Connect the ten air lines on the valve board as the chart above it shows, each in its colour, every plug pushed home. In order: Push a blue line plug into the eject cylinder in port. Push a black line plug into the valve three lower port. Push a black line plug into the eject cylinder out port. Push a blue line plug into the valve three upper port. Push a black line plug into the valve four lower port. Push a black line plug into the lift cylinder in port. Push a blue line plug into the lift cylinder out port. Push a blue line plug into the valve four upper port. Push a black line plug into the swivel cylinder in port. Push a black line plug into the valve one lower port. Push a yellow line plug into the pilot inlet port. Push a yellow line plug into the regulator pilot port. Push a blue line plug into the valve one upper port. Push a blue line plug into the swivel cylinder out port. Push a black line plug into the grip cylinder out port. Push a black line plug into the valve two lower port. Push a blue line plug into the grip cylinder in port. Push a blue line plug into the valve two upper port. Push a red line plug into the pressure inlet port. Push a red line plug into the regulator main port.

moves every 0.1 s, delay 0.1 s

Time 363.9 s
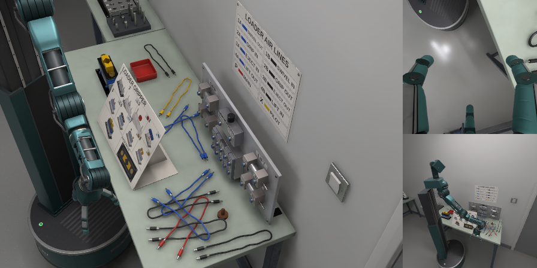C548 R408856481500600500580500440148t500416653i573542653m427542653e395778527

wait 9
R502500500499500500500
R513498498496503499500t500506500i495497500m505497500
R527495496492506498500t500512500i490494500m510494500
R540491495488508496500i490494500m510494500
R548490497487510495500t500509500i491495500m509495500
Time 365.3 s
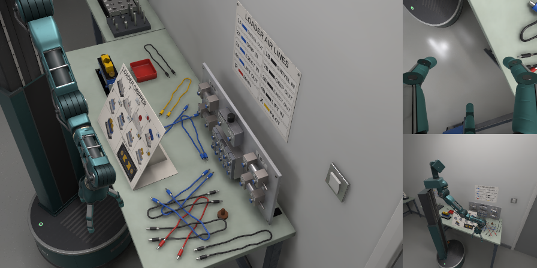C548 R413855480501600494578495437140t500422653i568539653m432539653e396778528

R552488500486512494500t500506500i491495500m509495500
R552485503487512494500t500505500i491495500m509495500
R551484507488513493500t500505500i491495500m509495500
R551483511489513492500t500507500i491495500m509495500
R549482516490514491500t500508500i491495500m510495500
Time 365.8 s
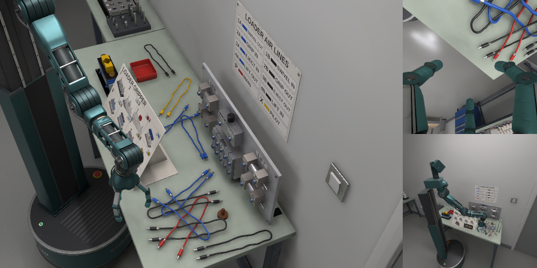C548 R443847481507594468559470425109t500434653i553530653m447530653e406779535

R547480520491514491500t500508500i490494500m510494500
R545480524492514491500t500508500i490494500m510494500
R543479528493514491500t500508500i490494496m510494496
R539479532494514491500t500508500i490494491m510494491
R536478535494515491500t500508500i490494487m510494487
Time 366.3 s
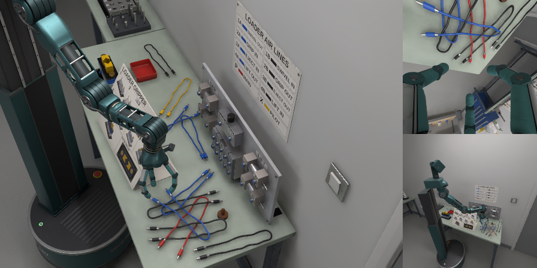C548 R465838491511587453536452420081t500445653i540523652m460523652e413780545

R532479539495515491500t500511496i490494487m510494487
R529478542495515491500t500512491i490494491m509495491
R523478545495515491500t500512488i491495496m509495496
R518478547496515491500t500512487m506497499
R511479549496515491500t500511492i495497500m505497500
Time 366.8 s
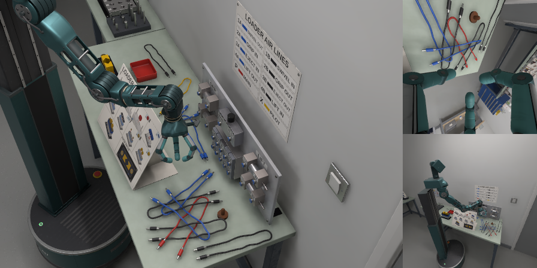C548 R482825514509580441502440420043t500464643i523513637m477513637e418783558

R506479550495516491500t500508496i496498500m504498500
R500480551495516490500t500506499
R496480551496515490500t500505499
R490482551497515490500t500505500
R485483550497515490500t500503499i499499499m501499499
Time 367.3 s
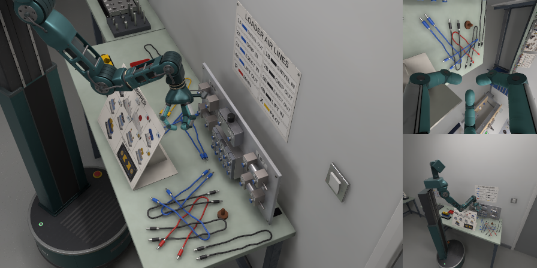C548 R483814541505574433470437429028t500476637i519511637m481511637e416788573

R480485548498515490500t500504498i496498497m504498497
R476486547499515489500t500500499i499500500m501499500
R472489546500515489500t500501501i501501501m499500501
R469491544501514489500
R466493541502514488500t500500501
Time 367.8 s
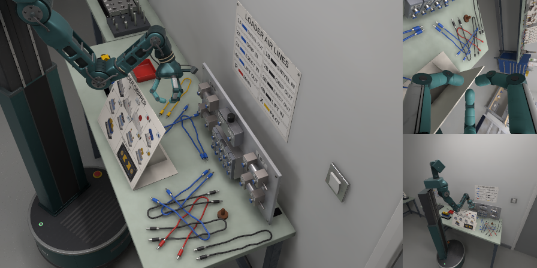C548 R470806565501572430440445442025t500479636i517510636m483510636e407793586

R463495538503514488500
R462498533504513488500
R463502527505512489500
R470507517504509492500
R478510508502506496500
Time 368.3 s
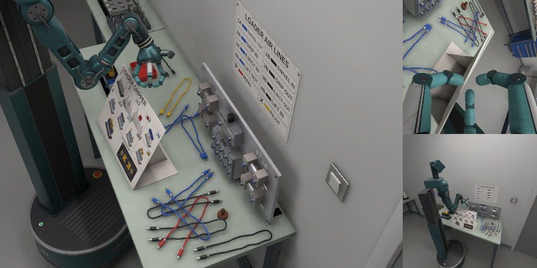C548 R451805583502576435418464455026t500479637i518511637m482511637e392798592

R488508502501503499500
R496505500501501500500
R500502500
R500500500
hold
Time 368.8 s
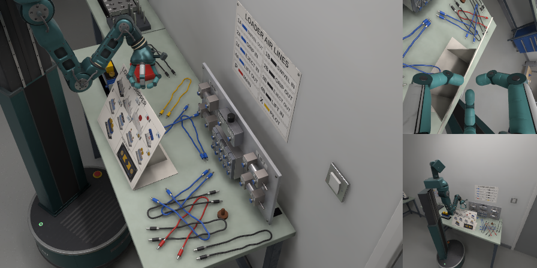C548 R447808584501577437416467457026t500479637i518511637m482511637e386800590

hold
R498510499
R495521499500500499500
R492528497
R490528496
R490524496500500500500
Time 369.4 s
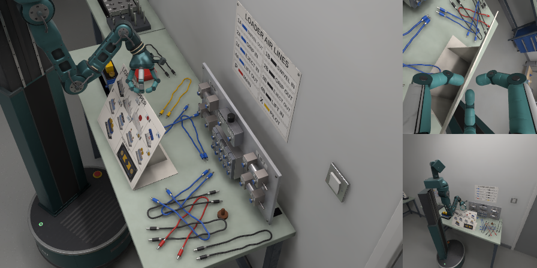C548 R445815584502577437416467458026t500479637i518511637m482511637e380801588

R491519496
R493514497
R495510498
R497506499
hold
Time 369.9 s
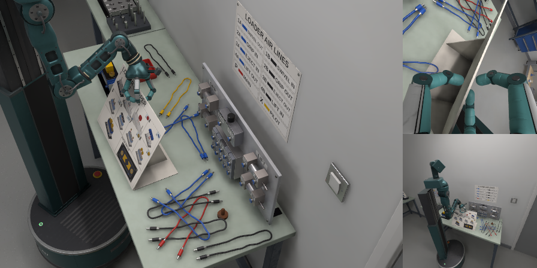C548 R441825582502577436416467458026t500479637i518511637m482511637e372802583

hold
hold
Rt500505500i496497500m504497500
hold
Rt500505500
Rt500504500i495497500m505497500
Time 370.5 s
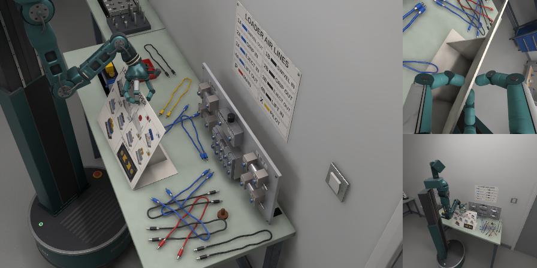C548 R441825582502577437416467458020t500482637i516509637m484509637e372802583

Rt500504500
Rt500504500i496497500m504497500
Rt500504500i495497500m505497500
Rt500502500i495497500
Rt500499500i495497500m505497499
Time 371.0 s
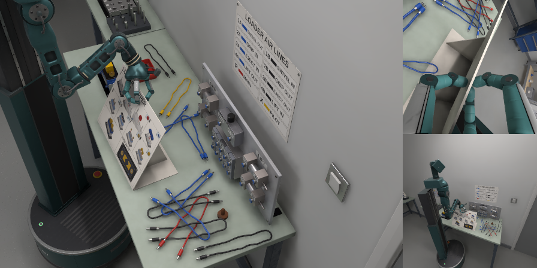C548 R440825582502577437416467458009t500487637i510506637m489506637e372802583

Ri495497499m506496498
Rt500500499i500500499
Rt500504497i498499497m503498497
Rt500506497i495497496m505497495
Rt500508495i493496494m507496493
Rt500507496
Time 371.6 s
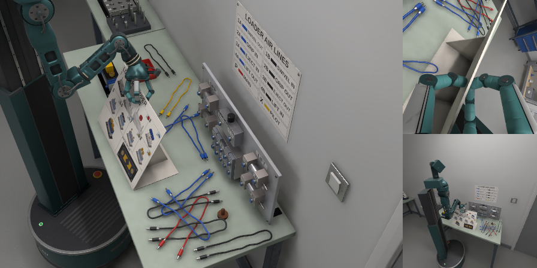C548 R441825582502577437416467458004t500486637i506504636m492505637e372802583

Ri494496495
Rm506496495
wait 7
R499499500
R497497500
R493496500
R489496501
R487498501
R486500500
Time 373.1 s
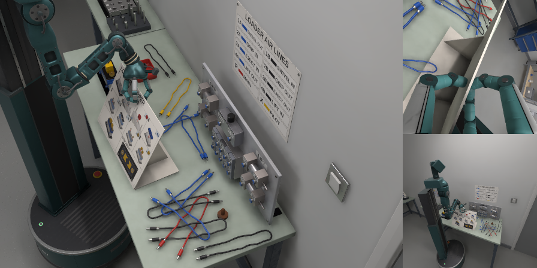C548 R438824582502577436416467457002t500487637i506503635m493504636e370803582

R486500500
R487501500m505497497
R490502501
R493504501
R496504500
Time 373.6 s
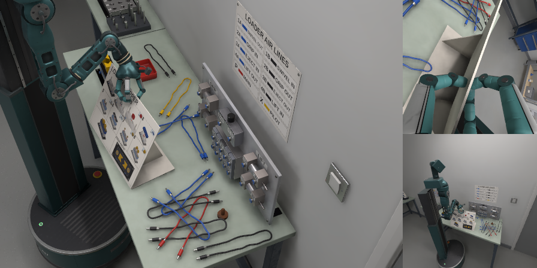C548 R432824582502577436416467457002t500487637i506503635m493504636e365802579

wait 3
Rt500504498i497498498m503499499
Rt500499500i499500500m501500500
Ri501500500m499500500
Rt500498500i502501500m498501500
Rt500498500i502501500m498501500
Rt500497500i503502500m497502500
Rt500492499i510506500m490506499
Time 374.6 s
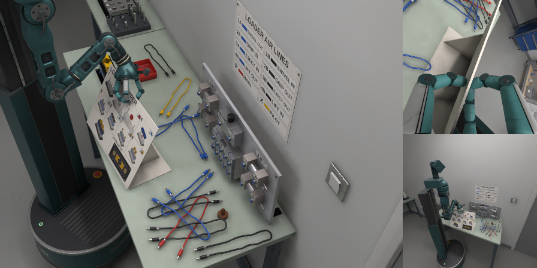C548 R431825582502577437416467458006t500484637i507504636m491505637e364802579

Rt500494500i510506501m491505500
Rt500497500
hold
Ri502501500
hold
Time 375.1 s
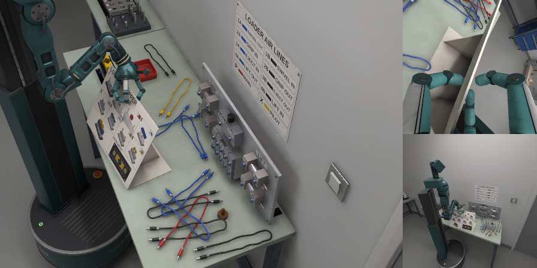C548 R431825582502577437416467458026t500479637i518510637m482510636e364802579

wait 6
R501497501
R503493502
R506489503
R508485504
R510480505
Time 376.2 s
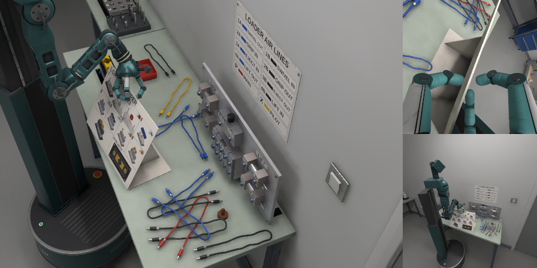C548 R432822583502577437416467457026t500479637i518511636m482510636e367803580

R513475506
R513475506
R511478505
R507485504
R503493502
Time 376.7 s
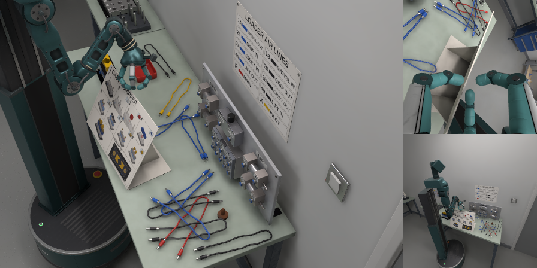C548 R438810586502577437416467457026t500479637i518511636m482510636e378802587

hold
hold
B499500499
B492500492
B479500480
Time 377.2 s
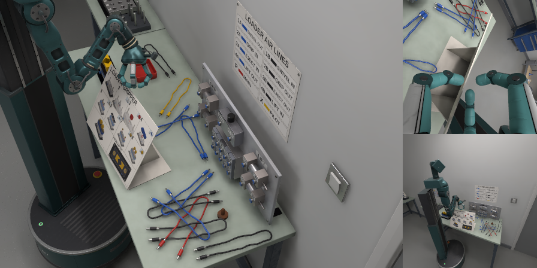C548 R438809586502577437416467458026t500479637i518511636m482510636e380801589

B464501465
R496498502 B452502452
B443503443
R497499502 B439503440
B439503441
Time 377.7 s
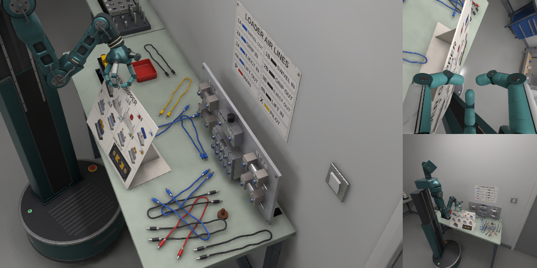C548 R422809587493577437411467469026t500479637i518511636m482510636e364801597

B444503446
B452502453
B465501466
B480501481
B496500491
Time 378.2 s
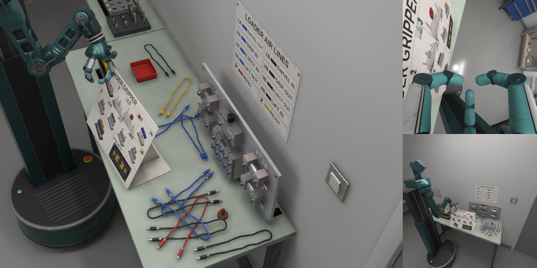C548 R398809594482577439406467487026t500479637i518511636m482510636e344801613

R503501497 B513500489
B529500477
B543499462
R502502495 B553498452
B558498447
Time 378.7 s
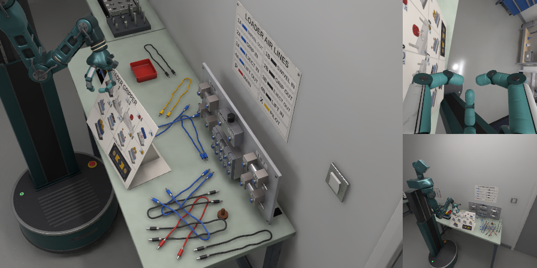C548 R402809577477577441406467494026t500479637i518511636m482510636e348801604

B559498447
B554498451
B546498458
B532499471
B517500486
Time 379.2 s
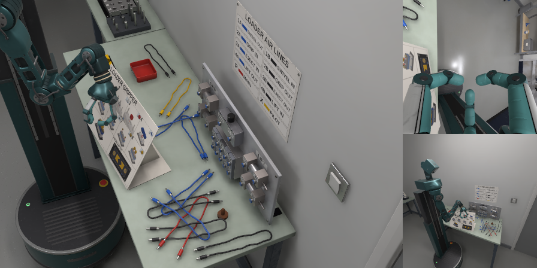C548 R406810538467577446406467511026t500479637i518511636m482510636e357801575

R499498505 B507500498
B509500505
B518500508
B528500511
B537500513
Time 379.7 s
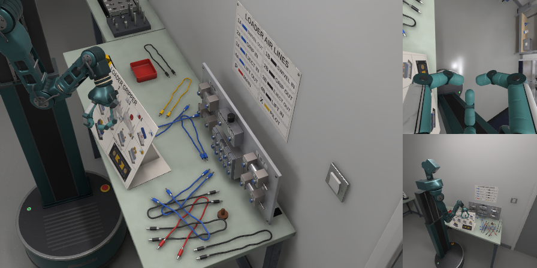C548 R408809533467577445406467511026t500479637i518511636m482510636e360801567

B545500516
B551501518
B558501521
B563501521
B568501522
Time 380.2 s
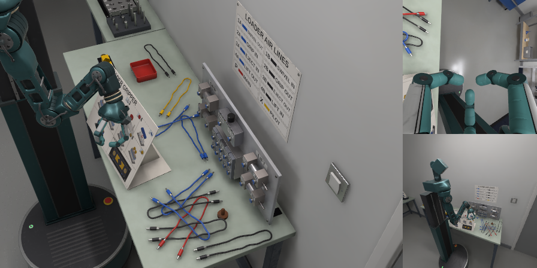C548 R421809513470577444406467505026t500479637i518511636m482510636e370801546

B570501525
B572502526
B573502526
B573502525
B571502524
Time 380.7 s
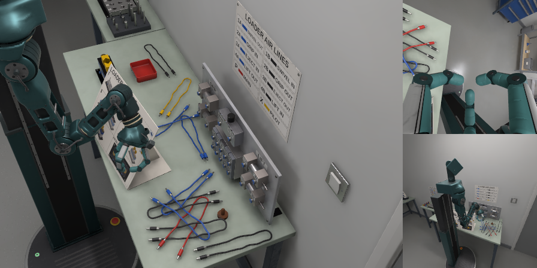C548 R442810485475577442406467496026t500479637i518511636m482510636e388801515

B568502523
R500500500 B563501521
B558501519
B553501518
B546501516
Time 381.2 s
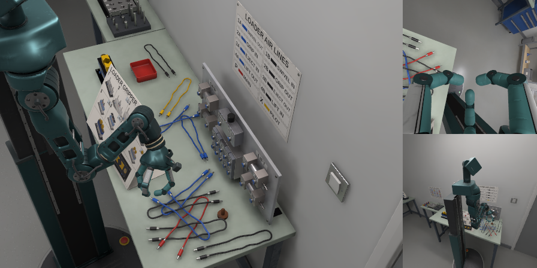C548 R463810463480577440406467488026t500479637i518511636m482510636e406801487

B538501513
B528500509
B520500505
R498499502 B511500504
hold
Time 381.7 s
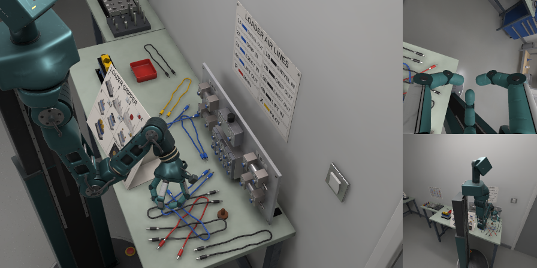C548 R473810452482577439407467485026t500479637i518511636m482510636e417801473

hold
hold
hold
hold
hold
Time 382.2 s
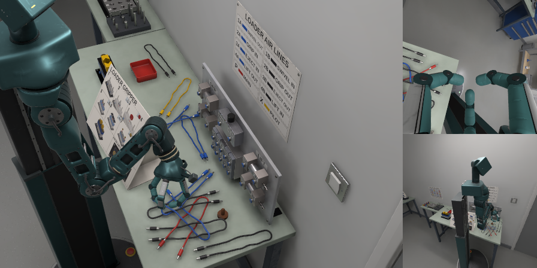C548 R473809453483577439407467485026t500479637i518511636m482510636e418801472

R500502500
R500508501e500509500
R500517501e500518500
R500524500e499523500
R500526499e497522499
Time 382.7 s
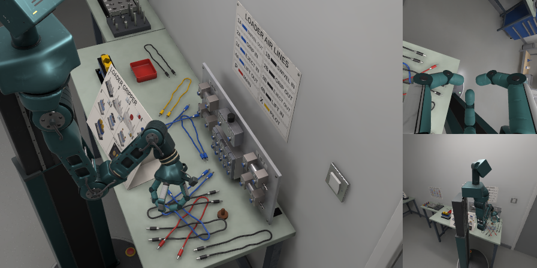C548 R473813453483577439407467485026t500479637i518511636m482510636e418805472

R500525499e497522499
R500522500e500521500
R500516500e504521501
Re505514501
hold
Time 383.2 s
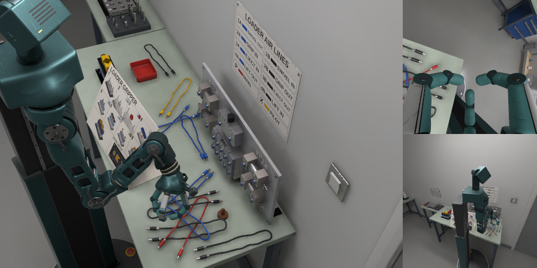C548 R473826453483577439407467485026t500479637i518511636m482510636e417816472

hold
hold
hold
R502508513502498501500t500498500i502501500m498501500
R506515527505495503500t500492500i507504500m493504500
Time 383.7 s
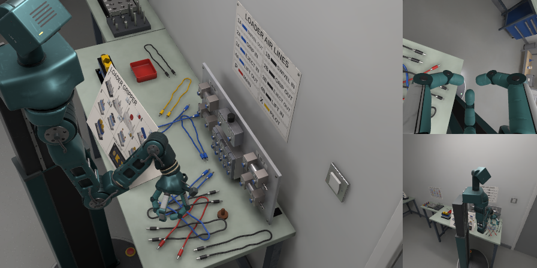C548 R474826453483577439407467485026t500479637i518511636m482510636e418818472

R509520537507492504500t500487502i512507503m488507503
R512522541508491504500t500486507i515508510m485509510
R513522543509490504500t500485514i511507513m489507513
R513522543510489504500
R513522543510488504500i504503506m496503506
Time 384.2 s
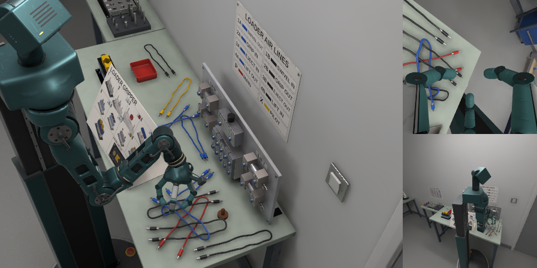C548 R479837473486583447413463466063t500460647i534520647m466520647e420817475

R513522543510488504500t500497503
R512521544511488504500t500499500
R512521544511489503500t500500499
R511520544512489503500
R510520544513489503500
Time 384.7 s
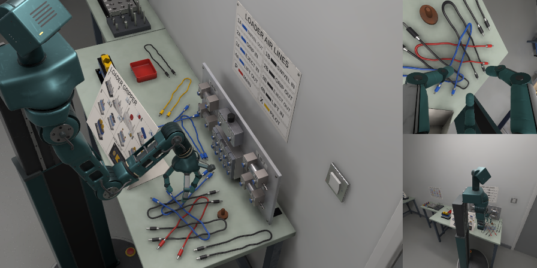C548 R485848497489591459426465443070t500457651i537522651m463522651e425816480

R510519544513489503500
R510519544513490503500
R509518540513492502500
R508517534512494502500
R507515524509496501500
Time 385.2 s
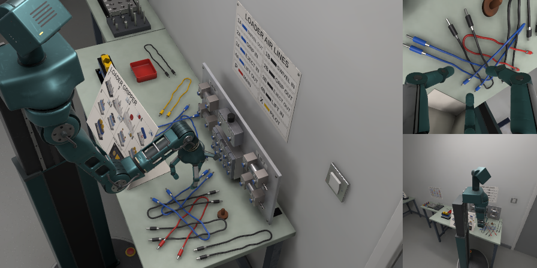C548 R490859519489597478439476425070t500457651i537522651m463522651e431813485

R506513514506498500500
R503509506
R501504502
hold
R500500500
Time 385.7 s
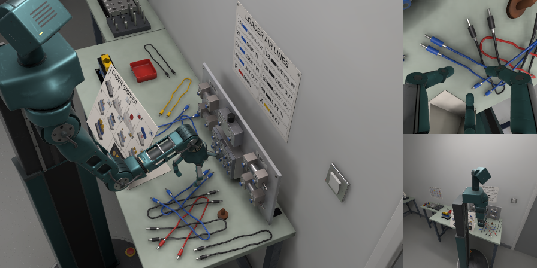C548 R492863525488598484441480422070t500457651i537522651m463522651e433812486

hold
hold
R505508501501500500500
R509517502
R511521503
R509521503
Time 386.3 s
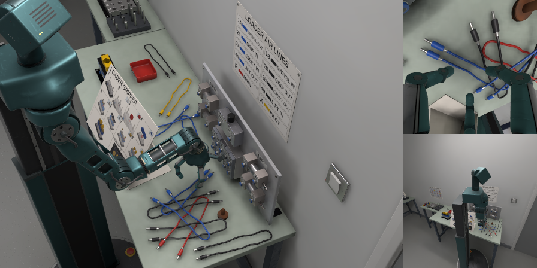C548 R494868526488598485441481421070t500457651i537522651m463522651e434812486

R505519501
R502515500
R500511500
R499508500
R497504502
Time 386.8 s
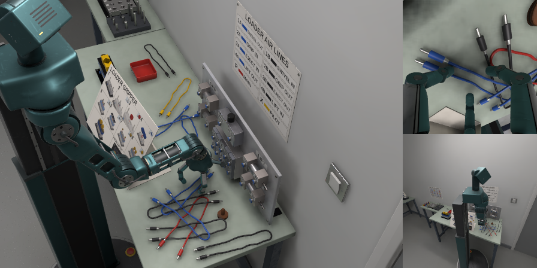C548 R496876527488598485441481421070t500457651i537522651m463522651e436810488

R493502505
R490501507
R488501509
R487501509
R487501509t500499501
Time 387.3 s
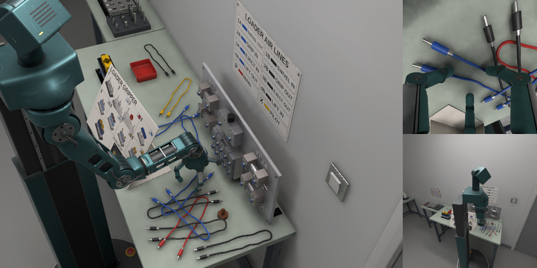C548 R492877530489598485441482421070t500458651i537522651m463522651e434811488

R489501508t500498501
R491500507
R495497503
R500494500
R504488498
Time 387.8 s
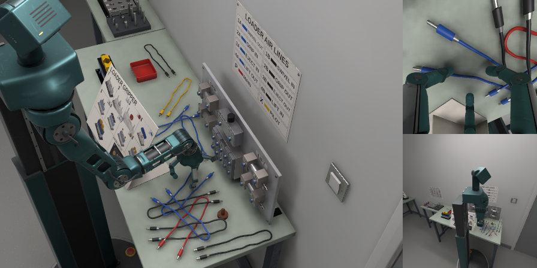C548 R488876533489598485441481421070t500456652i537522651m463522651e431812488

R504485498t500501499
R502489499
hold
hold
hold
R501489498499497499500t500505494i495497493m505497493
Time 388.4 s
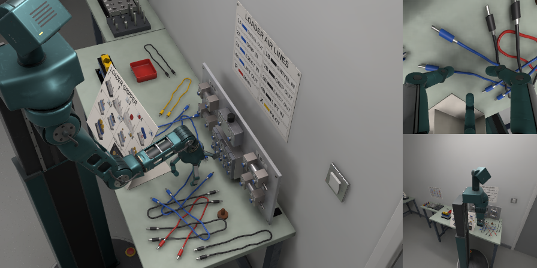C548 R489871532489598485441481421070t500457651i537522651m463522651e432812488

R502479495499493499500t500509489i490494485m510494485
R504476492498488498500t500512486i490494486m510494486
R505479490496484497500t500511491i491495492m509495492
R506482489495482496500i491495498m509495498
R507485490496482496500i495497499m505497499
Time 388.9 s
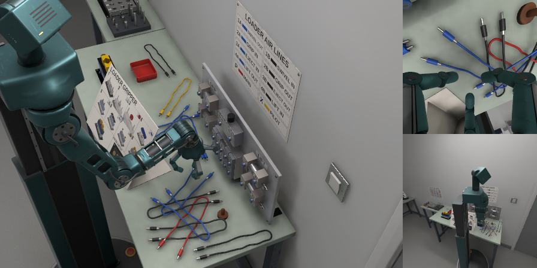C548 R491863529495598481454480414045t500469637i526515637m474515637e432812488

R507488490496482496500t500502499i495497499m505497499
R507489491496481497500t500504500i497498500m503498500
R507490492496481496500t500503500i499500500m501500500
R508491493496482496500t500506498i496498497m504497497
R507492494497482496500t500501500i499499500m501499500
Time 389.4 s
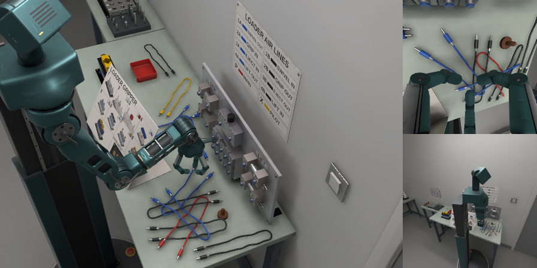C548 R495856524510596474483476404030t500476637i519511637m481511637e433812487

R508492495497482496500t500501499i497498499m503498499
R508493495497482495500t500505497i492495496m508495496
R507493496497482495500t500501500i499499500m501499500
R507494497497482495500t500500501i502501501m498501501
R507494498497482495500i505503503m495503503
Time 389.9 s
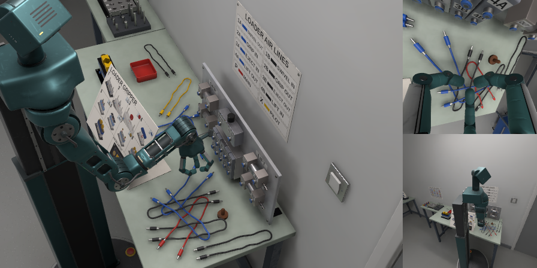C548 R499852522527593475513471405017t500481634i513508633m487508633e433812486

R507495499497482495500
R506495500496482495500
R506495501496482496500
R506496501497481496500
R506496502497482495500
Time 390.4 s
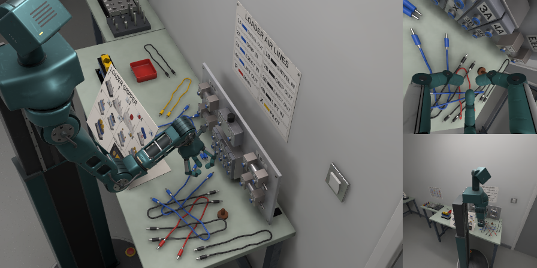C548 R503849521542589481540463416026t500478636i518510636m482510636e432812485

R505497502497482495500
R504498503496482495500
R504498503496482495500
R503499504496482496500
R503499504496482496500
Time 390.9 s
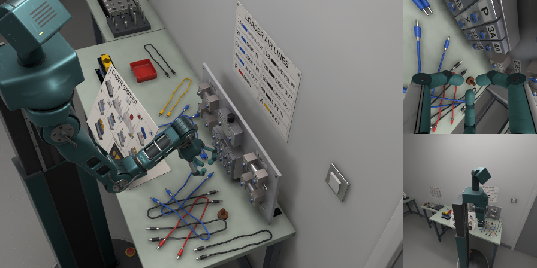C548 R506847523554584492562454436026t500478636i518510636m482510636e432813485

R503500504496482495500
R502501504496482495500
R501502505495482496500
R501503505495482496500
R501503505495482496500
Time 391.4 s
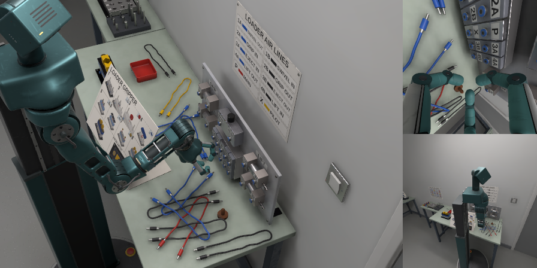C548 R508847526561579506574445463026t500478636i518510636m482510636e431813484

R500504505494482496500
R500504505494482496500
R499505506494482496500
R499505506494482497500
R499506506494482497500
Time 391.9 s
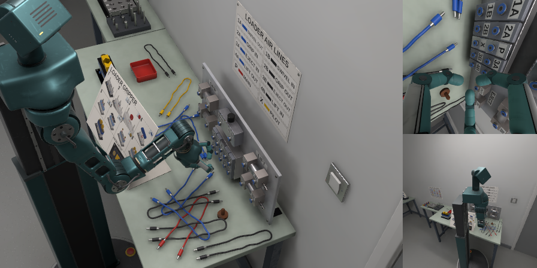C548 R508849529563575519577437494026t500478636i518510636m482510636e431813485

R500506506494483497500
R499506506494483496500
R499505506494482496500
R498506506493482497500
R499505506493482497500
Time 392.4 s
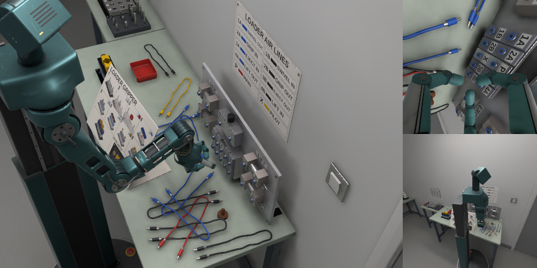C548 R507852532560574529571433523026t500478636i518510636m482510636e431813485

R499506506494482497500
R498506506494483497500
R498505505493483497500
R498505505493482498500
R498504506493482498500
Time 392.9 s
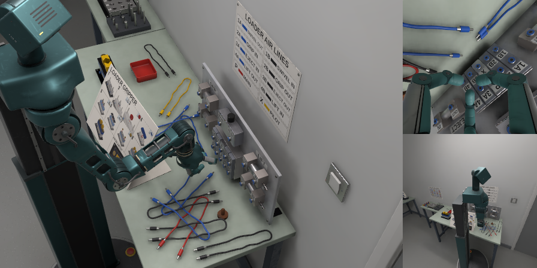C548 R506856536552575540553435554026t500478636i518510636m482510636e431813487

R498504506494482498500
R499504506494482497500
R499504505493483498500
R499503505493483498500
R499502504493482498500
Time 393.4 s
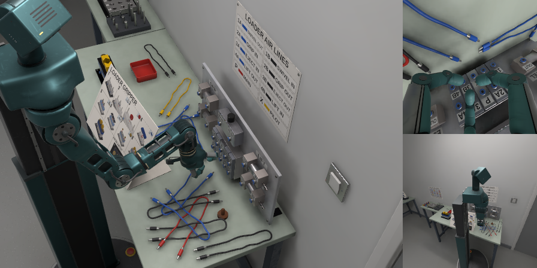C548 R505858539542578546531440574026t500478636i518510636m482510636e433811488

R498503503493482498500
R499502503493482498500
R499502503493483499500
R499502502493483499500
R499502501493483499500
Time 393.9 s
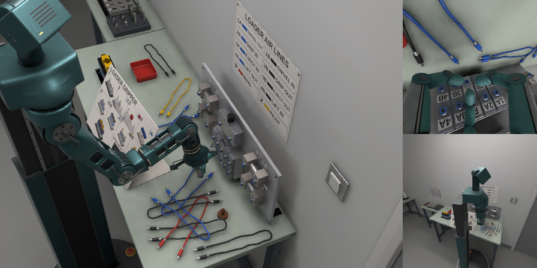C548 R504859541530583547503450587026t500478636i518510636m482510636e435810491

R499502501492482499500
R500501500492482498500
R500502499492483499500
R501501499492483499500
R501501498491483499500
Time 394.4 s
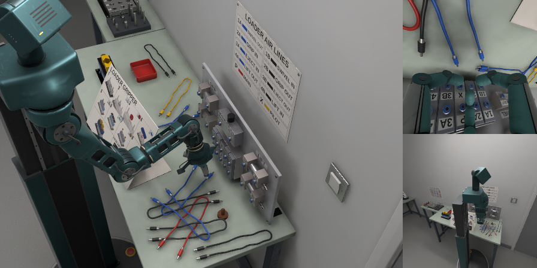C548 R504861541515590542471464589026t500478636i518510636m482510636e437809493

R501500497491483499500
R501500496491483499500
R502500496491483499500
R503501496491484500500
R504500496490484500500
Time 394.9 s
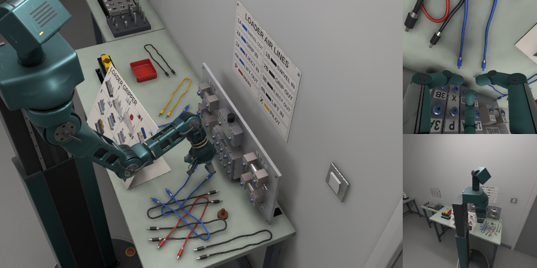C548 R504861539505595530444478580026t500478636i518510636m482510636e439807495

R504501495490485500500
R504502495491486499500
R503504496493489499500
R502505497495492500500
R502504498498495500500
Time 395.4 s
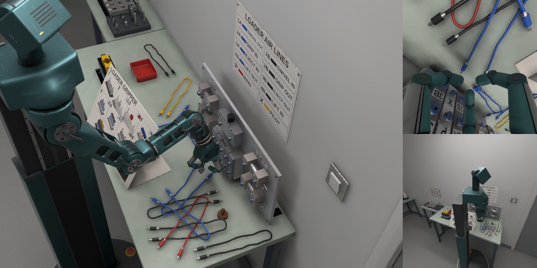C548 R506862536500599514425490565026t500478636i518510636m482510636e441805498

R501502499499498500500
hold
hold
hold
R498516499
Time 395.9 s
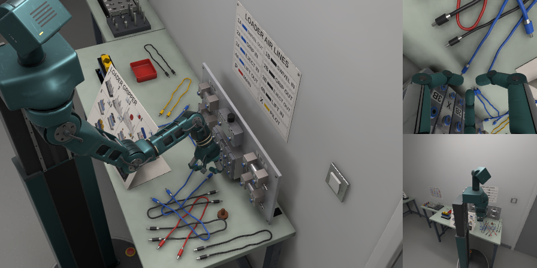C548 R506863536499599512422492562026t500478636i518510636m482510636e442804498

R497532498
R496537497500499500500
R498531498
R498523499
R499515500
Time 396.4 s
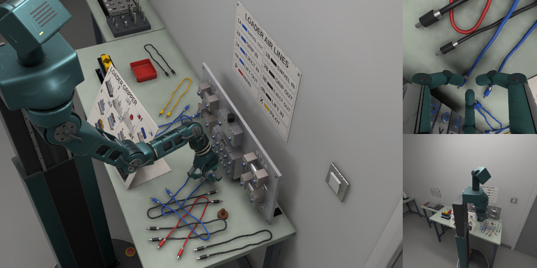C548 R505875535499599512421492561026t500478636i518510636m482510636e442804498

R500508500
R500504500
hold
hold
hold
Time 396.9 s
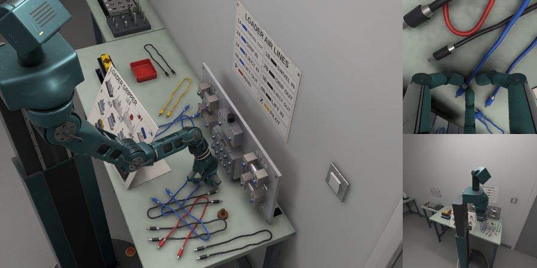C548 R505881535499599512421492561026t500478636i518510636m482510636e442804499

R500502500
R499505500500501500500
R500505500
R499504500500501500500
R499504500t500500501
Rt500500502
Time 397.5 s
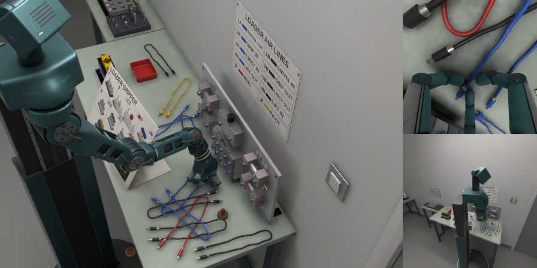C548 R505883535499599512422492562025t500479635i518510636m482510636e443803500

hold
hold
R499502501501500500500t500504502i497498501m504498501
R499501501502500499500m504498500
R499501501504500498500t500504501i496498500m504497500
R499502500505500496500t500504500i496498500m505497499
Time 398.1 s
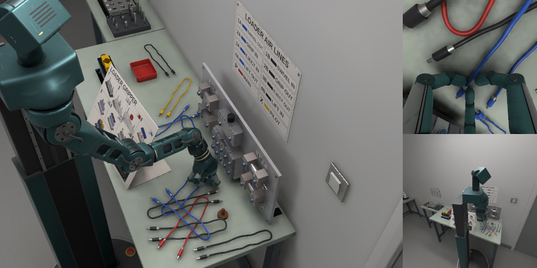C548 R505882535501599513422492562018t500483636i516509636m485509637e442804499

R499502500505500496500i496498500
R499502499505500496500t500499501i496498501m500500499
R500502499505501495500t500498500i496498501m499501500
R500502499504501495500i496498501
R500503500504500496500i496498501
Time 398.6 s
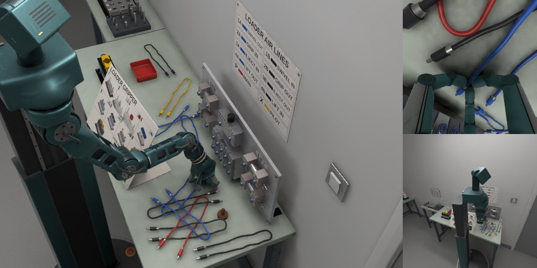C548 R505882535509597522422494562013t500484637i510506636m486508636e437808494

R501503500503500497500i497498501
Ri497498501
R501503500501500499500i496498501
R501500500
R500497500i496498500
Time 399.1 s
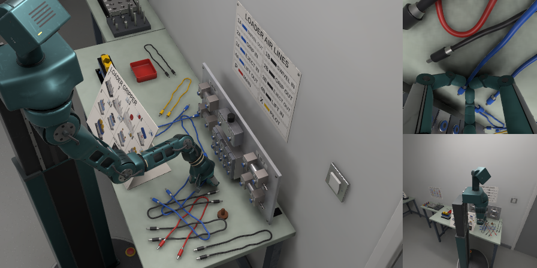C548 R506882535513596525422494562010t500483637i506503636m486508636e434810492

R500492500i495497500
R500487500t500504498i496498497m504498498
R500481500t500511494i489494489m512493492
R500478500t500516489i483490481m518490485
R500476500t500516489i481489480m517490486
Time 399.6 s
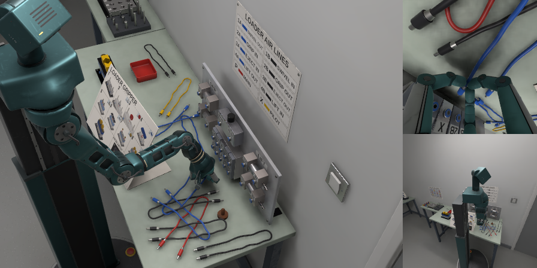C548 R506876535513596525422494562003t500485636i503502636m491505634e433811491

R500478500t500514491i483490484m514492489
R500486500t500510494i487493489m509495493
R500495500t500507496i491495493m506497496
Ri490494493
hold
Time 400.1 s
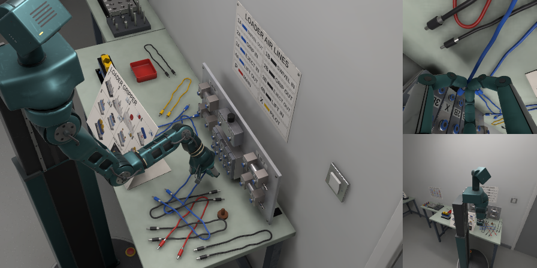C548 R506868535513596525422494562002t500485636i503502636m491505635e432811491

R500498500t500508496
R499486497498501500500i490494492
R498473492495502500500
R498465482493505501500t500509495i489493491m507496494
R499466471492508501500t500511493i487492488m509495492
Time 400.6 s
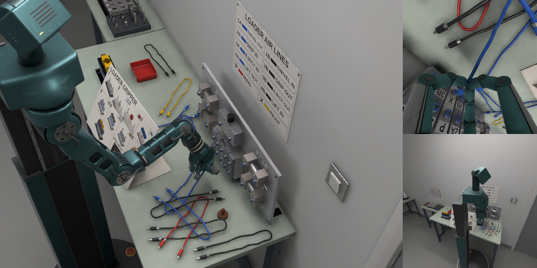C548 R505861533514597521423497564003t500485636i503502637m491505635e432811491

R508474461495512501500t500512492i485491486m511494490
R517485456499515501500t500514491i483490484m513493488
R525493454503517501500t500515490i482489482m515492487
R528498456504516500500t500516489i480489480m516491485
R529501457503516499500
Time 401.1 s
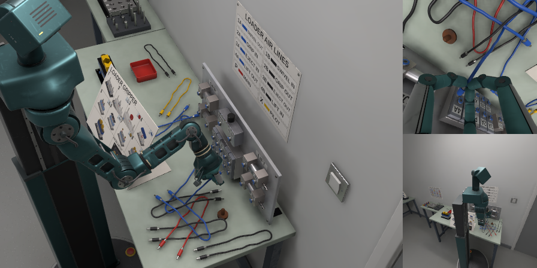C548 R513851512516598515441497581002t500486636i503502636m492505635e436811487

R529502457501516498500
R527506460499515498500
R525511465498513499500
R518517476498509499500
R512520488498505499500
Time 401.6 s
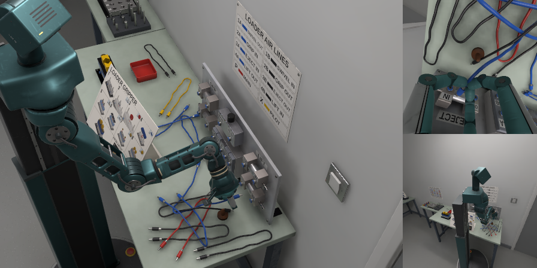C548 R526854493521597512462497593002t500486636i503502636m492505635e445808482

R507518497
R505512501500501500500
R502507501t500515490i481489482m515492487
R501503500t500511493i486492488m510494491
Rt500508496i489494492m506496495
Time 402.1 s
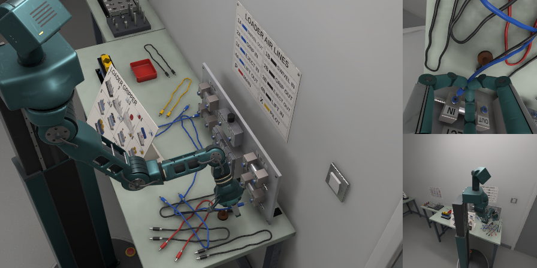C548 R530862490522597510467498594002t500486636i503502637m492505635e448806482

Rt500508495
hold
Rt500509495m507496494
hold
hold
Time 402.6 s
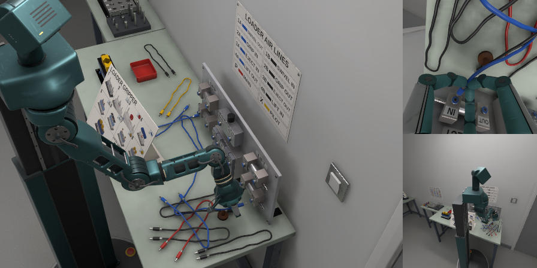C548 R530862490522597510467498594002t500486637i504502637m492505635e448806482

hold
hold
hold
hold
R502498500500499499500
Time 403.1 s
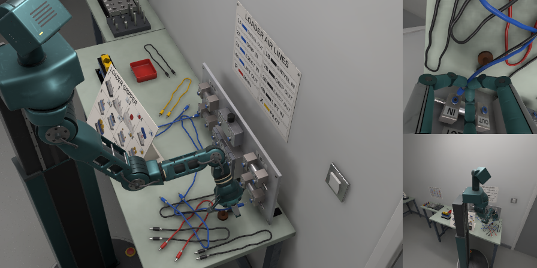C548 R530862490522597510467498594002t500486637i504502637m492505636e448806482

R504497501500498498500
R504497501500498497500
R504497500
R503499501
R504500502
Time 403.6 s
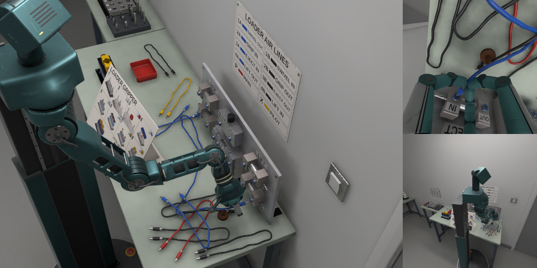C548 R532861490525596510465499594002t500486637i504502637m492505636e448806482

R503501502
R503501502
R502502502
R503502502
hold
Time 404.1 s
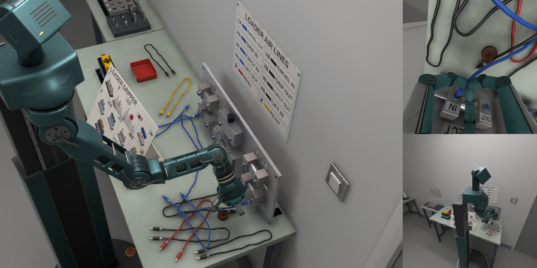C548 R533862492525596510465499594002t500486637i504502637m492505636e449805483

R503500501
R504500502t500511493i487492488m509495492
R505499502t500512492i485491486m511494490
R505498502t500513491i483490485m513493489
R506498502t500515490i482489483m514492487
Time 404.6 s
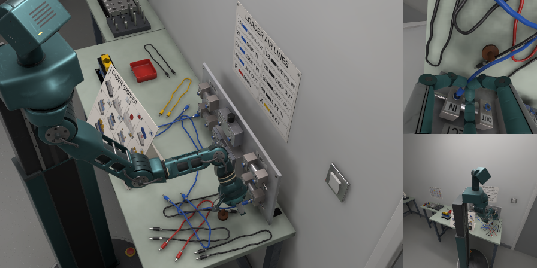C548 R534862492525596510465499594002t500486637i504502637m492505635e451804483

R505499501t500516488i480489480m516491485
Rt500517488i479488479m517490484
hold
hold
hold
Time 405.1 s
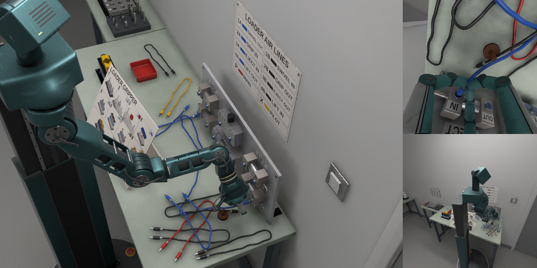C548 R535862492525596510465499594002t500486637i503502637m492505636e452803483

hold
hold
R505500502
R507499503
R509499504
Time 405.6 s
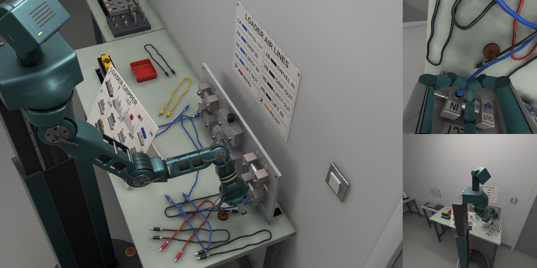C548 R535862492524596510465499594002t500486637i503502637m492505636e452803484

R511498504
R513499505
R514498505
R513500505
R514499506
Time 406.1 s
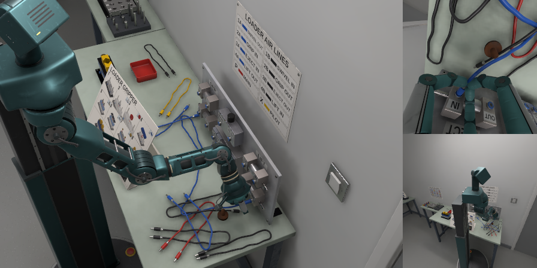C548 R537862493524597510465499594002t500486637i503502637m492505635e454801484

hold
R515499506501499499500
hold
R514499505
R510499503
R506499502
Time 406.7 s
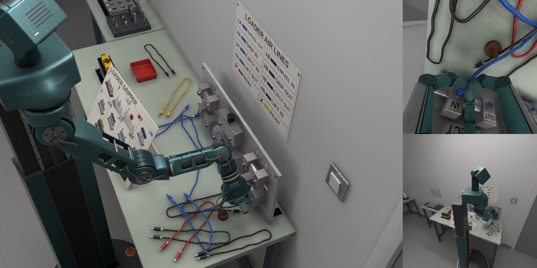C548 R537862493524597510465499594002t500486636i503502637m492504635e455801485

R504500501
hold
hold
Ri480488480m516491484
Rt500511492i487493487m510494489
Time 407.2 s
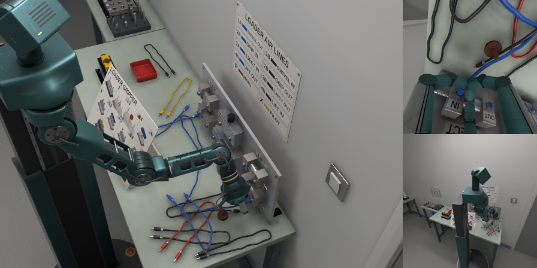C548 R536862493525596510465499593002t500486636i503502637m492505636e453802484

Rt500501497i503501496m499501497
Rt500493500i514508499m491505500
Rt500492501i516509500m490506501
Rt500493502i516509501m489506504
Ri508504501m492505503
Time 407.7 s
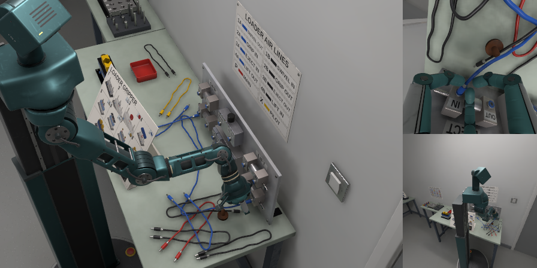C548 R538862493525596511464499593020t500479636i515509635m485508635e454802484

Rt500499500i502501501m497502501
Rt500501500i499499501m500500501
Rm501499500
hold
hold
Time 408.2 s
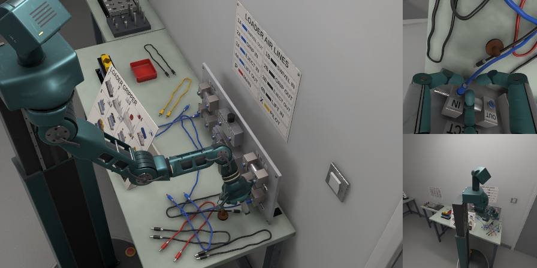C548 R538862493525596510464499593028t500478637i519511637m481511637e454801484

R499499500
R495495498
R491491496
R485486494499500500500
R478481494
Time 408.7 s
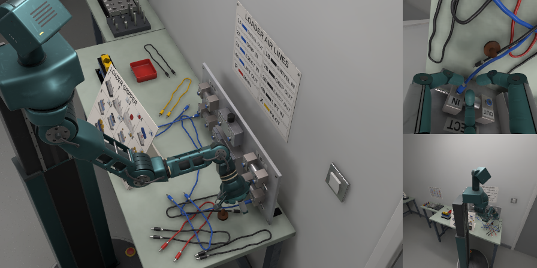C548 R536860492525596510464499593027t500479637i519511637m481511637e452803483

R467478496496500501500
R458478498494500502500
R451481499494500504500
R448486498495500505500
R448493495497499506500
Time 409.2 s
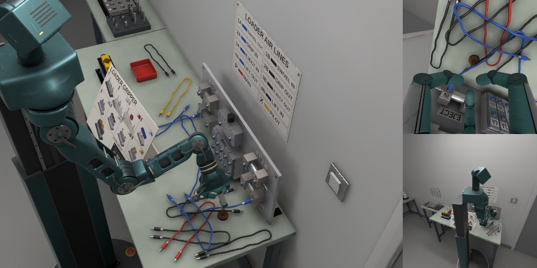C548 R515848490522597503465505593027t500479637i519511637m481511637e439811482

R449499493499498507500
R449507492501498508500
R450515495501497510500
R455524502499497511500
R461531509497498511500
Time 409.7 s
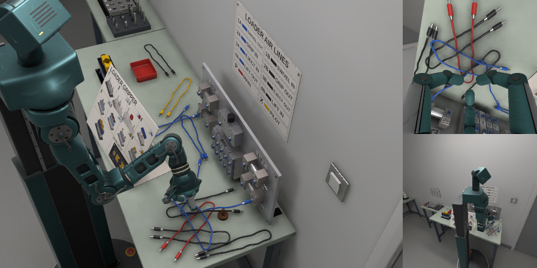C548 R491850487511599503461502592027t500479637i519511637m481511637e421817476

R467534512496499509500
R472532510495499507500
R479524505496499504500
R484516500498500502500
R491509498499500501500
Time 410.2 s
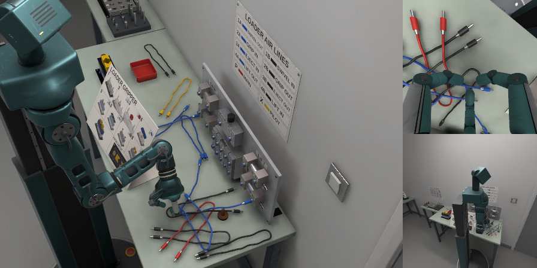C548 R473866491497600495458503591027t500479637i519511637m481511637e413818474

R496504498
R499501500
hold
hold
hold
R500509499
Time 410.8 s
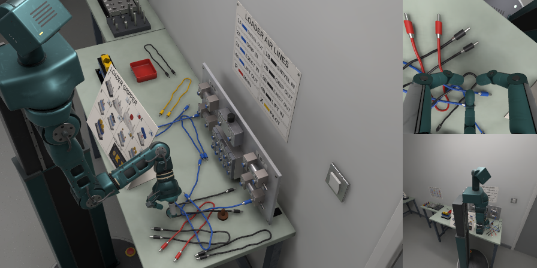C548 R471868491496600494458504591027t500479637i519511637m481511637e411818473

R500519499
R500525500
R500523500501500500500
R500519500
R499515500
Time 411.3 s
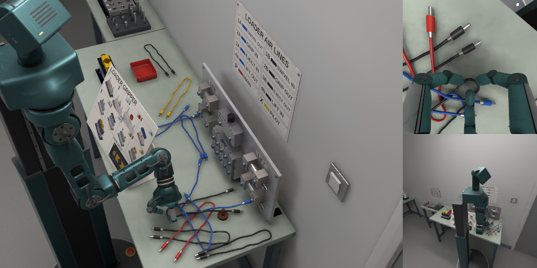C548 R471877491496600495458503591027t500479637i519511637m481511637e411818473

R500511500
R499508500
R496504502
R491502504
R486500505
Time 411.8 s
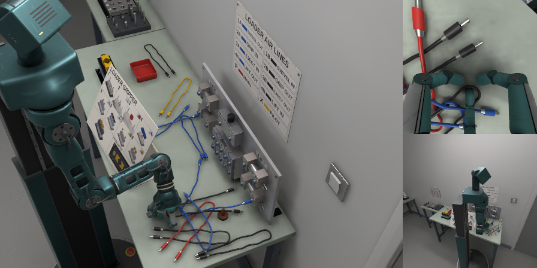C548 R470882491496600495459503591027t500479637i519511637m481511637e411818473

R482500504
R480500502500500500500
R478501499
R477501498
R477500498
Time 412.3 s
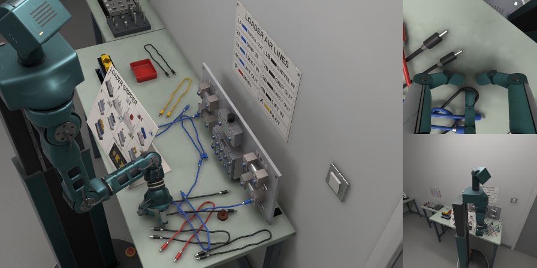C548 R462882492497600495459503591027t500479637i519511637m481511637e405819469

R478500498
R479501498
R482501498
R485500499m501499500
R492498500
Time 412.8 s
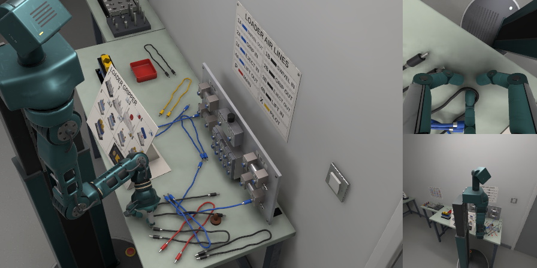C548 R452882491497600495459503591027t500479637i519511637m481511637e399818463

R499495501
R503489501
R503486501m502499499
R501490501
R500496501
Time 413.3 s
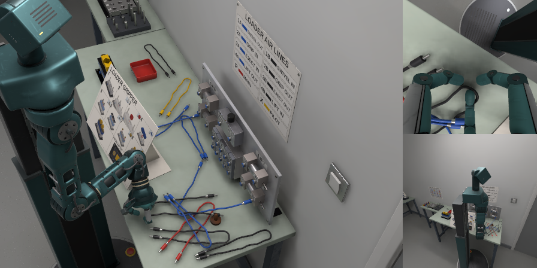C548 R449878492496600495459503591027t500479637i519511637m481511637e399818462

R500499500m500500499
Rm499501500
hold
hold
hold
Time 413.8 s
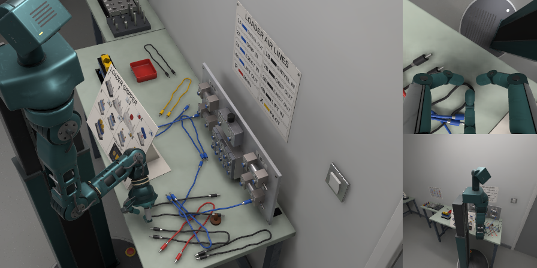C548 R450877492496600495459503591026t500479637i519511637m482510636e399818463

R508493506501499498500
R517485513502498495500
R526477519504498494500
R530474522504498494500
R534473524505498494500
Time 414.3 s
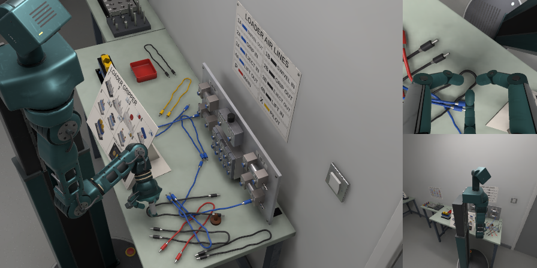C548 R456872496502600498457502590026t500479637i519511637m482511636e402819466

R536475524505499495500
R539481522506501499500
R543487521506503502500
R547494517505506504500
R549499513504509506500
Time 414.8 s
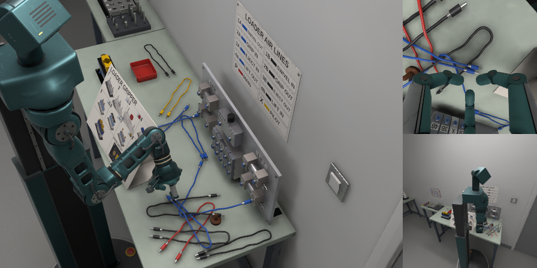C548 R473861508507600507457497590026t500479637i519511637m482511636e416818478

R550499509503511504500
R550497507502511501500
R546496506500510498500
R541498505499509497500
R528505503499506497500
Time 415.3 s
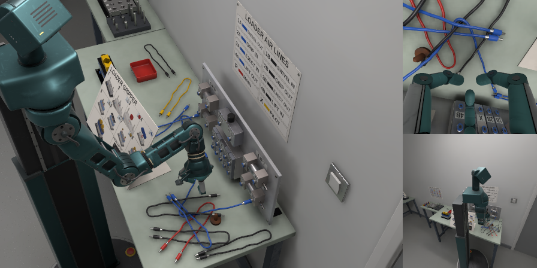C548 R499860514502599512473489596026t500479637i519511637m482511636e439809490

R515511502500504497500
R506510501
R502505500
hold
hold
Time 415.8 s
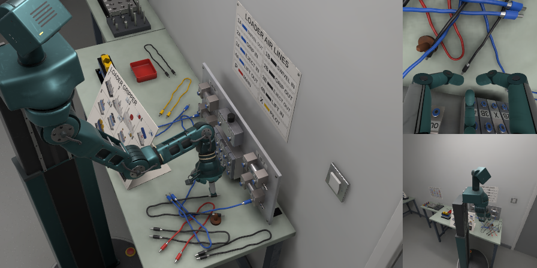C548 R510863515507599511480491598026t500479637i519511637m482511636e445805493

hold
R502517502499500500500
R503533503
R503537504
R503531504
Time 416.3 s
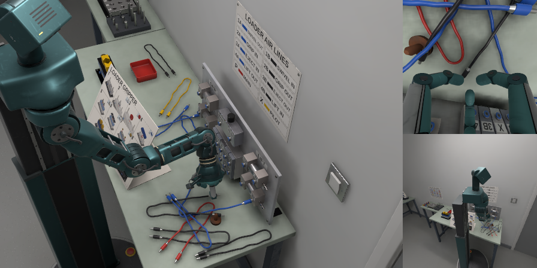C548 R511872516507599510480492598026t500479637i519511637m482511636e447804494

R502524502
R501517501
R501509500
R500503500
R499500502
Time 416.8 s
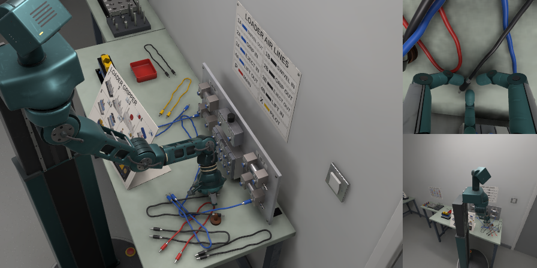C548 R511882517507599510480492598026t500479637i519511637m482511636e451800496

R499501505
R499502507
R499502507t500500499
R499502507t500501499
R498502507
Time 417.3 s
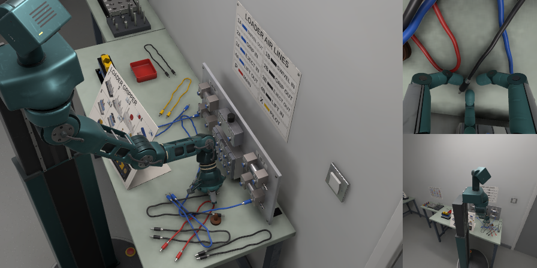C548 R511882519507599510481492598027t500478637i519511637m482511636e452799498

R498501508
R498500507
R499495505t500503500
R498489502
R493486498t500501500
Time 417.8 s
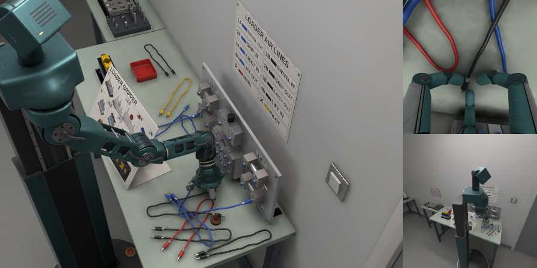C548 R510881522507599510480492598026t500479636i519511637m482511636e452798500

R487488495t500499500
R488493495
R494497498
hold
hold
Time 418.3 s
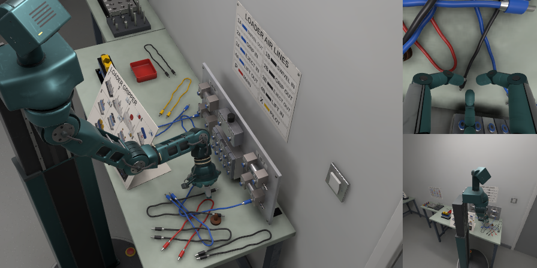C548 R506876521507599510480491598026t500479636i519511637m482511636e445804496

hold
hold
R499502499500495500500
R499504499500490500500
R499506499500488500500
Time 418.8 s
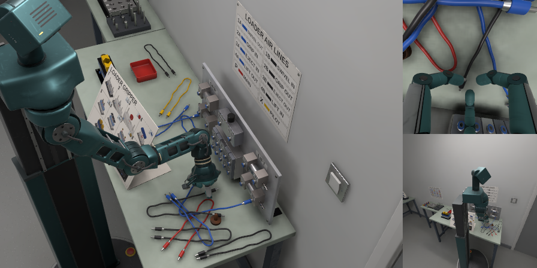C548 R506877521507599510478492597026t500479636i519511637m482511636e445804496

R501506500500489500500
R501507500500491500500
R500508500500493500500
R499509499
R499509500
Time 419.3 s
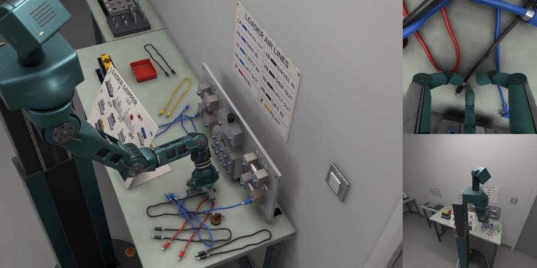C548 R506881520504599511460491591026t500479636i519511637m482511636e444805495

R500506500
hold
hold
R499502499501499499500t500502501i497498500m502499501
R498501497501499498500t500504501i495497500m504498501
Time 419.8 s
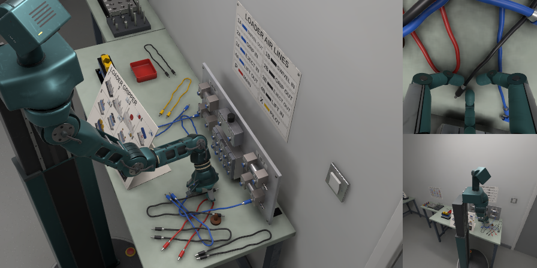C548 R506882520505599511460492591026t500479636i519511637m482511636e444805495

R498502497502500496500t500504501m504498500
R499502498502500495500t500504501i495497500m505497500
R499502499502500494500t500504500i495497499m505497499
R499502500502501494500t500504500i495497500m505497500
R499502500503501494500t500504500i495497500m505497500
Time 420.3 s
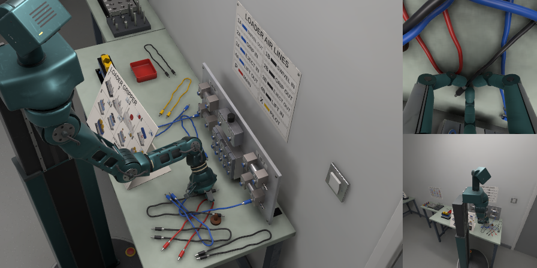C548 R506882519514598513459494591013t500484637i512507637m488507637e439808492

R499501500503500494500t500500499m504497500
R499502499502500495500i495497500m505497500
R500502499501501496500m505497500
Ri495497500m505497500
Ri495497499m505497499
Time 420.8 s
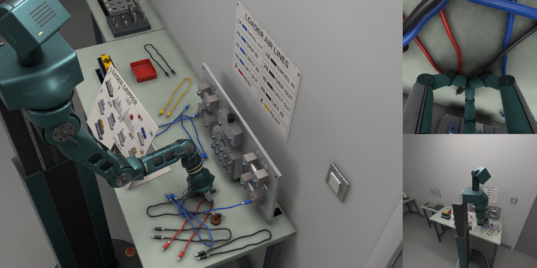C548 R506882519523596516459495591005t500483637i507504637m493504637e434811489

R500499500m506497499
R500496500i495497499
R500491500t500502499i494497499
R500486499t500506497i494496495m507496494
R500481499t500512493i486492486m515491485
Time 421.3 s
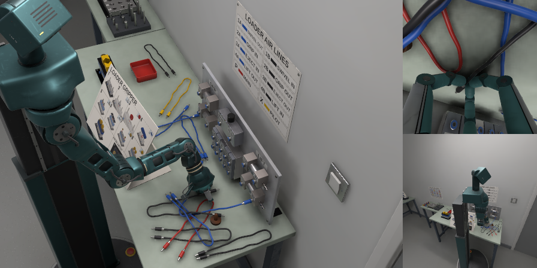C548 R506879519523596516459495591004t500483637i506504640m494503640e433811489

R500478500t500517489i479488478m522487477
R500476501t500517488i478487477m522487476
R500478500
R500486500
Rt500514490i480488480m520488479
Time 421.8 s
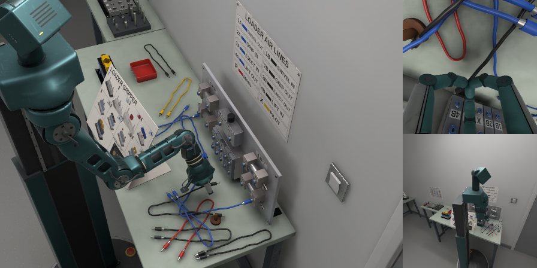C548 R506869519523596516460495591001t500486636i506503638m495503638e432812488

Rt500510493i484491486m516491485
Rt500507495i488493490m513493489
hold
hold
hold
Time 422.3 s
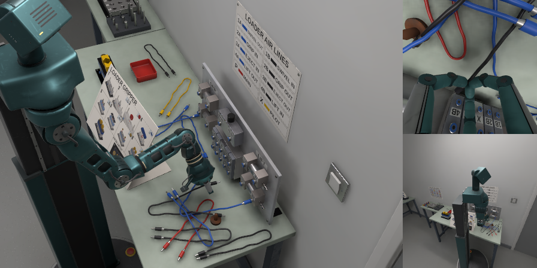C548 R506868519523596516460495591001t500486636i506504638m495503639e432812488

R498492501497497499500
R496485503494494497500
R493478504492491496500
R492474504490490495500
R491470504489491495500
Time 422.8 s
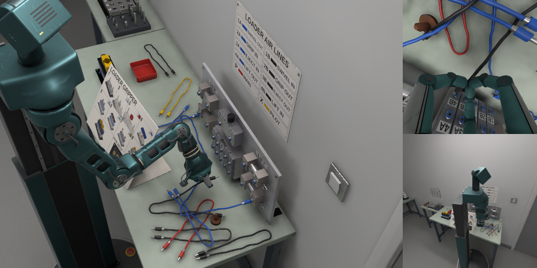C548 R505861520526596510451505587001t500486636i506504638m495503639e430812489

R490468503489491494500
R489464503488492493500t500509494i486492488m515492487
R488461503488493493500t500511493i484491486m516491485
R487459502488494493500t500512492i482490484m518490483
R487459501489496493500t500514490i480489481m520489480
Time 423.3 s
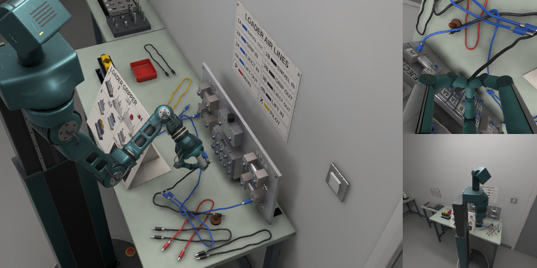C548 R499842521537593494441528576001t500486636i506504638m495503639e425813491

R486458500490497492500t500515489i479488479m521488478
R486458499491499492500i478487478m522487477
R485458496492500493500t500515489
R485458495492501494500
R486458493493503494500
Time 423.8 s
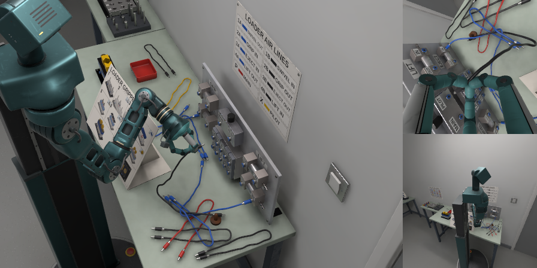C548 R492820520550585481444548567001t500486636i506503638m496503638e422813495

R486460491493504494500
R486460488493506494500
R486461486494508494500
R485462483494510495500
R485463482494512495500
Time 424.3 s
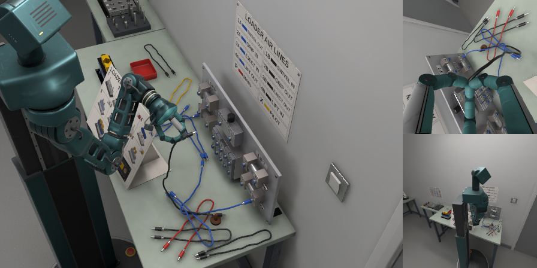C548 R485798513556576467457561566001t500486636i506503638m496503638e422811501

R484466482495513495500
R484469482496514495500
R484472482496515495500
R483475483496515496500t500516488
R482477484496515496500
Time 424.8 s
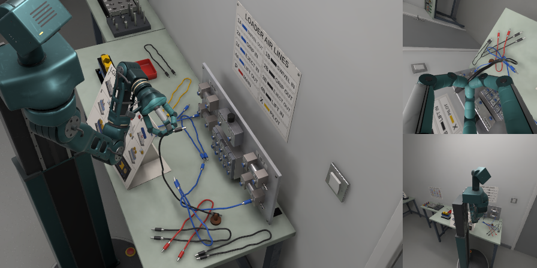C548 R476782503552568448479569569001t500486636i506503638m496502638e424807508

R481479485496515495500
R480480486496515495500
R480481486497515495500
R479482486497515495500
R479483486496514494500
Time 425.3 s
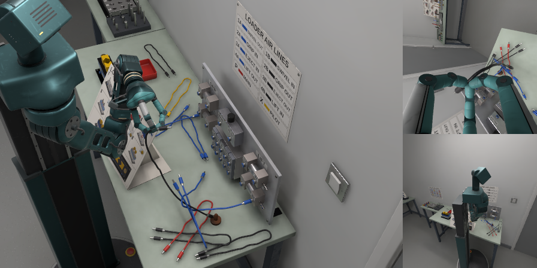C548 R465771495542560432504574568001t500486637i506503638m496502638e426804513

R479485486496513494500
R480487487496512495500
R485490490497509496500
R489493493498507497500
R494496496
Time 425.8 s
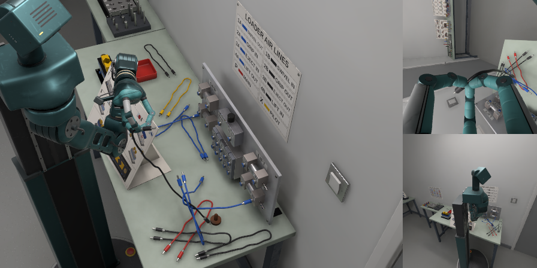C548 R456764489532552421524576560001t500486637i506503638m496502638e426803513

R497498498499502500500
hold
hold
hold
hold
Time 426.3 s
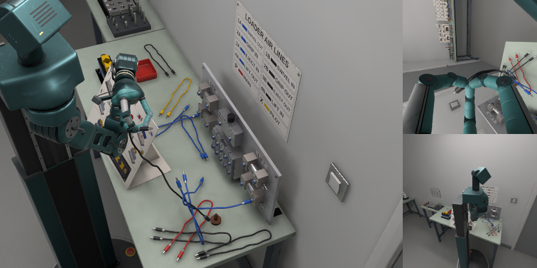C548 R454763488530551420526576559001t500486637i506503638m496502638e426803513

hold
hold
hold
hold
R502489499500501499500
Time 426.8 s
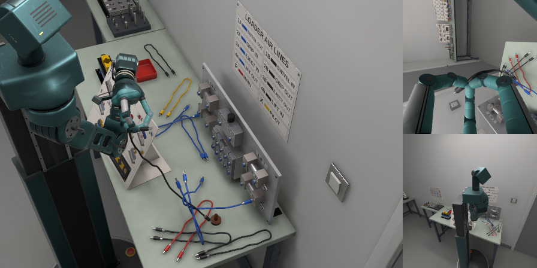C548 R454763488530551420526576559001t500486637i506503638m496502638e426803513

R505477497500502497500
R507467495499503496500
R507462493499504496500
R505460492499505495500
R503460490499505495500
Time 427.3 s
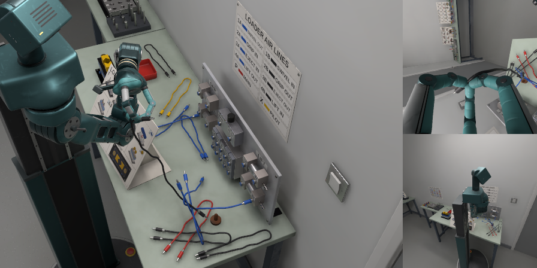C548 R457751486529550418532575557001t500486637i506504638m496502638e433796520

R502461488498505495500
R501461487498505495500
R499461486498506496500
R497462484498506496500
R495463483498506496500
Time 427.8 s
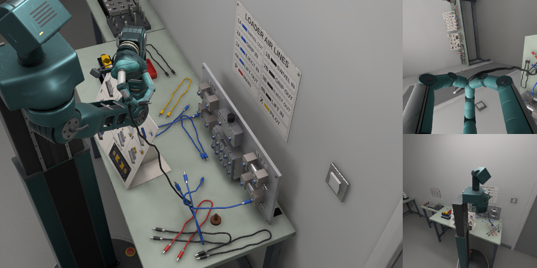C548 R458728479525545414545573552001t500486637i506504638m496502638e444781528

R493464482499506496500
R491465482498507496500t500514489i479488480m520488479
R490467482498506496500t500511493i484491486m516491485
R491474485498505497500t500508495i487493490m512493490
R493481489499504498500i486492489m513492488
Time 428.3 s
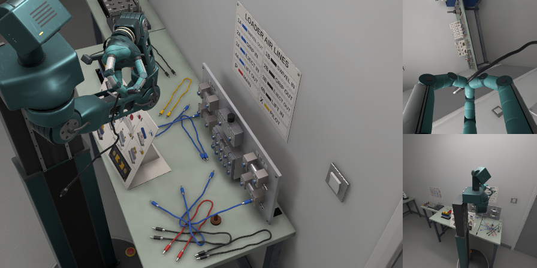C548 R453710469518542411555570545001t500486637i506504638m496502638e454765531

R496489494t500510493i484491487m515491486
R498495497t500508495i487493490m513493489
hold
hold
hold
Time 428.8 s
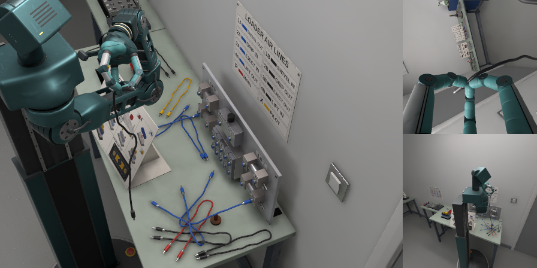C548 R452706467516541410557570543001t500486637i506504638m496503639e457760531

hold
hold
hold
hold
hold
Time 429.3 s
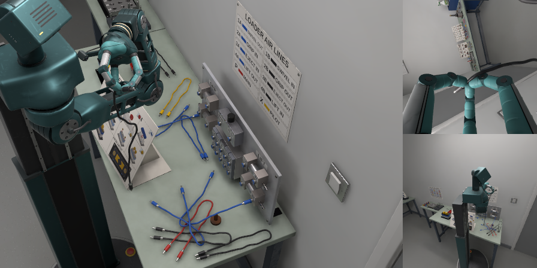C548 R452706467516541410557570543001t500486637i506504638m496503639e457760531

hold
hold
hold
hold
hold
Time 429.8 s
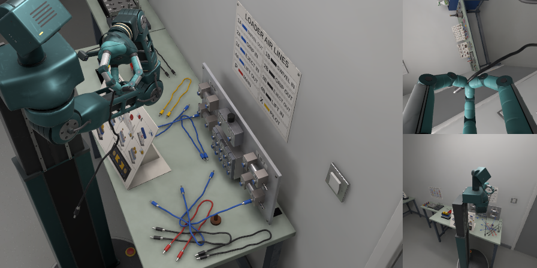C548 R452706467516541410557570543001t500486637i506504638m496503639e457760531

hold
hold
hold
hold
hold
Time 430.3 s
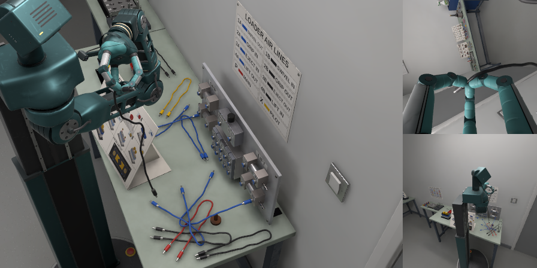C548 R452706467516541410557570543001t500486637i506504638m496503639e457760531

hold
hold
hold
hold
hold
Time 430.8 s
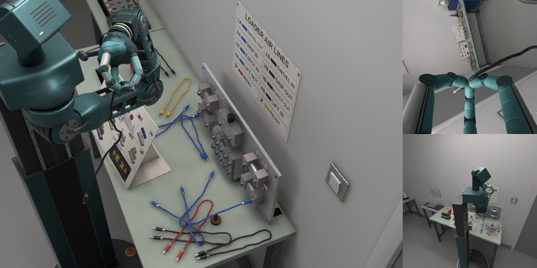C548 R452706467516541410557570543001t500486637i506504638m496503639e457760531

hold
hold
hold
hold
hold
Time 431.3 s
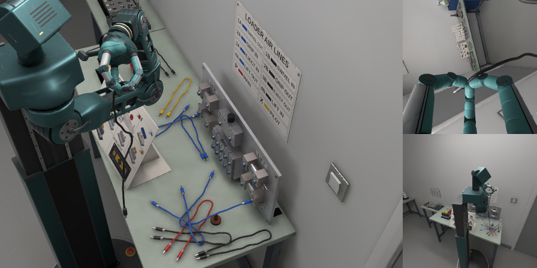C548 R452706467516541410557570543001t500486637i506504638m496503639e457760531

hold
hold
hold
hold
hold
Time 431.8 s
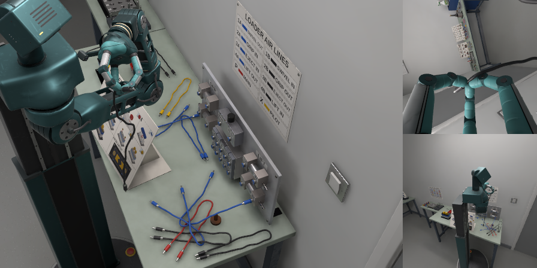C548 R452706467516541410557570543001t500486637i506504639m496503639e457760531

hold
hold
hold
hold
hold
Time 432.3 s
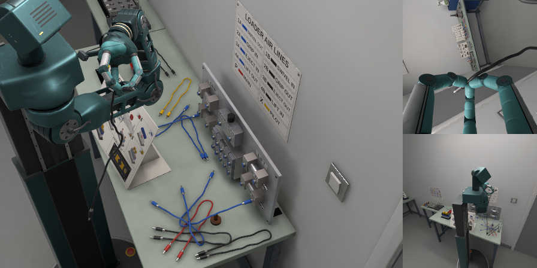C548 R452706467516541410557570543001t500486637i506504639m496503639e457760531

hold
hold
hold
hold
hold
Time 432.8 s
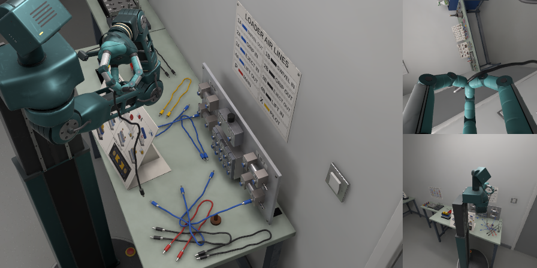C548 R452706467516541410557570543001t500486637i506504639m496503639e457760531

hold
hold
hold
hold
hold
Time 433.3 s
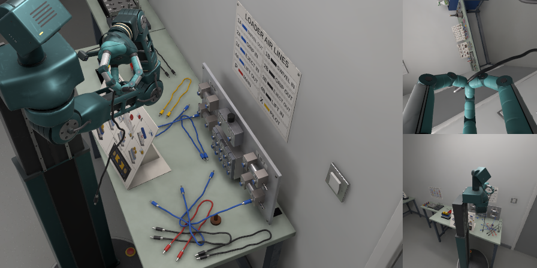C548 R452706467516541410557570543001t500486637i506504639m496503639e457760531

hold
hold
hold
hold
hold
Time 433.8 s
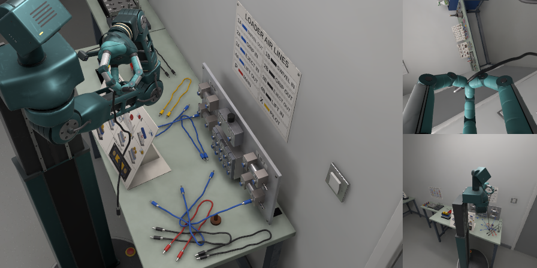C548 R452706467516541410557570543001t500486637i506504639m496503639e457760531

hold
hold
hold
hold
hold
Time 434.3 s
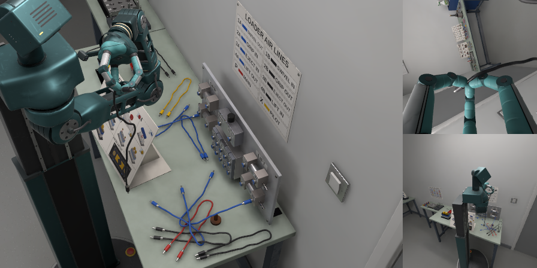C548 R452706467516541410557570543001t500486637i506504639m496503639e457760531

hold
hold
hold
hold
hold
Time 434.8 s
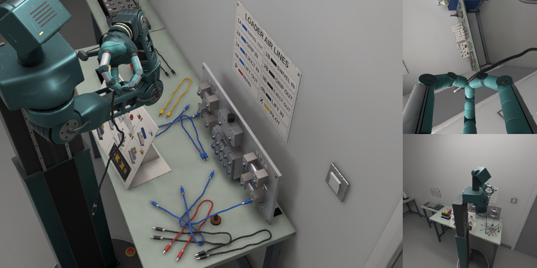C548 R452706467516541410557570543001t500486637i506504639m496503639e457760531

hold
hold
hold
hold
hold
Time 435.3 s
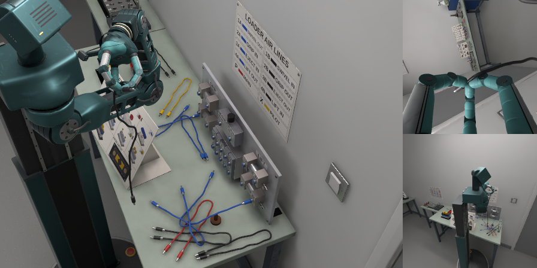C548 R452706467516541410557570543001t500486637i506504639m496503639e457760531

Rt500508495
hold
hold
hold
hold
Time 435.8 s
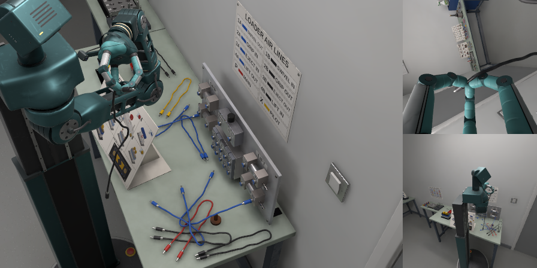C548 R452706467516541410557570543001t500486637i506504639m496503639e457760531

hold
hold
hold
hold
hold
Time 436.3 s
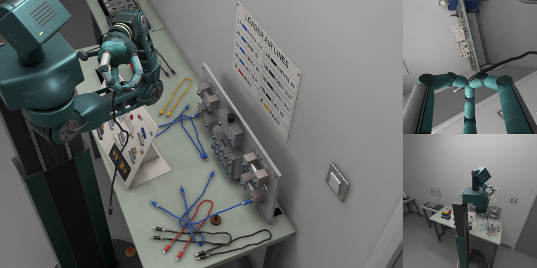C548 R452706467516541410557570543001t500486637i506504639m496503639e457760531

hold
hold
hold
hold
hold
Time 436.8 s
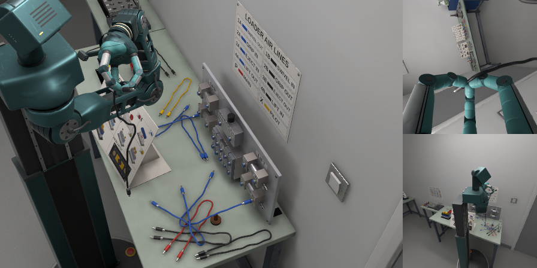C548 R452706467516541410557570543001t500486637i506504639m496503639e457760531

hold
hold
hold
hold
hold
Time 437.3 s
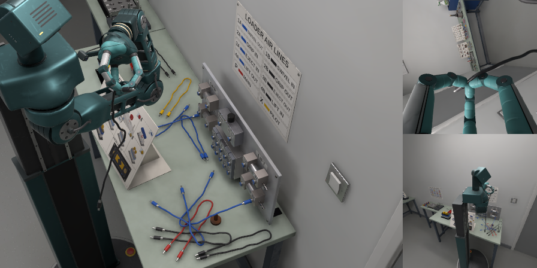C548 R452706467516541410557570543001t500486637i506504639m496503639e457760531

hold
hold
hold
hold
hold
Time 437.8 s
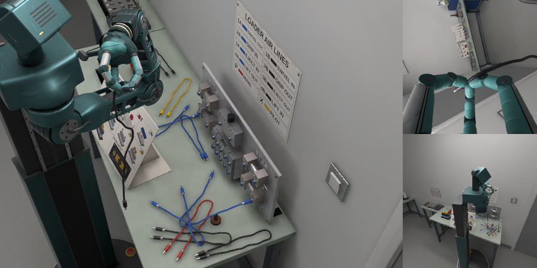C548 R452706467516541410557570543001t500486637i506504639m496503639e457760531

hold
hold
hold
hold
hold
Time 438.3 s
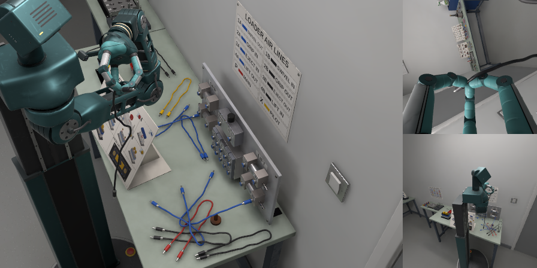C548 R452706467516541410557570543001t500486637i506504639m496503639e457760531

hold
hold
hold
hold
hold
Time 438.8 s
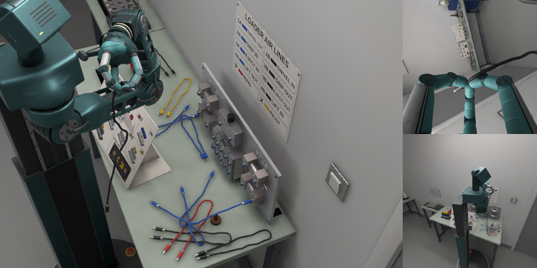C548 R452706467516541410557570543001t500486637i506504639m496503639e457760531

hold
hold
hold
hold
hold
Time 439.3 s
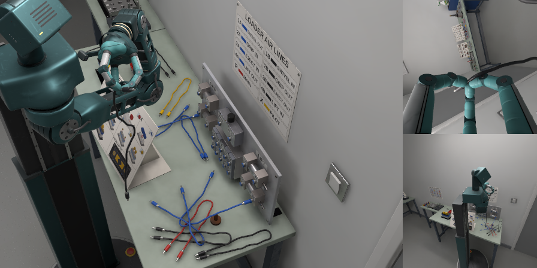C548 R452706467516541410557570543001t500486637i506504639m496503639e457760531

hold
hold
hold
hold
hold
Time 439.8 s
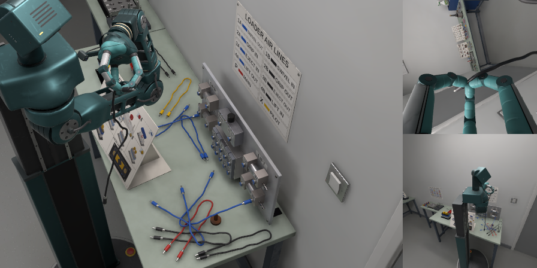C548 R452706467516541410557570543001t500486637i506504639m496503639e457760531

hold
hold
hold
hold
hold
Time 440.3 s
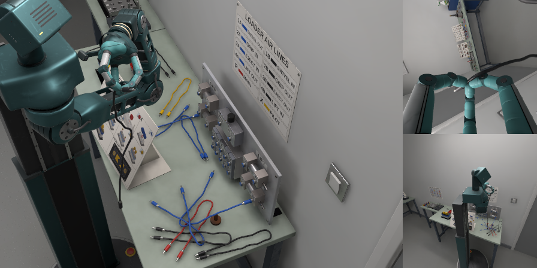C548 R452706467516541410557570543001t500486637i506504639m496503639e457760531

hold
hold
hold
hold
hold
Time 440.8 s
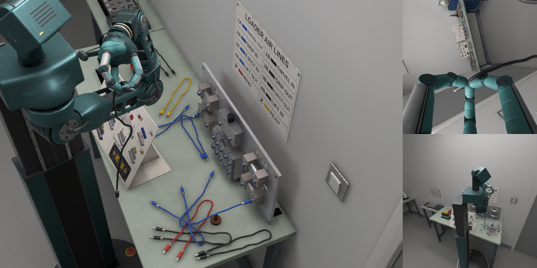C548 R452706467516541410557570543001t500486637i506504639m496503639e457760531

hold
hold
hold
hold
hold
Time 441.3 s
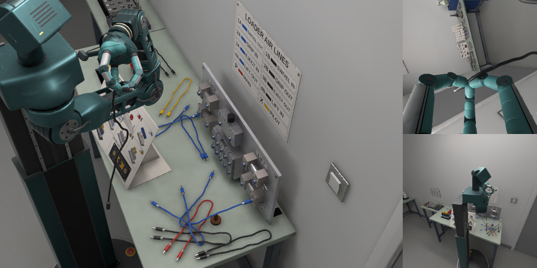C548 R452706467516541410557570543001t500486637i506504639m496503639e457760531

hold
hold
hold
hold
hold
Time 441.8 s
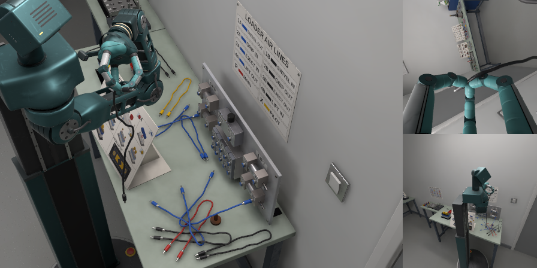C548 R452706467516541410557570543001t500486637i506504639m496503639e457760531

hold
hold
hold
hold
hold
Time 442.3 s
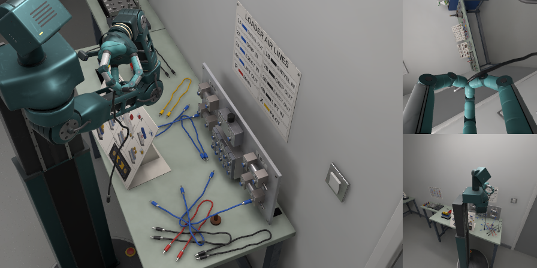C548 R452706467516541410557570543001t500486637i506504639m496503639e457760531

hold
hold
hold
hold
hold
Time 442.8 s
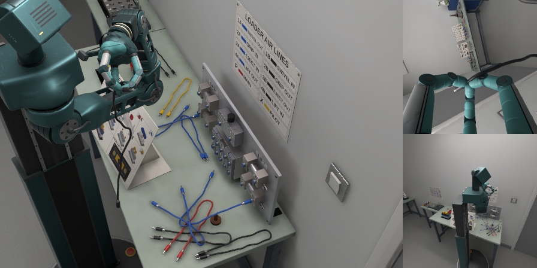C548 R452706467516541410557570543001t500486637i506504639m496503639e457760531

hold
hold
hold
hold
hold
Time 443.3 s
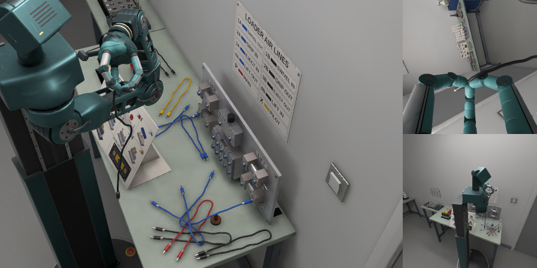C548 R452706467516541410557570543001t500486637i506504639m496503639e457760531

hold
hold
hold
hold
R506509503500497499500
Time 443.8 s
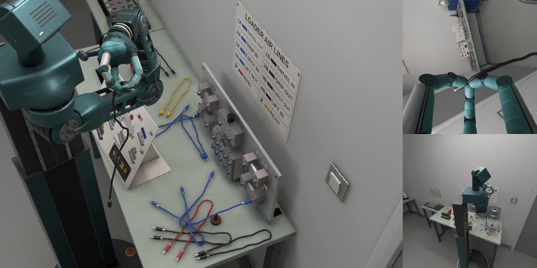C548 R452706467516541410557570543001t500486637i506504639m496503639e457760531

R512520506501493499500
R517530509502490500500
R519536510502488500500t500509494i486492488m514492487
R520540511502486501500t500510493i484491486m516491485
R520540511501486501500t500512492i482490484m517490483
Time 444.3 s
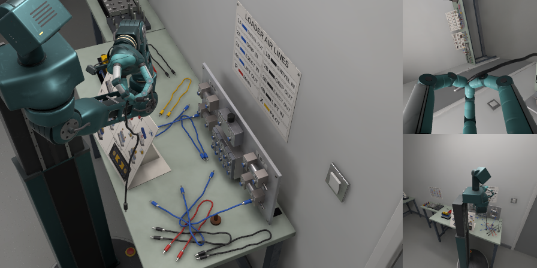C548 R459717470528542414552569551001t500486636i506504639m496502639e452771530

R519540511501486502500t500513491i481489482m519489481
R518541511501486503500t500514490i479488480m521488479
R518541511501486505500t500516488i477487477m522487476
R517542511500486506500
R517541511500486506500
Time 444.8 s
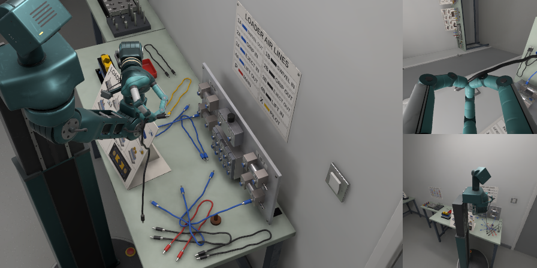C548 R470741477548546425532571563000t500486636i506504638m496502639e441790521

R516541511500485507500t500514490i479488480m521488479
R515540511500485508500t500515489i478487478m521488477
R515539511500485508500i478487477m522487476
R515537512500486508500
R515535512499486509500
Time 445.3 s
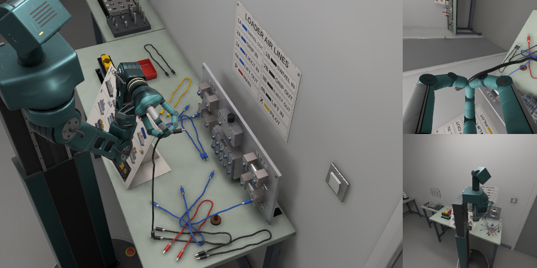C548 R479763483560552439505574567000t500487636i506504638m496502639e431804508

R515534512499486510500
R515533512500486510500
R514533513500487509500t500514490i479488480m521488479
R515532514500487509500t500515488i478487477m522487476
R515532514500486510500
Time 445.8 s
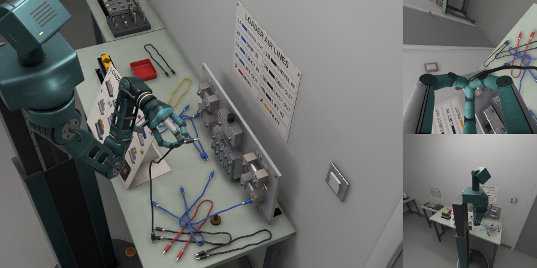C548 R487781491563561453477573564000t500486636i506504638m496502639e425811498

R515532514500486510500
R515533514500487510500
R515533515501487510500i478487478
R515534515501487511500
R514534516502487511500
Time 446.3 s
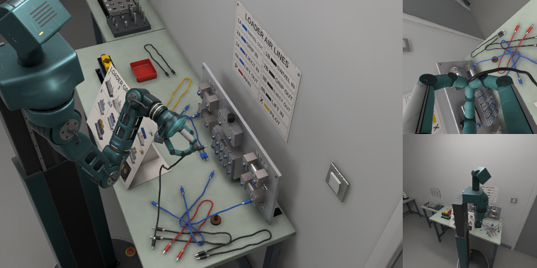C548 R495799499560573468449566555000t500487636i506503638m496503639e422814491

R514535516502488511500
R513536516503488511500
R512537515504489511500
R512537514505489511500
R511538514505489512500
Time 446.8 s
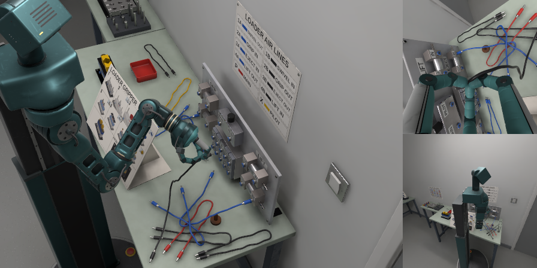C548 R502818507549586483426551545000t500486636i506503638m496503639e422815487

R510538514506490512500
R509538514507491511500
R509540514508492511500
R508541515510493511500
R508541515511494511500
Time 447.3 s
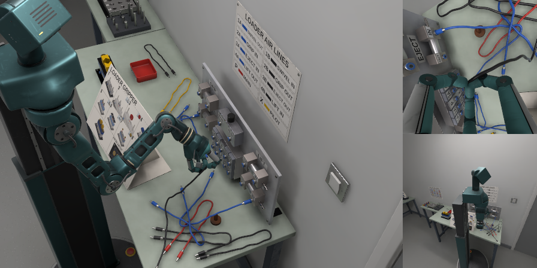C548 R506840515531595500411528536000t500486636i506503638m495503639e424815484

R508543514511495510500
R508543513510496509500
R508543512509497507500
R508540511508499505500
R506532509505500503500
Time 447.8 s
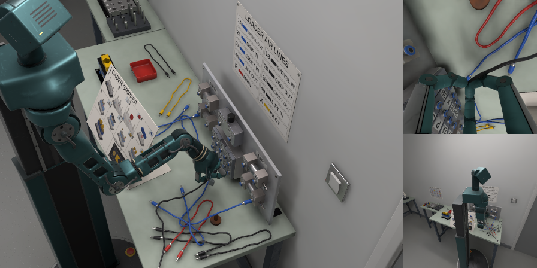C548 R510862523513597519406507532000t500487636i506503638m495503639e429814484

R504523506503500501500
R501513503
R500505501500500500500t500514490i480488480m521488479
Rt500510494i484491486m517490485
R501500500t500507496i488493490m513492489
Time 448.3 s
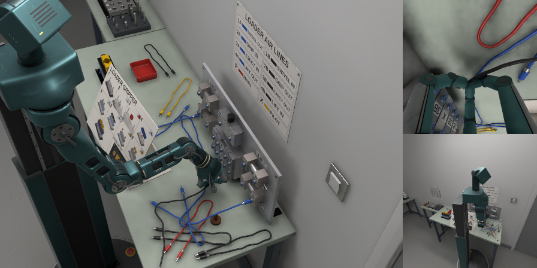C548 R511871525511597523405503532000t500487636i506503638m495503639e431813484

hold
Rt500508495
hold
hold
hold
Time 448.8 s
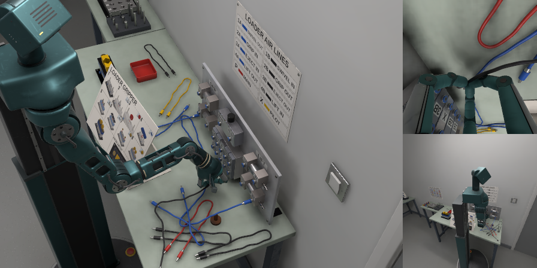C548 R511871525511597523405503533001t500486637i506503639m495503639e431813485

hold
hold
hold
R499509501500501501500
R499518501499503501500
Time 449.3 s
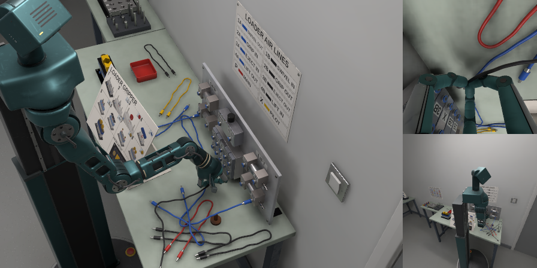C548 R511871525511597523405503533001t500486637i506503639m495503639e431813485

R499521501499503502500
R500519501499503501500
R500516500499503501500
R499511501
R497506505
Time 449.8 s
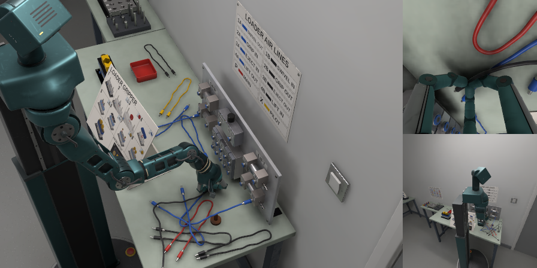C548 R511881526510597520407501538001t500486637i506503639m495503639e434812487

R494505509t500510494i485492487m515491486
R490505514500499501500t500511493i484491485m517490484
R488505517500498501500t500512491i482490482m519489481
R486504518501497501500t500514490i480489480m521488479
R484504518501496500500t500515489i479488478m522487477
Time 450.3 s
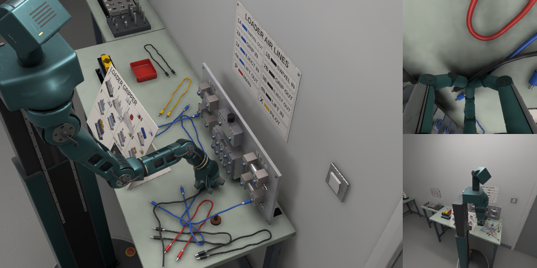C548 R508881531509597520407501536001t500486636i506503638m495503639e434811489

R482504516501495500500t500516489i478487478m523487476
R481504515501494500500
R481505513502494500500i478487477
R482504512502494500500
R482504510501493500500
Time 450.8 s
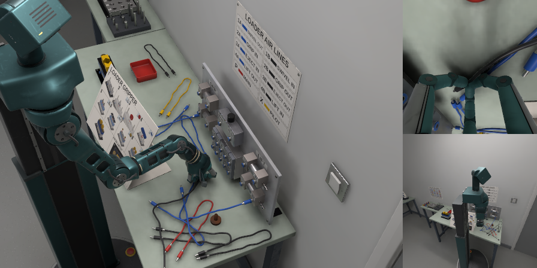C548 R500881539508597523404501527000t500487636i506503638m495503639e429812489

R484505508501493500500
R486505507501494500500
R488505505501496500500
R492505503501498501500
R495505501
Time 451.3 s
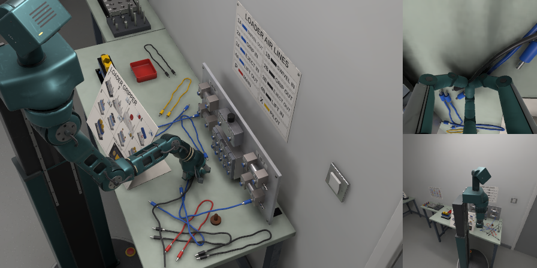C548 R494881543506597525401502517000t500487636i506503638m495503639e426814488

hold
hold
hold
R498500499501503501500
R500496498502506501500
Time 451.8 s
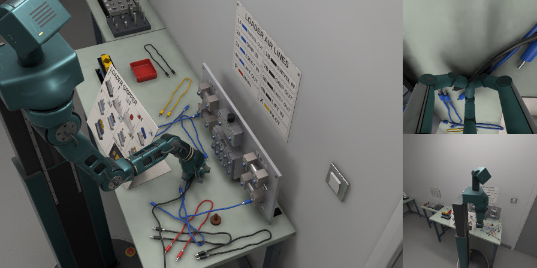C548 R494881543505597525401501516000t500487636i506503638m495503639e425814488

R502493497502510502500
R504491496503513502500t500514490i480488480m521488479
R504491495504516503500t500510493i484491485m517490484
R504492495504518503500t500507496i488493490m513492489
R506492496504518502500t500508495
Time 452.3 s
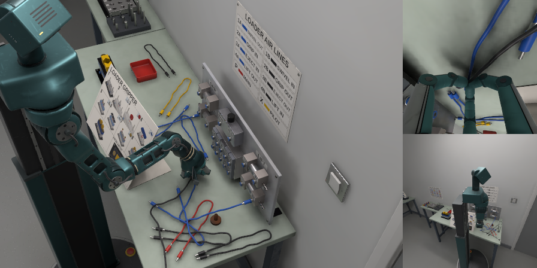C548 R495877541507596528406496535001t500486636i506503638m495503639e426814487

R506492496504518502500
R507493495504519502500
R507493495503519502500
R508494495503519502500
R509494495503518502500
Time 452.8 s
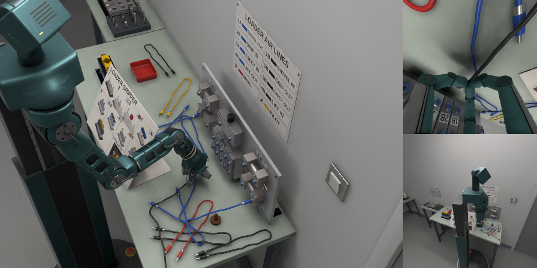C548 R499873539514594532424489564001t500486637i506503639m495503639e427813489

R510494494503518501500
R511494494503517501500
R510496495503514501500
R509497497502511501500
R508498498501508501500
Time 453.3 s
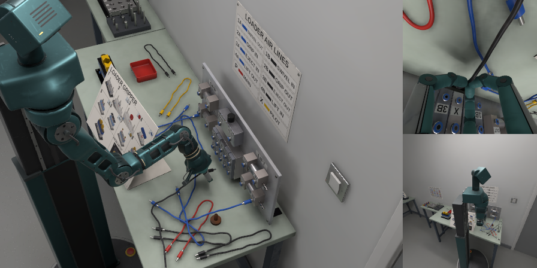C548 R504870536521592532447483583001t500486637i506503639m495503639e431812490

R507499499500505500500
R504500500500503500500
R502500500
hold
R500500500
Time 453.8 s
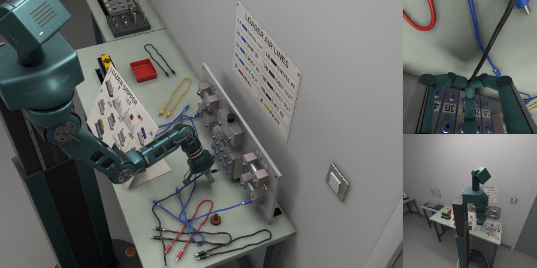C548 R507870536524592531455482587001t500486637i506503639m495503639e434810492

hold
hold
hold
R500499500499500498500
R500498500498499495500
R500497501496498491500
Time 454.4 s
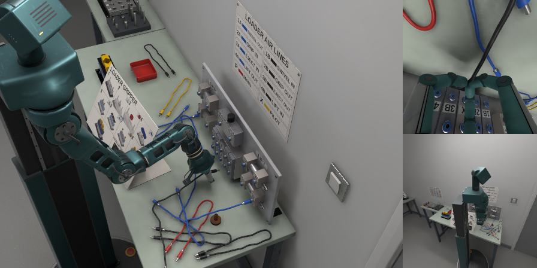C548 R507870536524592531454483587001t500486637i506503639m495503639e434810492

R501496501494497489500
R502495501494497490500
R501496500495498492500
R501498500496498493500i487493489m514492488
R500499500497499495500i487492488
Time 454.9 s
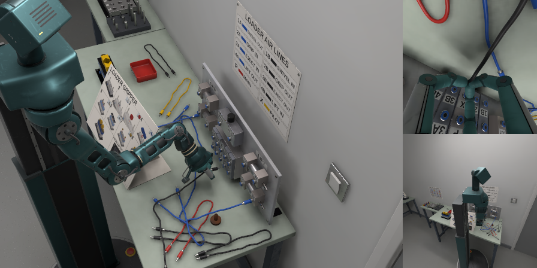C548 R508868536538589524449498586001t500486637i506503639m495503639e429812492

R500499500498499497500t500509494i486492488m515492487
hold
Ri485492487m515491486
Rt500510494m516491486
Rt500510493i485491486m516491485
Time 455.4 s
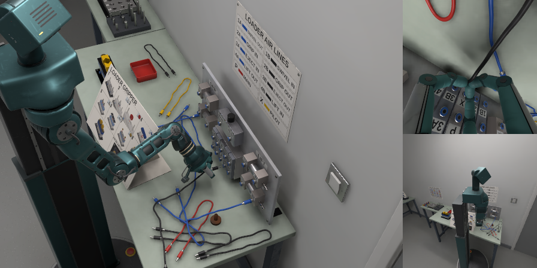C548 R508867536542588522448504585001t500486637i506503639m495503639e428812492

hold
Rt500511493i484491486m517490485
Ri484491485m517490484
Rt500511492i483490484
Rm518490483
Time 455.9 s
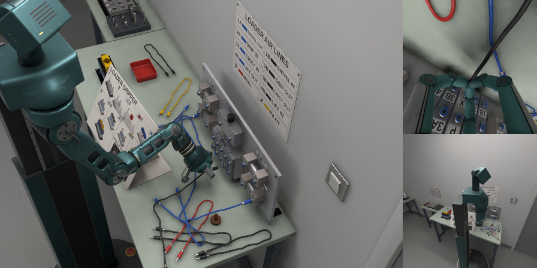C548 R508867536542588522448504585001t500486637i506503639m495503639e428812492

Rt500512492
Ri482490483m519489482
hold
Rt500513491i482489482m519489481
Ri481489482
Rm520489480
Ri481489481
R500500500502501500500t500514490m521488479
R500501500505502500500i480488480
R501501501508504499500
R501501501509504499500i479488479m521488478
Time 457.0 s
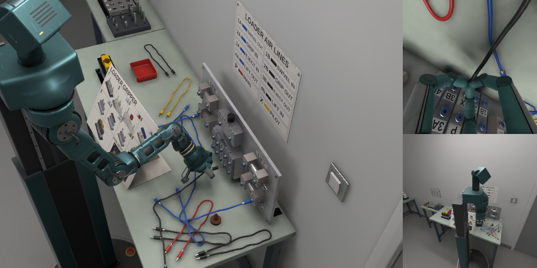C548 R508867536542588523449502586001t500486637i506503639m495503639e428812491

R501500501509504499500t500515489m522487477
R501500501508504500500i479488478
R500501501506503500500
R500501501505502500500i478487478
hold
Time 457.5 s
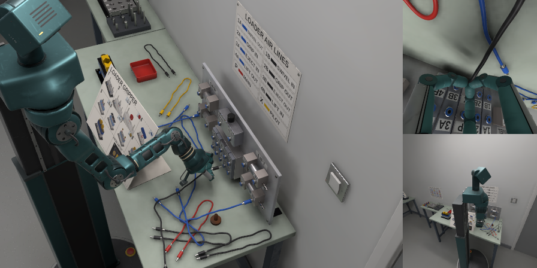C548 R509868537545583533455489589000t500486636i506503638m495503639e426814489

hold
hold
hold
hold
hold
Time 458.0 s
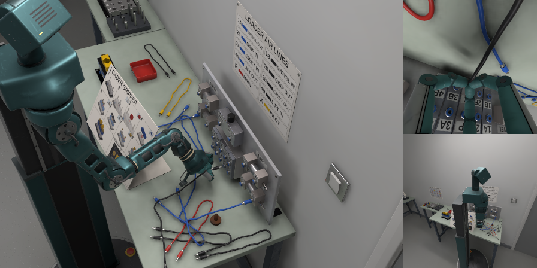C548 R509868537545582535456487589000t500486636i506503638m495503639e426814488

R501499499501500498500
R502499499
R502500500501500498500
R503500502
R503501502500500500500
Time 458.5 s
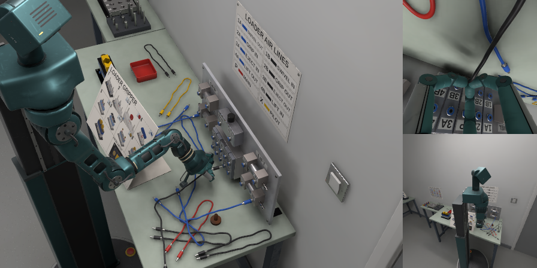C548 R510868537547580536455486589000t500486636i506503638m495503639e426814488

R503500502
R503500502
R504500503t500516488i478487477m523487476
R505500503
R506500504
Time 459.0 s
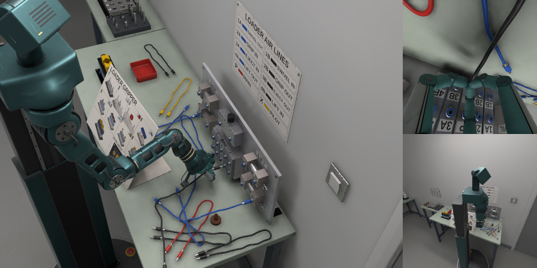C548 R510868538547581536456487589000t500486636i506503638m495503639e427813489

R507500504
R508500505
R510499505
R511499505
hold
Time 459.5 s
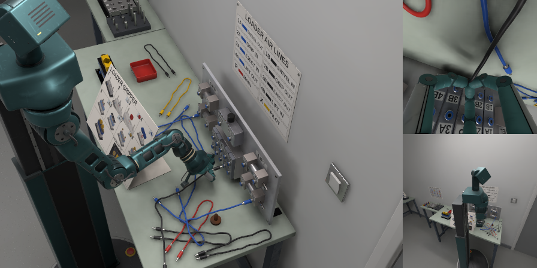C548 R510870538547581535456487589000t500487636i506503638m495503639e427813489

hold
hold
hold
hold
R506497504
R503498502
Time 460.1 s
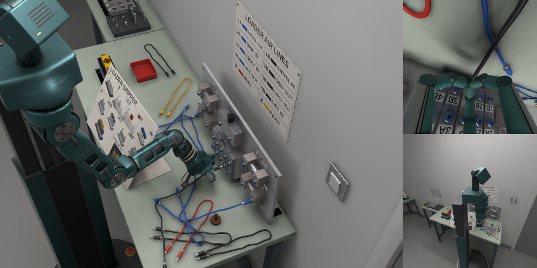C548 R510870538547581535456487589000t500487636i506503638m495503639e428813489

R500499500
R497501498
R496501498
Rt500514490i480488480m521488479
Rt500511493i484491486m517490485
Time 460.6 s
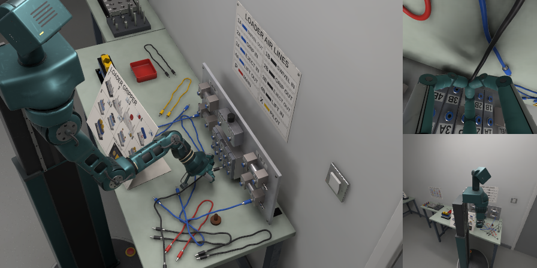C548 R510870537547580536456487589000t500487636i506503638m495503639e426814488

Rt500508495i488493490m513492489
hold
hold
hold
hold
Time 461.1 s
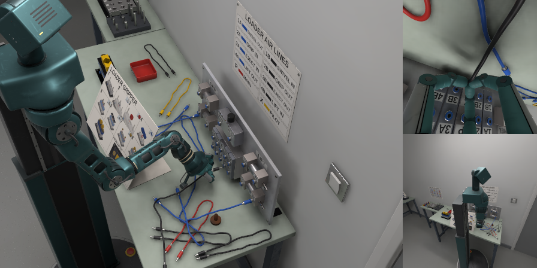C548 R509870537547580536455486589001t500486637i506503639m495503639e426814488

hold
R500497500499499501500
R500494500498498503500
hold
R501498500499499501500
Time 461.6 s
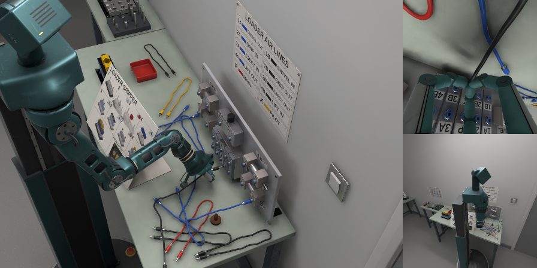C548 R509869537545582536454487588001t500486637i506503639m495503639e426814488

hold
R501500500
R501500501
R502500501
R502500501
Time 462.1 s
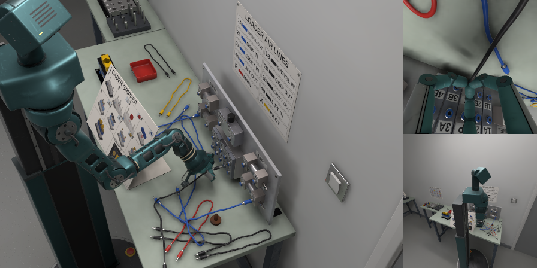C548 R510868537544583535454487588001t500486637i506503639m495503639e427813489

R502500501
R502500501
R502500501
R502499501
hold
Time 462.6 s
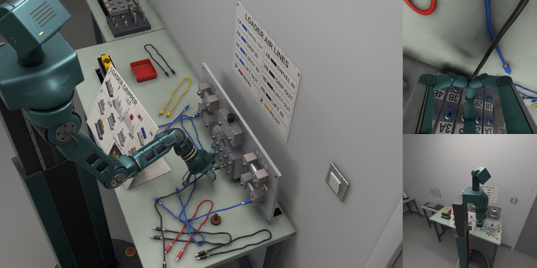C548 R511869538544583535454487588001t500486637i506503639m495503639e428813489

Rt500509494i486492488m515492487
Rt500511493i484491486m516491485
Rt500512492i482490484m518489483
Rt500513490i481489481m520488480
Rt500515489i478488478m522487477
R502500501t500516488i478487477m523487476
R503500501
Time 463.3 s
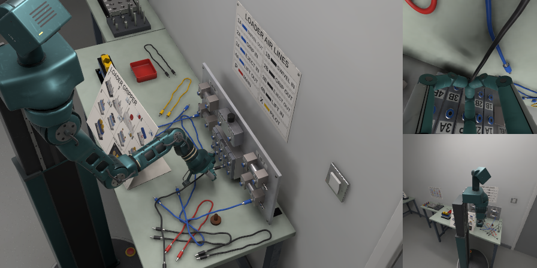C548 R511868538544583535454487588001t500486636i506503638m495503639e428813489

R504500502
R504501502
R505502503
R505503502
hold
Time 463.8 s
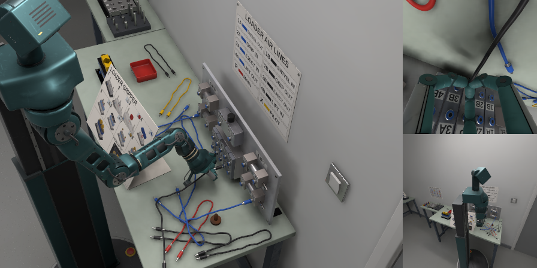C548 R512869538544583535454487588000t500486636i506503638m495503639e429812490

hold
hold
R505500503
R507501504
R509500505
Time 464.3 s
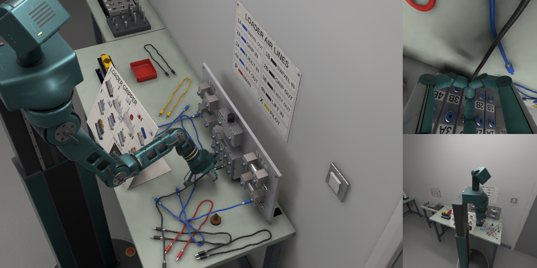C548 R512869538544583535454487588000t500486636i506503638m495503639e429812490

R511500506
R513500507
R515499508
R517498508
R518498509
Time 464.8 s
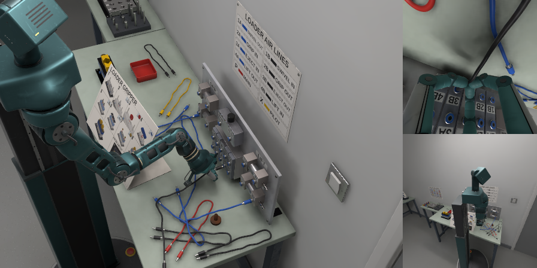C548 R512870538543583534454488588000t500487636i506503638m495503638e431811492

hold
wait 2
R517498509
R513498507
R509498505
R508499505
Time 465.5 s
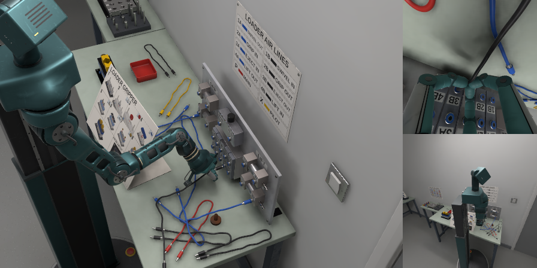C548 R512870538544583534455488588000t500486636i506503638m495503638e431811492

R507499505
hold
hold
R509498505
R511498506
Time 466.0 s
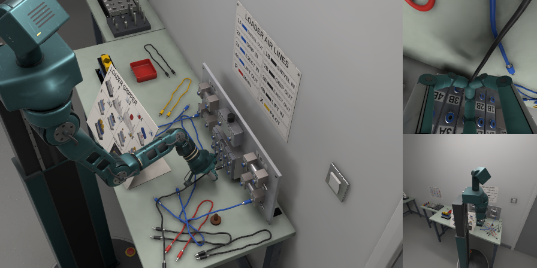C548 R512870538544583534454488588000t500486636i506503638m495503638e430812491

R513498507
R515498508
R517497509
R518497510
hold
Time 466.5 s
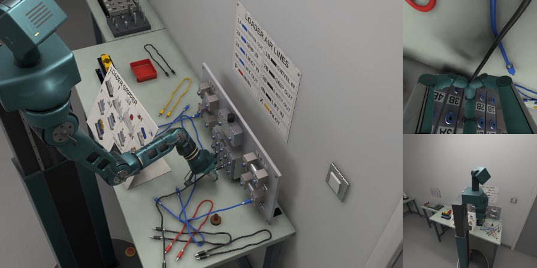C548 R512870538543584534455488588000t500486636i506503638m495503638e431811492

R518497510
hold
hold
hold
hold
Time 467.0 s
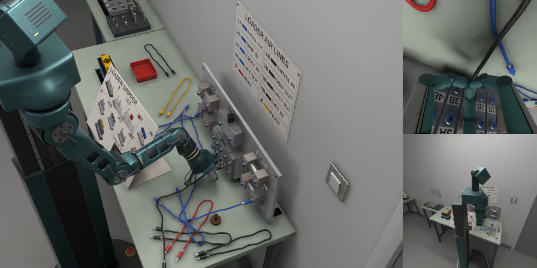C548 R512870538543584534455488588000t500486635i506503638m495503638e431811492

R513497508
R509497506
R507499505
hold
hold
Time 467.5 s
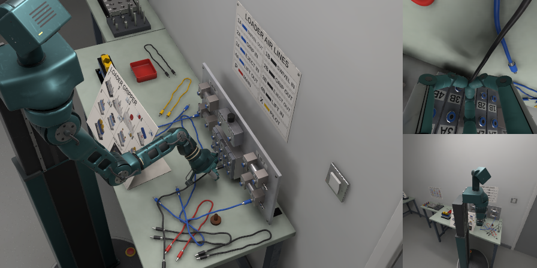C548 R513869539544583535454488588000t500486636i506503638m495503638e431812491

hold
Rt500515489i479488478
Rt500510493i486492485m515492485
Rt500500498i500500494m499501494
Rt500493500i511507498m487507498
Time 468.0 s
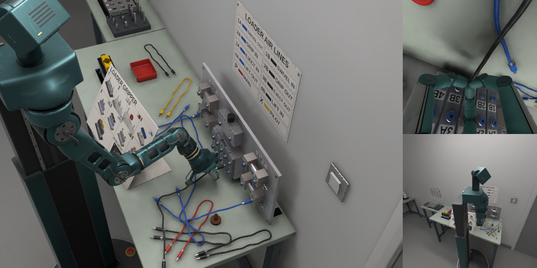C548 R513869539544583535454487588001t500486636i506503638m495503638e431812491

Rt500492502i513508499m485508499
Rt500492503i514508501m487508501
Rt500492504i507504501m494504501
Rt500492504i502501501
Rt500498502
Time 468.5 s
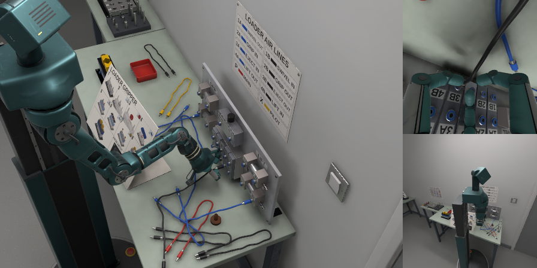C548 R514869540544582535454487588029t500477637i520511636m481511636e431811492

Rt500502500
Rt500503499m501500500
hold
R499499500t500501499
R498494498
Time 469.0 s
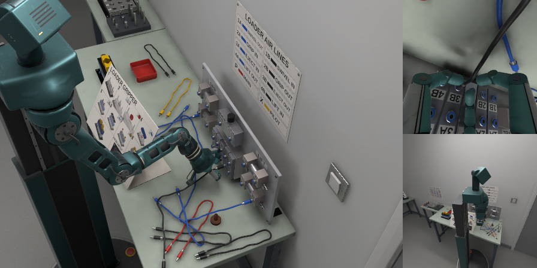C548 R514869539544582535454487588027t500478637i519511636m481511636e431811492

R496489494500501500500
R496483486500503501500
R498478478501505501500
R504477466501509502500
R508478456502513504500
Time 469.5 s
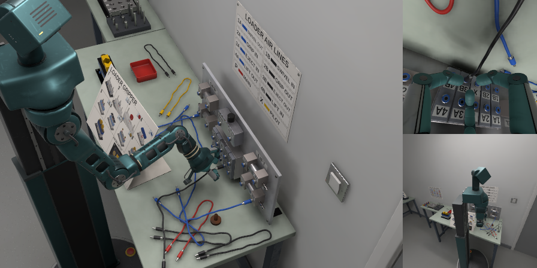C548 R513861532545583533459486590027t500478636i519511636m481511636e429813488

R510479451503515505500
R510482449503516505500
R508484447503516504500
R505486447503516504500
R502489446504516505500
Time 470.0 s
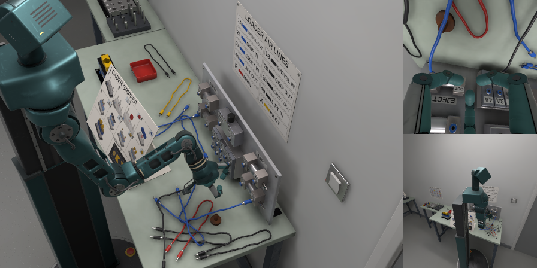C548 R518851506547585526486479597027t500478636i519511636m481511636e430814482

R500492445504516505500
R498495445504516504500
R495497445504516504500
R492500445504516504500
R489502446505516504500
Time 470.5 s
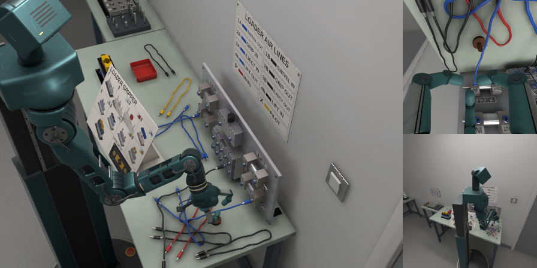C548 R517848477546587519516471594027t500478636i519511636m481511636e431814474

R487503447505516503500
R485504447504516503500
R482506448504516503500
R479507449505516503500
R477508451505516502500
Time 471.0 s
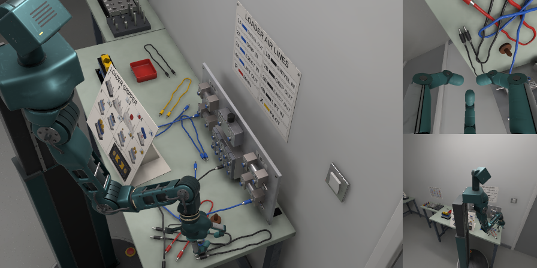C548 R510850451546588515541465584027t500478636i519511636m481511636e429815466

R475509452505516502500
R471511454505517502500
R469512455505517502500
R466513458505517501500
R465513460505517501500
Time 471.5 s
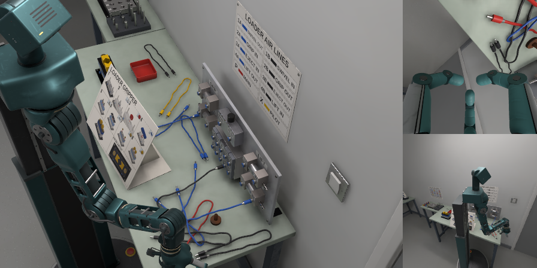C548 R494856424547588509566458562027t500478636i519511636m481511636e424816460

R466512466504516501500
R471511473503513500500
R483507485502508500500
R494502495
hold
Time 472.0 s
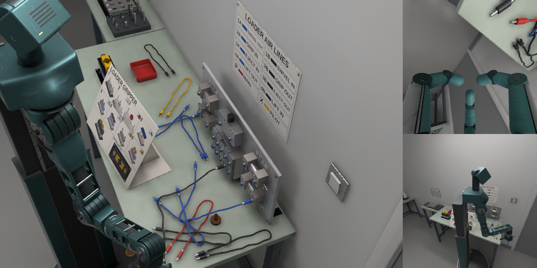C548 R481861410548587505578454543027t500478636i519511636m481511636e418817457

hold
hold
R500495500e500495500
R500488499e500488500
R500480499e501481500
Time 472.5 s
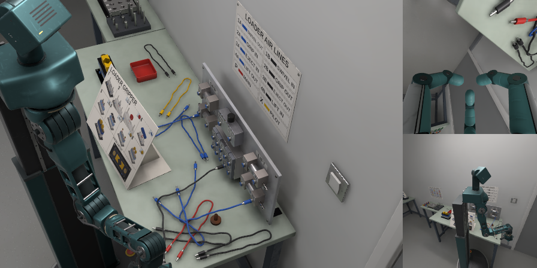C548 R481859410548588505578455543027t500478636i519511636m481511636e418816457

R500474500e501478499
R500473500e501478499
R500477500e501479500
R500480500e500479500
R500480500e500479500
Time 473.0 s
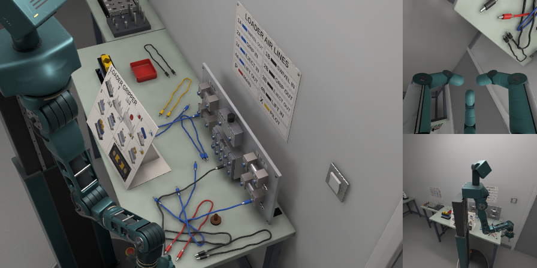C548 R481848410548588505578455543027t500478636i519511636m481511636e418806457

R500479500e500479500
R500481500e500479500
R500488500e499481501
hold
hold
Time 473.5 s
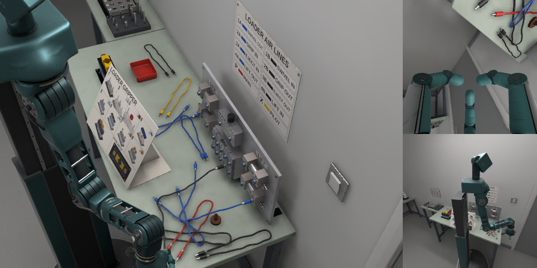C548 R481838410548588505578455543027t500478636i519511636m481511636e418795457

hold
hold
hold
B498500500
R500499500 B489500501
B476500503
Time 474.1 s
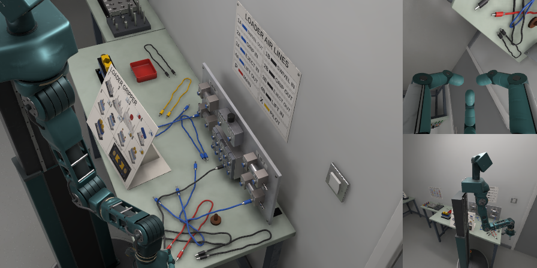C548 R481839410548588505578455543027t500478636i519511636m481511636e418794457

B462500506
B450500507
B441500509
R498498503 B437499509
B438499510
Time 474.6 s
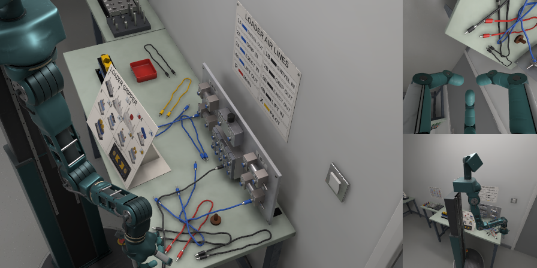C548 R470838428548588506577455544027t500478636i519511636m481511636e406794474

B442499508
B449500506
B459500505
B472500504
B486500503
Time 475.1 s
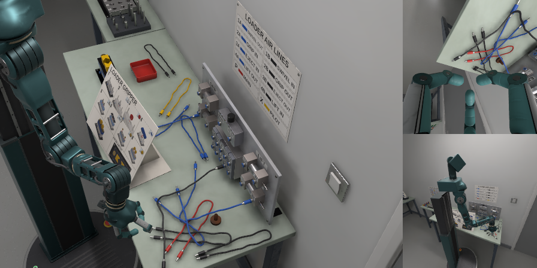C548 R454838454548588507576455547027t500478636i519511636m481511636e389794498

B499500505
B508500514
B514500528
R502501499 B519501541
B524501553
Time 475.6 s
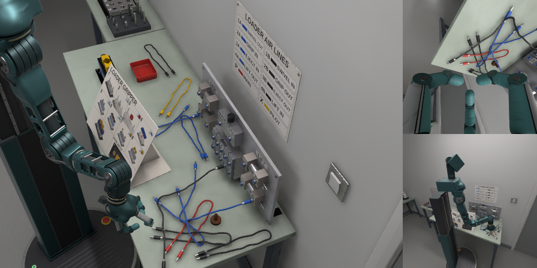C548 R457838458548588509574455550027t500478636i519511636m481511636e390794500

R501500502 B528501561
B531502569
B534502576
R501500500 B536503579
B537503579
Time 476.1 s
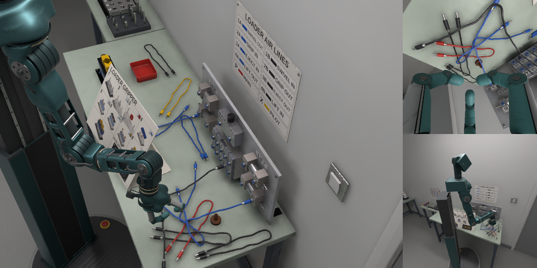C548 R478838470545588518562455564027t500478636i519511636m481511636e406794496

B536503578
B534502573
B532502569
B529502562
B525501554
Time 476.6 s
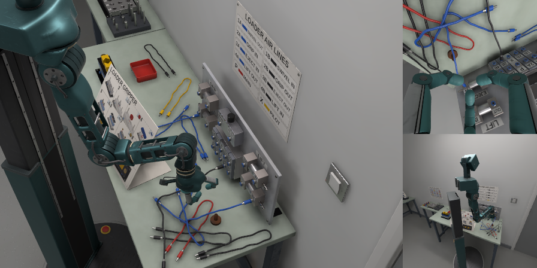C548 R503838492538588530542455579027t500478636i519511636m481511636e426794498

B519501541
B514501530
R499499499 B508500517
hold
hold
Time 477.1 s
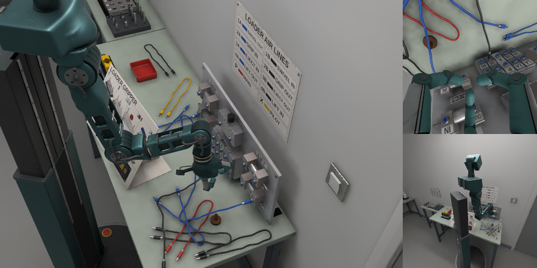C548 R514838508532588536529455585027t500478636i519511636m481511636e436794500

hold
hold
hold
hold
R498504485498505501500
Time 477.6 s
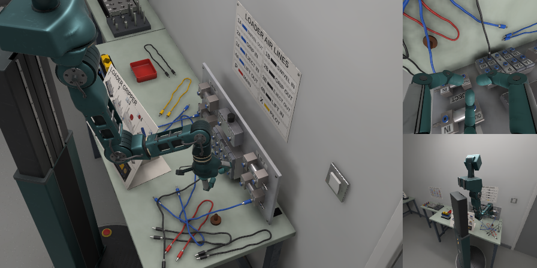C548 R514838508532588536529455584027t500478636i519511636m481511636e436794500

R495508470495510503500
R491510459494514504500
R489511454493516505500
R486512453493517505500
R484512454493517506500
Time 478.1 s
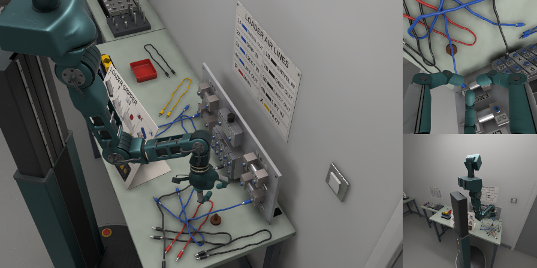C548 R512841494533591525543461582027t500478636i519511636m481511636e435794498

R480511456494517506500
R478511458494517505500
R476511460494517505500
R474511462495518506500
R473512465496518506500
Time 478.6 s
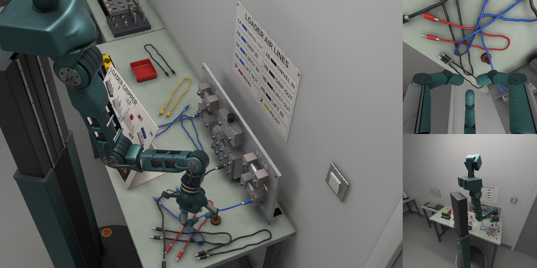C548 R501848468528596504572476566027t500478636i519511636m481511636e434795495

R472512468497518505500
R470513471498518504500
R469513474499518504500
R469514479500518503500
R470514483501518503500
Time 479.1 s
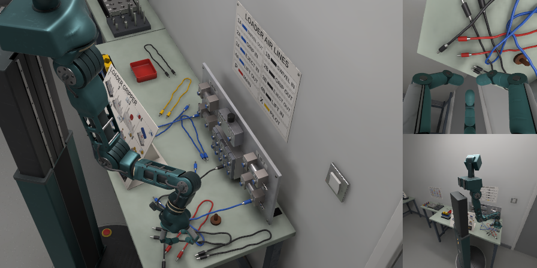C548 R485855451519598492591485539027t500478636i519511636m481511636e431795493

R473514488502517502500
R477513492503516501500
R483511497503513500500
R489508499502509500500
R495504500501505500500
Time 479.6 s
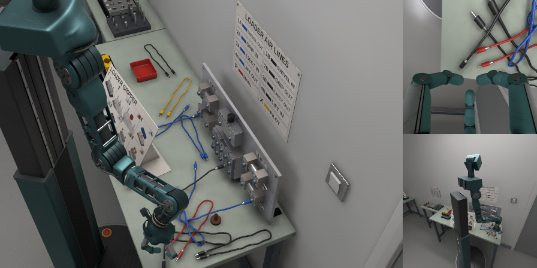C548 R472862446514599491598487511027t500478636i519511636m481511636e429795492

R498502500501502500500
hold
hold
hold
R501511502500501501500
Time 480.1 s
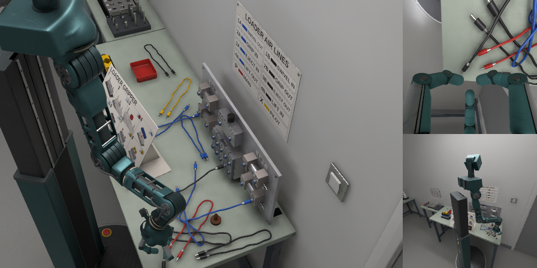C548 R471863446514599492599486506027t500478636i519511636m481511636e428795492

R503523505501503502500
R505529506501503503500
R505529506501503503500
R503525505501502502500
R501519504
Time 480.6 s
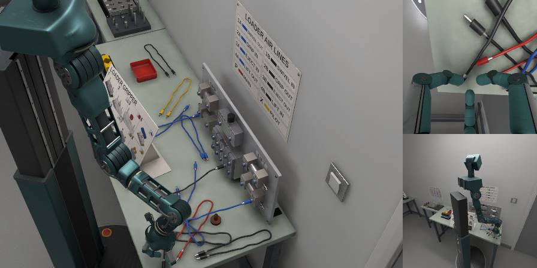C548 R472876448510599493600490501027t500478636i519511636m481511636e433794489

R501514502500500501500
R501510501
R501506500
hold
hold
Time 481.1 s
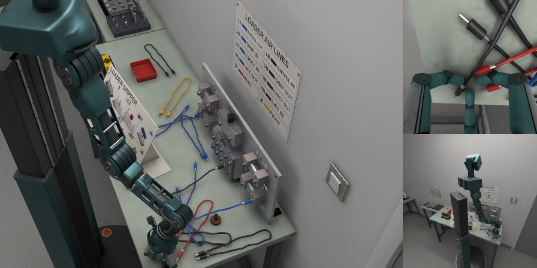C548 R473882449508599493600492501027t500478636i519511636m481511636e437793487

hold
R499499502502500500500t500505500i496498500m504498500
R499499503504500500500
R499499501501500500500i496498500m504498500
R499500500497500501500t500504500i496497500m504498500
R499500501494500501500i496498500m504498500
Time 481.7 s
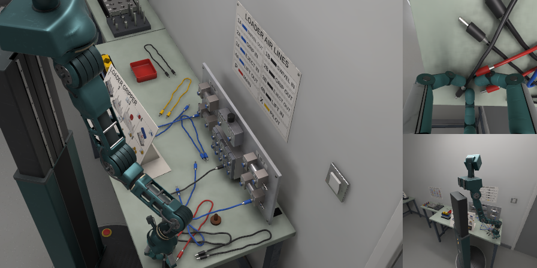C548 R472881450509600497600491501020t500483636i516509636m484509636e437793486

R498500501493500501500t500504500i496498500m504498500
R498500500493500501500t500504500i496497500m504498500
R499500500493501500500t500505500i496497500m504498500
R499500500494501500500t500505499i496497500m504498500
R499500500496500501500t500500499i495497500m505497500
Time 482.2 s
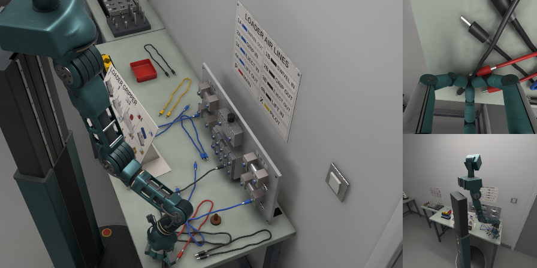C548 R472881449507599484600493501009t500487637i510506637m489506637e435794490

R499500500m506497499
Ri499499499m506496499
R500497500m506496499
R500494500m506497499
R500490500i498499499m502499498
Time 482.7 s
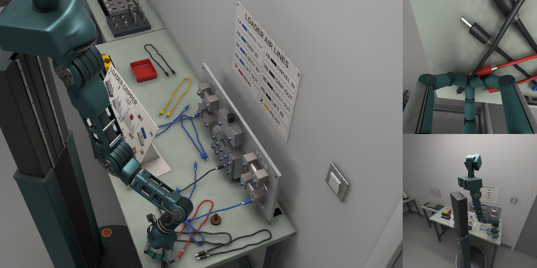C548 R471880449506598481600494501005t500485638i508505637m494503638e434794491

R500487500t500508495i490494493m509495491
R500482500t500514490i483490486m516491484
R500478500t500518487i480488481m519489480
R500476500t500514490i484491486m515491485
R500478500t500514490m516491485
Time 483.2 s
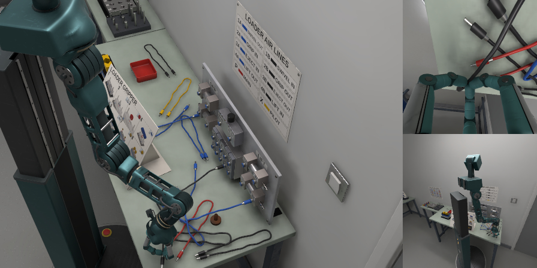C548 R471874449506598481600494501002t500485637i507504636m496502637e431795492

R500487500t500513491i485492488m514492487
R500495500t500509494i490494492m510494491
Rm510494492
hold
hold
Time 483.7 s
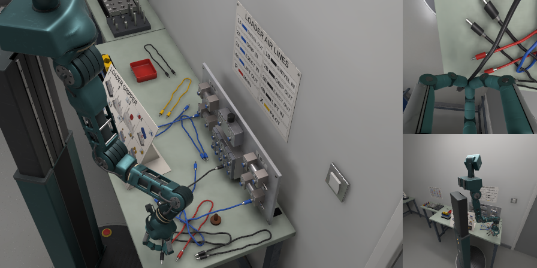C548 R471866449506598481600494501002t500486637i507504636m496502637e429795493

R503497505499495500500i490494492
R507494510499489500500
R510492515499484500500
R512490517498482500500
R515488517498481501500
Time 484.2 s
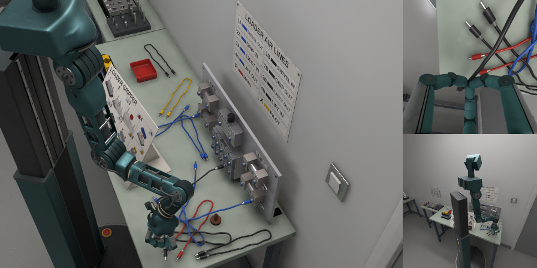C548 R474864453509598481599494515002t500486638i507504637m496502637e428796495

R517487517498481501500
R519488517499481500500
R521488518499480500500
R523487519499481500500
R525487520499481500500
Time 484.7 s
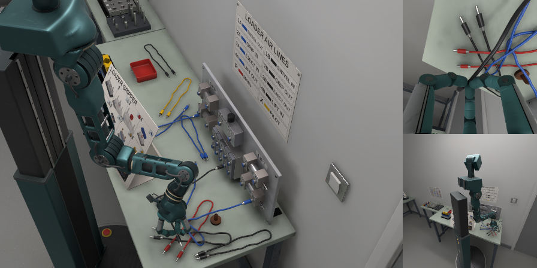C548 R482858461514597481589496545002t500486638i507504637m496502637e426796498

R525488520500481499500
R526489521500480499500
R526489521500481499500
R526489522500481499500
R525491523500481499500
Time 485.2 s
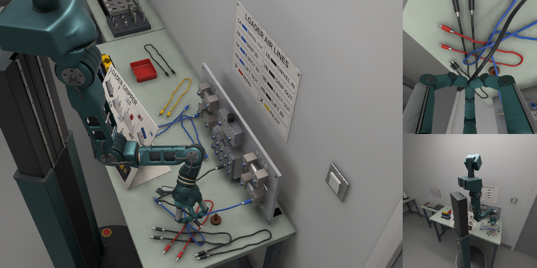C548 R497851473521597486566497575002t500486638i507504637m496502637e430795499

R524492523500480499500
R521495522500481499500
R519496521500481499500
R517497520500481499500
R515498520500480498500
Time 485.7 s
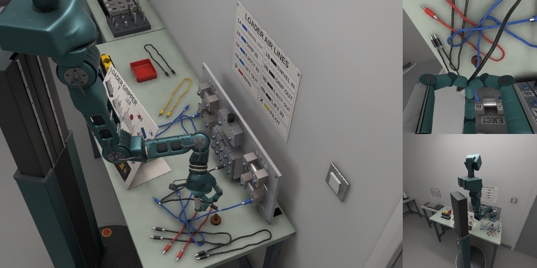C548 R508848485525597494536496593002t500486638i507504637m496502637e434795501

R513500520500480498500
R512501519500481498500
R511503518500481498500
R509504517499481498500
R508506517499481497500
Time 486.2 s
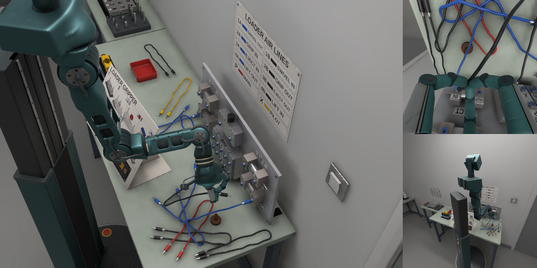C548 R516848495529596503501496600002t500486638i507504637m496502637e434795502

R508507517499481497500
R507510517499482497500
R506512516499483497500
R505516513500486497500t500510493i489494491m511494490
R505519510500490498500t500511492i487492489m513493488
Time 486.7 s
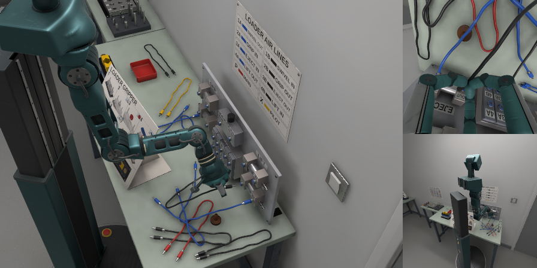C548 R519852504530595510471499596002t500486638i507504637m496502637e432795502

R505518507500495499500t500513491i485491487m515492486
R505513504500498499500t500514489i483490485m516491484
R503507501t500514490i484491486m516491485
R501503500t500510493i489494491m511494490
Rt500509494i490494492m510494491
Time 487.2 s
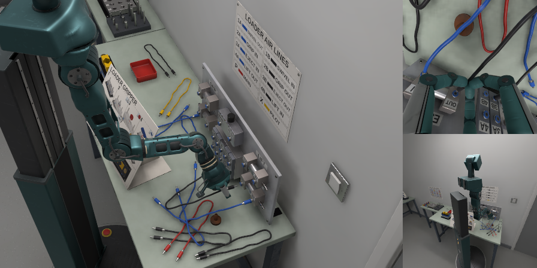C548 R522860508531594514459500591001t500486637i507504636m496502637e433795503

hold
hold
R504498502
R507496503
R507497503
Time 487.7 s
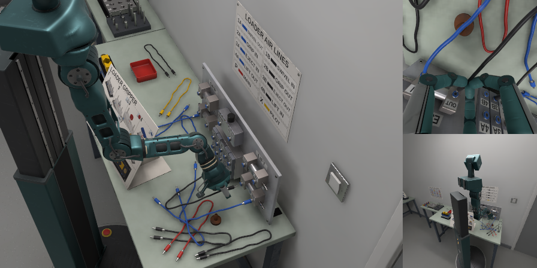C548 R522860508531594514459500591002t500486637i507504637m496502637e434795503

R503500502
R502502502
R502502502
R503501502
R503501502
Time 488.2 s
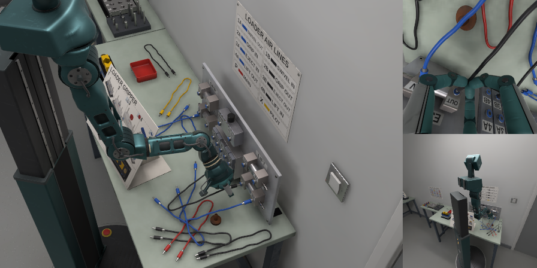C548 R525860510531594514459500591002t500486637i507504637m496502637e436794504

R503501502
R503501502
R504501502t500511492i488493490m512493489
R506500502t500512491i486492488m514492487
R507499502t500514490i484491486m516491485
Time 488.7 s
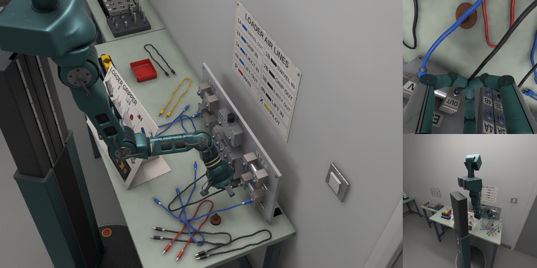C548 R525861510531594514459500591002t500486637i507504637m496502637e437794504

R507499503t500515489i483490484m517490483
R505500502t500516488i481489482m519489481
Rt500517487i480489481m519489480
hold
hold
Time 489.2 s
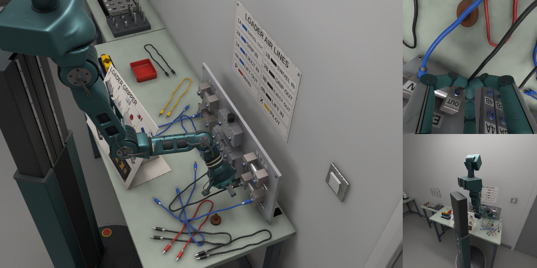C548 R527861510531594513459500591001t500486637i507504636m496502637e439794504

R506499503
R508499504
R510499504500499499500
R512498505
R514498506
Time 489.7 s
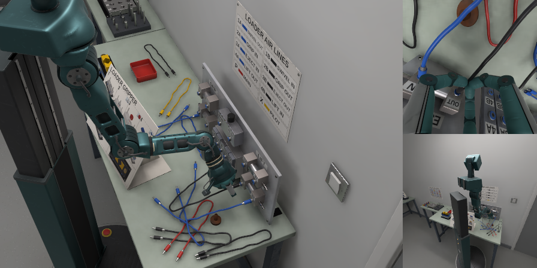C548 R527861510531594513459500591001t500486637i507504636m496502637e440793505

R515498507
R516498507
R515499507
hold
hold
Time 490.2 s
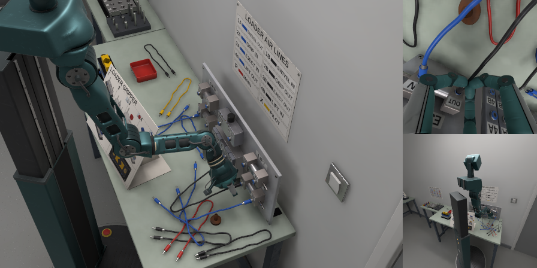C548 R528861511530595513459501591001t500486637i507504636m496502636e442793505

hold
hold
R510498505
R506498503
R505499503
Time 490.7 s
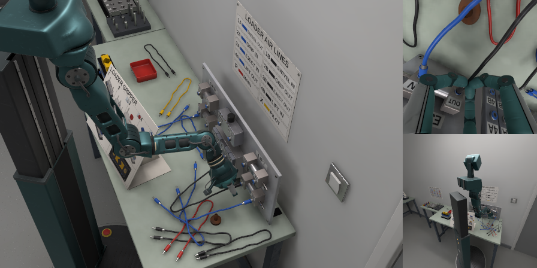C548 R528861511531594513459501591001t500486637i507504636m496502636e441793505

hold
R505499503
hold
hold
Rt500515489i483490484m517490483
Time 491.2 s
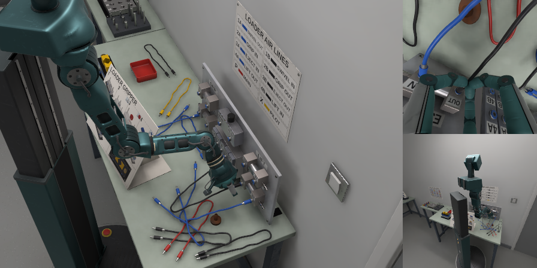C548 R528861511531594513459501591001t500486637i507504636m496502636e440793505

Rt500506494i494496492m505497492
Rt500496499i507504498m491505498
Rt500492500i512507500m486508500
Rt500492502i513508502m484509502
R504498502t500492502m490506502
Rt500498500i503502501m496502501
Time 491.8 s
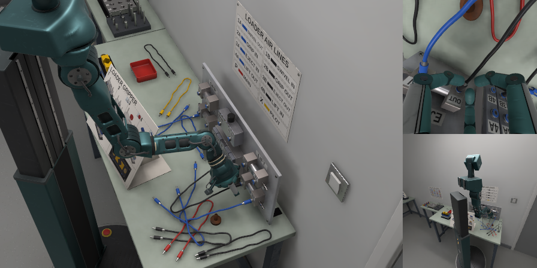C548 R529861512532594514459501591024t500479637i517510636m483510636e441793505

hold
hold
Rt500501500
hold
hold
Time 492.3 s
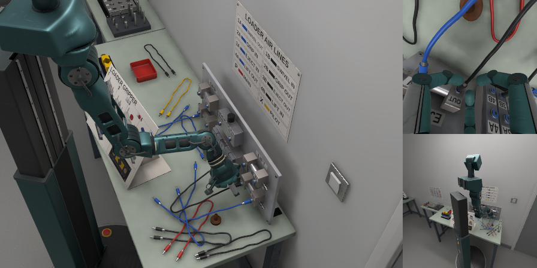C548 R529861511532594514458501591027t500478636i519511636m481511637e441793505

R499497500
R498491499
R493485500500499500500
R488480502500497500500
R479480508500493501500
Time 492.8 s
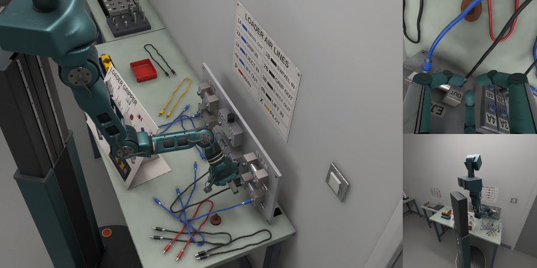C548 R527856511531594514458501591027t500479637i519511636m481511637e439794504

R469483517501488502500
R463489522501484503500
R462493524501482503500
R464495522500481503500
R466496520500481502500
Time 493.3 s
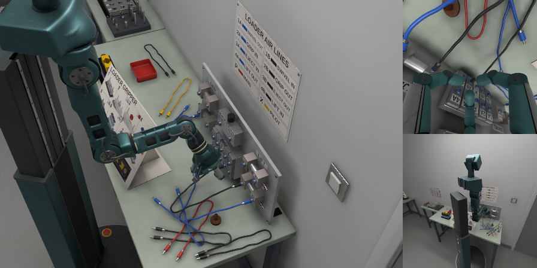C548 R512850520525595521439499579027t500479637i519511636m481511637e425796502

R470497519500481502500
R472498518500482503500
R477500517499482503500
R482502516498482503500
R488504516498481503500
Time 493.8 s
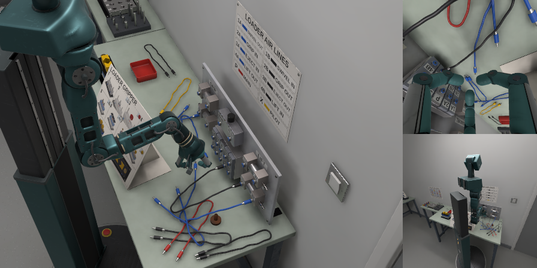C548 R495848531511596525415497552027t500479637i519511636m481511637e414796498

R494506517498482503500
R499508517497482504500
R503509516496482504500
R506509516496482503500
R506509516497482502500
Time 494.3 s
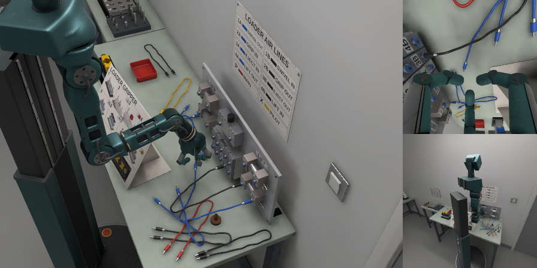C548 R493852538499598521403493525027t500479637i519511636m481511637e418796500

R505510514497483501500
R504513512497484501500
R503517509498487501500
R500520505499492500500
R499518501500496500500
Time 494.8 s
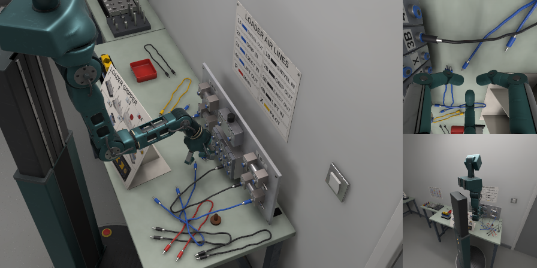C548 R495859545490599514401491494027t500479637i519511636m481511637e426796504

R499510500
R500503500
R500501500500500499500
hold
hold
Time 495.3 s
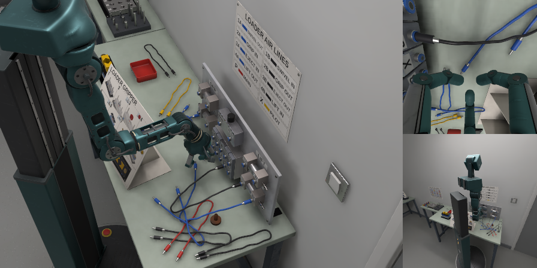C548 R495863546491599513401492492027t500479637i519511636m481511637e426796504

hold
R499512499
R498524498500499500500
R498531497500498500500
R499531497
R499526498500499500500
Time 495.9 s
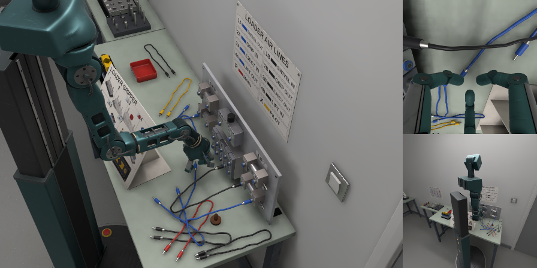C548 R494872545490599513401491491027t500479637i519511636m481511637e427796504

R499520499
R499515499
R500511499
R500506499
R500503500
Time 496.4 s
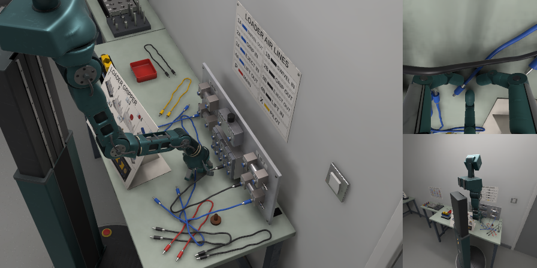C548 R494882544490599513401491490027t500479637i519511636m481511637e430795506

hold
hold
R499502500501501500500t500501501i498499501m502499500
R499502501502502500500t500504501i496498501m504497500
R499501501503501500500
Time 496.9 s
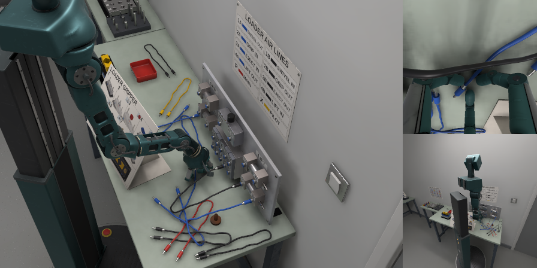C548 R494882544491599514401492491025t500480636i518510636m482511637e430795506

R499501500504501500500t500504501i496498501m504497500
R500502500505501500500t500504500i496498501m505497500
R500502500505500500500t500504500i496498501
R500502500505500500500t500504500i497498501m505497500
R500502500505500500500t500502500i497498501m505497500
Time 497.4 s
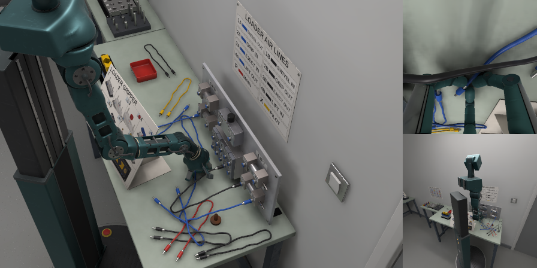C548 R494882545492597521401493491012t500486637i512507636m488507637e429795505

R500503500504500500500t500499500i496498501
R500503500503500500500t500499499m505497499
Ri496498500m505497499
R500503501501500501500i496498500m505497499
R499501501m505497499
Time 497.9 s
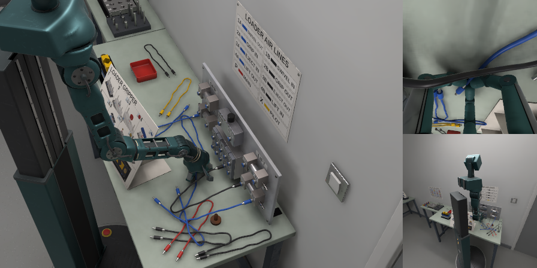C548 R495882544492596526401494491006t500484637i509505636m493504637e428795504

R499497501i496498500m505497499
R499492501501500500500i496497500m505497499
R500487501i495497500
R500481500i494497499
R499478499i493496498
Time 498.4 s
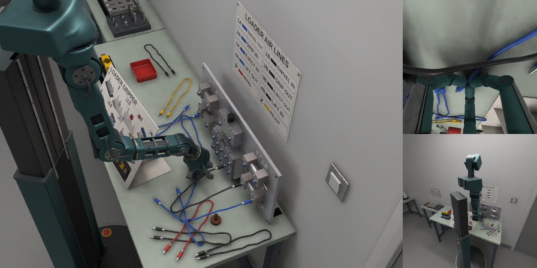C548 R495878545492596527401494491004t500484637i507504639m495503639e427796503

R499476500t500505497i493496494m508495493
R500478500t500510495i487493488m514492487
R500486500t500509495i486492487m515491486
Rm515491486
Rt500505496i485492487m516491486
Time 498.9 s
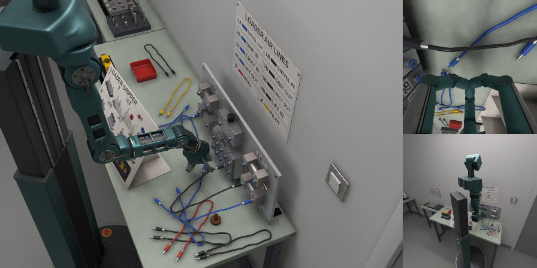C548 R494868545492596527401494491000t500490634i506504638m495503639e423796502

Rt500506496m514492486
hold
R501500500499500500500t500499502i494496496m505497495
R501500500498500500500t500481513i514508508m484509508
Rt500470516i530518513m469518512
R500499500498501501500t500471513i532518512m469518511
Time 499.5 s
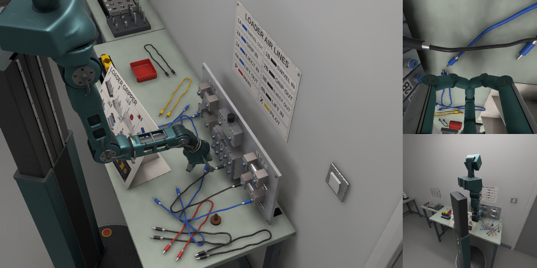C548 R495868545492596526401494491000t500490635i506504638m495503639e423796502

R500499500498501501500m478513507
R500499500498500500500
R500500500498500500500i503502501
R501499500498500500500t500499500
R501499500498501501500t500498501
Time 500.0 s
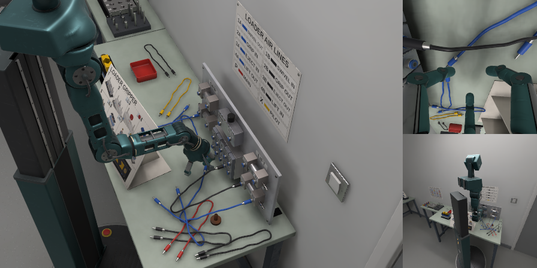C548 R495868544491597522401493492069t500459651i538522651m463522651e424796502

R500499500498501501500t500498501
hold
R500499500498500500500i499500500
R501499500498500500500
R501499500498500500500
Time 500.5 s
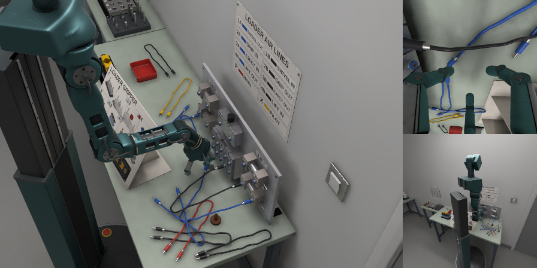C548 R495868544490598519401491493071t500457651i538522652m462522652e425796503

R500500500498500501500
R500500500498501501500
R501499500498501500500
R500499500498500500500
R500499500498500500500
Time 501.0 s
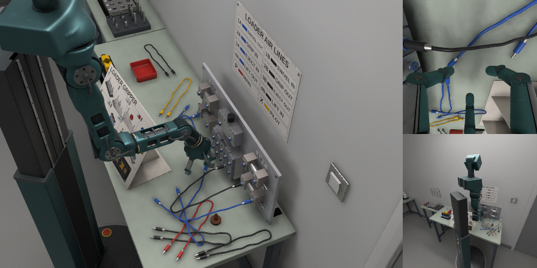C548 R495867544490598516401491495070t500457651i538522652m462522652e426796504

R500500500498500501500
R500500500498500501500
R501500500498501500500
R501501500498501500500
hold
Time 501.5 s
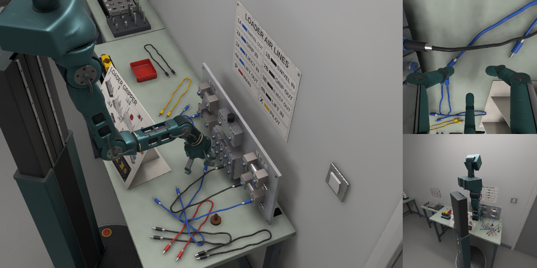C548 R495867544489599512401490495070t500457651i538522652m462522652e427796505

R500501500498500501500
hold
R500500500498500500500
R500501500498500500500
R500501500498501500500
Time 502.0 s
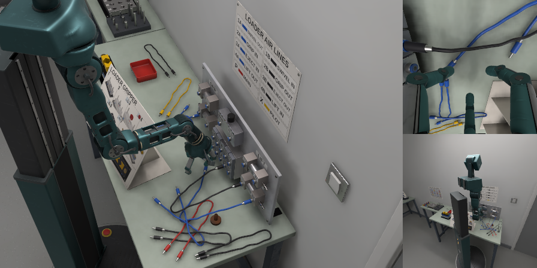C548 R495868544489599509401489496070t500457651i538522652m462522652e428795505

R500501500498501501500
R501501500498500501500
R501501500498500500500
R500500500498500500500
R500500500498501501500
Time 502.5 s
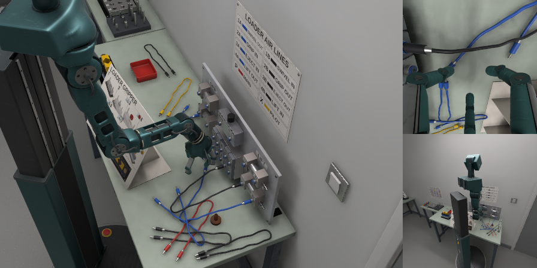C548 R496868544488599506401488497070t500457651i538522652m462522652e430795507

R501501500498501501500
R500501500498500500500
R500501500498500500500
R500501500498500500500
R501501500498500500500
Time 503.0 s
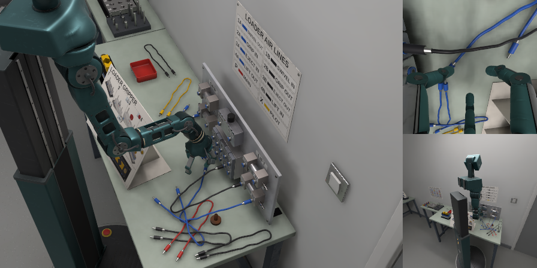C548 R496869544487599502401487499070t500457651i538522652m462522652e431795508

hold
R500500500499501501500
hold
R500500500500500500500
hold
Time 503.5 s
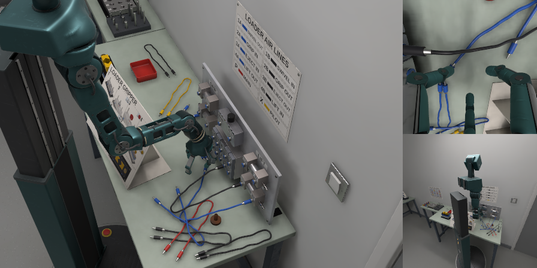C548 R496869544487599500401487500070t500457651i538522652m462522652e432795509

hold
hold
R504506501
R507512502
R508515502
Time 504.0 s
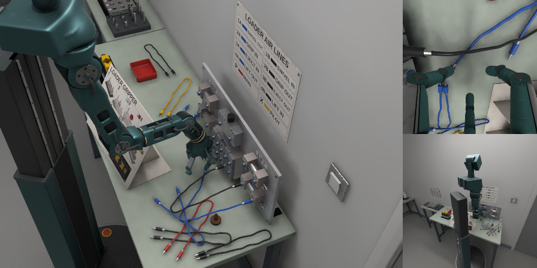C548 R496870544487599500401487499070t500457651i538522652m462522652e432794509

R506515501
R503513500
R501510500
R498505500500499501500
R495501500500498502500
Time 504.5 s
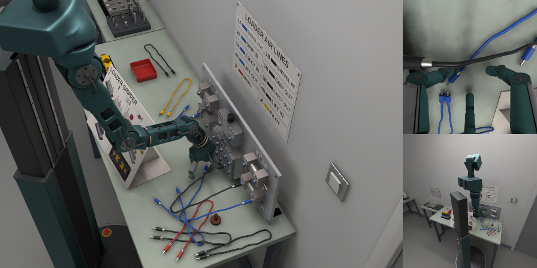C548 R499877545487599500401487499070t500457651i538522652m462522652e437793511

R493500500500497504500
R492499501500497504500
R491499501499497505500
R491499501499497505500
R492499501500497505500
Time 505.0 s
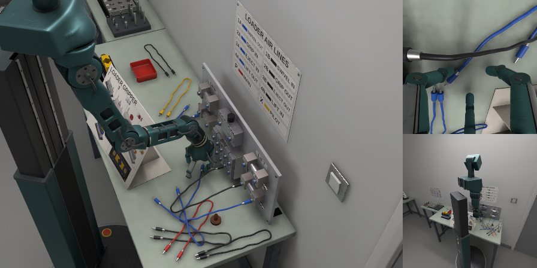C548 R495876545480598498402480494070t500457651i538522652m462522652e437793511

R492499500500497505500
R492499500500497505500
R492499501499498505500
R492499501499498505500
R492499501500497505500
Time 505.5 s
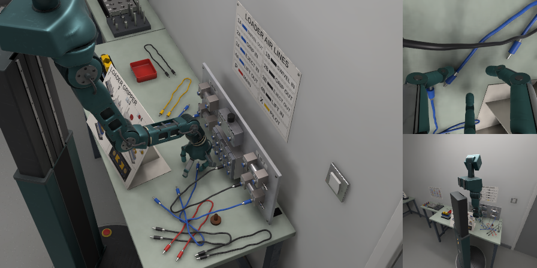C548 R491876545473596497404472490070t500457651i538522652m462522652e437793512

R493499501500497505500
R494500501499498504500
R496500501499498503500
hold
Rt500500499
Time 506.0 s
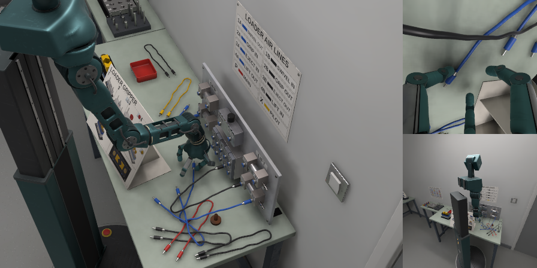C548 R487875545467594495407466486070t500457651i538522652m462522652e438793512

hold
hold
hold
R501495500t500505494i495497493m505497493
R502491500t500509489i490494485m510495485
R502489500t500512487i490494486m510494486
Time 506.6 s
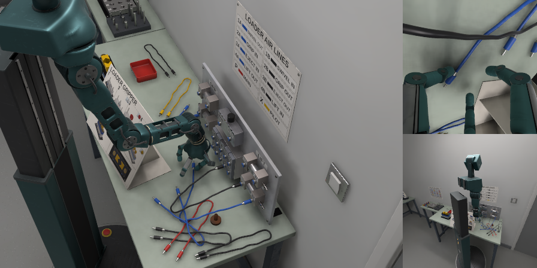C548 R487875546466594494407466486068t500458649i536521651m463521651e438793512

R502490500501501499500t500510491i491495491m509495491
R502493500502501498500t500507496i491495497m509495497
R502496499502501498500i495497499m505497499
R502498499502501497500t500503500i495497500m505497500
R502498500502502497500t500504500i497498500m503498500
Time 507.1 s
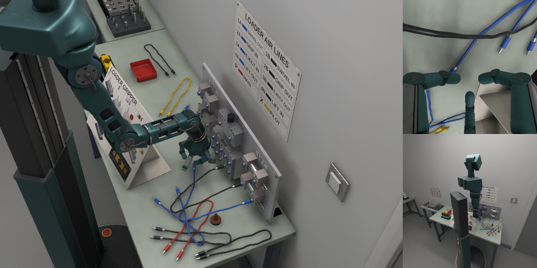C548 R489870545468595497406468486035t500473637i522513637m478513637e436794511

R502498500502502497500t500503500i499500500m501500500
R502498499502501497500t500505498i496498497m504498497
R502498499502501496500t500501500i499499500m501499500
R502497499502501496500t500502499i496498498m504498498
R502498499502501497500t500505497i492495496m508495496
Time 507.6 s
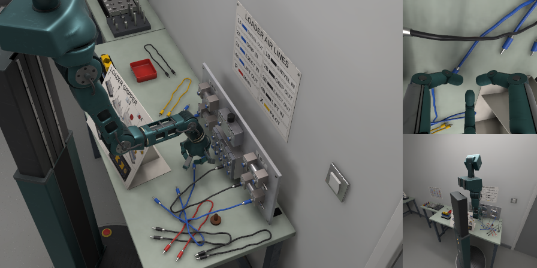C548 R490869545474597501404475488026t500478636i518510635m482510635e433794509

R502498499502502497500t500501500i499499500m501499500
R502498500503502497500t500500501i503502502m497501502
R502498500503501496500i505503503
R502498499502501497500
R501498499502501497500
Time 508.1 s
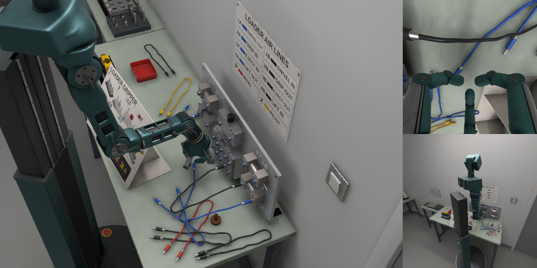C548 R491868545479598506403480489023t500479636i516509635m484509635e430795507

R502498500502501496500
R502498500502502496500
R502498499502502497500
R502498499502501497500
R502498499502501497500
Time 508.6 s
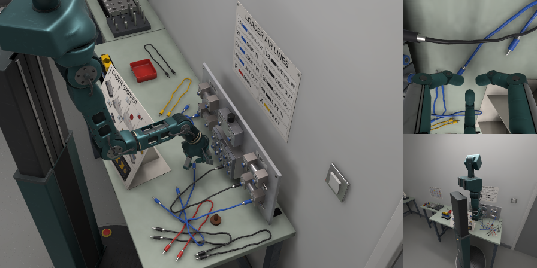C548 R492867545486599510401487491026t500479636i518510636m482511636e427796505

R502498500502501497500
hold
R500500500501500499500
hold
hold
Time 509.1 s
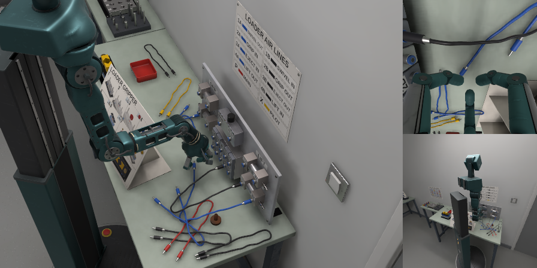C548 R493866545490599513401491492026t500479636i518510636m482511636e425796503

hold
R500515500498500501500
R499529500497499501500
R499533500497499501500
R499527500
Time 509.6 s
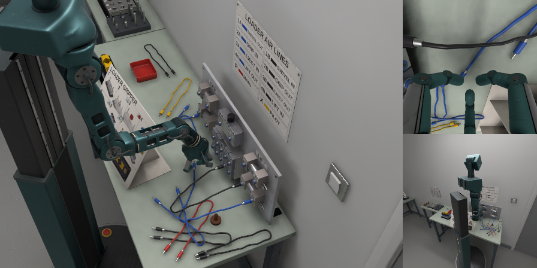C548 R493872545490599511401490492026t500479636i518510636m482511636e427796505

R499521500
R499515499500500500500
R500508500
hold
hold
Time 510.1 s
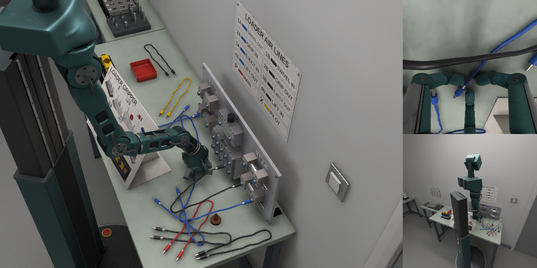C548 R493882545489599509401490491025t500479636i518510636m482511636e431795507

R502501496500499500500t500503501i498499500m502499500
R503501493500498500500t500505501i496498500m504498500
R503500494501499500500
R501500497502500500500t500503501i496498500m504498500
R501501499504500500500t500503501i496498500m504498500
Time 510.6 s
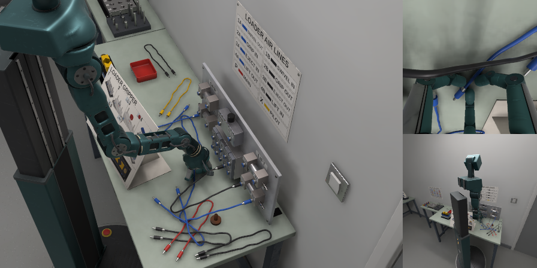C548 R494882543489599510401490490018t500484636i515509636m484509636e430795506

R501501500505500500500t500503500i496498500m504498500
R500501500506501500500t500504500i496498500m504498500
R500501500506501500500t500504500i496498500m504497500
R501501500506500500500t500504500i496498500m504497500
R501501501506500500500t500500499m505497500
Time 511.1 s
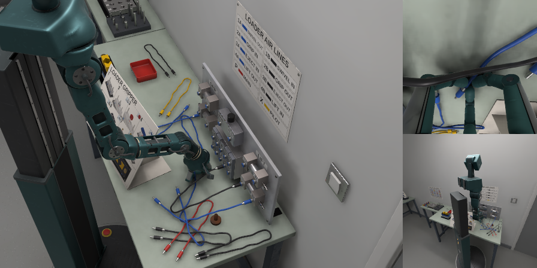C548 R494882543490598519401491490009t500487637i511507636m489506637e429795505

R501502501505501500500t500500499i501500500m505497499
R501502501504501500500m506497499
Ri501501500m506497499
Ri499500500m502499498
R500499500t500507495i492495495m509495492
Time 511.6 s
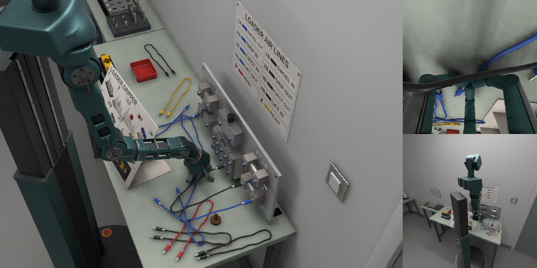C548 R494882543490596526401492490007t500486637i511506636m493504638e428795504

R500495500t500513491i485491489m515491485
R500491500t500516488i481489484m520489480
R500486500t500513491i486492489m515491486
R500481500t500510494i491495494m511494491
R500478500t500508495i493496495m509495492
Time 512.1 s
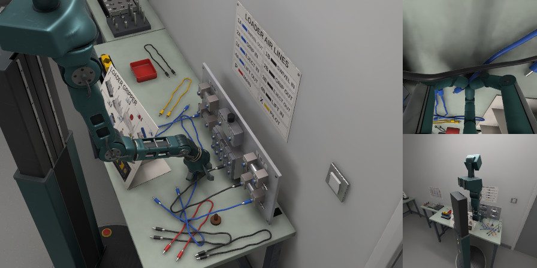C548 R494879543490596526401492490002t500487637i508504634m494503636e427796503

R500477500t500509495
R501478501
R500486501
hold
hold
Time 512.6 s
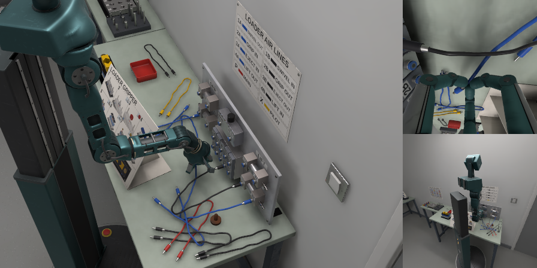C548 R494868544490596526401493490003t500487637i508505635m494503637e423796502

hold
hold
R502489498500504500500
R504479497500509500500
R506478495499514500500
R507485495499518500500t500510494i492495494m510494491
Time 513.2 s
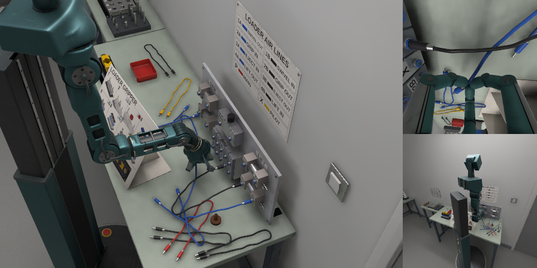C548 R495865543491596527400492494003t500487637i508505635m494503637e422796501

R508490494499519499500t500511493i490494492m512493489
R508492494500519498500t500513491i488493490m514492487
R506493495500519498500t500514490i486492488m516491485
R503494495499520498500t500516489i485491486m517490483
R501495495498520498500t500517487i483490484m519489481
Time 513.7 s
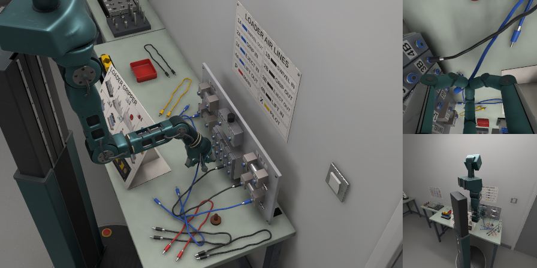C548 R499858540501596528404494526002t500487637i508505635m495503637e421796501

R500494496498519499500
R502492496498519499500
R504490496498519500500
R506489495498519500500
R507489495497519499500
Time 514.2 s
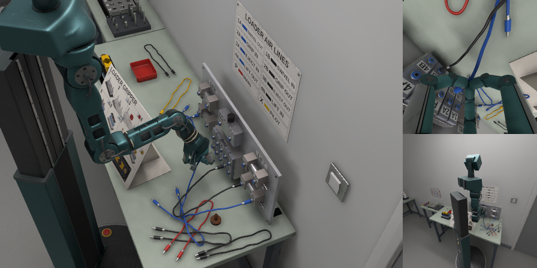C548 R500854537514597522421498561002t500487637i507504635m495503636e422796502

R507490496497519498500
R507494496498518497500
R507503497499514497500
R507511498499510498500t500514490i487493489m515491486
R506514500499506500500t500511493i492495493m511494491
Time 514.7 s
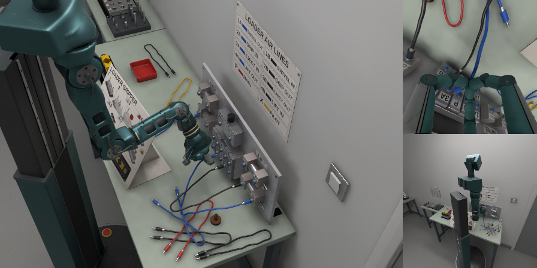C548 R504851535523596513444503583002t500487637i507504635m495503636e426796505

R505512502t500509494i493496494m509495492
R503508501
R502504501t500510494i493496494m510494492
hold
hold
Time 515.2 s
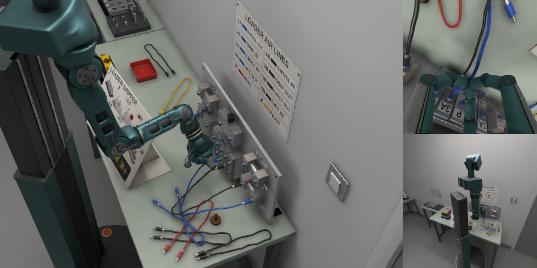C548 R507856535524596510448504586002t500487637i507504635m495503637e429795507

hold
R501499500500500498500
R503499500501499497500
R504499500501499497500
R504499501501499497500
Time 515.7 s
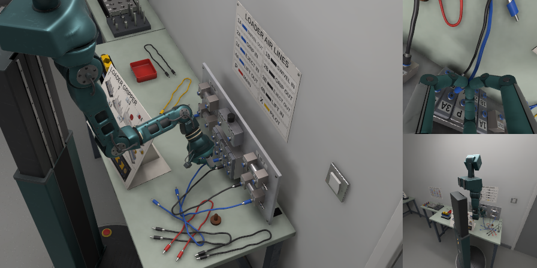C548 R507856535526596511448504585002t500487638i507504635m495503637e429795507

R504500501
R503501502
R503501503
R503501503
R503501502
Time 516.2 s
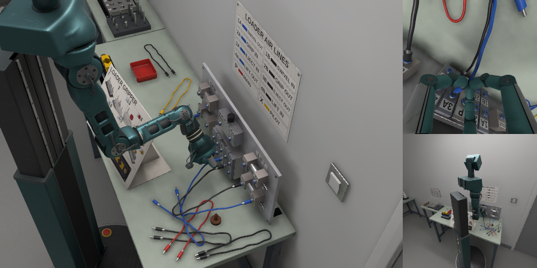C548 R509856536529595512447505585002t500487638i507504635m495503637e429795507

R504501503t500511492i491495492m512493489
R505501503t500513491i489494490m514492487
R506501504t500514490i487493489m515491486
R507499504t500516489i485492487m517490484
R508498504t500517488i484491485m518489482
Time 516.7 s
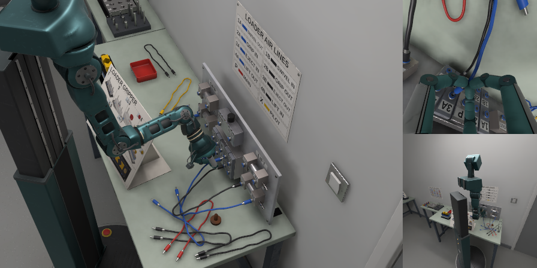C548 R510857537528595512448505585002t500487637i507504635m495503637e430795508

R509497504t500518487i483490484m519489481
R510497504
hold
R510498505501500499500
hold
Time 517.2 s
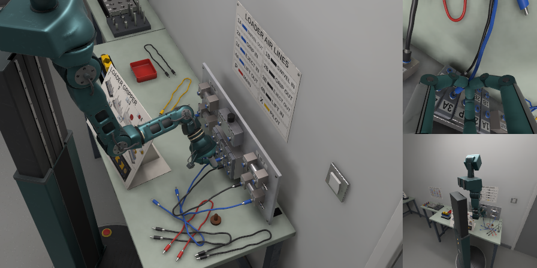C548 R510857536528595511448505585001t500487638i507504635m495503637e431795508

hold
R504497503
R499497500
R495499498
R492500497m519489480
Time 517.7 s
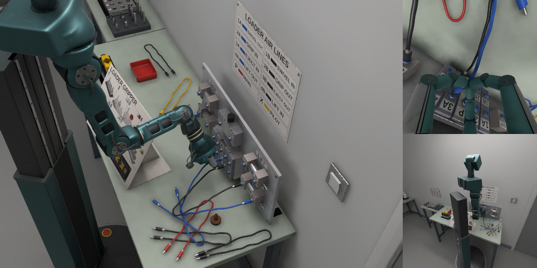C548 R509856536529595512448505585001t500487638i507504635m495503637e430795507

R493500497t500517488i485491486m518490483
R495500498t500513491i489494490m514492488
Rt500510494i493496494m510494492
hold
hold
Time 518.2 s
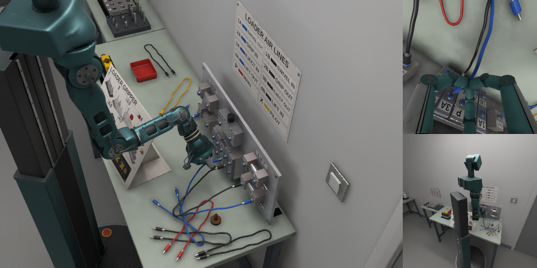C548 R507856535529595512448505585002t500487638i507504636m495503637e427795506

hold
hold
R500499500
R501497499
R503495499500500499500
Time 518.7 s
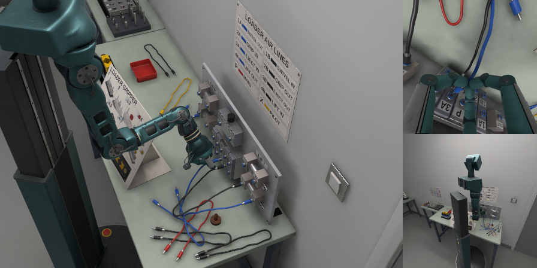C548 R507856535529595512448505585002t500487638i507504636m495503637e427795506

R504496500
R503500502
R503502502
R503502503
R503501502
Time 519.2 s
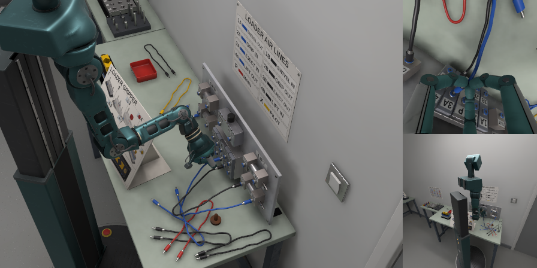C548 R508855536529595512448505585002t500487638i507504636m495503637e428795506

R502501502
R502501502
R503501502
R504500502
R504499502t500511492i491495492m511494490
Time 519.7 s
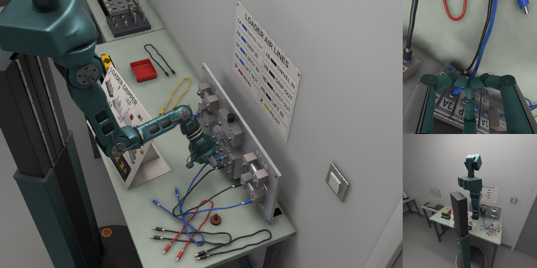C548 R510856537529595512448505585002t500487638i507504636m495503637e430795507

R505498502t500513491i489494491m513492488
R506498501t500514490i488493489m515491486
Rt500516489i486492487m517490484
Rt500517487i484491485m518489482
Rt500518486i483490483m520489480
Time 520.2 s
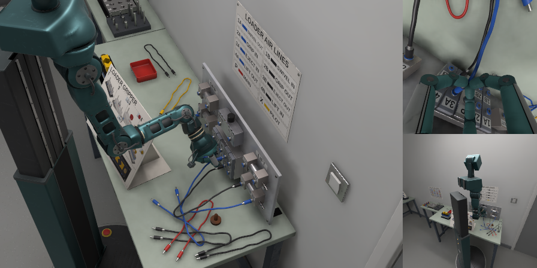C548 R511856537529595512448505585001t500487638i507504636m495503637e431795508

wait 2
R505499502
R507499503
R508499504
R509498505
R511498505
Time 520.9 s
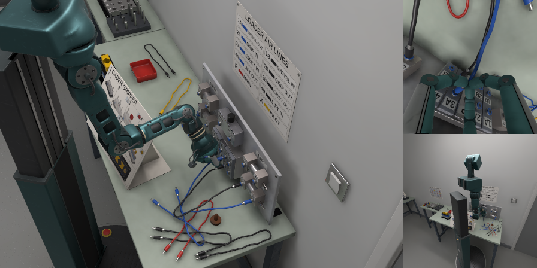C548 R512856537529595512448505585001t500487638i507504636m495503637e432795509

R512499506
R513499506
R514498507
R515498507
hold
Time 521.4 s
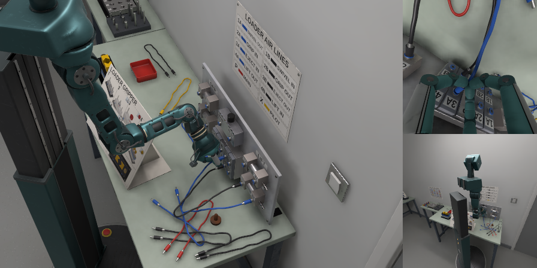C548 R513855538529595512448505585001t500487638i507504636m495503637e434794510

hold
R511499505
R506499503
R502499502
R501500501
hold
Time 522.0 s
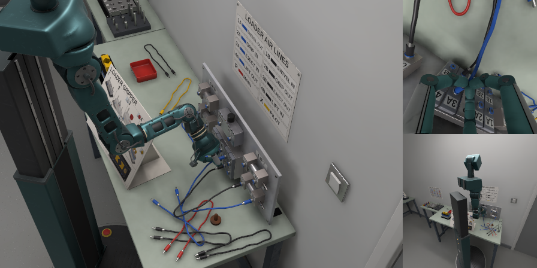C548 R513855538529595512448505585001t500487638i507504635m495503637e433794509

hold
hold
Rt500512490i489494489m513493486
Rt500500496i501501497m498501495
Rt500492499i510506501m488507499
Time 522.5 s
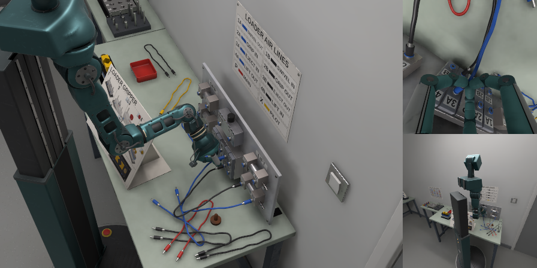C548 R513855538529595512448505585001t500487638i507504635m495503637e432794509

Rt500491500i512507502m486508500
Rt500491501i513507503m487508502
Rt500497500i506503501m494504501
Ri501501500
Rt500501500
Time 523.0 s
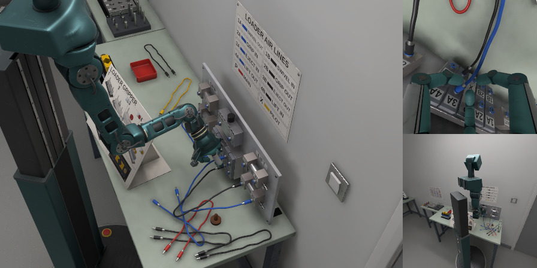C548 R514855538530595512448505585028t500478636i520511637m481511636e433794509

hold
hold
hold
R499499500
R498494499
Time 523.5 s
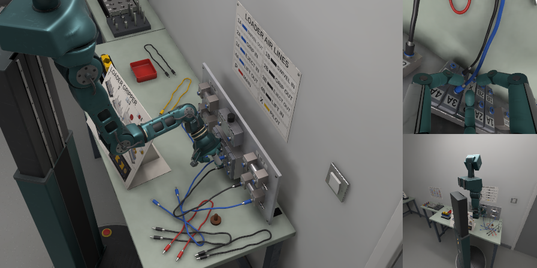C548 R514855538530595512448505585027t500479636i519511636m481511636e433794509

R497488499
R495482499503503500500
R493481499506507499500
R493484500509511499500
R494489501511513499500
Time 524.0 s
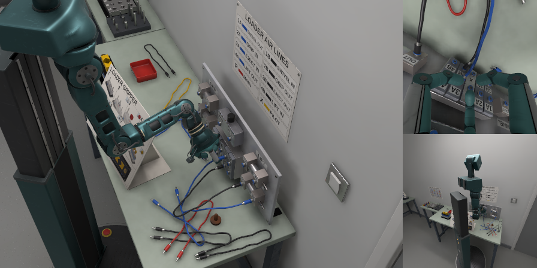C548 R511849538531594515452502588027t500479636i519511636m481511636e430795508

R495492501511515499500
R496494502511515499500
R497496502512515499500
R498497501512516499500
R498497500511516499500
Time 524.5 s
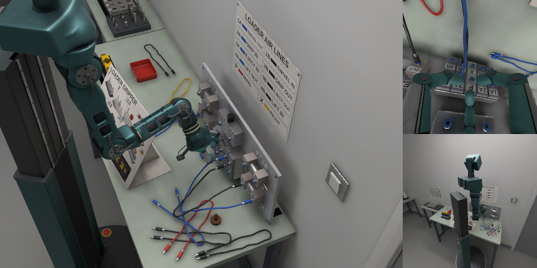C548 R509844539539589525479482596027t500479636i519511636m481511636e428795506

R499496500511515499500
R500496500511515499500
R501496500511516499500
R501496500511516500500
R501496499511516500500
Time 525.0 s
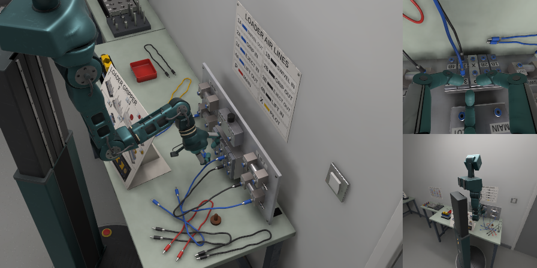C548 R509842539549582530506463593027t500479636i519511636m481511636e426796504

R501495498511516500500
R502495498511516500500
R502495498510515500500
R502495498510516500500
R502495497510516501500
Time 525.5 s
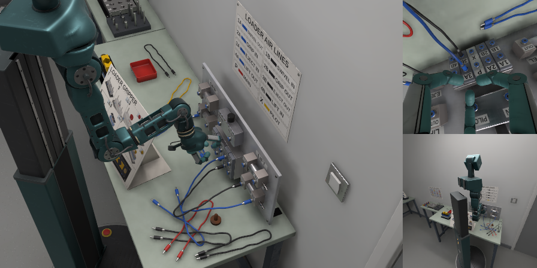C548 R510839538558576530530446578027t500479636i519511636m481511636e425796503

R503495497511516501500
R503495497511516501500
R502495496510516501500
R502495496510516501500
R502496496510516502500
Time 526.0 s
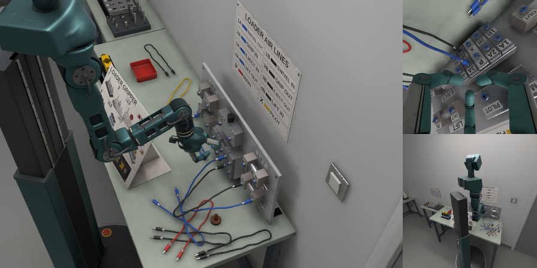C548 R511837536564572526550435557027t500479636i519511636m481511636e425796503

R502496496510516502500
R502495495510516502500
R501495495510516503500
R501495495510516503500
R500495495510516503500
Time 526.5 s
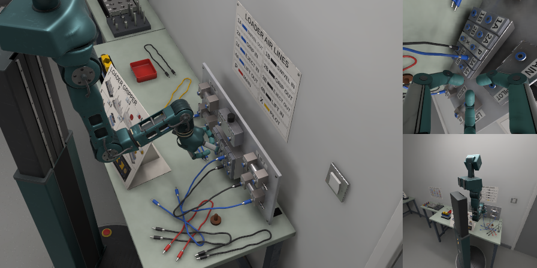C548 R512834534568571519567429524027t500479636i519511636m481511636e425796502

R500496495510516504500
R499496495510516504500
R499495496510516504500
R498496496510515505500
R499496495510515505500
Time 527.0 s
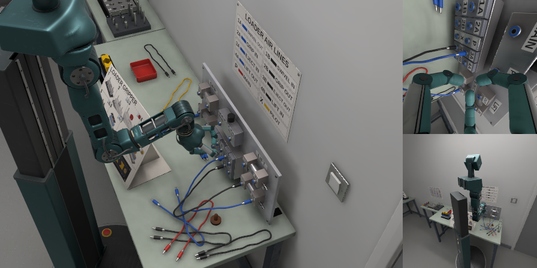C548 R512832531568573512574433490027t500479636i519511636m481511636e426796502

R498496496510515505500
R497495496510516505500
R496495497510516506500
R496495496510515507500
R496495497510514507500
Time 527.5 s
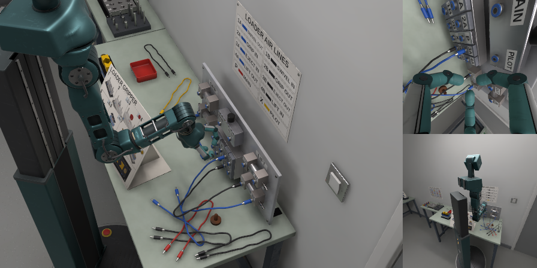C548 R510830529563578507572445458027t500479636i519511636m481511636e426796502

R495495497510514507500
R495495498509513507500
R496496499507511506500
R498498500504506504500
R499499500
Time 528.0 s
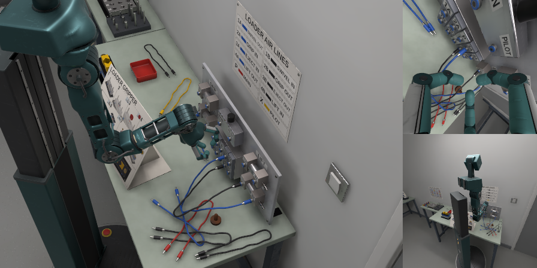C548 R508828528554584506566462435027t500479636i519511636m481511636e427796501

hold
hold
B499500499
B492500493
B479500480
B464501465
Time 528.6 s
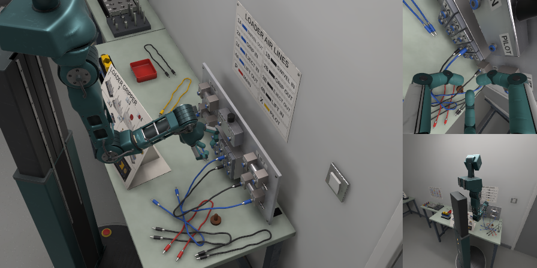C548 R507828527554584506566463434027t500479636i519511636m481511636e427796501

R495498500500501499500 B451502452
B443503446
R496498500 B440503443
B442503445
B447503451
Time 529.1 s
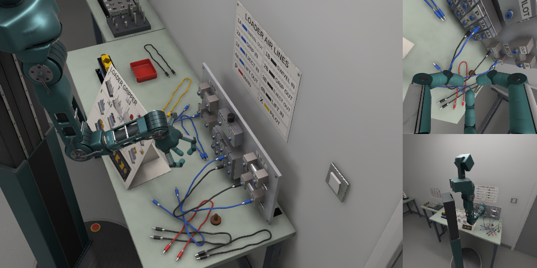C548 R488827518554584498555462426027t500479636i519511636m481511636e402796504

B458502461
B471501473
B487501488
R503502499 B499501490
R504502499 B509501481
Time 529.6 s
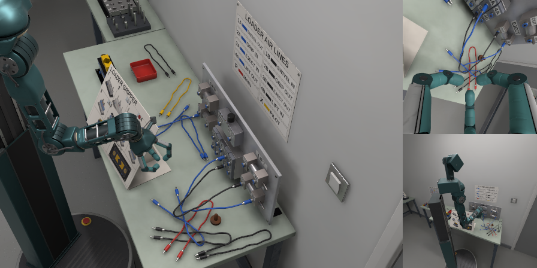C548 R467827511554584490544462418027t500479636i519511636m481511636e383796508

B514500463
B519500447
R499500498 B522500436
B524499430
B524499427
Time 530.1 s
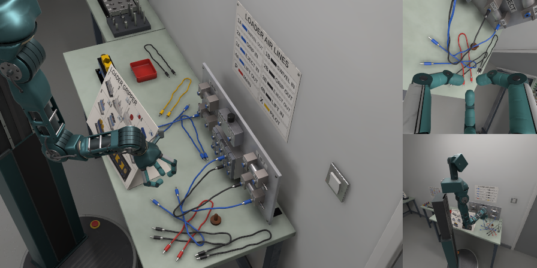C548 R472827491551584482532462413027t500479636i519511636m481511636e388796501

B524499429
B521499437
B517500448
R499499501 B512500465
B506500482
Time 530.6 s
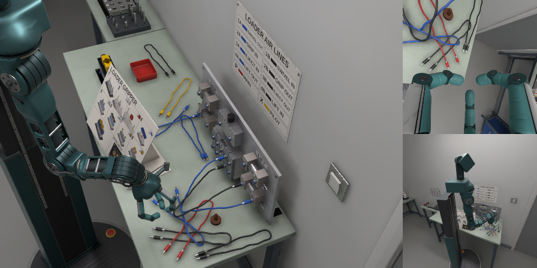C548 R472828458546584471511463408027t500479636i519511636m481511636e392796488

R500499502
R500499503
hold
hold
hold
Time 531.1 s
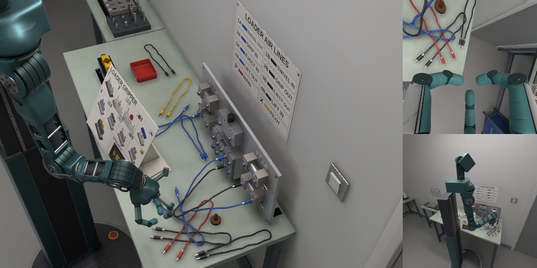C548 R471827455545584469508462408027t500479636i519511636m481511636e392796486

hold
hold
hold
R500501501
R500506500e500506500
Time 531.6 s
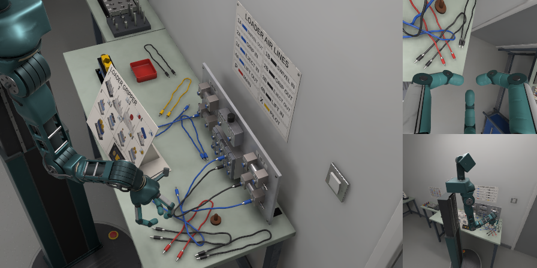C548 R471827455545584470508462408027t500479636i519511636m481511636e392796486

R500514500e500514500
R500521499e500520500
R500526500e499522501
R500526500e499522501
R500523500e499522500
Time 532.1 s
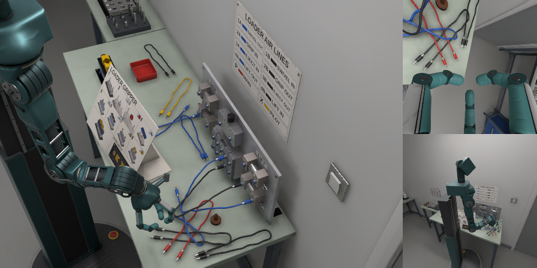C548 R471836455545584470508462408027t500479636i519511636m481511636e392803486

R500520500e500521500
R500520500e500521500
R500518500e501521500
R500512500e502518499
hold
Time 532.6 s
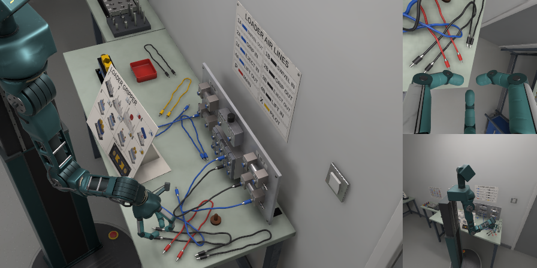C548 R471847455545584470508462408027t500479636i519511636m481511636e392814486

hold
hold
hold
hold
R502504500501505503500
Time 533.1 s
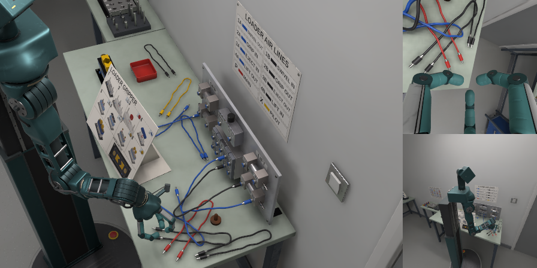C548 R471848455545584470508462408027t500479636i519511636m481511636e392816486

R505509501503509507500
R505513506506511510500
R503516513509512511500
R501517518510511512500
R498516521511511512500
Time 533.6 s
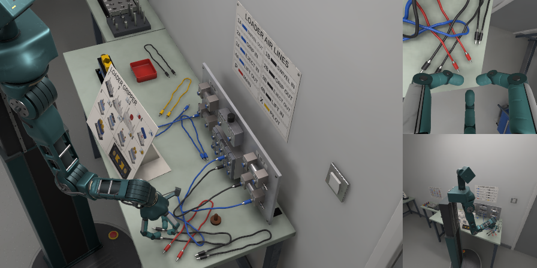C548 R472853457529591471498470405027t500479636i519511636m481511636e398815484

R496514523511510513500
R495513524510510513500
R495511524509510513500
R495510523509509512500
R495507518507506510500
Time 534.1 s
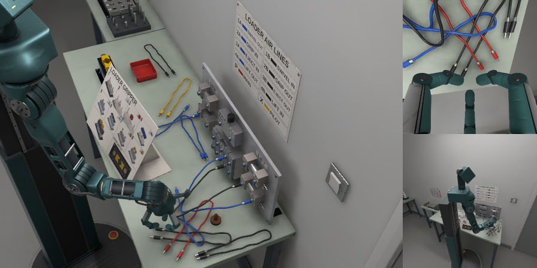C548 R469862471500599486483487402027t500479636i519511636m481511636e404814483

R495504514505504507500
R497502508503503504500
hold
hold
R500500500
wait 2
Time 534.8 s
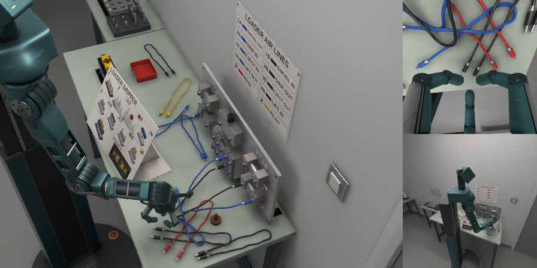C548 R467863476490599493478491403027t500479636i519511636m481511636e407813483

R502512499500499501500
R504525498
R505531498501499500500
R504531498
R503527499500499499500
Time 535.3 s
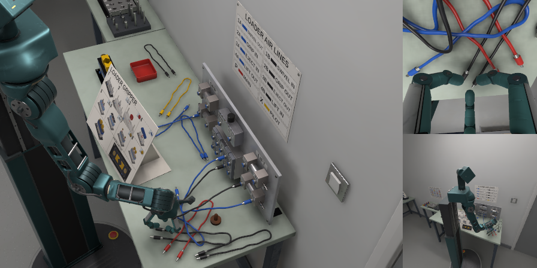C548 R468872476489599494480491402027t500479636i519511636m481511636e408813483

R502521499
R502515500
R501511500
R500506500
R499504500
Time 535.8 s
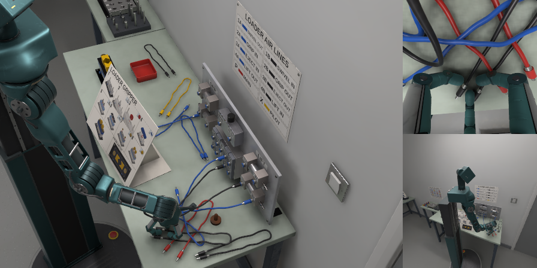C548 R470882475490599493480491402026t500479636i518510635m481511636e410812482

hold
Ri501500502
hold
hold
hold
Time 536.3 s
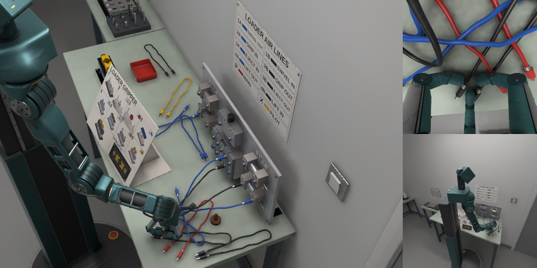C548 R470882475491599493480491402026t500479636i517510636m481511636e410813482

R499504501502500503500t500505500i497498501m504498500
R499504501502500504500
R499504501502500506500
R498504502503500508500t500504500i496498500m504498500
R498504502504500509500t500504500i496498500m504498500
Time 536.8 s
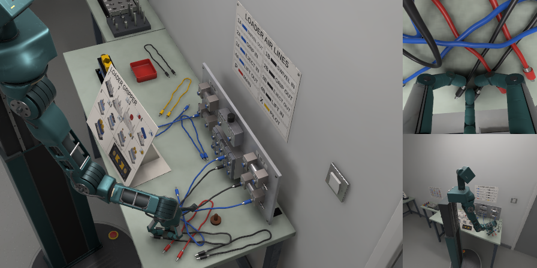C548 R470882475489599493480491402019t500483636i516509636m484509636e412812482

R497505502504500509500t500504500m504498500
R497506503504500509500t500504500i501500500m504498500
R496506503504500509500t500504500m504498500
R496507503504500508500t500505500m504498500
R496507503503500507500t500505499i502501501m504498500
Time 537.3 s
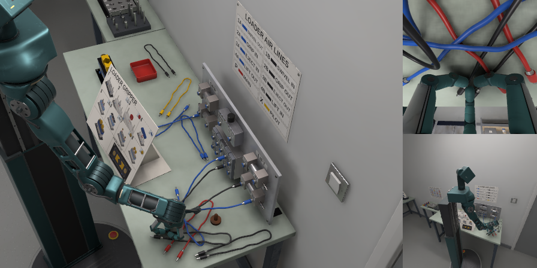C548 R471881475477597497480493402011t500488637i515508635m489506636e419809479

Rt500506499i503501502m504498500
Rt500506499m504498501
R496504503t500506499i503502503m504498501
R496501503t500507498m504498500
R496497502t500507498m505497499
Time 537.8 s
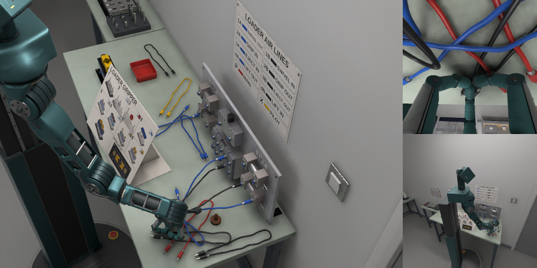C548 R470881475474597498480493402005t500493639i515509634m494504637e421808479

R497492502t500502497m506497498
R498485501t500509492i493496496m510494492
R499478500t500515487i485491490m517490484
R499476500501500501500t500520483i480489484m522488477
R499478500t500519484i486492489
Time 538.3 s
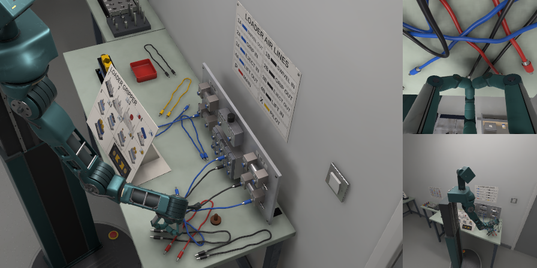C548 R470874476472596499481494402001t500494638i512507633m494503638e420808479

R499486500i489494492
Rt500516485m521488478
hold
Rt500514487i491495493m519489481
Rt500511489i493496495m516491484
R500500500499499499500t500504492i497498498m509495489
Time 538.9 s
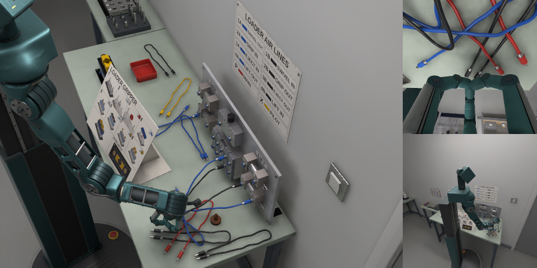C548 R469868476472596500481494402000t500495638i509505632m494503638e419808479

R499500500498498498500t500491498i504502502m496503496
R497500500498498497500t500484499i509505504m486508499
R497499500498498497500t500483501i510506505m485509501
R497500500497498497500t500489501
R498500501497498497500m495503501
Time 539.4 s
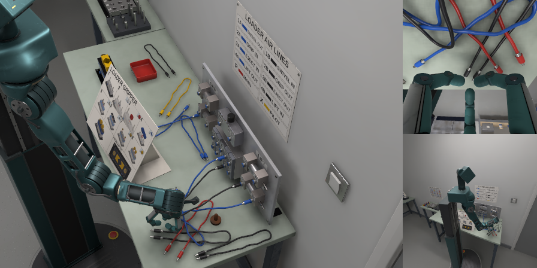C548 R468868475476597496483492402024t500479636i516509635m483510636e417810480

R498500500497498496500
R498500500498498497500t500501500
R497500500498498497500m501500500
R498500500498498497500
R497500500497498497500t500501500
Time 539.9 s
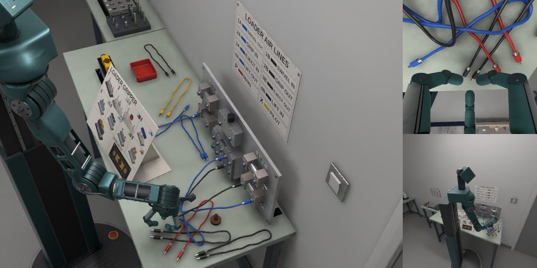C548 R467868475482598491486488402028t500477636i519511637m480512636e413812482

R498500500497498497500
R498500500497498497500t500501500m501499500
R498500500498498497500
R497500500498498497500
R497500500498498497500
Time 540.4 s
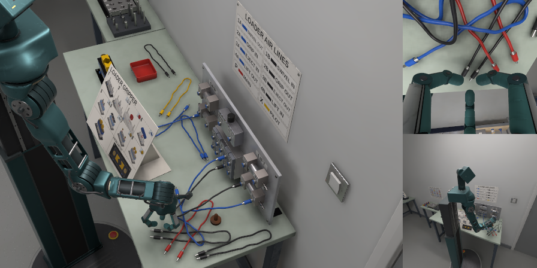C548 R466868475488598486489484402027t500478636i519511637m481511636e409813484

R497500500497498497500
R498500500498498497500
R499500500499499498500
R500500500
hold
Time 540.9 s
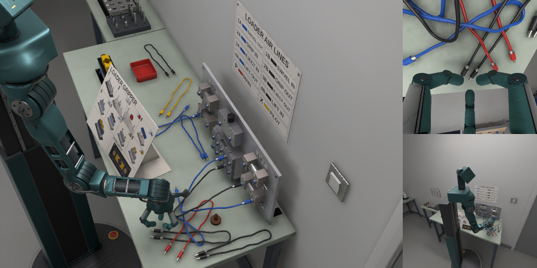C548 R466868475493598482491482402027t500479636i519511637m481511636e405814485

hold
R503513498
R507525496499500500500
R507528495
R506523496
R503518498
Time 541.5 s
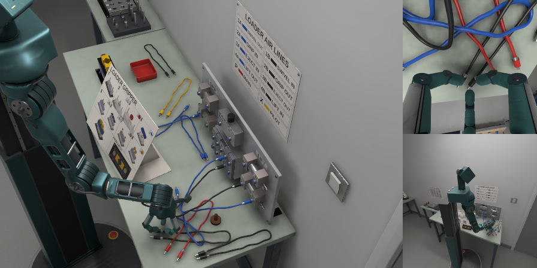C548 R468876474492598481491481402027t500479636i519511637m481511636e407814484

R501513499
R500507500
R500503500
hold
hold
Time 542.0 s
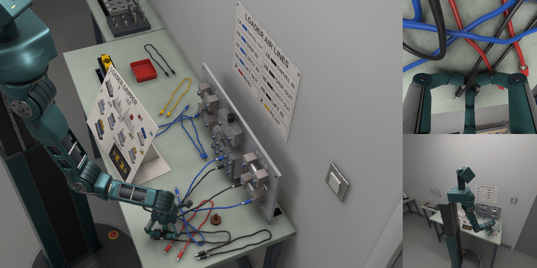C548 R469882473493598481491481402026t500479636i519511637m482511636e408813484

R501502500500501501500t500504501i496497500m504498501
R501503500501501503500
R501503500502501505500m504498500
R499503501503501507500t500503501i495497500m505497500
R499504502503501508500t500503500m505497499
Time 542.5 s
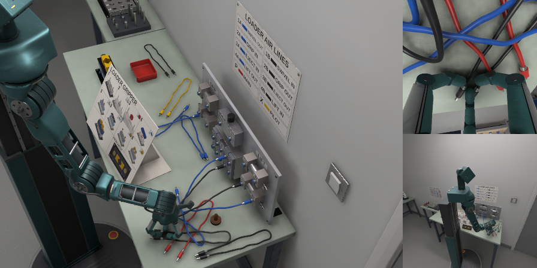C548 R469882473490598482490481402019t500483636i517510637m485509637e410812483

R498505502503501509500t500504500i499500500m505497500
R497506503504501510500t500505500m505497500
R497506503504501510500m504497500
R497506503504501509500t500505499m505497499
R496507503503500508500t500503499i501501501m506497499
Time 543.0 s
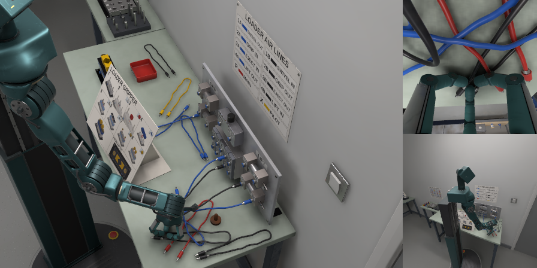C548 R470881473478597487490484402011t500487638i515509636m490506638e418809481

R496507503503500506500t500501499m506497499
R495507503m506497498
R495505503m506496498
R496502503t500505496i498499499m505497495
R496497502t500511492i491495494m512493489
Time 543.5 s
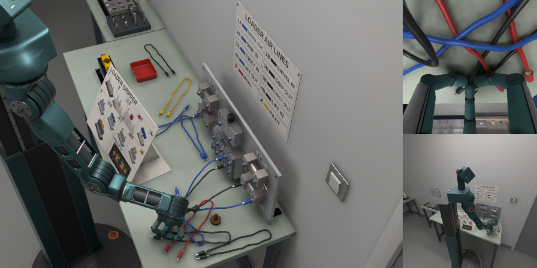C548 R469881474474596488489485402009t500487638i516509635m495503638e421808480

R496491502t500517487i483490487m518490480
R497485501t500518486i483490487m520489479
R499478501t500517488i490494494m519489481
R500476500t500516488i492495495m518489482
R499477500t500517488
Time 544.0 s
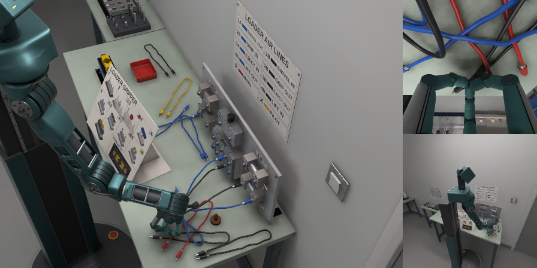C548 R468875474472595490490486401002t500488638i508505630m495503637e420809480

R500486500t500518486i490494492m520488479
R500495500t500519485i489494491m521488478
hold
hold
hold
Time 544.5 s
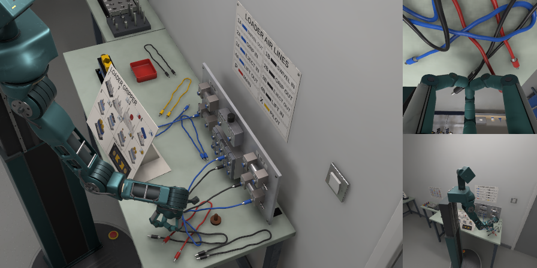C548 R468869474472595490490487401002t500488638i508505631m495503638e419809481

Rt500502498i505503505m502499498
R500500500499499500500i500500505
R500500500497497499500m502499498
R500501500495494497500
R500502499493491495500i496498500
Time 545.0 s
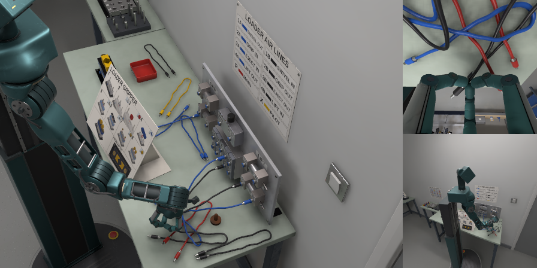C548 R468869474472595488492485401004t500487638i510506636m495503638e419809481

R501501499491490495500i496498500
R501500499490489495500i496497500
R502499498490488494500i495497499
R501498497490488494500i495497499
R502497498490489495500i494497499
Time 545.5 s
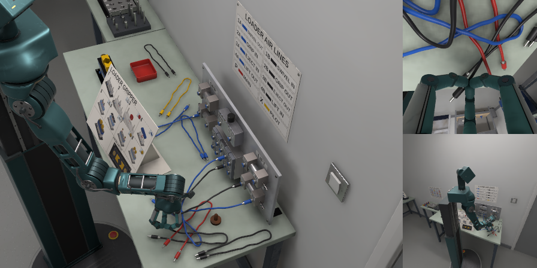C548 R469869473485594469508470405002t500488638i507504638m494503638e414811485

R502496498490489495500
R502494498491488495500t500504497i494497495m506496495
R502493498491488495500t500509493i487493487m514492487
R502492498490488495500t500514489i481489480m521488479
R502491499490488496500t500514489i480488479m522488478
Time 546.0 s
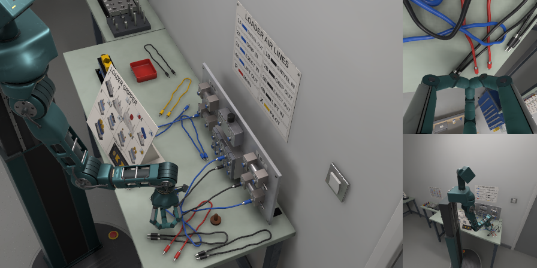C548 R471866471502588452523453415000t500491635i505503638m494504638e408813489

R502489499490488496500m521488479
R503488499490488496500
R503487499490488495500t500511491i482490483m519489482
R502488499491490496500t500507494i487492488m514492488
Rt500503497i492495493m509495493
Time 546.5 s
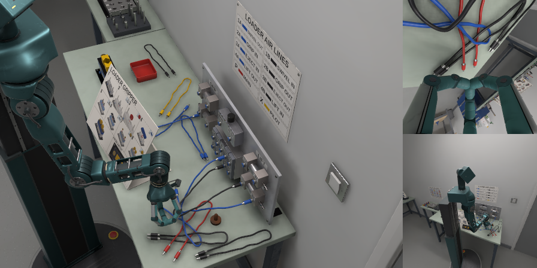C548 R473860470521577440536436432000t500492635i505503637m494503637e402815491

Rt500499499i497499497m503498497
R501500500500500500500
Ri498499497m503499497
R500500500t500501500
hold
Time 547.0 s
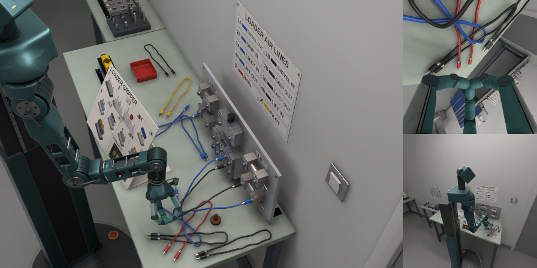C548 R473858470526574437538433436000t500490635i506504637m494504637e400815491

R499500501501503499500t500499502i500500501m500500499
R498500501503508498500t500488509i512507508m487507507
R497501502506513498500t500475514i527516513m472516513
R497501503507516497500t500470513i531518513m469518513
R496502503508517497500t500478507
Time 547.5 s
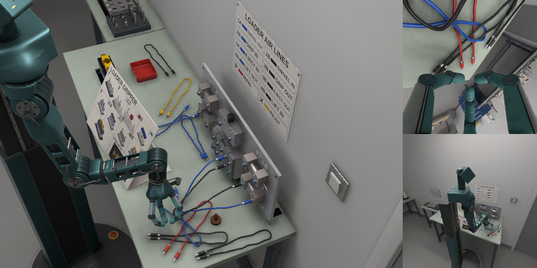C548 R472859471519577439527436428035t500474646i522513646m478513646e401815491

R495502503508518496500
R495501503508518496500i504502501m497502501
R495501503508518497500
R495502502508518497500t500498500
R496502502507518496500i499500500
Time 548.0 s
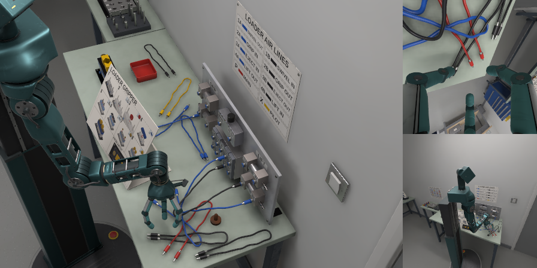C548 R469859472505584446498446416071t500458651i539522651m461522651e401815490

R495502503507518496500
R495501503508517496500
R495501502508517497500i499499500m501499500
R495502502508518497500
R495502502507518496500
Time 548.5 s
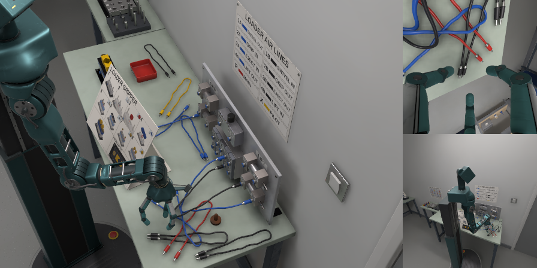C548 R467861474495591458467459415071t500457651i538522652m462522652e400815489

R495501502507518496500
R495501502508518496500
R495502503508518497500
R495502502507517497500
R494502502507517496500
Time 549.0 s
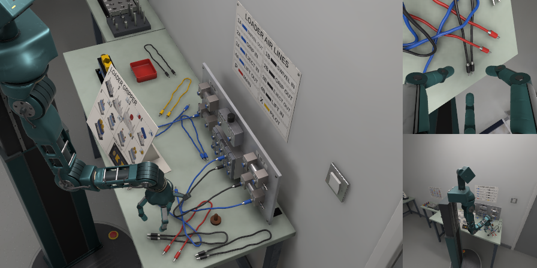C548 R464861476490596473440472425070t500457651i538522652m462522652e396816489

R494503502508518496500
R494505503508518496500
R494507503507518497500
R494509503507518497500
R494509502508518496500
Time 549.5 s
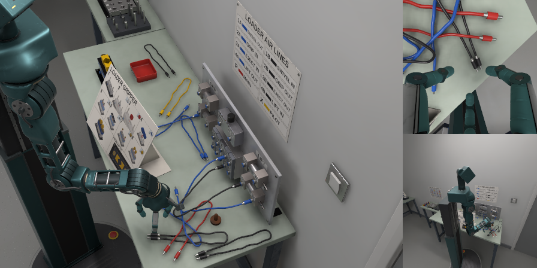C548 R461864478490599491416487448070t500457651i538522652m462522652e389817489

R494509502507517496500
R494508502506516497500
R495507503506513497500
R496505502505510498500
R497503501503507499500
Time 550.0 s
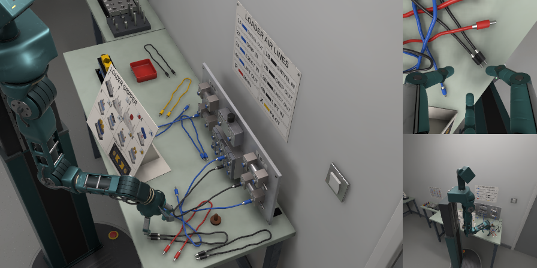C548 R458868479496600506404497473070t500457651i538522652m462522652e382817491

R499502500501505499500
hold
hold
R499500500500500500500
hold
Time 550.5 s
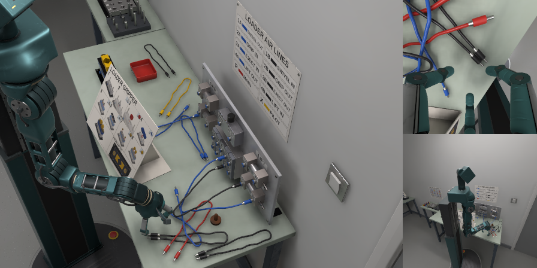C548 R458869480497600508402499478070t500457651i538522652m462522652e380817492

R500500500
hold
R500504501
R500510503
R499514504
R500514503500500499500
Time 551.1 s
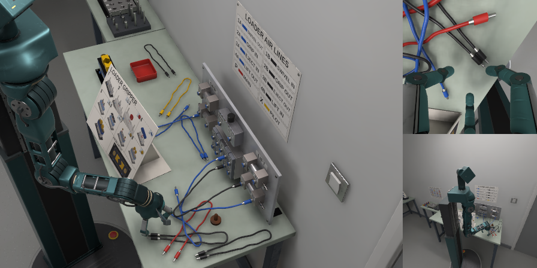C548 R457872480497600508402498478070t500457651i538522652m462522652e379817492

R500512502
R500509500
R500505500
R500502500
R500501501
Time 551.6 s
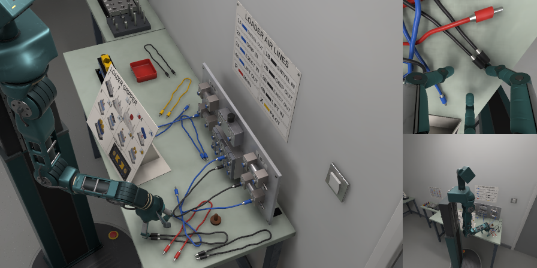C548 R458876481498600508402499478070t500457651i538522651m462522652e379817492

R500501504
R501501506
R503502507
R503503509501500500500
R503502511
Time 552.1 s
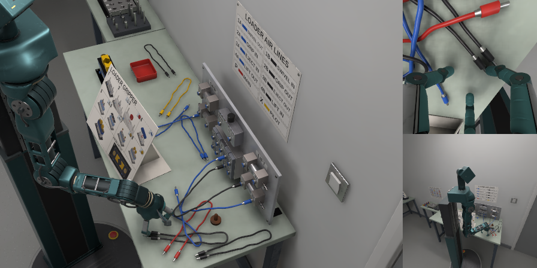C548 R458877483498600508402499478070t500457651i538522651m462522652e378817492

R503501512
R503501512
R502500511i500500499
R503500511
R503498508
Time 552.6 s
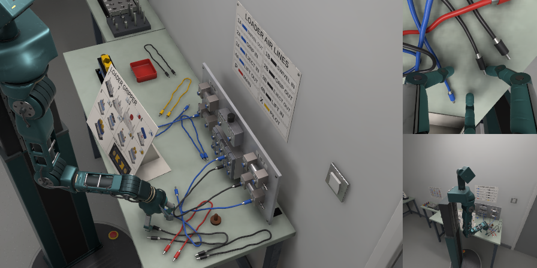C548 R459878489497600508402499478070t500457651i538522651m462522652e379817491

R501494502
R500490497i500500501
R499488497
R500490498
R500495499
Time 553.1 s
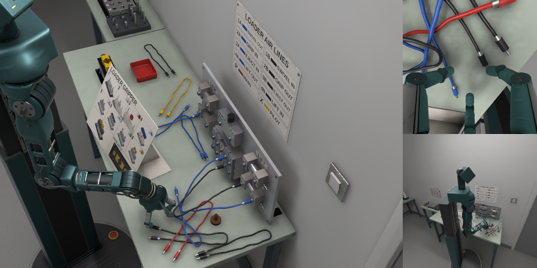C548 R460874490498600509402500478070t500457651i538522651m462522652e379817491

hold
hold
hold
R500497500500499500500t500505494i495497493m505497493
R500494499500497500500t500509489i490494485m510495485
R501494498499494500500t500512486i490494486m510494486
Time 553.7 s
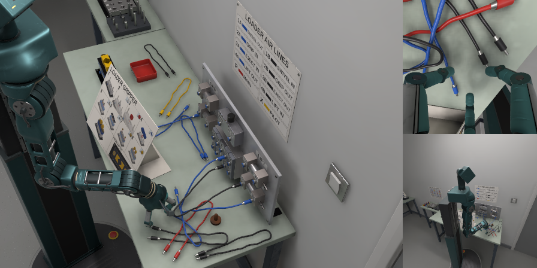C548 R460872490498600509403500477064t500460648i535520648m466520648e379817491

R502497496499490501500t500511491i491495491m509495491
R503498495499486501500i491495497m509495497
R503498494500483501500i495497499m505497499
R503498493500482501500t500502500i495497500m505497500
R503498493499481501500t500504499i497498500m503498500
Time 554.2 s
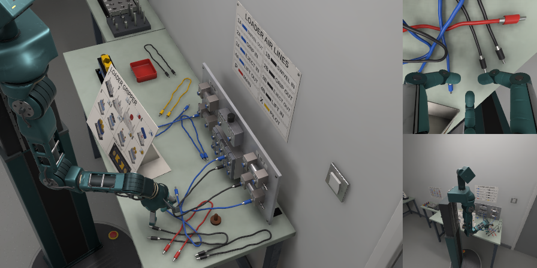C548 R461870487495600506410498456035t500473637i522512637m479512636e383817491

R503497493499481501500t500506500
R503497493499482502500t500506498i496498497m504498497
R503498493499482502500t500501500i499499500m501500500
R503498493499481501500t500501499i497498499m503498499
R503497493499481501500t500504498i493496497m507496497
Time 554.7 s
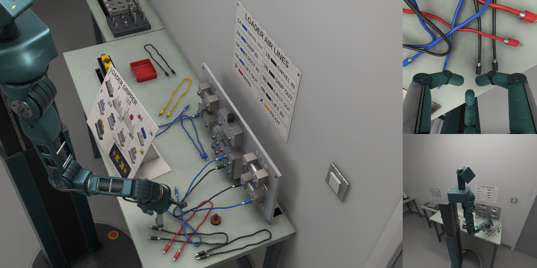C548 R462869484491600502430495428025t500478636i518510635m482510635e391816488

R503497493499482501500t500501501i501500501m499500501
R503497493499482501500t500500501
R502498494499482502500
R502498494499484502500
R502498495499486501500
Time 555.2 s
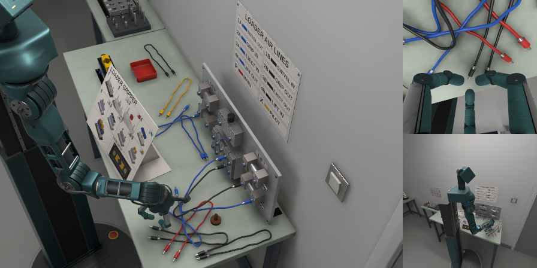C548 R464868480489599497458493410025t500479636i518510636m482510636e399815486

R502498496500490501500
R501499498500493501500
R500499499500496500500
R500500499
hold
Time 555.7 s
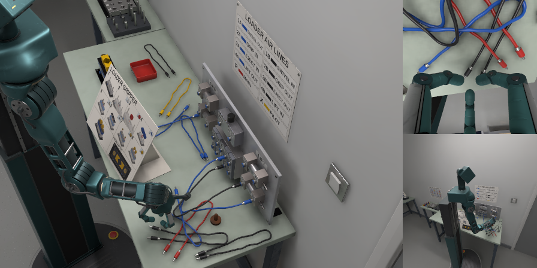C548 R464867479489599495471492404025t500479636i518510637m482511637e403815485

hold
hold
R502514497
R504527494499500500500
R504531493
R504526494
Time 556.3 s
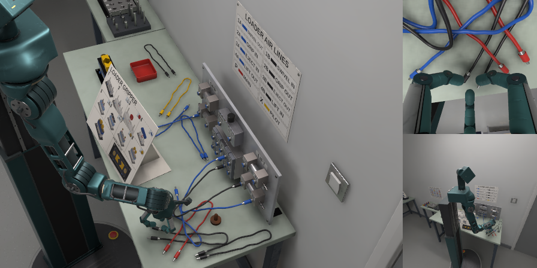C548 R465873477489599494471491405025t500479636i518510637m482511637e404814484

R503520496500501500500
R501514498
R500508500
R500503500
hold
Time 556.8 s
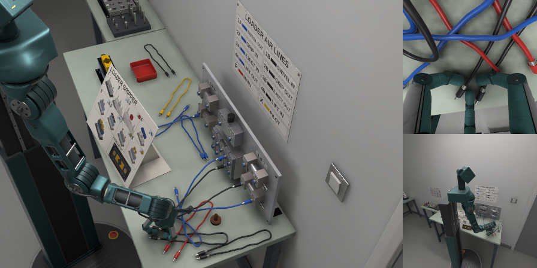C548 R466882475489599494471491405025t500480636i518510636m482511637e406814483

Rt500499501
hold
hold
R500502501500500501500t500504501i496498500m504497500
R499502501501500503500
R499502501502501505500t500504501i496498500m505497500
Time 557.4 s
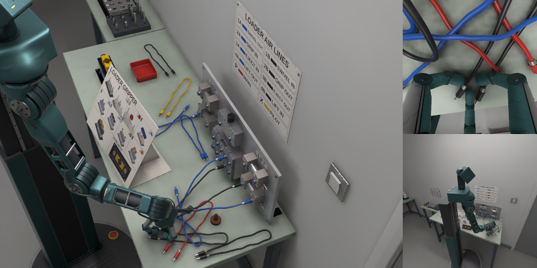C548 R467882476489599494471491405024t500480636i518510636m482510637e406814483

R499502501503501506500t500504500i495497500m505497500
R498502501503501507500t500504500m505497500
R497503501504500507500t500504500i499500500m505497500
R497504502504500508500t500505499i500500499m505497499
R497504503504500508500t500505499m505497499
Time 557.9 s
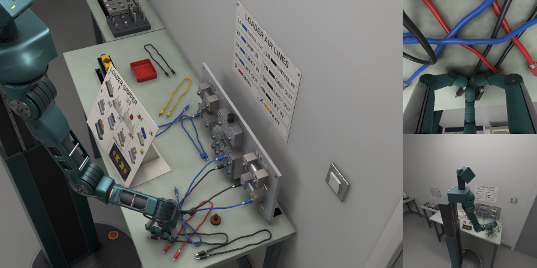C548 R467882475481598498470492405013t500486637i515509637m489506637e411812481

R496505503504500507500t500505499m505497499
R496505502504500506500t500500499i501500501m506497499
Rt500504497i496498498m506497495
Rt500505496m506496494
R496503503i496497498
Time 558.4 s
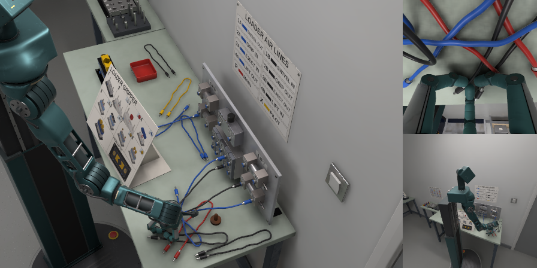C548 R467881475474597501470493405010t500487638i515509635m493504638e416810479

R496500503m506497495
R496495503t500506496i495497498
R497489502t500507496i495497498m507496494
R499482501
R499478500t500508495i496497498m508495493
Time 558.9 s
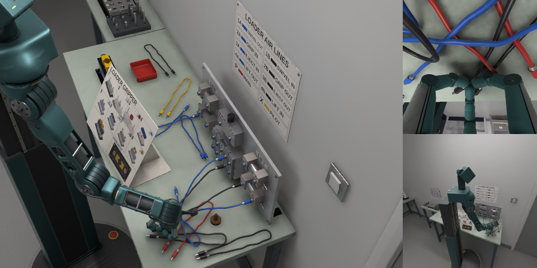C548 R466879476473596502471494405006t500488637i512507634m493504637e415810480

R499476500i495497497m509495492
R500477500t500509494m510494492
R500485500i495497497
Rt500510494i494496496m511494491
Rt500511493i493496495m512493490
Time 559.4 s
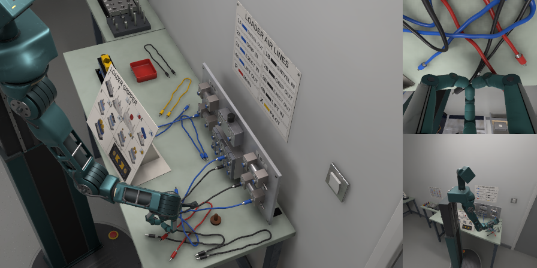C548 R466868476472596502471494405005t500488637i511506634m493504637e414811480

Rt500511492i492495494m513493489
Rt500512492
R500501500500501500500t500512491i491495493m514492487
R499506503500504500500t500513491i490494493m515492487
R497512507500507500500t500513490i490494492m515491486
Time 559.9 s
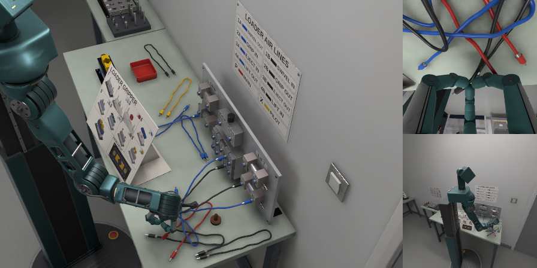C548 R466869476472596503470494405005t500489637i511506634m493504637e415811480

R494517511500510500500t500514490i489494492m516491486
R493520512500512500500i488493491m516490485
R494521510500509500500t500515489i488493490m517490484
R497519507500505499500t500516488i487493490m518490483
R498516504
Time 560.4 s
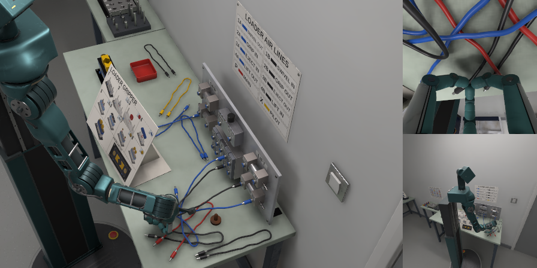C548 R463877481472596507455494411004t500489638i510506634m493504637e410813482

R499512502t500512491i491495494m514492488
R499507501t500510493i495497496m511494491
hold
Rt500512492i493496495m513493489
Rt500513491i491495493m515492487
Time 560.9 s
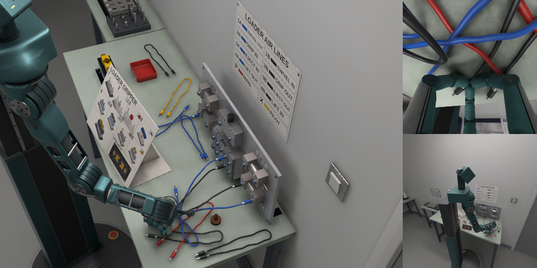C548 R463882482473596508454494412004t500489638i511506634m493504637e409813482

Rt500515490i489494492m516491485
Rt500516488i487493490m518490483
R500502500499500500500t500515489i488493491m517490484
R500502500498500499500t500506494i495497496m507496491
R499502500498500497500t500495497i504502501m494504497
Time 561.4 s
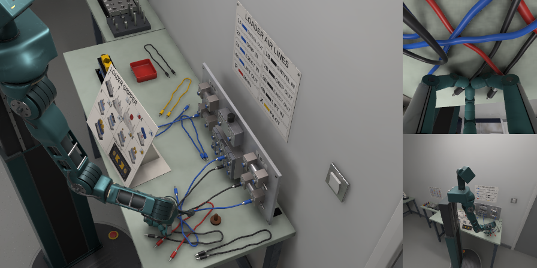C548 R463882482474596507454494412004t500489638i510506634m493504637e409813483

R499501500497500496500t500490499i508505503m488507499
R499501500496499495500t500489500i509505504m487508501
R500500500496499495500i508505503m489506502
R499500499496499494500i505503502m496502501
R500500499495499493500i504502502
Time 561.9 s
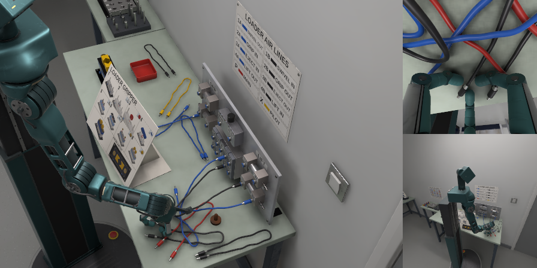C548 R463882482481598502454492412025t500479636i517510635m482511636e404814485

R500500499496500494500m501499500
Rt500500501i500500501
Rt500501500i499499499
Ri498499499
Rt500501500
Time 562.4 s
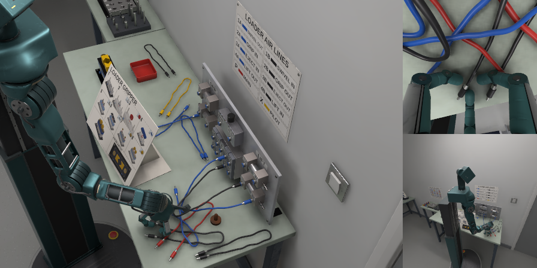C548 R463882482488599497454491412028t500477636i520511637m481511636e399815486

hold
Rt500501500
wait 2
R499501499499497500500t500505500i496498500m504498500
R499502498500495500500
R499502498500496501500i496498500m504498500
R500502499501498502500t500503501i496498500m504498500
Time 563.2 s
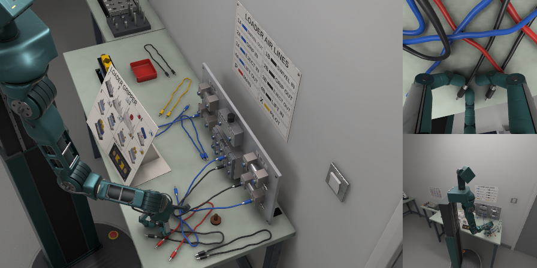C548 R463882481488599496457491410020t500482636i516509636m484509636e399815486

R500502500502500504500t500503501i496498500m504498500
R500502500503501505500i496498500m504498500
R499502500504501506500t500498501i496498501m499500500
R499502500504501506500i496498501
R499503501504501506500
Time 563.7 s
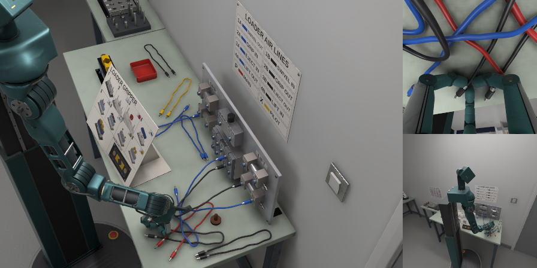C548 R463882481482598500458492409012t500486636i511506636m487508637e404814484

R499503501503500506500i496498501
R499503502503500506500i497498501
R499503502503500505500i497498501
Ri497498501
Ri496498501
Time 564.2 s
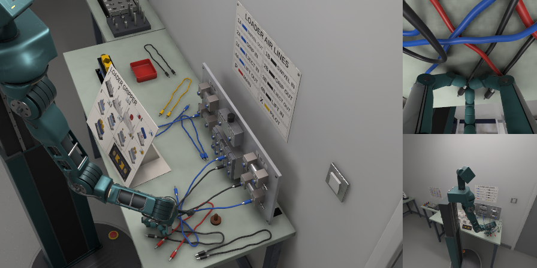C548 R463882481474596505458493409010t500484636i506504636m485508637e409813482

R498500502
R498497502i496498500
R499492501t500504498i496498496m505497497
R500487500t500511494i489494490m512493492
R500482500t500511493i489493488m513493491
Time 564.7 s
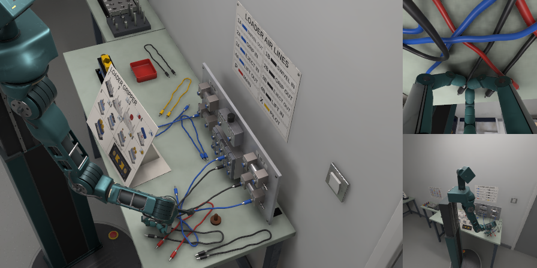C548 R463881482473596506459494409008t500483637i503502637m486508636e409813482

R500479500t500509495i491495492m507496496
R500479500
R500482500
R500490500i490494492
R500496500t500510494i489494490m507496495
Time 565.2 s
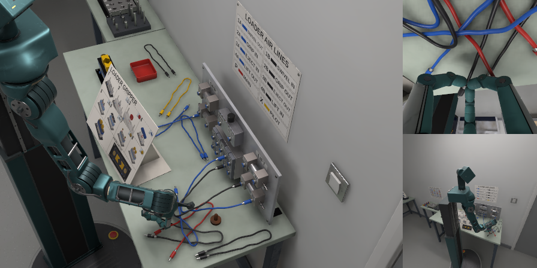C548 R463871481473596506459494409004t500484637i503502637m491505634e408813483

Rt500511493i487493488m509495493
Rt500513492i486492487m511494492
Rt500514491i484491484m512493490
Rt500516490i482490482m514492488
Rt500517488i480489480m516491486
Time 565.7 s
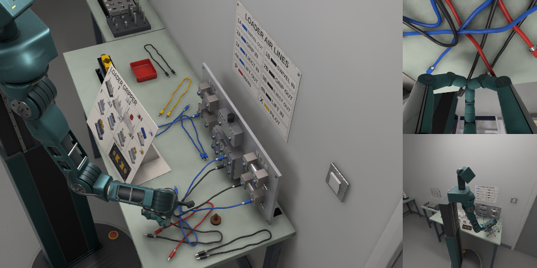C548 R463870481473596506459494409003t500485637i503502637m491505635e408813483

hold
Rm516491485
Rt500517488
hold
hold
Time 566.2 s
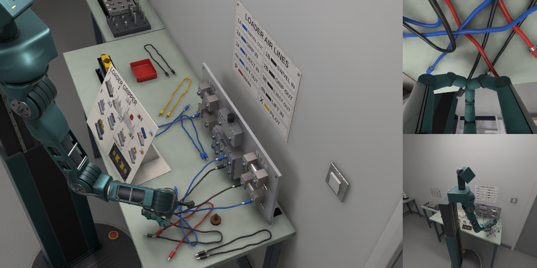C548 R463870481473596506459494409002t500485637i503502637m492505635e408813483

hold
R499500500499500500500
R500500499496497500500
R500500498492494499500
R501498498488491498500
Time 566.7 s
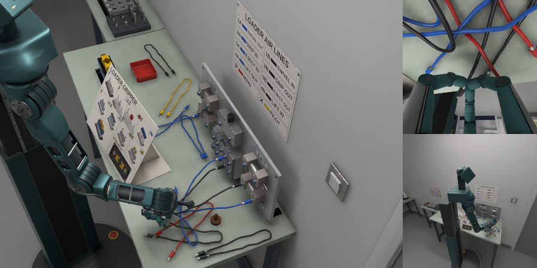C548 R463870481472596503460492409002t500485637i503502637m492505635e408813483

R500497497485490498500
R501496496484490498500
R503495495485489498500
R504492495485489498500
R504491495484489497500
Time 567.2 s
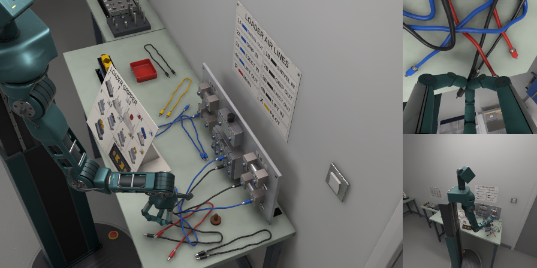C548 R463869479477595478474472408002t500485637i503502637m492505635e407814487

R504490495484489497500
R504488495485489497500
R505485495485489497500
R505485495485489497500
R506483496485488496500
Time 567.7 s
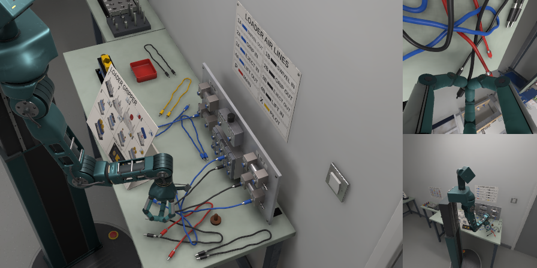C548 R466863475489585449490448415002t500486636i503502637m492505635e405814491

R506482496484488496500
R505481496484489497500
R506480496485489497500
R506478497485488497500
R505478497485488498500
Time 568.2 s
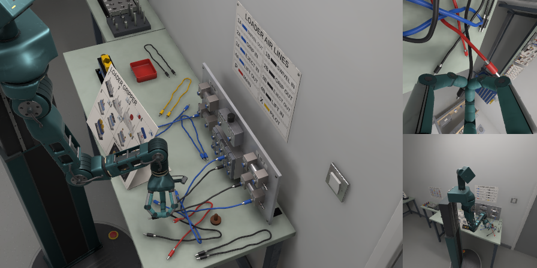C548 R470852472509566425503425434002t500486636i503502637m492505635e401815493

R505477498485488498500
R505477498485488498500
R504477498485488499500
R504477498485488500500
R504476498485488501500
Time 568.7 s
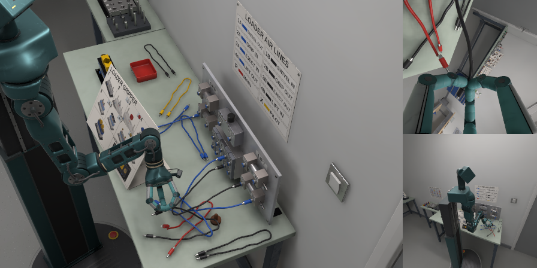C548 R473840470529543415512410458002t500486636i503502637m492505635e397816494

R504476498485488502500
R503477498485488503500
R503477499485488503500
R503477500485489504500
R503477499485490505500
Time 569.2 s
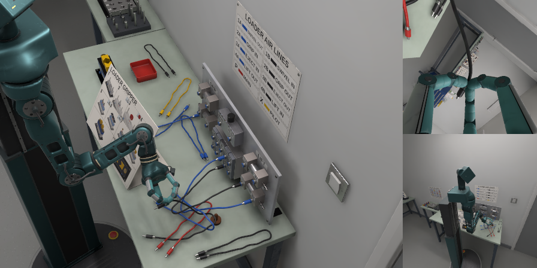C548 R475828469545524414521404485002t500486636i503502637m492505635e393816494

R502477499484490506500
R502476500484490506500
R502476501485490506500
R502475500485491507500
R501474500484492508500
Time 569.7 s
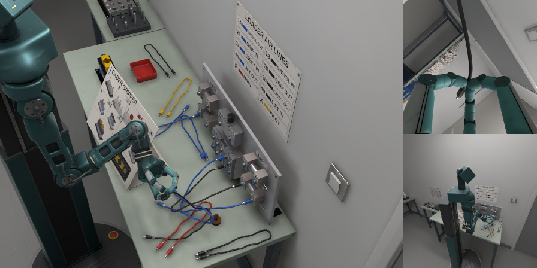C548 R477814470561505421532407519002t500486636i503502637m492505635e391817493

R501473500484493508500
R501473500485494509500
R501472499485495510500
R501472499486496509500
R501475499488497508500
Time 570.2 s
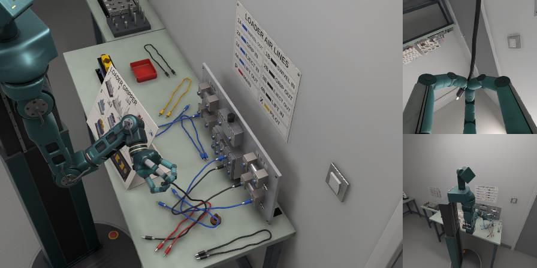C548 R478799470571495430542423548002t500486636i503502637m492505635e390817493

R500485500493499505500
R500494500497500502500t500500501i499500499m503498501
R500499500499500500500
Rt500501500
Ri498499498m505497500
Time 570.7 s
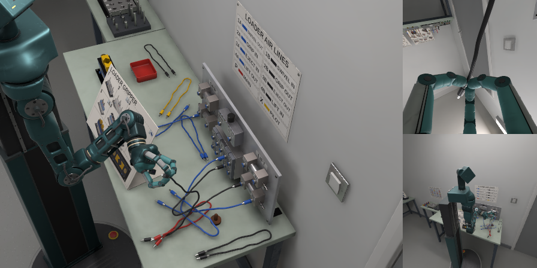C548 R479792470573493433546433558004t500484637i504502638m492505637e392816494

hold
Rm506497499
Rm506496498
Rm507496498
Rt500507496i491495492m508495493
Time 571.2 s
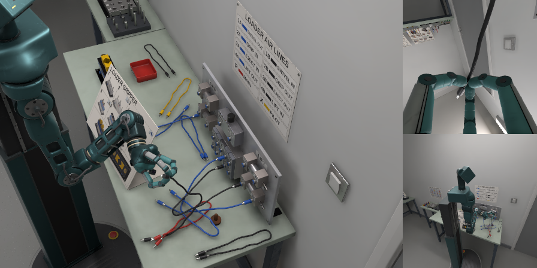C548 R478792470573492432546432558003t500485638i506503639m493504639e392816494

R500500500t500512492i484491485m514492486
Rt500516488i478488478m519489479
Rt500511493i483490485m515491486
Rt500507495i487493489m511494490
hold
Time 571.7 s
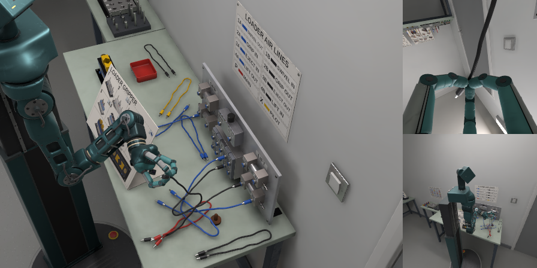C548 R478792470573492432546432558000t500487636i505503638m494503638e392816494

R500497500499500501500
R500488499496500503500t500508495
R500477499492500506500
R499466499489500509500
R499458499488501511500t500509494i486492488m513493489
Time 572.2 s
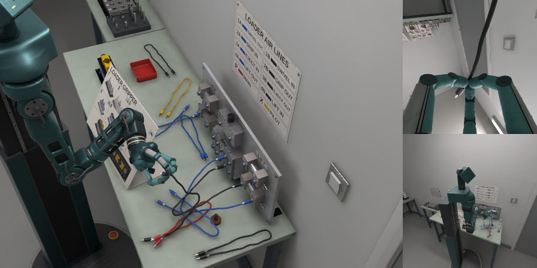C548 R478789469574492433548436560001t500487637i505503638m494503638e394816495

R498453499488503510500t500510493i484491486m514492487
R497450499489505509500t500512492i482490484m516491485
R496449499491507508500t500513490i480489481m518490482
R495449500493508507500t500515489i479488479m520489480
R495449500495507506500t500515488i478487477m521488478
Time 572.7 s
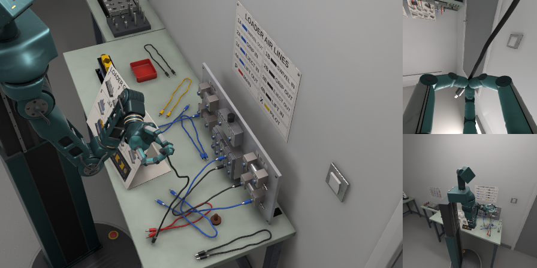C548 R477763469571492430562461568000t500487637i505503638m494503638e410812503

R495450501496506506500
R494450501496506506500
R494451502496505506500
R495456502495503507500
R495466502495501508500i478487478m520488479
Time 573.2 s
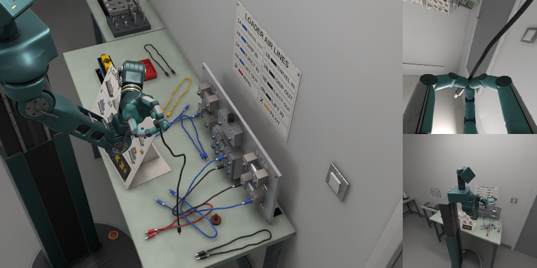C548 R474737469564495423573473563000t500487637i505503638m494503638e432798515

R497482500t500514490i480488481m519489482
Rt500510493i484491486m515492487
R500500499t500507495i487493490m511494491
Rt500508495
hold
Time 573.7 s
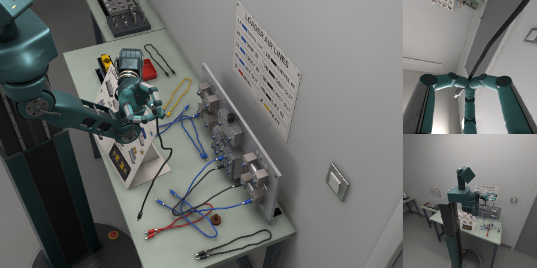C548 R473728469564496423575481563000t500487637i505503638m494503638e438792519

hold
hold
hold
hold
hold
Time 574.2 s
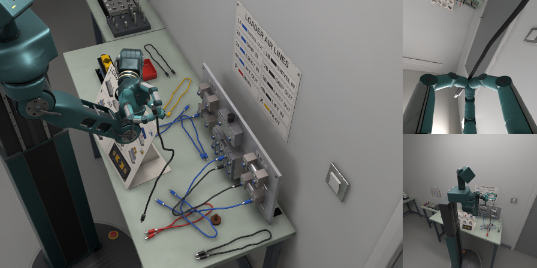C548 R473728469564496423575481563001t500487637i505503638m494503638e438792519

hold
hold
hold
hold
hold
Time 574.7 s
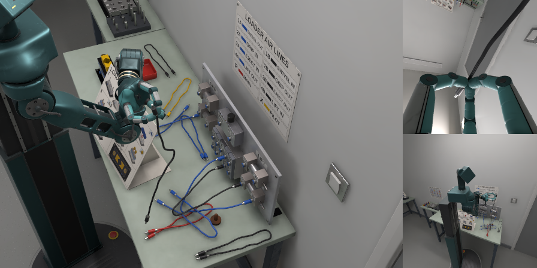C548 R473728469564496423575481563001t500487637i505503638m494503638e438792519

hold
hold
hold
hold
hold
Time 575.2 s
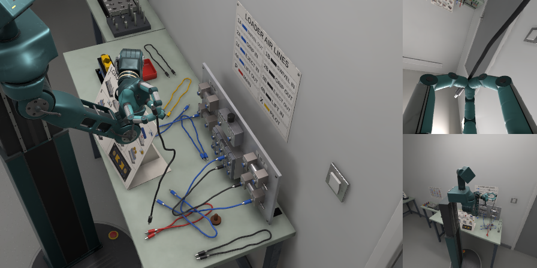C548 R473728469564496423575481563001t500487637i505503638m494503638e438792519

hold
hold
hold
hold
hold
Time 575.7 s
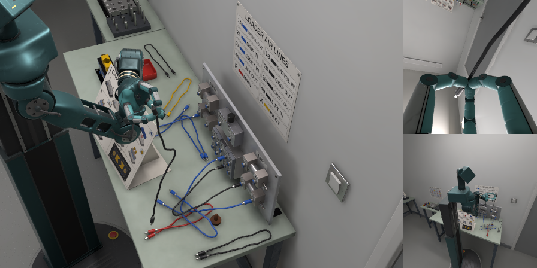C548 R473728469564496423575481563001t500487637i505503638m494503638e438792519

hold
hold
hold
hold
hold
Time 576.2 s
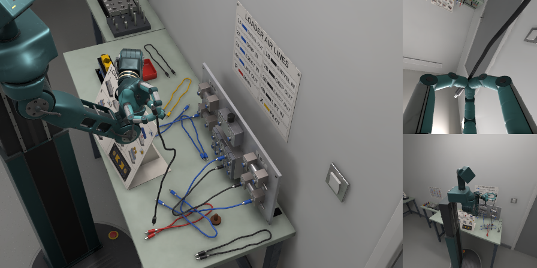C548 R473728469564496423575481563001t500487637i505503638m494503638e438792519

hold
hold
hold
hold
hold
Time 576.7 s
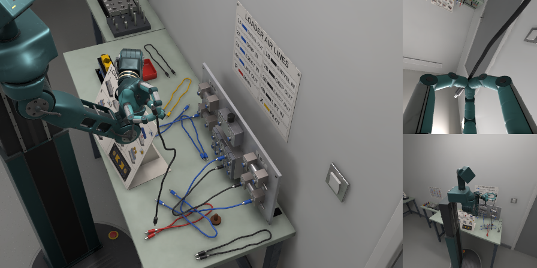C548 R473728469564496423575481563001t500487637i505503638m494503638e438792519

hold
hold
hold
hold
hold
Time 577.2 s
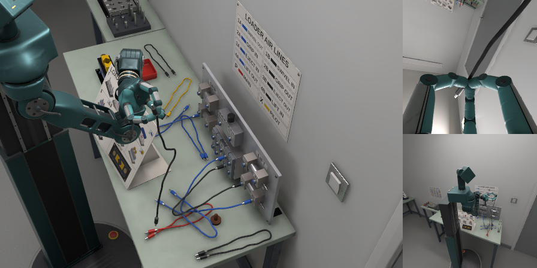C548 R473728469564496423575481563001t500487637i505503638m494503638e438792519

hold
hold
R500502501499500503500
R501504502498499507500
R501507504496498511500
R502509505495498513500
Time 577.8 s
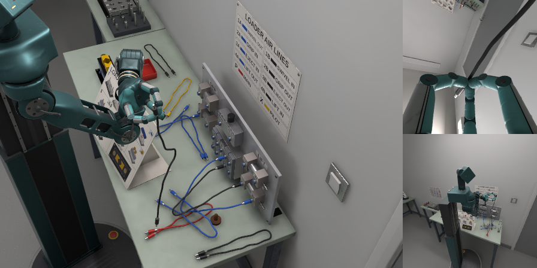C548 R473729470564499424576488564001t500487637i505503638m494503638e437792519

R502511505495498514500
R502512505495498514500
R502513505495497514500
R503514505495497514500
R503515505496496514500
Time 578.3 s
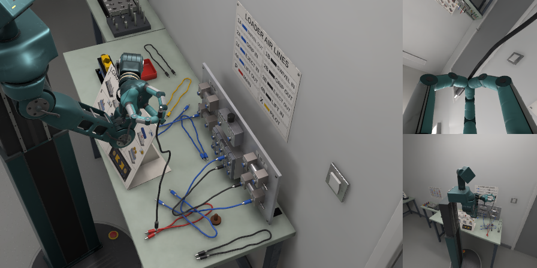C548 R474736473567508426573513567001t500487637i505503638m494503638e433796518

R504516506496496515500
R505517506496496515500
R506518506496496514500
R507519506497495514500
R508519506498495514500
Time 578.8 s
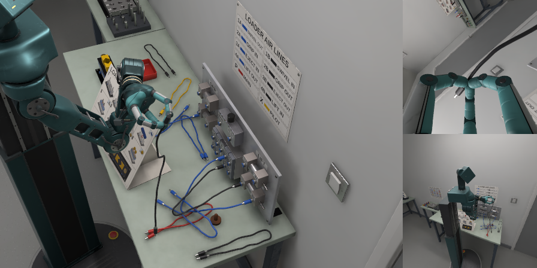C548 R477745476568520430562536570001t500487637i505503638m494503638e428800516

R508517505498495512500
R506515503499496510500
R504509502m512493490
R501503501500499502500
R500500500
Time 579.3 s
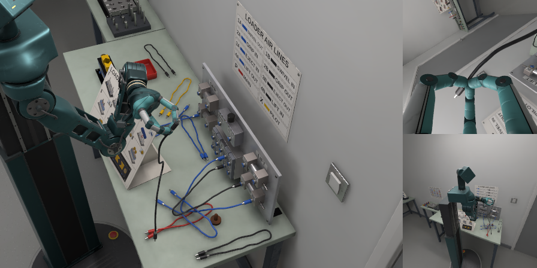C548 R480753478568531434550547573000t500487637i505503638m494503638e425803515

hold
hold
hold
hold
hold
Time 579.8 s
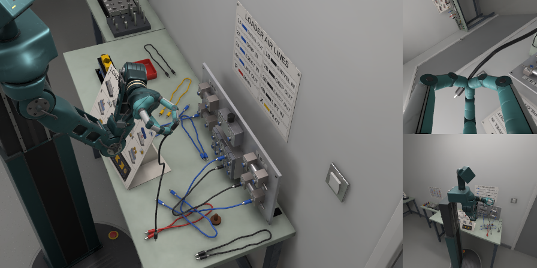C548 R480753478568531434550547573000t500487637i505503638m494503638e425803515

hold
hold
hold
hold
hold
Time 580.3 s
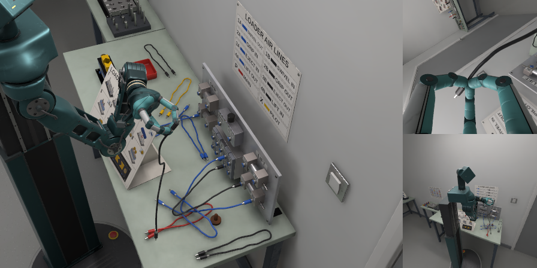C548 R480753478568531434550547573000t500487637i505503638m494503638e425803515

hold
hold
hold
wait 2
R502505500499499503500
R504511499498498507500
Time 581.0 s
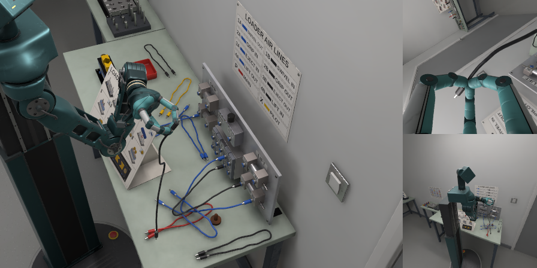C548 R480753478568531434550547573000t500487637i505503638m494503638e425803515

R505518498497497511500
R506522499497496513500
R507526499497496514500
R507528500498495515500
R507530502499494515500
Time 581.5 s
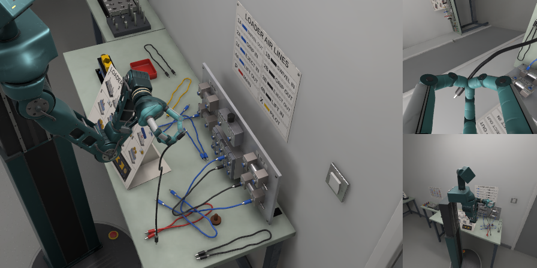C548 R483764478565542436534560573000t500487637i505503638m494503638e421806511

R507530503500494515500
R507532505501494514500
R507533507502493514500
R507534509503493514500
R508535511504493514500t500509493i486492488m513493489
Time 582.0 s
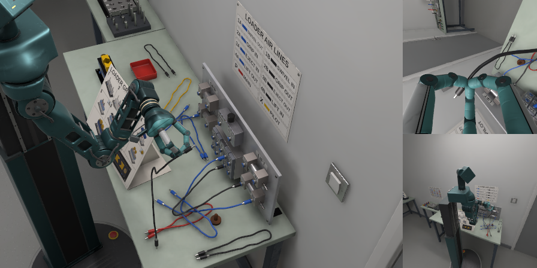C548 R487781480558559444508565576000t500487637i505503638m494503638e417809507

R509535513506493513500
R508535515507493512500t500511492i484491486m515492487
R508535517508492512500t500512491i482490484m516491485
R508535518508492512500t500513490i481489482m518490483
R508531518508493510500t500515488i479488479m520489480
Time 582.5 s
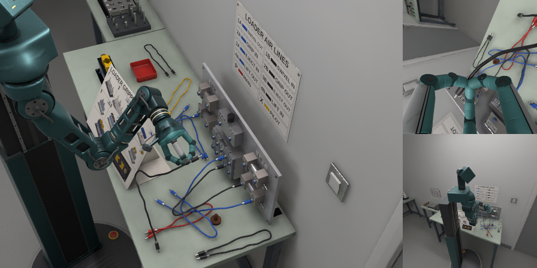C548 R491800488549577459484555582000t500487637i505503638m494503638e415810505

R508526516508495508500t500516487i478487477m521488478
R505515510505497505500
hold
R499500500t500515489i479488480m520489481
Rt500511492i483490485m515491486
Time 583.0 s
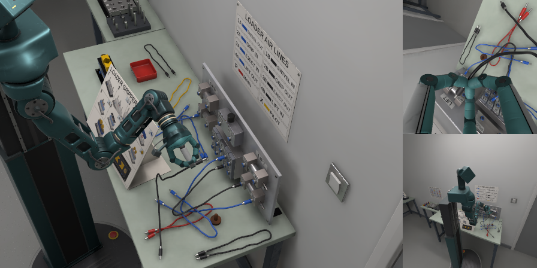C548 R493810494543584468474546585000t500487637i505503638m494503638e416809505

Rt500508494i487493489m512493490
hold
hold
hold
R500500500
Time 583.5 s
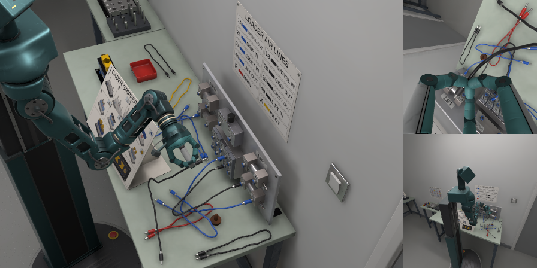C548 R493810494544584468474546585000t500487637i505503638m494503638e416809505

hold
hold
hold
hold
hold
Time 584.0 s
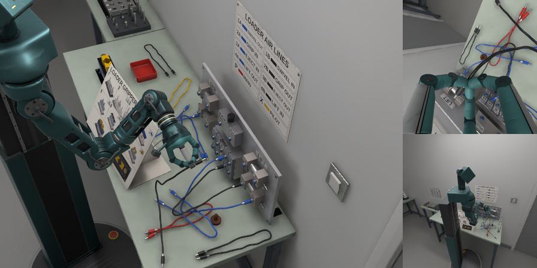C548 R493810494544584468474546585000t500487637i505503638m494503638e416809505

hold
hold
hold
R505508503505499503500
R510518507509498506500
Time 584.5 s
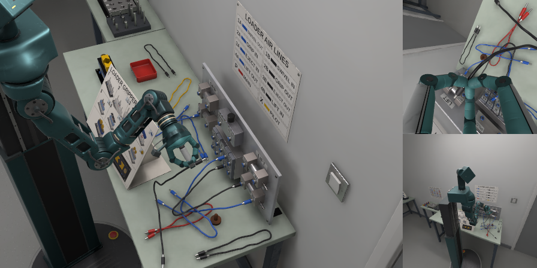C548 R493810494544584468474546585000t500487637i505503638m494503638e416809505

R513525510513497508500
R514528513515496508500t500510493i485491487m514492488
R514529514516496509500t500512491i483490485m516491486
R514530515517496509500t500513490i482489483m518490484
R514531517517496509500t500514489i480488481m519489482
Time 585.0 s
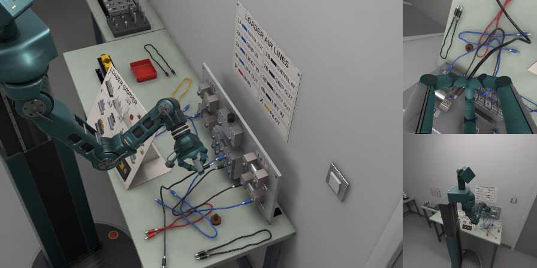C548 R500824501531595494463518591000t500487637i505503638m494503638e421807503

R514533518517497509500t500516487i478487478m521488479
R515538520517497508500i478487477m521488478
R515543521516498508500
R513546522513499506500
R512547522510500505500
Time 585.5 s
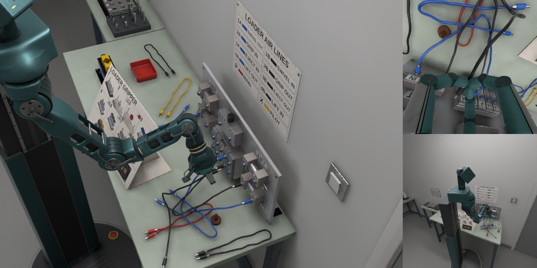C548 R507845512515596523459485590000t500487637i505503638m494503638e428804501

R509547522506501503500
R506544522503501500500
R502537521501500499500
R500527518
R499517515
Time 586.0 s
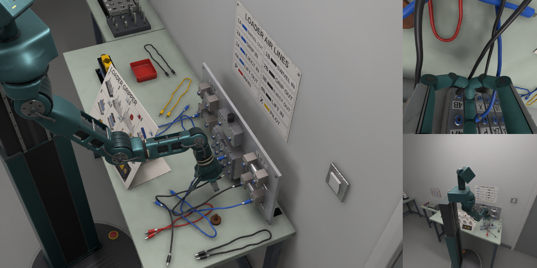C548 R511865523511594531460475588000t500487637i505503638m494503638e433800503

R499511511
R500505507t500513490i481489482m518490483
R500502503t500509493i486492488m513492489
Rt500508494i487493489m512493490
hold
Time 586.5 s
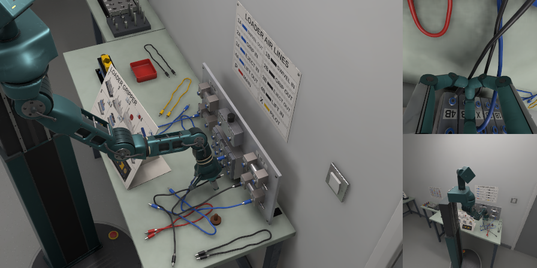C548 R510871528512594531460476588000t500487637i505503638m494503638e435799506

R500500500
hold
hold
hold
hold
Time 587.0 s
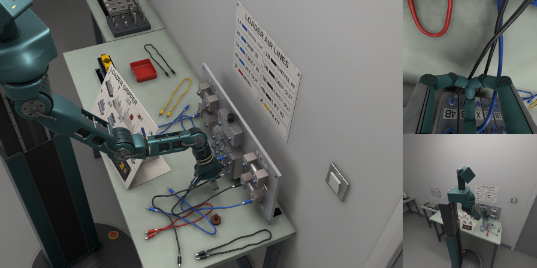C548 R511871528512594531460476588000t500487637i505503638m494503638e435799506

hold
hold
hold
hold
hold
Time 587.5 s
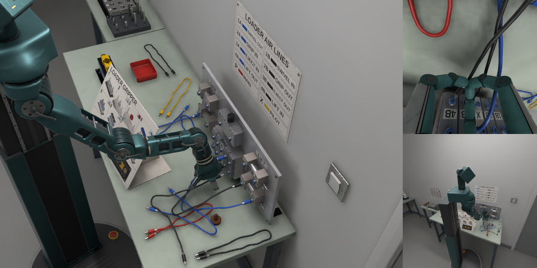C548 R510871528512594531460476588000t500487637i505503638m494503638e435799506

hold
hold
hold
hold
R502500501501500499500
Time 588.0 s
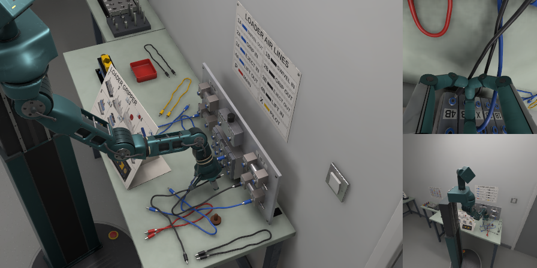C548 R510871528512594531460476588000t500487637i505503638m494503638e435799506

R505500502501501497500
R506499502501501497500
R505499502501501497500
R504500502
R503501503
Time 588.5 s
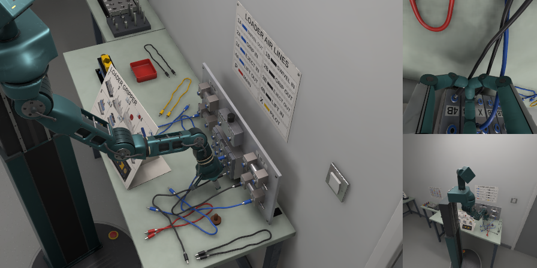C548 R513870529516593532460476588000t500487637i505503638m494503638e435799506

R503501503t500509493i486492488m513493489
R503501503t500510493i485491487m514492488
R503501503t500511492i484491486m515491487
R503501503t500512491i482490484m517490485
R503501503t500514489i480489481m518489482
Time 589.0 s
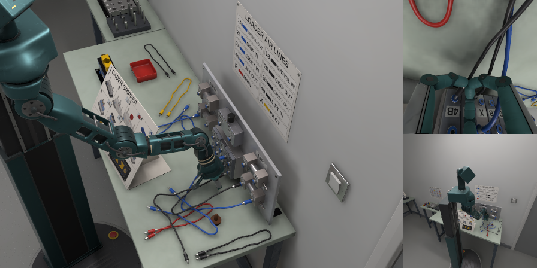C548 R514871530516593533460476588000t500487637i505503638m494503638e437797507

R504500503t500515488i479488479m520488480
R505498503500501498500t500513490i482489483m517490484
R506496503501501496500t500510493i485491487m514492488
R507494502502501496500t500507494i488493490m511494491
R508493502502501496500t500505496i491495493m508496494
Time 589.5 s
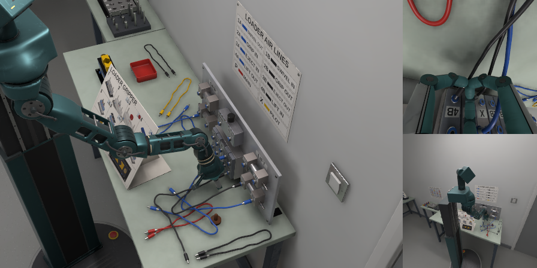C548 R514871530518593533460477589000t500487637i505503638m494503638e437797507

Rt500504497i492495494m507496495
hold
hold
Rt500505497
R508496503t500506496i491495493m508495494
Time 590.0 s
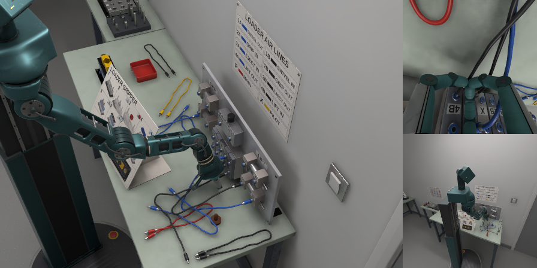C548 R515870530520592534461476589001t500487637i505503638m494503638e435798507

R507495503501500497500i490494493m509495493
R507493503501500496500t500505497i492495494m507496495
R507492502m508496494
R507492502t500506496i490494493m508495494
Ri490494492m509495493
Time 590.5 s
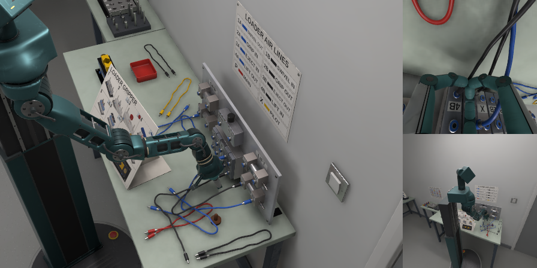C548 R515869529522591534460477589001t500487638i505503639m494503638e434799506

Rt500507495i489494492m510494492
Ri488493491
Rt500508494i488493490m511494491
Ri487493490m512493491
R505498503501500498500t500509494i486492489m513493490
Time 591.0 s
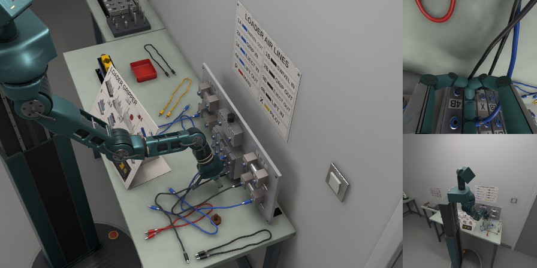C548 R515869530522591534460477589001t500487638i505503638m494503638e434799506

R506498503502501497500t500509493i486492488m513492489
R507498503502501497500t500510493i485491488
R507497503501500497500t500510492i485491487m514492488
R508497503501500496500t500511492i484491486m515491487
R508498503501501496500
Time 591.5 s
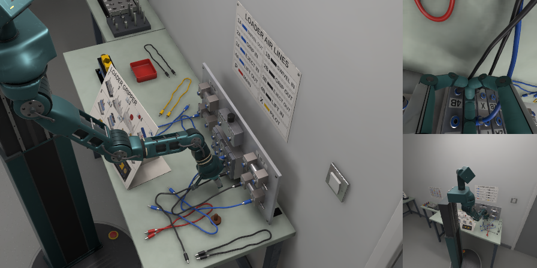C548 R515868530525590535460476589000t500487638i505503638m494503638e433800506

R508499504502501497500t500512491i483490485m516491486
R509498504502500497500i482490484m517490485
R511498505
R514498506t500513490i481489483m518490484
R516497508i481489482m518489483
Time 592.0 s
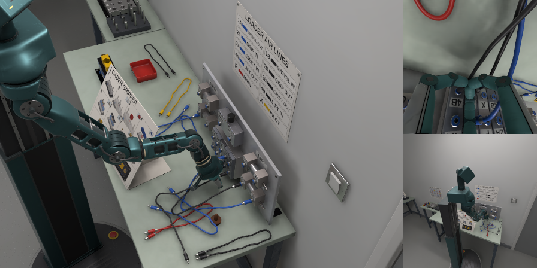C548 R516869530528589536460476589000t500487638i505503638m494503638e432801505

R518497508t500514489i480489482
R518497509501500497500i480488481m519489482
Rt500515488i479488480m520489481
Rm520488481
R518497508t500516488i478487479m521488480
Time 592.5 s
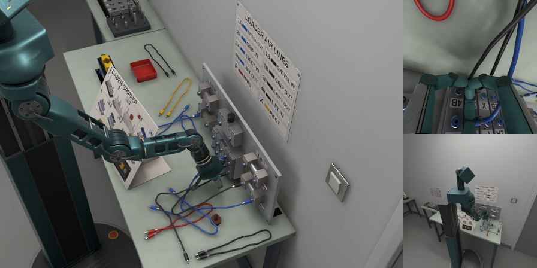C548 R516869530528589535461477589000t500487637i505503638m494503637e433800506

R513497506t500516487i478487478
R509497505m521488479
R508497504
hold
R507497504
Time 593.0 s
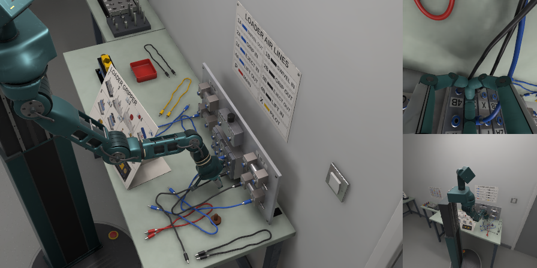C548 R516869530528589536461477589000t500487637i505503637m494503637e431801505

hold
hold
hold
R510497504
R512497505
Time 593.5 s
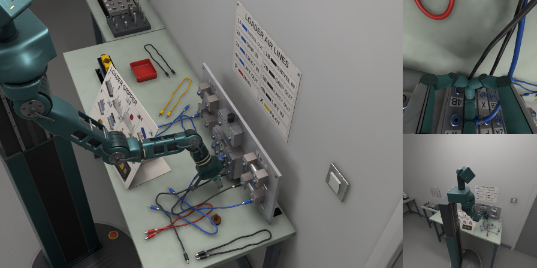C548 R516868530529589536460477589000t500487637i505503637m494503637e431802505

R513496506
R515496508
R517496508
R515498507
R516498507
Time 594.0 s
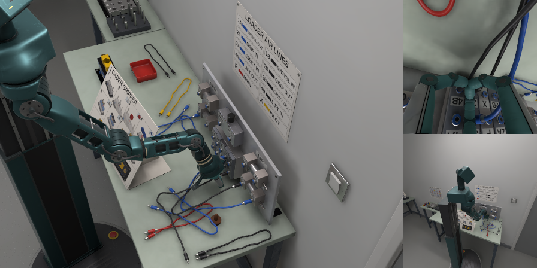C548 R517868530528589536460477589000t500487637i505503637m494503637e433800506

hold
hold
hold
hold
R515497507
R511497505
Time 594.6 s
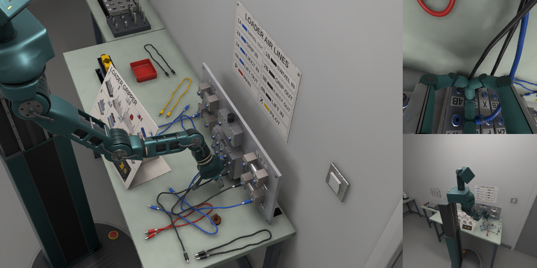C548 R517868530528589536461477589000t500487637i505503637m494503637e434799506

R507497504
R506498503
R505498503
hold
hold
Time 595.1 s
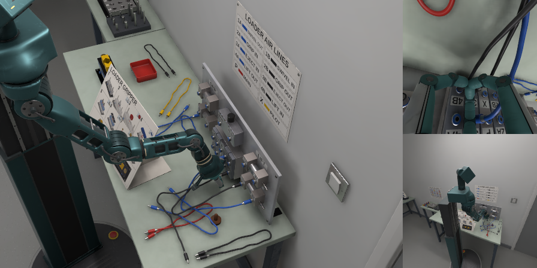C548 R517868530529589536460477589000t500487637i505503637m494503637e432801505

hold
R505498503501500497500
hold
R506498503502501497500
R506498503502501497500
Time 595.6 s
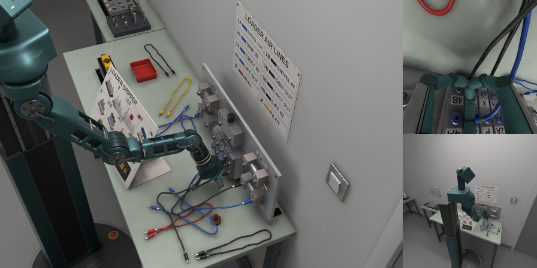C548 R517868530531588537460477589000t500487637i505503637m494503637e431802505

R506498503501500496500
R507498503501500496500
hold
R510498505501500497500
R512498506
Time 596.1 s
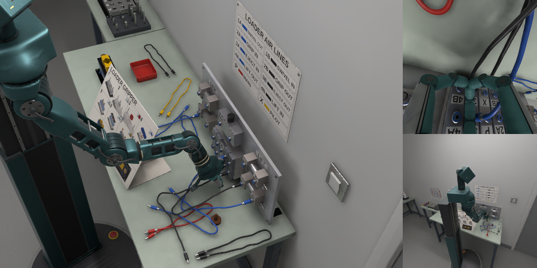C548 R517868530534586538460477589000t500487637i505503637m494503637e429803505

R515498507501500498500
R517498508
hold
Rm521488480
hold
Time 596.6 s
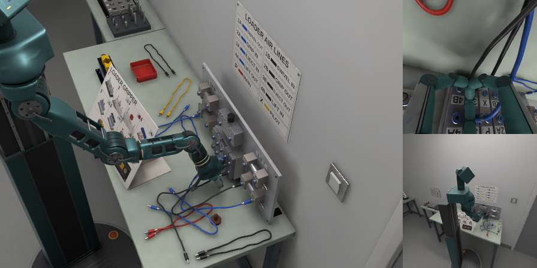C548 R517868530534586537461477589000t500487637i505503637m495503637e430802505

hold
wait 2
R512498506
R508497504
R507498504
R507498503
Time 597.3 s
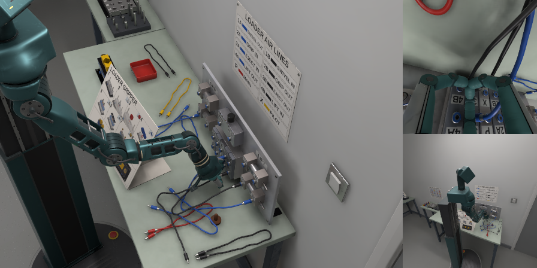C548 R517868530535586538461477589000t500487637i505503637m495503637e429803505

hold
hold
Rt500514489i480489481m518489482
Rt500505495i493496491m507496491
Rt500495500i508505498m492504498
Rt500491499i514508499m487507499
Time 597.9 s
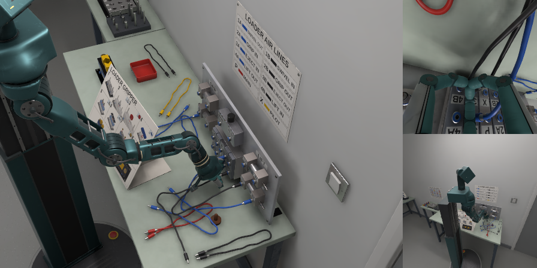C548 R517868530535586538460477589000t500487637i505503636m494503636e429803504

R506498503t500491500i516509500m488507501
Rt500490502i514508502
Rt500496501i510506501
Rt500500501
Rt500502500m497502501
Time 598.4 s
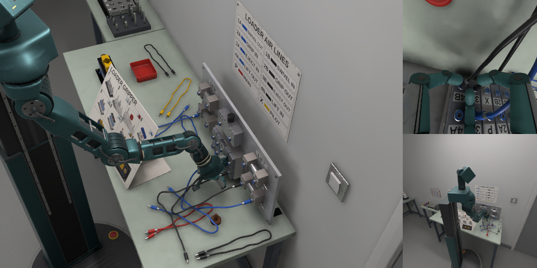C548 R519867531536585539460476589029t500477636i521512636m483510636e429803504

Ri502501501
Ri500500501m497502502
Ri499499501
R498498500i498499501
R496492498i498499501
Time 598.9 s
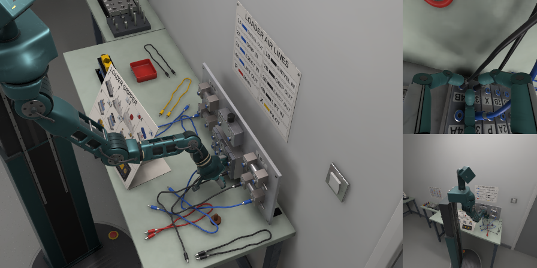C548 R519867530535585539460476589029t500479636i522513637m482511637e429803504

R495484494499501500500i497498501
R494477487499503501500i497498500m500500499
R495471480499507503500m501499499
R498469473499512505500i498499499
R501469469499516506500
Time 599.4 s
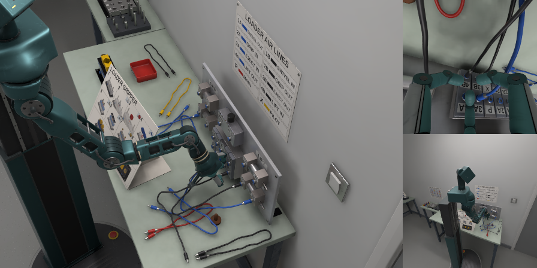C548 R517858526536586536465477591028t500479636i519511637m480511637e426805502

R502472468499518507500
R501477468499519507500
R500480467499519507500
R498485467499518507500
R496488466499518506500
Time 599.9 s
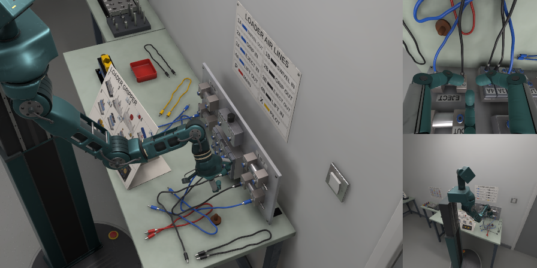C548 R517844507535591522501476597026t500479636i518510637m481511637e432801500

R494493464499519506500
R493498463499519506500
R491503461498518506500
R489507459498518506500
R486512457498518506500
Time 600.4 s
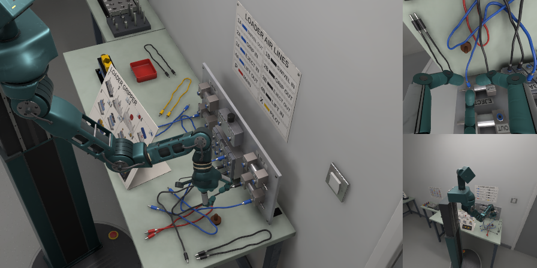C548 R513842487531595509535480591026t500479636i518510637m481511637e437799494

R484516457498518505500
R480521459498518505500
R477524461499519505500
R476526465499519505500
R475528470500519505500
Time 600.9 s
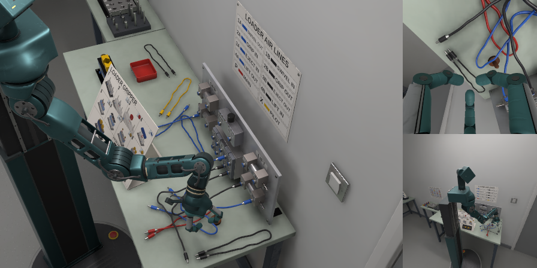C548 R503853465523597498565486575026t500479636i518510637m481511637e436799486

R473530476500518504500
R473531482500517503500
R478529490500514503500
R485525496500510502500
R492518499500506501500
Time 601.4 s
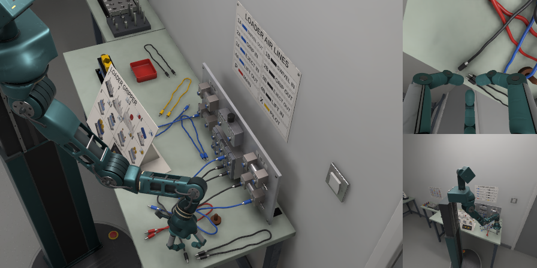C548 R491867455516598493584491554026t500479636i518510637m481511637e432802481

R496510500
R499503500501501500500
hold
R500500500500500500500
R500500500
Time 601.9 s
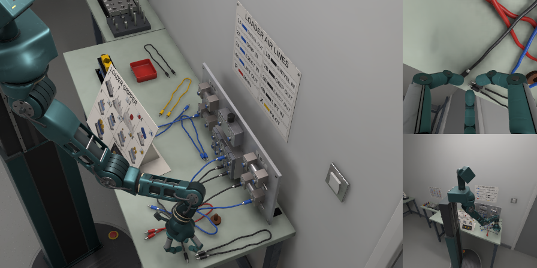C548 R489872455515599493587491549026t500479636i518510637m481511637e432802481

hold
R500504502500503500500
R501512504500507500500
R502517506500508500500
R502519505500507500500
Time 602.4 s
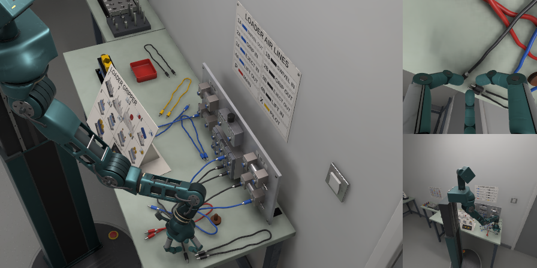C548 R489875456514599491590491543026t500479636i518510637m481511637e433801481

R501517504500505500500
R500514502
R500509501
R500505500
hold
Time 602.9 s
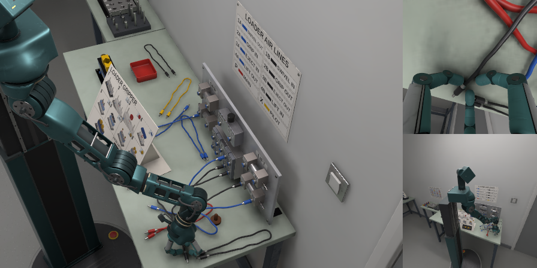C548 R489882457513599490592491538026t500479636i518510636m481511637e438797481

Ri501500500
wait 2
R500502500499500500500t500504501i496498501m504497500
R501502499498501500500
R500502499497501500500t500504501
R499502499496501499500t500504501i496498501m505497500
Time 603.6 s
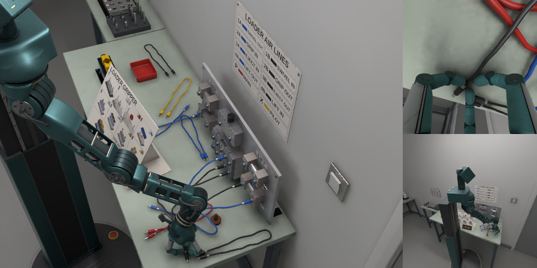C548 R490882457513598489592492537019t500483636i515508636m484509637e440796481

R499502499495501499500i496498500
R498502499495501499500t500504500m504497500
R498502499495500499500t500502500i496498501m500500499
R498503499495500499500t500499500
R498503499496500500500i496498501
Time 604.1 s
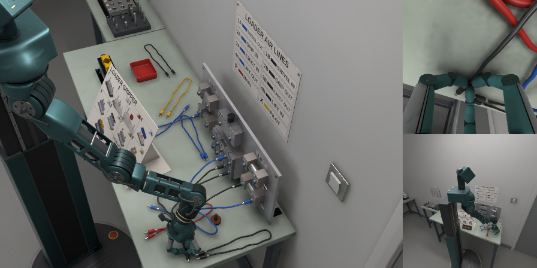C548 R490882457515597480593493537010t500486637i510506636m488507637e438798483

R498503499497500500500t500503498i498499499m503498498
R498503498498500500500t500510494i491495493m511494493
Rt500515490i486492486m517490486
R498500498t500516488i483490484m518490485
R498497499t500515489i484491486m513493489
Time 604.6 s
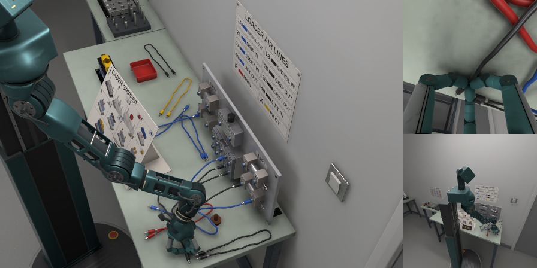C548 R490882457516596477593493537003t500487636i508505634m493504632e437799484

R499492499m513492489
R500487500t500512492i487493490m510494492
R499481500t500509495i492495495m505497496
R499478500t500508496i493496496m504498497
R500476500
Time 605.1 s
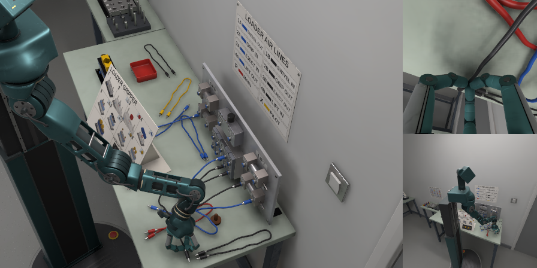C548 R489876457516596477593494537003t500487636i508505635m494504634e434801484

R500478500t500510494i490494493m507496494
R500486500t500509495i492495495m505497496
hold
Ri492495494
Ri491495494
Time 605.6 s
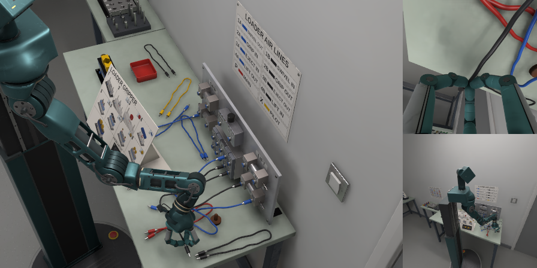C548 R489868457516596477593494537003t500487637i508505636m494503634e431803485

R500500500500499500500
R502497501500495500500
R505493502500489500500t500510494
R507490503500484500500m505497496
R507489504499481500500
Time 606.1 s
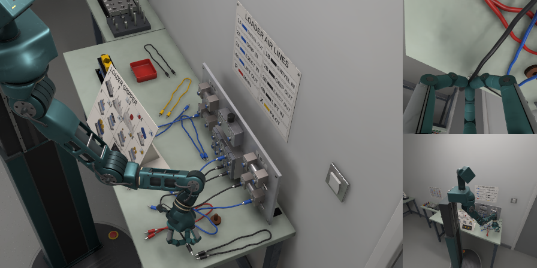C548 R491866457518596479588494547003t500487638i508505636m494503634e431803485

R507489505499481500500
R507488505499481500500
R506488504499481500500
R507487505498480500500
R508487506498480500500
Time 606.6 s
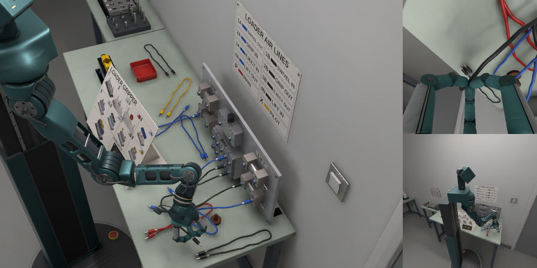C548 R494861459524596484569495572003t500487638i508505636m494503634e427806487

R508487506499481499500
R510486507499481499500
R513485508499480499500
R515484510499480498500
R518482513499481498500m506497495
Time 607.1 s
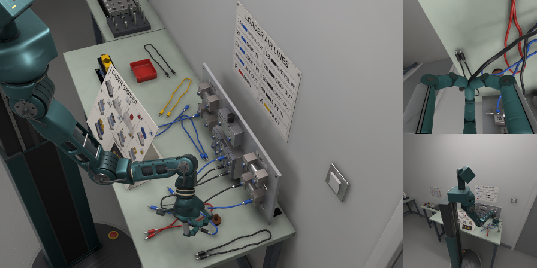C548 R500853464530595492536497593003t500487638i508505636m494503634e424807488

R520481515499481498500
R523479517500480499500
R524477519500480499500
R526475520499481499500
R527474522499481499500
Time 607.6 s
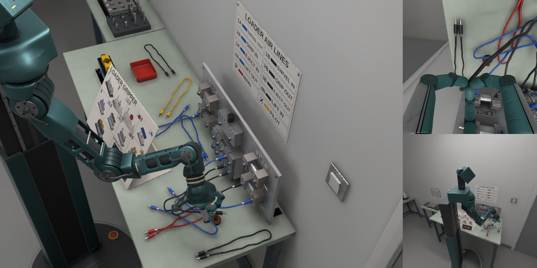C548 R510843472533595501505497600003t500487638i508504636m494503634e428805490

R527473524500481499500
R527474525500481499500
R526478525499482499500
R522489521499485499500
R518500517499489499500
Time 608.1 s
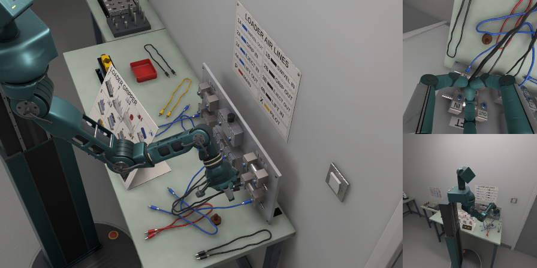C548 R525829486532594511468499595002t500487638i508504636m494503634e438798493

R512508510500494499500t500511493i490494493m507496495
R507510505t500510493i491495493m506497495
R503508501
hold
hold
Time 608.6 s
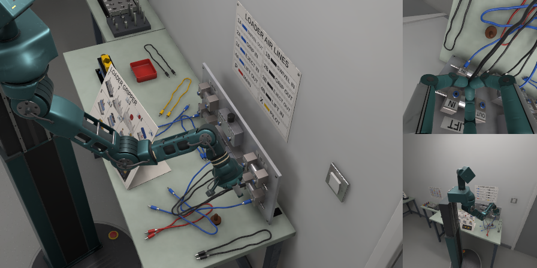C548 R530833490531594514461500592002t500487638i508504636m494503634e441795494

R500500500
hold
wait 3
R500500500501501499500
R500500500502502497500
R501500500504504496500
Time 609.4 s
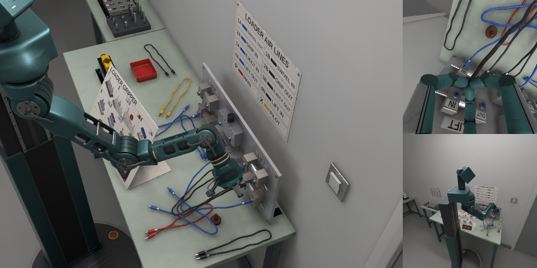C548 R530833490532594514461500592002t500487638i508504636m494503634e441795494

R501499501505505495500
R501499501504505495500
R501500501504505496500
R501500500503504497500
R501500500502502498500
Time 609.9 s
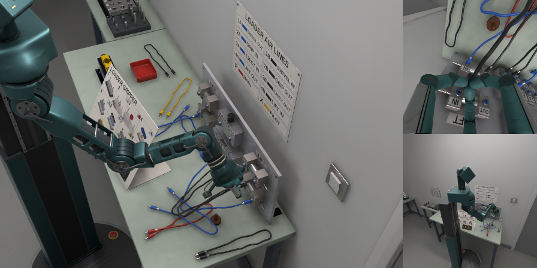C548 R531833490541590517469496595002t500487638i508504636m494503634e438798493

R500500500501501499500
R500500500
hold
hold
hold
R501498500
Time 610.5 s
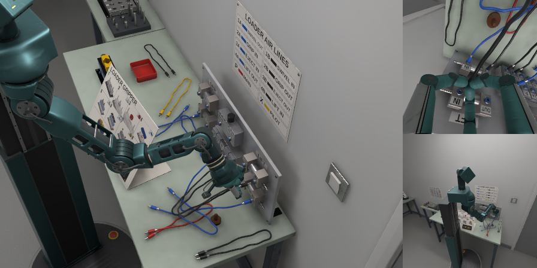C548 R531833490543588518471494596002t500487638i508504636m494503634e438798493

R503497499
R503498500
R503500501
R503501502
R503501502
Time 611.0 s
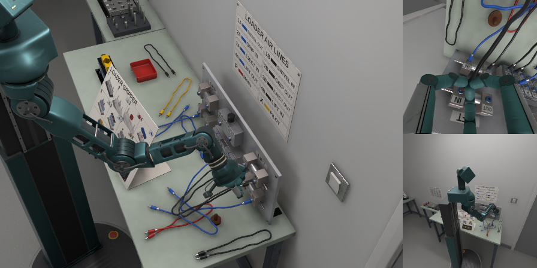C548 R533832490543589518471494596002t500487638i508504636m494503634e439797493

R503501502
R503501502
R502501501
R503501502
R504500502t500512492i489494491m508496494
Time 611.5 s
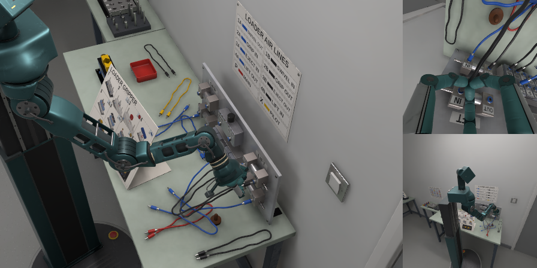C548 R534833491543588518471494596002t500487638i508504636m494503634e440796494

R505499502t500513491i487492490m509495492
R506499502t500515489i485491487m511494490
R506499502t500516488i484490485m513493488
Rt500517487i482490484m514492487
Rt500518486i481489483m515491485
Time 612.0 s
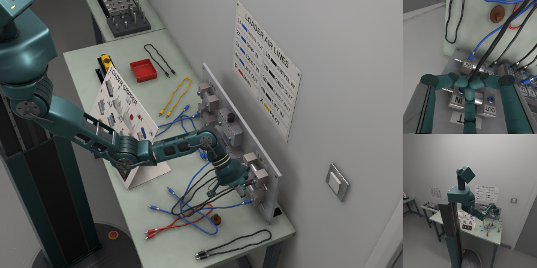C548 R535833492543589518471494596002t500487638i507504636m495503634e441795494

hold
hold
hold
R503500502
R505500503
R507500503
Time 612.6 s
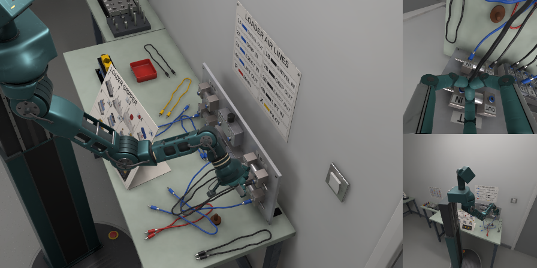C548 R535833492543589518471494596001t500488638i507504635m495503634e442795494

R509499504
R510500505
R511499506
R512500507
R513500507
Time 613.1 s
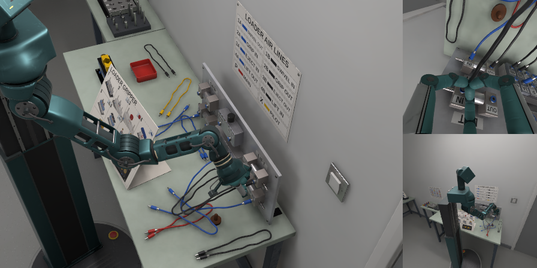C548 R537833492542589518472494596001t500488637i507504635m495503634e443793494

R512500506
R512500506
hold
hold
R510501506
R506501504
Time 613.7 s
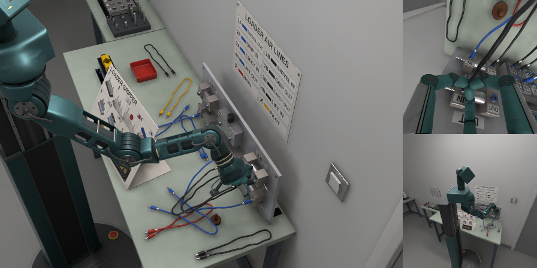C548 R538833492542589518472494596001t500488637i507504635m495503634e445792495

R502501503
R501501502
hold
hold
hold
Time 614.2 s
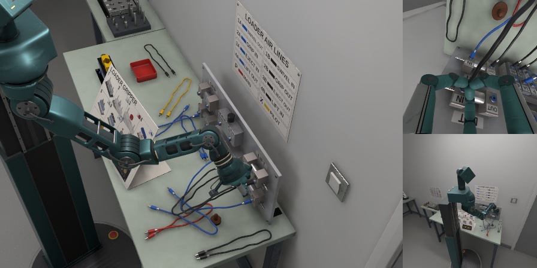C548 R537833492543588518471494596001t500488637i507504635m495503634e443794494

hold
Rt500515488i484491485m513493487
Rt500506494i494497494m503498495
Rt500495498i507504500m491505501
Rt500491499i511506501m487508502
Rt500490501i512507502m485509504
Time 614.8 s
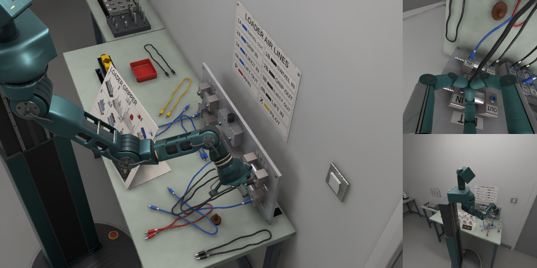C548 R537833492543588518471494596006t500486635i510506635m493504633e443794494

Rt500494502i508505502m491505503
Rt500498501i503502501m497502501
hold
hold
hold
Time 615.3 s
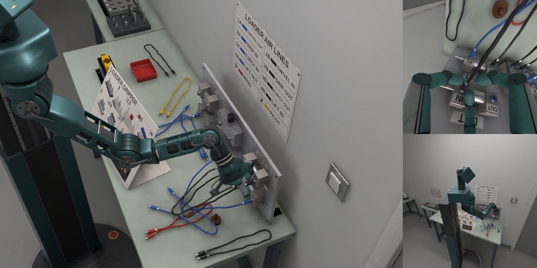C548 R538833493543588518471494596027t500478637i519511637m481511637e443793495

hold
hold
R498497499
R496491498
R494484494501502500500
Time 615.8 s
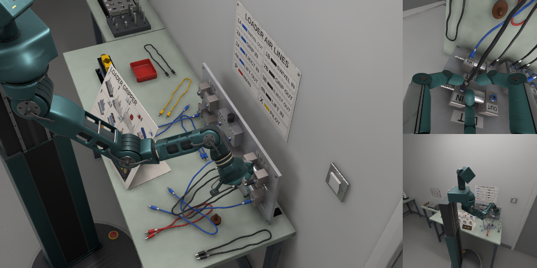C548 R537832493543589518471494596027t500478637i519511637m481511637e443793495

R494479489503505500500
R495480483506509500500
R498483477508513501500
R501488474509516501500
R502491473509517501500
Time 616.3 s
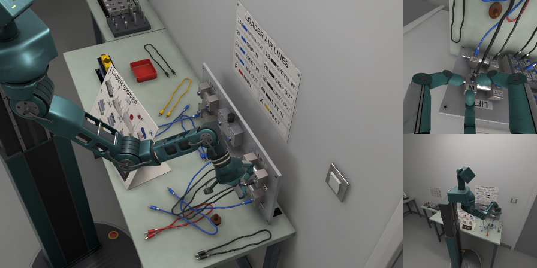C548 R535823484545587519486486598027t500478637i519511637m481511637e444793491

R502493473509518500500
R501494473508518500500
R501495474508517500500
R500495474508517500500
R500496473508518499500
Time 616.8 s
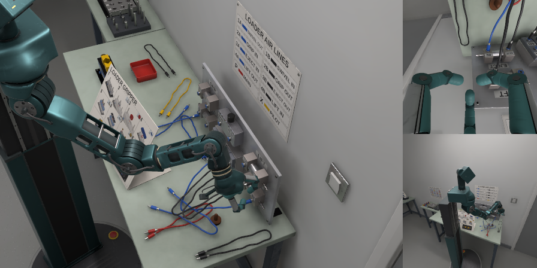C548 R536819471551584518517470594027t500478637i519511637m481511637e448789484

R499497473507518499500
R497499474507518500500
R497499475507518499500
R496499475507518499500
R495500475507518499500
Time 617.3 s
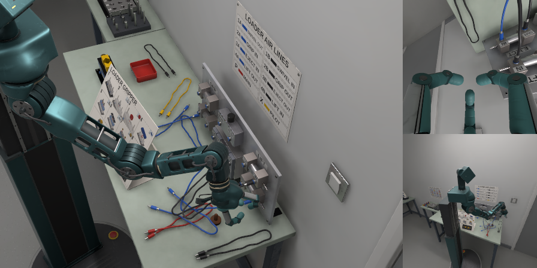C548 R536818457558581511545458579027t500478637i519511637m481511637e449786478

R495502475507518499500
R494503476506518498500
R492504478506518498500
R491505478506518498500
R491506479506518499500
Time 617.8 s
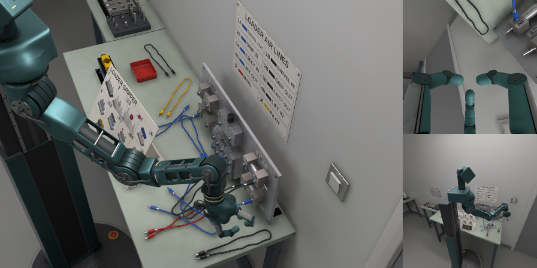C548 R532819444562579500566448554027t500478637i519511637m481511637e448785472

R490507479505519499500
R489508481505519498500
R487510482505519498500
R487511484505518497500
R486512485505518497500
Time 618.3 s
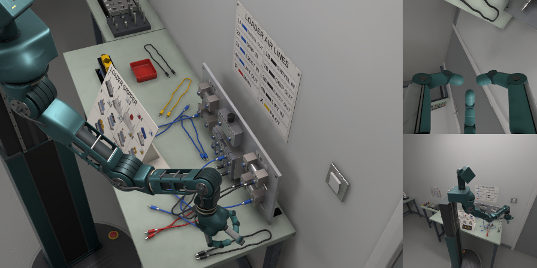C548 R527823434562577488577442527027t500478637i519511637m481511637e446787468

R485513486505519498500
R485513488505519498500
R484514490505518498500
R484514492504518497500
R483515493504518497500
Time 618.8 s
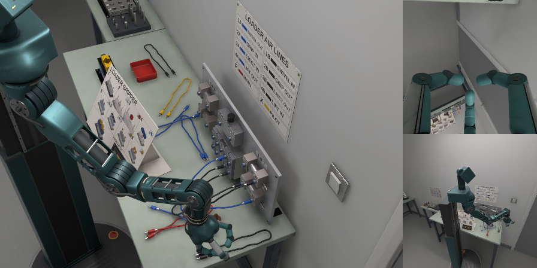C548 R519831426559576473578437492027t500478637i519511637m481511637e440791466

R482516495505519497500
R482515497505519498500
R482516500505519498500
R482516502505518498500
R481516504505518497500
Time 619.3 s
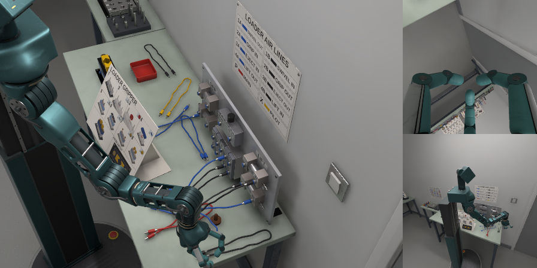C548 R510838424552576461568436465027t500478637i519511637m481511637e434797467

R481515506505518497500
R481515508505518498500
R482514511506518498500
R482515514506519498500
R482514516506518498500
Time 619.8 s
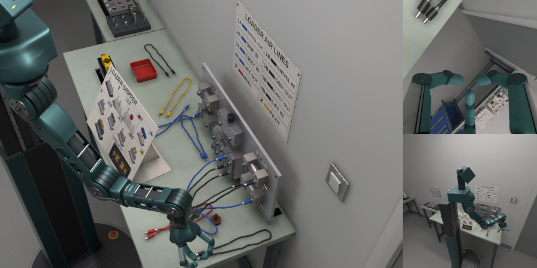C548 R500846428541578453549438439027t500478637i519511637m481511637e426803471

R482513519506518498500
R482512521507518498500
R482512524508518499500
R483511527508517499500
R484510530508517499500
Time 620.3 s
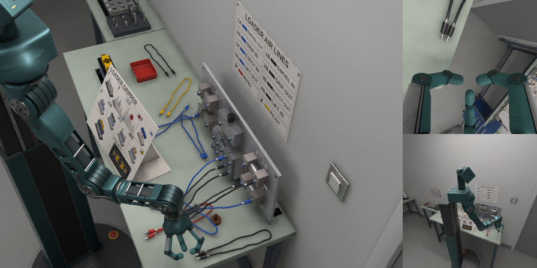C548 R489854439526584452520447418027t500478637i519511637m481511637e419808476

R484509533509517499500
R484509536510517500500
R483508538510517501500
R483507540511516501500
R482506542512515502500
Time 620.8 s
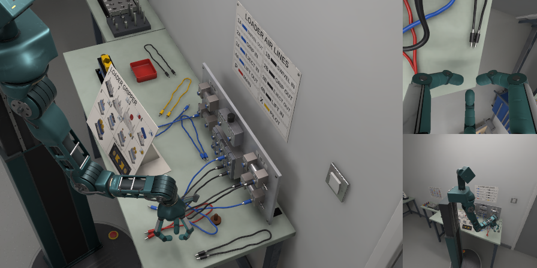C548 R480858458512591460493461408027t500478637i519511637m481511637e411812482

R481505544512515503500
R480504546512515504500
R479503547513514505500
R479503547513513505500
R479504545513512506500
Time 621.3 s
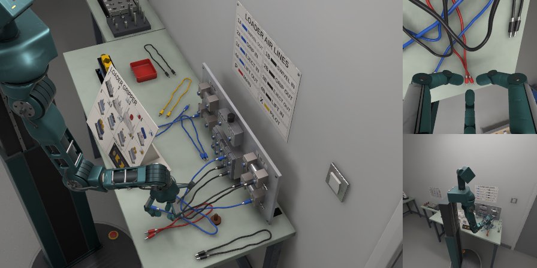C548 R469861482497598480470480407027t500478637i519511637m481511637e403815487

R482506537511510505500
R487509526508507504500
R493509515505504503500
R497506508
hold
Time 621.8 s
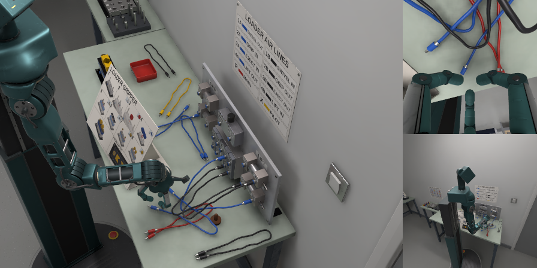C548 R462864498488599495459490409027t500478637i519511637m481511637e397816489

R500501500501500500500
hold
hold
hold
R501516499500498499500
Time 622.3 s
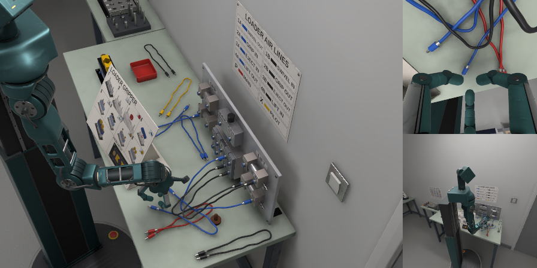C548 R462865498488599496459491409027t500478637i519511637m481511637e397816489

R502532498500496499500
R501536497500495500500
R502531498
R501523498499498499500
R500516499
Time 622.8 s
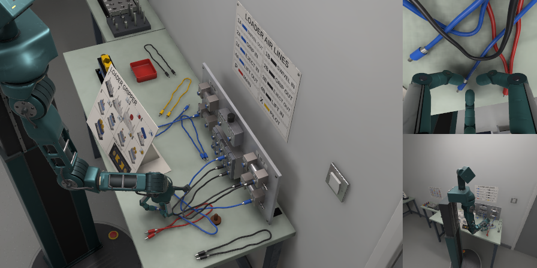C548 R463878497488599495464491407027t500478637i519511637m481511637e397816489

R500509500
hold
hold
R504499500500498498500t500503501i497498500m503498500
R507497501499497497500t500505501i495497500m505497500
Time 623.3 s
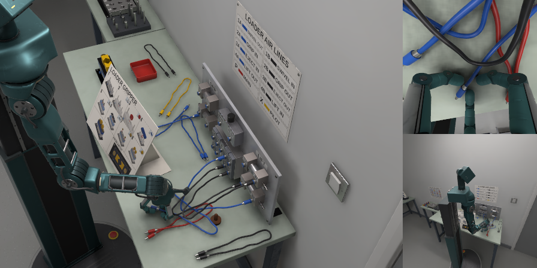C548 R463882497490599495465491407026t500479636i519511637m481511637e397816489

R506497501
R503498500500499501500t500505500i495497500m505497500
R500499500502500504500t500504500i495497500m505497500
R500500500503500505500t500504500i495497500m505497500
R500500500503501506500t500504500i495497500m505497500
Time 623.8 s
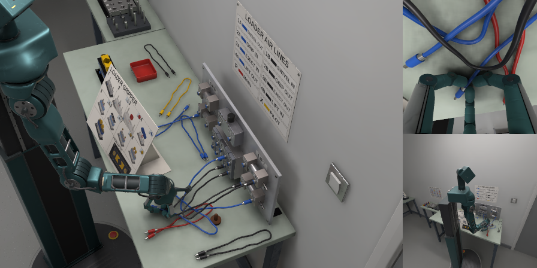C548 R465881497489599495467492406011t500486637i512507637m488507637e400815489

R501500501503501506500t500505499i495497499m505497499
R500500501503500506500t500506499i494497499m505497500
R500500501503500506500t500502498i498499498m505497499
R500500500503500505500m506497499
R500500500502501504500t500506496i493496495m506497495
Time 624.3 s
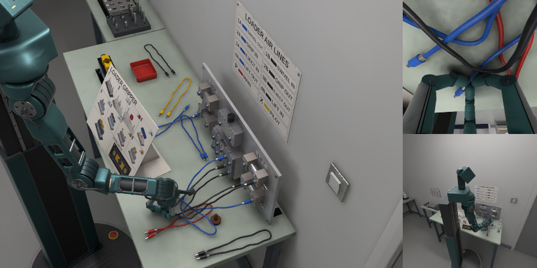C548 R465881498478598501467493406006t500487639i511506639m492505639e406814488

Rt500512492i487492490m511493489
Rt500511493m511494490
R500497500
R500494500m511494490
R500490500t500511493
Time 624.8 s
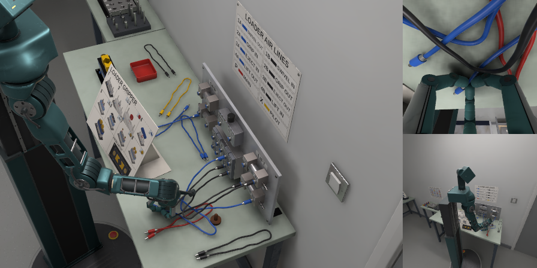C548 R465881498476597502467494406005t500488638i510506637m493504638e408813488

R500487500t500511492i487492490m512493489
R500482500
R500478500t500512492i486492489
R500476500i485492489m513493488
R500478500t500512491i485491488
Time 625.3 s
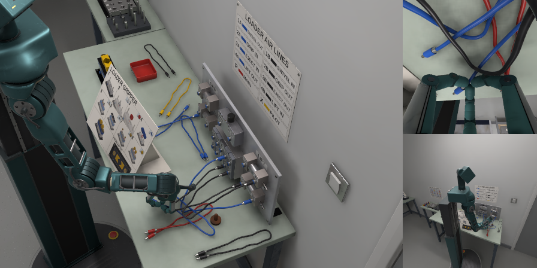C548 R465872498476597502467494406004t500488638i510506637m493504638e407814488

R500486500m514492487
Rt500513491
Ri484491487
Rt500513490m515492486
Ri483490486
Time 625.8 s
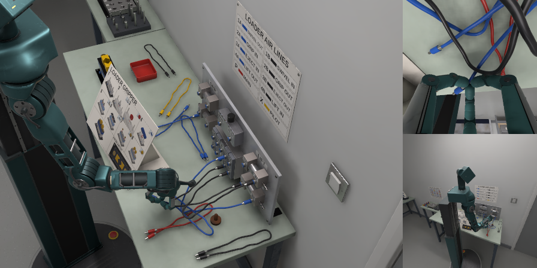C548 R465867498476597502467494406004t500489638i510506637m493504638e407814488

Rt500514490m515491485
Rm516491485
R498501500498498501500t500514489i482490485m516491484
R495503499495495501500
R491504497491492501500t500515489m517490484
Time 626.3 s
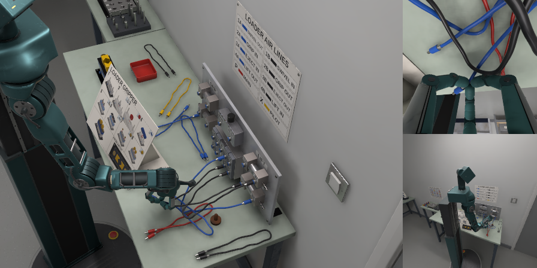C548 R464867498475597500469492405004t500489638i510506637m493504638e407814488

R487505495488490501500i481489484m517490483
R486505494486489501500t500515488
R487504493485488501500i481489483m518490482
R489502491485488500500t500516488
R491501490485488500500i480489482
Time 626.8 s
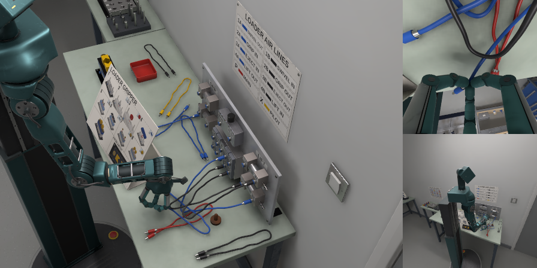C548 R458870494476593473487469406004t500489638i509505637m493504638e404815491

R492499489485488500500t500516487m519489481
R493497489485487499500
R494496488485487498500t500517487i480489482m519489480
R496495488485487498500t500517486i480488481
R498492487485487498500m520489479
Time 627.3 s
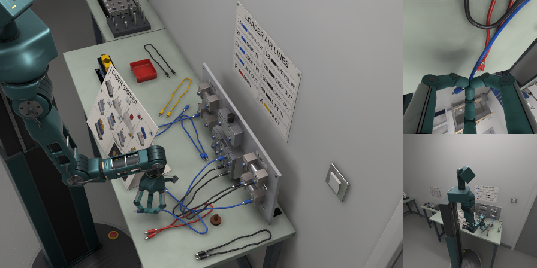C548 R455868487488582444506445417003t500489638i508505637m493504638e399816493

R499491487485487498500
R501489487486487498500
R501488487486487498500
R502487488486487498500
R503486488486486498500
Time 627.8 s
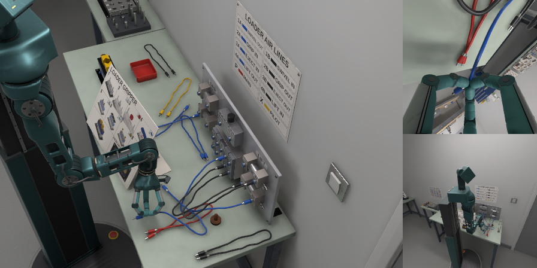C548 R455863480505567426520427435002t500489637i508505637m493504638e393816493

R504484489486486498500
R505483489486486499500
R505482490486487500500
R505481490486487500500
R505480491486486501500
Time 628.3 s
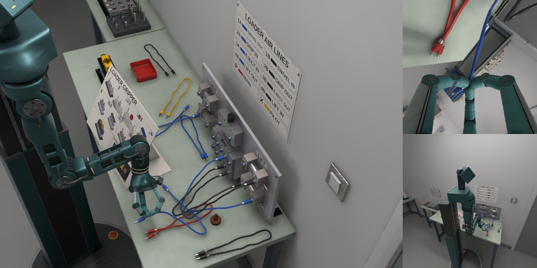C548 R458854474526547415531413462002t500489637i508505637m493504638e387817492

R505479492486486501500
R505478493485487502500
R506477493485487502500
R506476494485488503500
R506475494485488504500
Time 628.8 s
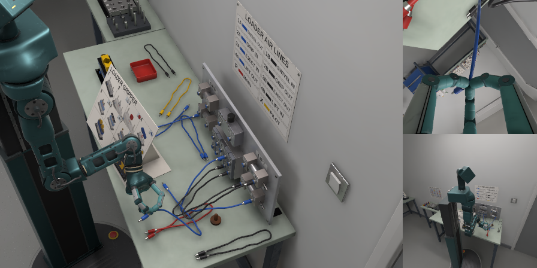C548 R462841469548524416540408497002t500489637i508504637m493504638e382817489

R506474495485489505500
R506473496485489505500
R506471497485490506500
R506470497484490507500
R506468497484491507500
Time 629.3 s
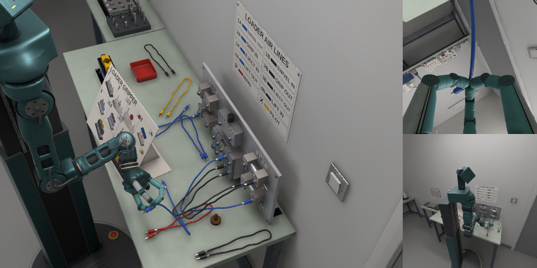C548 R465828467562509422546415527002t500489637i508504637m493504638e379817488

R506466497484492507500
R505463497484494508500
R505461498483495509500
R505460498484497509500
R505462498486498509500
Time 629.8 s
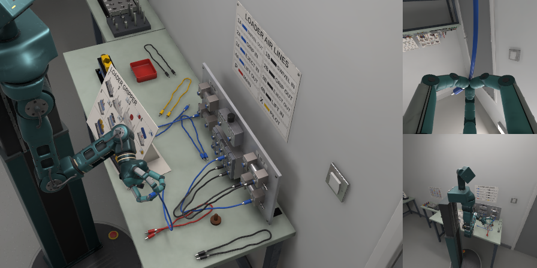C548 R468809466572497430551435555002t500489637i508504637m493504638e379817488

R503472499490499506500
R501487500
hold
hold
hold
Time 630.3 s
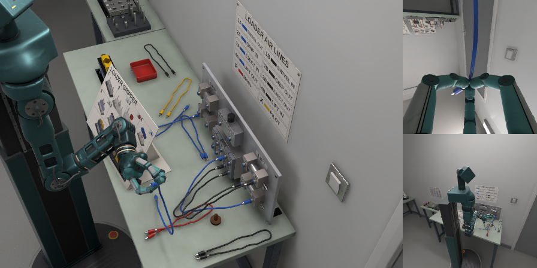C548 R470797466574494432555448565002t500489637i508504637m493504638e382817489

hold
hold
hold
hold
hold
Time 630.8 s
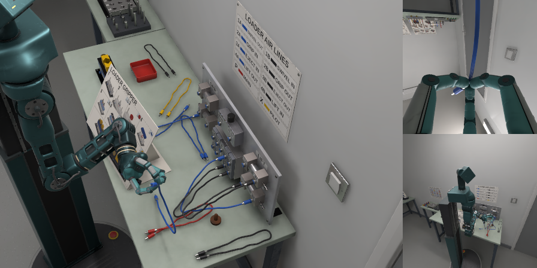C548 R470797466573494432555448565002t500489637i508504637m493504638e382817489

R501486499496501503500
R502472499493501506500
R503462500491502507500
R503458500490503507500
R503456501491504507500
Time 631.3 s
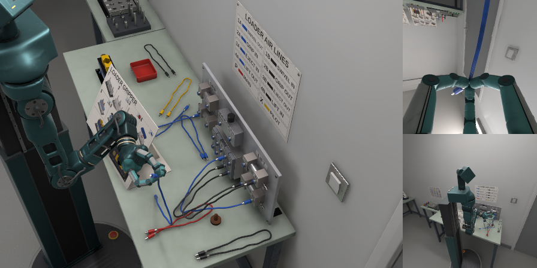C548 R470785466573493432561459568002t500489637i508504636m493504638e387817492

R502456501493505507500
R501456501493506506500
R501456502494506506500
R501456503494506506500
R500456504494506507500
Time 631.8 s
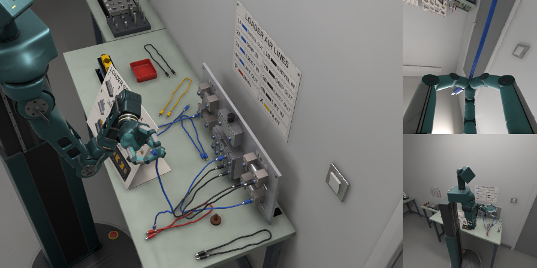C548 R471762466567493426571476566002t500489637i508504636m493504638e405814501

R499457504493505509500
R499459504493505510500
R499467504493503510500
R499477504494502508500
R499488502496501505500
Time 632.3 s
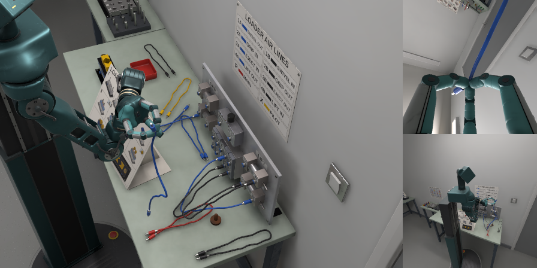C548 R471742468562495422578496562002t500489637i508504636m493504638e423805511

hold
hold
hold
hold
hold
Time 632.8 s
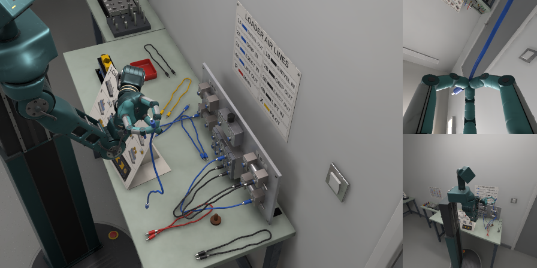C548 R470740468561495421579500562002t500489637i508504636m493504638e425803512

hold
hold
hold
hold
hold
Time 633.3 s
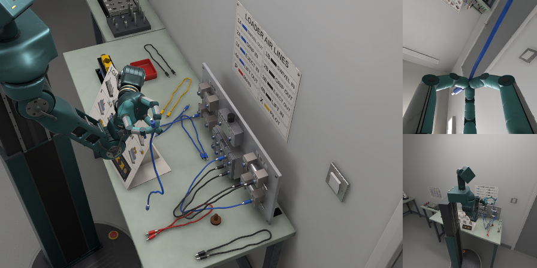C548 R470740468561495421579500562002t500489637i508504636m493504638e425803512

hold
hold
hold
hold
hold
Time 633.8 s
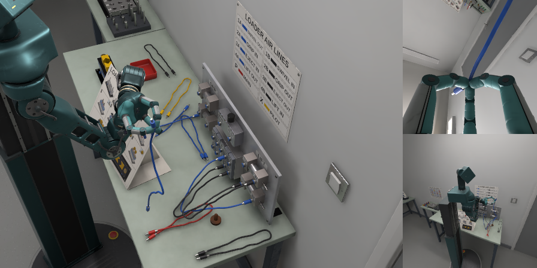C548 R470740468561495421579500562002t500489637i508504636m493504638e425803512

hold
hold
hold
hold
hold
R501499501498499503500
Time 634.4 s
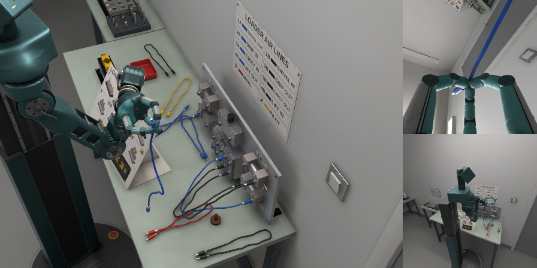C548 R470740468561495421579500562002t500489637i508504636m493504638e425803512

R502498502496499506500
R503498504493498509500
R504499504492498511500
R505500505491497512500
R505500505491497513500
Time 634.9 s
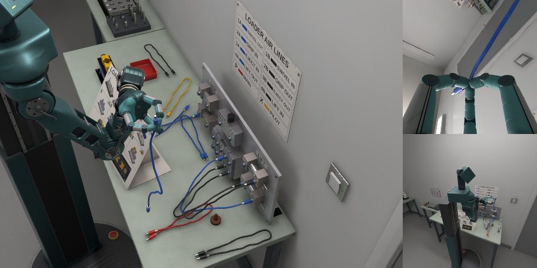C548 R472740470564496423576514563002t500489637i508504636m493504638e424804512

R505501505490497513500
R505502505490498513500
R505504506490498513500
R505504506490498513500
R506506506491497513500
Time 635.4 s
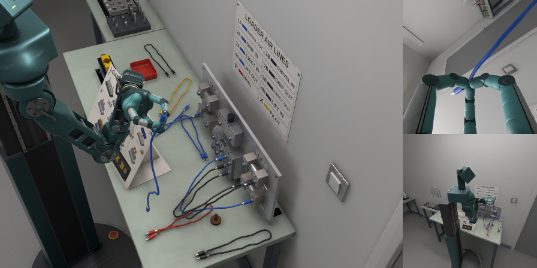C548 R474741472567498426568540561002t500489637i508504636m493504638e419807510

R506508506491497513500
R506510506491497513500
R507511505491497513500
R507513505492497513500
R507515504493497513500
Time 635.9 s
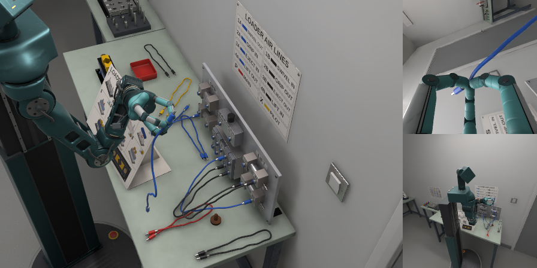C548 R478745476571503430551566555002t500489637i507504636m493504638e414810508

R506514504494498511500
R504512503495498509500
R502508501498499505500
hold
hold
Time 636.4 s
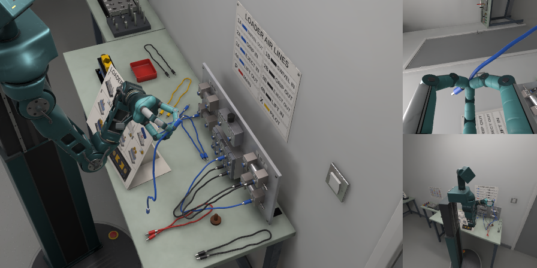C548 R481752478572509432536579549002t500489637i507504636m493504638e409812505

hold
hold
hold
hold
hold
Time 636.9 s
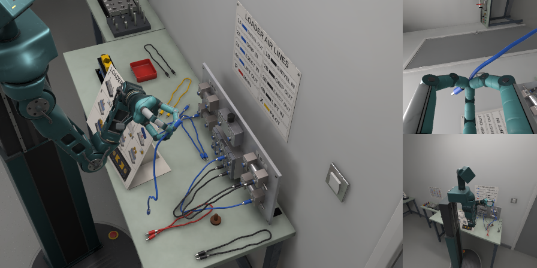C548 R481752478572510432536579550002t500489637i507504636m493504638e409812505

R504506499501500504500
R507513498503500507500
R511520497505499510500
R513525498507498513500
R514528499508498514500
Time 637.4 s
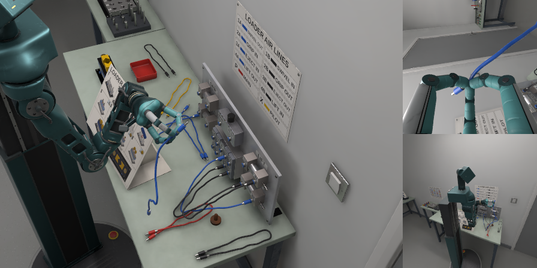C548 R483757477572518433529580553002t500489637i507504636m493504638e410812505

R514529500508497514500
R514528502508497514500
R514528504508496514500
R514528505508496514500
R514527506508495514500
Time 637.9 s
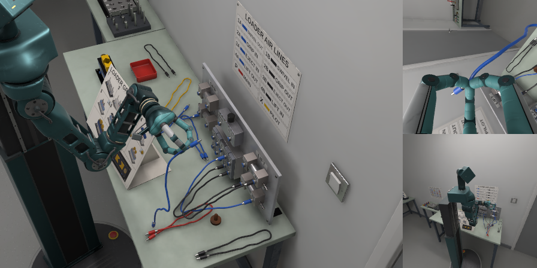C548 R491773478567545441507576565002t500489637i507504637m493504638e414810505

R515526508509495514500
R515527509509495513500
R515526510509495513500
R515525511509494513500
R515524512509494513500
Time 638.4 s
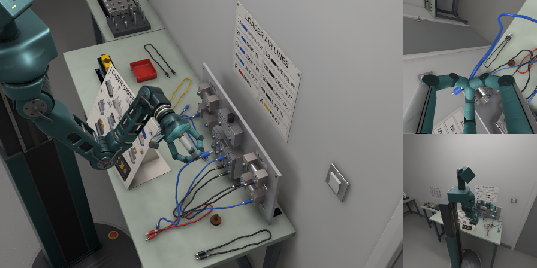C548 R498788482557568455483564575002t500489637i507504637m493504638e420808505

R514524512509494512500
R513520511508495510500
R511516509507496509500
R506509506505498505500
hold
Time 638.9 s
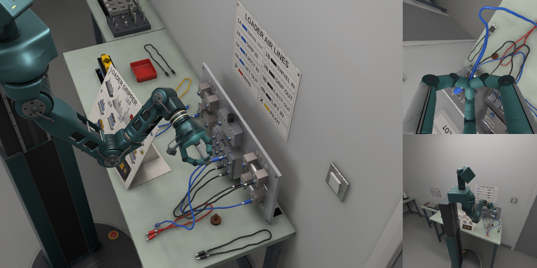C548 R505800489545584471464547581002t500489637i507504637m493504638e427804504

hold
hold
hold
hold
hold
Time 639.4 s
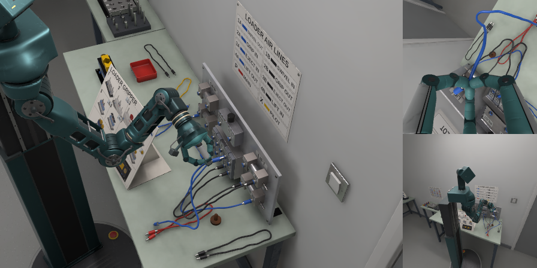C548 R506801489544586473463545582002t500489637i507504637m493504638e427804504

hold
hold
hold
hold
R505508504503498504500
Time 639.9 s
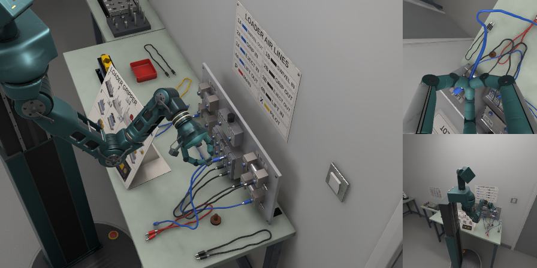C548 R506801489544586473463545582002t500489637i507504637m493504638e427804504

R511516509507496509500
R515521513510494512500
R516524515512494513500
R516525517513494514500
R516525518513495513500
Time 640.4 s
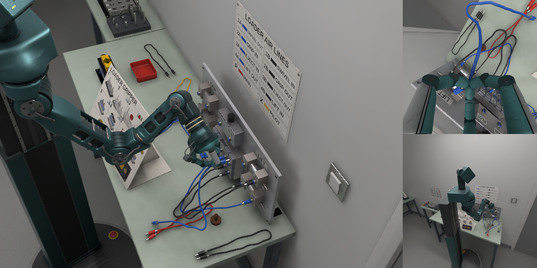C548 R512811496529595490450524583002t500489637i507504637m493504638e433800503

R518531520512496511500
R518536521509497508500
R514535517505498504500
R510530512
R506522507
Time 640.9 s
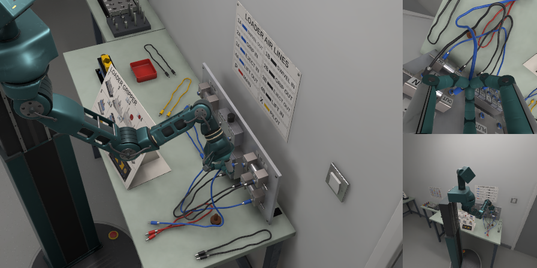C548 R519828506514599506443503582002t500489637i507504637m493504638e441794503

R504515504
R503508502
R502503501
hold
hold
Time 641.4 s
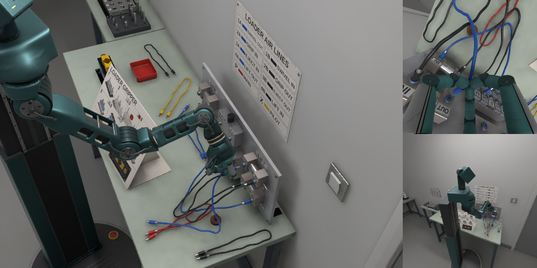C548 R521834507515599506443503582002t500489637i507504637m493504638e441794504

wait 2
R501499500500500499500
R503498500501499498500
R504498501
R504499501501499499500
R504500502500499499500
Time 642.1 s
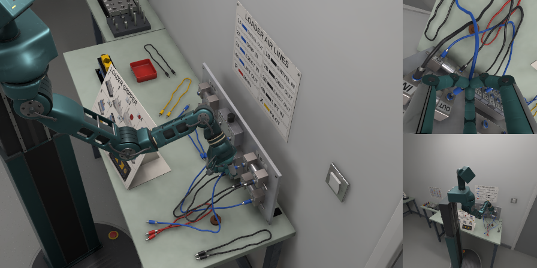C548 R522833508516598507443504582002t500489637i507504637m493504638e441794503

R503501502
R502501502
R502502502
R503502502
R503502503
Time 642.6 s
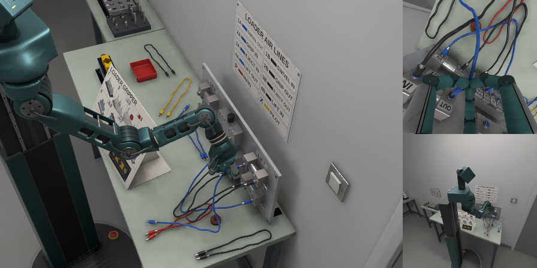C548 R524834509517598507442504581002t500489637i507504637m493504638e441794504

R503501503
R503501503t500517487
R504500502
R506499502
R507498502
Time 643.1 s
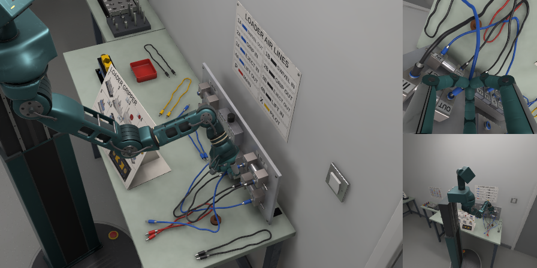C548 R525835509517598507442504581002t500489637i507504637m493504638e442793505

R507497502
hold
R506498502
hold
hold
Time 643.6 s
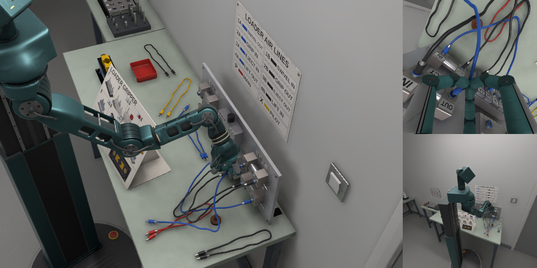C548 R526834509517598507442504581002t500489637i507504637m493504637e443792505

R506499502
R508498503
R510498504
R511498505
R512498506
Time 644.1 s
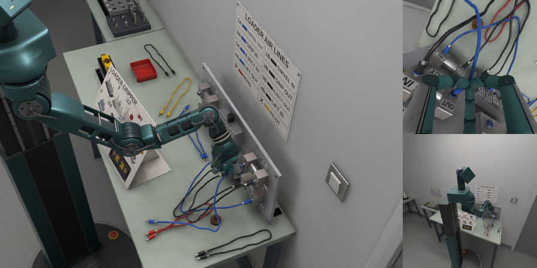C548 R526834510516598507442504582002t500489637i507504637m493504637e444791505

R514498506
R514499507
R513500506
R512500506
hold
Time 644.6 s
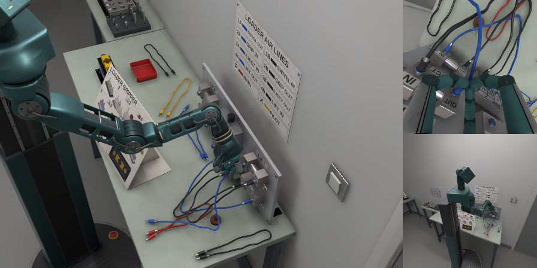C548 R528833510516598507442504582002t500489637i507504637m493504637e446788506

hold
hold
R507500504
R503500502
R502501501
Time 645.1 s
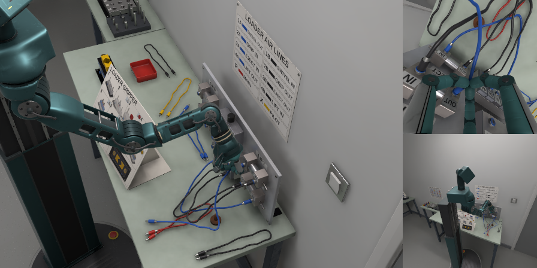C548 R528833510517598507442504582002t500489637i508504637m493504637e446789505

hold
hold
hold
hold
hold
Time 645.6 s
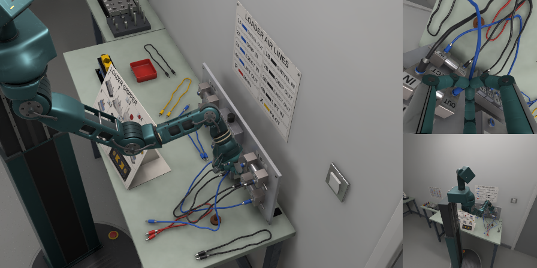C548 R527833510517598507442504581002t500489637i508504637m493504638e445790505

Rt500515489i483490483m517490482
Rt500505494i493496491m507496491
Rt500494498i506503497m493504497
Rt500490500i511506499m489507499
Rt500489502i512507501m487508501
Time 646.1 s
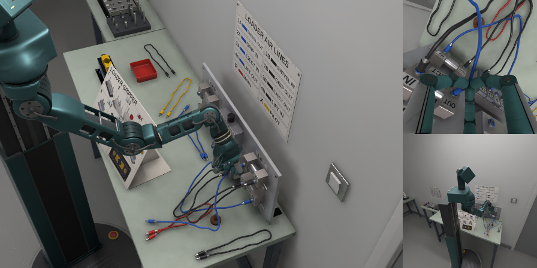C548 R528833510517598507442504581006t500487635i509505634m492505634e445790505

Rt500491502i509505502m491505502
Rt500496501i503502501m497502501
Rt500501500
Rt500501500
hold
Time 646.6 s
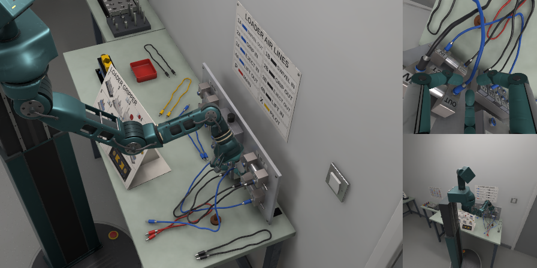C548 R528833511517598507442504581027t500478637i519511636m481511637e445790505

hold
hold
R499496500
R498490499
R497482498501502499500
R495476496503505498500
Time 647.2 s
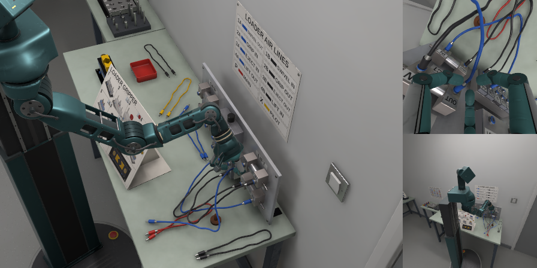C548 R528832510517598507442504581027t500478636i519511636m481511637e445790505

R494476495506508496500
R494482494509511495500
R494487493510514494500
R494491492510515493500
R495493492510515493500
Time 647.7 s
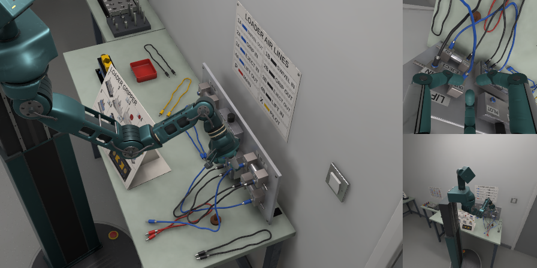C548 R525821508527595515456498590027t500478636i519511636m481511637e443792503

R495495491511515493500
R495495491511515493500
R493496490511515493500
R493495489510515493500
R493496488510516494500
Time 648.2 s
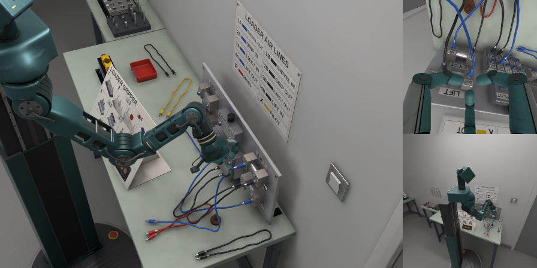C548 R523818504544587523481484597027t500478636i519511636m481511637e437798499

R493497488510516494500
R492497487510515493500
R491498486510515494500
R490499485510516494500
R490499485510516494500
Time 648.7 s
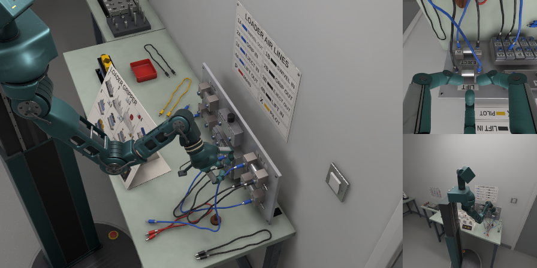C548 R519816497561576523506467594027t500478636i519511636m481511637e431803495

R490500484509516494500
R489501484509516494500
R488502485509516494500
R488502484510516495500
R488502484510516495500
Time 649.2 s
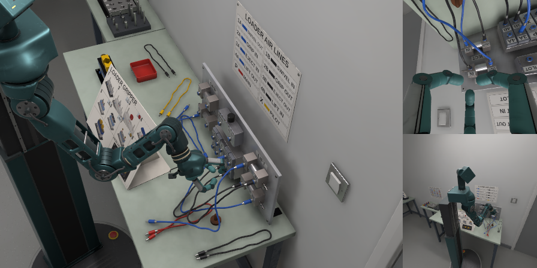C548 R515816489574566516525451583027t500478636i519511636m481511637e422808492

R487503484510516495500
R487504485509516495500
R486506486509516495500
R486507487510516496500
R486507487510516496500
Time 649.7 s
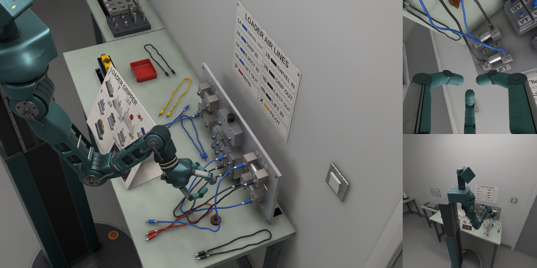C548 R508817481582557504542435563027t500478636i519511636m481511637e414812490

R486507487510517496500
R484509488510517496500
R484510490510516497500
R485511491510516497500
R484511491511517497500
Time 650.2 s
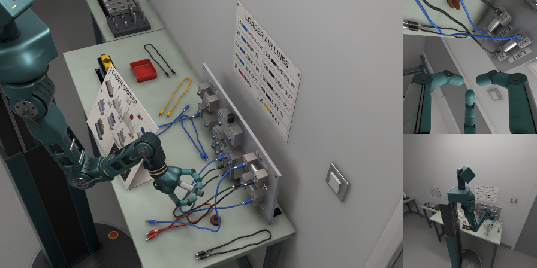C548 R501821474585551488551422536027t500478636i519511636m481511637e405814489

R484513493511517498500
R484513494510516498500
R483514495510516498500
R482514497511516499500
R482514499511516500500
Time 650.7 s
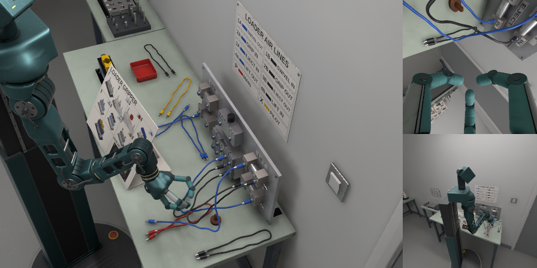C548 R492827469582551472554416504027t500478636i519511636m481511637e396816490

R483515499511517500500
R483515501511517500500
R483515502511516500500
R484515503511516500500
R484515503511516501500
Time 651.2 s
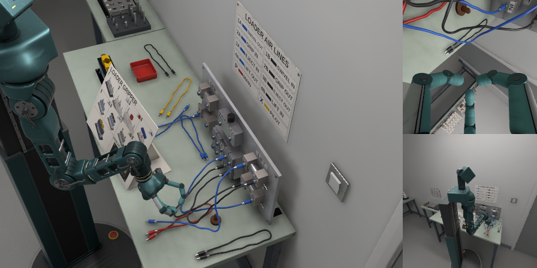C548 R483835469571557460549418471027t500478636i519511636m481511637e390817490

R485514503512515502500
R486513504512515502500
R486513504512515501500
R487512505512515501500
R488510505513515502500
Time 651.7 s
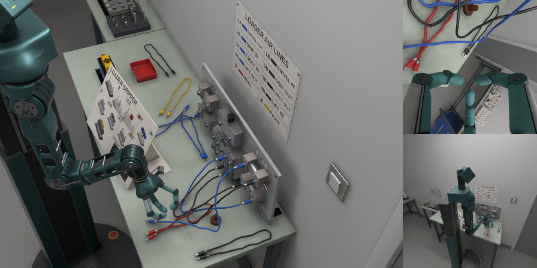C548 R474843470558568454539428442027t500478636i519511636m481511637e387817490

R489509505513515502500
R489509506513515502500
R489510507513515503500
R490509507513514503500
R491508508513514503500
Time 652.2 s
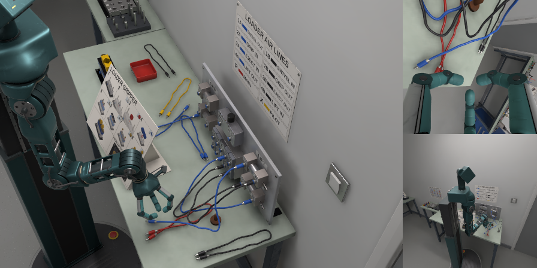C548 R467849474541581458519447417027t500478636i519511636m481511637e385817490

R491507509513514504500
R491507509514514504500
R492506509514513504500
R492507510514513504500
R494507511513513504500
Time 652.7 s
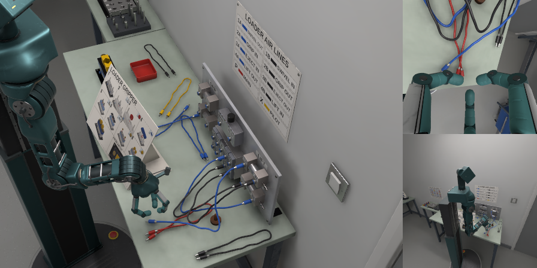C548 R462853478527591469501467405027t500478636i519511636m481511637e385817490

R495508510513512505500
R496510508511510504500
R498514505508507503500
R500512503505505502500
R501507501
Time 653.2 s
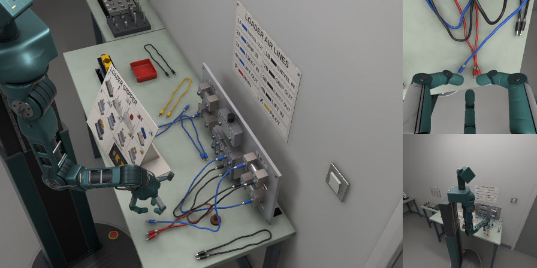C548 R459859484514598486482489402027t500478636i519511636m481511637e386817490

hold
hold
R500500500
hold
R500500500501500500500
hold
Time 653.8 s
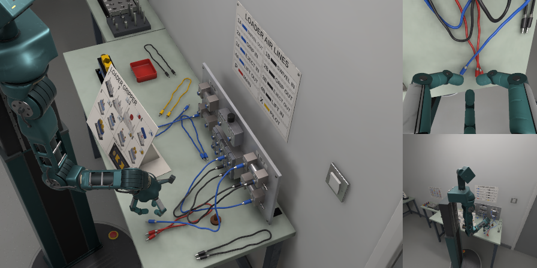C548 R459861484513598488480491403027t500478636i519511636m481511637e386817490

R500500500
R501507499
R504518498500500499500
R506528498
R507532497499500499500
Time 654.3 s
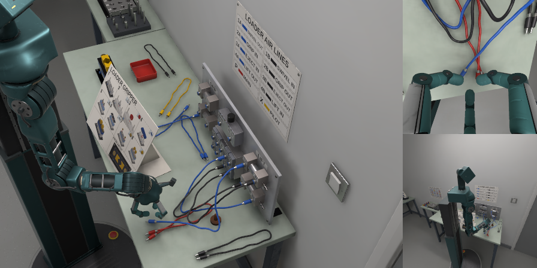C548 R460866484514598489480492402027t500478636i519511636m481511637e386817490

R506529497
R504524498500500499500
R503518499
R502513500500500499500
R501508500
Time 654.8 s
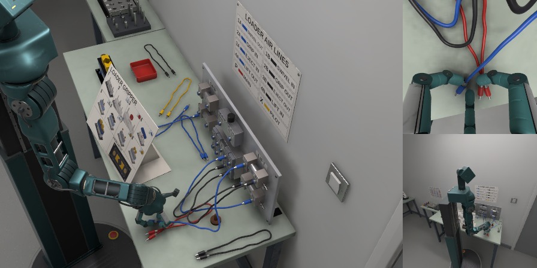C548 R463879483515598488479491403027t500478636i519511636m481511637e387817490

R500504500
hold
hold
R501500500500499500500t500503500i498499500m503498500
R502499500t500505500i496498500m505497500
R502499500501499502500i496498500
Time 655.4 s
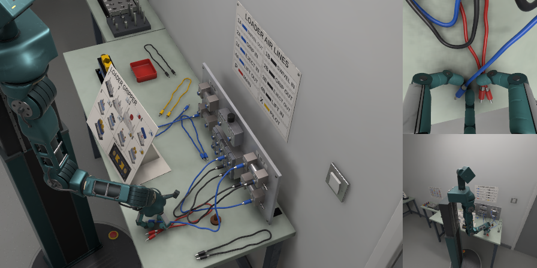C548 R463880483515598488479491403027t500478636i519511636m481511637e387817490

R501499501502500504500t500504500i496498500m505497500
R500500501502500506500t500504500i496497500m505497500
R501499501502500506500t500504500i496498500m505497500
R500499501502501507500t500504500i496497500m505497500
R500499500502501506500t500505500i495497500m505497500
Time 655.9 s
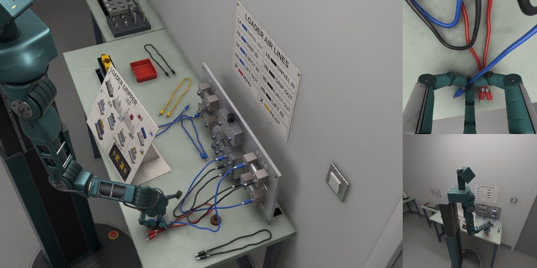C548 R463880483508599491481493402012t500485637i513508637m489506637e392816488

R500500500502500505500t500505499m505497499
R500500500502500504500t500501499i495497499m506497499
Ri496498498m507496498
R500499500i498499498
R500497500m507496498
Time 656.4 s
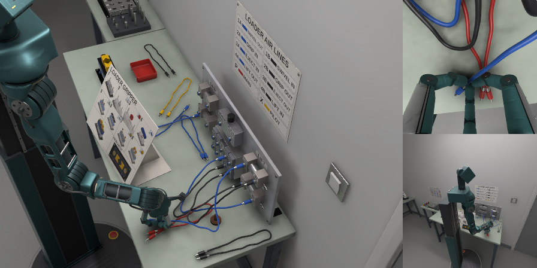C548 R463880483500600494481494402006t500485638i510506638m493504638e396816487

R500494500t500508494i492495493m509495492
R500490500t500514490i485491488m515492485
R500487500t500513492i487492490m513493487
R500482500t500510493i490494493m511494490
R500478500t500508495i491495494m509495492
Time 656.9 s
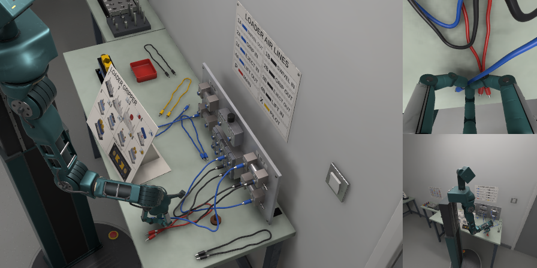C548 R463876483500600494481494402001t500487637i507504636m496502636e396816487

R500476500
R500478500
R500486500m510494492
hold
hold
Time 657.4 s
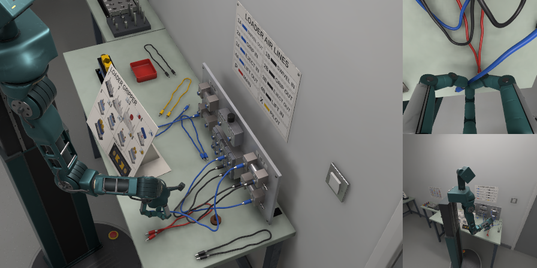C548 R463865483500600494481494402001t500487637i507504636m496503637e397816487

Rt500509494i491495493
hold
R500500500499500500500
R500500497495497500500
R499500494490493499500
R499498492486491498500
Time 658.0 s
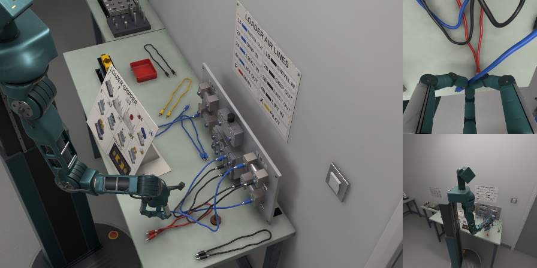C548 R463865482500599489484489402001t500487637i507504636m496503637e397816487

R498497492485490497500
R499495490484490497500
R499493489484489497500
R501490489483489497500
R502488490483489496500
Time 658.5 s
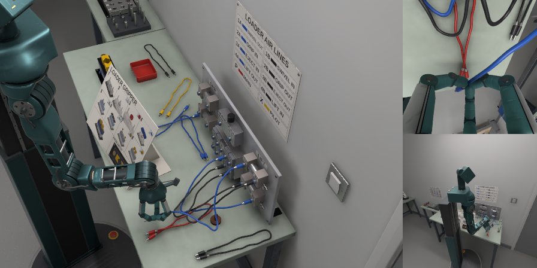C548 R463862476510592463500463407001t500487637i507504636m496503637e394816489

R502486490484489496500
R503485490484490497500
R503483490484490497500
R503480490484489497500
R504478491483489497500
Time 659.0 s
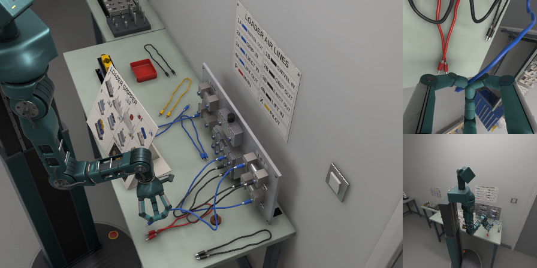C548 R465854470525577441514437423001t500487637i507504636m496503637e390817490

R505476491483490497500
R505475492483490497500
R504473492483490497500
R504471492483490497500
R505469493484490498500
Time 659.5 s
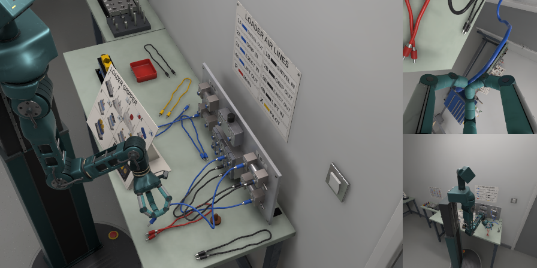C548 R468840465542555427522417449001t500487637i507504636m496503637e387817491

R505468493483490498500
R506467493483490498500
R506466494483490499500i490494492m511494490
R506465494483490500500i491495493m510494491
R507464495482490502500
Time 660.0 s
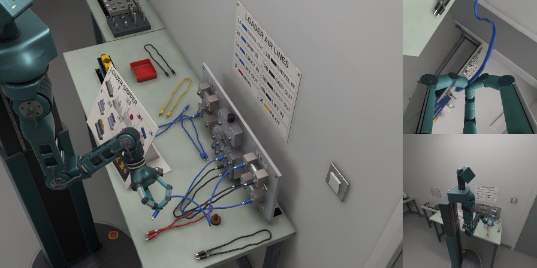C548 R471822462557531424526405481001t500487637i507504636m496503637e385817491

R507465495483490503500
R508467496483491504500
R509468497483491504500
R510470500484491506500
R509472501484491507500
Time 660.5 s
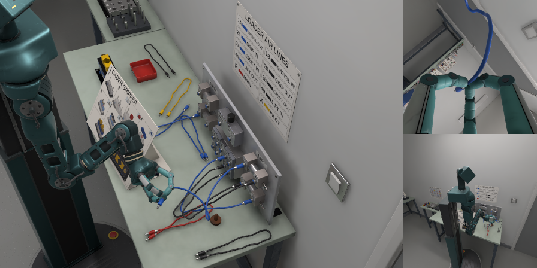C548 R476804460569513428533407515001t500487637i507504636m496503637e388817491

R510475503485491509500
R510478505486490510500
R511482507487490510500
R511485509487490511500
R511488511488490511500
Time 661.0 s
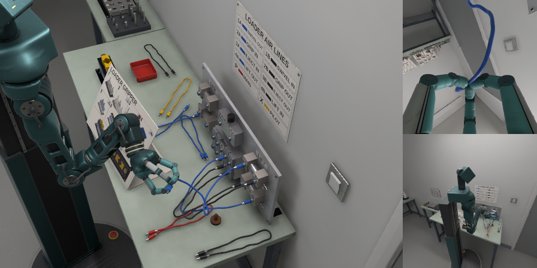C548 R481792463579508439543421544001t500487637i507504636m496503637e394816493

R511492513489489511500
R511495515489488512500
R510497517490488512500
R510500518490488512500
R510502519491487512500
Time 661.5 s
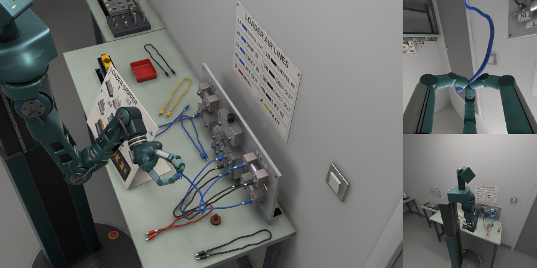C548 R487789471587516454546442567001t500487637i507504636m496503637e399815495

R509504519492487512500
R508506520492487512500
R508508521492487512500
R508510521492487512500
R507512521492486512500
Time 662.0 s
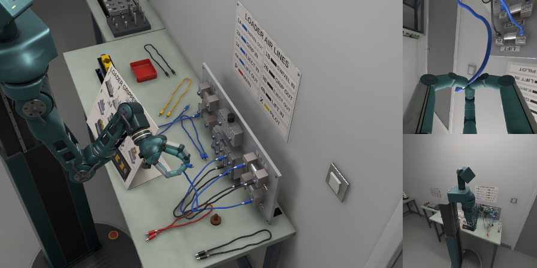C548 R492792482591530472538463585001t500487637i507504636m496503637e402815497

R507513521493486513500
R506514520493487513500
R506515520493487513500i490494492m511494491
R505516521493486512500i491495493m510494491
R505517521493486512500
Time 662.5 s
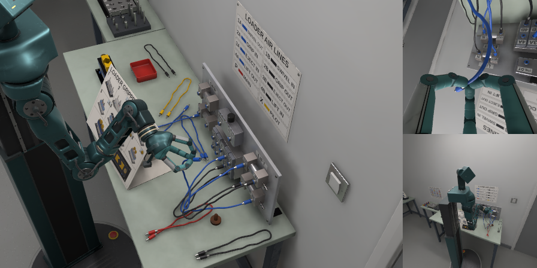C548 R495800493587548488522483596001t500487637i507504636m496503637e404814498

R505518520493486512500
R505519519493487513500
R505521520494487513500
R505521520494486513500
R505522519494486513500
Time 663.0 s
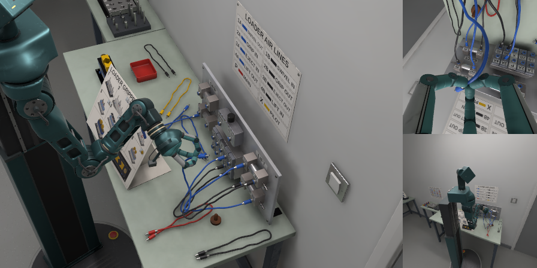C548 R498811504575566501500498600001t500487637i507504636m496503637e406813500

R505523519494487513500
R506524519494487513500
R506524518495486513500
R506526517495486514500i490494492m511494491
R506527517495487514500t500511492i488493490m513493488
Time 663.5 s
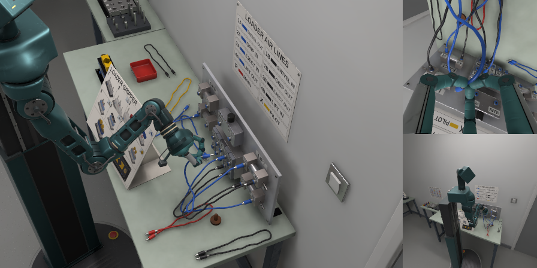C548 R500824514556583510475506597001t500487637i507504636m496503637e411812502

R507529518496487513500t500512491i487492488m515492486
R510531518497487513500t500514490i485491486m516491484
R515536517497489511500t500515489i483490485m518490483
R519540516498493507500t500516488i482489483m519489481
R516538512499497503500
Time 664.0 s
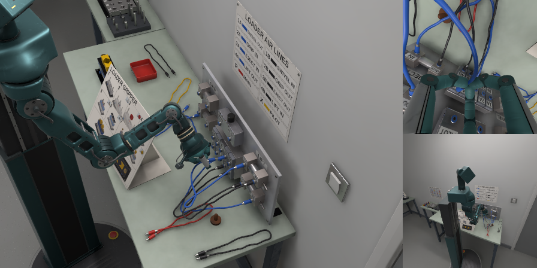C548 R505842524533594513453504588000t500488637i507504636m496502636e419808506

R511532506500499501500
R507522503
R504515502
R503508501
Rt500512491i486492487m516491486
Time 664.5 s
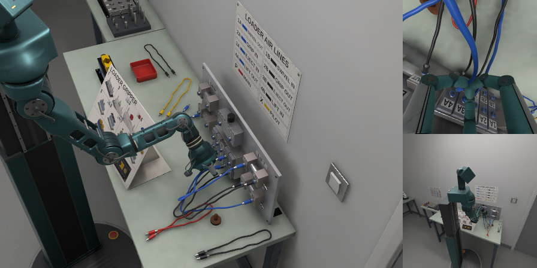C548 R510855527531594513452504588000t500488636i506504636m496502636e423805508

Rt500509494i490494492m511493491
R500500500t500508495i491495493m510494492
hold
hold
hold
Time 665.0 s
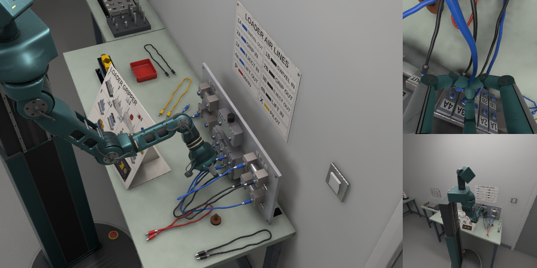C548 R510856527531594513452504588000t500488637i507504636m496503637e424805508

hold
R501500500501500499500
R501500501502501497500
R502500501503501495500
R502500501503501494500
R502500501502501495500
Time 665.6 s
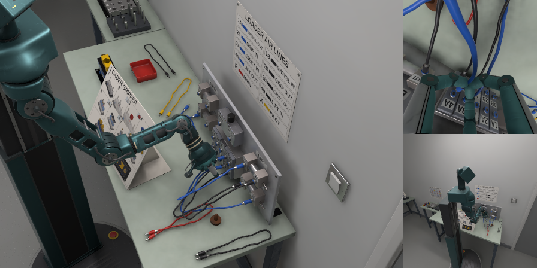C548 R511856527535593515453503588000t500488637i507504636m496503637e422806507

R502500501502501496500
R502500501502501497500
R502500501502501497500
R502500501
R502501502
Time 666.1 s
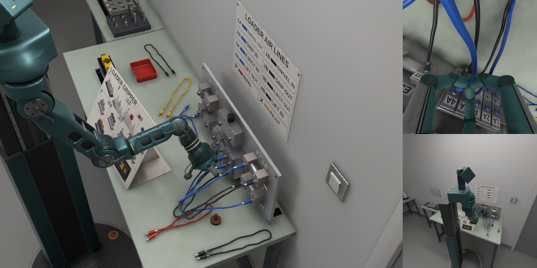C548 R512855528542589518454503589000t500488637i507504636m496503637e420807506

R503501502
R503501502
R502501502
R502501502
R502501502
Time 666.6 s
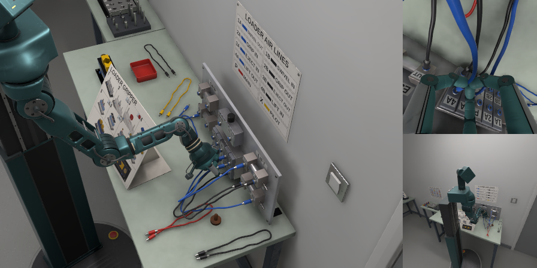C548 R514856529542589518455503589000t500488637i507504636m496503637e421807507

R503500502
R504500502
R505500502
R505499501t500510493i489494491m512493489
R505498501t500511492i487493489m514492487
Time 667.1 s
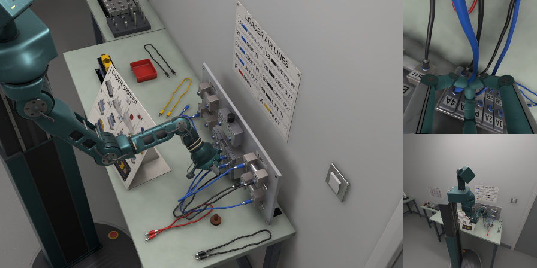C548 R515856529542589518455503589000t500488637i507504636m496503637e423806508

R505499502t500513490i486492487m516491485
Rt500514489i484491485m517490483
Rt500516488i482490483m519489481
Ri482489482m520489480
hold
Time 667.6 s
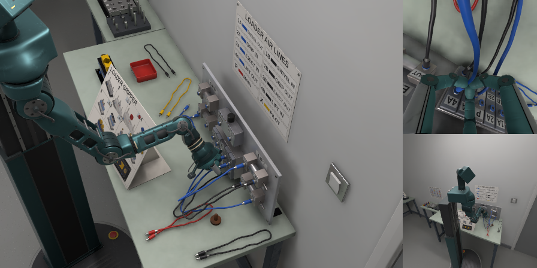C548 R516856529542589518455503589000t500488637i507504636m496503636e423805508

R505499502
R507499503
R509499504t500516488
R510499505
R512498506
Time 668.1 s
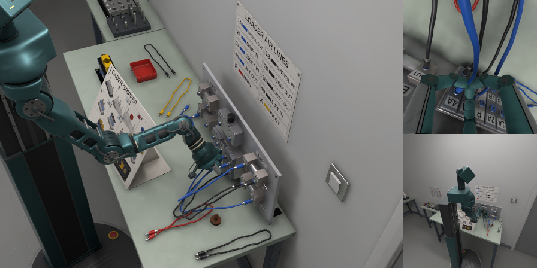C548 R516856529541589518455503589000t500488637i506504636m496502636e424805508

R514498507
R516498508
R517498509
hold
hold
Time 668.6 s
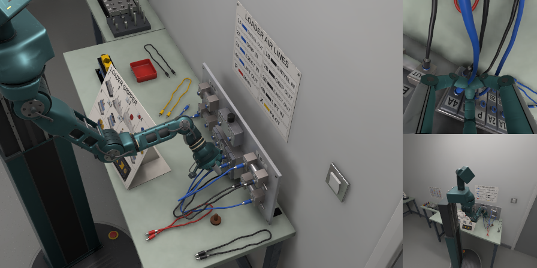C548 R517856530541589517455504589000t500488636i506504635m496502636e426804509

hold
R513499506m519489482
R509499504
R505499503
R503500502
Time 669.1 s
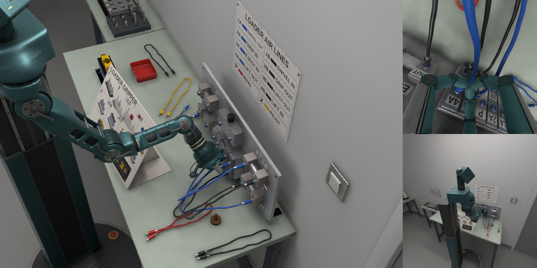C548 R517856530542589517455504589000t500489636i506504635m496502636e426804509

hold
hold
Rt500515489i482490484
Rt500507496i491495494m510494493
Rt500487511i512507510m487507510
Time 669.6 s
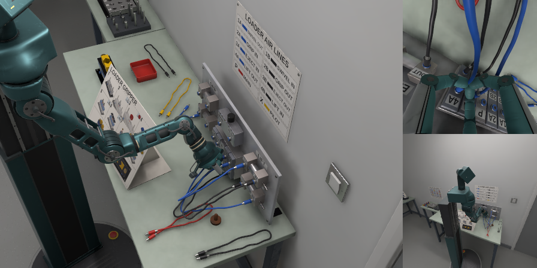C548 R517856530542589518455504589000t500488636i506504636m496502636e425804509

Rt500473514i528516515m472516513
R504500502t500471514i530518513m467519513
Rt500477506i532518509m472516508
Rt500491501i524514503m485509503
Ri519511502m486508504
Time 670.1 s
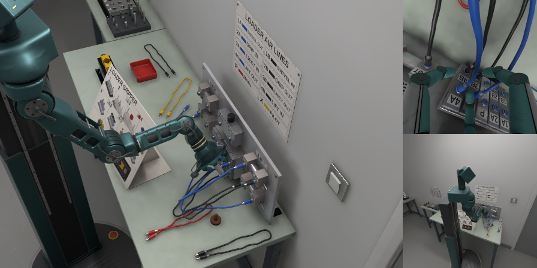C548 R518856530542589518455503589061t500458651i537521651m472516649e425804509

Rt500501500m486508503
Ri506503500m485509503
Rt500499500i501500499m484509502
Rt500499500i498499499m483510502
Ri496498499m482510502
Ri495497499m481511502
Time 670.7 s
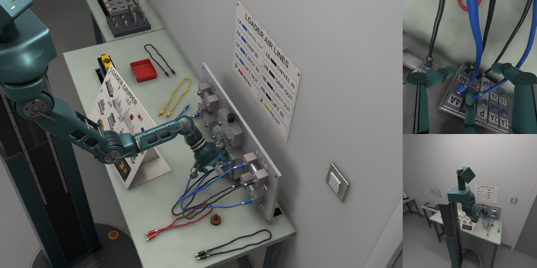C548 R518856529542589518455503589073t500457651i547527652m468518650e425804508

Ri494497499m480511502
Ri494497499m480512502
Ri494497500m479512502
Ri495497500m479512502
Rm478513502
Ri497498500
R502499507m477513501
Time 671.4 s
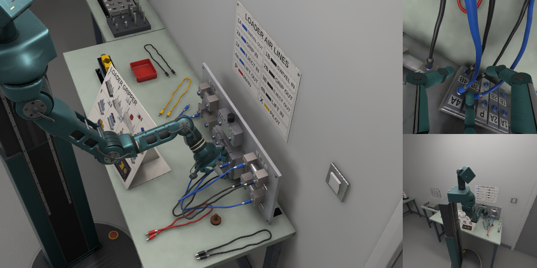C548 R517856528542589518455503589068t500457651i537522651m466520651e425805508

R500494507m477513501
R498488506m477513501
R495479505503502499500m477513500
R493475502506505499500i500500501
R495474499509509498500m491505499
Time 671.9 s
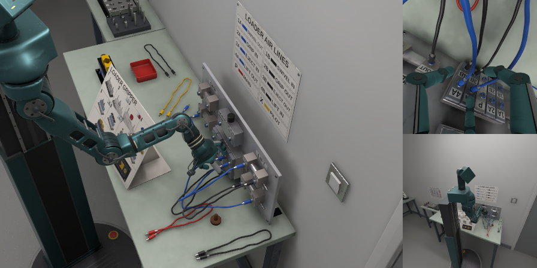C548 R515850529543588519457501590076t500457651i536521651m453527653e423806508

R497478497512512497500i502501500m496502499
R497483496514513497500m511494500
R497484496514513497500m515491500
R497485497514513497500m515492499
R498486498514513497500m509495499
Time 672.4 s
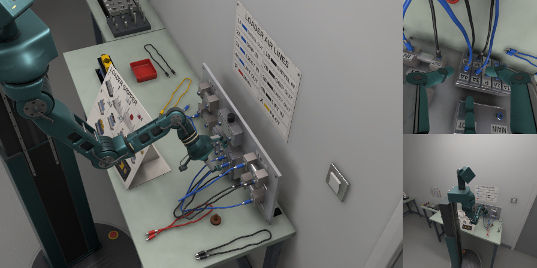C548 R514840528553580528476482595075t500457651i537522651m456525652e420808505

R499486498514513498500
R499486497514513498500
R499487495514513498500
R498487495514513497500
R498487494514514497500
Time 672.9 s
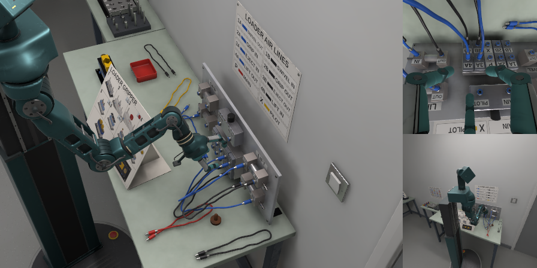C548 R513832526564569533498458591071t500457651i537522651m462522651e419809503

R498487494514514498500
R499488493514513498500
R499488493513513498500
R499488492513513498500
R499488492514514498500
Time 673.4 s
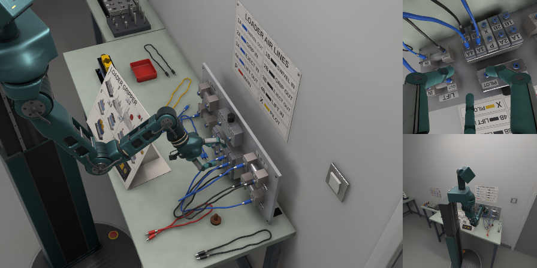C548 R513826524574559532515439578071t500457651i537522651m462522651e416810501

R498488491514514498500
R498488490514513498500
R498489490513513499500
R499490489513514499500
R499490489513514499500
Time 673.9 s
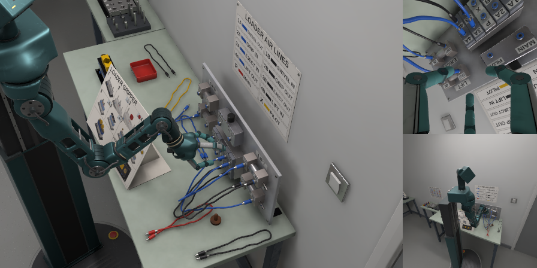C548 R512819518584548525530420552071t500457651i537522651m462522651e415811498

R498491489514514498500
R498491488514514499500
R497491487513514499500
R498492487513514499500
R498493487513514499500
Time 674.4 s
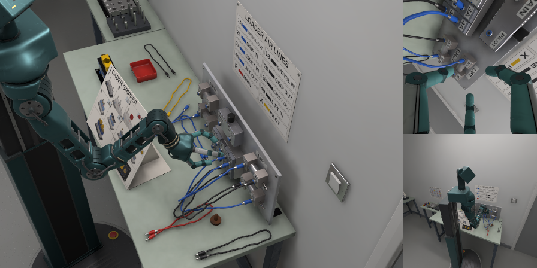C548 R512814512589542515538411525071t500457651i537522651m462522651e414811497

R497494487513514500500
R497494486513514500500
R497495485513514500500
R497495486512513500500
R498497491507509500500
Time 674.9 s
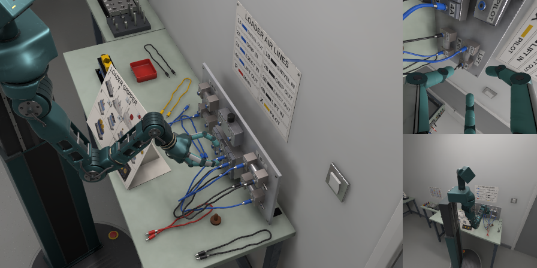C548 R510811504592540500540409490071t500457651i537522651m462522651e413812495

hold
hold
hold
R499499494505506500500
R498498487510512501500
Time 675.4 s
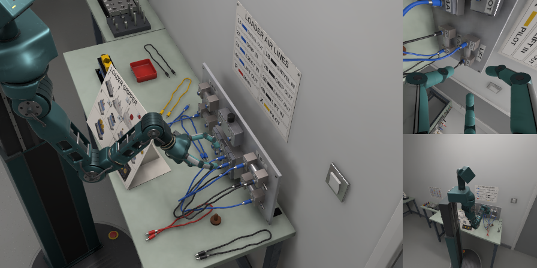C548 R510810502592540496539409483071t500457651i537522651m462522651e412812494

R497497484513515501500
R497498484513515501500
R497500484512515501500
R497500484512515502500
R497501483512516502500
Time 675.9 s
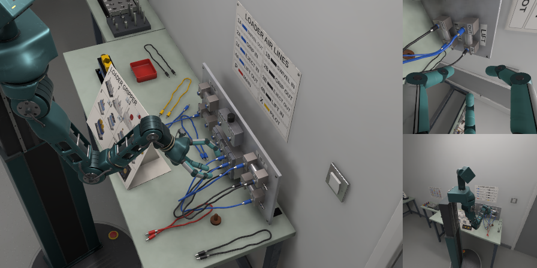C548 R508810493588544481532417454071t500457651i537522651m462522651e413812493

R497502484511515502500
R497503484511515503500
R497503484511516503500
R497504483511516503500
R497505484510515504500
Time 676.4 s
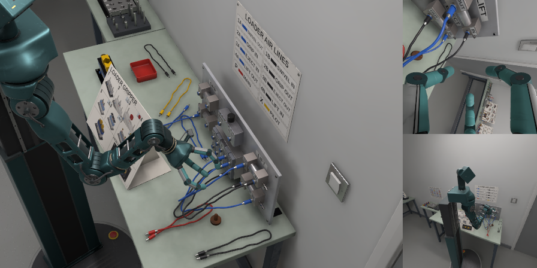C548 R506811484578554467519431431071t500457651i537522651m462522651e415811491

R497506484510515504500
R497507484511516504500
R497507485511516504500
R497508485510516505500
R497509486510515505500
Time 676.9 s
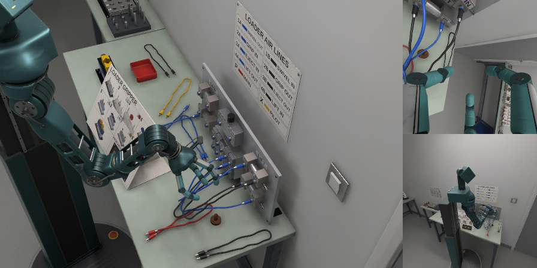C548 R504815477564565460503445417071t500457651i537522651m462522651e418810488

R497510486510515505500
R498510487511515505500
R498511488511515506500
R497512488511515506500
R497512489511515506500
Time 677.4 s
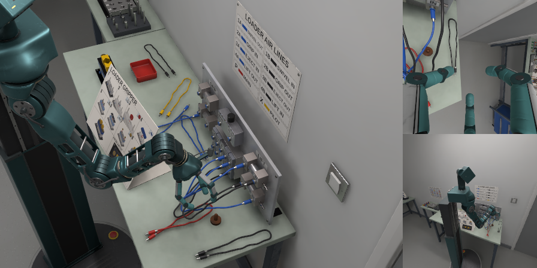C548 R502821469543580458482463409071t500457651i537522651m462522651e422808485

R497511490511514506500
R497512491511514506500
R497513492512514506500
R497512493512514506500
R496511493512514506500
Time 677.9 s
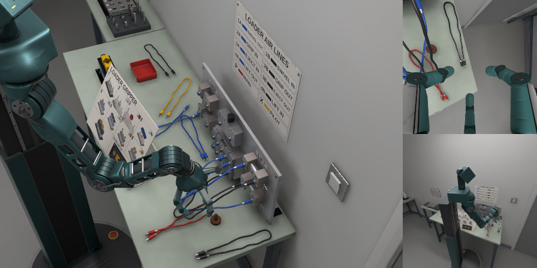C548 R500828464523592468461479411071t500457651i537522651m462522651e425806481

R496511493511514506500
R497511494511514506500
R497510496512514506500
R496510496512514506500
R497509496512513506500
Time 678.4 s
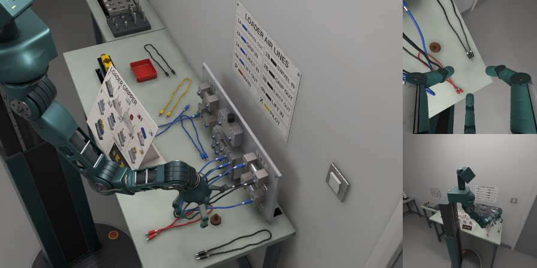C548 R498834462506599484440491420071t500457651i537522651m462522651e427804476

R497508497512513506500
R497506498511512506500
R497505498509510505500
R498503498507507503500
R499502500504504501500
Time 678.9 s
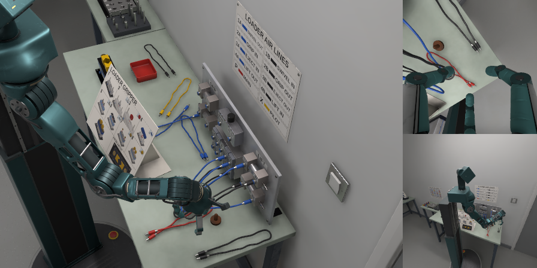C548 R496837461494600503425498433071t500457651i537522651m462522651e429802472

hold
hold
R500500500500500500500
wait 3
R500504500e500504500
R500511500e500511500
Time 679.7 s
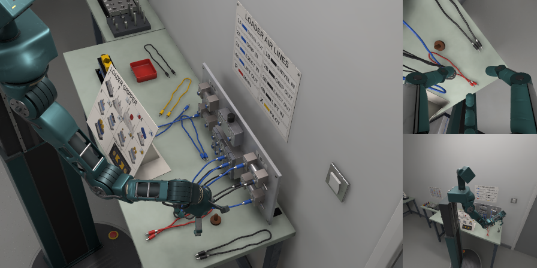C548 R496838461494600506424499435071t500457651i537522651m462522651e429802471

R500518500e500518500
R500524500e499522500
R500528500e499523501
R499525500e499522500
R500521500e500521500
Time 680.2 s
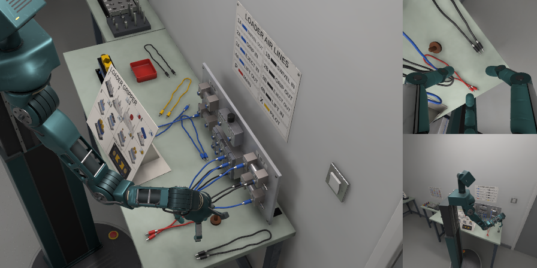C548 R496848461494600506424499435071t500457651i537522651m462522651e429811471

R500519500e501521500
R500520500e501521500
R500521500e500521500
R500521499e500521500
R500521500e501521500
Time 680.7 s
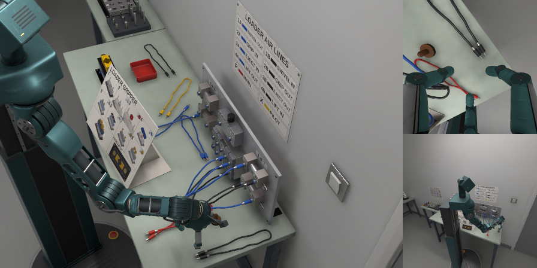C548 R496859461494600506424499435071t500457651i537522651m462522651e428822471

R500517500e501520500
R500510500e502516499
hold
hold
hold
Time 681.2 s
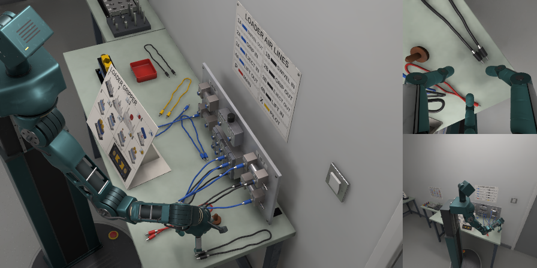C548 R496866461494600506424499435071t500457651i537522651m462522651e429831471

hold
hold
R500507500500501500500
R500514500500502500500
R500518500500502500500
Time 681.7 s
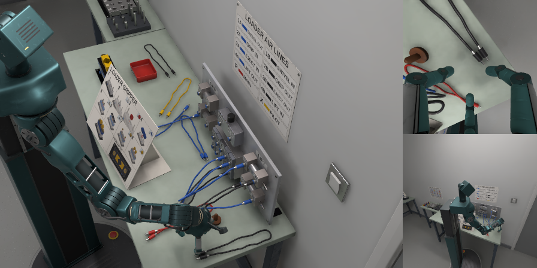C548 R496868461494600506423499436071t500457651i537522651m462522651e429831471

R501518499500502500500
R501515499500502500500
R500512500
R500509500
R500507500
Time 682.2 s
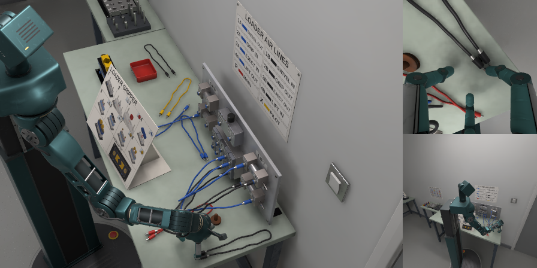C548 R496876461494600506422499438071t500457651i537522651m462522651e427832472

R500504500
hold
R499501502
R499500504
R499501507
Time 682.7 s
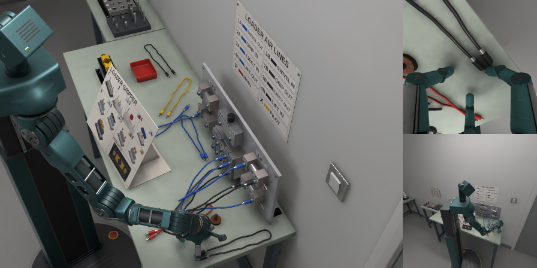C548 R496877461494600506421499438070t500457651i537522651m462522651e426832472

R499502509
R498502510
R498501510
R498501510
R498501510
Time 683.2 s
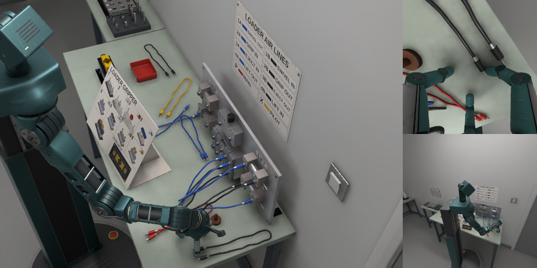C548 R495878465494600506422499438071t500457651i537522651m462522651e425834475

R498501511
R498500510
R499497504
R501493499
R502488497
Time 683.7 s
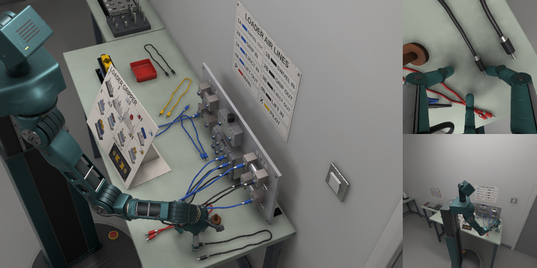C548 R494877470494600506422499438071t500457651i538522651m462522651e423835477

R501487498
R500492499
R500497500
hold
hold
R502496498t500503496i497498496m503498496
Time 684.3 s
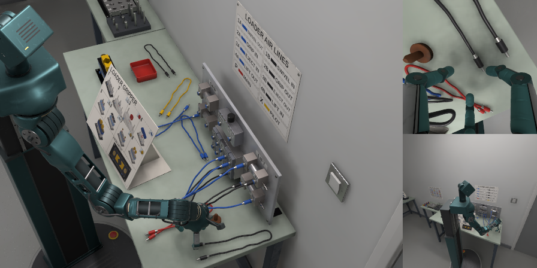C548 R495873469494600506421499438071t500457651i538522651m462522651e425834476

R506492496500499501500t500507491i492496489m508495489
R512490492500497502500t500511486i490494486m511494486
R517491489500495502500t500512489i491495489m510494489
R517492488501495502500i491495495m509495495
R513493491501496502500t500505498i491495498m508495498
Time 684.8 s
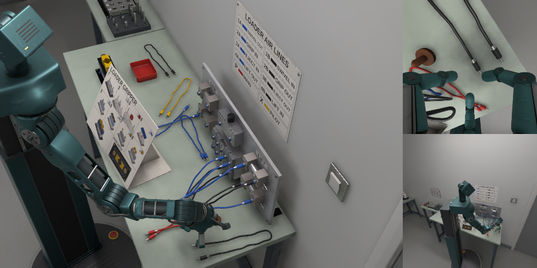C548 R498870467492599506423498436050t500466640i529516639m472516640e431830473

R508495494i495497500m505497500
Rt500502500i496498500m504498500
R501500499t500505500i498499500
Rt500503499i499499499m501499499
Rt500506497i493496496m507496496
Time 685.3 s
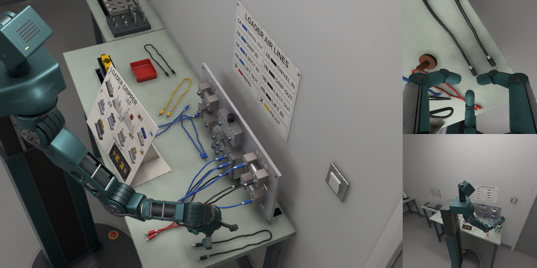C548 R503867464489599507426497432032t500473636i520511637m480511637e436825471

Rt500502500i499500500m501500500
Rt500503499i495497498m505497498
Rt500500502i503502502m497502502
hold
hold
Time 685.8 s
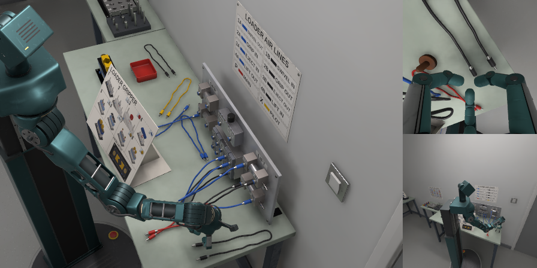C548 R503868464490599507426497432022t500479636i516509635m484509635e436825471

R502514502500502500500
R505527504500504500500
R504531504500504500500
R504526502
R502520501
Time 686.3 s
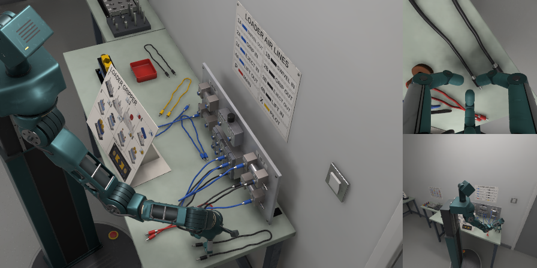C548 R505876465490599507424497435026t500479637i519511636m481511636e436826472

R501513501500501499500
R501507500
R500503500500500500500
R500502500i500500501
hold
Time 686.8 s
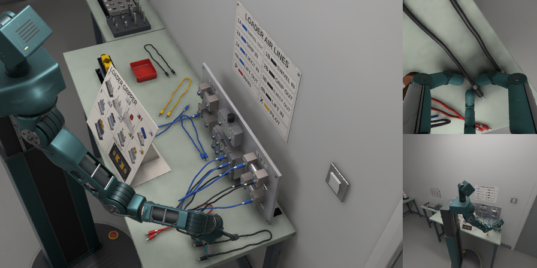C548 R505882465490599507423497436026t500479636i518511636m481511636e435826472

hold
R500501500500500501500t500505500i497498501m504498500
R500501500500499503500
R500502500499499505500i497498501m504498500
R500502500498499506500t500504500i497498501m504497500
R499502500498499506500i497498501m504497500
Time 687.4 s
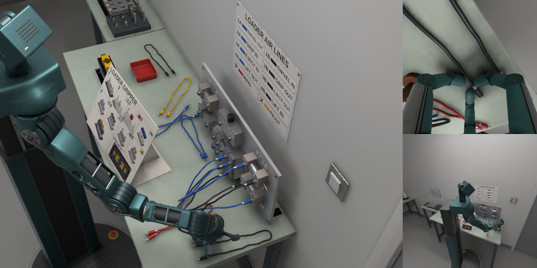C548 R506882465487599506424494436018t500484636i515509636m485509636e437824472

R499502500498499507500t500503501i496498501m504497500
R499502499498500507500t500503501i496498501m501500500
R499503499498500507500t500503501i496498500
R498503499499500506500t500504501i500500499
R498503499499500505500t500499500i498499499m501499499
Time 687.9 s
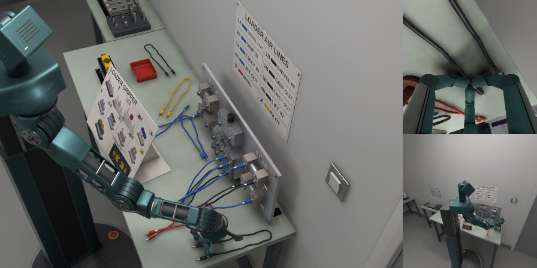C548 R506882464476597502426483435010t500488636i512507637m488507637e443819472

Rt500502498i494496496m506496497
Rt500502498i492496496m507496496
R499500500i492496495
R499497500t500503498i492495495m506497496
R499491500t500504498
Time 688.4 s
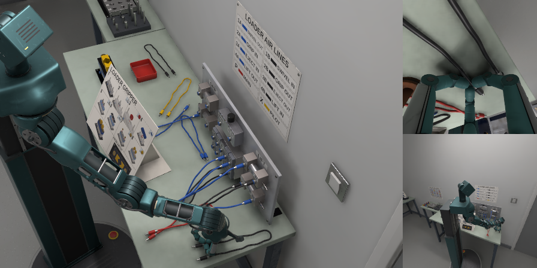C548 R505882464472596501426480435007t500489635i511507636m490505636e445817472

R500486500i491495494m507496495
R500481500t500503498i492496495m505497496
R500478500t500503498i491495495
R500476500t500504498m506497496
R500478500i490494494m506496495
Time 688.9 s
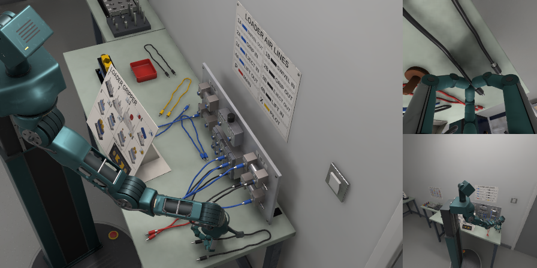C548 R505875464472596501426480435006t500490635i511507636m491505635e445818472

R500486500t500505497i489494493m507496494
Rt500506496i488493492m508495493
Rm509495493
R500500500t500506496i487492491m509495492
R500499500499499500500t500507496m510494492
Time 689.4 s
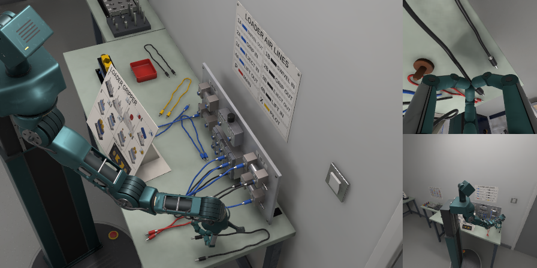C548 R505869464472596501426480436005t500491635i511506637m492505636e445817472

R500499498496497499500t500507495i486492489m511494491
R500498497492494498500t500507495i485491489m512493490
R499497495488492497500t500507495i484491488
R499495494486490497500i483490487m513493489
R499493494485490497500t500508494m514492488
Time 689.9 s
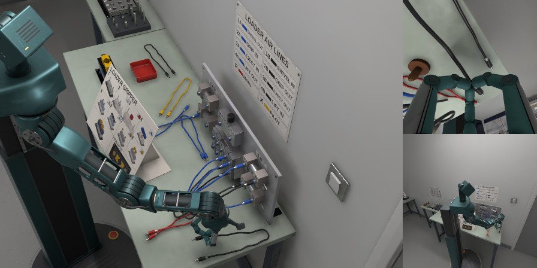C548 R505868463475596489431475433003t500493634i511506637m492505636e444819474

R500491494484490497500i482490486
R499490494484490497500t500509493i481489485m515491487
R499488493484490496500t500509493
R498486493484490496500t500510493i480489484m516491486
R498484494484490497500t500510492i479488483m517490485
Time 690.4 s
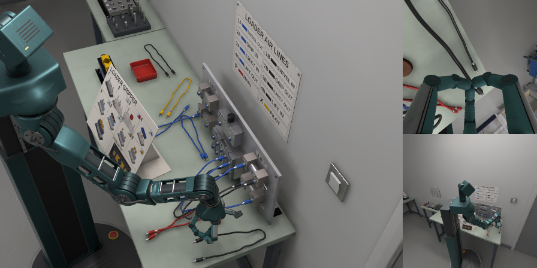C548 R505863458486590459441459430003t500493634i511506637m492505636e441824480

R498483494484490498500t500511492i479488482m517490484
R497482495484490498500t500511491i478487481m518490483
R496480495484491497500i477487480m519489482
R495478495484491497500t500511491
R495476495484491498500t500511491
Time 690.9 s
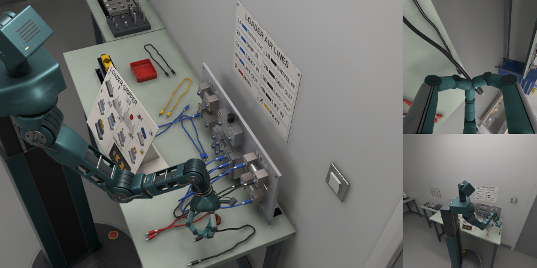C548 R504853454500575434451443435001t500494634i511506637m493504635e436828486

R493476495484491499500
R492475495483491499500
R491474495483491499500
R490472496483492500500
R489471496483492501500
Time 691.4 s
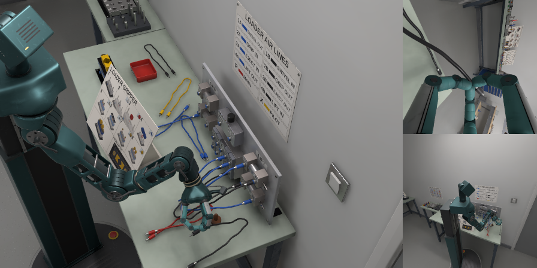C548 R501839451516552416459426446001t500494634i511506638m493504635e430833490

R488471497483492502500
R487471497483493502500
R486471498483494502500
R485470497483494503500
R484471497482494505500
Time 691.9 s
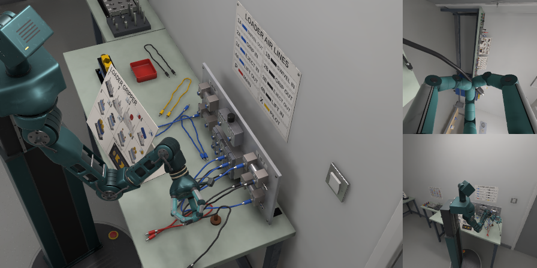C548 R495823449527526407468412466001t500494634i511506638m494504635e424836493

R483471497482494506500
R482472498483495507500
R483473498484496507500
R483475498484496508500
R483475498484497509500
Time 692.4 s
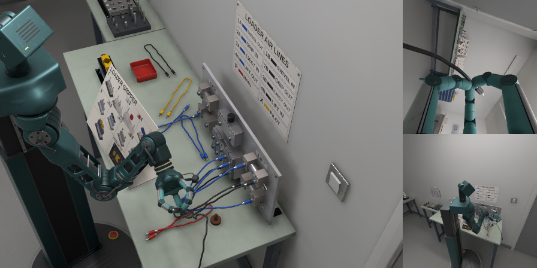C548 R486807448536501407480402492001t500494634i511507638m494504635e418839495

R483476498484498510500m517490483
R484479497485499511500
R486483497488499510500
R489487498491500508500
R494493499494500505500
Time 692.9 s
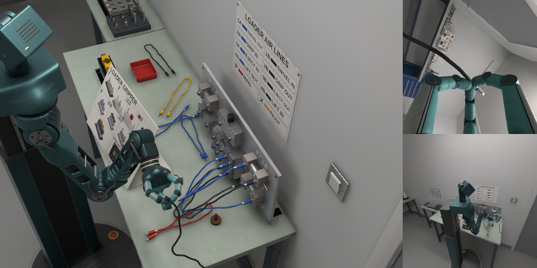C548 R478796447541484410497401516001t500494634i511507638m494504635e414840495

R498497500
hold
hold
hold
hold
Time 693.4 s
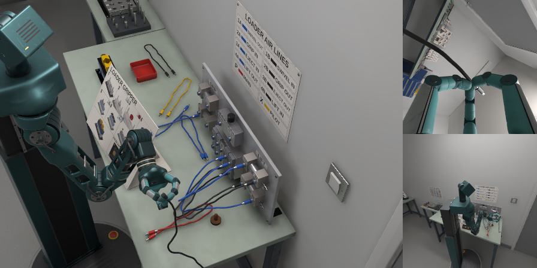C548 R476793447543481412503403522001t500494634i511507638m494504635e413840495

R500498500
R500494500e500494500
R500489500e499488500
R500483500e499482500
R499479500e501479500
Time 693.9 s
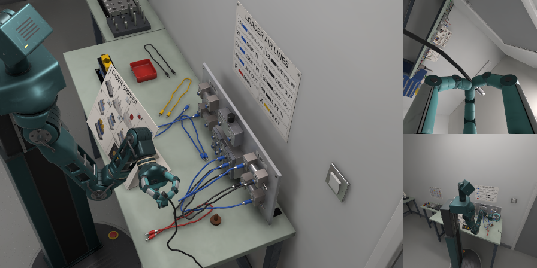C548 R476791447543481412502403522001t500494634i511507638m494504635e413838495

R499473500e505477501
R500475500e504478501
R500479500e501479500
R500480500e500479500
R500479500e501479500
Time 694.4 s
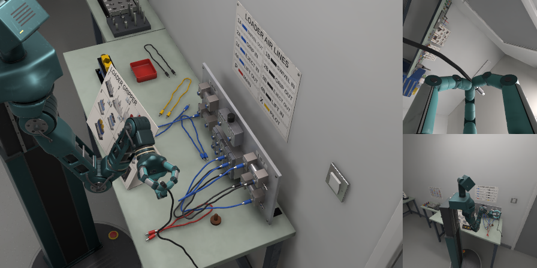C548 R476779447543481412503403522001t500494634i511507638m494504635e415827495

R500479500e501479500
R500479500e501479500
R500480500e500479500
R500481500e499480500
R500480500e500480500
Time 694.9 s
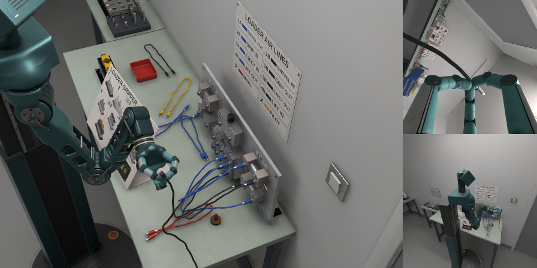C548 R476768447543481412503403522001t500494634i511507638m494504635e415816495

R500480500e500480500
R500480500e500479500
R500480500e499479500
R500479500e500479500
R499479500e500479500
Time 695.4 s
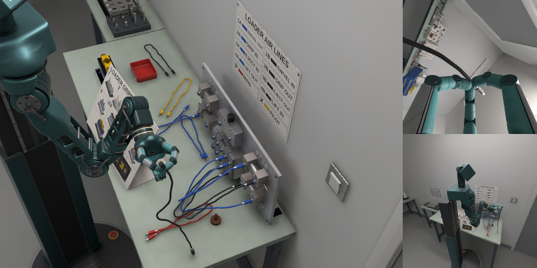C548 R476757447543481412503403522001t500494634i511507638m494504635e415805495

R499479500e500479500
R500480500e499479500
R500482500e498480499
R500485499e495481499
R500491499e496487499
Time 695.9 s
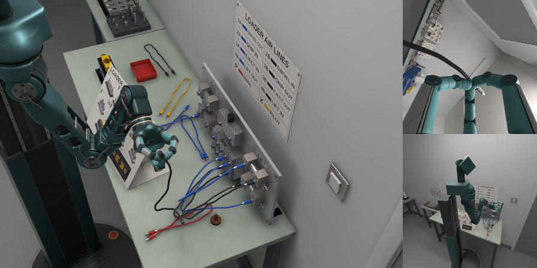C548 R476747447543481412503403522001t500494634i511507638m494504635e414794495

hold
hold
R500499500
Rt500511491
hold
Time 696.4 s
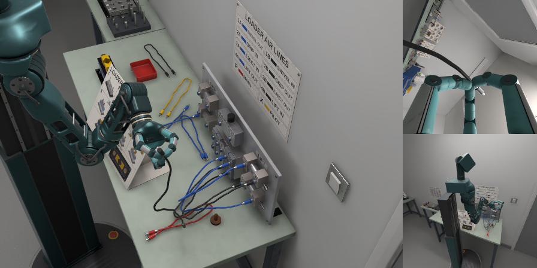C548 R476745447543481412503403522001t500494634i511507638m494504635e413791495

hold
hold
hold
hold
hold
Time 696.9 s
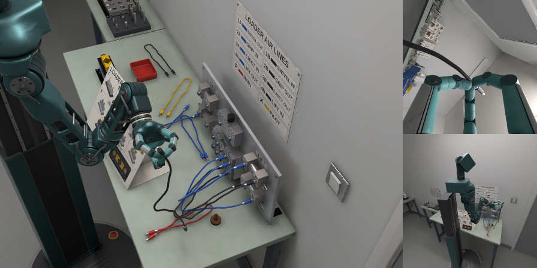C548 R476745447543481412503403522001t500494634i511507638m494504635e413791495

hold
hold
hold
hold
hold
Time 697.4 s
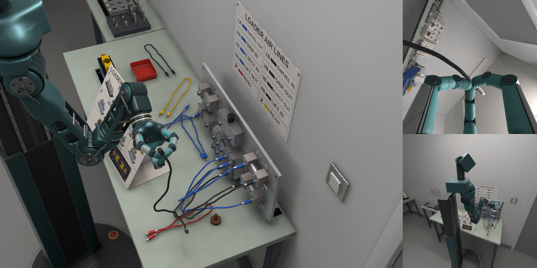C548 R476745447543481412503403522001t500494634i511507638m494504635e413791495

hold
hold
hold
hold
hold
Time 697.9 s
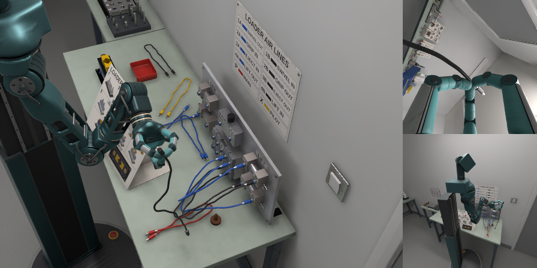C548 R476745447543481412503403522001t500494634i511507638m494504635e413791495

hold
hold
hold
hold
hold
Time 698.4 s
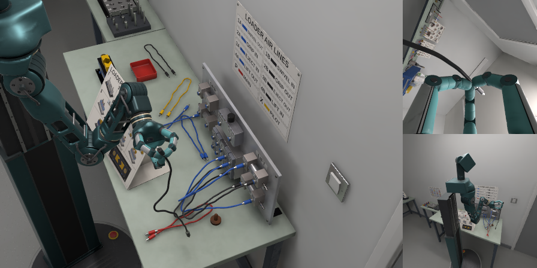C548 R476745447543481412503403522001t500494634i511507638m494504635e413791495

hold
hold
hold
hold
hold
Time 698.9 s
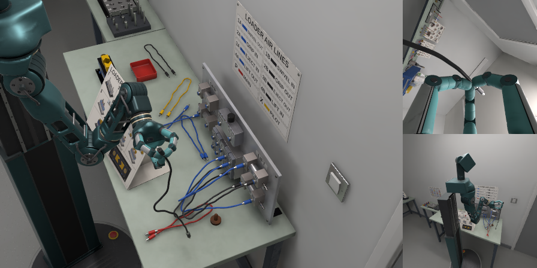C548 R476745447543481412503403522001t500494634i511507638m494504635e413791495

hold
hold
hold
hold
hold
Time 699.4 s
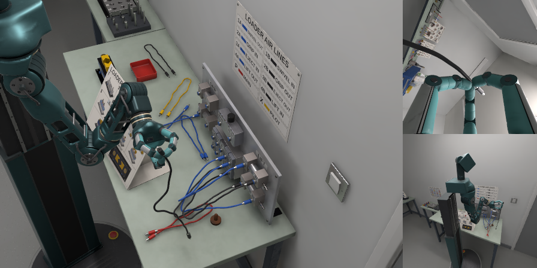C548 R476745447543481412503403522001t500494634i511507638m494504635e413791495

hold
hold
hold
hold
B494500501
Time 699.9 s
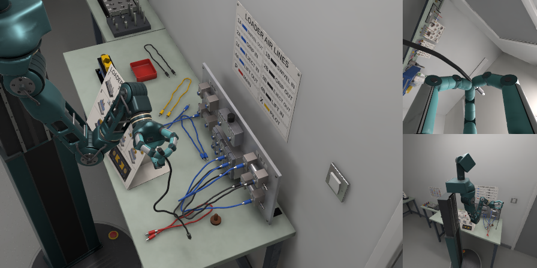C548 R476745447543481412503403522001t500494634i511507638m494504635e413791495

B482500503
B468500507
B455499511
B445499514
B439499513
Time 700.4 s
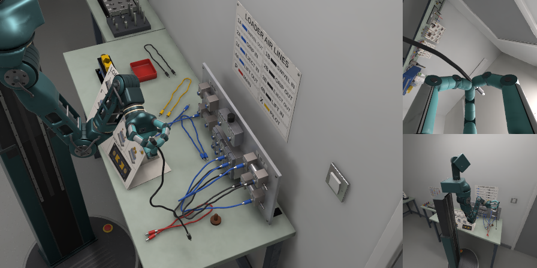C548 R469745459544481412502403522001t500494634i511507638m494504635e406791505

B438499512
B441499512
B447499510
B456499508
B470500504
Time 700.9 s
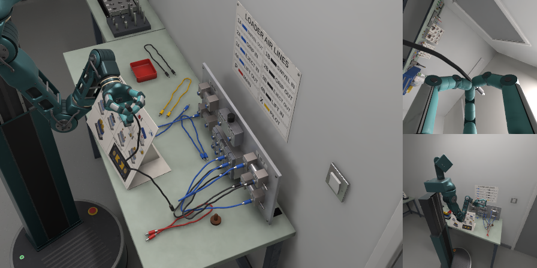C548 R452744486548481414501403523001t500494634i511507638m494504635e386791530

B485500501
hold
hold
hold
hold
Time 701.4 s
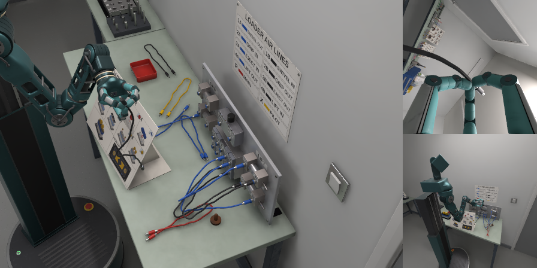C548 R448745492549481415501403522001t500494634i511507638m494504635e381791537

hold
hold
hold
hold
hold
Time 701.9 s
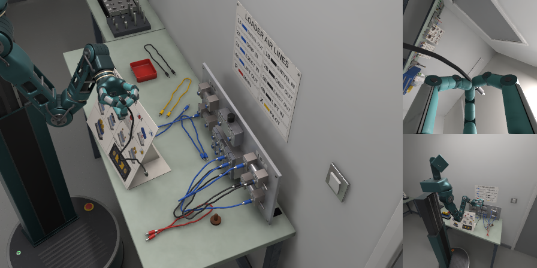C548 R447744493548481415501403523001t500494634i511507638m494504635e381791537

hold
hold
hold
hold
hold
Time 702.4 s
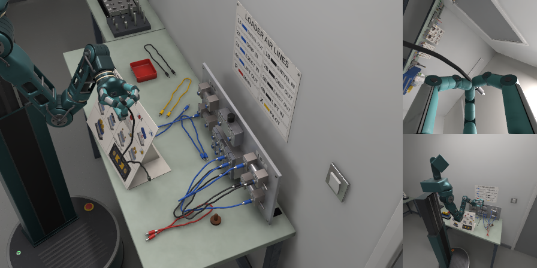C548 R447744492548481415501403523001t500494634i511507638m494504635e381791536

hold
hold
hold
hold
hold
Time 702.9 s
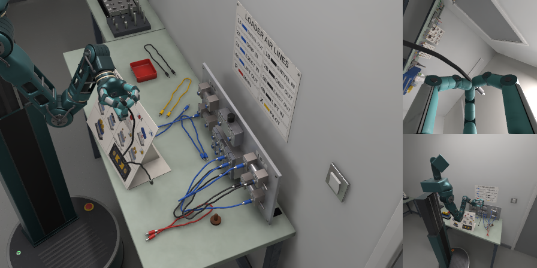C548 R447745492548481415501403523001t500494634i511507638m494504635e381791536

hold
hold
hold
hold
hold
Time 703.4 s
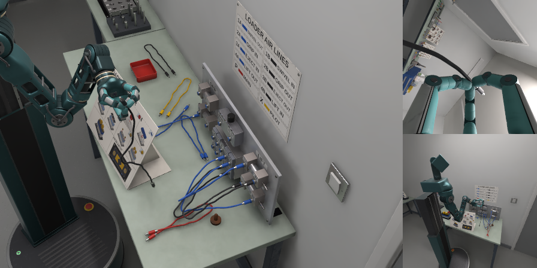C548 R447745492548481415501403522001t500494634i511507638m494504635e381791536

hold
hold
hold
hold
hold
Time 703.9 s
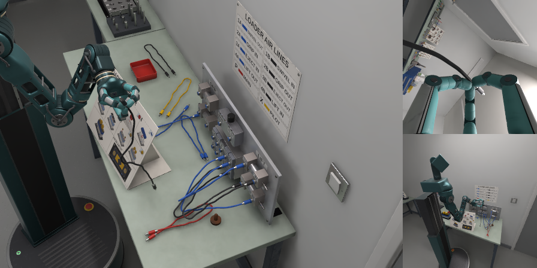C548 R447745492548481415501403523001t500494634i511507638m494504635e381791536

hold
hold
hold
hold
hold
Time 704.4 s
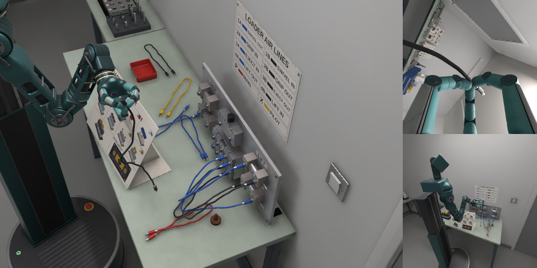C548 R447745492548481415501403523001t500494634i511507638m493504635e381791536

hold
hold
hold
hold
hold
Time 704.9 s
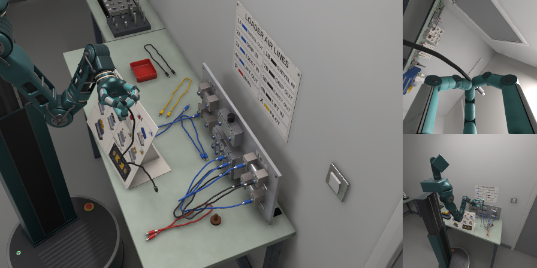C548 R447745492548481415501403523001t500494634i511507638m493504635e381791536

hold
hold
hold
hold
hold
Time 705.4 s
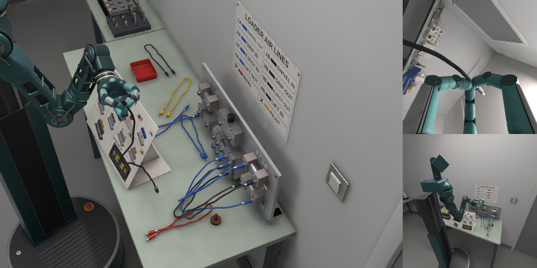C548 R447745492548481415501403523001t500494634i511507638m493504635e381791536

hold
hold
hold
hold
hold
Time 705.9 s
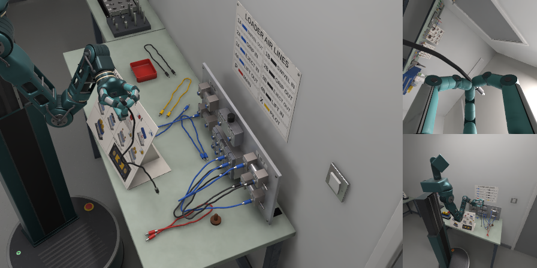C548 R447745492548481415501403523001t500494634i511507638m493504635e381791536

hold
hold
R499501496498500503500
R499503492497500507500
R498506488495500512500
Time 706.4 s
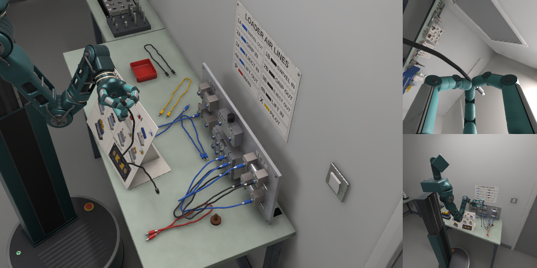C548 R447745491549481415504403524001t500495634i511507638m493504635e381791536

R497508485494500515500
R497512484494499517500
R496515484495498518500
R495518486496498519500
R495520488497498518500
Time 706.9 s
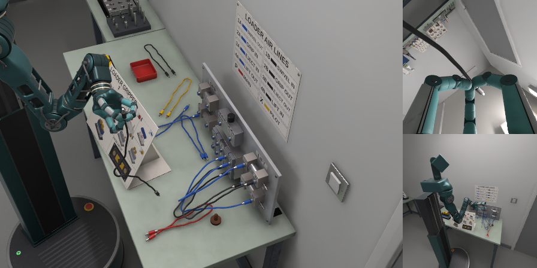C548 R446750484555486417527410533001t500494634i511507638m493504635e377793533

R495523489498497518500i476486479
R495525490499496518500
R494527492500495519500
R494529494501495518500t500512491
R494531495501495518500
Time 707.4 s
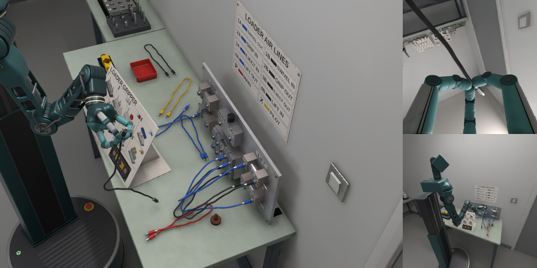C548 R444763479562503422553425539001t500494634i511507638m494504635e370795530

R493532496502494518500m518490483
R493533497503494518500
R492534498503494518500t500512490i476486478
R492535498504493517500
R491535498505493517500
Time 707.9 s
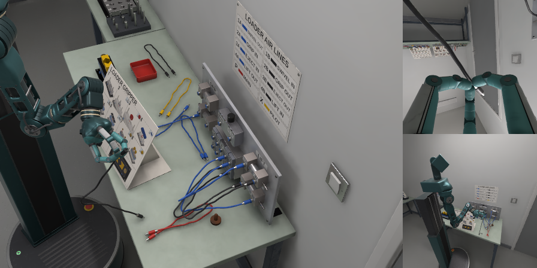C548 R440783477565529430571446544001t500495635i511507639m494504635e363796529

R489536499505493517500
R488536500505493517500
R487537500506493517500
R486536500507493516500
R486533501507494514500
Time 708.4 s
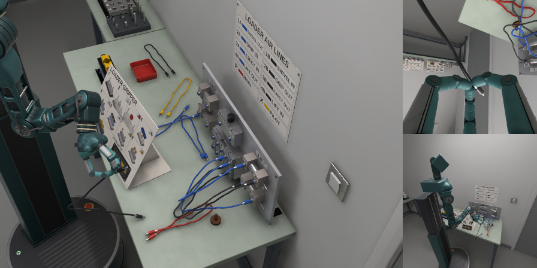C548 R434803477561555443579464550001t500495635i511507639m494504635e356796529

R488527501506495511500
R493516501503497507500
R497506500501499503500
hold
hold
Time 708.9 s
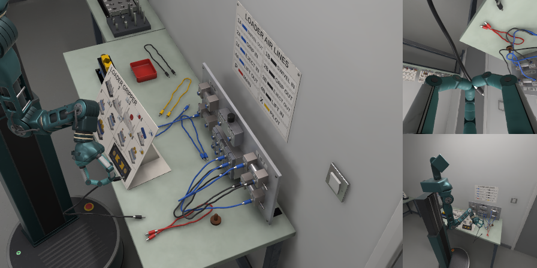C548 R429812478556566450580472553001t500495635i511507639m494504635e353796530

hold
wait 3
B501500502
B502500504
B503500507
B504500510
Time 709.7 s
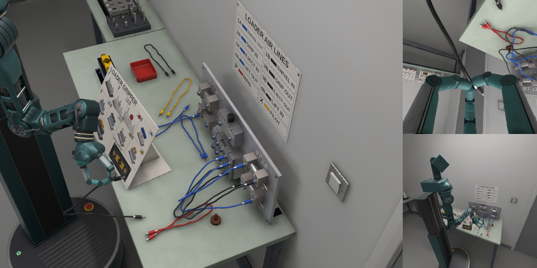C548 R430812478556566451580472553001t500495635i511507639m494504635e353796530

B506500513
B507500514
B507500516
B508500517
B508500517
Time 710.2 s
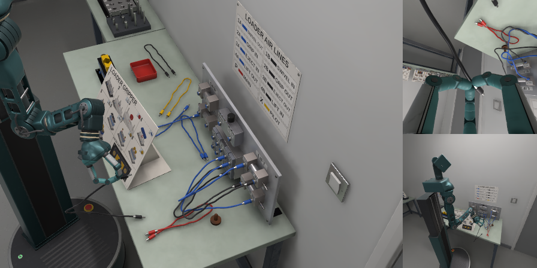C548 R436812480559566453577472557001t500495635i511507639m494504635e356796528

B508500517
B508500517
B508500517
B507500515
B506500513
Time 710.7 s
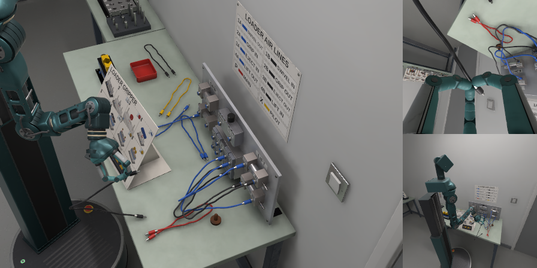C548 R442812483561566457574472562001t500495635i511507639m494504635e360796526

B505500511
B504500510
B503500507
B502500504
hold
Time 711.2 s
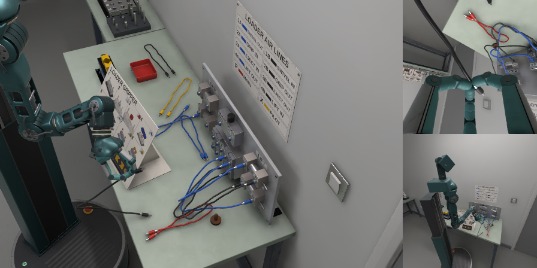C548 R446812485563566459571472564001t500495635i511507639m494504635e362796525

B501500502
B502500504
B503500507
B505500510
B506500512
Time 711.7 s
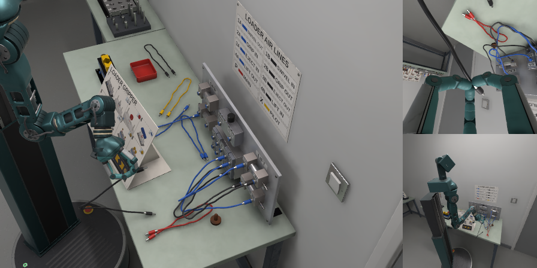C548 R447812486563566460571472565001t500495635i511507639m494504635e363796525

B507500514
B507500515
B507500517
B508500517
B508500518
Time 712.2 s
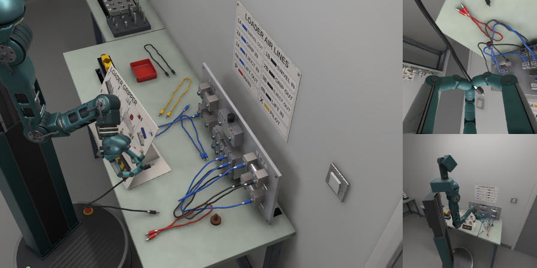C548 R453812489565566464567472569001t500495635i511507639m494504635e367796524

B508500517
B508500517
B508500515
B507500514
B505500512
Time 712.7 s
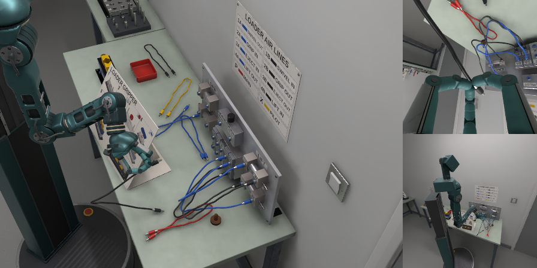C548 R459812493567566467563472572001t500495635i512507639m494504635e371796522

B504500510
B503500508
B503500505
hold
B501500501
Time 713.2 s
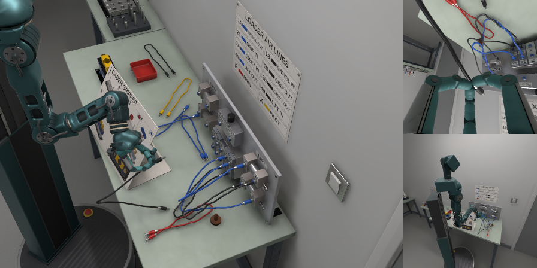C548 R462812495568566470560472575001t500495635i512507639m494504635e373796522

B501500503
B502500506
B504500509
B505500511
B506500513
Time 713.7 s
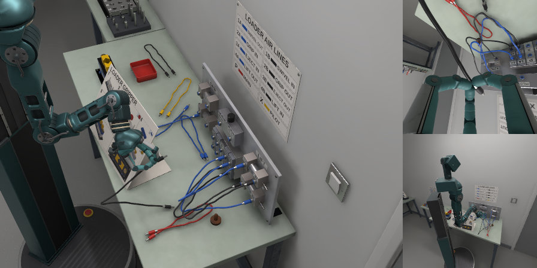C548 R463812497569566471559472576001t500495635i512507639m494504635e374796521

B507500515
B508500517
B508500518
B508500518
B508500517
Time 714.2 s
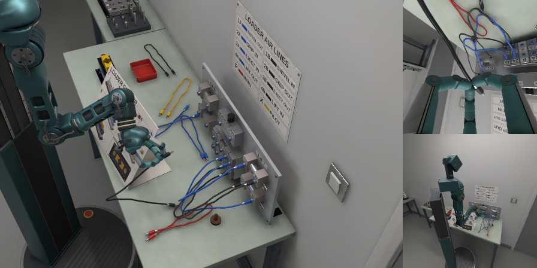C548 R469812501571566475554472579001t500495635i512507639m494504635e378796521

B508500517
B508500516
B507500514
B506500512
B505500511
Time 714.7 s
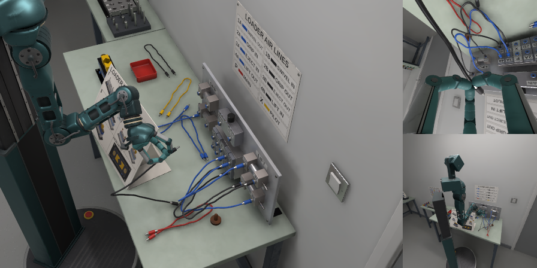C548 R474812506572566479550472582001t500495635i512507639m494504635e382796520

B504500509
B502500506
hold
B501500501
B502500502
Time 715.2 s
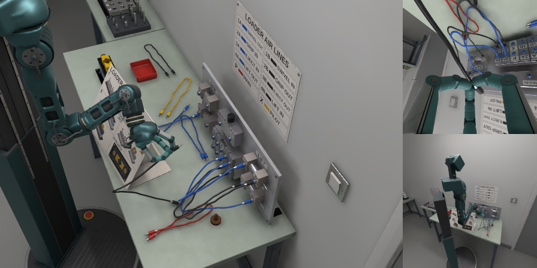C548 R476812508572566481548472583001t500495635i512507639m494504635e384796520

B503500505
B504500508
B505500511
B506500513
B506500515
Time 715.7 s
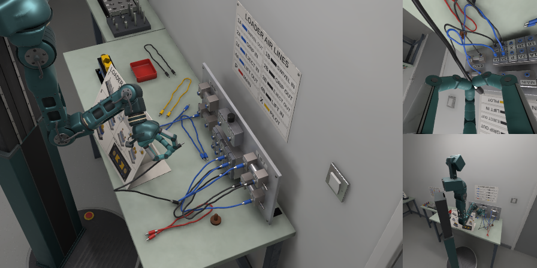C548 R478812510573566483546472584001t500495635i512507639m494504635e385796520

B507500516
B508500517
B508500517
B508500517
B508500517
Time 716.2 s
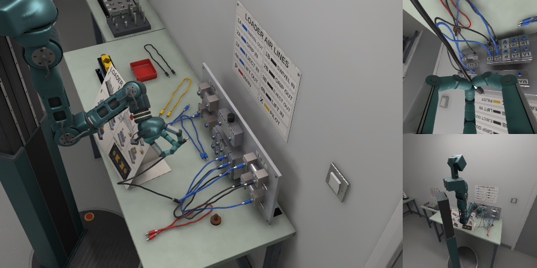C548 R482812515574566487541472587001t500495635i512507639m494504635e389796520

B508500517
B507500516
B506500514
B506500511
B505500509
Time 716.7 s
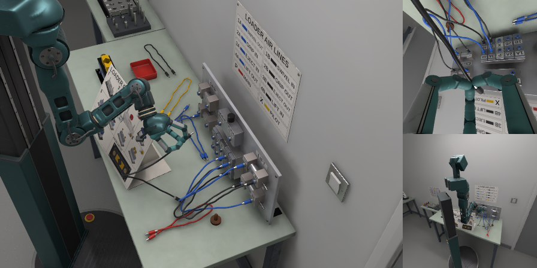C548 R486812521574566491536472589001t500495635i512507639m494504635e393796520

B503500507
B502500505
hold
B501500503
B503500506
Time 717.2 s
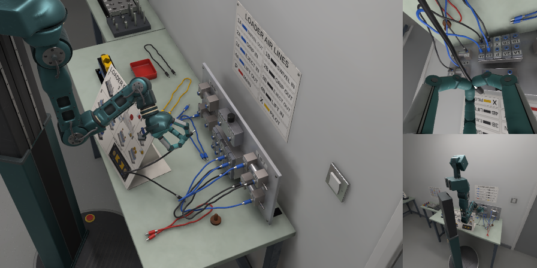C548 R488812523574566493534472590001t500495635i512507639m494504635e395796520

B505500511
B507500514
B507500515
B506500513
B504500510
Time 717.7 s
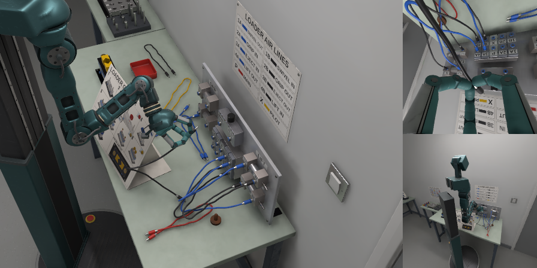C548 R490812527575566495531472591001t500495635i512507639m494504635e398796520

hold
hold
hold
hold
hold
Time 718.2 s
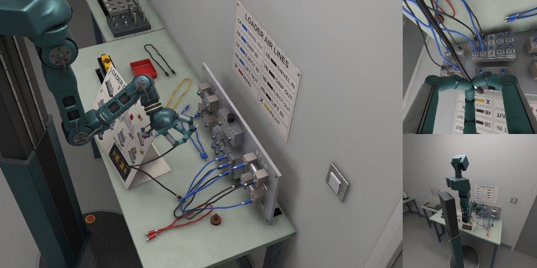C548 R491812529575566497529472591001t500495635i512507639m494504635e399796521

hold
hold
hold
R501489501499501496500
R503477502497503491500
R504466505496504486500
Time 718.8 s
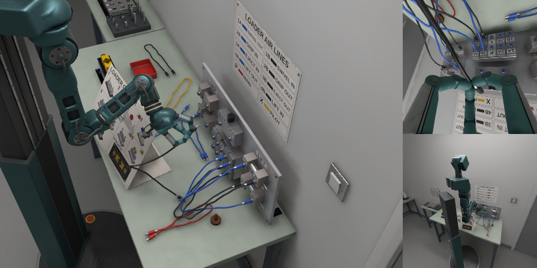C548 R491811528576565496529472591001t500495635i512507639m494504635e399796521

R504460507496504483500
R503455509497504481500
R502452511498504481500
R500451514499504481500
R499452517500503481500
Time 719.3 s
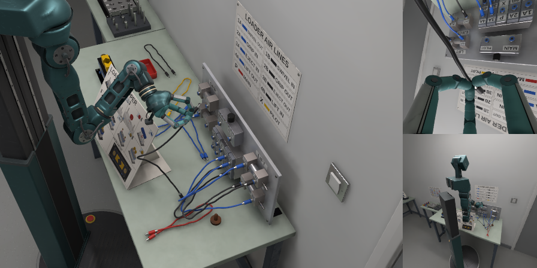C548 R493789532591539487527469591001t500495635i512507639m494504635e401796522

R498453522502502481500
R497454527504500481500
R495456533506498483500
R493461537507496485500
R492467542508493488500
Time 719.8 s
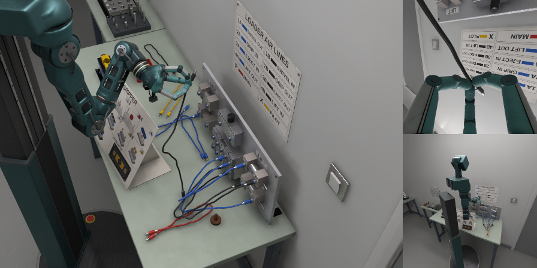C548 R492763545599509486517456588001t500495635i512507639m494504635e407795531

R490472546509490491500
R488479549509487494500
R487484550510486496500
R486488551510484498500
R485490552510483500500
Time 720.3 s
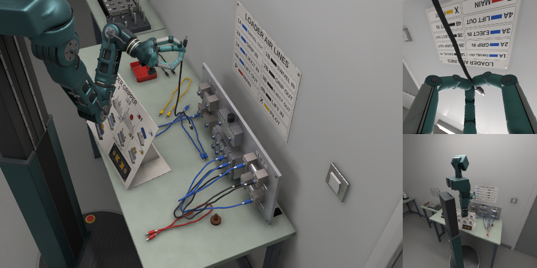C548 R487750567600496501497443582001t500495635i512507639m494504635e409793543

R484493552510483501500
R484495552510483503500
R484496552509483504500
R483497552509483505500
R482498551509484506500
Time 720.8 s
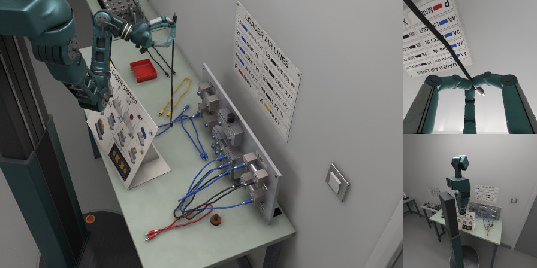C548 R478746598595495531475427564001t500495635i512507639m494504635e408789553

R482498551510484507500
R481499551509484508500
R481501550509484509500
R481503548508485510500
R481505547507485512500
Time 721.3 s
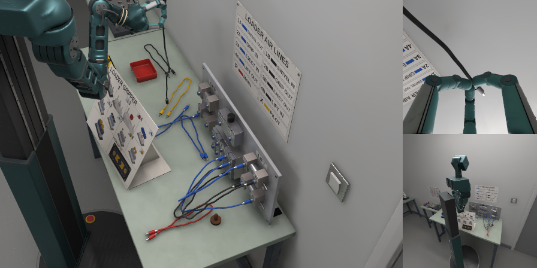C548 R467745625583499556470414542001t500495635i512507639m494504635e407785563

R481508546506486513500
R482512544505487514500
R483518540503488516500
R486524536501489517500
R489532529499490518500
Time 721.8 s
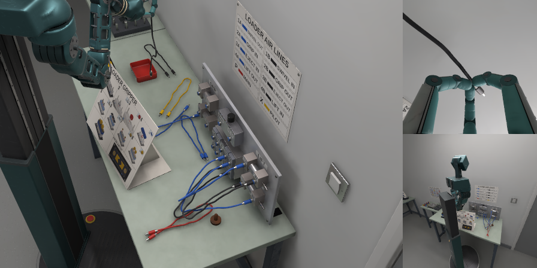C548 R457751650567510574484405527001t500495635i512507639m494504635e408780571

R492538522498492519500
R496546514497495519500
R498552506495497518500
R501554497493498517500
R503553490493499516500
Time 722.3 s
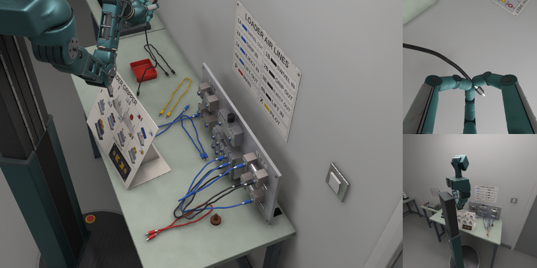C548 R453770661552530580510405529001t500495635i512507639m494504635e412779570

R504553484493500515500
R506551479492501514500
R508548474491502513500
R509546471491502511500
R511543468491501509500
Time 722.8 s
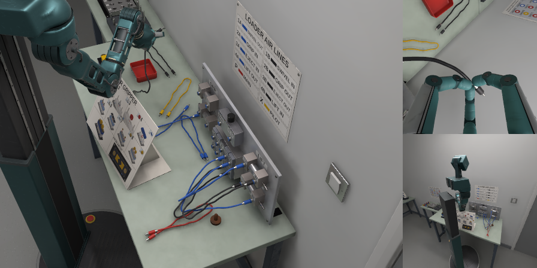C548 R455801652540555573536417543001t500495634i512507639m494504635e416784562

R513541465491501508500
R515539464491502507500
R517538463491502506500
R519537462490502506500
R520536462489501506500
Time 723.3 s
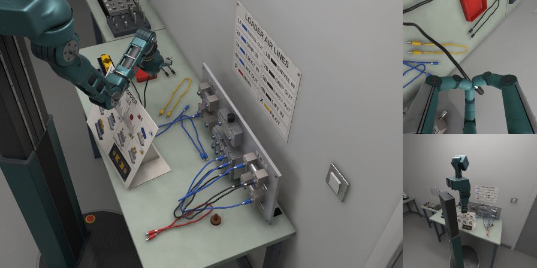C548 R462823633533571562549431553001t500495635i512507639m494504635e418788553

R521535463487501505500
R523533464486502505500
R525532464484502505500
R525531463483502506500
R524530463482501507500
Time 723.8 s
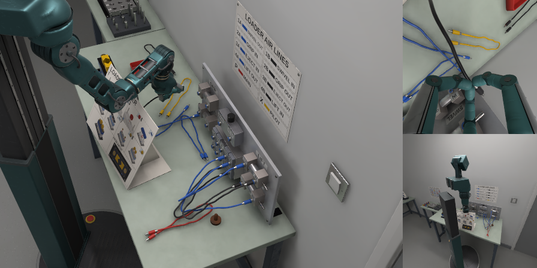C548 R473842613527586543556450566001t500495635i512507639m494504635e425787551

R521529465483501507500
R516528474487501505500
R510526484492500504500
R506520492496500502500
R503514497
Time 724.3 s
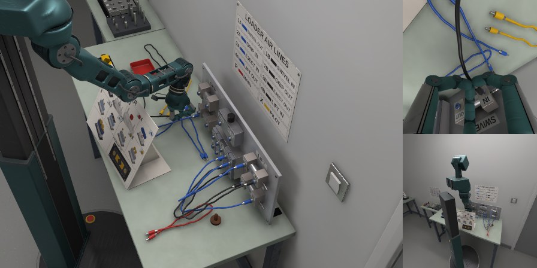C548 R482856598518596520561473574000t500495634i511507639m494504635e437778556

R501509499
Rt500510491i477487479m516491485
Rt500507495i482489485m512493490
Rt500504497i485492489m508495494
hold
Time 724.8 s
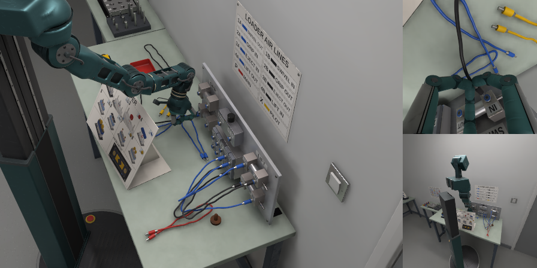C548 R483861597517597518561475575001t500495635i511507639m494504635e440776558

hold
hold
hold
R500500500
hold
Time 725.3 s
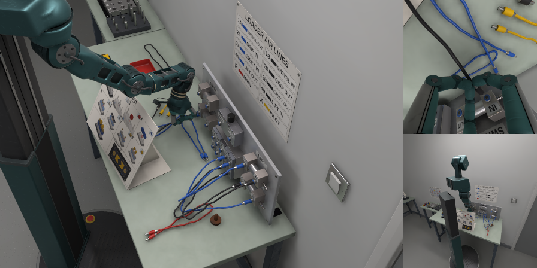C548 R483861597517597518561475575001t500495635i512507639m494504635e440776558

hold
R501498502
R503496504
R504497504
R504500503
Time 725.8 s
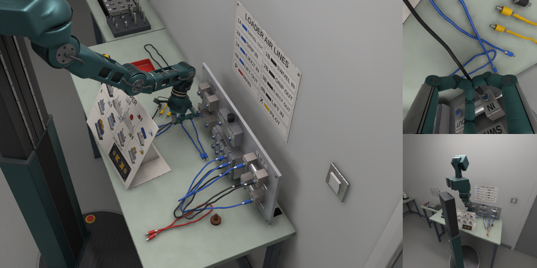C548 R484861598517597518561475575001t500495635i512507639m494504635e440775559

R503502501
R504501501
R503502500
R503502500
R503501500
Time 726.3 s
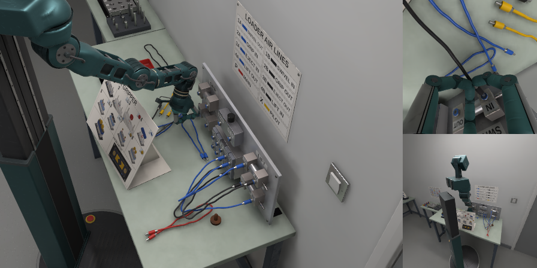C548 R486862599517597518561475575001t500495635i512507639m494504635e443771561

R503501501
R503500502500500498500
R504499502501500497500
R504498502502500497500t500506496i483490487m510494492
R505497502502500497500t500507495i481489485m512493490
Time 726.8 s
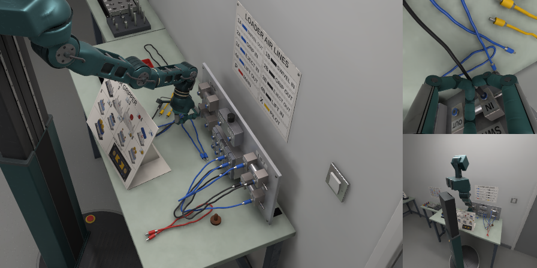C548 R487862599519596519561474575001t500495635i512507639m494504635e444770562

Rt500509493i479488482m514492488
Rt500510492i478487480m516491486
Rt500511491i476486478m517490484
Rt500512490i475486477m518490483
hold
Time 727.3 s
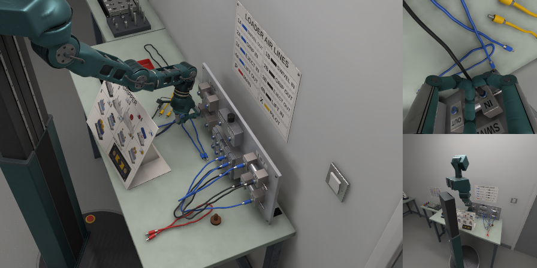C548 R488861599521596520560471575001t500495635i511507639m494504635e443772561

hold
R502499501500500499500
R503499502501501498500
R504499502501501497500
R504499502501500497500
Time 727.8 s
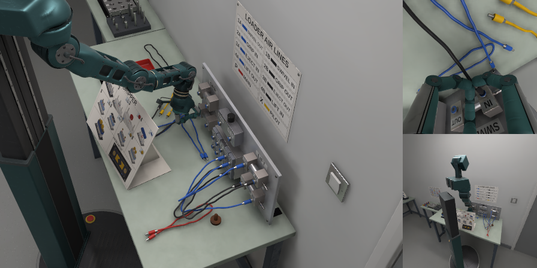C548 R488861599522595520560470574000t500495635i511507639m494504635e442773560

R505499503502500497500
R505498503502500497500
R506498503502501497500
R506498503501501497500
R507498504501501497500
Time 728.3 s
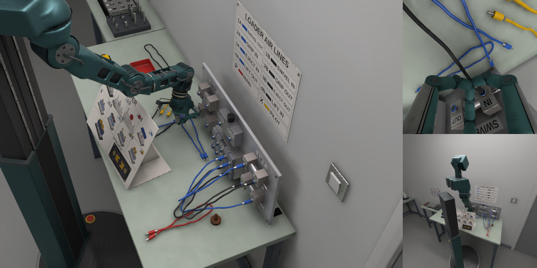C548 R488861599526594522559466573000t500495635i511507639m494504635e439776558

R508498504
R510498505501500498500
R513498506
R515498507
R515497506
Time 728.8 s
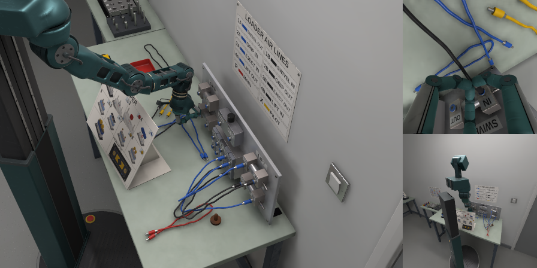C548 R490861600528593522558465573000t500495635i511507639m494504635e440775559

R513498506
hold
hold
R512497506
R508497504
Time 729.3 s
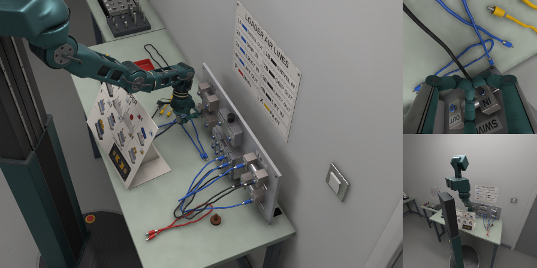C548 R490862600528594522558466574000t500495634i511507639m494504635e441773560

R504498502
R503498502
R502498502
hold
hold
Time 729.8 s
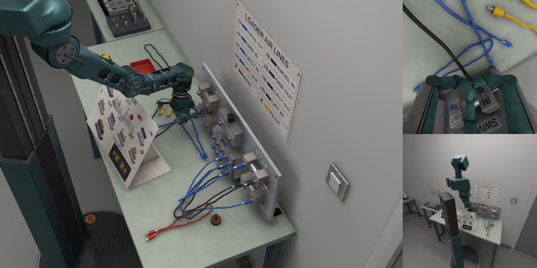C548 R490861600529593522558465573000t500495635i511507639m494504635e439776558

hold
Rt500510492i478487480m516491486
Rt500500497i489493488m505497493
Rt500488502i502501495m493504499
Rt500485501i507504497m488507501
Rt500483504i508504498m486508503
hold
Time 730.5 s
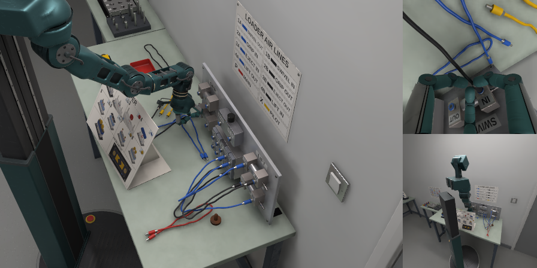C548 R490861600529593523558464573011t500487634i514508636m490506634e439776558

Rt500497501i503502501m496502501
Ri500500501
Rm501499500
hold
Rt500501500
hold
R499497499
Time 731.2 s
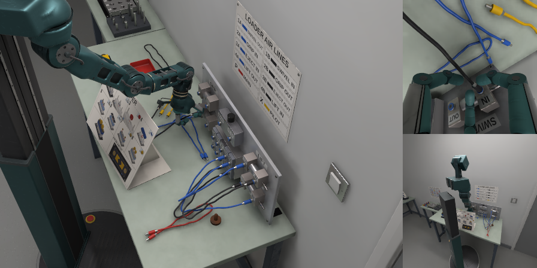C548 R490861601529593523558464573027t500478637i518511637m481511636e439776558

R498491498
R497484498500498499500
R496477498500495498500
R494475498500491496500
R495476499500486494500
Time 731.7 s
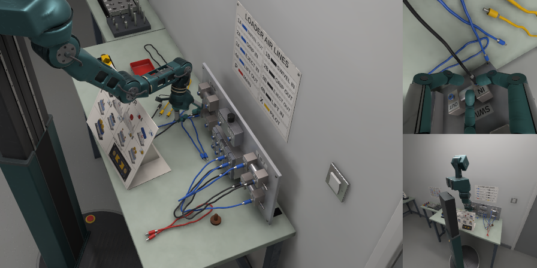C548 R489853600530592524554463576026t500479637i518511637m481511636e435780555

R496479500499483493500
R496481500498483493500
R496483500497483493500
R496483499497483493500
R496483497496484492500
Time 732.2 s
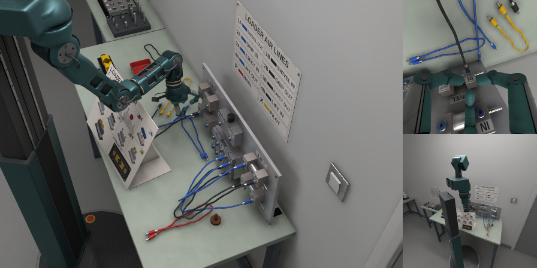C548 R487843600532590531527460588026t500479637i518511637m481511636e427786550

R496483495495484492500
R495483494494484492500
R494482491493484491500
R494480488493485490500
R494479485492486490500
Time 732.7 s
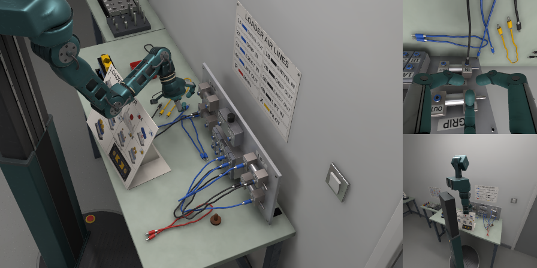C548 R484833596536588532491469595026t500479637i518511637m481511636e421790546

R494478482491488490500
R493477478490489490500
R492474473489490489500
R492472466488492488500
R493472461487496488500
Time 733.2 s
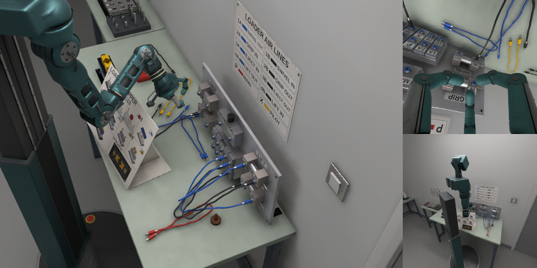C548 R481820584546585526467490594026t500479637i518511637m481511636e412793538

R495474456488500490500
R497477453489503492500
R498481450489505493500
R498484449489507495500
R497487449490509497500
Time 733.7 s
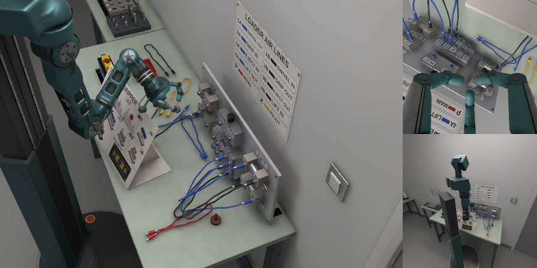C548 R479808560559580507469514594026t500479637i518511637m481511636e404796528

R497489449490510498500
R495492449490511499500
R493494448490512500500
R491495448491513502500
R489496449491514503500
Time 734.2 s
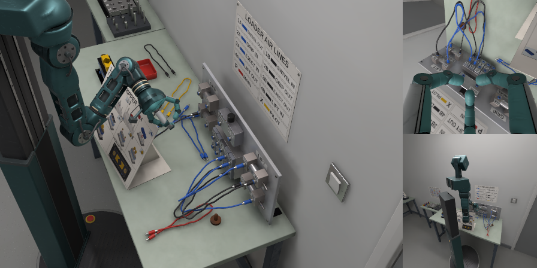C548 R477803535560578485485530594026t500479637i518511637m481511636e398796520

R487498450492515503500
R484499450492515504500
R481500451492515505500
R479500456493515506500
R479500462494514506500
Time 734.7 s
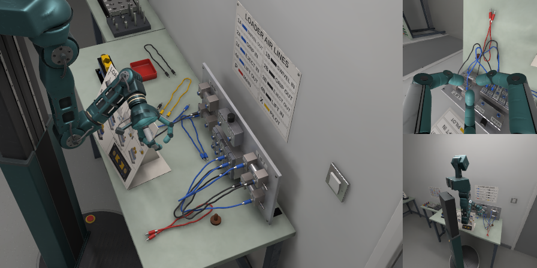C548 R469802507547578460506543590026t500479637i518511637m481511636e393796517

R485501474496510505500
R493501488
hold
hold
hold
hold
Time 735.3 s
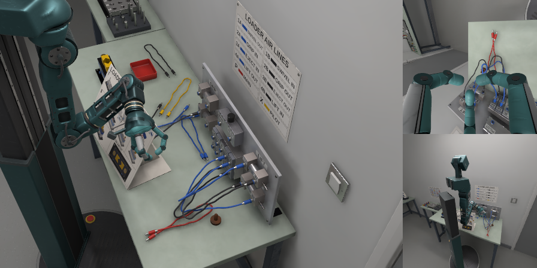C548 R462802495536578449516548586026t500479637i518511637m481511636e390796517

B500500501
B499500505
B497500512
B494500521
B492500529
B490500537
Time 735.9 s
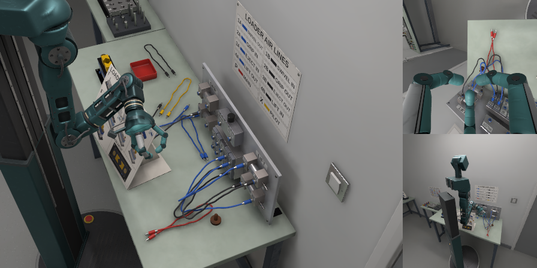C548 R462802497537578450514548586026t500479637i518511637m481511636e389796517

B488500545
B486499552
B484499559
B482499565
B480499570
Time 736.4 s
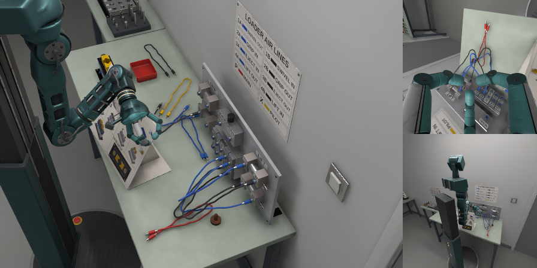C548 R458802513545578458498548588026t500479637i518511637m481511636e384796520

B479499575
B479498579
R500500500 B478498583
B477498583
B476498584
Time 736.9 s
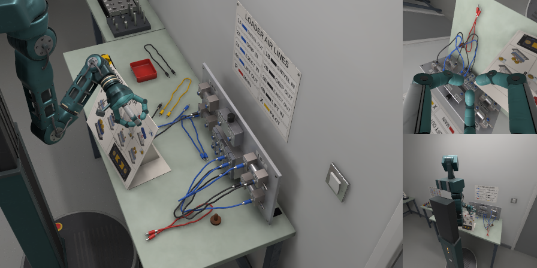C548 R447802536555578472474548584026t500479637i518511637m481511636e374796521

B477498585
B477498586
B477498583
B477498582
B478498579
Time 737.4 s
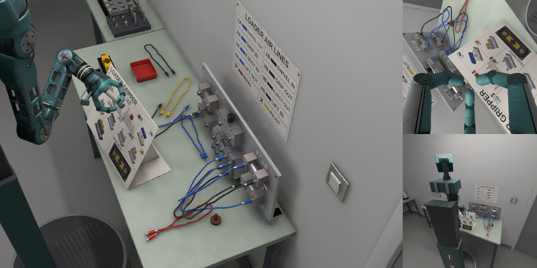C548 R428802556561578490450548572026t500479637i518511637m481511636e362796520

B480498575
B481498570
B482498564
B484499558
B486499552
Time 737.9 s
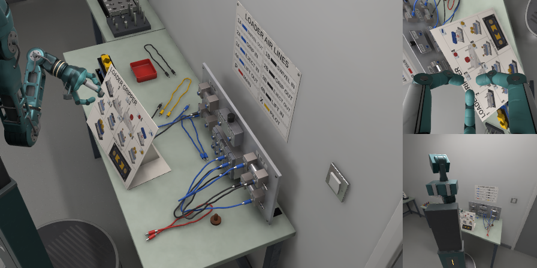C548 R407802568562578507433548556026t500479637i518511637m481511636e353796516

B488499545
B489499538
B492499529
R501500500 B494499522
R501500500 B497499513
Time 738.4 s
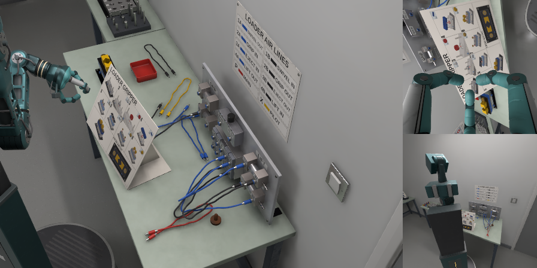C548 R393802572560578516425548545026t500479637i518511637m481511636e349796512

B500499507
B507499508
B517500518
B528500532
B538501546
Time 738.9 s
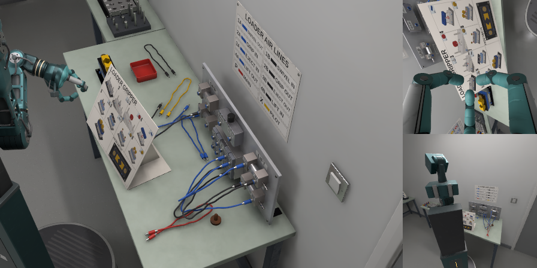C548 R392802575559578519423548542026t500479637i518511637m481511636e349796514

B547502556
B555503565
B561504571
R499500502 B566505575
B569506577
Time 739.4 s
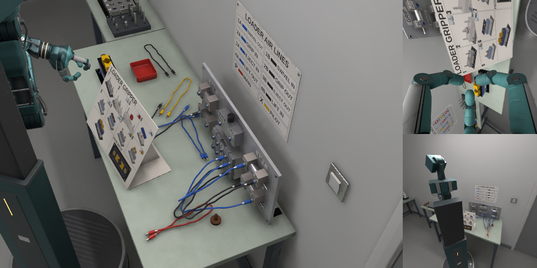C548 R387802608555578529417548527026t500479637i518511637m481511636e357796539

B570506578
B570506576
B568506572
B564505568
B558505561
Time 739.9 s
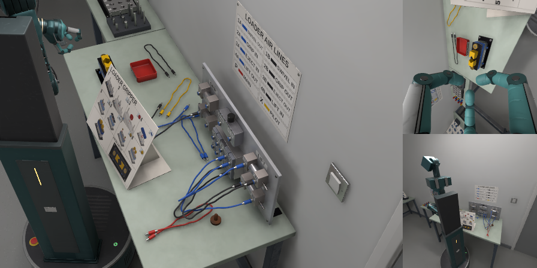C548 R369802651545579543412548503026t500479637i518511637m481511636e358796577

B551504552
B543503542
B533502532
R501499497 B522502522
B511502510
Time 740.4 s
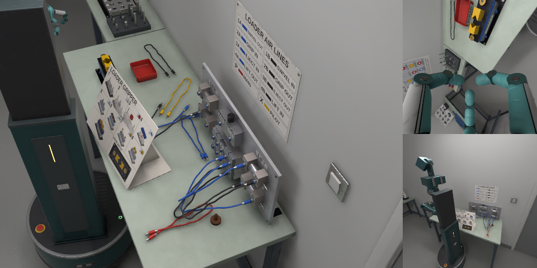C548 R350802678536579550414548486026t500479637i518511637m481511636e354796603

R502499496 B504501500
B502501492
B504501485
B508501477
R500501503500501500500 B511501467
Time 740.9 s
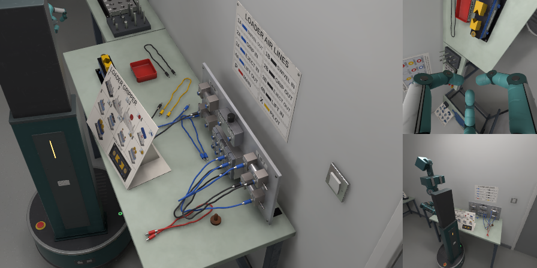C548 R350802680536578551413548487026t500479637i518511637m481511636e353796606

B513501458
B515501449
B517500442
B519500434
B520500428
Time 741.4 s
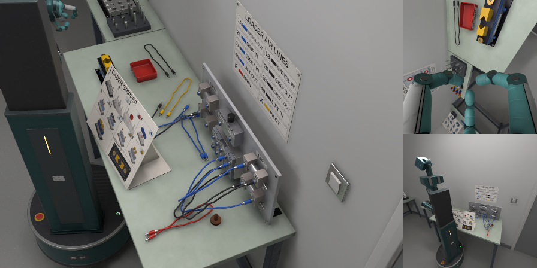C548 R360802687542578546413548498026t500479637i518511637m481511636e354796613

B522499422
B524499416
B526499411
R502500500 B526498408
B527498403
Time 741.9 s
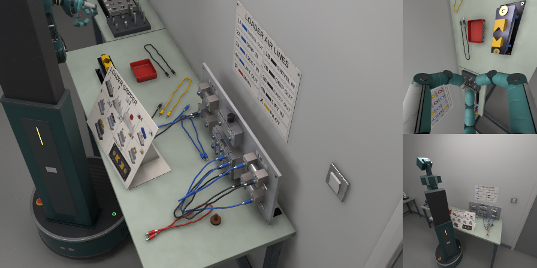C548 R384802693553578532415548522026t500479637i518511637m481511636e358796623

B527498404
B528498404
B528497403
R500500500 B528497404
B527497408
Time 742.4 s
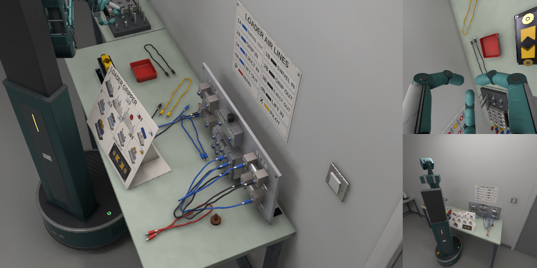C548 R413802691561578514427548548026t500479637i518511637m481511636e366796633

B526497413
B525497416
B523497423
B521498428
B519498436
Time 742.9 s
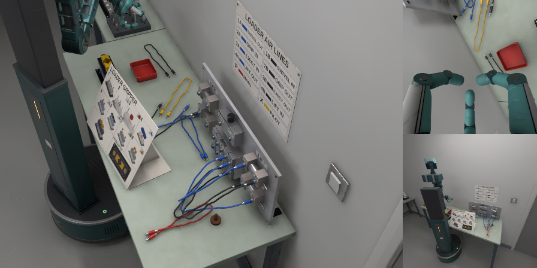C548 R439802681562578495444548567026t500479637i518511637m481511636e376796640

R499500500 B518498442
B516498450
B514498458
B511499467
B509499475
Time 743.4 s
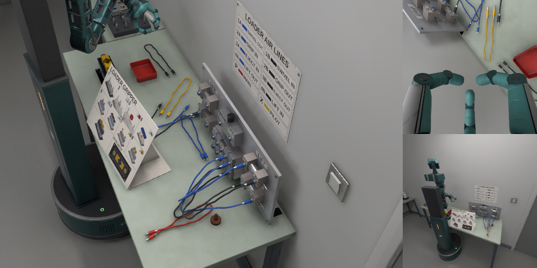C548 R454802671560578483459548577026t500479637i518511637m481511636e384796642

R499499500 B506499483
R499499501 B503499491
hold
R499500500
hold
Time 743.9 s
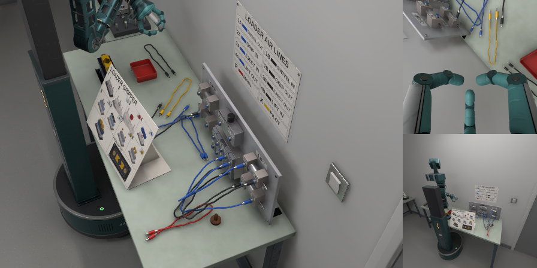C548 R458802668559578480463548579026t500479637i518511637m481511636e387796643

hold
hold
R503508495501503502500 B500500500
R505517490503506505500
R507526484505508508500
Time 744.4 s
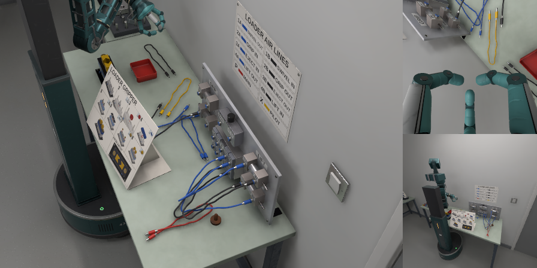C548 R458803667558579479464548580026t500479637i518511637m481511636e387796643

R507532480506510510500
R507537476507512510500
R506539475507513510500
R504541474508513510500
R502541474509513509500
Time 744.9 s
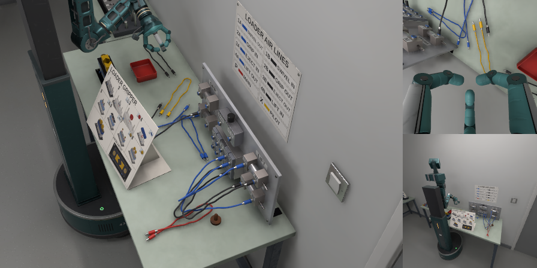C548 R461821656540589480473533591026t500479637i518511637m481511636e384796645

R499542473509514509500
R497542474509514508500
R495543474510513507500
R493545475510513506500
R491546476510513505500
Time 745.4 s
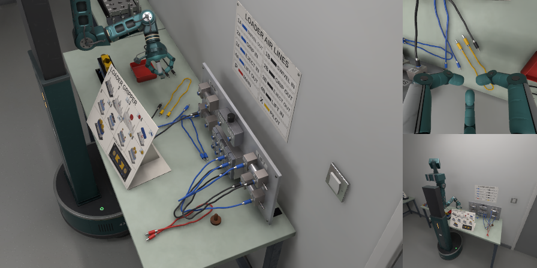C548 R460844643521597489493513599026t500479637i518511637m481511636e383796648

R490545478509512504500
R491540483507509503500
R493532488505506502500
R496519493503504501500
R498508497
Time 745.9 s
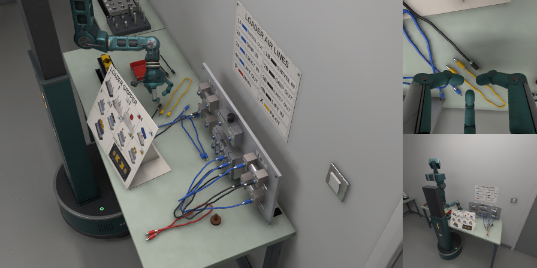C548 R455864633513599500510498599026t500479637i518511637m481511636e385796651

hold
hold
R500500500
hold
R500502500
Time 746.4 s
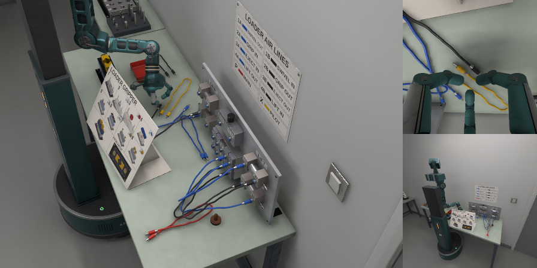C548 R455868632512599502512497599026t500479637i518511637m481511636e385796651

R499512498500498500500
R498524496500496500500
R497527495
R498523497500498500500
R499518498
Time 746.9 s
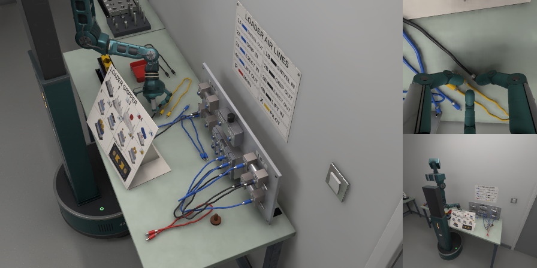C548 R454877631512599502509497600026t500479637i518511637m481511636e386796651

R499514499
hold
R499502500
R498501501
R496503502
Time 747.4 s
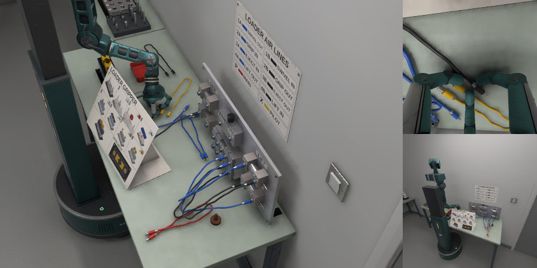C548 R453882630512599502508497600026t500479637i518511637m481511636e388796651

R495502502
R495501501
R498501499
R501502496
R503502496t500499500
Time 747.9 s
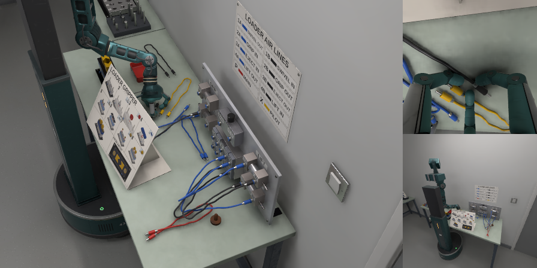C548 R452882631512599502508497600026t500479637i518510636m481511636e387796651

R502502498i501501501
hold
hold
hold
R500502500500494499500t500505500i497498501m504497500
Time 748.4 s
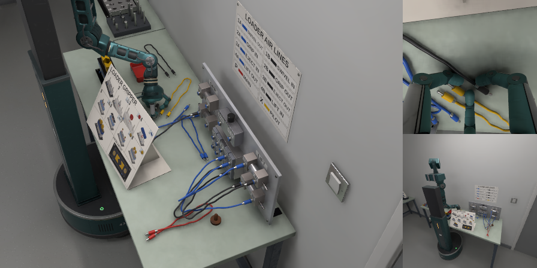C548 R452882630512599503508497600026t500479636i518510635m481511636e387796651

R499502500502489499500
R499502500504491498500
R499502500505497497500t500503500i497498501m504497500
R499502501506499497500t500503501i497498501m504497500
R499502501506499498500i497498501m504497500
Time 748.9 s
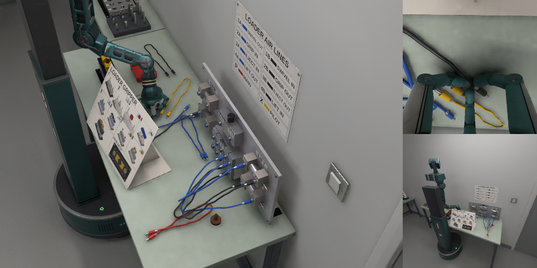C548 R452882630514599509497491600015t500484635i514508636m486508637e384796652

R499502501507499498500t500503501i496498501m505497500
R499503501507500498500t500503501m505497500
R499503501506500498500t500503501i496497500m505497500
R499503502504500498500t500503501i499500500m505497500
Rt500498501m506497499
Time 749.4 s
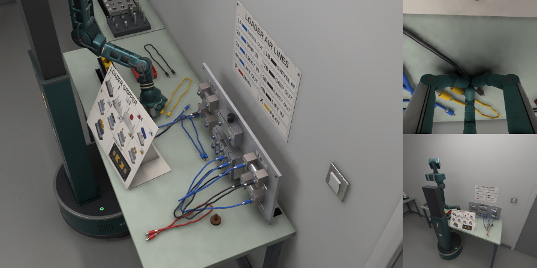C548 R452882630518596520495481598007t500488636i512507637m491505638e383796653

Rm506496498
R499501502m507496498
R499498501t500502499i495497497m506497495
R499493501t500508495i487493490m512493488
R500487500t500513491i481489484m518490481
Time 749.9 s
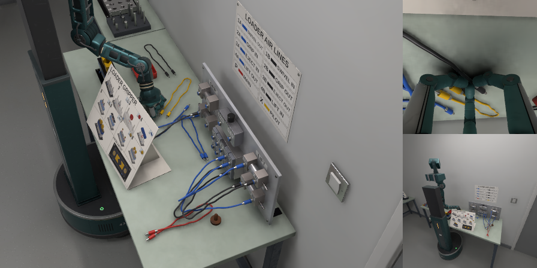C548 R452881631518596521495480598006t500488636i513507637m495503638e382796653

R500481500t500509495i485492489m514492487
R500478500t500504498i489494493m510494491
R500477500
R501478500i488493493m511494491
R500486500
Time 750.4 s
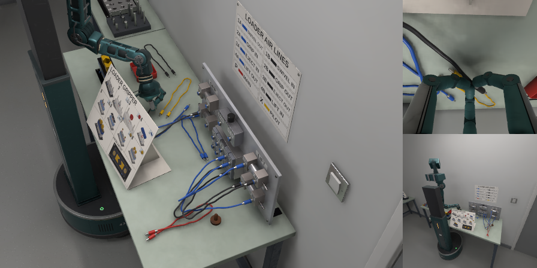C548 R451871631519596521495480598003t500492634i512507637m495503637e379795654

hold
Ri488493492
hold
R501498499
R503491495500502503500
R505481489500505506500
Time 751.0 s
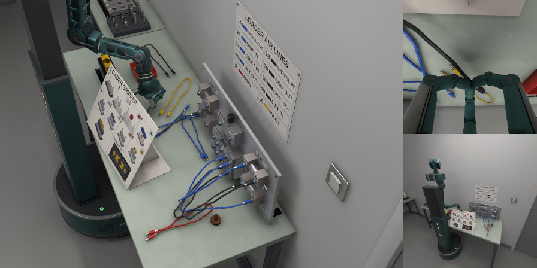C548 R451868631518596521495480598003t500492635i512507637m495503638e378795655

R509469482500509509500t500505496i487493491m512493489
R512461477500512511500
R516458473500514510500t500506495i485491489m514492487
R519459469500516507500t500508494i483490487m516491485
R523465464499517504500t500509493i482489485m517490483
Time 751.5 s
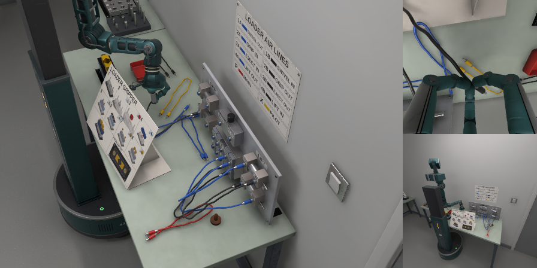C548 R456852621508598519515480597003t500492634i512507637m495503637e392796650

R526473461499516502500t500511492i480488483m519489481
R528480458499515500500t500510492i481489484m518489482
R529485456499515499500t500506496i485491490m514492488
R529491454499514498500t500504497i488493492m511493491
R529496454498512497500t500505496i487492491m512493490
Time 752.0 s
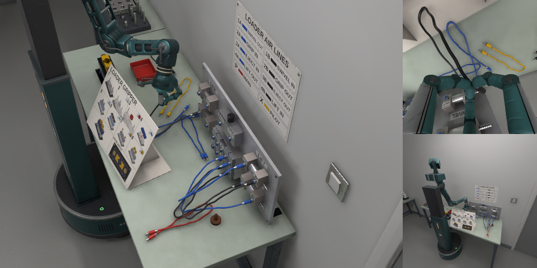C548 R470839600510598515543482589002t500493635i512507637m495503637e415792638

R529501454498511496500t500507495i485491489m514492487
R529504454498510495500t500508493i483490487m516491485
R528506454497509494500t500510492i481489485m518490483
R528508455497508492500t500511491i479488483m520489481
R526509458497508491500t500512490i478487481m521488479
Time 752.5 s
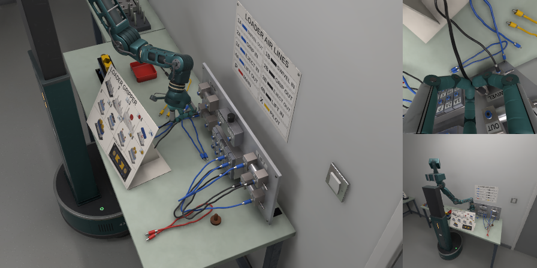C548 R485839576520598510558480579002t500493635i512507637m495503638e431782623

R523509462497507491500
R518507471497506492500m521488478
R513505479498504493500t500512489
R508503490499502495500
hold
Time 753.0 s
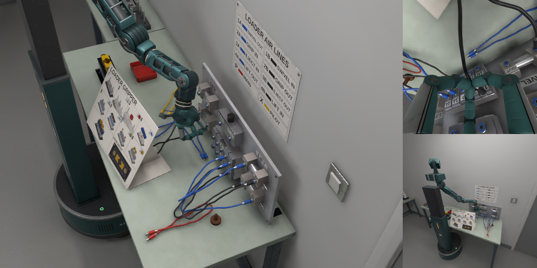C548 R496844558534594504563474573001t500493635i512507637m495503638e439769610

Rt500511491i479488483m520488481
Rt500508494i484491488m516491486
R500501500t500505496i487493492m512493490
R500505500m512493490e500504500
R500511500e500511500
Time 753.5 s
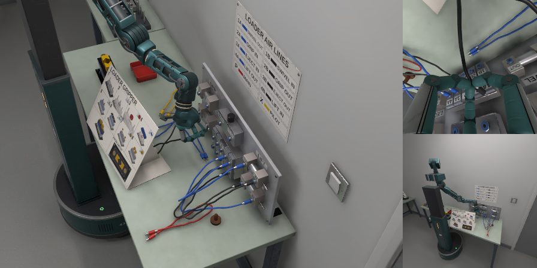C548 R497844557536593503563473573002t500493636i512507637m495503638e439769610

R500519500e500518500
R500525500e501520499
R500527500e502520499
R500524500e501521500
R500522500e500521500
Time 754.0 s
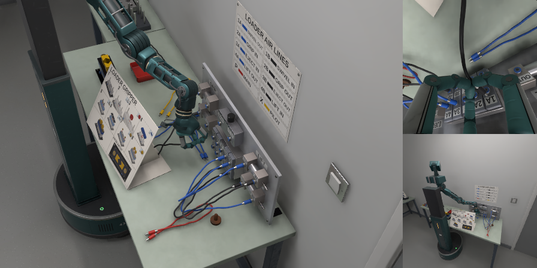C548 R497854557536593503563473573002t500493636i512507638m495503638e440777609

R500520500e500521500
R500520500e500521500
R500520500e500522500
R500521500e500522500
R500518500e499523501
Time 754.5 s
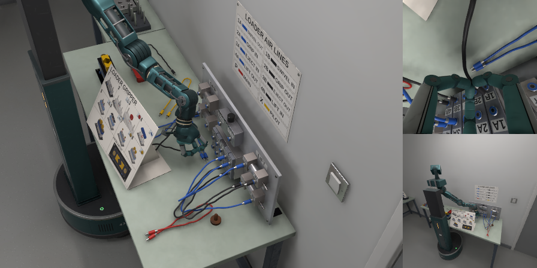C548 R497865557536593503563473573002t500493636i512507638m495503638e440788609

R500511500e498521502
hold
hold
hold
hold
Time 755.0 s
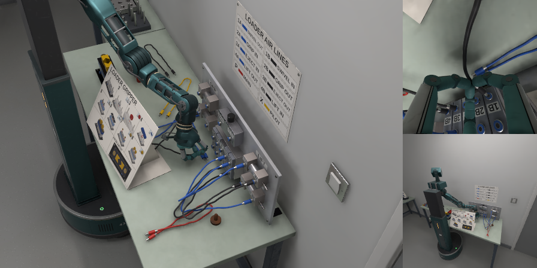C548 R498870557536593503563473573002t500493636i512507638m495503638e439796610

hold
R502500502
R505499503
R506500503
R505500502
R503501501
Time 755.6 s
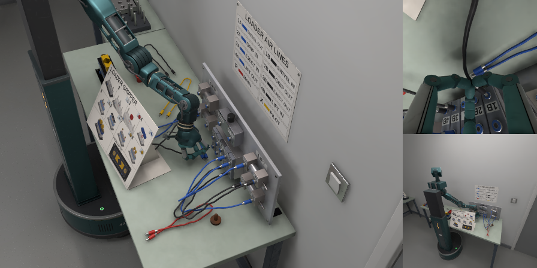C548 R499870558536593503563473573002t500493636i512507638m495503638e440795610

R504501500
R504501500
R503501500
R503501501
R503501501
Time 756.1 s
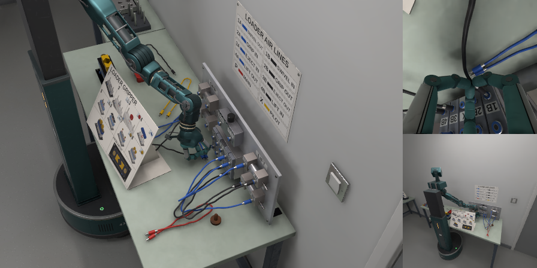C548 R501871558536593503563473573002t500493636i512507638m495503638e442792609

R503499501
R504498502500500499500
R504496503t500507494i485491489m514492487
R504496504t500508494i484491488m516491486
R504497504500500499500t500506495i486492490m513492489
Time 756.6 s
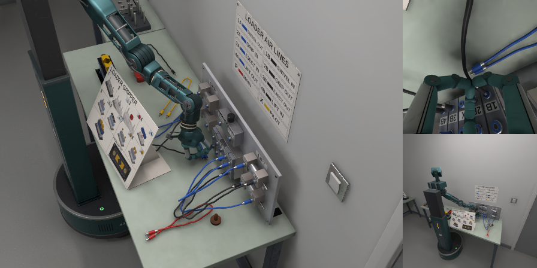C548 R502871558536593503563473572002t500493636i512507638m495503638e443792609

R504499503t500503497i490494493m510494492
Ri490494494m509495493
hold
R504499501500499499500i489494493m510494492
R505497502501499498500t500504497
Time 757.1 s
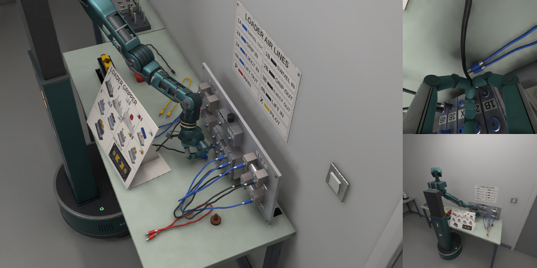C548 R502870559537593503563472572002t500492636i512507638m495503638e443793610

R506496503t500505497i488493492m511493491
R507495504501500498500t500505496i487493491m512493490
R508495504501500497500t500506496i487492491
R509496504t500506495i486492490m513492488
R512498504t500507495i485492490m514492488
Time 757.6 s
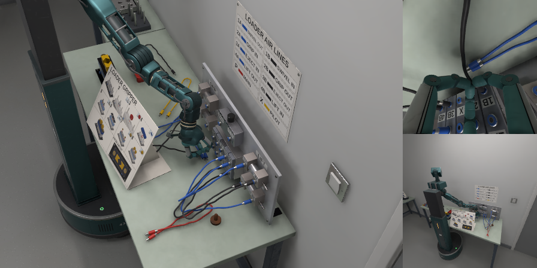C548 R503869560539592505562470572002t500492636i512507638m495503638e442794610

R514498505i485491489m515492487
R515498506t500508494i484491488
Rm516491486
Rt500509493i483490487m516491485
Rm517490485
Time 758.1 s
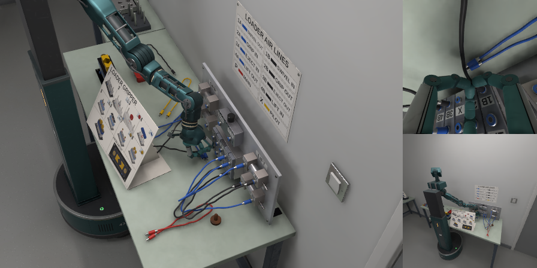C548 R504869560539592505562470572002t500492636i512507638m495503638e443792610

Ri482489486m518490484
R507497503t500510492i481489485m518490483
R503497501m519489482
R501498500t500511491i480488484
Ri480488483m520489481
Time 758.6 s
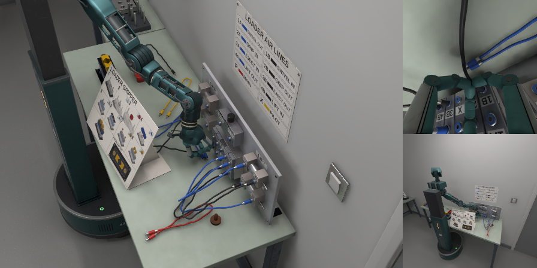C548 R504869560540592505562469572002t500493636i512507638m495503638e442793610

Rt500512490i479488482m520488480
R502498501
Rt500512489i478487481m521488478
Rt500513489i477487480m522487478
hold
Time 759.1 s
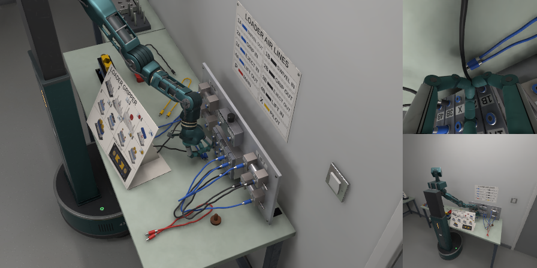C548 R504868560540592505562469572001t500493636i512507637m495503638e442794610

Rt500507493i484491486m514492485
Rt500495499i496498494m499501494
Rt500487500i506503498m488507498
Rt500485502i507504499m486508499
Rt500486503i508505501
Rt500495501
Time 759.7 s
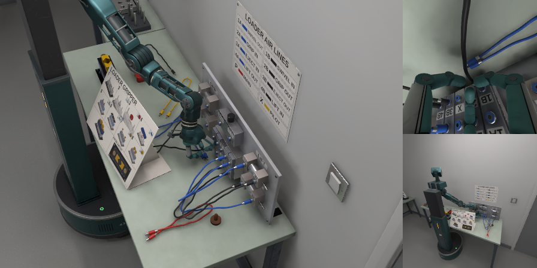C548 R504868560540591505562469572020t500480636i516509635m485508636e442794610

Rt500500499i501501501
Rt500502499m498501500
Rm498501500
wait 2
Rm499501501
R499496500
R497490500
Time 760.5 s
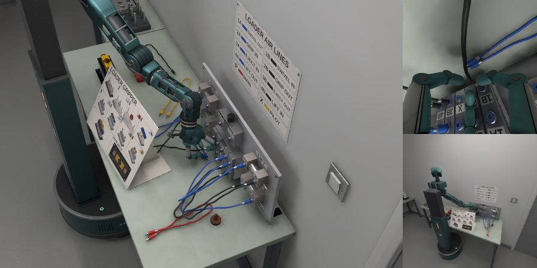C548 R504868560541591505562468572027t500479636i519511637m481511636e442794610

R494485500
R492481500m501500500
R490479499
R491479499
R494487499
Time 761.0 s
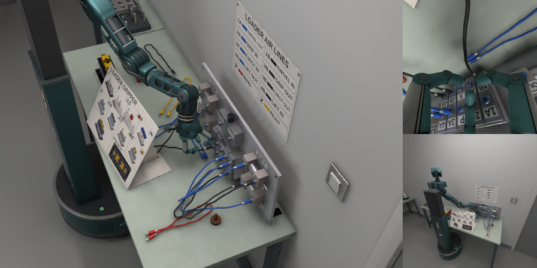C548 R500859560540591505562469572027t500479636i519511637m481511637e438798612

R498495500
hold
R500500500
hold
R500495500e500496500
R500489500e500489500
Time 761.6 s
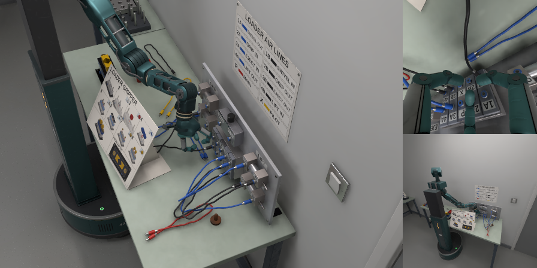C548 R499856560540591505562469572027t500479636i519511637m481511637e437799612

R500481500e500482500
R500475500e500479500
R499475500e500479500
R500476500e500479500
R500479500e500479500
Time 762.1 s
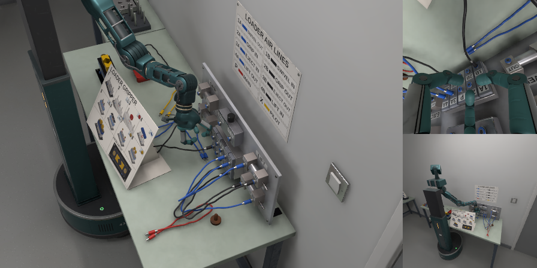C548 R499845560540591505562469572027t500479636i519511637m481511637e437791612

R500480500e500479500
R500480500e500479500
R500480500e500479500
R500479500e500479500
R500481500e500479500
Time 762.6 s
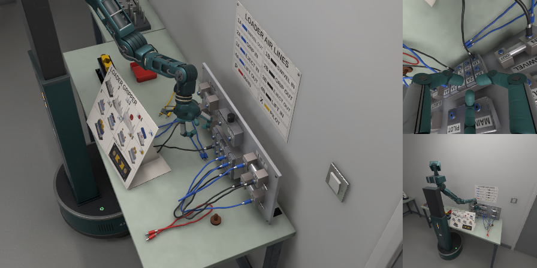C548 R499835560540591505562469572027t500479636i519511637m481511637e437780612

R500486500e500480501
R500493500e500488501
hold
hold
hold
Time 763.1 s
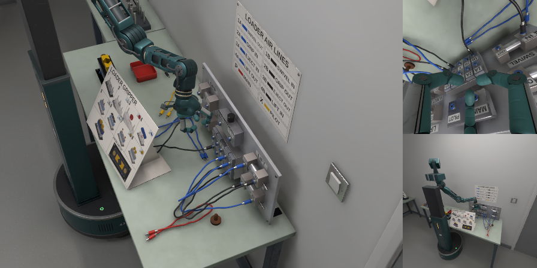C548 R499830560540591505562469572027t500479636i519511637m481511637e437772612

hold
R498504507501504499500
R496508515503509498500
R494512522505514497500
R493513526506517496500
R492515528506518496500
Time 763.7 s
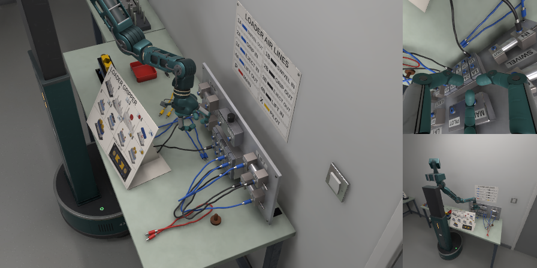C548 R498833565543590504569465563027t500479636i519511637m481511637e434776616

R491515527506518497500
R490514527506518497500
R489513527506519497500
R488513528506519498500
R488513528505518499500
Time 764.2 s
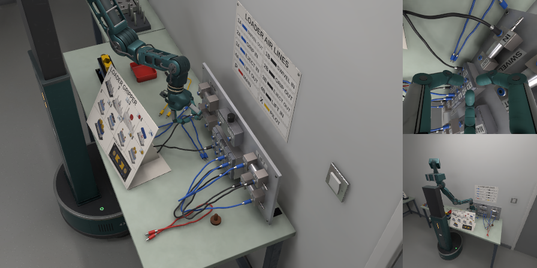C548 R493840579549587497583455533027t500479636i519511637m481511637e426785625

R488514528505518499500
R488513527504519499500
R489513527504519500500
R490514527504519500500
R491514526503519500500
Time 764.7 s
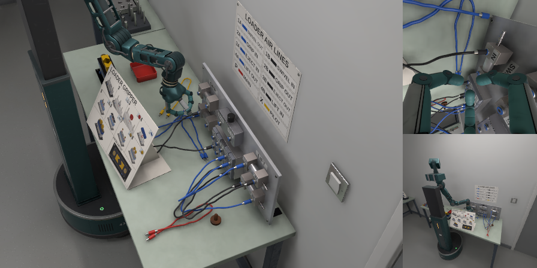C548 R487846591548587488588452503027t500479636i519511637m481511637e418790634

R491513526502519500500
R492512524501519500500
R491513523501519500500
R491513521502519500500
R491512519502519501500
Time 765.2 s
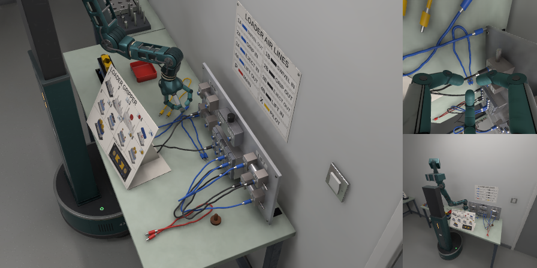C548 R482854606541587474582452468027t500479636i519511637m481511637e413793642

R490511518503519502500
R489511517504519502500
R488510516504519503500
R487509515505518503500
R486508514507518504500
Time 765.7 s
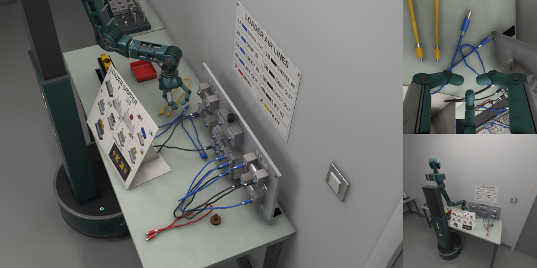C548 R476860615527590466567457440027t500479636i519511637m481511637e410794644

R485507513508518505500
R485506512508517505500
R485505512509516506500
R485504512509516506500
R486503513510515507500
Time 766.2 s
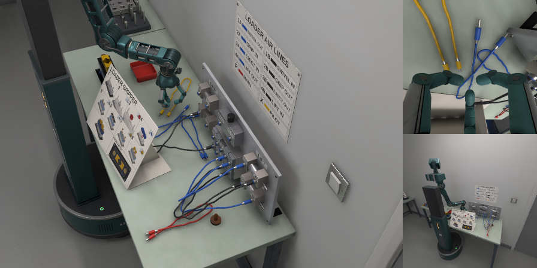C548 R468864622509596473547472416027t500479636i519511637m481511637e409794644

R485504514510515507500
R487504513510514507500
R488508512509512506500
R492510510508509505500
R495508506505506503500
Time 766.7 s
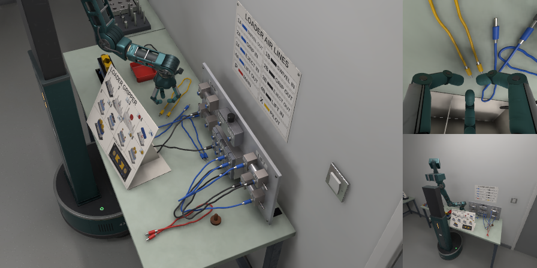C548 R460866629492599490526492404027t500479636i519511637m481511637e410794643

R498504503
hold
hold
hold
R503507510
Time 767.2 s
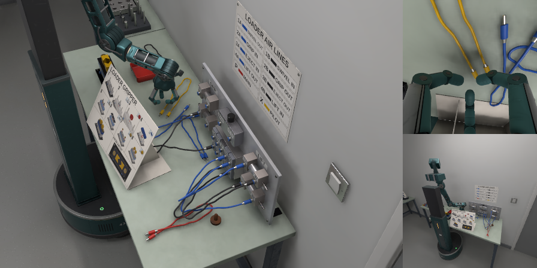C548 R459869631489599494521497402027t500479636i519511637m481511637e410794643

R506514521
R508518527500499500500
R508519527
R506518521
R504516514501500499500
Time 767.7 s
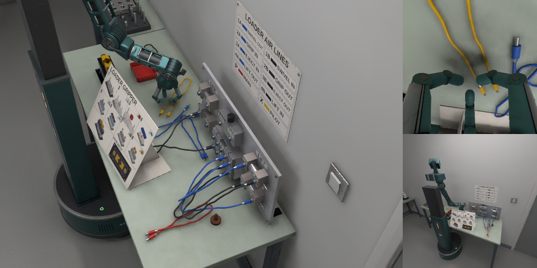C548 R461875640489599494522497402027t500479636i519511637m481511637e413793644

R503513508
R501511505
hold
R500502501
R497501502
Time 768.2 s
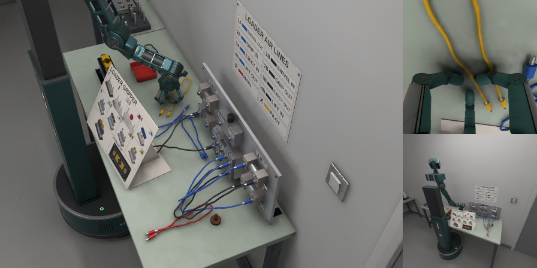C548 R463882646489599495522497402027t500479636i518511636m481511637e417792645

R495501503
R493501503
R492501503
R491501503i499499499
R492500503i498499499
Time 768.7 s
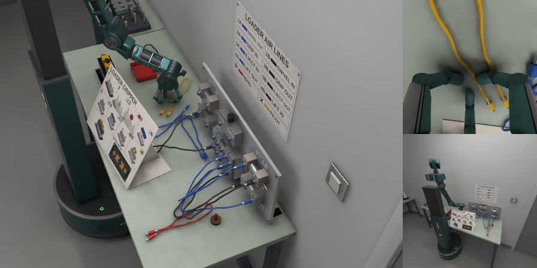C548 R462882647490599495521497402028t500479636i520511637m481511637e414793646

R494494502
R495488497
R492486478
R487489460
R489493466
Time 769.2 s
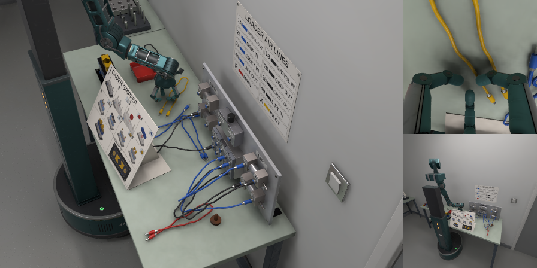C548 R458878644490599495522497402026t500479636i518510636m481511637e409794646

R494497482
hold
R500500499
hold
hold
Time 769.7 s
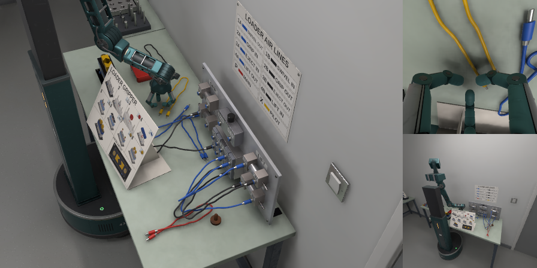C548 R455876635489599495522498402026t500479636i518510636m481511637e408794644

R503504497500496500500
R506508495500492500500
R506509496500492500500
R504509498500494500500
R502510499
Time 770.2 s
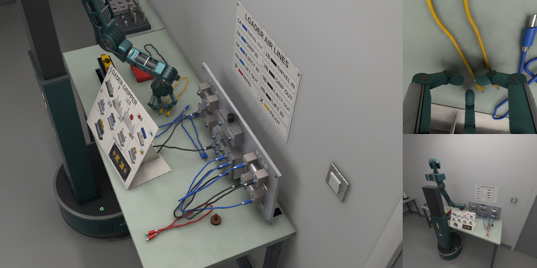C548 R456878633490599494529497404026t500479636i518510636m481511637e412793642

R501509499
R500506500
R499504500i501501501
hold
Ri502501502
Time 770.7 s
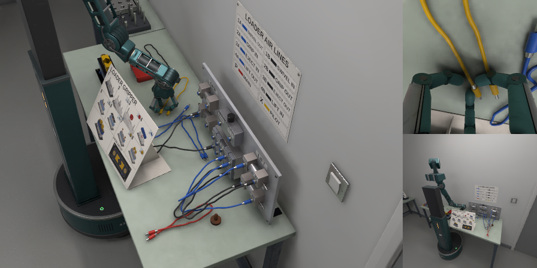C548 R457882633490599494532497405026t500479636i517510635m481511637e415792641

hold
hold
R499502501499500501500t500505501i498499502m505497500
R500502501497499501500t500505500i497498501
R500502501496499501500
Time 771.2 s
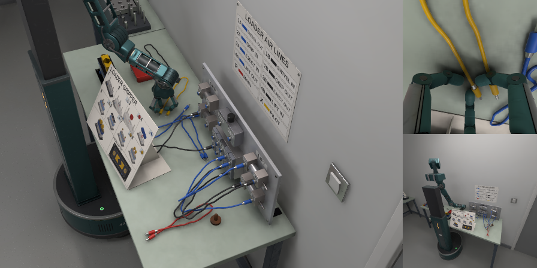C548 R457882633491599494532497405025t500479636i517510635m481511637e414793642

R499502501495499502500t500504500i496498501m505497500
R499502501494500502500t500504500m505497500
R499502501493500502500i496498500
R498502501493500502500t500504500i498499500m501499499
R499502501494499501500t500504500i501500500
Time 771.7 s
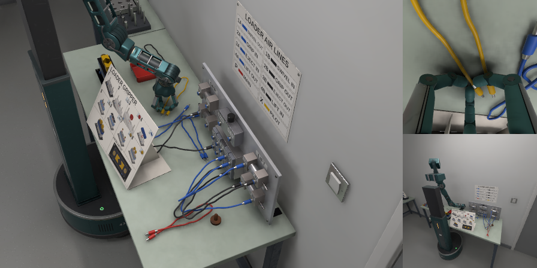C548 R458882633491598484533488406012t500486636i513508637m488507637e414793644

R499503500495499501500t500504500
R499503500496500501500t500505500
R499502500497500501500
Rt500504500
R499500500t500505500
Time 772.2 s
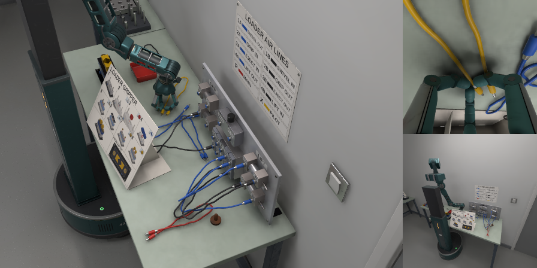C548 R458882633490596475534479408008t500492636i514508636m488507636e413793645

R499496500
R499491500t500505500
R500487500t500503497i495497497m504498497
R500482500t500509492i487493491m512493491
R500478500t500514487i481489484m518489485
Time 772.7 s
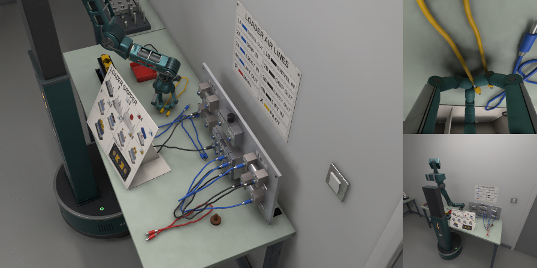C548 R458880632490596474534479408006t500496638i515508637m488507636e411794646

R499476500t500515487i480488483m518490485
R500478500
R500486500
Rt500513489i482490486m516491486
Rt500510492i487492490m511493491
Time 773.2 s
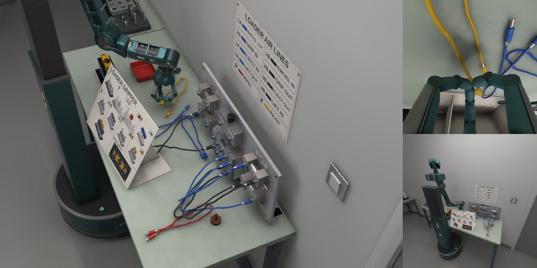C548 R458868632490596474534479408002t500497636i512507636m492505635e407795647

Rt500507495i490494494m508496494
hold
hold
R502499499498497499500
R504498498497492498500
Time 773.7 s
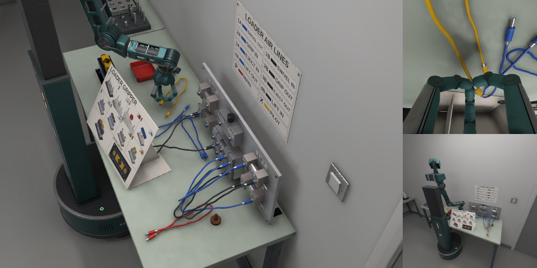C548 R458868633489596474534479408002t500496637i513507636m492505636e407795647

R505496497495488496500
R506494497494485495500
R507493497493484495500
R507492497493483495500
R508491498493483495500t500508494
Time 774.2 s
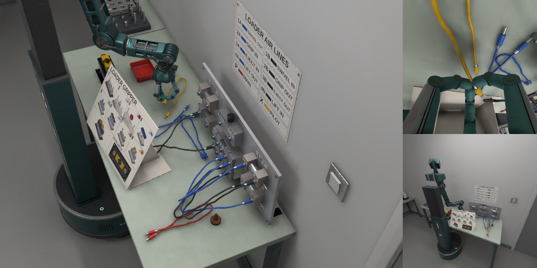C548 R461866631502594465551469420002t500496637i513507636m492505636e405795648

R509490498492483495500
R508489499492483496500
R508488500492483496500
R508487500492483497500
R508486501492483497500
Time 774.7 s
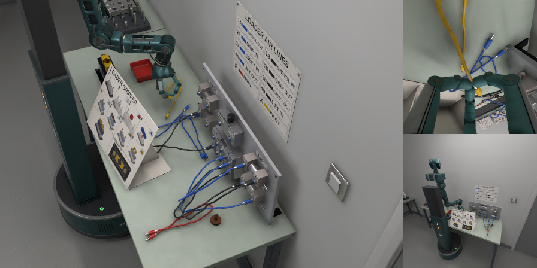C548 R466860630523587456569454444002t500496637i513507636m492505636e400796650

R509485502492483497500i490494493
R508484502492483497500
R508483503492483497500m509495493
R508482504491483498500i489494492
R507482504491483498500i488493492
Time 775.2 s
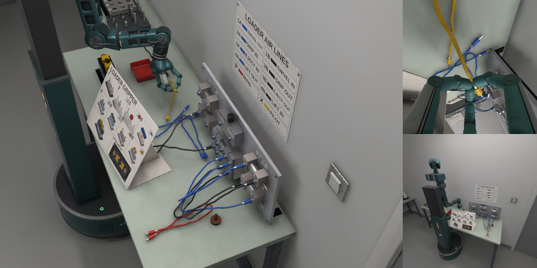C548 R471852631541579454579444475002t500496637i513507636m492505636e395796651

R507481504491483498500t500509493i488493491m510494492
R507480505491483498500
R507479505490484499500t500510493i487493491
R506478505489484499500t500510492i487492490m511494491
R506477506489484499500
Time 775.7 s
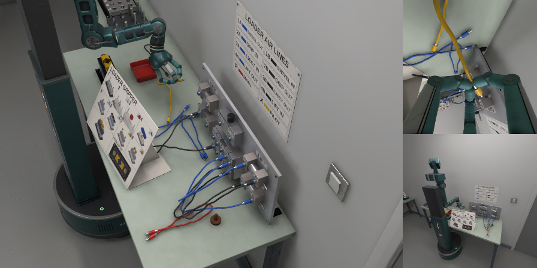C548 R475842633556571457580441507002t500496637i513507636m492505636e391796651

R506476507489484499500i486492489m512493490
R505475507489484499500t500511491
R505474507489485499500
R505473508488485499500
R505472508487486500500
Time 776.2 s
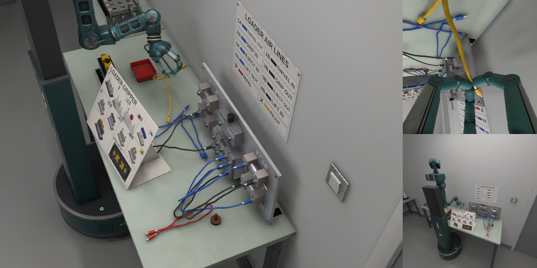C548 R478828637570561463571445544002t500496637i513507636m492505636e388796650

R505470508487486500500
R505468508487486499500
R506466508486487499500
R506463508485488499500
R507460508484489499500
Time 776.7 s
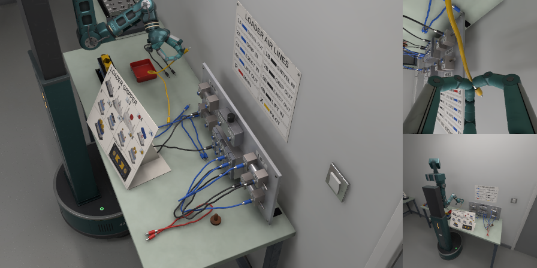C548 R481814641578554468558457569002t500496637i513507636m492505636e388796649

R508455508484491499500t500512491i485491488m513493489
R510451506484493498500t500512490i484491487m514492488
R510448503484496498500t500514488i482490485m515491486
R510447499485500498500t500515487i481489483m517490484
R510447495487504498500i480488482m518490483
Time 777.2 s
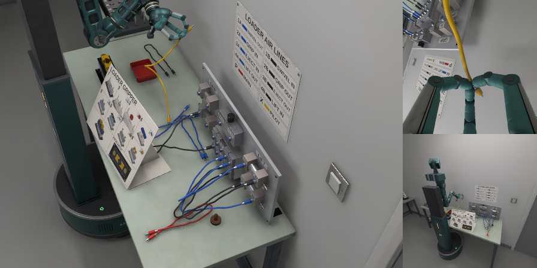C548 R485790644584543468544479587002t500496637i512507636m492505636e396796653

R510448490489507498500
R510450483492510498500
R510451477494513499500i480489483
R510455472495515500500
R510459467497516500500
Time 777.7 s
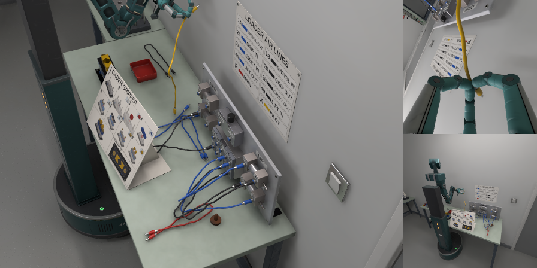C548 R490762639581534451553495585002t500497637i512507636m492505636e417791663

R510463461498517500500
R510467458498517501500
R510472454499516503500
R510477451500515504500
R510482449500514504500
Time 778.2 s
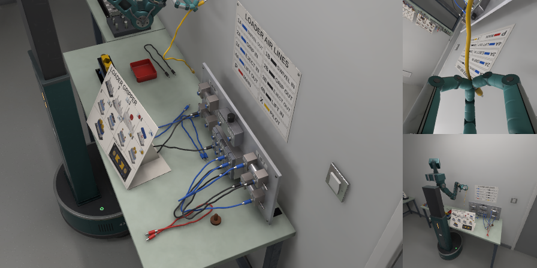C548 R495741616560533427577500564001t500497637i512507636m492505636e442779662

R511486449500512505500
R512492449500510506500
R512497450501508507500
R510502457501506507500
R508504466501504505500
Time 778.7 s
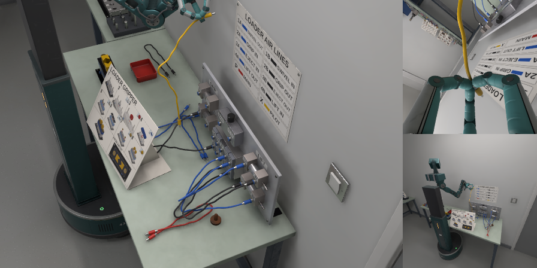C548 R500735592541538417588508547001t500497637i512507636m492505636e455768647

R506506477501502504500t500515487
R504505485501501503500
R502503493
R501501497
hold
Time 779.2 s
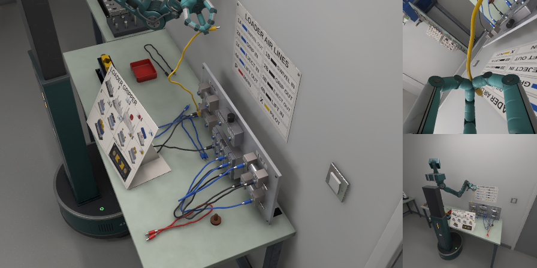C548 R503738577533543416590514542001t500497637i512507636m492505636e457765640

R500500500501500500500
hold
hold
hold
hold
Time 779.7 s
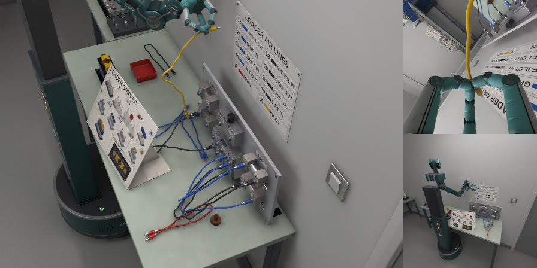C548 R504738577533544416590514542001t500497637i512507636m492505636e457764640

hold
R501500502500499500500 B500500499
B500500496
R501500503 B500500493
R501500504 B500500490
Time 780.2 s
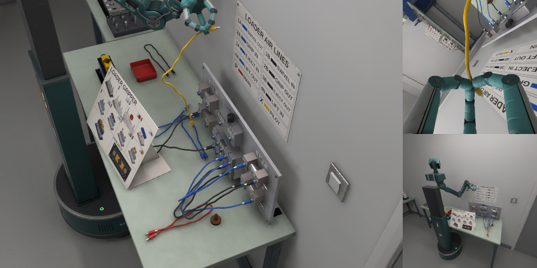C548 R504738577533544416589514543001t500497636i512507636m492505636e457765640

R503500506500499500500 B500500487
R504500507500498500500 B500500485
R505500509500497500500 B500500483
R505500512500497500500 B500500481
R506499514500497500500 B500500479
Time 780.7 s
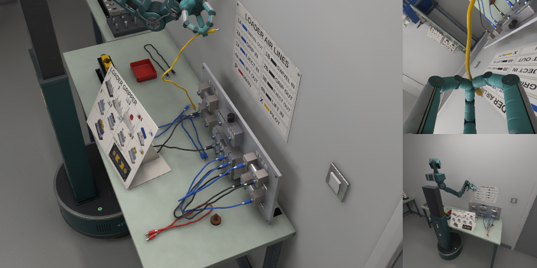C548 R502738574531543416590514541001t500497636i512507636m492505636e457765638

R508500516500497500500 B500500478
R509500517500496500500 B500500477
R509500519500496501500 B500500476
R509499519500496501500 B500500476
R510500520500495500500 B500500476
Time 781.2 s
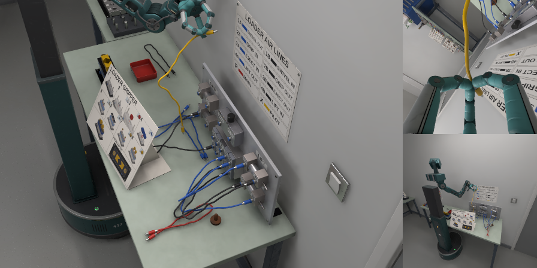C548 R501738572530543415591514539001t500497636i512507636m492505636e457765636

R510500520500495500500 B500500477
R510500521500495500500 B500500477
R510499520500496500500t500515487 B500500478
R510500519500496500500 B500500480
R510500518500496500500 B500500482
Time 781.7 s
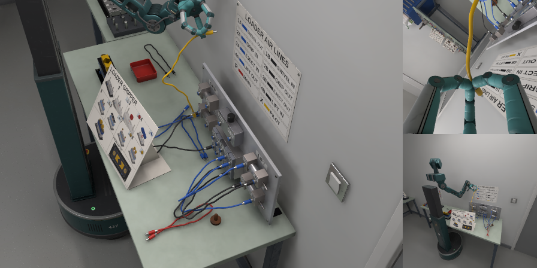C548 R501738572529544415591514539001t500497636i512507636m492505636e458766635

R509500518500496500500 B500500484
R508499516500496500500 B500500486
R507499514500497500500 B500500489
R506500512500497500500 B500500492
R505500510 B500500495
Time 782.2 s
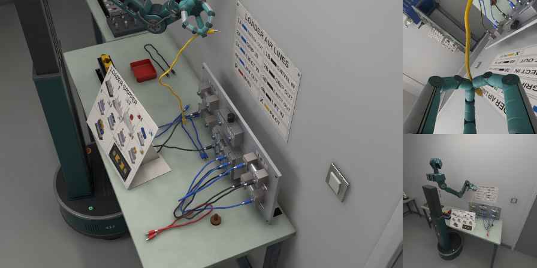C548 R502738573531543415591514540001t500497636i512507636m492505636e458766636

R504500508500498500500
R503500507
R502500505500499500500
R502500503500499500500
hold
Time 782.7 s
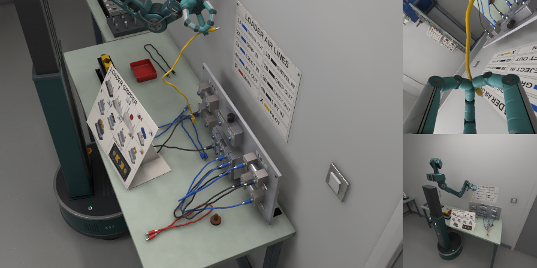C548 R503738576532543416590514542001t500497636i512507636m492505636e458766637

hold
hold
hold
hold
hold
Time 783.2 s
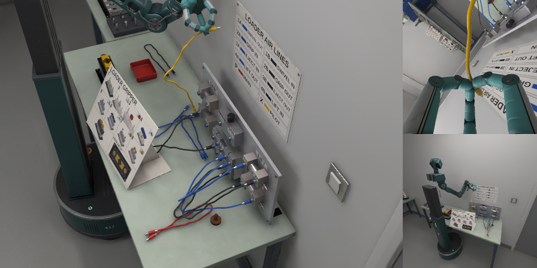C548 R504738577533543416589514542001t500497636i512507636m492505636e458766638

hold
hold
hold
hold
hold
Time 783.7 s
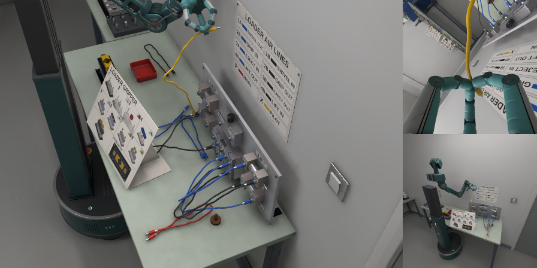C548 R504738577533543416589514542001t500497636i512507636m492505636e458766638

hold
hold
hold
hold
hold
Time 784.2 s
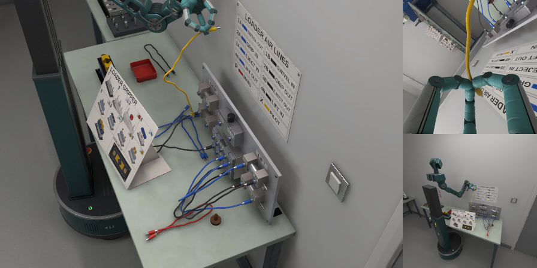C548 R504738577533543416589514542001t500497636i512507636m492505636e458766638

hold
hold
hold
hold
hold
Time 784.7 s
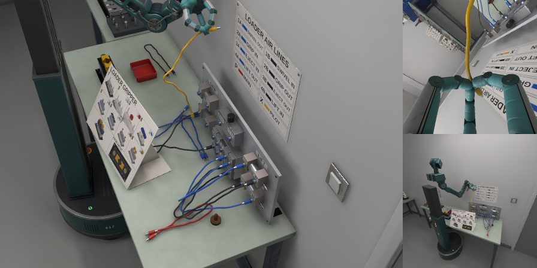C548 R504738577533543416589514542001t500497636i512507636m492505636e458766638

hold
hold
hold
hold
hold
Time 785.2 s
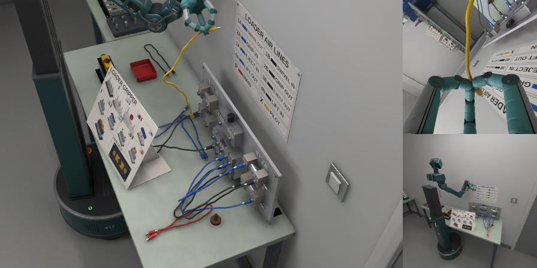C548 R504738577533543416589514542001t500497636i512507636m492505636e458766638

R500510503500499501500
R500523507501498502500
R500536510501497503500
R499544511501497504500
R498550511502497505500
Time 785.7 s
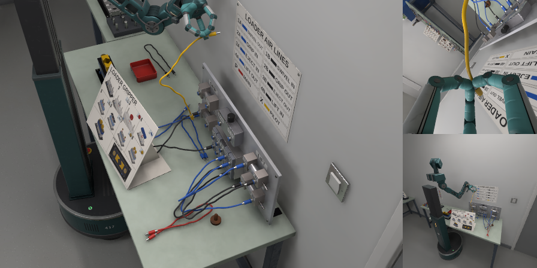C548 R504746579534545417588516545001t500497636i512507636m492505636e454771639

R497553509504497505500
R496554505505497505500
R495553501506498506500
R494552494508499506500
R494551489510500506500
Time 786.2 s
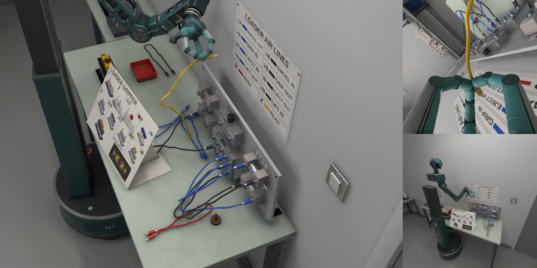C548 R502774583534553422584521550001t500497636i512507636m492505636e441781641

R493550483511501505500
R493547477513502505500
R493544470515501505500
R494540466516500505500
R495538462516498505500
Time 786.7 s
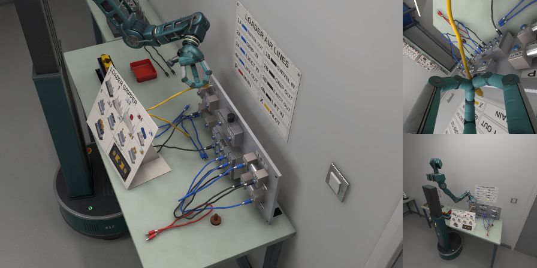C548 R499800573526571435583518553001t500497636i512507636m492505636e437783635

R496535459515496504500
R499532459515492504500
R501530461515489503500
R505527466513487501500
R507526470512486500500i480488481
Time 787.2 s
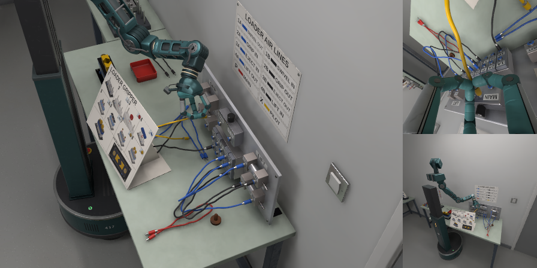C548 R497819553525588460576508564001t500497636i512507637m492505635e439778620

R511522476511485498500
R512519480510484497500
R511515486508486496500
R510511490506488496500
R509507493504491496500
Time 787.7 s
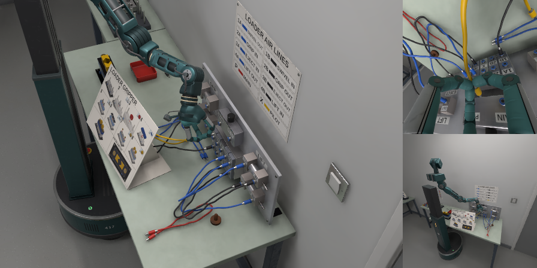C548 R502831542535593486557491582001t500498636i512507637m492505635e441770606

R506504496503494497500
R503502498502496498500
Rt500512491i483490486m514492488
Rt500508494i488493491m510495493
Rt500507495i489494492m508495494
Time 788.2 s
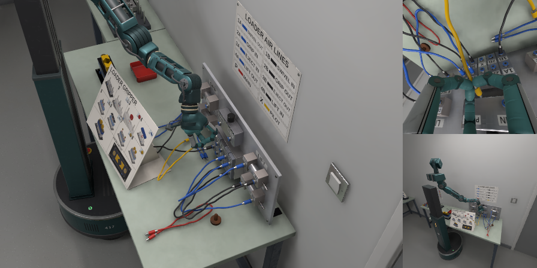C548 R505834540540592495548484587001t500497636i513507637m492505635e442765601

hold
hold
R500502500
R500506500e500508501
R500513500e499516501
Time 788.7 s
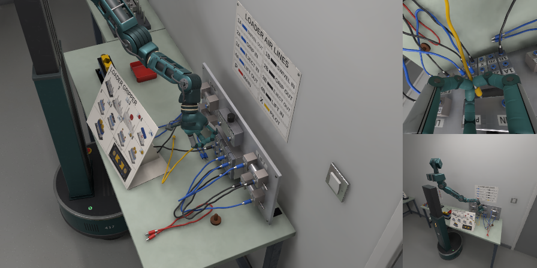C548 R505834540540592494548485587002t500497636i513507638m492505636e442766602

R500520501e499522501
R501525500e500521500
R500529500e501521499
R500526500e501522500
R500522500e500523501
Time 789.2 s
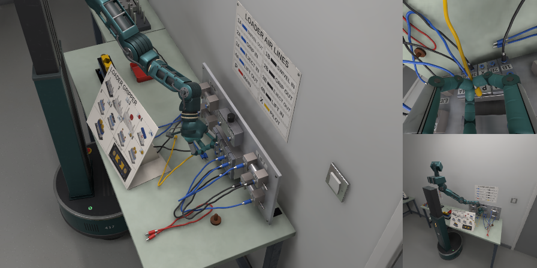C548 R505845540540592494548485587002t500497636i513507638m492505636e443775601

R500522500e500523501
R500523500e500523501
R500523500e500523501
R500523500e500524501
R500524500e500524501
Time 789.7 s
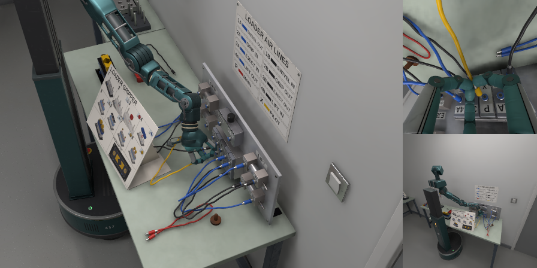C548 R505857540540592494548485587002t500497636i513507638m492505636e443787601

R500523500e499524501
R500522500e499524501
R500519500e499525502
R500515501e498523502
R500507500
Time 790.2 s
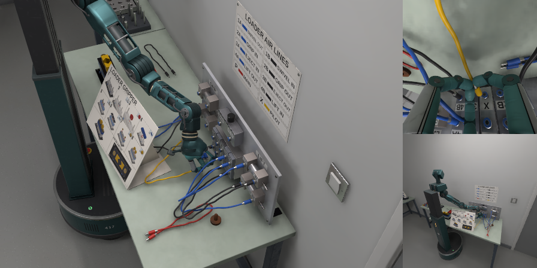C548 R505868540540592494548485587002t500497636i513507638m492505636e442800601

hold
hold
hold
hold
hold
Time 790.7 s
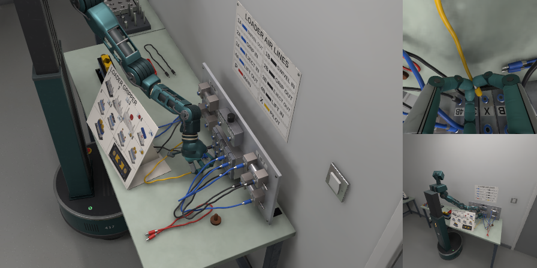C548 R505871540540592494548485587002t500497636i513507638m492505636e442803602

hold
hold
hold
R502499502500499501500
R504499504500497502500
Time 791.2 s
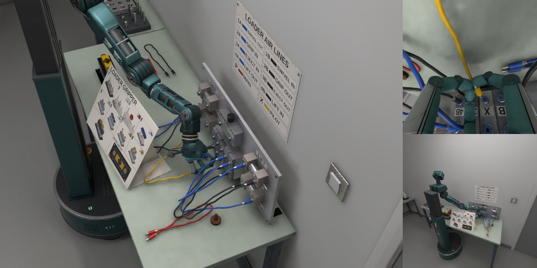C548 R505871540540592494548485586002t500497636i513507638m492505636e442803602

R505499504500496502500
R504499503500497501500
R504500502500498501500
R503501502
R504501501
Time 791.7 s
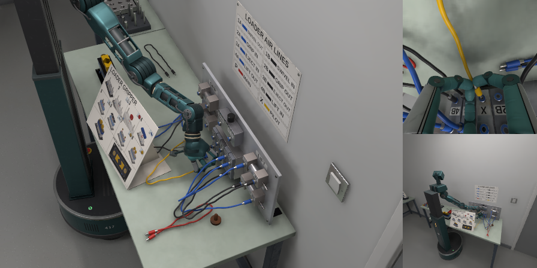C548 R507870541537593496544486589002t500497636i513507638m492505636e444801601

R503501501
R503501500
R503501500
R503500500
R503500501500500499500
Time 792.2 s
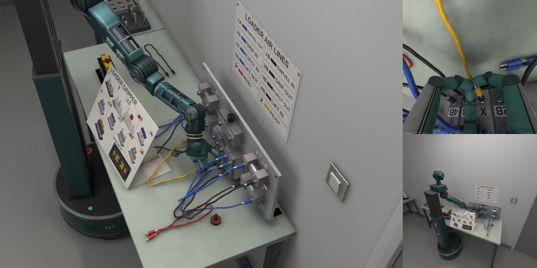C548 R509871542537593496544486589002t500497636i513507638m492505636e446798601

R503500502501500498500
R503498503501500497500
R504496503501499497500t500508494i488493491m510494493
R504496504501499497500i489493491m509495493
Ri488493491
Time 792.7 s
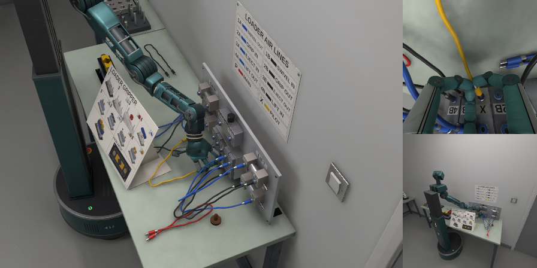C548 R510871542540592498543483589002t500497636i513508638m492505636e445800601

R504499502t500509494i487493490m510494492
Rt500509493i487492489
Rt500510493i486492489m511494491
Rt500510492i485492488m512493490
R504498502500500499500
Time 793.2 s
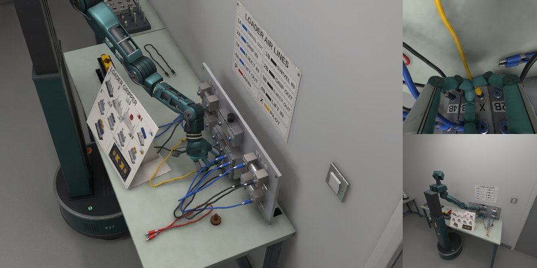C548 R510870542541591498542482589002t500497636i513508638m492505636e445800601

R504498502500500498500t500511491i484491487m513492489
R505498503501500497500i483490486
R505497503t500512491m514492488
R506496502501499497500t500512490i482490485m515491487
R506497503501499497500t500513489i482489484
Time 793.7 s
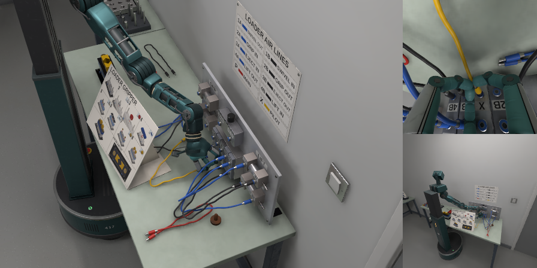C548 R510869543544590499542480589001t500497636i513507638m492505636e444801601

R505498503501499497500m516491486
R505497502t500514489i481489483m516491485
R505496502501500497500i480489482m517490484
R506497503501500497500t500514488i480488481
R507497504t500515487m518490483
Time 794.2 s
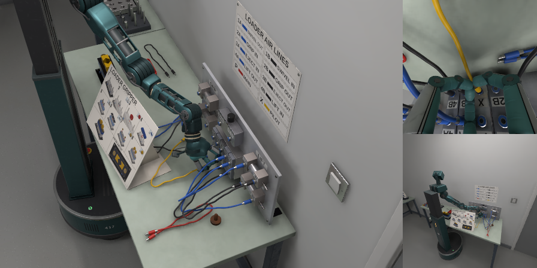C548 R511869543546589501540478589001t500497636i513507638m492505636e443802601

R509497504500499498500i479488480
R511497505
R513498505i479488481
R514497506t500515488
R512498505
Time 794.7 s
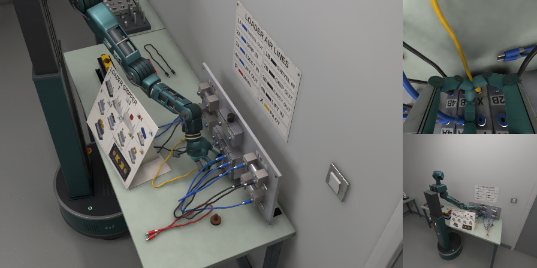C548 R512869544548588502539477589001t500497636i513507638m492505636e443802601

hold
hold
hold
R505497503
R501497501
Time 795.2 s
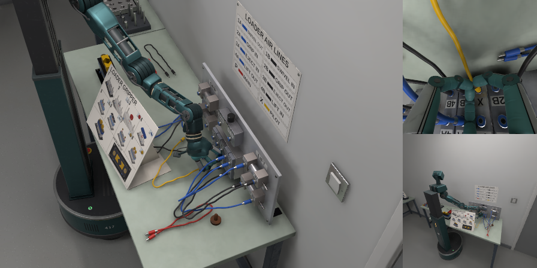C548 R512869544547588502539477589001t500497636i513507638m492505636e444801601

R500497501
hold
R501497501
R501498500
hold
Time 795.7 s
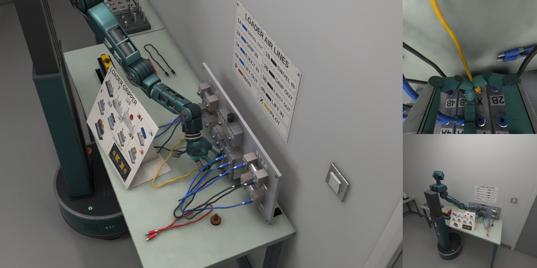C548 R512869544548588502539477589001t500498636i513507638m492505636e442803602

hold
hold
hold
Rt500507492i485491486m512493489
Rt500493498i496498494m500500497
Rt500486501i505503498m491505500
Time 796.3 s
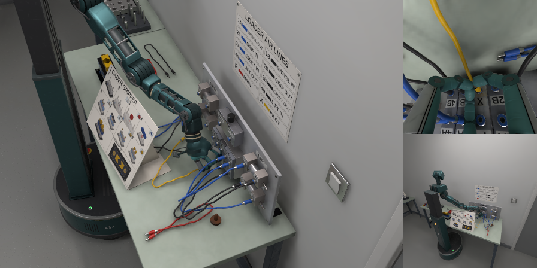C548 R512869543548588502539476589001t500497636i513507638m492505636e442803602

R501498501t500484502i506503499m489506501
Rt500482502i506504500
Rt500492501m495503502
Rt500496500i501501501
hold
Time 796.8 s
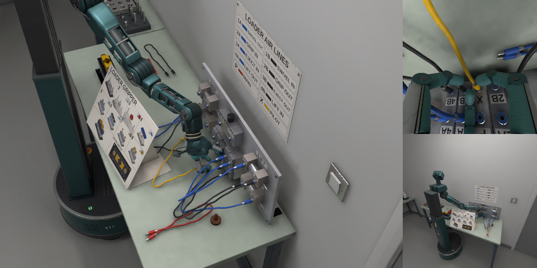C548 R512868544549587502539476589027t500477636i519511636m482510636e442803602

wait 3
R500499500t500501500
R498495500500500501500
R497491500499500502500
R495485500499500503500
R494480500499500503500
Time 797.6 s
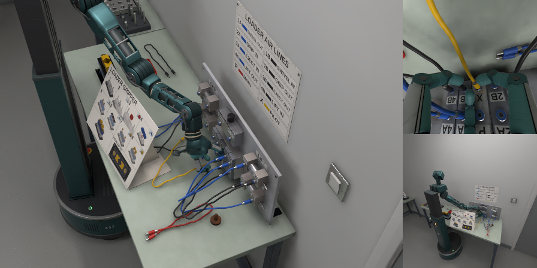C548 R511866544547588501539477589027t500478637i519511637m482511637e442803602

R493477500498500504500
R492479501498500505500
R495486501
hold
hold
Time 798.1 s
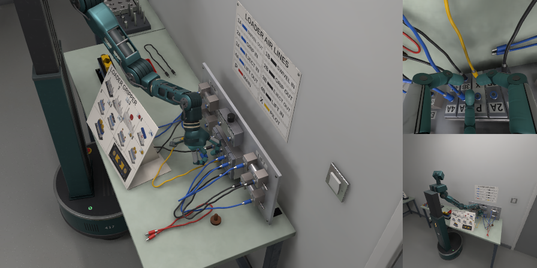C548 R508856544542591499541483590027t500478637i519511637m482511637e441805603

hold
hold
R500496500e500496500
R500489500e500489500
R500482500e500482500
R500476500e500478500
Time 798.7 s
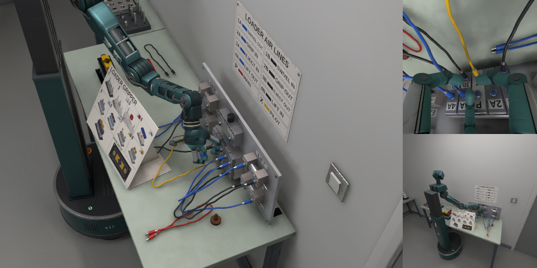C548 R508855544541591499541482590027t500478637i519511637m482511637e442803603

R500472500e501477500
R500474500e501478500
R500478500e500479500
R500480500e500479500
R500480500e500479500
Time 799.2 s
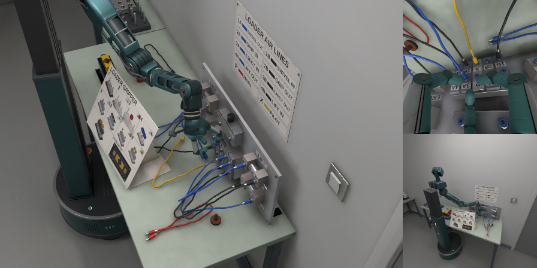C548 R508841543541591499541482590027t500478637i519511637m482511637e442792603

R500479500e500479500
R500479501e500479500
R500479501e500479500
R500480500e500479500
R500483500e500479500
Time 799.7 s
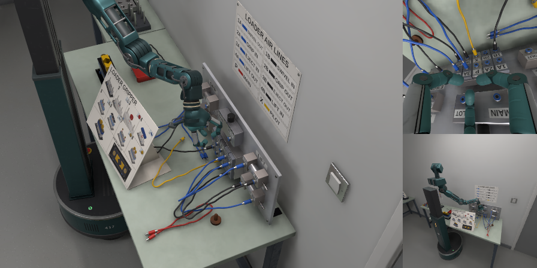C548 R508830544541591499541482590027t500478637i519511637m482511637e442781603

R500490500e500484500
hold
hold
hold
hold
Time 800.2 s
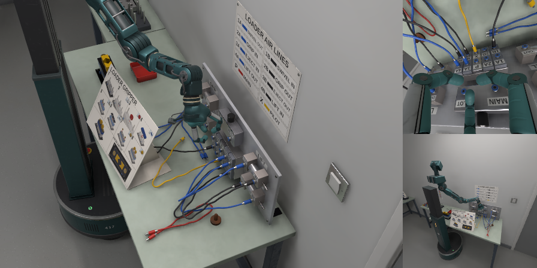C548 R508826544541591499541482590027t500478637i519511637m482511637e442774603

hold
R494506508500498503500
R487515517499496507500
R482523527498494511500
R479527533497492513500
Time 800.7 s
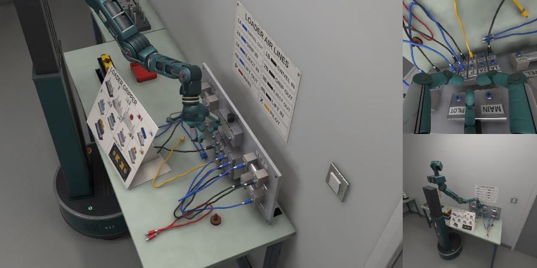C548 R505829547537593500539485591027t500478637i519511637m482511637e440777606

R478528536496490514500
R478528536496489514500
R480527534495488513500
R480526532494488512500
R481524530493487510500
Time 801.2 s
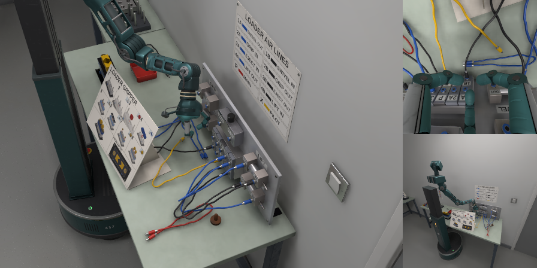C548 R493845566512599496522501598027t500478637i519511637m482511637e434788619

R482522529493487510500
R483522527493486510500
R486522524494486508500
R488523518495488506500
R491521512496491504500
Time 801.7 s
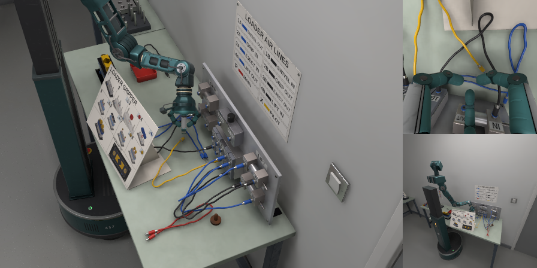C548 R483857580498599485496515599027t500478637i519511637m482511637e425796631

R494514506497495503500
R497507503
hold
hold
hold
R499514496498500501500
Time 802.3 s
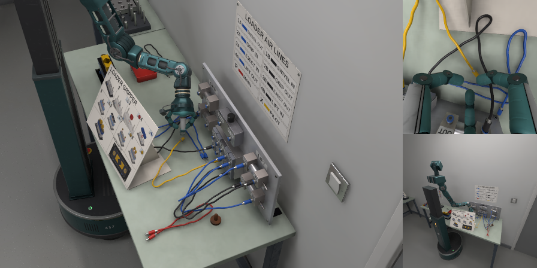C548 R481862582495598481489518598027t500478637i519511637m482511637e421798634

R497527493497501501500
R496531493497501501500
R498526494498501501500
R499521496
R499514498
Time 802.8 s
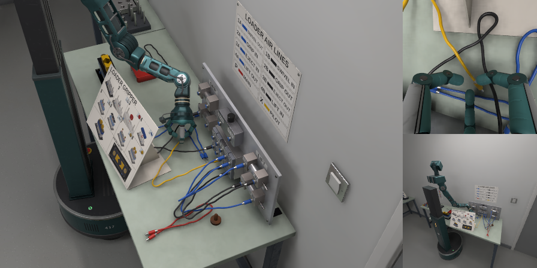C548 R480873579493597478490522597027t500478637i519511637m482511637e425796632

R499508499
R499503500i499500500
hold
hold
R500502501503499499500t500505500i495497500m505497500
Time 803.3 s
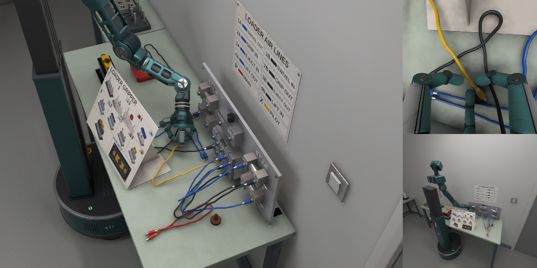C548 R480877579493597477490522597026t500478637i518510637m482511637e428795631

R500502502505499497500
R501502503507499496500t500505500
R501502503507498497500t500504500i496497500m505497500
Rt500504500i496497500m505497500
R501500501502500499500t500504500i495497500
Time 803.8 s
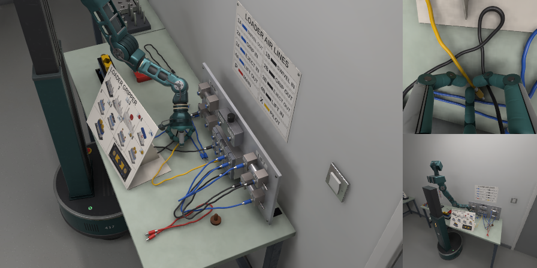C548 R480878580498599487489513599013t500485637i513507637m488507637e425796631

R500499501502500499500t500504500i495497500m505497500
R499499500502500499500t500505500i495497500m505497500
R499500500502500499500i495497499m505497499
R500500500502500499500t500506499i494496498m506496498
R499500500502500500500t500506499i498499498m502499498
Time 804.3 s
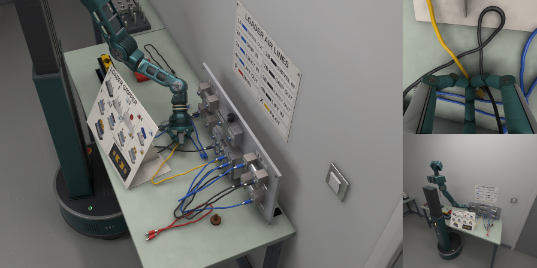C548 R480878580499599490489510599005t500489638i509505639m491505639e424796630

R499500500502500500500t500507495i490494492m510494492
R500500501502500499500t500513489i482489483m518490483
R500500501502500499500t500517485i476486477m523487478
hold
hold
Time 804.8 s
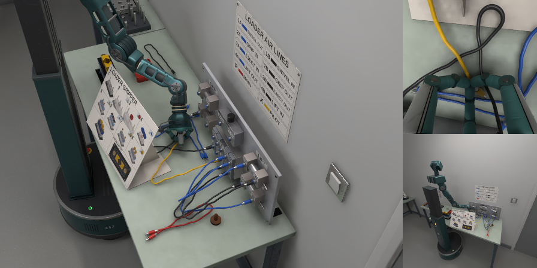C548 R480878581500600494489506599000t500492637i509505638m496502637e423796630

R500497500
R500494500
R500490500
R500486500
R500482500
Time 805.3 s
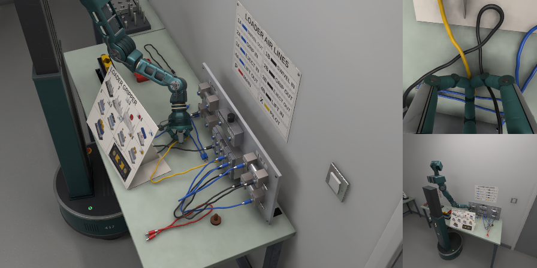C548 R480875581501600494489506599000t500492638i508505638m496502637e422797630

R500479500
R500477500
R500478500
R500486501
hold
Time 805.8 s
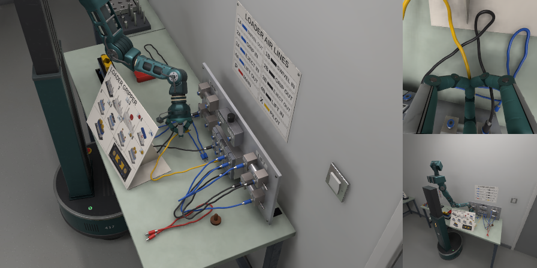C548 R480864581501600494489506599000t500492638i508505638m496502637e420798632

R500499500
hold
hold
hold
R501508498498502501500
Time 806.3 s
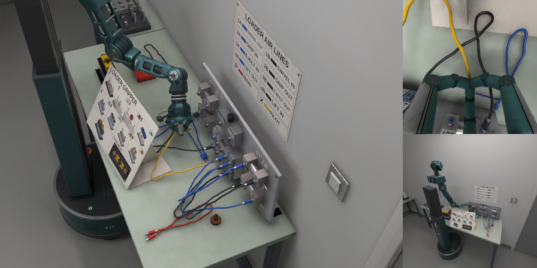C548 R480863581500600494489506599000t500492638i508505638m496502637e420798632

R502516496496503502500
R503522495495504502500
R503524495494505502500
R502522496495505502500
R501517497497503501500
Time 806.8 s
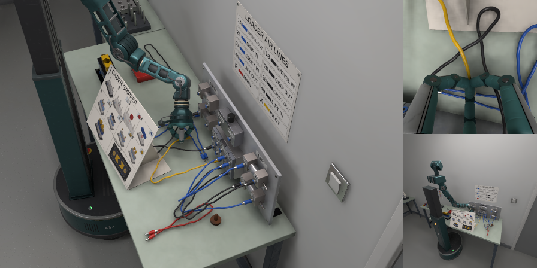C548 R481872578497599487495512599000t500492638i508505638m496502637e425796630

R500513498
R500510500
R499506501
R500502500
hold
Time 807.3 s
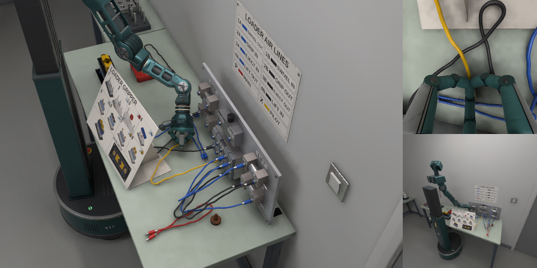C548 R481878578496599485497515599000t500492638i508505638m496502637e430793628

R500500500
hold
hold
Rt500513488i480489481m515491483
Rt500503494i492495490m503498492
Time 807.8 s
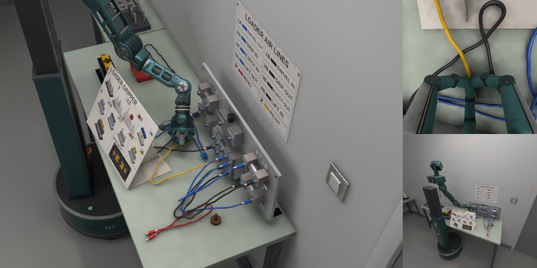C548 R481878578496599485497515599000t500492638i508505638m496502637e430793628

Rt500491499i506503497m490506499
Rt500487501i510506498m485508500
Rt500485503i511507500m483510502
Rt500493500i511506501m490506502
Ri507504501m497502501
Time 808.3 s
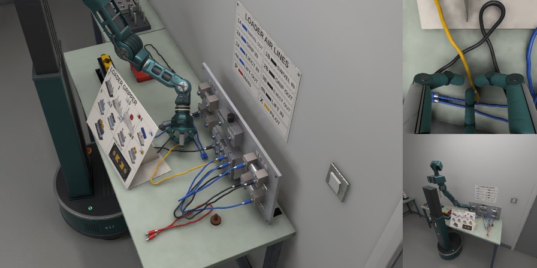C548 R481878578496599485497515599021t500480638i516509635m485509636e430793628

Rt500501499i505503501
Rt500501500
Ri501501501
Ri500500501
Ri499499501
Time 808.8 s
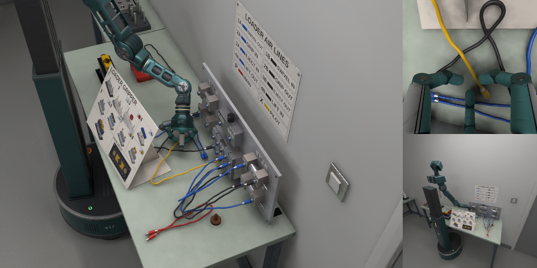C548 R481878578496599485497515599030t500479637i522513637m481511637e430793628

Ri498499500
Ri498499500
Ri498499500
Ri498499500
Ri498499500
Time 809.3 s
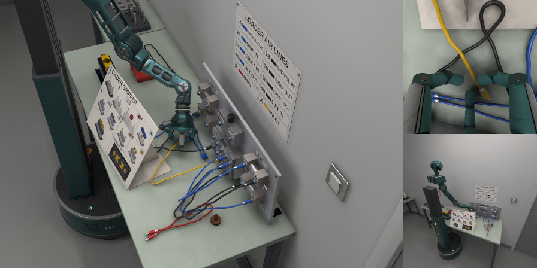C548 R481878578496599485497515599027t500479637i520511637m481511637e430793628

Ri498499500
hold
hold
hold
hold
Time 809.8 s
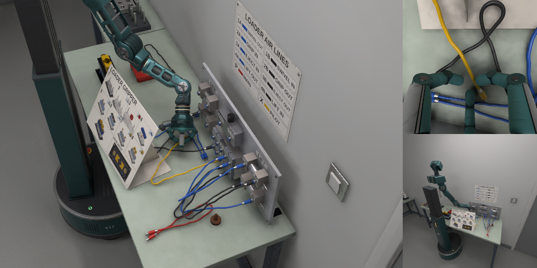C548 R481878578496599485497515599026t500479637i518510637m481511637e430793628

hold
Ri501500500
hold
R501501502501501499500
R501502504502502498500
R502502506503503498500
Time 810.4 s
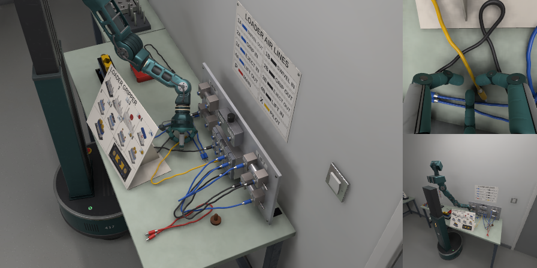C548 R481878578496599486498514599026t500479637i518510637m481511637e430793628

R502502507504504498500i501501500
R502501506504504498500
R501501505503503498500
R501501503
R500501502
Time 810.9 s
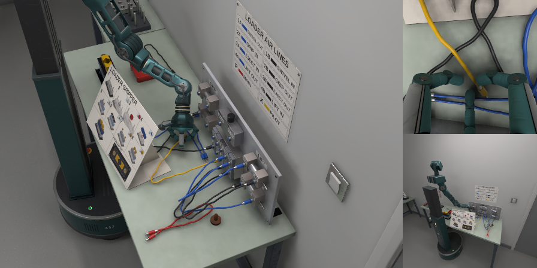C548 R482879581499600492504509600027t500479637i519511637m481511637e430793628

hold
hold
hold
R501502503502500499500t500505500i496498500m504498500
R502504506503500498500m505497500
R501503505503500498500t500505500i496497500
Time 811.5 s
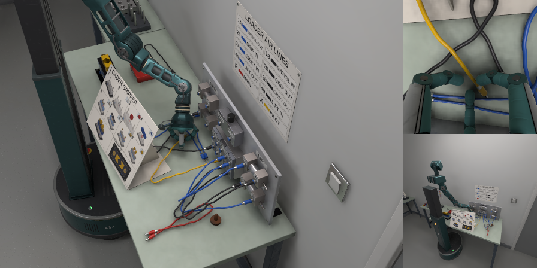C548 R482879581499600492504508600027t500479637i519511637m481511637e430793628

Rt500504500i496497500m505497500
R500500500502500499500t500504500i496497500m505497500
R500500500502500499500t500504500i496497500
R499500500502500499500t500504500i495497500m505497500
R499500501502500499500t500505500m505497500
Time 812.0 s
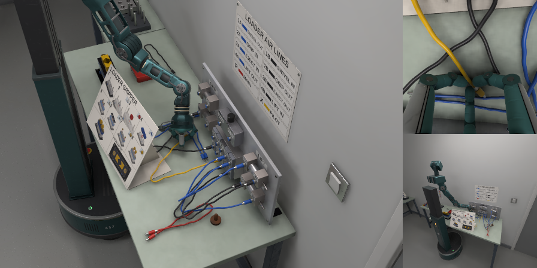C548 R482880583502600497504503600011t500487637i513507637m489506637e429793628

R499500501502500499500t500505499i494497499m505497499
R499500501502500499500t500506498i498499498m506497498
R500499500502500499500t500502498m506496498
R500500500
R500500500m506497499
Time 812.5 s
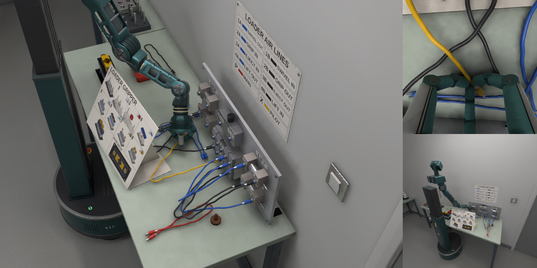C548 R482880584504600501504499600005t500490638i513507639m493504638e427794628

Rt500503498i495497496m504498497
R500497500t500507495i489494492m509495492
R500494500t500508494i487493490m510494490
R500490500
R500487501t500506496
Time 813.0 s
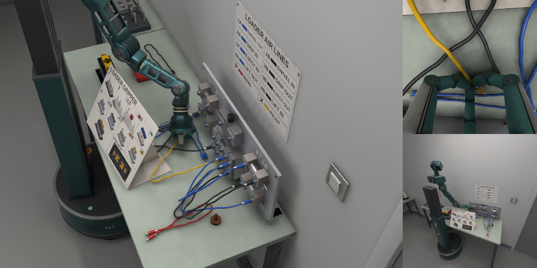C548 R482879583504600501504498600003t500492636i513508638m495503637e427794628

R499482501
R500478501
R500476500
R500478500
R500486500
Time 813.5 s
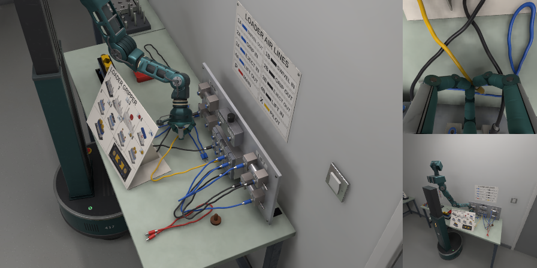C548 R482869584504600501504499600002t500493635i513507638m495503637e423796630

hold
hold
hold
R503491493500503499500
R506481485499506498500
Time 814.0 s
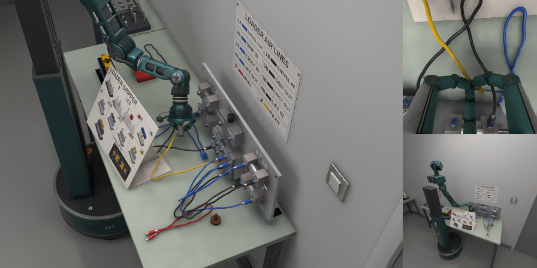C548 R482866584504600501504499600002t500493635i513507638m495503637e422797630

R509471477498510497500
R509465472498513497500
R509459468498515496500
R508458467498516495500
R506458466498516494500m510494492
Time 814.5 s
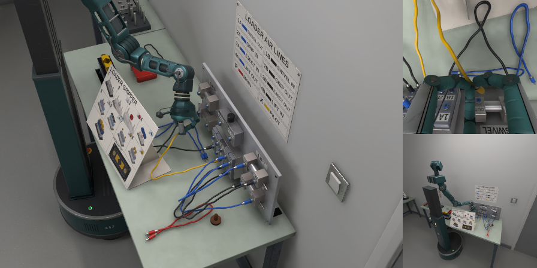C548 R486853573509600498520500598002t500493635i513507638m495503637e428793624

R504458465498517494500
R502460464498517493500
R502463463498517492500t500506495i487492490m511494490
R504468461497516491500t500506496i488493491m510494492
R507473460495514490500i487492491m511494491
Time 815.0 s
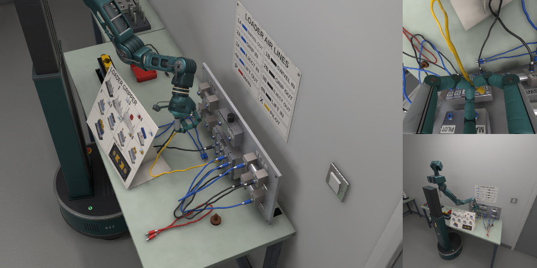C548 R489831555519598490548499588002t500493636i513507638m495503637e435786614

R516479461492511489500i488493491m510494492
R525485463489507488500
R535495472487502489500i487492490m511494490
R540506483487498490500t500508494i485491488m513492488
R535515494490496493500t500509493i483490487m515491487
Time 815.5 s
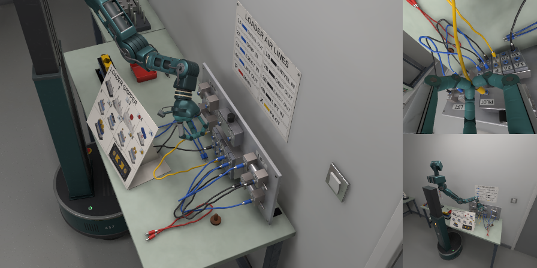C548 R499820533536589471564499577002t500493636i513507638m495503637e440777605

R523519500494496496500t500511492i481489485m516490485
R512519503t500512490i480488482m518490482
R505515503t500513489i478487480m520489480
R502508502
R501504501499500500500
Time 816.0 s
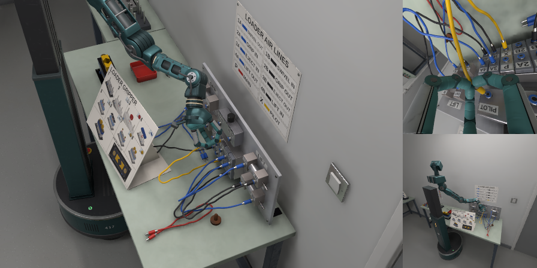C548 R511828531543583465560502580001t500493635i512507637m495503637e444774606

Rt500513489
hold
hold
hold
R501500502502501498500
R502500503503501497500
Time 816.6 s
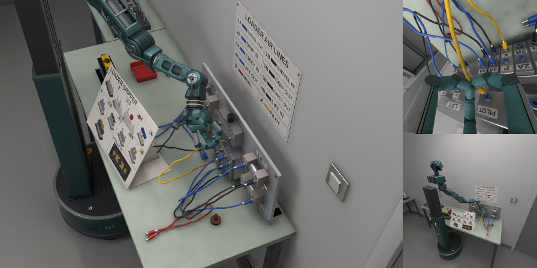C548 R511829532543583464560503580001t500493635i512507637m495503637e444774606

R502500503502502497500
R502500503502502498500
R503500502
R504500500
R504501500
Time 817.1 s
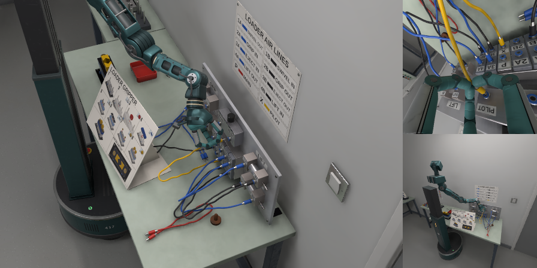C548 R512829533546582466562497578001t500493635i512507637m495503637e444774606

R504501500
R504500500
R504500500
R503501500
R503501500500500499500
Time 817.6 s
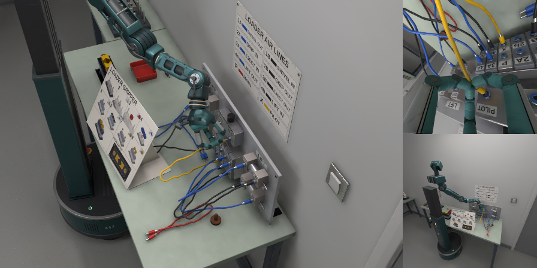C548 R514829533546582466562497578001t500493635i512507637m495503637e446771605

R503500501
R503500502500499499500
R504499504
R504499504
hold
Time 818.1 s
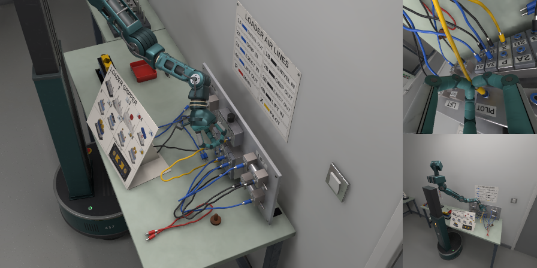C548 R515830533547582467562496578001t500493635i512507637m495503637e447771605

hold
hold
R505499503501499499500
R507499504501499498500
R507499504
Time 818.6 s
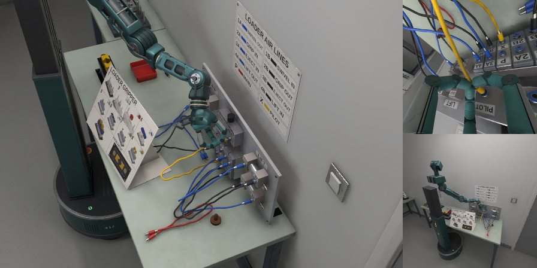C548 R516829534548582467561496579001t500493635i512507637m495503637e447771606

R508499504500499499500
R510498504
R512499505
R513499506
R514498507
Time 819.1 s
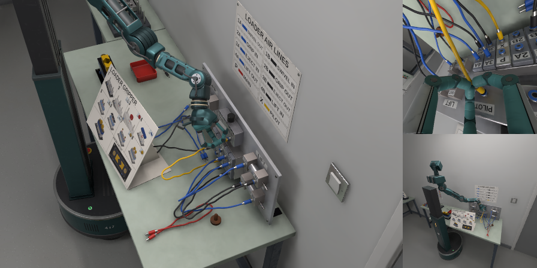C548 R517829534548582468561495579001t500493635i512507637m495503637e448770605

hold
hold
hold
R510499505
R506499503
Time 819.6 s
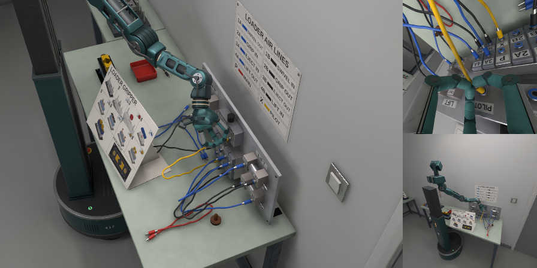C548 R518829534548582468561495579001t500493635i512507637m495503636e449769605

R502499502
R501500501
R501500502
hold
R501500501
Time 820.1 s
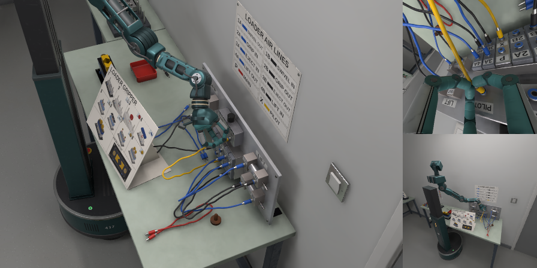C548 R517829535549581468560494579001t500493635i512507637m495503637e447771606

hold
hold
Rt500511491i481489483m517490483
Rt500501496i490494491m506497492
Rt500489501i502501497m492505498
Rt500486501i506504499m487508500
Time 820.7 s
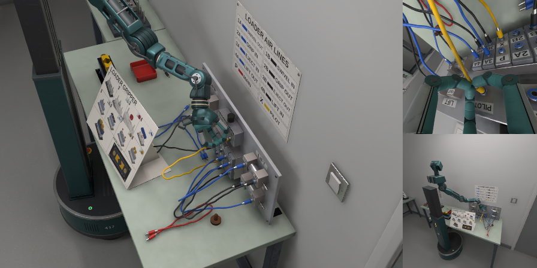C548 R517829534549581468560494579002t500493635i512507637m495503636e447771606

Rt500484503i507504500m485508501
hold
R499499501t500497501i502501501m496502501
Rt500501500
Rm501499500
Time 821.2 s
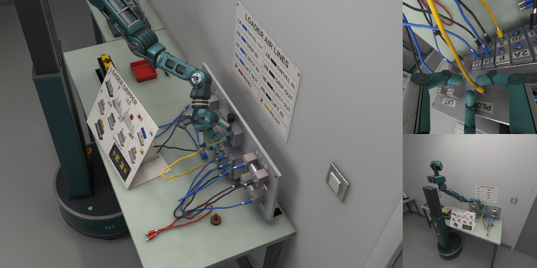C548 R518829535549581468560494579029t500476637i519511636m480511636e447771606

hold
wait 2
R499497501
R496492503
R490487507501500501500
R482486514502500503500
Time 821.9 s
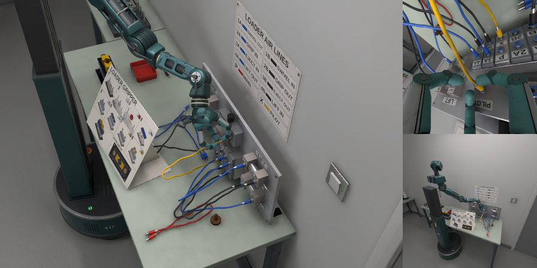C548 R517827535549581468561494579027t500478637i519511637m481511636e446772606

R474492522503498507500
R467503531505497512500
R465513537507496515500
R466518540507495515500
R468520542507493515500
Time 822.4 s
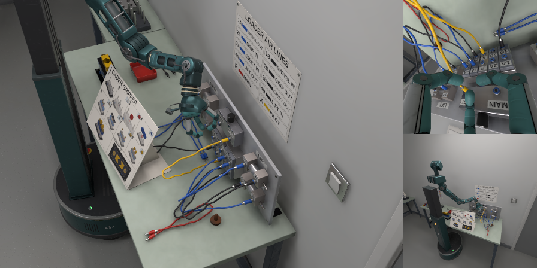C548 R505825546540588474559497581027t500478637i519511637m481511636e438783614

R470521543507492516500
R473520545507491516500
R474520546507490515500
R476520547506489515500
R479520547504487515500
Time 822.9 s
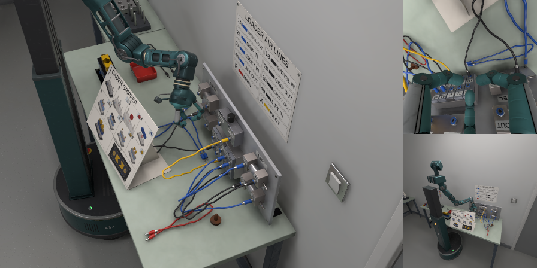C548 R487837571514598490546502589027t500478637i519511637m481511636e430792624

R482519547503486514500
R482519547502485513500
R484520548502485511500
R487522550501485509500
R494523551501487505500
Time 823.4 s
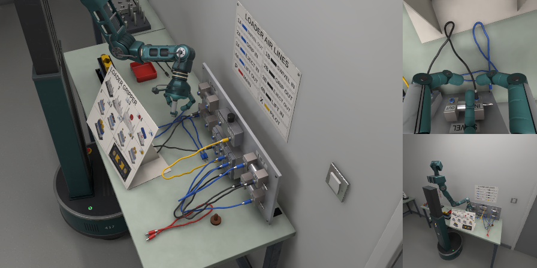C548 R476847596492600495521506598027t500478637i519511637m481511636e422798636

R501524551501491499500
R509524549503496492500
R516524546505501487500
R518524537506505486500
R515525526506506488500
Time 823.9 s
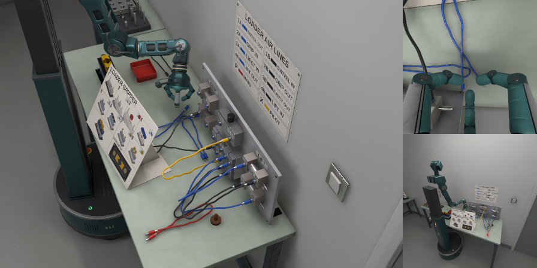C548 R478859622498600497508503600027t500478637i519511637m481511636e415800644

R510520515504505491500
R505511507502502495500
R502504502501501498500
hold
hold
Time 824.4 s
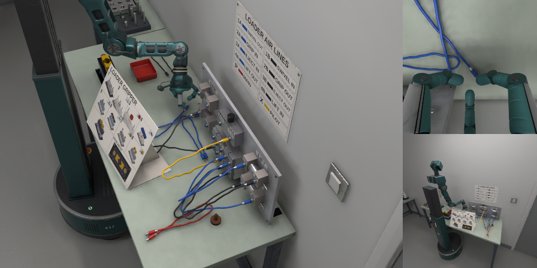C548 R483867630511599502515496599027t500478637i519511637m481511636e414801646

hold
R506512506499503499500
R512524512499506498500
R514528513499506498500
R511524510499504498500
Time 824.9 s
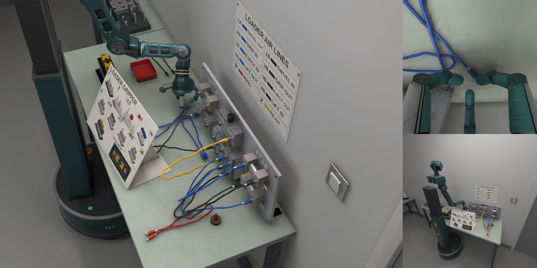C548 R486874633513599501520496598027t500478637i519511637m481511636e417800646

R507519506499502499500
R503514503
R501508501
hold
R498500501
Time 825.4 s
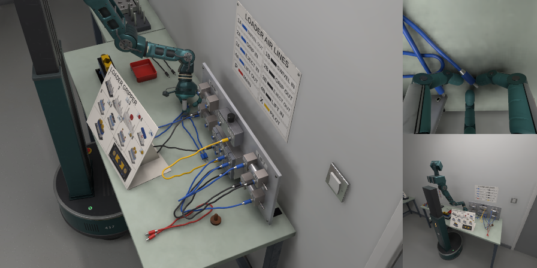C548 R489882635514599499523497597027t500478637i519511637m481511636e425797648

R495500503
R494500504
R494499504
R496493502
R497487499
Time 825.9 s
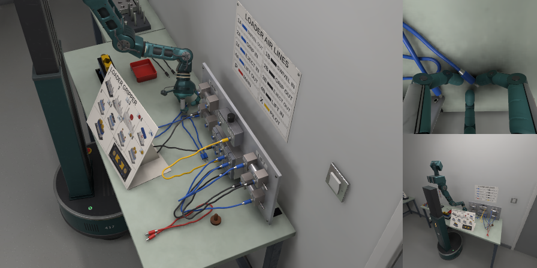C548 R486882637514599499523497597027t500478637i519511637m481511636e422798648

R491486486
R483489475
R485494479
R493497489
hold
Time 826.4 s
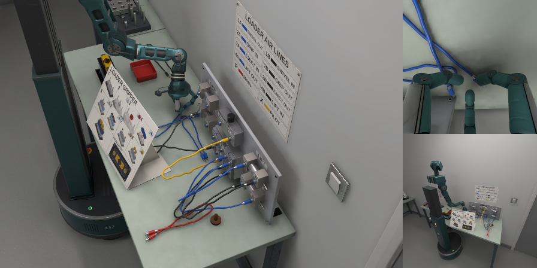C548 R481876629514599500523497597027t500478637i519511637m481511636e414801646

hold
hold
hold
R501506500500497500500
R502513500500495500500
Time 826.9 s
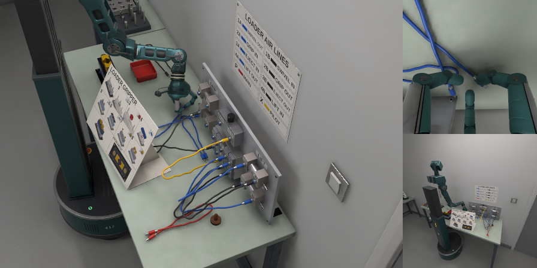C548 R481876629514599500523497597027t500478637i519511637m481511636e413801646

R501515500500496500500
R501513500
R500508500
R500503500
hold
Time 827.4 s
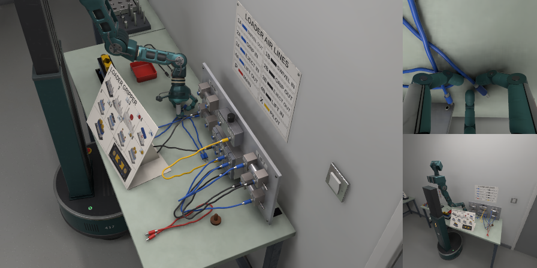C548 R482882629514599500518497598027t500478636i519511637m481511636e415800646

R500502500
hold
Rt500500501
Rt500502501i497498500m502499500
R499502501501498500500t500504501i495497500m504498500
R499502501502496499500
R499502501504497498500t500504500i495497500m504498500
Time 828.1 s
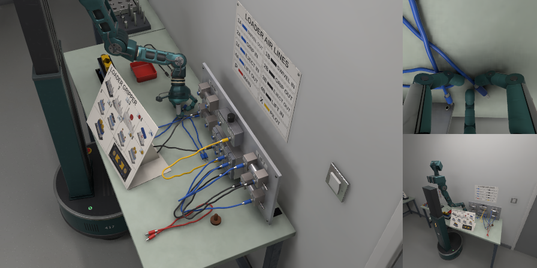C548 R482882629514599500517498598023t500480636i516509637m483510636e415800646

R499503501506498497500t500504500i495497500m504498500
R499503502507499497500t500499500i495497500m504498500
R499503502507499497500i495497499m504498500
R499504503507499497500i495497499m504498500
R499504502507500497500i499499499m505497500
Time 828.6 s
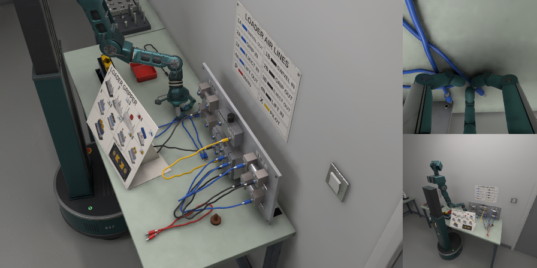C548 R481882629519598509513489598013t500482635i511506638m488507637e411801644

R499504502506500497500
R498504502505500498500m506497499
R499505503504499499500m506496498
R499505503i498499498m502499498
R499502503t500506498i490494492m509495492
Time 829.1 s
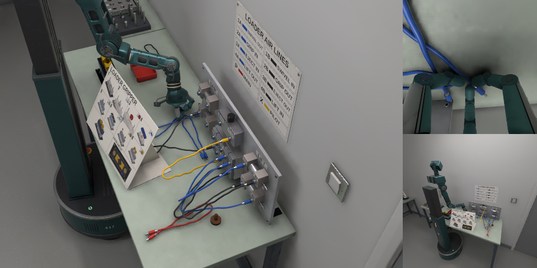C548 R481881629523596516512481597011t500482635i512507638m492505638e408802644

R499499503t500511495i483490486m515491485
R499495502t500515491i478487480m520488480
R500488501t500511494i479488482m519489482
R499482500t500504498i481489485m516491486
R499478500t500501501i484491488m514492489
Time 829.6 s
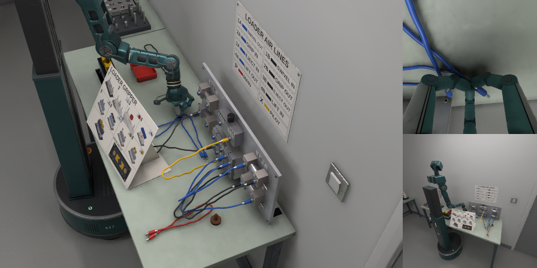C548 R481878630523596517512480597002t500492630i510506637m493504636e407802644

R500476500t500500501i486492490m513493490
R501478500t500501500i485491489m514492489
R500487500t500502499i484491488m515492488
R500496500t500503499i483490487
Rt500504498i482490486m516491486
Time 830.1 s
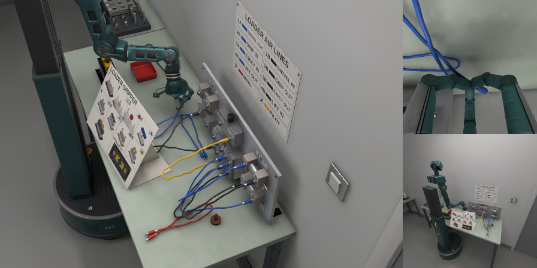C548 R481868630523596517512480597002t500491632i510506638m493504637e405802644

R500500500t500504498i481489485m517490485
R500500501t500505497i481489484m518490484
R500505506498498501500i480488483m519489483
R501511513495496503500t500506496i479488482m519489482
R503517521492493504500t500507495i478487481m520488481
R504520525491492505500i478487480m521488480
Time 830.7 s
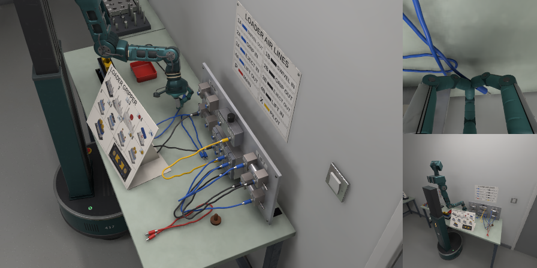C548 R481871632521597515509483598001t500492633i510506639m493504638e406802645

R503520522493493504500t500508494i477487479
R502518516496496503500i476486479m522487479
R500515510498498501500t500509493i476486477m523487477
R500511506i475486477
R499507503
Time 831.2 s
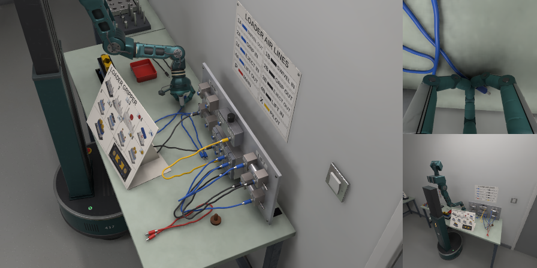C548 R482880642514599506500494600000t500493633i509505639m494504639e412801648

Rt500509493m523486477
hold
hold
Rt500510492
Rt500509492i477487478
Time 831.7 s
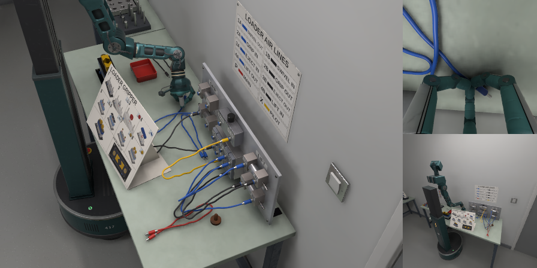C548 R482881642514599506500494600000t500493634i509505639m494504639e413801648

Rt500503496i484491485m514492485
Rt500493501i498499493m499501494
Rt500486504i508505497m489506498
Rt500486505i510505499m487507499
Rt500487504i511506500m486508501
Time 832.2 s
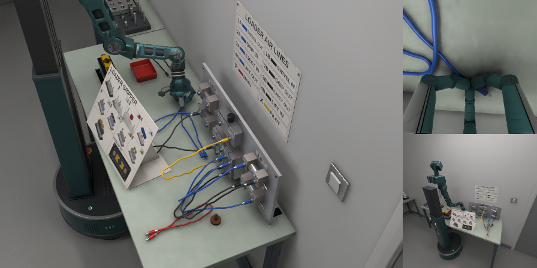C548 R482882643514599506500494600005t500490633i510506635m492505635e413801648

Rt500488504i507504501
Rt500490504i502501500m497502500
Rt500492504i499499501m501499501
Rt500493505
hold
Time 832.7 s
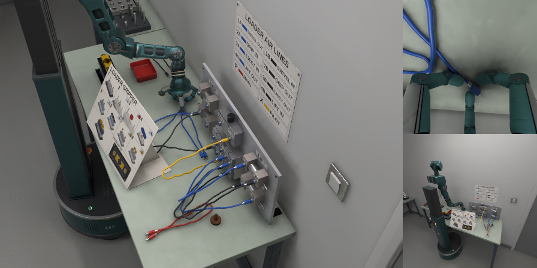C548 R482882643514599506500494600029t500479634i520511636m479512636e413801648

Rt500494505
Rt500494505
hold
R500503498
Rt500495506
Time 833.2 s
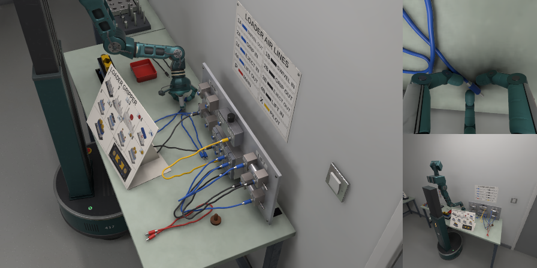C548 R482881643514599506500494600028t500478635i519511637m481511637e413801648

hold
hold
hold
R500498499
R500492499501499500500
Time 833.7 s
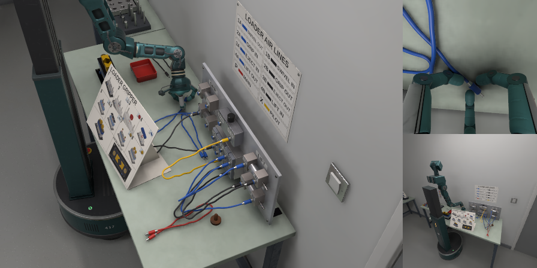C548 R482881643514599505500495600027t500479636i519511637m481511637e413801648

R501490498500495501500
R501491498500491501500t500500501
R501489498499487500500t500504497
R501488498499484500500t500505496
R502488498499484500500t500504496
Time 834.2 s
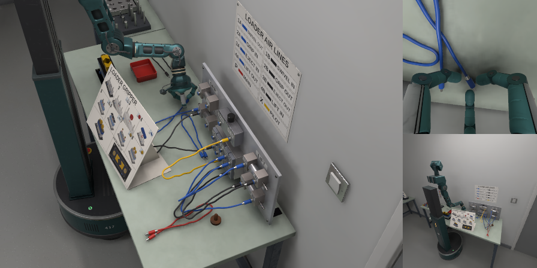C548 R483877642512599507489495599030t500474641i519511637m481511637e410802648

R502490498499486500500
R502493498499489500500
R501495498499492500500
R500497499
R500499500500498500500
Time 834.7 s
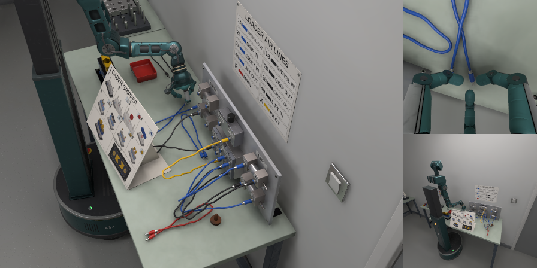C548 R483872641511599507466497594027t500478637i519511637m481511637e407802647

hold
hold
hold
R500503499500505500500
R500506498500510500500
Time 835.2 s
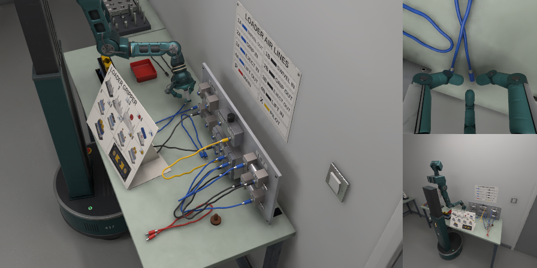C548 R483872641510599508465497594027t500478637i519511637m481511637e406802647

R499509498499513501500
R499510498499515501500
R500509497500515500500
R500509497500513500500
R500510498500509500500
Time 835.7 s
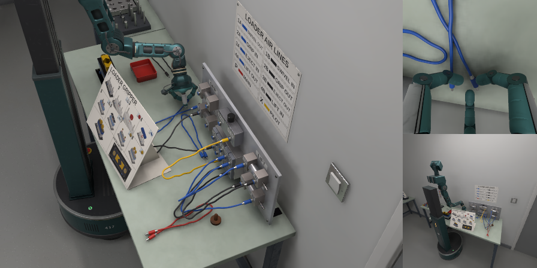C548 R483876640511599504489497599027t500478637i519511637m481511637e411801647

R500512499500505500500
R499513499
R500511499
R501506499
R500503500
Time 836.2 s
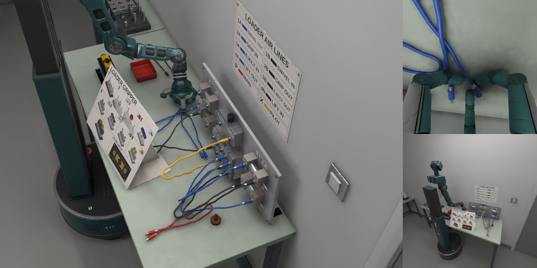C548 R483882639511599504496497600027t500478637i518511637m481511637e414801648

hold
hold
R500501500
hold
hold
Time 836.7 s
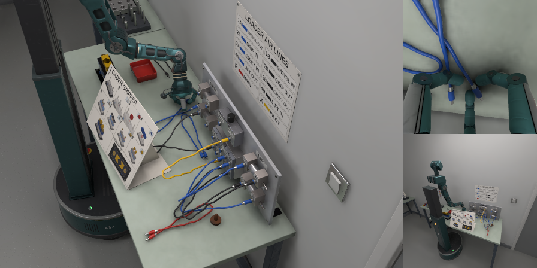C548 R483882639512599503495497600027t500478637i518510636m481511637e415800648

Rm501499500
R499501500501502500500t500505500i496498500m505497500
R499501501502504499500
R500502501504504499500i496498500m505497500
R499502501506501498500t500504500i496498500m505497499
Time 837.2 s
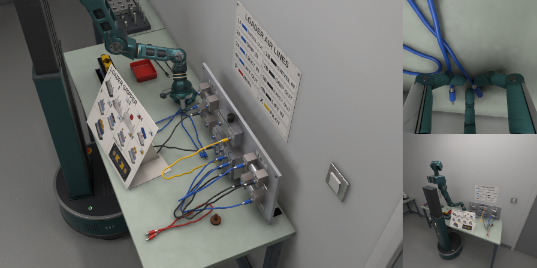C548 R483882639513599505499495600019t500482637i515509636m485509637e415800648

R499502501507500498500t500504500i496498500m505497500
R499502501507499498500t500499500i496498500m505497500
R499503502507499498500t500499500i498499500m500500499
R499504502507499497500t500504498i494497496m505497496
R499504502506500498500t500505498i494496495m505497496
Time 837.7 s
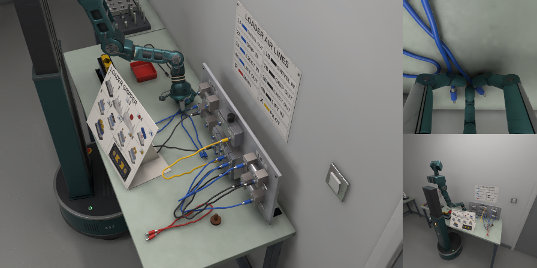C548 R483882639517597515499485599013t500483636i513507637m490506636e412801646

R499504502505500499500t500506498i493496495m506497496
R499504502504499499500i492496495m506496496
Rt500503499i491495493m507496495
R499501502t500503500i490494493m508496495
R499498502m508495494
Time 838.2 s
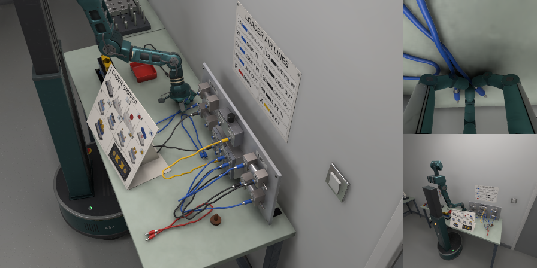C548 R483882639519596520497480598007t500489633i512507637m491505635e409802645

R499493502501500501500t500503500i489494492m509495494
R500487501t500503499i488493491m510494493
R501481500t500503498i487492490m511494492
R500478499i487492491m510494492
R500476500t500501500i490494494m507496495
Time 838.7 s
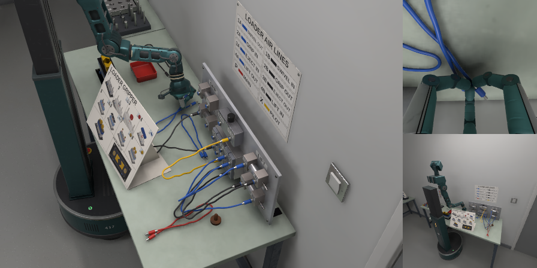C548 R483875640518596520498480598004t500492633i512507637m492505636e408802645

R500478500t500498502i493496497m504498498
R500486500
Rt500499501
Rm505497496
hold
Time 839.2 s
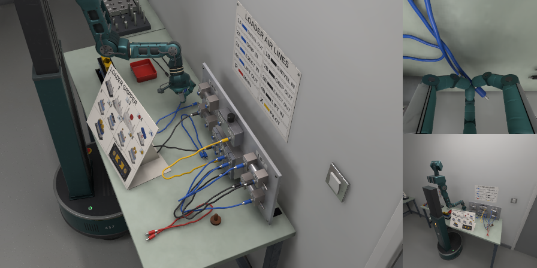C548 R483868640518596521498479598005t500491634i512507638m492505637e406802645

Ri493496495
hold
hold
hold
Rt500501500i492495495
Rm507496495
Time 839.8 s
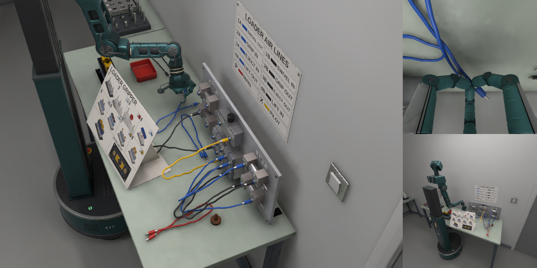C548 R483868640518596521498479598005t500491634i511507637m492505637e406802645

Rt500502499i491495494m507496494
Ri490494493m508495493
Rt500503498i489494493m509495493
Rt500503498i488493492m510494492
R500498500499500499500t500503498
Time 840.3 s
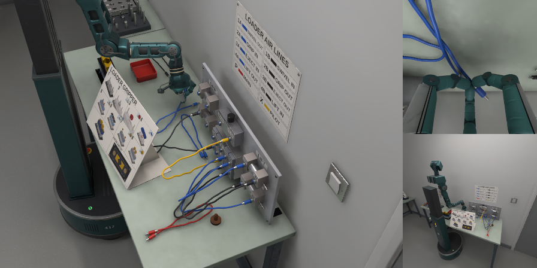C548 R483868640518596521498479598004t500492634i511507637m492505637e406802645

R500488501496501498500t500503498i487492491m511494491
R500477501493502496500t500504498i486492490m512493490
R501464501489502493500
R500455501486503491500t500504497i485492489m514492489
R501448501486504489500t500505497i484491488m515492488
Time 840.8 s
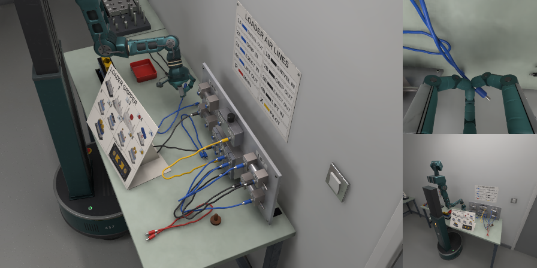C548 R483859639525596511499489599002t500494633i510506637m492505637e403803646

R501446501487505488500t500505496m515491487
R501445500488505486500t500506496i483490487m516491487
R502445501489505485500t500506495i483490486m517490486
R502445501490506485500t500507495i482490485m518490485
R502445501491506485500t500507494i481489484m518489484
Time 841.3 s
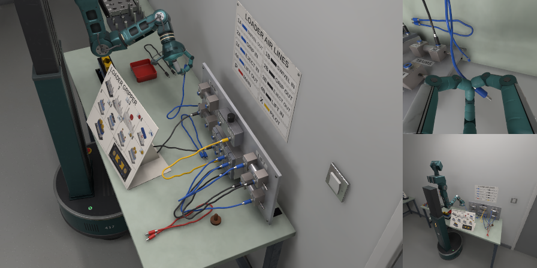C548 R484834639544589488506510599001t500495634i510506637m492505638e399803647

R503446500492507484500t500508494m519489483
R503446499493507483500t500508493i480489483
R503447499494507483500t500509493i480488482m520488482
R503448498495508483500i479488481m521488481
R503449497495509483500t500509492i478487481m522487480
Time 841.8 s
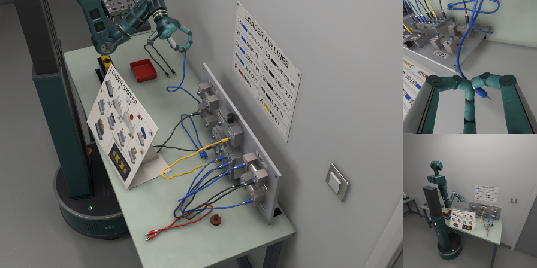C548 R486802639566568469524520595000t500496634i509505637m492505638e402803650

R502451496496510484500t500510491i478487480m522487479
R502452495497511484500i477487479m523487479
R502452493497511484500
R502453490497512485500
R502454486498513485500
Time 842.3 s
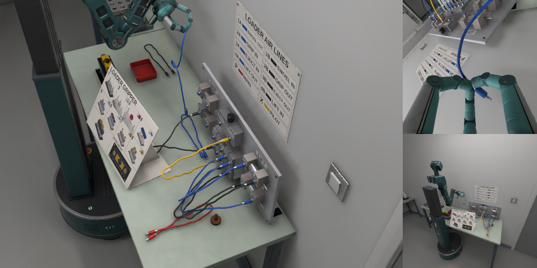C548 R487775636576544452547515587000t500496634i509505638m491505638e413800657

R503456482498514486500t500511490
R505457478498515488500
R506459472498516490500
R508461466498516492500
R511466459497516495500
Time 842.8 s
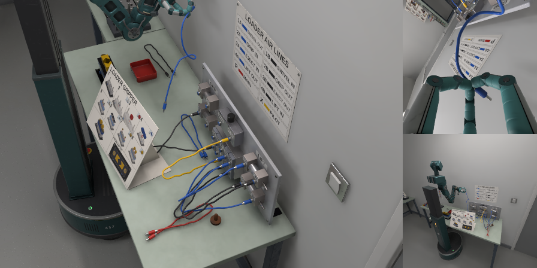C548 R489751625569526432570504572000t500496635i509505638m491505638e430793662

R513472455497514498500m524486478
R516479452498512501500t500510491i478487480m523487479
R517484450498510502500t500508493i480489483m520488483
R517490449498508504500t500506495i483490487m517490487
R516496451499507505500t500503497i486492490m514492490
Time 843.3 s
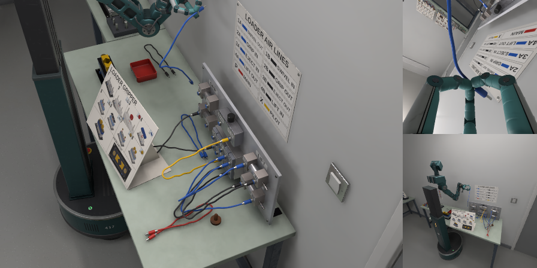C548 R496737601551521416585505553000t500496635i509505638m491505638e448783653

R513500458500505505500t500501498i489494493m511494493
R510502467500503504500t500500499i491495494m509495494
R507503477500501503500
R504502485500501502500
R502502493
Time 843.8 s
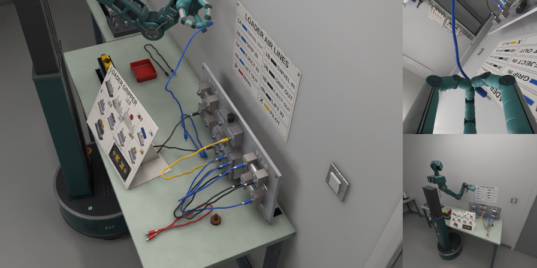C548 R502737580541524412589512545001t500495636i509505639m491505639e454778641

R501501497
hold
hold
hold
hold
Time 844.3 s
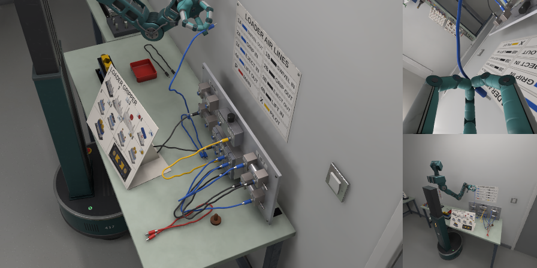C548 R503737578541524412589513544001t500495636i510506639m491505639e454778640

hold
hold
hold
hold
hold
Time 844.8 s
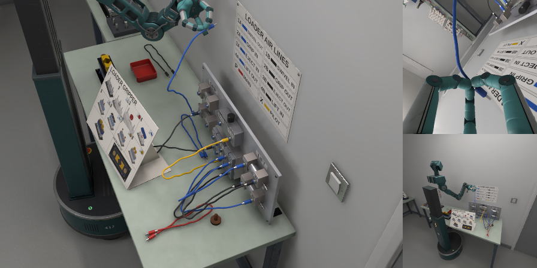C548 R503738578541524412589513544001t500495636i510506639m491505639e454778640

hold
hold
hold
hold
hold
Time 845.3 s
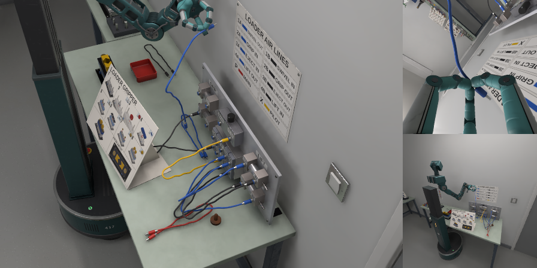C548 R503738578541524412589513544001t500495636i510505639m491505639e454778640

hold
hold
hold
hold
hold
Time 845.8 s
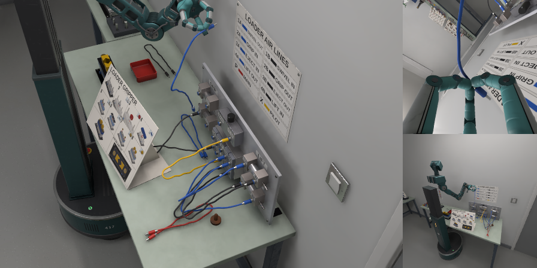C548 R503738578541524412589513544001t500495636i510506639m491505639e454778640

hold
hold
hold
hold
hold
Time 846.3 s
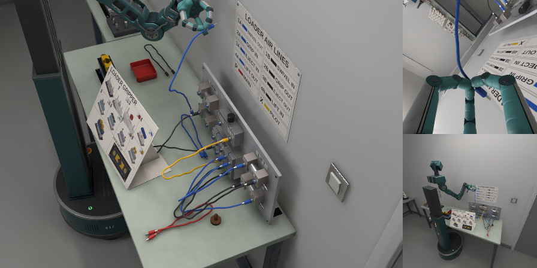C548 R503738578541524412589513544001t500495636i510506639m491505639e454778640

hold
hold
hold
hold
hold
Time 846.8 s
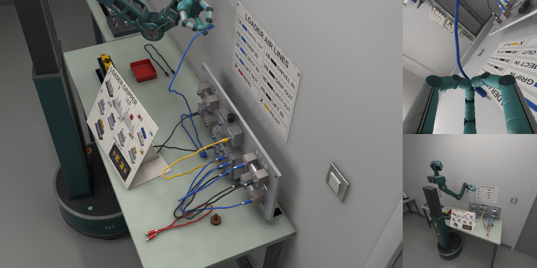C548 R503738578541524412589513544001t500495636i510506639m491505639e454778640

hold
hold
hold
hold
hold
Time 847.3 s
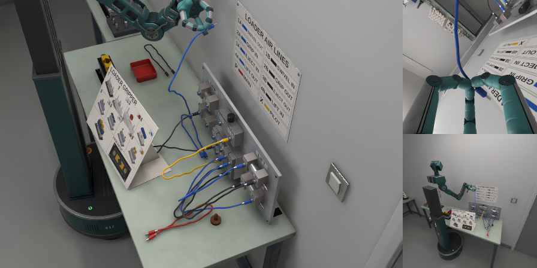C548 R503738578541524412589513544001t500495636i510506639m491505639e454778640

hold
hold
hold
hold
hold
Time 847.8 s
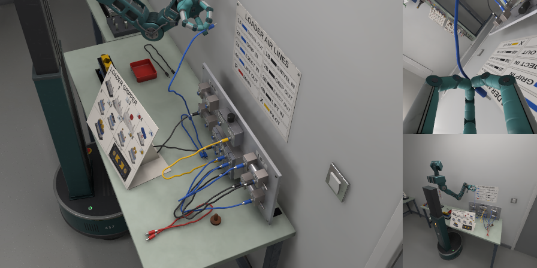C548 R503738578541524412589513544001t500495636i510506639m491505639e454778640

hold
hold
hold
hold
hold
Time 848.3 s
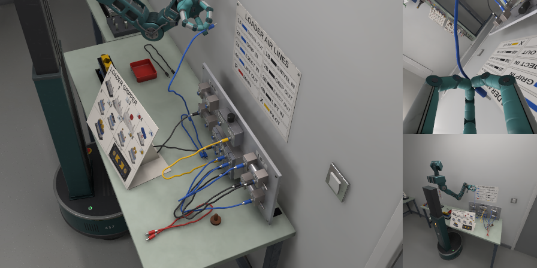C548 R503738578541524412589513544001t500495636i510506639m491505639e454778640

hold
hold
hold
R500506502502497501500
R500514504504494502500
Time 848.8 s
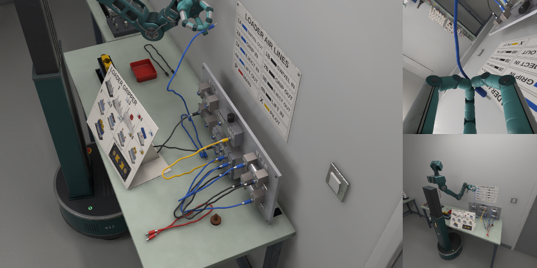C548 R503738578541524412589513544001t500495636i510506639m491505639e454778640

R501523506506490502500
R501529507508488503500
R500533509509486504500
R499535511509484504500
R499536511509484505500
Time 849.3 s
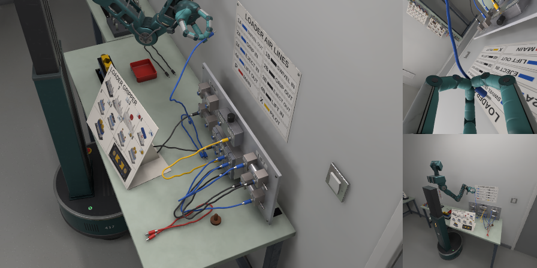C548 R503750582554536424579511561001t500495636i510505639m491505639e447784640

R498535510508484506500
R496536508508484508500
R495538505508485509500
R494542498508487511500
R493545492508489512500
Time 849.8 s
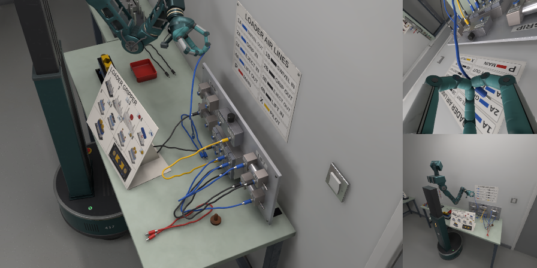C548 R503768587567551446559508580001t500495636i510505639m491505639e434793638

R492547484507491513500
R492547479507494513500
R492546474507498513500
R492545472507501512500
R494544471507503511500
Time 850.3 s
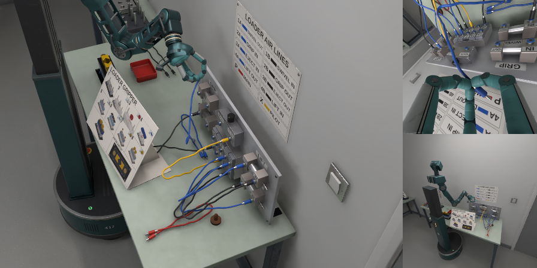C548 R498795579559573466543507590001t500495636i509505639m491505639e425796633

R496545471508506510500
R499545471508508509500
R501545472508509508500
R503547476508511508500
R504548480508512508500
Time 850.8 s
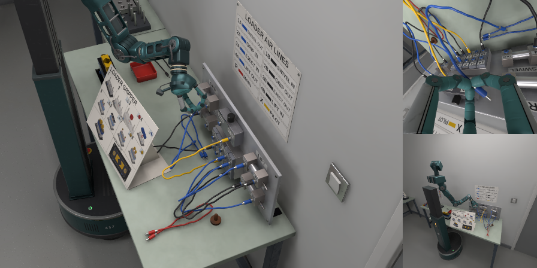C548 R496819564541587473551502586001t500495636i509505639m491505639e428793625

R505548485508513507500
R505546489507514506500
R503538495506512505500
R501527499504509504500
R499518502503507503500
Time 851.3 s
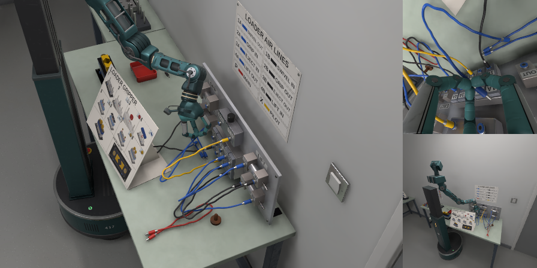C548 R498842556526594477568499573001t500495636i509505639m491505639e440783617

R499512502502505502500
R499506502
R499503501
hold
R500500500500501500500
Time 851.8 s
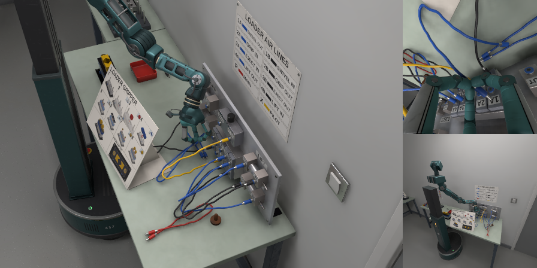C548 R498850557520596479575499566001t500495636i509505639m491505639e444779614

hold
hold
hold
hold
R500501500
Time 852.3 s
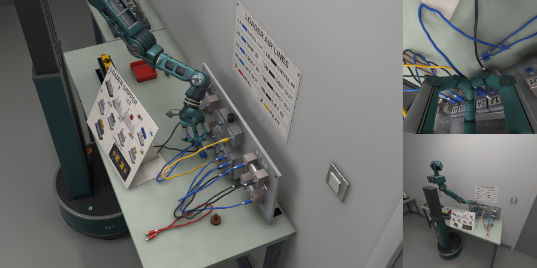C548 R498850557520596479575499566001t500495636i509505639m491505639e445779614

R500506500e500506500
R500513500e500514500
R499519500e500520500
R500517500e500518500
R500509500e500511500
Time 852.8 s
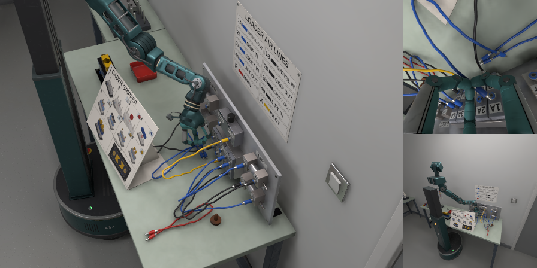C548 R498854557520596479575498566001t500495636i509505639m491505639e445783614

R500502500
hold
hold
hold
hold
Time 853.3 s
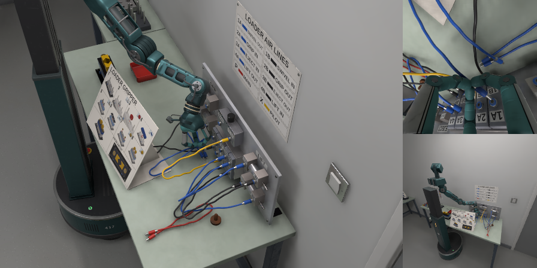C548 R498857557520596479575499566001t500495636i509505639m491505639e445786614

hold
hold
hold
hold
hold
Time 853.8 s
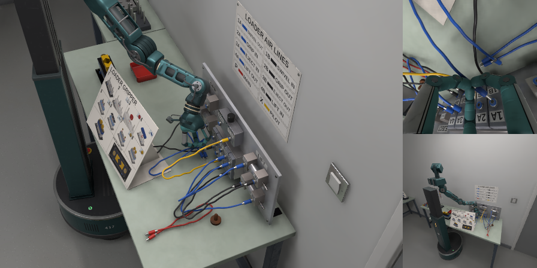C548 R498857557520596479575499566001t500495636i509505639m491505639e445786614

hold
R500499500e499504500
Re498511501
Re497517502
Re498519502
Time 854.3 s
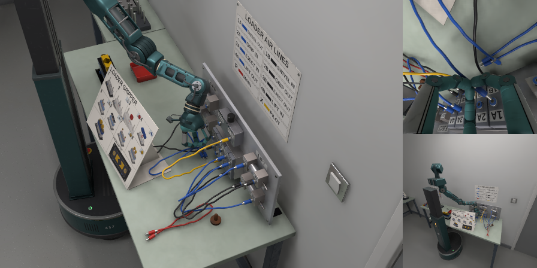C548 R498857557520596479575498566001t500495635i509505639m491505639e444788614

Re498519501
Re499518501
R500500500e499516501
R500501500e500511500
hold
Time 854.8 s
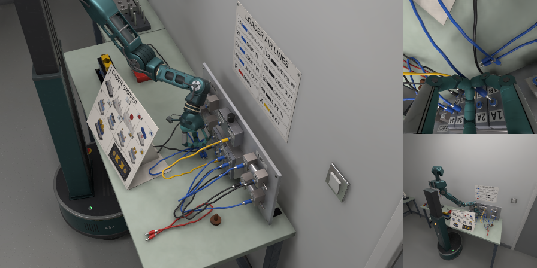C548 R498857557520596479575498566001t500495635i509505639m491505639e443797615

hold
R500499500
hold
R500500500
hold
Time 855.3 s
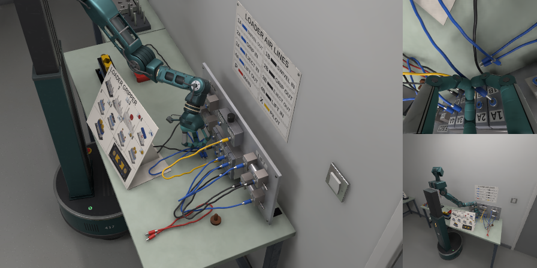C548 R498857557520596479575499566001t500495635i509505639m491505639e443799615

R494500495501498502500
R487499489502496503500
R482499486503495504500
R481500486503495504500
R482499486503495504500
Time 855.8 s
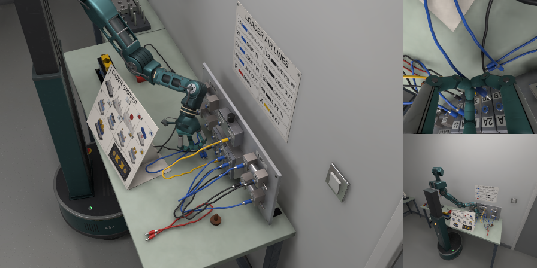C548 R492857553517597483572500570001t500495635i509505639m491505639e441799613

R483499487503495503500
R486499489502496503500
R489500492501498502500
R496500497500500501500
R503500503498503499500
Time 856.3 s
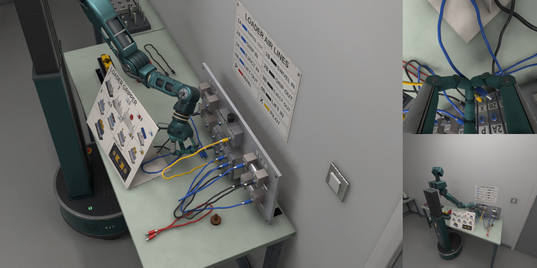C548 R485857547513598488567500574001t500495635i509505639m491505639e438799609

R507500506497504498500
R508501507496505498500
R509501507496505498500
R509501508496505498500
R509500507496505497500
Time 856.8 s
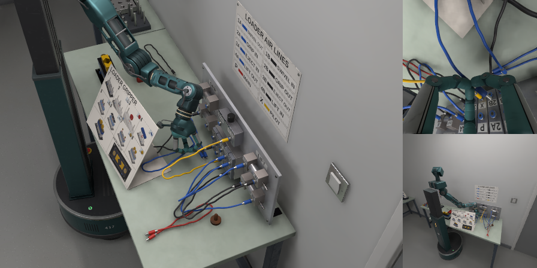C548 R489857550515597481573502569001t500495635i509505639m491505639e439800612

R509500507496505497500
R509500507496506498500
R509501507496506498500
R509500507496505498500
R508501507496505498500
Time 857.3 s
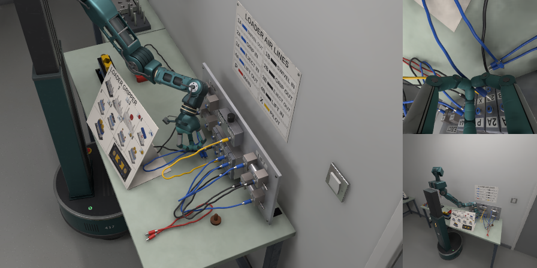C548 R494857553517594472579504561001t500495635i509505639m491505639e441800615

R509500506496505497500
R508500506497505497500
R507500506497504498500
R506500504498503499500
R504500502
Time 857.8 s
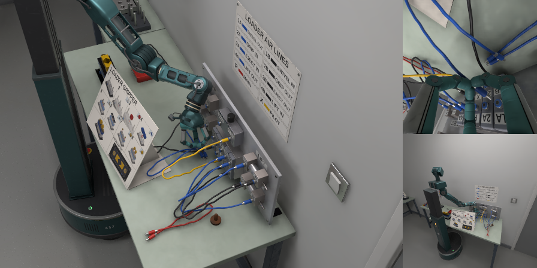C548 R497857556518592465584504554001t500494636i509505639m491505639e444799618

hold
R500500500500500500500
hold
hold
hold
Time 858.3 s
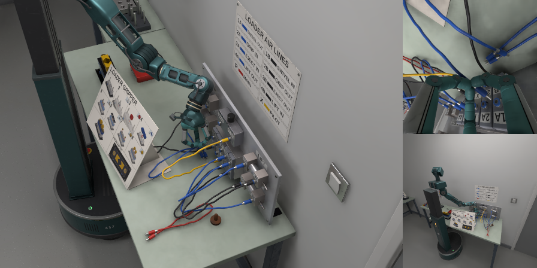C548 R498857557518592464585504553001t500494636i509505639m491505639e445798618

hold
hold
hold
hold
R501499503
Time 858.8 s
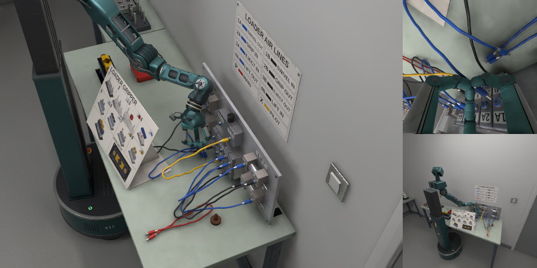C548 R498857556518592464585504553001t500494636i509505639m491505639e445798618

R502499506499501500500
R502499507
R502499505
R503500502
R504501500
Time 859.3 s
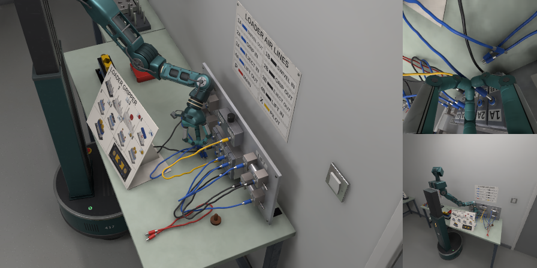C548 R499857559518591463585504552001t500494636i509505639m491505639e445799619

R505501499
R504502498500500499500
R504502498
R504501499
R504500499
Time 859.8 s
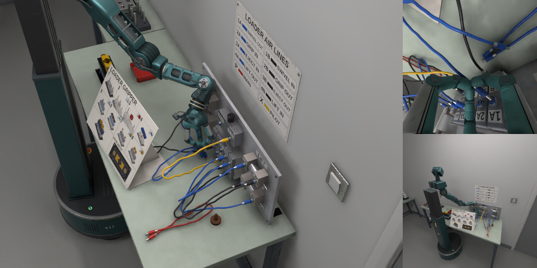C548 R501858558519591463585504552001t500494636i509505639m491505639e447797618

R504501500
R504499502501499498500
R504497504501498497500
R504495506501498496500
R504494508501498497500
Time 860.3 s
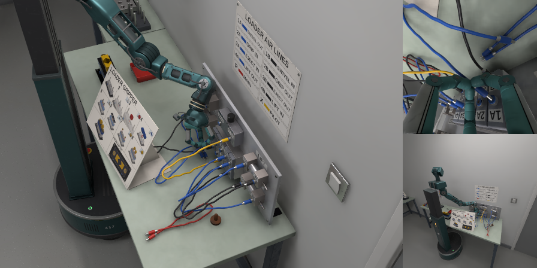C548 R502858558521591464585501553001t500494636i509505639m491505639e447796618

R506494507501499498500
hold
R507497504m510494493
hold
hold
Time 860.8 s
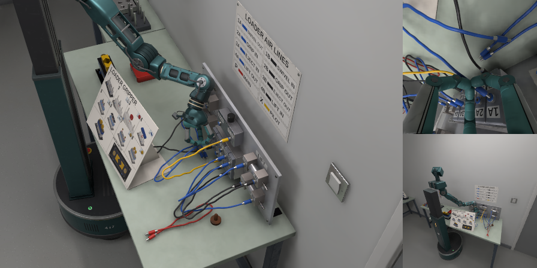C548 R502857559522591466585500553001t500494636i509505639m491505640e446798619

hold
hold
R507496504
R507494505
R507493505
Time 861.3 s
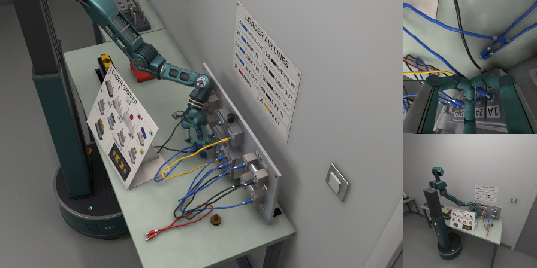C548 R501857559522591466585500553001t500494636i509505639m491505640e446798619

R508493505
hold
hold
hold
hold
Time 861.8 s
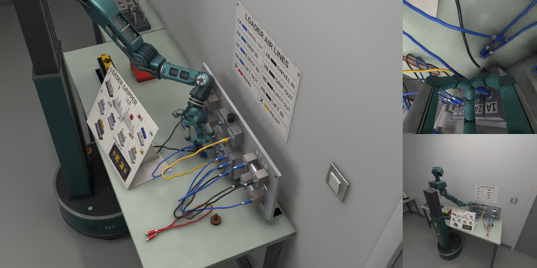C548 R502855560522591466584500554001t500494636i509505639m491505640e445798619

hold
hold
hold
R507498503500499498500
R507497504501498497500
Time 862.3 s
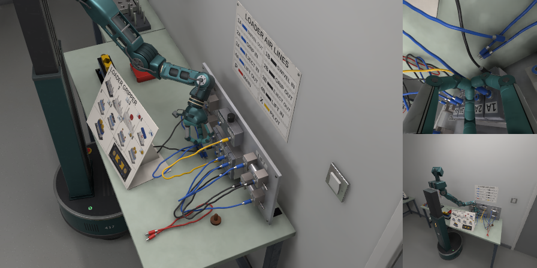C548 R502855560522591466584500554001t500494635i509505639m491505640e445798619

R508497504501498497500
R508497503501499497500
R507498503501499497500
R507498503501498497500
R508498503500498497500
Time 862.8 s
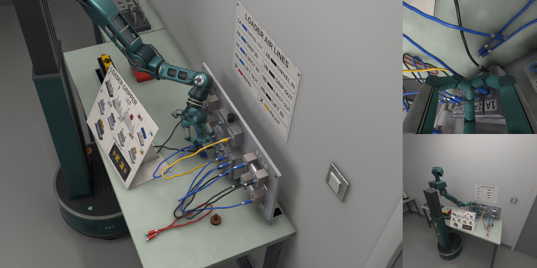C548 R502855560526591467584496555001t500494635i509505639m491505640e444799619

R508498504500498497500
R508497504501498497500
R509497504501499497500
R509498504501499497500
R510498505
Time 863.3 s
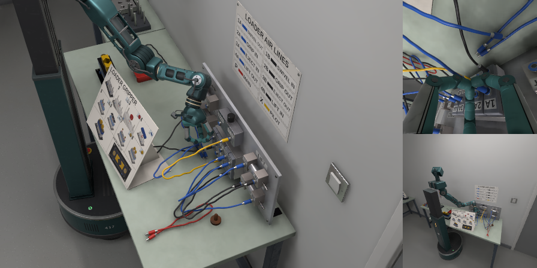C548 R502855560529591469583493556001t500495635i509505639m491505640e442801619

R510498504500499498500
R512498505
R514498506
R516497506
R516497506
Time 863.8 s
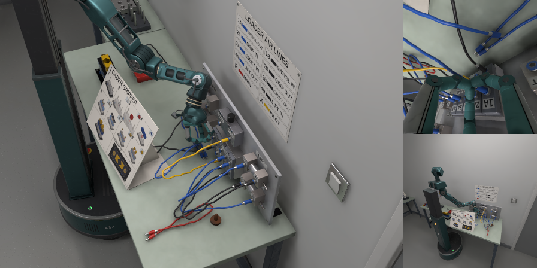C548 R503855561530590469582492556001t500495635i509505639m491505640e443801619

R516497506
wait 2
R512497504
R507497503
R506497502
R506498502
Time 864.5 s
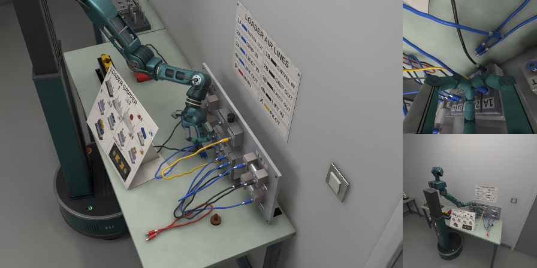C548 R503855561531590469582491557001t500495635i509505639m491505640e442801619

hold
hold
Rt500500499i493496494m508496493
R506498502t500494500i499500496m501500495
Rt500487501i507504497m493504496
R506497502t500485503i509505498m490506497
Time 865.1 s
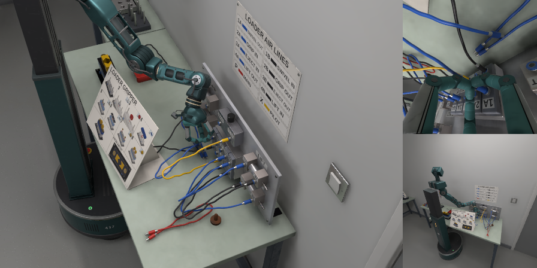C548 R503855561531590470582491557001t500494634i509505639m491505639e442801619

Rt500484504i510506499m490506498
Rt500488503i508505500m494504500
Rt500497500i503502500m498501500
Rt500499500
Rt500501500i499499500
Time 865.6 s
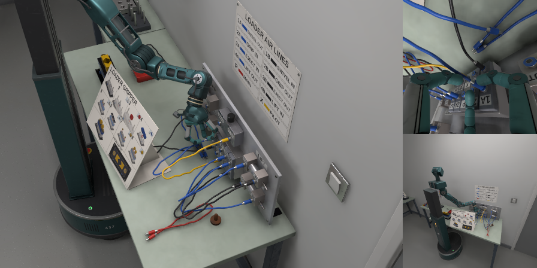C548 R505854561532590470582491557029t500477636i520511636m481511636e442801620

hold
hold
Rt500500501
R499498501
R498494502t500501501
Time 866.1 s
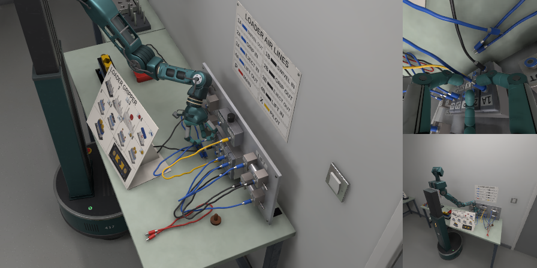C548 R505854561532590470582491557027t500478636i519511636m481511636e442801619

R496488504
R495483505t500501500
R494480506
R493478507t500500499
R494482506
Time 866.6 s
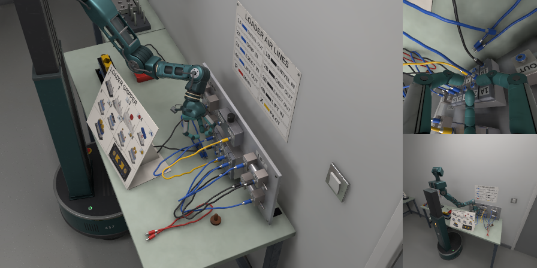C548 R503848563532590470582490557026t500479637i518511636m481511636e440803621

R497491503
hold
hold
hold
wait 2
Re499497500
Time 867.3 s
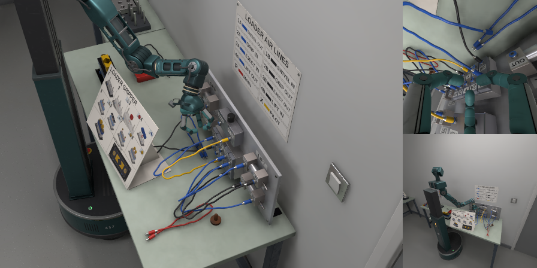C548 R501843565532590470582491557026t500479636i518511636m481511636e440804622

Re498493500
R500501500e498489501
Re497486501
Re497484501
Re498482501
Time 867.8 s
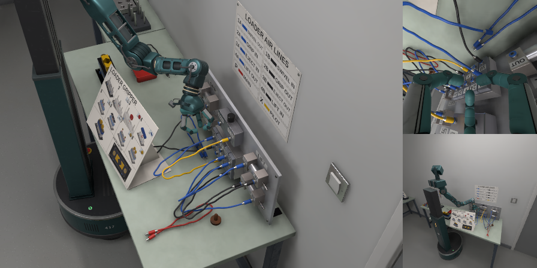C548 R501843565532590470582490557026t500479636i518511636m481511636e439799622

Re498482501
Re498482500
R500500500e499483500
Re499485500
Re499489500
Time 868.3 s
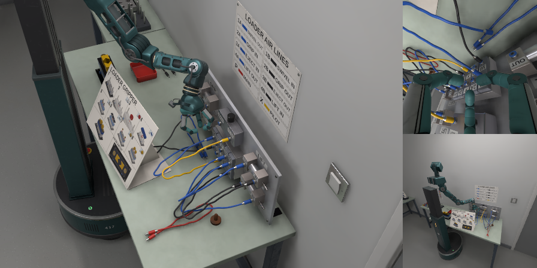C548 R501843564532590470582491557026t500479636i518511636m481511636e438790622

R500499500
hold
hold
hold
R500500500500499500500
R499500501500497501500
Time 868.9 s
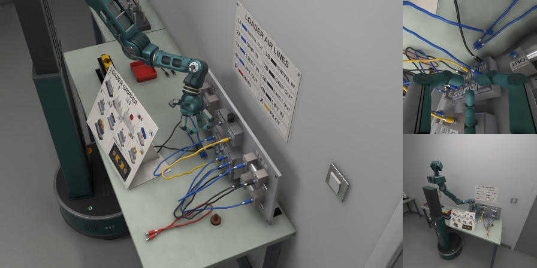C548 R501843564532590470582490557026t500479636i518511636m481511636e438787622

R497501502500494503500
R496502503499491504500
R496503503499490505500
R497502503499489505500
R497502503499489505500
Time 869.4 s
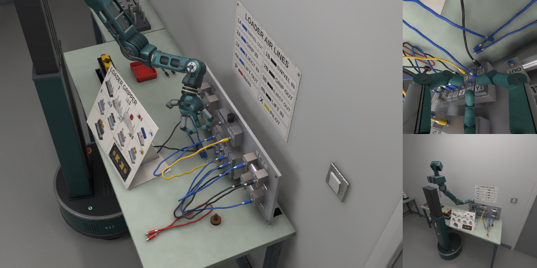C548 R499844566530592473574496568026t500479636i518511636m481511636e437789623

R496503503499489504500
R496503503499489504500
R496503503498489505500
R496502503498489505500
R497502503499490505500
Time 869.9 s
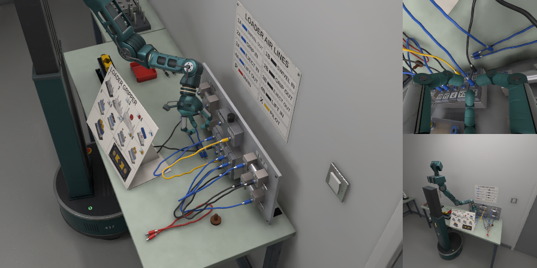C548 R497845567527593477558504581026t500479636i518511636m481511636e434791625

R497503503499490505500
R496503503499489505500
R496503503499489504500
R496502503499489504500
R496503503499490504500
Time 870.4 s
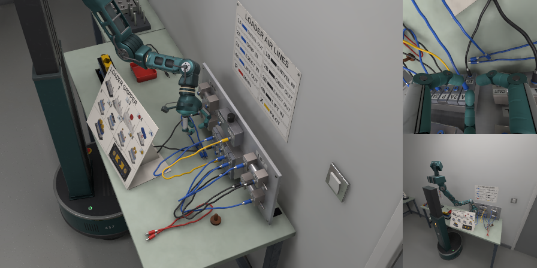C548 R495847569523595480541509591026t500479636i518511636m481511636e431793626

R496509504499492504500
R496515505499494503500
R495521507500496501500
R495524507
R496521505500500500500
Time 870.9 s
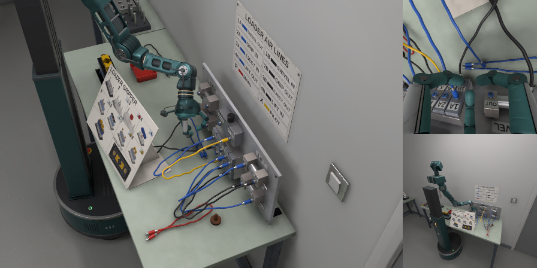C548 R493854572520596482529512595026t500479636i518511636m481511636e428795628

R498515503
R499508502
R499503501
hold
hold
R500508500500500501500
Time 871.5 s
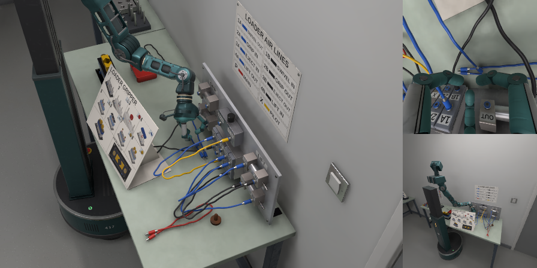C548 R492859573520596481530512595026t500479636i518511636m481511636e427795629

R501517499499500501500
R502519498499500501500
R502517498499500501500
R501514499499500501500
R501511500
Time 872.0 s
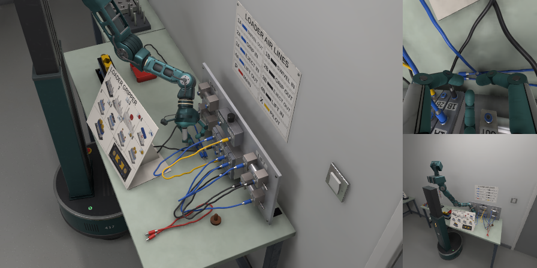C548 R492866572519596481529513595026t500479636i518511636m481511636e430793628

R500506500
R500502500
hold
hold
R500506499
R500511499501499499500
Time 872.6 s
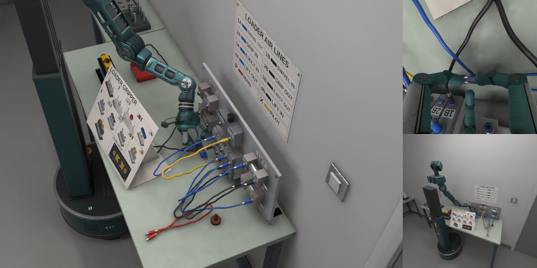C548 R493870572518596480529514595026t500479636i518511636m481511636e432792627

R501513499502499498500e505494495
R500512499502499498500e505493495
R500510499501499498500
R500508500501499499500
hold
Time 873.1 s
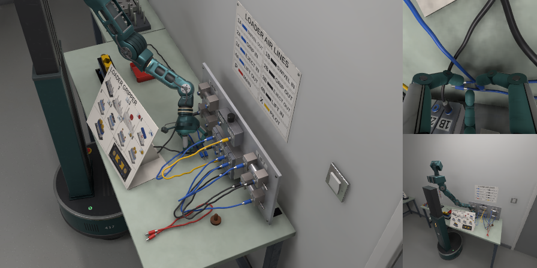C548 R493875571521596482528512595026t500479636i518511636m481511636e434790625

R500502500t500500501
hold
hold
Rt500499500
hold
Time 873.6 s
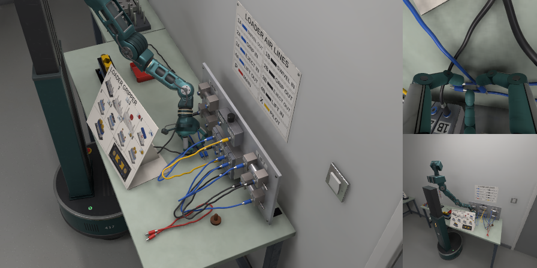C548 R493877571522596483527511596026t500479637i518511636m481511636e435789624

hold
hold
hold
hold
R500502501501498499500
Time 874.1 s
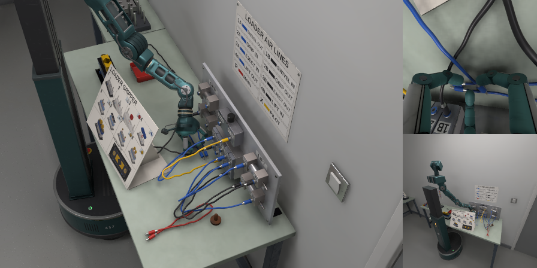C548 R493877571521596483527511596027t500478637i518511636m481511636e435789624

R501504501503496499500
R502505501504495499500
R503504501503494500500
R503504502503495500500t500501500
R503503501502496499500
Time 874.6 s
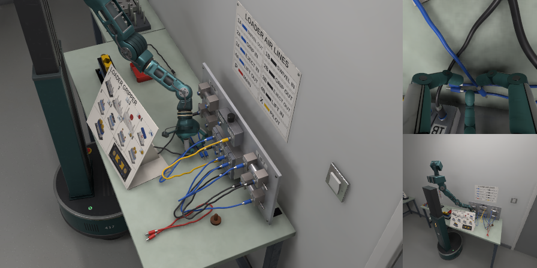C548 R494879572523597489520507598027t500478637i518511636m481511636e435789623

hold
hold
R500500500501500500500
hold
hold
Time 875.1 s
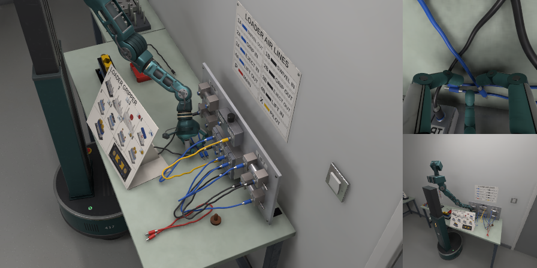C548 R494879573524597491517505598026t500479637i518511636m481511636e435789622

R501502502502500499500t500503500i498499501m502499501
R502502504504500499500t500505500i496498501m504498501
R502503505505499498500m504498500
R501503505505499498500t500504500i495497500m505497500
R501504505505499498500t500504500i495497500m505497500
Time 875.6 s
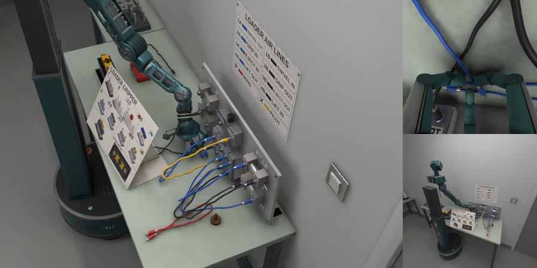C548 R495880574526596496517499599019t500483637i515509637m485509637e435789622

R501503504504500499500t500504500i495497500
R500503503503500499500t500504500i495497500m505497500
R499502502503500500500t500505500i495497500m505497500
R499502502504499500500i495497499m505497499
R499502501505499499500t500500499i494497498m505497499
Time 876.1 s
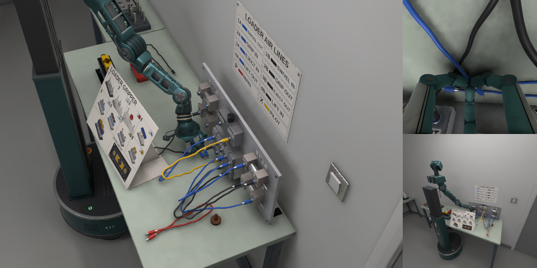C548 R496880575528596502516493598007t500487638i510506638m491505637e434789621

R499502501505499499500i498499498m505497499
R499502502505499499500
R499502502505499499500t500504498i494497495m504497496
R498502501505500499500t500510494i486492489m511494489
R498503501505500500500t500515490i480488482m517490482
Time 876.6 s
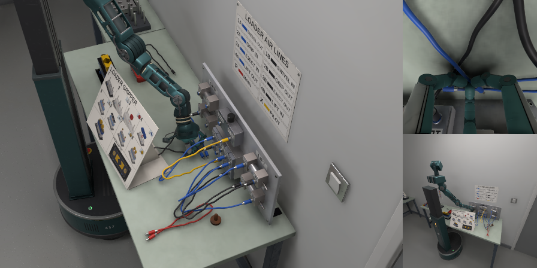C548 R496880576531595510514485598006t500486636i510506638m493504638e434788619

R499503502504499500500t500515489i478487479m520489479
R499502502t500512491
Ri477487479
R499499502t500510493i477487479m520488480
R499496501t500510492m518490483
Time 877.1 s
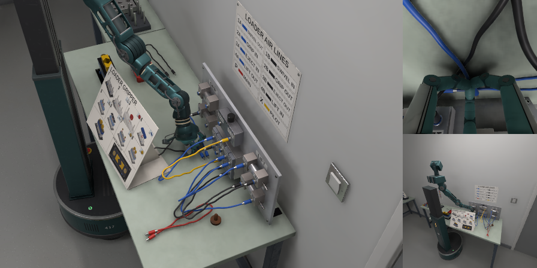C548 R495880576531594514514481597000t500493633i508505637m496503635e434787617

R497492500
R495487499
R495482498t500511492
R496478498
R496476499
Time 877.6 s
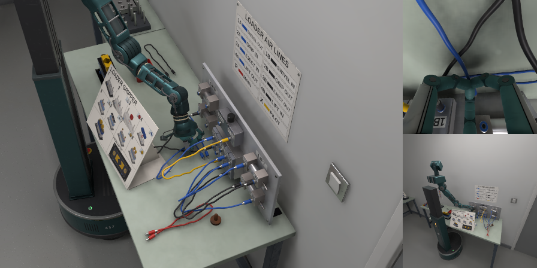C548 R494873575531594514514481597000t500493634i508505637m495503635e429791620

R497478499
R498486500m519489482
hold
R500500500i478487479
hold
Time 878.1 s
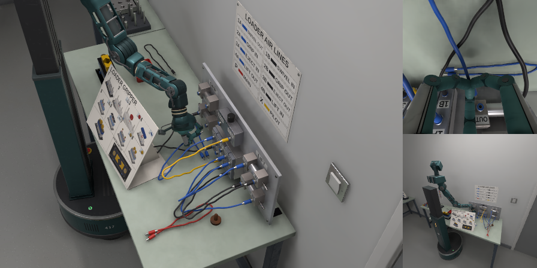C548 R492866575531594514514481597000t500493634i508504638m496503636e425794622

hold
hold
Rt500512491
R500499500500501500500
R499497501500503501500
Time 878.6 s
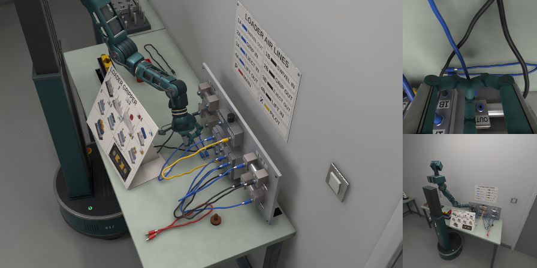C548 R492866575531594514514481597000t500493634i508504638m495503636e425794622

R498496503501504502500
R497496504501505503500
R497495504500505503500
R498495504500505503500
R499495504501505503500
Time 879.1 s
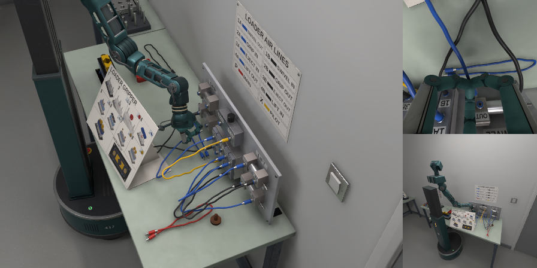C548 R491864576528595512522481596000t500493635i507504638m495503636e425794623

R500495504501505502500
R501495504500504502500
R500496505500504503500
R501495504501504503500
R500496504501504502500
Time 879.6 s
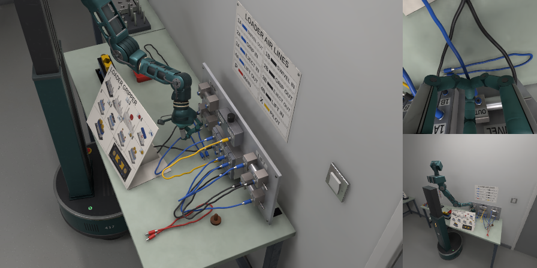C548 R491862579525596511531482593000t500493635i507504638m495503636e427793624

hold
R500499501500501501500
hold
hold
hold
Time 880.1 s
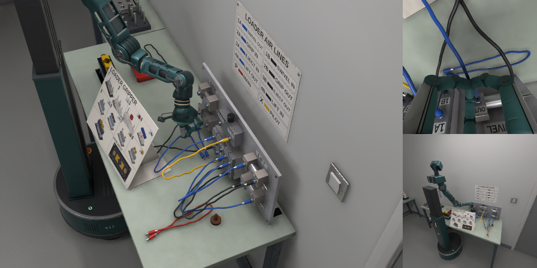C548 R491861579523597510534482592000t500493635i507504638m495503636e428793624

hold
R502498502500501500500
R505497504500502500500
R506498504
R504501502500501501500
R503502501m520489481
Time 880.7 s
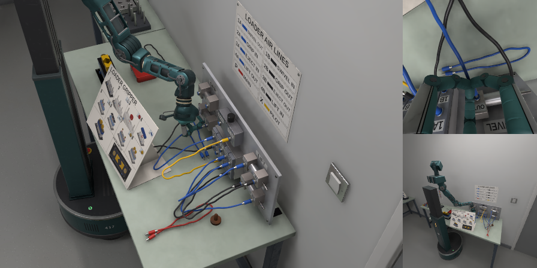C548 R493860581523597510536482592000t500493635i507504638m495503636e429792624

R503502501500500500500
R504501501
R504501501t500511492i479488480m518490483
R504501502t500509493i482489483m516491486
R504501502t500507495i483490486m514492488
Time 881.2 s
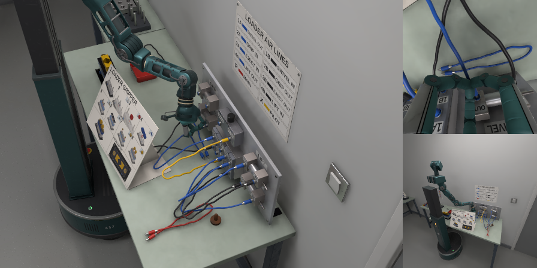C548 R494861581523597510536482591000t500493635i507504638m496503636e431791624

R505500502500500499500t500509493i482489483m516491486
R506500503500500498500t500510492i480488481m517490484
R506499504t500512490i478487478m519489481
R507498504501500498500m520489480
Rt500513490
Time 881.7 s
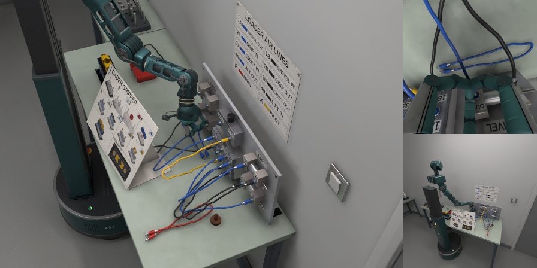C548 R496861582525596510536481591000t500493635i505503637m495503637e431791624

hold
R499500499
hold
hold
hold
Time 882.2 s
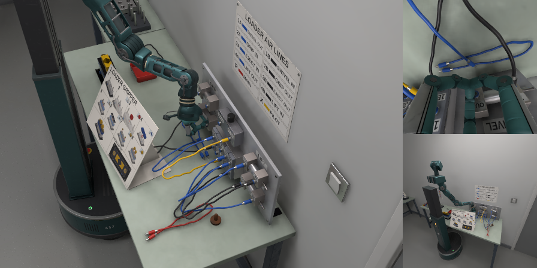C548 R497861582525596511536480591000t500493635i506503637m495503637e432791624

Rt500511491i481489482m518490483
Rt500507494i486492487m513492488
Rt500503497i491495493m508495493
R499500500500499500500t500501498i494496494m506497494
R498500500499496500500t500495499i501501496m498501497
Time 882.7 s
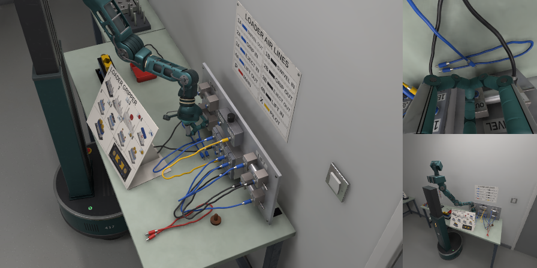C548 R497861582525596511536480591000t500492635i506503637m495503637e432791624

R497500499498494501500t500488501i510506499m489506499
R496500499498492501500t500485502i514508500m485509500
R495500499498491501500t500489502
R495501498498490501500m493504501
R495501498498490502500t500499500i502501500
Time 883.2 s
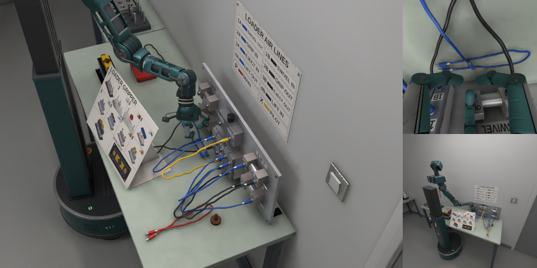C548 R495861581523597511524484596028t500477636i519511637m481511636e429792625

R495501499498490502500
R495500499498490501500t500501500
R495500499498490501500m501500500
R496501499498490501500
R498502499498490501500
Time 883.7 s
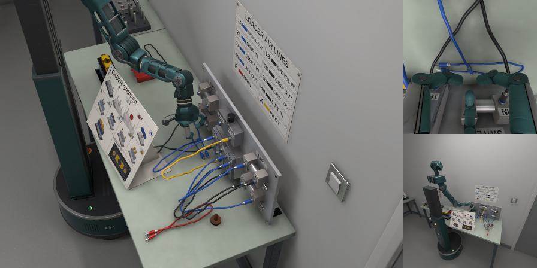C548 R492861581518598511508487599029t500478636i520511637m480511636e427794625

R500503500498490501500
R500504500498490501500t500501500i499499500
R500504501498490502500
R500503500497491501500
R501503500497490501500
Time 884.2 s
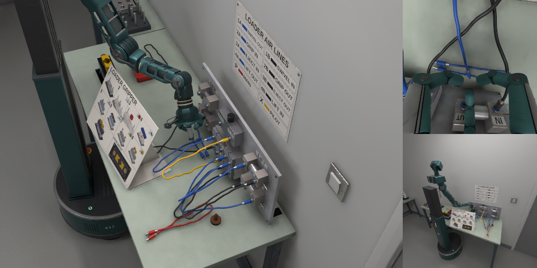C548 R491863581513599510488491599027t500479636i519511637m481511636e426794626

R500504500498490501500
R500503501498490501500
R500503501498490501500
R500504501498490502500
R500504500498490502500
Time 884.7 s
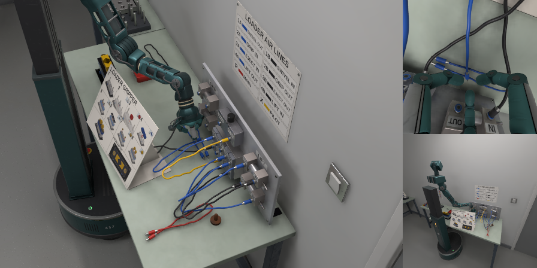C548 R492865581509599508471495595027t500479636i519511636m481511636e425795626

R500503500498490501500
R500503500498490501500
R500504500498491501500
R500504501498491501500
R500504501498490501500
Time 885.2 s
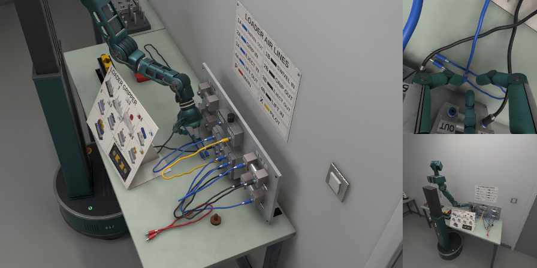C548 R491866581506600506456497590027t500479636i519511636m481511636e425795626

R500504501498490501500
R500503500498490501500
R500503500498490501500
R500503500498491501500
R500502500498493501500
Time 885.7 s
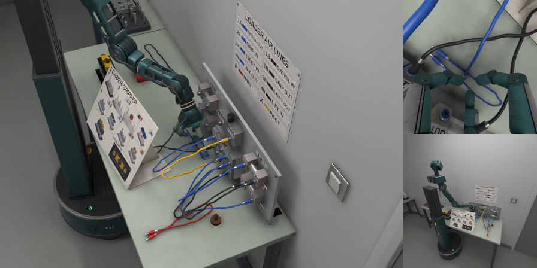C548 R491869581502600503439499579027t500479636i519511636m481511636e424795627

R500501500499496500500
R500501501500498500500
R500501500500499500500
R500500500
hold
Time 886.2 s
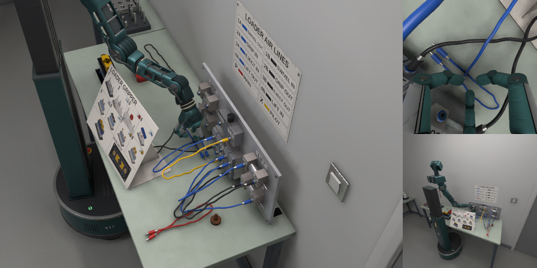C548 R491869581502600501434500575027t500479636i519511636m481511636e424795627

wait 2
R500496500e500496500
R500489500e500490500
R500484500e500484500
R500484500e500483500
R500490500e501489500
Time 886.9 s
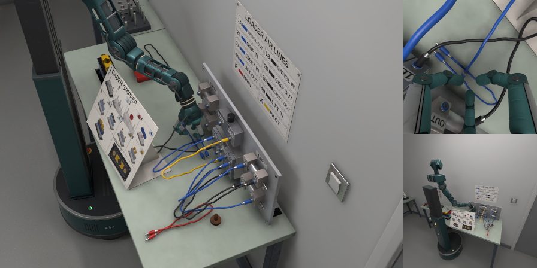C548 R491864581502600502434500575027t500479636i519511636m481511636e424792627

R500497500
hold
hold
hold
R501510501500499500500
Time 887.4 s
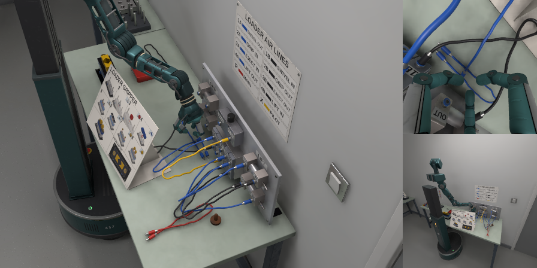C548 R491863581502600502434500575027t500479636i519511636m481511636e424789627

R502520502
R503526501500498500500
R504526501
R503523501
R502518501
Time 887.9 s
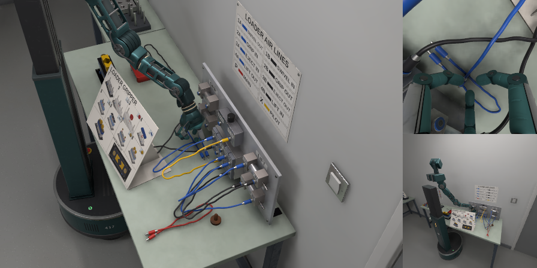C548 R493874582501600502433500574027t500479636i519511636m481511636e429786624

R501513500
R500509501
R500505501
hold
hold
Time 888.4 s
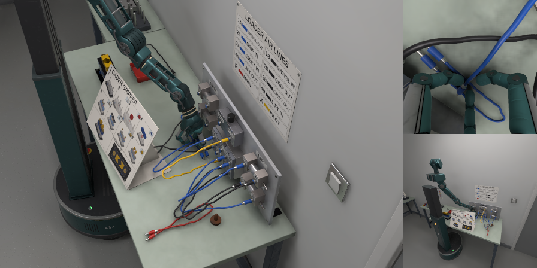C548 R493879582502600502433500574027t500479636i519511636m481511636e434782621

R500500500
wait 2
Rt500502500i498499500m502499500
R500500499t500504500i496497500m504498500
R500500499501500499500t500504500
R501500499502500498500t500504500i496497500m504498500
R501500499502500498500t500504500i496497500m504498500
R501500499501500498500i496497500m504498500
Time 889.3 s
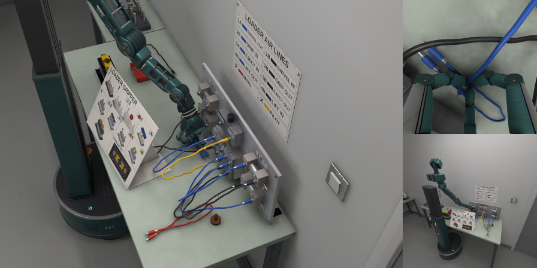C548 R493879582503600503433500574019t500483636i515509637m484509636e434782620

R500500500501500498500t500504500i495497500m504498500
R500500500502500498500t500504500i495497500m504498500
Rt500505499m504498500
R500500500501500499500t500506499i494497499m504498500
R500500500t500501499i499499499m505497500
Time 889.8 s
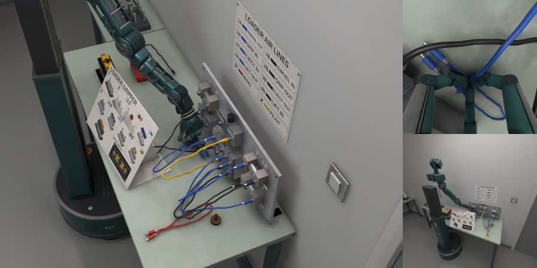C548 R494879581506600506433500574009t500486638i511506638m489506637e433782620

Ri499499498m505497499
R500497500m506497499
R499495499m506497499
R496492498m506497499
R494488498t500505496i495497496m505497495
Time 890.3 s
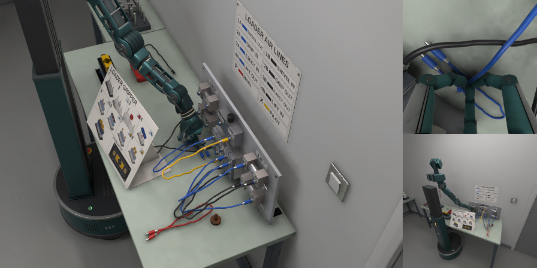C548 R494878581507600506433500574007t500485638i510506638m492504638e432784620

R493483498t500506496i494496496m506497494
R493480497t500507496
R494480498t500507496i494497496m507496494
R495482499i494497496
R497489499t500508495i494496495m508495493
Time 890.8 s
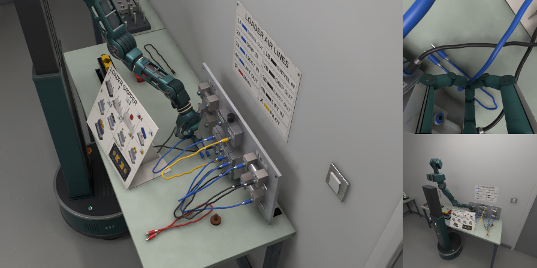C548 R491871580507600506433500574004t500486637i508504636m494504637e424789625

Ri493496495
Rt500509494i493496494m509495492
R501500500i492496494m510494492
hold
hold
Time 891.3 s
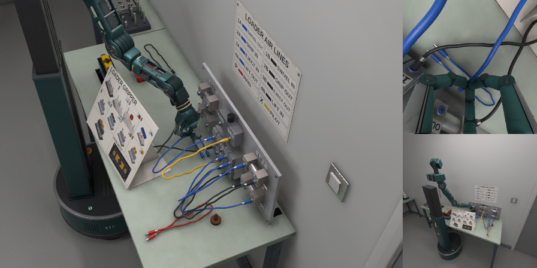C548 R490867580507600506433500574003t500486637i507504635m494503637e422789625

hold
hold
hold
R500498500502501500500
R499497500503503499500t500509494
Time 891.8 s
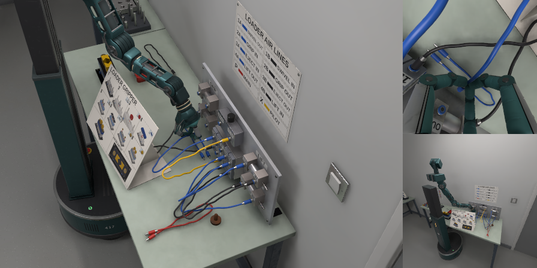C548 R490867580507600506433500574002t500486637i507504635m495503636e422789625

R499496499504505499500
R499497500505506499500
R500496500506506499500
R499497501506506499500
R499496500505506499500
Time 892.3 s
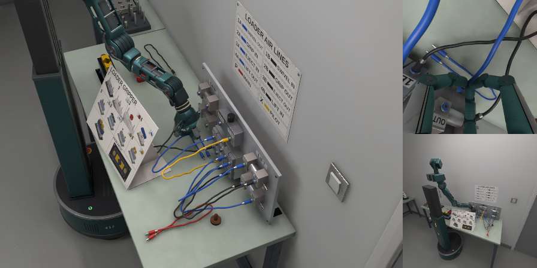C548 R489865580509599513439495579002t500486637i507504635m495503636e422789624

R499496500505506500500
R499496500505506500500
R499497501506506499500
R500497501506506499500
R500496500505506499500
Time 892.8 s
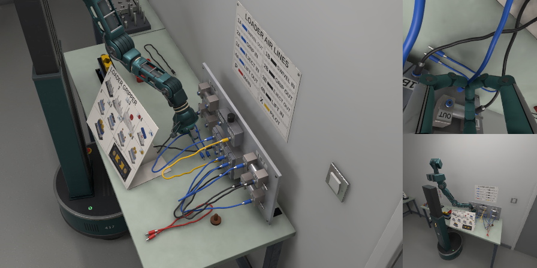C548 R489863580513597522448488585002t500486637i507504635m495503636e423788622

R501496500505506499500
R501496501505506499500
R501496501505506499500
R500496501505506499500
R500496501506506499500
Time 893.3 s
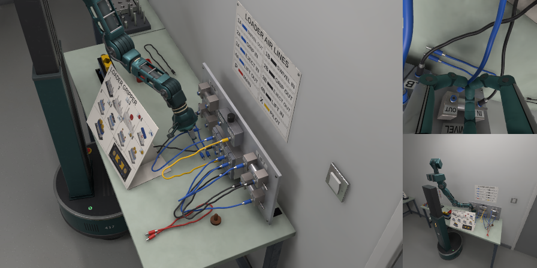C548 R490861581517594529457480588002t500486637i507504635m495503636e423788621

R500497501505506500500
R500497501504505500500
R500498501503503500500
R500499500502502500500
hold
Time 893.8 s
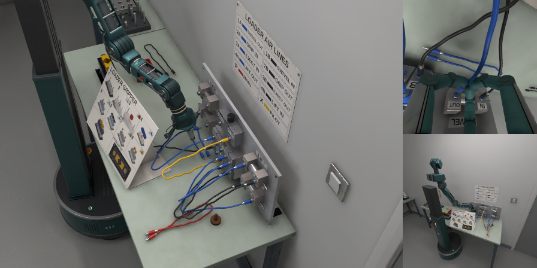C548 R490860582521591535465473590002t500486637i507504635m495503636e423787619

hold
R503499501500498499500
R505498501500497498500
R506498501499497498500
R505499500499497498500
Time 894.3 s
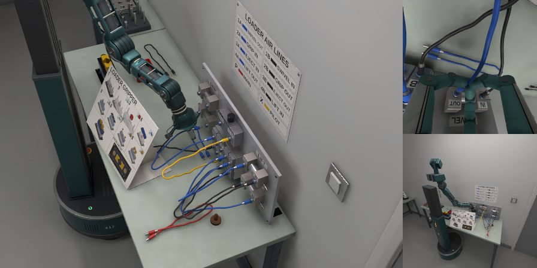C548 R491859582522591536464473589002t500486637i507504635m495503636e424787619

R504500501
R503501502
R503501503
R503501502
R503501502
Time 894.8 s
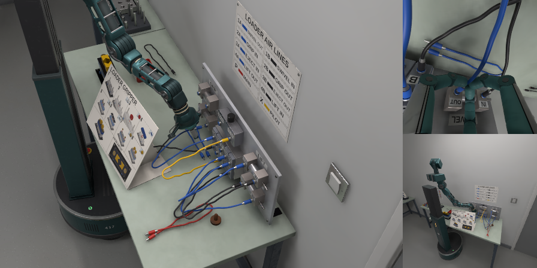C548 R493859583522591536461474588002t500486637i507504635m495503636e424787619

R502501502
R502501502
R502501502
R503501502t500508495i494497496m507496495
R504501502t500506497i497498498m504498497
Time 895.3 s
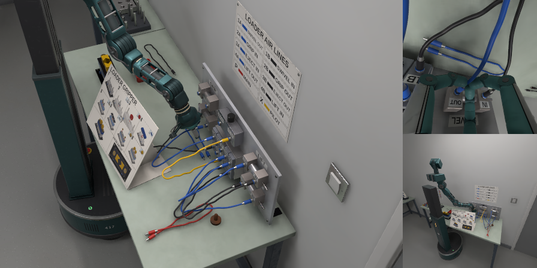C548 R494860583522591536461474588002t500486637i507504635m495503636e425786619

R505501502500500499500
R506501502
hold
R503500502
hold
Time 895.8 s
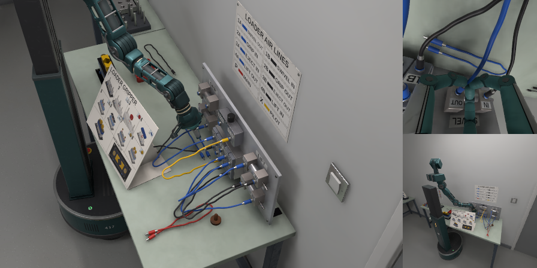C548 R495860584523590536461475588002t500486638i507504636m495503636e426786619

hold
hold
hold
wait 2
R505501502501501499500
R507501503501501498500
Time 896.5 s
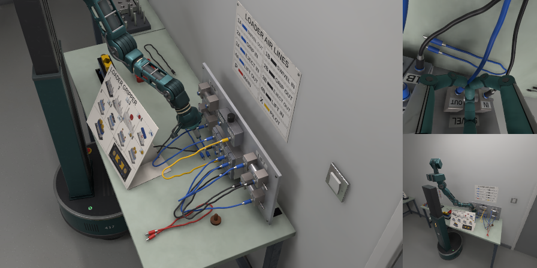C548 R495860584523590536461475589002t500486638i507504636m495503636e426786619

R509501504
R510501505
R511500506501500499500
R513499506
R513499505
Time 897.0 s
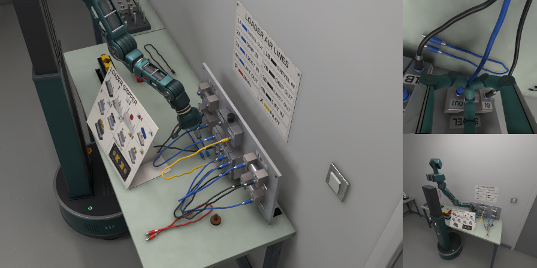C548 R496861585525590537462474589002t500486638i507504636m495503636e427785619

R513499505
Rt500506497
R513499505
hold
hold
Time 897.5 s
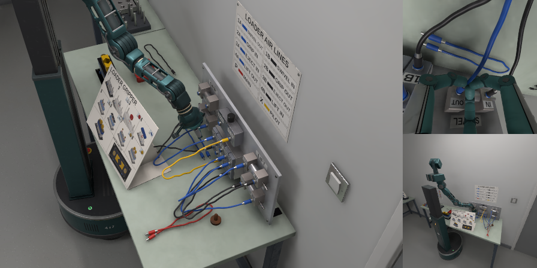C548 R497861585525590537462474589002t500486637i507504635m495503636e428785618

R508499503
R504499501t500507496i495497497m505497496
R503500501
R503500501t500506497i497498498m504498497
hold
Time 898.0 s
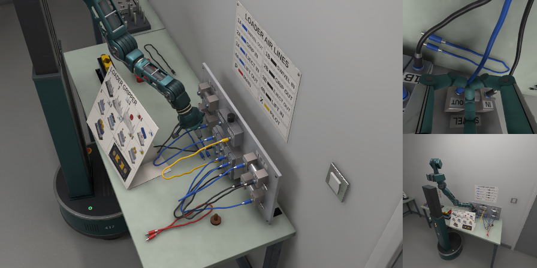C548 R497861585525589537462474589002t500486637i507504635m495503636e426786619

hold
Rt500505497i498499498m503498498
R504499501t500500498i503502500m496502499
Rt500495499i509505501m490506501
Rt500493499i511506501m487507501
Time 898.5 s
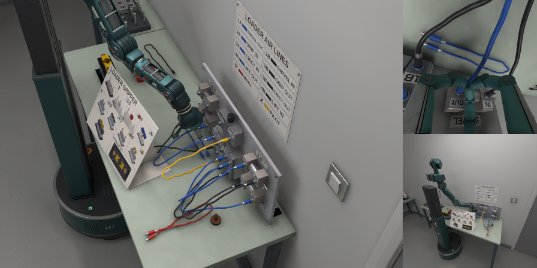C548 R497861585525589537461474589003t500486637i507504635m495503636e426786619

R503499501t500494500i510506501m488507501
Rm490506501
Rt500499500i502501500m497502500
hold
Rm502499500
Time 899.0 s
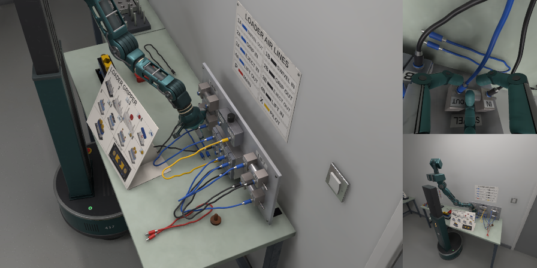C548 R498861585525589537461474588028t500478637i519511636m480512636e427785619

hold
hold
hold
R498498498
R496493495
R491486494501501501500
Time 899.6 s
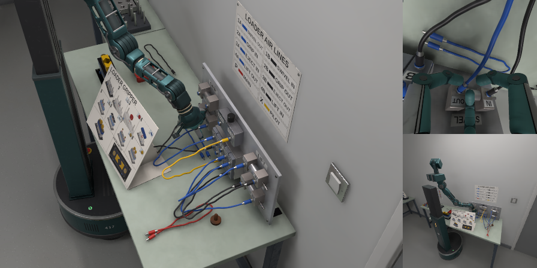C548 R497860585525589537461474588026t500478636i518511636m482511636e427785619

R486480495503503501500
R482480501506507503500
R481482510509511505500
R483486518511514506500
R484488522511515506500
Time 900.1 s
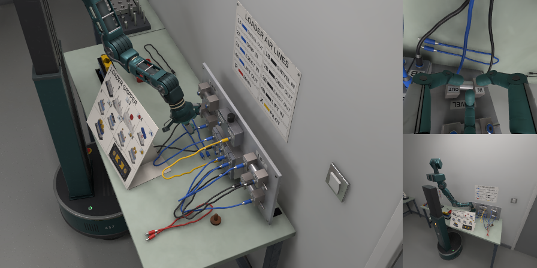C548 R489851586526587542474464590026t500478636i518511636m482511636e421788620

R486490524511515506500
R487491525511515507500
R489492526510515507500
R490493527509516507500
R491494528508516507500
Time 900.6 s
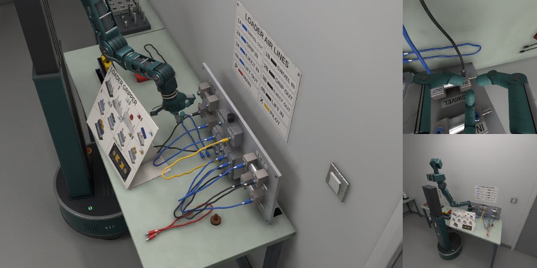C548 R482846599530582550504447585026t500478636i518511636m482511636e416792626

R493494530507516507500
R494495533507516508500
R496497536506517508500
R498499540505517508500
R499501545505517507500
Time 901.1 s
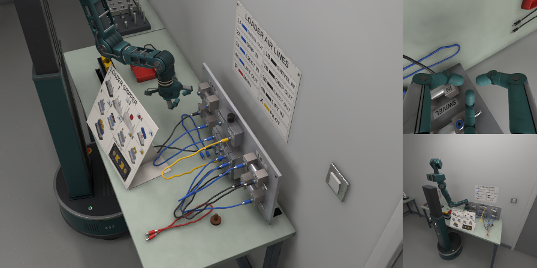C548 R479843616534580549536441572026t500478636i518511636m482511636e411794634

R500502548504517506500
R501504551504518506500
R500506551504518505500
R499507550504518504500
R499507546504518503500
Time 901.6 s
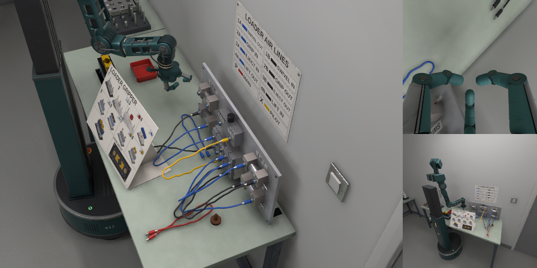C548 R479845642541581541563442552026t500478636i518511636m482511636e404796642

R499508542505519503500
R497508538506519504500
R497508534506518505500
R496508531506518506500
R496509528505518506500
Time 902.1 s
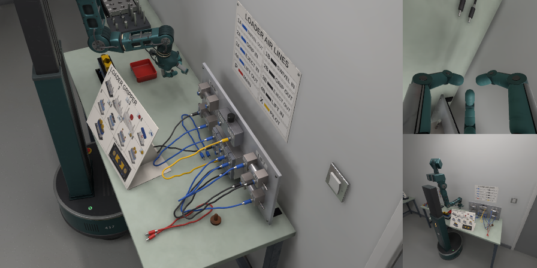C548 R478849662547582533580445523026t500478636i518511636m482511636e399797645

R495509525505517507500
R495509523504516509500
R495509522503516510500
R495509521501516510500
R494509520500516511500
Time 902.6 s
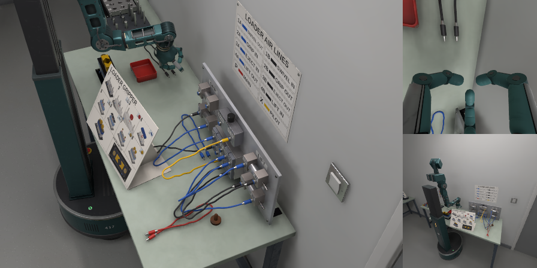C548 R475854674543587524590457493026t500478636i518511636m482511636e401797647

R492509518499515512500
R492508518499515513500
R491507517498514513500
R490506517497514513500
R489505516495513513500
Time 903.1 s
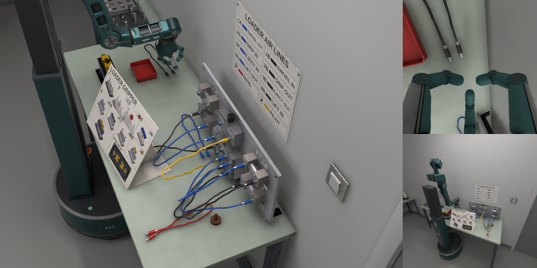C548 R471859683530595512592475471026t500478636i518511636m482511636e408796650

R488504516494513513500
R487504516494512513500
R486504516494512514500
R485503516493512514500
R485505514492510512500
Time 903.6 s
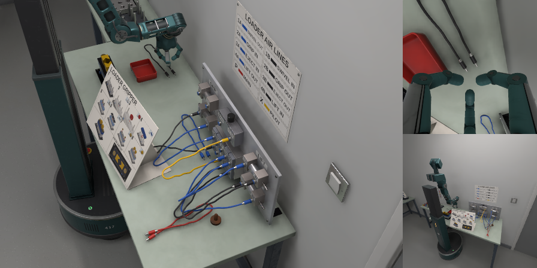C548 R463861692504600495586494450026t500478636i518511636m482511636e416793656

R486509512493508510500
R490509508496505507500
R495506504498503503500
R498503501499501501500
hold
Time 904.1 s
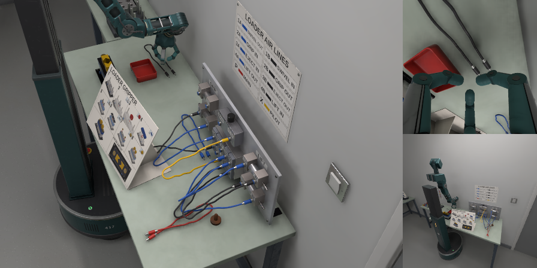C548 R457865696491599486581499441026t500478636i518511636m482511636e421790662

hold
hold
R499510500502501496500
R497520500504501491500
R494526500505501489500
R495526500506501489500
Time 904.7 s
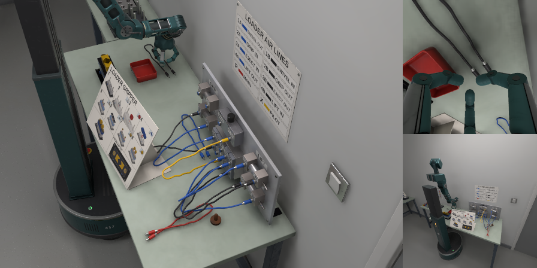C548 R457869696496599488580496440026t500478636i518511636m482511636e419792660

R496524500504501491500
R497520500502501495500
R499516501501500498500
R500512501501500499500
R500507501
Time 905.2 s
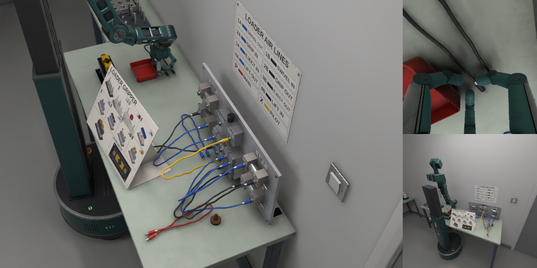C548 R455881696508599494578490439026t500478636i518511636m482511636e413794658

hold
hold
Rt500500501i500500501
hold
hold
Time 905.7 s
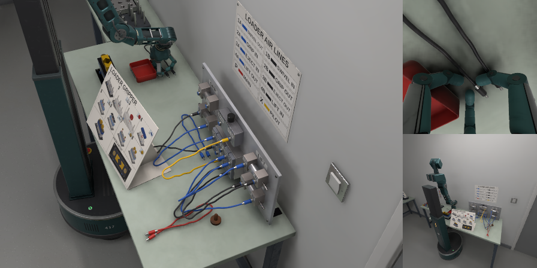C548 R455882697509599495578490439026t500479636i518511636m482511636e414793658

hold
hold
R501501498499499500500t500504500i495497500m504498500
R502501498497498499500
R502501498496499499500t500504500m504498500
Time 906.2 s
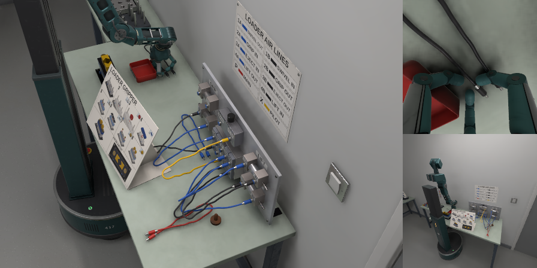C548 R455882696509599494579490439024t500480636i518510637m482510636e414793658

R501501499494500498500t500504500i495497499m504498500
R501501500494500498500i496497500m504498500
R501501500493500498500t500503501i496498500m504498500
R502501500493500498500t500503501i496497500m504497500
R502502500493500498500t500504500i499500499m504497500
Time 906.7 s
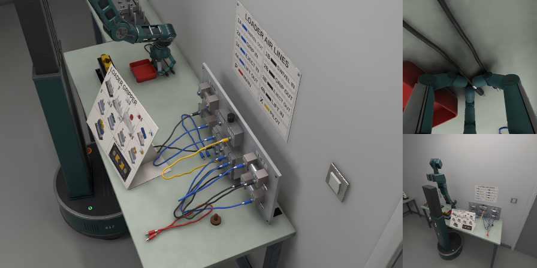C548 R456882696512598485579481441012t500486636i512507637m488507637e414793660

R502502500495501499500t500504500m504497500
R501503500496501499500t500504500m505497499
R502503499497500499500t500504500m505497499
R502502499t500504500m505497499
R501500499t500504500m505497499
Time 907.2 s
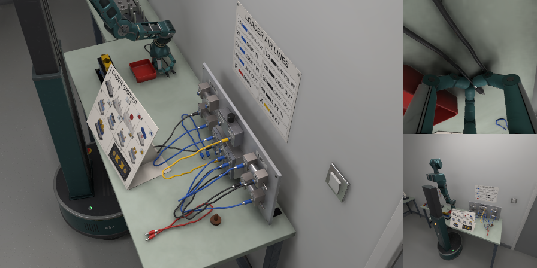C548 R456882696514596478578475443006t500490636i513508637m492505637e416792663

R501497499t500505500m506497499
R502492498t500505500i498499499m506497499
R504487497t500506499
R504482497t500507498
R504478496t500506496i494496496m508495493
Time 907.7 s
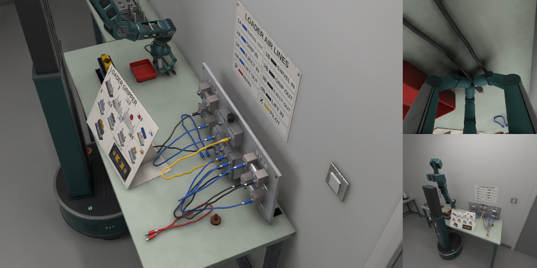C548 R457879695515596477578474443003t500493639i514508638m494503640e414793662

R505477496t500512490i486492490m517490485
R505479497t500517485i480488483m523487476
R503487498t500518483i479488481m524486474
Rt500515487i483490486m520488480
Rt500514489i485491488m519489482
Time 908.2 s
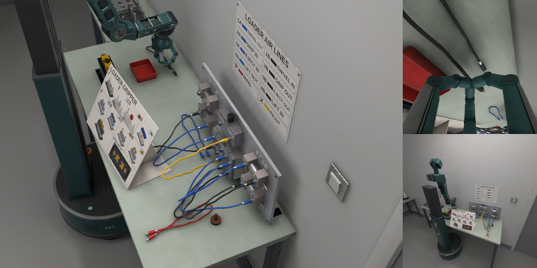C548 R460869694515596477578474443000t500494639i511507637m495503640e413794659

Rt500514488
Ri484491487m520489481
R501499500t500515487m520488480
R503493499499499496500i483490486
R506487497499497491500m521488479
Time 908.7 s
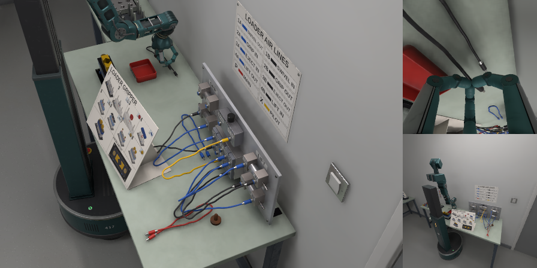C548 R460869694515596477578474443000t500494639i511507637m495503640e413794659

R507480494498494487500i482490485
R509474491497493484500t500516486m522488478
R511469490496492483500i481489484m523487477
R511467489496492482500t500518484i480488482m524486475
R512466489495492482500
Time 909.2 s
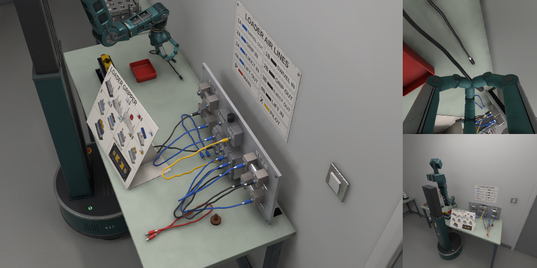C548 R465855690542587476574451454000t500494639i511507637m495503640e404796654

R511465487494492483500
R511463487493492483500
R511462486492492483500
R510462485491492484500
R510462484490492485500
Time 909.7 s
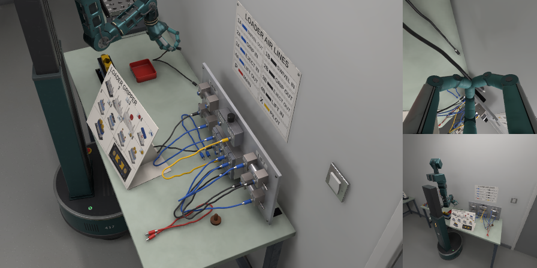C548 R472835683570567476561426471000t500494639i511507637m495503639e396797648

R510462484489492485500
R509461484488493486500
R508462484487494487500
R508463484486494488500
R507464485485494488500
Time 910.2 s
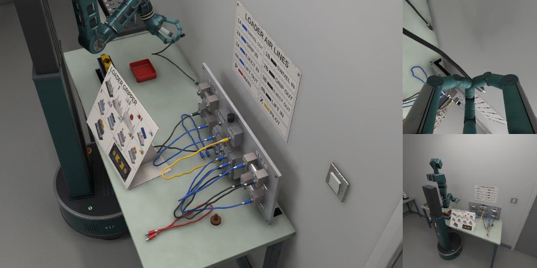C548 R477814674587543475543410496000t500494638i511507637m495503639e392797644

R506464485484494489500
R505465484483495491500
R504467484482496492500
R504469484482497493500
R503470485481498494500
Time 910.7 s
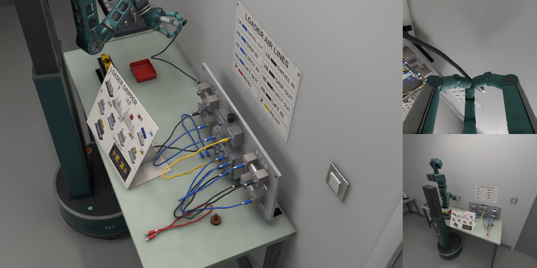C548 R480797667595522476528407524000t500494638i511507637m495503639e390797642

R502472485481499495500
R502473485481499497500
R501476485480500498500
R501477486480501499500
R500480486481502501500
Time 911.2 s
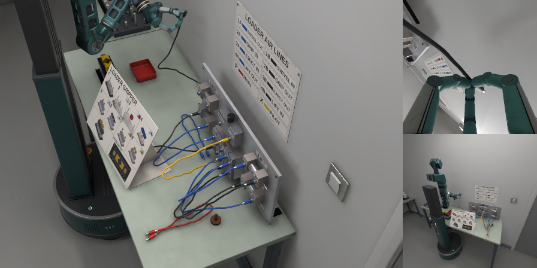C548 R481782659596506474520419555000t500494638i511507637m495503639e390797642

R500482485481503502500
R500484485481503503500
R499485486481503504500
R499487485482504506500
R499490485482505507500
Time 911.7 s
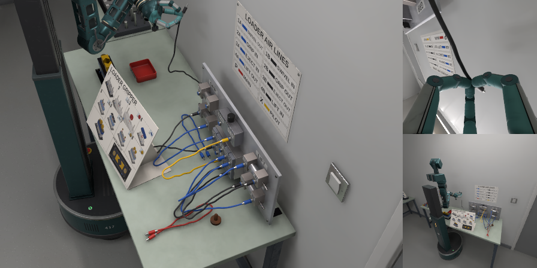C548 R481773651595501469526444579000t500494638i511507637m495503639e391797643

R499492484483505508500
R499495483484505509500
R500498481485505511500
R500503480486504513500
R502508478489504515500
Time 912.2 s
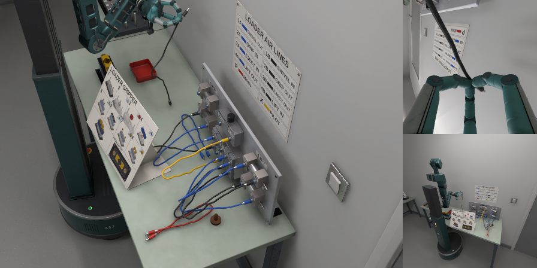C548 R481769642592506461539475589000t500494638i511507637m495503639e392797644

R503514475491504516500
R504520473493504517500
R504525472496505518500
R503529470499505519500
R503531468502505519500
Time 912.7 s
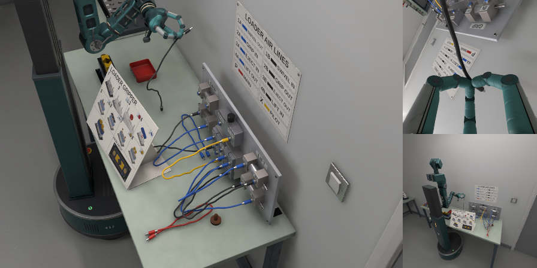C548 R482780627583528452550504587000t500494638i511507637m495503639e392797645

R502534466504505519500
R502535466506505518500
R501535466508505517500
R501535465510506516500
R502533464511506515500
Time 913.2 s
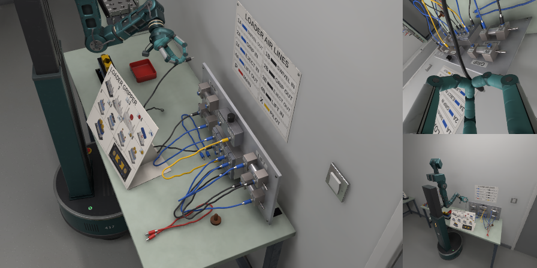C548 R483797611567555450553512584000t500494638i511507637m495503639e395797646

R503531464513506514500
R504529464514505513500
R505527465515505511500
R506523468516504510500
R506519472517504509500
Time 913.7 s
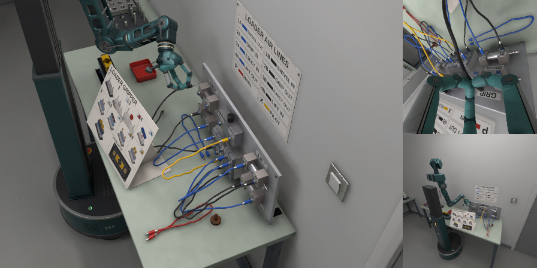C548 R484815590544582463559505580000t500494638i511507637m495503639e409795642

R507516476518503508500
R509514479518502506500
R510512482518501505500
R509511486518501505500
R508515491514501503500
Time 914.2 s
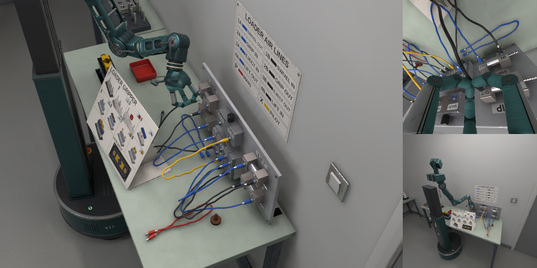C548 R488824580532594491563486577000t500494638i511507637m495503639e424789629

R507519495509500502500
R505519499505500501500
R503514501
R501508501t500516486i481489483m522487478
R501503500t500513490i486492488m517490484
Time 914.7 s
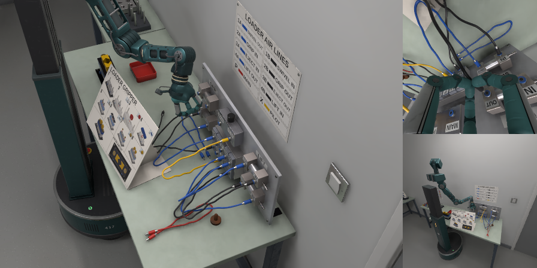C548 R491832578530595503563478574000t500494638i511507637m495503639e430786623

Rt500510492i489494491m514492488
R500500500
Ri489494491
hold
hold
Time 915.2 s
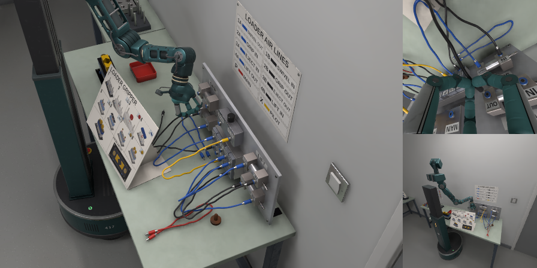C548 R491833578530595502563478574000t500494638i512507638m495503639e430786624

hold
R501499501500499500500
R503498503499498500500
R503497504499497499500
R503498503
R503499502
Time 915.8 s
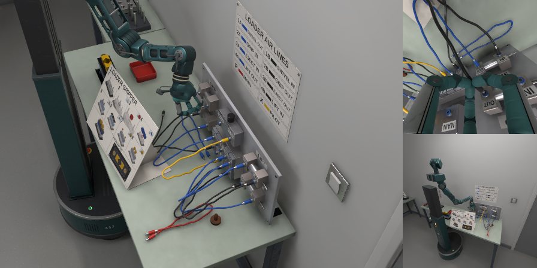C548 R492832579530595502561479576000t500494638i512507638m495503639e430786624

R504501501
R504501501
R504501500
R503501500
R503502500
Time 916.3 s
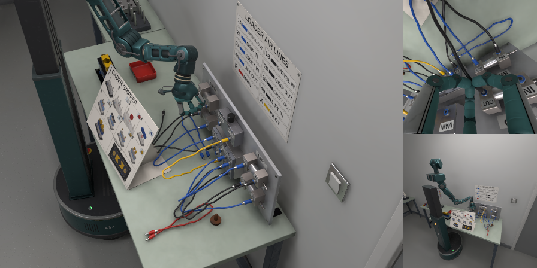C548 R494833580530595503561478576000t500494638i512507638m495503639e431785624

R503501501
R503501501
R504500501500499499500
R505500502t500512491i487493489m516491486
R505499503500500499500t500513490i485492488m518490484
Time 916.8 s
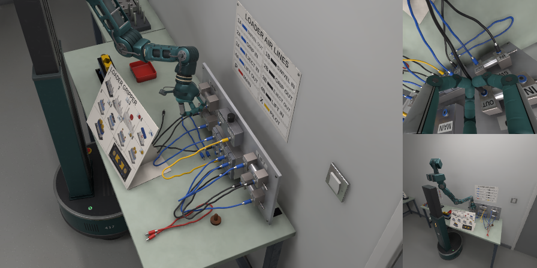C548 R495833580531595503560478577000t500494638i512507638m495503639e431785624

R505498504501500499500t500515488i483490485m519489481
Rt500516487i482489483m521488479
R503499502500500499500t500517485i480489481m522487476
R503500501t500518484i479488480m523487475
hold
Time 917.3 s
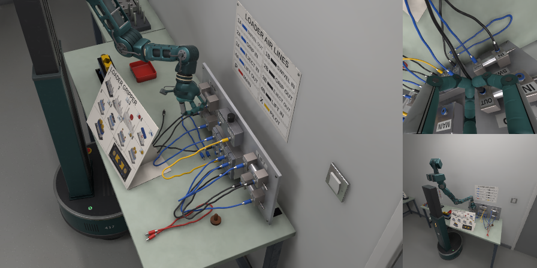C548 R496832581532595503560477576000t500494638i512507638m495503639e431785624

Rt500518485
hold
R504500502501500499500
R506500503501500498500
R508499504501499497500
R509499504
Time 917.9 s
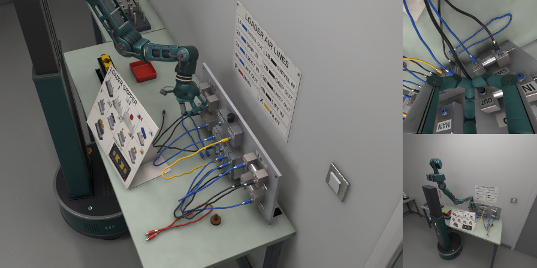C548 R496833581533594504560476576000t500494638i511507638m495503639e431785624

R511499505500500498500m523487476
R513500506
R515500506
R514500506
R514499506
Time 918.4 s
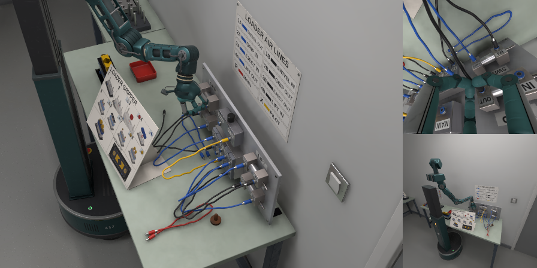C548 R497832581534594504560475576000t500494638i511507637m495503639e432785624

R514499507
hold
hold
R509499505
R505499503
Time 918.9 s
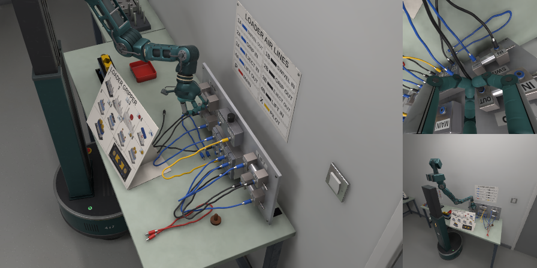C548 R497832581534594504560475576000t500494638i511507637m495503639e432785624

R504500502
R504500502
hold
hold
Rt500515487i482489483m520488479
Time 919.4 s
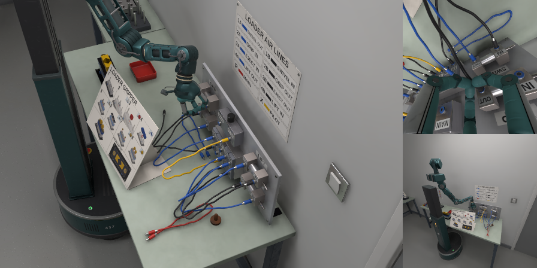C548 R497832581535594504559474576000t500494638i511507638m495503639e431785624

Rt500503493i491495490m507496489
Rt500490497i503501497m491505497
Rt500487499i507504499m486508499
Rt500484502i508504501m484509500
Rt500491501i508505502m489506501
Ri504502501m496502500
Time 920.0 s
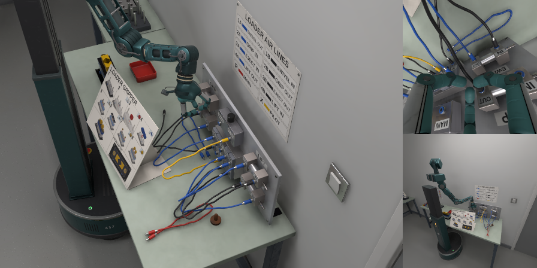C548 R498832582535593504559474576020t500482636i516509635m485509636e431785624

Rt500500499i501500500
Rt500501500m501499500
Ri499499500
hold
hold
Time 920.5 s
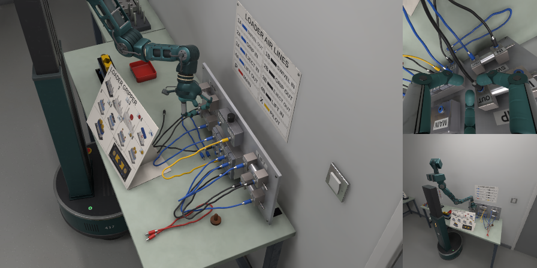C548 R498832582535593504559474576028t500478636i519511636m481511636e432785624

R499497500
R497491500
R495483500500499500500
R495476501499497500500
R496468506497493499500
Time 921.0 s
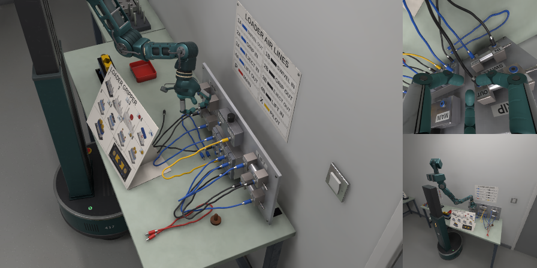C548 R497827582535593505558474577026t500479636i519511636m481511636e431785624

R497460512495488498500
R497457517493485498500
R497459520492484499500
R495465522492484499500
R493472525493483500500
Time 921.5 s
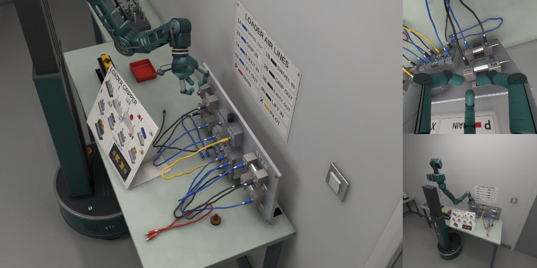C548 R495807589537593502538483591026t500479636i519511636m481511636e431786627

R491480529493483501500
R490488531494483502500
R488496533494483503500
R487502535495483504500
R485509536495483505500
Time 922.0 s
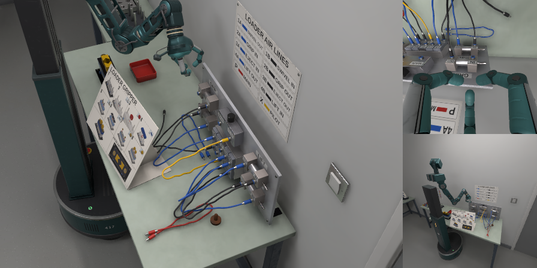C548 R490800603534594502512494599026t500479636i519511636m481511636e427789635

R484515536496483506500
R483519535496484507500
R481522534497484508500
R479525532497484508500
R477528531497484508500
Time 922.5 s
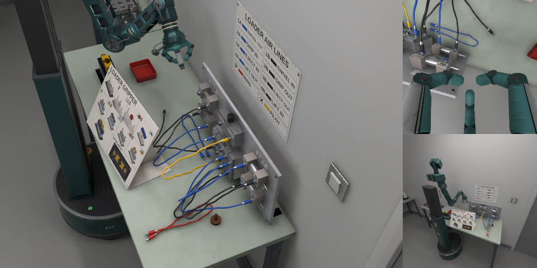C548 R480809623521598502479502598026t500479636i519511636m481511636e415794643

R475529529496484509500
R473530527497485509500
R474529523497486509500
R476525518498488508500
R483518511498492505500
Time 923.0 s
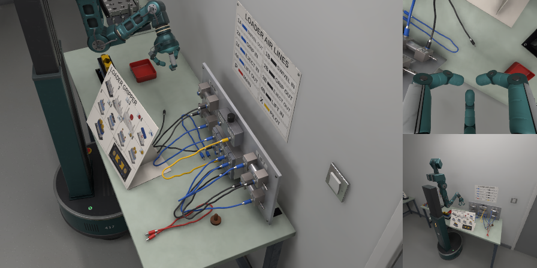C548 R468823636507600500455503589026t500479636i519511636m481511636e398797646

R491509505499496503500
R497503502500498501500
R499501501
hold
hold
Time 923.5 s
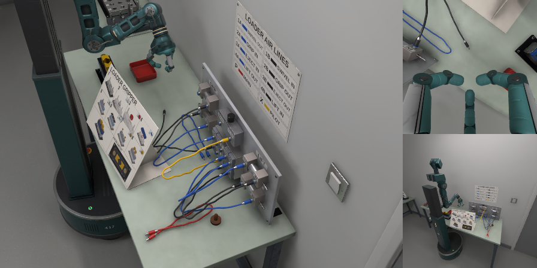C548 R462828639502600498448502585026t500479636i519511636m481511636e393797645

hold
R500501500
R500505500e501506500
R500512500e501513500
R500518500e501519500
R501523500e500521500
R500528500e498522500
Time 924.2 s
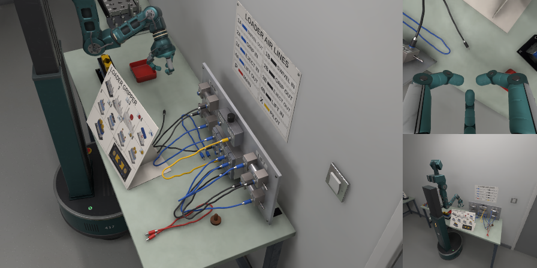C548 R462832639502600498448502585026t500479636i519511636m481511636e393802645

R500527500e498522500
R500523500e499522500
R500520500e501522500
R500521500e501522500
R500522500e500522500
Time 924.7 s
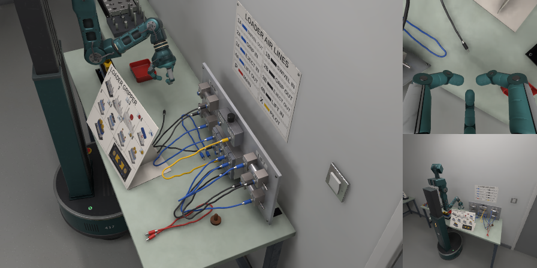C548 R463844639502600498448502585026t500479636i519511636m481511636e392813645

R500522500e500522500
R500521500e501522500
R500521500e501522500
R500522500e500522500
R500522500e500522500
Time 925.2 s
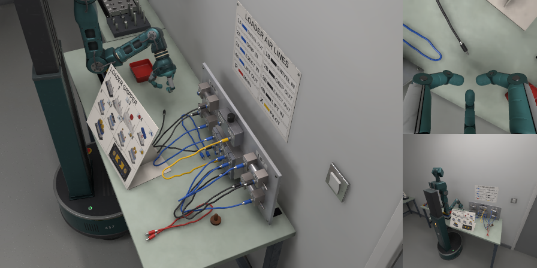C548 R463857639502600498448502585026t500479636i519511636m481511636e392825645

R500522500e500522500
R500521500e501522500
R500518500e502522500
R500512500e503519501
R500506500
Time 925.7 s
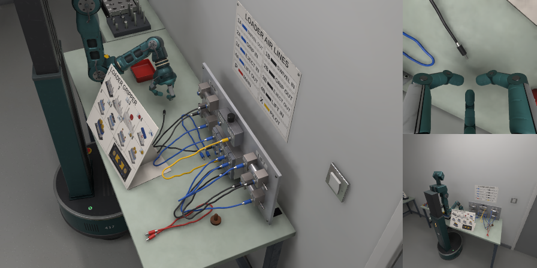C548 R463868639502600498448502585026t500479636i519511636m481511636e392836645

hold
hold
hold
hold
R499500489
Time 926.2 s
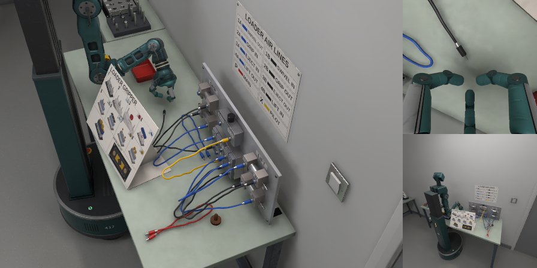C548 R463869639502600498448502585026t500479636i519511636m481511636e393839645

R499500476
R498501469
R498501468
R498500473
R499500480
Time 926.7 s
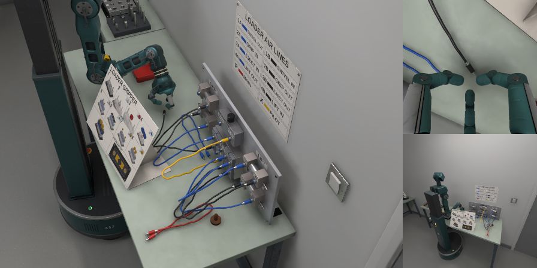C548 R462870628502600499448502585026t500479636i519511636m481511636e391839645

R500500489
R500500495
hold
hold
hold
R500511497505499500500
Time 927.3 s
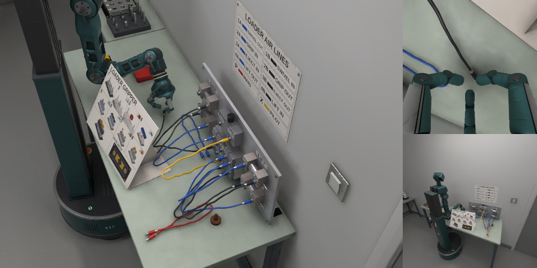C548 R462870622502600498448502585026t500479636i519511636m481511636e392839646

R501521494510497500500
R501524494510496501500
R501521495507497500500
R501518497504498500500
R500515499
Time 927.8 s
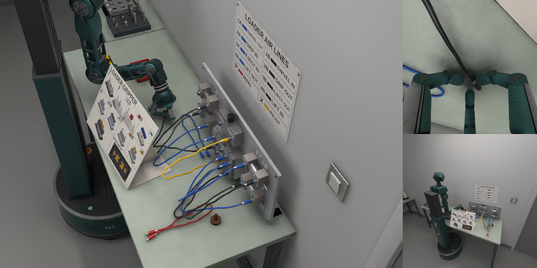C548 R462878620501599511444491582026t500479636i519511636m481511636e391839646

R500509500
hold
hold
Rt500499501
Rt500501501i498499500m502499500
R499500500497502500500t500503501i496498500m504498500
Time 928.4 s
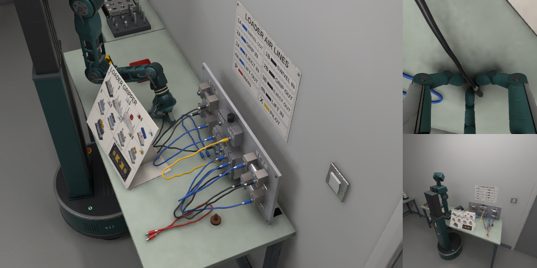C548 R462882620501599512443490582026t500479635i519511636m481511636e391839646

R499499500494503500500t500504501
R499497499491503499500t500504501i496498500m504498500
R499496499490503499500t500504500i496498500m504498500
R499497499491503500500t500504500i496498500m504498500
R499498500493503500500t500504500i496497500m504498500
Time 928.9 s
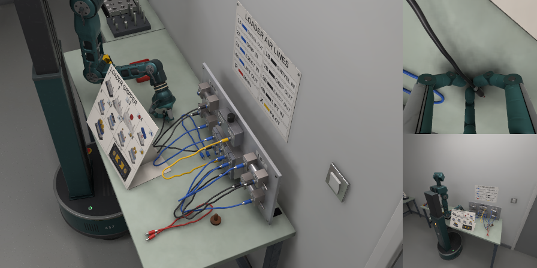C548 R462881619502600499447502585015t500485637i514508637m486508637e388839646

R499499499t500504500i499500500m499500500
R499499500500501500500t500505500
R499500499503500500500t500505499
R500500500505500500500t500505499
R500500500506500500500t500505499
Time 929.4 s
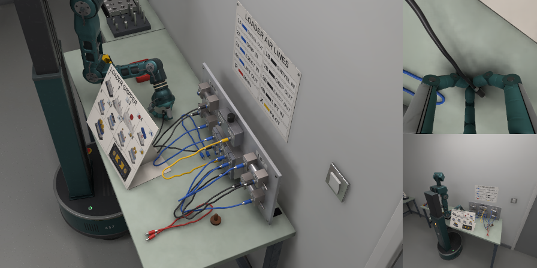C548 R461881619502600497449503586011t500490637i513508637m486508637e388839646

R500499500506500500500t500505500
R499499500505500501500t500505500
R499499500505500501500t500505500
R500500500504500500500t500501499i498499498m501499499
R500500500503500500500t500506495i490494493m509495494
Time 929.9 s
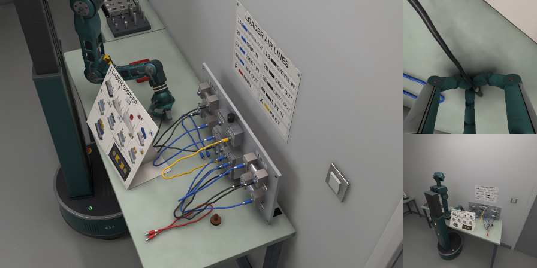C548 R461881619501600507449494586008t500496638i514508638m486508637e389839646

R500500500502500500500t500511490i482490486m516491488
R500499500t500515487i478488481m519489484
R500497500t500511491i483490487m511493491
R500494500t500507496i489494493m507496496
R500490500t500505497i491495494m505497496
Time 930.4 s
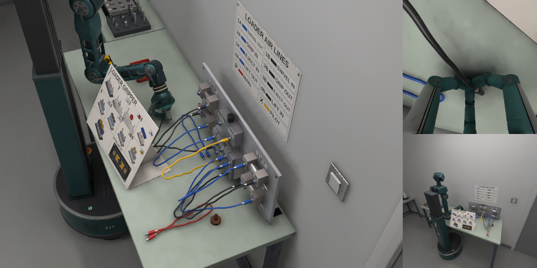C548 R461880619501600509449493586000t500498634i511506635m491505633e390839646

R500486500m505497496
R500482500t500506496m506497496
R500478500
R500476500
R500478500i490494493
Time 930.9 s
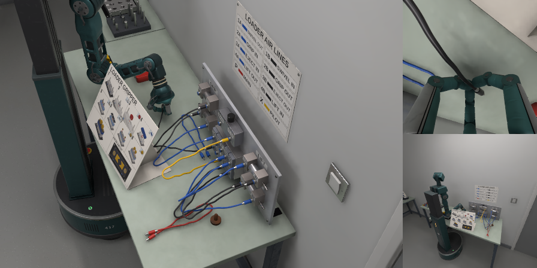C548 R461872619501600509449493586001t500497635i512507636m491505634e393839646

R500487500
R500495500
hold
hold
R503496502496497500500
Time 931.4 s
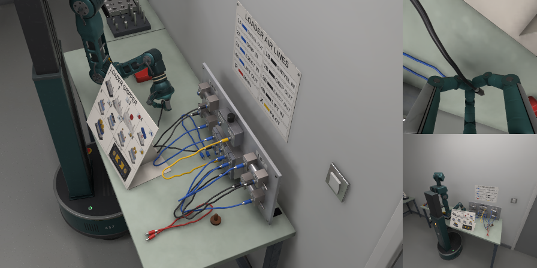C548 R461866620501600509449493586001t500497635i512507636m491505634e395839645

R506492506492495499500
R510487510488493498500
R511483512485491497500
R512480513484490496500
R511479515485491495500
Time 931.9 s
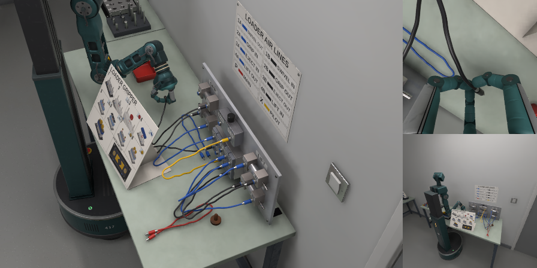C548 R465860623505599490440511579001t500497635i512507636m491505634e396839645

R509480514488492495500
R507483512490493495500
R504490507
R501497503498499499500
hold
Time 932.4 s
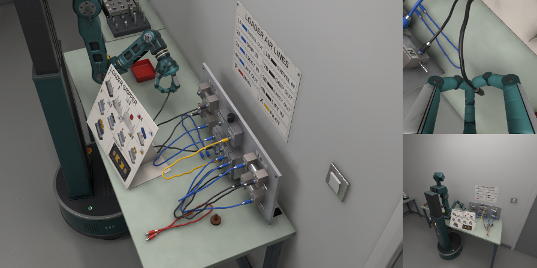C548 R469852628514596474433528569001t500497635i512507636m491505634e396839646

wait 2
R500500500
R500497500
R500490500e501491500
R500482500e500482500
R500478500e500477500
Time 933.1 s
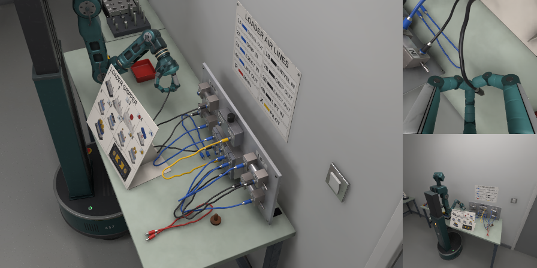C548 R469851628514596474433528569001t500497635i512507636m491505634e396838646

R500480500e499478500
R500486500e499484500
hold
hold
hold
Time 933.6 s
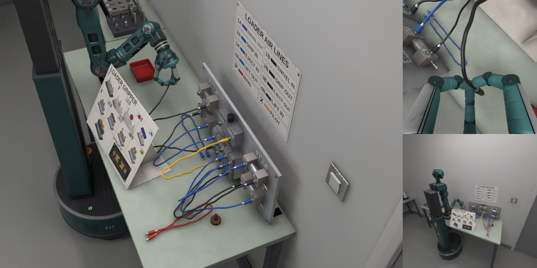C548 R469842628514596474433528569001t500497635i512507636m491505634e396829646

hold
hold
hold
R506490496498503496500
R512479492497506492500
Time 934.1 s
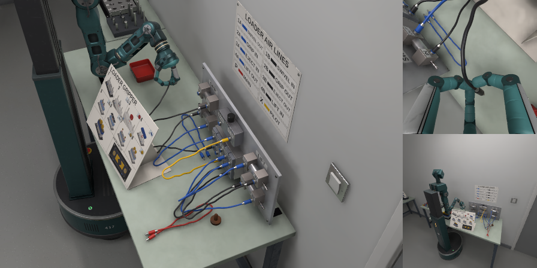C548 R469842628514596474433528569001t500497635i512507636m491505634e396829646

R516471489496509488500
R516467487496511487500
R514465486496513487500t500507495i489494493m507496495
R512466486496514488500t500508494i487493491m509495493
R509469485497515489500t500510493i485492489m511494492
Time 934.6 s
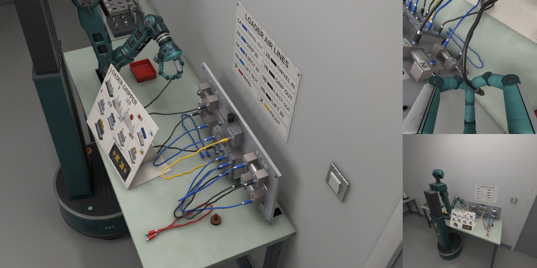C548 R477827622527590465453544576001t500497635i512507636m491505634e405828648

R506471485498515490500t500511491i484491487m512493490
R504473484500516491500t500508495i488493492m508495494
R503476484501517492500t500506496i490494494m506497496
R503479484502517493500
R502482483503517494500
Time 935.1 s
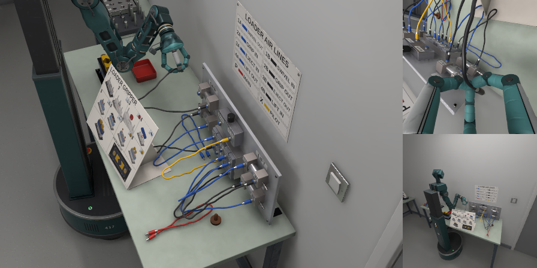C548 R480812614531584455484551585001t500497635i511507636m491505634e419825649

R503485482505517495500
R505489481506518496500
R508492477507517497500
R511496472507516498500
R516501463508515500500
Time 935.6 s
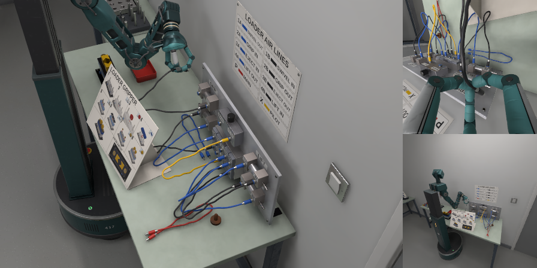C548 R482805604524586454516543589001t500497635i512507636m491505635e435818646

R519507457508513500500t500507495i489493492m507496494
R520512453508510500500t500509494i487492491m509495493
R518517452508507500500t500510493i485491489m511494491
R516522453509505500500t500511491i483490487m513493489
R513526455509504499500t500513490i482489485m514492488
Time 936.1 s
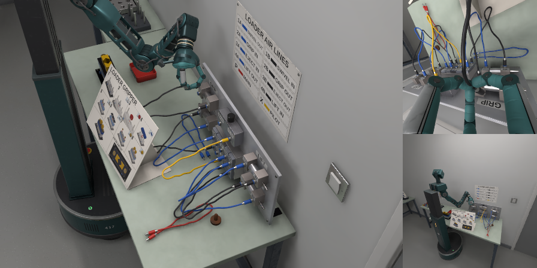C548 R491810582514592463535530589001t500497635i511507636m491505634e445810631

R510531457510503498500t500514489i480488483m516491486
R508535459511503496500
R505539462512503494500
R502541466513504493500
R500543470514506492500
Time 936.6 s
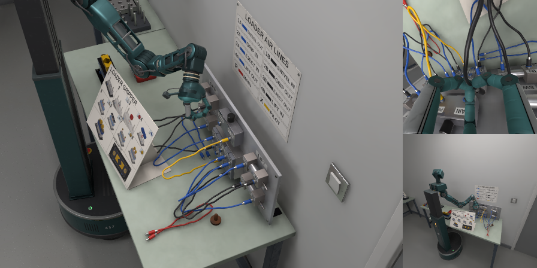C548 R496827560516597481543510590000t500498635i511506636m492505634e445805616

R499543474514507491500
R498543479514507490500
R498544484513508490500
R503545492510507492500
R507546498506505495500
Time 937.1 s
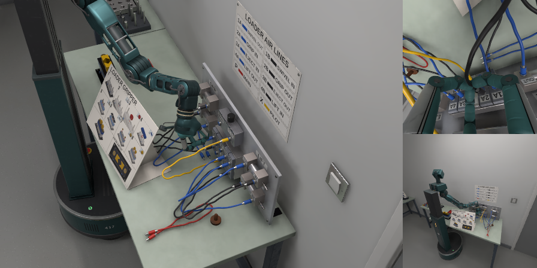C548 R496849547529596503553481582000t500498635i511506636m492505634e440802604

R508540503503502497500
R507531505
R506522505
R503516503t500511492i484491488m512493490
R502509501t500507496i489494493m507496495
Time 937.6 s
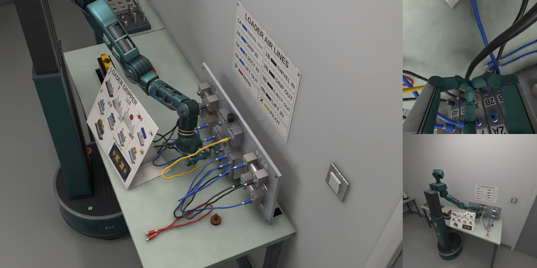C548 R499866548534594508556473578000t500498635i511506636m492505634e441799601

R501504501t500506497i490494494m506497496
Rt500506496
hold
Rm507496495
R500501500
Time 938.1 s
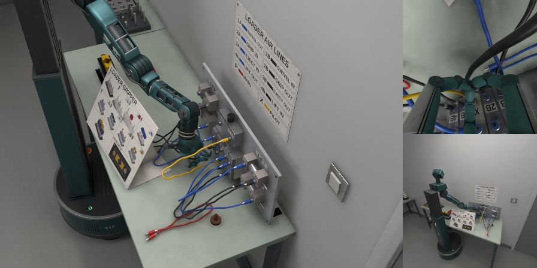C548 R500870548534594508556473579001t500498636i511507637m491505635e442799601

hold
Rt500507495i488493492m508496494
Ri489494493m507496495
hold
hold
hold
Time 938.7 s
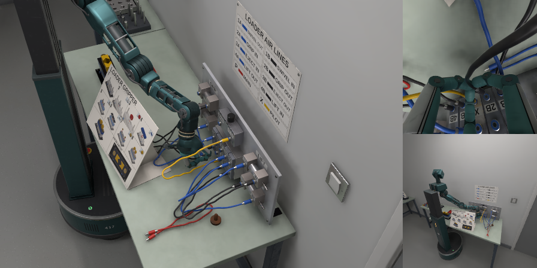C548 R500870548534594508556473579000t500498636i511507637m491505635e442799601

hold
hold
hold
hold
hold
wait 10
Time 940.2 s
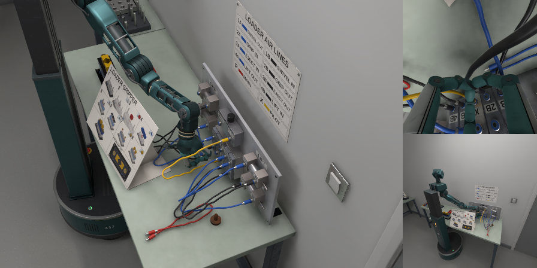C548 R500870548534594508556473579000t500498636i511507637m491505635e442799601

hold
hold
hold
hold
hold
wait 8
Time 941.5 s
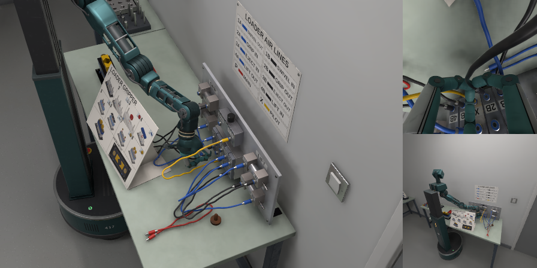C548 R500870548534594508556473579000t500498635i511506637m491505635e442799601

hold
hold
hold
hold
hold
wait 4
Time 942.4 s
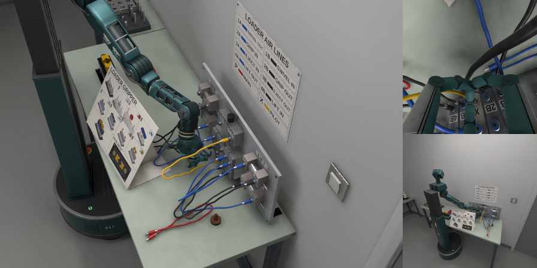C548 R500870548534594508556473579000t500498636i511507637m491505635e442799601

hold
hold
hold
hold
hold
hold
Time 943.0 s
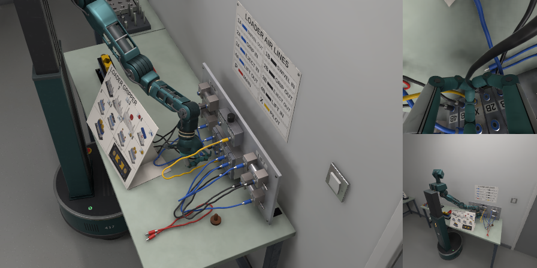C548 R500870548534594508556473579000t500498636i511507637m491505635e442799601

hold
hold
hold
hold
hold
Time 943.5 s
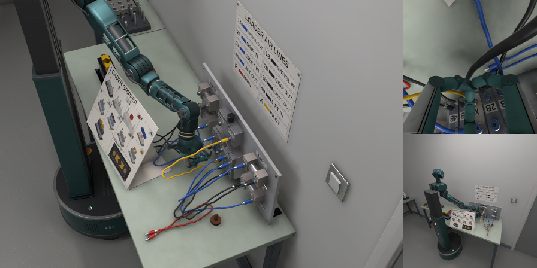C548 R500870548534594508556473579000t500498636i511507637m491505635e442799601

hold
hold
hold
hold
hold
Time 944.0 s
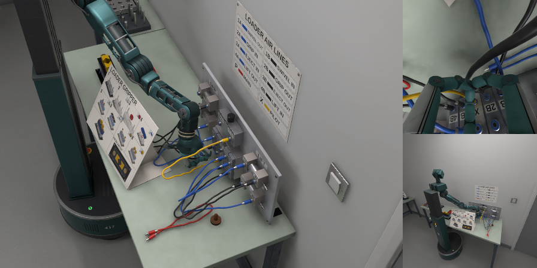C548 R500870548534594508556473579000t500498636i511507637m491505635e442799601

hold
hold
hold
hold
hold
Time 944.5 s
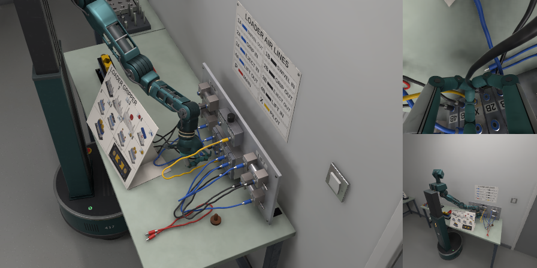C548 R500870548534594508556473579000t500498636i511507637m491505635e442799601

hold
hold
hold
hold
hold
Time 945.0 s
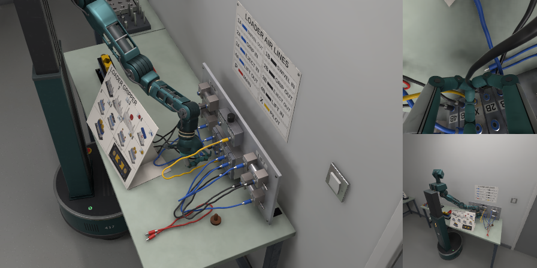C548 R500870548534594508556473579000t500498636i511507637m491505635e442799601

hold
hold
hold
hold
hold
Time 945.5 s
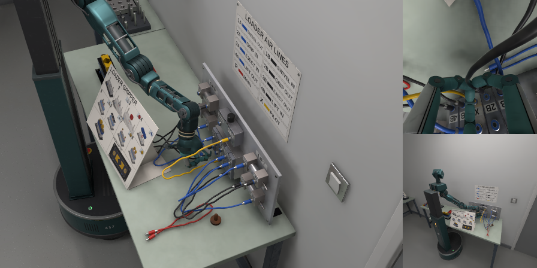C548 R500870548534594508556473579000t500498636i511507637m491505635e442799601

hold
hold
hold
hold
hold
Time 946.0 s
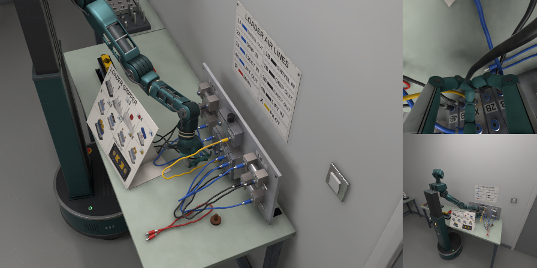C548 R500870548534594508556473579000t500498636i511507637m491505635e442799601

hold
hold
hold
hold
hold
hold
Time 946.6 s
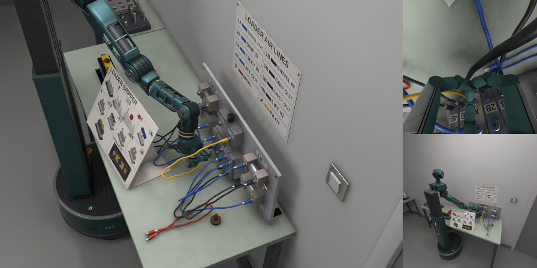C548 R500870548534594508556473579000t500498636i511507637m491505635e442799601

hold
hold
hold
hold
hold
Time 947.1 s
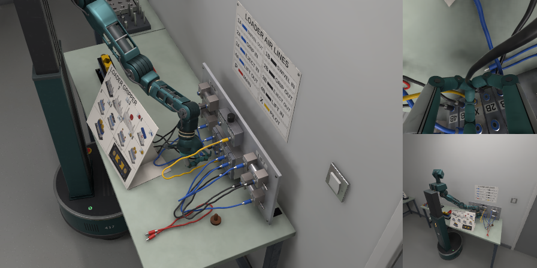C548 R500870548534594508556473579000t500498636i511507636m491505635e442799601

hold
hold
hold
hold
hold
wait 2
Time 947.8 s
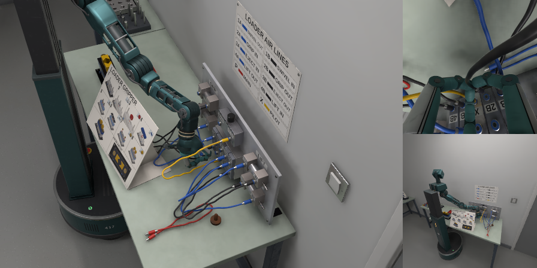C548 R500870548534594508556473579000t500498636i511507636m491505635e442799601

hold
hold
hold
hold
hold
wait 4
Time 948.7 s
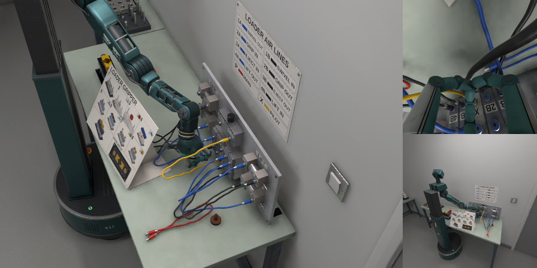C548 R500870548534594508556473579000t500498636i511507636m491505635e442799601

hold
hold
hold
hold
hold
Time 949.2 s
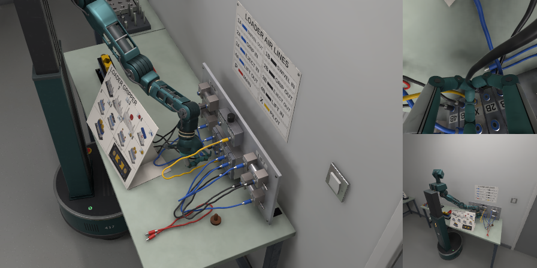C548 R500870548534594508556473579000t500498636i511506636m491505635e442799601

hold
hold
hold
hold
hold
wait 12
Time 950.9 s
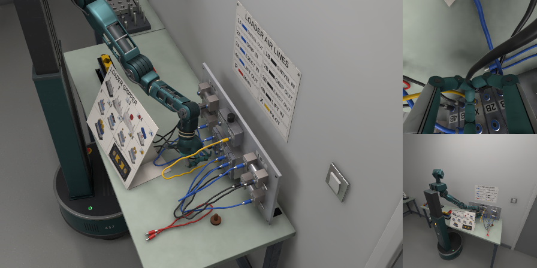C548 R500870548534594508556473579000t500498636i511506636m491505635e442799601

hold
hold
hold
R501500500
Re500504501
Re500509501
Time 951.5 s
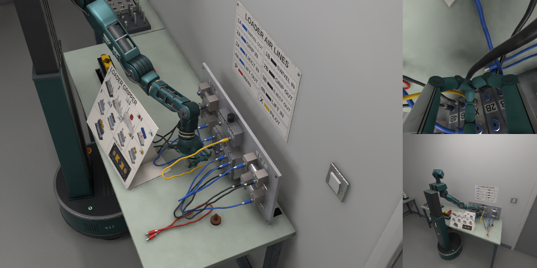C548 R500870548534594508556473579000t500498636i511506636m491505635e442798601

hold
Ri488493492m508495494e500506501
Ri489494492
hold
Ri489494493m507496495
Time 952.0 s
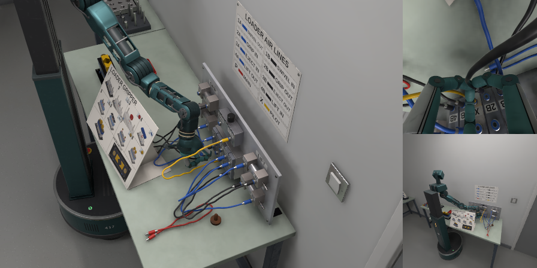C548 R500870548534594508555473579000t500498636i511506636m491505635e441802602

Rt500508494i488493491m509495493
Rt500509493i487492490m510494492
Rt500507495i489494493m507496494
hold
Rm507496495
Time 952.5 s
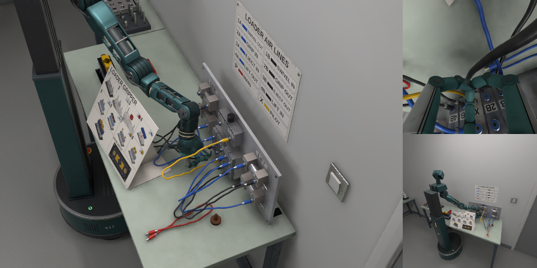C548 R500870548534594508555473579000t500498636i511506636m491505635e441802602

hold
hold
hold
R502500502501503500500
R504499503502505500500
R506498504503506499500i488493492m508495494
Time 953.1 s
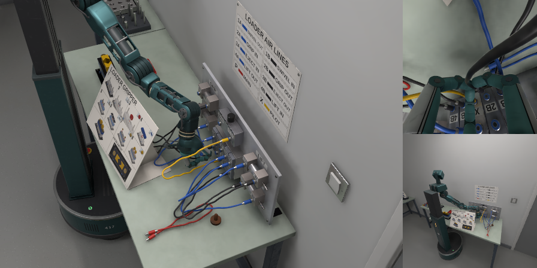C548 R500870549535594508557472577000t500498636i511506636m491505635e442801602

R506498504503506499500t500509493i486492490m510494492
R505498504502505499500t500510492i485491488m512493490
R505498503501504499500t500512491i483490487m513492489
R505499502t500513490i481489485m515491487
R506500501501501500500t500514488i480488483m517490485
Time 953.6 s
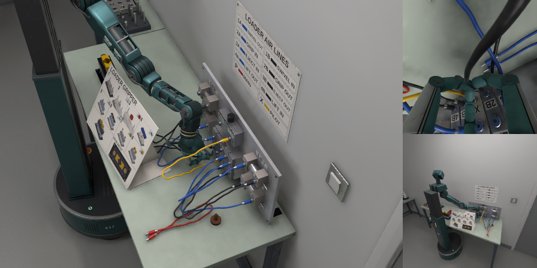C548 R502869550537593509563468571000t500498635i511506636m491505635e443800601

R506500501
R506500501
R505500501
R505500500
R505500500
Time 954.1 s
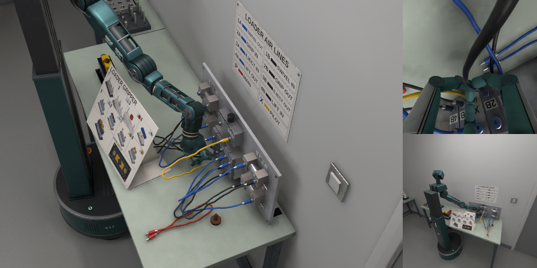C548 R504870551537593509563468571000t500498635i511506636m491505635e445797600

R506500501
R506500502500501498500
R506500503501500496500
R507501504502500496500
R508501504501500497500
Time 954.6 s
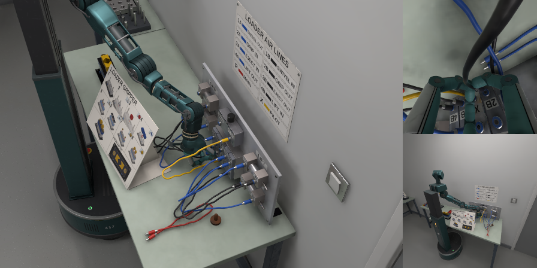C548 R505870550540591510562465570000t500498635i511506635m492505634e445796600

R508500504
R507500504500500499500m516491486
R508500504
hold
hold
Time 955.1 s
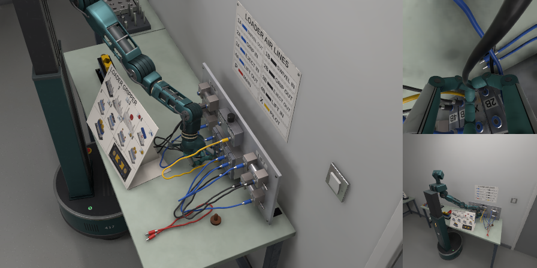C548 R505870551542590511561463570000t500498635i510506635m492505634e444797600

R503500503
R500500501
R497500499
R496499498
R496498498
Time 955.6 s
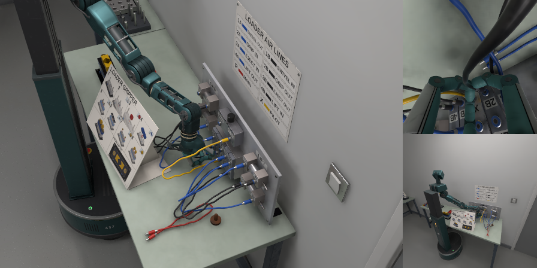C548 R504870551542590511561463570000t500498635i510506635m491505634e443799600

R497498499
R498499499
hold
hold
R501500501
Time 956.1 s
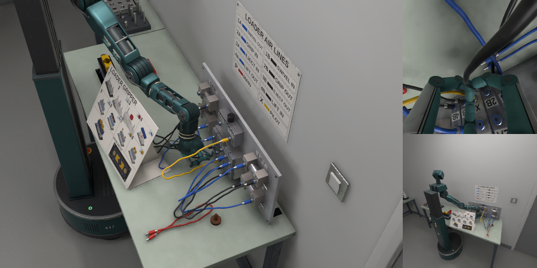C548 R503870550542590511561463570000t500498635i510506635m491505634e442800600

hold
hold
hold
hold
hold
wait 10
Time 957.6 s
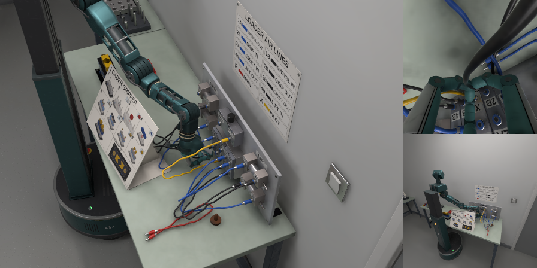C548 R503870550542590511561463570000t500498635i510506635m491505634e442800600

hold
hold
hold
hold
hold
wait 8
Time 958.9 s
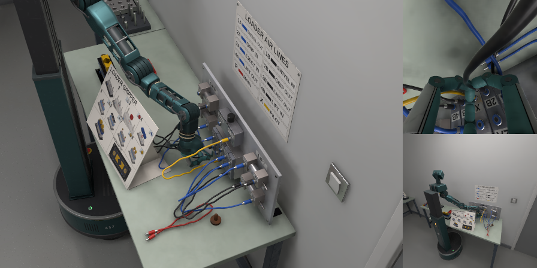C548 R503870550542590511561463570000t500498635i510506635m491505634e442800600

hold
hold
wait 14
R501499501500501501500
R501498502501502501500
R501497502501503501500
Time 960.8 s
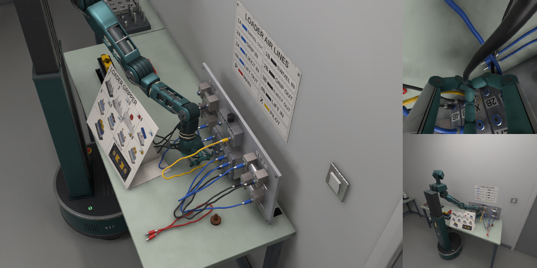C548 R503870550541590511562464570000t500498635i510506635m491505634e442800600

R501498502
R502498501500501501500
R501499501
hold
hold
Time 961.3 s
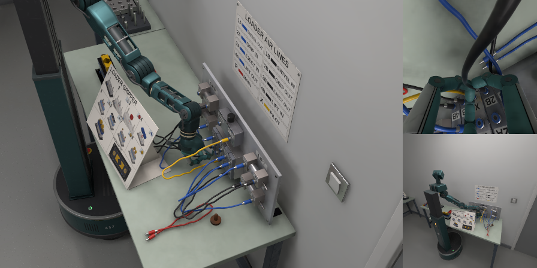C548 R503869551541591511563464568000t500498635i510506635m491505634e443799600

hold
R501499500
R502498500
R502499500
R503500501
R503500501
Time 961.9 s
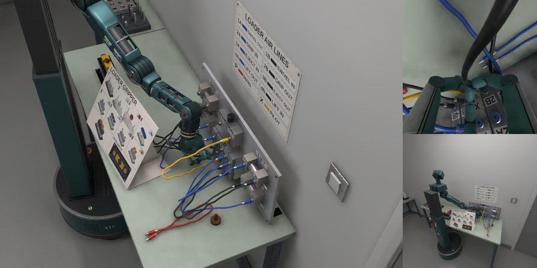C548 R503869550541591511563464568000t500498635i510506635m491505634e443799600

R504500500
R504500500
R505501501
R504501501
R504500501
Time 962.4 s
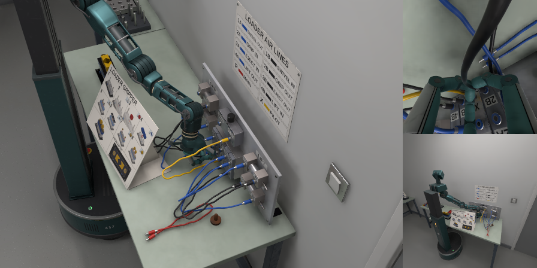C548 R505869551540591511563464568000t500498635i510506635m491505634e444797600

R505500502
R505501504
R506501505
R506501505
R506501504
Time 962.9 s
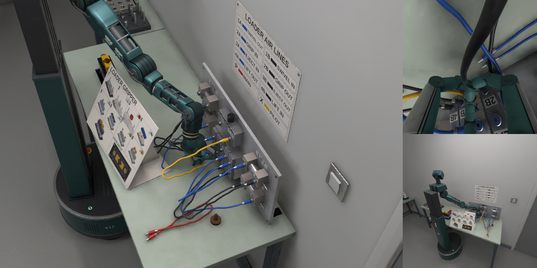C548 R505870551540591511563464568000t500498635i510506635m491505634e445796600

hold
hold
R506500504500500499500
R506500504500499499500
R506501504501499499500
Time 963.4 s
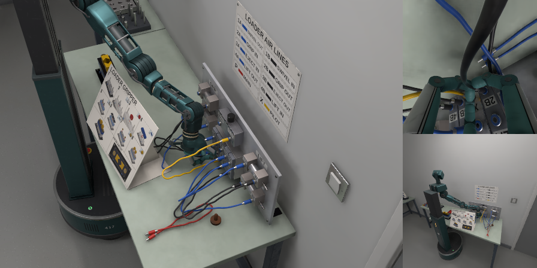C548 R506870551541590511563463568000t500498635i510506635m492505634e445796600

R506500504501499499500
R506500504501499499500
R506501504500498499500
R507500504500498499500
R507500504500498499500
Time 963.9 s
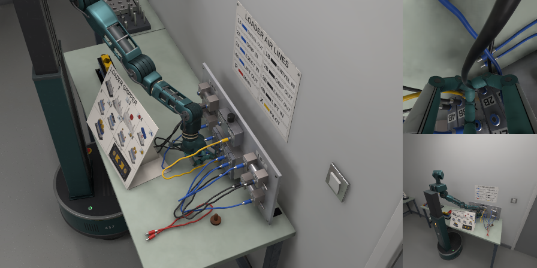C548 R506870552543589514560461570000t500498635i510506635m492505634e445797599

R506500503501499498500
R506500504501499498500
R506500504500499499500
R506500504500498499500
R506500504501498499500
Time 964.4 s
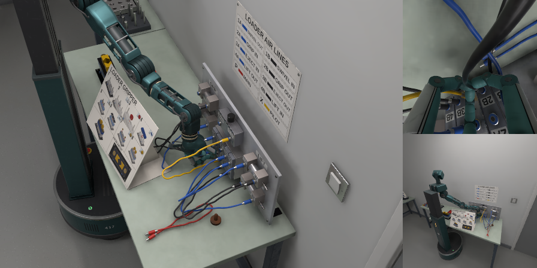C548 R506870552544588516557458571000t500498635i510506635m492505634e444797599

R506500504501499498500
R507500504500499498500
R507500504500498499500
R507500504501498499500
R507500505501498499500
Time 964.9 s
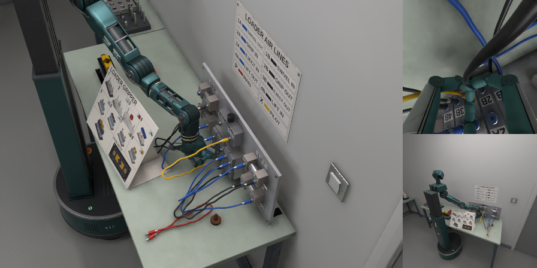C548 R507870552546587519553456572000t500498635i510506635m492505634e443797598

R507500505500498498500
R507500505500498498500
R508500505
R509500505500498499500
R511500506500498499500t500513490
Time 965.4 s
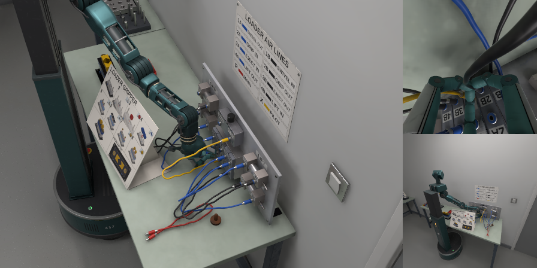C548 R507870552548585521550454573000t500498634i510506635m492505634e443797598

R513500507500498500500
R515500508500498500500
R516500509
R517499510i481489485
hold
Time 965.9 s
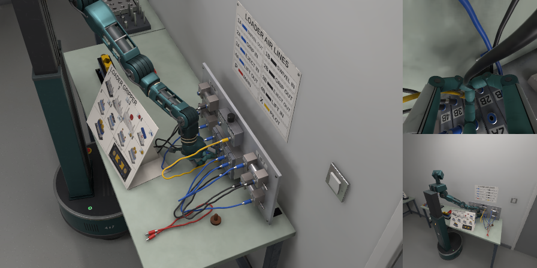C548 R507870552547585523548453574000t500498634i510506635m492505634e444794596

hold
R515499510
R511500508
R507500506499501500500
R506499506
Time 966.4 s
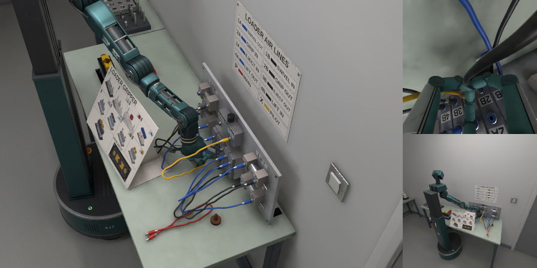C548 R507870552548585523548453574000t500498634i510506635m492505634e444795597

R506500506499501500500
R507500505500501500500
hold
hold
R507499505
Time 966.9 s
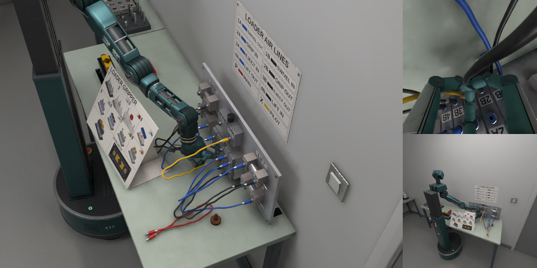C548 R507870552548585522549453573000t500498634i510506635m492505634e443797597

R507499505500500499500
R508499506501499498500
R508499505501499498500
R508499505501499498500
R508499505501499498500
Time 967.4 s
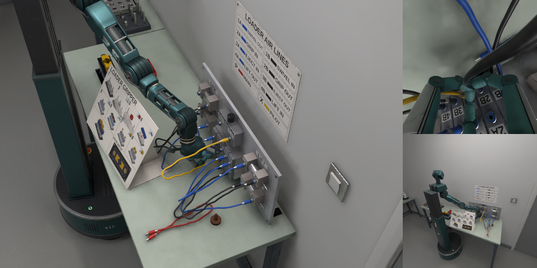C548 R507870552550584524548451573000t500498634i510506635m492505634e442797597

R509498506
R510498506500499499500
R512498507
R514498508
R516498509500499499500
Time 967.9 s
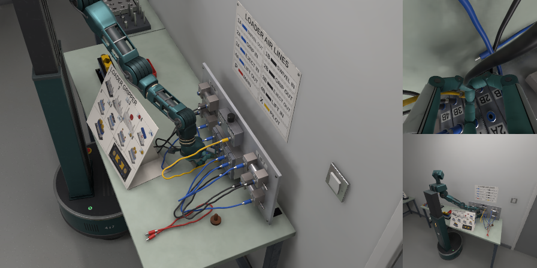C548 R507870552550583525546450573000t500498634i510506635m492505634e442797596

R518498510
hold
R518498510
hold
hold
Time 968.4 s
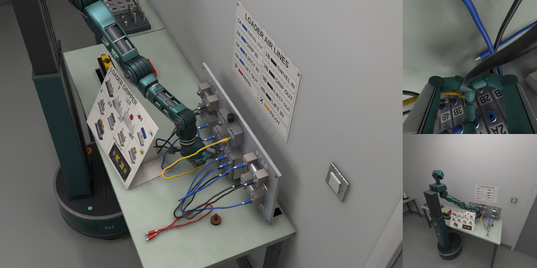C548 R507870552551582526546449573000t500499634i510506634m492505634e443795596

hold
R517498510
R513498509
R508498507
R507498506499500500500
hold
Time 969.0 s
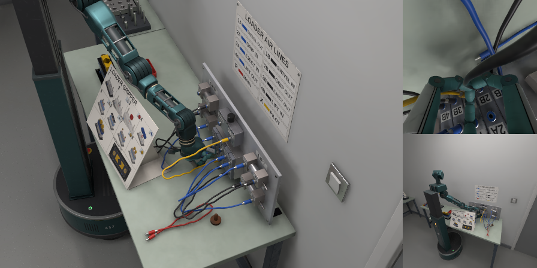C548 R507870552551582526545449573000t500499634i510506635m492505634e442797596

R508498506
R508498506500500500500
hold
hold
R508498506499500501500
R508498506498500501500
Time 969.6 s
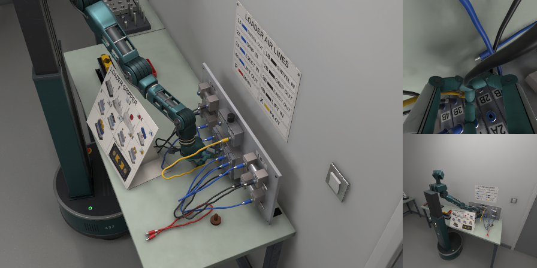C548 R507870552551582526546449573000t500499634i510506635m492505634e441797596

R508498506498500502500
R508498506498500502500
R508498505498500502500
hold
R508499505499499502500
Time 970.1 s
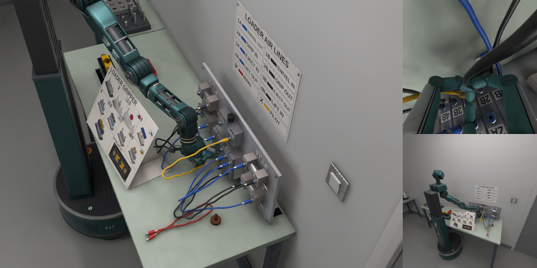C548 R507870552548584523548453574000t500499634i510506635m492505634e442797597

R508499505498499502500
R509498506498500502500
R509499506498500502500
R509499506499500502500
R510499506499500502500
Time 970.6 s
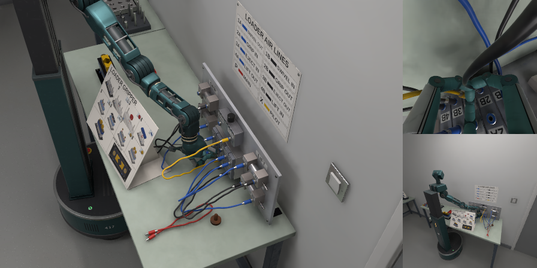C548 R507870552546586521549456575000t500499634i510506635m492505634e444796598

R512499507
R514499509
R517499510
R518499510
R519499511
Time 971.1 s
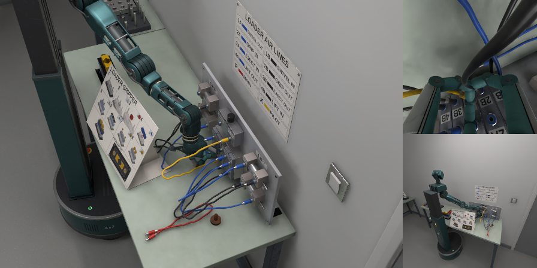C548 R507870552544588521550457575000t500499634i510506635m492505634e445793597

hold
R518498512499499500500
hold
hold
R517499511
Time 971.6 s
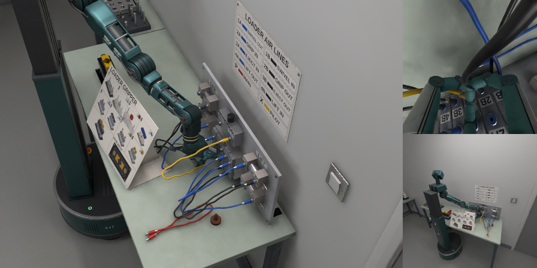C548 R507870552543588521550458575000t500499634i510506634m492505634e446793597

R513499510
R509499508
R508499507
hold
R508499507
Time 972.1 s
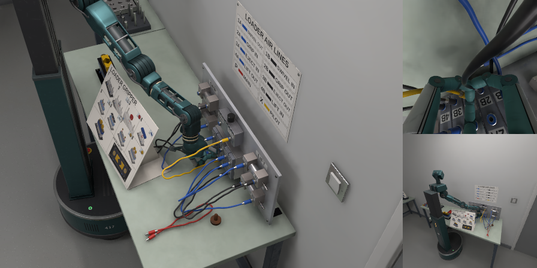C548 R507870552544588521550457576000t500499634i510506635m492505634e445795597

hold
R509499507
hold
hold
R507500505
R506501504
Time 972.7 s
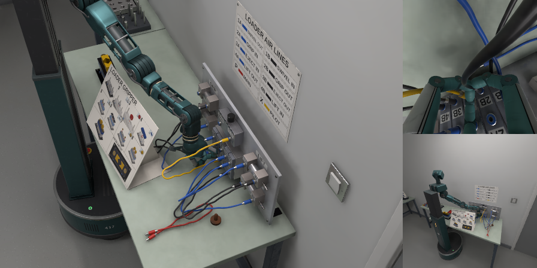C548 R507870552543588521550458576000t500499634i510506635m492505634e445795597

R506502504
R507502504
R509503504
R510503505
R511502506
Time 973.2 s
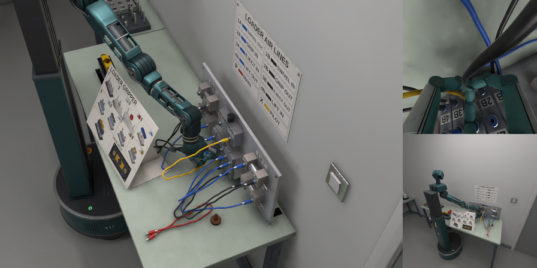C548 R507871551544588521550457576000t500499634i510506635m492505634e446793596

R511501507
hold
R510501507
hold
hold
R507501505
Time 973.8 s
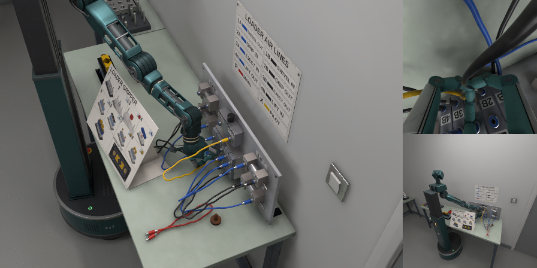C548 R508871551543588521550457576000t500499634i510506635m492505634e447791595

R504500505
R501499503
R499499502
R499499502
hold
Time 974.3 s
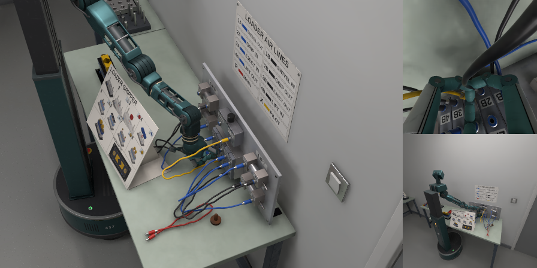C548 R507870552544588521549457576000t500499634i510506635m491505634e444795597

R500500501
Ri481489484
hold
R501500501
R501501501
R502502502
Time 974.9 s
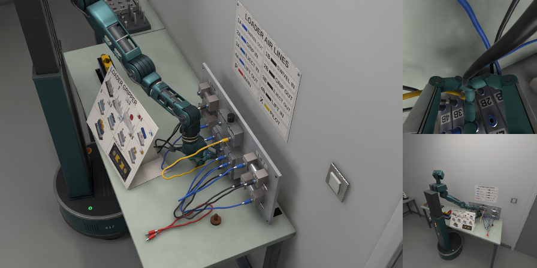C548 R507870552543588521549458576000t500499635i510506635m491505634e444795597

R504502504
R506502505
R508502506
R510502507
R512502509
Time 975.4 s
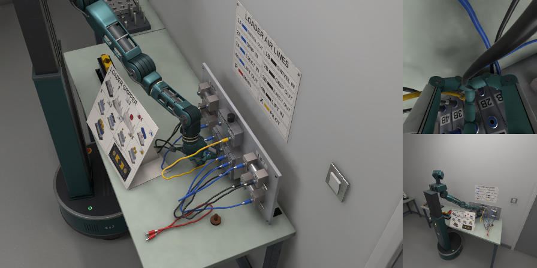C548 R507871552543588521550458576000t500499634i510506635m491505634e445794597

R513503511
R513503511
R511503510
hold
R512502509
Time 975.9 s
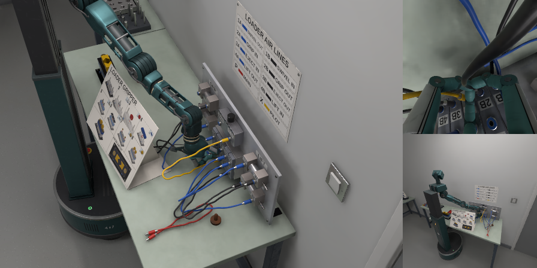C548 R508871553544588521549457576000t500499634i510506635m491505634e446792597

hold
R512501509
R511500510
hold
R511501510
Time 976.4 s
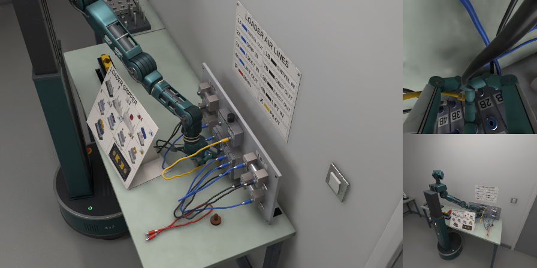C548 R508871553543588521549457576000t500499634i510506635m491505634e446792597

hold
R509501507
R506500504
R506500503
R505500503
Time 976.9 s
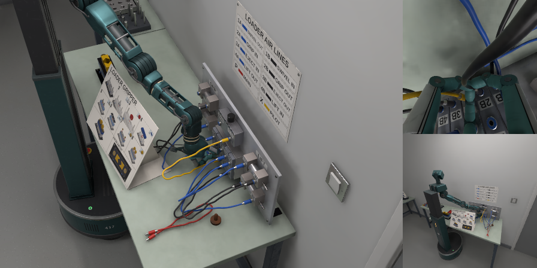C548 R508871553544587521549457576000t500499634i510506635m491505634e446792597

hold
hold
R507500504500501498500
R508501505501501497500
R510501507501500497500
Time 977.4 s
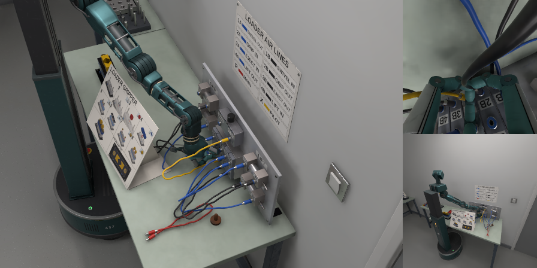C548 R508871552544587521549457576000t500499634i510506635m491505634e446793597

R512501509501500497500
R513502509
R513502509
R514502510
R514501509
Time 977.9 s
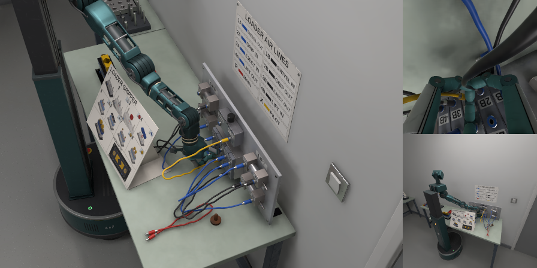C548 R508871553548585523547453575000t500499634i510506635m491505634e445793596

hold
R514501510
hold
R513501510
R511501508
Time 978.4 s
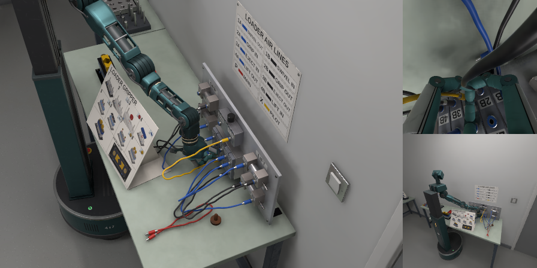C548 R508871553548585523547453575000t500499634i510506635m492505634e445793596

R508501506
R506500505
R505499503
hold
R505500504
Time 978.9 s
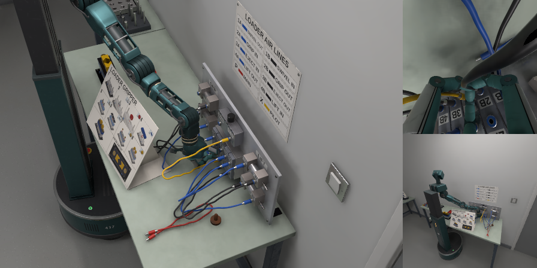C548 R508871553548585523547453575000t500499634i510506635m491505634e444795597

R505500504
R505500503
hold
hold
R502500502
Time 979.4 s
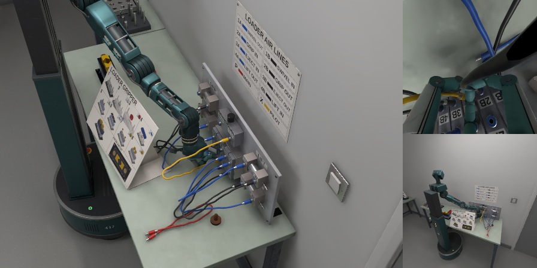C548 R508871552548585523547453575000t500499634i510506635m491505634e444795597

R501500501t500505494i488493490m510494491
R500500501t500491500i499500497m499500498
Rt500482502i508505501m491505502
Rt500482503i510506502m490506503
R500499501t500481503i510506503m489506504
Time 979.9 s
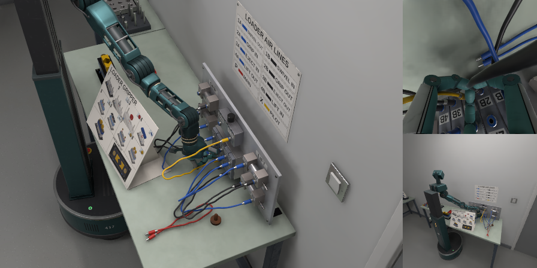C548 R508871552548585523547453575010t500488635i512507634m488507634e443796597

R498496500499500501500t500493501i509505503m495503502
R496492500499500502500i508505503
R493486499499500504500t500501500i507504503m501499500
R491481498498500504500t500501500
R490478496498501505500
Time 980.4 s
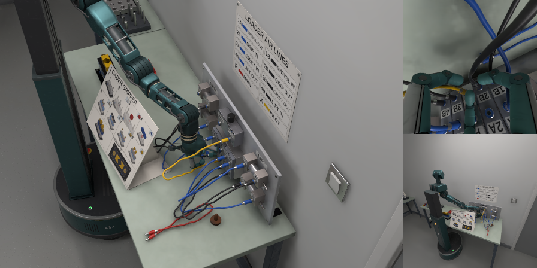C548 R506867551545587521548456576030t500478637i522513637m481511637e442798598

R490479495499501505500
R494485496499500503500i498499500
R498493498i496498499
Ri495497499
Ri495497499
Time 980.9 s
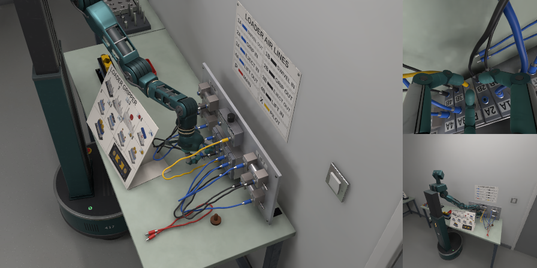C548 R503860550541589519550460577030t500478637i523513638m482511637e441800599

Ri495497498
hold
Ri496498498
R501497499i496498498
R501491499e501491499
R501484499e501482499
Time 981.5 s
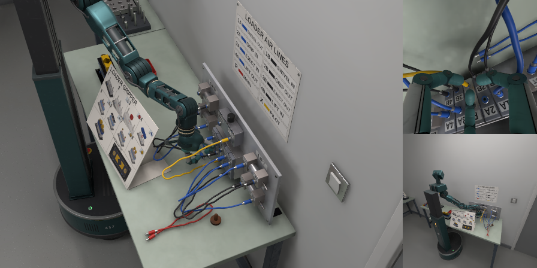C548 R502860550541589519550460577027t500478637i519511637m482511637e441800599

R501477500e501476499
R501473500e501475499
R500471500e501476499
R500473500e501476499
R499477500i502501501e500477499
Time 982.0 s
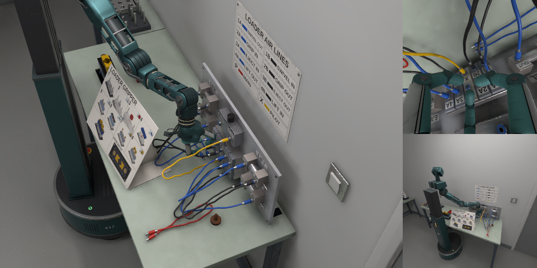C548 R503847550541589519550460577025t500478637i516509636m482511637e441790599

R499479500e500477499
R500478500e500477500
R500479500e500478500
R500478500e500479500
R500479500e500479500
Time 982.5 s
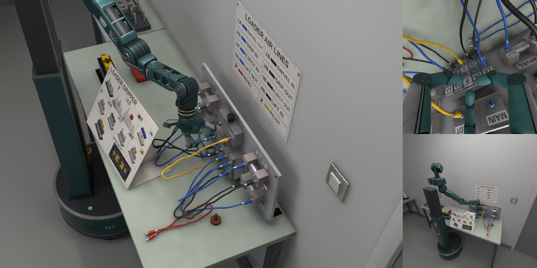C548 R503836550541589519550460577026t500478637i518510636m482511637e441778599

R500480500e500479500
R500480500e500479500
R500483500e500479500
R500489501e500482500
hold
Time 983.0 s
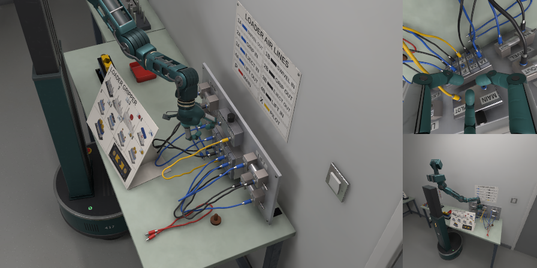C548 R503826550541589519551460577026t500478637i518510636m482511637e441767598

hold
R500500500
hold
hold
R501499507500504497500
R503499516501509494500
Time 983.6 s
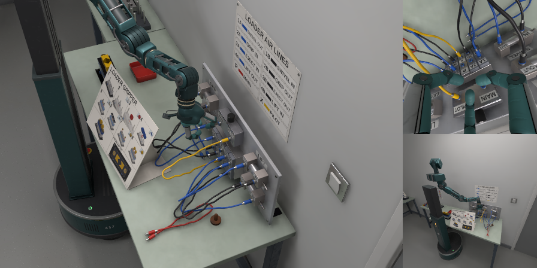C548 R503825550541589519551460577026t500478637i518510636m482511637e441764599

R503499525502513492500
R502497530503515490500
R499496534504516489500
R497495536505516489500
R494494536505516490500
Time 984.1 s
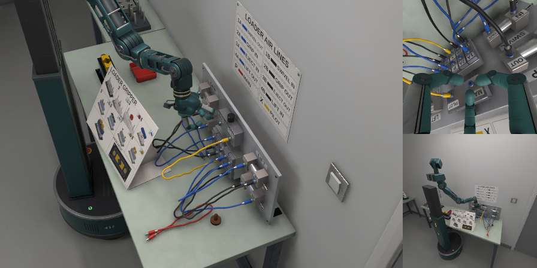C548 R504824562557581511560450562026t500478637i518510636m482511637e433778610

R492494537506515491500
R490494537507515492500
R489494537508516492500
R487495535509516493500
R487497534510515493500
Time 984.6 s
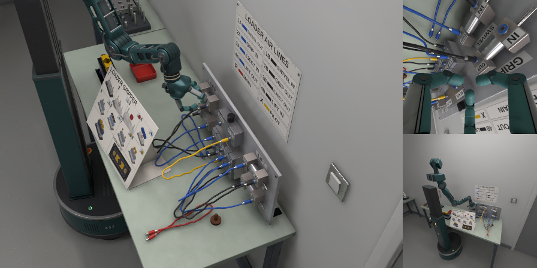C548 R501821579570571501565436540026t500478637i518510636m482511637e420790625

R487499532510515494500
R487502529510516496500
R488504526511516497500
R489506524511516498500
R491509521511516500500
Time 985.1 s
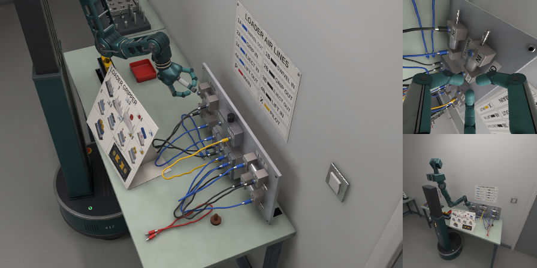C548 R493820597576564490565424505026t500478637i518510636m482511637e409795636

R492512519511516501500
R494514516511516501500
R494516514511516502500
R495517512511516503500
R496518511510515504500
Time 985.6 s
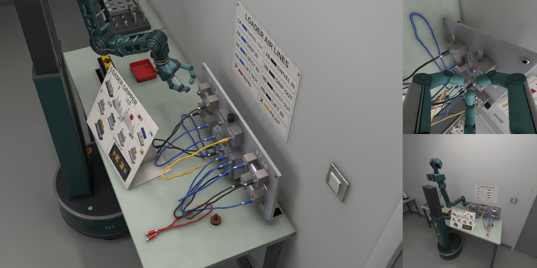C548 R489826606570568481562427471026t500478637i518510636m482511637e403796640

R496519510510515505500
R496519509510516505500
R497519508510516505500
R497519507510516506500
R496519507510516507500
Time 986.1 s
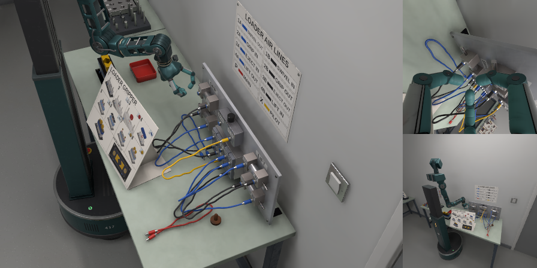C548 R486837611558578475555440442026t500478637i518510636m482511637e404796641

R496519508509515507500
R497519507508515507500
R497519507509516507500
R496518508509516508500
R495518508508515508500
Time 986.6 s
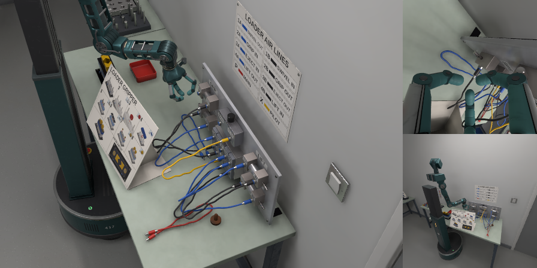C548 R484847615540588474541458419026t500478637i518510636m482511637e407795640

R496518508508515508500
R496518508508515509500
R496517508508515509500
R495518508508515509500
R496517507507514508500
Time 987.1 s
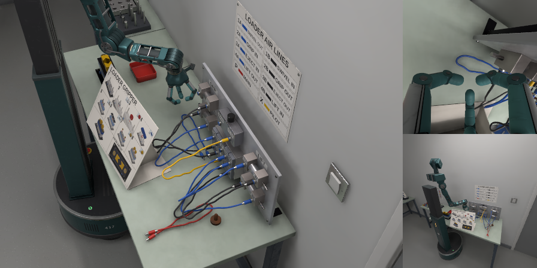C548 R481857620518596479522476405026t500478637i518510636m482511637e413794638

R497516506506511507500
R497516504504508505500
R498514502502505503500
R499509501501503502500
R500504500
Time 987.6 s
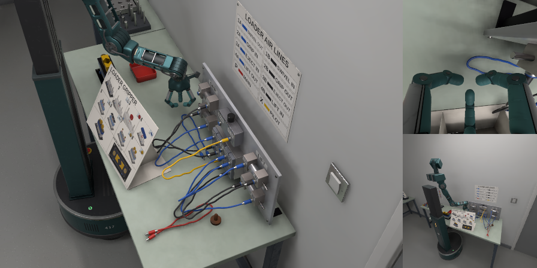C548 R479865623504599486506486401026t500478637i518510636m482511637e417793636

hold
hold
hold
R500514500
R500528500
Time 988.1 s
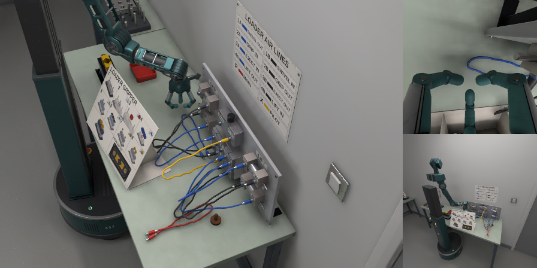C548 R479867623503599487505486401026t500478637i518510636m482511637e418792636

R501532499500499499500
R502527499
R501520500
R500513500
R499507500
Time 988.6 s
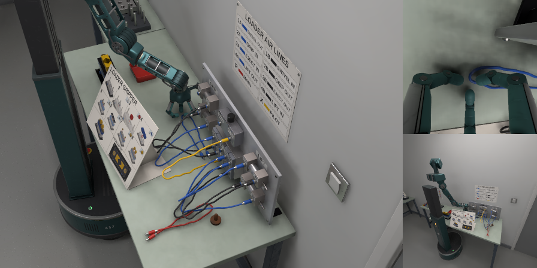C548 R480880622504599487505486401026t500478637i518510636m482511637e424790634

R500503500
hold
hold
Rt500502501i498499500m503498500
Rt500504501i496497500m505497500
R500502500500500501500t500504501
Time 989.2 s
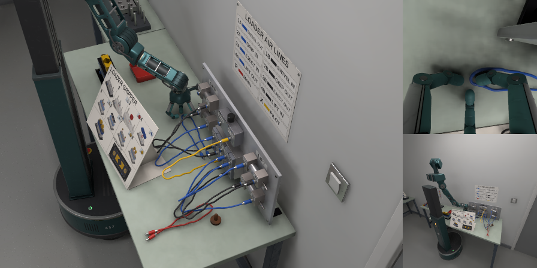C548 R479882622504599487506487401025t500479636i518510637m482510637e425790633

Rt500504501i496497500m505497500
R500502499501500501500t500503501i496497500m505497500
Rt500503501i496497500m505497500
R500502499500500501500t500503501i496497500m505497500
R500502500500500501500t500503501i495497500m505497500
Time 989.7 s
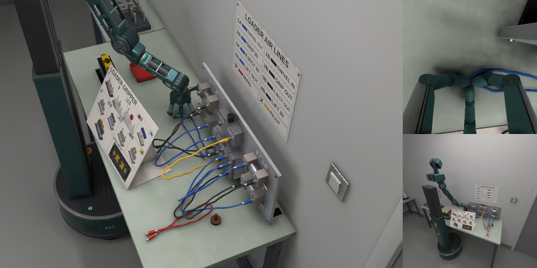C548 R480883622503599488506488401010t500487635i512507637m489506637e427789632

Rt500503501i495497500m505497500
Rt500503501m505497500
R500502500500500501500t500504501i499500499m501499499
R499502501t500502500
R497501505t500502498i495497496m505497496
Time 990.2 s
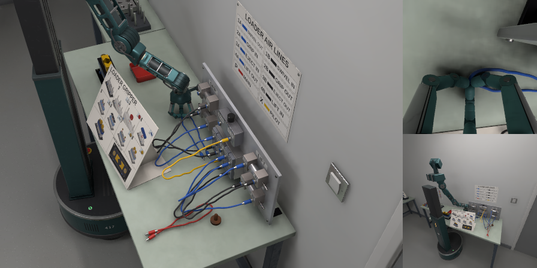C548 R480882622502599488506488401004t500490637i510506638m492504638e428788632

R494499511t500504497i492495494m508495494
R491498520t500505496i489494493m511494493
R489498526
R487498529
R487499529m510494492
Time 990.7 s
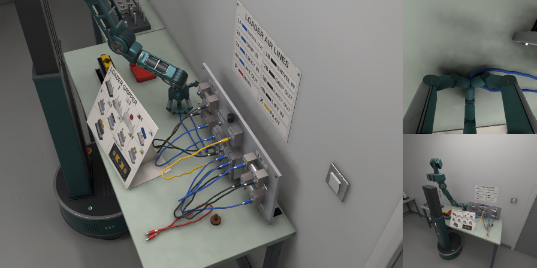C548 R477882630501599488506488401003t500491637i509505638m492504638e421791637

R487499529t500506496
R488499529
R488499529
R487499530i489494492
R487499530
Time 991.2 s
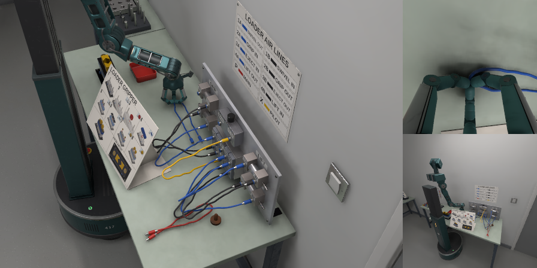C548 R471881643501599488506488401003t500491637i509505638m492504638e410795643

R488500530
R489501530
R489501530
R488501529
R488501529
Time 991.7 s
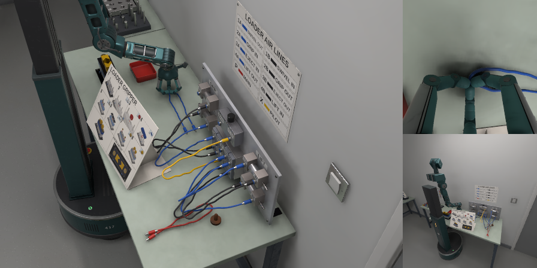C548 R464881659501599488506487401003t500491637i509505638m492504638e403796646

R489501528
R489501526
R492502521
R494504515
R497503507
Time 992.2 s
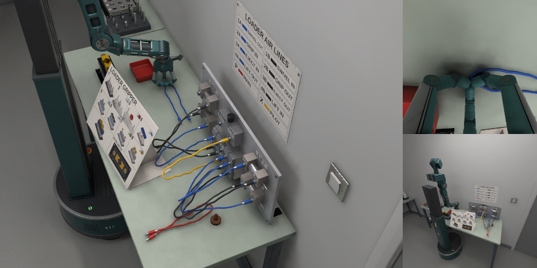C548 R458882674501599487506487401003t500491637i509505638m492504638e400796647

hold
R499502500
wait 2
Rt500501497i494497494m505497494
Rt500493499i502501497m496502497
Rt500488500i508505498m490506498
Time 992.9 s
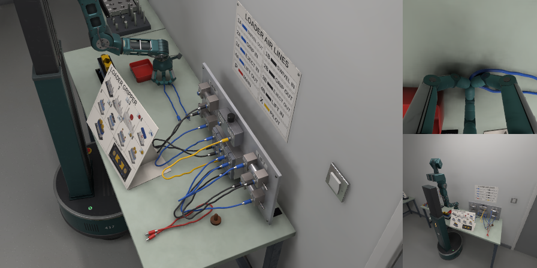C548 R457882676502599488506488401003t500491636i510506638m492504638e400796648

Rt500487502i509505500m489506500
Rt500489503i508505501m491505501
Rt500492502i504502501
Rt500493502m499501500
hold
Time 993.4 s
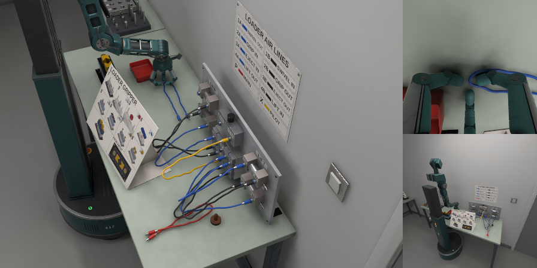C548 R457882676501599488506488401026t500479635i518511636m482511636e400796648

Rt500496503
hold
Rt500497504
R500501500t500498504
R500496499
R501490497
R505484492t500500501
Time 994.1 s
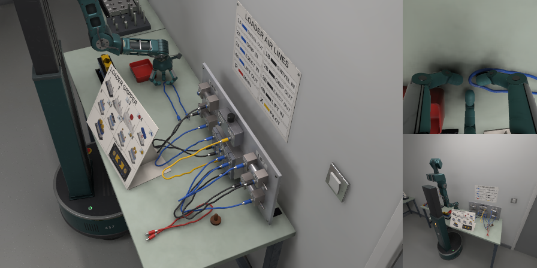C548 R457882676501599489506488401027t500477636i519511636m481511636e399796647

R510480485500498499500t500503498
R520481476499494497500
R528485467498491496500
R531489462498488495500t500501499
R529493460497486495500
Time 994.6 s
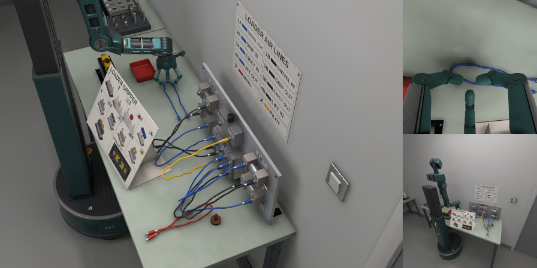C548 R463873669505599488511488401027t500478637i519511636m481511636e401796647

R524495462496484496500
R519496464496483497500
R513497466496482498500
R509499466496482499500
R505500466496482501500
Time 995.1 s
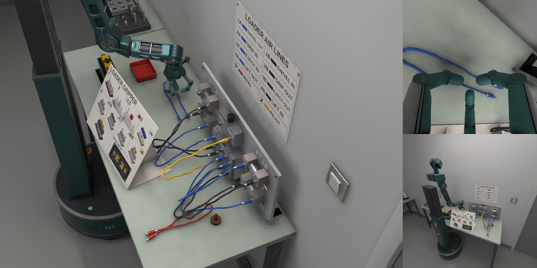C548 R477870647517598486539481410027t500479636i519511636m481511636e410795644

R501500466497482502500
R497501465498482503500
R494502464499483504500
R491501468500486504500
R490501474500489504500
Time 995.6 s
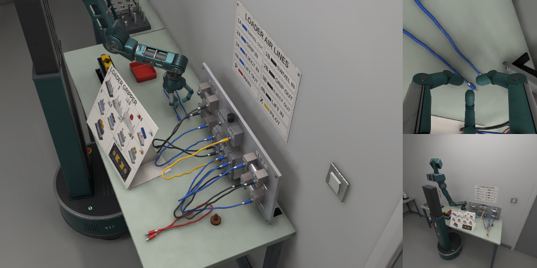C548 R477871629518598489567480428027t500479636i519511636m481511636e417793639

R493501484500493503500
R497500492
hold
hold
hold
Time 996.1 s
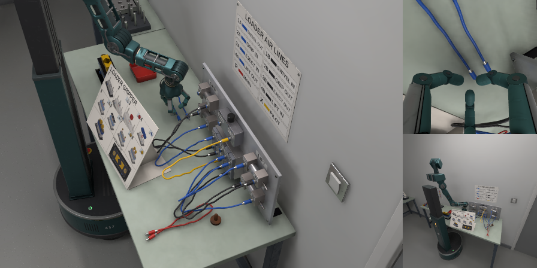C548 R474871621515599491575483436027t500479636i519511636m481511636e419792636

R500511502
R500521503499502500500
R500523502
R501519501
R501514501
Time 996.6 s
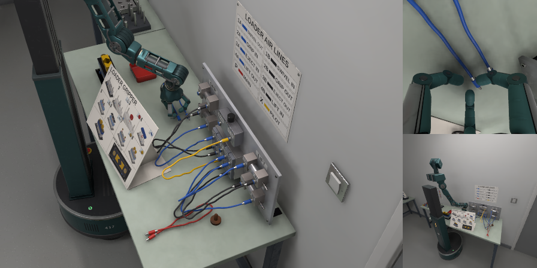C548 R474878622514598490574482435027t500479636i519511636m481511636e421791636

R500510501
R500506500
hold
R500502500
hold
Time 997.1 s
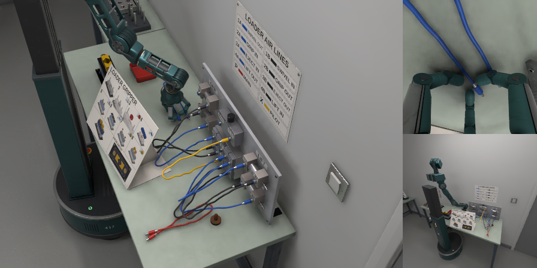C548 R474882622515598490574483435026t500480635i519511636m481511636e424790635

Rt500499502
hold
Rt500501502i498499500m502499500
R501501501499499500500t500503501i496498500m504498500
R501502501498498500500t500503501
R502502501497499499500t500503501i496497500m504498500
R501502501496500499500t500502501i496497500m504498500
R501502500495500499500t500503501i496497500m504498500
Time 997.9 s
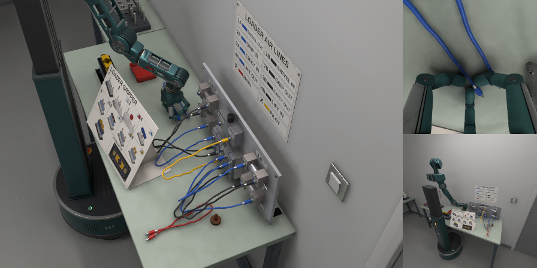C548 R474882622514598489575482436019t500483635i515509637m484509636e424790636

R502503500494500499500t500503501i496497500m504498500
R502503500494501499500t500503501i495497500m504498500
R502504500495501498500t500504501i499500499m504498500
R502504499495501498500t500504501m504497500
R502505499496500499500t500504501m505497500
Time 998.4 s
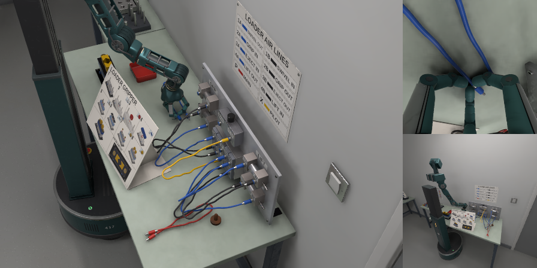C548 R474882623515597481575476438010t500487636i512507638m489506637e422791638

Rt500504501m505497500
Rt500504501m505497499
R502502498t500504501m506497499
R502498498t500504501m506497499
R501493499t500505500i498499499m506496498
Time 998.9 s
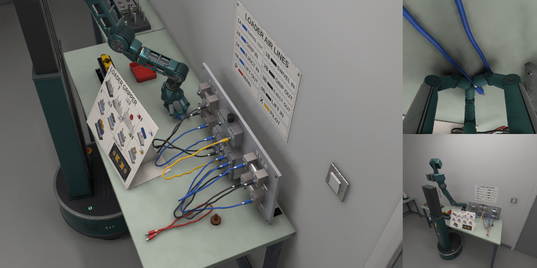C548 R474882623515596478574474439004t500493636i514508638m493504638e422791638

R500488500t500506499
R499482501t500505496i494496496m508495493
R499477500t500511491i486492490m516491485
R499476500t500516485i479488482m523487476
R501478500t500517484i478487480m524486474
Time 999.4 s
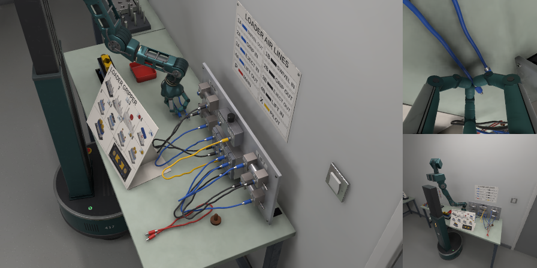C548 R474875622516596477574473439003t500494638i513508638m493504640e418793639

R500487500i478487481
hold
hold
hold
hold
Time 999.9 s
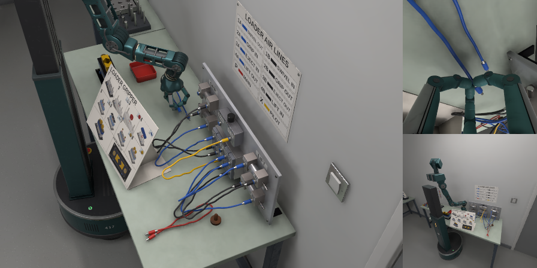C548 R474869622516596477574473439002t500495638i513508637m493504640e416793640

R502498498499495499500
R502496496499489498500
R502495495499485498500
R502494494498483497500
R501493494498482497500
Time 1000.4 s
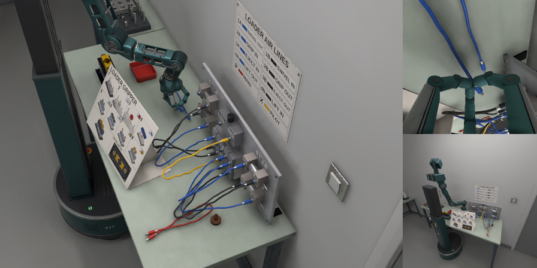C548 R476867621522595479582470452002t500495638i513508637m493504640e415794640

R501493494499481498500
R501492493499481499500
R500492493498481499500
R500492494498481499500
R499492494498481499500
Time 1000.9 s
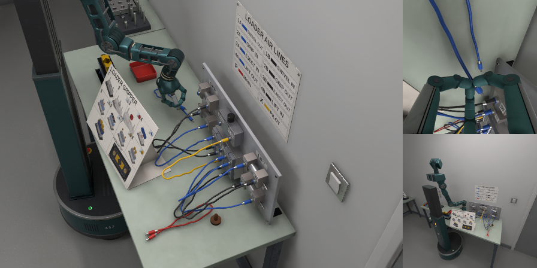C548 R476863618531594485592466480002t500495638i513508637m493504640e411794640

R499490493499481500500
R498490493499482500500
R498489492498482500500
R496489492498481500500
R496488491498481501500
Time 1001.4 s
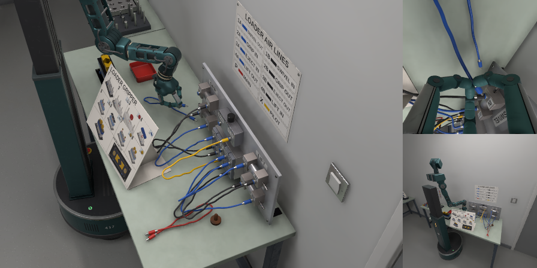C548 R476858614535593494593466513002t500495638i513508637m493504640e409795640

R496488490498482501500
R496487489497481501500
R496486488497481502500
R496485487497481502500
R496483485497482502500
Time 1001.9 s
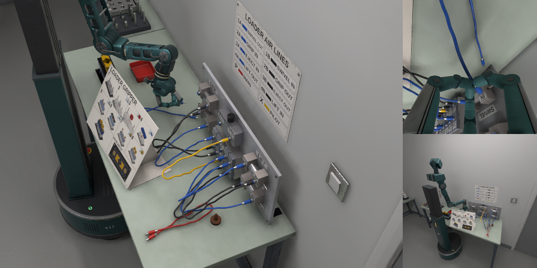C548 R473851609533594504582469548002t500495638i513508637m493504640e407795640

R496481483496482503500
R498479482495482504500
R501475481494483504500
R505470481493484505500
R515466485493487504500
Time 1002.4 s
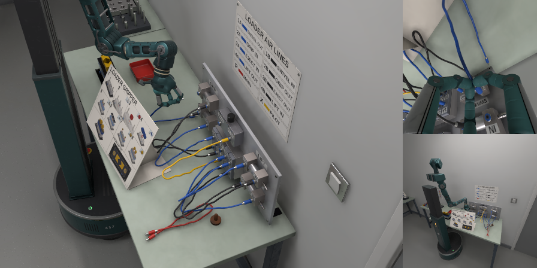C548 R472839599526596505564479574002t500495638i513508637m493504640e410795638

R524467491494490503500
R526481498495494502500
R523499503
R514510504
R506511502
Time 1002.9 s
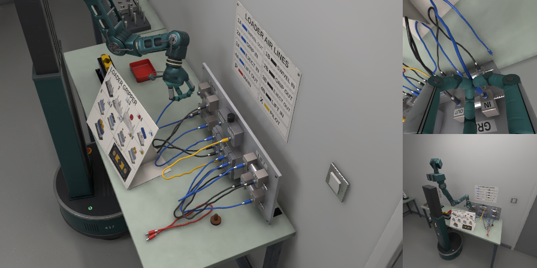C548 R483830597521598500555488583002t500496638i513508637m493504640e421791634

R501508501
hold
R500501500
hold
hold
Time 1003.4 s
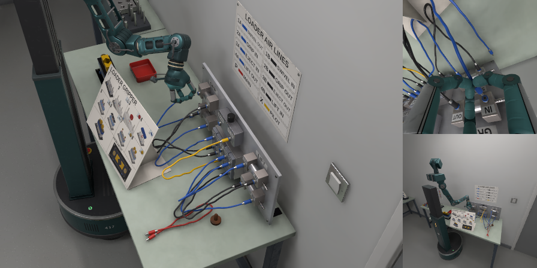C548 R484833597522598500555487583002t500496638i513508637m493504640e421791634

hold
hold
hold
hold
hold
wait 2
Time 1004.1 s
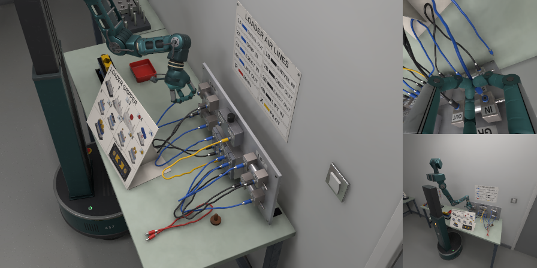C548 R484833597522598500555487583002t500496638i513508637m493504640e421791634

hold
hold
hold
R503498502500500499500
R505497504500499498500
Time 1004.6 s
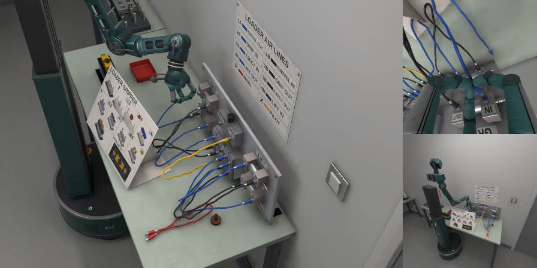C548 R484833597522598500555487583002t500496638i513508637m493504640e421791634

R506498504
R504500502
R504501501
R504502500
R504502500
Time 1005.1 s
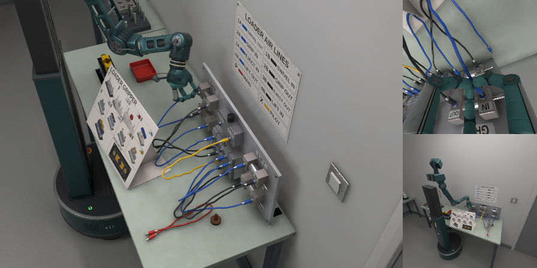C548 R486833598523597501554486583002t500496638i513508637m493504640e422791635

R503501500
R503501501t500515486i482489485m522487478
R503501501t500511490i486492490m518490484
R504500502t500509492i489494493m515491488
R505499503t500511490i487492491m517490485
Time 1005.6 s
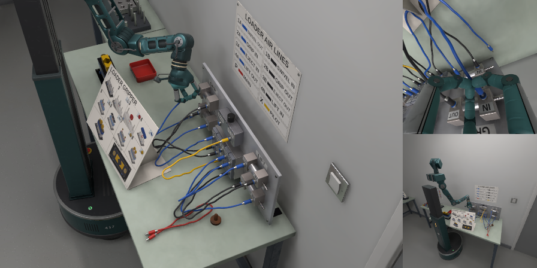C548 R488834598523597501554486583000t500495638i511507636m494504639e423790634

R506499504t500512489i485491489m519489483
R506498504t500514488i483490487m521488481
Rt500515486i482489485m522487478
R504499503500500499500t500516485i480488483m524486476
hold
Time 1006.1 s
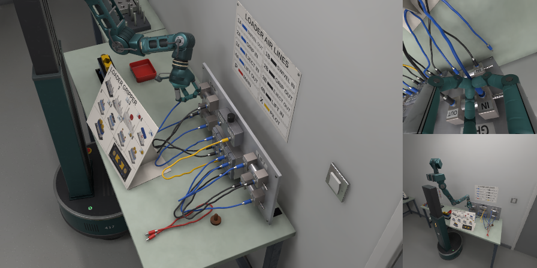C548 R488833599523597501554487583000t500495638i511507636m494503639e424790635

R504500502
hold
hold
hold
hold
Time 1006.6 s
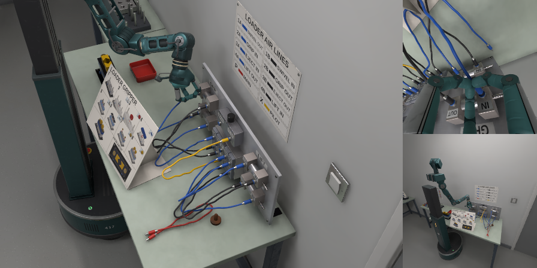C548 R488833599524597501554486583000t500495638i511507636m494503639e424790635

R506499503
R508499504
R510499505
R511499505
R513499506
R514499506
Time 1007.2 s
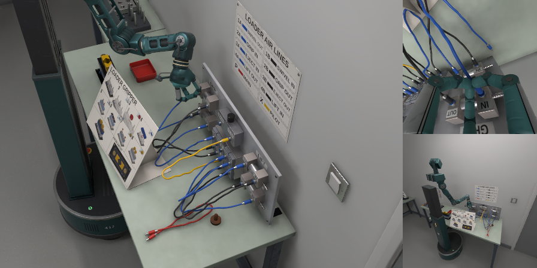C548 R489833599523597501554486583000t500495638i511507636m494503639e425790635

R513500506
R514500507
R515500507
hold
hold
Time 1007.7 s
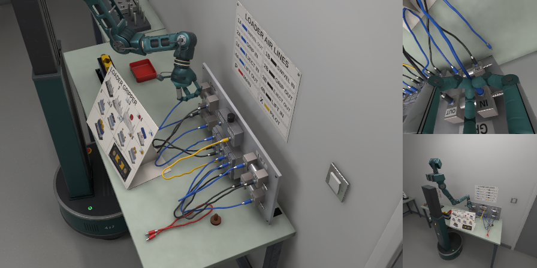C548 R490833600523597500555487583000t500495638i511507636m494503639e426789635

R514500506
R510500505
R506500503
R505500502
R504500502
hold
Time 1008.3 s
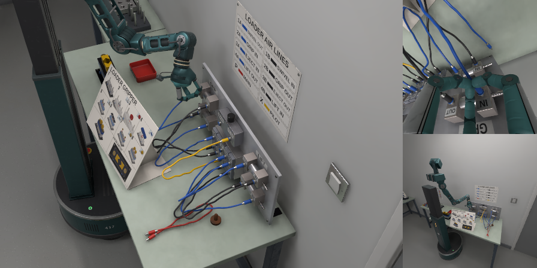C548 R490833600523597501554486583000t500495638i511507636m494503639e425790635

hold
Rt500514486i482490485m521488478
Rt500502493i491495493m508495489
Rt500489499i503502499m493504497
Rt500487498i507504501m487507498
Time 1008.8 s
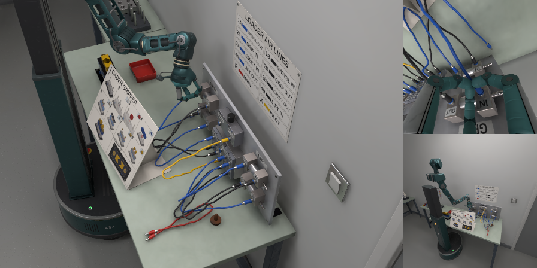C548 R490833600524597501554486583001t500494637i511507635m494504638e425790635

Rt500483501i508505502m486508499
R504499502t500490500i508505502
Rt500496500i508504502m496502500
Ri502501501
Ri499499500m501499500
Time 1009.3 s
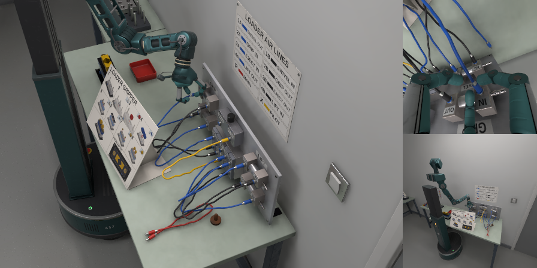C548 R491833600524597501554486583029t500478636i520512636m480511636e426789635

hold
hold
hold
R498498500
R494493499
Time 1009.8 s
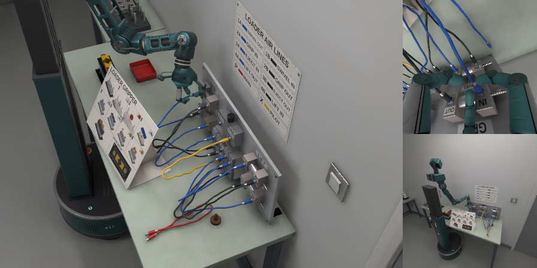C548 R491833600524597501554486583027t500479636i519511637m482511636e426789635

R489485499499498500500
R485478500499496500500
R485473503497492499500
R488470507495487498500
R492471511493483498500
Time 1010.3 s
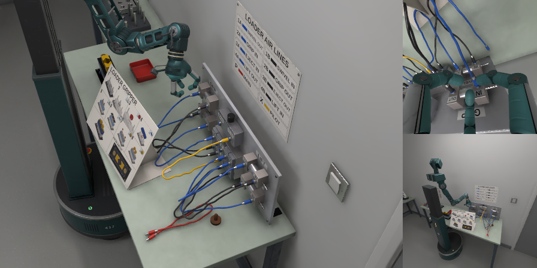C548 R485822600525597499547488588027t500479636i519511637m482511636e422791635

R495475512492482499500
R496480513492482500500
R496485513491483500500
R497490513491483501500
R498496514491483502500
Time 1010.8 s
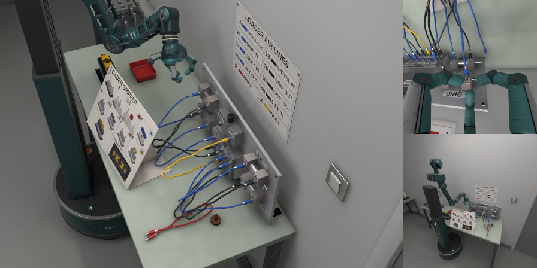C548 R482811607527596493516502599027t500479636i519511637m482511636e417793640

R500504515491484503500
R502513517491484505500
R504523519491484506500
R505533520491484507500
R503541521492484507500
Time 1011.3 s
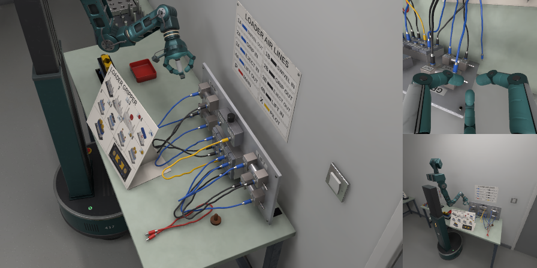C548 R483817615522596485486519597027t500479636i519511637m482511636e410795644

R502546522493485507500
R499550521494486507500
R497552519495487506500
R495553516497488506500
R493553514498489506500
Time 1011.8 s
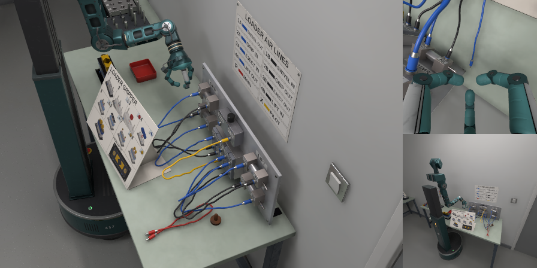C548 R483840625515596478461526588027t500479636i519511637m482511636e402796646

R494549510499490504500
R496542505500493503500
R498530501500496502500
R500516500
hold
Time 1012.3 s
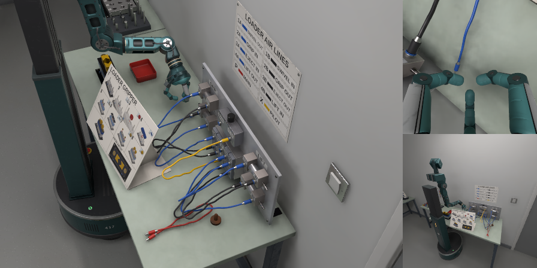C548 R480863629510597477446524581027t500479636i519511637m482511636e401796647

R500501500
hold
hold
hold
R502510492501501500500
R504520484501502500500
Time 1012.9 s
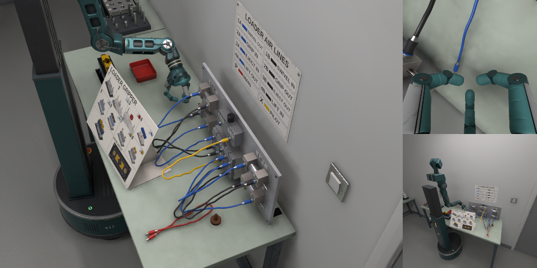C548 R480865629511597478446524581027t500479636i519511637m482511636e401796647

R505526480501503500500
R507526481500503499500
R508522485
R509517490
R507512494
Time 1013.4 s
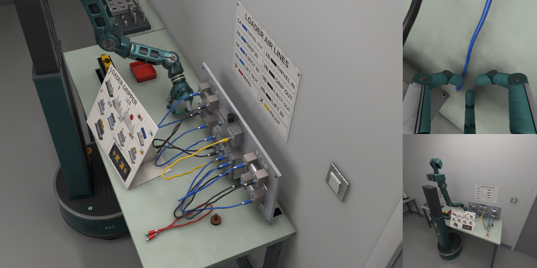C548 R483878620510597478450524583027t500479636i519511637m482511636e409795646

R505508496
R503504497
hold
R500501500
hold
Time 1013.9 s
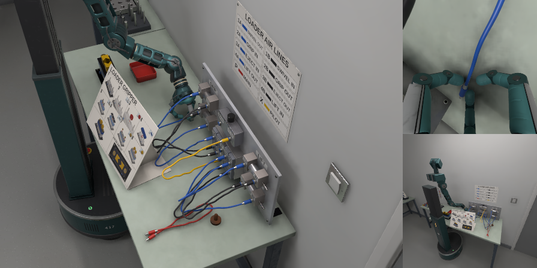C548 R486881618510597478450524583027t500479636i519511637m482511636e415794645

R500500500
hold
hold
hold
R499500500501500500500t500504500i496497500m504498500
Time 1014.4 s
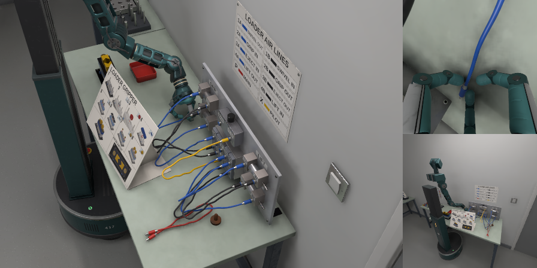C548 R485881618510597478450524583027t500479636i519511637m482511636e415794645

R499499500
R500499499502499499500t500504500i496497500m504498500
R500499499503499499500t500504500i495497500m504498500
R500500499503499499500m504498500
R501500499503500499500t500504500i496497500m504498500
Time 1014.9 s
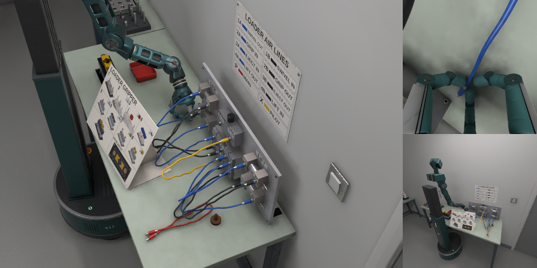C548 R485880618512598482449522583015t500484636i513508637m486508636e413794645

R501500499504500499500t500504500i495497500m499500500
R501499499t500504500
R500500499503499500500t500505500i495497499m498501500
Rt500506499i494497499
Rt500506499i498499498
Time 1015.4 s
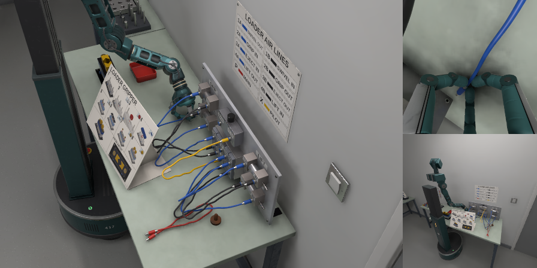C548 R486881618513598487448517584010t500487638i510506638m486508636e412795644

R500499500t500506495i491495493m507496496
R498497501t500510492i485492488m513493492
R496494502501500500500t500510492
R493490504t500508494i489494492m507496495
R491487504t500507495i491495493m505497496
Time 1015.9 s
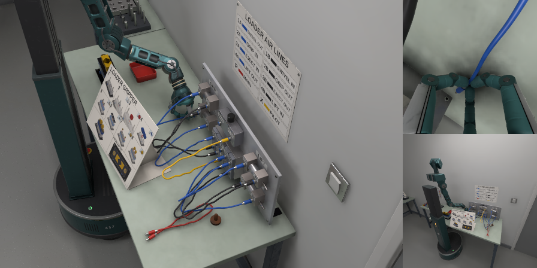C548 R485879618513598488448517584005t500488638i509505637m491505635e410795644

R489484506t500508495i490494493m505497496
R486482507t500509494i489494492m506497495
R484478508i489493491m507496495
R484477508t500510493i488493490m507496494
R490485505i487493490m508496494
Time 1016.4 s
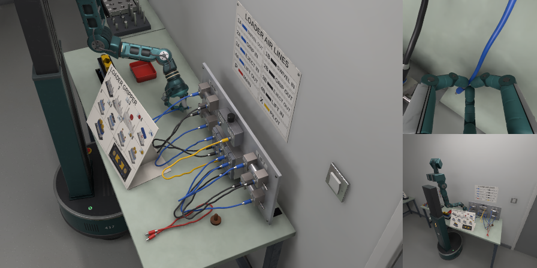C548 R478869622513598488448517584005t500488638i509505637m491505635e399796645

R496495502t500511492i487492489m508495493
Ri486492489m509495493
R501500500t500512492i486492488m509495492
Rm509495493
Rt500509494i489494492m505497497
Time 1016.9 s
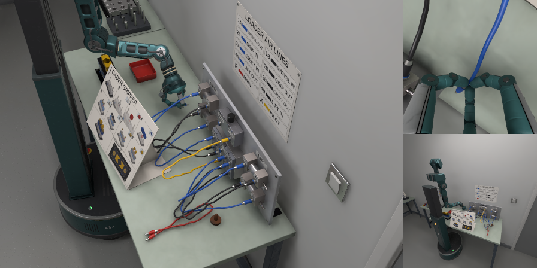C548 R476866622513599488448516584004t500488637i508505637m493504634e395797645

R501491498500501498500
R502477496500502496500m505497496
R502462493500504494500
R501454491500505493500
R500449489500505493500t500511492i487492489m507496494
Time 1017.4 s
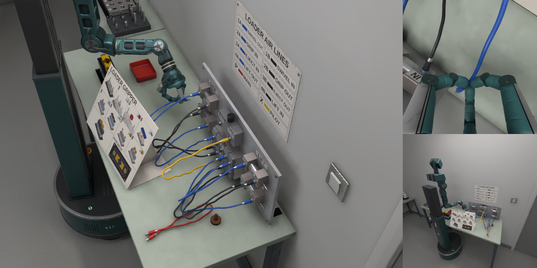C548 R477855620519598488453520586004t500488638i508505637m493504634e393797645

R499448488501505492500t500513491i485491488m508495493
R500449487501505492500t500514489i483490485m510494491
R501450484500506492500t500516488i481489483m512493489
R504453478499506492500t500517487i480488481m513492488
R507458472498507492500t500518486i479488480m514492487
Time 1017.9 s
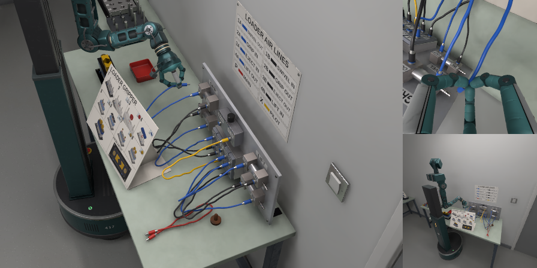C548 R477828613532594486465525590003t500488638i508505637m493504634e390797646

R510465464497507494500t500516488i481489483m512493489
R512474458494507497500t500514490i483490486m510494492
R512486453492506501500t500511493i488493491m505497496
R510496450490505504500
R507505449490502507500
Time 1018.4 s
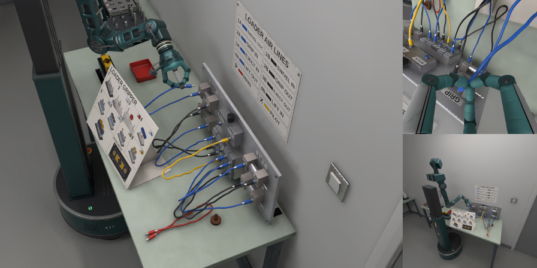C548 R483814592535590474477535591003t500488638i508505637m493504634e401796643

R506514451490500510500t500513491i485492488m507496493
R507523454493497512500t500514490i483490486m509495492
R510530458497494512500t500516488i482489484m511494490
R513536463503492510500t500517487i480489482m512493488
R517540468508491507500t500518486i479488480m514492487
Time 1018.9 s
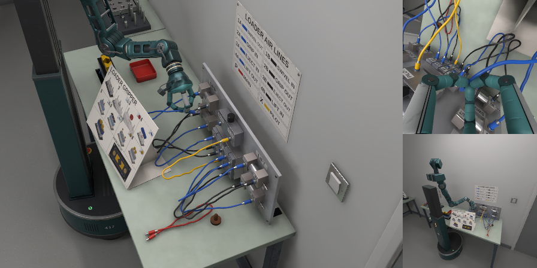C548 R487825567519592466465539585002t500488638i508505637m494504634e412794635

R518540472512492502500
R519538476515493498500i479488480
R517534479516494494500t500518486i479488481
R515530482515497492500
R512528486512499492500
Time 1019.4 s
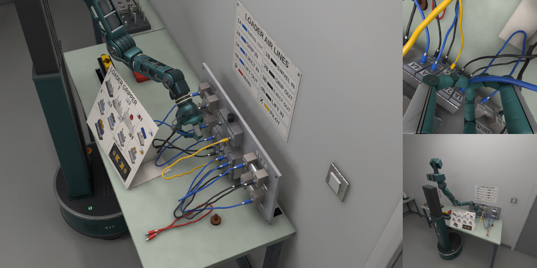C548 R495842555521597489455520587000t500489638i507504636m495503633e424786619

R509526491509500493500
R506522497505501496500m513492487
R504517500502501498500
R502511502
R501505502t500515489i483490486m509495491
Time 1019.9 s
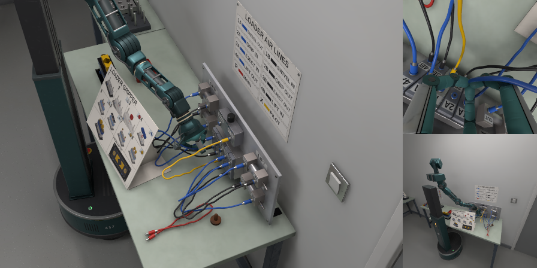C548 R500855551530595502456511589000t500489638i507504637m495503634e431779609

Rt500511492i488493491m505497495
Rt500510493i489493492m504498496
hold
hold
hold
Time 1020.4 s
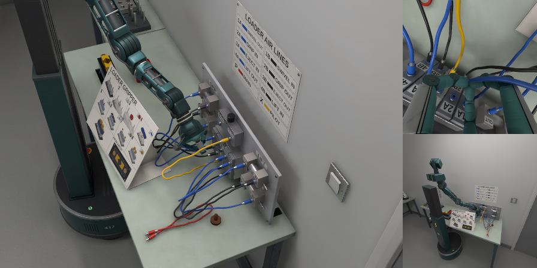C548 R500856552530595502456512589001t500489638i507504637m495503634e431779609

hold
hold
hold
hold
hold
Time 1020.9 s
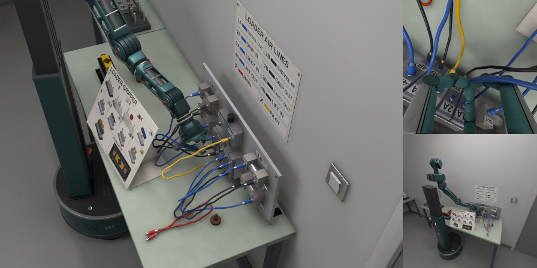C548 R500856552530595502456512589001t500489638i507504637m494503634e431779609

hold
hold
hold
hold
hold
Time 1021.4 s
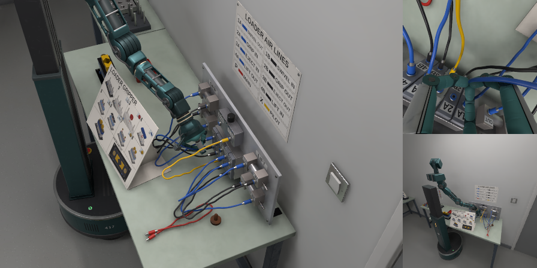C548 R500856552530595502456512589001t500489638i507504637m494503634e431779609

hold
hold
hold
hold
hold
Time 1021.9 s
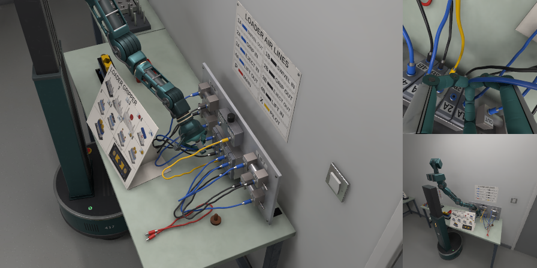C548 R500856552530595502456512589001t500489638i507504637m494503634e431779609

R500500500500501500500
R499498500500506500500
R498495500500513500500
R497493499500516500500t500511492i487493490m505497495
R497492499500517500500t500513491i486492489m507496494
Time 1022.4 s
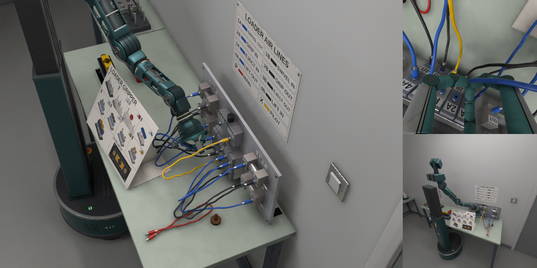C548 R500855551530595499465512593001t500489638i507504637m494503634e431780611

R498492499500517500500t500514490i484491487m509495492
R498493499500517500500t500516488i482490484m511494490
R498493499500516500500t500517487i480489482m512493488
R498494499500514501500t500518485i479488480m514492486
R499496499500509501500
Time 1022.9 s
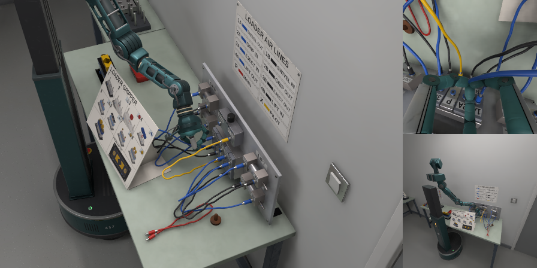C548 R498851550529595490497512599000t500489638i507504637m495503634e431781614

R500498500500505500500
Rt500517487i480489482m512493488
Rt500513491i485491488m508495493
Rt500510493i488493492m504498496
hold
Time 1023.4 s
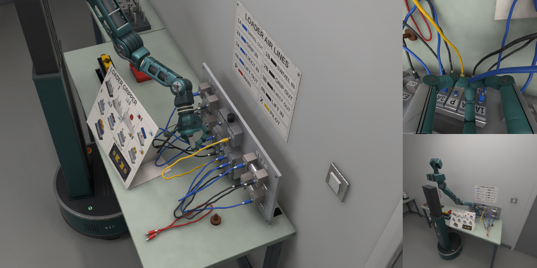C548 R498850550528595488504512599000t500489638i507504637m495503634e432781615

hold
hold
hold
hold
hold
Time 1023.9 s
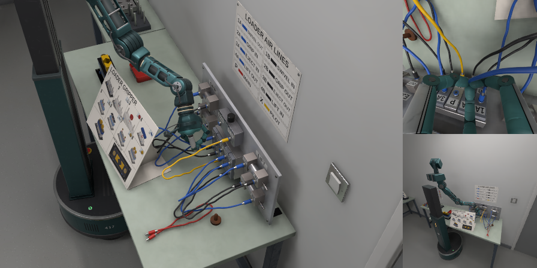C548 R498850550528595488503512599001t500489638i507504637m494503634e432781615

hold
hold
R500500500501500499500
R500501500502500496500
R500502500503500494500
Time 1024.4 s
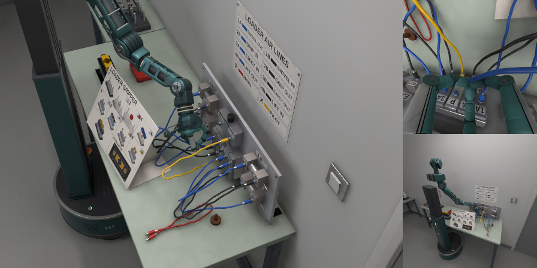C548 R498850550529595488504511599001t500489638i507504637m494503634e432781614

R500503500503500491500
R500505501505499488500
R500506501506500486500
R501505500506500486500
R500505500505500487500
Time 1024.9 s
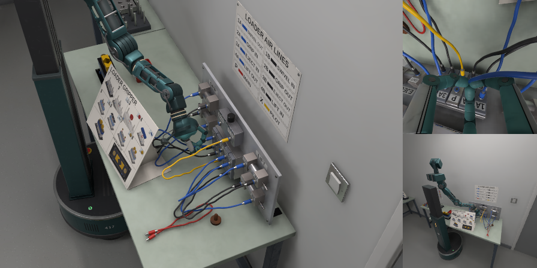C548 R499852551547588496505502600001t500489638i507504637m494503634e427783614

R500504500504500490500
R500503501503500493500
R501501500502500495500
R500501500502500496500
hold
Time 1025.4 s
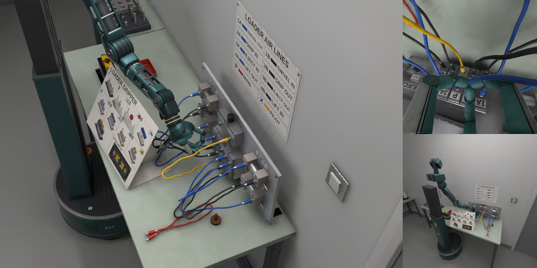C548 R500853551559581501504495600001t500489638i507504637m494503634e423784613

hold
hold
hold
hold
hold
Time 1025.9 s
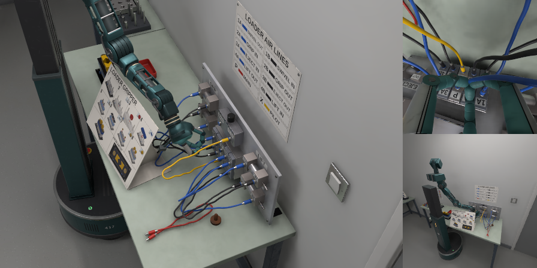C548 R499854551560580502505494600001t500489638i507504637m494503634e423784613

R503501501500499499500
R505501502
R506500502501498499500
R506500502501498499500
R506500501501498498500
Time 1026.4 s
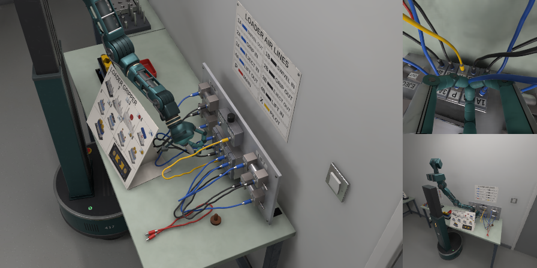C548 R501854552561579504502493600001t500489638i507504637m494503634e424784612

R505501501
R504501501
R505500502
R505499502
R505499502
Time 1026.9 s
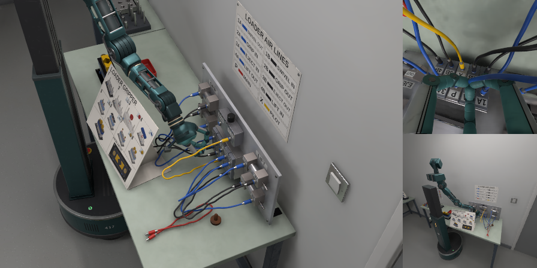C548 R504854552562578505501493600001t500489638i507504637m494503634e426782611

R505500503
R506500503t500512491i486492489m506496494
R508500503t500514490i484491487m508495492
R509500503t500515489i483490485m510494491
R508500504t500516487i481489483m512493489
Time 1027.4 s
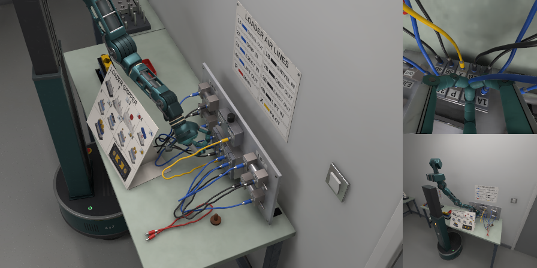C548 R505854553562578505501493600000t500489638i507504637m494503634e427782611

R507500505500499499500t500518486i479488481m513492487
Ri479488480m514492486
hold
hold
R505499501
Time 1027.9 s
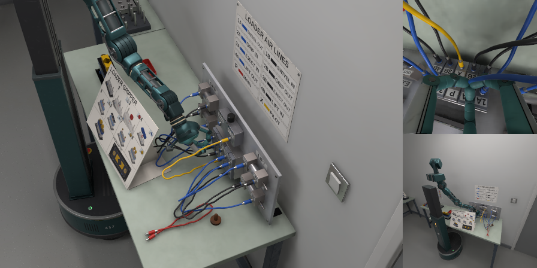C548 R506854553562578505500493600000t500490638i507504637m495503634e427782611

hold
hold
R507500502
R509500503
R510500504
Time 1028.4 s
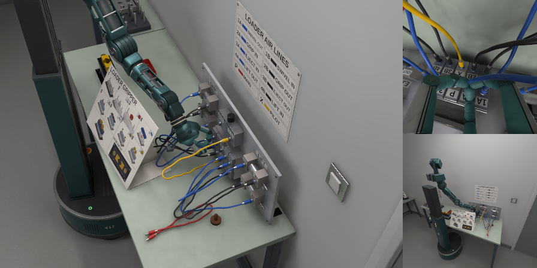C548 R506854553562578506500493600000t500490638i507504637m495503634e428781611

R511499504
R513499504
R514499505
R514499505t500517487i480488482m513493488
R514499505t500516488i481489484m512493489
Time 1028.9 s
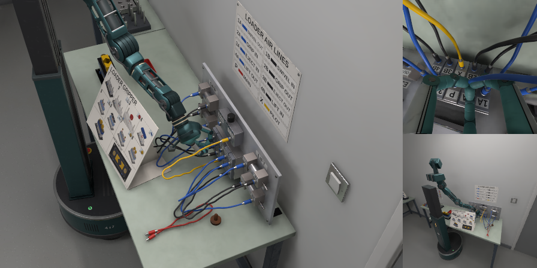C548 R508855554562578506500493600000t500490638i507504636m495503634e430780610

R512499505t500515489i483490486m510494491
R512499505t500512492i485492490m507496494
Rt500510494i489493493m504498497
Ri488493492
Rt500511493m505497496
Ri487492491
Rt500512492i486492490m506496495
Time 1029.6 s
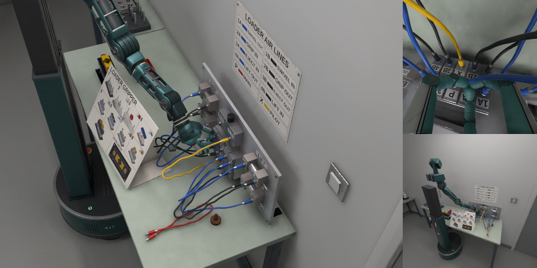C548 R508855554562578506500493600000t500489638i507504637m494503634e431779609

Rm507496494
R511499504t500513491i485491489
R508498503i485491488m508495493
R505498503i484491488
R503498502t500514490i483490487m509495492
R501498502t500515489i483490486m510494491
hold
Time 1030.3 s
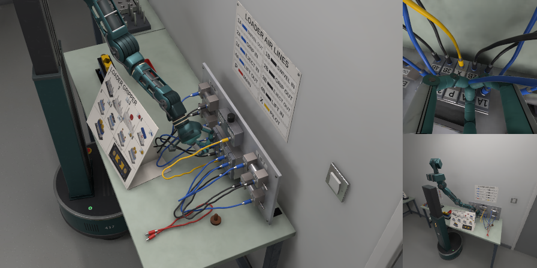C548 R508855554562578506500493600000t500489638i507504637m494503634e429780610

Ri482489485m511494490
Rt500516488i481489484m512493489
R503498502t500516487i481489483
Rt500517487i480489482m513493488
R503499502t500517486m513492487
hold
Rt500511490i486492487m508496492
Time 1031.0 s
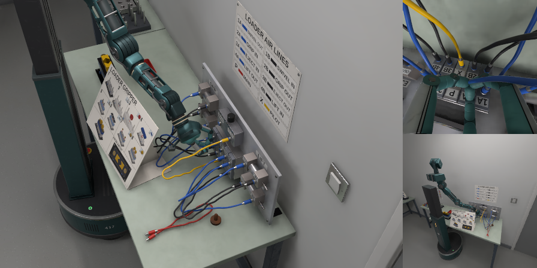C548 R507854554563578506500493600000t500490638i507504637m494503634e429781611

Rt500499496i500500496m496502499
Rt500490498i510506499m488507502
Rt500489499i512507500m486508503
Rt500490500i512507502
Rt500496501i511506502m495503502
Ri509505502
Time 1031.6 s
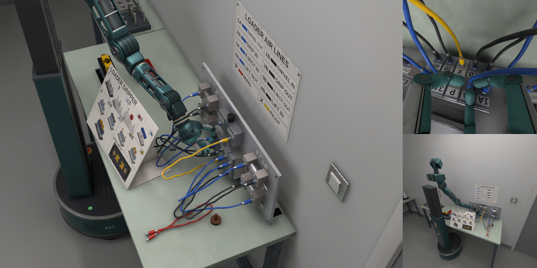C548 R509854554563577505500493600023t500479636i515509635m482510636e429781611

Rt500501500i508504502
hold
hold
hold
R498501502i503502502
R494496501i502501502
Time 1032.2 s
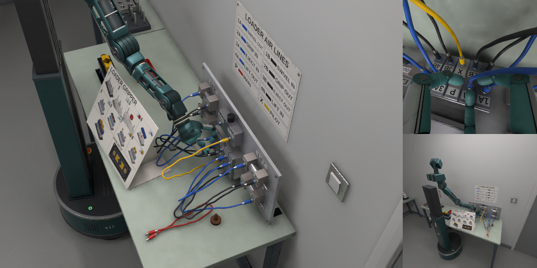C548 R509854554563577505500493600029t500478636i521512636m481511637e429781611

R491491500501501501500
R488485500503504501500i501500502
R487480501506506501500i500500501
R490479504510508502500
R495482504512511502500i497498499
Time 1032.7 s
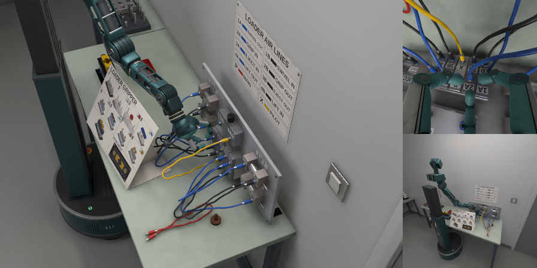C548 R504847554562578506506487599029t500478636i522513638m481511637e424784614

R499486503513513503500
R500488502513514503500
R500488502512514503500i498499499
R499487502511515503500
R499487502510516503500
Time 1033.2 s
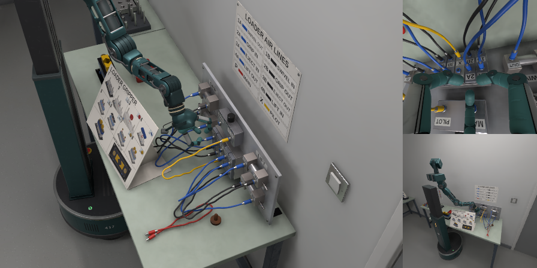C548 R503839556560579509531467589027t500478636i519511637m481511637e426783613

R500487502509516503500
R500487501508516503500
R500486501508517503500
R500486501507517502500
R500485501505517502500
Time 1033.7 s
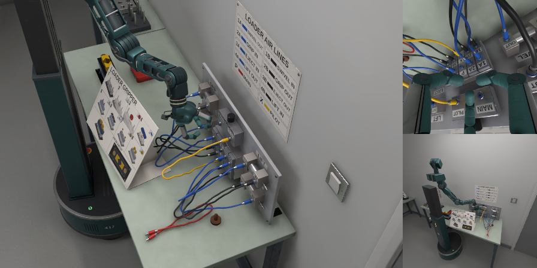C548 R502832556558581503557456569027t500478636i518511637m481511637e430781612

R499485502505518501500
R499484502504518500500
R500483502503518500500
R501481503502518499500
R501480505501519497500
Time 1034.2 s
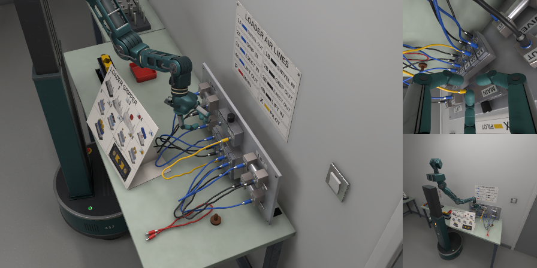C548 R502824557557582489577453544027t500478636i518511637m481511637e433779612

R501480507500518495500
R503478509499517493500
R503476511498516491500
R504475514497514489500
R504475517497513487500
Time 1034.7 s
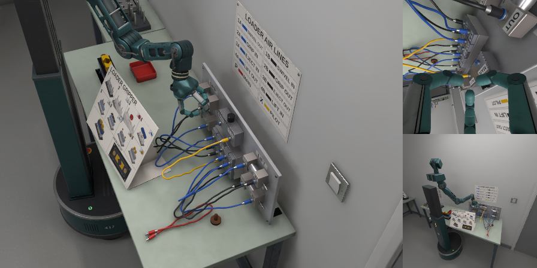C548 R503812560560574469580443519027t500478636i518511637m481511637e433781617

R505474519498511485500
R504473522498510484500
R503473524499509484500
R503473526500508483500
R503473528501508482500
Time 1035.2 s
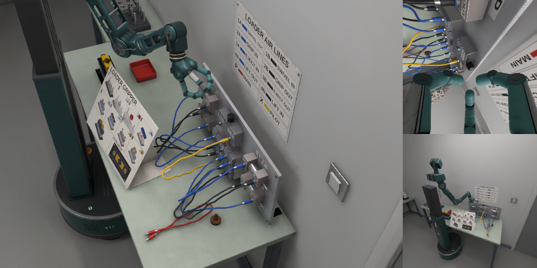C548 R506797571570555454565424507027t500478636i518511637m481511637e428787625

R502474530502507483500
R501475532504507483500
R501477534506506483500
R500481536508506484500
R499485537509506485500
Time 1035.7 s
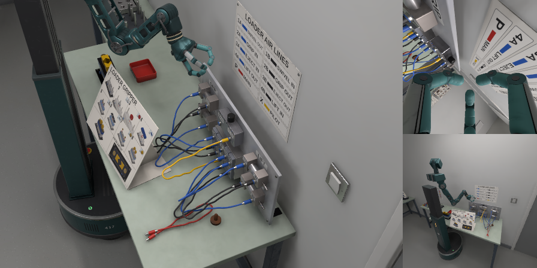C548 R506784588577535447538408494027t500478636i518511637m481511637e423790634

R498489538511506486500
R497494540513505488500
R496499542515504490500
R496505543516504491500
R495511544517504494500
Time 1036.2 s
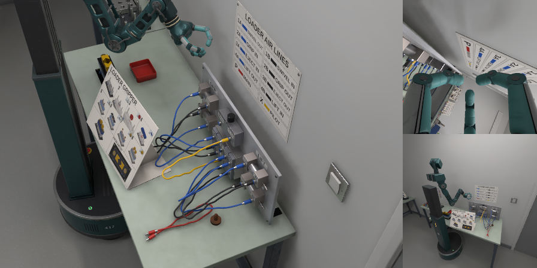C548 R505780609579530447516406470027t500478636i518511637m481511637e417793641

R493516545518503496500
R490521545519503499500
R489524544518503501500
R487525540517503503500
R487524534514502504500
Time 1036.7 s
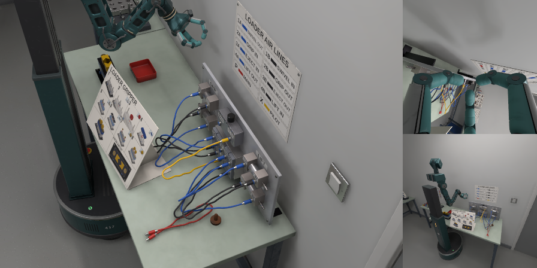C548 R500790633576544453509420440027t500478636i518511637m481511637e410795646

R492515521509501503500
hold
hold
hold
hold
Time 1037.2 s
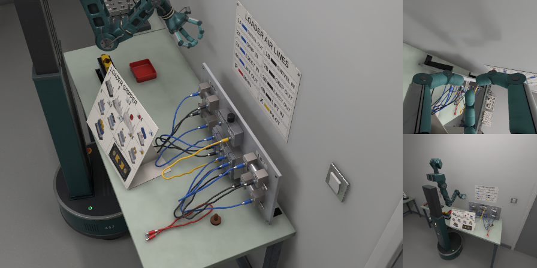C548 R497796640574552457511427432027t500478636i518511637m481511637e406796647

hold
B496500495
B490500485
B482500473
B474501462
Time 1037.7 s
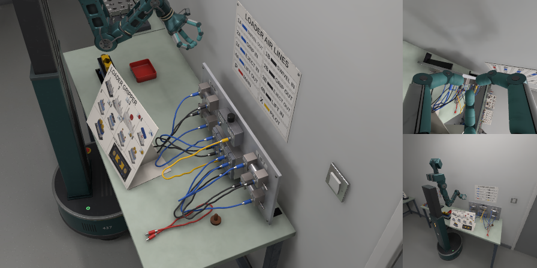C548 R496796638573552455510427432027t500478636i518511637m481511637e405796646

R496499498 B466501451
B460502443
B456503436
R499499500 B452503429
B448504424
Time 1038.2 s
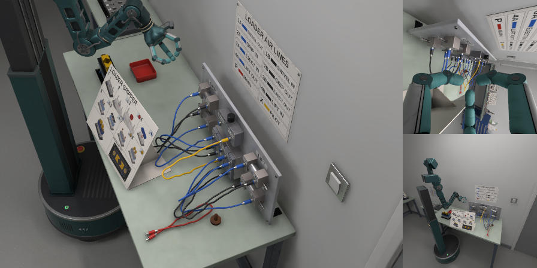C548 R475796613564552443497427431027t500478636i518511637m481511637e387796638

B445504420
B443504419
B443504419
R499499501 B445504419
B447504422
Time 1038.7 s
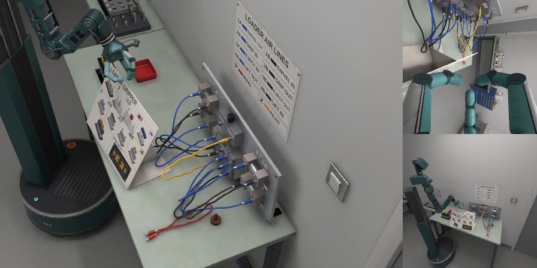C548 R429796581543552426476428436027t500478636i518511637m481511637e357796633

B449504427
B454503434
B459503441
B465502450
R502501500 B471502459
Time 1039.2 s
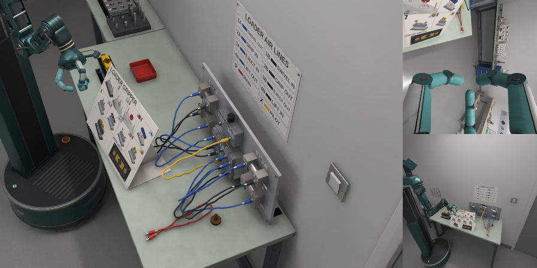C548 R387796567523551417460428444027t500478636i518511637m481511637e330796636

R503501500 B478501470
R503501500 B486501480
R503501500 B495501491
B504501492
B515501484
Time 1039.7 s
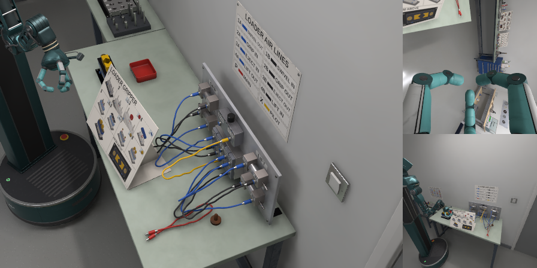C548 R374796566517551416456427447027t500478636i518511637m481511637e319796639

B528500469
B539499454
R502502496 B549498444
B556497438
B563496431
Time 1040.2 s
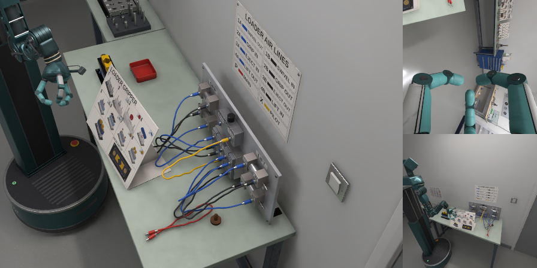C548 R376796548508551414451427452027t500478636i518511637m481511637e329796626

B566495427
B568495427
B567495429
B565495433
B559496438
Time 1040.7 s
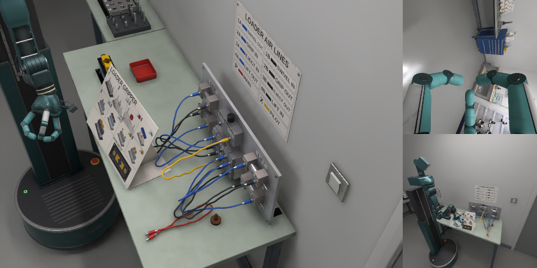C548 R370796507486552415440427466027t500478636i518511637m481511637e344796595

B552496447
B543497456
B533498468
B521499482
R500498503 B510499493
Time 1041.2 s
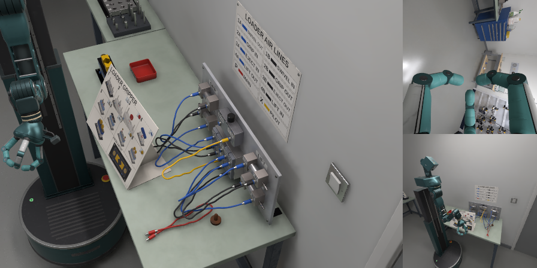C548 R359796477470552420435427477027t500478636i518511637m481511637e350796570

B507499502
R500498504 B514499509
B527499515
B538500522
R504504492 B548500528
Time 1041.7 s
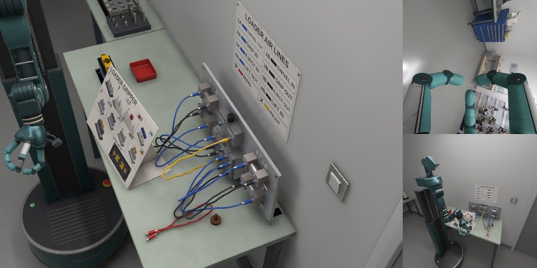C548 R364795472472551419435427477027t500478636i518511637m481511637e353796562

B556501532
B563501535
B567502538
B569502539
B568503539
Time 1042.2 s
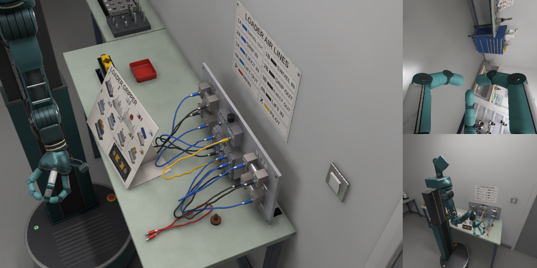C548 R391796445481551416438427470027t500478636i518511637m481511637e369796537

B567503538
B563502535
B558502530
B550502527
B540501522
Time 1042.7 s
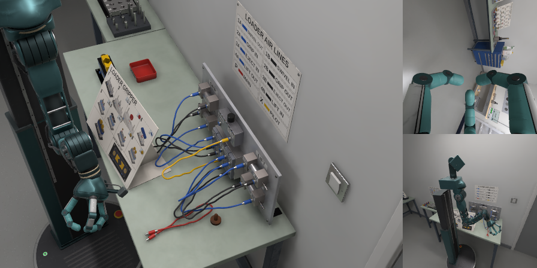C548 R421796423490552415442427463027t500478636i518511637m481511637e390796510

B530501515
R497498502 B519501509
hold
hold
hold
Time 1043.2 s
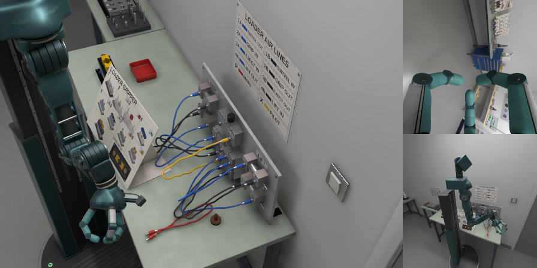C548 R435796415495552415444427460027t500478636i518511637m481511637e400796500

hold
hold
hold
R506512503505499499500t500497500i503502500m497502500 B500500500
R511523510509499498500t500491500i508505500m493504500
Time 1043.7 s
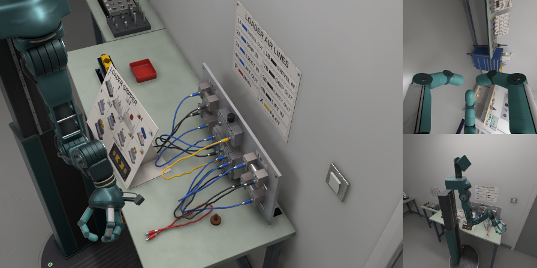C548 R435796415495552415444428459027t500478636i518511637m481511637e400796500

R515534517513499497500t500487504i513507505m488507505
R517539521516499497500t500486510i513507510m488507510
R517542524518499497500t500487513i512507513m488507513
R517543525519499497500t500492510m492505510
R515542528519500498500i504503505
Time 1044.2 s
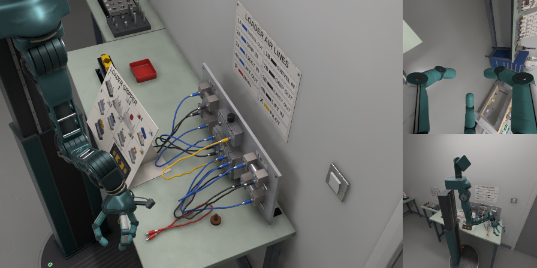C548 R443816426499573431442444441064t500460648i535520648m465520648e399796501

R513540531519500498500
R510538534519500499500
R509537535519501499500
R508535536519501500500
R506535538519502500500t500498500
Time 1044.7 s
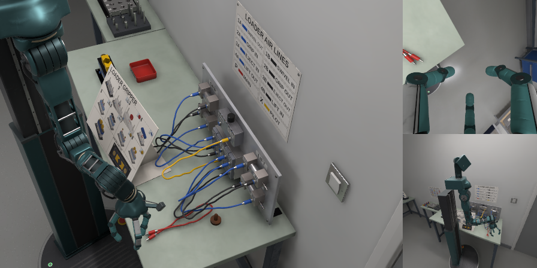C548 R449837444499592460440467427069t500458651i538522651m463522651e399796503

R505534539519502501500
R503533540518502501500
R502531541517503502500
R500531541516503502500
R500530537514502502500
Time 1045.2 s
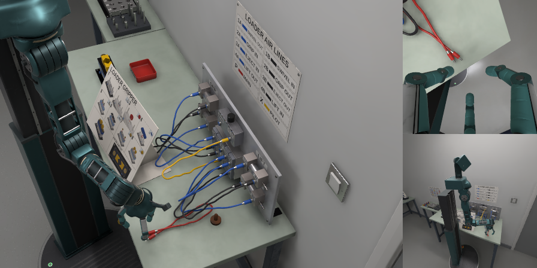C548 R451855466495599491437490423070t500457651i538522651m463522651e398796505

R499529532511502502500
R498523523506502501500
R498517515503501500500
R499510508
R500505503
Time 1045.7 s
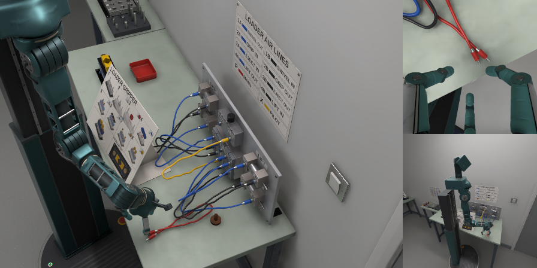C548 R450867479493600505435499424070t500457651i538522651m463522651e396797508

hold
hold
hold
R500506501
R499512502500501500500
R499516502500502500500
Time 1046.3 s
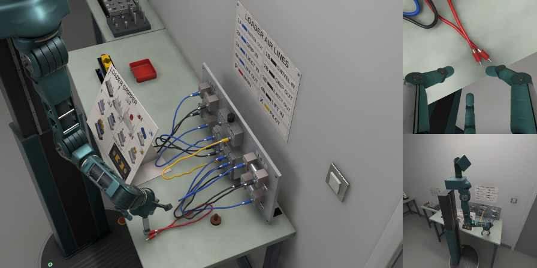C548 R450868479493600505435499424070t500457651i538522651m463522651e396797508

R499516502
R500514501500501500500
R500511501
R500508500
R500507501
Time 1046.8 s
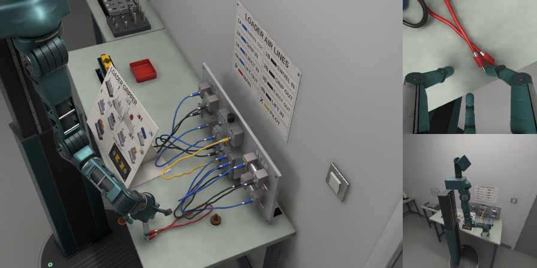C548 R450876480493600505433499426070t500457651i538522651m463522651e397796507

R500504500
hold
R498501503
R498500506
R498500510i500500501
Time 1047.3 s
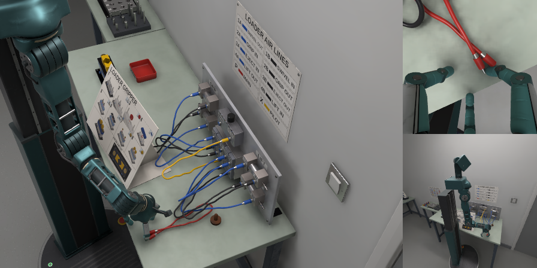C548 R449878481493600505433499426070t500457651i538522651m463522651e397796507

R499501512
R498501512
R497501513
R497501514
R498501514
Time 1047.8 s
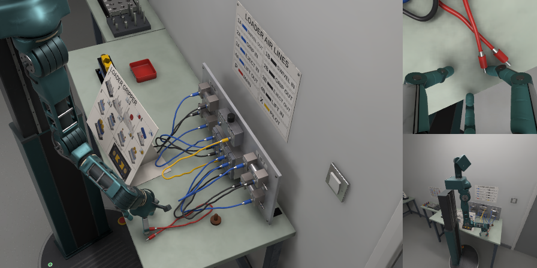C548 R449878485493600504433499426071t500457651i539522651m463522651e394797510

R498501514i498499501
R498500512
R499497506
R501494500i498499500
R502489497
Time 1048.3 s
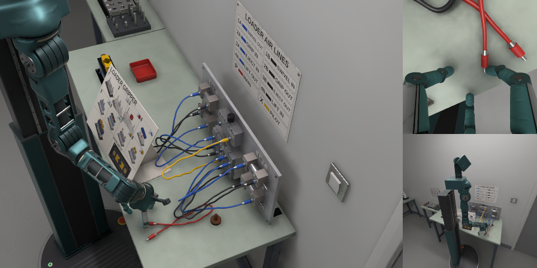C548 R448877492493600505433499426070t500457651i538522652m463522651e390797513

R501487498i500500499
R500491499
hold
hold
hold
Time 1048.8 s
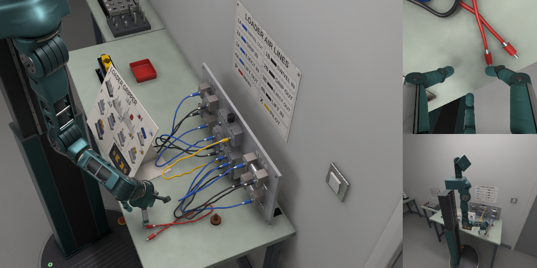C548 R448873491493600505433499426070t500457651i537521651m463522651e390797513

hold
hold
R501497499500499500500t500505494i496498493m505497493
R502494499500497500500t500510489i491495485m510494485
R504494497499493500500t500512486i490494486m510494486
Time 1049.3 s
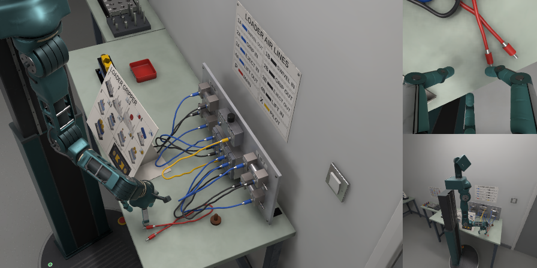C548 R448872491493600505434499425064t500459648i534520648m466520648e390797513

R506497496499489500500t500511491i491495491m509495491
R508498494499485501500i491495497m509495497
R509497493499482501500i495497499m505497499
R510496493498481501500t500502500i496498500m504498500
R510496493498481501500t500505499i497498500m503498500
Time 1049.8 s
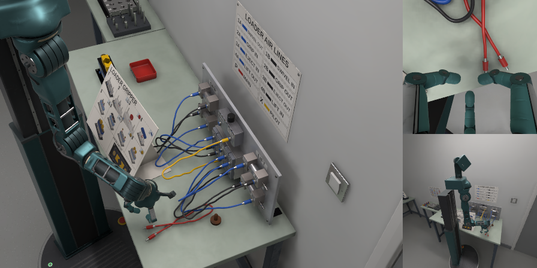C548 R452870488492600501455497411035t500472637i522512636m479512636e395797509

R510496493498481501500t500503499i499500500m501500500
R509497493499481501500t500505498i496498498m504498498
R509497493499480501500t500501500i499499500m501499500
R510496493499481500500t500501500i497498499m503498499
R509496493499483500500t500506497i491495495m509495495
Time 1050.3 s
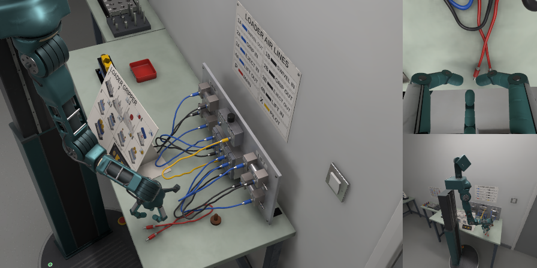C548 R457869484491599495488494401027t500477636i518511635m482510636e404796504

R507497494498485501500t500501500i499499500m501499500
R505498496499489501500t500505498i495497497m505497497
R504499497499493500500t500498503i505503504m495503504
R502499498500496500500
R501500499500498500500m495503503
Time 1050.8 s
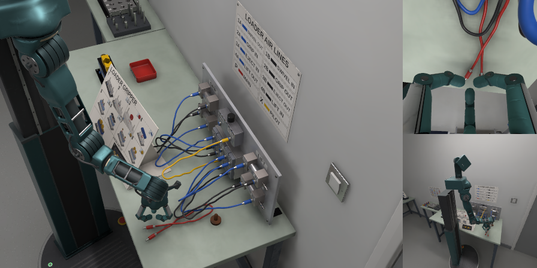C548 R460867482492599491509492401017t500481634i514508634m486508634e410794501

R500500500i502501501
hold
hold
R492512496500498500500
R484523491500496500500
R482527490500496500500
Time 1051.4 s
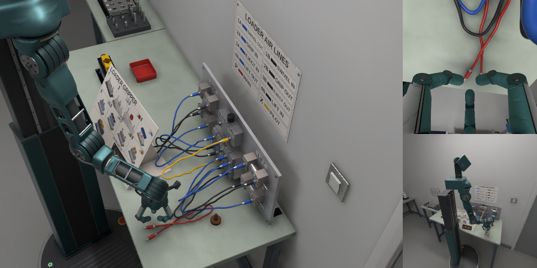C548 R459869481492599491511492401026t500479637i518510637m482511637e410794501

R486524492
R491520495499499500500
R496515498
R499508499
R499503500
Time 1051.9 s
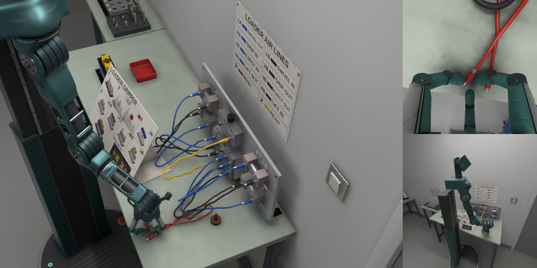C548 R453881478493599490515491402026t500479637i518510637m482511637e410794499

R499502503
R499503506
R499502508
R498501509
R498501509
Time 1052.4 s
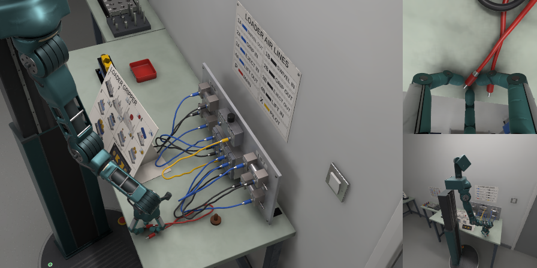C548 R453882479493599490515491402026t500479637i518510636m482511637e409794500

R498501509i501500500
R498501509
R498500509
R499494506
R502488503
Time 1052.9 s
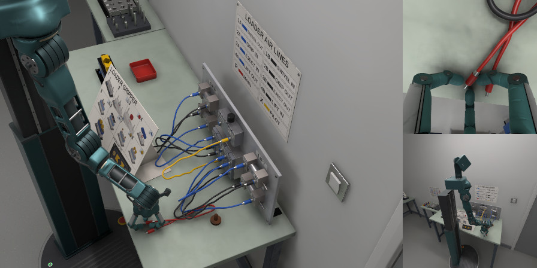C548 R452882484493599489515491402026t500479637i519511636m482511637e407795502

R516486502
R528488503
R525493502
R512497501
R503499500
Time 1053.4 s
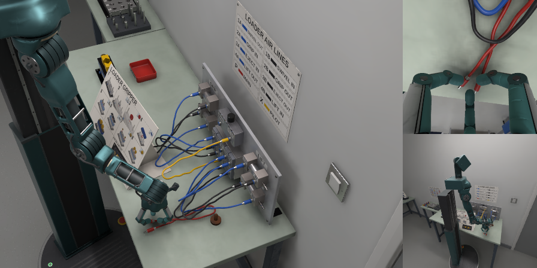C548 R459877485493599490515491402026t500479637i519511636m482511637e412794501

hold
R499500500
hold
R499501498
R494501491501497499500
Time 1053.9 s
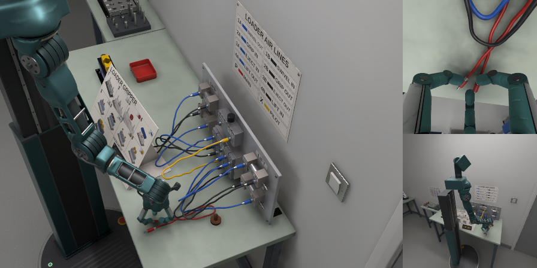C548 R460876485493599490515491402026t500479637i519511636m482511637e412794501

R487501481503495498500
R480500472504494498500
R478501469504493498500
R483507477503494498500
R491512487
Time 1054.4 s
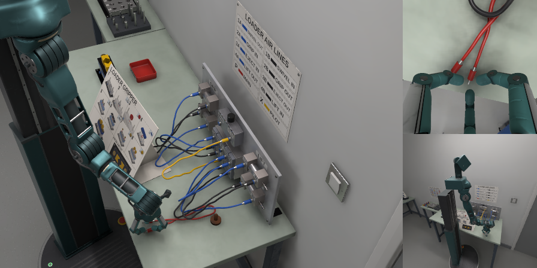C548 R453877475497600495523495403026t500479637i519511636m482511637e410794498

R498513495500499500500
R500510499
R500506500
R500503500
R502501497
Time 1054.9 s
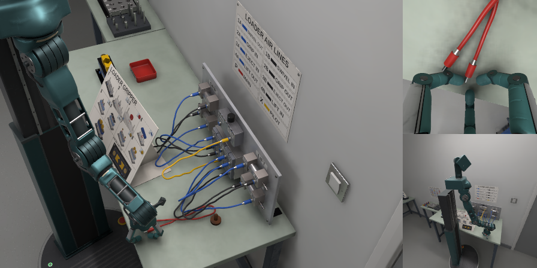C548 R451882472498600496526497404026t500479637i519511636m482511637e412793494

R504500494
R506500491
R507500490
R507500489
R507500490
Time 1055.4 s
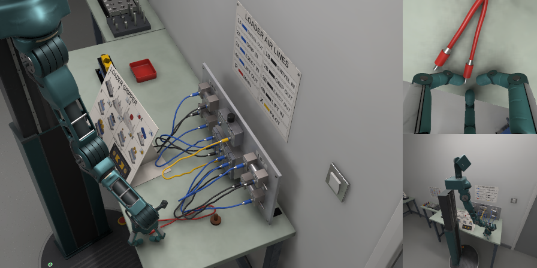C548 R453882468498600496526496404026t500479637i519511636m482511637e416791491

R508500490
R508499492
R505496496
R501491501
R497487505
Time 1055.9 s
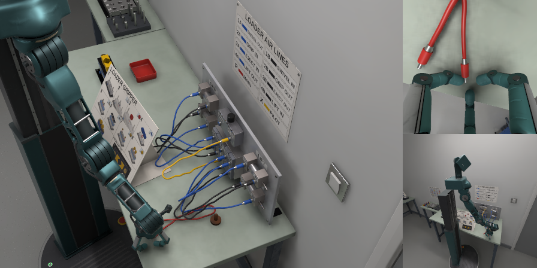C548 R457882464498600496526496404026t500479637i519511636m482511637e421788486

R497485508
R499486514
R501488521
R503491527499505501500
R503493529497510502500
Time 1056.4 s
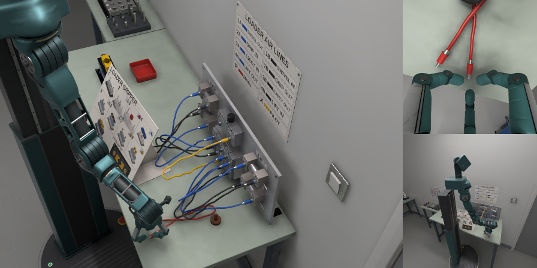C548 R456875470498600496526496404026t500479637i519511636m482511637e414792494

R503496526497511503500
R502498521497510502500
R502499515498508501500
R501499510499506501500
R501500505499504501500
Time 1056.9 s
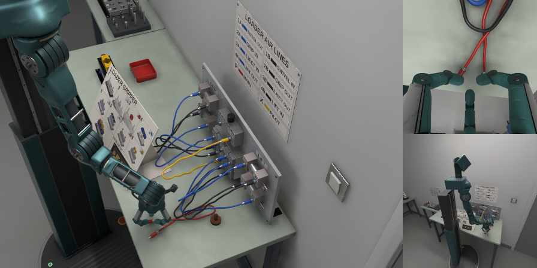C548 R458872482493599491510492401026t500479637i519511636m482511637e409795501

R500500502
R500500501
hold
hold
hold
R504507501501497498500
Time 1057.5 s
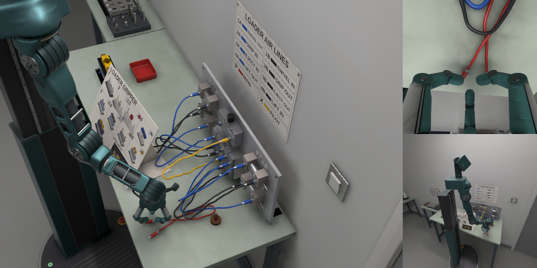C548 R458872484492599490506491401026t500479637i519511636m482511637e408795502

R508514502501494496500
R508517502
R504516502500498498500
R502513501500499499500
R501510500
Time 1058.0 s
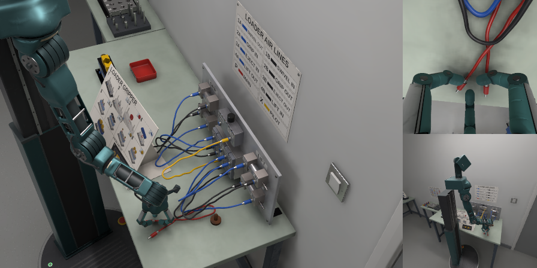C548 R460878484496599491511492401026t500479637i519511636m482511637e411794501

R501506500
hold
hold
hold
R501500500500502503500t500505500i496498500m505497500
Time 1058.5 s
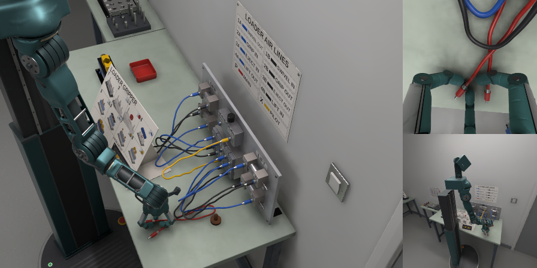C548 R461882485496600491512491401026t500479637i519511636m482511637e413794500

R503500501500504505500
R503500501500503506500t500505500i496498500
R501501501500501507500t500504500i496498500m505497500
R500500500500501507500t500504500i496498500m505497500
R500500500501501507500t500504500i496498500
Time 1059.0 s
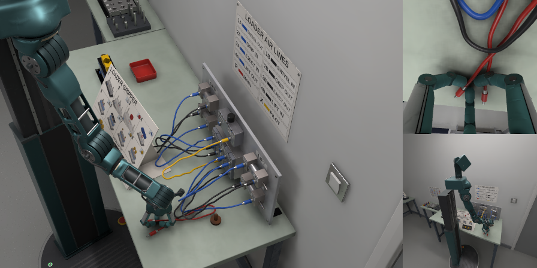C548 R462882485487599491509492401014t500485637i514508636m487507637e418792498

R499501501501500507500t500505499i496498500m505497499
R499501501501500507500t500506499i496498500m505497499
R498501501500500506500t500503499i499500500m505497499
R498502502500500505500t500502498m502499498
R497502502t500506496i494497497m506496495
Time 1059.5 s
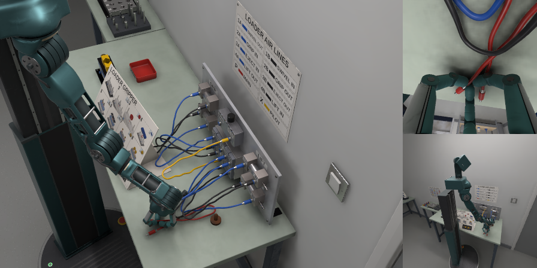C548 R462881485477597492509493401009t500488638i513507637m491505638e426788495

R497502502501500502500i494497497
R497500501
R498496501
R498492501
R499487500
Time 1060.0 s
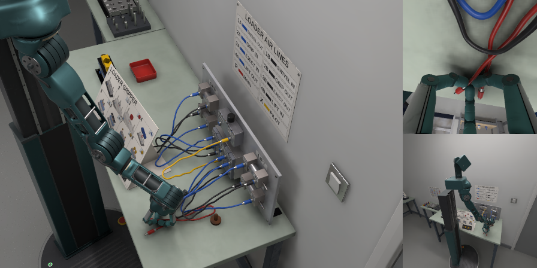C548 R461880485475596492509494401007t500488638i512507636m492505637e427788495

R499482500
R500478500
R500476500t500506496i495497497m506497496
R500478500i494496496m506496495
R500487500t500507495m507496495
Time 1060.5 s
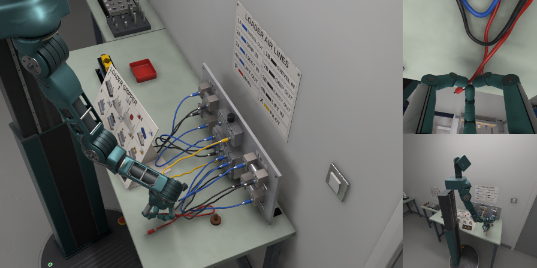C548 R461869485475596492509494401006t500488638i512507636m492505637e421791498

R500495500t500508495i493496495m508496494
Rt500508494i492496494
Rt500509494i492495494m509495493
Ri491495494
hold
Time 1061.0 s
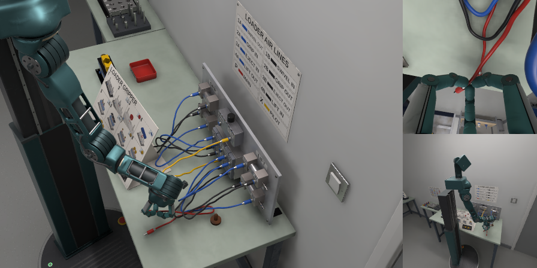C548 R461867485474596492509494401006t500488638i511506636m492504637e420791498

R499501499498498500500
R497502499496494499500t500509493m510494492
R495503498494490498500
R495503498492488498500
R495502497491486498500
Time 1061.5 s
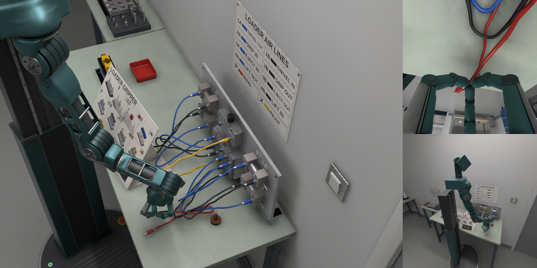C548 R460868484477596483519488403005t500488638i511506636m493504636e418792500

R494501495490484498500
R495499494490483498500
R496498494490483497500
R496497493490483497500
R497495492491483498500
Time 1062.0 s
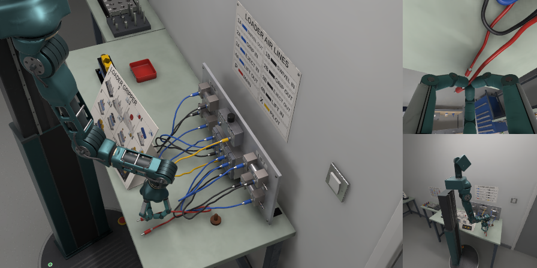C548 R458868481490592462545470416005t500488638i511506636m493504636e411795505

R498493492491483499500
R499492492492482499500
R499492491492482499500
R500490491492482499500
R500489491493482500500
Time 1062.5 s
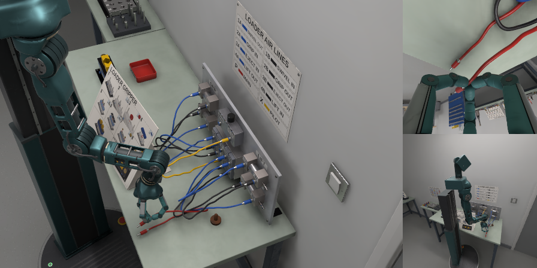C548 R458864476507585448567457440005t500488638i511506636m493504636e403796509

R501488491493482501500
R501488491494481501500
R501488491494481502500
R501487490494482503500
R501486491495482504500
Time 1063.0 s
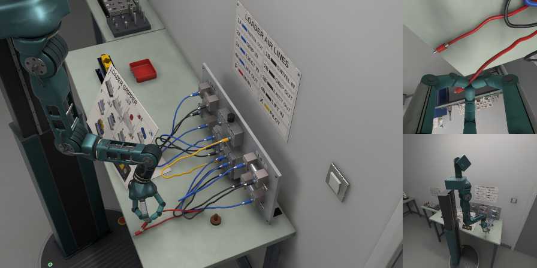C548 R459857471524579444584454471005t500488638i510506636m493504636e396797510

R502486491495482504500
R502486492495482505500
R502486492495482506500
R502485492495482507500
R503486493495482507500
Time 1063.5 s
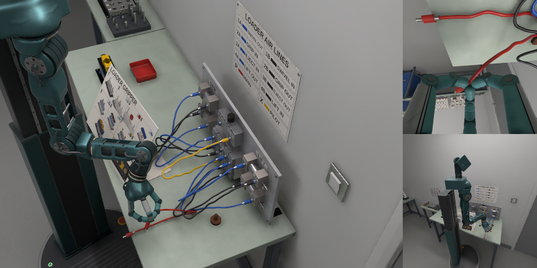C548 R460850467535577447592461504005t500488638i510506636m493504636e392797511

R503486494495483507500
R503486494495483508500
R504486495495483509500
R505487496495483509500
R505487496495484509500
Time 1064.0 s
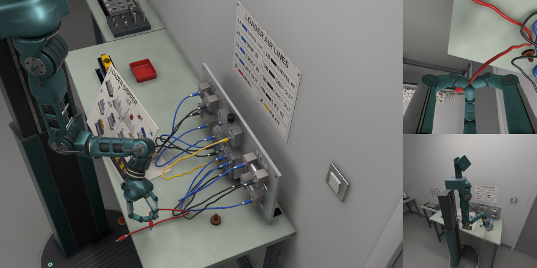C548 R462842464539579453590476536005t500488638i510506636m493504636e390797511

R506488497495484509500
R506488498495484509500
R507488499494484509500
R507488500494484509500
R508489501494484510500
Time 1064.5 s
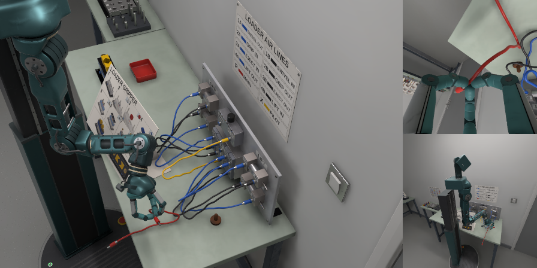C548 R465836463539581457578495562005t500488638i510506636m493504636e392797511

R509490501494484510500
R509490502494484509500
R509490503493484509500
R510490505493485509500
R510490506493485510500
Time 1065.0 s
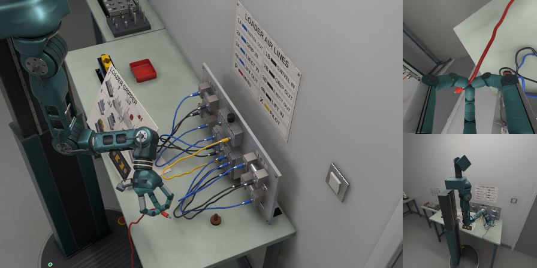C548 R470831464537583459556516581005t500488638i510506636m493504636e393797511

R511490507493484510500
R511491508493484509500
R511492510493485508500
R510492511494486508500
R509494510495489506500
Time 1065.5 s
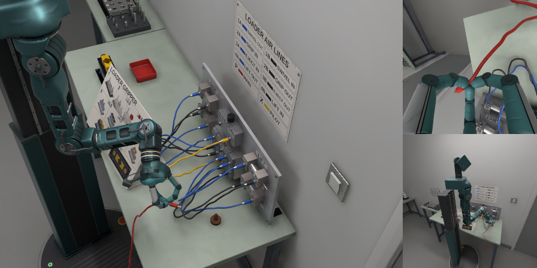C548 R475826468534584458528534590005t500488638i510506636m493504636e395797511

R507496508497492504500
R504499505498495502500
hold
hold
hold
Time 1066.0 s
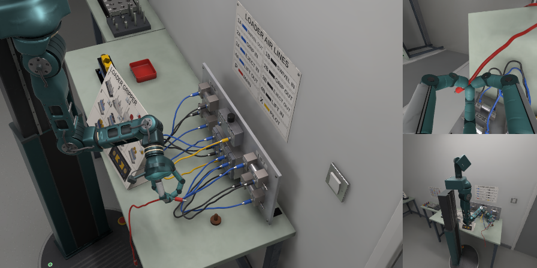C548 R478825471534584458516539591005t500488638i510506636m493504636e396797511

hold
R500499500
R500499500500500501500
hold
hold
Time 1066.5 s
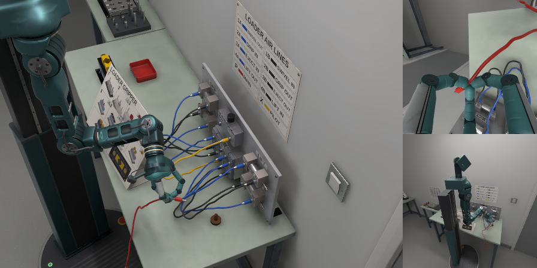C548 R478825471534584458516539591005t500488638i510506636m493504636e396797511

hold
hold
hold
hold
hold
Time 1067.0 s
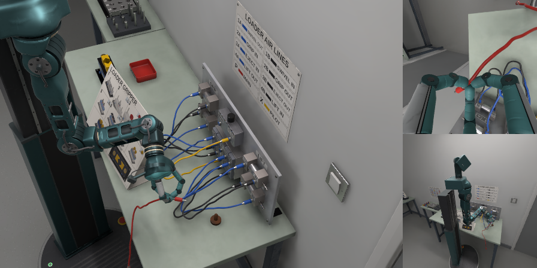C548 R478825471534584458516539591005t500488638i510506636m493504636e396797511

hold
hold
hold
hold
hold
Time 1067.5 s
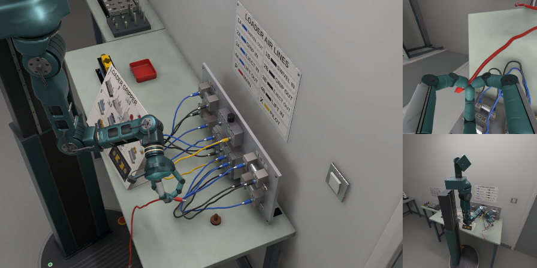C548 R478825471534584458516539591005t500488638i510506636m493504636e396797511

hold
hold
hold
hold
hold
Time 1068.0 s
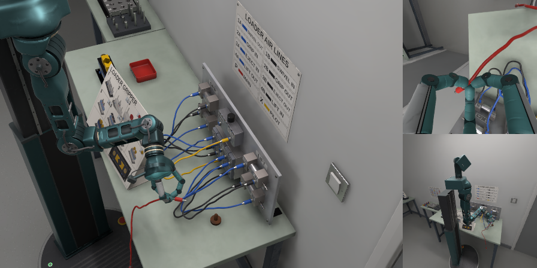C548 R478825471534584458516539591005t500488638i510506636m493504636e396797511

B499500500
B490500500
B476500500
B462500500
B457500500
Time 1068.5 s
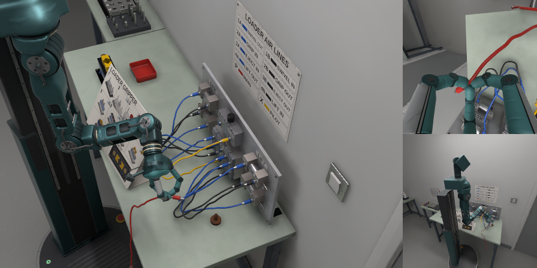C548 R475825475533584458516539591005t500488638i510506636m493504636e394797514

B463500500
B479500500
hold
hold
hold
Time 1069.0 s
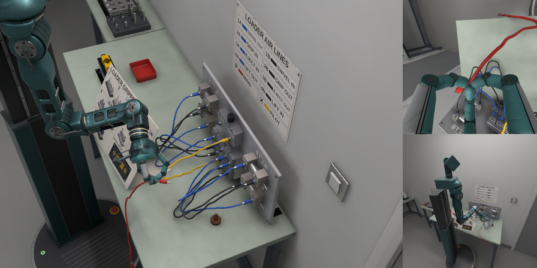C548 R465824487534584457516540590005t500488638i510506636m493504636e384797526

hold
hold
hold
hold
hold
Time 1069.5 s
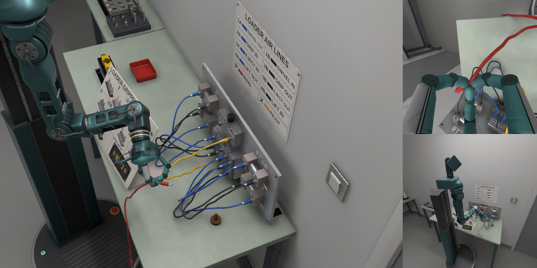C548 R466824486534584457516539591005t500488638i510506636m493504636e385797525

hold
hold
hold
hold
hold
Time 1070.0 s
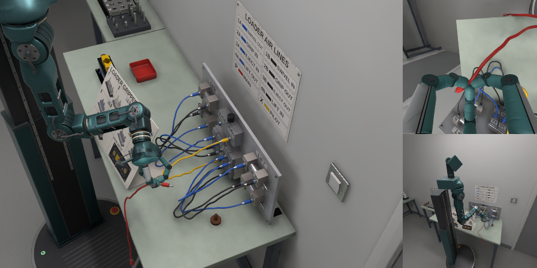C548 R466825486534584458516539591005t500488638i510506636m493504636e385797525

hold
hold
hold
hold
hold
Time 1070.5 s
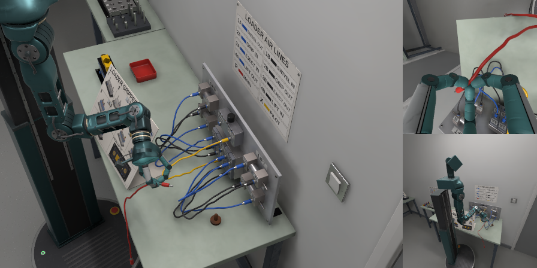C548 R466825486534584458516539591005t500488638i510506636m493504636e385797525

hold
hold
hold
hold
hold
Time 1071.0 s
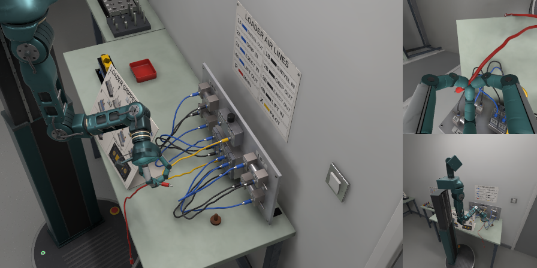C548 R466825486534584458516539591005t500488638i510506636m493504636e385797525

hold
R500498500
R501489497498500498500
R503479493495501496500
R503473491493501495500
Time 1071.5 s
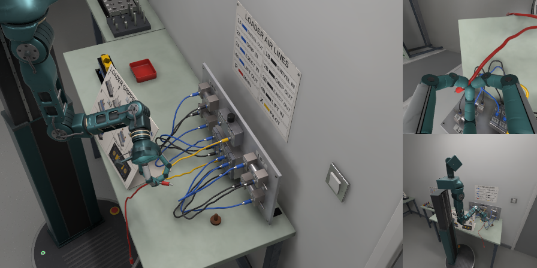C548 R466823485535583457516540590005t500488638i510506636m493504636e385797525

R503470492493501494500
R503469492493501494500
R503468492493501494500
R502468492494501493500t500510493i491495493m510494492
R502468492494502493500t500512491i489494491m512493490
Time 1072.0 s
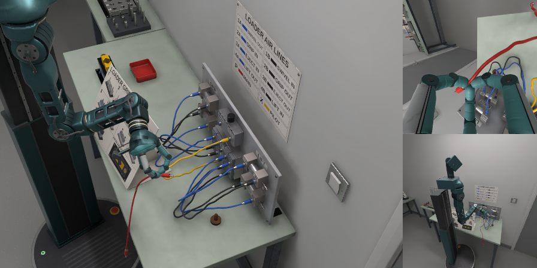C548 R468805480543572446523549584005t500488638i510506636m493504636e386796525

R501469492494502494500t500513490i487493490m514492488
R501469493493502494500t500510493i491495494m510494492
R500469494493502493500t500509494i492495495m509495493
R501469494494502493500
R501468494494502493500i492495494
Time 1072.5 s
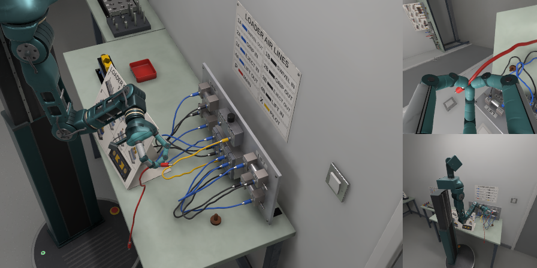C548 R469790477548562438531554578005t500488638i510506635m493504636e389796526

R501468494494502493500
R501468495494501493500
R502468496494501493500
R502468497494501493500
R502469497495501494500
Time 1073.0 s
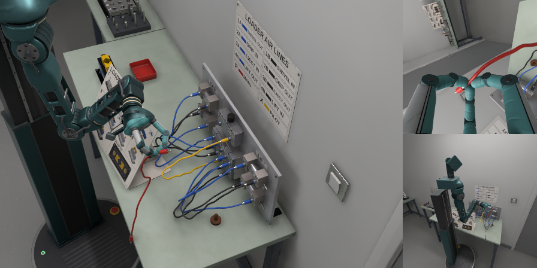C548 R470771474554547430541558570005t500488638i510506635m493504636e394796526

R503471498495501494500
R504474498495501495500
R505481500496500496500
R505487501497500498500
R503493501
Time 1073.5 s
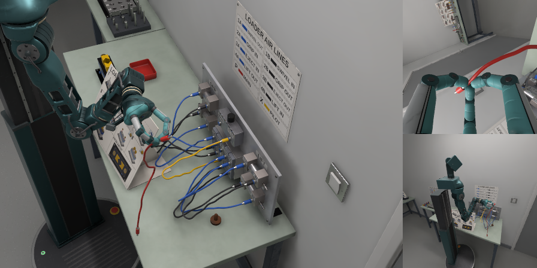C548 R472758473557536426547559565005t500488638i510506635m493504636e400794526

R501497500499499500500
R500499500
R500500500
hold
hold
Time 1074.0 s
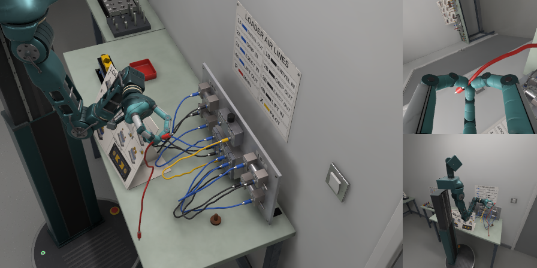C548 R472757473557535426547560565005t500488638i510506635m493504636e401794526

hold
hold
hold
hold
hold
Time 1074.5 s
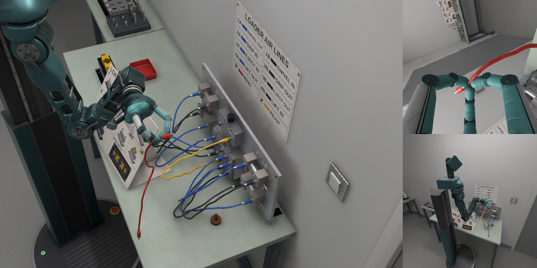C548 R472757473557535426547560565005t500488638i510506635m493504636e401794526

hold
hold
hold
hold
hold
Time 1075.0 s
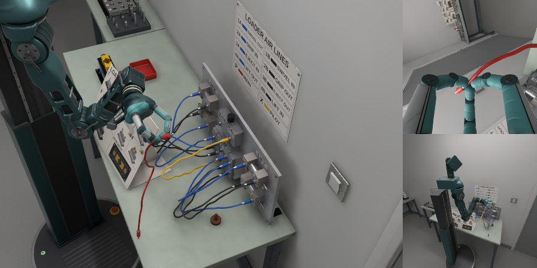C548 R472757473557535426547560565005t500488638i510506635m493504636e401794526

hold
hold
hold
hold
hold
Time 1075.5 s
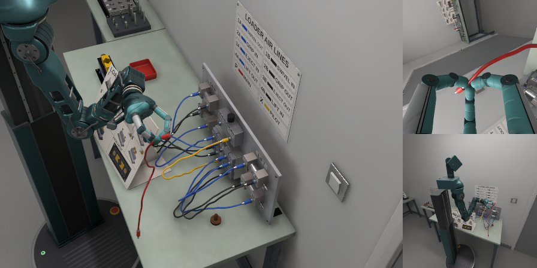C548 R472757473557535426547560565005t500488638i510506635m493504636e401794526

R503503501501499500500
R506506502502498501500
R508508503504496501500
R508509503504496501500
R508510503504496502500
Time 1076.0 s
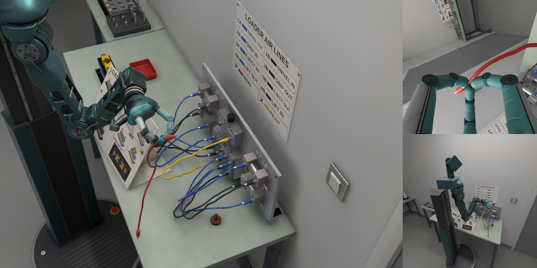C548 R475759474559538429544558568005t500488638i510506635m493504636e401794526

R508511503504496502500
R508512503504496502500
R507513504504496503500
R507514504504496504500
R506515504504496504500
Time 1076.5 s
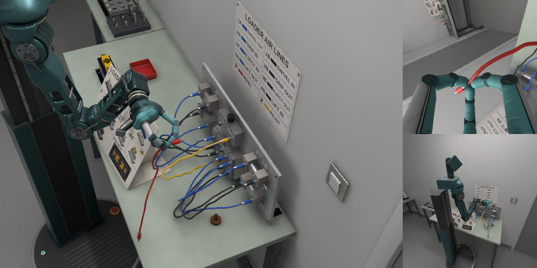C548 R479765476563545436537555575005t500488638i510506635m493504636e401794526

R505516504504496504500
R504516504504497504500
R504519504504497505500
R504521504504496507500
R503524505504495508500
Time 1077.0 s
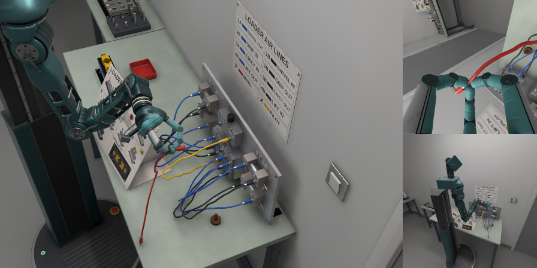C548 R482776478562555445527551582005t500488638i510506635m493504636e400795525

R502526506504496508500
R502530507505495509500
R502534509506494510500
R501536511507494511500
R501537513507493512500
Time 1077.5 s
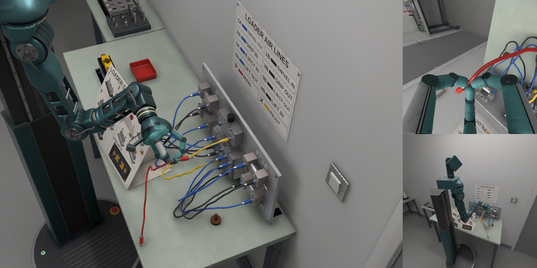C548 R483792482557570456511547588005t500488638i510506635m493504636e397795525

R502536516507492512500t500511492i490494493m511493491
R503535519507491511500i491495494m510494492
R504533523507491511500
R505531526507490511500t500510493i492495495m509495493
R506526529507488510500t500511492i490494493m511494491
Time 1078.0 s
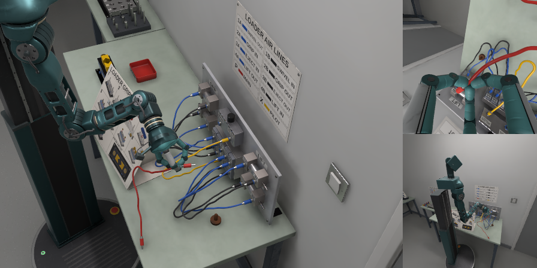C548 R484811493546585473488536593004t500488638i510506635m493504636e395795525

R506523531507487509500t500513491i488493491m513492489
R507519534506486508500t500514489i486492489m515491487
R508515536506486508500t500513491i488493491m513492489
R508512537505486507500t500514489i486492489m515491487
R507510538504486506500t500516488i485491487m517490485
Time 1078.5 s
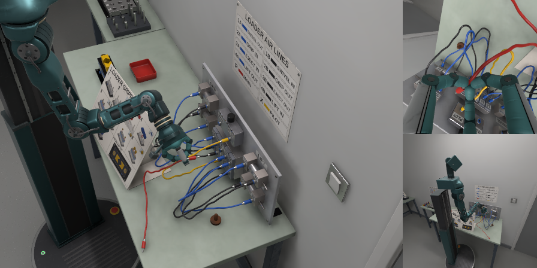C548 R487822511535593492462522590004t500488638i510505635m493504636e398795526

R506509539503486505500t500515488i486492488m516491486
R506509538503486504500t500513490i487493490m514492488
R505510536502488503500t500512491i489494492m512493490
R505511534502490501500t500510493i492495495m509495493
R506515530501493500500
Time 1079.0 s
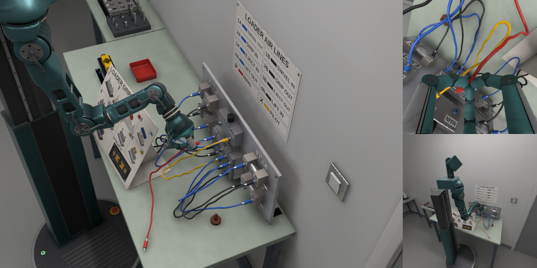C548 R490827531528596504440514579004t500488638i509505635m493504636e401794529

R508519526501495500500
R510521520
R511523515t500511492i491495493m511494491
R512524511500501500500t500510493i492495494m510494492
R512524507500503500500t500512491i490494492m512493490
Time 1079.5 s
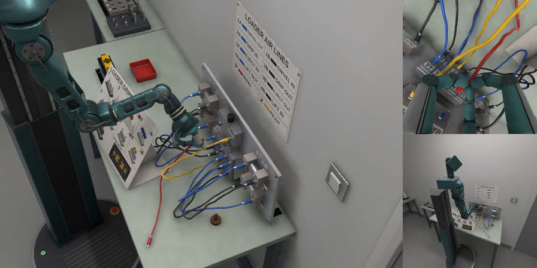C548 R494837542528596507436513575004t500488638i510506636m493504636e405793532

R511522503500504500500t500513490i488493490m513492488
R510520502500504500500t500514489i486492489m515491487
R509518501500504500500t500511492i491495493m511494491
R508517499500505500500t500510493i492495495m510494493
R507515498500505500500
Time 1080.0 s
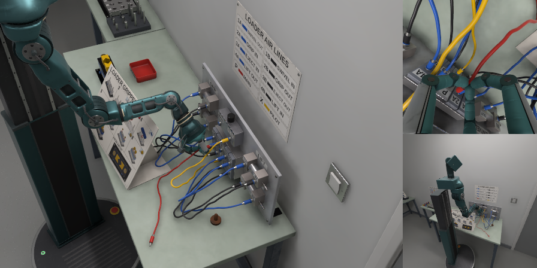C548 R501849544528596504441514580004t500488638i509505635m493504636e411791535

R506513497500504500500
R506511497500504499500
R505510496500504500500i492495494m510494492
R504508497500503500500
R504506497500502500500
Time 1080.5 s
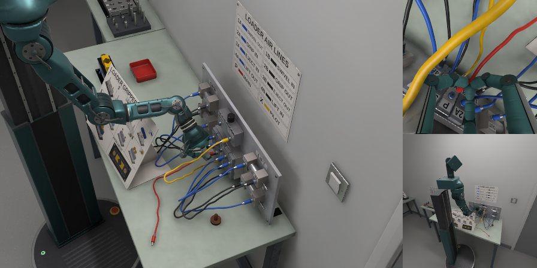C548 R504855542528596502448514584004t500488638i509505636m493504637e416789536

R502504498500502500500
hold
hold
hold
hold
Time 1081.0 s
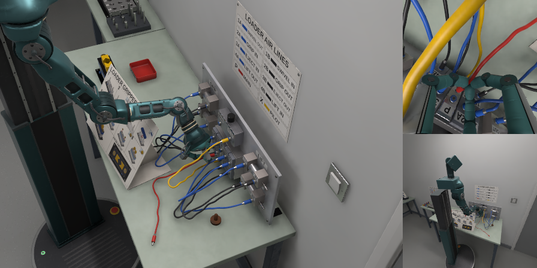C548 R504856542529596501450514585004t500488638i509505636m493504637e418788537

hold
hold
hold
hold
hold
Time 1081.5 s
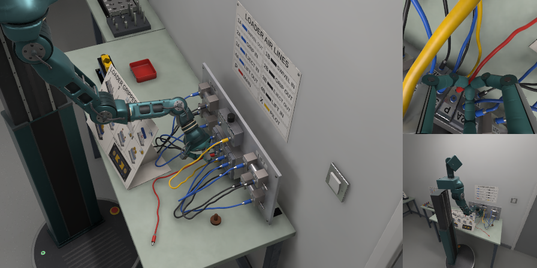C548 R504856542529596501450514585004t500488638i509505636m493504637e418788537

hold
R500498501502500499500
R501497502503501498500
R502497503503502497500
R502497504504502497500
R501497503503501497500
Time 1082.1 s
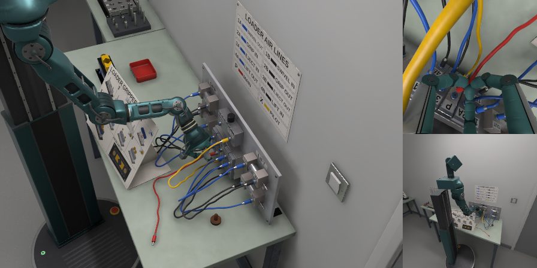C548 R505855543532595504452512587004t500488638i509505635m493504637e417788537

R501498502502501498500
R502500502501501499500
R503501503
R503501502
R503501502
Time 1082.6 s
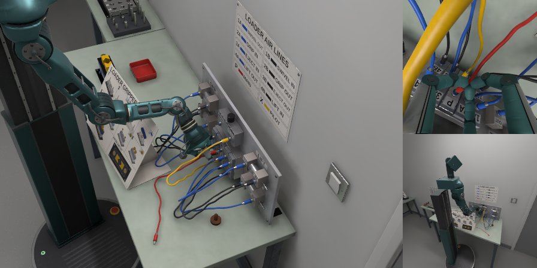C548 R506855544534594507453511588004t500488638i509505635m493504637e416788537

R503501502
R502501502
R503501502
R504501502
R504501502501500499500t500511492i491495493m511494491
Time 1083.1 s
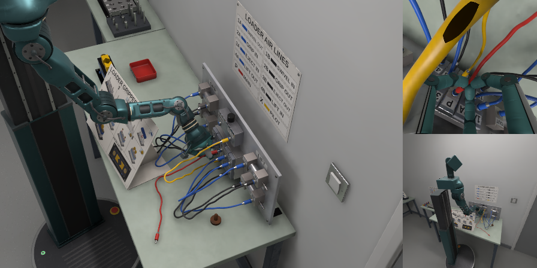C548 R507856545534594507453511588004t500488638i509505635m493504637e418787537

R505500502501499498500t500513490i489494491m513493489
R506500502501499498500t500514489i487493489m514492487
R507499502501500498500t500516488i485492488m516491485
Rt500517487i484491486m518490483
Rt500518486i482490485m519489482
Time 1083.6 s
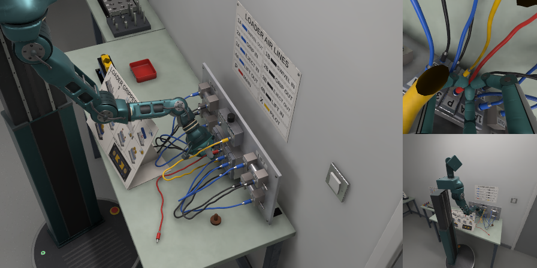C548 R509856545536593508453511588003t500488638i509505635m493504636e419787537

hold
hold
hold
Rt500518486
Rm519489482
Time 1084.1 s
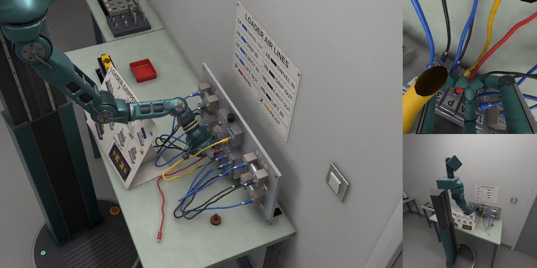C548 R509856546537593508453511588000t500489638i507504634m494504636e419787537

hold
R505500503501499499500
R507501504501499498500
R510501505501500497500
R511500506501500497500
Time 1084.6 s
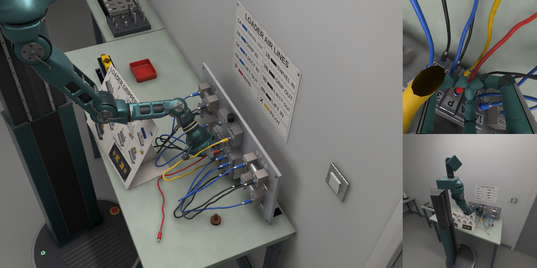C548 R509856545538592508453511588000t500490638i507504634m494504636e419787537

R513499507
R515499508
R517499508
R518498509m519489482
hold
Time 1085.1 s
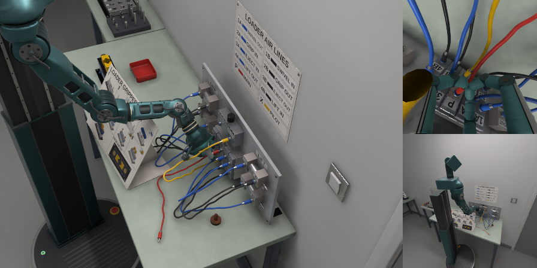C548 R509857545539592508454512588000t500490637i507504634m494504635e420786538

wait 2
R517498509
R513497507
R510497505
R509498504501499500500
R508498504
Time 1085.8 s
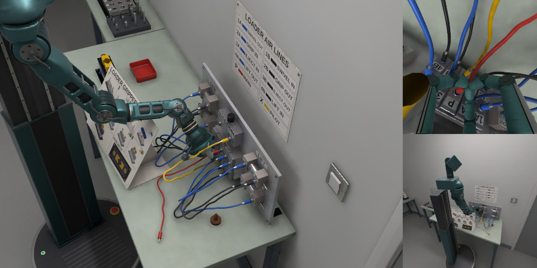C548 R509857545539592508454512588000t500490638i507504634m494504636e419787537

R507498504500499500500
hold
hold
hold
R507498504500499500500
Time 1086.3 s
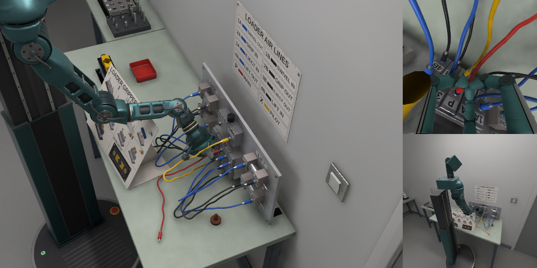C548 R509856545538592508454511588000t500490638i507504634m494504636e419787537

R506497503
R505495503500499501500
R504495503
hold
R504498502
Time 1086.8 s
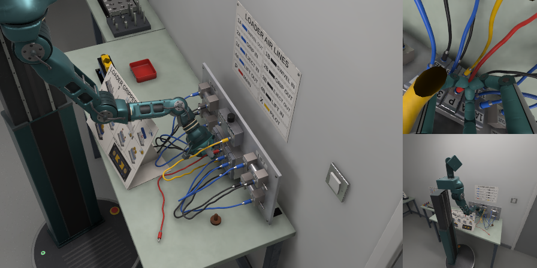C548 R509855546537593508453511588000t500490638i507504634m494504636e419787537

hold
hold
hold
R505500503500500499500
R506501504501500498500
R508500505
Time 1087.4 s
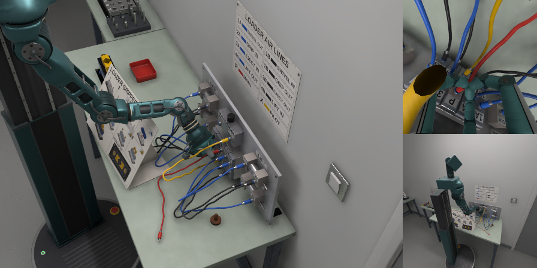C548 R509855545537592508453511588000t500490638i507504634m494504636e419787537

R510499505501499497500
R512498506
R512498507
R512497506501500499500
R513497507
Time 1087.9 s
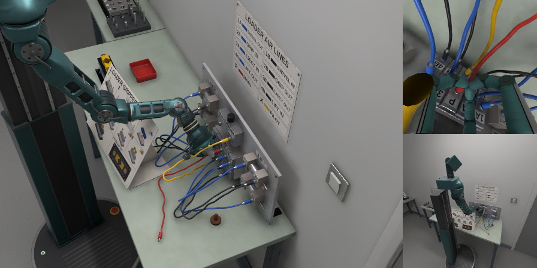C548 R510856546539592509453512588000t500490638i507504634m494504636e419787538

hold
R514498507
hold
R513497507
R510497505
R507498503
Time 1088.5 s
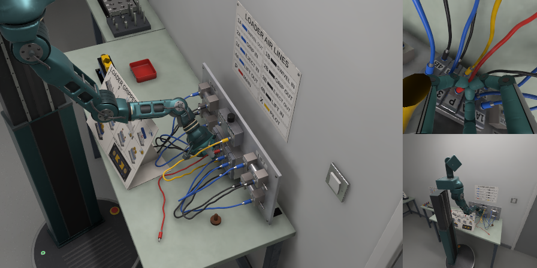C548 R510856546539592509454511588000t500490638i507504634m494504636e420786538

R506499502500499500500
R505499502
hold
hold
hold
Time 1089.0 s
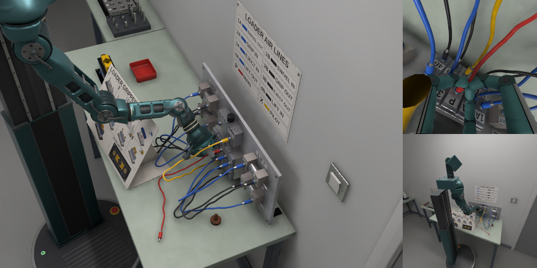C548 R510856546539592509454511588000t500490638i507504634m494504636e419787537

R503499501500500501500m519489482
R502499501499500502500t500511490i490494491m512493488
R501499500t500499495i502501498m499501496
Rt500490499i511506502m489506500
Rt500489500i512507503m487508501
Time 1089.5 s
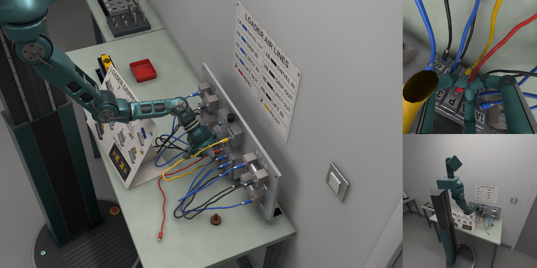C548 R510856546538592508453511588002t500487637i507504633m494504634e419787538

R499498500t500490500i514508504m487508503
R496494502t500496500i507504502m493504502
R494489505501502500500t500500499i502501501m498501501
R491484510503506501500i499499500
R489480513504510501500t500501500
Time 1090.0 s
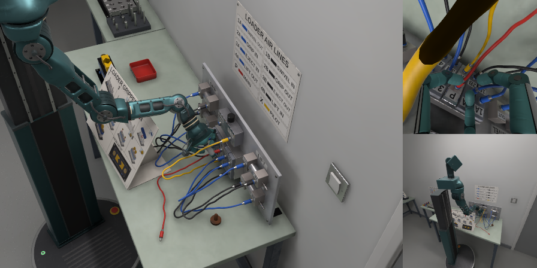C548 R509853547538592508454511588029t500477636i520512637m481511636e418787538

R488472513505514501500
R487465509506516501500
R488458499507518501500
R489455488508518500500
R492462479508517497500
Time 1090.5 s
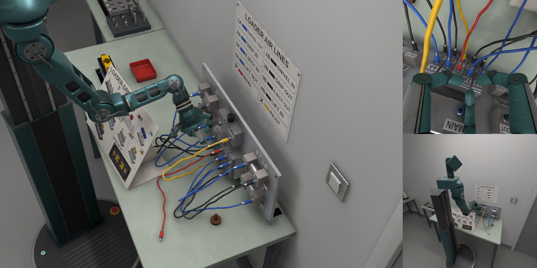C548 R502835551539592508481500598027t500478636i519511637m481511637e415788539

R493472474507517494500
R492481471506517493500
R491486470506517493500
R490490468506517493500
R488493466505518494500
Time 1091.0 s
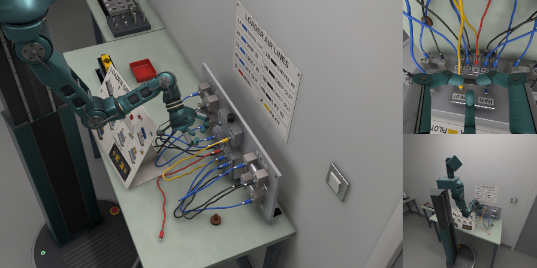C548 R499823538550586506508489599027t500478636i519511637m481511637e411791534

R486497464504518495500
R485500464504519496500
R484504463505519498500
R483508463505519499500
R482511463504519500500
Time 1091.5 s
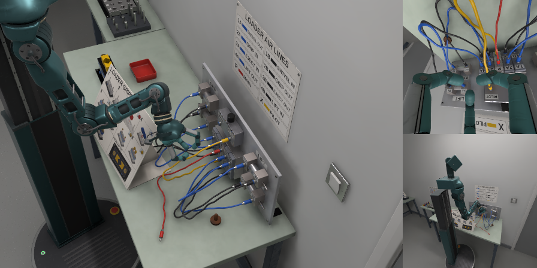C548 R492821520558582495538478590027t500478636i519511637m481511637e404793529

R482514463504519500500
R483517464504519501500
R483520466505519502500
R484524468505519503500
R486527470506518504500
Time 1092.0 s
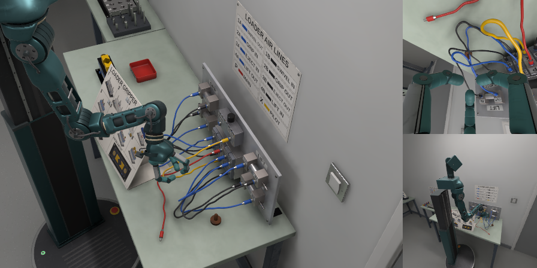C548 R482831498552583482569471567027t500478636i519511637m481511637e400795525

R488528472507517505500
R489528474508517506500
R489527477508517507500
R490527480508517507500
R490526482509516507500
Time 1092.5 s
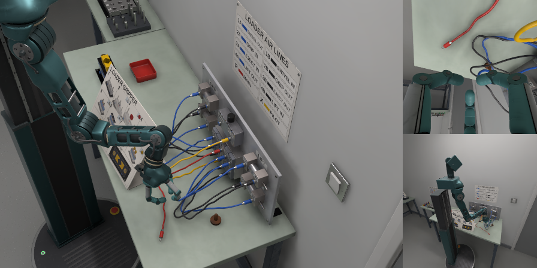C548 R475846485537591480588472538027t500478636i519511637m481511637e404793520

R489524484509515507500
R489522485509515508500
R489520487509515508500
R490515490508513506500
R491510493507510505500
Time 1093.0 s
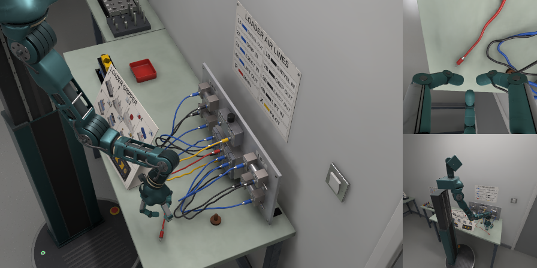C548 R469858477520597487598481508027t500478636i519511637m481511637e414789512

R495505496504506503500
R497502499502503501500
hold
R500500500
hold
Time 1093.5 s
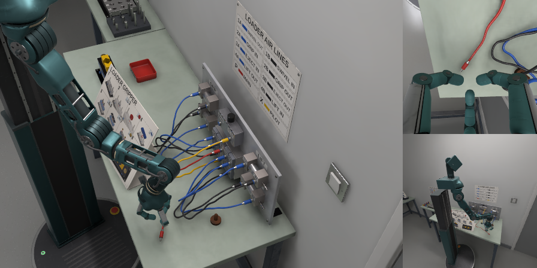C548 R467860476516598491599484499027t500478636i519511637m481511637e416787509

hold
R500501500
R500505500e501505500
R500513500e501513500
R500519500e501520500
R500519500e500521500
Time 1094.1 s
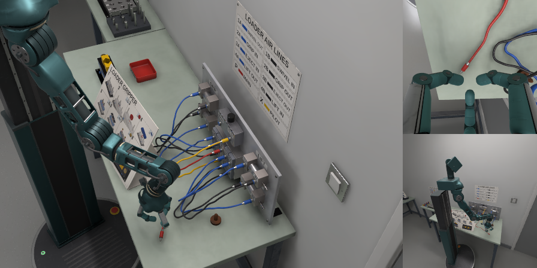C548 R467864476516598491599484499027t500478636i519511637m481511637e417789509

R500514500e500516500
hold
hold
hold
hold
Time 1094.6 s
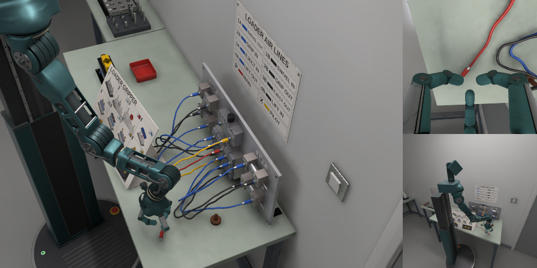C548 R467868476516598491599484499027t500478636i519511637m481511637e416796509

hold
R503513502500502501500
R506526505500504501500
R507529505500504501500
R506524504500503500500
R503518502
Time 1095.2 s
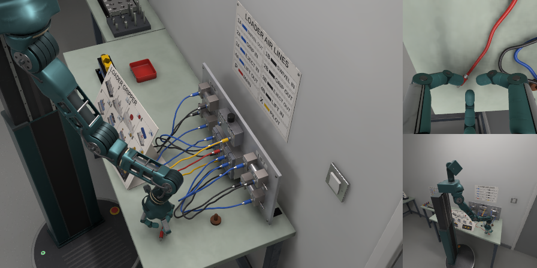C548 R469877477514598490599485495027t500478636i519511637m481511637e422793507

R501513501
R500507500
hold
hold
Rt500499502
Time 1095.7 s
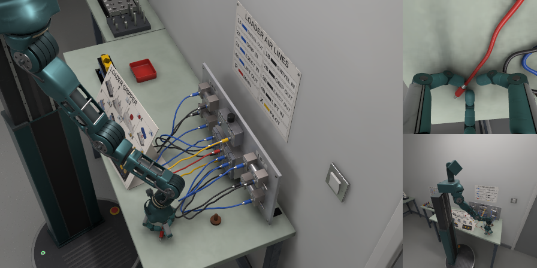C548 R469882478515598490599485494026t500480635i519511637m481511637e427789505

hold
Rt500498503
Rt500500502i498499500m503498500
R501502500499500500500t500503502i496497500m505497500
R501503500498500500500t500503501
R501503500496500501500t500503501i496497500m505497500
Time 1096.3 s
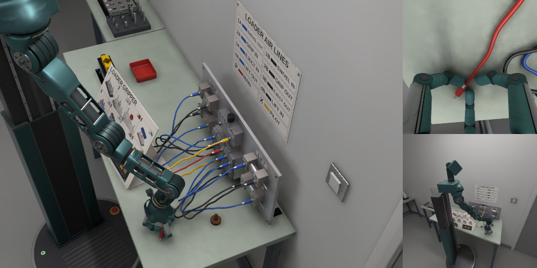C548 R469882478514598490599485494023t500481635i518510637m483510637e427789505

R500502500495501501500t500502502i496497500m505497500
R500502500494501502500t500502502i496498500m505497500
R499503500493501502500t500497501i496498500m500500499
R499503500493501502500t500496501i496498500
R498504500494501502500i496498501
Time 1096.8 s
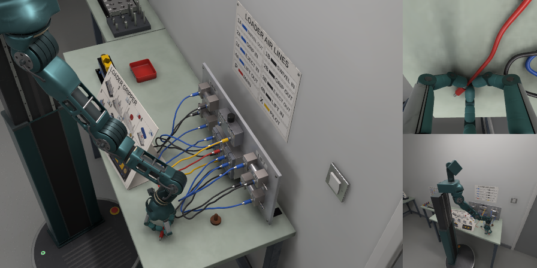C548 R469882477511597480599487494012t500485635i512507636m488507638e429788507

R498504499495501502500i497498501
R497503499496500502500i497498502
R497503499497500501500
Ri497498501
R497501499i497498501
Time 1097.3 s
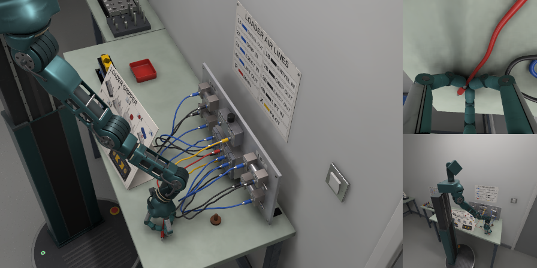C548 R470882477509596473599489494010t500483635i506504635m487508636e431787509

R497498499i497498501
R498493499i496498500
R499487500t500501500i499500499m501500500
R500481500t500507497i493496493m508495495
R499478501t500513492i486492486m515491488
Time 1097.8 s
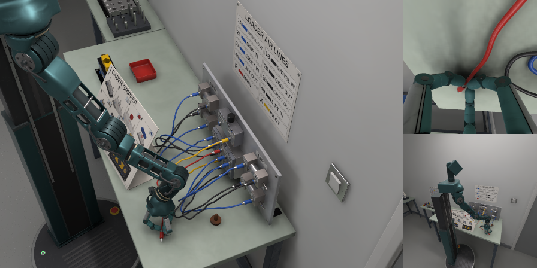C548 R469879477508596472599489494008t500481636i503502637m487508636e427790510

R499476500t500516490i482489481m519489484
R500478500m516491486
R500486500
R500495500i481489482m516491486
Rt500514492i483490484m514492488
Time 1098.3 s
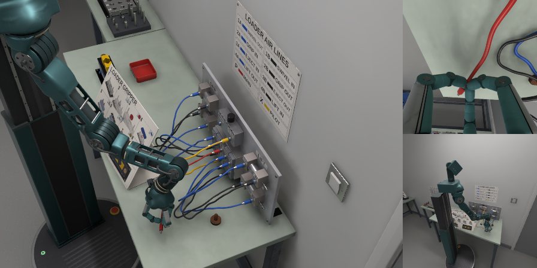C548 R469869477509596472599489494003t500484635i503502635m492505634e421794512

Rt500510494i487492489m510494492
Rt500508497i490494493m506496495
R502496500499496497500t500508496
R503491501498491493500i490494492m507496494
R503484502496488490500t500509495i489494491m508495494
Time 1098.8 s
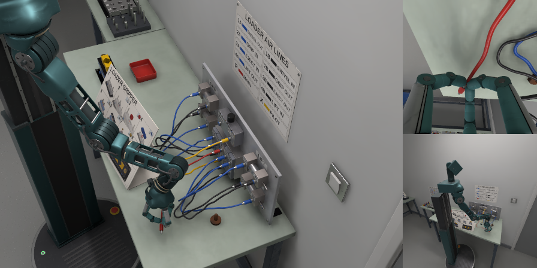C548 R469868477510595472599488496003t500484637i503502637m491505636e420795513

R502479504496486489500i488493490m508495493
R501474506495484490500t500510495m509495493
R500471508495483491500t500511493i486492488m511494491
R500469510494483491500t500513492i484491485m513493489
R500468512494483492500t500514490i483490483m515492487
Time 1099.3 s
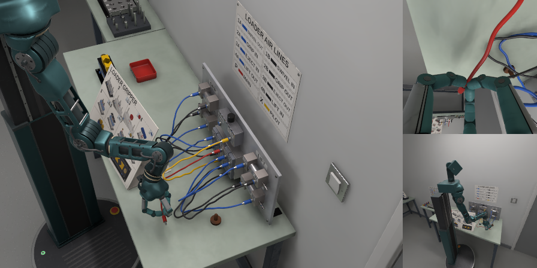C548 R471856480534589471593472523003t500484637i503502637m491505636e404802519

R500468514495483494500t500516489i481489481m516491485
R502468516495482496500t500517488i480488479m517490483
R504469518495482497500
R506471519495481498500
R507474521495481499500
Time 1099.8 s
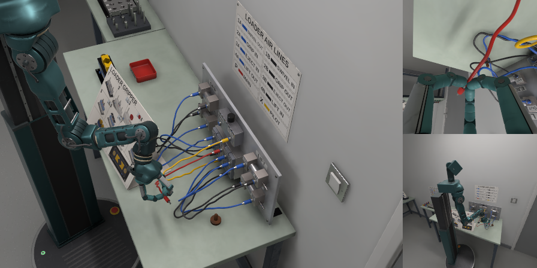C548 R472839487552582477578466553002t500485636i503502637m492505636e394804523

R509476523495481499500t500515490i481489482m516491486
R510478524496481500500t500512493i485492487m511493490
R511480525496481501500t500509495i489494491m508496494
R512482527496482502500
R513484528495482502500
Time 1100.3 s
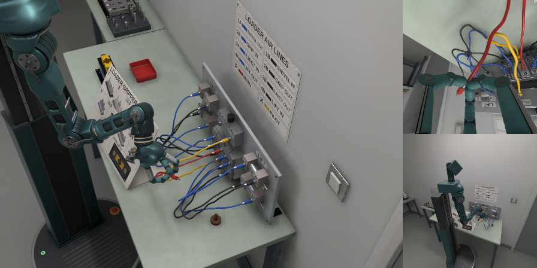C548 R476828498558581488557471577002t500485637i503501637m492505636e394804524

R514486529495481502500
R515487531496481503500
R516489532496481503500
R516492533496482504500
R516494534496482505500
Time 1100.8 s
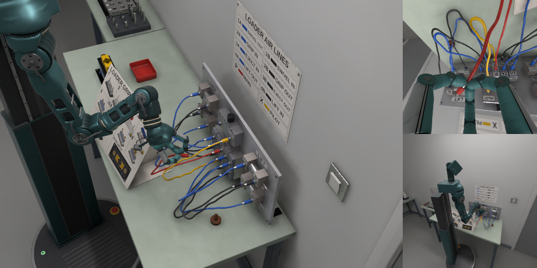C548 R484819516555583501526481595003t500484637i503501637m491505636e401803527

R516494535496482505500
R517497536496482506500
R517499537496482507500
R518501537495483508500
R518504537494484508500
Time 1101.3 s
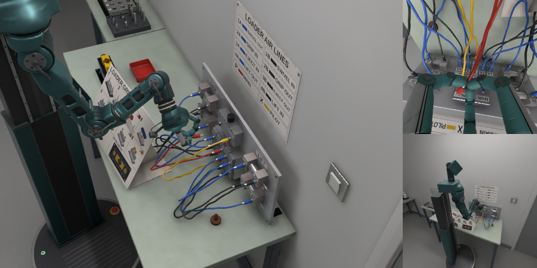C548 R492818535544589511495490599003t500484637i502501637m491505636e412799533

R518509536494485509500
R517514533495486509500t500511493i487493488m510494491
R513519525496490507500t500513492i485492487m512493490
R509523516498494505500t500514491i484491485m514492488
R505520507t500515489i482490482m516491486
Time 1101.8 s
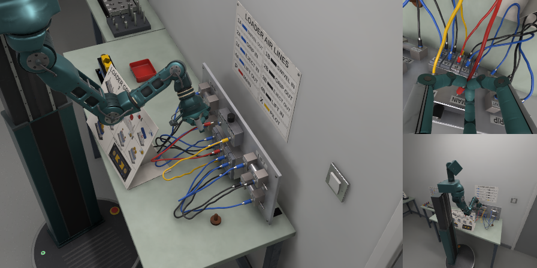C548 R501824553527596510471498596002t500484637i502501637m491505636e423792541

R503514503t500517488i480489480m517490484
R501508501500500499500t500516489i481489481m516491485
R500504500t500512492i485492487m512493490
Rt500509494i489494491m508495493
hold
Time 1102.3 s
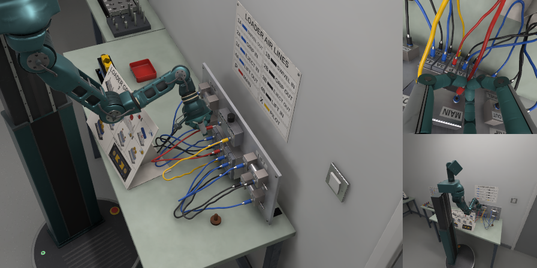C548 R502831555525596510469498595002t500485637i502501637m492505636e423792542

hold
hold
R502499501499498501500
R503497502499496501500
R504496502499496500500
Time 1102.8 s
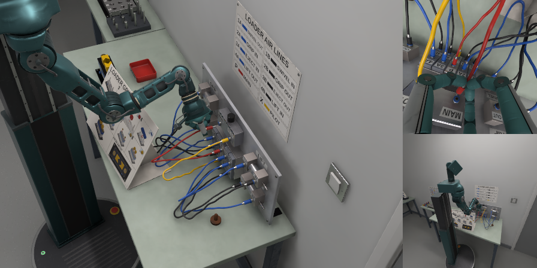C548 R502831555525596510469498595002t500484637i502501637m491505636e424792542

R503498501499497500500
R503500502
R503501502
R503501502
R503501502
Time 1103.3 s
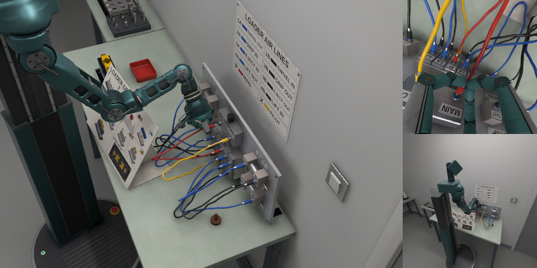C548 R504830556523597510464499593002t500484637i502501637m491505636e425791543

R503501502
R503502502
R503501502t500511493i488493489m510494492
R504501503t500512492i486492487m512493490
R506500503501500499500t500513492
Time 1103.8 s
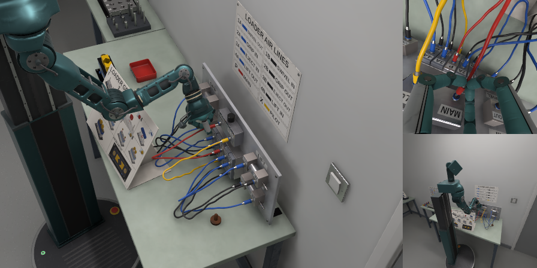C548 R505831556523597510464499593002t500484637i502501637m491505636e426790543

R507499503501500498500i485491486m513493489
R506499501501500498500t500510493i488493489m509495492
R506498501501499498500t500508495i491495493m506496495
Rt500506497i494496495m504498497
R505499502500500499500
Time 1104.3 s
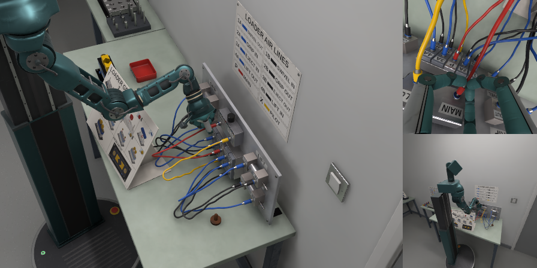C548 R506831557525596511464499593002t500484637i502501637m491505636e426790543

hold
hold
R505499503501500498500
R507498504501500497500
R509498505502499497500
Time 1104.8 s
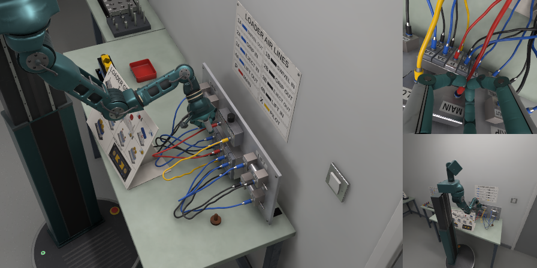C548 R507830557526596511465499594003t500484638i502501638m491505636e426790544

R510499506502499497500
R511499506
R512499506501500497500t500507496i492495494m505497497
R514498507i491495493m505497496
R514499507t500508495i490494492m506497496
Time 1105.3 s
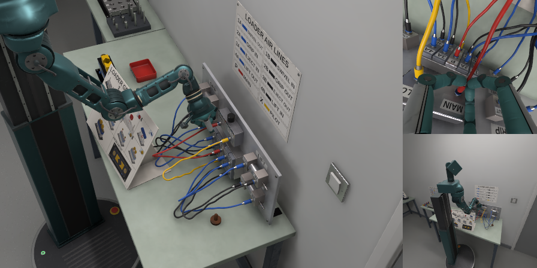C548 R508830558529595513465499594004t500484638i504502638m491505636e426790544

Rt500509494m507496495
R514499506i489493491
Rt500511493i488493490m508495494
hold
R509500503500499499500t500512492i487492489m509495493
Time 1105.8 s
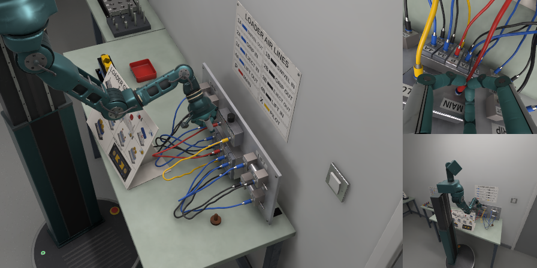C548 R509830558530595512465499594004t500483638i504502638m491505636e427790544

R506500501500499500500
R504500501t500513492i486492488m510494492
R504500501500499501500t500513491i485491487m511494491
hold
R503500501500500500500t500514490i484491485m512493490
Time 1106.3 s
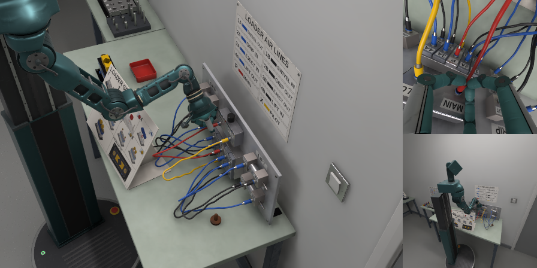C548 R509830558529595512464499593004t500483638i504502638m491505636e426790544

hold
Rt500515490i483490484m514492489
hold
Rt500516488i482489482m515491487
R504500501497500497500
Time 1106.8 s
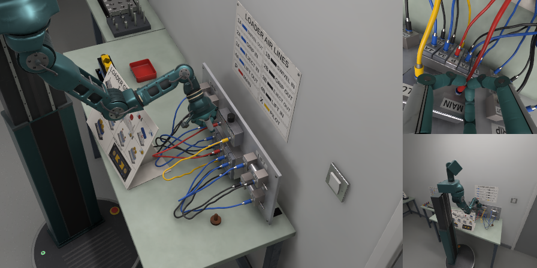C548 R508830558529595512464499593004t500483638i503502638m491505636e426790544

R505500502493500495500t500517488i481489481m516491486
R506500503491499493500t500518487i480488480m517490485
R508500504491499493500
R510500505t500519486i479488478m518490484
R512499506
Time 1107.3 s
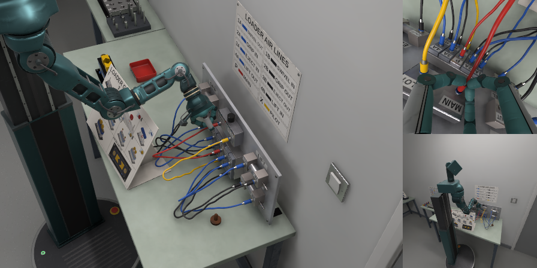C548 R509830558536593500465513593004t500483638i503502638m491505636e424791546

R514498506
R516498507500499498500
R513500506i478488477m518489483
R514500506
hold
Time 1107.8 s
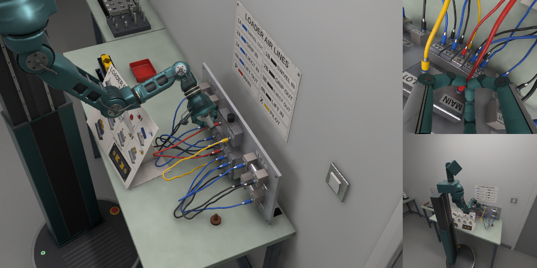C548 R510830558537593499465515592004t500483638i503502638m491505636e425790547

hold
R511500504
R508500503
R506501502
hold
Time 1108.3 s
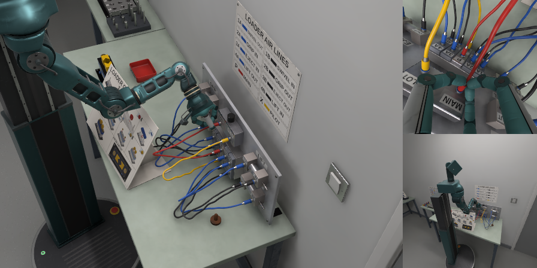C548 R510830558537593500465514592004t500483638i503502638m491505636e424790546

R505500502
hold
hold
R504501501i479488478
R502501500t500514490i486492485m512493489
R501501500t500504495i502501495m500500496
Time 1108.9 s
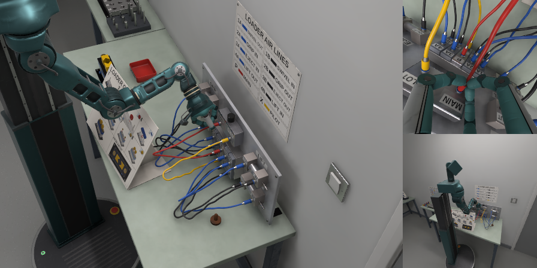C548 R510830558538593500464514592004t500483638i503502638m491505636e424791546

Rt500496498i514508499m491505500
R500500500t500495498i516509499m489506501
Rt500494500i516509500m488507503
R498495499t500497500i507504500m494503502
R497489499m497502501
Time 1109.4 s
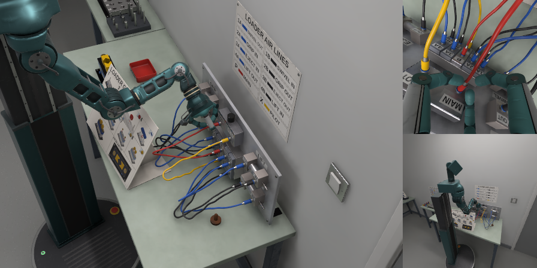C548 R510830558538593500464514592024t500479636i517510636m483510635e423791546

R495483500500500499500t500501500i499500501
R492478500501500498500m500500501
R487470500502500495500m501499500
R481463499503500492500
R475461497504500489500
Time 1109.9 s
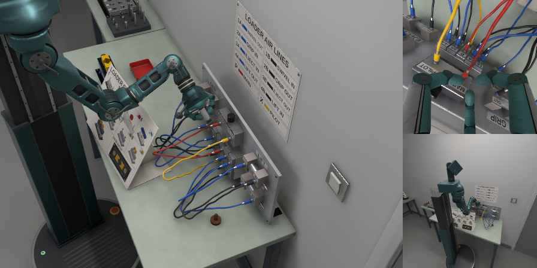C548 R505818558543590502465514593027t500479636i519511636m481511637e421793545

R472461495505500488500
R472465493505500488500
R473469493506500489500
R478476493505500491500
R483482495503500493500
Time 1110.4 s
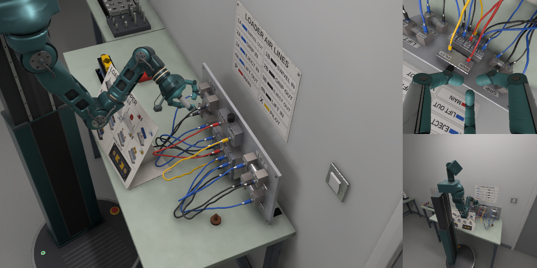C548 R492799555561579510468513594027t500479636i519511636m481511636e409799542

R490490497502500496500
R496496499
hold
hold
hold
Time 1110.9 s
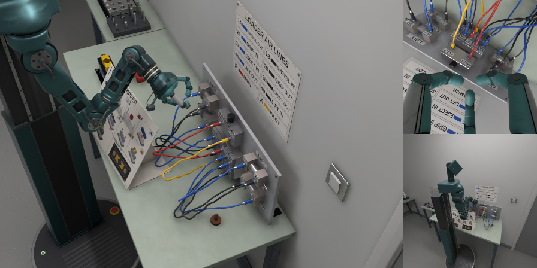C548 R488795554565575512468512594027t500479636i519511636m481511636e405800540

hold
hold
hold
hold
hold
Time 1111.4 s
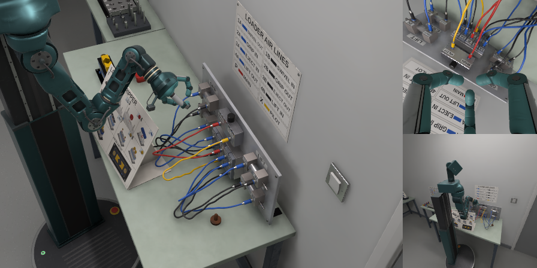C548 R488795554565575512468512594027t500479636i519511636m481511636e405800540

hold
hold
hold
hold
hold
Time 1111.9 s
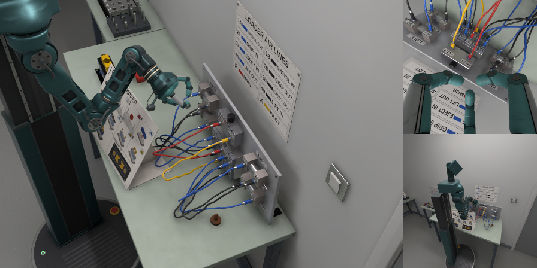C548 R488795554565575512468512594027t500479636i519511636m481511636e405800540

done
